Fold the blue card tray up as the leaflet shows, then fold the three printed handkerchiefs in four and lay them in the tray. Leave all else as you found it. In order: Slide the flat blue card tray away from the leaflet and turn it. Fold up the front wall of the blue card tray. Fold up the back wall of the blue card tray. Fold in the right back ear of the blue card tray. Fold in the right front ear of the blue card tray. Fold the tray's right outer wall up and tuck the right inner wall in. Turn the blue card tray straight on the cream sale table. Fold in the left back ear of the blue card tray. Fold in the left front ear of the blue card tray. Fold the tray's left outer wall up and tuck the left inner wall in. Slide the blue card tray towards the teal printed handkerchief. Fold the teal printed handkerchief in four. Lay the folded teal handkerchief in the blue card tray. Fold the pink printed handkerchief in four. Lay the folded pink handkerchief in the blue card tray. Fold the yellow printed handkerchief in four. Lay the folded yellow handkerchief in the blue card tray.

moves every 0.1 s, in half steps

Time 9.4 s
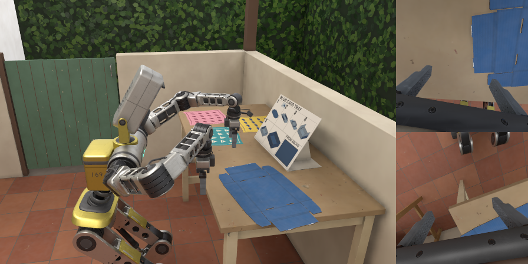C522 R512670528500600500497500600110e478627465 L551676638500600500503500400110e488632671

hold
B505500500
B519500500
B534500500
B544500500
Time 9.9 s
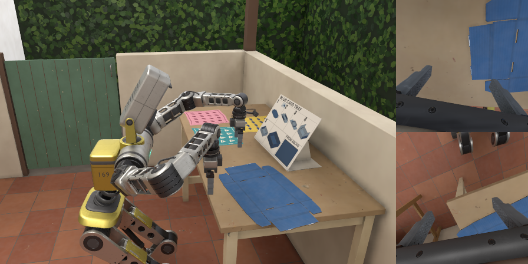C522 R522670528500600500497500600110e485627465 L560676638500600500503500400110e495632671

B542500500
B530500500
B513500500
hold
hold
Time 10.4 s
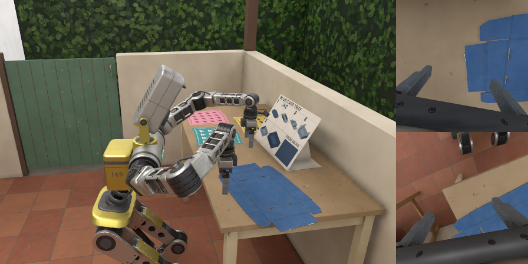C522 R532670528500600500497500600110e499627466 L571676638500600500503500400110e508632672

hold
hold
hold
R509500504500508500500 L504500484499508498460
R519502508500516500500 L506500466497516495460
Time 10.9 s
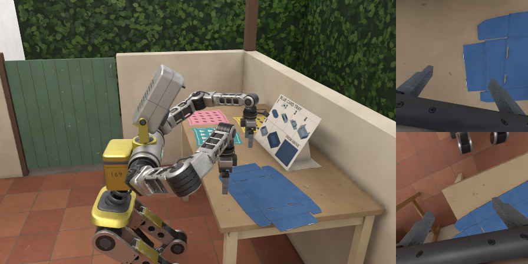C522 R533670529500600500500500600110e498627466 L571676636501600499499499400090e508632671

R528504513500524500500 L509502453497524495460
R531504516502528499500 L511504445496528493471
R537504519502532499500 L513504437494532492500
R537506519500536498500 L511504435494534490500
R537510517500538498500 L511506437494536490500e516500477
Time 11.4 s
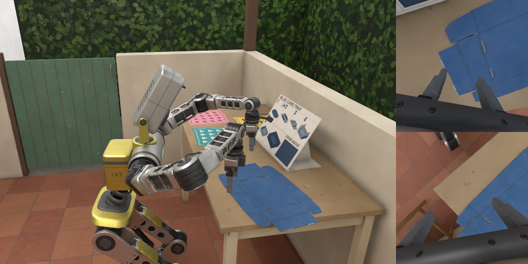C522 R542672533501600501529499596110e503625471 L574677621507600494472496404045e512633667

R535514518502536499500 L510510439494536490500e513502478
R535516518502536499500e515492522 L512510441494536490500e513508480
R533516516502536499500 L509512445494536492500e514512483
R531518516500536498500 L508512448494536492500e512510484
R531522516500536498500 L507514450494536490500
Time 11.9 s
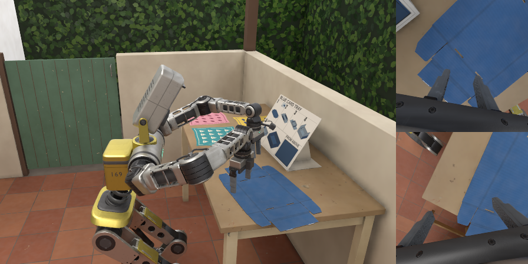C522 R551676538502600501559498581110e508624477 L576680606511598485441495419045e515635661

R531524516502536499500 L509516453492536490500
R527524515502536499500 L506518456492536490500
R526528512502536500500 L505520460494536490500
R526530512500536498500 L503520460494536490500
R526532512500536498500 L505524462494534492500
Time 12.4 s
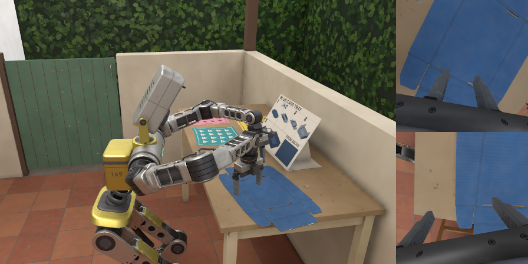C522 R558683541503600502580496559110e512625483 L578684595513596476419496441045e518640658

R524532512502536499500 L504526466494534492500
R524538512502534499500 L503530470494534490500
R524544512500530498500e516508520 L501536471496530493500
R518554510500518500500e516514518 L499550477497518495500e508522494
R515560508e516520512 L500560484e505522497
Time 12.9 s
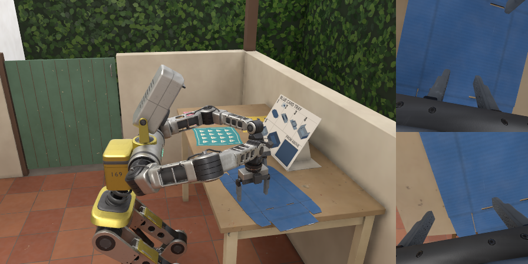C522 R564695544505600501594495535110e517628488 L578695587512594468406500465045e521647656

R509554504 L500554490
R505540505 L499540494500500500500
R501522502 L500522498
L500508500
hold
hold
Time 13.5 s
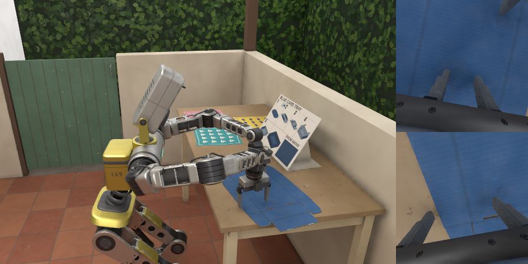C522 R565703545505600502594495535110e519632489 L578703586512594468406500465045e522651656

L500502500
L500510500
L500518500
L500520500
L500518500
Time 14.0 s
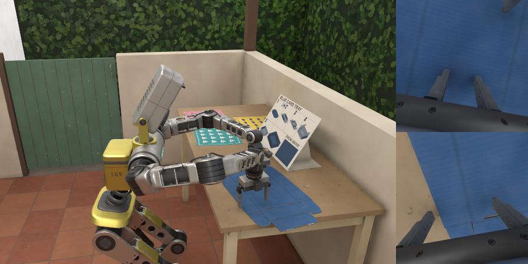C522 R565702545505600502593495535110e519632489 L578705586513594468406500465046e522652656

L500520500
R502502500 L500522500
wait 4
R502502500
R504504501 L500524500
R504506501
R504508501
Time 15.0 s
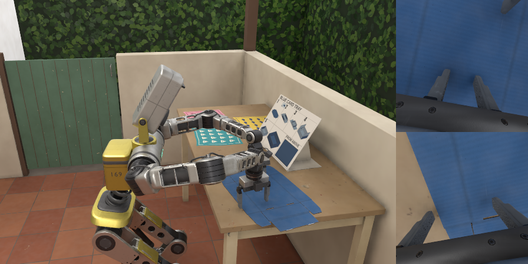C522 R565703545505600502593495535110e519632489 L578705586513594467406500465046e522652656

R502510499
R502508499
R504508501
R504508501
R502508500
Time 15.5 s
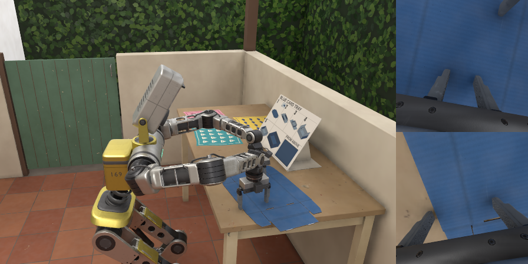C522 R566705545505600502593495535110e520633489 L578705586513594467406500465046e522652656

R502508499
R502508500
R502502500
hold
hold
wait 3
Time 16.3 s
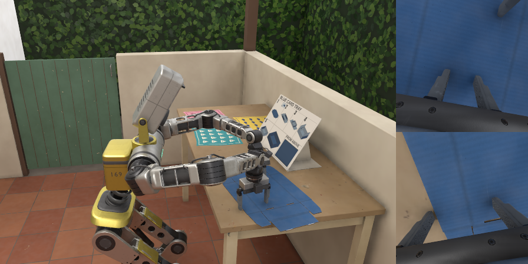C522 R566705545505600501593495535110e520633489 L578705586513594467406500465046e522652656

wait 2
R504502501
R508502502
R510502502
R510502502
hold
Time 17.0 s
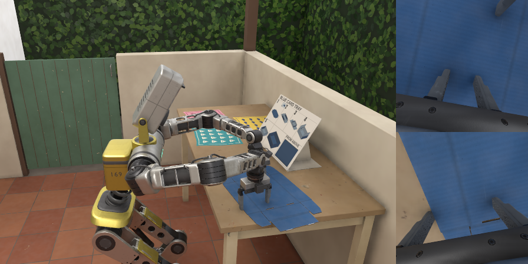C522 R567705546504600501594495535110e521634490 L578705586513594467406500465046e522652656

R506502501
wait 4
R506502501
R508502502
R507500504
R505498503
R505494503
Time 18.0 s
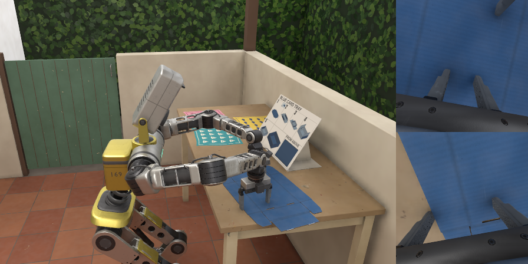C522 R567705546504600501593496535110e521634491 L578705586513594468407500464045e522652656

R505492503
R507492504
R507490504
R507488504
R506488501
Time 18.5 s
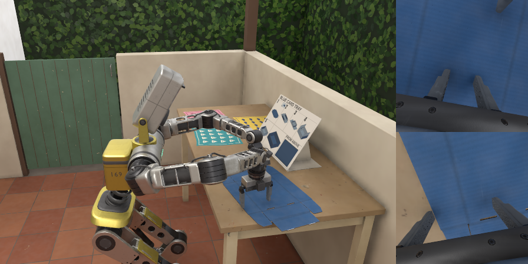C522 R568703546505600502593495535110e521633491 L578705586513594467407500464045e522652656

R504490501
R506490501
R506490501
R506490501
R506490501
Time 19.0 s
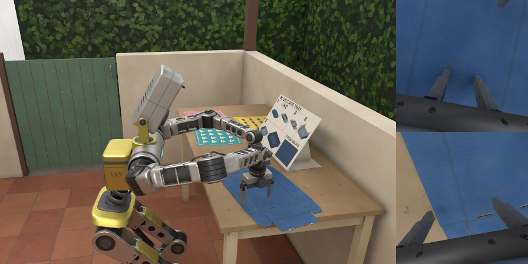C522 R569699546505600502593495535110e520632491 L578705586513594468407500464045e522652656

R508492502
R506494501
R506498501
R504500501
hold
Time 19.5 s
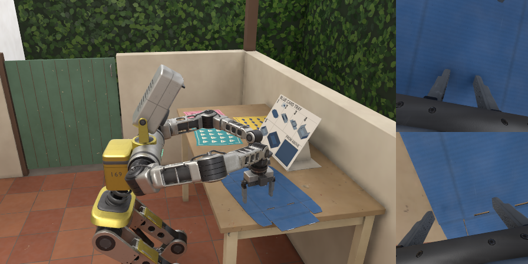C522 R570698547505600502593495535110e521632492 L578705586513594467407500464045e522652656

hold
hold
hold
R502504499
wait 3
R513502505503500503460
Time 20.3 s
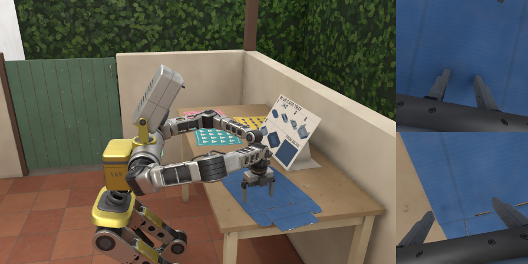C522 R570698547505600502593495535110e521632492 L578705586513594467407500464045e522652656

R526502512509500504460
R539504519514500509460
R548506524520498513475
R551510526522498513500
R552512524522498511500
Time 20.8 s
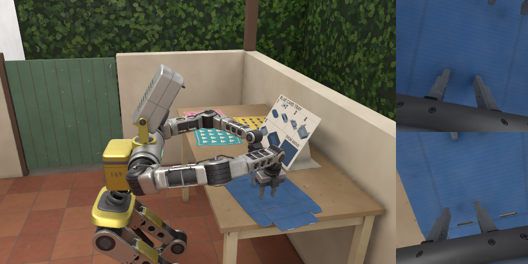C522 R581699552495598517593499536045e526639499 L578705586513594468407500464045e522652656

R550518522516498510500
R549524518511500507500
R538522513
R524518504
R512510501
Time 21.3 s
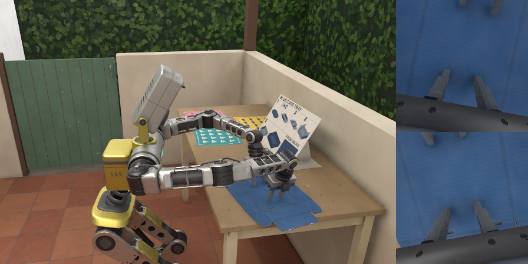C522 R590703556491597524593500536045e530649512 L578705586513594467407500464045e522652656

R506506499500500500500
hold
R502502500
R502502500
R502510500
R502516500
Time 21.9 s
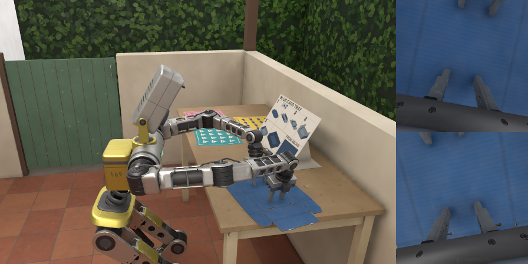C522 R590705556491597524593500536045e530649513 L578705586513594467407500464045e522652656

R502518499
R502520499
hold
R502518499
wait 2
R499516496500502500500 L496522499501504502500
R492516492500504500500 L493520496501506502500
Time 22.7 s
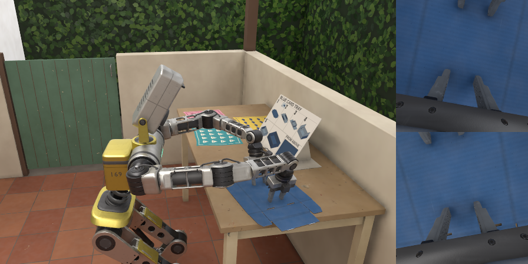C522 R590705556492596525594499535044e530650512 L578705586513594467406501465045e522652656

R483516486500508502500 L487518493501510502500
R474518481498512501500 L482516490501512502500
R470518479498514501500 L478516487501514502500
R467518476500514502500 L479514485502516500500
R463518475500514502500 L479514483504516501500
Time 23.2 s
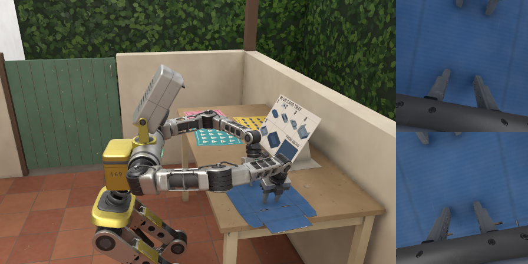C522 R583705552494596526597499524044e527646499 L574704583509594466403500476045e522653656

R461520474498514501500 L480514481501516502500
R460520476498514501500 L478512480501518502500
R460520476500514502500 L479512483502518500500
R460520476500514502500 L478512480502516500500
R458520476498516501500 L478510480500516502500
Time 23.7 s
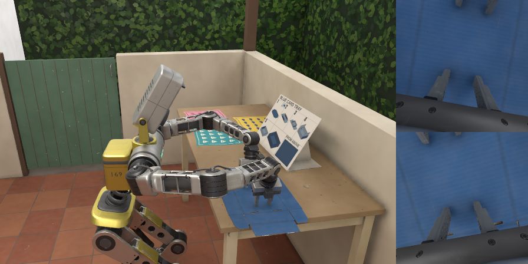C522 R574705546498596527599499511044e522643486 L569705579504594466401500490045e522653654

R460522476498516501500 L478510480500516502500
R458522476500514502500 L478508479501516502500
R458522476497514503500 L478508479501516502500
R458522478497514503500 L478508479500518500500
R458522478498514501500 L478508479500518500500
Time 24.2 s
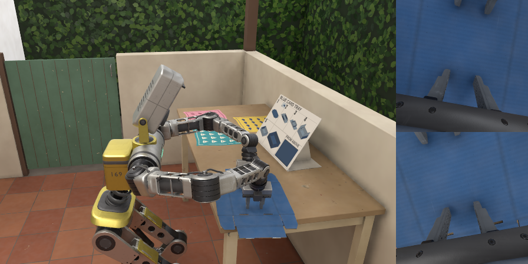C522 R565705541502596526600499497044e515640476 L564704574499594465400501504045e523654652

R456522477500516502500 L479508477500516502500
R456522477499516504500 L479506477500516502500
R456522477497514503500 L481506477500516502500
R456522477498514501500 L479506477500516500500
R456522479498516501500 L479506477500516500500
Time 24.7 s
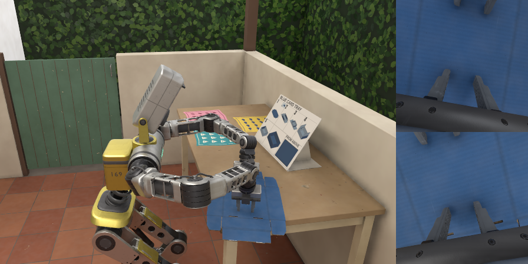C522 R556705537506596526599498484044e508640468 L559705569494594466401500516045e524655649

R456522479499516504500 L479504477500516502500
R456524479499514504500 L481504475500516502500
R459522480498514501500 L481504477500516500500
R461522481497514503500 L482504479500514500500
R467522484497510503500 L486504482500512502500
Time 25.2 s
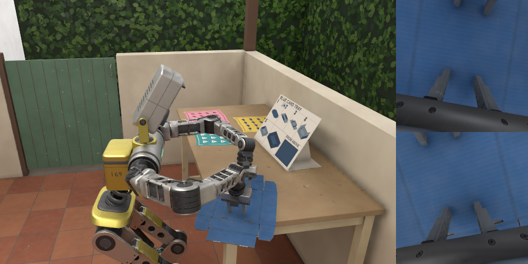C522 R547705532509596526595499470044e500640461 L554704564490594467405500530045e525655645

R472522487497508503500 L489504485500508502500
R479522491 L492504490500506500500
hold
R491522494497500503500
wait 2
L496492501
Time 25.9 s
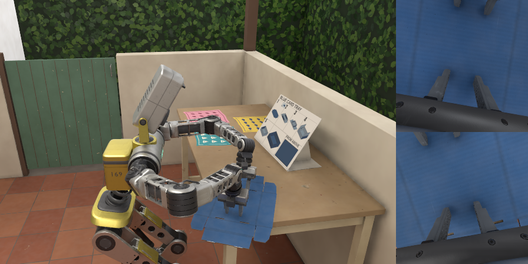C522 R544705531510596526594499467044e498640459 L553705563489594467406500534045e526655644

L489480504
L481472504504498493500
L471472501510494484500
L459476499514492477500
L451480497515492473500
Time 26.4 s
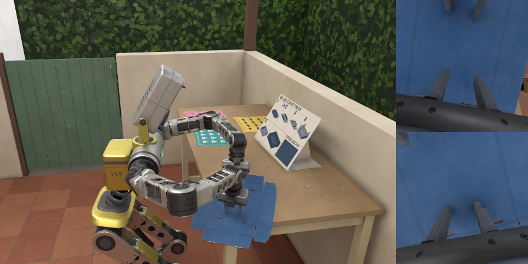C522 R544705531510596526594499467044e498640459 L546698563499596473405508531045e524649647

L445484497515492473500e491446494
L443488497515492473500e491446486
L443490497514492475500e492450473
L441492497514492475500e492452465
L441496497510492474500
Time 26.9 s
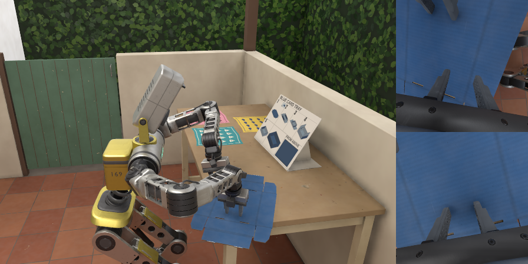C522 R544705531510596526594499467044e498640459 L533695563523596485407526526045e522635642

L441500497506494473500
L441506497500496475500
L441512497495500476500
L451520497494500474500
L466528494494500474500
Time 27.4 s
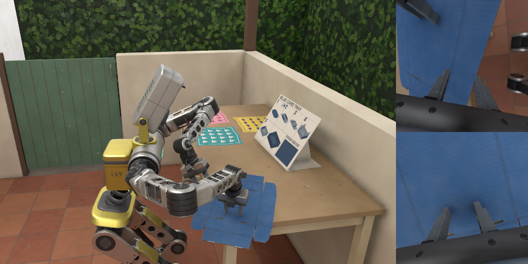C522 R544705531510596526594499467044e498640459 L517696562546588487416548524045e520628631

L492536492495500485500
L514538493497500495500
L522534493
L518524494
L509514496
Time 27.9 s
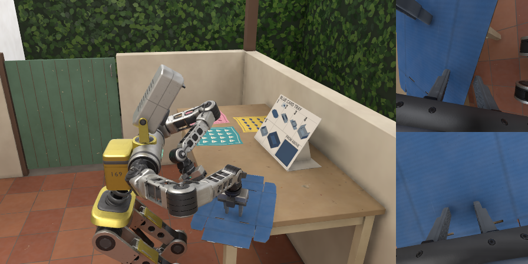C522 R544705531510596526594499467044e498640459 L518705560555582484421557522045e522631625

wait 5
L502500499
hold
hold
hold
L504498499e496492499
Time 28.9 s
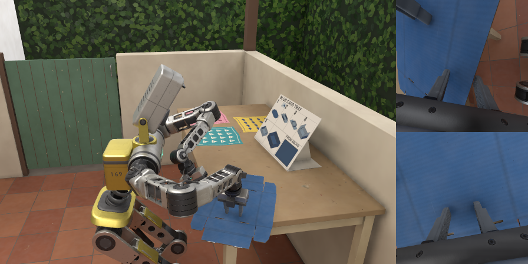C522 R544705531510596526594499467044e498640459 L518706560555582484421557522045e522632626

L509492498
L509488498
L507484497
L509480498
L511476498500498498500
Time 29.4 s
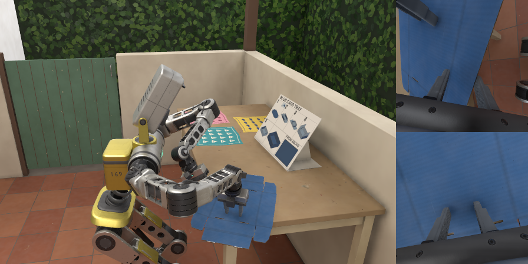C522 R544705531510596526594499467044e498640459 L519702560554583485420556522046e521629627

L513474497
L513474497
L515476495
L518478494
L520478494
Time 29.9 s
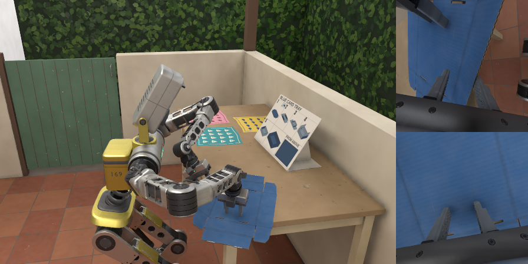C522 R544705531510596526594499466044e498640459 L522696560554583485420556522047e520627629

L522478493
L524480493
L524484493
L524488493
L522490493
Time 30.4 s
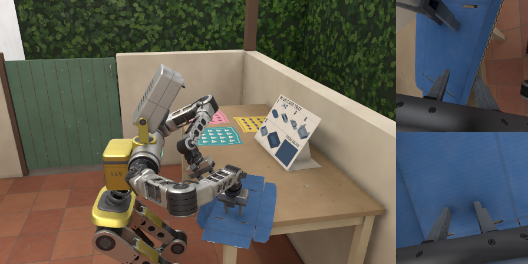C522 R544705531510596526594499466044e498640459 L526692558554583485420556522046e519626631

L520492494
L515494495
L511498496
hold
hold
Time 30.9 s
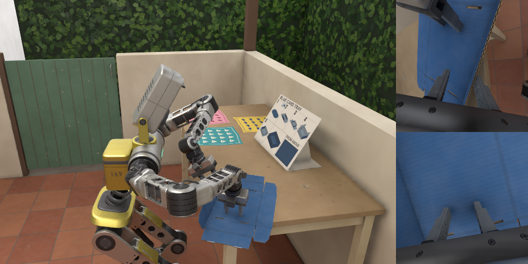C522 R544705531510596526594499466044e498640459 L527691558554583485420556522046e519625632

L511498496
L515498495499500498500
L520496494
L524496493499500496500
L526498494
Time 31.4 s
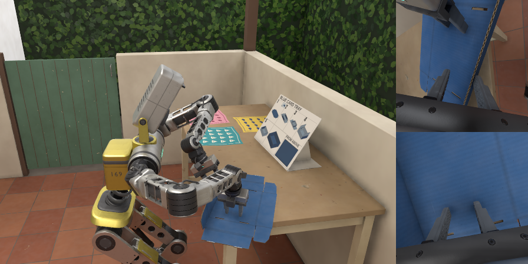C522 R544705531510596526594499466044e498640459 L531690557555582485421557522046e519626632

L526500494
L528502494
L529504492
L526506494
L526506494
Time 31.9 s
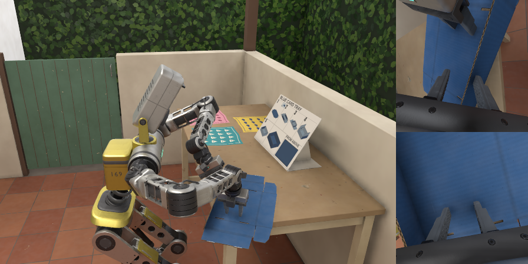C522 R544705531510596526594499466044e498640459 L536690556555582485421558522046e520627632

L524508495
L522508495
L517508496
L513506497
L509504498
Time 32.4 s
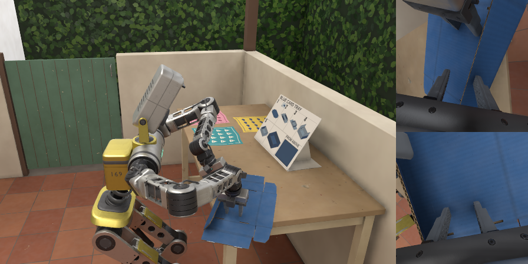C522 R544705531510596526594499466044e498640459 L539692555556582485421558522046e521629632

hold
hold
L500500500
L493496503
L485494505500500500500e493486503
L478494507
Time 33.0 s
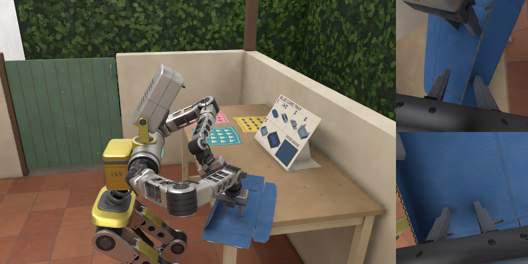C522 R544705531510596526594499466044e498640459 L538691555556582484421558522046e520627632

L473496508
L473498508
L478502505
L487502503
L494502501
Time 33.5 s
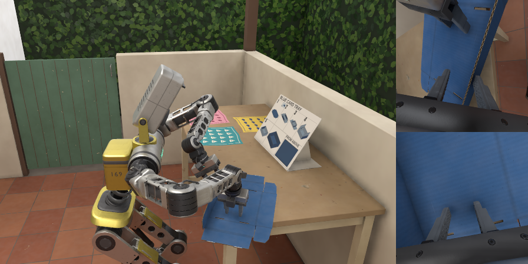C522 R544705531510596526594499466044e498640459 L531690557556582484421558522046e519625633

hold
hold
hold
L491506502
L483508504
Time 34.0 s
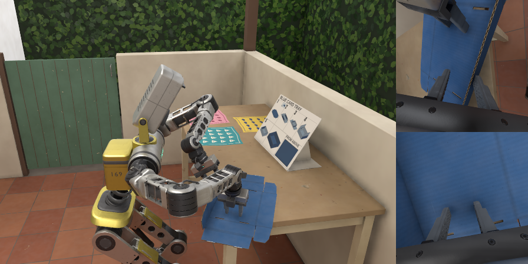C522 R544705531510596526594499466044e498640459 L530690558556582485421558522046e519625632

L478512505
L481512504
L489508502
L496504499501500502500
hold
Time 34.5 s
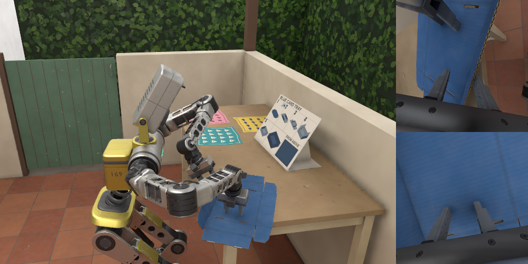C522 R544705531510596526594499466044e498640459 L526692559555582485421557522045e519626631

hold
R493522496498498501470 L503498505
L508496510
R495522495 L513496513
L519496515500500500500
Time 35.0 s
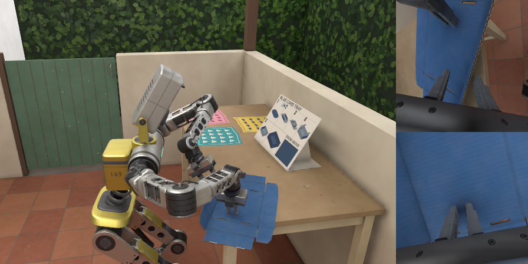C522 R543705531509596526594499467016e497640459 L527692560555582485421557522045e519625634

L523494514
L528494513
L531496509
L532498505
L531502499
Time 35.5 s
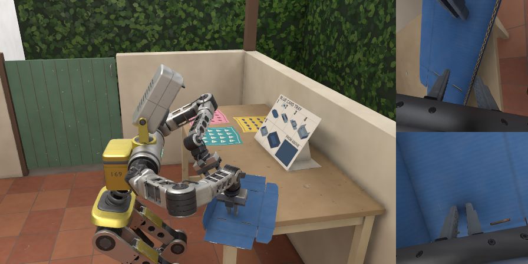C522 R543705531510596526594499467016e497640459 L533690563555582485421557522046e519626640

L532504495
L530508493
L531512491
L529518490e504506493
L527520492
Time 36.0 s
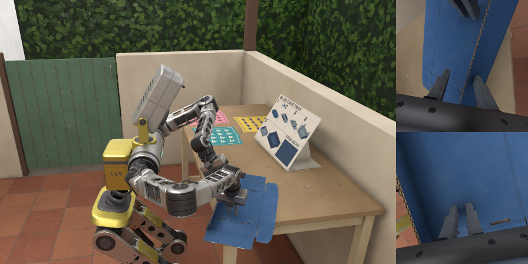C522 R543705531510596526594499467016e497640459 L540692562555582485421557522046e520629639

L524518493
L520520494
L515520495
L511518498
hold
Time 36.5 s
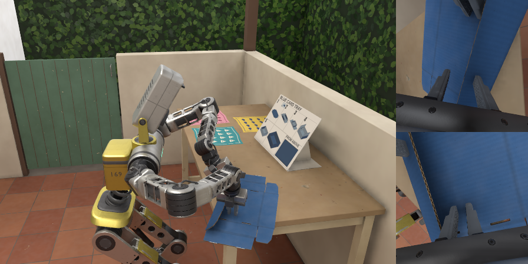C522 R543705531510596526594499467016e497641459 L544695561555582485421557522045e521631638

L506514499
hold
hold
hold
L504512499
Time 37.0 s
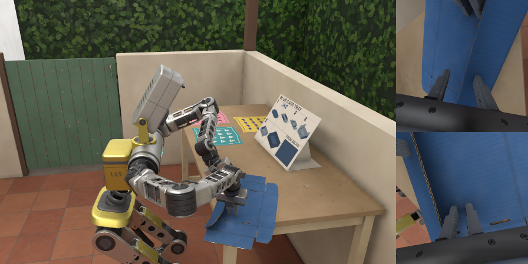C522 R543705531510596526594499467016e497641459 L544695561555582485421557522045e521631638

hold
hold
hold
hold
hold
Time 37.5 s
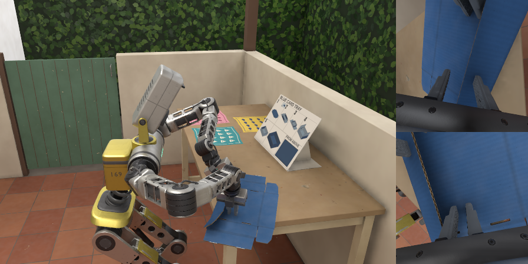C522 R543705531510596526594499467016e497641459 L544695561555582485421557522045e521631638

L504512499
L504514499
L506516499
L509520498
L509522498
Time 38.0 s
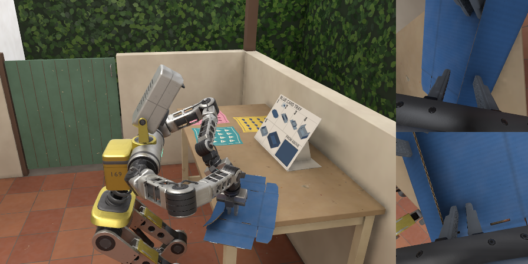C522 R543705531510596526594499467016e497641459 L545696561555582485421557522045e521631638

hold
L509520498
hold
hold
hold
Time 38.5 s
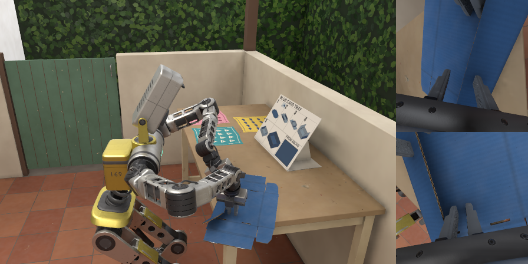C522 R543705531510596526594499467016e497641459 L545696560555582485421557522045e521631638

hold
hold
hold
hold
hold
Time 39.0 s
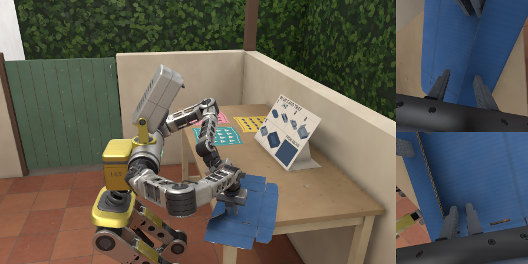C522 R543705531510596526594499467016e497641459 L545696560555582485421557522045e521632638

hold
hold
hold
hold
hold
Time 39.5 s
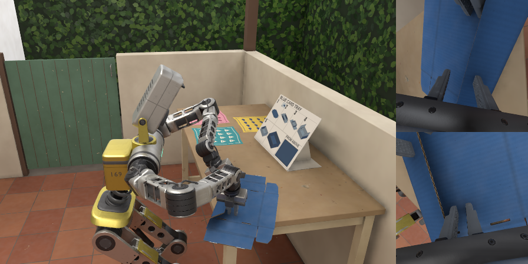C522 R543705531510596526594499467016e497641459 L545696560555582485421557522045e521632638

L500506500500500500485
L495496503
L487482503
L474476506
L465476508
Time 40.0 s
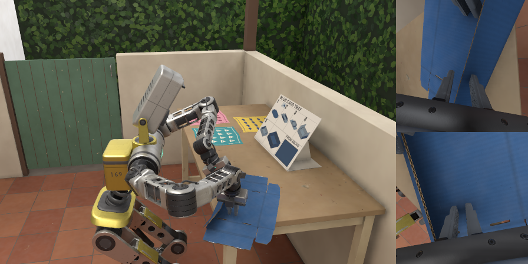C522 R543705531510596525594499467015e497641459 L541693562555582485421557522030e520629639

L463478510497500505500
L471474510494502517500
L482472508491506529500
L496480501488506532500
L507494497488506532500
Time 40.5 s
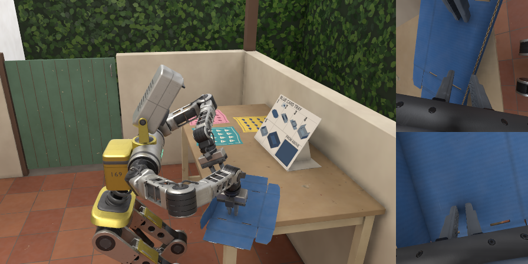C522 R543705531510596525594499467015e497641459 L535686564540589478413544521030e519630647

L524502493488506532500e507532522
L537504490490506533500e510534511
L544506488490506533500e514540501
L544508488491506531500e514538493
L544514486490506526500
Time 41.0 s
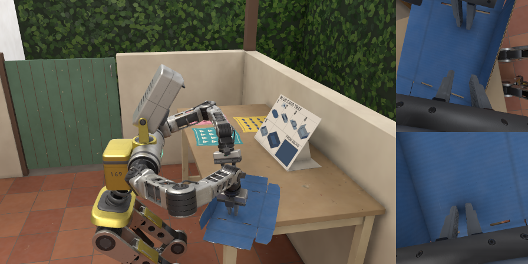C522 R543705531510596525594499467015e497640459 L544687562511594468405519523030e521639649

L541524483493506523500
L537532484493504521500
L531538483494502519500
L523544483494502515500
L514548483495502511500
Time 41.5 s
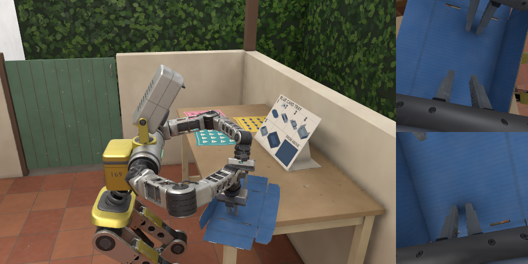C522 R543705531510596525594499467015e497641459 L552695557492592462403503526030e525650643

L509546486
L507542489500500502500
L504534491
L503526495e501504494
L503514497
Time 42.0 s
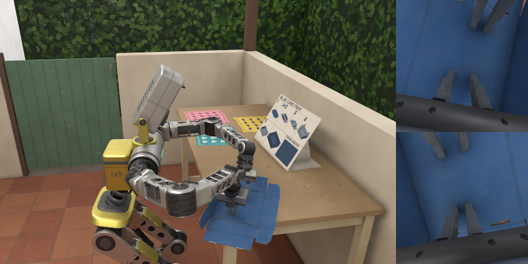C522 R543705531510596525594499467015e497641459 L554704555489591460404500527030e526655640

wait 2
L502516499
L502524499
L502530499
L502532499
L502534499
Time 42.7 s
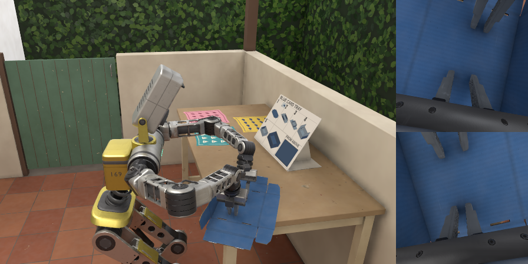C522 R543705531510596525594499467015e497641459 L554704555489591460404501527030e526655640

hold
hold
R505510495499500504540 L502536499
R512496494497500503540
R518482494497500505540
R529468488496498507540
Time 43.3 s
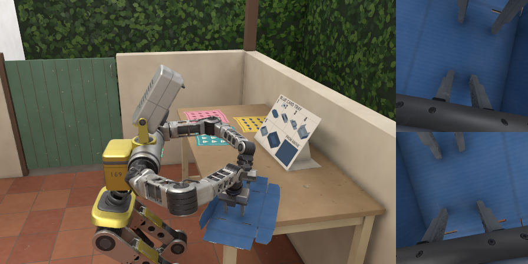C522 R545703530508597524594500467066e498640460 L554704555489591460404500527030e526655641

R538468480494496517540
R545472476490496526515
R548478472487494530500
R548482470487494528500
R550486469487494528500
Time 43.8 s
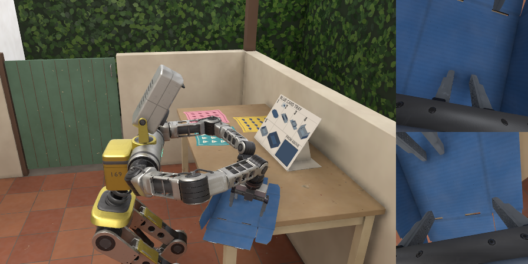C522 R556695524487598515594517470110e508636470 L554704555489591460404500527030e526655641

R551492467487494528500
R551500467492496525500
R551510465499500522500
R549522466502500519500
R542532471504500517500
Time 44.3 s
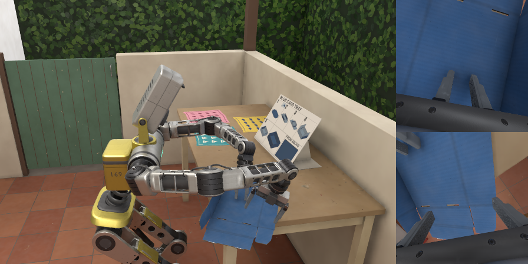C522 R568695515464593510589537472110e521641485 L554704555489591460404500527030e526655641

R523534481506500520500
R506532491505502522500
R496530499505502515500
R494526501502500509500
R496516499
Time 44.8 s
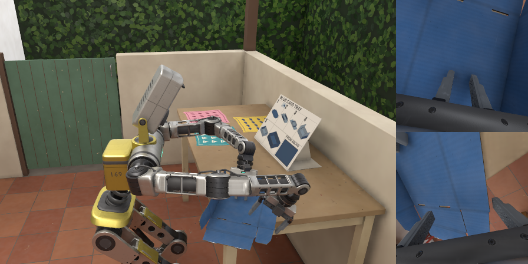C522 R569703513451586514582551474110e526650493 L554704555489591460404500527030e526655641

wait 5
R504504499
hold
hold
hold
R502500500502500500500
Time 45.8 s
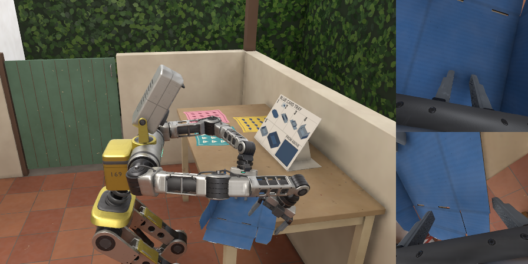C522 R569703513451586514582551474110e526650493 L554704555489591460404500527030e526655641

R499494504
R499488504502500499500
R499484504
R498480501
R498478501
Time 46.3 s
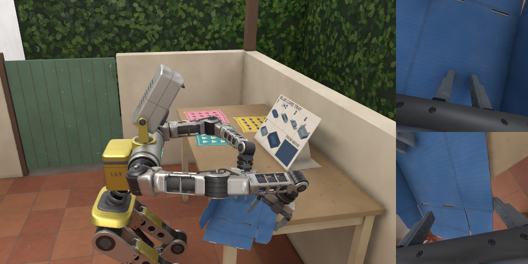C522 R569699514452587515583550475110e525647491 L554704555489591460404500527030e526655641

R493476503e493478494
R491476504
R489476504
R485478505501500502500
R482480506
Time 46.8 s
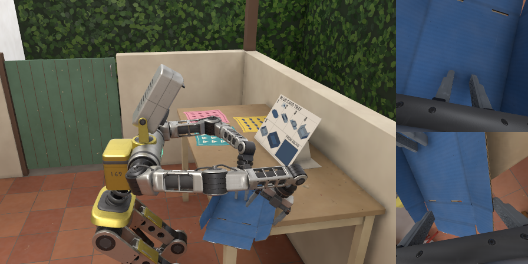C522 R567693515453587515583549474110e523643489 L553704555489591460404500527030e526655641

R480482508
R478484507
R475488509
R475490509
R475492509
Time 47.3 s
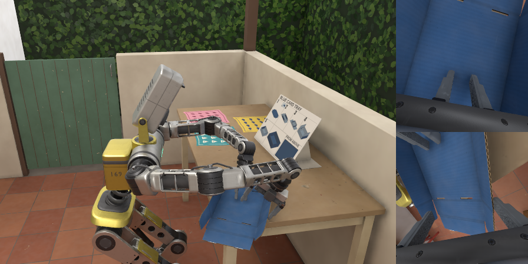C522 R561688516453587515583549474110e520639484 L553704555489591460404500527030e526655641

R473494508
R471498508
R471502508
R473504508
R473508508
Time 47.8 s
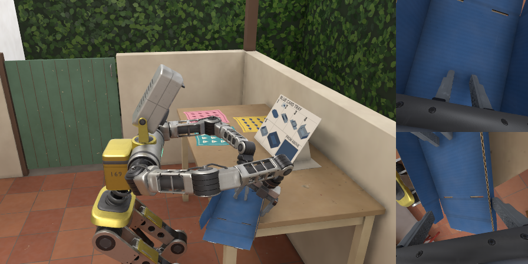C522 R555686518454587515584549474110e516637479 L553704555489591460404500527030e526655640

R473512508
R473516508
R476518507
R478522507
R480524506
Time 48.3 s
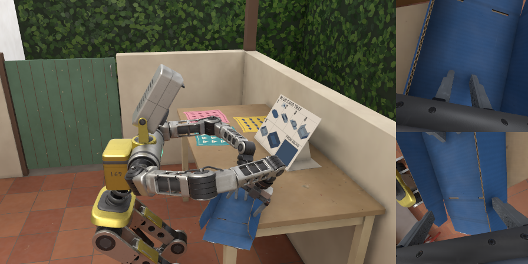C522 R549689521453587515583549474110e513638475 L553704555489591460404500527030e526655640

R485526505
R487524503
R491522502e497500497
R493522503
R494520501
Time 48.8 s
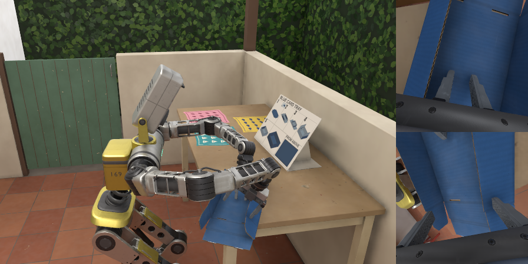C522 R546691521454588515584548474110e512638473 L553704555489591460404500527030e526655640

R496520501
hold
hold
hold
hold
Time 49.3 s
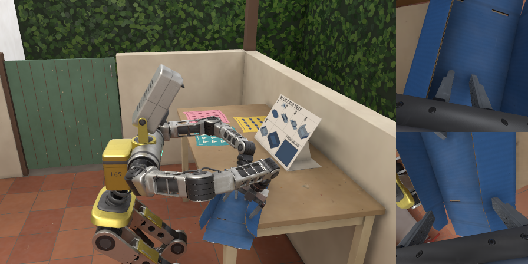C522 R546692521454588515584548474109e512638473 L553704555489591460404500527030e526655640

hold
hold
hold
hold
R496518501
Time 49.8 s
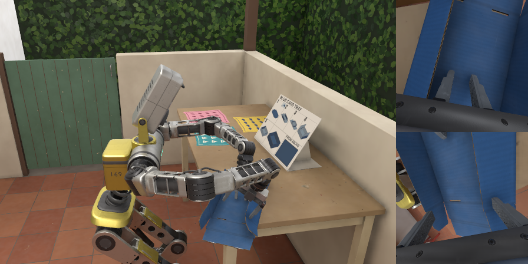C522 R546692522454588515584548474109e512638473 L553704555489591460404500527030e526655640

R496522501
R494526501
R494526501
R494526501
hold
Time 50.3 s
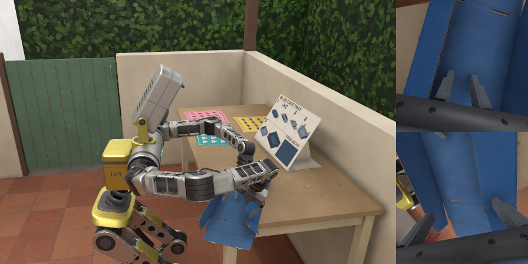C522 R545693522455588514584547474109e511638473 L553704555489591460404500527030e526655640

hold
hold
hold
hold
hold
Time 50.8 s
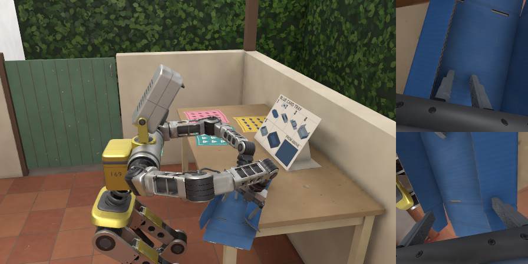C522 R545693522455588514584547474109e511638473 L553704555489591460404500527030e526655640

R502512499
R507504497
R515494495
R523484491
R531480489
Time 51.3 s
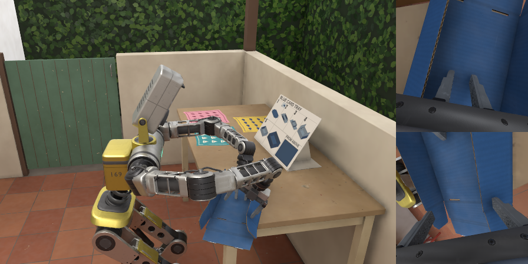C522 R548690521453587515583549474110e513638475 L553704555489591460404500527030e526655640

R538482488
R542488487
R545496484500500500500
R540508477499500498500
R532514468499500496500
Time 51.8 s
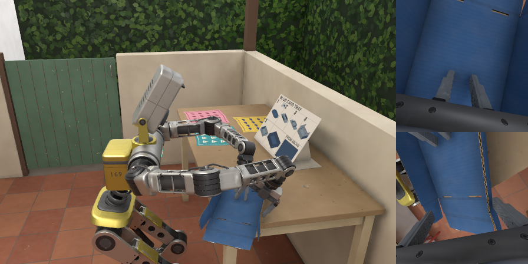C522 R558687517453587515583549474110e517638481 L553704555489591460404500527030e526655640

R519516461499500496500
R509516455497500493500
R503516451497500493500
R501516453497500493500
R497514458499500496500e481498475
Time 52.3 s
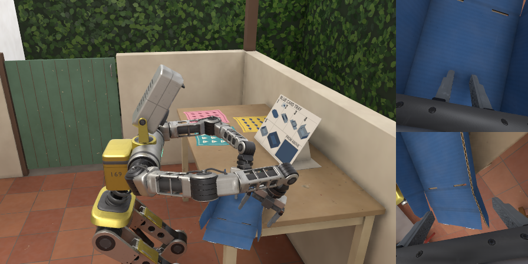C522 R559690505458590513586544473110e514640476 L553704555489591460404500527030e526655640

R494512466499500496500e481494477
R494510474
R494508480499500498500
R499506487
hold
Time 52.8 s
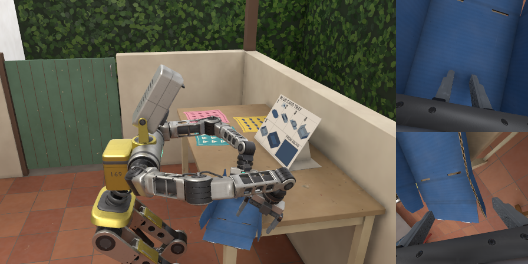C522 R557692499461591512587541473110e510639471 L553704555489591460404500527030e526655640

hold
R504504501
hold
hold
R496504499
R488504499500500500500
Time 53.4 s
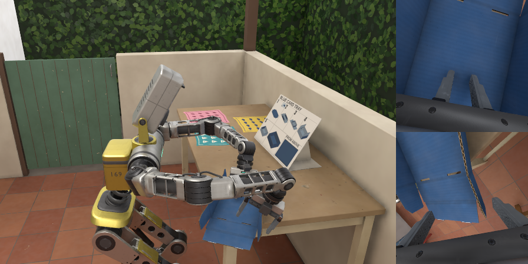C522 R557692499461591512587541473110e510639471 L553704555489591460404500527030e526655640

R481504502500500498500
R477504503499500498500
R472506506499500498500
R470506507499500498500
R469506509499500498500
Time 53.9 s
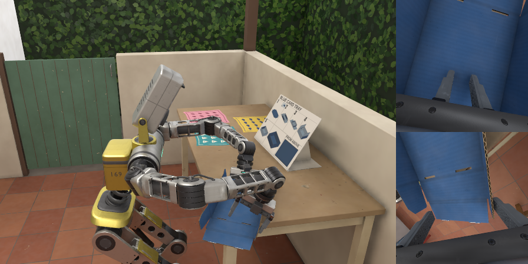C522 R550693501464593511588538473110e504639465 L553704555489591460404500527030e526655640

R473504512499500496500
R474506516
R475506521500500498500
R476504523
R480502526500500500500
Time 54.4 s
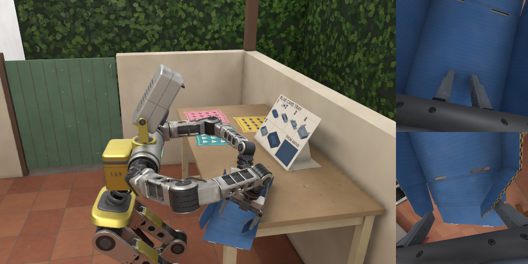C522 R542693505467594510590534472110e500639461 L553704555489591460404500527030e526655640

R483502529
R488502532
R492504533
R494504534e509488512
R500504535
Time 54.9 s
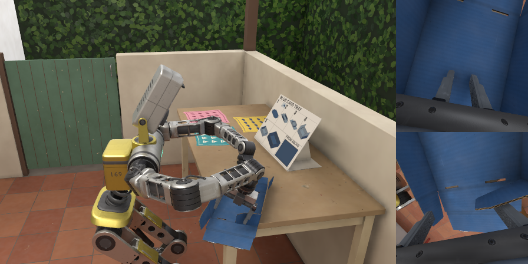C522 R538693514467594510590534472110e501637463 L553704555489591460404500527030e526655640

R504502536
R508502535
R513502534
R519502533
R521502532
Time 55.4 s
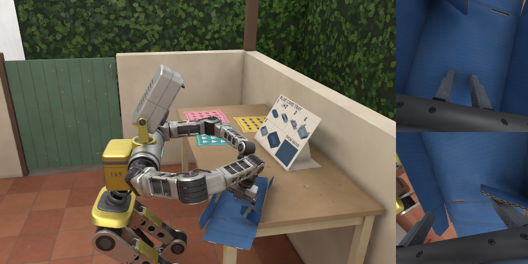C522 R540693523467594510590535472110e506636468 L553704555489591460404500527030e526655640

R524504528
R525504526
R523504524
R522502521
R517502516
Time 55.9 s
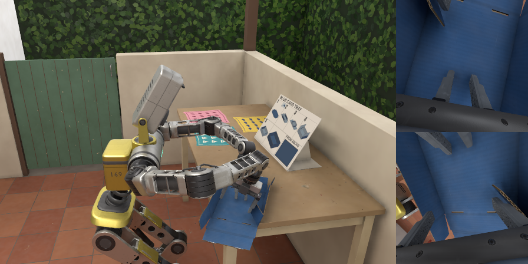C522 R545693530467594510590535472110e512635475 L553704555489591460404500527030e526655640

R514504511
R509504504
hold
hold
R496502493
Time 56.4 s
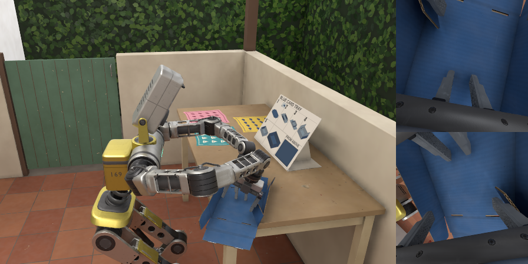C522 R547693532467594510590535472110e513635476 L553704555489591460404500527030e526655640

R488502483
R480502473
R478502464
R477500458e469498466
R478500454e465498465
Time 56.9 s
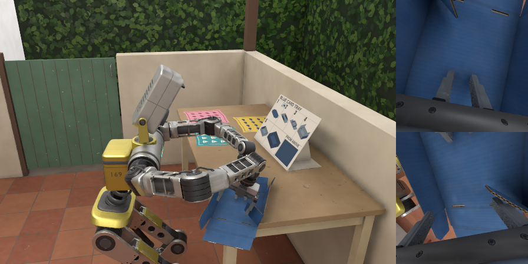C522 R541693524467594510590534472110e507636469 L553704555489591460404500527030e526655640

R480500452500500500500
R483502451
R486500454
R491500459499500498500
R495500468
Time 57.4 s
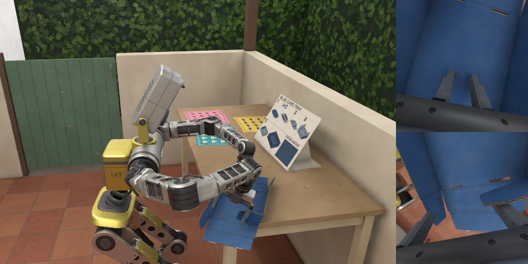C522 R536692513468594510590533472110e498638461 L553704555489591460404500527030e526655640

R497500477
hold
R501502494
hold
hold
R496498499499500496500
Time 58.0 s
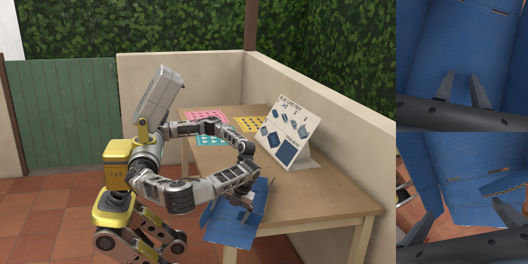C522 R535692509469595510590533472110e496638459 L553704555489591460404500527030e526655640

R488494497497500487500
R479490495494500480500
R474490496493500476500
R467496499492500473500
R463502500492500473500
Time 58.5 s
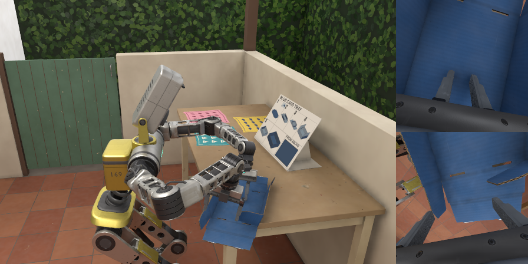C522 R528689509487599505595514471110e487639453 L553704555489591460404500527030e526655640

R467506502492500473500
R474510504491500475500
R485522503493500484500
R494532501497500493500e491504496
R500532500
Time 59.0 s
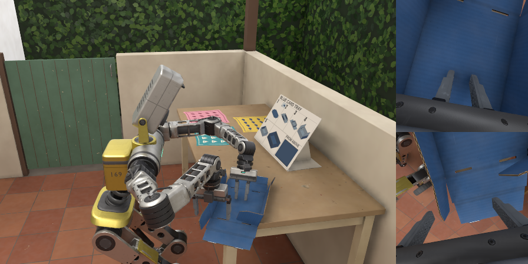C522 R522692510506600498595494470110e480642450 L553704555489591460404500527030e526655640

R502524500500500500500
R504516499500500500500
hold
hold
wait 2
R509502496500500500500
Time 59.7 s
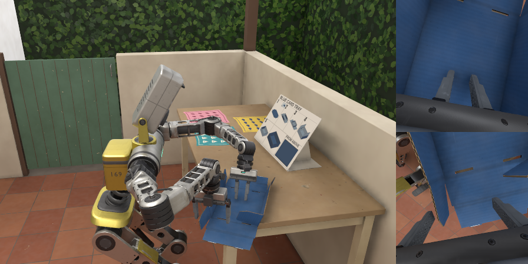C522 R522696510506600498595493470110e480643449 L553704555489591460404500527030e526655640

R518502492499500498500
R526502487499500496500
R532502487499500496500
R538500488497500493500
R541500491496500489500
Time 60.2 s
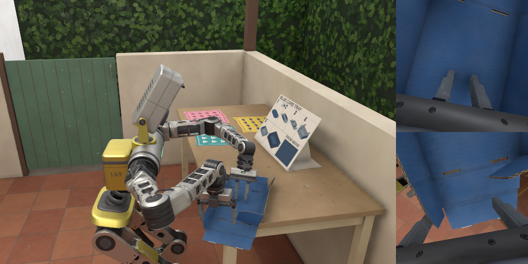C522 R527696507510600497595490470110e481643450 L553704555489591460404500527030e526655640

R543498494495500486500
R543494494495500485500
R543494500496500483500
R542494506494500482500
R540494512494500482500
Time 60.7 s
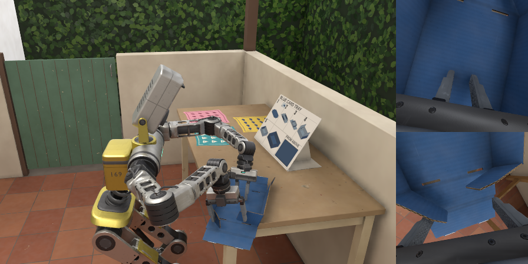C522 R538694507525597492592474472110e484641451 L553704555489591460404500527030e526655640

R539494517495500485500
R534496520497500487500e523478518
R531496524497500487500
R527498527498500491500
R524500530499500496500
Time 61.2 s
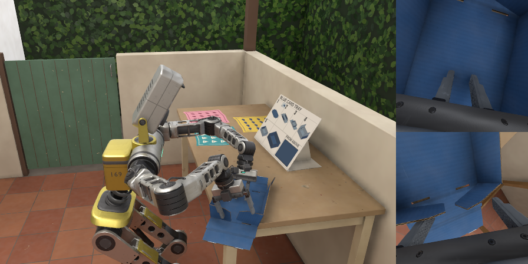C522 R546692513536593489588462473110e491636456 L553704555489591460404500527030e526655640

R519500533
R515502534
R512502536
R508502535
R504502536
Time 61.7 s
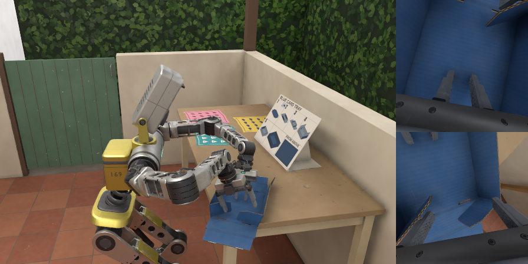C522 R549692522537592489588461473110e499632463 L553704555489591460404500527030e526655640

R500504535
R499504533
R498504526
R497502520e510486519
R499502514
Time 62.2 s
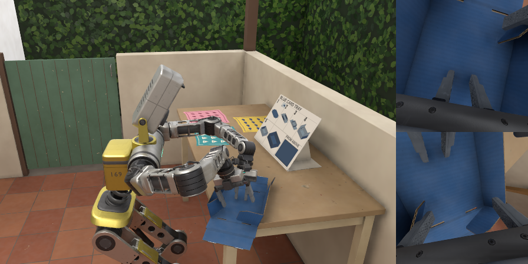C522 R548692530537592489588461473110e504629469 L554704555489591460404500527030e526655640

R500502508
hold
hold
hold
R508502485
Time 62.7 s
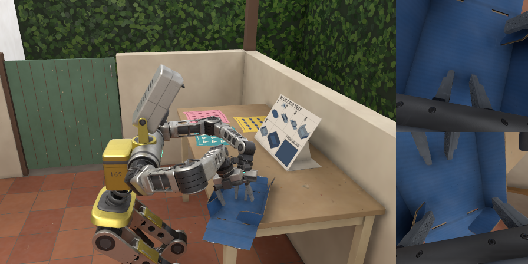C522 R548692531537592489588461473110e504628470 L554704555489591460404500527030e526655640

R511502472
R509502453
R505502442
R499502436
R495502435500500502500
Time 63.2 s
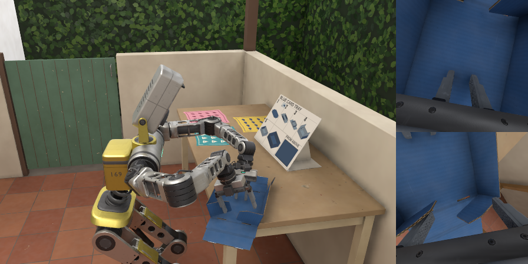C522 R548691517537592489588461473110e496633461 L554704555489591460404500527030e526655640

R488502436501500504500
R485500441503500507500
R486502454503500507500
R493502470501500506500
R497502485
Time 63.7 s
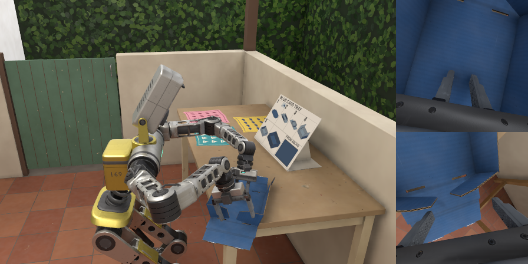C522 R545691505533594490590466473110e485640452 L554704555489591460404500527030e526655640

hold
hold
hold
R499504494506506501460
R494504488511510505460
R492504484517514506460
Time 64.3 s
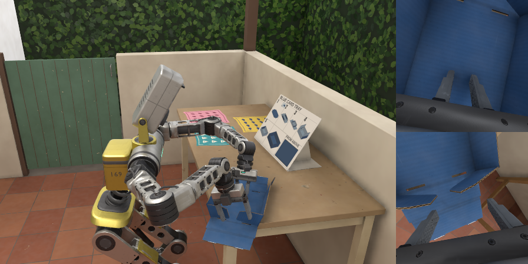C522 R544691504531595493589468468077e483642451 L554704555489591460404500527030e526655640

R490502481521518507468
R487504478525522508500
R487504476525524508500
R487504476525524508500
R487504476527522508500
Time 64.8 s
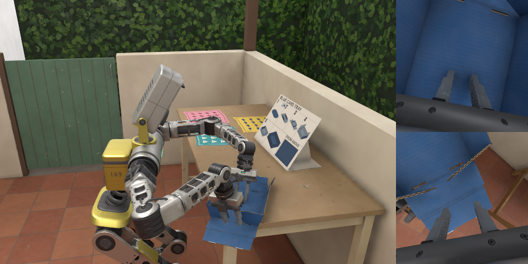C522 R540691499525596508582483446045e474650446 L554704555489591460404500527030e526655640

R489504479527522508500
R490504479527522508500
R490504479525524508500
R490506479525524508500
R493504478527522508500
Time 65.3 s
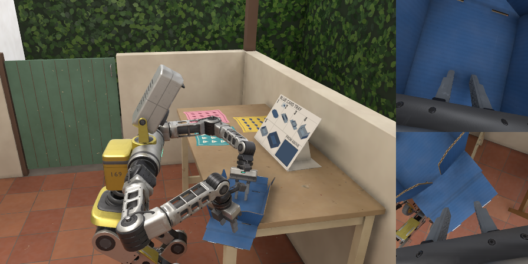C522 R536692493523594526569504428045e463658444 L554704555489591460404500527030e526655640

R495504478526522510500
R495506478524524512500
R495508478521524515500
R495510476521524517500
R497512477519524517500e487516501
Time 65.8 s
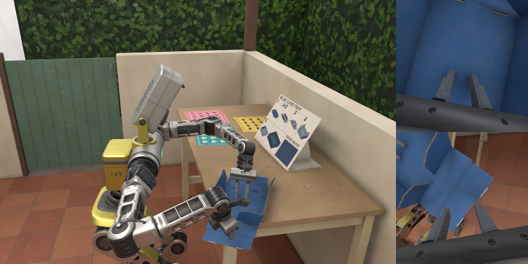C522 R534693488520589542551527418045e457663444 L554704555489591460404500527030e526655640

R497514477519524517500e485518501
R497516477521524517500e483520502
R497518479521524515500
R498520481521524515500
R498524483521524517500
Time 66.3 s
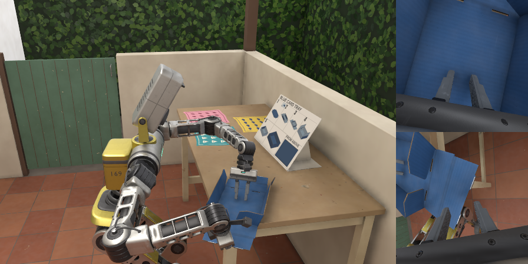C522 R532696482518582554526549417045e453668444 L554704555489591460404500527030e526655640

R499524485521524517500
R501524488521524517500
R500526490521524517500
R502534492521522515500
R501542494523522516500
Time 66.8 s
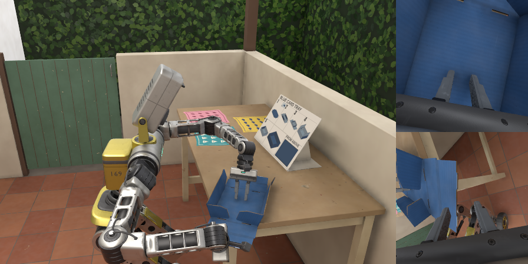C522 R532702479519574564502565424045e449670445 L554704555489591460404500527030e526655640

R501548496523522518500
R502550499521522517500
R506546510516516512500e499486498
R508542520509508506500e507478496
R510532527e515478495
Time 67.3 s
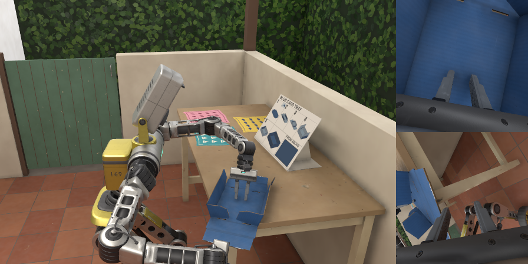C522 R532713480522565573481576438045e449668444 L554704555489591460404500527030e526655640

R511522523e513484497
R507512514500500500500e504492499
Re500498500
hold
hold
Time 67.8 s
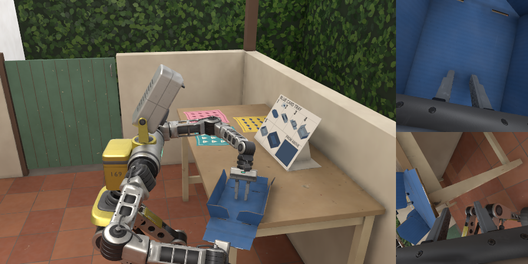C522 R533717484522564573481577439045e451666444 L554704555489591460404500527030e526655640

R504496499
R504488499
R504480501
R503474503
R503470505
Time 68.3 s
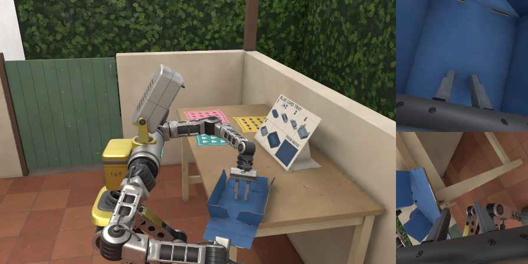C522 R533713484522564573481577439045e450666444 L554704555489591460404500527030e526655640

R504468507
R506470510
R507470514
R508470516
R510472519
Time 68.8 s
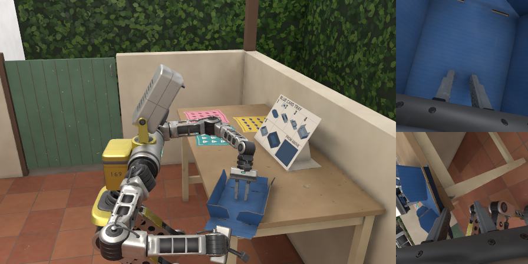C522 R534704487522564573481577439045e450665444 L554704555489591460404500527030e526655640

R510472519
R510474521
R510474521
R511476523
R510478521
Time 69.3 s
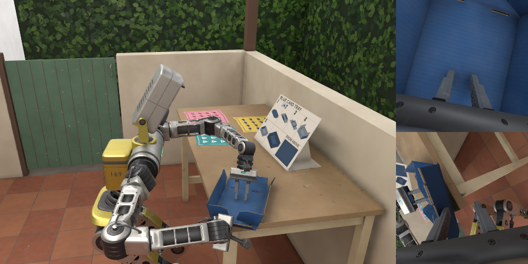C522 R535697492522564573481577439045e452664444 L554704555489591460404500527030e526655640

R510482519
R508488516
R507492512
hold
hold
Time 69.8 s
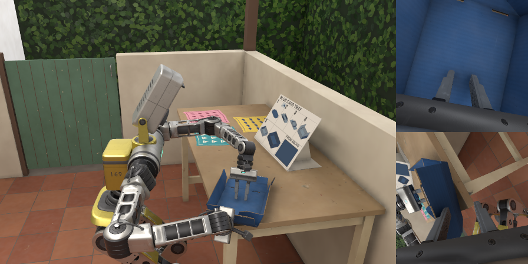C522 R537693496522564573481577439045e454663444 L554704555489591460404500527030e526655640

hold
R505500505
R506496510
R508492516
R510490519
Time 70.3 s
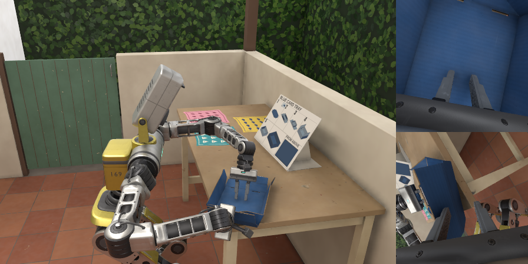C522 R537691498522564573481577439045e455663444 L554704555489591460404500527030e526655640

R511490523
R511490525
R512494527
R512498527
R512502527
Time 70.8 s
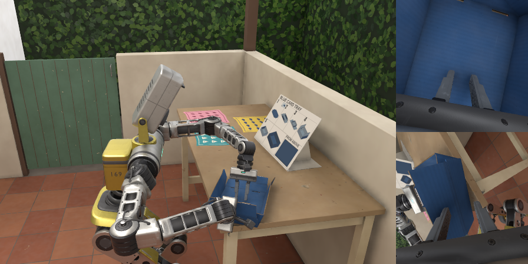C522 R539688505522564573481577439045e459661444 L554704555489591460404500527030e526655640

R512504527
R512506529
R512506529
R512506527
R512506527
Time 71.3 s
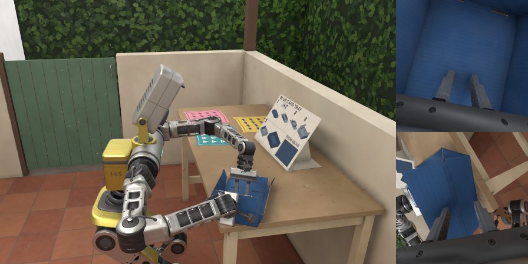C522 R542688513522564573481577439045e463659444 L554704555489591460404500527030e526655640

R512508527
R512508527
R511508525
R511506523
R510504519
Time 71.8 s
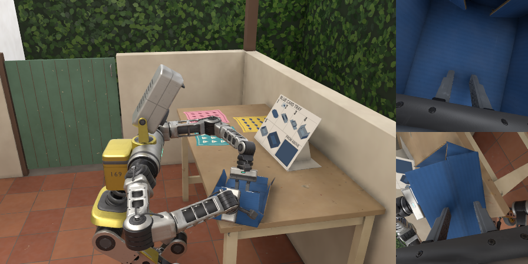C522 R544690519522564573481577439045e468657445 L554704555489591460404500527030e526655640

R509502514
hold
R505500505
hold
hold
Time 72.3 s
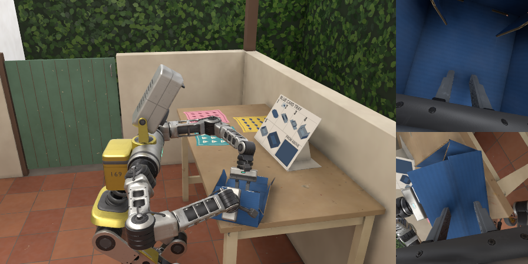C522 R544689520522564573481576439045e469657445 L554704555489591460404500527030e526655640

hold
R503500497500500500507
R502496492
R499492487
R499488485
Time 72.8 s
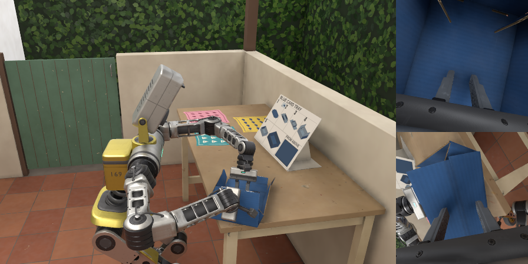C522 R543688518522565573481576438052e468657445 L554704555489591460404500527030e526655640

R499484485
R501482488
R502484492
R503490495
hold
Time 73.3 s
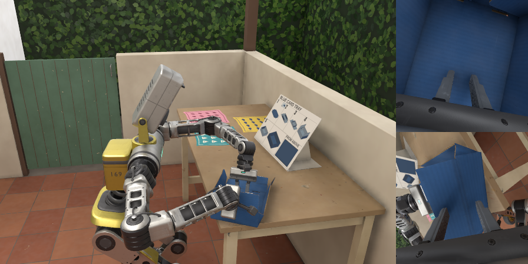C522 R543684516522565573481576438052e467657444 L554704555489591460404500527030e526655640

R504500499
hold
hold
R503504503500500502500
R506506508495500503500
R507510514491500504500
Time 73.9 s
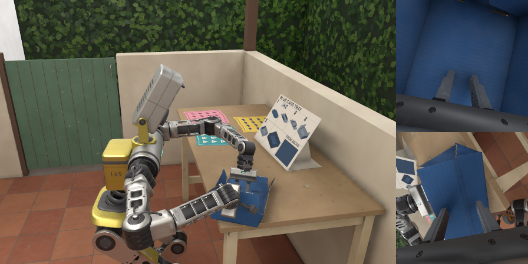C522 R543684517522566572480575437052e468657444 L554704555489591460404500527030e526655640

R508512516485500505500
R508516516478500507500e531478507
R507518514475500509500e537470511
R506518510477500509500
R505516505482500506500
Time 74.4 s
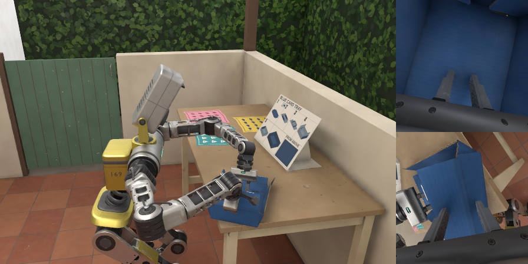C522 R544686521519578560477563426052e476651447 L554704555489591460404500527030e526655640

hold
hold
R502508499
hold
hold
R502506499493498504488
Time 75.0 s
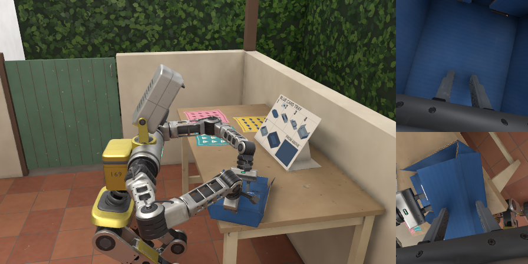C522 R545687521519580557476560424052e477650447 L554704555489591460404500527030e526655640

R503504497486498507500
R501504496482500508500
R501504496477500509500
R503506497475500509500
R503508497473500510500
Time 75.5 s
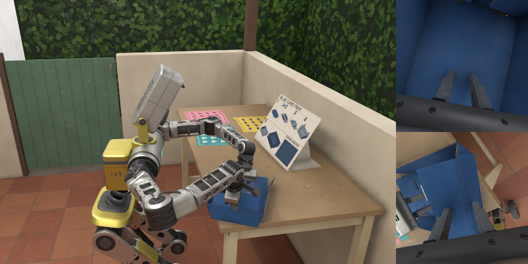C522 R544686521513590542473544414041e483645450 L554704555489591459404500527030e526655640

R503508497471500510500
R503512497471500510500
R503514497471500510500
R503514497471500512500
R502516499471500512500
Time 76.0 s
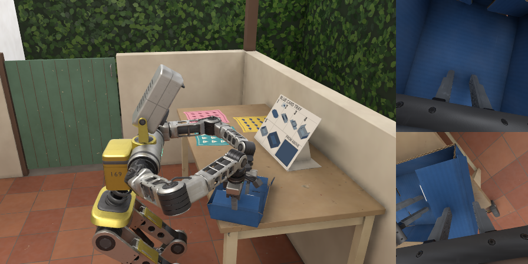C522 R545687521506598518471519406041e492637457 L554704555489591459404500527030e526655640

R502520499473500510500
R502522499475500509500
R502522499480500508500e526478529
R502522499486500507500
R502520499
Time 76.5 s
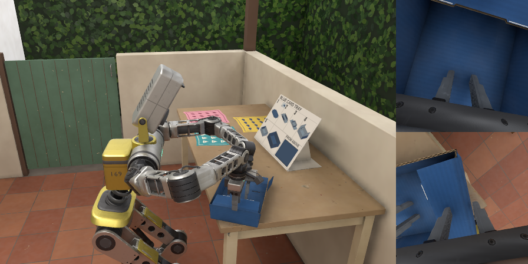C522 R545689522501600502470503405040e500632464 L554704555489591459404500527030e526655640

R501516496495500503500
hold
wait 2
R502514499
R502518499
R500522498
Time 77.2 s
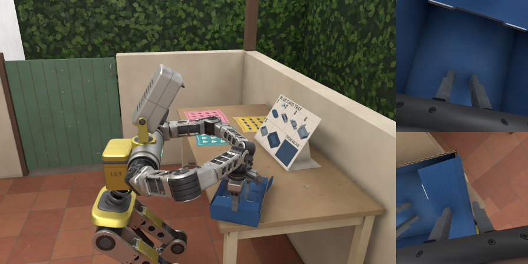C522 R545690522501600501470501405040e500631464 L554704555489591460404501527030e526655640

R501528496
R501532496
R501538496
R501544496
R501548496
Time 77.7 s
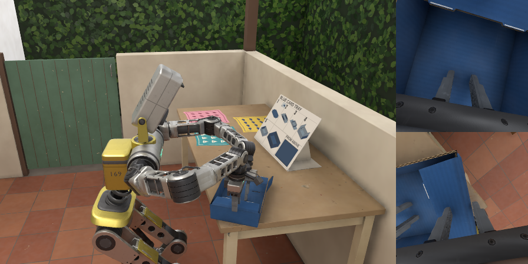C522 R545690522502600502470503405039e500632464 L554704555489591459404501527030e526655640

R501554496
R501558496
R501562496494500507500
R501566496 L502538499
R501568496
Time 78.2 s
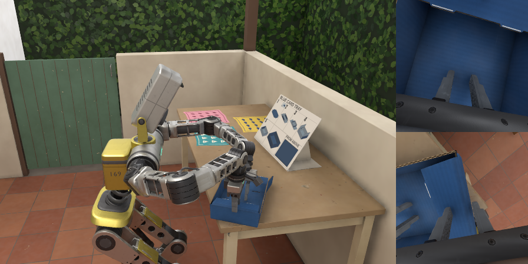C522 R545691522503600503471504404038e499633463 L554704555490591459404501527030e526655640

R509506498500500502500 L506506499500500502500
hold
hold
hold
hold
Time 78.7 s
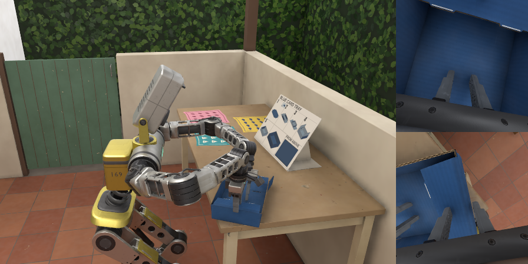C522 R546691521503600504471504404040e499633463 L554704555489591459404500527030e526656641

L500514500
L500524500
L500530500
hold
R500508500
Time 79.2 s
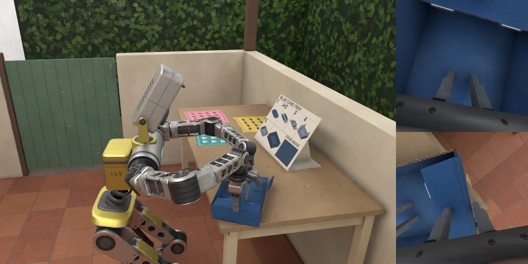C522 R546691521503600503470504405040e500633463 L554704555489590458404501527030e526656641

hold
hold
L500532500
hold
R500508498499498504500 L500530500
R499510496497498505500
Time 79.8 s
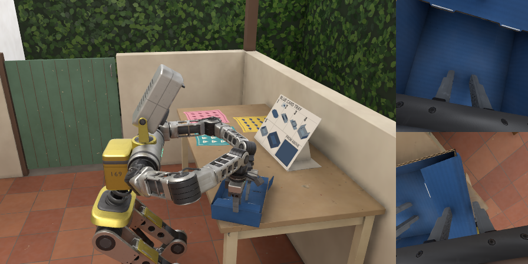C522 R546691522503600503471504404040e500633463 L554704555489590458404501527030e526656641

R499514496494498507500
R499514494
R499514494
R499514494500500502497
R499516496500500502497
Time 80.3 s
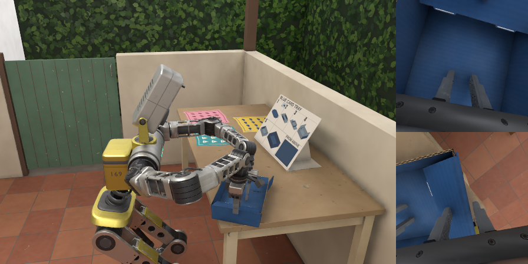C522 R545692521500600501472501404040e501633464 L554704555489590458404501527030e526656641

R499516496
R499516496
R499514496
R499514496
R499514496
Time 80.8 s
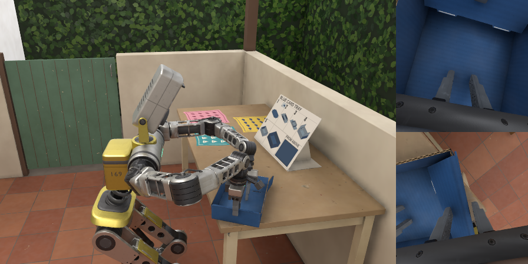C522 R545694520501600501471501404037e500634463 L554704555489590458404501527030e526656641

R499512496
R499510496
hold
hold
hold
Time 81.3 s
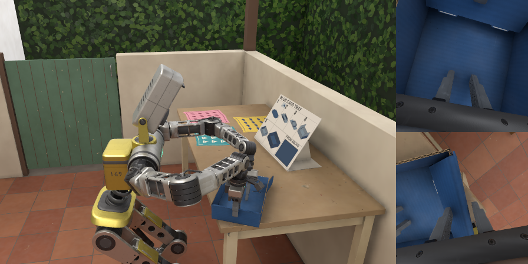C522 R545695520501600501471501404038e500634463 L554704555489590458404501527030e526656641

R501510496499500504484
R499512496
R499514494
R499516496
R499520494
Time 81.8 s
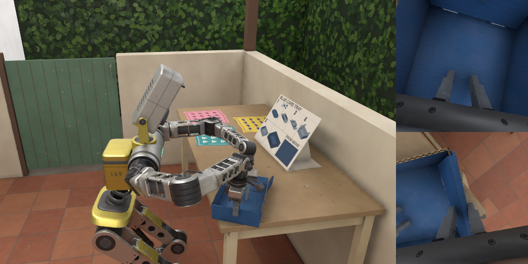C522 R545696520500600501471501404022e501635463 L554704555489590458404501527030e526656641

R499520494
R499516494
R499512494
hold
hold
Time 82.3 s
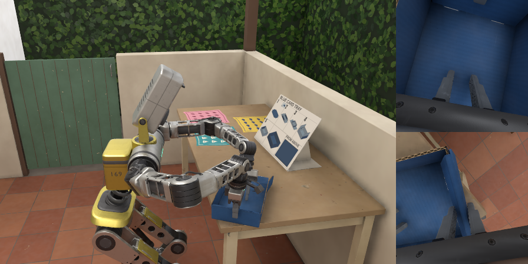C522 R545698520500600501472501404022e500636463 L554704555489590458404501527030e526656641

R499510494498500501494
R499512494
R498514491 L500530500
R498516489
R498518489498500501494
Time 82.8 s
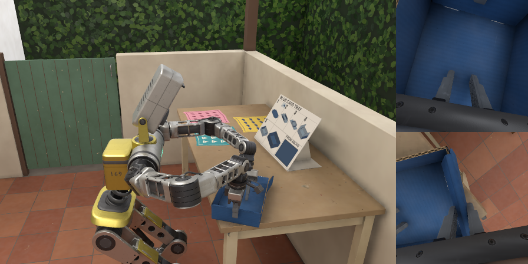C522 R545698520501600502472502404020e500636463 L554704555489590458404501527030e526656641

hold
hold
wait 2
R498518489495500503513
R497518493
R502516500497500503500
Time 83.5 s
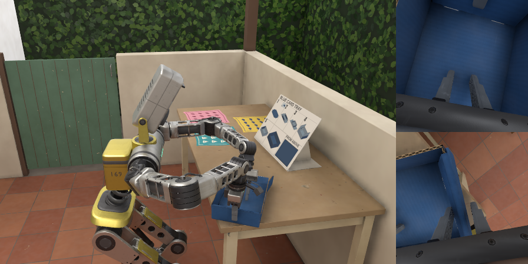C522 R544700519500600501472501404033e500636462 L554704555489590458404501527030e526656641

R504508507
R504508507
R503510505
R504514501
R502516499 L500528500
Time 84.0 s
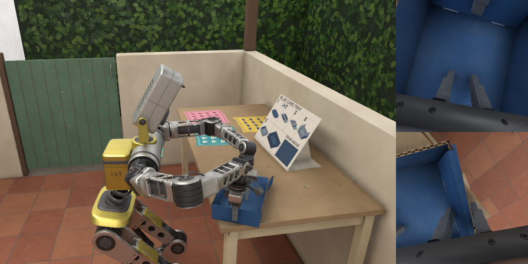C522 R545701521499600500472500404033e502636464 L554704555489590458404501527030e526656641

R502516499
R502514500
R502512499
R500510498
hold
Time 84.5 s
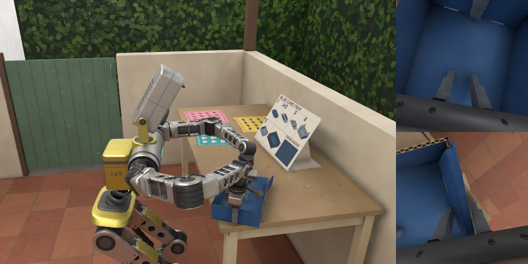C522 R545704521499600500472500404033e502637464 L554704555489590458404501527030e526656641

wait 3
R503502497
R501502494
R502500492
R500498492
R500498490
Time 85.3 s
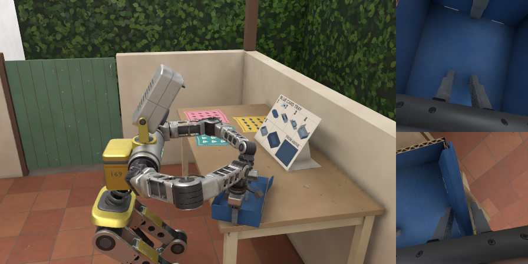C522 R545704520499600501472501404033e502638463 L554704555489590458404501527030e526656641

R499498487 L500528500
R499498487
R499498485
R499498485e493494496
R497498485
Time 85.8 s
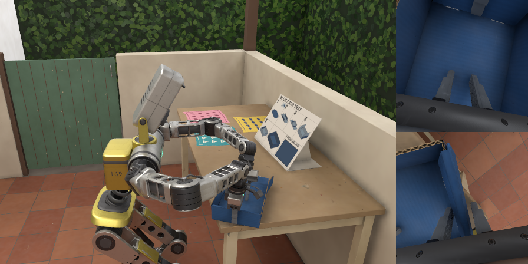C522 R544703519500600502472501404034e500637462 L554704554489590457404501527030e526656641

R497500485
R498502483
R498502483
R498502483 L501530506506500499500
R498504483
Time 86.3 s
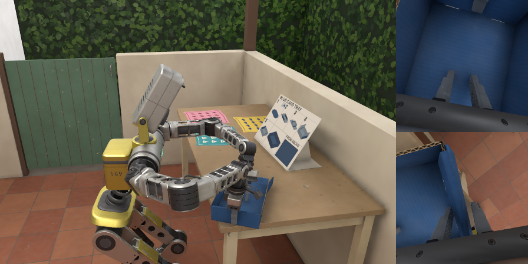C522 R544702517500600502472502404035e499637461 L554704554489590457404501527030e526656640

hold
hold
R499504487
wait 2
R498504489
R500504492
R501506494
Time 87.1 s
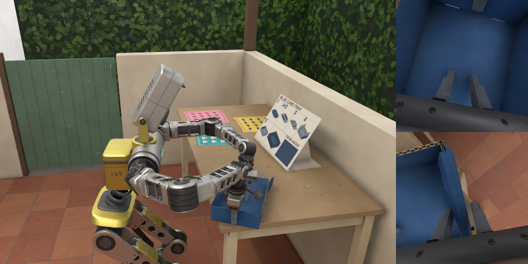C522 R544702517500600502472502404034e499638461 L554704554489590457404501527030e526656640

R502508499
R502510500
R503514503498502501500
R503514503
R502512500
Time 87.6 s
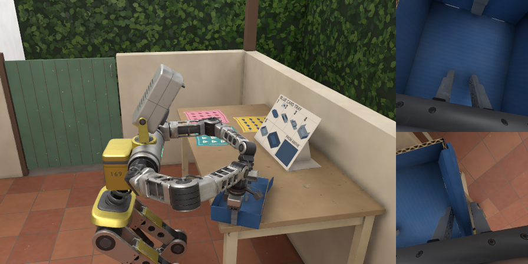C522 R544703518500600501471501404033e500638462 L554704554489590458404501527030e526656640

R502510500
hold
hold
hold
R501504496498500501467
hold
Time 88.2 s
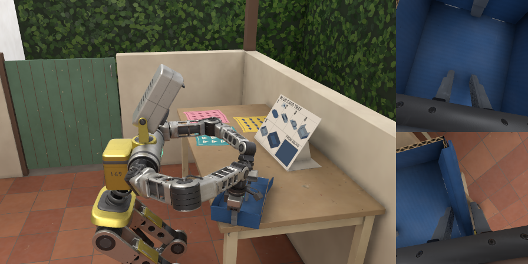C522 R544704518500600501471500404033e500638462 L554704554489590457404501527030e526656640

R500502492
R498502489
hold
R498500489
R498500489498500501500
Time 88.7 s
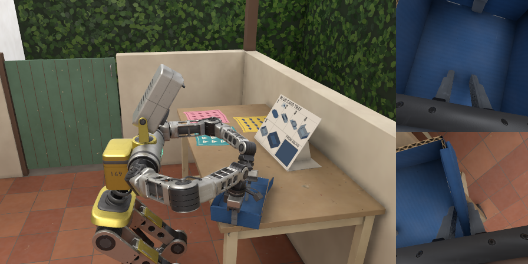C522 R544704517500600502471502404017e499638461 L554704554489590458404501527030e526656640

hold
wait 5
R503506503
R503510503
R503514503
R503518503
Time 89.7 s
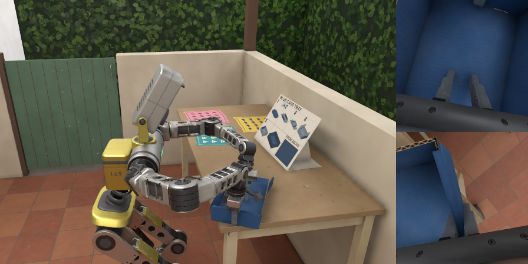C522 R544704516499600500471499404009e499638461 L554704554489590458404501527030e526656640

R503522503
R501526502
R501528502 L499532504
R501530502
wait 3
R503528503502500500507
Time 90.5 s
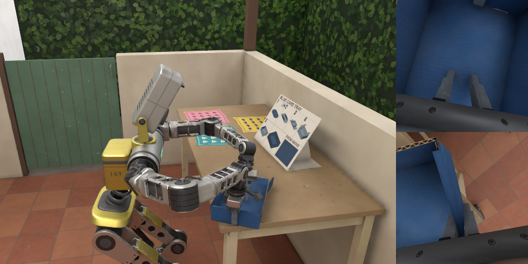C522 R544704516499600500471499404009e499638461 L554704554490590458404501527030e526656640

hold
R503526503
R501518502502500500507
hold
hold
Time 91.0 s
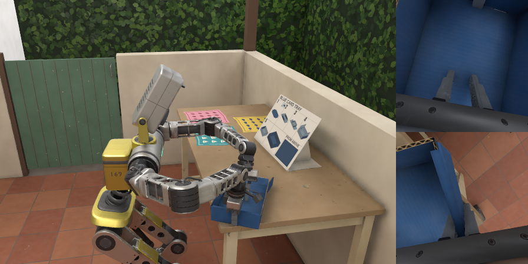C522 R544705516500600500471500404010e499639461 L554704554489590458404501527030e526656640

hold
hold
hold
R501512502501498502492 L501518506
R501510502 L501504506
L502480509
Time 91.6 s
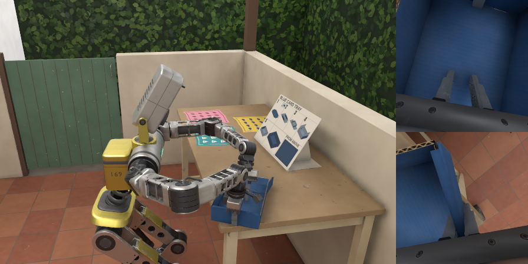C522 R544705516500600500471500404009e499639461 L554704554489590458404501527030e526656640

R500508502 L504456511
R500506500 L505440514507500497500
R500504500 L507440516511500498500e496450493
R498502500500500502500 L507444522517500498500e495448486
R498500500 L508448529521500497500
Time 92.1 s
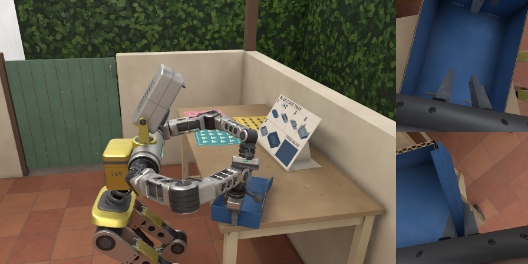C522 R544705516500600500471500404009e499639461 L556690559490594466404500527030e525646639

L507460524519500498500
R500500500 L505474515513500499500
L504490509
hold
hold
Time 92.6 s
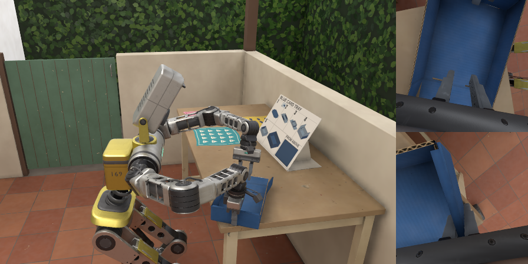C522 R544705516499600500471500404009e499639461 L557684562491597475404498526030e525641637

hold
hold
R500500500
R498498501 L500504500
R496498501
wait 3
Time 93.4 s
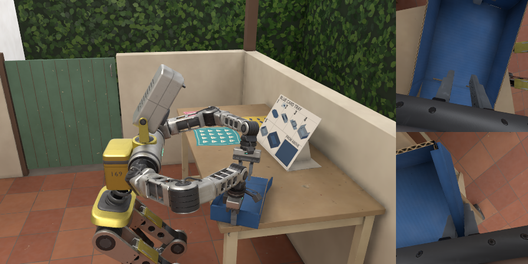C522 R543705516499600500471500404009e499639460 L557684562491597475404498526030e525641637

R504500501500498500500 L500500510502498500540
R507498504500494498500 L502498519503494503540
R510498509500492498500 L505498530505492505540
R512498509500490498500 L506498534506492508540
R514498509502488500500 L505496540508492508536
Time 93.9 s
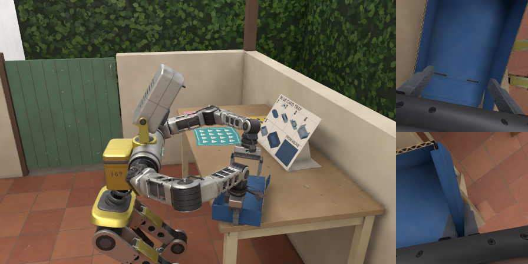C522 R545704518500600500477500403009e500638462 L558684569489597479402493521110e524641640

R514500511502488500500 L506496543508490508500
R513500513500488498500 L506496545508488510500e494492517
R511500513500488498500 L506496545508490510500
R511500513500486500500 L506496545508490508500
R511500513500486500500 L506498543508490508500
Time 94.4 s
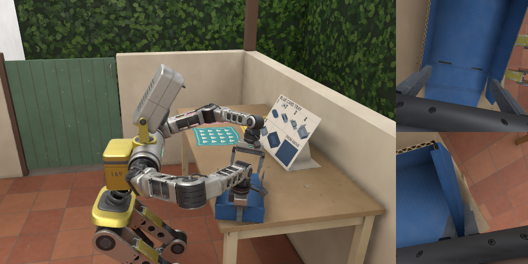C522 R548704521500600500488500401009e504638465 L559683580483597484402485511110e523640644

R511500513502488500500e511492513 L506496543508490510500
R511500513502488499500 L506496545508490510500
R513500513500488498500 L506496545508490508500
R513500515500488500500 L506496545508488508500
R513500515500488500500 L508496543508488508500
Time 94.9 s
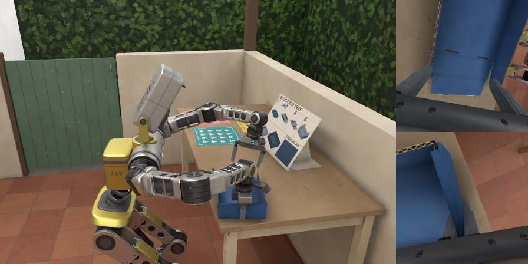C522 R552704525500600500501500400009e507637468 L561682593476596489403475499110e522640647

R511500515500486500500 L506496545508490510500
R513500515500486500500 L506496543508490510500
R511502515502488500500 L506496543508490508500
R509504512502490500500 L505496538508492508500e498492500
R509506512500490500500 L504496534506492508500
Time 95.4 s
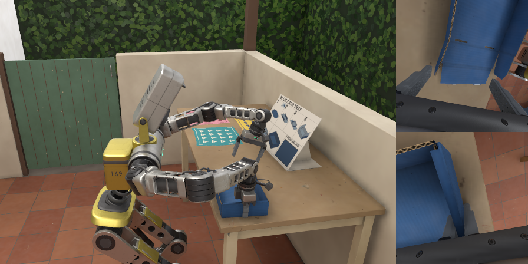C522 R555705528500600500512500401009e511637472 L563680604468595494406468489110e522639648

R508506510500492500500 L504496526505494505500
R506504508500494498500 L504498519503496503500
R503504503 L502500511
L501500504502498500500
hold
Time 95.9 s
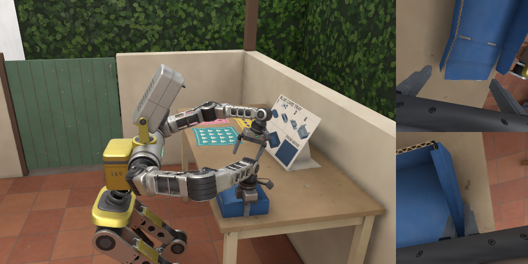C522 R556705530500600500516500401009e512637474 L563680607467594495407466485110e522639649

hold
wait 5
L500508498
L500518498500500498500
L500526500501500496500
L498532500501500496500
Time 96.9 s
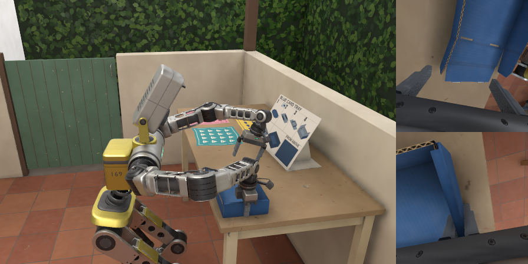C522 R556705530500600500516500401009e512637474 L563683607468595495407468485110e522640650

L494538499501500496500
L492540498499500494500
L490538500499500494500
L484534498501500496500
L474524498e491500522
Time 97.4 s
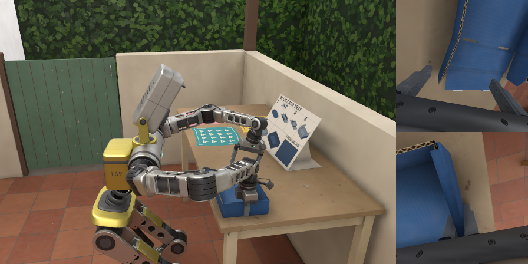C522 R556705530500600500516500401009e512637474 L561692606472596496405472485110e521644655

L466512496
L462502495
L461500493
L463500489
L470500489500500502500
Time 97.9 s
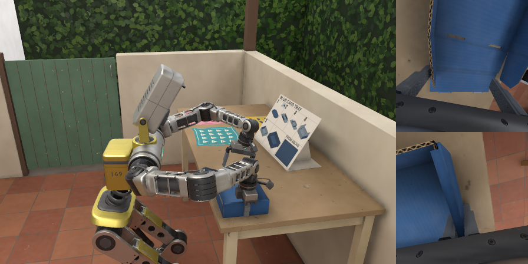C522 R556705530500600500516500401009e512637474 L551694605473596496405473484110e518644661

L478500491
L483500492500500502500
L491500496
L496500499500500502500
L500500500
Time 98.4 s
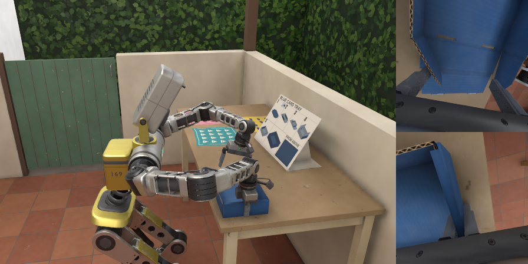C522 R556705530500600500516500401009e512637474 L547694603472596496405472484110e518644662

hold
hold
L493500494500500502500
L486498489
L480498481499500504500
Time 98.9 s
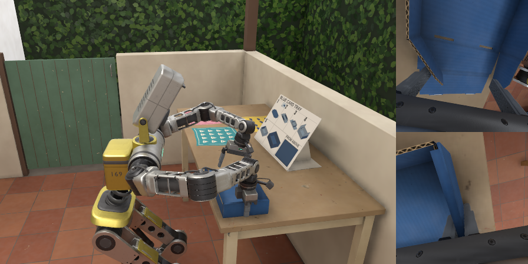C522 R556705530500600500516500401009e512637474 L546694602471596496406471484110e518644662

L477496474499500506500
L479496468499500506500
L482496465499500506500e509494478
L486496462499500506500e510494474
L493496459499500506500e511496470
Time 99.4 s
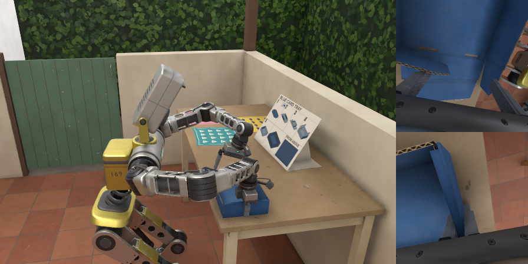C522 R556705530500600500516500401009e512637474 L541693594466594495407466484110e520643657

L497498458
L499500459
L503500460
L509500461
L515500462
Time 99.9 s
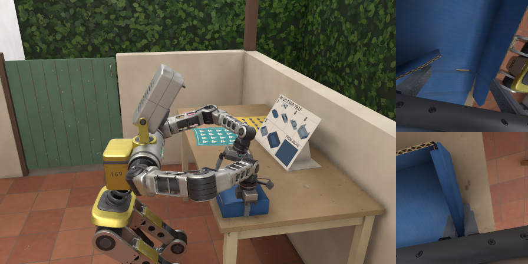C522 R556705530500600500516500401009e512637474 L541693583465593494408464484110e523643648

L519500463
L521500470
L520500476
L519500482
L513502487
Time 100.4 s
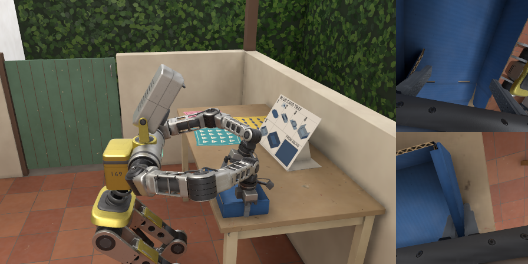C522 R556705530500600500516500401009e512637474 L546693576465593494408464484110e525644639

L508502494
hold
hold
hold
L491500510
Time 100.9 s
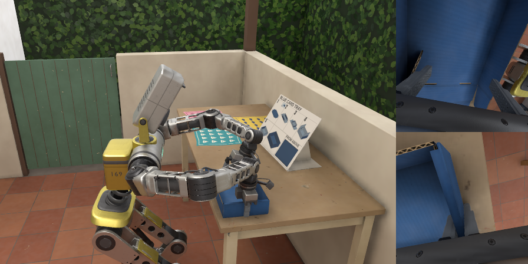C522 R556705530500600500516500401009e512637474 L547693575465593494408464484110e525644637

L482498523
L478498534e490488545
L475498544
L478496552
L480496559
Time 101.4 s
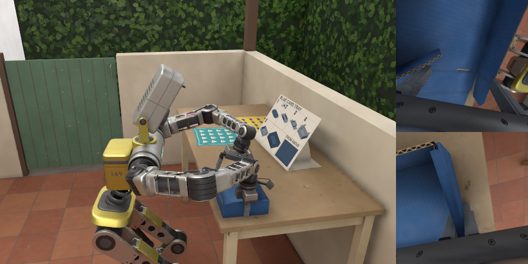C522 R556705530500600500516500401009e512637474 L541692586465594494408465484110e523643649

L485496562500500498500
L488498561501500494500
L486494552503502486500
L480490543505502481500e467476552
L469486528504500472500
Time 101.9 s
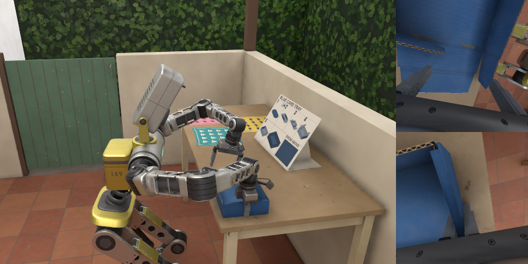C522 R556705530500600500516500401009e512637474 L536690600477597496404476484110e516641664

L460486513506500466500
L456492504506500464500
L457500500506500466500
L471514499504500472500
L488528499505500481500
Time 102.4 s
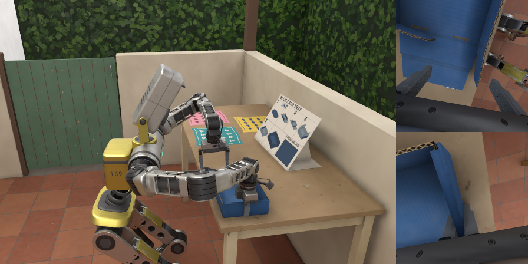C522 R556705530500600500516500401009e512637474 L527691601506600501402506484110e509634671

L496532499503500488500
L498526500501500494500
L500514500
L500506500
hold
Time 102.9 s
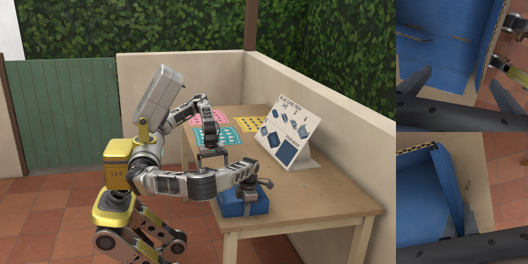C522 R556705530500600500516500401009e512637474 L526695601510599502402511483110e510636671

hold
L510502502500500498500
L519502505501500496500
L527502506501500494500
L533502508501500494500
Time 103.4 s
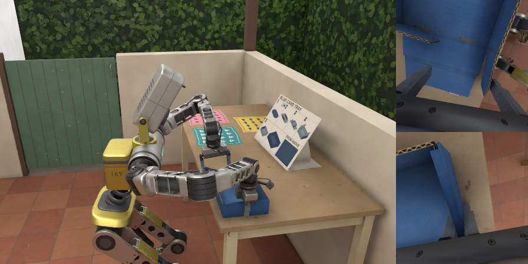C522 R556705530500600500516500401009e512637474 L531696602513599503402514484110e510636671

L537500507502500490500e499494498
L540498503503500488500
L544494498502500484500
L544494496502500484500
L542492489502500484500
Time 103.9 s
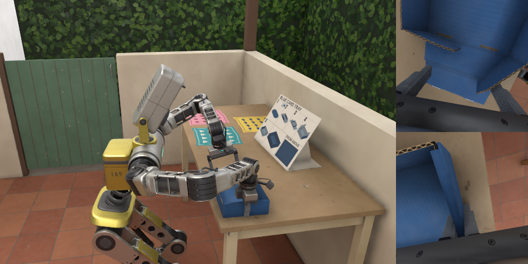C522 R556705530500600500515500401009e512637474 L542695602525597505405525484110e511635670

L539492482502500484500
L534492477504500484500
L531492472503500486500
L528494469500500490500
L524496467500500492500
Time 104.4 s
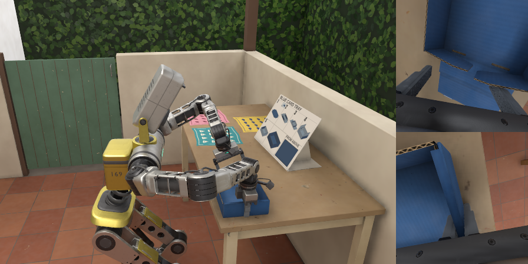C522 R556705530500600500515500401009e512637474 L549693596535593506408536485110e514634662

L519496463
L513498462
L509498461e513492462
L503500460
L499500459
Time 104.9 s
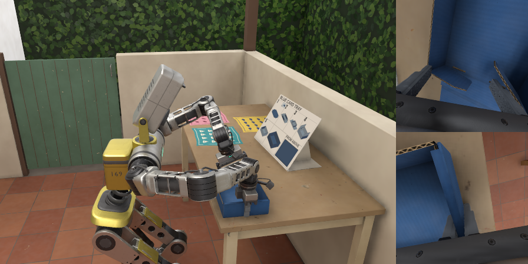C522 R556705530500600500515500401009e512637474 L552692585537593506409538485110e518633653

L497502462
L494500466
L491500469
L491500475
L493502484
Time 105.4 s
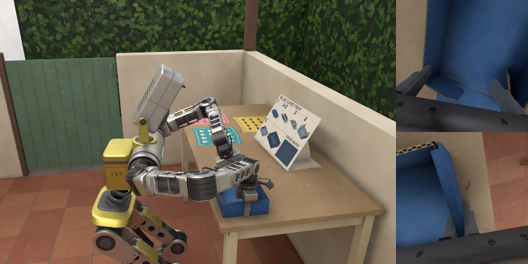C522 R556705530500600500516500401009e512637474 L551692577537593506409538485110e521633645

hold
L500500498
hold
hold
L504500511
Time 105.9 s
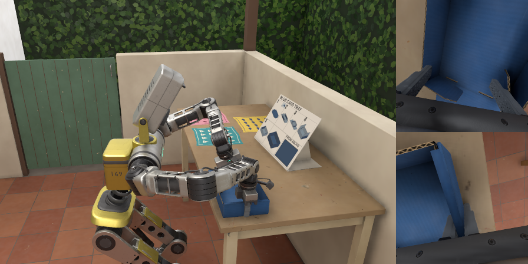C522 R556705530500600500516500401009e512637474 L551693576537593506409538485110e521633644

L508498527
L508498545
L505498559e481494553
L501496564e478496559
L500494564500500502500e476502560
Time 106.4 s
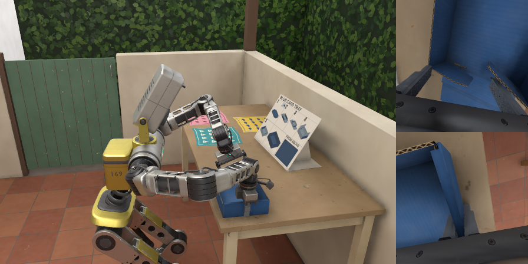C522 R556705530500600500516500401009e512637474 L552692590537593506409538485110e517632655

L496494563499500506500
L492492562500500508500
R498504500500500500500 L491492547501500506500
L493494531
L496496516500500502500
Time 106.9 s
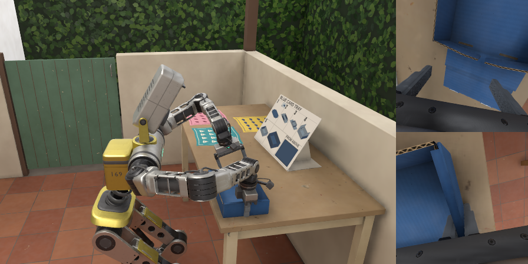C522 R556705530500600500516500401009e512637474 L550690602533594506407533485110e511634668

hold
hold
hold
L497502503495494503492
L491502510489490504500
L486500515484486507500
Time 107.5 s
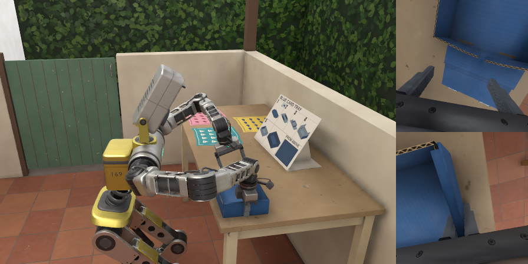C522 R556705530500600500516500401009e512637474 L549690603531595503407531480102e510635670

L483500519480482508492
L483502521475480509500
L482502523475478509492
L480502522475478511500
L482500523473478510492
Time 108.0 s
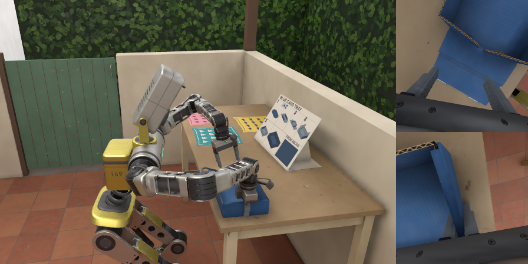C522 R556705530500600500516500401009e512637474 L544690609524596488411517458086e502640682

L484500523473478510500e457518541
L487502522475478511492
L489502520475478511500
L490502518475478511492
L494500519475478511500
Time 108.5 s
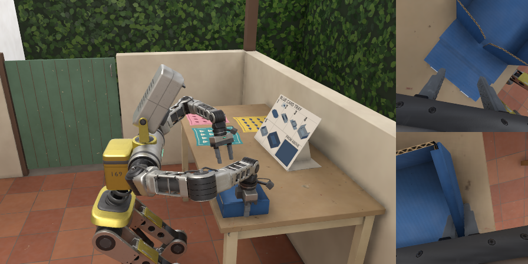C522 R556705530500600500516500401009e512637474 L541690614520593469421497439062e491646692

L495500519475478511496
L497500520478476513500
L498502518481476518500
L498504518483476521500
L497504520483476521500
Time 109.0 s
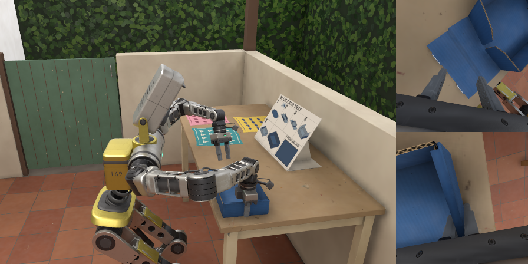C522 R556705530500600500516500401009e512637474 L540691619516588456436476427058e483650697

L497504520481476518500
L498506518481476518500
L498506518483476519500
L498506518483478521500
L498506518483478521500
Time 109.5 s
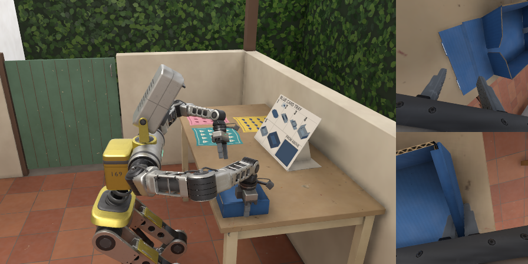C522 R556705530500600500516500401009e512637474 L539692625511582444462451421058e476654700

L500508516483476521500
L500508516483476519500
L500508516483476519500
L499508514483476521500
L499510514483476521500
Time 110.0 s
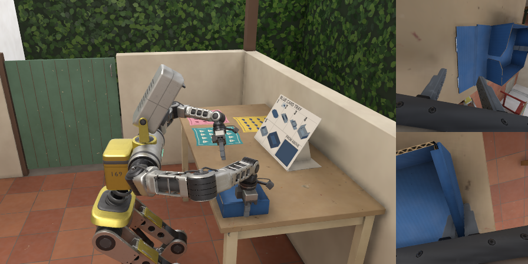C522 R556705530500600500516500401009e512637474 L539694629510574434490435425058e471656701

L501508513484478517500
L501508513487482513500
L500506508489486512500
L499504506492490508500
L499502504497494505500
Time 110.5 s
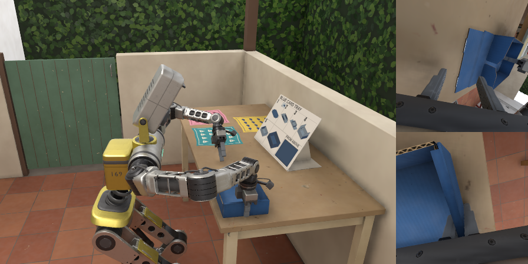C522 R556705530500600500516500401009e512637474 L539696632512567427510426433058e467658702

hold
hold
R500502498504500499500
R500502498508500500500
R500498498512500501500
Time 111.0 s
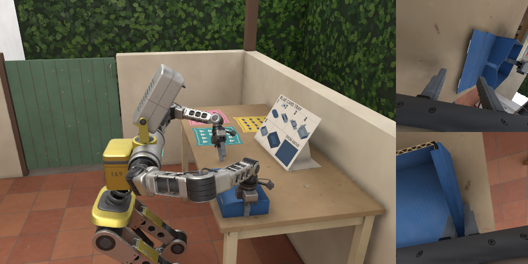C522 R556705530500600503516503401009e511638473 L539696632513567427511426434058e467658702

R500496498516500502500
R500496500518500502500
R500496500520500503500
R500498500520500503500
R500498500518500504500
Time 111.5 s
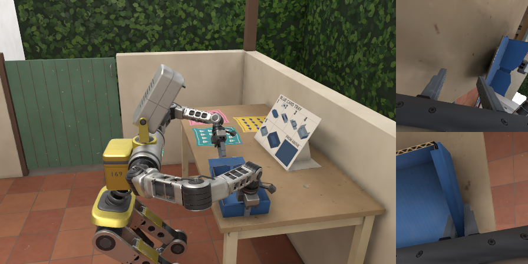C522 R556705529498598519516519403009e508642467 L539696632512567427511426434058e467658702

R500498500514500503500
R500498500510500502500
hold
hold
hold
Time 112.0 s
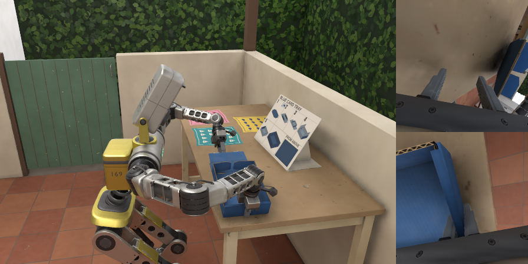C522 R556704529496597526515526405009e507643465 L539696632512567427511426433058e467658702

L504502476
L509502455
L511502445e535492490
L508502448e533492491
L503500468e520494494
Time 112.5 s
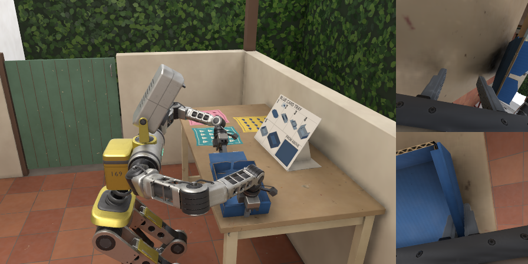C522 R556704529496597525515526405009e507643465 L541696622512567427511426433058e473657701

R500500500 L501502488e507498497
L502500500
hold
hold
R500500500498500500500 L500500500
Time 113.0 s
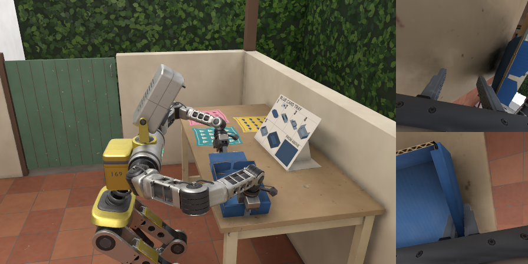C522 R556704529496597525515526405009e507643465 L541696620512567427511426433058e474656700

R500500500494500499500
R500500502492500498500 L500498498
R500502500490500498500 L500496498
R500502500486500497500 L501496496
R500502500484500496500 L501496496
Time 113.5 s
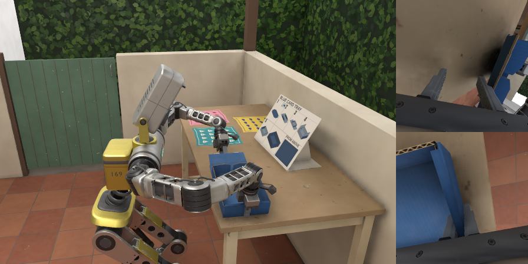C522 R556705529497598519516520403009e508642467 L541696620512567427511426433058e475656700

R500502500484500498500 L499496498
R500504500484500498500 L499496498
R500506500484500496500 L501494496
R500506500484500496500e511482521
R500506498484500498500 L501496496
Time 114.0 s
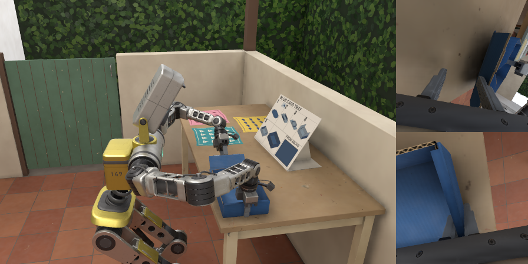C522 R556705530499600506516506401009e511639472 L541695619512568427511426433058e475656700

R500508498484500498500 L500496498
R500510498486500497500
R500510498488500497500 L500496498
hold
hold
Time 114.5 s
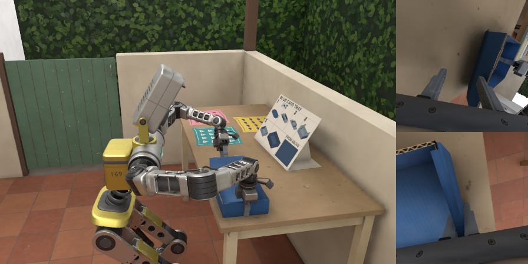C522 R556705530500600499516499401009e512637474 L541694618512568427511426433058e476656700

hold
L501494496
L502488492
L503482486
L504480482
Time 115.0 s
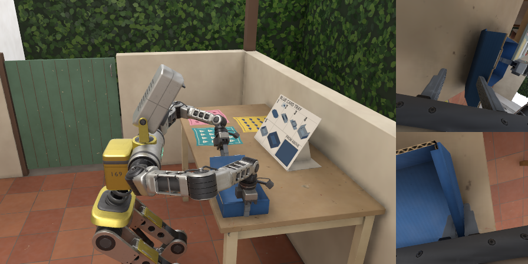C522 R556705530500600499516499401009e512637474 L542692616512568427511426433058e477655700

L505480481
L505482477
L504482474
L504482472
L504484472
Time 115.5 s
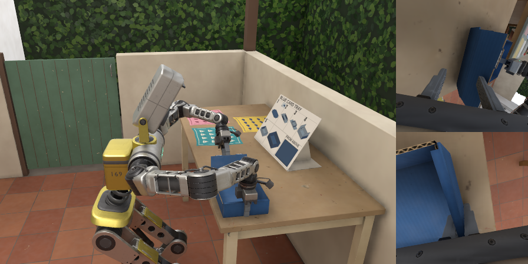C522 R556705530500600499516499401009e513637475 L543687610513568427511426433058e481653698

L506486473
L506488473502500500500
L506488473e524480485
L505490470502500500500e524482485
L505490470504500501500
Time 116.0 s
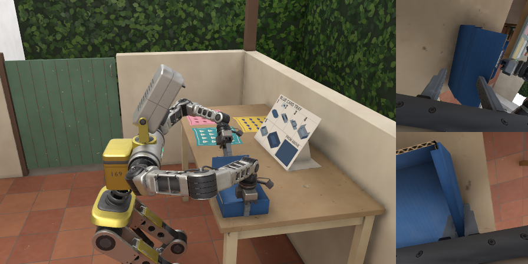C522 R556705530500600499516499401009e513637475 L544684603512569428511427432058e487650695

L505494470506500501500
L505496470508500502500
L505498470508500502500
L506500473510500502500
L506502475516500502500
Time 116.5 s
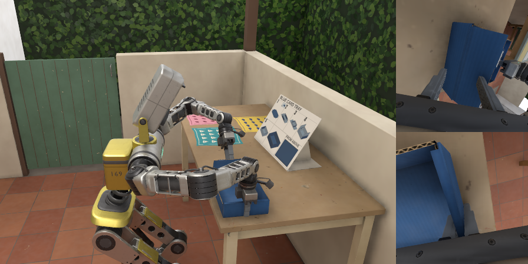C522 R556705530500600499516499401009e513637475 L545683595511575435512434426058e495646689

L506504475520500503500
L503504478520500503500
L502504482518500504500
L503504486516500504500
L502502490512502503500
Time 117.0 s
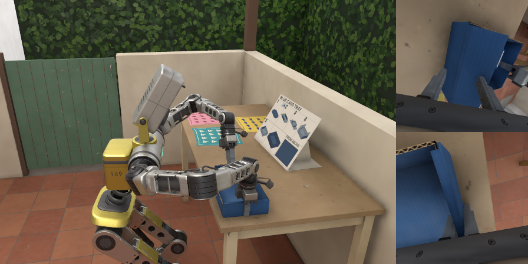C522 R556705530500600499516499401009e513637475 L546683591509584447514446417058e502639681

L501500494
L501500496502500500500e501490494
hold
hold
L501502496504500501500
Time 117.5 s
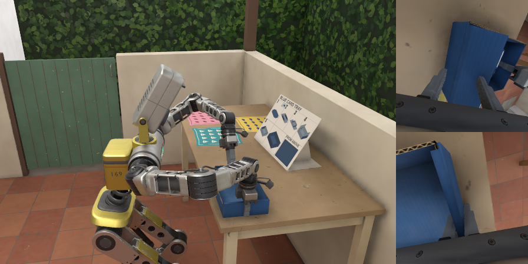C522 R556705530500600499516499401009e513637475 L546684590509586450514449415058e503637679

L501502494510500502500
L502502492516502502500
L502502492520502503500
L502504492522500503500
L502504490523500505500
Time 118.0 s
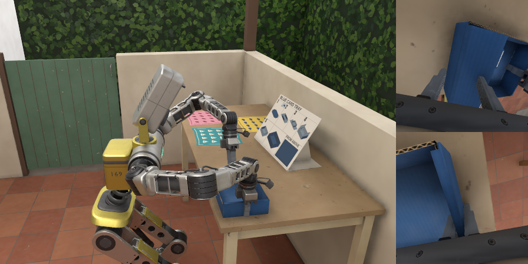C522 R556705530500600499516499401009e513637475 L546684589507594465515465408058e507632672

L502504490525500506500
L502506490526500504500
L502508490526500504500
L502512490524500504500e517478446
L502516490521500505500
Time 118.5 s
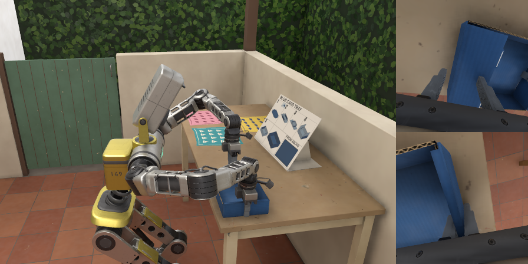C522 R556705530500600499516499401009e513637475 L547686587503599488516488402058e513626659

L502518492519500505500
L501518494516500504500
L501518496512500503500
L501516496508500502500
L500512498
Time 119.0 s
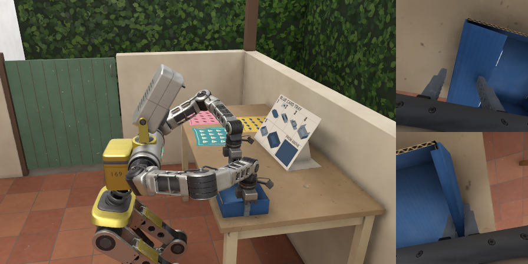C522 R556705530500600499516499401009e513637475 L547689586501600500517500401058e516625650

L500508498502500500500
hold
hold
hold
hold
L500506500
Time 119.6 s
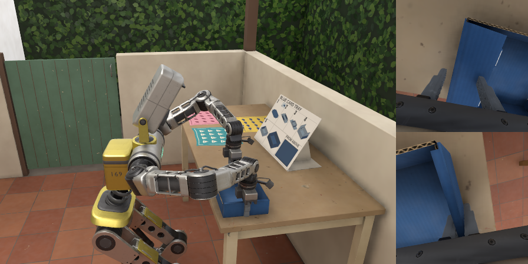C522 R556705530500600499516499401009e513637475 L547690586501600500517500401058e516625650

L502508500
L501510502
L501512502
L501514502
L501514502
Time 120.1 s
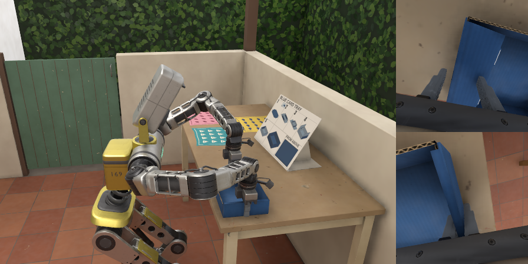C522 R556705530500600499516499401009e513637475 L547692586500600500517500401058e516626650

L501514502
L501514504
L499512504
L499512504
L499514504
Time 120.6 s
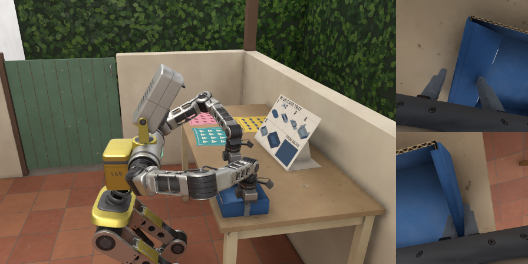C522 R556705530500600499516499401009e513637475 L547694586501600500517500401058e516627651

L499514504
hold
L501508502
hold
hold
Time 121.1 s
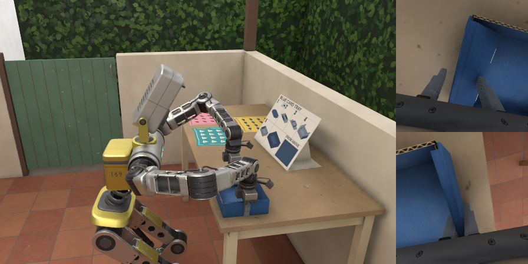C522 R556705530500600499516499401009e513637475 L547696587501600500517500401058e517628651

hold
L500506502502500500492
L500508500
L500510500
L502512500500500500492
L502516500
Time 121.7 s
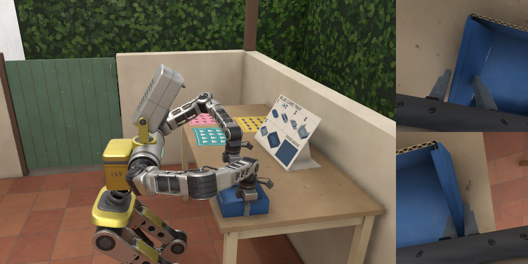C522 R556705530500600499516499401009e513637475 L547697586501600500516500401043e517628651

L502516500500500502494
L500516502501500502500
L500516502
L500518502
L501516502
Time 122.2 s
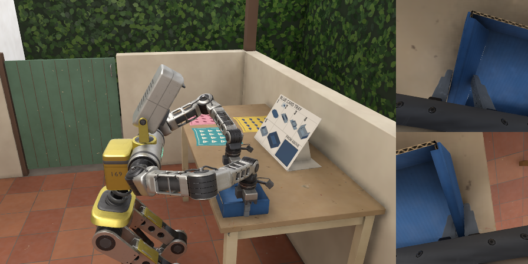C522 R556705530500600499516499401009e513637475 L547700586501600500516500401037e518630651

L501516502e501498496
L500514500e501498496
L500512500
L500512502
hold
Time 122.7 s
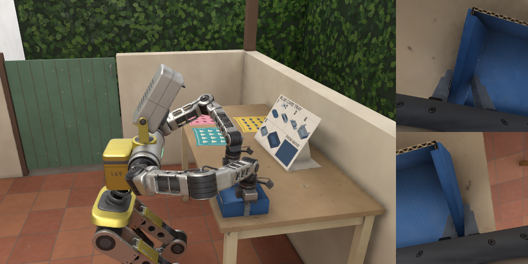C522 R556705530500600499516499401009e513637475 L547703586500600500516500401037e518630650

hold
hold
L501504506500500500464
L500504510
L500502510
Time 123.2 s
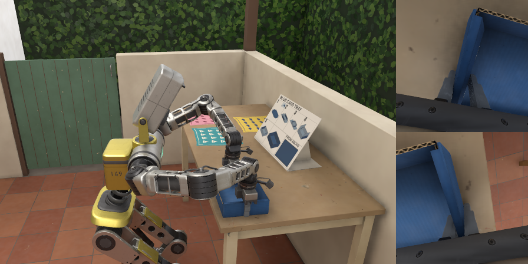C522 R556705530500600499516499401009e513637475 L547703587501600499516499401024e518631651

L500504510
L498504508
hold
hold
hold
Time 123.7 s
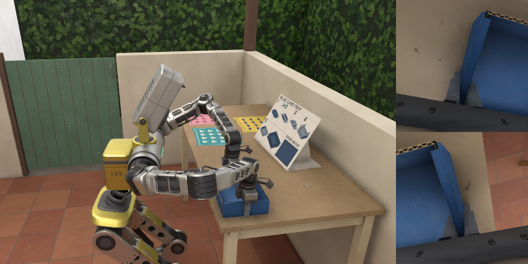C522 R556705530500600499516499401009e513637475 L546703589501600500516500401009e517630653

hold
hold
hold
L501508496500500500507
L500512498
L500518498
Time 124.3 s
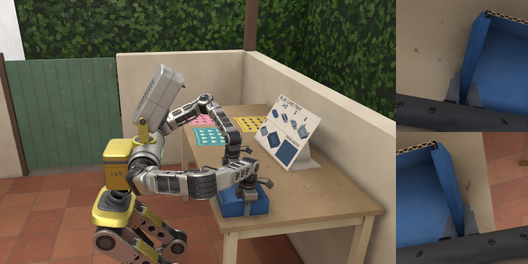C522 R556705530500600499516499401009e513637475 L546703589501600501516501401010e518630652

L500522498
L500524498500498502507
L500524498500498502500
hold
hold
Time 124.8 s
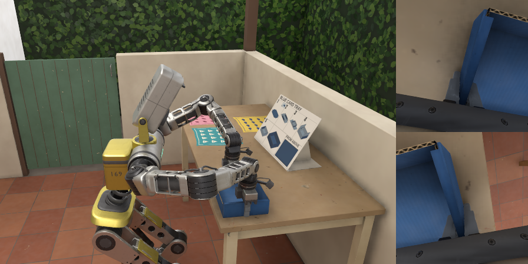C522 R556705530500600499516499401009e513637475 L546705589501600501516501401010e518631652

hold
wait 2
R500508500498500500531
R500504500500500500500
R500500502502500500500
R500498502502500500500
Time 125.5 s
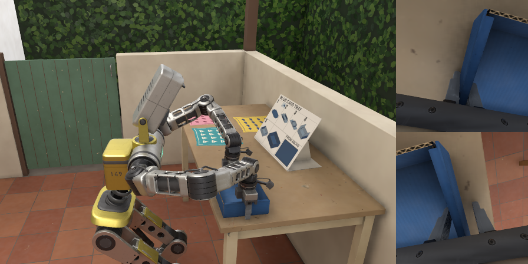C522 R556705529500600499516499401040e512637474 L546705589501600501516501401010e518632652

hold
hold
hold
R502482500
R502464500
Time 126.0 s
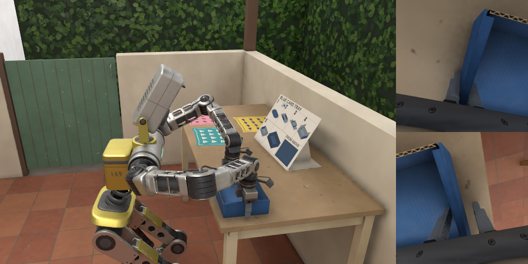C522 R556702530500600500516500401040e512636474 L546705589501600501516501401010e518631652

R500446500502498500500
R500436500502496500500
R494426499500488500500
R488424499500478500500
R482436496500472500500
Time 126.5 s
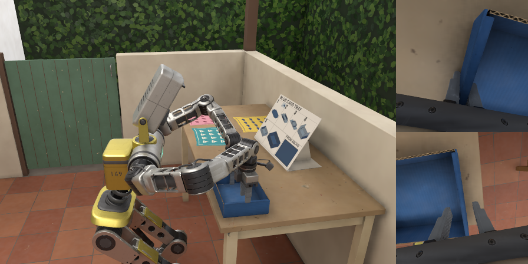C522 R554684530501600501527500404040e509631473 L546705589501600501516501401010e518632652

R479452495500468500500
R473464494500466500500
R471470493500466500500e480488487
R469474491500468502500
R465478490500468502500
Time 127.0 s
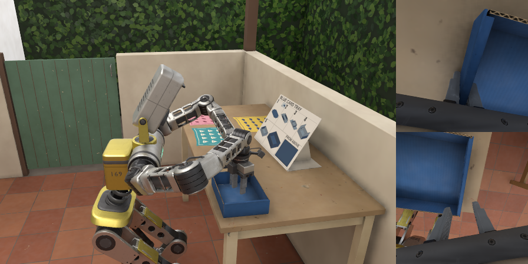C522 R547675528501600500552500415040e504628470 L546705589501600501516501401010e518632652

R462482487500466500500
R460486487500466500500
R462492487500470500500
R465494490500474500500
R471496491500480502500
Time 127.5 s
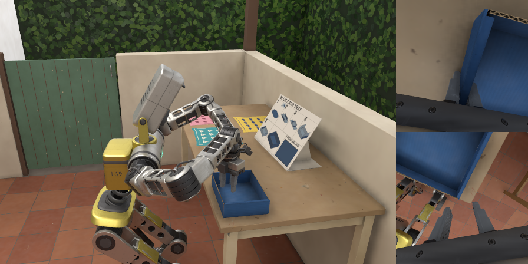C522 R536672524501600500575500434040e498629464 L546705589501600501516501401010e518632652

R479500493500486502500
R489502495
R497502497500498500500
hold
R502500500
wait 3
R502500500
hold
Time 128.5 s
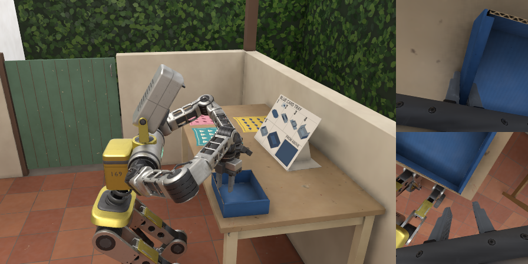C522 R534671524501600500578500438040e497630463 L546705589501600501516501401010e518632652

hold
R502502500
hold
L500504500500500500504
L499492504
L497484520
L494482542
L495488558e473492553
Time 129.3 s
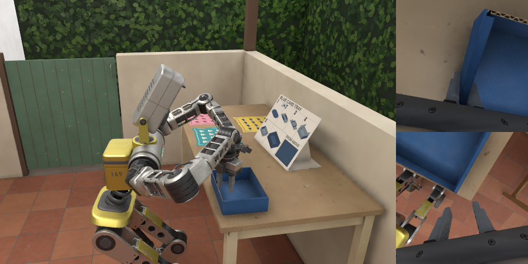C522 R534672524500600500578500438040e497630463 L546703593501600501516501401009e516631656

L492494568e470498559
L491496572e465500562
L491498574500498500500e463504561
L491498572e462506559
L491498572e460508556
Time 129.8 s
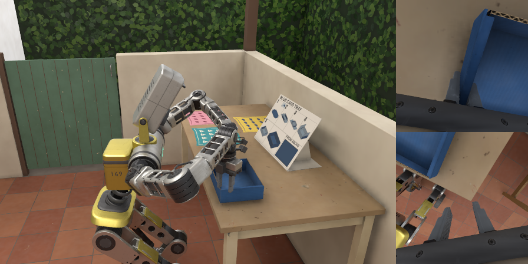C522 R534672524500600500578500438040e497630463 L544702612501600501517500401009e507631672

L491498572e457510554
L491498574e455512551
L491500574500498502500e454514549
L491500572
L491500572
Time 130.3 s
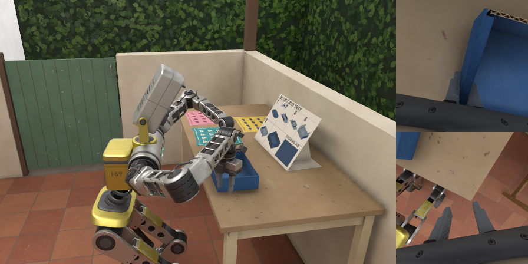C522 R534672524500600500578500438040e497630463 L541702630500600500518500402009e495635686

L491500572
L491500574
L491500574
L491502572500498500500
L491502572e453518526
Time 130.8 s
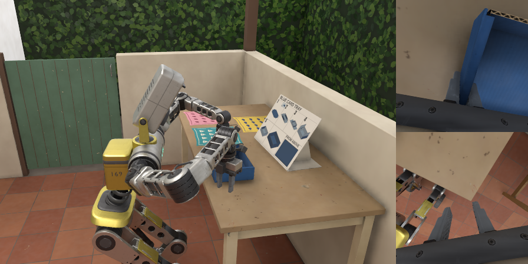C522 R534672524500600500578500438040e497630463 L539702649500600500518500402009e482641695

L491502572e456520523
L491504572e456522521
L490508568e461526518
L492512560e470528514
L495514548e473526512
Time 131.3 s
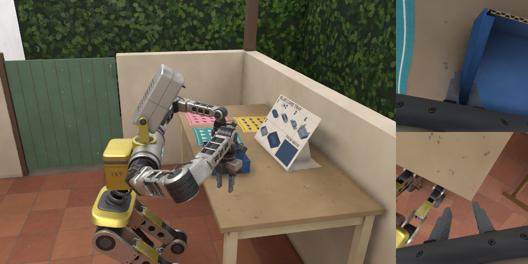C522 R534672524500600500578500438040e497630463 L537703668500600500518500402009e471647700

L496512536500498500500
L497506522
L500502510
hold
L500500500
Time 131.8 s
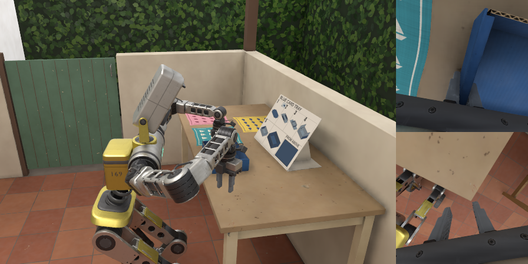C522 R534672524500600500578500438040e497630463 L536705675500600500519500402009e469650701

L500500500502500500500
hold
hold
L500500500500500500536
L500498500
hold
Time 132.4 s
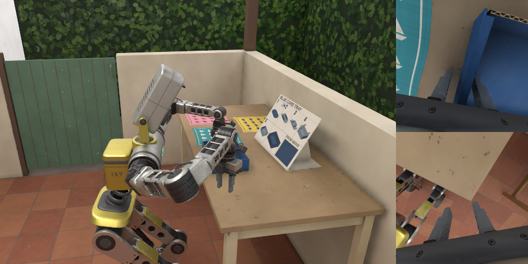C522 R534672524500600500578500438040e497630463 L536705675501600500519500402045e468650702

L500496500
hold
hold
hold
R498498500500496500500 L500484500
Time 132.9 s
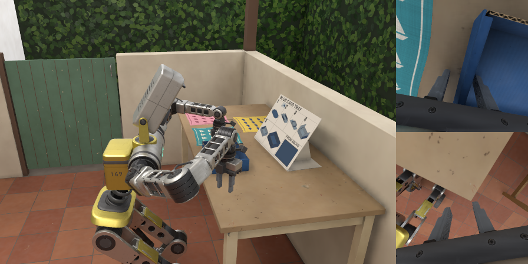C522 R534672524500600500578500438040e497630463 L536705675500600500519500402045e469650701

R496496499500492500500 L500464500
R495496497500488500500 L500444500
R493494496500486500500 L499432498
R492494498500484500500 L497422493
R492492498500482500500 L497418487
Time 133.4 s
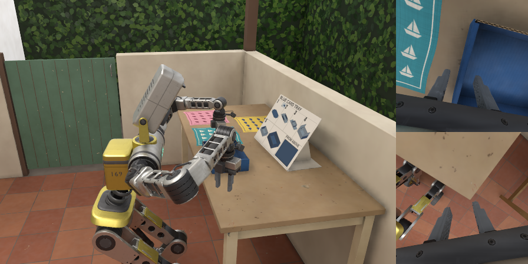C522 R533671523500600500584500446040e496630462 L536692674501600500519500402045e469647701

R490492498500482502500 L493422476500502500500
R490494498500482502500 L490426465500504500500e513464489
R490494498500482500500 L489432452500506500500
R491492496500482500500 L488438444500506502500
R492492498500482500500e492494498 L488446438500506502500
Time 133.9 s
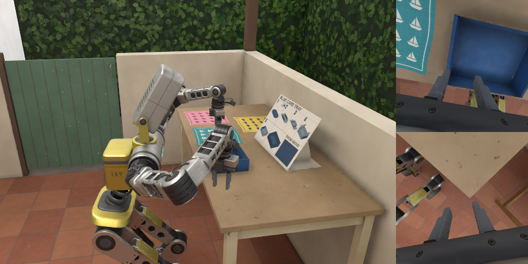C522 R530668523500600500592500462040e495631461 L533670664501600500515500401045e473638698

R492494498500482500500 L487452433500506500500
R490494498500482500500 L486458429500506500500
R490492498500482500500 L485462425500506500500
R492492498500482500500 L485468423500506502500e523456471
R492492498500482500500 L486472421500506500500
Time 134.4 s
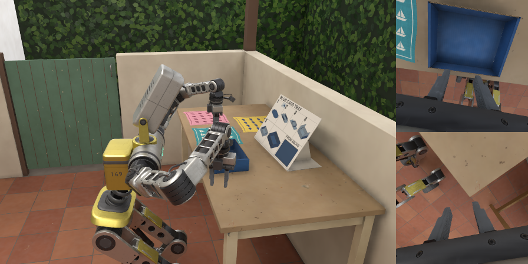C522 R528666522500600500598500478040e494630461 L529659645500600501510501400045e480628691

R491494496500482500500 L486478419500506500500
R491494496500482500500 L486482419
R490492498500482500500 L486486419498504501500
R490492498500482500500 L486490419498504500500e524464458
R492494498500484500500 L487494425498504500500e522464458
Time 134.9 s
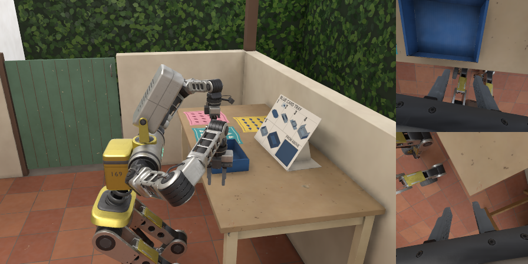C522 R525665521500600500600500495040e493630460 L526655623500600501506501400045e487618681

R494496499500486500500 L488496436500504500500
R496496499500490502500 L491498449
R496496499500492502500 L494500464
R498498500500496500500 L496498481
hold
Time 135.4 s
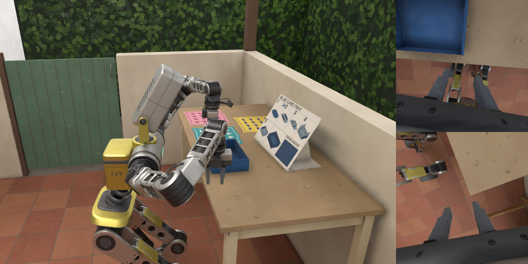C522 R524664521499600500600501504040e493630460 L523654611500600501504501400045e491613674

L500500498
hold
hold
B500500503
B500500508
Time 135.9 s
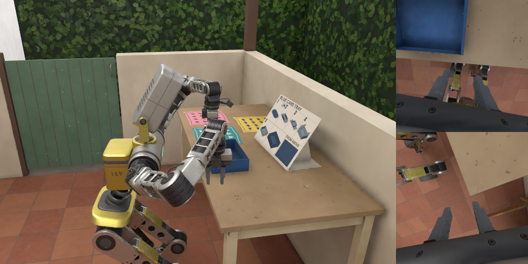C522 R524664521500600500600500504040e493630460 L523654611500600501504501400045e491613674

L500500502 B500500515
B500500522
B500500528
B500500533
B500500539
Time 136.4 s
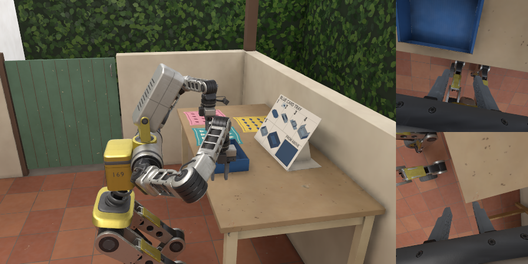C522 R528664528500600500599500512040e503630465 L520654618500600501513501401045e482613678

L500500502 B500500545
R500500502 B500500551
B500500555
B500500560
B500500565
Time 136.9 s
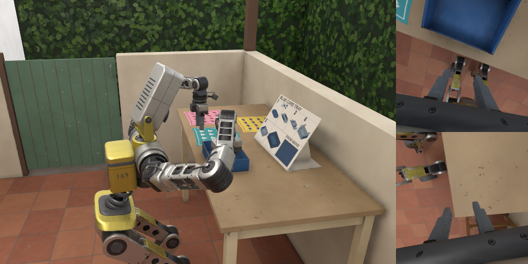C522 R536664548500600500594500533040e522630478 L508654634500600501534500406045e461613684

B500500569
B500500572
B500500576
R501500502 B500500579
B500500581
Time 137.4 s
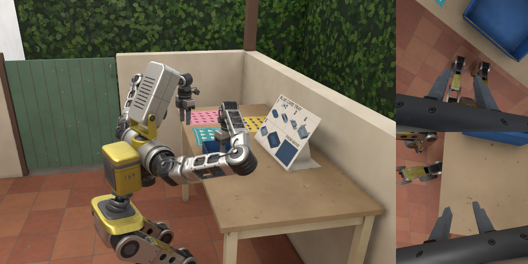C522 R539664575500600500581500558040e545630504 L489654650500600500558500419045e431613685

R500500500 B500500583
B500500585
B500500587
B500500587
L498500500 B500500587
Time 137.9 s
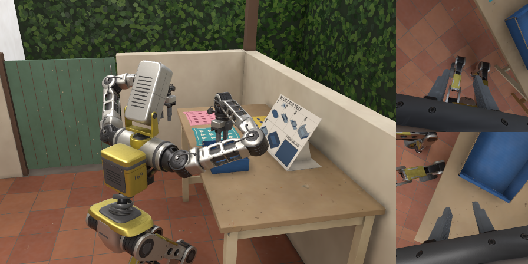C522 R535664603500600500562500579040e562630540 L465654660500600500579500439045e396613676

B500500587
B500500586
B500500585
B500500584
B500500582
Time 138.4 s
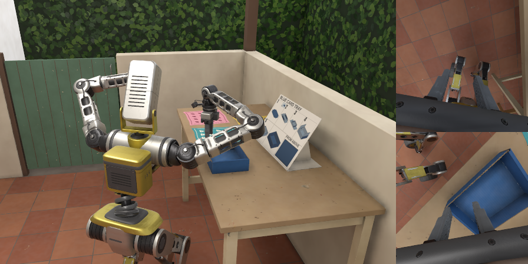C522 R519664633500600500531500595040e566630579 L434654662500600500595500469045e366613656

B500500579
B500500576
B500500572
B500500569
B500500565
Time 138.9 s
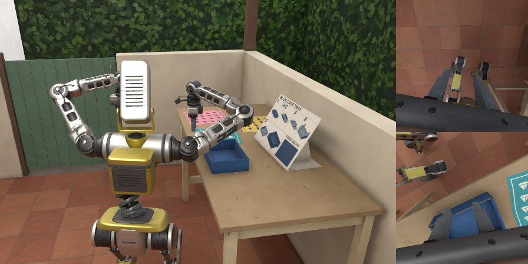C522 R500664651500600500504500600040e560630613 L410654657500600500600500496045e346613632

B500500560
L502500500 B500500555
B500500551
B500500545
B500500539
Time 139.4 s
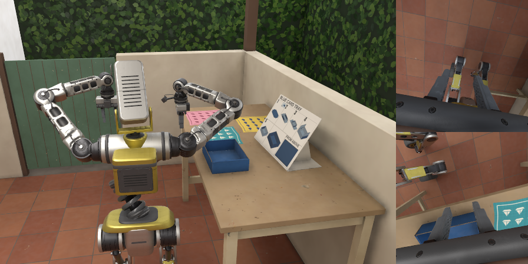C522 R485664660500600500487500599040e550630636 L396654650500600500599500514045e337613612

B500500534
R502500499 B500500528
B500500522
B500500515
L501500502 B500500509
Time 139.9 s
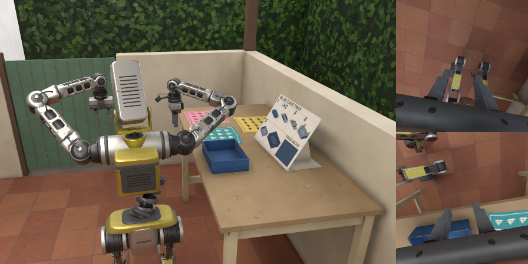C522 R477664664500600500477500597040e543630646 L389654645500600500597500523045e333613602

hold
hold
hold
B502500500
B508500501
B515500501
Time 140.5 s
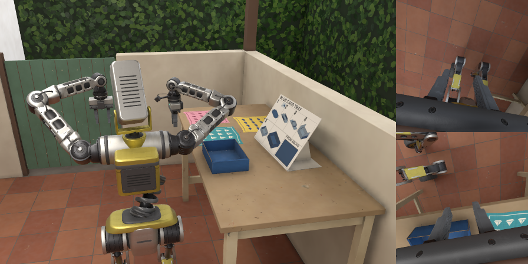C522 R476663665500600500476500597040e543630647 L389654646499600500597501524045e333613603

B522500501
B529500500
B536500500
B543500501
B548500501
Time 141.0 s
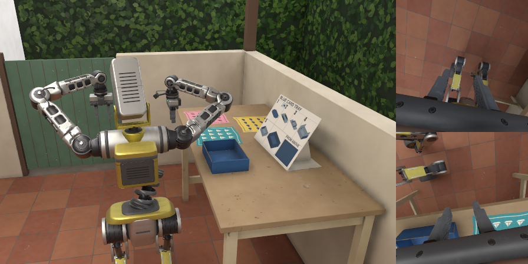C522 R473664679500600500476500597040e539630664 L385654660499600500597501524045e329613618

B553500501
B558500501
B562500501
B566500501
B569500501
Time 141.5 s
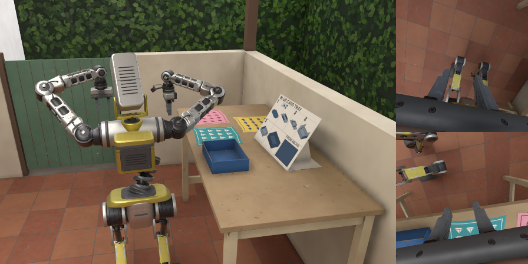C522 R464664712500600500476500597040e531630695 L377654693499600500597501525045e322613648

B571500502
B573500502
B574500501
B574500501
B573500501
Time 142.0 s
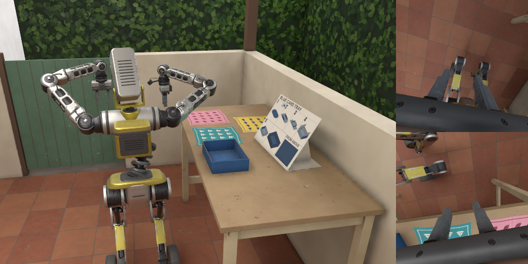C522 R455664746500600500475500597040e521630733 L368654727499600500597500525045e312613686

B572501501
B571501501
B568500502
B564500502
B560500501
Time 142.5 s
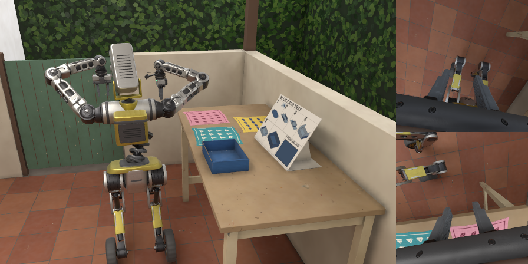C522 R445664786500600500475500597040e511630769 L357654766499600500597501526045e303613721

B556500501
B552500501
B546500501
B540500500
B533500500
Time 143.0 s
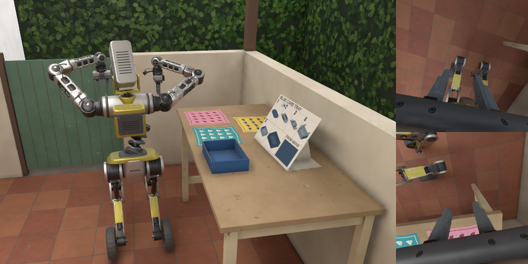C522 R438664812500600500475500597040e504630795 L350654791500600500597501526045e296613746

B526500500
B519500501
B512500501
B506500500
hold
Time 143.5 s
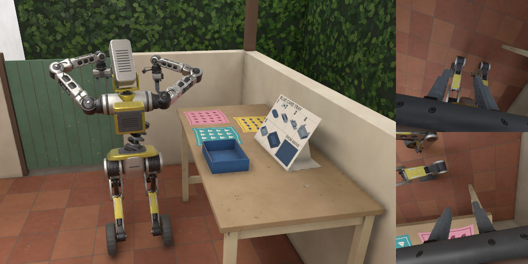C522 R435664821500600500474500597040e502630804 L348654800500600500597501526045e294613755

hold
hold
hold
hold
B500500497
B501500492
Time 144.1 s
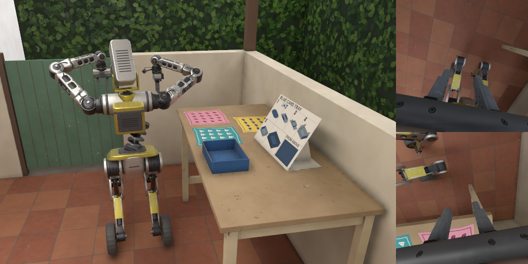C522 R435664820500600500475500597040e502630804 L348654800499600500597500526045e294613755

B502500485
B504500478
B504500472
B505500466
L502500500 B506500460
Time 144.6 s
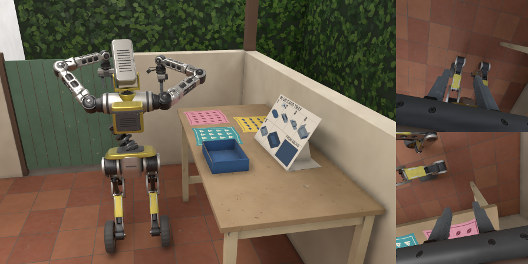C522 R444664819500600500485500599040e508630797 L355654807499600500599500516045e296613766

R502500500 B507500454
B507499448
B508499443
R500500498 B509499438
B509500434
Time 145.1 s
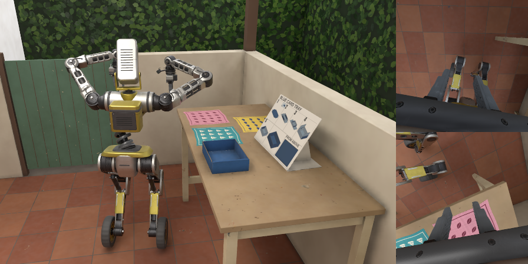C522 R459664813500600500503500600040e519631778 L370654819499600500600501498045e305613791

B510500429
B510499426
B511499423
L502500500 B511499420
B512499417
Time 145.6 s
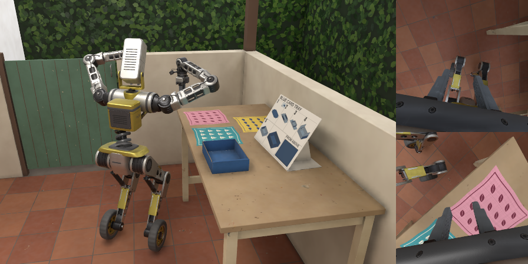C522 R482664798500600500533500594040e527631750 L398654831500600500594501467045e325613821

B512499415
B512499414
B512499414
B512499413
B512499413
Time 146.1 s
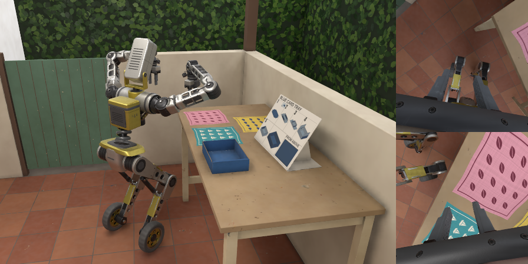C522 R499664776500600500561500579040e527631716 L430654833500600500579501439045e357613847

R500500498 B512499414
B512499416
B512500417
B512500419
B511499421
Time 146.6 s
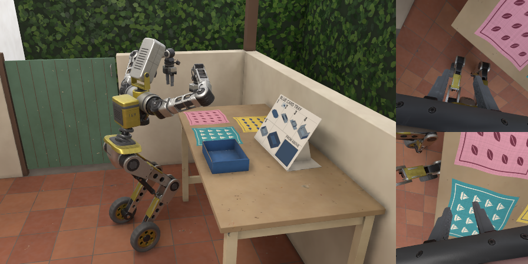C522 R508664751500600500582500557040e516631685 L460654826500600500557501418045e395613862

B511499425
R500500500 B510499428
B510499432
B509499437
B508500442
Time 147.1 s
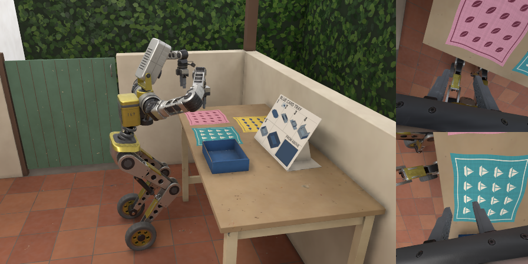C522 R509664728500600500594500534040e500631662 L482654814500600501534501406045e429613864

B507500446
B507500452
R502500500 B506500458
L500500502 B505500464
B504500469
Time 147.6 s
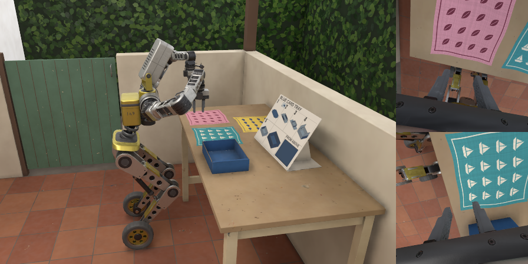C522 R507664715500600500598500518040e487631650 L494654803500600501519501402045e451613861

B504500476
B503500483
R500500502 L498500501 B502500489
R500500502
B506500499
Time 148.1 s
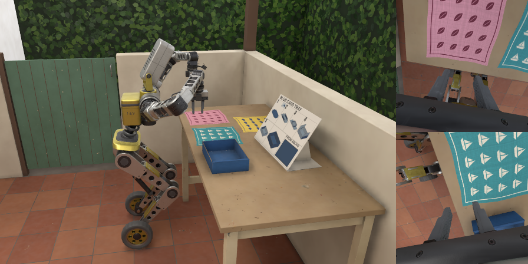C522 R506664711500600500599500514040e482630647 L497654800500600501514501401045e458613859

B513500500
B516500500
hold
hold
hold
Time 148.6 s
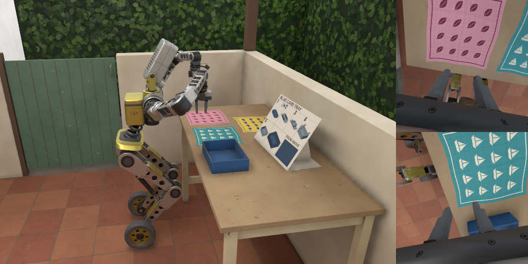C522 R511664712500600500599500514040e487630647 L501654801500600500514500401045e463613860

hold
hold
hold
R507502496500500500510 L507502489500508500505
R516506492 L514504477500516500500
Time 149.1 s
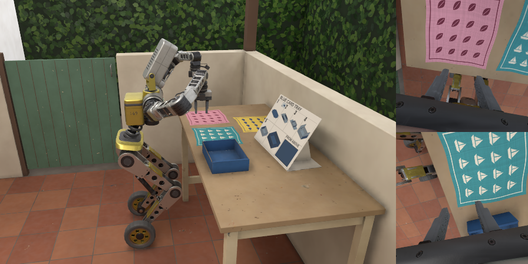C522 R512664711500600500599500514050e487631647 L502654799500600500510500401050e464613860

R526512487 L521506464500524500500
R530514486 L525510456500530500500
R532516485 L528514451500534500500
R534518485 L528518451500536500500
R535520483 L528522451500536500500
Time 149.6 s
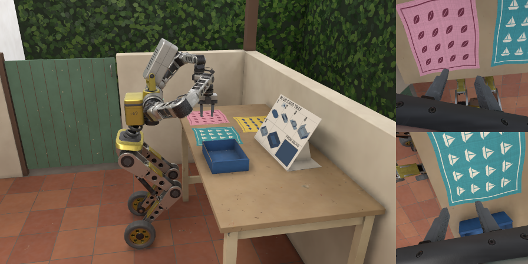C522 R519667708499600500599501514050e488634647 L508657789500600501484501401050e474613851

R535522483 L527526453498536500500e536506461
R532524485 L527530455498536500500
R532526485 L527532457500536500500
R532528485 L527534457500536500500
R530528486 L524536458500538500500
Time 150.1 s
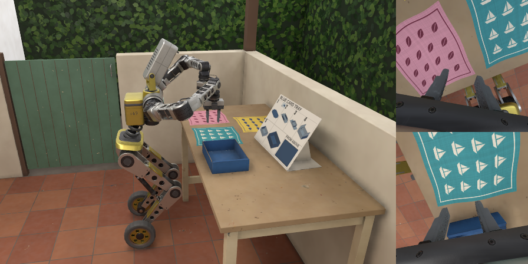C522 R529675703499600500599501514050e489637646 L516666775500600500450500414050e484617841

R527530488 L524538460498538500500
R526532487 L523540462498536500500
R524534487 L523542464500536500500
R521536489500500498500 L522544466500536500500e524522469
R516538492 L522546468500536500500
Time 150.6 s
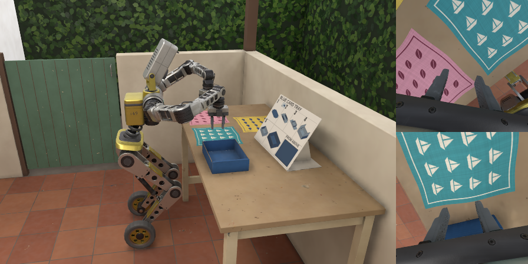C522 R535684700500600500599500514050e490641645 L522677766499600500424500436050e492624832

R514540493e500508498 L522546468499536498500
R512542493 L521548470499538498500
R510542494 L521548472500538500500
R505542495 L519552474500536500500
R505542497 L518556475500536500500
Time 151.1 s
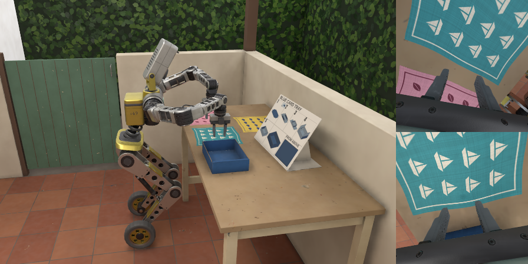C522 R538695698500600500599500514050e490644645 L527691758500600500406500465050e498632825

R502538499 L515556479500532500500
R502534499 L512554482500528500500e511526480
R500526498 L509544488500522498500
R502518500 L506532491498516500500
R500510500 L503518495498508500500
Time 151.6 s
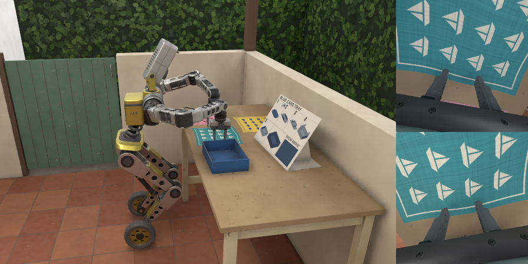C522 R538702698500600500599500514050e490647644 L530702754500600500401500485050e501639820

L502506499
L500500500
L500500500500500500500
hold
R500508498 L500508502
R503516497 L501516506
R503520497 L500520508
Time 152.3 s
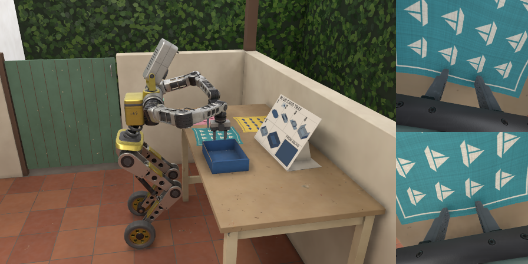C522 R538704698500600500599500514050e490648644 L530704755500600500401500486050e501641820

R503518497 L501518506
R501514496 L501514504
R500512498 L501512502
R500510498 L501510502
hold
R500508498
hold
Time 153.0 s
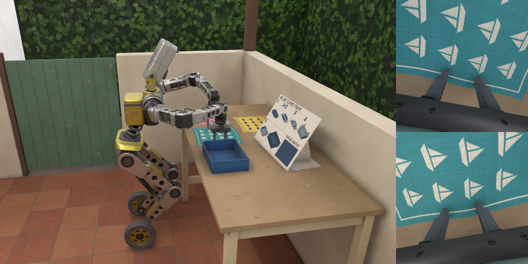C522 R539706698500600500599500514050e490649644 L530706755500600499401500486050e501642821

hold
R500508498500500500497 L501508502502500500497
hold
R500506498500500500497 L500506502502500500497
hold
R500506498500500500497 L500506502500500500497
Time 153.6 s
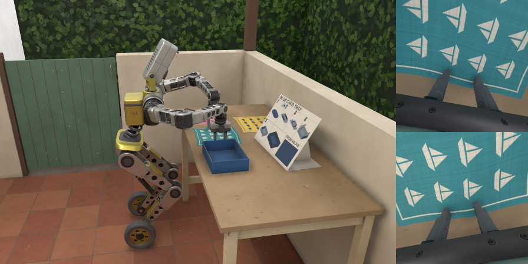C522 R539706697500600500599500514044e490649644 L530706755500600500401500486045e501642821

hold
R500504498500500500497 L502506500500500500497
hold
R500506498498500500497 L500506502502500500497
hold
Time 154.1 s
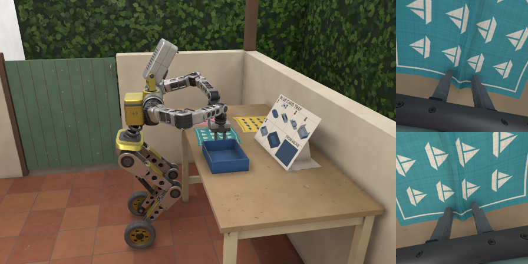C522 R539706697500600501599500514036e490649644 L530706755500600499401500486036e501642821

R500506498500500502497 L500506502502500500497
hold
R500506498500500500497 L502506500500500500497
hold
R499506498498500500497 L500508502500502500497
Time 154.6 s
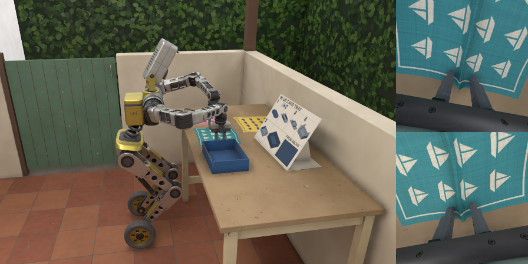C522 R539706697500600501599500514030e490649644 L530706755500600499401500486030e501642821

L500506502
R500506498500500502497 L500506502502500500497
hold
R500506498500500500497 L502508500502500500497
hold
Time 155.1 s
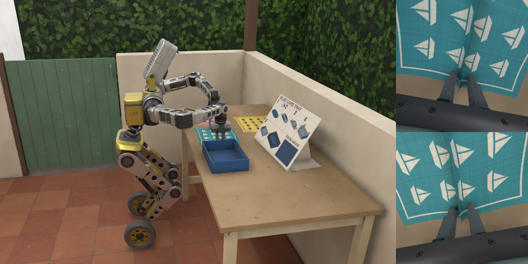C522 R539706697500600500599500513022e490649644 L530706755500600500401500486022e501642821

R500506498500500500497 L500506502500500500497
hold
R500508498500500502497 L500508502500500500497
hold
R499506498498500500497 L501506502502500500497
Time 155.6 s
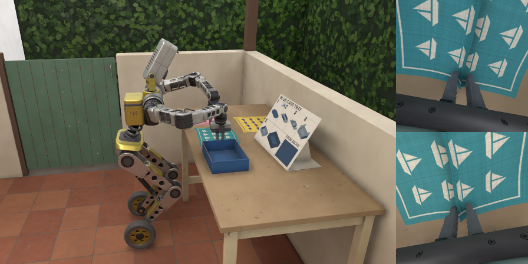C522 R539706697500600501599500513016e490649644 L530706755500600499401500486016e501642821

hold
R500508498500500500497 L500508500502500500497
R500506498500500502500
R500506498500500502497 L500508502500500500497
hold
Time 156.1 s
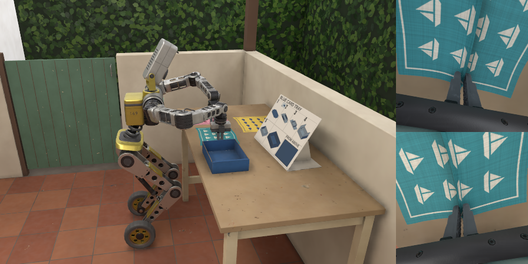C522 R539706697500600500599500513006e490649644 L530706755500600500401500486007e501642821

R500508500500500500497 L500506502500500502497
hold
L500508500
hold
hold
hold
hold
hold
hold
R500506500
hold
R500508500
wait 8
R498496500 L500498502
R499486498 L500488502502502500500
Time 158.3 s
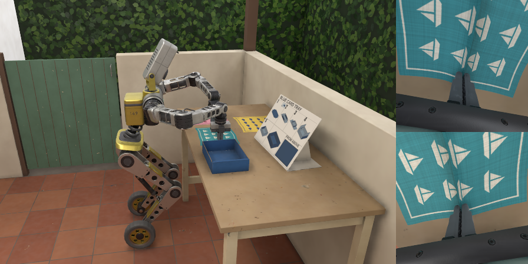C522 R539706697500600500599500513002e490649644 L530706756500600500401500486002e501642821

R500472498500500502500 L500472500
R500462498 L500460500
R502456500 L504456501
R502454500 L503454503
R506452501 L504454501
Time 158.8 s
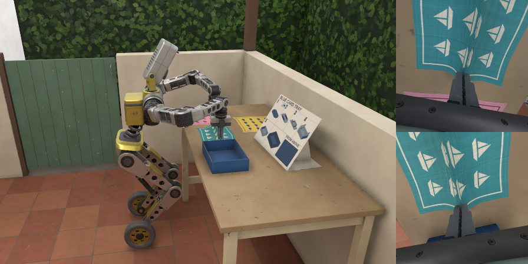C522 R539696697499600500599500513002e490646644 L531696756500600500401500487002e500638821

R506452501 L506454501
R508454502 L508454502e494476492
R512456501 L510454502e492474492
R514456501 L514456503
R518456504 L518458504
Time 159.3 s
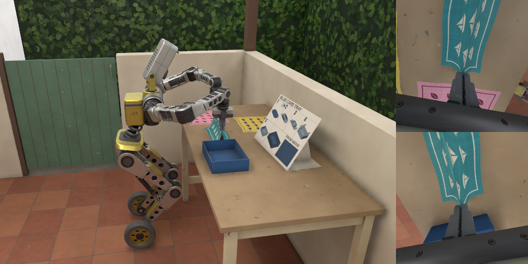C522 R541683698499600500599501513002e492642647 L533684756500600500401500487002e498632819

R521458505 L521458505
R526462504e513476522 L526460504
R530466505 L530466505
R534470506 L533470508
R539476507 L539476509
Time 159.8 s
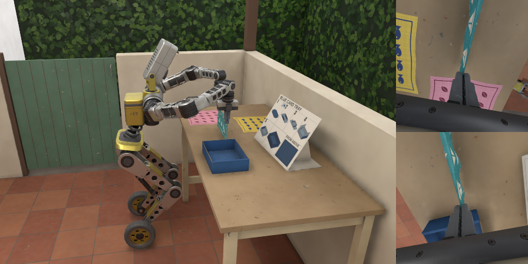C522 R549673699499600500599501514002e496637653 L540674758499600500401499487002e498630815

R541482508 L541480508
R539490507 L539488507
R536494506 L536492506
R530496505 L530496505
R522498503 L521498505
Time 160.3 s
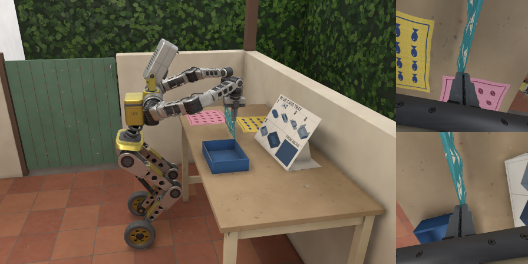C522 R558670701499600500599501514002e502635661 L549670759499600500401499487002e498631807

hold
R504500501
hold
hold
hold
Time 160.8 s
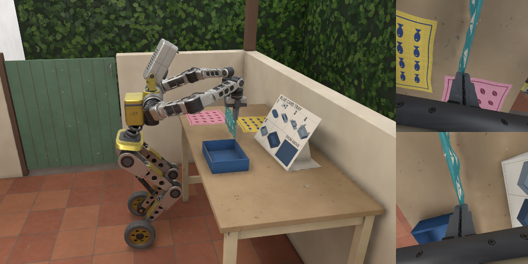C522 R560670701499600500599501514002e503635662 L551670760500600500401500487002e498631805

hold
hold
hold
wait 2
R498510500500500498500 L500510500500500498500
R496520499501500496500 L498520500501500496500
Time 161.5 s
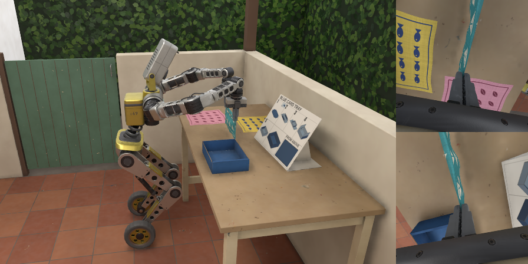C522 R560671701500600500599500513002e502635662 L551671760500600500401500487002e498632806

R494528499501500494500 L496530499501500494500e502500525
R492532498501500494500 L492534498502500492500e502498527
R486536497502500492500 L488536497502500490500
R482538496500500490500 L482538498502500490500
R477536495501500488500 L478534497503500488500
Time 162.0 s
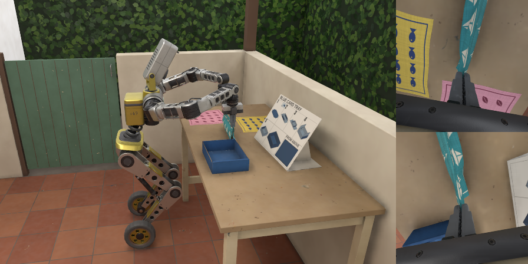C522 R556680701508600501599492513002e499639655 L548681759509600502401509487002e499632814

R473532494503500488500 L472532496501500488500
R471530493503500488500 L470530495501500488500
R470528495503500488500 L468528495502500490500
R468528495503500488500 L468528495502500490500
R469528493503500488500 L468528495503500488500
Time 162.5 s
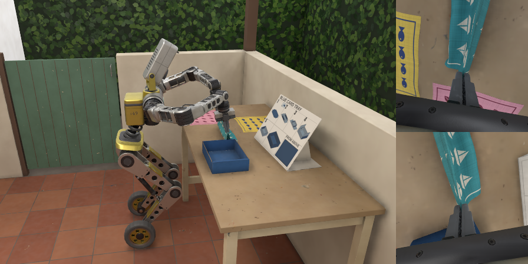C522 R549688699518598503597482513002e490644645 L541688758518598503403518487002e498632820

R469528493502500490500 L470528495503500488500e494488509
R471528493502500490500 L470528495503500488500e495490503
R471528493503500488500 L470528495502500490500e498494501
R468528495501500488500 L470528495502500490500
R466526494501500488500 L468526495503500488500
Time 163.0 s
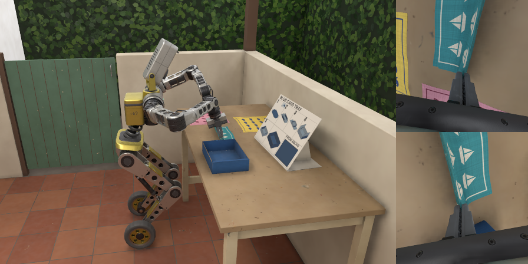C522 R540696698530595505595470513002e481649638 L532696756530595506405530488002e497630822

R467526492503500488500 L466526494503500488500
R467524492502500490500 L464524494503500488500
R467522492502500490500 L464522494502500490500
R468518495502500490500 L468518495502500490500
R471516493502500492500 L472516496502500492500
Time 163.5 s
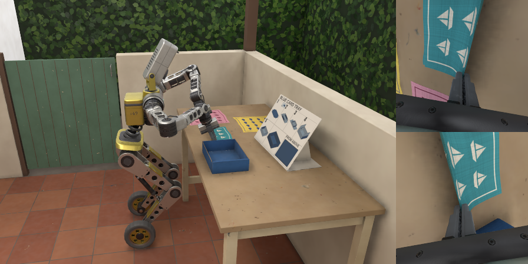C522 R531701696539592508591461512002e471654632 L523702754539592507409540488002e497629819

R477512495501500494500 L478512497501500494500
R482508496501500496500 L484508498501500496500
R492504498 L492504500
R498502500
L500500500
hold
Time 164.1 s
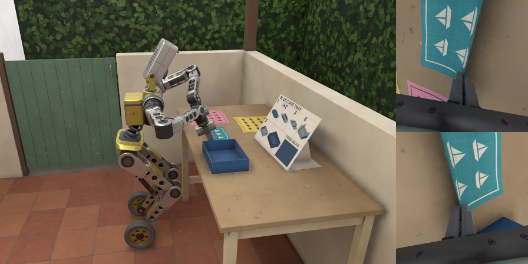C522 R528703695541591508590458512002e466656631 L520703754541591508410542489002e497629818

R500500500498500500520 L500500500500500500520
hold
R500500500500500500500
hold
hold
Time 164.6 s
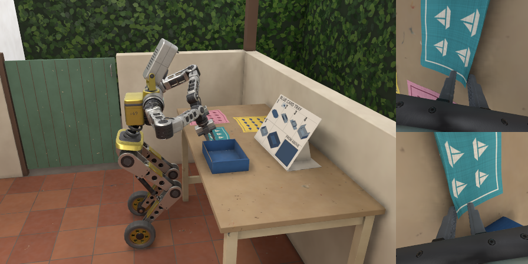C522 R528703695541591508590458512022e466656631 L520703754541591508410542489023e497629818

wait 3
R498498500 L498498500
R490484498 L492490498
R482468496 L486480497
R479452495500502500500 L481468495
R480446497501506502500 L480462497
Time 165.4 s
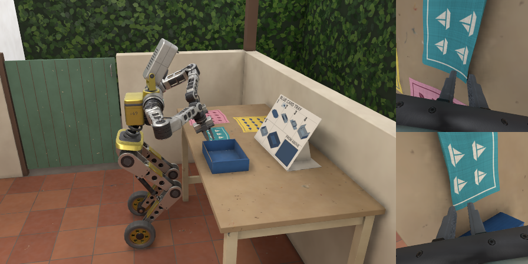C522 R525697694541591508590458511022e464656630 L518699753542591508410542489022e496627818

R489452504504516507500 L484454500501500502500e486472507
R501462513507526512500 L490450506501500506500e484474515
R511470521509530514500e550468522 L496452518498500510500
R516476528509530514500e553462527 L499456529497500512500
R519480533507532514500 L502460537497500512500
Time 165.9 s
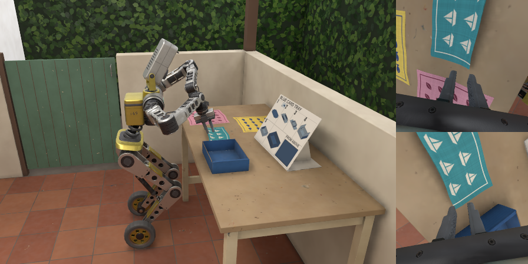C522 R525688698534594506594466492022e473649634 L515688756537593507408538488022e493621824

R519486533507532514500 L503464542499500512500
R517492533507532512500 L502470546499500512500
R514496530507532512500 L501472548497500512500
R512500527506532510500 L501476549497500512500
R513500526504534509500 L502478552497498512500
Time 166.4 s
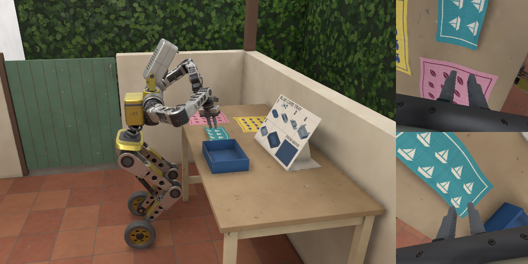C522 R530685707523597503589480460022e485643641 L516679769526597505404526488022e489622837

R511502523504534509500 L502480552500498510500
R509502523503534507500 L502482554500500510500e477502544
R509502523503534507500 L500482553498500510500
R509500525503534507500 L502482554498498508500
R509502525502534509500 L502484554500498508500
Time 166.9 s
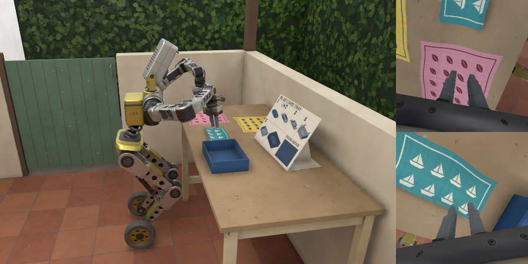C522 R532685713517599500573487433022e493640649 L516674783517599503402517486022e483624849

R509502525502534509500 L500486553500500510500
R509502525504534507500 L500486553498500510500
R509502525504534507500 L501488556498498508500
R509504523502534509500e518486527 L499490555498498508500
R507504524502534509500 L499492555500500508500
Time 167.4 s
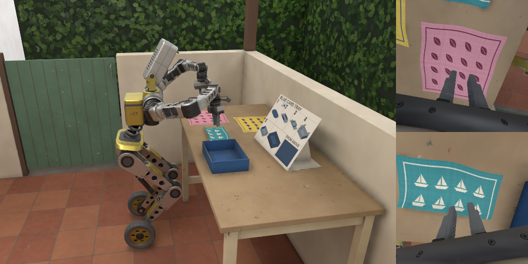C522 R535686719508600498549494413022e499637656 L516670797509600501401509485022e477627859

R507502524503534507500 L501492556500500508500e475504527
R505504524503534507500 L502494554498500508500
R505506522503530507500 L500496551498500508500
R504506519503526507500 L500498545501500506500
R503504513503520505500 L501498533501498504500
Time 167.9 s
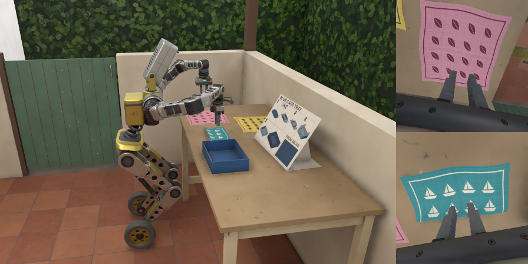C522 R536687725501600499522499403022e503636662 L516669811502600501401502486022e471630866

R502502511501514502500 L498500524499498504500
R501502506501508502500 L499500514
hold
hold
hold
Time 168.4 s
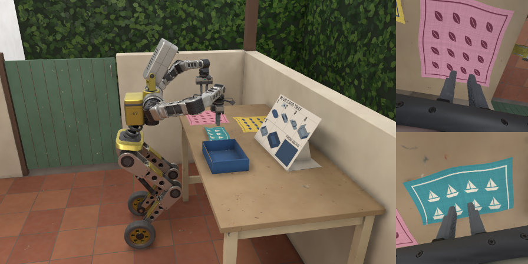C522 R536688727499600500515500401022e504636663 L516669815500600500401500485022e470631868

hold
hold
hold
R498500500
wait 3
R500508500500500500528
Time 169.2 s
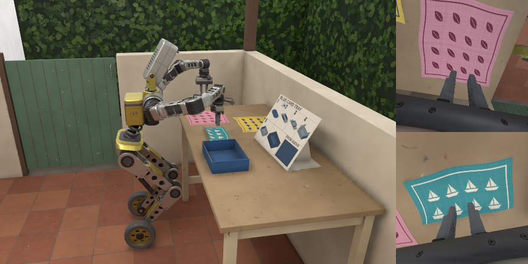C522 R536688727499600500515500401024e504636663 L516669815500600500401500485022e470631868

R500518500
R500528500
R502534500500502500500
R502540500
R500540500
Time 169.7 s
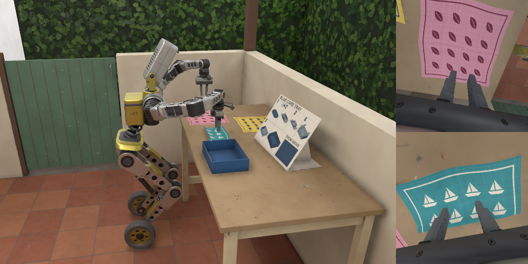C522 R536695727499600500515500401050e504639662 L516669815500600500401500485022e470631868

R500540500
R500538500500502500500
R502530500
R500520500
hold
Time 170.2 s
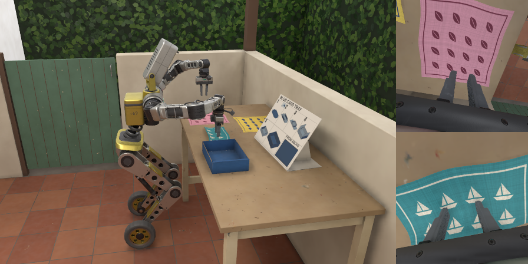C522 R536704727499600500514500401050e505643662 L516669815500600500401500485022e470631868

R500502500
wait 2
R500502500
R500508500
R500512500
R500514500
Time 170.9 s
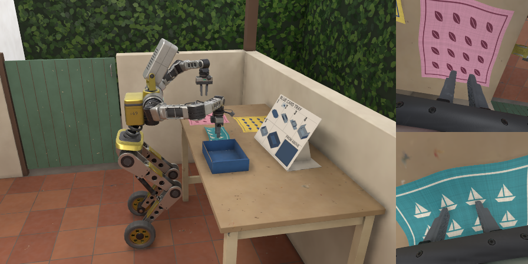C522 R536705727499600500514500401050e506644662 L516669815500600500401500485022e470631868

R500512500
R500512500
hold
R500510500
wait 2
R500508500500500500497
hold
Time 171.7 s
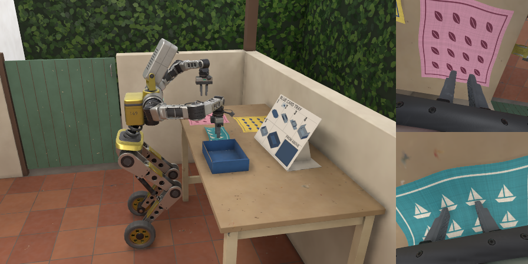C522 R537706727500600500514500401047e506644662 L516669815500600500401500485022e470631868

hold
R500508498500500502497
hold
R498508500500500500497
hold
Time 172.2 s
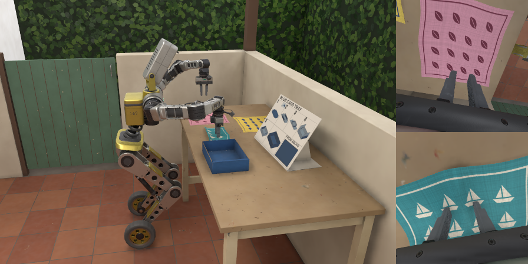C522 R537706727500600500514500401042e506644662 L516669815500600500401500485022e470631868

R500508498500500502497
R500508498500500502500
R498508500500500500497
hold
R498506500500500502497
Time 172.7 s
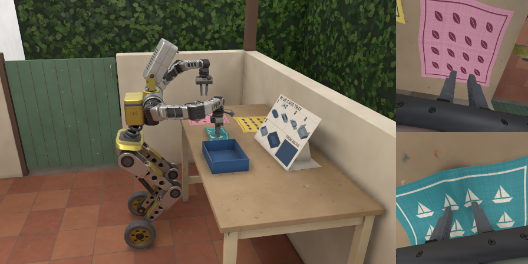C522 R537706727500600500514500401034e506644662 L516669815500600500401500485022e470631868

hold
R500508500500500502497
hold
R500508498500500500497
hold
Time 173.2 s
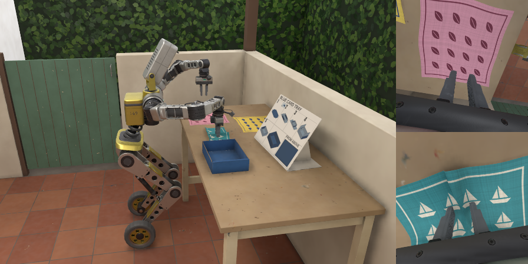C522 R537706727500600500514500401029e506644662 L516669815500600500401500485022e470631868

R499508498500500500497
hold
R500506500500500502497
hold
R500506500500500502497
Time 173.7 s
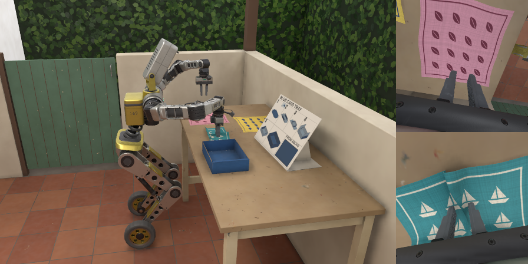C522 R537706727500600500514500401022e506644662 L516669815500600500401500485022e470631868

hold
R498508500500500500497
hold
R498506500500500500497
hold
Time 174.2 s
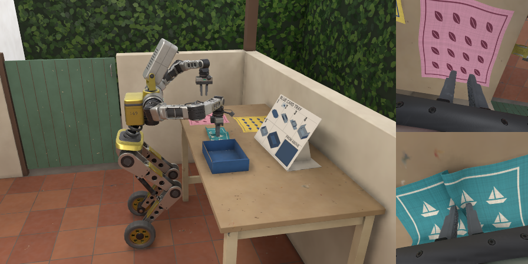C522 R537706727500600500514500401017e506644662 L516669815500600500401500485022e470631868

R500506498500500502497
hold
R500506500500500502497
hold
R498506500500500500497
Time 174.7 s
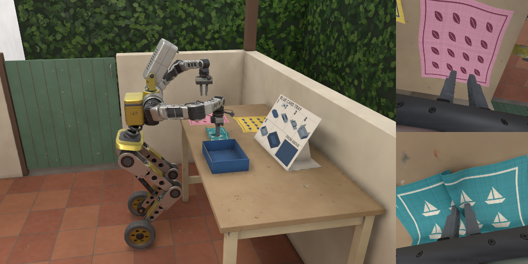C522 R537706727499600500514500401011e506644662 L516669815500600500401500485022e470631868

hold
R500508500500500500497
hold
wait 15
R500506500500500502540
R500506500500500502540
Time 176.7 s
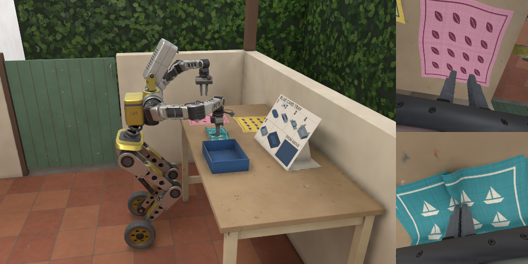C522 R537706727500600500514500401004e506644662 L516669815500600500401500485022e470631868

R500506500500500500540
R499506498500500500516
hold
hold
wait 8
R499494496500500502497
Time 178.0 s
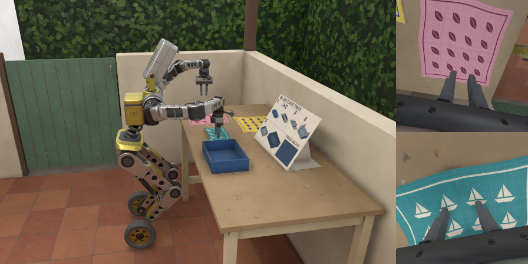C522 R537706727500600500514500401050e506644662 L516669815500600500401500485022e470631868

R500482490
R503474480500498500497
R503476468
R505486454502498500500
R506492446
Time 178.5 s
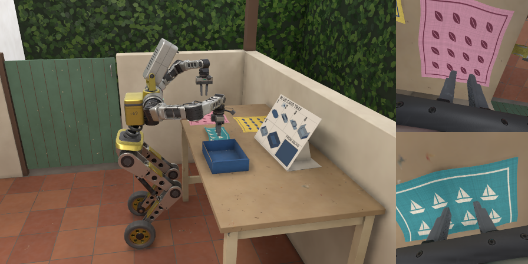C522 R537701720499600501515501401044e502644657 L516669815500600500401500485022e470631868

R505496444502500500500
R507498444502500500500
R507498444502500500500
R507500444502500500500
R505508452
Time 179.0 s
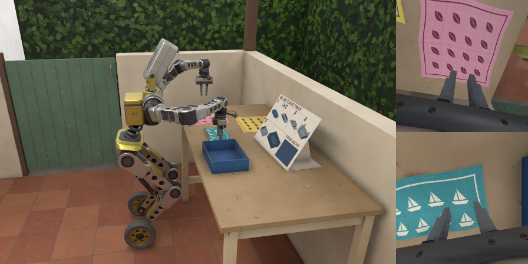C522 R539700707499600503515503401044e494646648 L516669815500600500401500485022e470631868

R505518462
R502522472
R503518480
R500510490
R500504498
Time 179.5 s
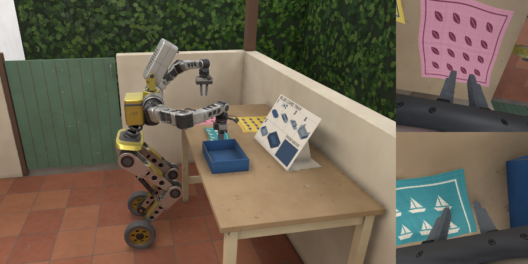C522 R540704698499600503515503401044e491649644 L516669814500600500401500485022e470631868

hold
hold
hold
R500506502
R499510504
R499512504
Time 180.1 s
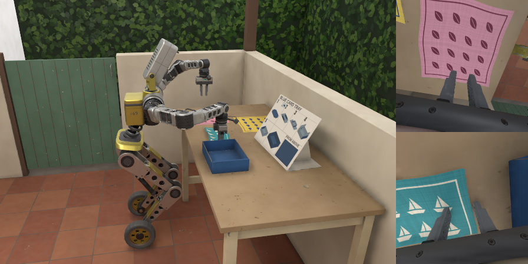C522 R540706699499600503515503401044e491649645 L516669815500600500401500485022e470631868

R500512502
R500512502
R500512502502500500500
R500510502
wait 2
R500508502501500502497
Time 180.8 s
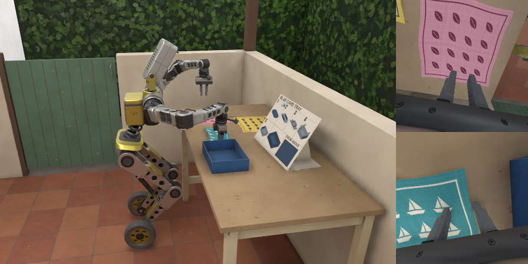C522 R540706699499600503515503401044e491649645 L516669815500600500401500485022e470631868

R499508506
R498508510504500501500
R497508512504500501497
R497508512
R498508510504498501497
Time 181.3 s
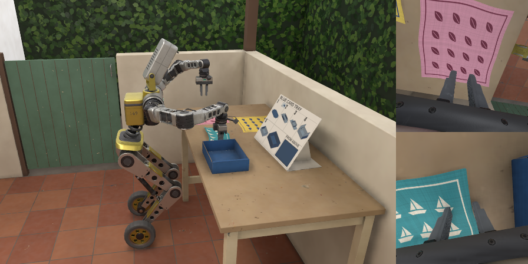C522 R539706700499600503514503401038e491649645 L516669814500600500401500485022e470631868

hold
R499508506503498503497
hold
R499508506502500500497
hold
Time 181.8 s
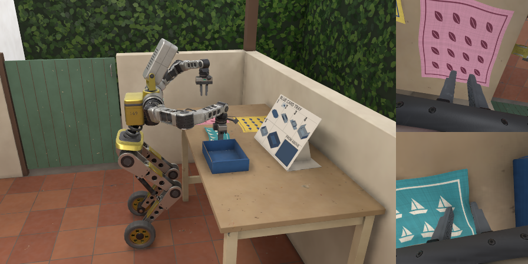C522 R539706700500600503515503401033e491649645 L516669815500600500401500485022e470631868

R499508506504500501497
hold
R497508503501498502497
hold
R499506506502500500497
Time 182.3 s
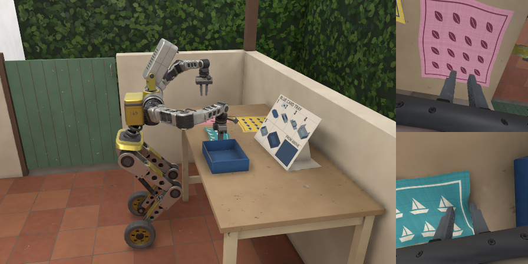C522 R539706701499600504515504401027e491649645 L516669815500600500401500485022e470631868

R499506506
R499506506501500502497
hold
R499506504502500500497
R499506506
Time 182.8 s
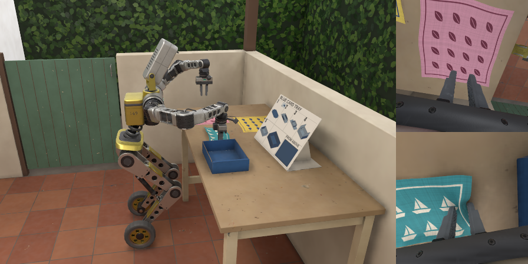C522 R539706701499600504515505401022e492649645 L516669815500600500401500485022e470631868

R499506506502500500497
hold
R497506503501498502497
R497506505
R499508504502500500497
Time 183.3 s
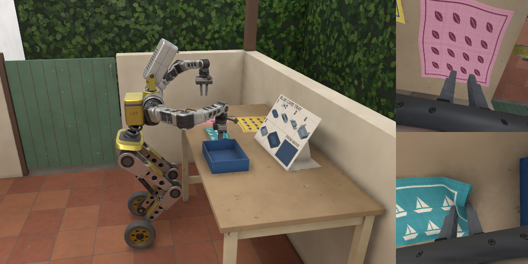C522 R539706702499600505515505401017e492649645 L516669815500600500401500485022e470631868

R499508506
R497506503502500500497
hold
R499506504500500502497
R499506504
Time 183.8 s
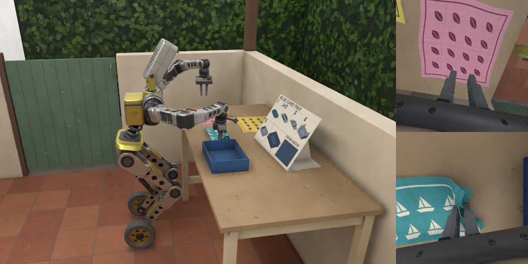C522 R539706703499600506515506401009e492650645 L516669815500600500401500485022e470631868

R497506503500500500497
R498506501502500500500
R500506502
R499506504
hold
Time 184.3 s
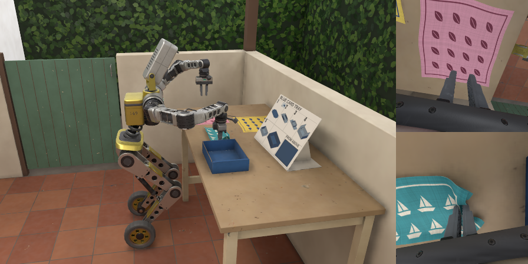C522 R539706704498600507515507401005e492650646 L516669815500600500401500485022e470631868

R499506504
hold
hold
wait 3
R500496502498500500497 L499502504
R499486504496500499500 L500504510
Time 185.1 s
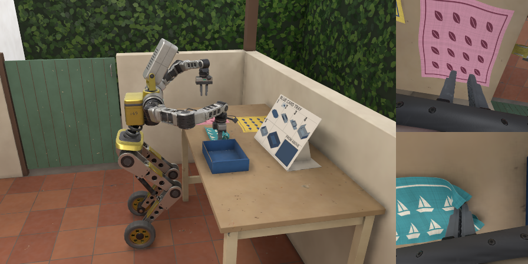C522 R539705705499600506515506401002e493649646 L516669815500600500401500485022e470631868

R498474508494500499500 L499506514
R497466512492500498500 L498508518
R498462516488500497500 L497510520
R498462518484500498505 L497510522
R497464522482500498500 L497510522
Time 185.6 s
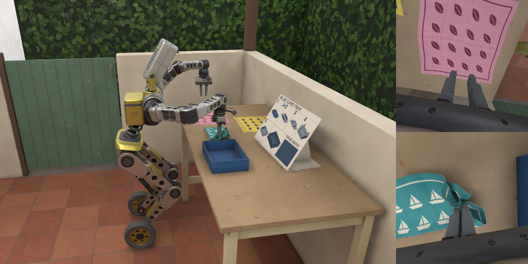C522 R538696708500600496515496401002e496645650 L515671820500600500401500485022e467633871

R496466526484500498500 L497510522
R497470530482500498500 L497510522
R496476534482500498500 L497510522
R496480536482500496500 L497510522
R494482536482500496500 L495508521
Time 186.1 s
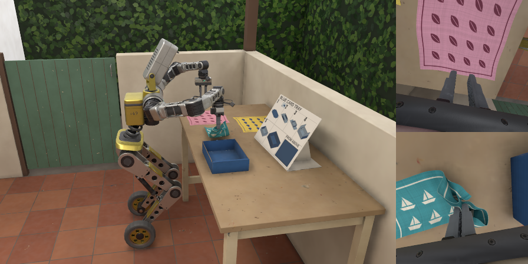C522 R537689717503598480515479403002e504638662 L514674826500600500401500485022e464636874

R493486537480500497500e524470557 L495508521
R495488540482500498500e519464560 L497510522
R496490536484500498500e511460558 L497510520
R497494530488500497500e506462553 L498508516
R498496524490500498500e503470542 L499506512
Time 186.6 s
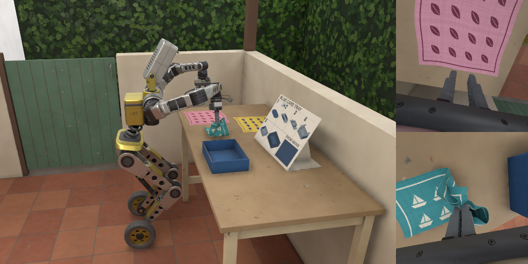C522 R536686725505594466514466407002e508629677 L514676831500600500401500485022e461639876

R498498518492500498500e503480531 L500504510
R498500510e500490516
hold
hold
hold
hold
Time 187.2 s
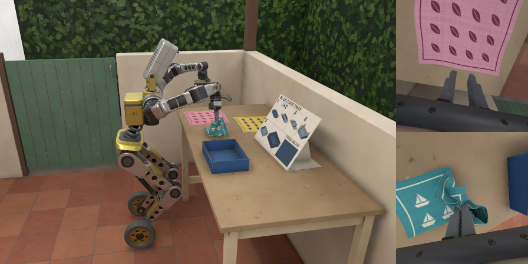C522 R535686728506593463514463408002e508626681 L514676832500600500401500485022e460639877

R500502508498500500500
R498506518494500501500
R496508526492500500500
R497510530490502498500
R496514534490502498500e506490553
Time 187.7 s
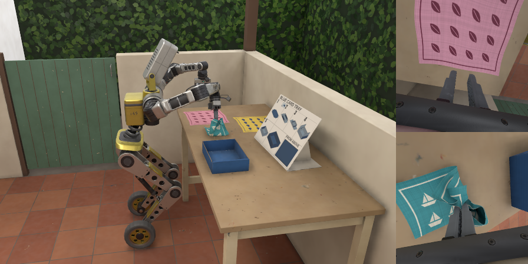C522 R535688734506590457513457411002e510626688 L514676832500600500401500485022e460639877

R496516536488502499500e502484562
R496516536488500497500e502490562
R496520536488500497500
R496522534488500497500
R495524532488502499500
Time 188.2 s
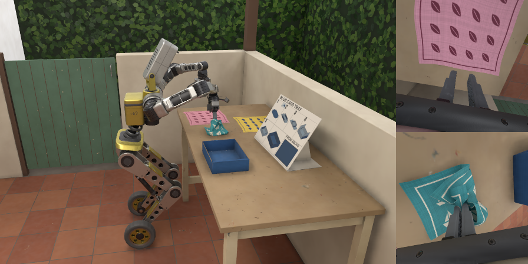C522 R534693742507585448512448415002e511626704 L514676832500600500401500485022e460639877

R497524530490500500500
R497526530490500498500
R498526526490500498500
R497524522492500498500
R498518516494500499500
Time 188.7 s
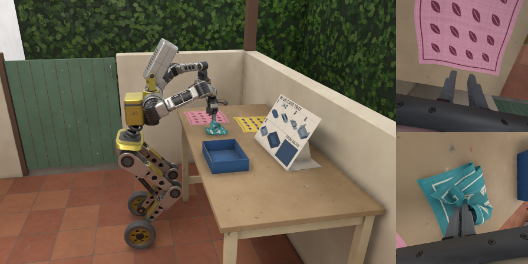C522 R533700750508580440511440421002e512631716 L514676832500600500401500485022e460639877

R497514512496500499500
R499508506
hold
hold
hold
hold
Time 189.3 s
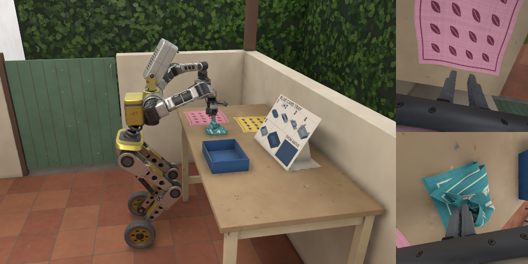C522 R532701751508579440511439421002e512632719 L514676832500600500401500485022e460639877

R500500500500500500528
hold
hold
hold
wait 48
R499496504
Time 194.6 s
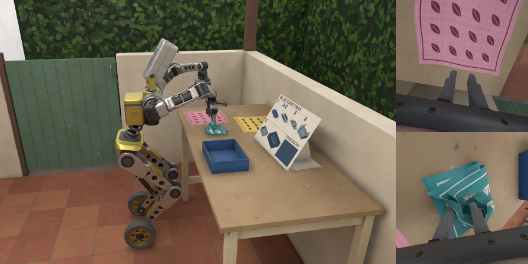C522 R532701751508579439510439421030e512632719 L514676832500600500401500485022e460639877

R499490514
R496482524
R495476530502500500500e488488524
R495468530506500501500e483474521
R496460524508500502500e481466510
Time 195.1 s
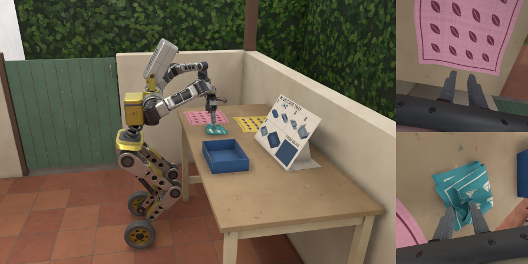C522 R531696757508580441511440420030e509630723 L514676832500600500401500485022e460639877

R497458514514500501500
R500460502524500504500
R502462490532500505500
R504462484536500504500
R503468478534500504500
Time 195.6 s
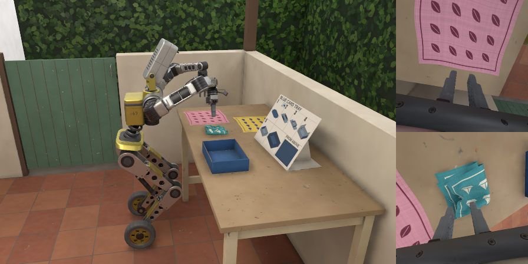C522 R531686757505590457512457411030e508622711 L514676832500600500401500485022e460639877

R504478474534500504500
R507486471534500506500
R506490464532500505500
R507494461528500504500
R507496463524500504500
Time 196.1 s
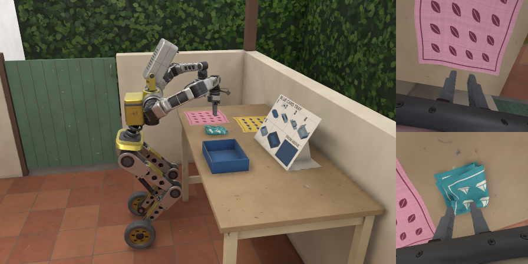C522 R533681748501599489514489402030e508622687 L514676832500600500401500485022e460639877

R507498469520500503500e494524439
R506500475514500503500
R504500484508500502500
R501500494
hold
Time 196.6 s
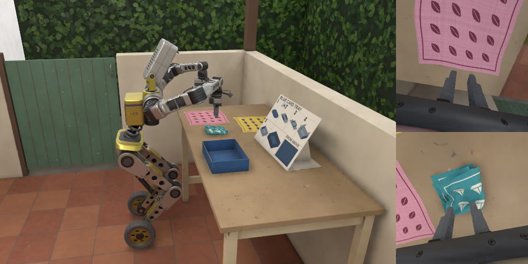C522 R534681743500600500514501401030e506626676 L514676832500600500401500485022e460639877

hold
R500508492500500500507
R502518482502500500500
R505530470504500501500
R506538466506498501500
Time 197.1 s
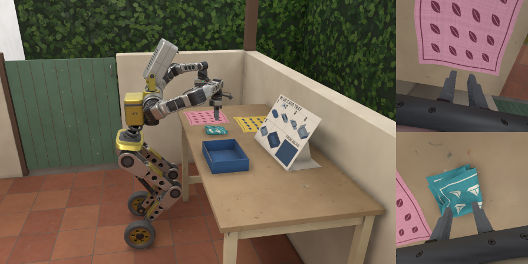C522 R535684739499600502514502401037e506629673 L514676832500600500401500485022e460639877

R506544466506498501500
R507546469504498501500
R506550473504498501500
R504550476504500501500
R502540484
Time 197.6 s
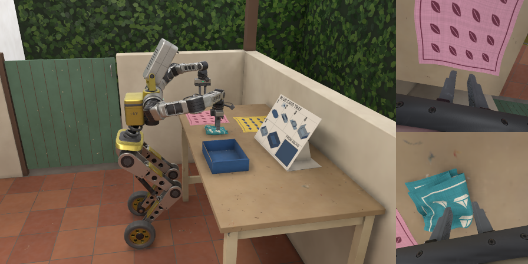C522 R536697732498600506515506401037e504636664 L514676832500600500401500485022e460639877

R502526490502500499500
R501512496
hold
hold
R500500500
R500508500
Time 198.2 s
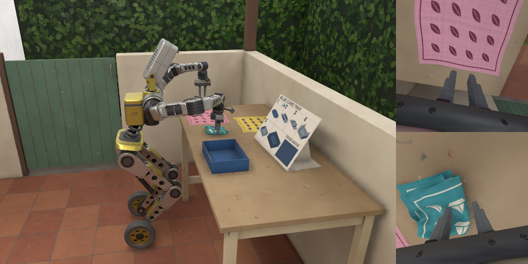C522 R536701730499600507515507401037e504638663 L514676832500600500401500485022e460639877

R498516501
R497522503
R497526503
R497524503
R500518502
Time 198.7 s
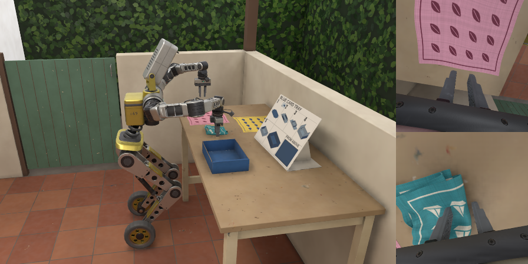C522 R536706731499600507515507401037e505640663 L514676832500600500401500485022e460639877

R500514502
R500512502501500502500
R500508502
hold
R500506502
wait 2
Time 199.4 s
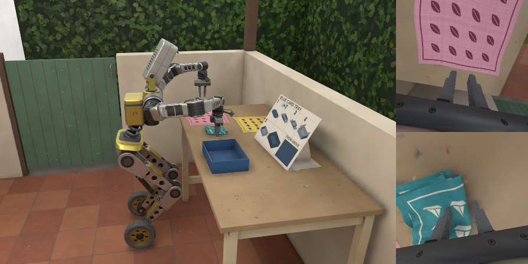C522 R536706731499600507515507401038e505640663 L514676832500600500401500485022e460639877

R500506502502500500497
hold
R500506502502500500497
hold
R500506502502500500497
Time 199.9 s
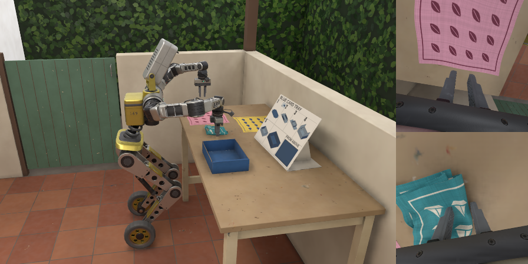C522 R536706731499600507515507401033e505640663 L514676832500600500401500485022e460639877

hold
R498506501501500502497
hold
R498506500500500500497
hold
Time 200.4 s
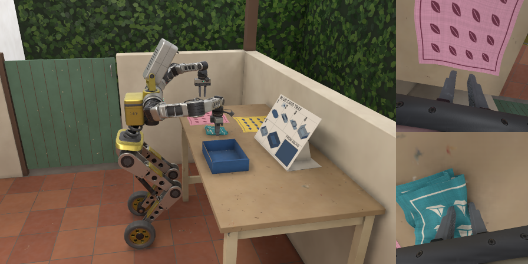C522 R536706731499600507515507401025e505640663 L514676832500600500401500485022e460639877

R500506500501500502497
R500506500501500502500
R500506500500500500497
hold
R498508500500500502497
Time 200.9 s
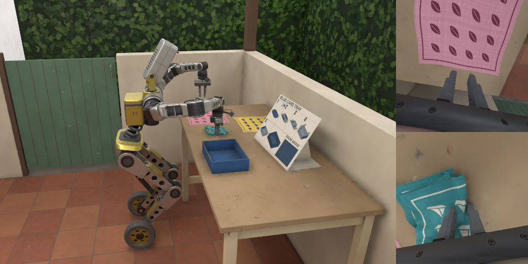C522 R536706731499600508515508401019e505640663 L514676832500600500401500485022e460639877

R498506501
R499506504502500500497
hold
R500506502500500500497
R499506504500500502500
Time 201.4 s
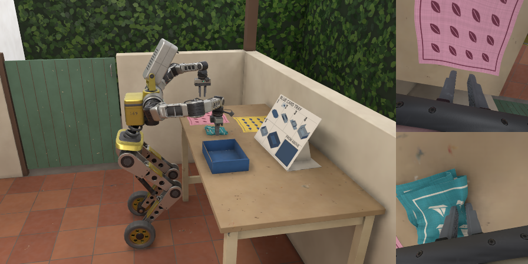C522 R536706732499600509515509402016e505641663 L514676832500600500401500485022e460639877

R499506504501500502497
R499506504
R499506504502500500497
hold
R499506504
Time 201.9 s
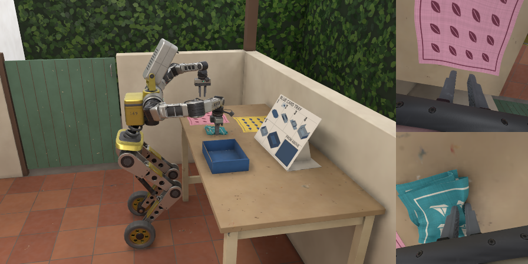C522 R536706733498599510515510402012e505641663 L514676832500600500401500485022e460639877

hold
R499506504502500500500
R499506504
R497506503
R497506503
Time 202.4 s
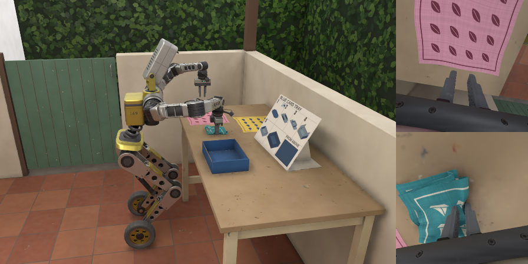C522 R535706734499599511515511402012e505641663 L514676832500600500401500485022e460639877

R499506504501500502500
R499504504
R499506504502500500500
R499506506502500500497
R499506506502500500508
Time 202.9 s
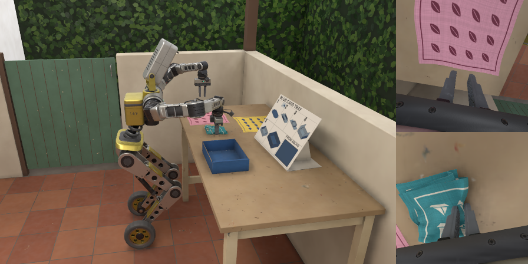C522 R535706734498599512515513402011e505641663 L514676832500600500401500485022e460639877

R499504504502500500497
R499504504
hold
hold
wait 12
R498494501500500502497
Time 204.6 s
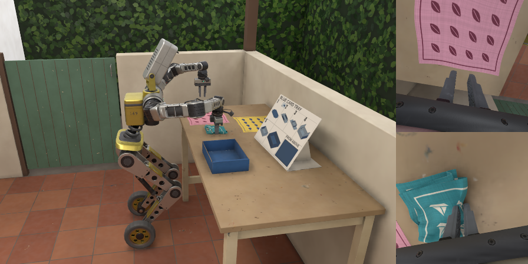C522 R535705735498599513515513402008e505641663 L514676832500600500401500485022e460639877

R497478503498500501505
R499462504496500501505
R499448504496500499500
R498440500496500499505
R499438496496500499500
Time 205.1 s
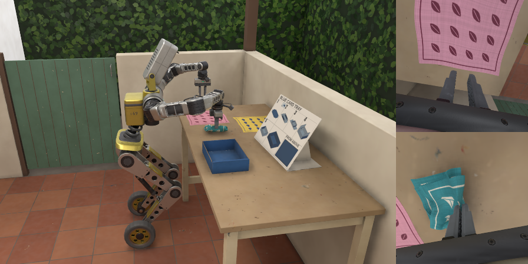C522 R535695735498599510515511402002e505637665 L514676832500600500401500485022e460639877

R500436490496500501500
R499438485494500501500
R498438483
R499440479496500499500e484470496
R500442473496500499500
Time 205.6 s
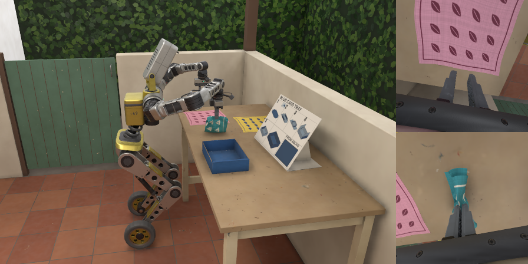C522 R534678732498600507515507401002e502630664 L514676832500600500401500485022e460639877

R499444469496500499500
R499448461496498499500
R498452456496498499500
R499458451496500499500
R500462449496500501500
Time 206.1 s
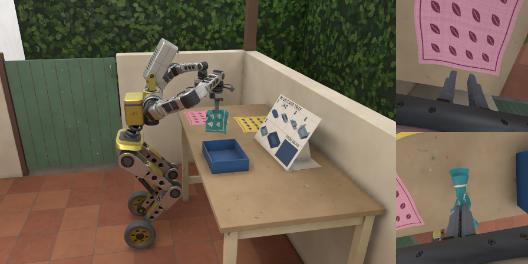C522 R534665721499600503516503401002e497626660 L514676832500600500401500485022e460639877

R499466444
R499470444496498499500
R502476441
R502482439e475502474
R502488437498500500500e469496474
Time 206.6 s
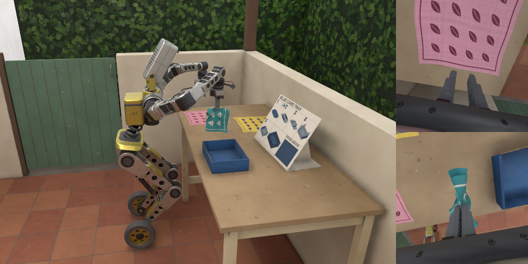C522 R534657706499600501517501401002e491627653 L514676832500600500401500485022e460639877

R503490435498498500500e469498474
R503492435e473502475
R505494435e471500477
R504494437e474504480
R504496437e478508480
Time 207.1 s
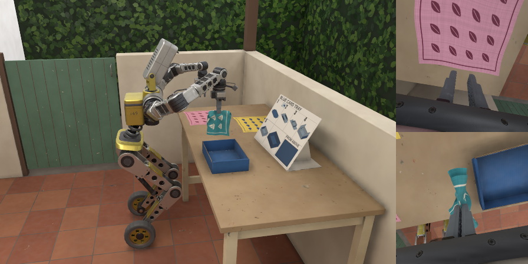C522 R535655688500600500518501402002e483627647 L514676832500600500401500485022e460639877

R505498435500498500500e479504483
R505498435e477504482
R507500436
R509504436
R509506443
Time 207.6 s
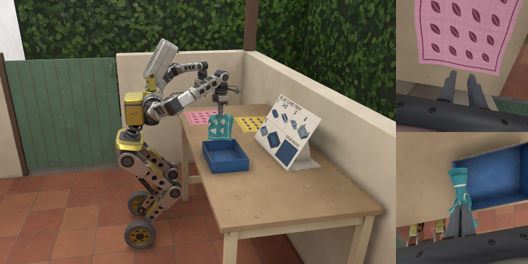C522 R537655671500600501519501402002e478630642 L514676832500600500401500485022e460639877

R509506451
R507504463
R504504472
R504502484
hold
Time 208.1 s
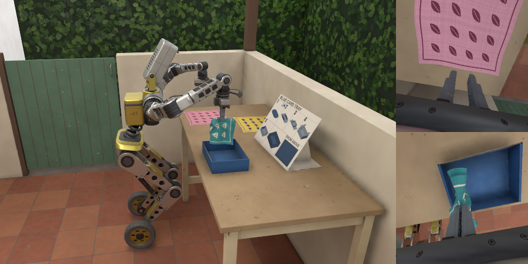C522 R538656662500600501518501402002e477632640 L514676832500600500401500485022e460639877

hold
hold
hold
hold
hold
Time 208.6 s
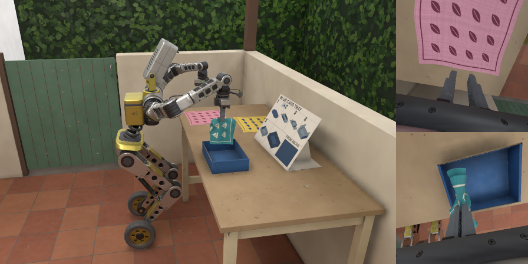C522 R539656662500600500519501402002e477632640 L514676832500600500401500485022e460639877

R501500502
hold
hold
hold
hold
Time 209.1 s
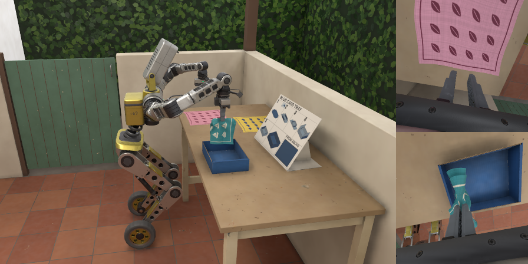C522 R539656662500600500519501402002e477632641 L514676832500600500401500485022e460639877

hold
hold
hold
hold
hold
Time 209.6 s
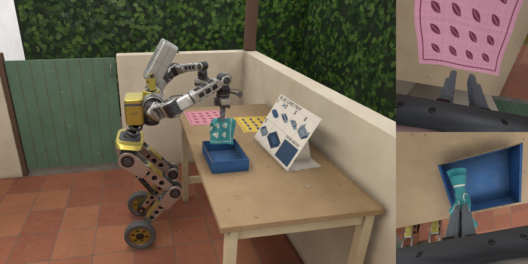C522 R539656662500600500519501402002e477632640 L514676832500600500401500485022e460639877

hold
hold
hold
R501508496
R502518492
R502528492
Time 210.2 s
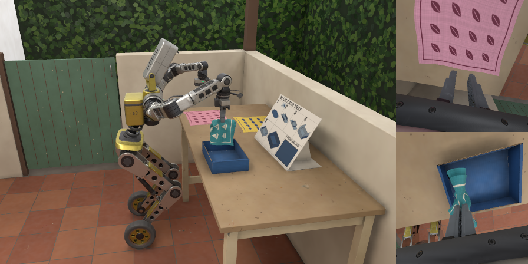C522 R539658662500600501519501402002e477633640 L514676832500600500401500485022e460639877

R501534494
R500538498
R499540506
R496536518
R496532526
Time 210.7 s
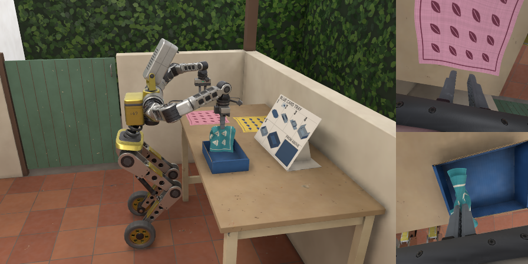C522 R539668663500600500519500402002e476637638 L514676832500600500401500485022e460639877

R495534521e497504497
R497538514
R500538500500500500500
R504536484
R505526470
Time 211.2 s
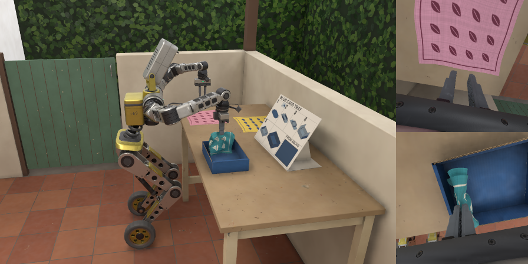C522 R538677664499600500519500402002e475640636 L514676832500600500401500485022e460639877

R507518463
R508514459
R508514459
R507518461
R507522463502500500500
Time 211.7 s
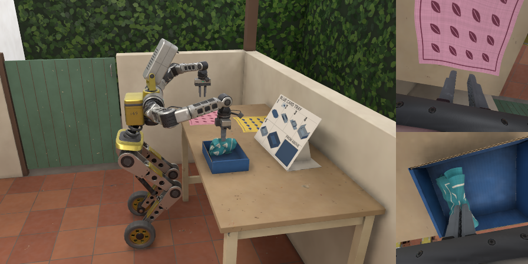C522 R540682654499600500519500402002e473643635 L514676832500600500401500485022e460639877

R506524464504500501500
R506524464504500501500
R506526466504500501500
R506526466
R506526466502500500500
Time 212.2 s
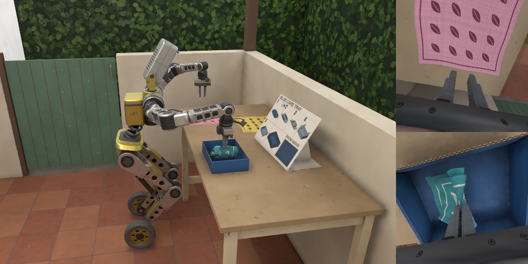C522 R542689645498600504519504402002e472646634 L514676832500600500401500485022e460639877

R508528467504500499500
R508528467
R506528466502500500500
R506528466502500500500
R505528468502500500500
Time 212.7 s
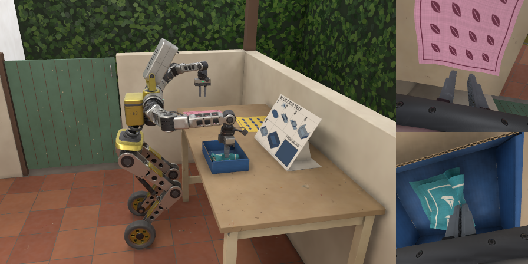C522 R544696636498600507519507402002e473648634 L514676832500600500401500485022e460639877

R506524473502500500500
R505522477502500500500
R505516481
R501512486
R502506492
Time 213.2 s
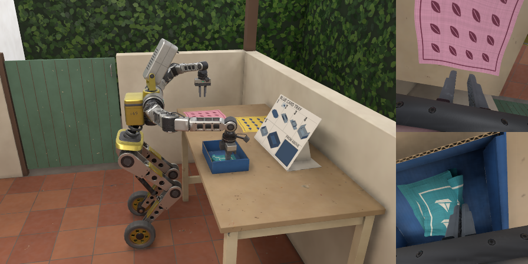C522 R545701630498600508519508402002e474649634 L514676832500600500401500485022e460639877

hold
R500502500
hold
hold
R500500500502500500522
hold
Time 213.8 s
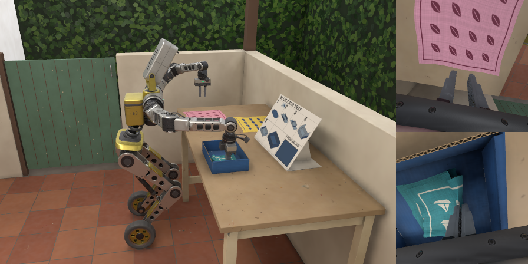C522 R545702630498600509519509402010e475649634 L514676832500600500401500485022e460639877

R500500500500500500500
hold
hold
hold
R500498500
R500480500
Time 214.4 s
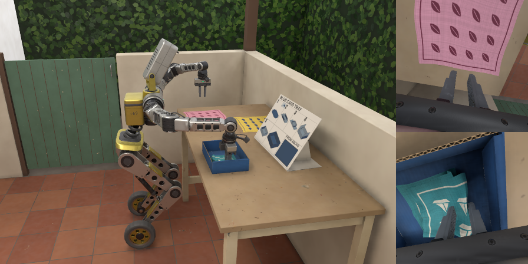C522 R545701630498600509519509402024e475649634 L514676832500600500401500485022e460639877

R500460498498500500500
R500440498
R500428502496498499500
R498420516494492499500
R497420532492484498500
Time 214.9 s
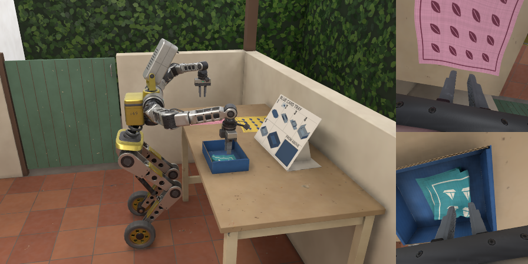C522 R545684631499600505522505403024e475645635 L514676832500600500401500485022e460639877

R496432552490478498500
R492452568492476498500
R489474582496472499500
R487488589500470500500e501490502
R489496592500470502500e505488505
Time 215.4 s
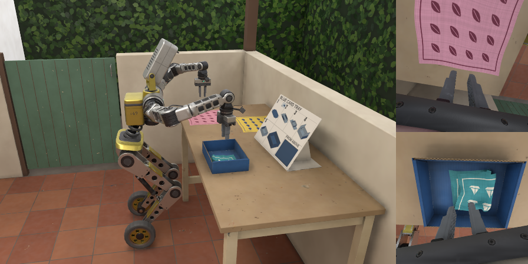C522 R542674651500600500546500411024e475642636 L514676832500600500401500485022e460639877

R488498594500472502500e510486509
R486498593502472500500e512484511
R486498593502474500500e517484514
R487498591502474500500e521482517
R489500592502474500500
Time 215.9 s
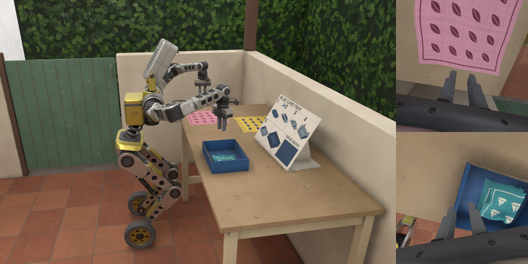C522 R539674674499600500565500424024e479637639 L514676832500600500401500485022e460639877

R487498591502474500500
R488498594500476500500
R488500594500474500500
R489502592502474500500
R487504591502474500500
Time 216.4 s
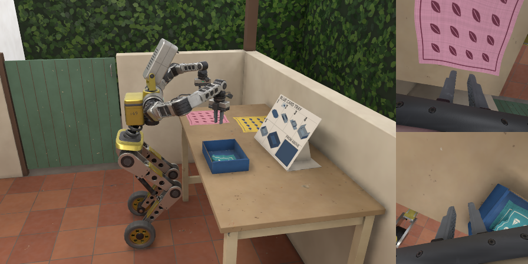C522 R535674701499600500582501443024e487632647 L514676832500600500401500485022e460639877

R489504592502472500500e535474545
R488506594502472500500e536474549
R489508592500474500500e537480552
R489512592500474500500e538484556
R489514592502474499500e535486560
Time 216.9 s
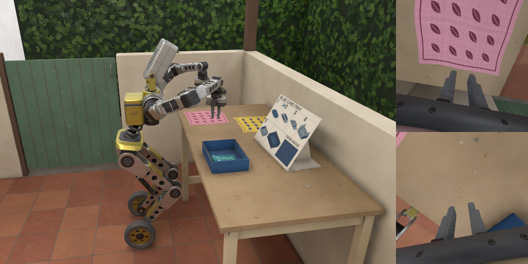C522 R532676726499600499594501465024e497626661 L514676832500600500401500485022e460639877

R489516592502474500500
R489516590502472500500
R489518590500472500500
R487518589500474498500
R489520590502474499500
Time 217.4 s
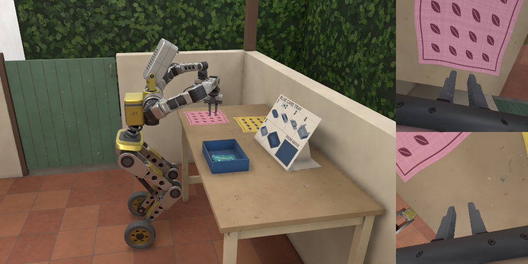C522 R529681750500600500599500490024e507625679 L514676832500600500401500485022e460639877

R489522590502474500500e523502577
R489526590500474500500
R488528588500476500500
R490528578502480500500
R491528566502484500500
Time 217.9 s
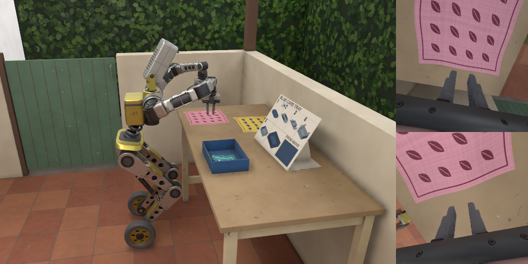C522 R526687771499600500600501509024e512627700 L514676832500600500401500485022e460639877

R493524550500486498500
R496518536500490498500
R497508520
hold
R500500500
hold
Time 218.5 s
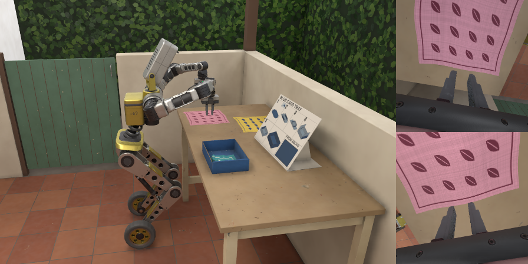C522 R525691779500600500599500517024e513630708 L514676832500600500401500485022e460639877

hold
hold
hold
R500500498
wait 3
R500506500500498500526 L500514502500500500528
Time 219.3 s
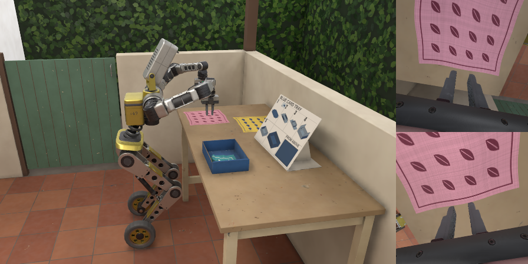C522 R525691779500600500599500517024e513630708 L514676832500600500401500485022e460639877

R502514500 L499530504
R502522500 L500548508500498500500e490512508
R502526500500498500500 L500560510500496500500
R500530500 L500564510500496500500
R500532500500498500500 L500566510500496500500
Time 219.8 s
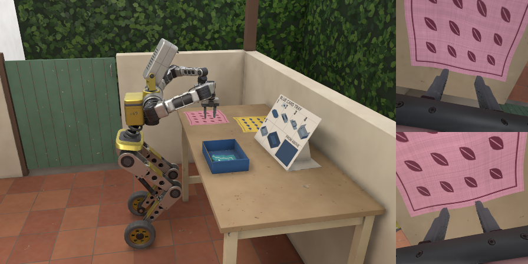C522 R526697779500600500598500518050e514633708 L514689834500600500402500483050e458643879

R502530500500498500500 L500566510
R502528500 L500564508500496500500
R502522500500498500500 L501550506
R500516500 L499532506
L499514504
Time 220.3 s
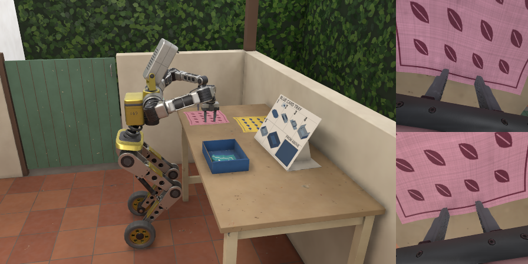C522 R526703779500600500598500520050e515636708 L514702836500600500402500480050e457649880

L500504500
hold
hold
R500500500 L500500500
R500506500 L500506500
R500512500 L500512500
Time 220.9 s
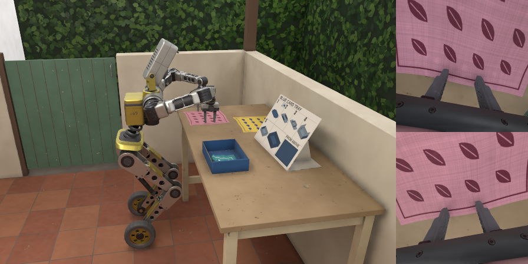C522 R526704779500600500598500520050e515636709 L514704836500600500402500480050e457649880

R500516500 L498516500
R500516500 L498516500
R500512500 L500512500
L500512502
R500510500 L500510500
R500508500
L500508500
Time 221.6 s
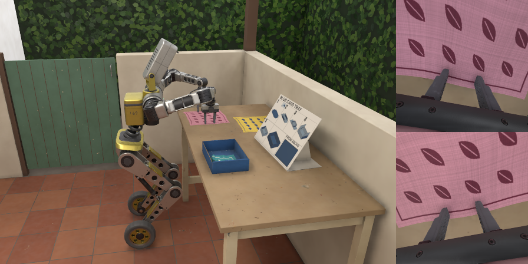C522 R526706779500600500598500520050e515637709 L513706836500600500402500480050e457650881

hold
hold
R500508500500498502497 L500508502500500500497
hold
R500506500500500502497 L500506500
L500506500500500500497
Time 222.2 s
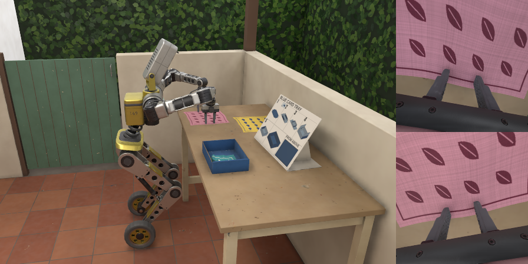C522 R526706779500600500598500520045e515637709 L513706836500600500402500480045e457650881

R500506500500500500497
L500506502500500500497
R498506500500500502497
L500504500500500500497
R500506500500500502497
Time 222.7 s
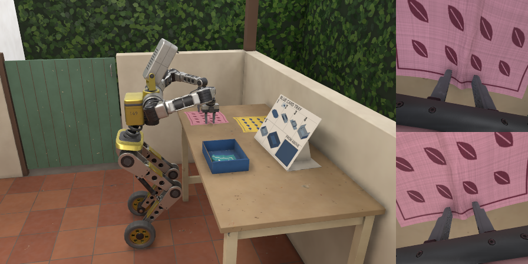C522 R526706779500600500598500520036e515637709 L513706836500600500402500480039e457650881

L500506500500500500497
R500506500500500500497
L500506502500500500497
R500506500500500502497
L501506502500500500497
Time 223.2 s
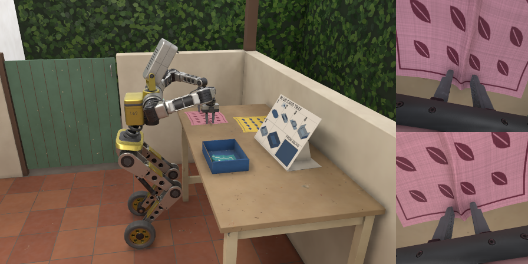C522 R526706779499600500598500520031e515637709 L513706836500600500402500480031e456650881

R500506500500500500497
L502506500500500500497
R498506500500500502497
L500506500500498500497
R500508500500500502497
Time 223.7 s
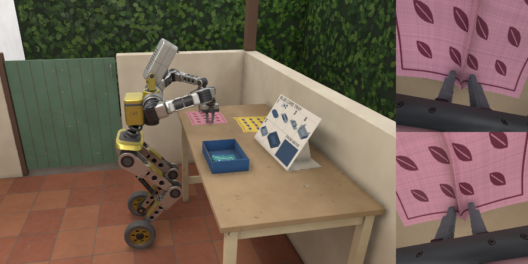C522 R526706779500600500598500520022e515637709 L513706836500600500402500480025e457650881

L500504502500500500497
R500506500500500500497
L501506502500500500497
R499506498500500502497
L500504500500500500497
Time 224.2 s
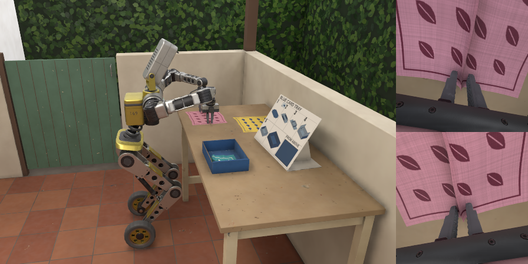C522 R526706779500600501598500520017e515637708 L513706836500600500402500480019e456650881

R500508500500500500497
L500506500500500500497
R500506500500500502497
L501504502500500502497
R500506500500500500497
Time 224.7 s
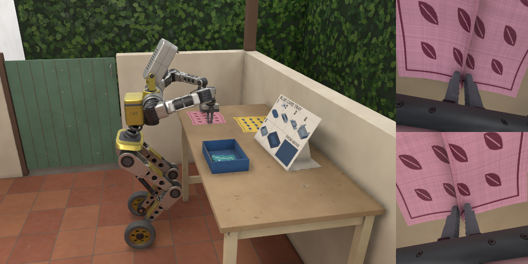C522 R526706779499600501598501520011e515637709 L513706836500600500402500480011e457650881

L500506500500500500497
R500508498500500500497
L500506500500500500497
hold
R500508500498500501500
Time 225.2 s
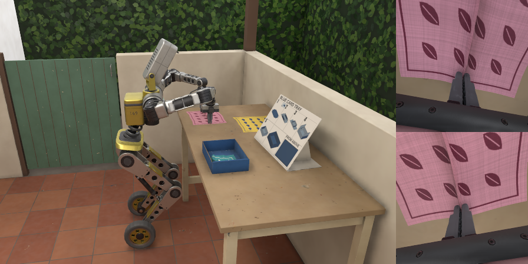C522 R526706779500600501598500520002e515637708 L513706836501600500402501480002e457650881

L500504502
hold
L500506500500500500508
R500506498
hold
hold
R500508500 L500504502
hold
hold
L500506500
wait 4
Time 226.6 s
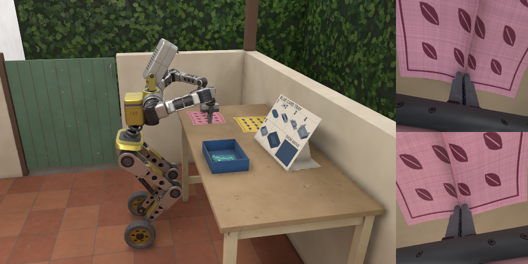C522 R526706779500600500598500520002e515637709 L513706836501600500402501480002e456650881

R500494498500500500497 L500492502500500502505
R500478498 L500476502
R500460500 L500458500
R500448500500500500505 L498448500
R502440500 L500442500
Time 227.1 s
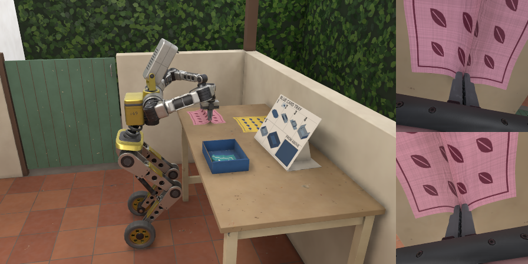C522 R526700779500600500598500520002e514634708 L513700836500600500402500480002e456648880

R502436499500498500500 L500438500500500502500
R501436496 L502436499
R503438495 L503436495
R507438489 L506438491e513470487
R510440484 L510440484
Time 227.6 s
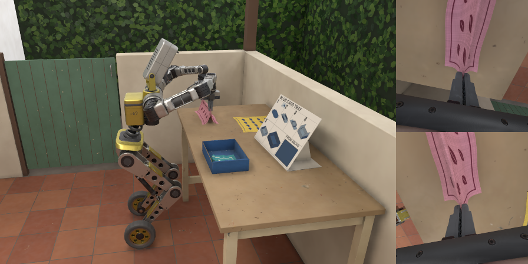C522 R527682778500600500598500521002e512627707 L514681835499600500402499480002e459642878

R514446475 L514448475
R519458463 L519456463
R524472452 L525472453
R527484445 L529484445
R528492443e496494456 L530492443
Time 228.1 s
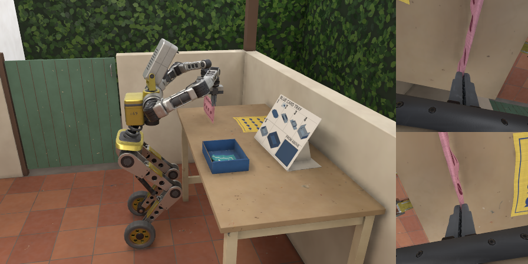C522 R532671767500600501598500521002e510625699 L519671824499600500402499480002e468636871

R526494442498502500500 L528494443
R524494440 L526496442
R526498440 L528498441e539482458
R526498440 L528498441
R526498440 L528498443
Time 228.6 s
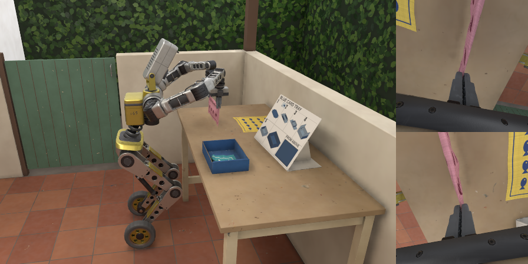C522 R539670751500600500598500520002e509625687 L527670809499600500402499480002e479631860

R526498440 L526498442
R526500440 L526500440
R526500440 L528500441500502500500
R526500440 L528500443
R526500440 L526500442e525490446
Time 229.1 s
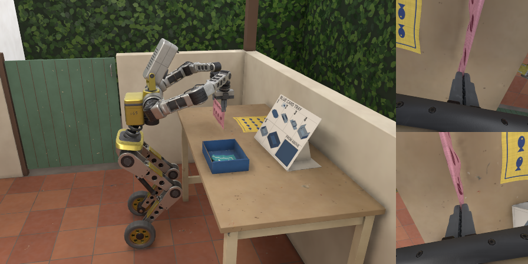C522 R546670736500600500598500520002e507628676 L534670793499600500402499481002e489630847

R524500440 L526500440
R524500440 L528500441
R526500440 L528502443
R526502442500502500500 L526502442
R524502440e487504474 L526502440
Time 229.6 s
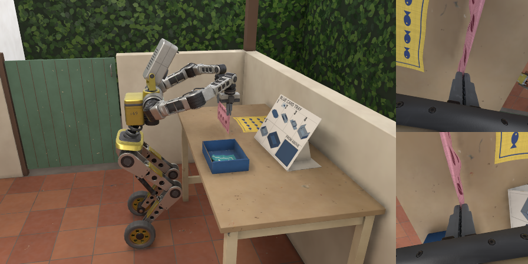C522 R553670720500600500598500520002e505631668 L541670777499600500402499481002e495629831

R524502440e487502476 L526502440
R524500442 L526502442
R522502448 L522502448
R519502453 L519502453
R515502462 L514502464
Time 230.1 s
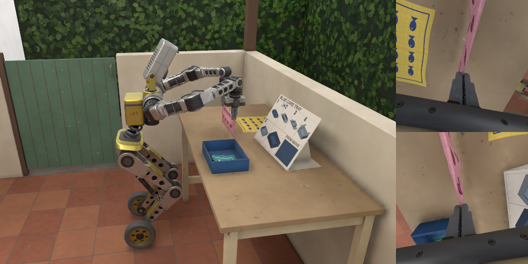C522 R558671706500600500598500519002e502632663 L547670764499600500402499481002e498631813

R510502474 L512502474
R505502487 L507502487
hold
hold
hold
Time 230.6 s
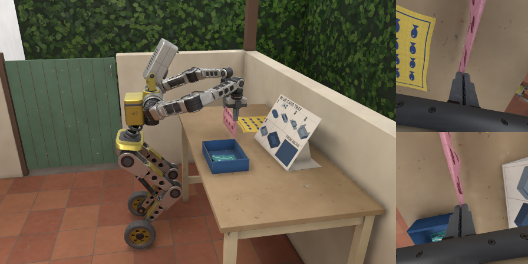C522 R560671702500600500598500519002e502633663 L549671759499600500402499481002e498632808

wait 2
L500498502
hold
L500500502500502500500
hold
L500500500
L500500500
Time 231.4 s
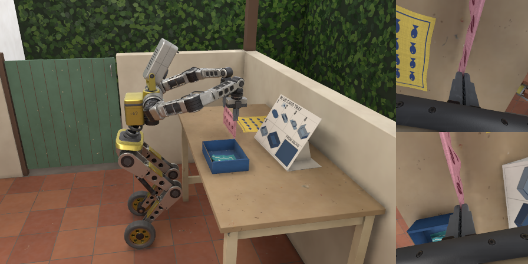C522 R560671702500600500598500519002e502633663 L549671760499600500402499481002e498632808

R500508498500500498500 L498508500500500498500
R498518500501500496500 L496520499501500496500e498496516
R494528499501500494500 L496528499501500494500e499500520
R490534498502500492500 L492532500502500492500
R486536497502500490500 L486536499502500490500
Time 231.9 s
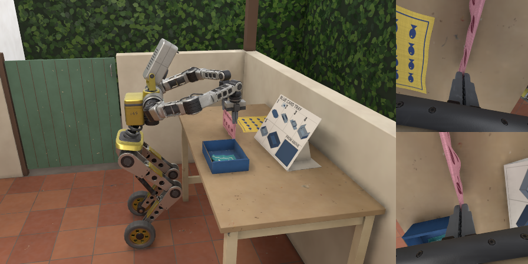C522 R559676702504600501598496519002e500635659 L548676759503600501402503482002e499632812

R482536496503500488500 L480536497503500488500
R477534495503500488500 L476534496503500488500
R473532494503500488500 L472532496503500488500
R471530493500500490500 L470530495502500490500
R469528493500500490500 L468528495502500490500
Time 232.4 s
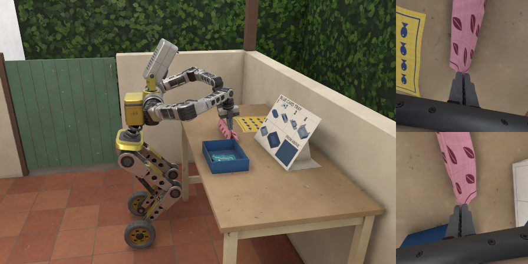C522 R553685700515599503597485519002e493640649 L541685758514599503403514482002e498633820

R469528493503500488500 L468526495503500488500e495490513
R469528493503500488500 L468526495503500488500
R470528495502500490500 L470528495503500488500
R470528495502500490500 L470530495502500490500
R471528493503500488500 L470528495502500490500
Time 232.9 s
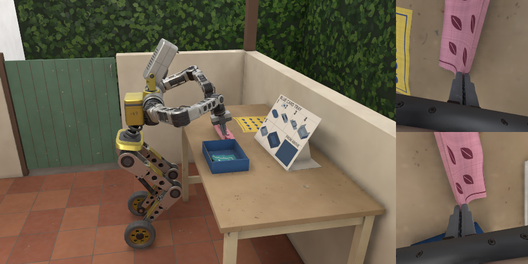C522 R545693699524597505595475519002e485645641 L533693757524597505405525482002e498631822

R469526493503500488500 L468526495503500488500
R469526493501500488500 L468524495503500488500
R467526492501500488500 L466524494503500488500
R465524492502502490500 L466524494502500490500
R465520492502502490500 L465522492502500490500e497490485
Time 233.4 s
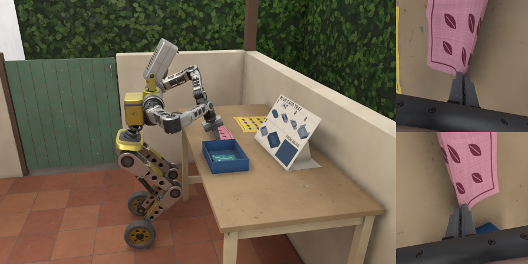C522 R536699697535593507592464518002e475651634 L525699755535594507408535483002e498631821

R468518495502500490500 L466518494502500492500
R472516496502500492500 L470514495502500492500
R479512495501500496500 L478510497501500494500
R482506496501500496500 L482508496501500496500
R490502498
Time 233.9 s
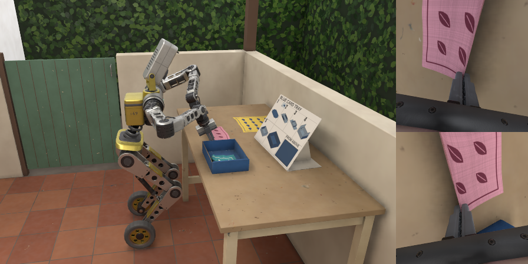C522 R529703696541591508589458517002e467655631 L518703753540591508410541483002e497629817

hold
hold
hold
R500500500500500500520 L500500502500500500520
hold
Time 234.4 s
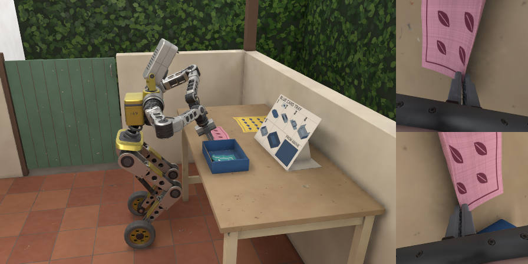C522 R529703696541591508589458517002e466655631 L517703753541591508410541483005e497629817

L500500500
hold
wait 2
R498498500 L498498500
R490486498 L492488498
R482468496 L484476496
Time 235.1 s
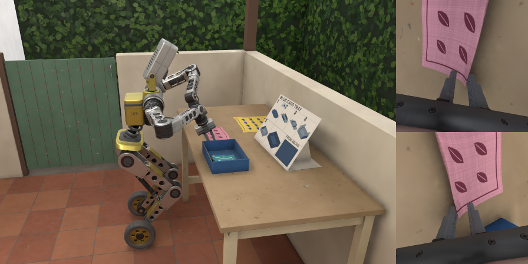C522 R527701695541591508589458517022e466656630 L516701753541591508410541483022e497629817

R479452495500502500500 L481462495
R479446495501506502500 L478454497
R490454500504516507500 L484446507499500504500
R503468503507526512500 L494444517498500510500
R513478507507532514500e534470512 L504448534497500512500
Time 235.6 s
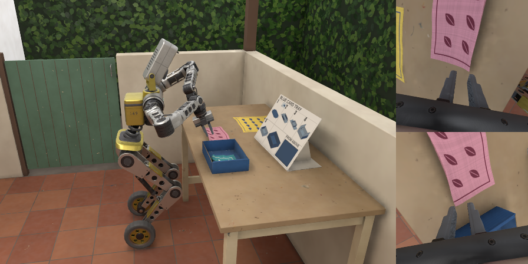C522 R525690695537593506593463503022e466653631 L513688755537593507409537483022e494623821

R517480508509532514500 L508456545499500512500
R521484509509532514500 L508464553500500510500
R523488507509532514500 L510470556498500510500e480496559
R521492507507532514500 L511476560498500510500
R517494508507532514500 L512480562499498512500
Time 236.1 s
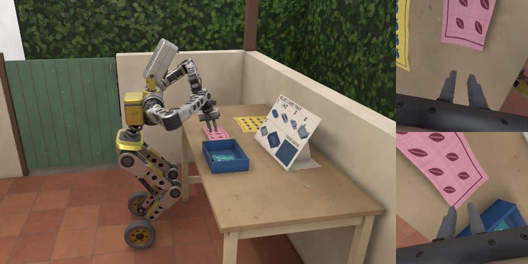C522 R530686697526597504593476472022e476646635 L515679770528596505406528482022e489622837

R515500506507532512500 L514488563499498512500
R516500504506532510500 L514492563498500510500
R514500503504534509500 L514494563498500510500
R512502503502534509500 L514494563500500510500
R512504503502534509500 L516496563500500508500
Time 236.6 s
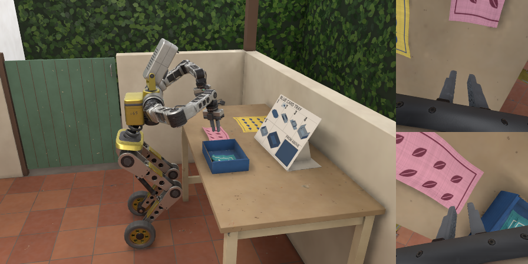C522 R534687698518598502582486444022e482644639 L519677787518598504403518482022e484627851

R512504503503534507500 L518496564498500508500e474512541
R512502503504534507500 L518496564498500510500
R512504503504534509500e515488514 L516496563498500510500
R512506503504534509500 L518498564500500508500
R512508503502534509500 L520498564500500508500
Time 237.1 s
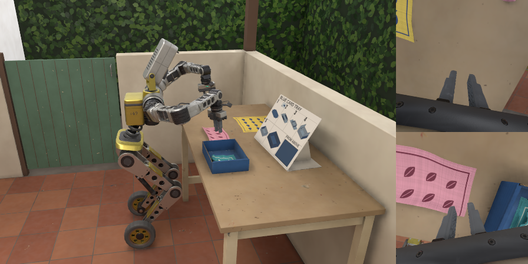C522 R537688699510599501561494421022e486642642 L524676804510599502402510482022e478631861

R510510502504534509500 L518498562500500508500
R510512502504534509500 L518498562498500508500
R510514502504534507500 L518500562498500508500
R508516502502534509500 L520500562498500508500
R508514502502532509500 L517500557501500506500e489502510
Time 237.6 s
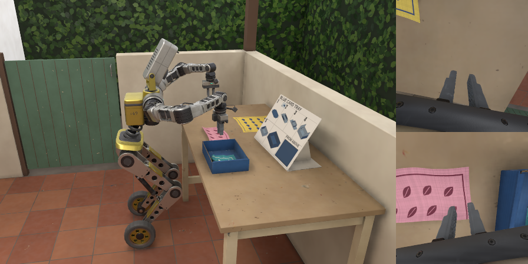C522 R539691700502600502533501406022e489642645 L529676820502600500402502482022e474635866

R506514501503526507500 L515500549501498506500
R504514501503520505500 L512498538
R502510500501516502500 L510500527499500504500
R502504500 L505500514
R502502500500502500500
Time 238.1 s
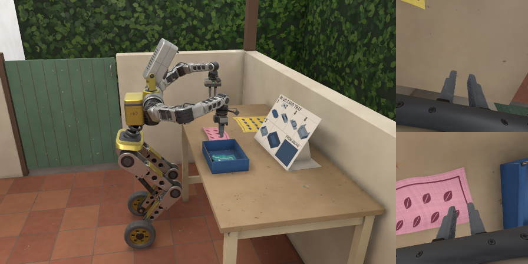C522 R540694700499600503519503402022e491643646 L531676828499600500402499481022e473636868

L500500500
hold
R500500500500500500520
R500506500
R500514498
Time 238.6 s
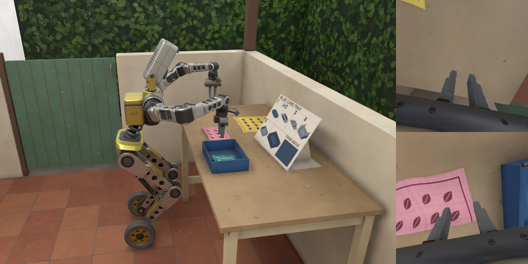C522 R540695700499600503519503402042e491643646 L531676828499600500402499481022e473636868

R501524496502498500500
R501530494
R501534494
R503532495500498500500
R503524497e500502500
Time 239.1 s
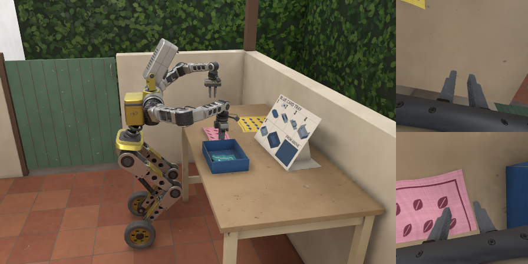C522 R541703698499600504521504402042e491646645 L531676828499600500402499481022e473636868

R502516499e500500500
Re500498500
hold
R500500500 L500500500
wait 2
R500506500
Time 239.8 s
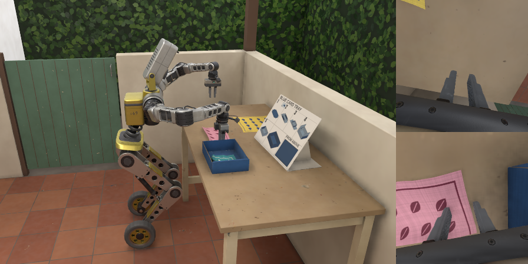C522 R541704698499600504521504402042e491645645 L531676828499600500402499481022e473636868

R500510500
R500514500
R500512502
hold
hold
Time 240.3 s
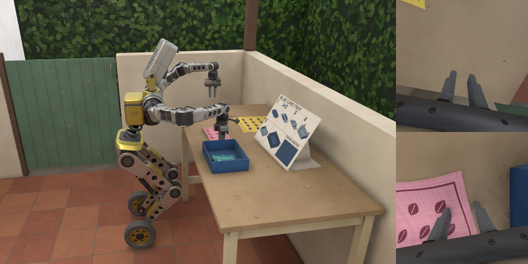C522 R541706699499600504521504402042e491646645 L531676828499600500402499481022e473636868

hold
R498508501
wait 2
R498508501501500502497
hold
R497506505504500501497
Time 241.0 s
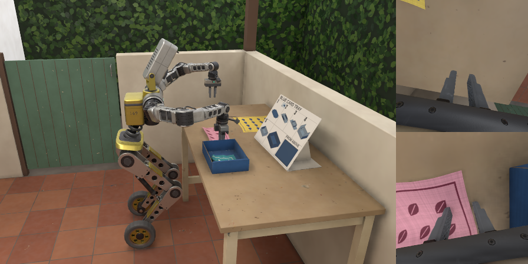C522 R541706698499600503520503402038e491646645 L531676828499600500402499481022e473636868

hold
R496508507503500503497
R496506509
R496506509504498501497
R496506509504498501500
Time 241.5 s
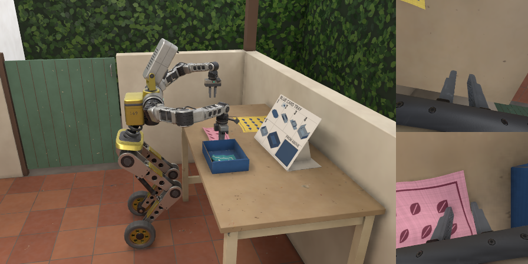C522 R541706699500600504521504402034e491646645 L531676828499600500402499481022e473636868

R498506510503500503497
R498506510503500503500
R498506508504498501497
R498506508
R498506510504500501497
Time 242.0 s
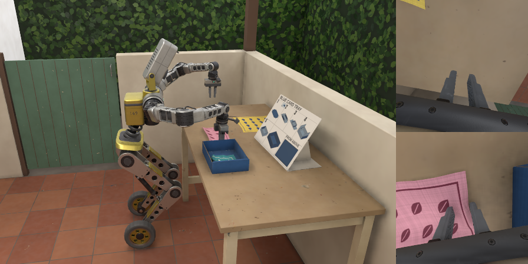C522 R541706700499600504521505402028e491646645 L531676828499600500402499481022e473636868

hold
R496506509504498501497
R496508509
R496506509503500503497
R498506510
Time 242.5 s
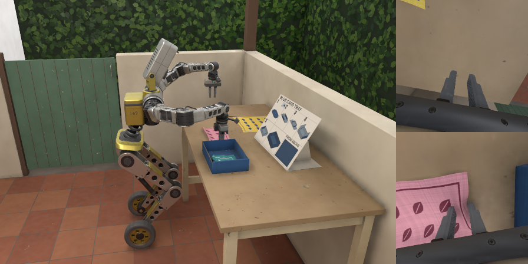C522 R541706700499600505520505402024e491646645 L531676828499600500402499481022e473636868

R498506510504500501497
R498506510
R496506509504498501497
R496506509
R498506510504500501497
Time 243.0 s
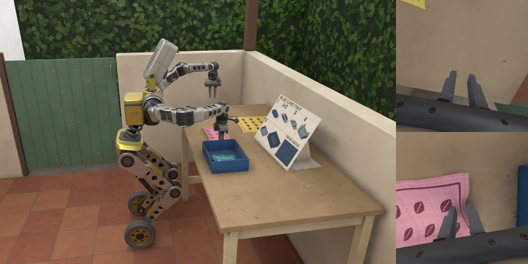C522 R540706701499600506521506402019e492646646 L531676828499600500402499481022e473636868

hold
R498506510503500503497
hold
R498506508504498501497
R498506510
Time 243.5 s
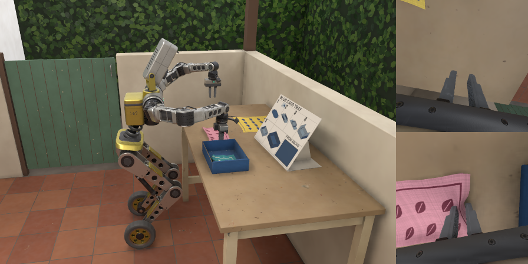C522 R540706702499600507520507402015e492646646 L531676828499600500402499481022e473636868

R498506510504500501497
hold
R497504505502498500497
hold
R497504503501500502497
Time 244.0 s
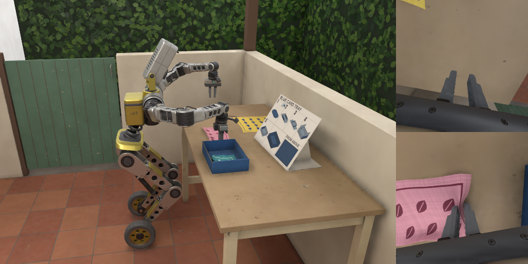C522 R540706703499600508521508403006e492646646 L531676828499600500402499481022e473636868

hold
R500506502500500500497
hold
hold
hold
R498496501498500501500
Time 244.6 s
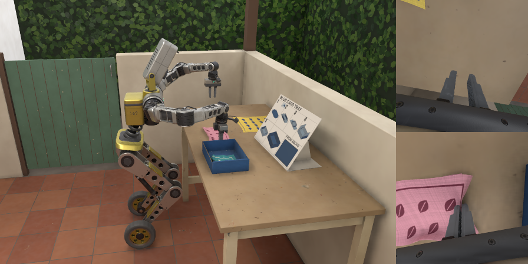C522 R540706703499600508521508403002e492646646 L531676828499600500402499481022e473636868

R499486504496500501505
R498474508492500498500
R498466510490500498500
R497462514488500497500
R498460518486500499500
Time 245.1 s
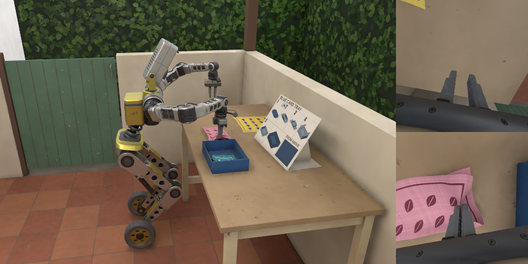C522 R539698706500600500520500402002e494643649 L531676828499600500402499481022e473636868

R495460521484500498500
R495462523484500496500
R494468527484500496500
R495472532484500498500
R494478536484500498500
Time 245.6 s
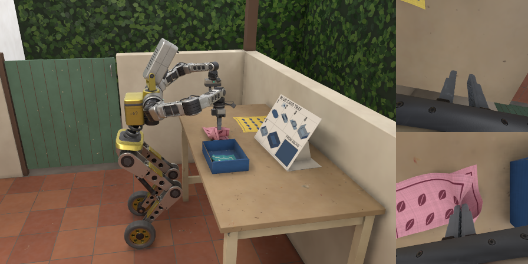C522 R538690712502599487520486403002e500636658 L531676828499600500402499481022e473636868

R491480537484500496500
R491484539484500496500
R493486539484502496500e518472554
R493488539486502497500
R490490541486502497500
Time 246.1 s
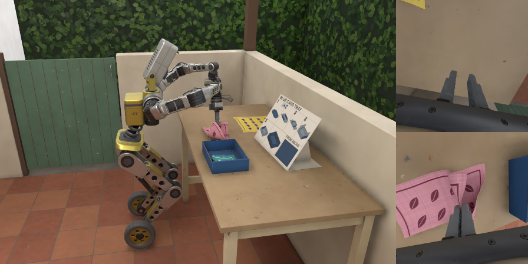C522 R535685724505596472519471406002e505629671 L531676828499600500402499481022e473636868

R490496541486500497500
R492500541486500497500
R492506541488500497500
R490512541488500499500e511486560
R491518539488500499500e504478563
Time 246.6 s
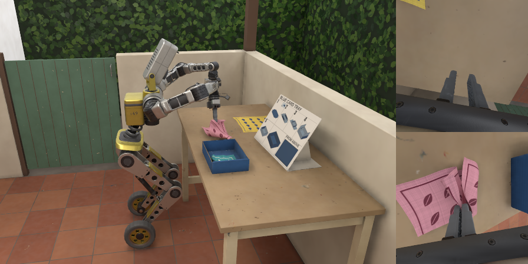C522 R533686735507591460518459410002e509626686 L531676828499600500402499481022e473636867

R493520537488500497500e504486561
R494522536490500498500
R492522535490500498500
R492524535490500498500
R492526535490500498500
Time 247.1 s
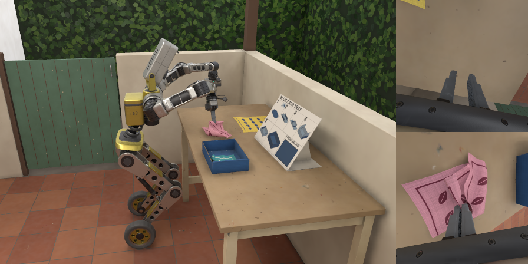C522 R531692744509587451517450415002e511626701 L531676828499600500402499481022e473636868

R492528533490500498500
R493530531490500498500
R494528525492500498500
R495526521494500499500
R496522516496500499500
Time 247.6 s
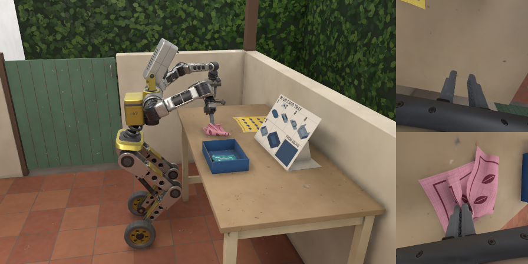C522 R529700751510583445516444419002e512630714 L531676828499600500402499481022e473636868

R497516512496498499500
R499508506
hold
hold
R500500500500500500528
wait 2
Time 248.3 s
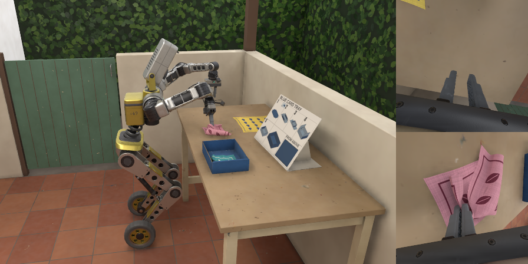C522 R529701752511582444516443420003e512632716 L531676828499600500402499481022e473636868

hold
hold
hold
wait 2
R500498502
R498492508502502500500
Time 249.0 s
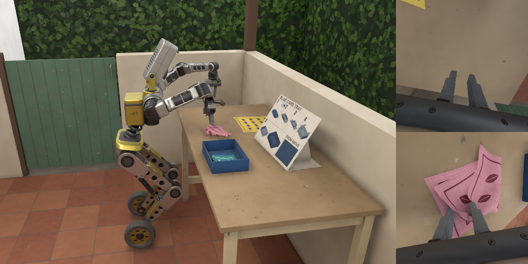C522 R529701753511582444516443420030e512632716 L531676828499600500402499481022e473636868

R496484518
R496474524504500501500e486478517
R496468528508498502500e480466516
R499462520514500501500e487468495
R504460509522500503500e495474468
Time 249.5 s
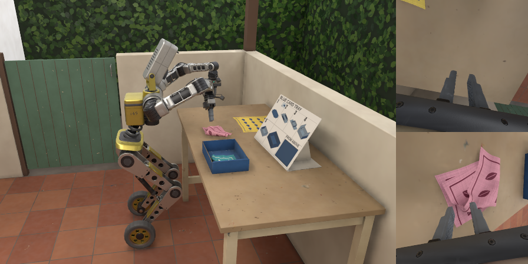C522 R528693758509587451517450415030e509626718 L531676828499600500402499481022e473636867

R512464493527500506500
R521470480531500507500
R527476473534500506500
R532482470534500506500
R534490467527500506500
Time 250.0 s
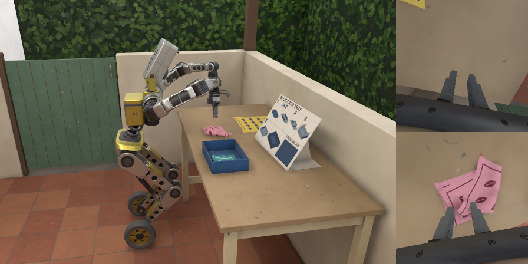C522 R534686753505597475519475405030e510624699 L531676828499600500402499481022e473636868

R537498465521500505500
R537502465518500504500
R537504464516502504500
R539504464514502503500
R541502466512500501500
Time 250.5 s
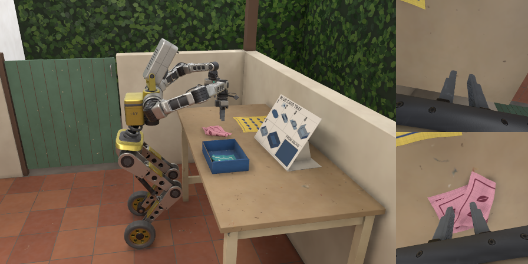C522 R544686744501600492519492402030e510628685 L531676828499600500402499481022e473636868

R538504470510500500500
R533504475510500502500
R525504481508500502500
R518502486506500501500
R510500492
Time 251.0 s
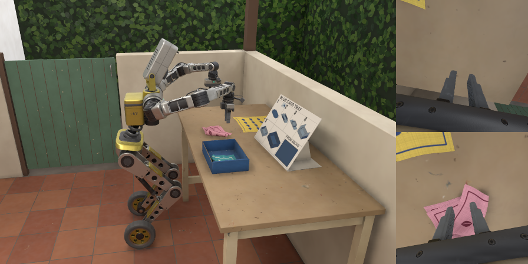C522 R552687737499600500519500402030e510632679 L531676828499600500402499481022e473636868

R503500497
hold
hold
R502510499
R505524495
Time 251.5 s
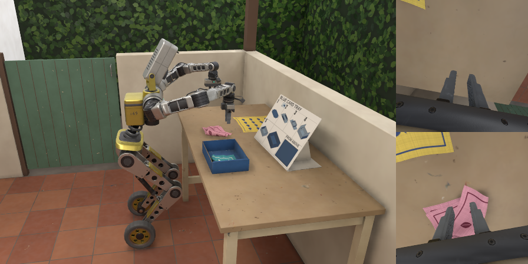C522 R552689737499600500519500402030e510632679 L531676828499600500402499481022e473636867

R507540489
R507548487
R509552486
R509552486
R507540489
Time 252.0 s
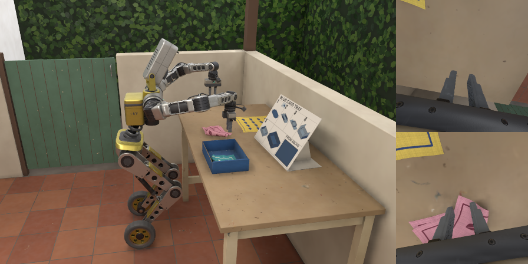C522 R555701734499600500519500402030e511638677 L531676828499600500402499481022e473636867

R505526495
R502512499
R500506498
hold
R500500500
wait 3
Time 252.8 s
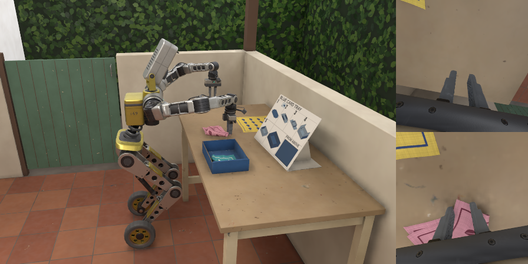C522 R555704733499600500519500402030e512640677 L531676828499600500402499481022e473636867

R500498502
hold
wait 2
R500504500
R500510500
R500514500
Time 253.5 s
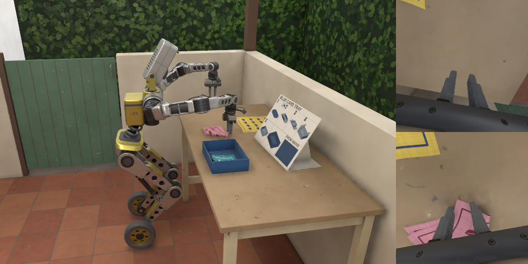C522 R555704733499600500519500402030e512640677 L531676828499600500402499481022e473636867

R500516500
R500514500
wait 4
R500508500
hold
hold
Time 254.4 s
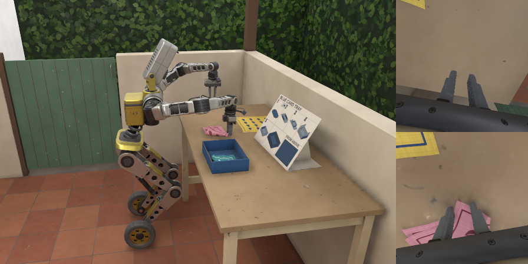C522 R555706733499600500519500402030e512641677 L531676828499600500402499481022e473636868

R500508500500500500497
hold
R500508498500500500497
hold
R499506498500500500497
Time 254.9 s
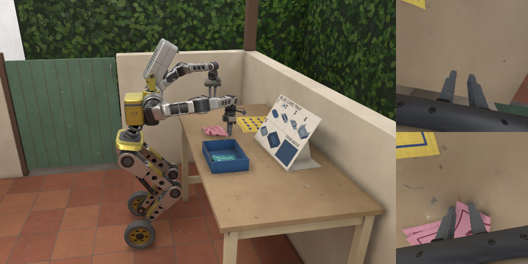C522 R555706734499600501519501402024e512641677 L531676828499600500402499481022e473636868

hold
R500506500500500500497
hold
R500506498500500500497
hold
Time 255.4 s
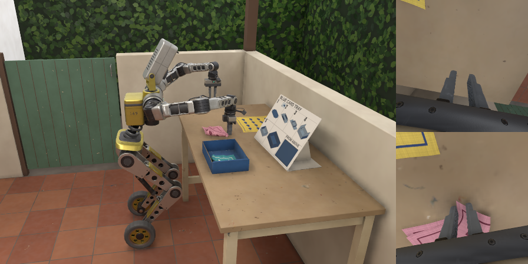C522 R555706734500600501519501402016e512641676 L531676828499600500402499481022e473636867

R499506498500500502497
hold
R498508500498500500497
hold
R500506498500500500497
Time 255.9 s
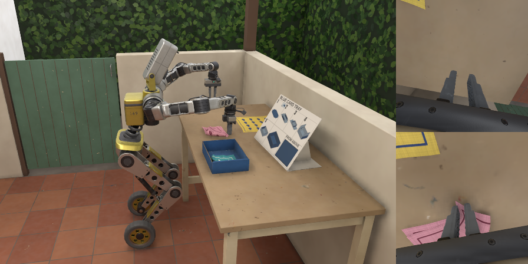C522 R555706734500600500519500402011e512641677 L531676828499600500402499481022e473636867

R500508498
R499508498500500502497
hold
hold
R498506500
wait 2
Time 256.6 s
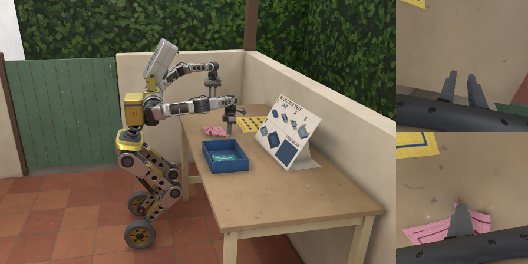C522 R555706733500600500519500402000e512641677 L531676828499600500402499481022e473636867

hold
R499508498
hold
hold
R498506500
hold
hold
R499508498
hold
hold
hold
hold
R498506500
hold
hold
R499508498
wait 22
R498500500500500500528
R498492500
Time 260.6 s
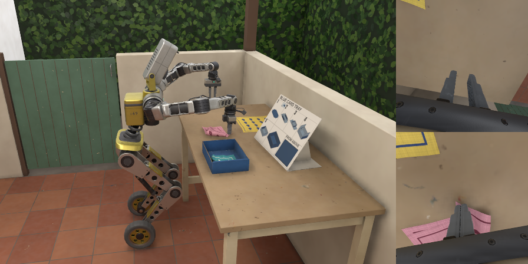C522 R555705733500600500519500402015e512641676 L531676828499600500402499481022e473636867

R494482501
R489474502
R489478504
R489488504
R494494501
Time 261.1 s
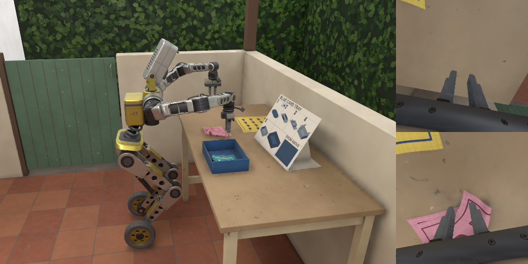C522 R552701734500600500519500402028e511639676 L531676828499600500402499481022e473636867

hold
hold
hold
R502500500498494500506
R502498500500484500500
R502498500500476502500
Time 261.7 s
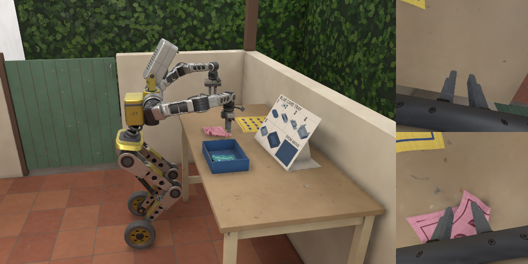C522 R553700734500600500524500403034e511638676 L531676828499600500402499481022e473636867

R504498499500472502500
R504498499500466502500
R505496497500464502500
R505496497501464502500
R504498499502464500500
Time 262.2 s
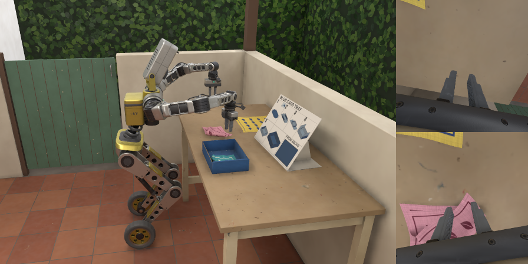C522 R554700734498600499549500413034e512640676 L531676828499600500402499481022e473636867

R504500499500462500500
R504500499500462502500
R504498499500464502500
R504498499501464502500
R502500499501464502500
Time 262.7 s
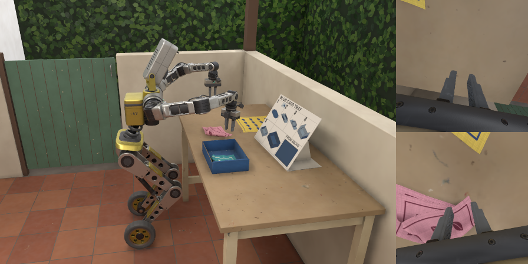C522 R555699733497600499576502434034e512641677 L531676828499600500402499481022e473636867

R503502497500464502500
R505500497500462500500
R504500499502462500500e501498502
R504502499501464502500
R504502499501464502500
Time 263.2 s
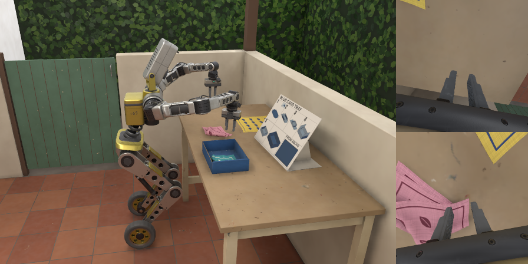C522 R556699733496600499594504467034e513642678 L531676828499600500402499481022e473636868

R502504499501464502500
R503504497501464502500
R503504497501464502500
R504506499501462502500
R504506499501462502500
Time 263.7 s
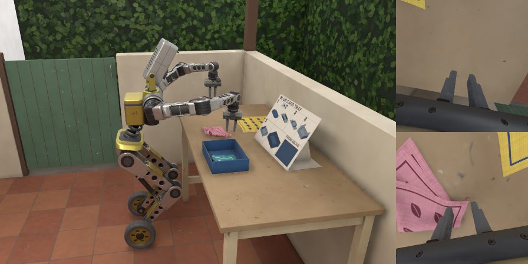C522 R557701732494600498600506501034e513644678 L531676828499600500402499481022e473636868

R502506499502464500500
R502506499502468500500
R502506499501472502500
R502504499501478502500
R500504498500484500500
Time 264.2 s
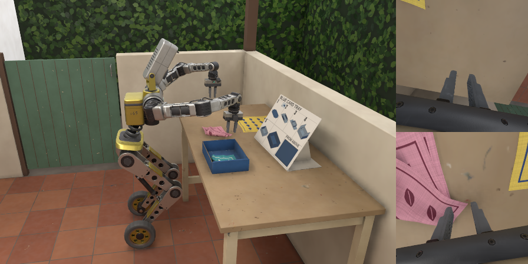C522 R558702732493600498596507527034e514645679 L531676828499600500402499481022e473636868

R500502498500492500500
hold
R500500500500500500500
hold
hold
R500508500
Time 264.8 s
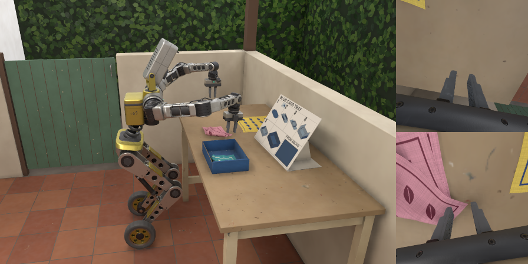C522 R558702732493600498594507532034e514645679 L531676828499600500402499481022e473636868

R500518500
R500524500
R502522500
R500516500
R500516500
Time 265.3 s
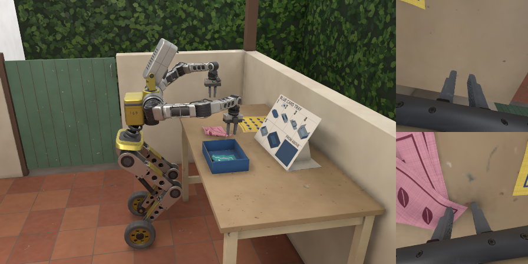C522 R558706732494600498595506532034e514647678 L531676828499600500402499481022e473636868

R500514500
R500512500
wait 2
R500510500499500504497
R498510500
R496510499
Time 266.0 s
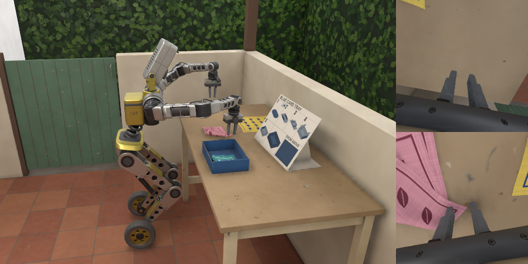C522 R558706732494600498595507532030e514647679 L531676828499600500402499481022e473636868

R494510499499500504497
R494508499
R492508498499500506497
R491508496
R491508496497500505497
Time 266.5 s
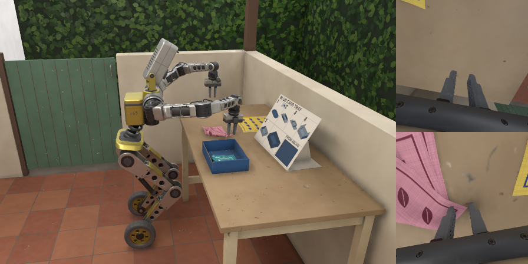C522 R558706732493600498595507532026e514647679 L531676828499600500402499481022e473636868

R491508496
R490508498499500506497
R489508495
R491506496499498506497
R491506496
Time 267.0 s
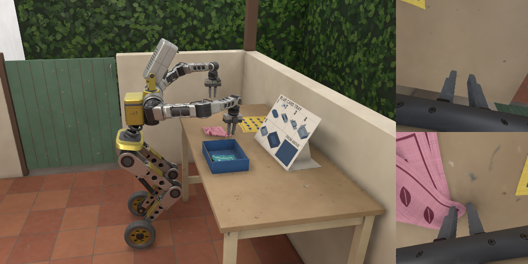C522 R557706731492600497594509532019e514647678 L531676828499600500402499481022e473636868

R492506498497500505497
R490506498
R492506498499500506497
R492508498
R492506498499500504497
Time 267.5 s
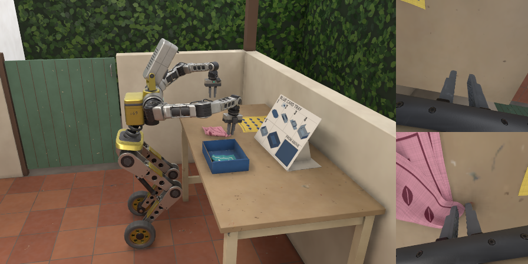C522 R556706731490599497594511532015e514647679 L531676828499600500402499481022e473636868

R490506498
R491506496499500506497
hold
R493506496497500503497
R493508496497500503500
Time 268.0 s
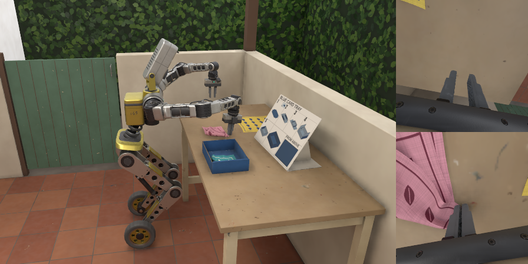C522 R555706731488599496594512532003e514647678 L531676828499600500402499481022e473636868

R492506498499500504497
hold
R496506499
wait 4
R498500500500500500500
R500494500500500498500
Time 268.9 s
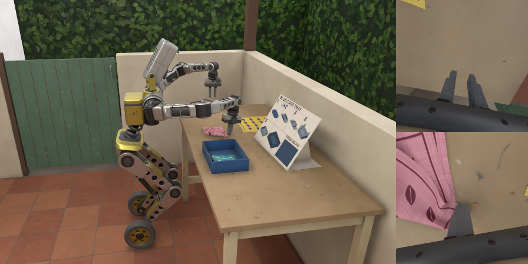C522 R554706730488599496594513532000e514647678 L531676828499600500402499481022e473636868

R507484504502500490500
R515476508506500485500
R513482505506500485500
R511492505505500489500
hold
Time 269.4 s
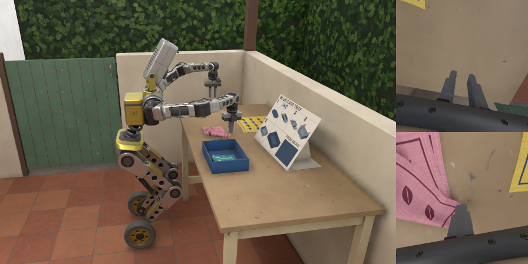C522 R557702732498600499595502532000e513645676 L531676828499600500402499481022e473636868

R502498500
R500500500
R500506500
R498512500
R497518495500500498500
R497520493
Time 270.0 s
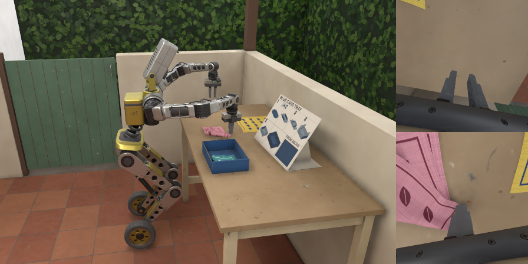C522 R557703732499600500595501532000e513646675 L531676828499600500402499481022e473636868

R497518495
R499514498
R499512498
R500510498500500500500
R500508498
hold
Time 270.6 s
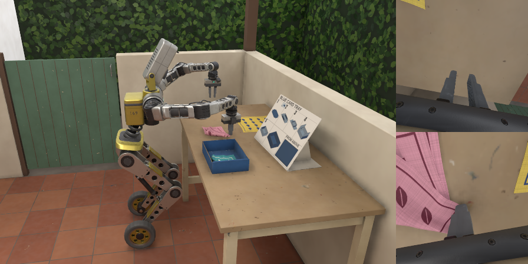C522 R557706731500600500595500532000e512647674 L531676828499600500402499481022e473636868

R499506498
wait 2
R500506500
R499506506500496500500
R499506514500490500500
R499506522498486500500
R498506526498486501500
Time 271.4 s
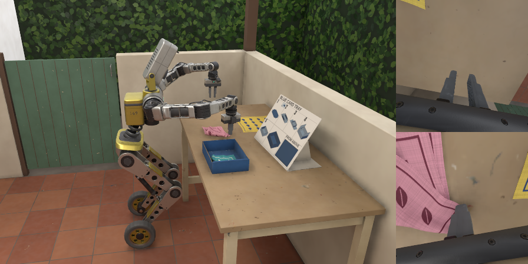C522 R556706733500600500593500538000e513647676 L531676828499600500402499481022e473636868

R497506530500484502500
R497506530500482500500
R495506532500480500500
R494506534500482500500
R494506534500482500500
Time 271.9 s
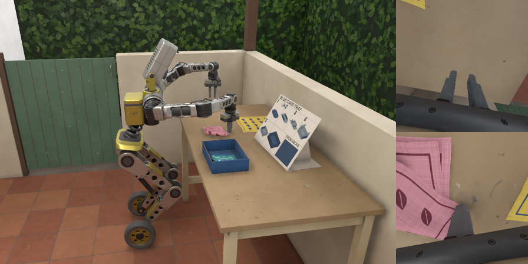C522 R556706741500600499586500551000e515647682 L531676828499600500402499481022e473636868

R495506532500482500500
R493506531501482502500
R490506533501482502500
R490506533500482500500
R490506533500482500500
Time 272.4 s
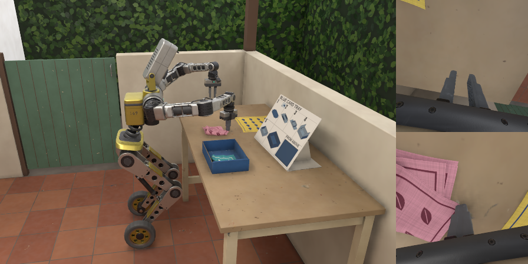C522 R554706749500600500576500565000e516648688 L531676828499600500402499481022e473636868

R490506533500482500500
R488506532500482500500
R489506530500482500500
R487506530500484502500
R487506528500484502500
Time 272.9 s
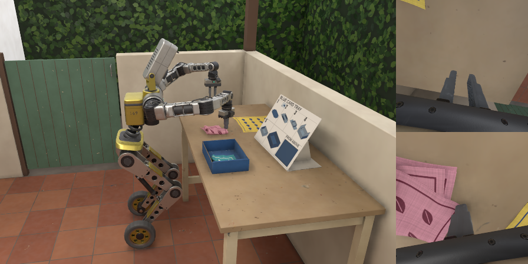C522 R551706757500600499566501576000e517648693 L531676828499600500402499481022e473636868

R490504524502486500500
R492504519502490500500
R493506513500492500500
hold
hold
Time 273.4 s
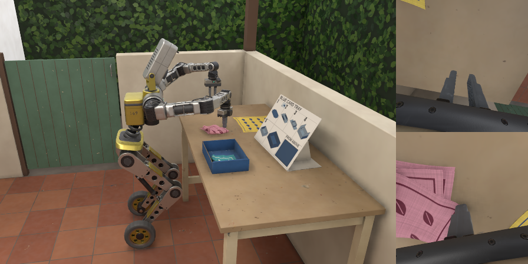C522 R550706761500600499559500581000e518648696 L531676828499600500402499481022e473636868

hold
R500492502500504502540
R500478502501508502540
R500464500502514500540
R500462498500520498536
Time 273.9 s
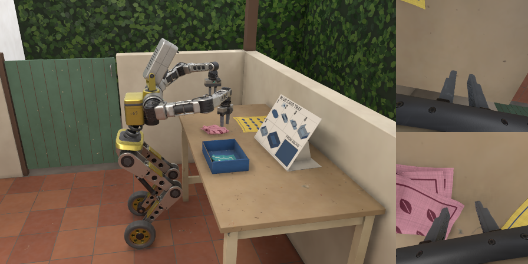C522 R549702761499600500563500577049e517646696 L531676828499600500402499481022e473636868

R499468498500528500500
R499474496500534500500
R500480490500536500500
R498482489500534500500
R497484487500534500500
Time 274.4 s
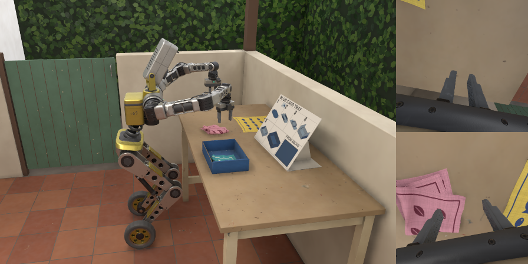C522 R549695759500600500583500556075e517642695 L531676828499600500402499481022e473636868

R497484487500536500500
R497486485500536500500
R498488483500536500500
R496490483500536500500
R496492483500536502500
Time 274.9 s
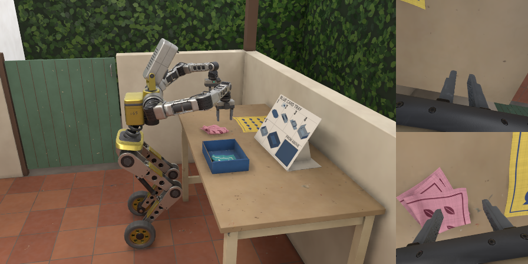C522 R548691755500600500597500525075e515640691 L531676828499600500402499481022e473636868

R496492483500534502500
R498492483500534500500
R498492483500536500500
R497494485500536500500
R497494485500536500500
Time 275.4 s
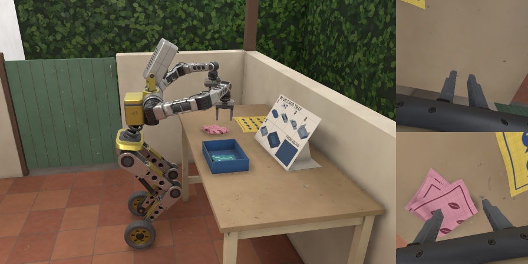C522 R548689750500600500600500493075e514639686 L531676828499600500402499481022e473636868

R497492487500534500500e493486488
R497492487500534500500
R497494487500536500500
R499494485500536500500
R499494487500536500500
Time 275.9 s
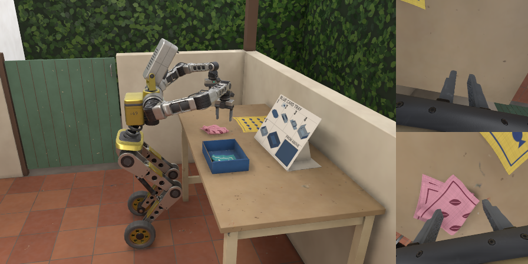C522 R547687746500600501591500458075e513636683 L531676828499600500402499481022e473636868

R497494487498534501500
R497494487500534502500
R499494487500536500500
R499496487500536500500
R497496487500536500500
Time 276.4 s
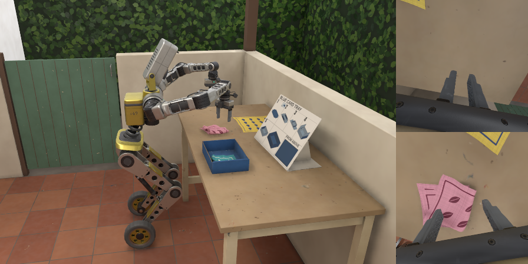C522 R546686743499600501572501431075e511635680 L531676828499600500402499481022e473636868

R497496487500536500500
R497496487500534500500
R499498487498534500500
R498498489498532500500
R498498489500528500500
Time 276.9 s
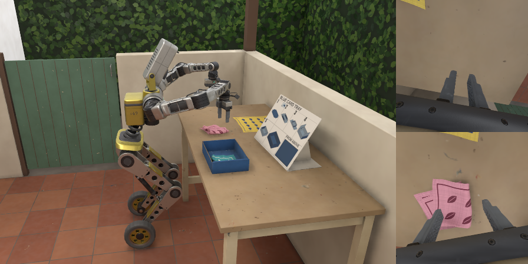C522 R546685740500600500547500412075e510633678 L531676828499600500402499481022e473636868

R498498491500522500500
R499500494500514500500
R500500498500508500500
R500500500
hold
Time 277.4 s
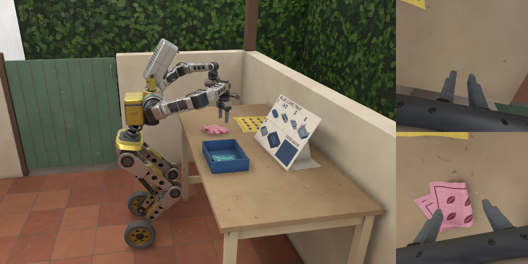C522 R546685739500600500538500408075e509633676 L531676828499600500402499481022e473636868

hold
R503506513500496500497
R507512524500494500500
R512520538500492500500
R516528547500490500497e516506545
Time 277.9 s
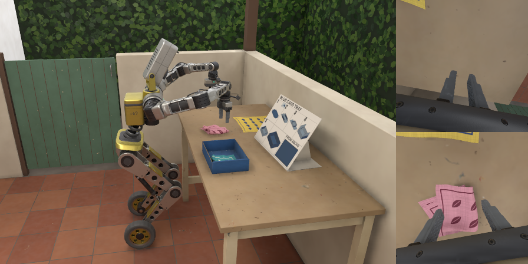C522 R547687743500600500542500409072e511634681 L531676828499600500402499481022e473636868

R513538548500488500500
R512542544500488500497
R512548536500490500500
R509550531500490500497
R506542520500492500500
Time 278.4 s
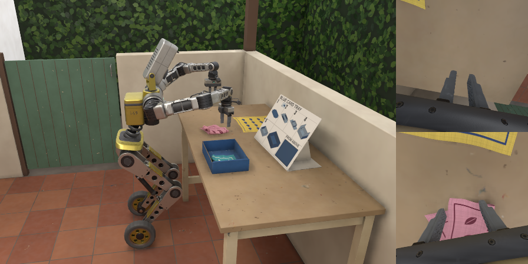C522 R550700755499600500552500414063e515639691 L531676828499600500402499481022e473636868

R504528511500496498497
R501514504
R500506502502500500497
hold
R500500500500500500497
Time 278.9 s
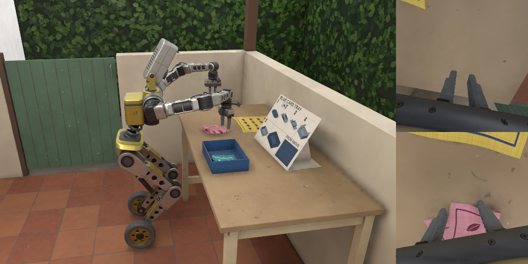C522 R551703756500600501552501415054e516641693 L531676828499600500402499481022e473636868

hold
R500498500500500500497
hold
R500500500500500500497
hold
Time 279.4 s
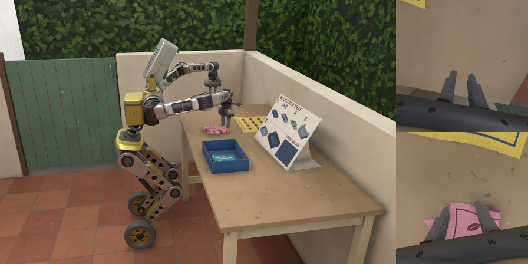C522 R550703756500600500552500415048e516641693 L531676828499600500402499481022e473636868

R500500500500500500497
hold
R500500500500500500497
hold
R500500500500500500497
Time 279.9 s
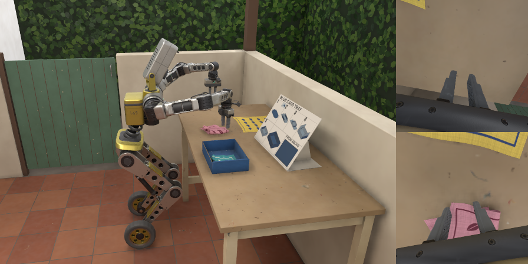C522 R550703756500600500552500415039e516641693 L531676828499600500402499481022e473636868

hold
R500500500500500500497
hold
R500500500500500500497
hold
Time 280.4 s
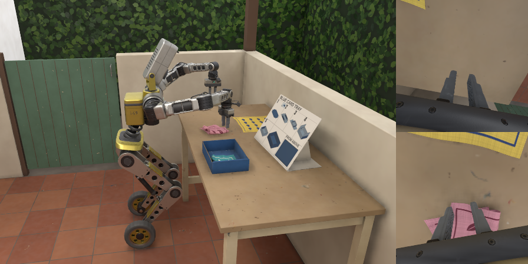C522 R550703756500600500552500415033e516641693 L531676828499600500402499481022e473636868

R500500500500500500495
hold
R500502500
R500504498
R500506498
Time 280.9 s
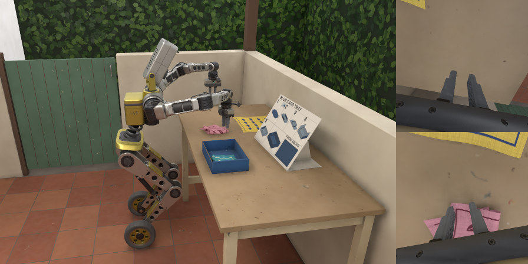C522 R551703756500600500552500415028e516641693 L531676828499600500402499481022e473636868

R500506498
hold
R500502500
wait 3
R500504500
R500510500
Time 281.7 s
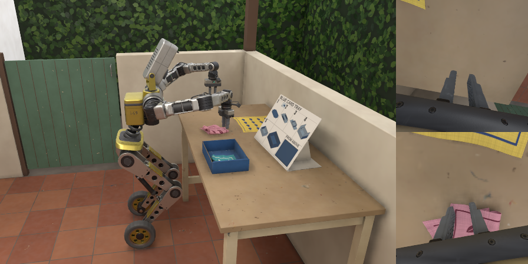C522 R551704756500600500552501415028e516642692 L531676828499600500402499481022e473636868

R500516500
R500516500
R500514500
hold
R500512500
R500510500
hold
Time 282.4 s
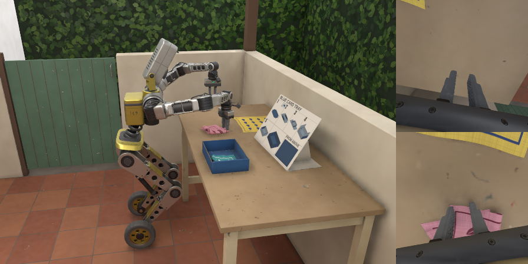C522 R551706756500600500552500415028e516643693 L531676828499600500402499481022e473636868

hold
R500510500500500500497
R500510498
R501510496502498500497
R501508496
R501508496500500502497
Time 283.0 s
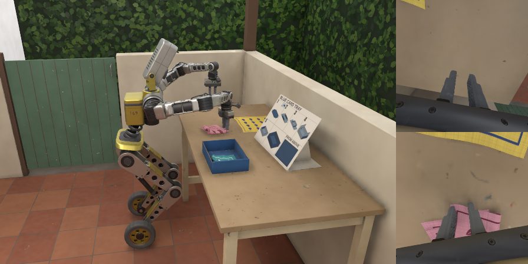C522 R551706755500600500553500415023e516643692 L531676828499600500402499481022e473636868

R503510497
R503510497500500500497
hold
R501508494500500500497
hold
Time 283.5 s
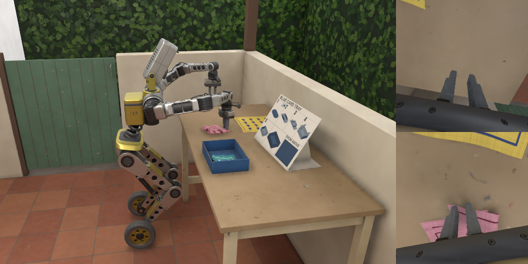C522 R551706755500600500553500415014e516643692 L531676828499600500402499481022e473636868

R501508494500500500497
R503508495
R503508495500500502497
hold
R501508496500500500497
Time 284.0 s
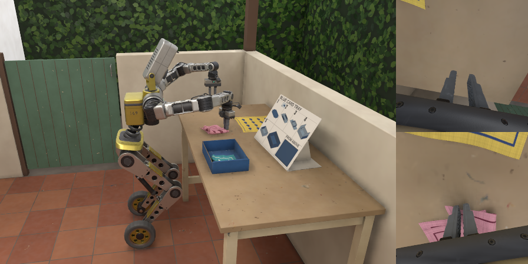C522 R552706754500600500552500415007e516643692 L531676828499600500402499481022e473636868

hold
R501508496
R501508494
hold
R501508494
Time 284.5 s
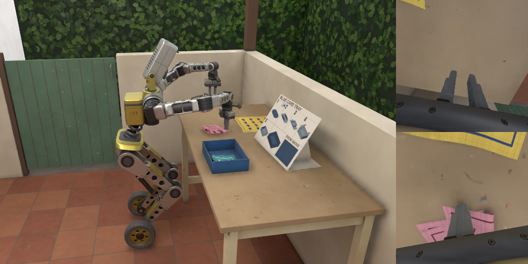C522 R552706754500600500552500415000e516643691 L531676828499600500402499481022e473636868

hold
R501510496
hold
R501508496
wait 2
R500500498
R499492498498502501500
R494482501498506500500
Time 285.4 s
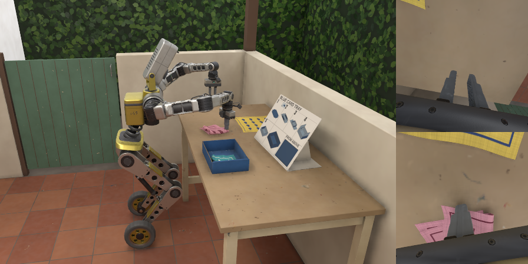C522 R552705753500600500552500415000e516643691 L531676828499600500402499481022e473636868

R485476501500510500500
R476482498500512500500
R468492497500514500500
R466500496500516500500
R470508497500516500500
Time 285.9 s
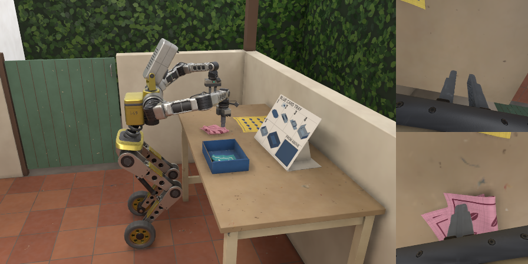C522 R545702752500600499542500409000e515640688 L531676828499600500402499481022e473636868

R478512499500512500500
R488512499500508500500
R496508499
hold
hold
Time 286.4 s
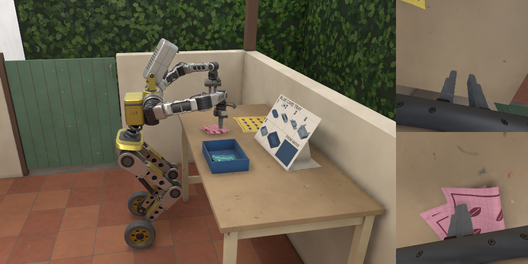C522 R542704752500600500536499407000e515640686 L531676828499600500402499481022e473636868

hold
R500502500
R500506500
R500510500
R500510500
R500508500
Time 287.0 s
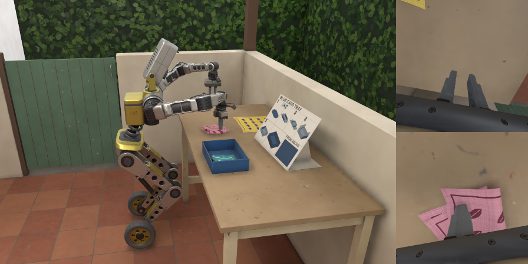C522 R542705752500600500536499407000e515641686 L531676828499600500402499481022e473636868

R500504500
hold
R500502500
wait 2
R498502501
R495502503500498500500
R495502505500494500500
R492502506500492500500
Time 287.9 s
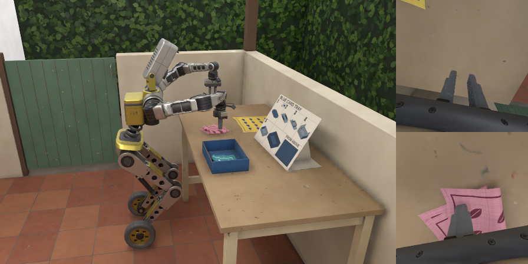C522 R542705753500600499537499407000e515641687 L531676828499600500402499481022e473636868

R490502508501492502500
R488502507501490502500
R488502507500488500500
R488504507500490500500
R490504506500490500500
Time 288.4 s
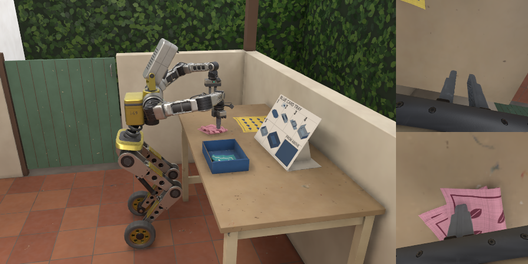C522 R539705755500600500546500411000e515641687 L531676828499600500402499481022e473636868

R491504504500490500500
R491504504500492500500
R493504503
R496504501500496502500
hold
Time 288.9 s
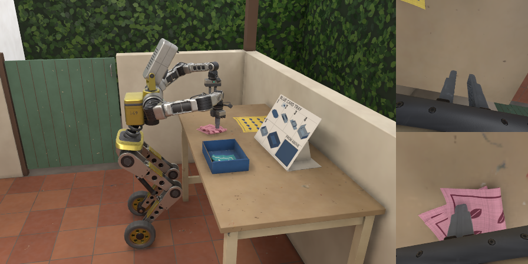C522 R537705755500600500551500414000e515641687 L531676828499600500402499481022e473636868

hold
hold
R498494500500498500500
R498486500
R500480498500496500500
R500480498500496500500
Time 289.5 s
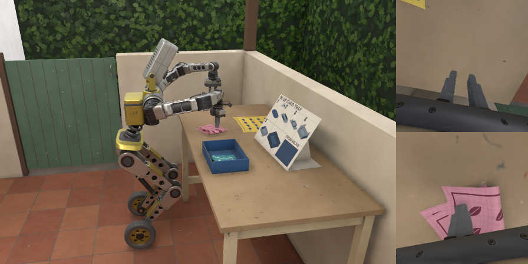C522 R537703755500600500553500415000e515640687 L531676828499600500402499481022e473636868

hold
hold
hold
hold
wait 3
R500502498500494500540
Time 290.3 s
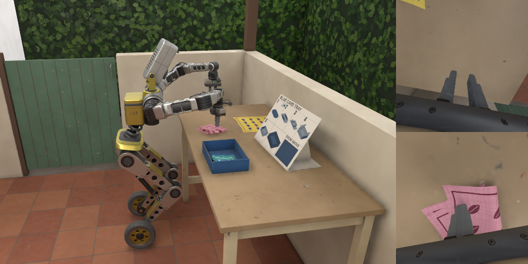C522 R537702755500600500554500416000e515639687 L531676828499600500402499481022e473636868

R499504498500486500540
R497504495500478500536
R495504495500474500500
R493506494500472500500
R493506496500472500500
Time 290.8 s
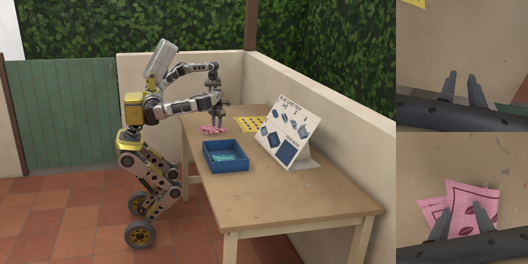C522 R536703754500600500571500429042e515640686 L531676828499600500402499481022e473636868

R497504497500478500500
R499502498500486500500
R499502498500492500500
hold
R500500500
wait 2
R500504500
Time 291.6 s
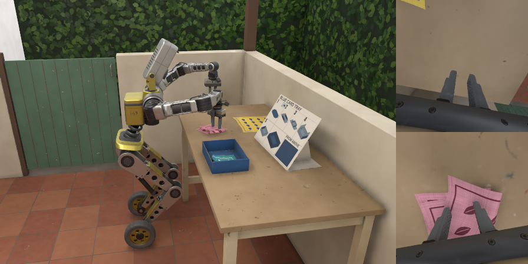C522 R536703753500600500577500437042e515641685 L531676828499600500402499481022e473636868

R500508500
R500510500
R500508500
R500508500
R500508500
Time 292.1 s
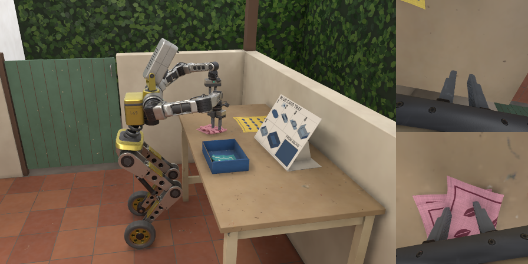C522 R536705753500600500577500437042e515642685 L531676828499600500402499481022e473636868

R500508500
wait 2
R500508500500500500497
R500506500
R500506498500500502497
hold
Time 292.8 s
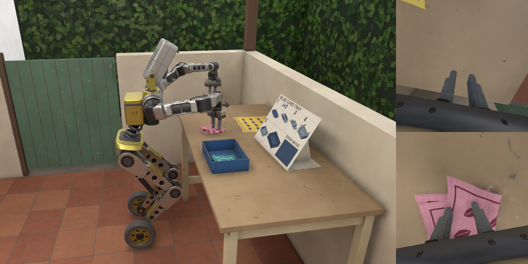C522 R536705754500600500577500437037e515642685 L531676828499600500402499481022e473636868

R500506500500500500497
hold
R498506500500500500497
hold
R500506498500500502497
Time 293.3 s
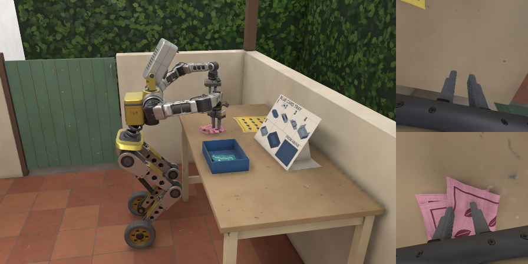C522 R536705754501600501577500437031e515642685 L531676828499600500402499481022e473636868

hold
R500506498498500501497
hold
R498506500500500500497
hold
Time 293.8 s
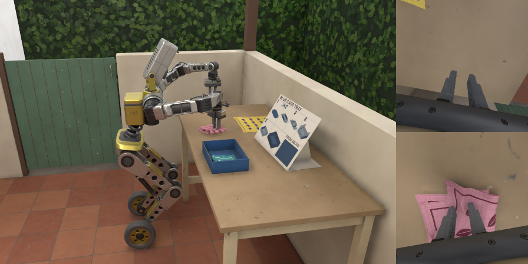C522 R536705754500600500577500437023e515642685 L531676828499600500402499481022e473636868

R500506498500500502497
hold
R500506500500500500497
hold
R498506500500500500497
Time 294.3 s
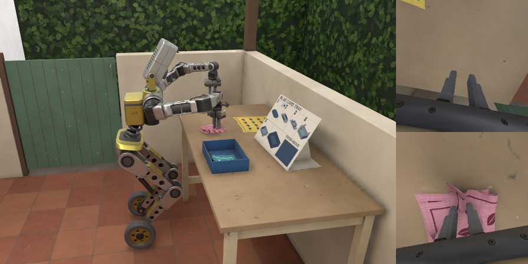C522 R536705754501600501577500437018e515642685 L531676828499600500402499481022e473636868

hold
R500508498498500501497
hold
R500506500500500502497
hold
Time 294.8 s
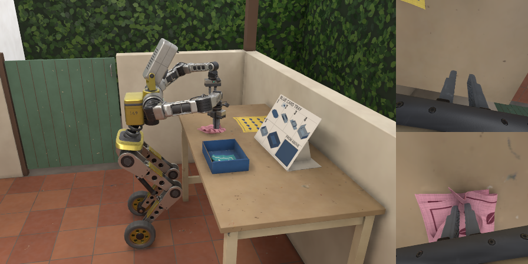C522 R536705754500600500577500437011e515642685 L531676828499600500402499481022e473636868

R500508500500500500497
hold
R498508500
hold
R496508501
hold
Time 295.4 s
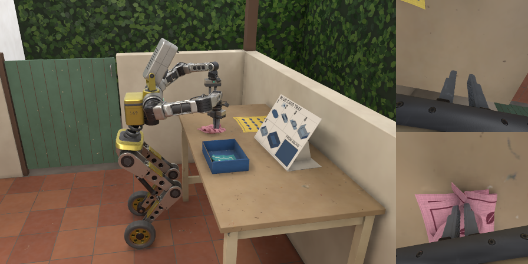C522 R536705754501600500577500437009e515642685 L531676828499600500402499481022e473636868

R495508503
hold
R495508503
hold
R495510503
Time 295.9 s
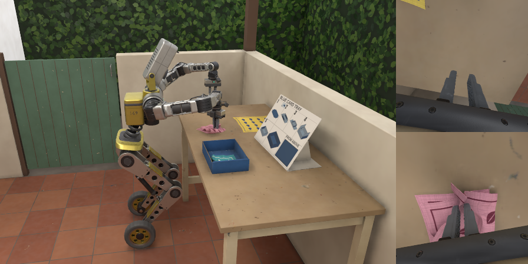C522 R535705754501600500577499437009e515642685 L531676828499600500402499481022e473636868

hold
R495508503
R493508503
hold
R496510501
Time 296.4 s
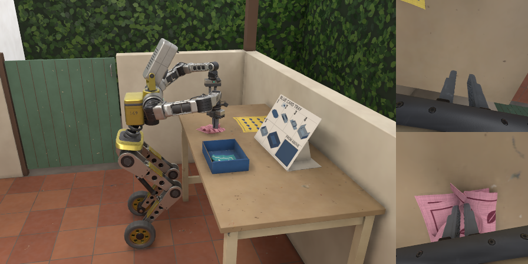C522 R534705755501600500577499437009e515642685 L531676828499600500402499481022e473636868

R495508503
hold
R495510503
R495508503
hold
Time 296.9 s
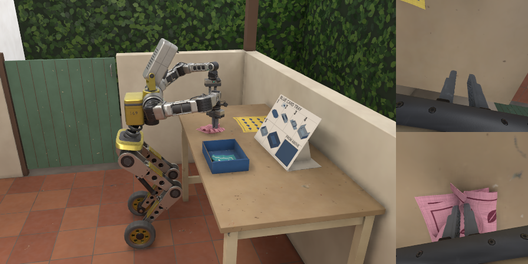C522 R534705755501600500577499437009e515642686 L531676828499600500402499481022e473636868

R495508503
R495508503
R495508503
R495508503
R493508503
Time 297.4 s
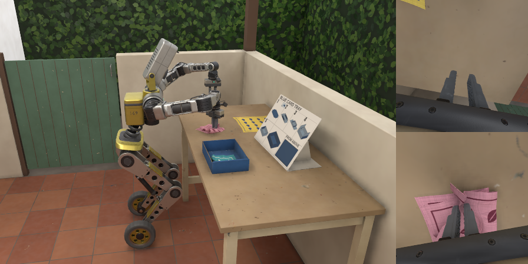C522 R533705756501600500577499437009e515642686 L531676828499600500402499481022e473636868

hold
R495508503
R495508503
R495508503
R495508503
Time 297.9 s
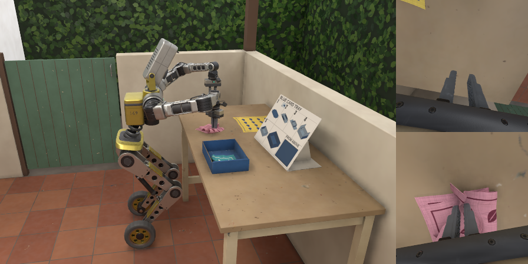C522 R533705756501600500577499437009e515642686 L531676828499600500402499481022e473636868

R495508503
R495508503
hold
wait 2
R496506501
hold
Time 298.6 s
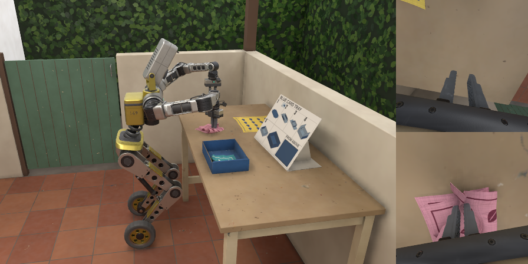C522 R532705756501600500577499437009e515642687 L531676828499600500402499481022e473636868

hold
hold
R498506500500500502497
hold
hold
R500508500500500500497
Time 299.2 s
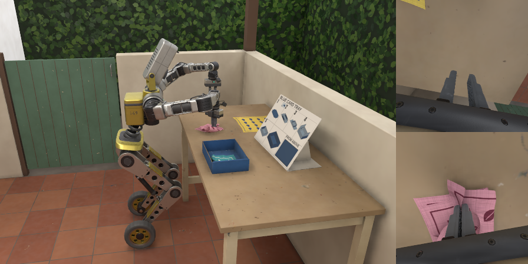C522 R532705756500600500577500437002e515642687 L531676828499600500402499481022e473636868

R498504500
R498500501500498502500
R498494501500496502505
R498488501500496502500
R498484501502496500500
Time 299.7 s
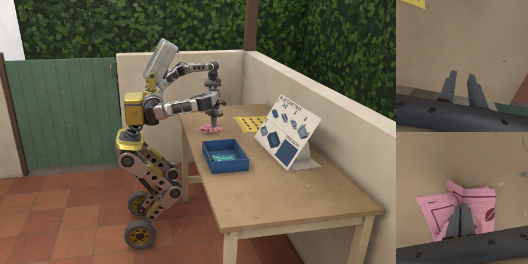C522 R532704757500600500579500438002e515641687 L531676828499600500402499481022e473636868

R499484504502494500500
R500486502
R500490502
hold
hold
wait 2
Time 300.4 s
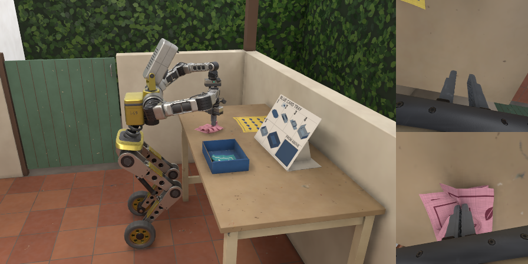C522 R531701757499600500580501440002e515640687 L531676828499600500402499481022e473636868

R496500499500496500500
R494500501
R491502502500494500500
R491502502500492500500
R489502502500490500500
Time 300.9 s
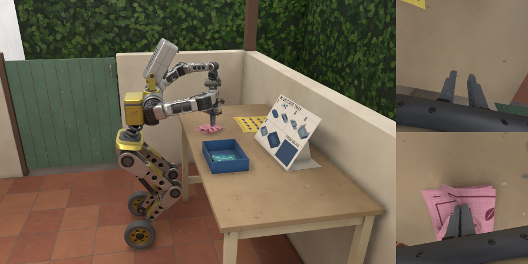C522 R529701757500600500583501445002e515640687 L531676828499600500402499481022e473636868

R487504501500490500500
R489506502500490500500
R492508500500492500500
R494510499500494500500
R494510499500496500500
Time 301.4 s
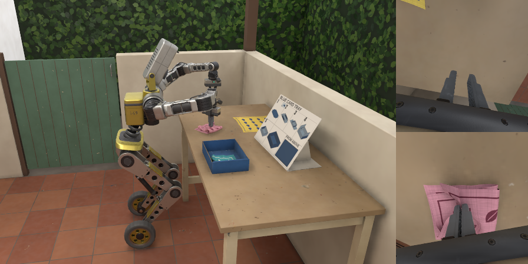C522 R527703757500600500587500451002e515641687 L531676828499600500402499481022e473636868

R496508501500496500500
hold
R498502500
hold
hold
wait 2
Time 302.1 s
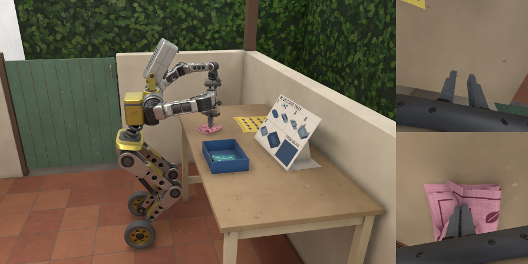C522 R526704757500600500588500452002e515641686 L531676828499600500402499481022e473636868

R500500500500500500536
hold
hold
hold
R497500503
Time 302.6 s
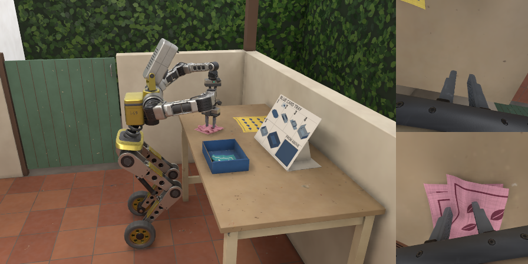C522 R526704757500600500588500452038e515641686 L531676828499600500402499481022e473636868

R489498510
R487488511500504500500
R490476508500506500500
R494466501500508500500
R499460496500510500500
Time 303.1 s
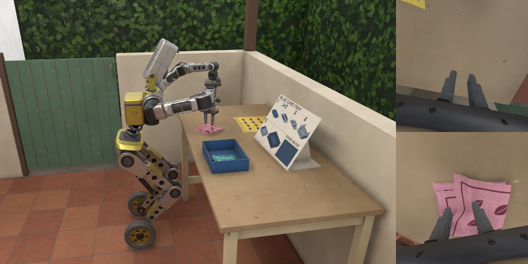C522 R524699759500600500586500449038e515639688 L531676828499600500402499481022e473636868

R507462487500514502500
R516470477500516500500
R522480466500514500500
R523486464500512500500
R525492465500510500500
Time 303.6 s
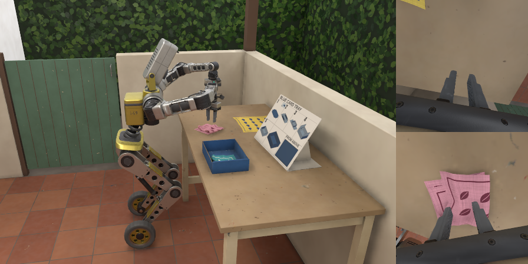C522 R528692753499600501579501439038e513636682 L531676828499600500402499481022e473636868

R522496468498510500500
R519498474498508500500
R515498481
R509500488500502500500
hold
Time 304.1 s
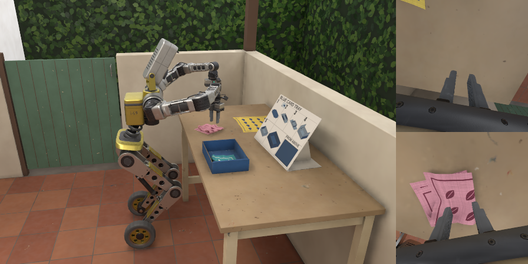C522 R532691747499600500575500434038e511637678 L531676828499600500402499481022e473636868

hold
R500500500
hold
R500504498
R499510494501502502500
R498520489501504502500
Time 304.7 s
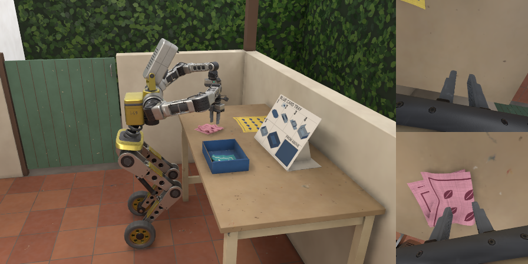C522 R533693745498600500575501433038e511637677 L531676828499600500402499481022e473636868

R498528483503504503500
R496534481503504503500
R497536479503504505500e495514478
R498532483503504503500
R499522487501504502500
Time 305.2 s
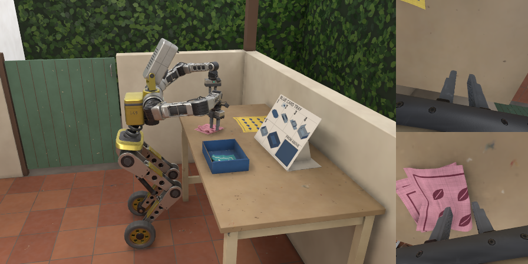C522 R532701741496600503572505431038e510641671 L531676828499600500402499481022e473636868

R500514492
hold
hold
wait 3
R500506500
R500514500
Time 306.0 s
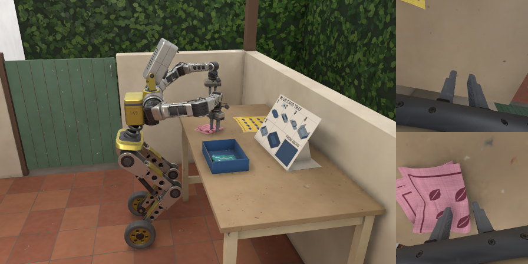C522 R532703740496600503571505430038e510642671 L531676828499600500402499481022e473636868

R500520500
R500520502
R498514501
hold
R498506500
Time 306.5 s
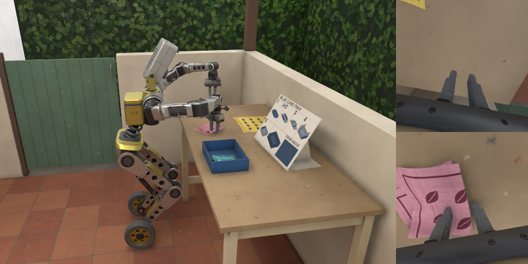C522 R532706740496600503571505430038e510644671 L531676828499600500402499481022e473636868

hold
hold
R498506500501500502497
hold
hold
R498506501500500502497
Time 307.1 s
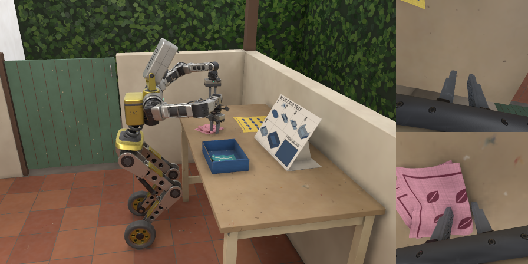C522 R532706740496600504571505430033e510644670 L531676828499600500402499481022e473636868

hold
R498506501500500500497
hold
R498506500500498502497
hold
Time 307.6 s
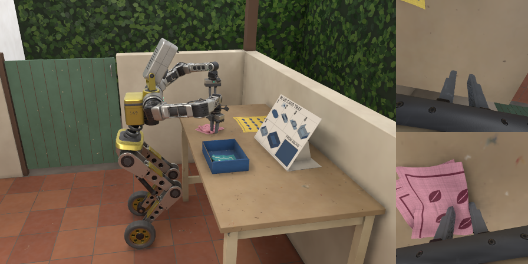C522 R532706740496600504571506430027e510644671 L531676828499600500402499481022e473636868

R500506498500500500497
hold
R500506498500500500497
hold
R500506498498500501497
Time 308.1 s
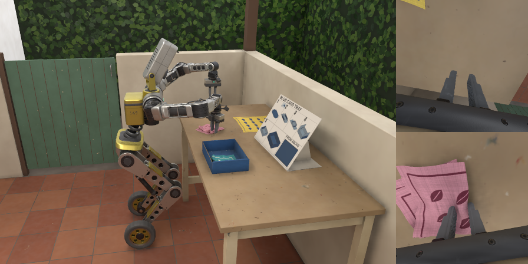C522 R532706740496600504572506430020e510644670 L531676828499600500402499481022e473636868

hold
R500508498498500500497
hold
R500508498500500500497
hold
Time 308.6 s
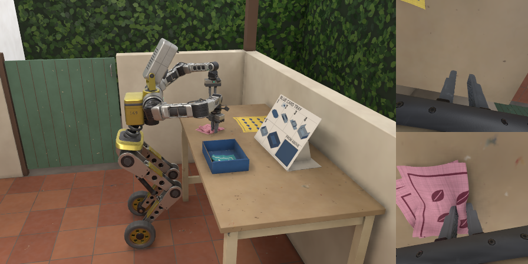C522 R532706740496600504572506430017e510644670 L531676828499600500402499481022e473636868

hold
R498506500498500500497
hold
R496506501500500502497
hold
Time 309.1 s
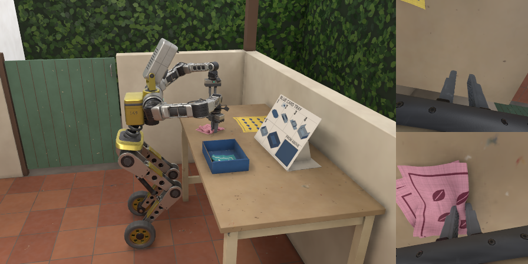C522 R532706741495600504572506430014e510644671 L531676828499600500402499481022e473636868

R496506501
hold
R495506503500500502500
hold
R495508503
R495508503502500500500
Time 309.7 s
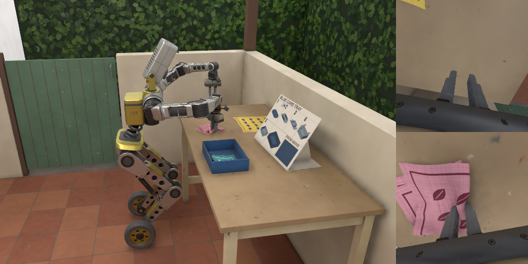C522 R531706741495600505571507430014e510644671 L531676828499600500402499481022e473636868

hold
R498506501500500502500
hold
R495506503500500502500
hold
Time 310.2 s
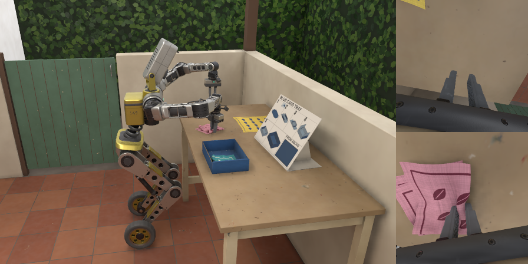C522 R530706742494600505571508430014e510644671 L531676828499600500402499481022e473636868

R495506503501500502500
R495506503
hold
R495508503
R493508504501498502500
R493506504
hold
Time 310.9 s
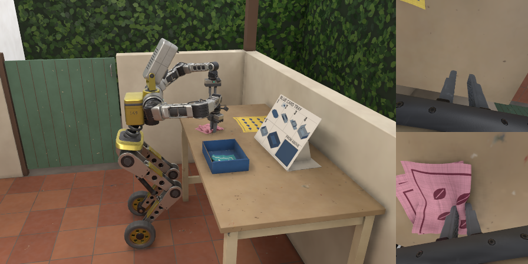C522 R530706742493600507571509430014e510645671 L531676828499600500402499481022e473636868

R493506504
hold
R493506504
hold
hold
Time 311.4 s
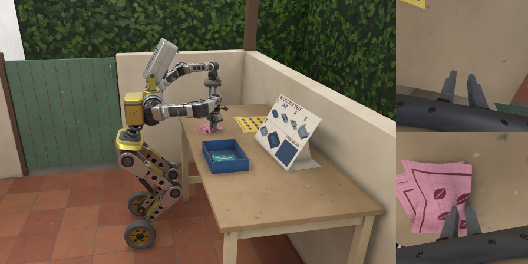C522 R529706743493600506571509430014e511645671 L531676828499600500402499481022e473636868

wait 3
R498508501501500502500
hold
hold
R498506501500500502496
hold
R498506501501500502505
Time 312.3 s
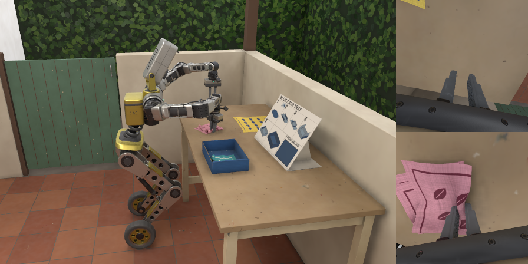C522 R529706743493600507571510430012e511645671 L531676828499600500402499481022e473636868

R498504501
hold
hold
hold
R498494501498498500500
R496480501
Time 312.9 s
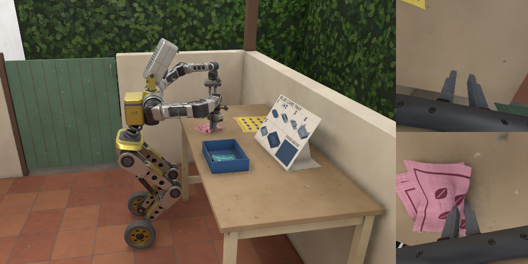C522 R529704743492599507571510430010e511645671 L531676828499600500402499481022e473636868

R495466503497498497505
R498458501497498495505
R500450500497502495505
R501446496495504497505
R503444495495506497505
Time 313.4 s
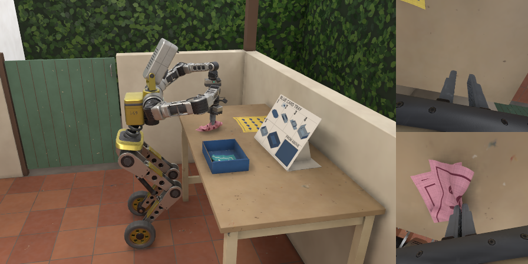C522 R529694743496600504571506430003e510639672 L531676828499600500402499481022e473636868

R501446494497508497500
R502446490497508497500
R503446486497508497500
R504448484497510497500
R503448480497512497500
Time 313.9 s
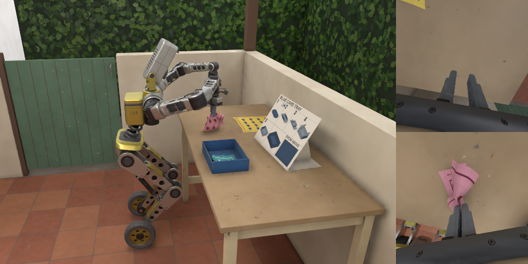C522 R529678740499600501564501424003e507632672 L531676828499600500402499481022e473636868

R504450476497514497500
R503454470498516500500
R504460464500516500500e480484479
R505464460500514500500e477484476
R504466458500514500500
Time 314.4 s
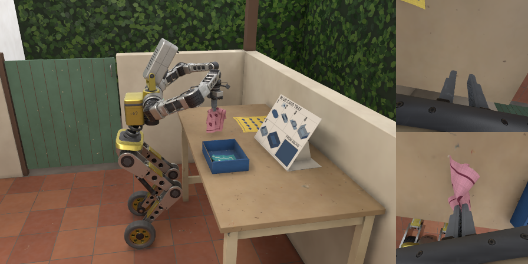C522 R530666731500600500554500416003e502627667 L531676828499600500402499481022e473636868

R504470456498514500500
R503472451498514500500
R504476449500514500500
R504480449500512500500
R506482450500512500500e475494474
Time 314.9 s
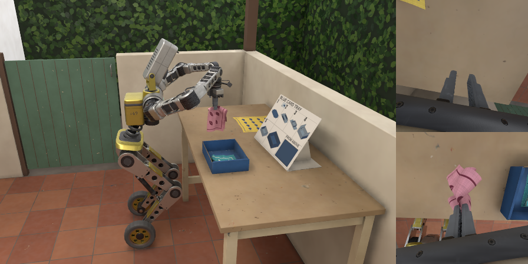C522 R531660718500600500543500410003e497627659 L531676828499600500402499481022e473636868

R505486454500510500500e473488475
R504488458500510500500e476492478
R501494467498508500500
R502496476
R501498488500502500500
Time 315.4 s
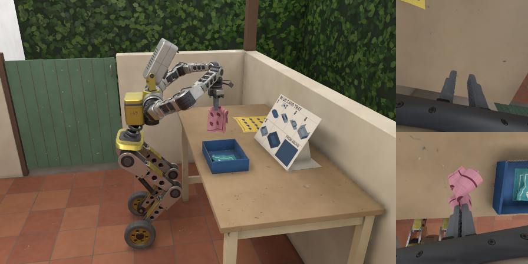C522 R532658709500600499537499407003e492626654 L531676828499600500402499481022e473636868

hold
hold
hold
hold
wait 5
R502506492500502500500
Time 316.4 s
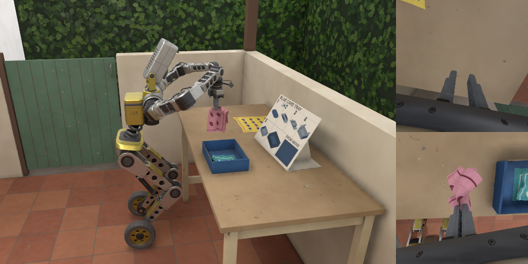C522 R532658708500600500536500407003e492626654 L531676828499600500402499481022e473636868

R502512482500504500500
R502520474500506500500
R501524467500506500500
R500526463500508500500
R501528459500510500500
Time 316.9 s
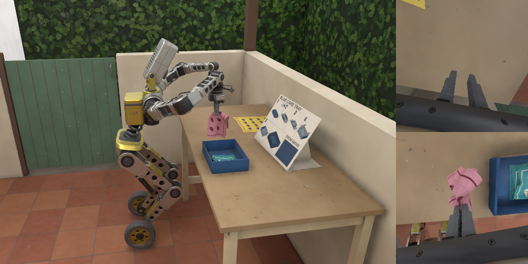C522 R533663700500600500530500405003e489630649 L531676828499600500402499481022e473636868

R503528460500510500500
R504526458500508500500
R502524457500506500500
R502524457498506500500
R504524458498506500500
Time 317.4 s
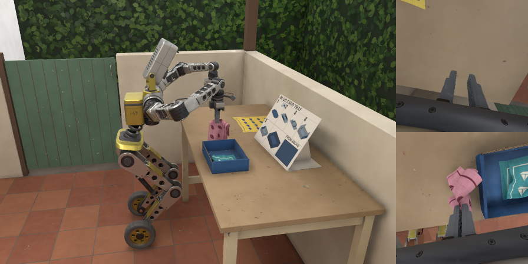C522 R533670689500600499524499403003e484637643 L531676828499600500402499481022e473636868

R506524456500506500500
R509522455500504500500
R509520455500504500500
R508520457
R506520456500504500500
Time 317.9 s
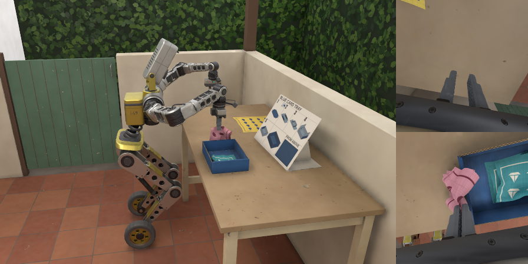C522 R535676677500600500520500402003e479642638 L531676828499600500402499481022e473636868

R509516455
R509514453
R509514453
R509514453e485504492
R509514453
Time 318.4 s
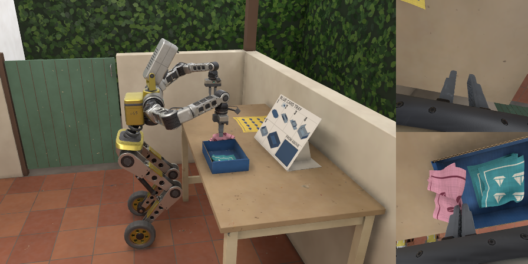C522 R538680665500600500519500402003e476645635 L531676828499600500402499481022e473636868

R509514453
R510518455502500500500
R510520457
R508524459502500500500
R507524461504500501500
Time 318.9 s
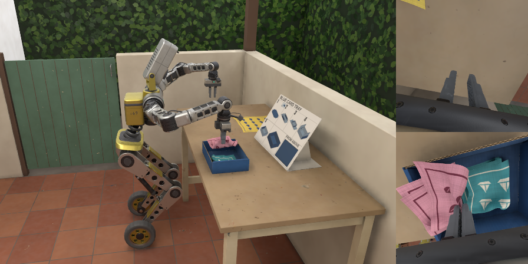C522 R540685653499600502520502402003e473648634 L531676828499600500402499481022e473636868

R508526459504500501500
R510526459504500499500
R507526461
R507526461502500500500
R507526461504500501500
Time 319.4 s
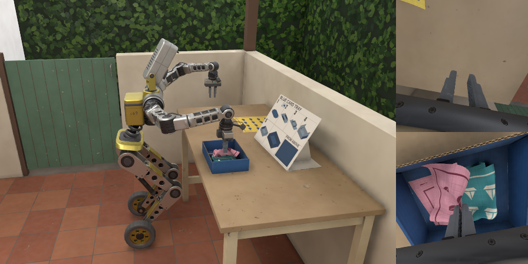C522 R542692642499600505520505402003e472650633 L531676828499600500402499481022e473636868

R507528461
R508526465502500500500
R507522471502500500500
R505516477502500500500
R504512482502500500500
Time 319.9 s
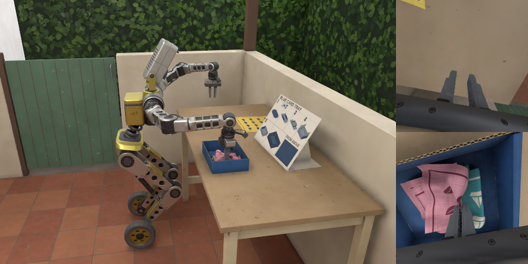C522 R544698634498600508520508402003e473651633 L531676828499600500402499481022e473636868

R502506490
hold
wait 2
R500500500500500500523
hold
hold
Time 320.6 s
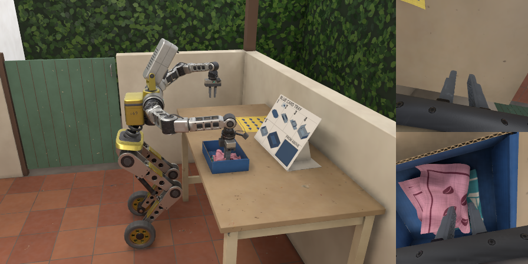C522 R544699634498600508520508402024e473651634 L531676828499600500402499481022e473636868

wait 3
R500498500
R500486500
R500468500498500500500
R500452500
R501442502498500500500
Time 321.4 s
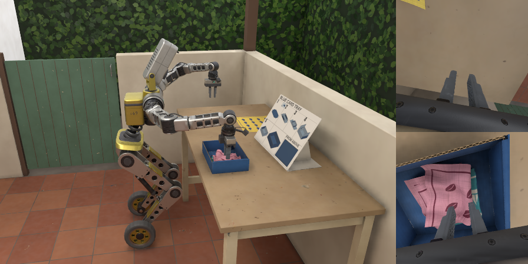C522 R544693633498600507520507402026e474650634 L531676828499600500402499481022e473636868

R504438511496498499500
R505436522492494498500e512474509
R506442536492492498500e510470511
R507450549492492498500e514474511
R509464560494492499500
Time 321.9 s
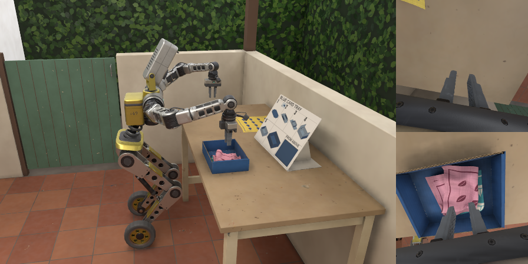C522 R545677641500600502524502403026e477644636 L531676828499600500402499481022e473636868

R511474566496492499500
R511482568498492501500
R510486572500492500500
R508490572500492500500
R508492572500492500500
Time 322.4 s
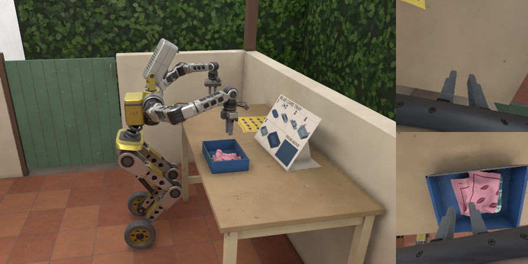C522 R548672659500600499532499405026e482640640 L531676828499600500402499481022e473636868

R507494565500494500500
R505496557502494500500
R504498544
R504500534
R502500517500498500500
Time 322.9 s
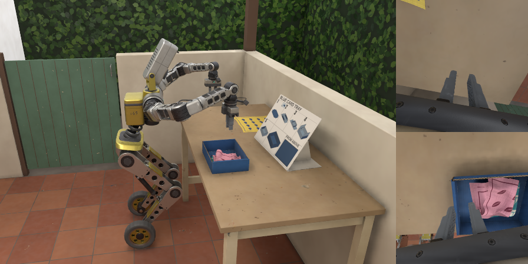C522 R549671673500600500536500407026e487638644 L531676828499600500402499481022e473636868

R501500504
hold
hold
R499500494500494500511
R499500485500486500500
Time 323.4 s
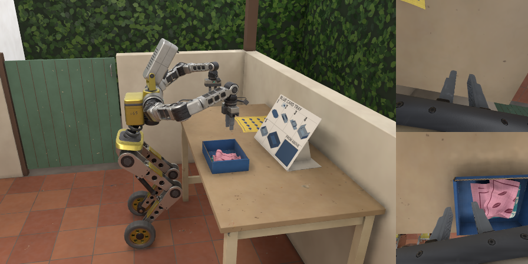C522 R549671673500600499539499408037e487638644 L531676828499600500402499481022e473636868

R499502479500478500500e489498493
R498504475500472500500
R498506473500468500500
R499508469500466500500
R499510469500464500500
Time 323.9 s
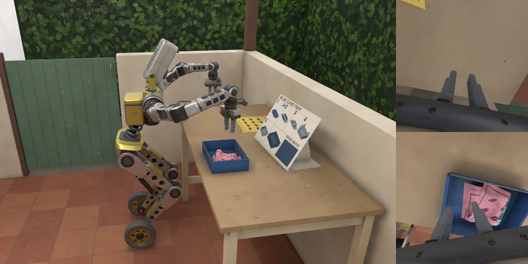C522 R549672666500600499560500420037e485639642 L531676828499600500402499481022e473636868

R499512471500464500500
R499514471500466500500
R498516473500466500500
R498516473500466500500
R498516473500464500500
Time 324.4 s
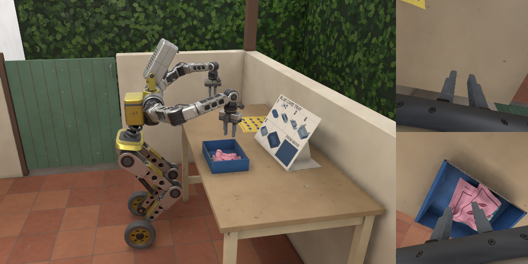C522 R549676658500600500584500446037e482642640 L531676828499600500402499481022e473636868

R498518473500464500500
R496522472500466500500
R497526470500466500500
R499530471500464500500
R498536473500464500500
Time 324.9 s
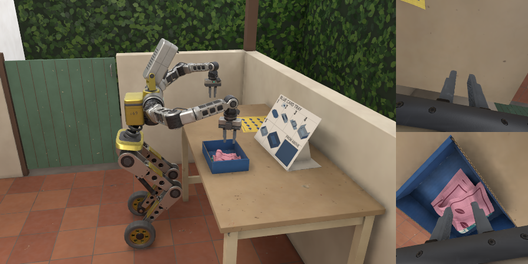C522 R548682651500600500596500473037e479646637 L531676828499600500402499481022e473636868

R497540477500466502500
R496544481500468500500
R497546485500470500500
R498548491500478500500
R499546496500486500500
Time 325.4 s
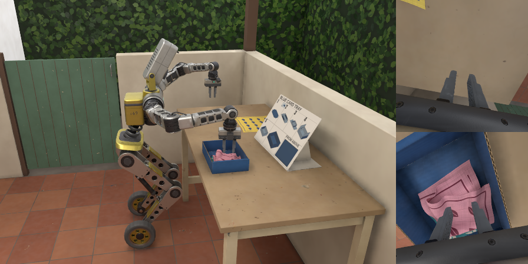C522 R547694647500600500600500501037e477650635 L531676828499600500402499481022e473636868

R499540498500490500500
R499528498
R500516498500498500500
hold
R500500500
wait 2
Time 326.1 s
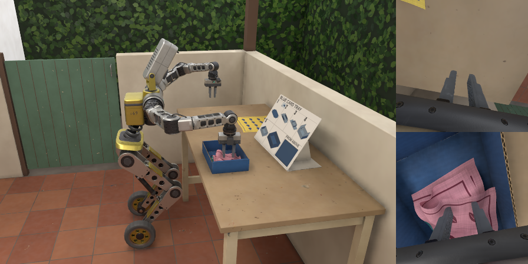C522 R547701646500600500600500506037e476651635 L531676828499600500402499481022e473636868

hold
R500504500
R500512500
R500518500
R500520500500500498500
R500516500
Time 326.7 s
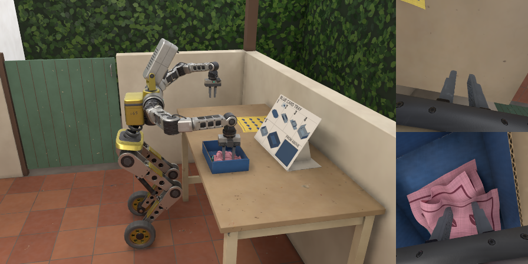C522 R547704646501600500600499505036e476652635 L531676828499600500402499481022e473636868

R500512500
hold
R498508500
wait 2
R500508500500500502497
hold
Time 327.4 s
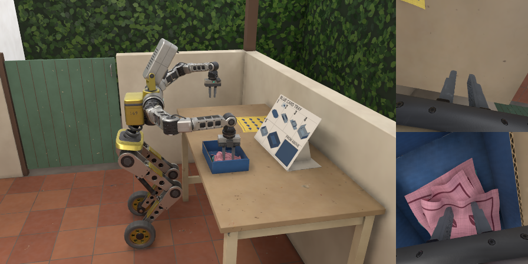C522 R547704646501600500600499506034e476652634 L531676828499600500402499481022e473636868

R498506500500500502497
hold
R500508500500500502497
hold
R498508500500500500497
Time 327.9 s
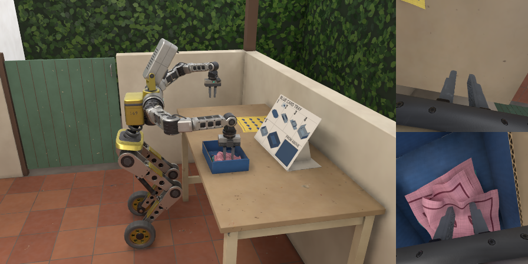C522 R547704646501600500600499506029e476652635 L531676828499600500402499481022e473636868

R498508500
R498508500500500502497
hold
R498508500500500502497
hold
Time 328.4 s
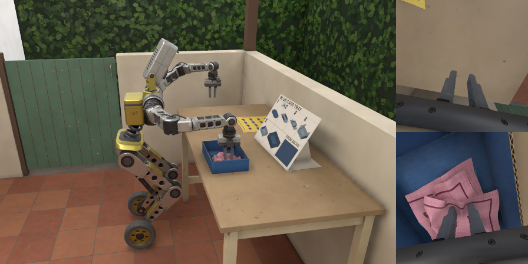C522 R547704646501600500600499506022e476652634 L531676828499600500402499481022e473636868

R498508500500500502497
hold
R500508500500500502497
hold
R498508500500500500497
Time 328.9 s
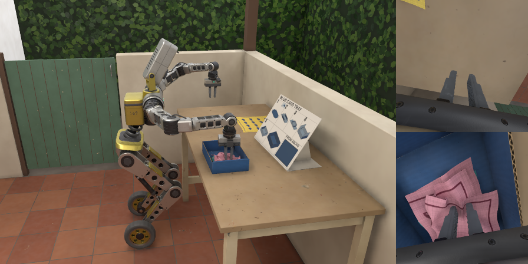C522 R547704646501600500600499506017e476652635 L531676828499600500402499481022e473636868

hold
R499506498500500502497
R500506498500500502500
R500508500500500500497
hold
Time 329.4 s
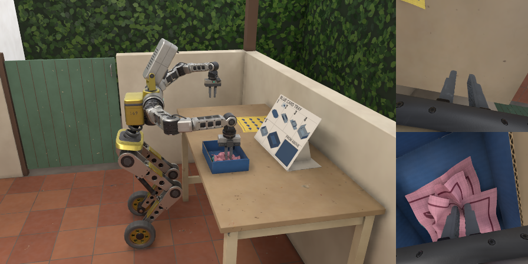C522 R547704646501600500600499506011e476652634 L531676828499600500402499481022e473636868

R498508500500500502497
hold
R500506500500500502497
hold
R500506500500500500500
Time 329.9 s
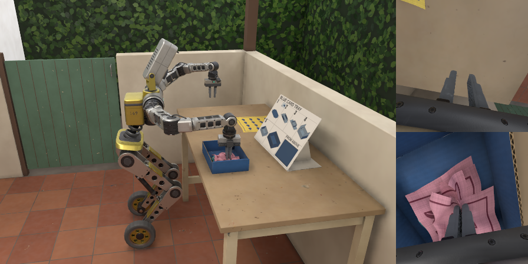C522 R547704646500600500600500506003e476652635 L531676828499600500402499481022e473636868

R498506500
hold
R496506499500500500508
hold
R496508499
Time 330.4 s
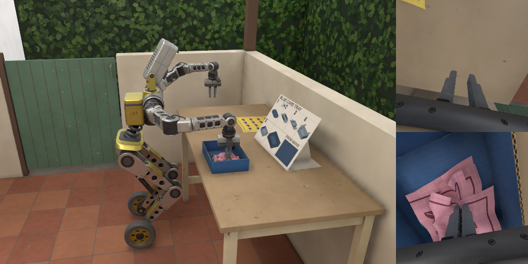C522 R547704646501600500600499506003e475653634 L531676828499600500402499481022e473636868

R494506499
hold
R494506499
R494506499
R494506499
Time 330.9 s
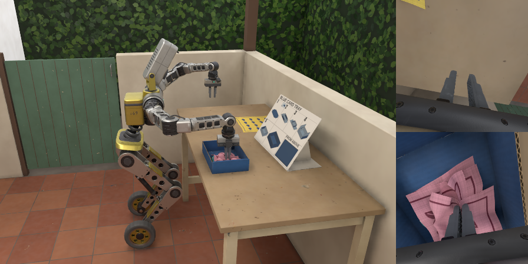C522 R546704646501600500600499506003e474653634 L531676828499600500402499481022e473636868

R494506499
R494506499
R494506499
R494506499
R494506499
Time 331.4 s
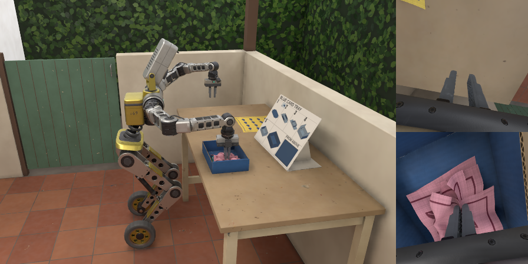C522 R545704646501600500600499506003e474653633 L531676828499600500402499481022e473636868

R494506499
hold
R494508499
hold
R494506499
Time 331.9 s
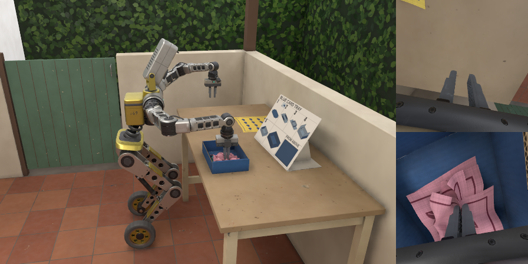C522 R545704646502600500600498506003e473653633 L531676828499600500402499481022e473636868

R494506499
R492506498
hold
R494506499
R494506499
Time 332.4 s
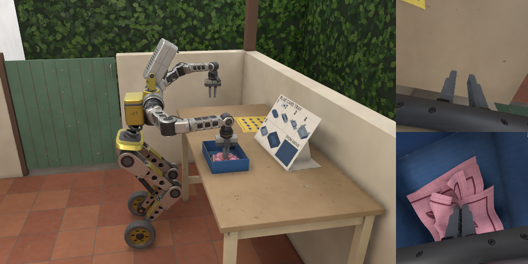C522 R544704646501600500600499506003e472654633 L531676828499600500402499481022e473636868

hold
hold
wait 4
R496506499500500500505
hold
hold
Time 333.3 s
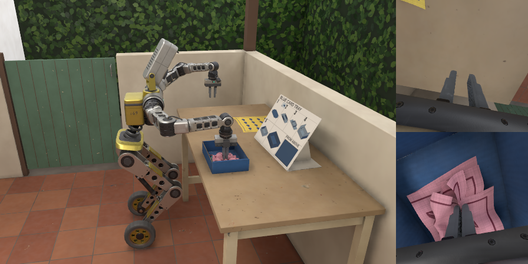C522 R543704646502600500600498506003e471654632 L531676828499600500402499481022e473636868

hold
R498504500
R496500499500498502500
R496494501499496504500
R496488501500494502500
R498484501500494502500
R496484501500494502500
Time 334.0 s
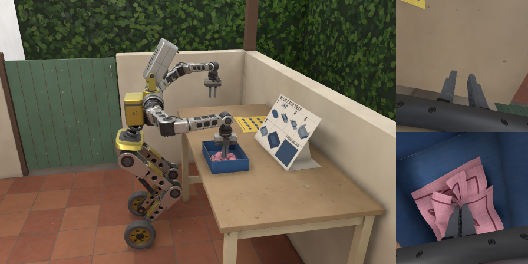C522 R542702646500600500600500509003e472653633 L531676828499600500402499481022e473636868

R498488501
R498492501500498500500
hold
hold
hold
R501500504500498500500
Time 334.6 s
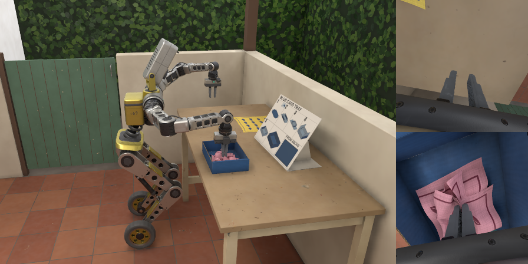C522 R542700646500600500599500511003e471653633 L531676828499600500402499481022e473636868

R500500510
R498502516500498500500
R498504516500498500500
R501510515
R502516509500502498500
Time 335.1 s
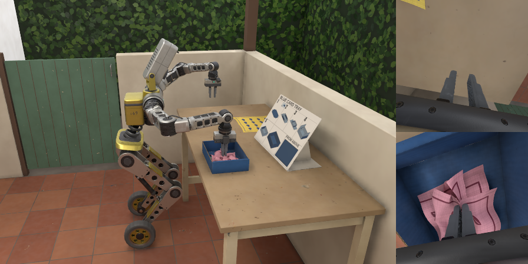C522 R542701650500600499599500513003e472653633 L531676828499600500402499481022e473636868

R501514504
R500510500
hold
hold
hold
R500504500
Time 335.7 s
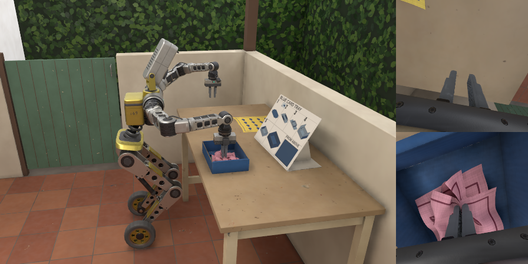C522 R542703650501600500599499512003e472654633 L531676828499600500402499481022e473636868

R500506500
R500506500
hold
R500504500
hold
R500504500
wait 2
R504504501500500500533
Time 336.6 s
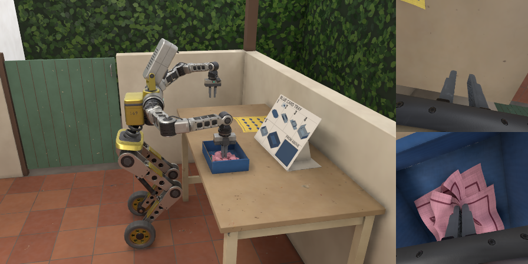C522 R542704650501600500599499512003e472654633 L531676828499600500402499481022e473636868

R512504501
R518504502
R520504503
R516504502
hold
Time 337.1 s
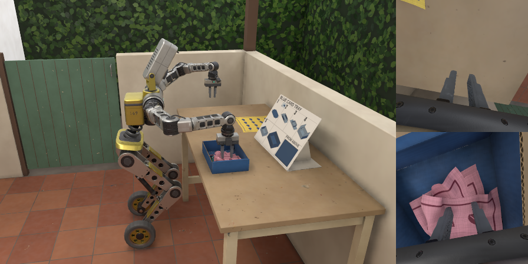C522 R546704651501600499599499512036e475653634 L531676828499600500402499481022e473636868

hold
hold
R502502500
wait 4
R502494500
R502484500502500500500
R500470500
R498460500501500502500
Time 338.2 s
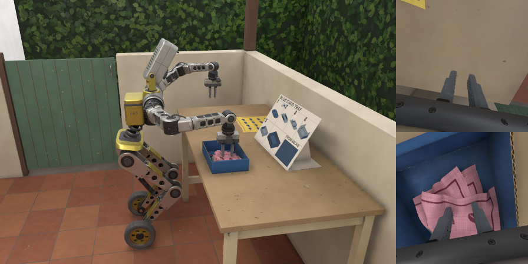C522 R546702651501600500599499512036e476652634 L531676828499600500402499481022e473636868

R491460504500498502500
R482466508500496500500
R471472512
R466480515500498500500
R473488512
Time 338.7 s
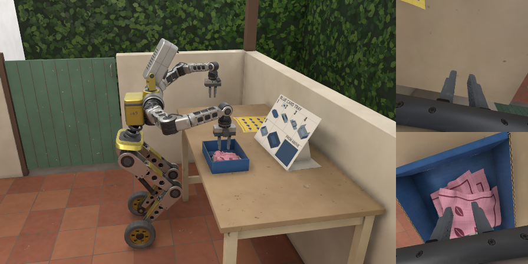C522 R540692653500600500599500514036e472652633 L531676828499600500402499481022e473636868

R482494508500498500500
R491498504
hold
hold
R494504501500498502497
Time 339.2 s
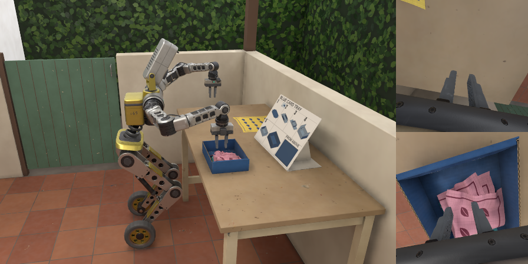C522 R538691654500600500599500515036e471652632 L531676828499600500402499481022e473636868

R489510502499496504500
R483516502499496506500
R479520501500494508500
R477520501500494510500
R479520503498494508500
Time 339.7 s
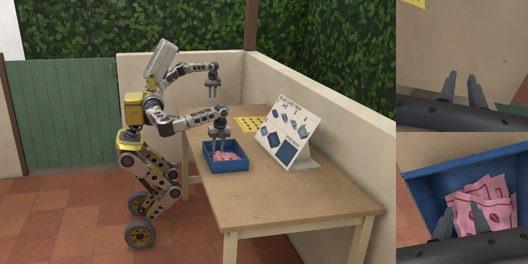C522 R533696655494600499598506520033e469653632 L531676828499600500402499481022e473636868

R483516502499496506500
R489510502499496504500
hold
R498502500
hold
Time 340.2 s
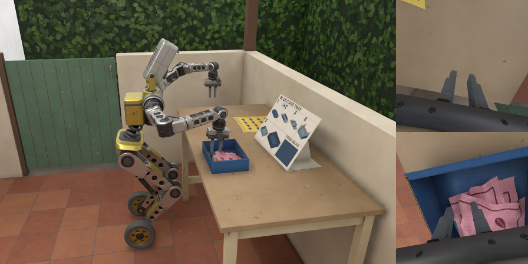C522 R531698655491600498597509522033e469654631 L531676828499600500402499481022e473636868

R500500500
hold
R502504500
R502508500
R502514500
R502516500
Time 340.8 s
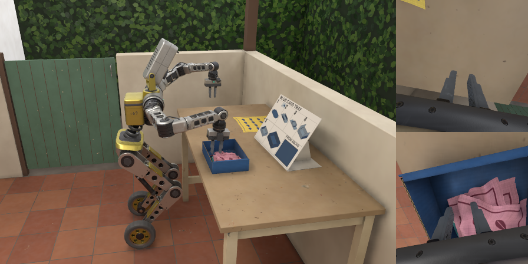C522 R531700655491600498597509522033e469654631 L531676828499600500402499481022e473636868

R502518500
R502518500
R502514500
R500508500
R500504500
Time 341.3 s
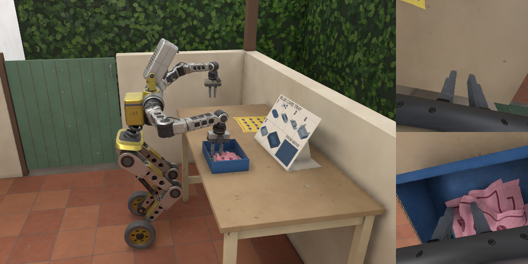C522 R531703655491600498597509522033e469655631 L531676828499600500402499481022e473636868

hold
hold
hold
R498500500500500500497
hold
R498500500500500500497
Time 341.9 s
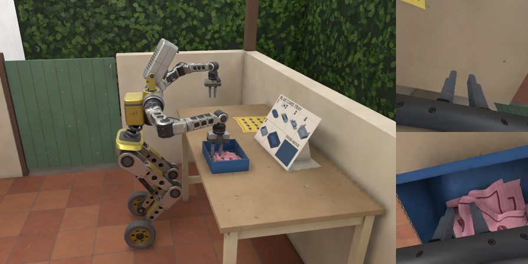C522 R531703655491600498597509522030e468655631 L531676828499600500402499481022e473636868

R498500500
R496500499500500502497
hold
R498502500500500500497
R496502499
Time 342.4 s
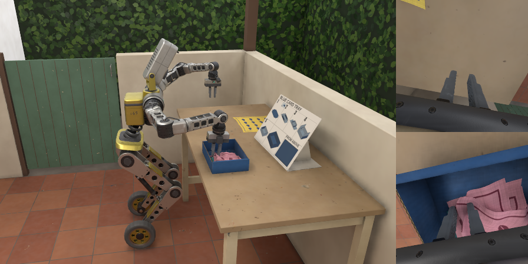C522 R531703655491600498597509522021e468655631 L531676828499600500402499481022e473636868

R496500499500500500497
R496500499
R498500500500500502497
R498500500
R496500499500500500497
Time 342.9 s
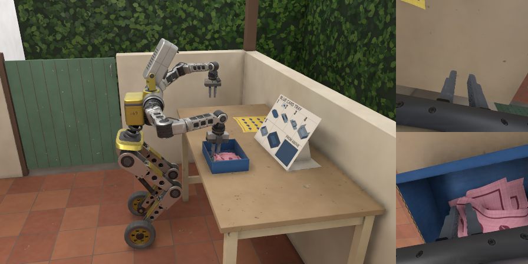C522 R530703655490600498597510522015e468655631 L531676828499600500402499481022e473636868

hold
R496500499500500500497
hold
R496502499
hold
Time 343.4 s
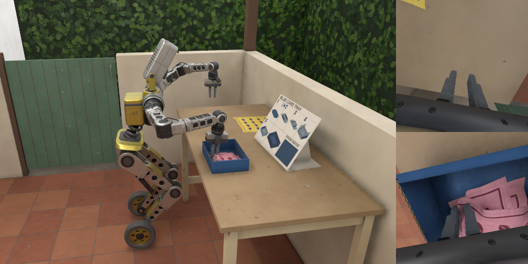C522 R529703655491600498597510522011e467655631 L531676828499600500402499481022e473636868

hold
R496500499500500502500
hold
R496500499
hold
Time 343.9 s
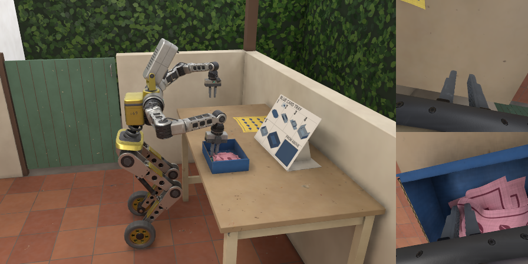C522 R528703655490599498597510522011e466656631 L531676828499600500402499481022e473636868

hold
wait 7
R500502500500500500497
hold
hold
R500500500500500500497
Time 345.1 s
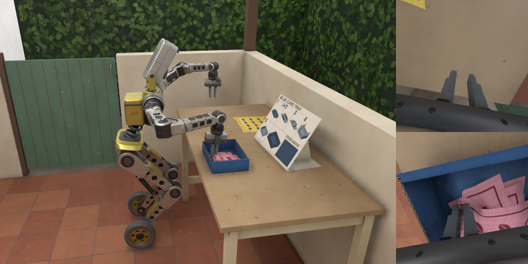C522 R528703655490599498597510522002e466656631 L531676828499600500402499481022e473636868

R498498500500500502500
R496496501501498504500
R496496501501496504500
R494494499499494506497
R492496498499492506500
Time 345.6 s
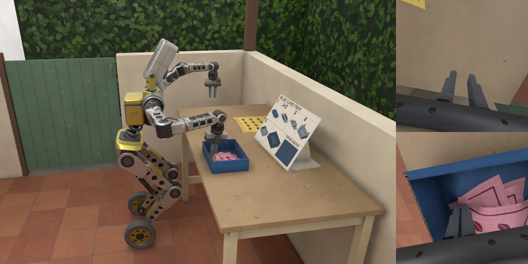C522 R527702655486599497596514524002e467655631 L531676828499600500402499481022e473636868

R492498500498492508500
R490498500500494508506
R490500500500494508500
R490500500500494508500
R492500500498492508500
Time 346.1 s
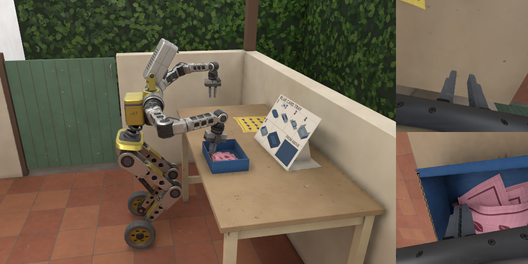C522 R525702654480598496593520530002e468655631 L531676828499600500402499481022e473636868

R492500498498494508500
R492502498499494506500
R494502499499496504500
R496500499499498504500
hold
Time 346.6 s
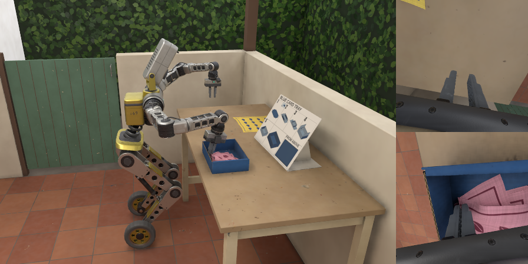C522 R523702654475597494590526534002e469655632 L531676828499600500402499481022e473636868

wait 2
R502502500500502500500
R506502501500504498500
R510502500499508496500
R512502501499510494500
R510502500499510496500
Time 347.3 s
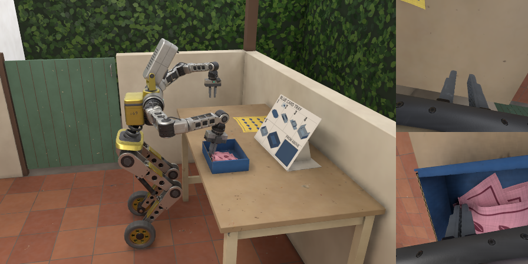C522 R525702654477597495593524529002e470655632 L531676828499600500402499481022e473636868

R506502501
R504500501500502498500
R502500500
hold
hold
R500500500500500500520
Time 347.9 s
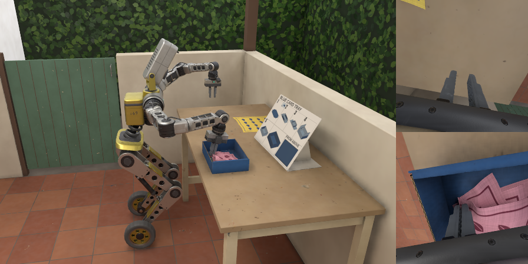C522 R526703654478597495594522527002e470655632 L531676828499600500402499481022e473636868

hold
hold
hold
hold
hold
R502494500
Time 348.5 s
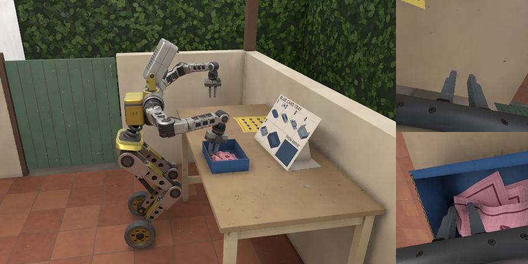C522 R525702654478597495594522527022e470655632 L531676828499600500402499481022e473636868

R504484501500500498500
R508470502501502494500
R512460503502502490500
R516454504501504488500
R523450507501504488500e503484503
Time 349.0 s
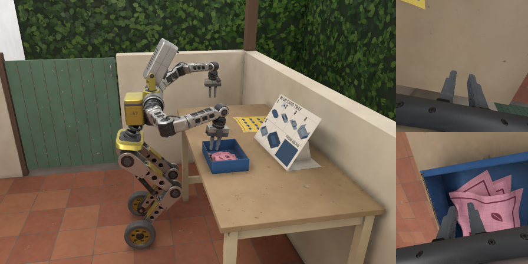C522 R529693655486599497596515525022e470654632 L531676828499600500402499481022e473636868

R526450510503506488500e513478507
R529452515503508486500
R530456519501514488500
R531458526500522492500
R531462534501524494500
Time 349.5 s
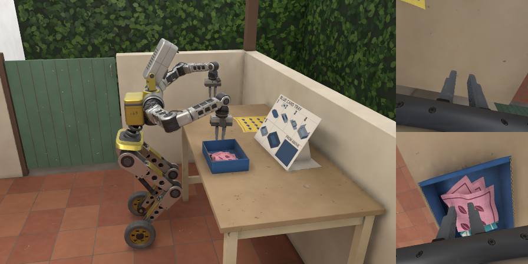C522 R536681660495600499599505512022e475648635 L531676828499600500402499481022e473636868

R530468540501524494500
R527476541501522494500
R522482538499520496500
R517488533501516496500
R514490528501512496500
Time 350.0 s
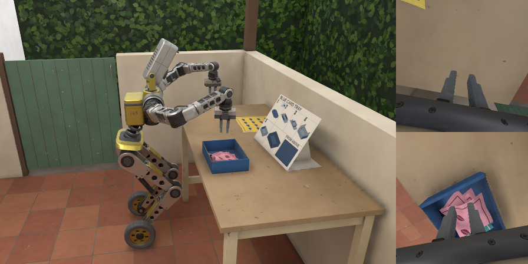C522 R542675670499600500600501495022e482644639 L531676828499600500402499481022e473636868

R510494519
R504498507500502500500
hold
hold
hold
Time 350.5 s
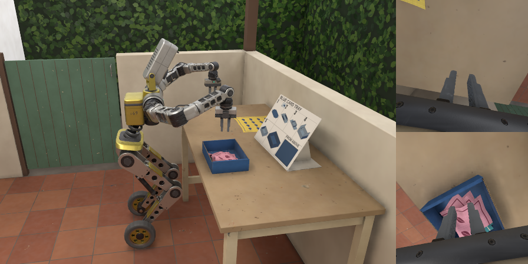C522 R543675672500600501600500492022e483643640 L531676828499600500402499481022e473636868

R503500497500508500513
R504500493500516500500
R505502487500522500500
R508504483500526500500
R508506481500532500500
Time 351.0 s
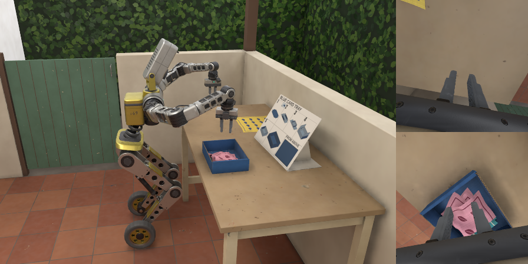C522 R545675669500600501597500477035e483644640 L531676828499600500402499481022e473636868

R508506481500534500500
R508508481500536500500
R508510481498536500500
R508512481498534500500
R508512483500534500500
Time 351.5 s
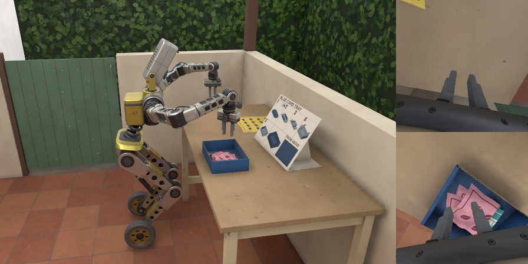C522 R547678664500600500584500445035e483645640 L531676828499600500402499481022e473636868

R508514483500536500500
R508514481500536500500
R508516481500534500500e496496499
R508518481500534500500e498496500
R508520481498534500500
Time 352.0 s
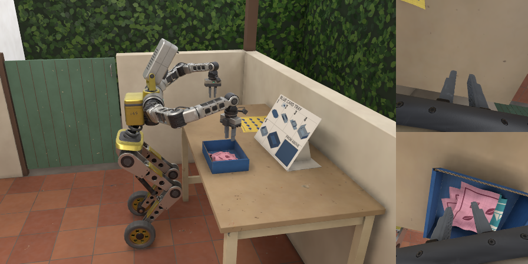C522 R549682659500600500561500421035e482645639 L531676828499600500402499481022e473636868

R508526481498534500500
R508530481498536500500
R508534483498536500500
R505538487498534500500
R504542491499532498500
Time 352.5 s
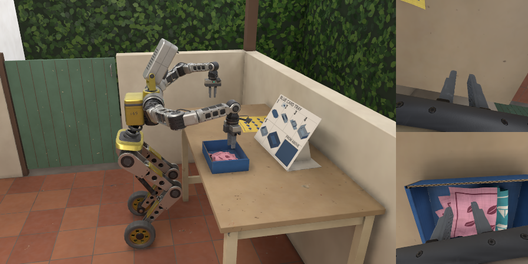C522 R551691655500600499533499406035e482647639 L531676828499600500402499481022e473636868

R504546493499524498500
R503546497500514500500
R500540498500508500500
R500528500500506500500
R500514500
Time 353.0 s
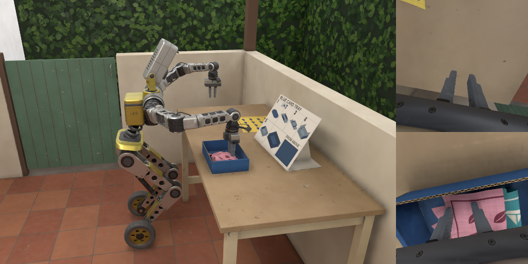C522 R552701654500600498522498402035e482651638 L531676828499600500402499481022e473636868

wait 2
R500500500
hold
R500506500
R500512500
R500514500
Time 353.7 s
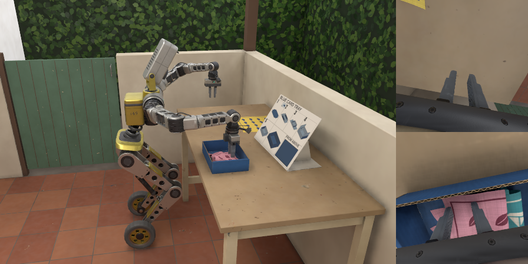C522 R552703654500600498522498402035e482651638 L531676828499600500402499481022e473636868

R500514500
R500512500
R500510500
R500510500
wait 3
R500508498500500500497
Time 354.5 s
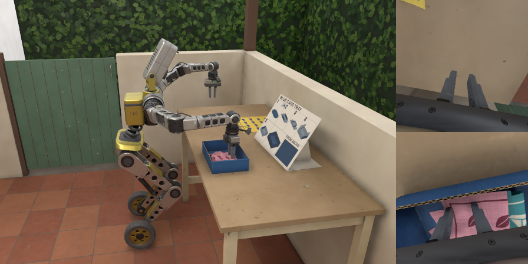C522 R552704654500600498522498402035e482652638 L531676828499600500402499481022e473636868

R500506498
R500506500500500500497
hold
R498506500502500500497
hold
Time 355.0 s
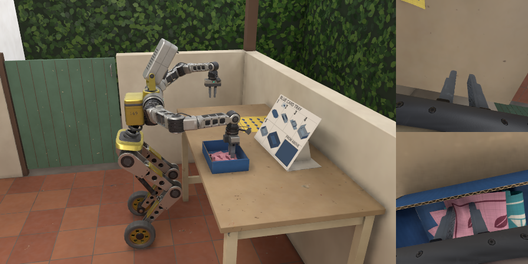C522 R552704654501600498522498402027e482652638 L531676828499600500402499481022e473636868

R500508500500500500497
R500506500500500502500
R498506500500500502497
hold
R498506500502500500497
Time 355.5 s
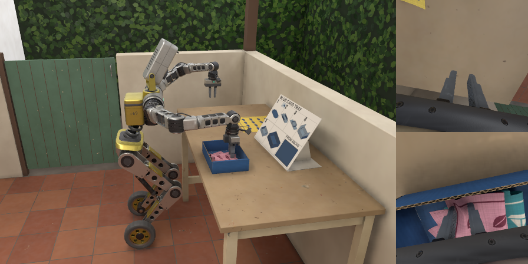C522 R552704654501600498522498402022e482652638 L531676828499600500402499481022e473636868

hold
R500506500500500500497
hold
R498506500500500500497
hold
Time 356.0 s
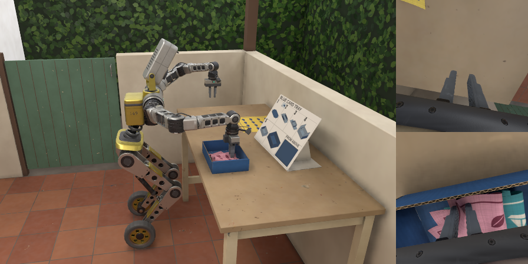C522 R552704654501600498522498402014e481652638 L531676828499600500402499481022e473636868

R500506500501500502497
hold
R498504500500500500497
R498504500500500500500
R500506500500500500497
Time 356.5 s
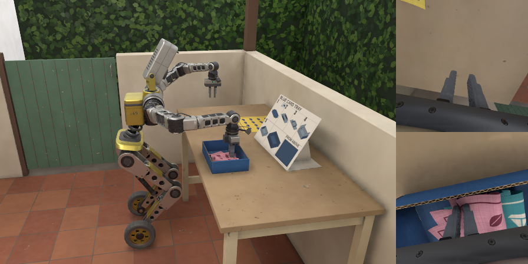C522 R552704654501600498522498402008e482652638 L531676828499600500402499481022e473636868

hold
R498504500
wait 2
R500506498
R501506496
hold
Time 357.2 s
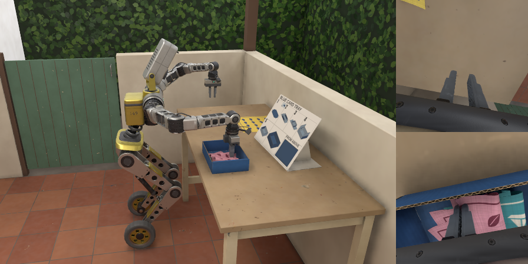C522 R552704654501600498522498402002e482652638 L531676828499600500402499481022e473636868

R499506496
hold
R499506494
R501504494502500500500
R501506494
R501506494
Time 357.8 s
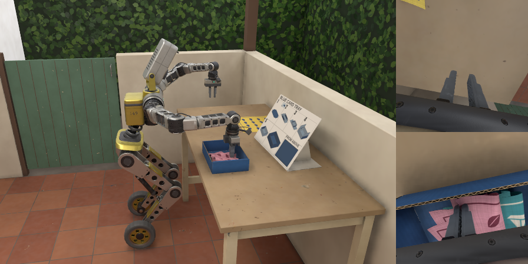C522 R552704653501600499522499402002e482652638 L531676828499600500402499481022e473636868

hold
R499506494
hold
R499506494
R501506494
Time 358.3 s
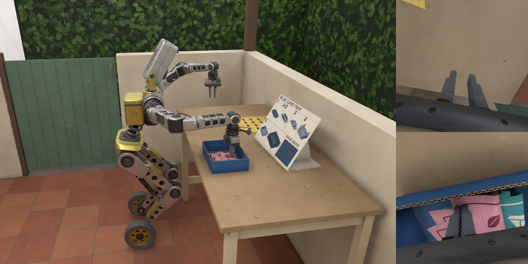C522 R552704653501600499522499402002e481652638 L531676828499600500402499481022e473636868

R500506492
hold
R499506494
R501506494500500502500
R501506494
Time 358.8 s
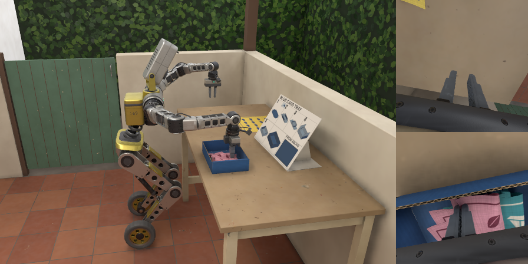C522 R552704652500600499522499402002e482652638 L531676828499600500402499481022e473636868

R499504494
R499504494500500500500
R501504494
R501504494
hold
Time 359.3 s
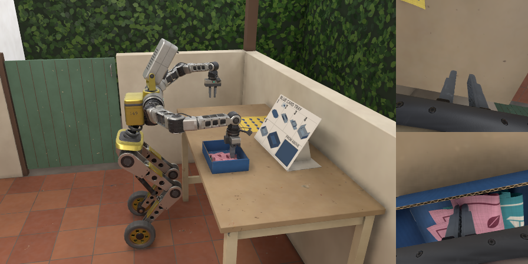C522 R553704651500600499522499402002e482652638 L531676828499600500402499481022e473636868

R501504496
R501504496
R501506496
hold
hold
R499504498
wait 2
R500504498500500500497
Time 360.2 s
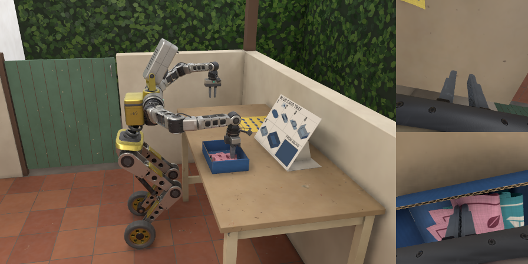C522 R553704651500600499522499402002e482652638 L531676828499600500402499481022e473636868

hold
hold
R500504498500500500505
R499498498
R497492495
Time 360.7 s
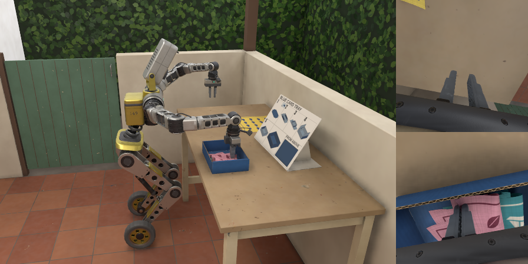C522 R553704651500600499522499402002e482652638 L531676828499600500402499481022e473636868

R497482495
R497474497
R496470499502500500500
R496472499
R497478497
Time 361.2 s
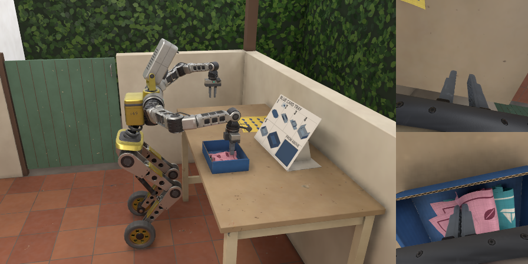C522 R552697650500600500522500402002e481651637 L531676828499600500402499481022e473636868

R499486498
R498494500
hold
R500500500
hold
R500498500
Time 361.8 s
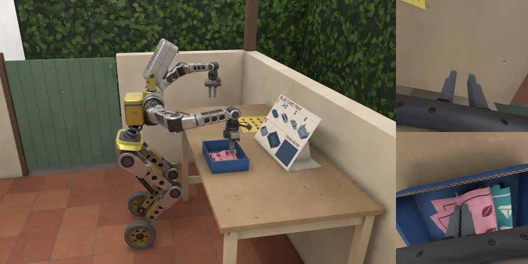C522 R551696650500600500522500402002e481650637 L531676828499600500402499481022e473636868

R498488500500498498500
R496476501499498496500
R492464500500500492500
R490456500500500492500
R489448502500500490500
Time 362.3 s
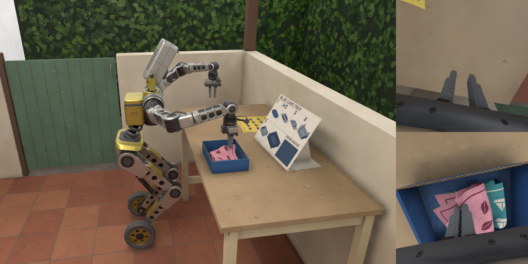C522 R550688650505600500522499403002e478650636 L531676828499600500402499481022e473636868

R489446504500500490500
R487444503500500490500
R487444501501500488500
R487444503501500486500
R487444503499500485500
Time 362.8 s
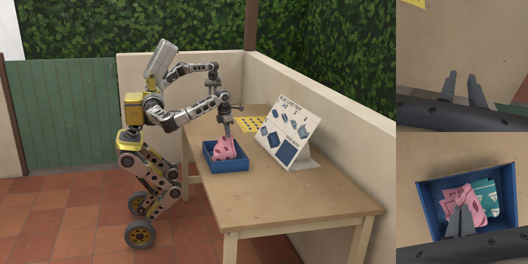C522 R546674650516599501522497403002e473648634 L531676828499600500402499481022e473636868

R488444506498500483500
R488444507499500479500
R488444509497500477500
R487444511497502477500
R486444515497500479500
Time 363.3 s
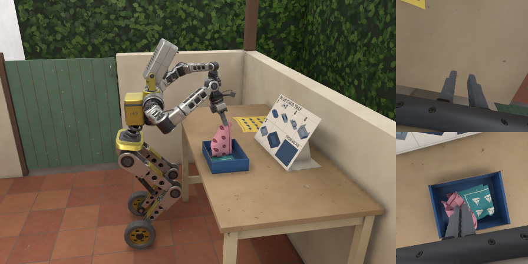C522 R543658652535594498520491403002e469648632 L531676828499600500402499481022e473636868

R486446515499500479500
R488446516499500477500
R490444518497500477500e486492497
R489444520497500477500
R491444522499500477500
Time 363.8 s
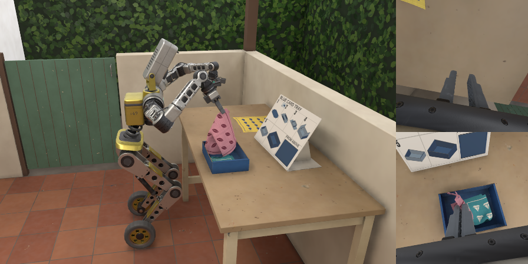C522 R539642658555583496517484403002e466647631 L531676828499600500402499481022e473636868

R493446523501500480500
R492446525502498482500
R492448527502498482500
R491448529502498484500
R493448531502500484500
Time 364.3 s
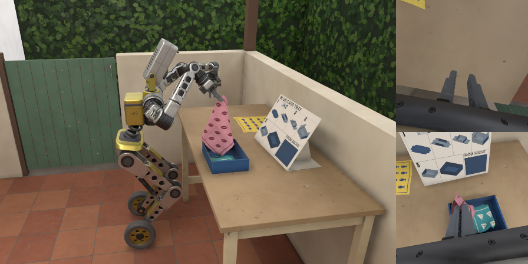C522 R537628665568573498516483403002e467644632 L531676828499600500402499481022e473636868

R492450533504500484500
R494452536504498482500
R495454540502498482500
R496456542503498480500
R497460547503498480500
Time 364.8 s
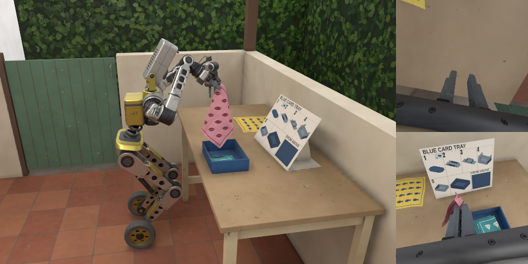C522 R536617674578562501514483402002e469639634 L531676828499600500402499481022e473636868

R499468549505498487500e508476510
R500474553506498491500e511472513
R501476556508496494500e515472516
R501480558507496496500e516474518
R501482558507496496500
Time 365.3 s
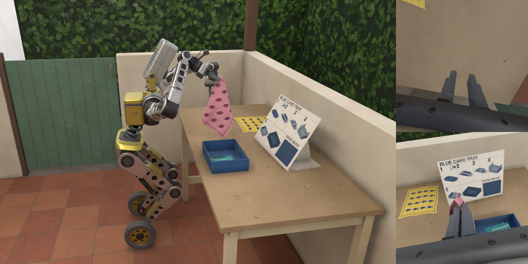C522 R536609690584554506515488402002e473632638 L531676828499600500402499481022e473636868

R501482558505496495500
R503484558505496495500
R505486559507496497500
R505488559507496497500
R505488559505496495500
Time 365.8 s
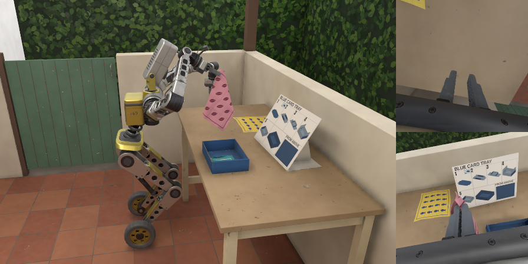C522 R536605705585551512518493402002e478625644 L531676828499600500402499481022e473636868

R507490559505498495500
R507494557505498495500
R506496553505498497500
R506496545505498497500e510480521
R506496536505498497500
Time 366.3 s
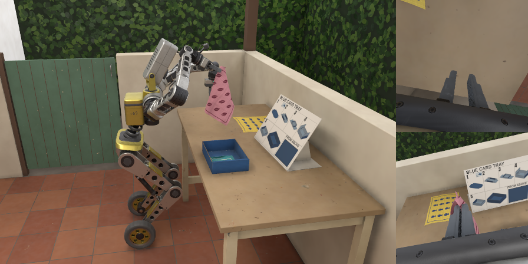C522 R538603719587547516520497402002e483619651 L531676828499600500402499481022e473636868

R504498526
R503502513
R501500504
hold
hold
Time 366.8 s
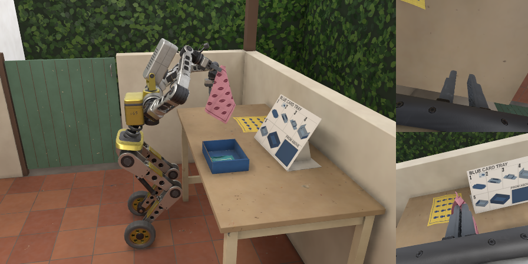C522 R539603722587547517520497402002e484618653 L531676828499600500402499481022e473636868

hold
hold
hold
hold
hold
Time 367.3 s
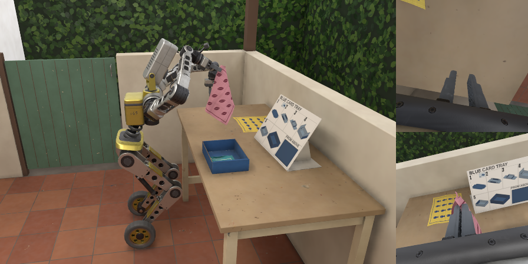C522 R539603722587547517520497402002e484618653 L531676828499600500402499481022e473636868

hold
hold
hold
hold
hold
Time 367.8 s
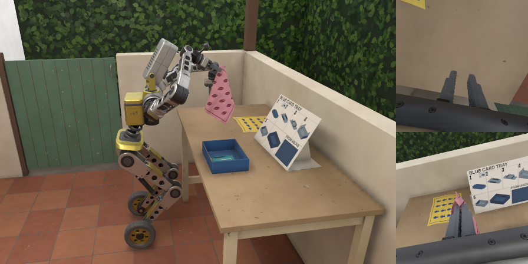C522 R539603721587547517520497402002e484618653 L531676828499600500402499481022e473636868

hold
hold
hold
hold
hold
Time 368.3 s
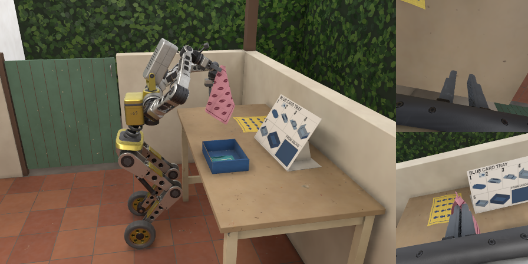C522 R539603721587547516520497402002e484618653 L531676828499600500402499481022e473636868

hold
hold
hold
hold
hold
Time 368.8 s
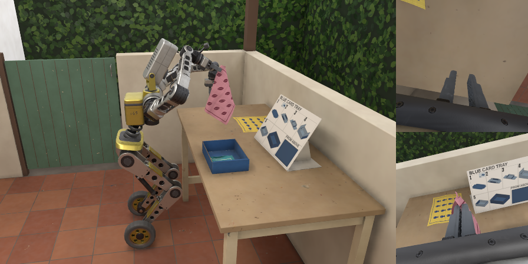C522 R539603721587547516520497402002e484618653 L531676828499600500402499481022e473636868

hold
hold
hold
hold
hold
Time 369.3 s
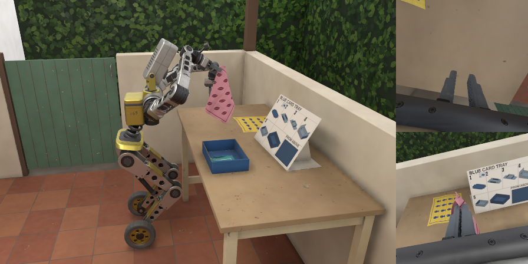C522 R539603721587547517520497402002e484618653 L531676828499600500402499481022e473636868

hold
hold
hold
hold
hold
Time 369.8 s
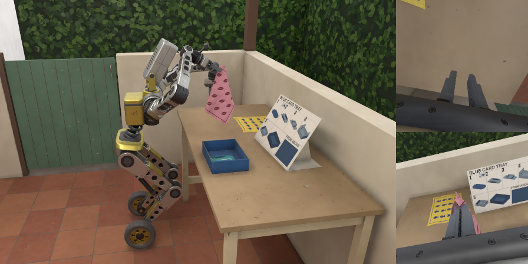C522 R539603721587547517520497402002e484618653 L531676828499600500402499481022e473636868

hold
hold
hold
hold
hold
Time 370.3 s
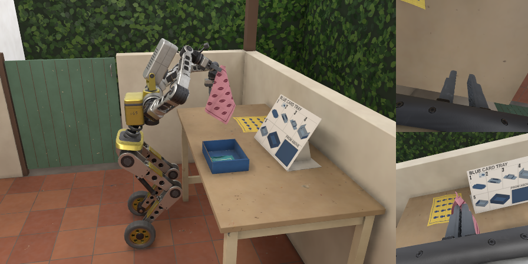C522 R539603721587547517520497402002e484618653 L531676828499600500402499481022e473636868

hold
hold
hold
hold
L495496503492500498540
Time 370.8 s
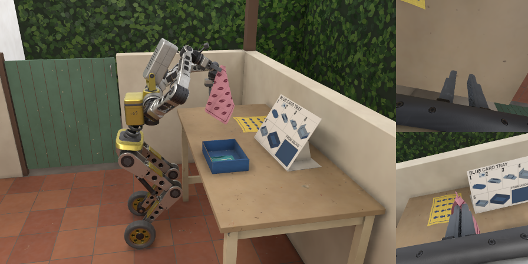C522 R539603721587547517520497402002e484618653 L531676828499600499402499481022e473636868

L488490506484500496540
L482486508476500496537
L477482509472500496500
L474480513468500495500
L473478512464500494500
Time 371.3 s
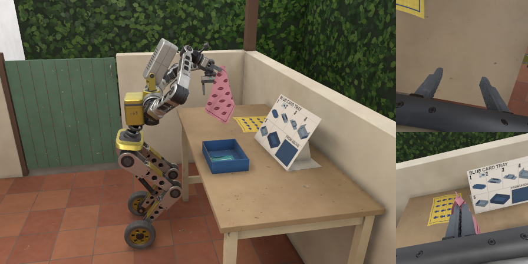C522 R539603721587547517520497402002e484618653 L526672830504597475402499481071e464640875

L473476512464500494500
L473476512464498494500
L472476514464498494500
L472474514463500493500
L472474514464500494500
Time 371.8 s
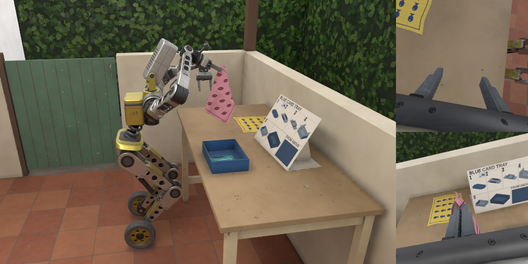C522 R539603721587547517520497402002e484618653 L518665834510583445402499481071e450647882

L472474514465500492500
L472474514465500492500
L472474514464500494500
L476474515466500494500
L478478513472500496500
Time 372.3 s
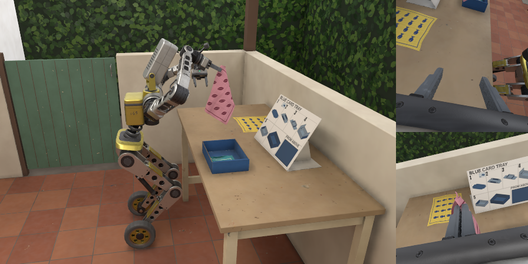C522 R539603721587547517520497402002e484618653 L512658837514563424402499481071e438653886

L483484510478500497500
L488488506484500498500
L493492503490500498500
hold
hold
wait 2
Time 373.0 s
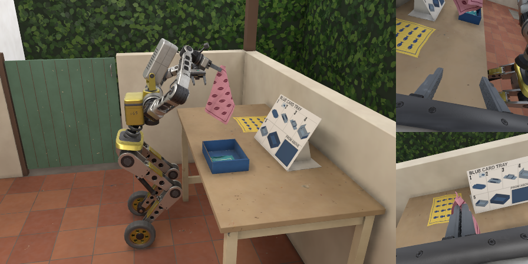C522 R539603721587547516520497402002e484618653 L509656839516553416402499481071e433654886

R499500512
R498500526
R497500538
R498502545
R496502551
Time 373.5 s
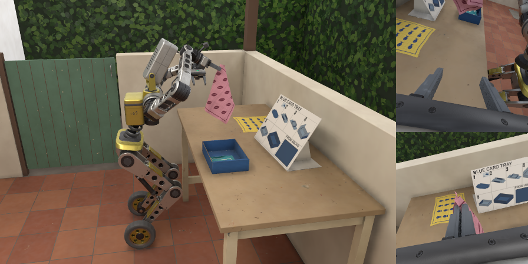C522 R538603727587547516520497402002e486615658 L509656839516553416402499481071e434654886

R497502557
R497502559
R497504557
R495504556
R495506556e505478542
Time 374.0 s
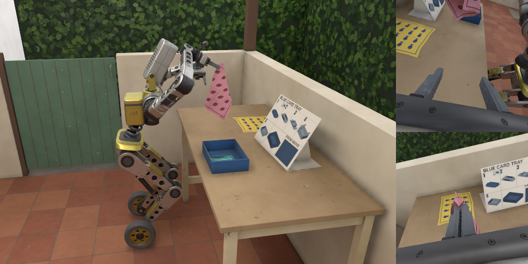C522 R537604744587547516520497402002e490609669 L509656839516553417402499481071e434654886

R497506557
R497506557
R497508557
R497510557
R495512556
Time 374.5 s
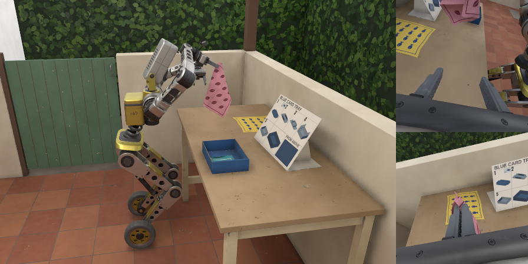C522 R536606759587547516520497402002e492604682 L509656839516553417402499481071e434654886

R495512556
R495514554
R497516555
R496522552
R497528549500498502500
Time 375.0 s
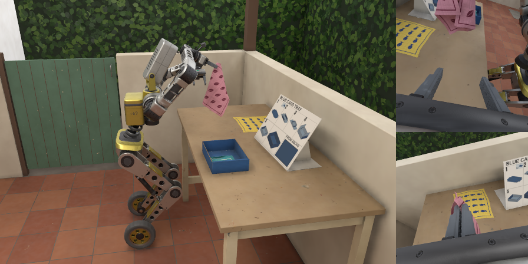C522 R535611774587547516520497402002e493603695 L509656839516553417402499481071e434654886

R496536542499498504500
R498542536
R498548528499500504500
R498550516499500504500
R503544488499500504500e509508486
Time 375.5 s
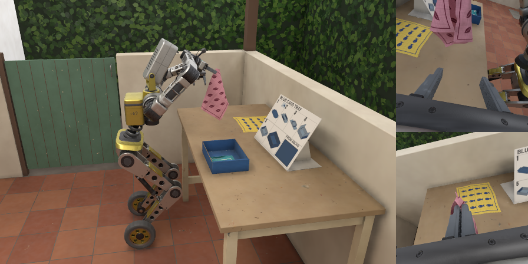C522 R535621782585550517521497402002e496605702 L509656839516553417402499481071e434654886

R507534463499500504500
R510526449
R510522447
R510520447500500502500
R510522447499500504500
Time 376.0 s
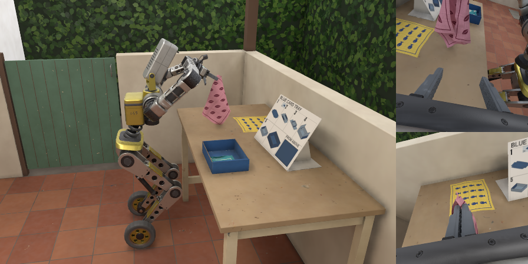C522 R537629772584551517521497402002e498608690 L509656839516553416402499481071e434654886

R509528451
R509530453499502504500
R509532453499502504500
R509536455499500506500
R508538457
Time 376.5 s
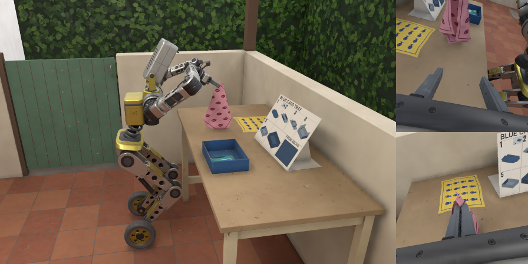C522 R539638757582555516521497402002e499615677 L509656839516553416402499481071e434654886

R508536457499500504500e494522455
R508538457499500504500
R508538459499500506500
R508540459
R508540459499500504500
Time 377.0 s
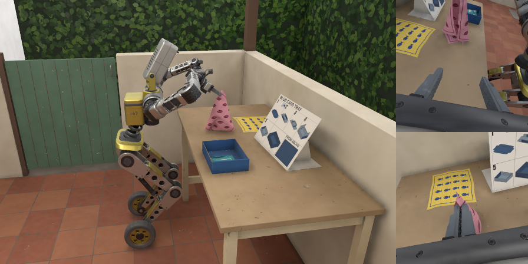C522 R541647747580558516521497402002e498622666 L509656839516553416402499481071e434654886

R508540459499500504500
R508540459499502504500
R508540459499502504500
R507540461499500504500
R510540459499500504500
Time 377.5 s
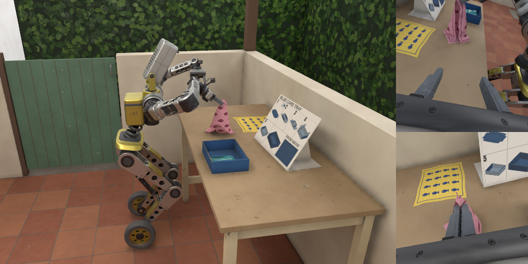C522 R543659735578561515521497402002e495630655 L509656839516553416402499481071e434654886

R510542459499500506500e478526462
R510540459500500508500
R508538459498500508500
R508540459499500506500
R510542459499500506500
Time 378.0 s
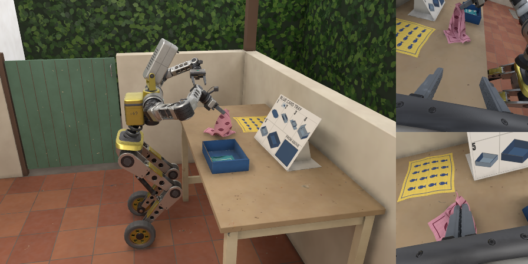C522 R546669724574565514521498402002e489638646 L509656839516553416402499481071e434654886

R510542459498500508500
R509542461498500508500
R509542461499500506500
R510540459499500506500
R510540459498500508500
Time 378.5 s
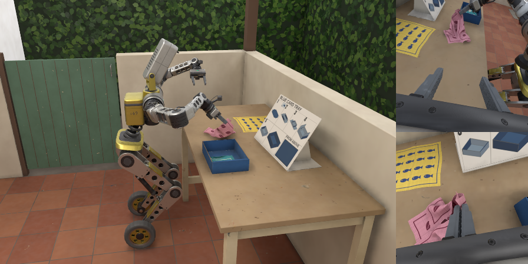C522 R548681714570570514521498402002e483646639 L509656839516553416402499481071e434654886

R509540461498500508500
R508538465499500506500
R507532469499500504500
R505526477499500504500
R504518482
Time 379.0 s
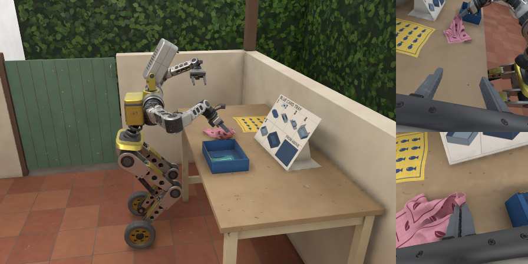C522 R550689705567574513522497402002e478651636 L509656839516553416402499481071e434654886

R502510490500500502500
hold
hold
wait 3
R500498502
hold
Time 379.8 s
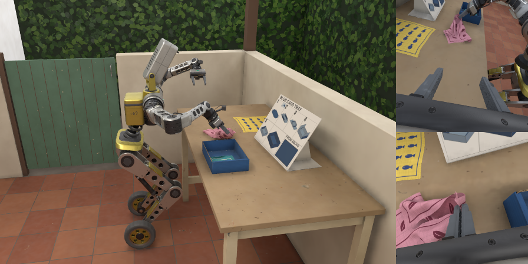C522 R551691704566574513522498402002e477651635 L509656839516553416402499481071e434654886

hold
hold
L502506482506500501496
L505512462512500503500
L507516444516500504496
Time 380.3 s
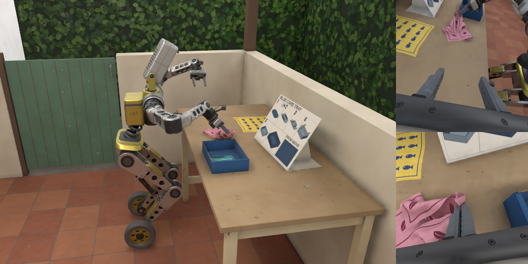C522 R551691704566574513522498402002e477651635 L509657835515556419402499481067e435654886

L509522434519500505500e526484496
L511526425521500505496e534476494
L511528416524500504500e543478492
L511530416526500504496
L511530416526500504500
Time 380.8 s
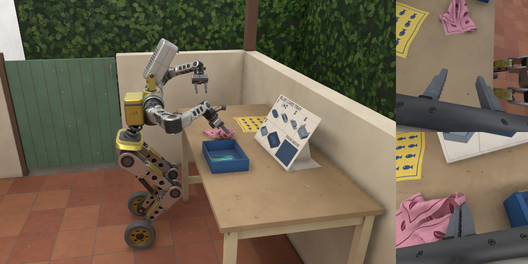C522 R551691704566574513522497402002e477651635 L512664815512572432402499481055e445649884

L511530418523500505496
L511530418523500505500
L513530419524500504496
L513532419524500504500e577460450
L513534419525500506496e578454440
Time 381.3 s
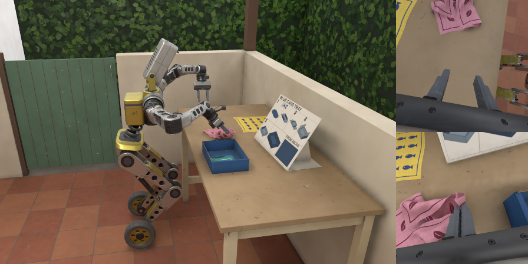C522 R551691704566574513522497402002e477651635 L515672793509586450402499481047e465641875

L512532421525500506500
L512534421526502504500
L512534423526502504500
L512536421526500504500
L512536423526500504500e560472395
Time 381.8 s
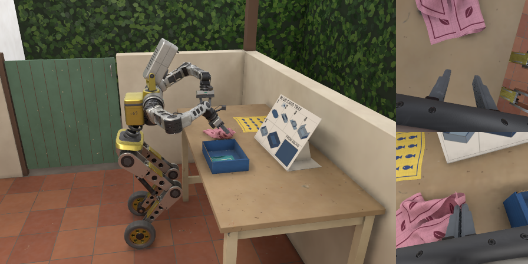C522 R551691704566574513522497402002e477651635 L519683770504597475402499481043e486632852

L512538423526500504497e553478389
L511536425526500504500e545488385
L512536431524500504500e536498391
L510530441519500505500e525504403
L509524455516500504500
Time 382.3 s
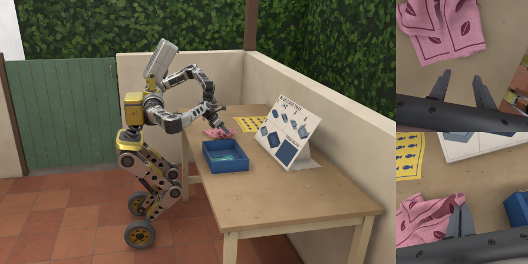C522 R551691704566574513522498402002e477651635 L522691752499600496402499481040e497629823

L506518466510500500500
L502510482506500499500
L501502494502500500500
L500500500
hold
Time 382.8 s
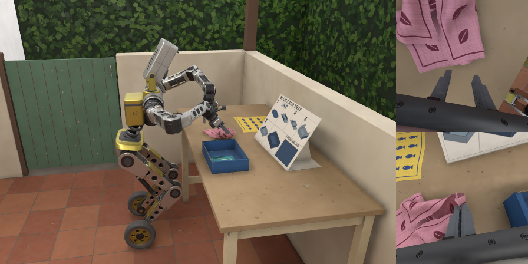C522 R551691704566574513522498402002e477651635 L523693749499600500402499481040e498630816

hold
hold
R500500500503506505500 L502500500500506500496
R500500500506512510500 L504500499500512500500
R502500500509518514500e516484510 L507500497500516500496
R500500498510522517500 L507500496500520500500
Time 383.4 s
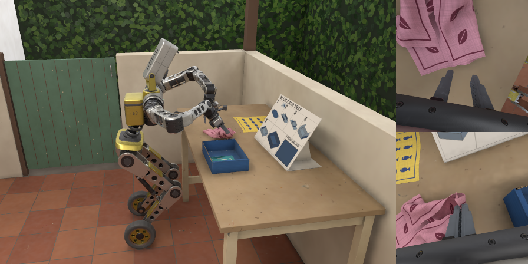C522 R551691704562578511514503401002e479650636 L523693748499600500401499488034e498631815

R500500498512526519500 L507502496500524500500
R500500500511528521500 L509504496500524500500
R500500500513528522500 L509504496498524500500
R498498500513528522500 L507504496498526500500
R498500500513528522500 L507504496500526500500
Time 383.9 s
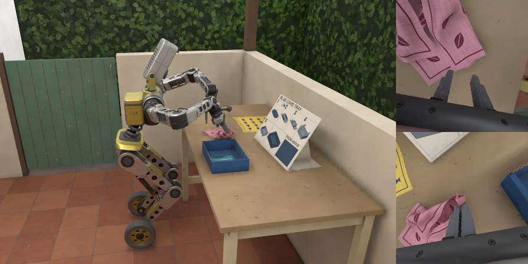C522 R551691704548587507487514402002e484647640 L526694747499600499401499511034e499634814

R498500501511528521500 L510504494500526500500
R498502501511528521500 L510504494500526500500e500502490
R498500500511528521500 L509504496500524500500
R500500500510530519500 L509504496500524500500
R500500500507532516500e515482516 L508506494500526500500
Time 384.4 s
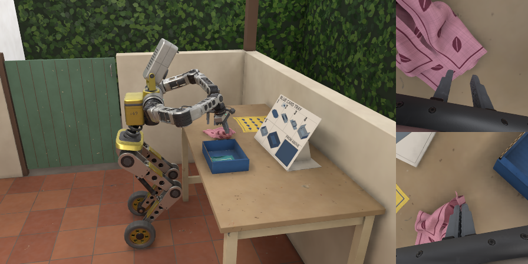C522 R550691704534594506462519410002e489645644 L528695746499600500405499531034e500635812

R500500500503534515500 L508508494500526500500
R500500498503534515500 L507506496500524500500
R499502498503534515500 L509506496498524500500
R498500500503534515500 L508508494498526500500
R498500500503534515500 L508510494500526500500
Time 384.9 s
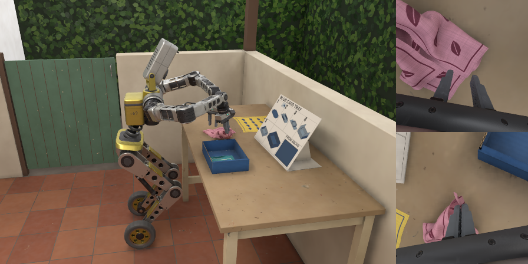C522 R550691703520598500431514429002e493642648 L530697744499600499416499555034e501638810

R500500500502534517500 L508510494500524498500
R500500500504534517500 L508510494500524498500
R498500501505534515500 L508510494500526500500
R498500500503530513500 L508510494500522500500
R500500500502526511500 L507508496500518500500e499502494
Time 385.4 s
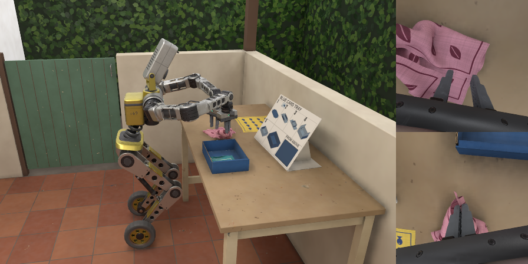C522 R550691703505600500412505454002e497641652 L532700743499600500431499572034e502641808

R500500500502520509500 L505506497500516500500
R498500500501516506500 L503504497500512500500
hold
R500500502500502502500
L500500500
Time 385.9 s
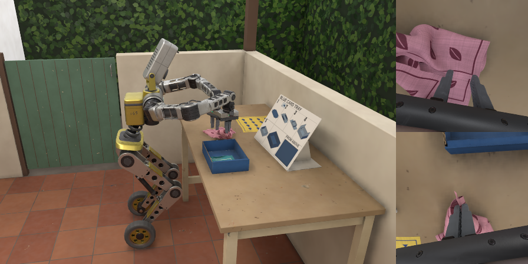C522 R550691704500600500407500464002e498641653 L533701742499600500437499578034e502642807

hold
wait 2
R500500498
R500502498
hold
hold
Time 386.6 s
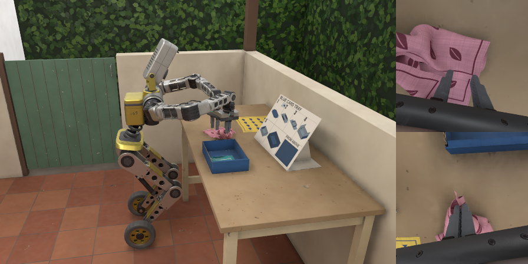C522 R550691703500600500407500464002e498641653 L533701742499600500437499578034e502642807

hold
L500504500
L500508500
L500514500
L500516500
L500512500
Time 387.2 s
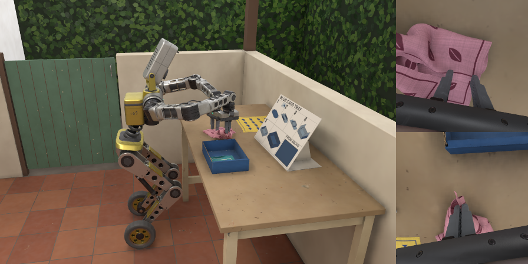C522 R550691703500600500407500464002e498641653 L533703742499600500437499578034e502643807

L500508500
L500506500
L500506500
L500506500
L500506500
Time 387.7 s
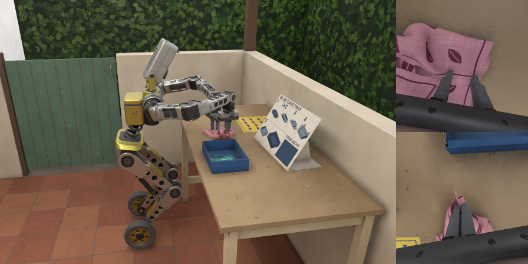C522 R550691703500600500407500464002e498641653 L533705742499600500437499578034e502644807

L500504500
hold
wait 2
L500502500500502500497
hold
L500506500
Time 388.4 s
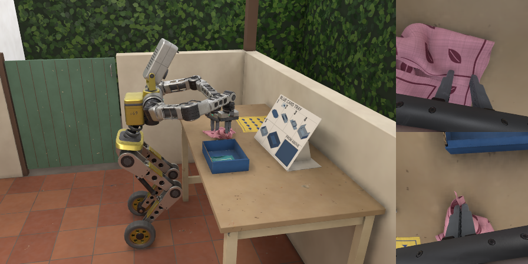C522 R550691703500600500407500464002e498641653 L533706742499600500438499578031e502644807

L500508500500500500497
hold
L500506500500500500497
hold
L500508500500500500497
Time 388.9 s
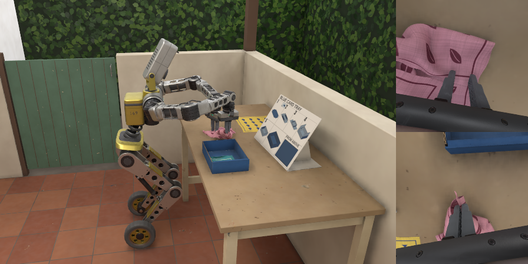C522 R550691704500600500407500464002e498641653 L533706742499600500438500578024e502644807

hold
L500506500500500502497
hold
L500506500500500500497
hold
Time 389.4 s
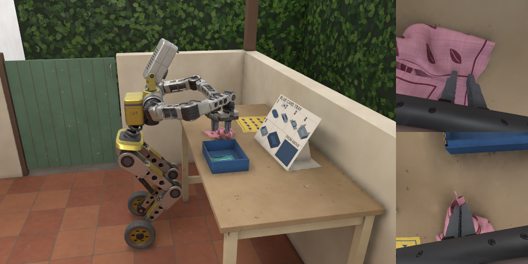C522 R550691703500600500407500464002e498641653 L533706742499600500438499578019e502645807

L500506500500500500497
hold
L500506500500500500497
hold
L500506500500500500497
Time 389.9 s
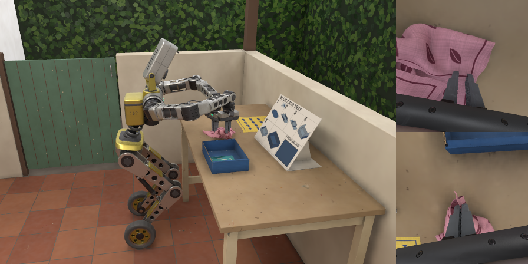C522 R550691703500600500407500464002e498641653 L533706742499600500438500578014e502644807

hold
L500506500500500502497
hold
L500506500500500500497
hold
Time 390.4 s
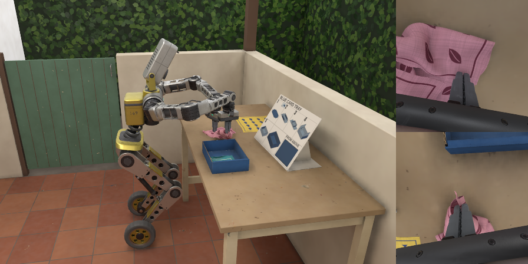C522 R550691703500600500407500464002e498641653 L533706742499600500437499578001e502645807

L500506500500500500497
hold
L500504500
hold
L500506500
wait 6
L500504500
hold
L500506500
hold
hold
L502500499500500500536
L503496497
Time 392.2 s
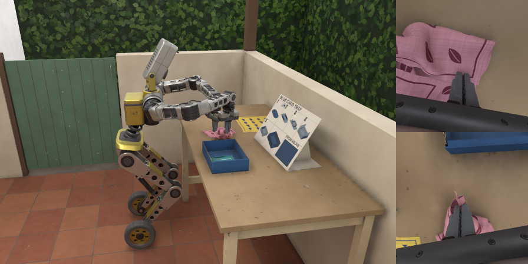C522 R550691703500600500407500464002e498641653 L533706742499600500437499578003e502645807

L504492493
L503490495
L503492497500500498500
hold
hold
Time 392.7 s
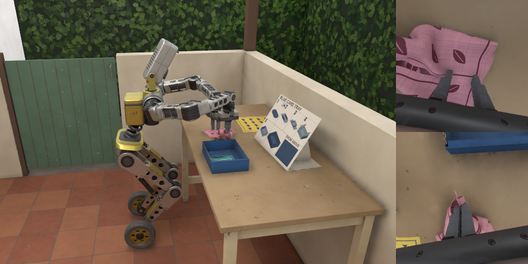C522 R550691703500600500407500464002e498641653 L534704741500600500437500578036e502644806

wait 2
L498504500
L500510500
L500516500
L500516500
L500514500
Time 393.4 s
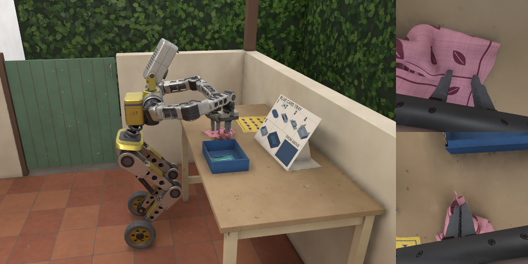C522 R550691704500600500407500464002e498641653 L534706741500600500437500578036e502645806

L500516500
L498512500
L498510500
hold
L500508500
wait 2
L498508500500500500497
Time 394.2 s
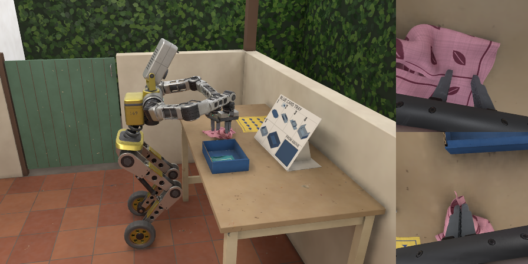C522 R550691703500600500407500464002e498641653 L534706741500600500437500578036e502645806

hold
L500508500500500500497
hold
L500508500498500501497
hold
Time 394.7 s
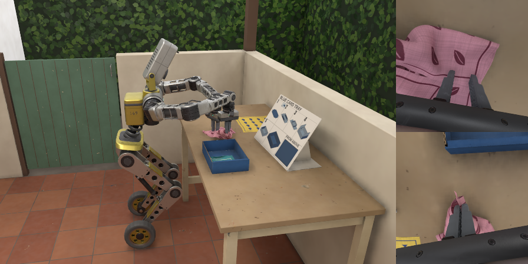C522 R550691703500600500407500464002e498641653 L534706741500600500437500578028e502645806

L500508500500500500497
hold
L500510500500500500497
L500508500
L500508500500500500497
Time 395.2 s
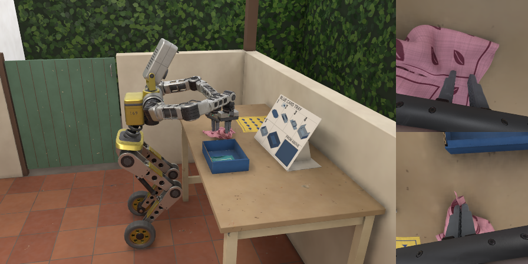C522 R550691704500600500407500464002e498641653 L533706741500600500437500578022e502645806

hold
L500508498500500500497
hold
L500508498500500500497
hold
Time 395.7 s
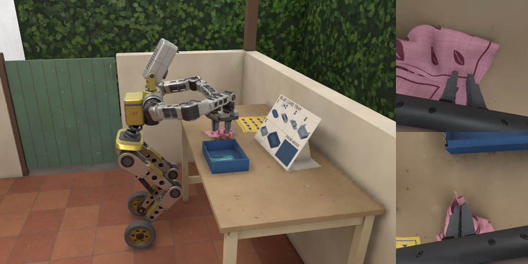C522 R550691704500600500407500464002e498641653 L533706741500600500437500578017e502645806

L500508500498500500497
hold
L500506500500500500497
hold
L500508498500500500497
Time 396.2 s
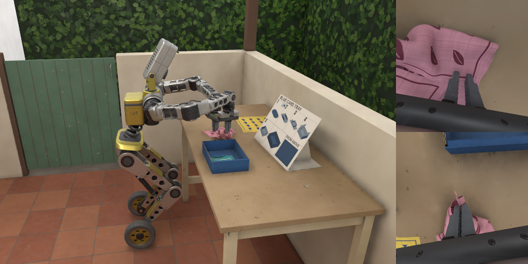C522 R550691703500600500407500464002e498641653 L533706741500600500437500578010e502645806

hold
L500508500500500500497
hold
L500506500500500500497
hold
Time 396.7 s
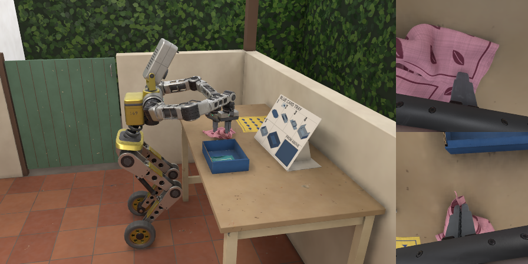C522 R550691703500600500407500464002e498641653 L533706741500600500437500578000e502645806

hold
L500508500
hold
hold
hold
hold
L500506500
hold
hold
L500508500
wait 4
L500496498500504502540
L501486496500508502540
L502482490500514500540
L501484486500518500524
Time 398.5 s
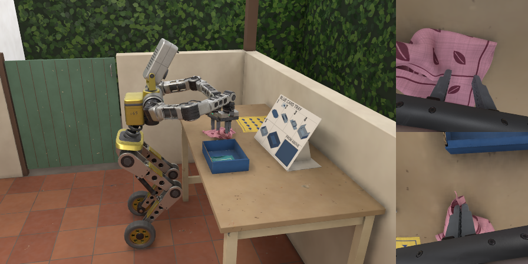C522 R550691703500600500407500464002e498641653 L534703740500600500441500581040e502645805

L501492486500516500500
L501498488500512500500
hold
hold
hold
hold
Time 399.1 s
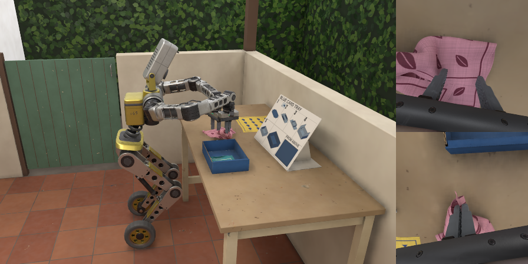C522 R550691704500600500407500464002e498641653 L534702738499600500449500586055e502645802

L500508500
L500516500
L500524500
L502524500
L500522500
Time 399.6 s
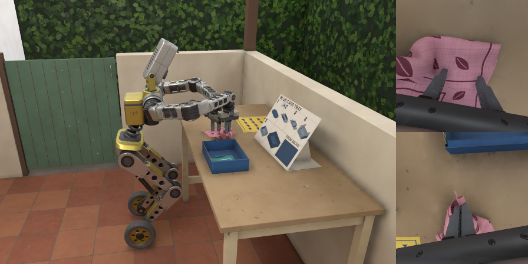C522 R550691704500600500407500464002e498641653 L534706738500600500449500586055e502647802

L500522500500500502497
L500518500500500502509
L500514500
L500512500
hold
L500510500
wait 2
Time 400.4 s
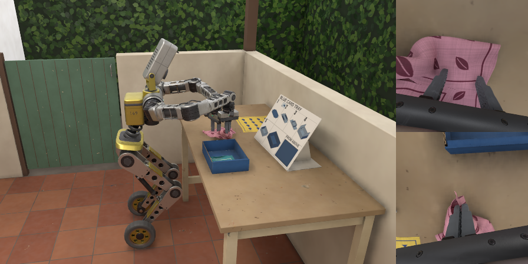C522 R550691703500600500407500464002e498641653 L534706738499600500449500586053e502647802

L500510500500500500497
hold
L500510500500500500497
hold
L500510500500500502497
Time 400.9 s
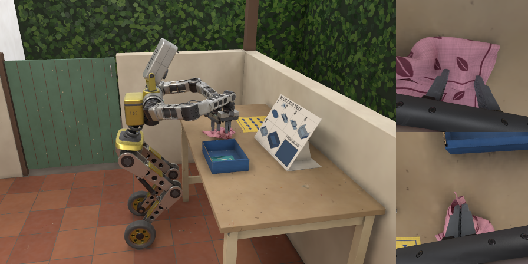C522 R550691704500600500407500464002e498641653 L534706738500600500449500586046e502647802

hold
L500508500500500500497
L500510500
L500510500500500500497
hold
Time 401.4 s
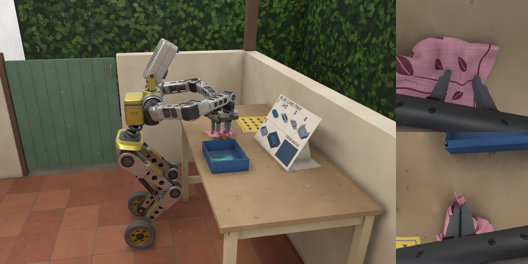C522 R550691704500600500407500464002e498641653 L534706738500600500449500586041e502647802

L500510500500500502497
hold
L500510500500500500497
hold
L500512502500500500497
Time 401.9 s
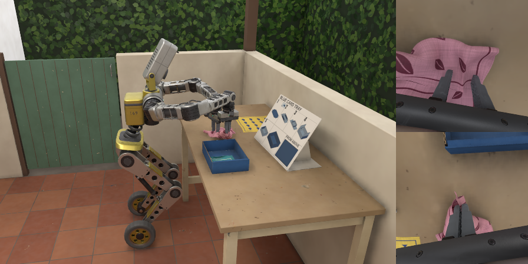C522 R550691704500600500407500464002e498641653 L534706738500600500449500586036e502647802

hold
L500510500500500502497
hold
L500510500500500500497
L500512500
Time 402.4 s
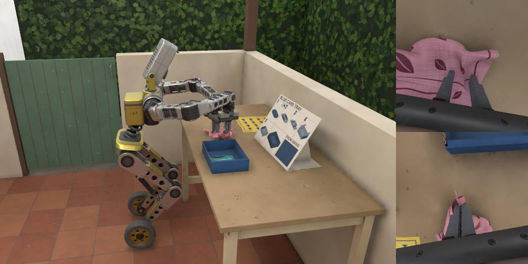C522 R550691704500600500407500464002e498641653 L534706738500600500449500586029e502647802

L500512500500500500497
L500510500
L500510500500500502497
hold
L500510500500500500497
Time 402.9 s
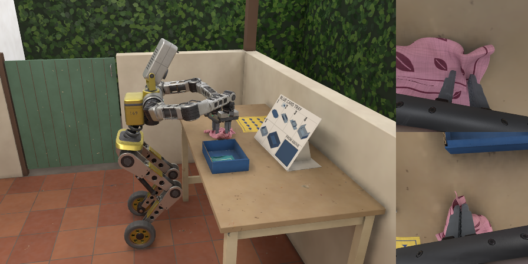C522 R550691704500600500407500464002e498641653 L534706738499600500449500586022e502647802

hold
L500510500500500500497
hold
L500510500500500502497
hold
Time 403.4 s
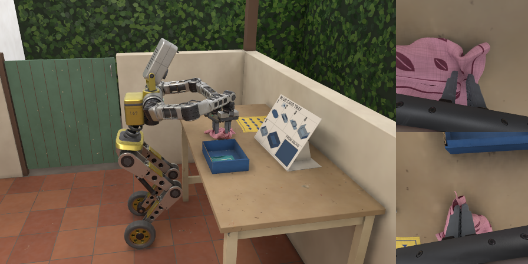C522 R550691704500600500407500464002e498641653 L534706738499600500449500586018e502647802

L500512500500500500497
hold
L500510500500500500497
hold
L500510500500500502497
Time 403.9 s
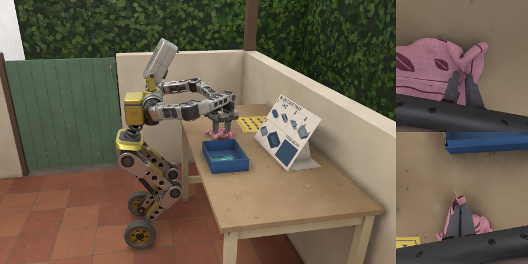C522 R550691704500600500407500464002e498641653 L534706738500600500449500586014e502647802

hold
L500510500500500500497
hold
L500510500500500500497
hold
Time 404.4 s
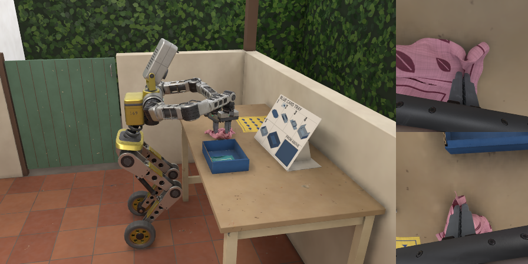C522 R550691704500600500407500464002e498641653 L534706738500600500449500586002e502647802

hold
hold
hold
hold
hold
hold
L500512500
hold
L500510500
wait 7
L500510500500500500497
hold
hold
L500510500501500502505
L500502500501502502500
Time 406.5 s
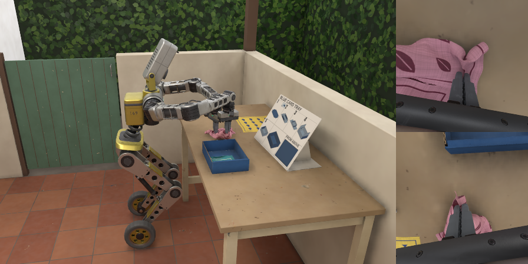C522 R550691704500600500407500464002e498641653 L534706738499600500449500586002e502647802

L500492502500504500500
L499476504500508500500
L499462506500510500500
L499458504500510500500
L499460504500508500500
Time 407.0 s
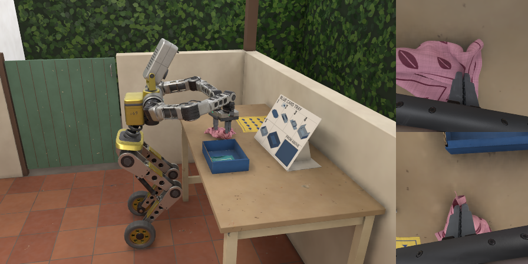C522 R550691703500600500407500464002e498641653 L534699739499600500455499589002e502644803

L499468504500506500500
L500478502500504500500
L500490500500504500500
hold
hold
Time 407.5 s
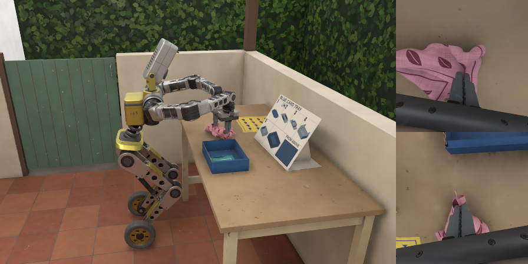C522 R550691703500600500407500464002e498641653 L534694739499600500458500591002e501642803

hold
hold
hold
L500502500
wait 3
R496488499500502498500 L498488501499502498500
R492476500503502497500 L497476505497504497500
R487464501503502495500 L494464509495504495500e495472523
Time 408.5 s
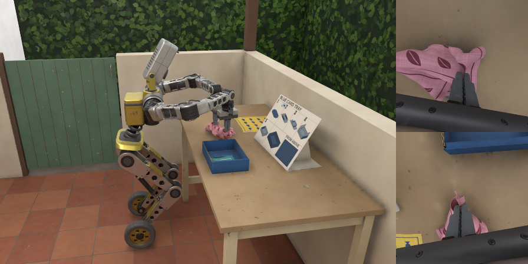C522 R549688703502600501406502465002e497640652 L533691740501600499460502592002e501641805

R485458503504502493500 L491458510495506495500e495470523
R483452504504504493500 L489450512495508495500
R483450504504504493500 L489446512493508494500
R480450506504504493500 L489446514493508494500
R478448505506502491500 L487448513493510494500
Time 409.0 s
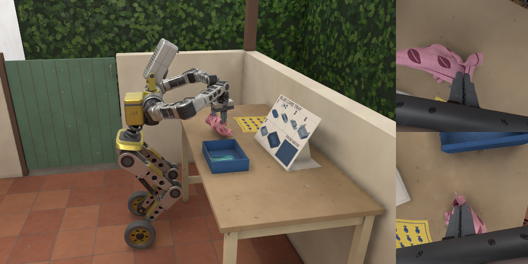C522 R544675705509599505406510468002e493637650 L530678743507600493467509594002e500634812

R476448505506502491500 L484448515493510494500
R476450507504504491500 L484448515494508492500
R477450509504504491500 L486448517494506492500e486474532
R479450511507502489500 L486450517494506492500e484474533
R478450513507500489500 L485450519491504494500e486478534
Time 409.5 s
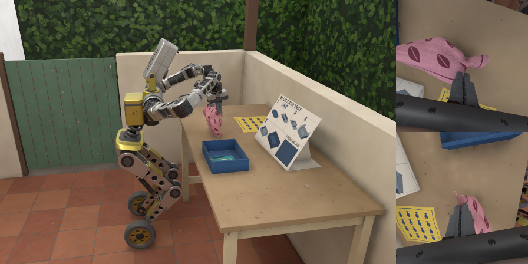C522 R538661707519598510407521471002e488634647 L526664747513598486474517595002e496628820

R478450515507500489500 L485450521491504494500
R478452515505502489500 L484450523494504492500
R477452517505502489500e484478498 L485452521494504492500
R475452519507502487500 L485452521494504492500
R473454518507502487500 L482452523494504492500
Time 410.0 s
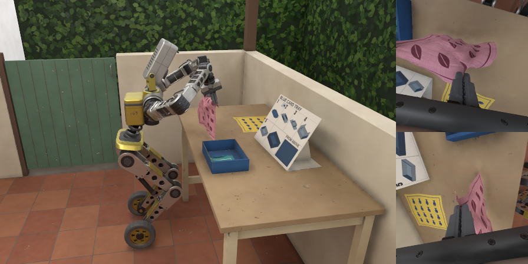C522 R531648711530594515409533474002e485629647 L522651753519596478479526594002e493624829

R472456516507502487500 L479452522494504492500
R468458515507500487500 L475454519492504492500
R462464512507500487500 L470456516490506489500e478484534
R457468506507502487500 L463462510490506489500
R453476499507502487500 L456472502492504492500
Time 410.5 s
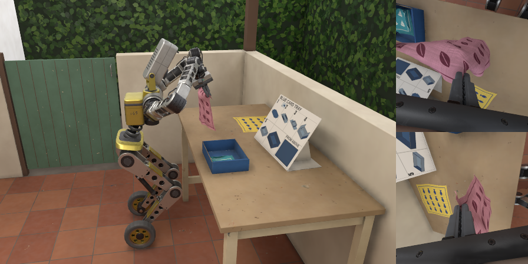C522 R521638715541589520414545478002e480627645 L514639757526591469486535593002e488620837

R452484495505500489500 L451480497491502494500
R455488491504500491500 L452488493493500494500
R459492490504500493500 L457492492495500495500
R467496490 L467496492497500497500
R477498493501500496500 L477498495
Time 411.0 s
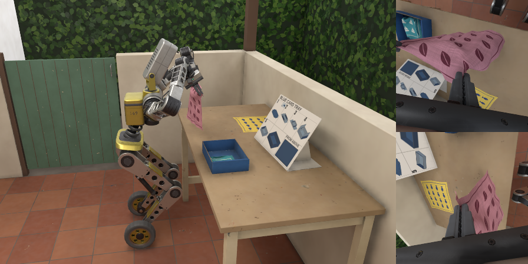C522 R511636713547585523417552479002e475629640 L504637755530588465488540591002e485618840

R488500497 L488500499498500500500
hold
hold
L500500500
hold
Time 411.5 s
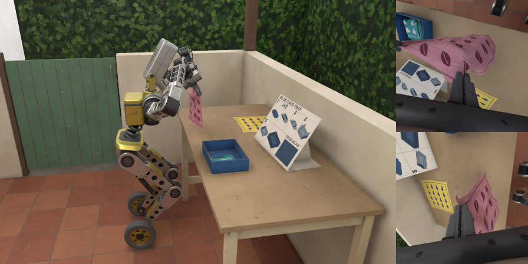C522 R510636712548584524418553479002e474629640 L502637755531588464488541590002e484618841

hold
hold
hold
hold
hold
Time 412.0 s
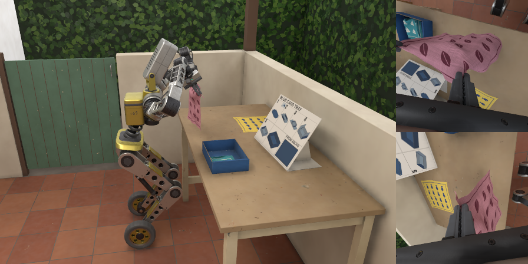C522 R510636712548585523418553479002e474629640 L502637755531588464488541590002e484618841

hold
hold
hold
hold
hold
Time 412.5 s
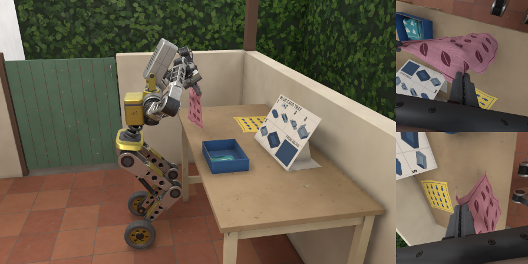C522 R510636712548585523418553479002e474629640 L502637755531588464488541590002e484618841

hold
hold
hold
hold
hold
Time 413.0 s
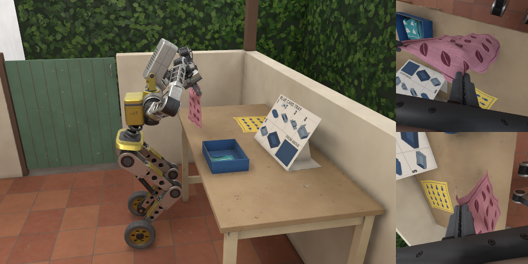C522 R510636712548585523418553479002e474629640 L502637755531588464488541590002e484618841

hold
hold
hold
R495510497500500502500 L494510501502500500500e496496501
R488522497499500506500 L488522499505500503500e498498500
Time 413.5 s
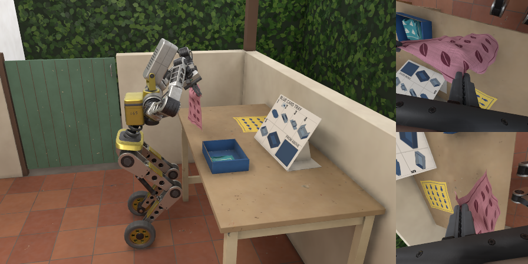C522 R509637712548585523417552479002e474630640 L502637755530588464488541590002e484617841

R488536497496500509500 L488536499507500506500e505504497
R495544497493502511500 L494544501509500506500e509510496
R512546501493500511500 L512544503509500506500e513514497
R532540505495500511500 L529540507508500508500
R543536508495500511500 L543538510508500508500
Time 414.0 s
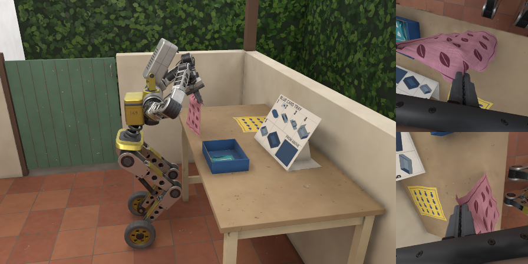C522 R511647712539590520413543477002e475632639 L503648755525592470486534593002e487620840

R545534509494500509500 L547536511507500506500
R543536508494500507500 L545536509507500506500
R543538508496500507500 L543538508507500506500
R544538506496500507500e518500512 L541540508507500506500
R541538508496500507500 L539540509507500504500
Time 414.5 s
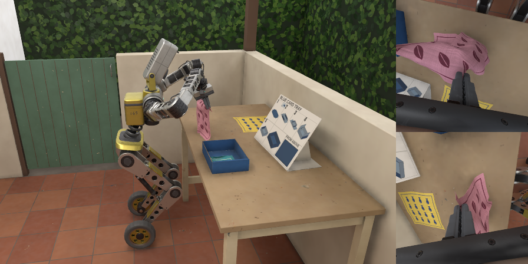C522 R523658715531594515409534475002e482632643 L515659757519595476484527595002e491627838

R539538507496500507500 L541540510507498504500e510514494
R539540507496502509500 L541540510507498506500
R540540505496500507500 L539540509507500506500
R541540508496500507500 L539540509507500504500
R539540507496500507500 L539540507507500504500
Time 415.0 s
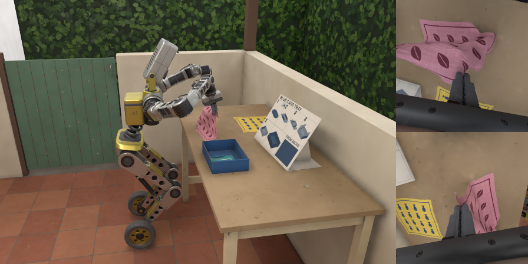C522 R533668717524596513407527474002e488633647 L525668759515597482483521596002e494632836

R539540507494500507500 L541540510507500506500
R540538505496500507500 L539540509505500505500
R540538505496500509500 L539538509505500505500
R539538507496500507500 L541538508507500504500
R539538507494500507500 L541538510507500504500
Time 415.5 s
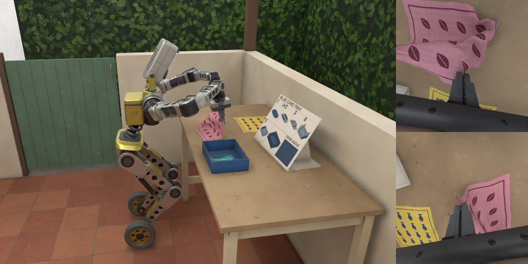C522 R544679719516598509405518473002e496635653 L536680761510599488482514597002e498638832

R539540507496500507500 L539540509507500504500
R539540507496502507500 L539540509507500506500e510514476
R540538505496500507500 L539540507507500506500e508512475
R542538506496500507500 L539538507505500503500
R541538508496500507500 L541538510505500503500
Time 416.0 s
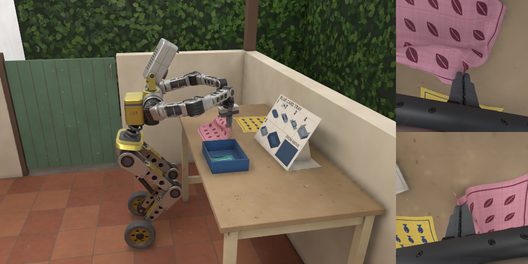C522 R554689721509599506404511473002e504638662 L546689763506600493482508598002e501642825

R539538507494500507500 L541538510507500506500
R539538507494500507500 L541538510507500506500
R540538505496500507500 L539538507507500504500
R536534506496500507500 L535536508505500503500
R532530505497500505500 L531530507505500503500
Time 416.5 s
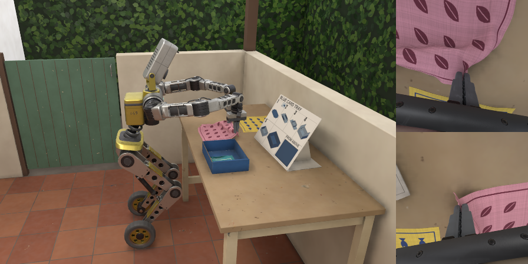C522 R565699723501600501404502472002e511643672 L557700765500600498482502598002e503648815

R524522504497500503500 L525524506
R518516502 L518518504504500501500
R510508500 L510508502
R504504499500502500500
hold
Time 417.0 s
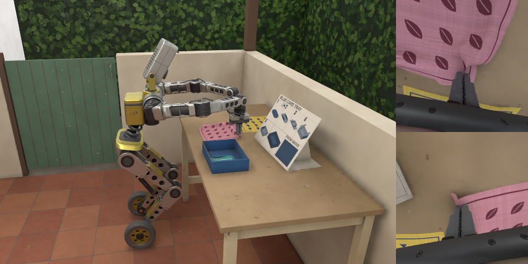C522 R568703724500600501404500473002e513645677 L560703766500600500482500598002e503651810

hold
hold
R498498500500500500540 L500500502500498500540
R498498500500500500540 L500500502500498500540
R500498500500500500540 L500500500500500500534
R500500500500500500512 L500500498
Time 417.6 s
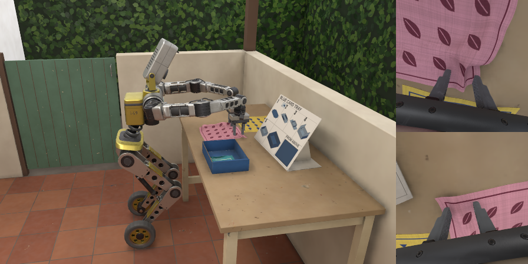C522 R568702723500600501404500473042e513645676 L560703766500600500481500598042e503651810

hold
R500500502
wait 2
R500498500 L500496500
R502494500 L501480502500496500500
R504488499 L505464505500488500500
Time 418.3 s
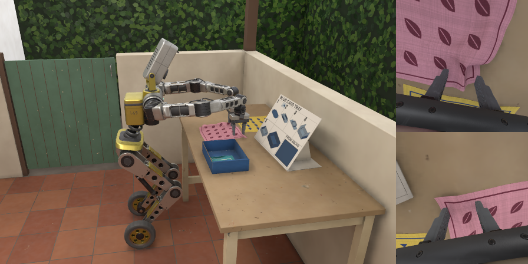C522 R568702724500600501404500473050e513645677 L560702766500600500480500598051e503650810

R504480499 L504458509500480500500
R504476499 L500460510500472500500
R504472499 L493466511500468500500
R503472497 L488474507500464500500e498480516
R495472495 L482480506500462500500e496480524
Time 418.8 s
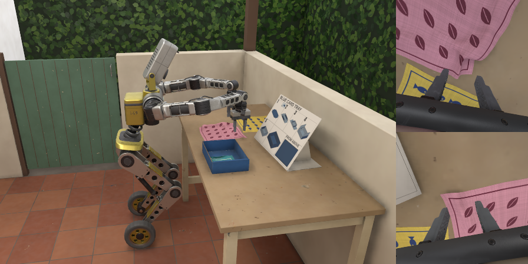C522 R569696723500600501404500473050e513642678 L560693768500600500459500591051e502645812

R488476491500502502500 L478484507500462500500e498484528
R481478492500504500500 L474486506500462500500e497486530
R478484491 L472488504500462500500
R476486490500502500500 L472490504500462500500
R476488490500502502500 L470494503500464500500
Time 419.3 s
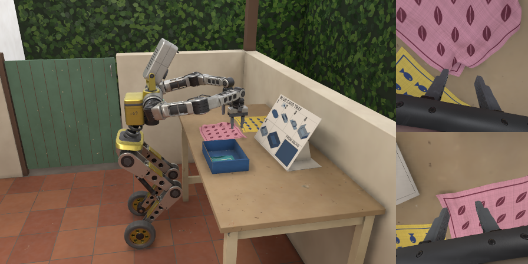C522 R564690721500600500403500475050e510640673 L553689770500600500428500569051e501642820

R474490490500504500500e487486478 L470496503500464502500
R472492489500504500500 L472496504500462502500
R472494489 L472498504502462500500
R471498491500502502500 L474500504502462500500
R471498491500502500500 L475500502500462500500
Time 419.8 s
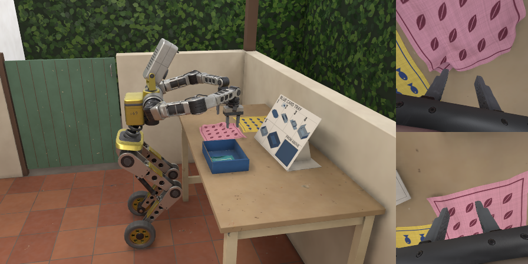C522 R557688718500600500403500477050e507638667 L545688771500600501409500541051e500640826

R472500489500502500500 L475500502500462500500e494490517
R472500489500502500500 L475500502500462500500e492486519
R471500491 L475502502500462500500
R471500491500504500500 L473502502500464500500
R471500491 L473504502500464502500
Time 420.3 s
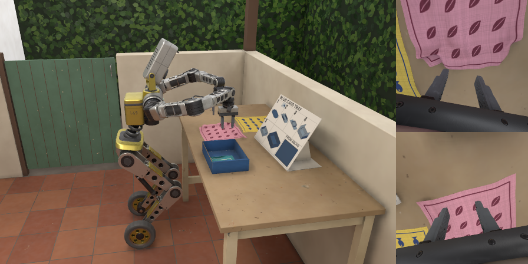C522 R549688716500600500402500480050e503637661 L538688771500600500400500507051e498638831

R475500492 L475504502500466502500
R479500493500502502500 L479504501500470500500
R483500494 L484502500500478500500
R486500497 L488502499500484500500
R492500498 L494502501500490500500
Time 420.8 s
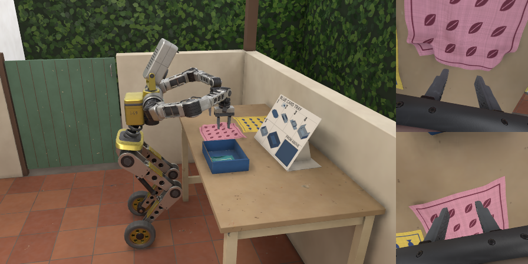C522 R544688714500600500402500481050e500638657 L534689772500600500401500484051e497637834

hold
hold
hold
hold
R509526504 L505526495
R516552510500498500500 L512552491500498500500e509518488
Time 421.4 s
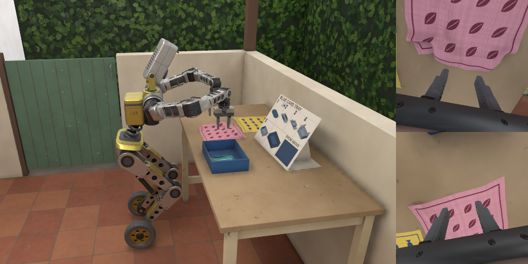C522 R544690714500600500402500481050e500638657 L533691771500600500402500481051e497638834

R520566513 L519566488
R518560512500498500500 L517558488500498500500
R511538507 L510538492
hold
L500500500
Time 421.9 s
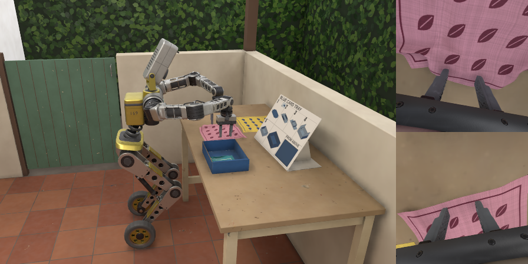C522 R548702716499600500402499480050e504643660 L537703769499600500402499480051e500644831

hold
hold
hold
L500498500
hold
L500498500
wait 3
R500504500 L500504500
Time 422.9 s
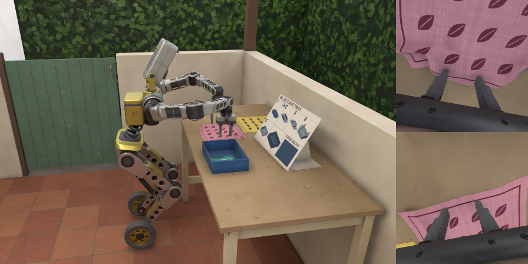C522 R548702716500600500402500480050e504643660 L537703769500600500402500480051e500643831

R500512500 L500512500
R500520500 L500520500
R500524500 L500524500
R500522500 L500524500
R500520500 L500522500
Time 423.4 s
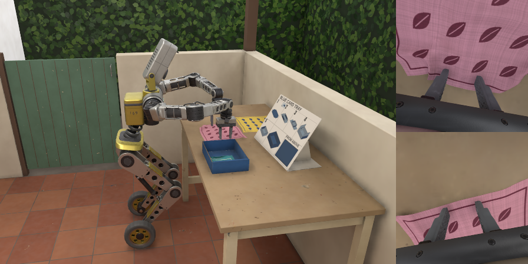C522 R548706716500600500402500480050e504645659 L537706769500600500402500480050e500645831

R500518500
R500516500 L500518500
R500512500 L500514500
R500510500 L500512500
L500510500
R500508500 L500508500
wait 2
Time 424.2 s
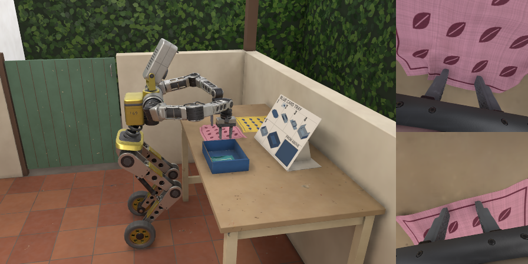C522 R548706716500600500402500480050e504645660 L537706769500600500402500480050e500645831

R500506500500500500497 L500508500500500500497
hold
R500506500500500500497 L500508500500500502497
hold
R500506498500500500497 L500508500500500500497
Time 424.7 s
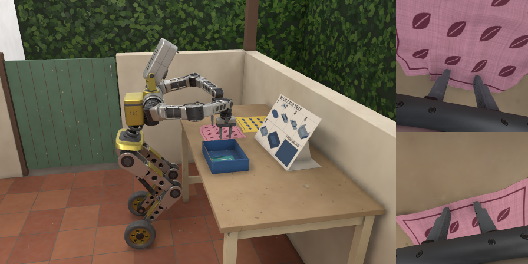C522 R548706716500600500402500480044e504645659 L537706769500600500402500480045e500646831

hold
R502506499500500500497 L500506502500500502497
hold
R500506500500500500497 L500508500500500500497
R500508500
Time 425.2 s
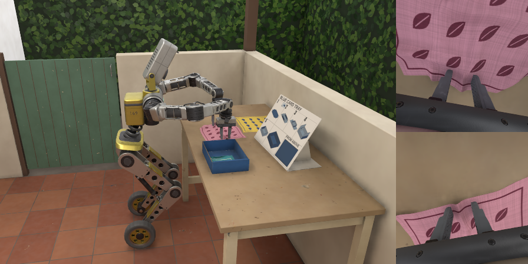C522 R548706716500600500402500480036e504645659 L537706769500600500402500480037e500646831

R500508500500500500497 L498508500500500500497
hold
R502506500500500502497 L500508500500500502497
hold
R500508498500500500497 L500510500502500500497
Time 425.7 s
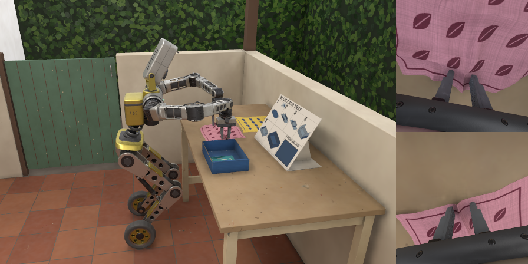C522 R548706717500600500402500480030e504645660 L537706769500600500402500480031e500646831

R500508498
R500508498500500500497 L500508500500500502497
R500510500
R500510500500500500497 L500508500500500500497
L500510500
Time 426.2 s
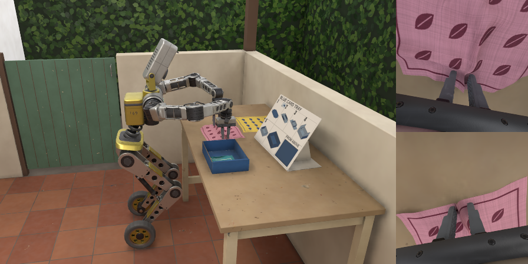C522 R548706717500600500402501480022e504645659 L537706769500600500402500480023e500646831

R500510498500500502497 L500510500500500502497
L500510500500500502500
R500508498500500500497 L500508500500500500497
hold
R500510498500500500497 L500508502500500502497
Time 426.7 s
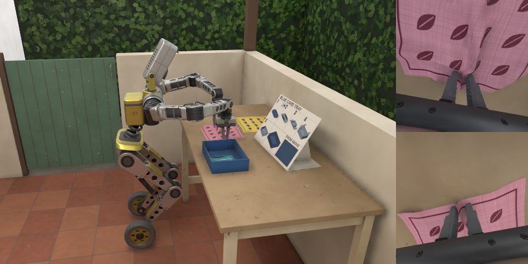C522 R548706717501600500402501479016e504645659 L537706769500600500402500480017e500646831

hold
R502510499500500502497 L500508500502500500497
L500510500502500500500
R500510498500500500497 L500508500500500502497
L500508500500500502500
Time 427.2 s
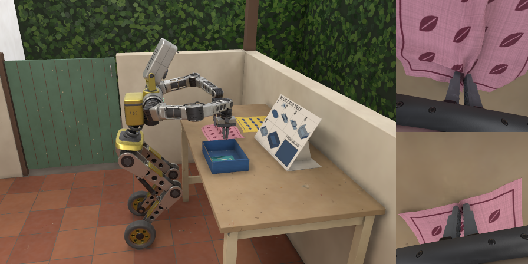C522 R548706717500600500402500479007e504645659 L537706769500600500402500480009e500646831

R500510500500500502497 L500510500500500500497
hold
L500508500
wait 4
R499508498 L500510500
hold
R500510500 L500508500
hold
hold
hold
L500510500
hold
hold
R499498498500500500497 L500498502500500502497
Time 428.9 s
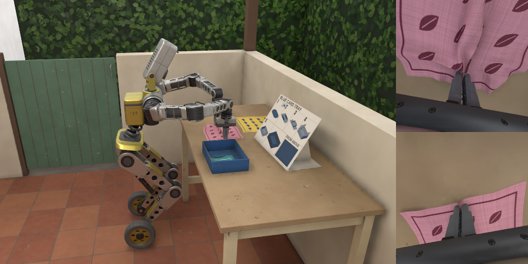C522 R548706717500600500402500479002e504645660 L537706769500600500402500480004e500646831

R499484498 L501486504
R500466500 L501468504
R502454500500500500505 L499454504
R500450498 L500450502
R501446496 L501446502502500500505
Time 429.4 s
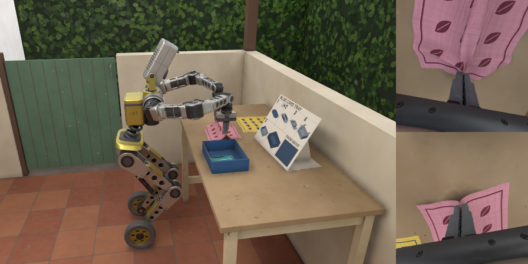C522 R548697716500600500402500479002e503642659 L537697770500600500402500480002e499642832

R501444496 L500444500
R503446497 L500444498e494470492
R503446495 L502446499e494470490
R506446493 L507446497e494474488
R508448492500502500500 L510448494500502500500e496476483
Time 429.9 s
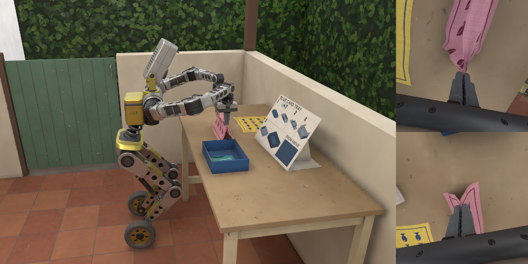C522 R549681715500600500402500480002e502636660 L538681770499600501402500480002e498635829

R511450488 L512448493
R514450485 L515450489
R517452479 L520452486
R523462472 L526462477
R529472466 L532472470500502500500
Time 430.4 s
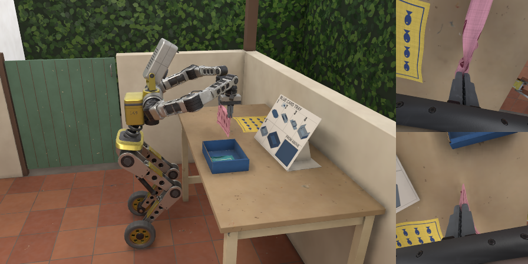C522 R553669710500600501402500480002e502632662 L542669766499600500402499480002e498630820

R531482464498502500500 L532482468
R528488468 L529490472
R522494474 L524496477
R517498479 L518498484
L510500492
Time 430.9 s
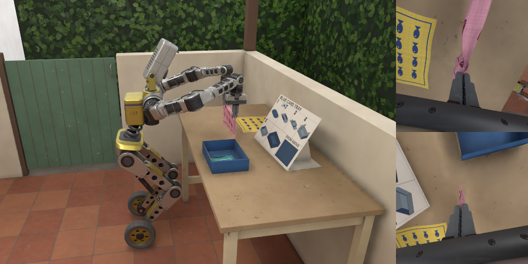C522 R559666702500600500402500481002e502632663 L549666758499600500402499481002e498630806

hold
hold
R500500498
hold
hold
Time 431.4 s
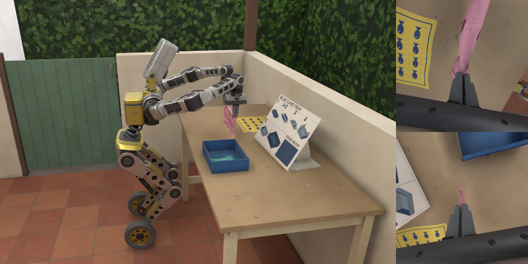C522 R560666702500600500402500481002e502632663 L549667758499600500402499481002e498630805

hold
hold
hold
hold
hold
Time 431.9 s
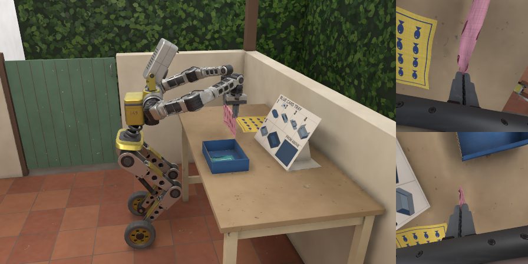C522 R560666702500600500402500481002e502632663 L549667758499600500402499481002e498630805

hold
hold
hold
hold
hold
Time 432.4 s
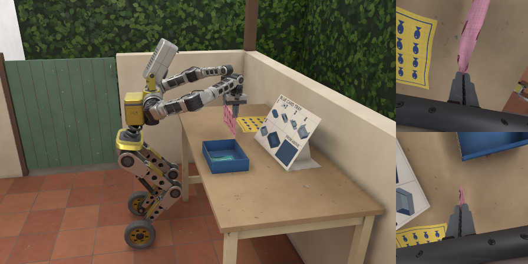C522 R560666702500600500402500481002e502632663 L549667758499600500402499481002e498630805

hold
R498482510 L498480510
R495460513 L495460513
R483438486e483464502 L484438488
R473428449e461452483 L473428450
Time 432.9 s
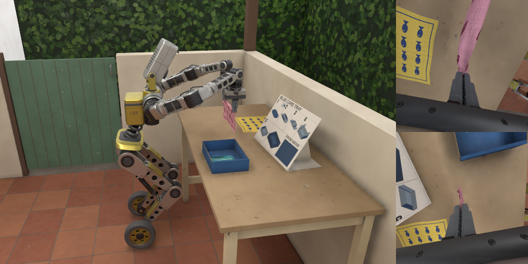C522 R557657701500600499402500481002e501628665 L547657757499600500402499481002e496627803

R470432435e452448478 L467432437
R487482476e473470492 L486482480
R508540527e503498507 L510540529
R520572554 L522574556
R520574554 L520576556e523526586
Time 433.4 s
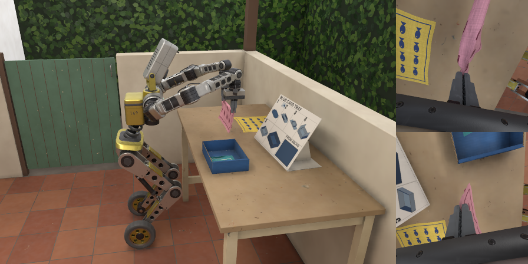C522 R557661702500600499402499481002e497622664 L547661758499600500402499481002e496627803

R515558542 L514560544e512520562
R503508505 L503508507
R489456467 L489456469
R480428446 L479426448
R480426446 L479428448
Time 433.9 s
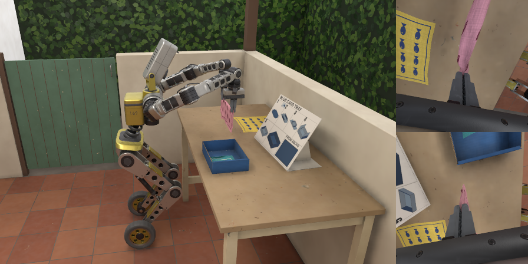C522 R555655698500600500402500481002e497622663 L545655754499600500402499481002e495626801

R487446460 L486448462
R500500498 L500500500
R514550536 L514550538
R522574554 L522574556e528522593
R520572554 L520576556
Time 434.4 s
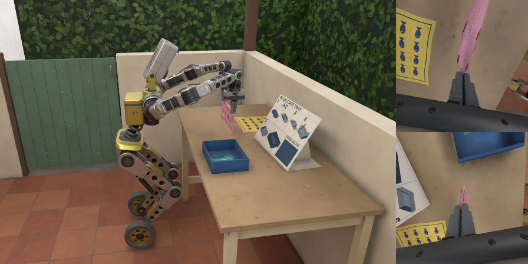C522 R557661703500600499402500481002e498623664 L547661759500600500402500481002e496627804

R514548530 L511550533
R502488482 L502488484
R491440440 L493438443
R496464456 L494466457
R510522500 L507524504
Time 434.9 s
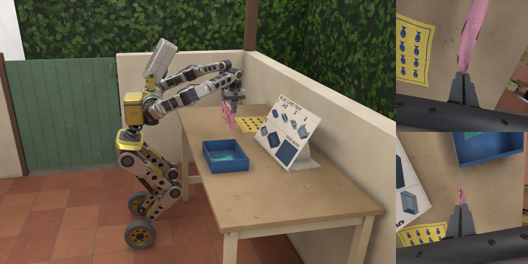C522 R557659698500600501402500481002e497623663 L547659754500600501402500482002e495627798

R516550528 L517550531
R511540525 L512542527
R504522511e503500505 L505524514
hold
hold
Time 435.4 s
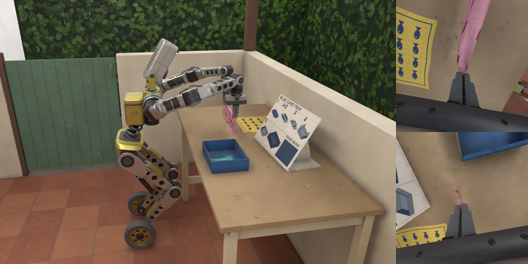C522 R559667702500600500402500481002e500625665 L549667758499600500402499481002e498631805

L500500502
hold
hold
hold
hold
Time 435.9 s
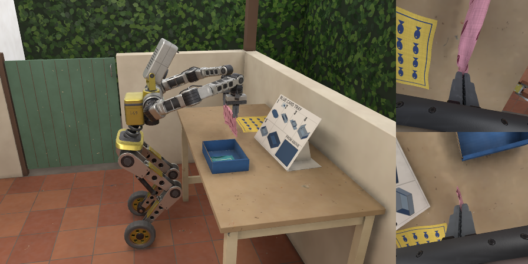C522 R559666702500600500402500481002e500625665 L549667758499600500402499481002e498631805

hold
hold
hold
hold
hold
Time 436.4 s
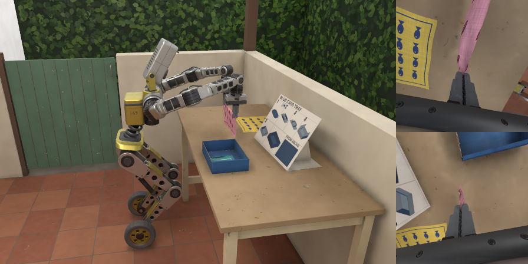C522 R559666702500600500402500481002e500625665 L549667758499600500402499481002e498631805

hold
hold
hold
hold
hold
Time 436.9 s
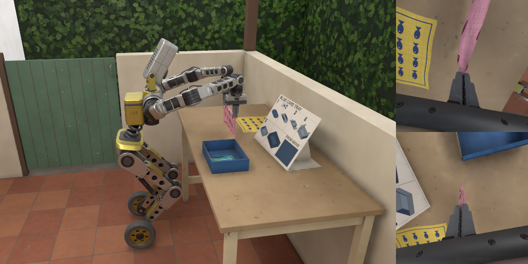C522 R559666702500600500402500481002e500625665 L549667758499600500402499481002e498631805

hold
hold
hold
hold
hold
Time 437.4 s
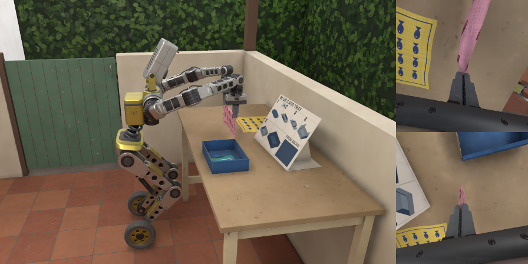C522 R559666702500600500402500481002e500625665 L549667758499600500402499481002e498631805

hold
hold
hold
R500502498 L500500502
L499502504
R500504498 L498504508
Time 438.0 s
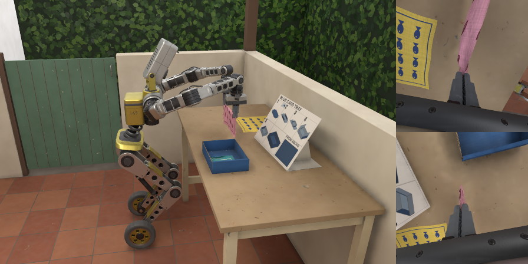C522 R560667702500600500402500481002e500625664 L549667759499600500402499481002e498631806

R501506496 L498506508
R501506496 L500504508
L500504508
R501502496 L499502506
hold
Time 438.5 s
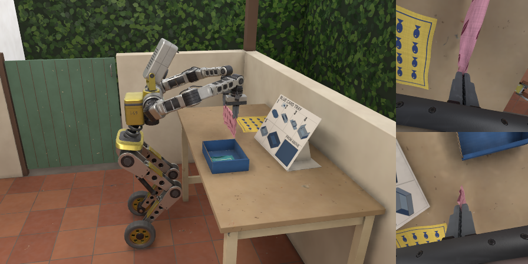C522 R560667702500600500402500481002e500626664 L549668760499600500402499481002e498631808

hold
hold
hold
R489502493 L489500504e496490509
R477502493 L479500501
R467500492 L467500499
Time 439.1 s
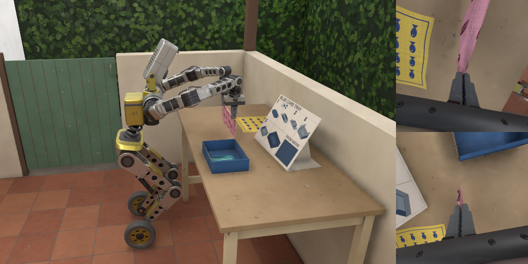C522 R557668702500600500402500481002e498626662 L546668759500600500402500481002e498630809

R461500491 L460500497
R455502491 L454500495
R451502491 L450500494
R449502490 L448502492
R448502492 L448502492
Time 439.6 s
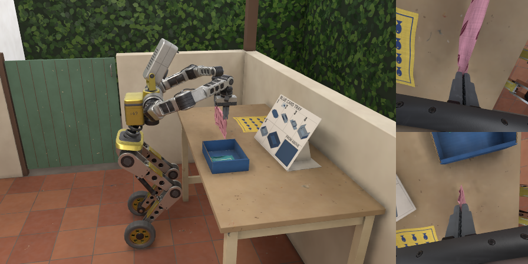C522 R544668700500600500402500481002e492627654 L534668757500600500402500481002e497629816

R448504492 L448502492e494488519
R448504492 L448504492
R448504492 L448504492
R449504490 L448504492
R449506490 L448504492
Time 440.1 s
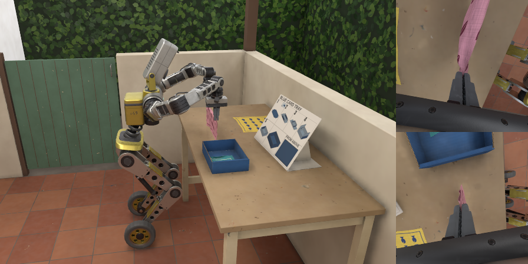C522 R533669698500600500402500481002e485629646 L522669755500600500402500481002e496627821

R449508490 L449506490
R449510490 L451510491
R453514491e471514477 L455516491e496494507
R471526493e479512483 L472528496
R492540498 L492538500
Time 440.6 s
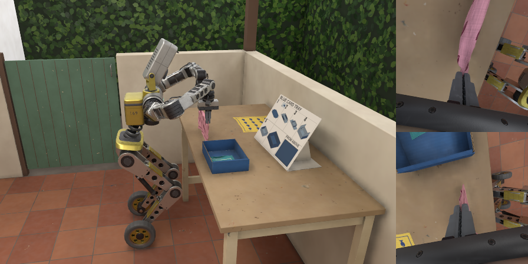C522 R521673696500600500402500481002e478633640 L510673752500600500402500481002e495626822

R510546500499500504500 L509546504499500504500
R518546502498500508500 L519544505498500508500
R526540504498500508500 L525540506498500510500
R532538505498500510500 L529538507500500510500
R536534506498500510500 L533536508500500510500
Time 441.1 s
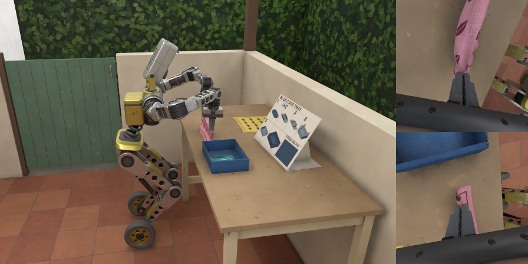C522 R527685697493600499402493481002e483635643 L516685754492600499402492481002e498634823

R536532506498500510500 L535534508500500510500
R536532506498500510500 L537532509498500510500
R536532506497500512500 L537532509497500512500
R536532506497500512500 L537532509499500512500
R536532506497500512500 L535532508500502510500e508524483
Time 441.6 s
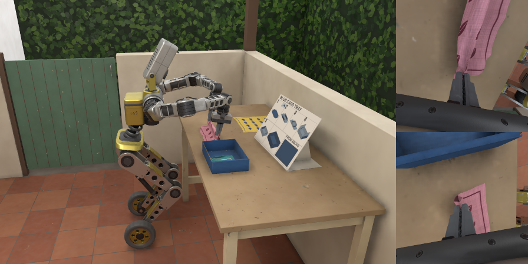C522 R536694699482598497403482481002e493635650 L526694756482598497404481481002e501642821

R537530507498500510500 L537532507498502510500e506520483
R537528507498500510500 L539530509497500512500
R539526507498500510500 L539528509499500512500
R540526505497500512500 L539524507500500510500
R537522507498500510500 L537520507498500510500
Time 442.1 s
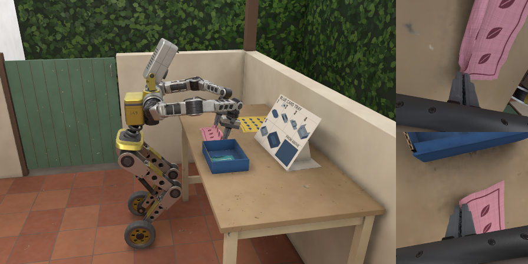C522 R546701701472596495406472482002e503638661 L536701757472596495406471482002e503648815

R532518505498500508500 L533516508498500508500
R526512504499500506500 L525512506499500506500
R520508503499500504500 L519510505501500504500
hold
L504502501
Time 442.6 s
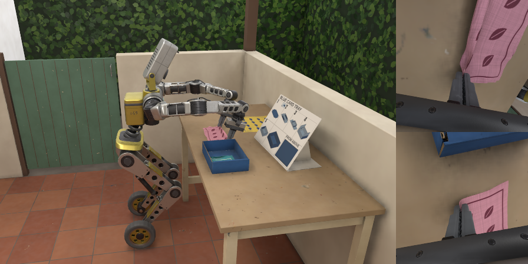C522 R551703702468595494407468482002e508641668 L541704758467594494407467482002e503652808

L502500500500500500500
hold
L500500502
hold
hold
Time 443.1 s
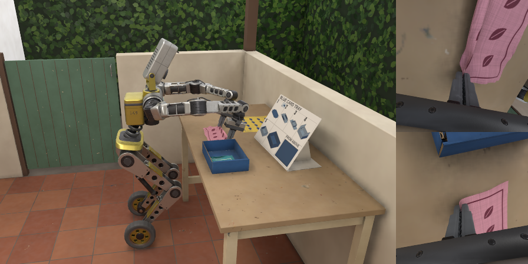C522 R551703702468595494407468482002e508641668 L541704758467594494407467482002e503652808

R500500498500500502520 L500500500500500500520
hold
hold
R500500502 L500498500
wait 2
R502498500 L500498500
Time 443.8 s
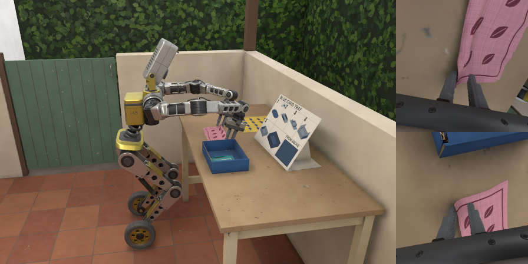C522 R551703702468594494407467482022e508641668 L541703759467594494407467482022e503652808

R508484502 L506488499
R514466501 L510476500
R518450504500498498500 L514464501
R515446506500494498500 L516456504
R507454514505482495500 L512450511501500496500
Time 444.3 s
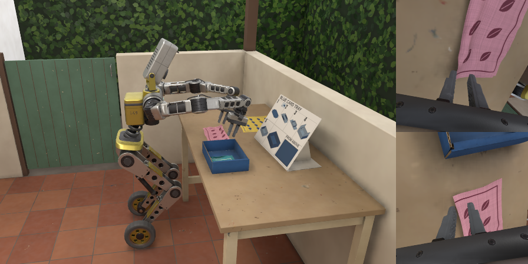C522 R555694703468595494407468480022e509638671 L544696759467594494407467482022e503649803

R497468522508472492500e492476500 L506448520502500490500
R487476530510468492500 L499452533503500488500
R483478537510468492500 L492460543503500488500e497466565
R480482543510468492500 L491466549502500490500e490464570
R477484546510468492500 L488470553502500490500
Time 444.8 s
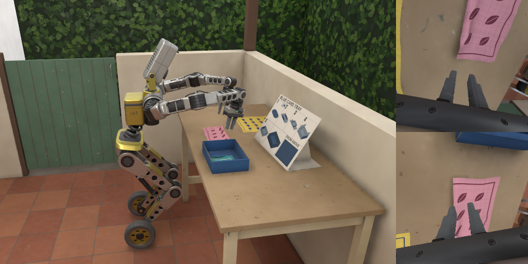C522 R552687711477597494415477453022e507633671 L543685768476597496405476482022e501640816

R476488548510468492500 L488474553500500492500
R478490548510468492500 L489478555500500492500
R479496546508466492500 L489482557502500490500
R480498543508466492500 L488486559502500490500
R482500541508466494500 L488490559502500492500
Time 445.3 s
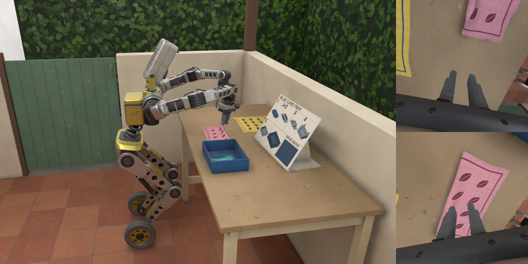C522 R546685724486599497432488427022e506631671 L540679783485599497403485482022e497636834

R483500539505466497500 L488492561501500494500
R485502540503466497500 L488494561501500496500e473492553
R485500538503466497500 L488496561501500496500
R484502535503466497500 L488496559501500494500
R483502537505466495500 L488494559501500494500
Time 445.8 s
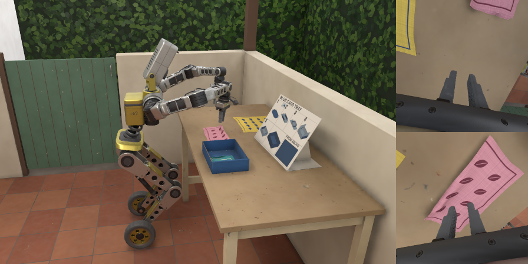C522 R541685734491600496458493410022e508631675 L537678799491600498402490481022e490636848

R485502538505466495500 L488494559503500497500
R485502538503466497500 L488496561503500497500
R485506538503466497500 L490498561501500496500
R485506538503466497500 L490498561501500494500e466500541
R486508536503464497500 L488500559501500494500e464500539
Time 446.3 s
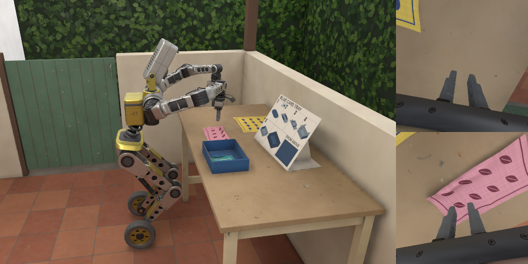C522 R537686744496600498488497401022e510631679 L534677815495600499402495481022e482637860

R487508536503466495500 L488498559e465504537
R488508532505470497500 L491498555501500496500e468504532
R489508528505474497500 L493498548e473506527
R491508522503478497500 L494500536500500498500e479506520
R494506517500484498500 L496502526500500498500
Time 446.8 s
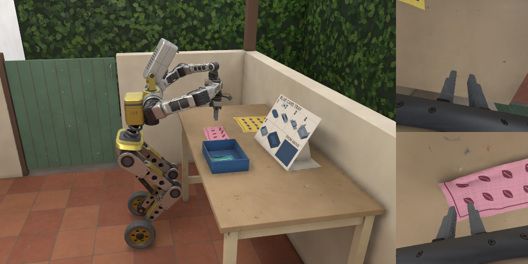C522 R534688752500600500515500401022e511632683 L531676828499600500402499481022e474638868

L497500514
R500500502500498500500
hold
hold
R500506502500500500525
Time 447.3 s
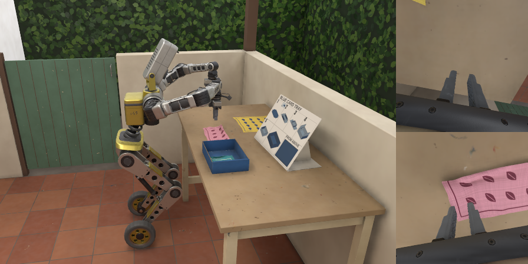C522 R534689753500600500519500402024e512632684 L531676830499600500402499481022e473638869

R497516503
R493526504
R490532506498502500500
R490534508e504504509
R492534508498502500500
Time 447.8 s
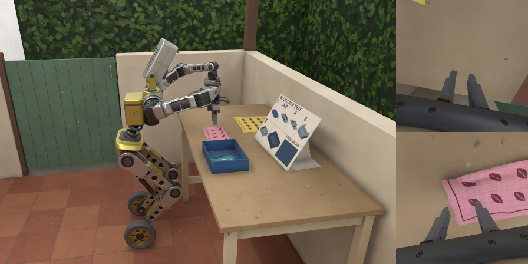C522 R532696754500600499518499402047e513634686 L531676830499600500402499481022e473638869

R490534508
R490534508
R492528506
R495518503498502500500
R498508501
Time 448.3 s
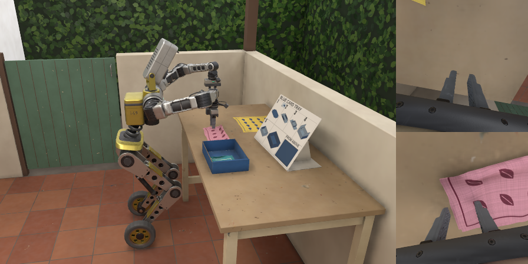C522 R530703756500600497517497401047e514636688 L531676830499600500402499481022e473638869

R500502500500500500500
R500500500
hold
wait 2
R500502500
R500510500
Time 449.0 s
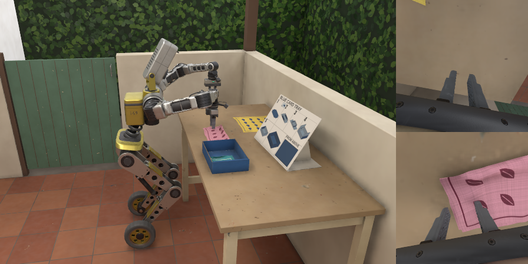C522 R530703756500600498517498401047e514637688 L531676830499600500402499481022e473638869

R500518500
R500522500
R500520500
R500522500
R500520500 L502502500
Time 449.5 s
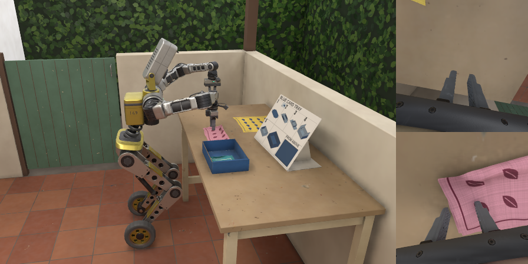C522 R530706756501600498517498401047e515638688 L531676830500600500402500481022e473638869

R500516500
R500514500
R500512500
R500510500
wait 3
R500510500500500500497
hold
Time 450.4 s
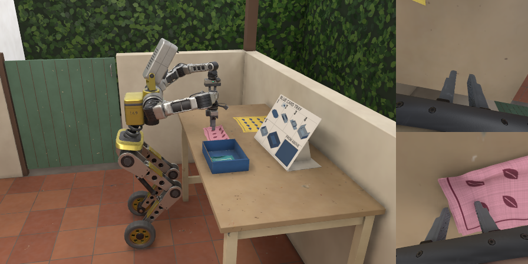C522 R530706756501600498517498401045e514638688 L531676830499600500402499481022e473638869

R500510500500500500497
hold
R500510500500500502497
hold
R500508500502500500497
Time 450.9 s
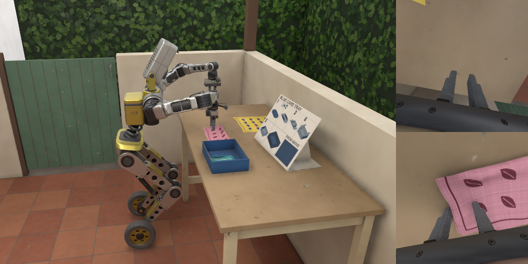C522 R530706756500600497517497401040e515638688 L531676830499600500402500481022e473638869

hold
R500510500500500500497
hold
R498508500500500502497
hold
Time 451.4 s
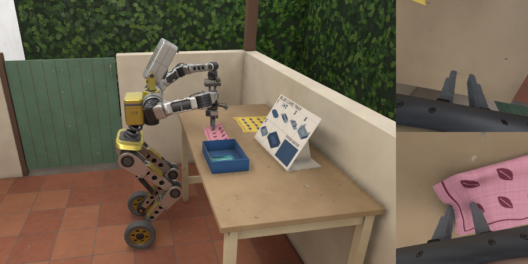C522 R530706756501600497517497401032e515638688 L531676830499600500402499481022e473638869

R500508500502498500497
hold
R500510502502500500497
R500508502
R498508501501500502497
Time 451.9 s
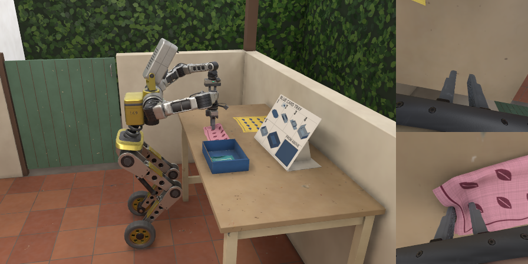C522 R530706756501600497517497401027e514638688 L531676830499600500402499481022e473638869

hold
R500508500500500500497
hold
R500508502502500500497
hold
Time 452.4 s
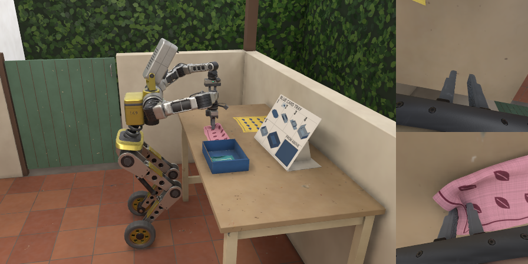C522 R530706756501600497517497401019e514638688 L531676830499600500402499481022e473638869

R498508500500500502497
hold
R498510500500500500497
hold
R498508501501500502497
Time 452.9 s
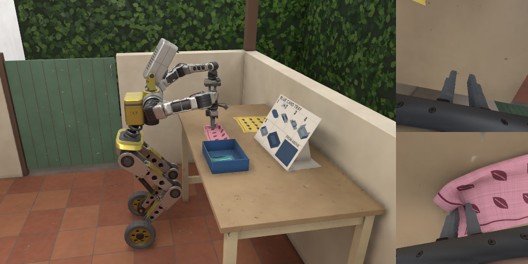C522 R530706756501600497517497401014e514638688 L531676830499600500402499481022e473638869

hold
R500510502502498500497
hold
R500508500500500502500
R499508498
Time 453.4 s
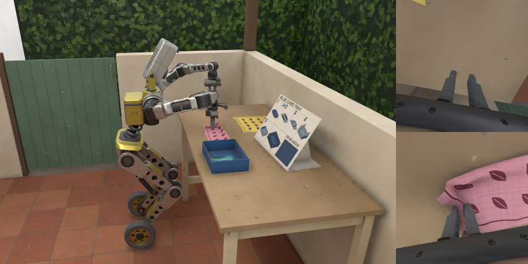C522 R530706756500600497517497401011e515638688 L531676830499600500402499481022e473638869

hold
R501508496
R501508496500500500500
hold
R499508494
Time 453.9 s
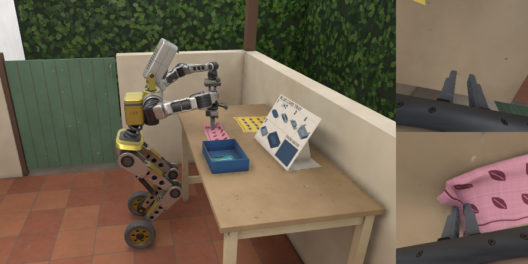C522 R530706756501600498517497401011e514638688 L531676830499600500402499481022e473638869

hold
R501506494
R501506494
R502508492
R501508494498500500500
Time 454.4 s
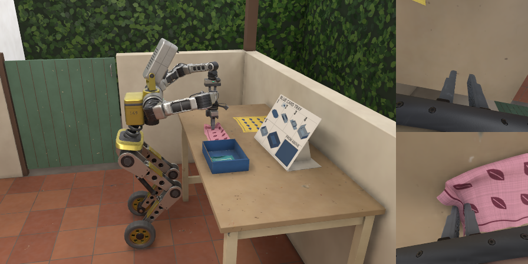C522 R530706755501600498517498401011e514638687 L531676830499600500402499481022e473638869

R501506494
R499508494
R499508494
R501508494
R501508494
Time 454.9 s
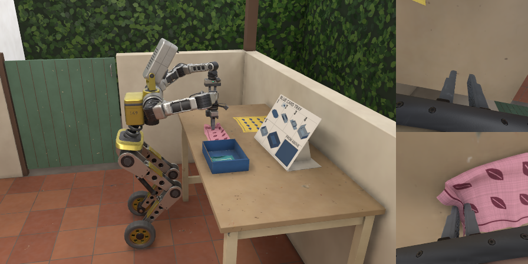C522 R530706754501600497517497402011e514638686 L531676830499600500402499481022e473638869

R502508492498500501500
hold
R501508494
R499508494
R500508492
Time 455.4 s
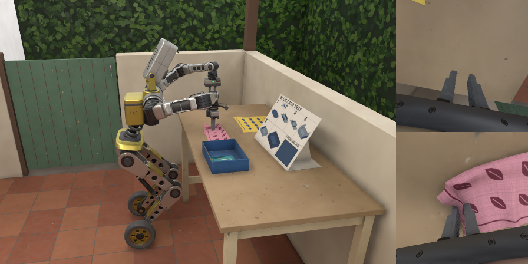C522 R530706753501600496517496402011e514638686 L531676830499600500402499481022e473638869

hold
R501510494
R501510494
R502510492
hold
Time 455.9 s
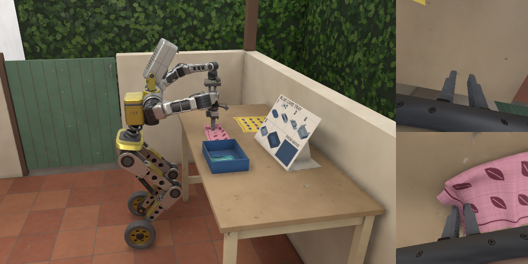C522 R531706753501600497517497402011e514638685 L531676830499600500402499481022e473638869

R500508492
hold
R502508492498500500500
hold
R502508492498500501500
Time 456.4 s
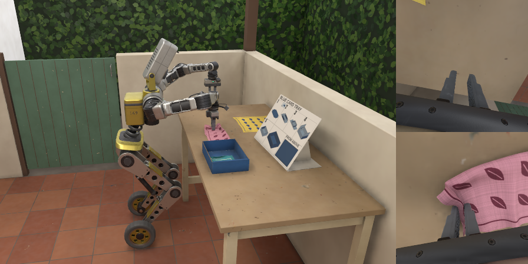C522 R531706752501600496517496402011e514638685 L531676830499600500402499481022e473638869

hold
R499508494
R499508494
hold
hold
R501510496
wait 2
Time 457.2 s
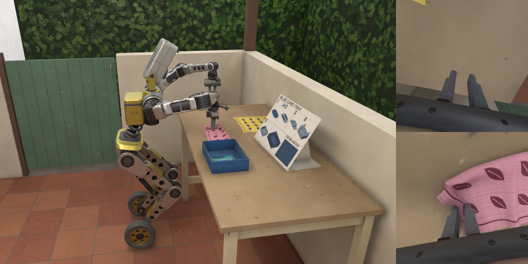C522 R531706751501600496517496402011e514638685 L531676830499600500402500481022e473638869

R499510496498500500497
hold
hold
R501510496500500502497
hold
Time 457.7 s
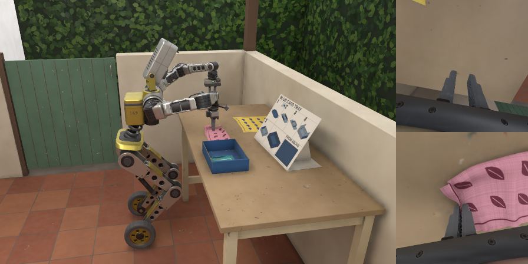C522 R531706751501600495517495402003e514638685 L531676830499600500402499481022e473638869

hold
R501504496
R501498496500502500497
R501490496
R500482498
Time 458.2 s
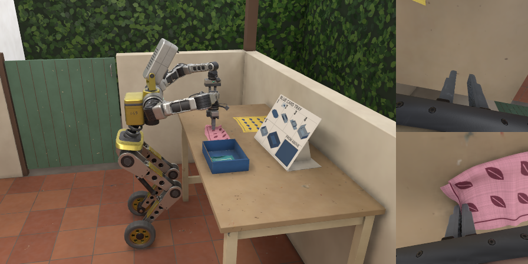C522 R531704750501600495516495401003e513637684 L531676830499600500402499481022e473638869

R500476498502500500505
R501474496
R502474492502500500500
R502476490504500501500
R502480490
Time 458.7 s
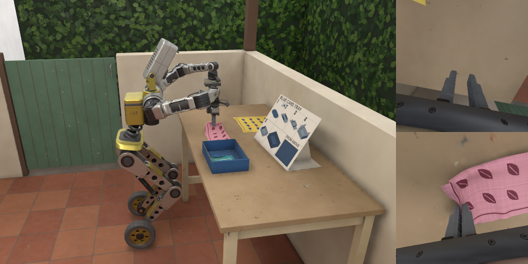C522 R531698749500600498516497401003e512635681 L531676830499600500402499481022e473638869

R502484492502500500500
R502486492502500500500
R501490494
R501496496
hold
R500500500
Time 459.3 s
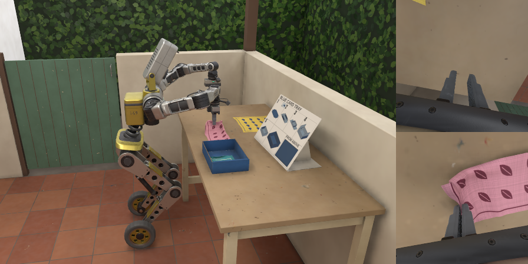C522 R532695747500600499516499401003e511634679 L531676830499600500402499481022e473638869

hold
R500498500502500500500
R501494494504500501500
R501488488506500501500
R503482480508500502500
R504480476512500503500
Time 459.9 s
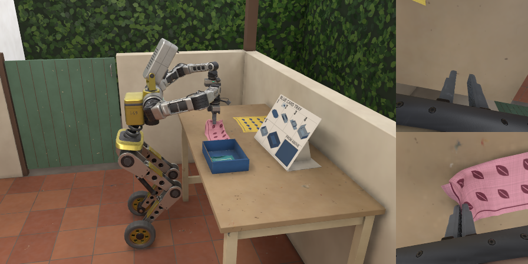C522 R532693745499600503517503401003e509634675 L531676830499600500402499481022e473638869

R505480470514500503500
R506482466514500503500
R507484463512498503500
R507488461510498502500
R505490460510498502500
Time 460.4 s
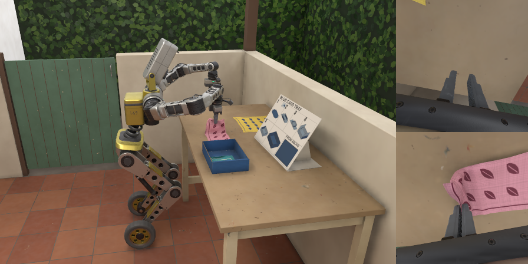C522 R534688736497599514517515403003e504637663 L531676830499600500402499481022e473638869

R505492460510500502500
R507494461510500500500
R507498461510498500500
R507504461508498502500
R505510460506500501500
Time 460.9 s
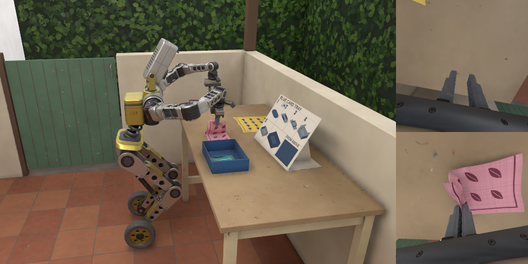C522 R535687725495597523518523404003e498641653 L531676830499600500402499481022e473638869

R505514460506500501500
R507516461506500501500
R507518463506500501500
R506520464506500501500
R506522464506500501500
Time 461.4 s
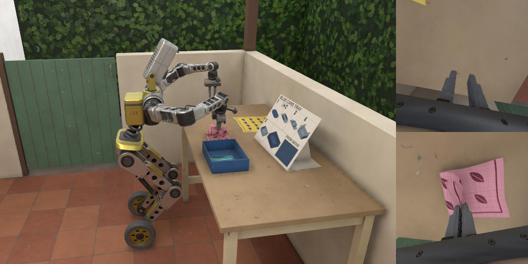C522 R537692715494596528518529406003e492646646 L531676830499600500402499481022e473638869

R506524464506500501500
R506524464506502501500e479508483
R506526466
R506524473504500499500
R505522477
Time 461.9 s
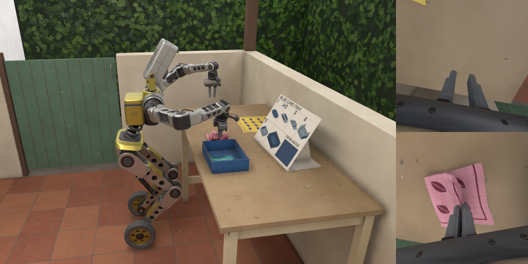C522 R538698706494594533517533407003e487649641 L531676830499600500402499481022e473638869

R502518482504500501500
R501514486
hold
hold
hold
hold
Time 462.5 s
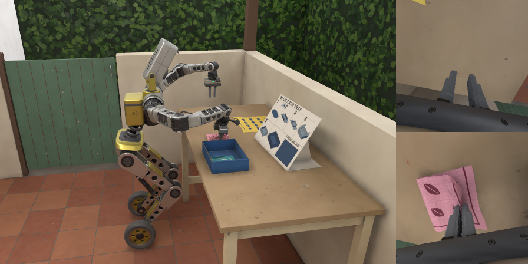C522 R539701703493594534517535408003e485651640 L531676830499600500402499481022e473638869

R500500500500500500527
hold
hold
hold
hold
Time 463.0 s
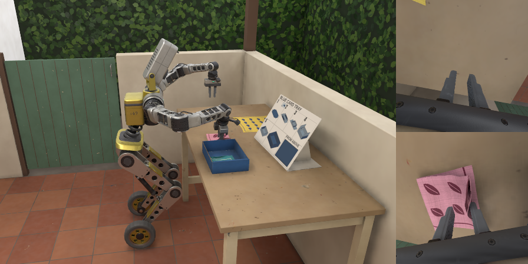C522 R539701703493594534517535408030e485651640 L531676830499600500402499481022e473638869

hold
R500500498
R502500490496500499500
R505498481490500498500
R504490472484500496500
R507482469480500497500
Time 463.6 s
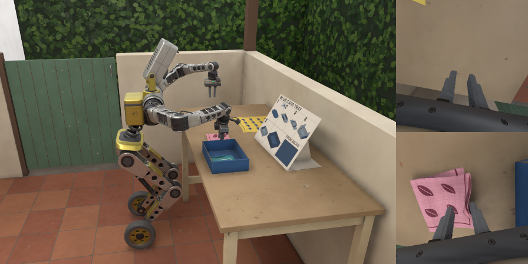C522 R540700699495596527517527405030e485650640 L531676830499600500402499481022e473638869

R507472471478500497500
R505466479478500497500
R506462491482500496500
R505462505484500496500
R506466518488500497500
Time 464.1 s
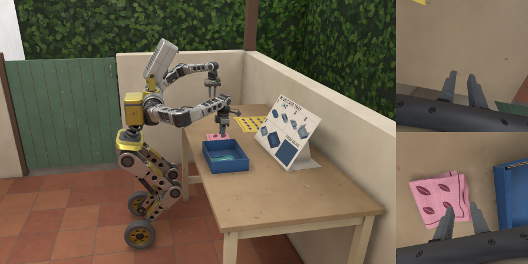C522 R541691696498599510518510402030e488646643 L531676830499600500402499481022e473638869

R504470528490498498500
R504478534492500500500
R503482538492500500500
R501490539492500498500
R499496541494500499500
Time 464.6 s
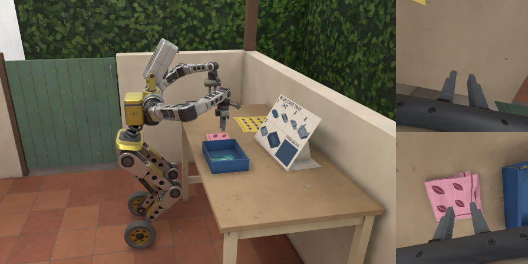C522 R542686706499600502518502402030e495641650 L531676830499600500402499481022e473638869

R498500543496500499500e520482527
R500504543496500499500
R499506539
R499508531498500500500
R498506524
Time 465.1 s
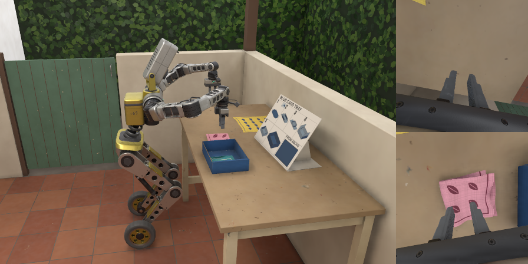C522 R542687715500600499518499402030e500638657 L531676830499600500402499481022e473638869

R500506518
R500504510
hold
hold
hold
R495504505498500500507
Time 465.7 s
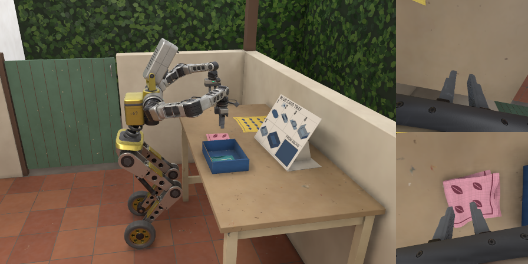C522 R542688717500600500518500402030e501638658 L531676830499600500402499481022e473638869

R489510512498502500500
R481518518498504500500
R479524520498504500500
R479530520496504499500
R482534516496506499500
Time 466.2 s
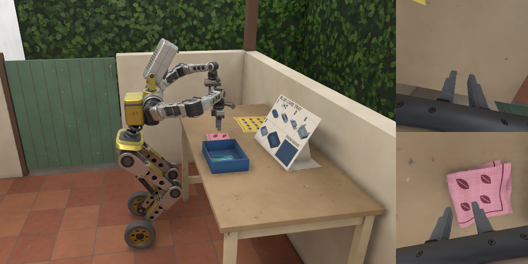C522 R537694722501600497515497401037e502639660 L531676830499600500402499481022e473638869

R485540511496504501500
R490540506
R493532503498500500500
R498520501
R500510500
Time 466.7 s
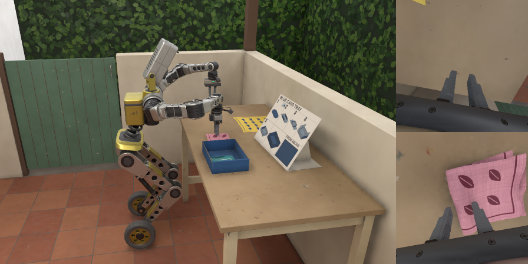C522 R535702723501600495513495401037e504642661 L531676830499600500402499481022e473638869

hold
hold
hold
R500504500
R500510500
R500516498
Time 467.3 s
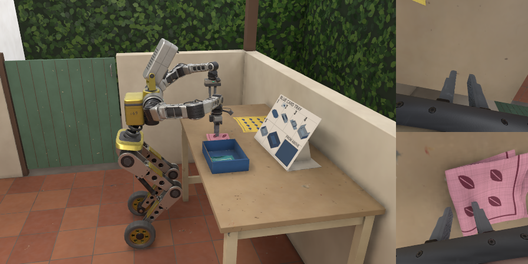C522 R535703723501600495513495401037e504642661 L531676830499600500402499481022e473638869

R500522498
R500522500
R500518500
R498516500
R498514500
R498510500
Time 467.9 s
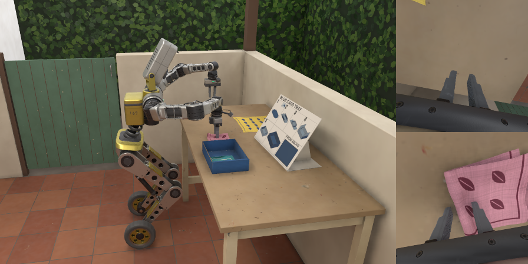C522 R535706723501600495513495401037e504644661 L531676830500600500402500481022e473638869

R498508500
hold
R498506500
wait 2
R498506500500500502497
hold
R500506500500500502497
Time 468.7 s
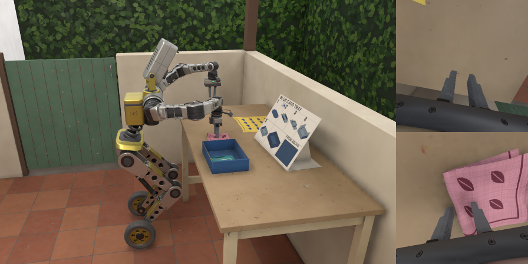C522 R535706723501600494513494401032e505644661 L531676830499600500402499481022e473638869

hold
R500506502500500500497
hold
R498506501502500500497
hold
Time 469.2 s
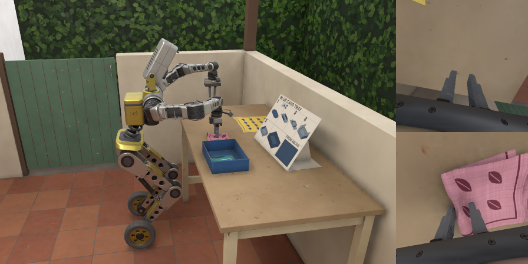C522 R535706723501600494513494401026e505643661 L531676830499600500402499481022e473638869

R498508500500500502497
R498508500500500502500
R500508500501500502497
hold
R498508500500500500497
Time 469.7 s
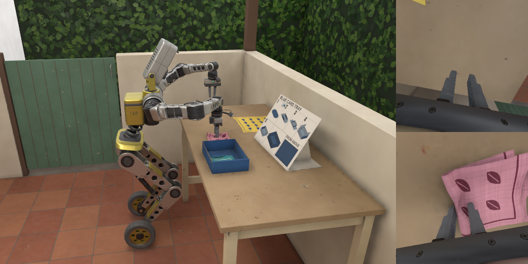C522 R535706723501600494513494401021e505644661 L531676830499600500402499481022e473638869

hold
R498506500500500502497
hold
R500508498500500502497
hold
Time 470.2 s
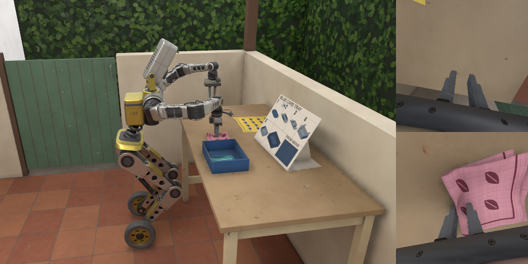C522 R535705723501600494513494401018e505643661 L531676830499600500402499481022e473638869

R499508496
R499508494
hold
R499506494
R499506494498500501497
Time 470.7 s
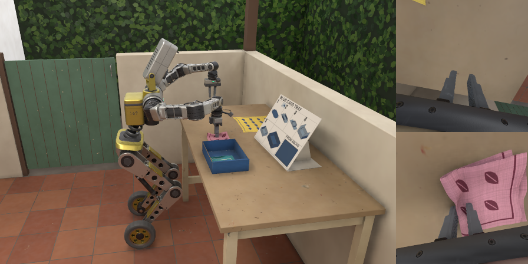C522 R535705723501600494513494401017e504644661 L531676830499600500402499481022e473638869

R499506494
hold
R501508494498500500497
R501506494
R499506494
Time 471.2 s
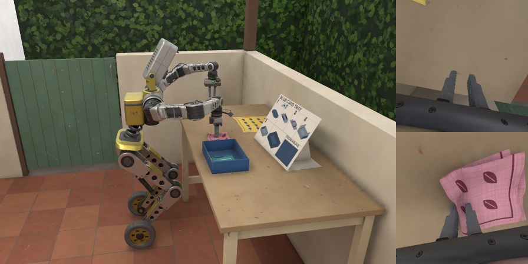C522 R535705722502600493513493401014e504643661 L531676830499600500402499481022e473638869

R499506494
R499506494498500501500
R501506494498500501497
hold
R501508496
R499506494498500501500
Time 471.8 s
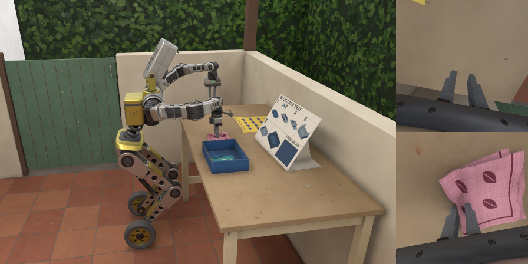C522 R535705721501600492513492401013e504643660 L531676830499600500402499481022e473638869

hold
R501506494498500501497
R501506494498500500508
R501506494498500500508
hold
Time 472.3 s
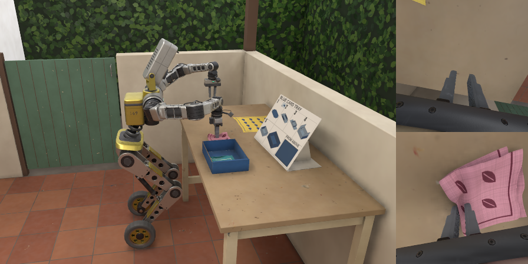C522 R535705720502600490513490401011e504643660 L531676830499600500402499481022e473638869

R499506496
R499506496500502502508
hold
R500504498498500501508
hold
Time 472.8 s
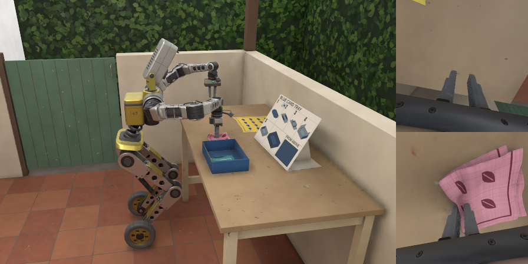C522 R535705720501599490513490401009e504643660 L531676830499600500402499481022e473638869

R500506498500500500508
hold
hold
hold
R500506498500500502505
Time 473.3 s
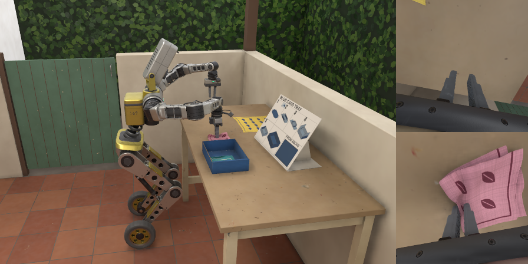C522 R535705720502599490513490401006e504643660 L531676830499600500402499481022e473638869

hold
R500504498500500500505
hold
R499506498500500500505
R499504498
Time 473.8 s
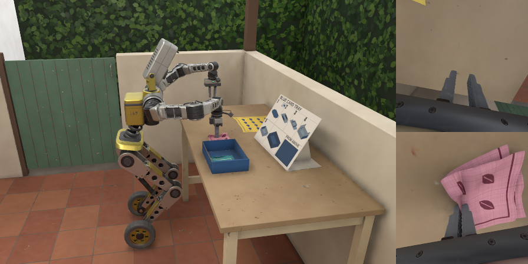C522 R535706720502599490513490401003e504643660 L531676830499600500402499481022e473638869

R500494498500500502500
R500482498501500502500
R501468496
R501458496504500501500
R501450494504500501500
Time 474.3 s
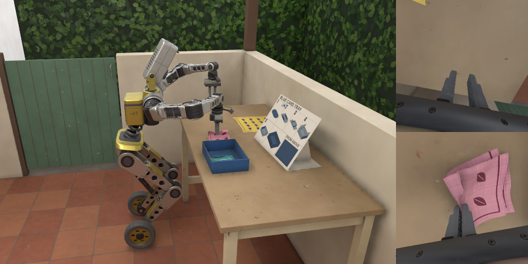C522 R535700719501600492513492401003e503642659 L531676830499600500402499481022e473638869

R501446494506498501500
R500446492
R500448492504498501500
R500448492504500501500
R500448490504500501500
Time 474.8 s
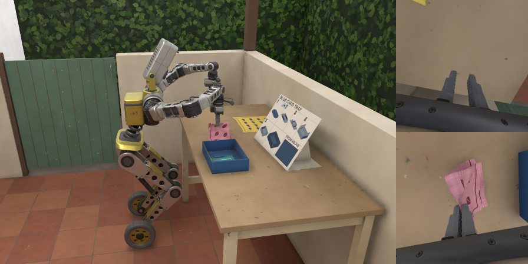C522 R536685717500600496514496401003e500638657 L531676830499600500402499481022e473638869

R498448489504498501500
R499448487504498501500
R498450481504498501500e485482492
R499452477e485482492
R500456473e487486493
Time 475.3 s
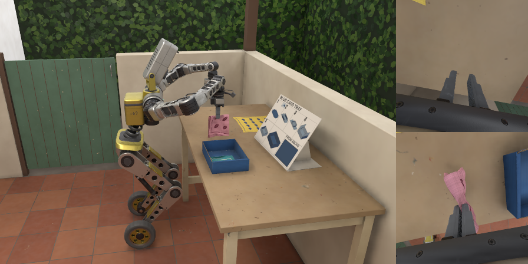C522 R535672712500600499516499401003e496634655 L531676830499600500402499481022e473638869

R499458469496498499500
R500460463
R501464459496498499500e480484489
R502468457496498499500e476478488
R500470457e474478488
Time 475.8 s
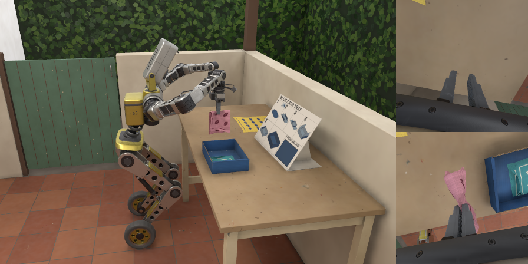C522 R535661702501600496518496402003e491630652 L531676830499600500402499481022e473638869

R499474459498498500500e476482488
R500480463498498500500e478482491
R501484471e483486494
R501488480498500500500e488490497
R501494488e494494499
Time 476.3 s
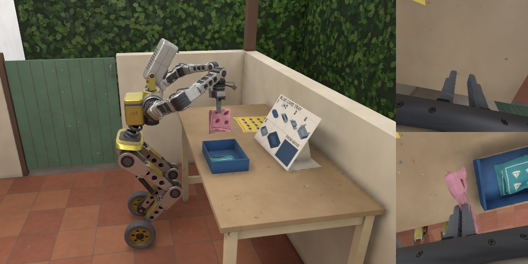C522 R535656694501600495518495402003e486626649 L531676830499600500402499481022e473638869

hold
hold
hold
hold
hold
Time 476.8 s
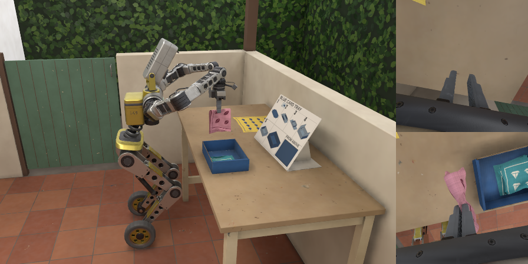C522 R535656693501600495518495402003e486625649 L531676830499600500402499481022e473638869

hold
hold
hold
hold
hold
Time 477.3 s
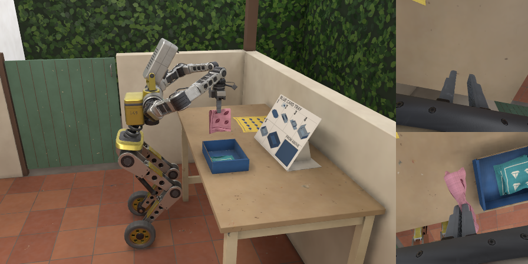C522 R535656693501600495518495402003e486625649 L531676830499600500402499481022e473638869

hold
hold
hold
hold
hold
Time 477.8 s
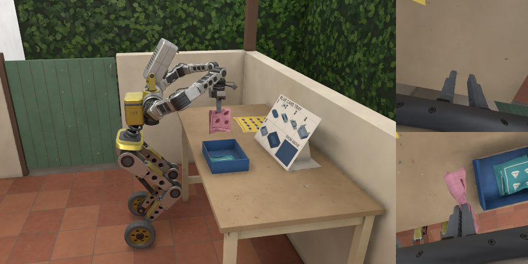C522 R535656693501600495518495402003e486625649 L531676830499600500402499481022e473638869

hold
R500500490
R501498478e489498493
R502496466498500500500e481494492
R504496458e482498490
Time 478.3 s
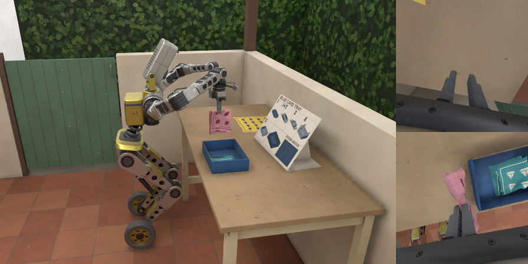C522 R536656688501600494519494402003e484625648 L531676830499600500402499481022e473638869

R505496452496500499500
R506498450
R506498450496500499500
R506498448
R506498448496500501500
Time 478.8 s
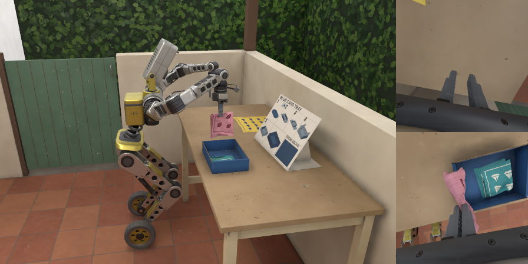C522 R537655676501600492519492402003e480628644 L531676830499600500402499481022e473638869

R506498448
R506500448496500499500
R506500448496500499500
R506500450496500499500
R507500450496500499500e489500493
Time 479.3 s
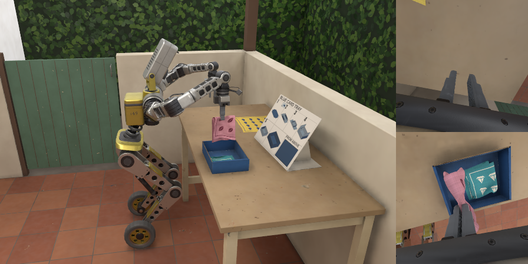C522 R539655661501599488519488402003e478631642 L531676830499600500402499481022e473638869

R508502448496500499500
R510500449496500499500
R510502449496500499500
R508504448494500499500
R508504448
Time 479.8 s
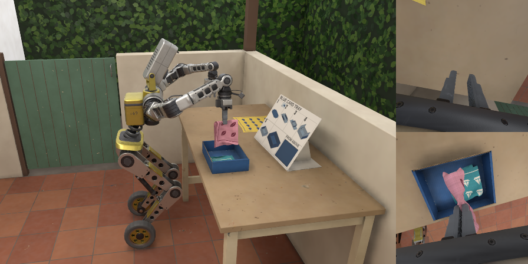C522 R541655649502599485519485403003e477632640 L531676830499600500402499481022e473638869

R510504449496500499500
R510506449496500499500
R507508450494500499500
R509512453
R509516455496500499500
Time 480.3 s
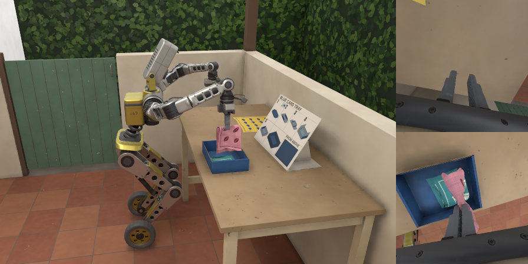C522 R543657635503598482518482403003e476633639 L531676830499600500402499481022e473638869

R507528461
R505538468
R505544477
R504546484
R500544502
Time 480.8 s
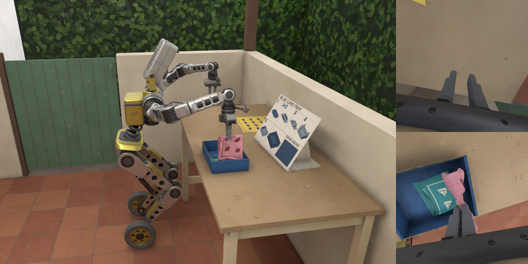C522 R545667628503598481518481404003e476638637 L531676830499600500402499481022e473638869

R495540519502500499500
R492536533
R493534539504500501500
R493534539
R493534537
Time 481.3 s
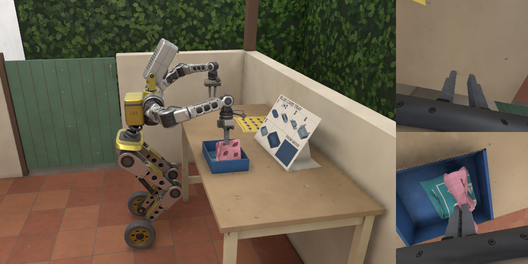C522 R543677635503598482518482403003e473643635 L531676830499600500402499481022e473638869

R491534537502500500500
R491534537
R493534537502500500500
R494536536502500500500
R494536536504500501500
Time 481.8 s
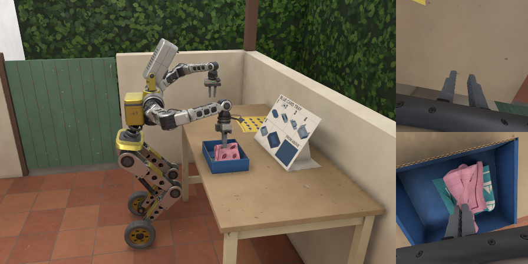C522 R541686645503599483518483403003e472646634 L531676830499600500402499481022e473638869

R492536535
R492538535
R492538533e500500500
R495534530502500500500
R496528526
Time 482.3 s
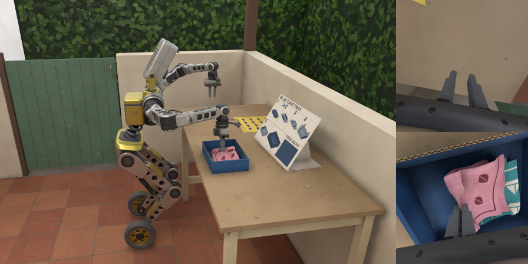C522 R539696654502599485518485403003e472647634 L531676830499600500402499481022e473638869

R497524520
R497518514
R498508508
R500502502
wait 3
R500500500502500500521 L500500500500500500528
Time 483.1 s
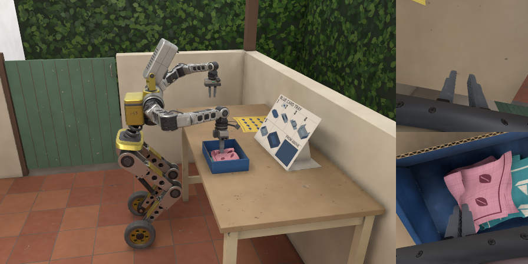C522 R539700657502599486518485403003e473647634 L531676830499600500402499481022e473638869

hold
R500500500500500500500
hold
hold
hold
R500490500 L502502499
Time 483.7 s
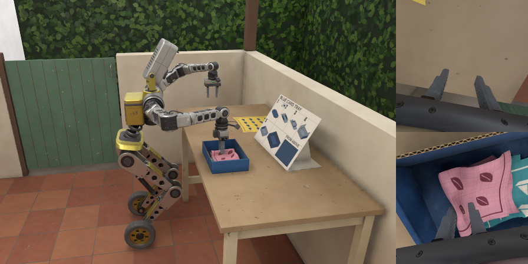C522 R539700657502599486518486403024e473647634 L531676830499600500402499481050e473638869

R500474502502500500500 L508504494
R499454506506496501500 L513506489
R499438512508492502500 L516508485
R501430523508486502500 L521510482
R504426534505480503500 L523512481
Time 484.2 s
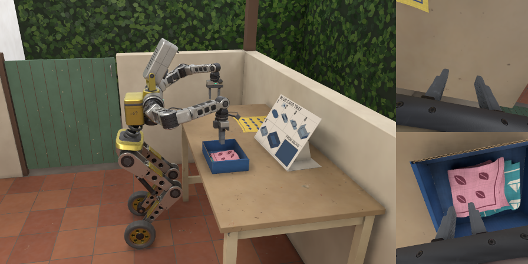C522 R539685661502600491526491404024e473645635 L535678826499600500402499481050e476638866

R508432547507474504500e526458522 L523514481
R511442558507470504500 L521514480
R512462564505468503500 L521512480
R515486567503468503500 L523512479
R519500568503466503500 L523512479
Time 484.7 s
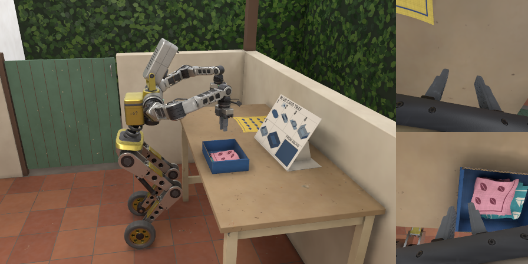C522 R542675675500600496549496413024e481636641 L540681822499600500402499481050e482639861

R520504572504464501500 L523512479
R523504575502466500500 L523512481
R525504580502466500500 L523512481
R528506581502466500500 L523512481
R528508581502466500500e543482553 L523512479
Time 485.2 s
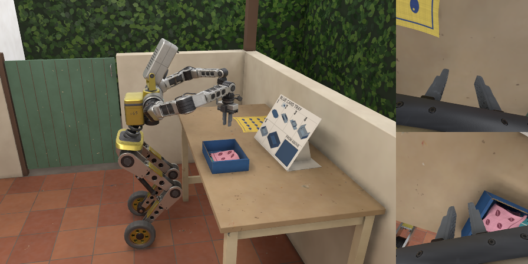C522 R549676698500600498577499436024e492631652 L547685816499600500402499481050e487640855

R530508581502466500500 L523512479
R531508579502466500500 L523512481
R531510577502464500500 L523512481
R532510573502464500500 L523514479
R533510569502466500500 L521514478
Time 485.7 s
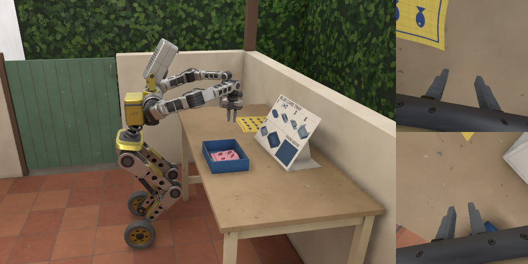C522 R557679718499600499593500464024e504630668 L553688810499600500402499481050e492642848

R534514565502466500500 L521512480e515498473
R533520563502466499500 L523512481
R533528559500466498500 L523510479
R536532558500464500500 L523512479
R536536558500464500500 L523512479
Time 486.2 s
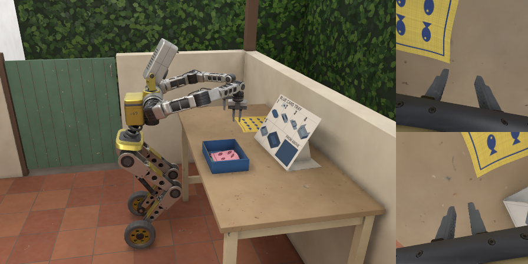C522 R565684733499600499600501492024e512634685 L559691805499600500402499481050e496643840

R535538551500468498500 L521512480
R533538545500472498500 L518510484
R527532535500476500500 L515508487
R520524527500480500500 L513508489
R514516518500488500500 L508504494
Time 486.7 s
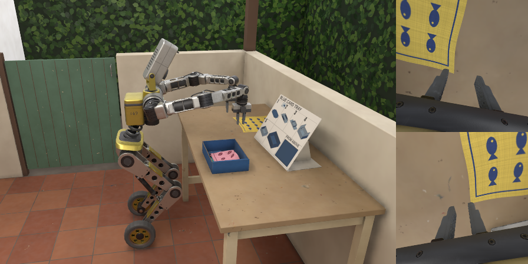C522 R573694745499600499598501518024e516641700 L564694801499600500402499481050e499645833

L503502497
hold
hold
hold
R500506500500500498526 L500506500
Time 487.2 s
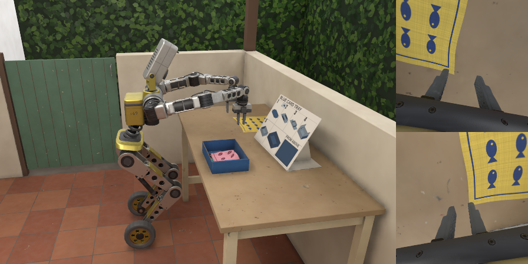C522 R574694745499600499598501519024e517642702 L564694801499600500402499481050e500645832

R500514500 L500514500
R502524500 L502522500
R502528500 L501528502
R502530500 L502532500
R500530498 L502532500
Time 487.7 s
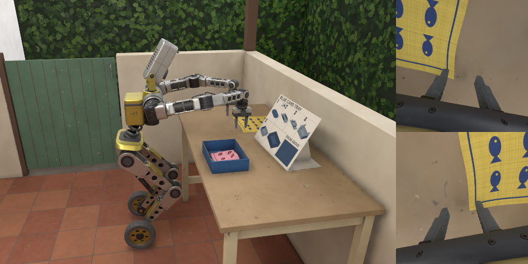C522 R574701745500600499598500519050e517644701 L564701801499600500402499481050e500648833

R500524498 L502524499
R500516500 L500516500
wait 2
R500500500
hold
R500502500 L500500500
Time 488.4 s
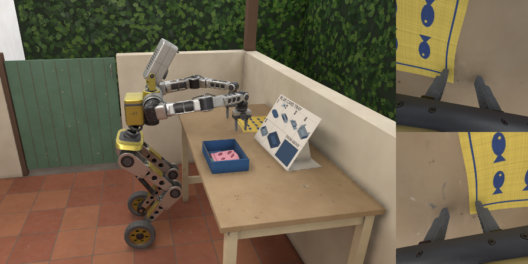C522 R574704745500600499598500519050e518646701 L564704801499600500402499481050e500650833

R500508500 L500506500
R500514500 L500512500
R500516500 L500516500
R500516500 L500512500
R500514498
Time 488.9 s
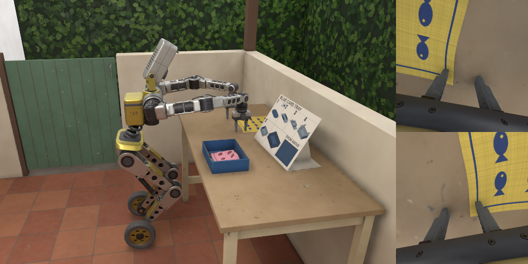C522 R574706745501600500598499519050e518647700 L564706801500600500402500481050e500651833

R500512498
R500510500
R500508500499500504500
hold
hold
hold
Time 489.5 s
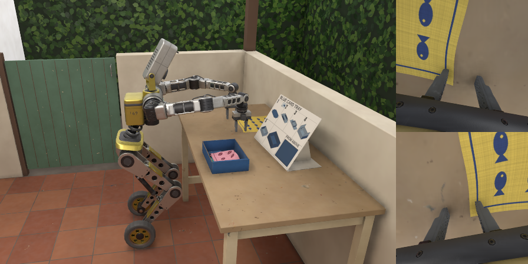C522 R574706745500600500598500519050e518647701 L564706801500600500402500481050e500651833

R497508497 L496506499
R487508495 L487506495
R476508490 L477506493
R468506488 L468506488
R462506487 L462506487
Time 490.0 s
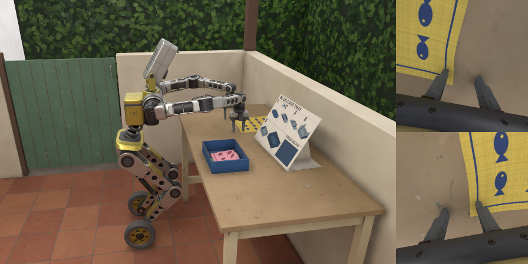C522 R569706744501600500598499519050e517646695 L559706799501600500402501481051e499651837

R458506486 L458504486
R455506483 L456504486
R455508483 L456504486
R455506483 L456504486
R454506485 L456504486
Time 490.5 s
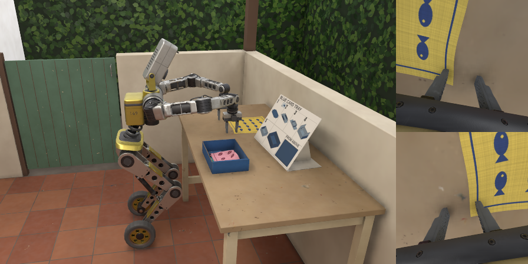C522 R558706740501600500598499519050e515643684 L549706795500600500402501481051e496650844

R455506483 L454506485
R455506483 L454506485
R457506484 L456506486
R456506486 L456506486
R454506485 L454506485
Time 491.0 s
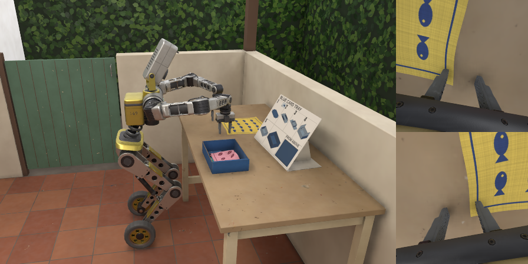C522 R547706736501600500598499519050e511641675 L537706792501600500402501481051e493650848

R455506483 L454506485
R455506483 L456506486
R455506483 L456506486
R454506485 L454506485
R457506484 L454506485
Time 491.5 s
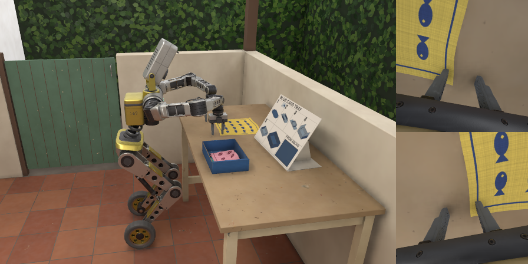C522 R536706732501600500598499519050e508641667 L526706788501600500402501481051e492650851

R455506483 L454506487
R455506483 L454504487
R456504486499500504500 L458504486
R462506487 L462504487
R468506488 L468504488
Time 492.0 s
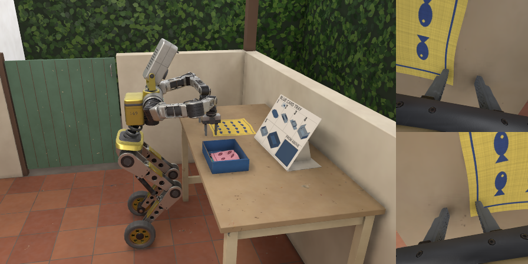C522 R526706729501600500598499519050e504641661 L516706784500600500402500481051e491650852

R474506490 L475506492
R483506494 L483506494
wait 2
R497506497
hold
R498498500 L500498500
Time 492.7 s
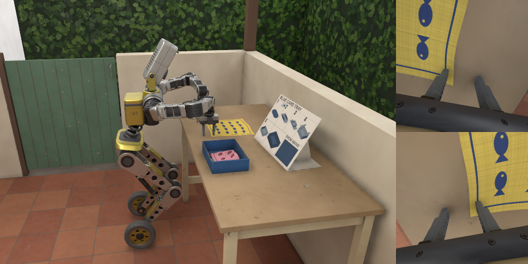C522 R523706728500600500598500519050e503641659 L513706783500600500402501481051e491650852

R502486500 L502486500
R514476503 L512476503
R526470504 L525470506500500502500
R539476507500500502500 L541476510
R553486510 L551486510
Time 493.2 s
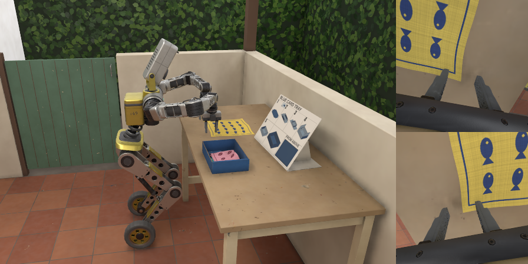C522 R528700729499600500598501519050e504639661 L518700784499600500402499481050e491648851

R559494512 L559494510
R561496512 L561496510
R561498512e517496531 L561498510e508496481
R561500510 L561500512
R561500510 L561500510
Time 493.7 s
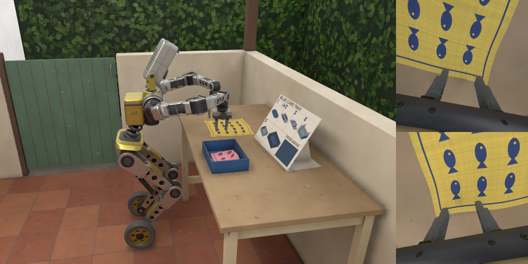C522 R544699732498600499598502519050e509639670 L534699787498600500402499481050e494648847

R561500512 L561500510
R555504511 L557504509
R547514509 L548514507
R537520507 L538520505
R528520504 L528520504
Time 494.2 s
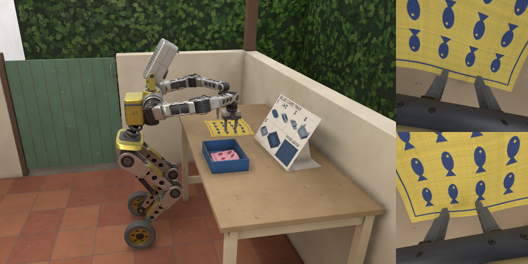C522 R557702734498600500598502519050e513642679 L548702789498600500402498481050e498650840

R516514502 L516514504
R506506501 L506506501
hold
hold
hold
R501502494 L502502499
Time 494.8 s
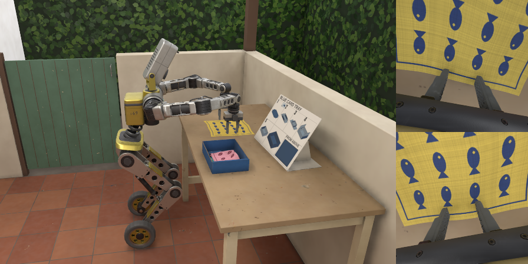C522 R560703735499600500598502519050e514643680 L550703790499600500402499481050e498651839

R502506490500502500500 L502504499500502500500
R505508487500504500500 L502508499
R505506489 L504506499500502500500
L502504499
hold
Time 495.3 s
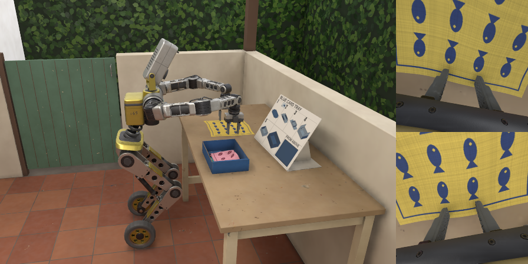C522 R561704732499600500599501517050e513644679 L551704789499600500402499483050e498652838

R500500500 L500500500
hold
L500500500
R500506500 L500508500
R500510500 L500514500
R500512500 L500518500
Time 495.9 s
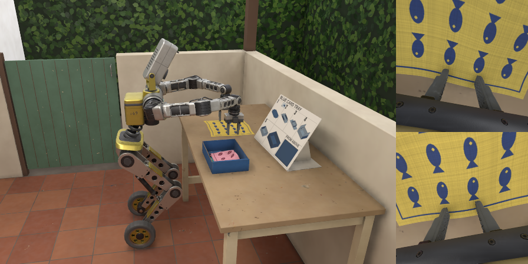C522 R560705732499600500599501517050e514644679 L551706789499600500401499483050e498653838

R500508500 L500518500
R500508500
R500510500 L500514500
L500512500
hold
L500510500
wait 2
R500510500500500502497 L500510500500500502497
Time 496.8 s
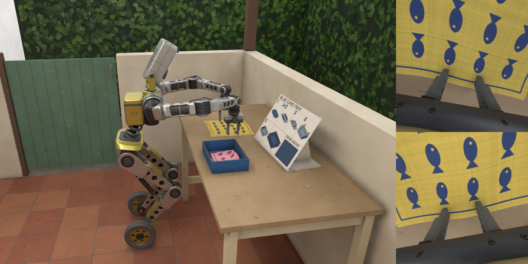C522 R561706732500600500599500517050e513644678 L551706789500600500402500483050e498653839

R500508500 L500508500
R499508498500500502497 L500508500500500502497
hold
R499508498499500504497 L498508501500500502497
hold
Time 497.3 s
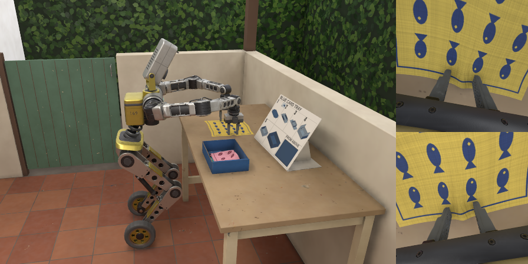C522 R561706732500600500599500517042e513644678 L551706789500600500402500483042e498653839

R498508500500500502497 L500508502501500502497
hold
R499510498500500502497 L500510500500500502497
hold
R500510498500500502497 L498508500500500502497
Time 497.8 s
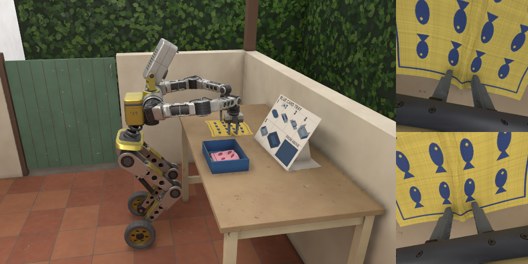C522 R560706732500600500599500517036e513645678 L551706789500600500402500483036e498653839

hold
R498510500500500502497 L498508501501500502497
hold
R499510498499500504497 L500510500500500502497
hold
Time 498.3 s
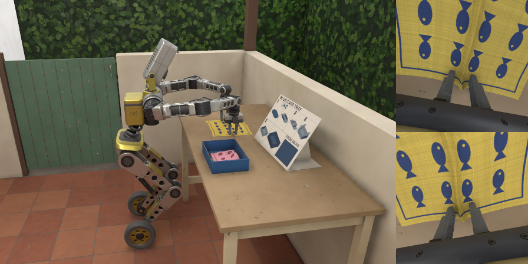C522 R561706732500600500599500517028e513645678 L551706789500600500401500483028e498653838

R500510498500500502497 L500508500500500502497
hold
R498510500500500502497 L498510501501500502497
hold
R499510498500500502497 L500510500500500502497
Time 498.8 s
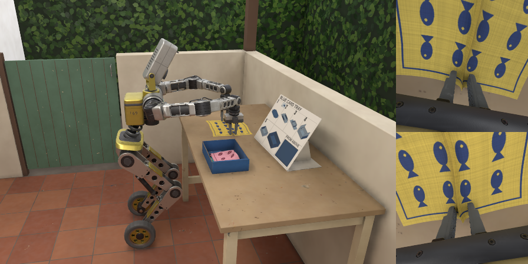C522 R561706732500600500599500517022e513645678 L551706789500600500402500483022e498653838

hold
R499510498500500502497 L498508500500500502497
hold
R498510500500500502497 L500510502501500502497
hold
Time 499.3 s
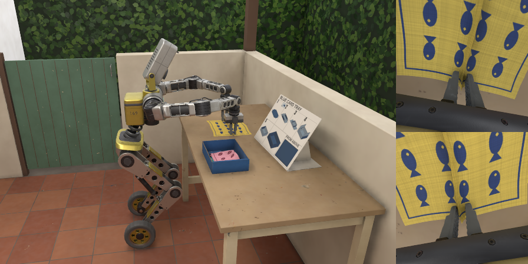C522 R560706732500600500599500517014e513645678 L551706789500600500402500483014e498653838

R500510498500500502497 L500510502500500502497
hold
R500512498500500502497 L498508500500500502497
hold
R498510500498500501497 L498510500501500502497
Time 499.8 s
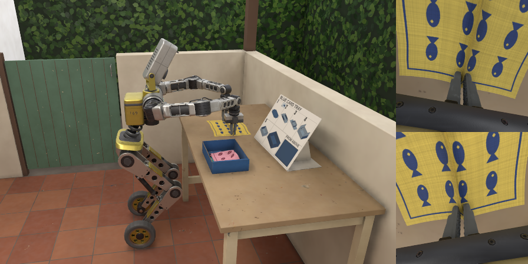C522 R561706732500600501599500517008e513645678 L551706789499600500402499483007e498653838

hold
R500510500500500502500
hold
hold
hold
hold
hold
hold
R500512498
hold
R500510500
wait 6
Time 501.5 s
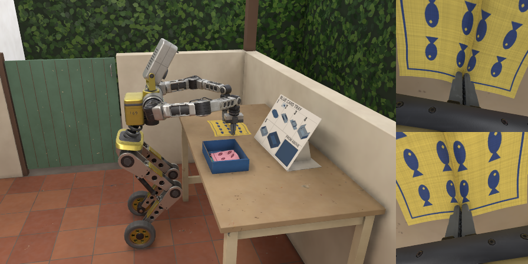C522 R560706732499600500599501517002e514645678 L551706789499600500402499483002e499653838

R500500500500500502497 L500498500
R500486500 L500484500
R502468500500500500500 L502466500
R502452500500500498505 L500454500
R502446500 L500448500499502498500
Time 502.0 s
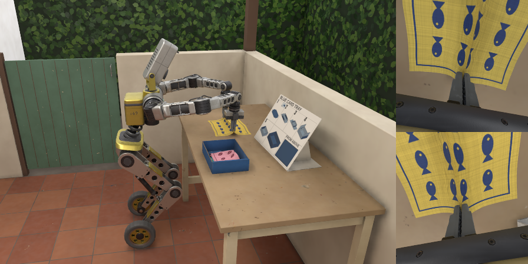C522 R561698732499600500599501517002e513642679 L551699789499600500401499483002e498650838

R502444500 L500444500
R502442500 L502442500
R500444498 L500444498
R499444494 L499444494
R498444489 L498444489e498466483
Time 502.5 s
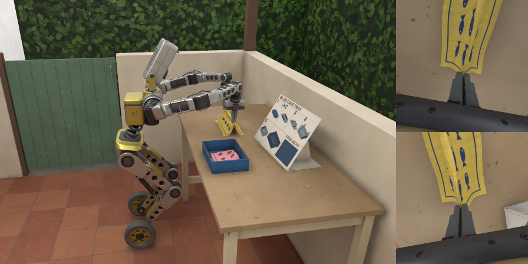C522 R561685732499600500599501517002e512636680 L551685789500600500401500483002e498644836

R499446485 L499446485
R499450477 L499450477
R498462465 L498460467
R498472454 L496472454500498500500
R498484446500498500500 L496482446
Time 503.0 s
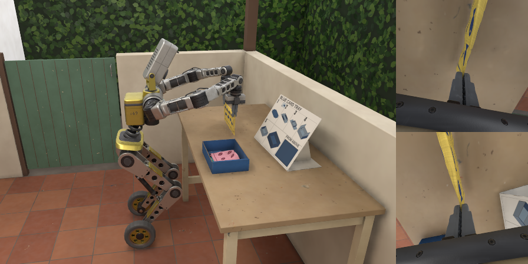C522 R560672723499600500599501517002e509632676 L550672780500600500402500483002e499637828

R499490444 L495490443
R499494442 L495494443
R499494444e481496467 L496496446500498500500
R498496448 L497496450
R498498456498498500500 L496498456
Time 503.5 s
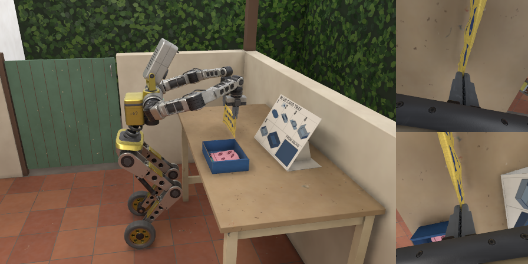C522 R560671710499600500598500518002e504632667 L549671767499600500402499482002e500636815

R500500465 L498500465
R500500475 L498500475
R499500485 L499500485
hold
hold
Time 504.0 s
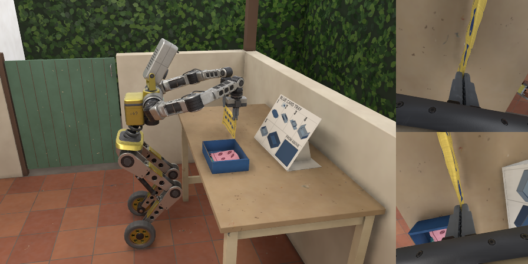C522 R560671704500600499598500519002e503632664 L549671761499600500402499482002e500636810

hold
hold
hold
hold
hold
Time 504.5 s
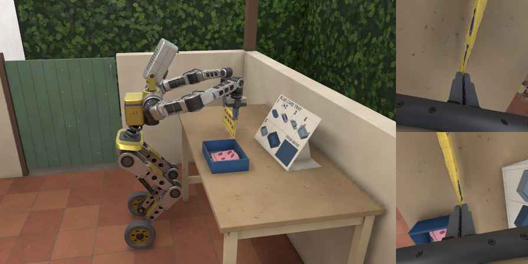C522 R560671704500600499598500519002e503632664 L549671761499600500402499482002e500636810

hold
hold
hold
hold
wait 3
R500510500502500499500 L498508500500500498500e498496508
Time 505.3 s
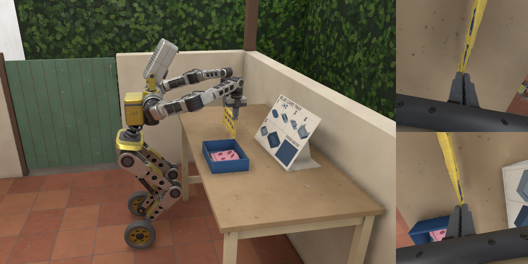C522 R560671704500600499598500519002e503632664 L549671761499600500402499482002e500636810

R498520500503500497500 L496520499501500496500
R494530499501500494500 L496528499501500494500
R490534498500500492500 L492534500502500492500
R486536497502500490500 L486536499502500490500
R482536496502500490500 L481538495500500490500
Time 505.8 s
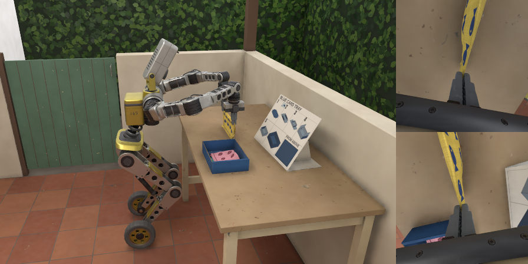C522 R558678704506600501598494519002e500636658 L547678761506600501402506482002e500638816

R477534495502500490500 L477536495501500488500
R472532496503500488500 L472532496503500488500
R468530495503500488500 L470530495503500488500
R469530493503500488500 L470528495502500490500
R469528493503500488500 L468528495502500490500
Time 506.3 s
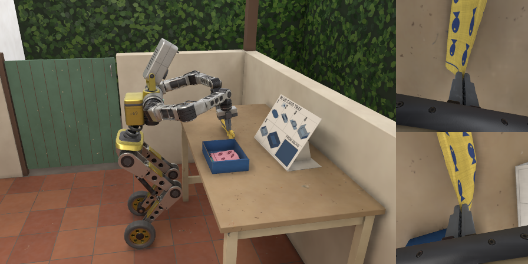C522 R551687702516599503597483518002e493641648 L540687759516599503403517482002e500640823

R468528495503500488500 L468528495503500488500e496496516
R468528495502500490500 L468528495503500488500
R469528493502500490500 L470528495503500488500
R469530493503500488500 L471528493502500490500
R468528495501500488500 L468528495502500490500
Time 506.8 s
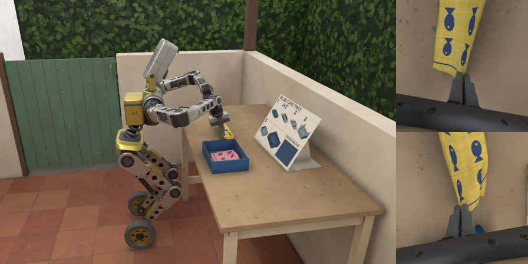C522 R543694701526597505595474518002e484646640 L532694758526596505405526483002e500640825

R468526495501500488500 L466526494503500488500
R466524494502500490500 L466524494501500488500
R465522492502500490500 L465522492502500490500
R465520492502500490500 L464520494502500490500
R466518494502500492500 L466518494502500490500
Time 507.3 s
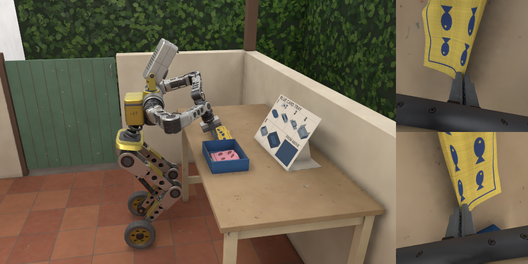C522 R533701699536593507591463517002e475652634 L523701756536593507409537483002e501641824

R470514495502500492500 L470514495502500492500
R477510495 L477510495501500496500
R482508496501500496500 L482506496501500496500
hold
L496502499
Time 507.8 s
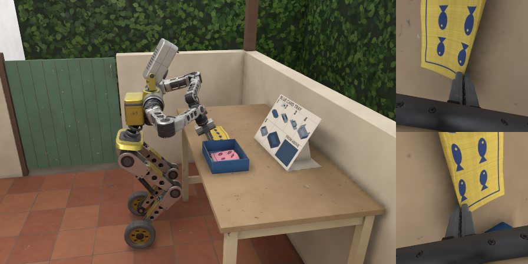C522 R528703698541591508589458517002e469655631 L517703755541591508411542483002e501641822

R500500500
hold
R500500500500500500520 L500500500500500500520
hold
hold
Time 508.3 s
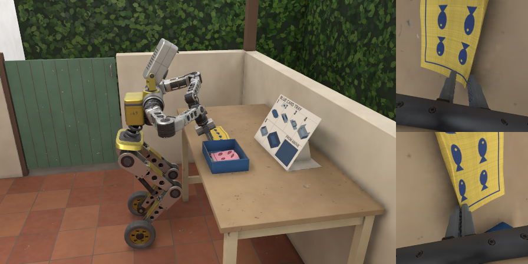C522 R528703698541591508589459517002e469655631 L517703755541591508411542483022e501641822

hold
hold
hold
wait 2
R498496500 L500498500
R490484498 L492488498
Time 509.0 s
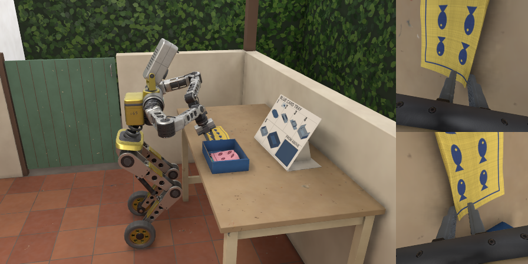C522 R528703698541591508589459517022e469655631 L517703755541591508411542483022e501641822

R482468496 L486476497
R479454495500502500500 L479462495
R478446499501506502500 L476454498e491468496
R486454507504516507500 L482446506499500504500
R498464518507526512500e535466516 L492442519498500510500
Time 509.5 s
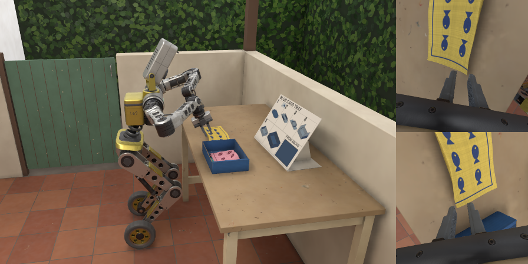C522 R523691698538592507592461509022e467653631 L512691755539592507410540483022e499635822

R507474530507532514500 L496448534497500512500
R509476541507532512500 L497456547498500510500
R509482549509532512500 L496462552500500510500
R512486554509532512500 L497468557500500510500
R512490556509532514500 L497472559498500510500
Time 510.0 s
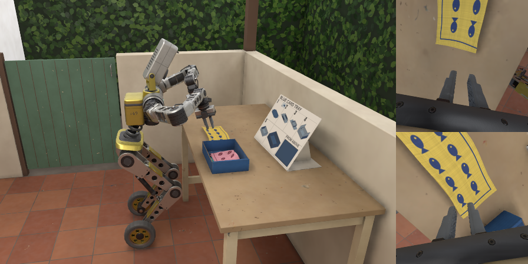C522 R525686709530595504594472481022e482642640 L511681767531595506407532483022e495632836

R510494556509532514500 L496474561498500510500
R509496549508532510500 L496474563500498510500
R510498545506534510500 L496474561500498508500
R508500543504534509500 L496476563499500506500
R508502543502534509500 L498478563e463500555
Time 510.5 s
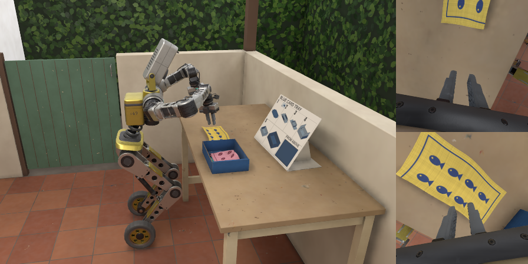C522 R528685722520598502586483452022e495636652 L510674783524597504405524482022e487634851

R506502545503534507500 L498478563500500502500
R508502545503534507500 L496478563501500504500
R508502543503534507500 L494480562
R508502543502534509500 L495480565e453498544
R506504545502534509500 L495482565500500502500e444490545
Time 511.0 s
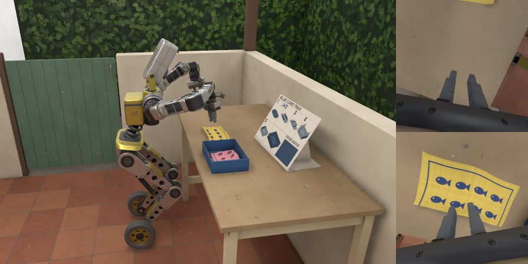C522 R530686734513599499567490427022e503632665 L509669800522598504404522482022e476634864

R506504546503534507500 L493482564499500504500e448496539
R508504547504536507500 L493486564499500504500
R508506545504536509500e516490545 L493488564499500504500
R508508545502534509500 L495490567501498504500
R506506546503532507500 L493492566
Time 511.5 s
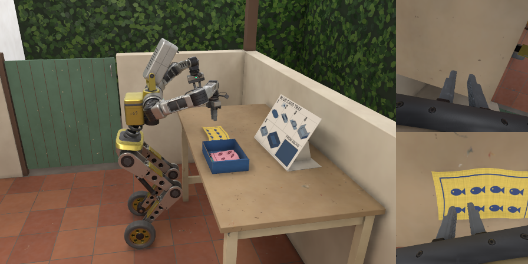C522 R532687747504600498538497408022e509630678 L507665819518598503403518482022e464637874

R505508542503530507500 L492494560501500502500
R504508536503526507500 L494496552500500502500
R504508528501522504500 L497498540500500502500
R503506521501516502500 L498500528
R502502511 L498500516
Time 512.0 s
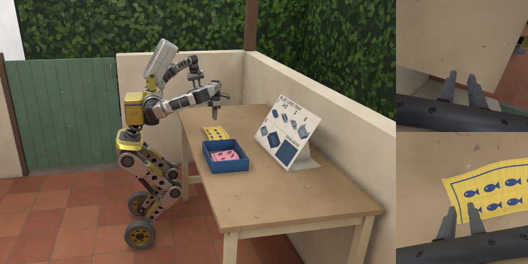C522 R533689755500600499520499402022e511630686 L506664830517599503403517482022e456641879

R501500504
R500500500500500500500
R500500500
R500500500500500500525
R500506500
R498514501
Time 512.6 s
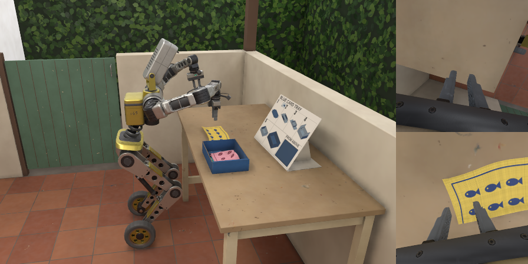C522 R533689755499600500519500402047e512630687 L505664831517599503403517482022e455641880

R493526503
R491532504498498500500
R488536506
R490534506498498500500
R490534506
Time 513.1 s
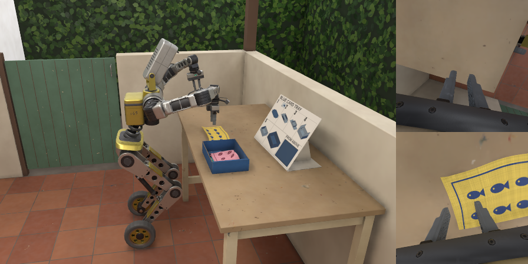C522 R531698756500600498520499402047e513633688 L505664831517599503403517482022e455641879

R491534504
R493526504498500500500
R495516503
R498508501
hold
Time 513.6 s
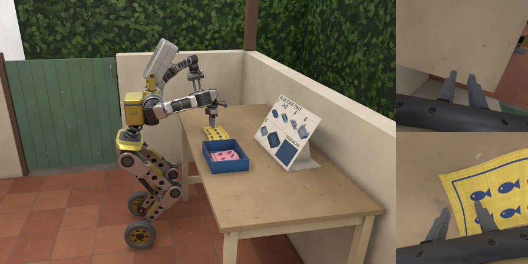C522 R529703757500600497520497402047e514636689 L506664831517599503403517482022e455641879

hold
hold
R500504500
R500510500
R500516500
R500520500
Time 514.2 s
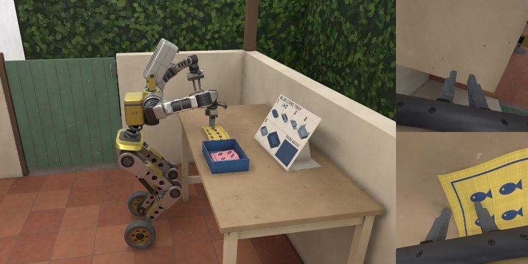C522 R529705757500600497520497402047e514637690 L506664831517599503403517482022e455641879

R500520500
R500520498 L500500500
R500518498
R500514498
R500512500
R500510500
R500508500
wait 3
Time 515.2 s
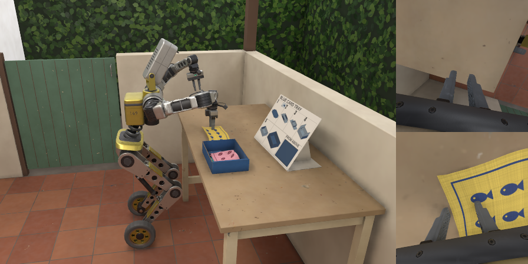C522 R529706757500600497520497402047e514637689 L505664831517599503403517482022e455641879

R500508500500500500497
hold
R500508498500500502497
hold
R498508500500500500497
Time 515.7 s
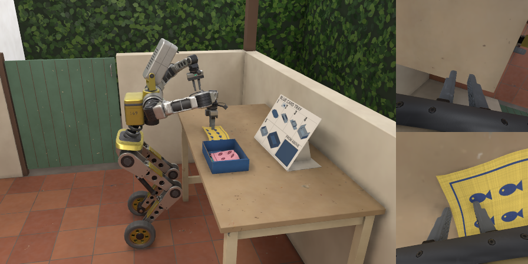C522 R529706757500600497520497402040e514637690 L505664831517599503403517482022e455641880

hold
R498508500500498502497
hold
R500508500500500502497
hold
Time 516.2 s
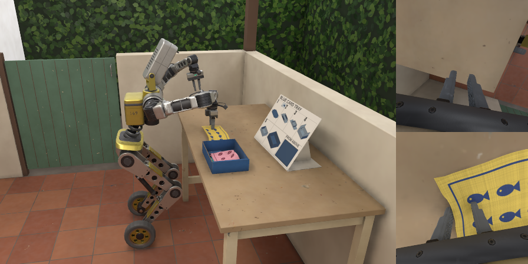C522 R529706757500600497520497402034e514637690 L505664831517599503403517482022e455641879

R500508500502500500497
hold
R498508500500500500497
hold
R498508500500500502497
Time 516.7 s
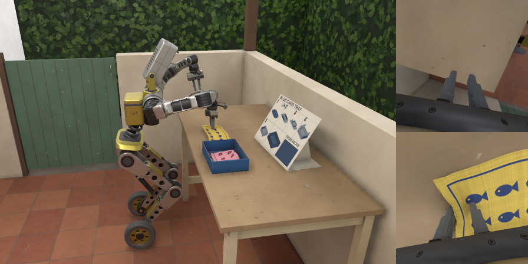C522 R529706757501600497520497402026e514637690 L505664831517599503403517482022e455641879

hold
R500508502501500502497
hold
R500508502502500500497
hold
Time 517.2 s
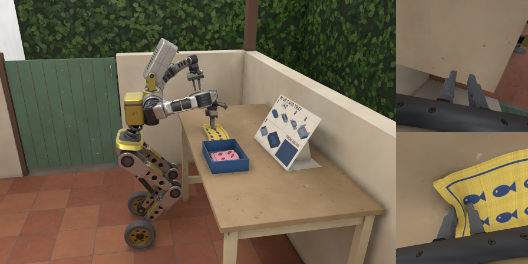C522 R529706757500600497520497402021e514637690 L505664831517599503403517482022e455641879

R498510500500500500497
hold
R498508501501498502497
hold
R500508502501500502497
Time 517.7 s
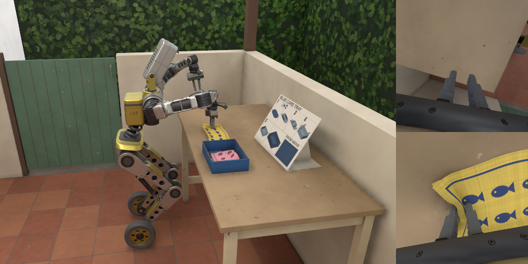C522 R529706757500600497521497402014e514637689 L505664831517599503403517482022e455641879

hold
R498510500
R498508500500500500500
hold
R499508498
hold
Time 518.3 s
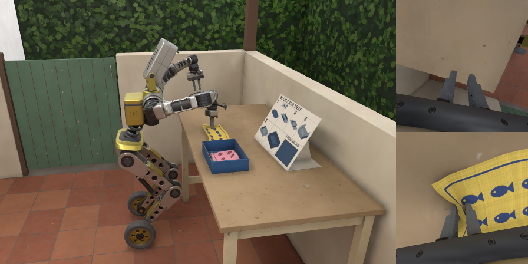C522 R529706757501600497520497402014e514637689 L505664831517599503403517482022e455641880

R499510496
hold
R499508494498500501497
hold
R501510494
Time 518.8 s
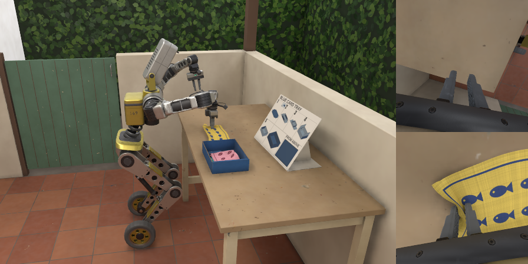C522 R529706757500600497520497402014e514637689 L505664831517599503403517482022e455641880

R501510494
R502508492
hold
R499508494
R499508494
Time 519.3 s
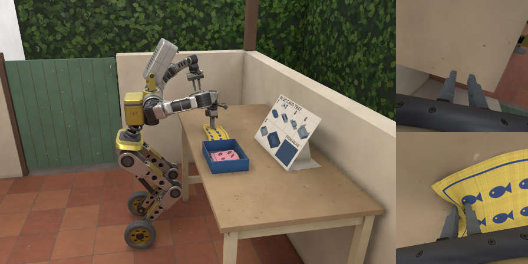C522 R529706756500600497520497402014e514637688 L505664831517599503403517482022e455641879

R499508494
R501508494
R501508494
R502508492
R499508494498500501500
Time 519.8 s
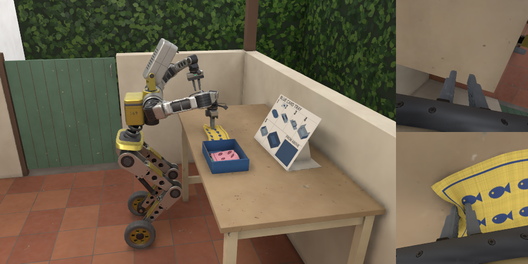C522 R529706755500600497520497402014e514637688 L505664831517599503403517482022e455641879

R499508494
R501508494498500500500
R501506494
R501506494
R501506494
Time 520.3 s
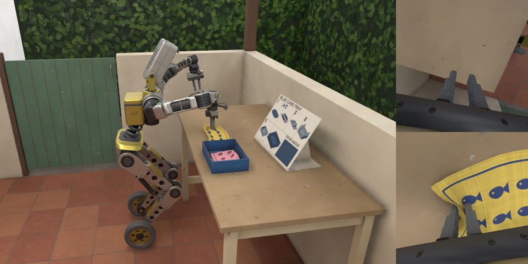C522 R530706754501600496521496402014e514637687 L505664831517599503403517482022e455641879

R501506494
R501508494
R501508494
R501508494498500501500
R499508494
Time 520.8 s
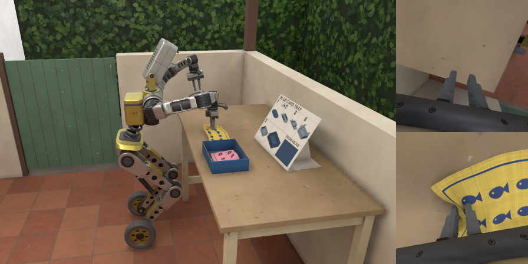C522 R530706754500600496521496402014e514637687 L505664831517599503403517482022e455641879

R499508494
R502508492
hold
R501508494
R501508494
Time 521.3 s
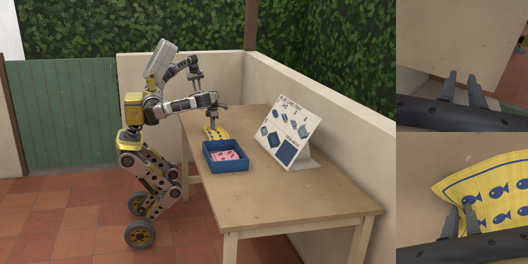C522 R530706753500600496521496402014e514637686 L505664831517599503403517482022e455641879

R502508492498500500500
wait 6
R499508498500500502496
R499508498500500502505
R499508498500500502505
hold
hold
hold
R500502498
R500496498500502500500
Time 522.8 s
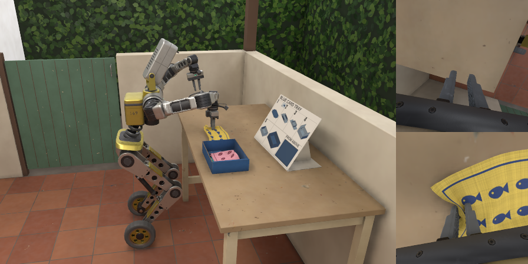C522 R530706752500600495521495402013e514637686 L505664831517599503403517482022e455641879

R500488498
R499480498502500500505
R501476496
R501474494502500500500
R501474494504500501500
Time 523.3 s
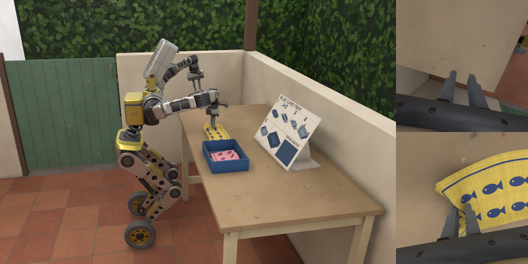C522 R530701751500600496520496402012e513635684 L505664831517599503403517482022e455641879

R502476492504500501500
R502480490
R502484490502500500500
R502488492
R501490494502500500500
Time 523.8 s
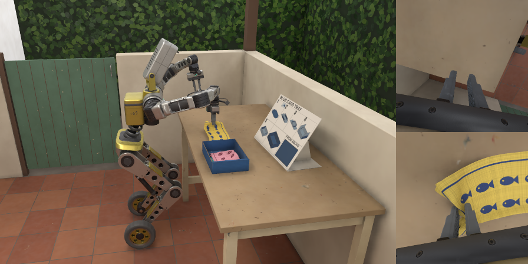C522 R531696749500600499520499402012e511634681 L505664831517599503403517482022e455641879

hold
hold
hold
hold
R500500500500500500490
hold
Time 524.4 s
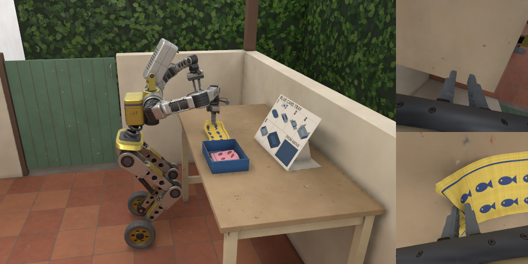C522 R531695749499600499520499402011e511633680 L505664831517599503403517482022e455641879

hold
R500500498
R501494494502500500500
R501488488506500501500
R502484482510500502500
R503482478510500502500
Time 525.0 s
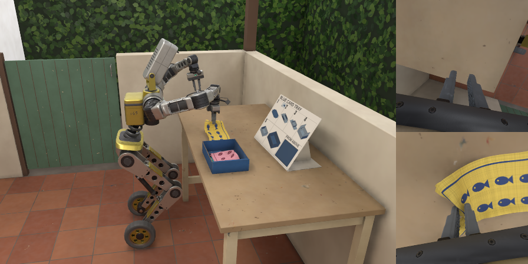C522 R531693746499600503520503402011e510634676 L505664831517599503403517482022e455641879

R506480475512502503500
R507482471512502501500
R506484466512500501500
R506486466510500502500
R506488464509502504500
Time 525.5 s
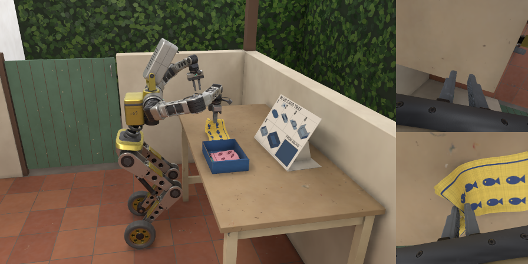C522 R532688738497599514520514403011e505636665 L505664831517599503403517482022e455641880

R508492465510502502500
R507494469508502502500
R506494473506500501500
R505496479506500501500
R502500482
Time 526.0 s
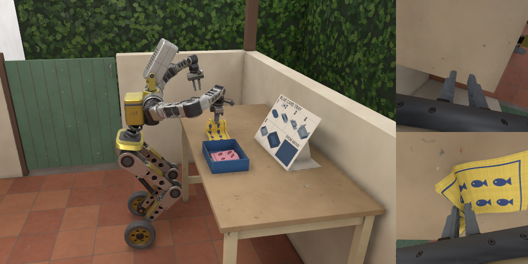C522 R534686731496598520518521404011e500639657 L505664831517599503403517482022e455641880

hold
R500500498
hold
hold
R502502492502500500500
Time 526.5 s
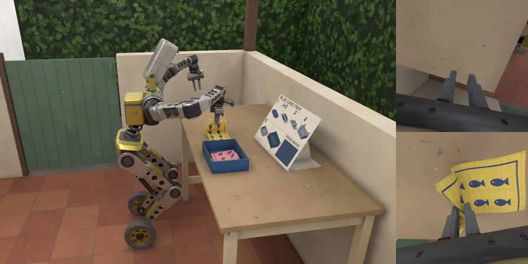C522 R534686729496598521518522404011e500639656 L505664831517599503403517482022e455641879

R504504482504500501500
R504508472504502501500
R506510466504500501500
R507514463506500501500
R507516461506500501500e476512472
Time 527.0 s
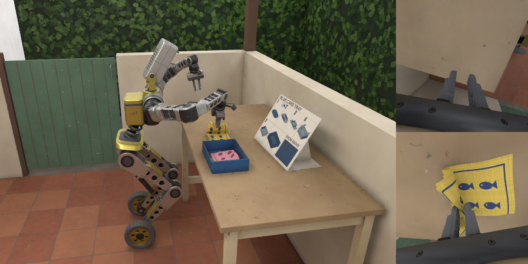C522 R536689721495596526518527405011e496642651 L505664831517599503403517482022e455641879

R507518461506500501500
R507518463506500501500
R507520463506500501500
R509522463506500501500
R508526465506500499500
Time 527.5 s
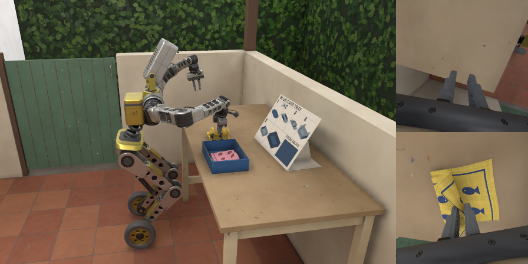C522 R538694711493595531517532407011e490647644 L505664831517599503403517482022e455641880

R506528466
R505526470504500501500
R505522477
R504518482502500500500
R503514486502500500500
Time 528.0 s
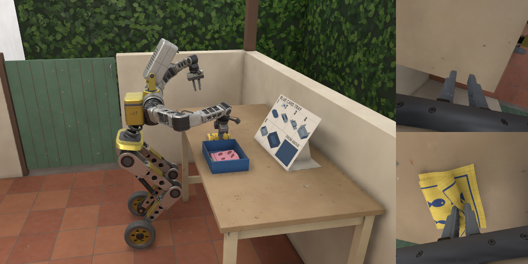C522 R539700705493594534517535408011e487650641 L505664831517599503403517482022e455641880

hold
hold
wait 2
R500500500
R500500500500500500521
hold
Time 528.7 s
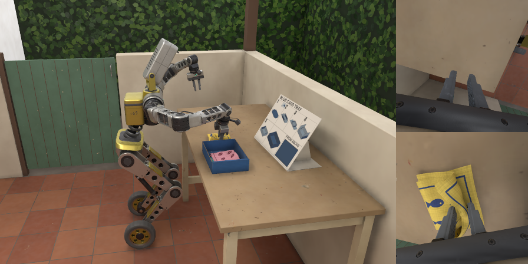C522 R539701704493594535517535408032e486651641 L505664831517599503403517482022e455641879

hold
hold
hold
hold
R501500494498500500500
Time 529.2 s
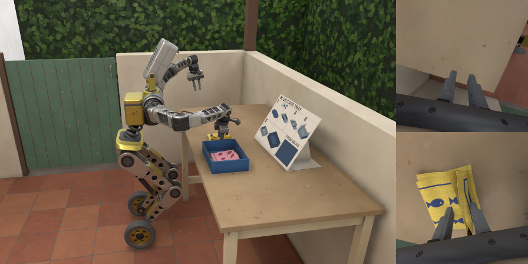C522 R539701704493594534517535408032e486651641 L505664831517599503403517482022e455641879

R501498486494500499500
R504494476488500497500
R505488468482500496500
R505480468479500495500
R504468474478500497500
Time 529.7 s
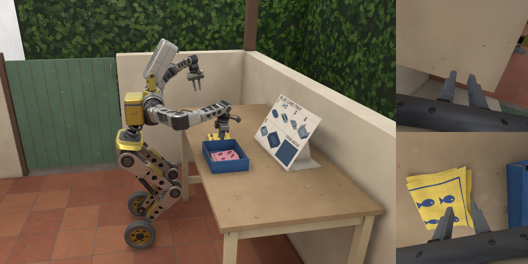C522 R540699698496597523518524404032e486649641 L505664831517599503403517482022e455641879

R504462484480500497500
R505460497482500496500
R506464510486500497500e516472518
R505468522490500500500
R505474530490500500500
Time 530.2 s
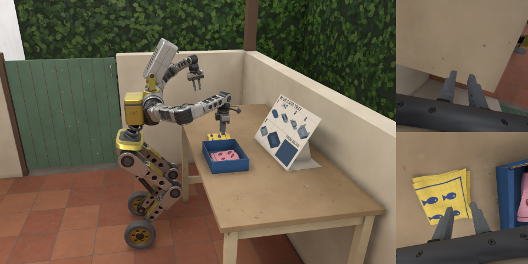C522 R542688699498600508518508402032e490643645 L505664831517599503403517482022e455641879

R504480534490500498500
R503486538492500498500
R501492539494500499500
R499498541496500499500
R498502543496500499500
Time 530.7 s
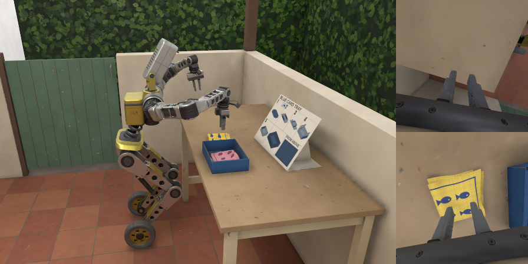C522 R542686709499600502518502402032e496639652 L505664831517599503403517482022e455641880

R499506541
R500506535498500500500
R499506529498500500500
R499506522
R499506514
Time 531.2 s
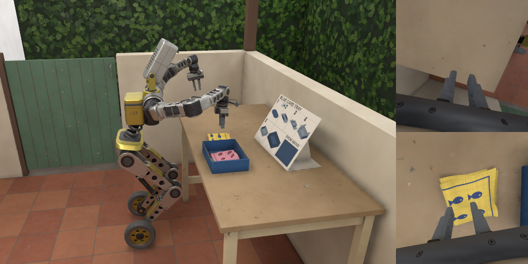C522 R542687717500600500518500402032e501638658 L505664831517599503403517482022e455641880

hold
hold
hold
R496504507498500500505
R491510514498498500500
R484518523498498500500
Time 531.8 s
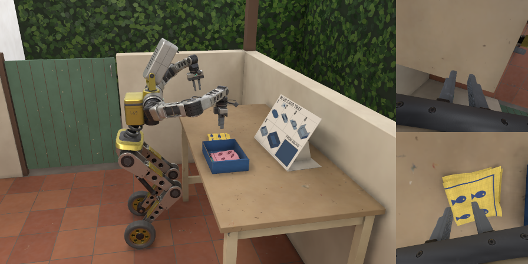C522 R540689719500600499519499402037e502638659 L505664831517599503403517482022e455641880

R483524527496498499500e509496514
R481530528496496499500
R482532525496496499500
R486538517
R487540513498500500500
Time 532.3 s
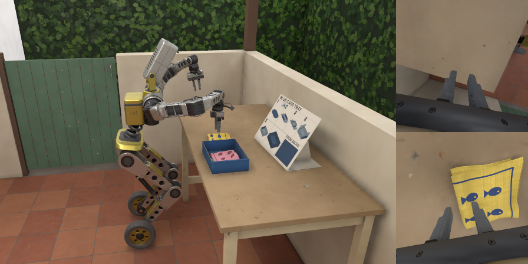C522 R536698725500600496521496402037e504639663 L505664831517599503403517482022e455641880

R490534508
R495522505498500500500
R498510501
hold
hold
hold
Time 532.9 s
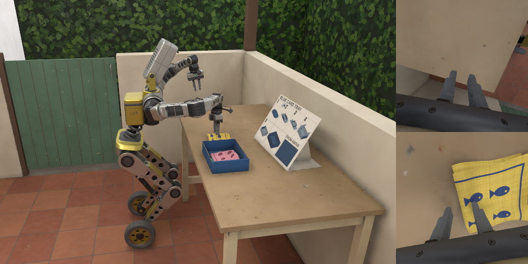C522 R535702726501600495521495402037e506640664 L505664831517599503403517482022e455641879

R501502494
R502506490500502500500
R503508488
R502506490500502500500
R501502494500502500500
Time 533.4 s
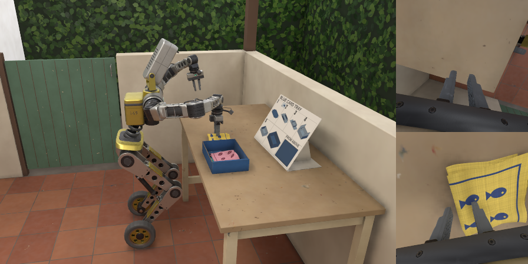C522 R535703724501600495520495402037e505641662 L505664831517599503403517482022e455641880

hold
R500500500
hold
R500502500
R500508500
R500514498
R500518498
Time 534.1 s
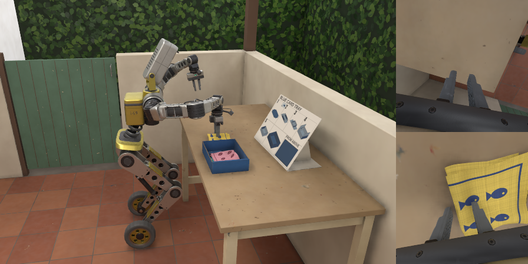C522 R535704724501600495519495402037e505642662 L505664831517599503403517482022e455641880

R500518498
R500514500
hold
R500508500
hold
R500506500
R500504500
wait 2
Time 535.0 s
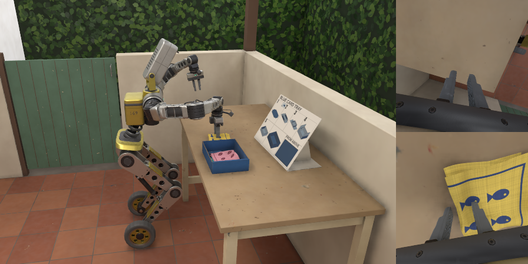C522 R535706724501600495519495402037e505643662 L505664831517599503403517482022e455641879

R500504500500500500497
hold
R500504500500500502497
hold
R500504500500500500497
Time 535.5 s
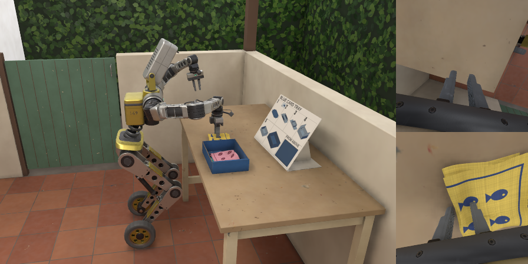C522 R536706724500600494519495402031e505643662 L505664831517599503403517482022e455641880

hold
R500504500500500500497
hold
R500506500502500500497
hold
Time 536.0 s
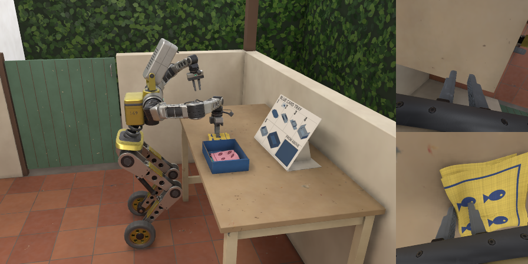C522 R536706724501600495519494402023e505643662 L505664831517599503403517482022e455641880

R498504500500500500497
R498506500500500502500
R500506500500500502497
hold
R500506500500500500497
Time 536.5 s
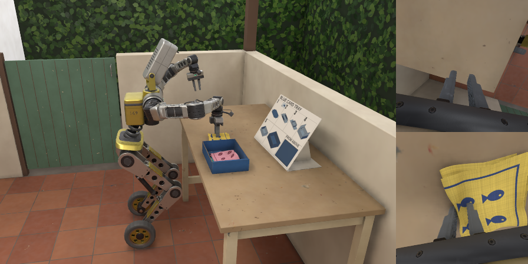C522 R536706724501600494519494402019e505643662 L505664831517599503403517482022e455641880

hold
R499506498500500500497
hold
R501506496
R501506494
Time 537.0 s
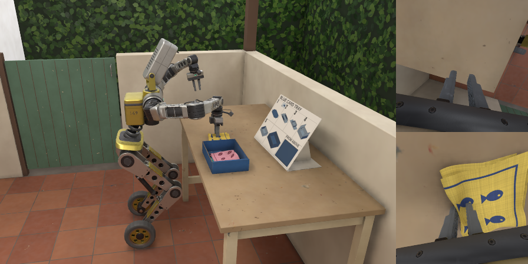C522 R536706724501600494519494402016e505643662 L505664831517599503403517482022e455641880

hold
R499504496
R499506496498500501500
R499506494498500501497
R501506494
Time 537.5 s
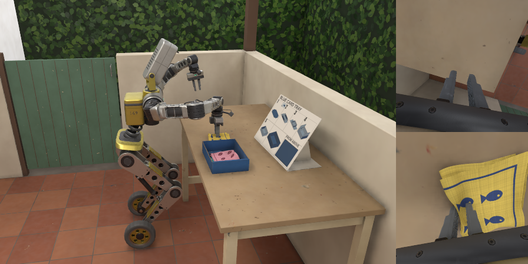C522 R536706723501600493520493402016e505643662 L505664831517599503403517482022e455641880

R501506494
R501506494
R499506494498500500500
R499506494
R499506494
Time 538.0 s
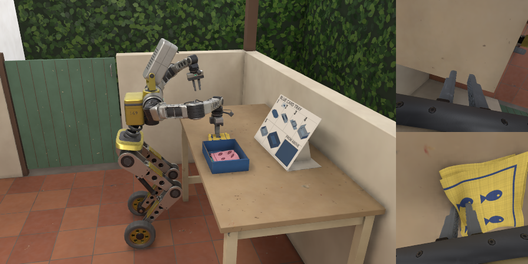C522 R536706722502600493520493402015e505643661 L505664831517599503403517482022e455641880

R501506494
R501506494498502501500
R501506494
R499506494498500500500
hold
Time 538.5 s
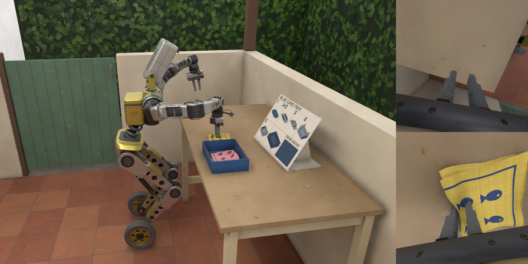C522 R536706721502600492519492402015e505642661 L505664831517599503403517482022e455641880

R501506494
R501506494498500501500
hold
R499506496
R499506494
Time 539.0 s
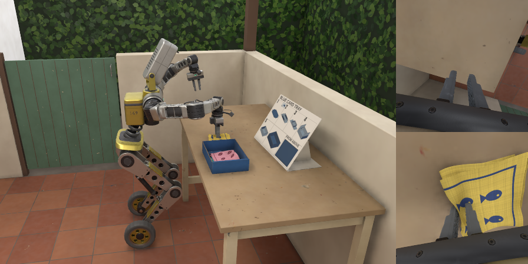C522 R536706721502600491519491402015e505642661 L505664831517599503403517482022e455641880

hold
hold
R501506496
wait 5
R501506496498500500496
R501506496498500500505
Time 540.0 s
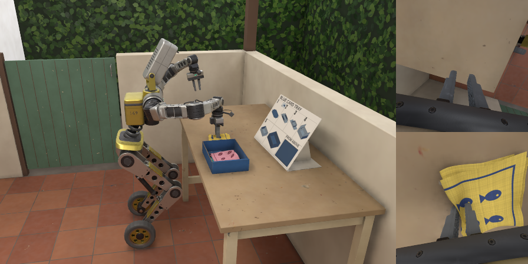C522 R536706720502600491520491402013e504642661 L505664831517599503403517482022e455641880

R500506498498500500505
hold
R499506498500502502505
R499504498
R501496496500500500505
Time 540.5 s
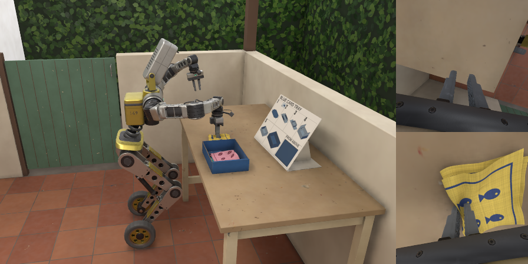C522 R536705720502599490519490402009e505642661 L505664831517599503403517482022e455641880

R501484496500500500500
R501470496502500500505
R500458498502502500505
R500450498500502500505
R499446494
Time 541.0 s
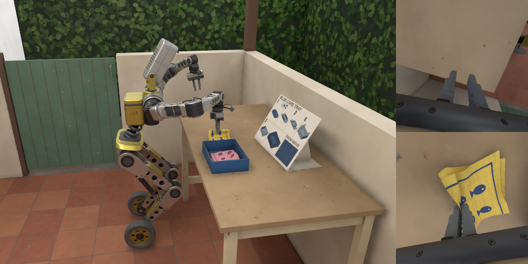C522 R536695719502600490518490402004e503639660 L505664831517599503403517482022e455641879

R498446491500500500500
R498446489502500500500
R499448485
R498450483
R496450481
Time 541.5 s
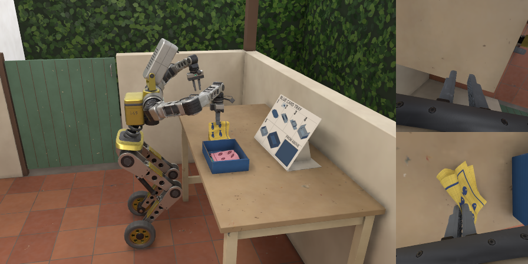C522 R536681716501600491518491402004e500635658 L505664831517599503403517482022e455641879

R496450481502500500500
R499450477
R498452475e482482490
R499454471
R499456469
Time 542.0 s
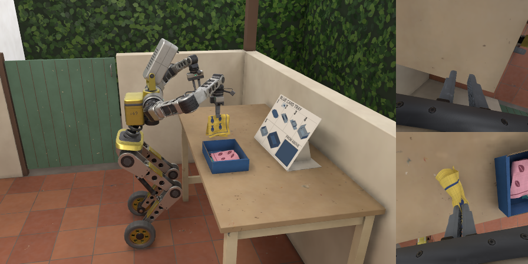C522 R535670710501600492518492402004e496631655 L505664831517599503403517482022e455641879

R500460465e480484487
R498462463e474476488
R499462461e472476487
R501464459e472480487
R501470461e474480490
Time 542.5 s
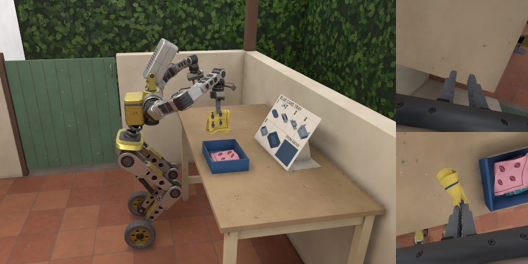C522 R535658699501600492518492402004e489626652 L505664831517599503403517482022e455641880

R499476467e475482492
R500482473e481486494
R501486480e487490495
Re492494498
R499498498
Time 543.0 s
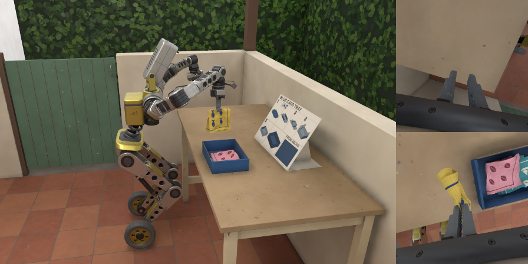C522 R535655693501600492518492402004e485623650 L505664831517599503403517482022e455641879

R500500500
hold
hold
hold
hold
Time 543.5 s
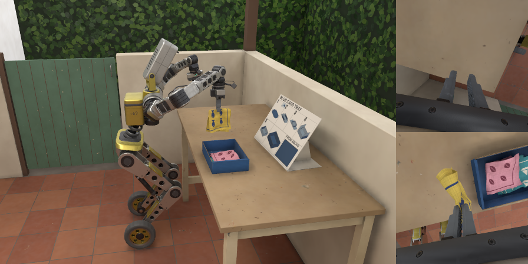C522 R535655693501600492518492402004e485623651 L505664831517599503403517482022e455641879

hold
hold
hold
hold
hold
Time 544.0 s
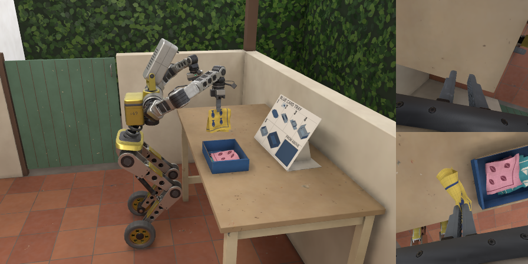C522 R535655693501600492518492402004e485623651 L505664831517599503403517482022e455641879

hold
hold
hold
R501498486
R502496472
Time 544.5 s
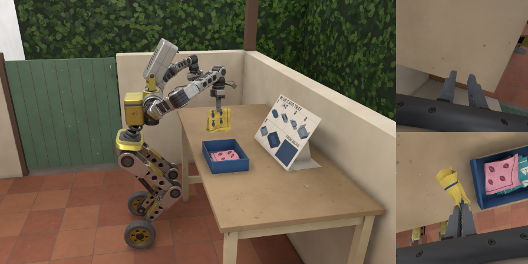C522 R535655692501600492518492402004e484623650 L505664831517599503403517482022e455641879

R502496457498500500500e483502486
R504496449e477498484
R505494442498500500500e479502483
R507494436498500500500
R507496436496500499500
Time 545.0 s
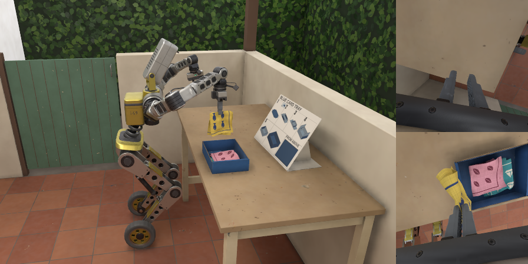C522 R536653679502600491518491402004e480624646 L505664831517599503403517482022e455641879

R507498436
R507498436496500499500
R507498436
R507498436
R509500436498500500500
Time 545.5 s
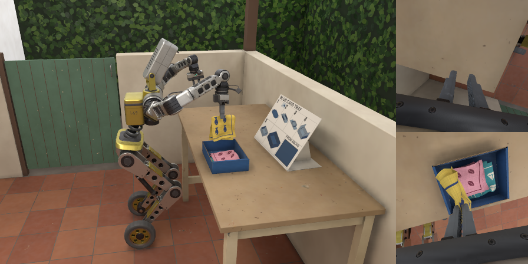C522 R538653660502599489518489402004e477628642 L505664831517599503403517482022e455641880

R509502434496500499500
R511502437e493502496
R511502437
R511502437496500499500
R509506434
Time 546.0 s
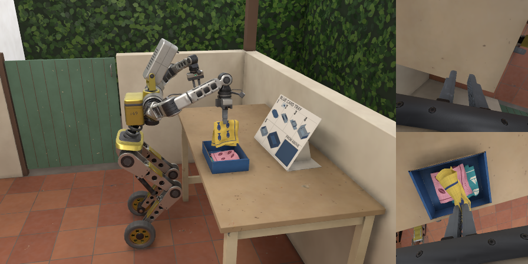C522 R541653643502599486518486403004e475630640 L505664831517599503403517482022e455641879

R511510437496500499500
R510524447
R508540459496500499500
R505554470
R504558482498500500500
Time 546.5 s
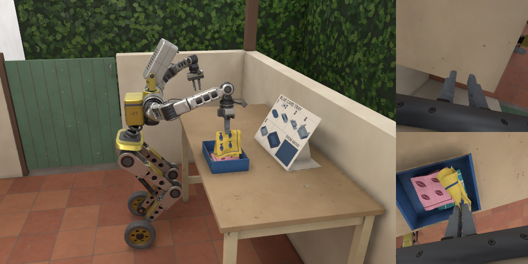C522 R543663631503599484518484403004e475635638 L505664831517599503403517482022e455641879

R500554498
R498546510
R496536516
R496524516
R498512510
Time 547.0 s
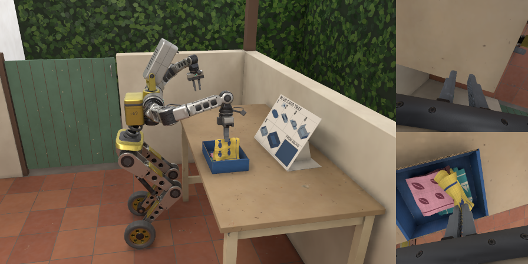C522 R542673633503599484518483403004e473640635 L505664831517599503403517482022e455641879

hold
hold
hold
hold
hold
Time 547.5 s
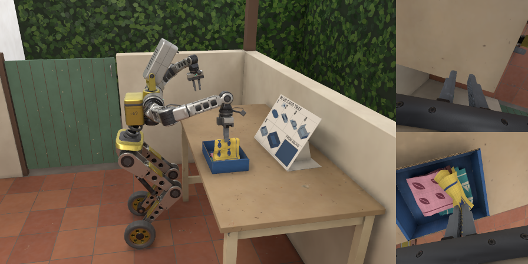C522 R542673634503599484518484403004e472640635 L505664831517599503403517482022e455641879

hold
hold
hold
R501500502
R500502508
R499506514
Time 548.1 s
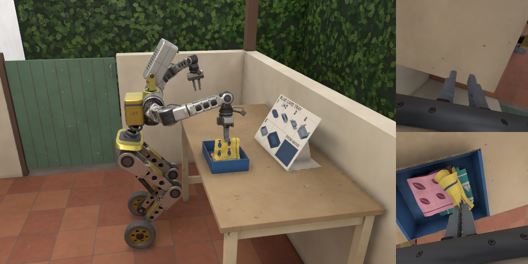C522 R543673634503599484518484403004e473640635 L505664831517599503403517482022e455641879

R495512519
R496516524
R496518528
R495520530
R495522530
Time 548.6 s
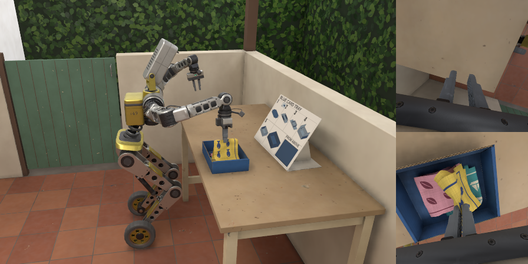C522 R541677641503599484518483403004e472642635 L505664831517599503403517482022e455641879

R496524528
R496526528
R496528526502500500500
R496530524
R496530524
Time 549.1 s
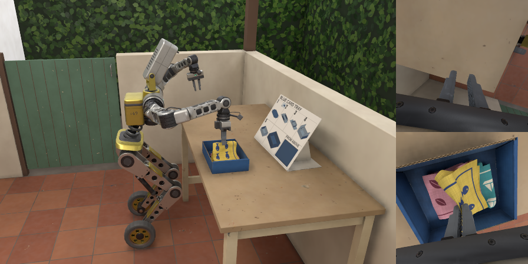C522 R541683647503599484518484403004e472644634 L505664831517599503403517482022e455641879

R495530521
R497530522
R497530522502500500500
R497530520
R496528518
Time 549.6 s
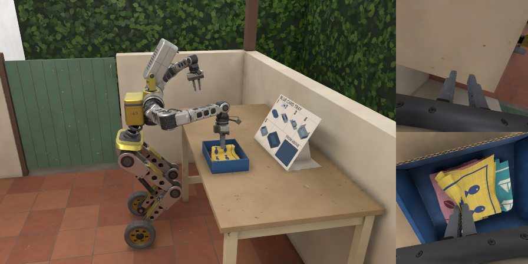C522 R539692654503599485518485403004e472646634 L505664831517599503403517482022e455641879

R496526516
R499520512
R501514506
R499508504
hold
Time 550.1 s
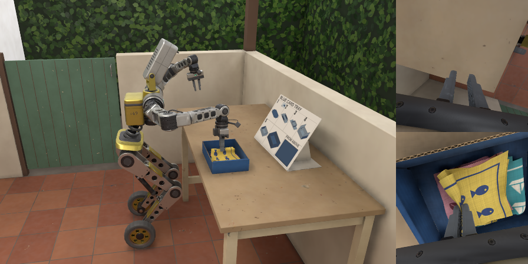C522 R539697656503599485518485403004e472647634 L505664831517599503403517482022e455641879

R500500500
hold
hold
R500500500500500500520
hold
hold
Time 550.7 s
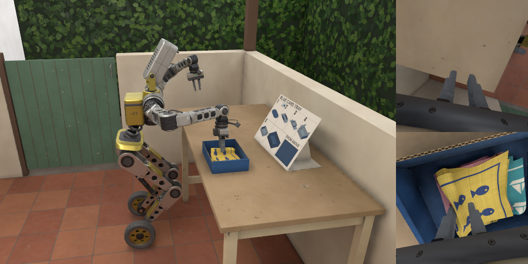C522 R539697656503599485518485403024e472647634 L505664831517599503403517482022e455641879

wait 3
R500498500
R499490504502500500500
R498480510
R500468510504500501500
R500458508506500501500
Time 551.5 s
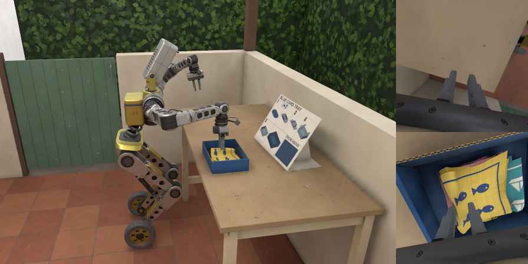C522 R539694658502599486518486403024e473646634 L505664831517599503403517482022e455641879

R500452502506500501500
R500448500506500501500
R501448496506500501500
R506448493
R509450490504500501500
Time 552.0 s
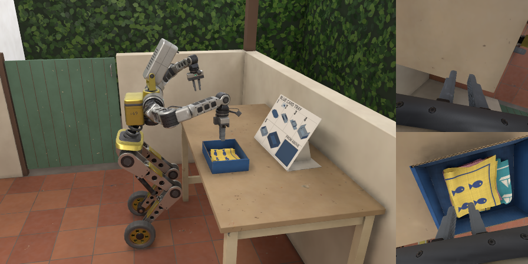C522 R539680657501600492518492402024e474642635 L505664831517599503403517482022e455641879

R511452486504500501500
R512458482504500501500
R512464484
R509474486502500500500
R507482489
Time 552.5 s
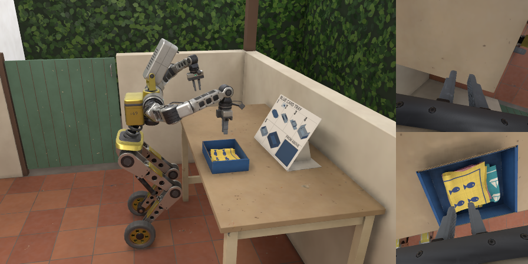C522 R542670654501600495518495402024e476639638 L505664831517599503403517482022e455641879

R504490493502500500500
hold
hold
hold
R494494515500500500540 L497496497500500500540
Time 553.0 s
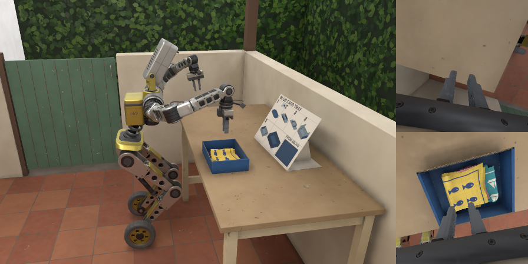C522 R543668653500600496518496402024e477638638 L505664831517599503403517482022e455641879

R489486530500500500540 L494494492500500500540
R483478547500500500540 L490490489500500500540
R479474557502500500540e499482506 L487490487500500500540
R475472564504500501540e499480506 L485488484500500500540e499482496
R471474569504500501517e503482507 L483486484500500500512e495478495
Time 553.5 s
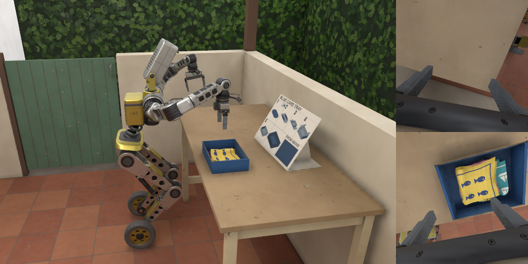C522 R539663663500600497518497402104e477635639 L503662828517599503403517482107e456639879

R469478573e504484509 L484486482e497480495
R467482572502500500500e504484509 L484488482e499482494
R465486572502500499500e501486506 L484486482
R464490574503500495500e501486506 L483486484
R462492573503500495500e501486506 L483486484
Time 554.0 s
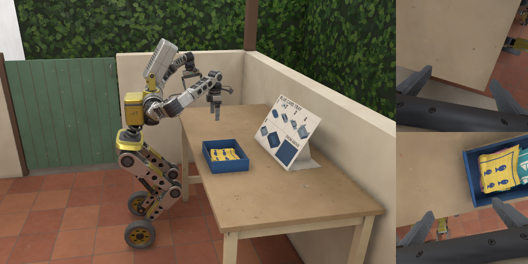C522 R529658685502600499518498402110e477631641 L498658823517599503403517482110e455634877

R463494571503500495500e502482509 L485486484e497480493
R461494569502500492500 L484486482e494476492
R459494569502500492500 L484486482e496478493
R457496570502500492500 L483486484e500482492
R457498568503500495500 L485486484
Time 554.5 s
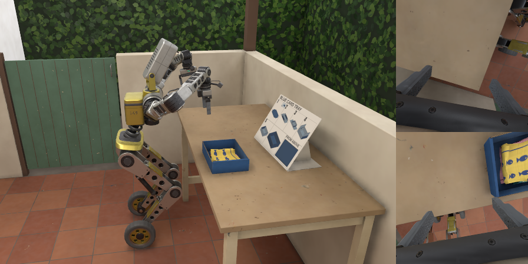C522 R518657703509600500518498402110e478625644 L494654818517599503403517482110e455629876

R459498560503500495500 L485488486
R465498551501500494500 L487490487
R472500541 L490492489
R481500530500498498500 L494494492
R489500514502498499500 L497496495
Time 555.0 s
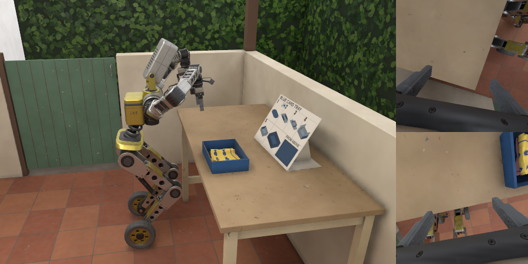C522 R510656716513599501518498402110e480619649 L491652815517599503403517482110e455627874

hold
R500500500
hold
hold
hold
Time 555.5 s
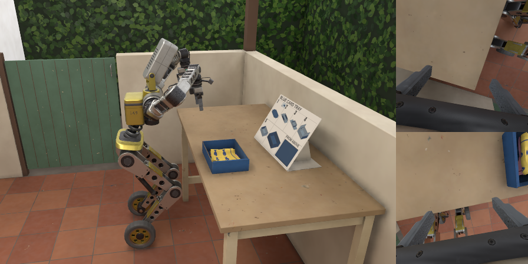C522 R509656717514599502519499402110e480619649 L491651815517599503403517482110e455626874

hold
hold
hold
hold
hold
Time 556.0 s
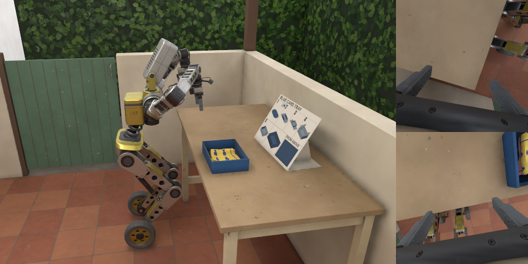C522 R509656717514599502519499402110e480619649 L491651815517599503403517482110e455626874

done
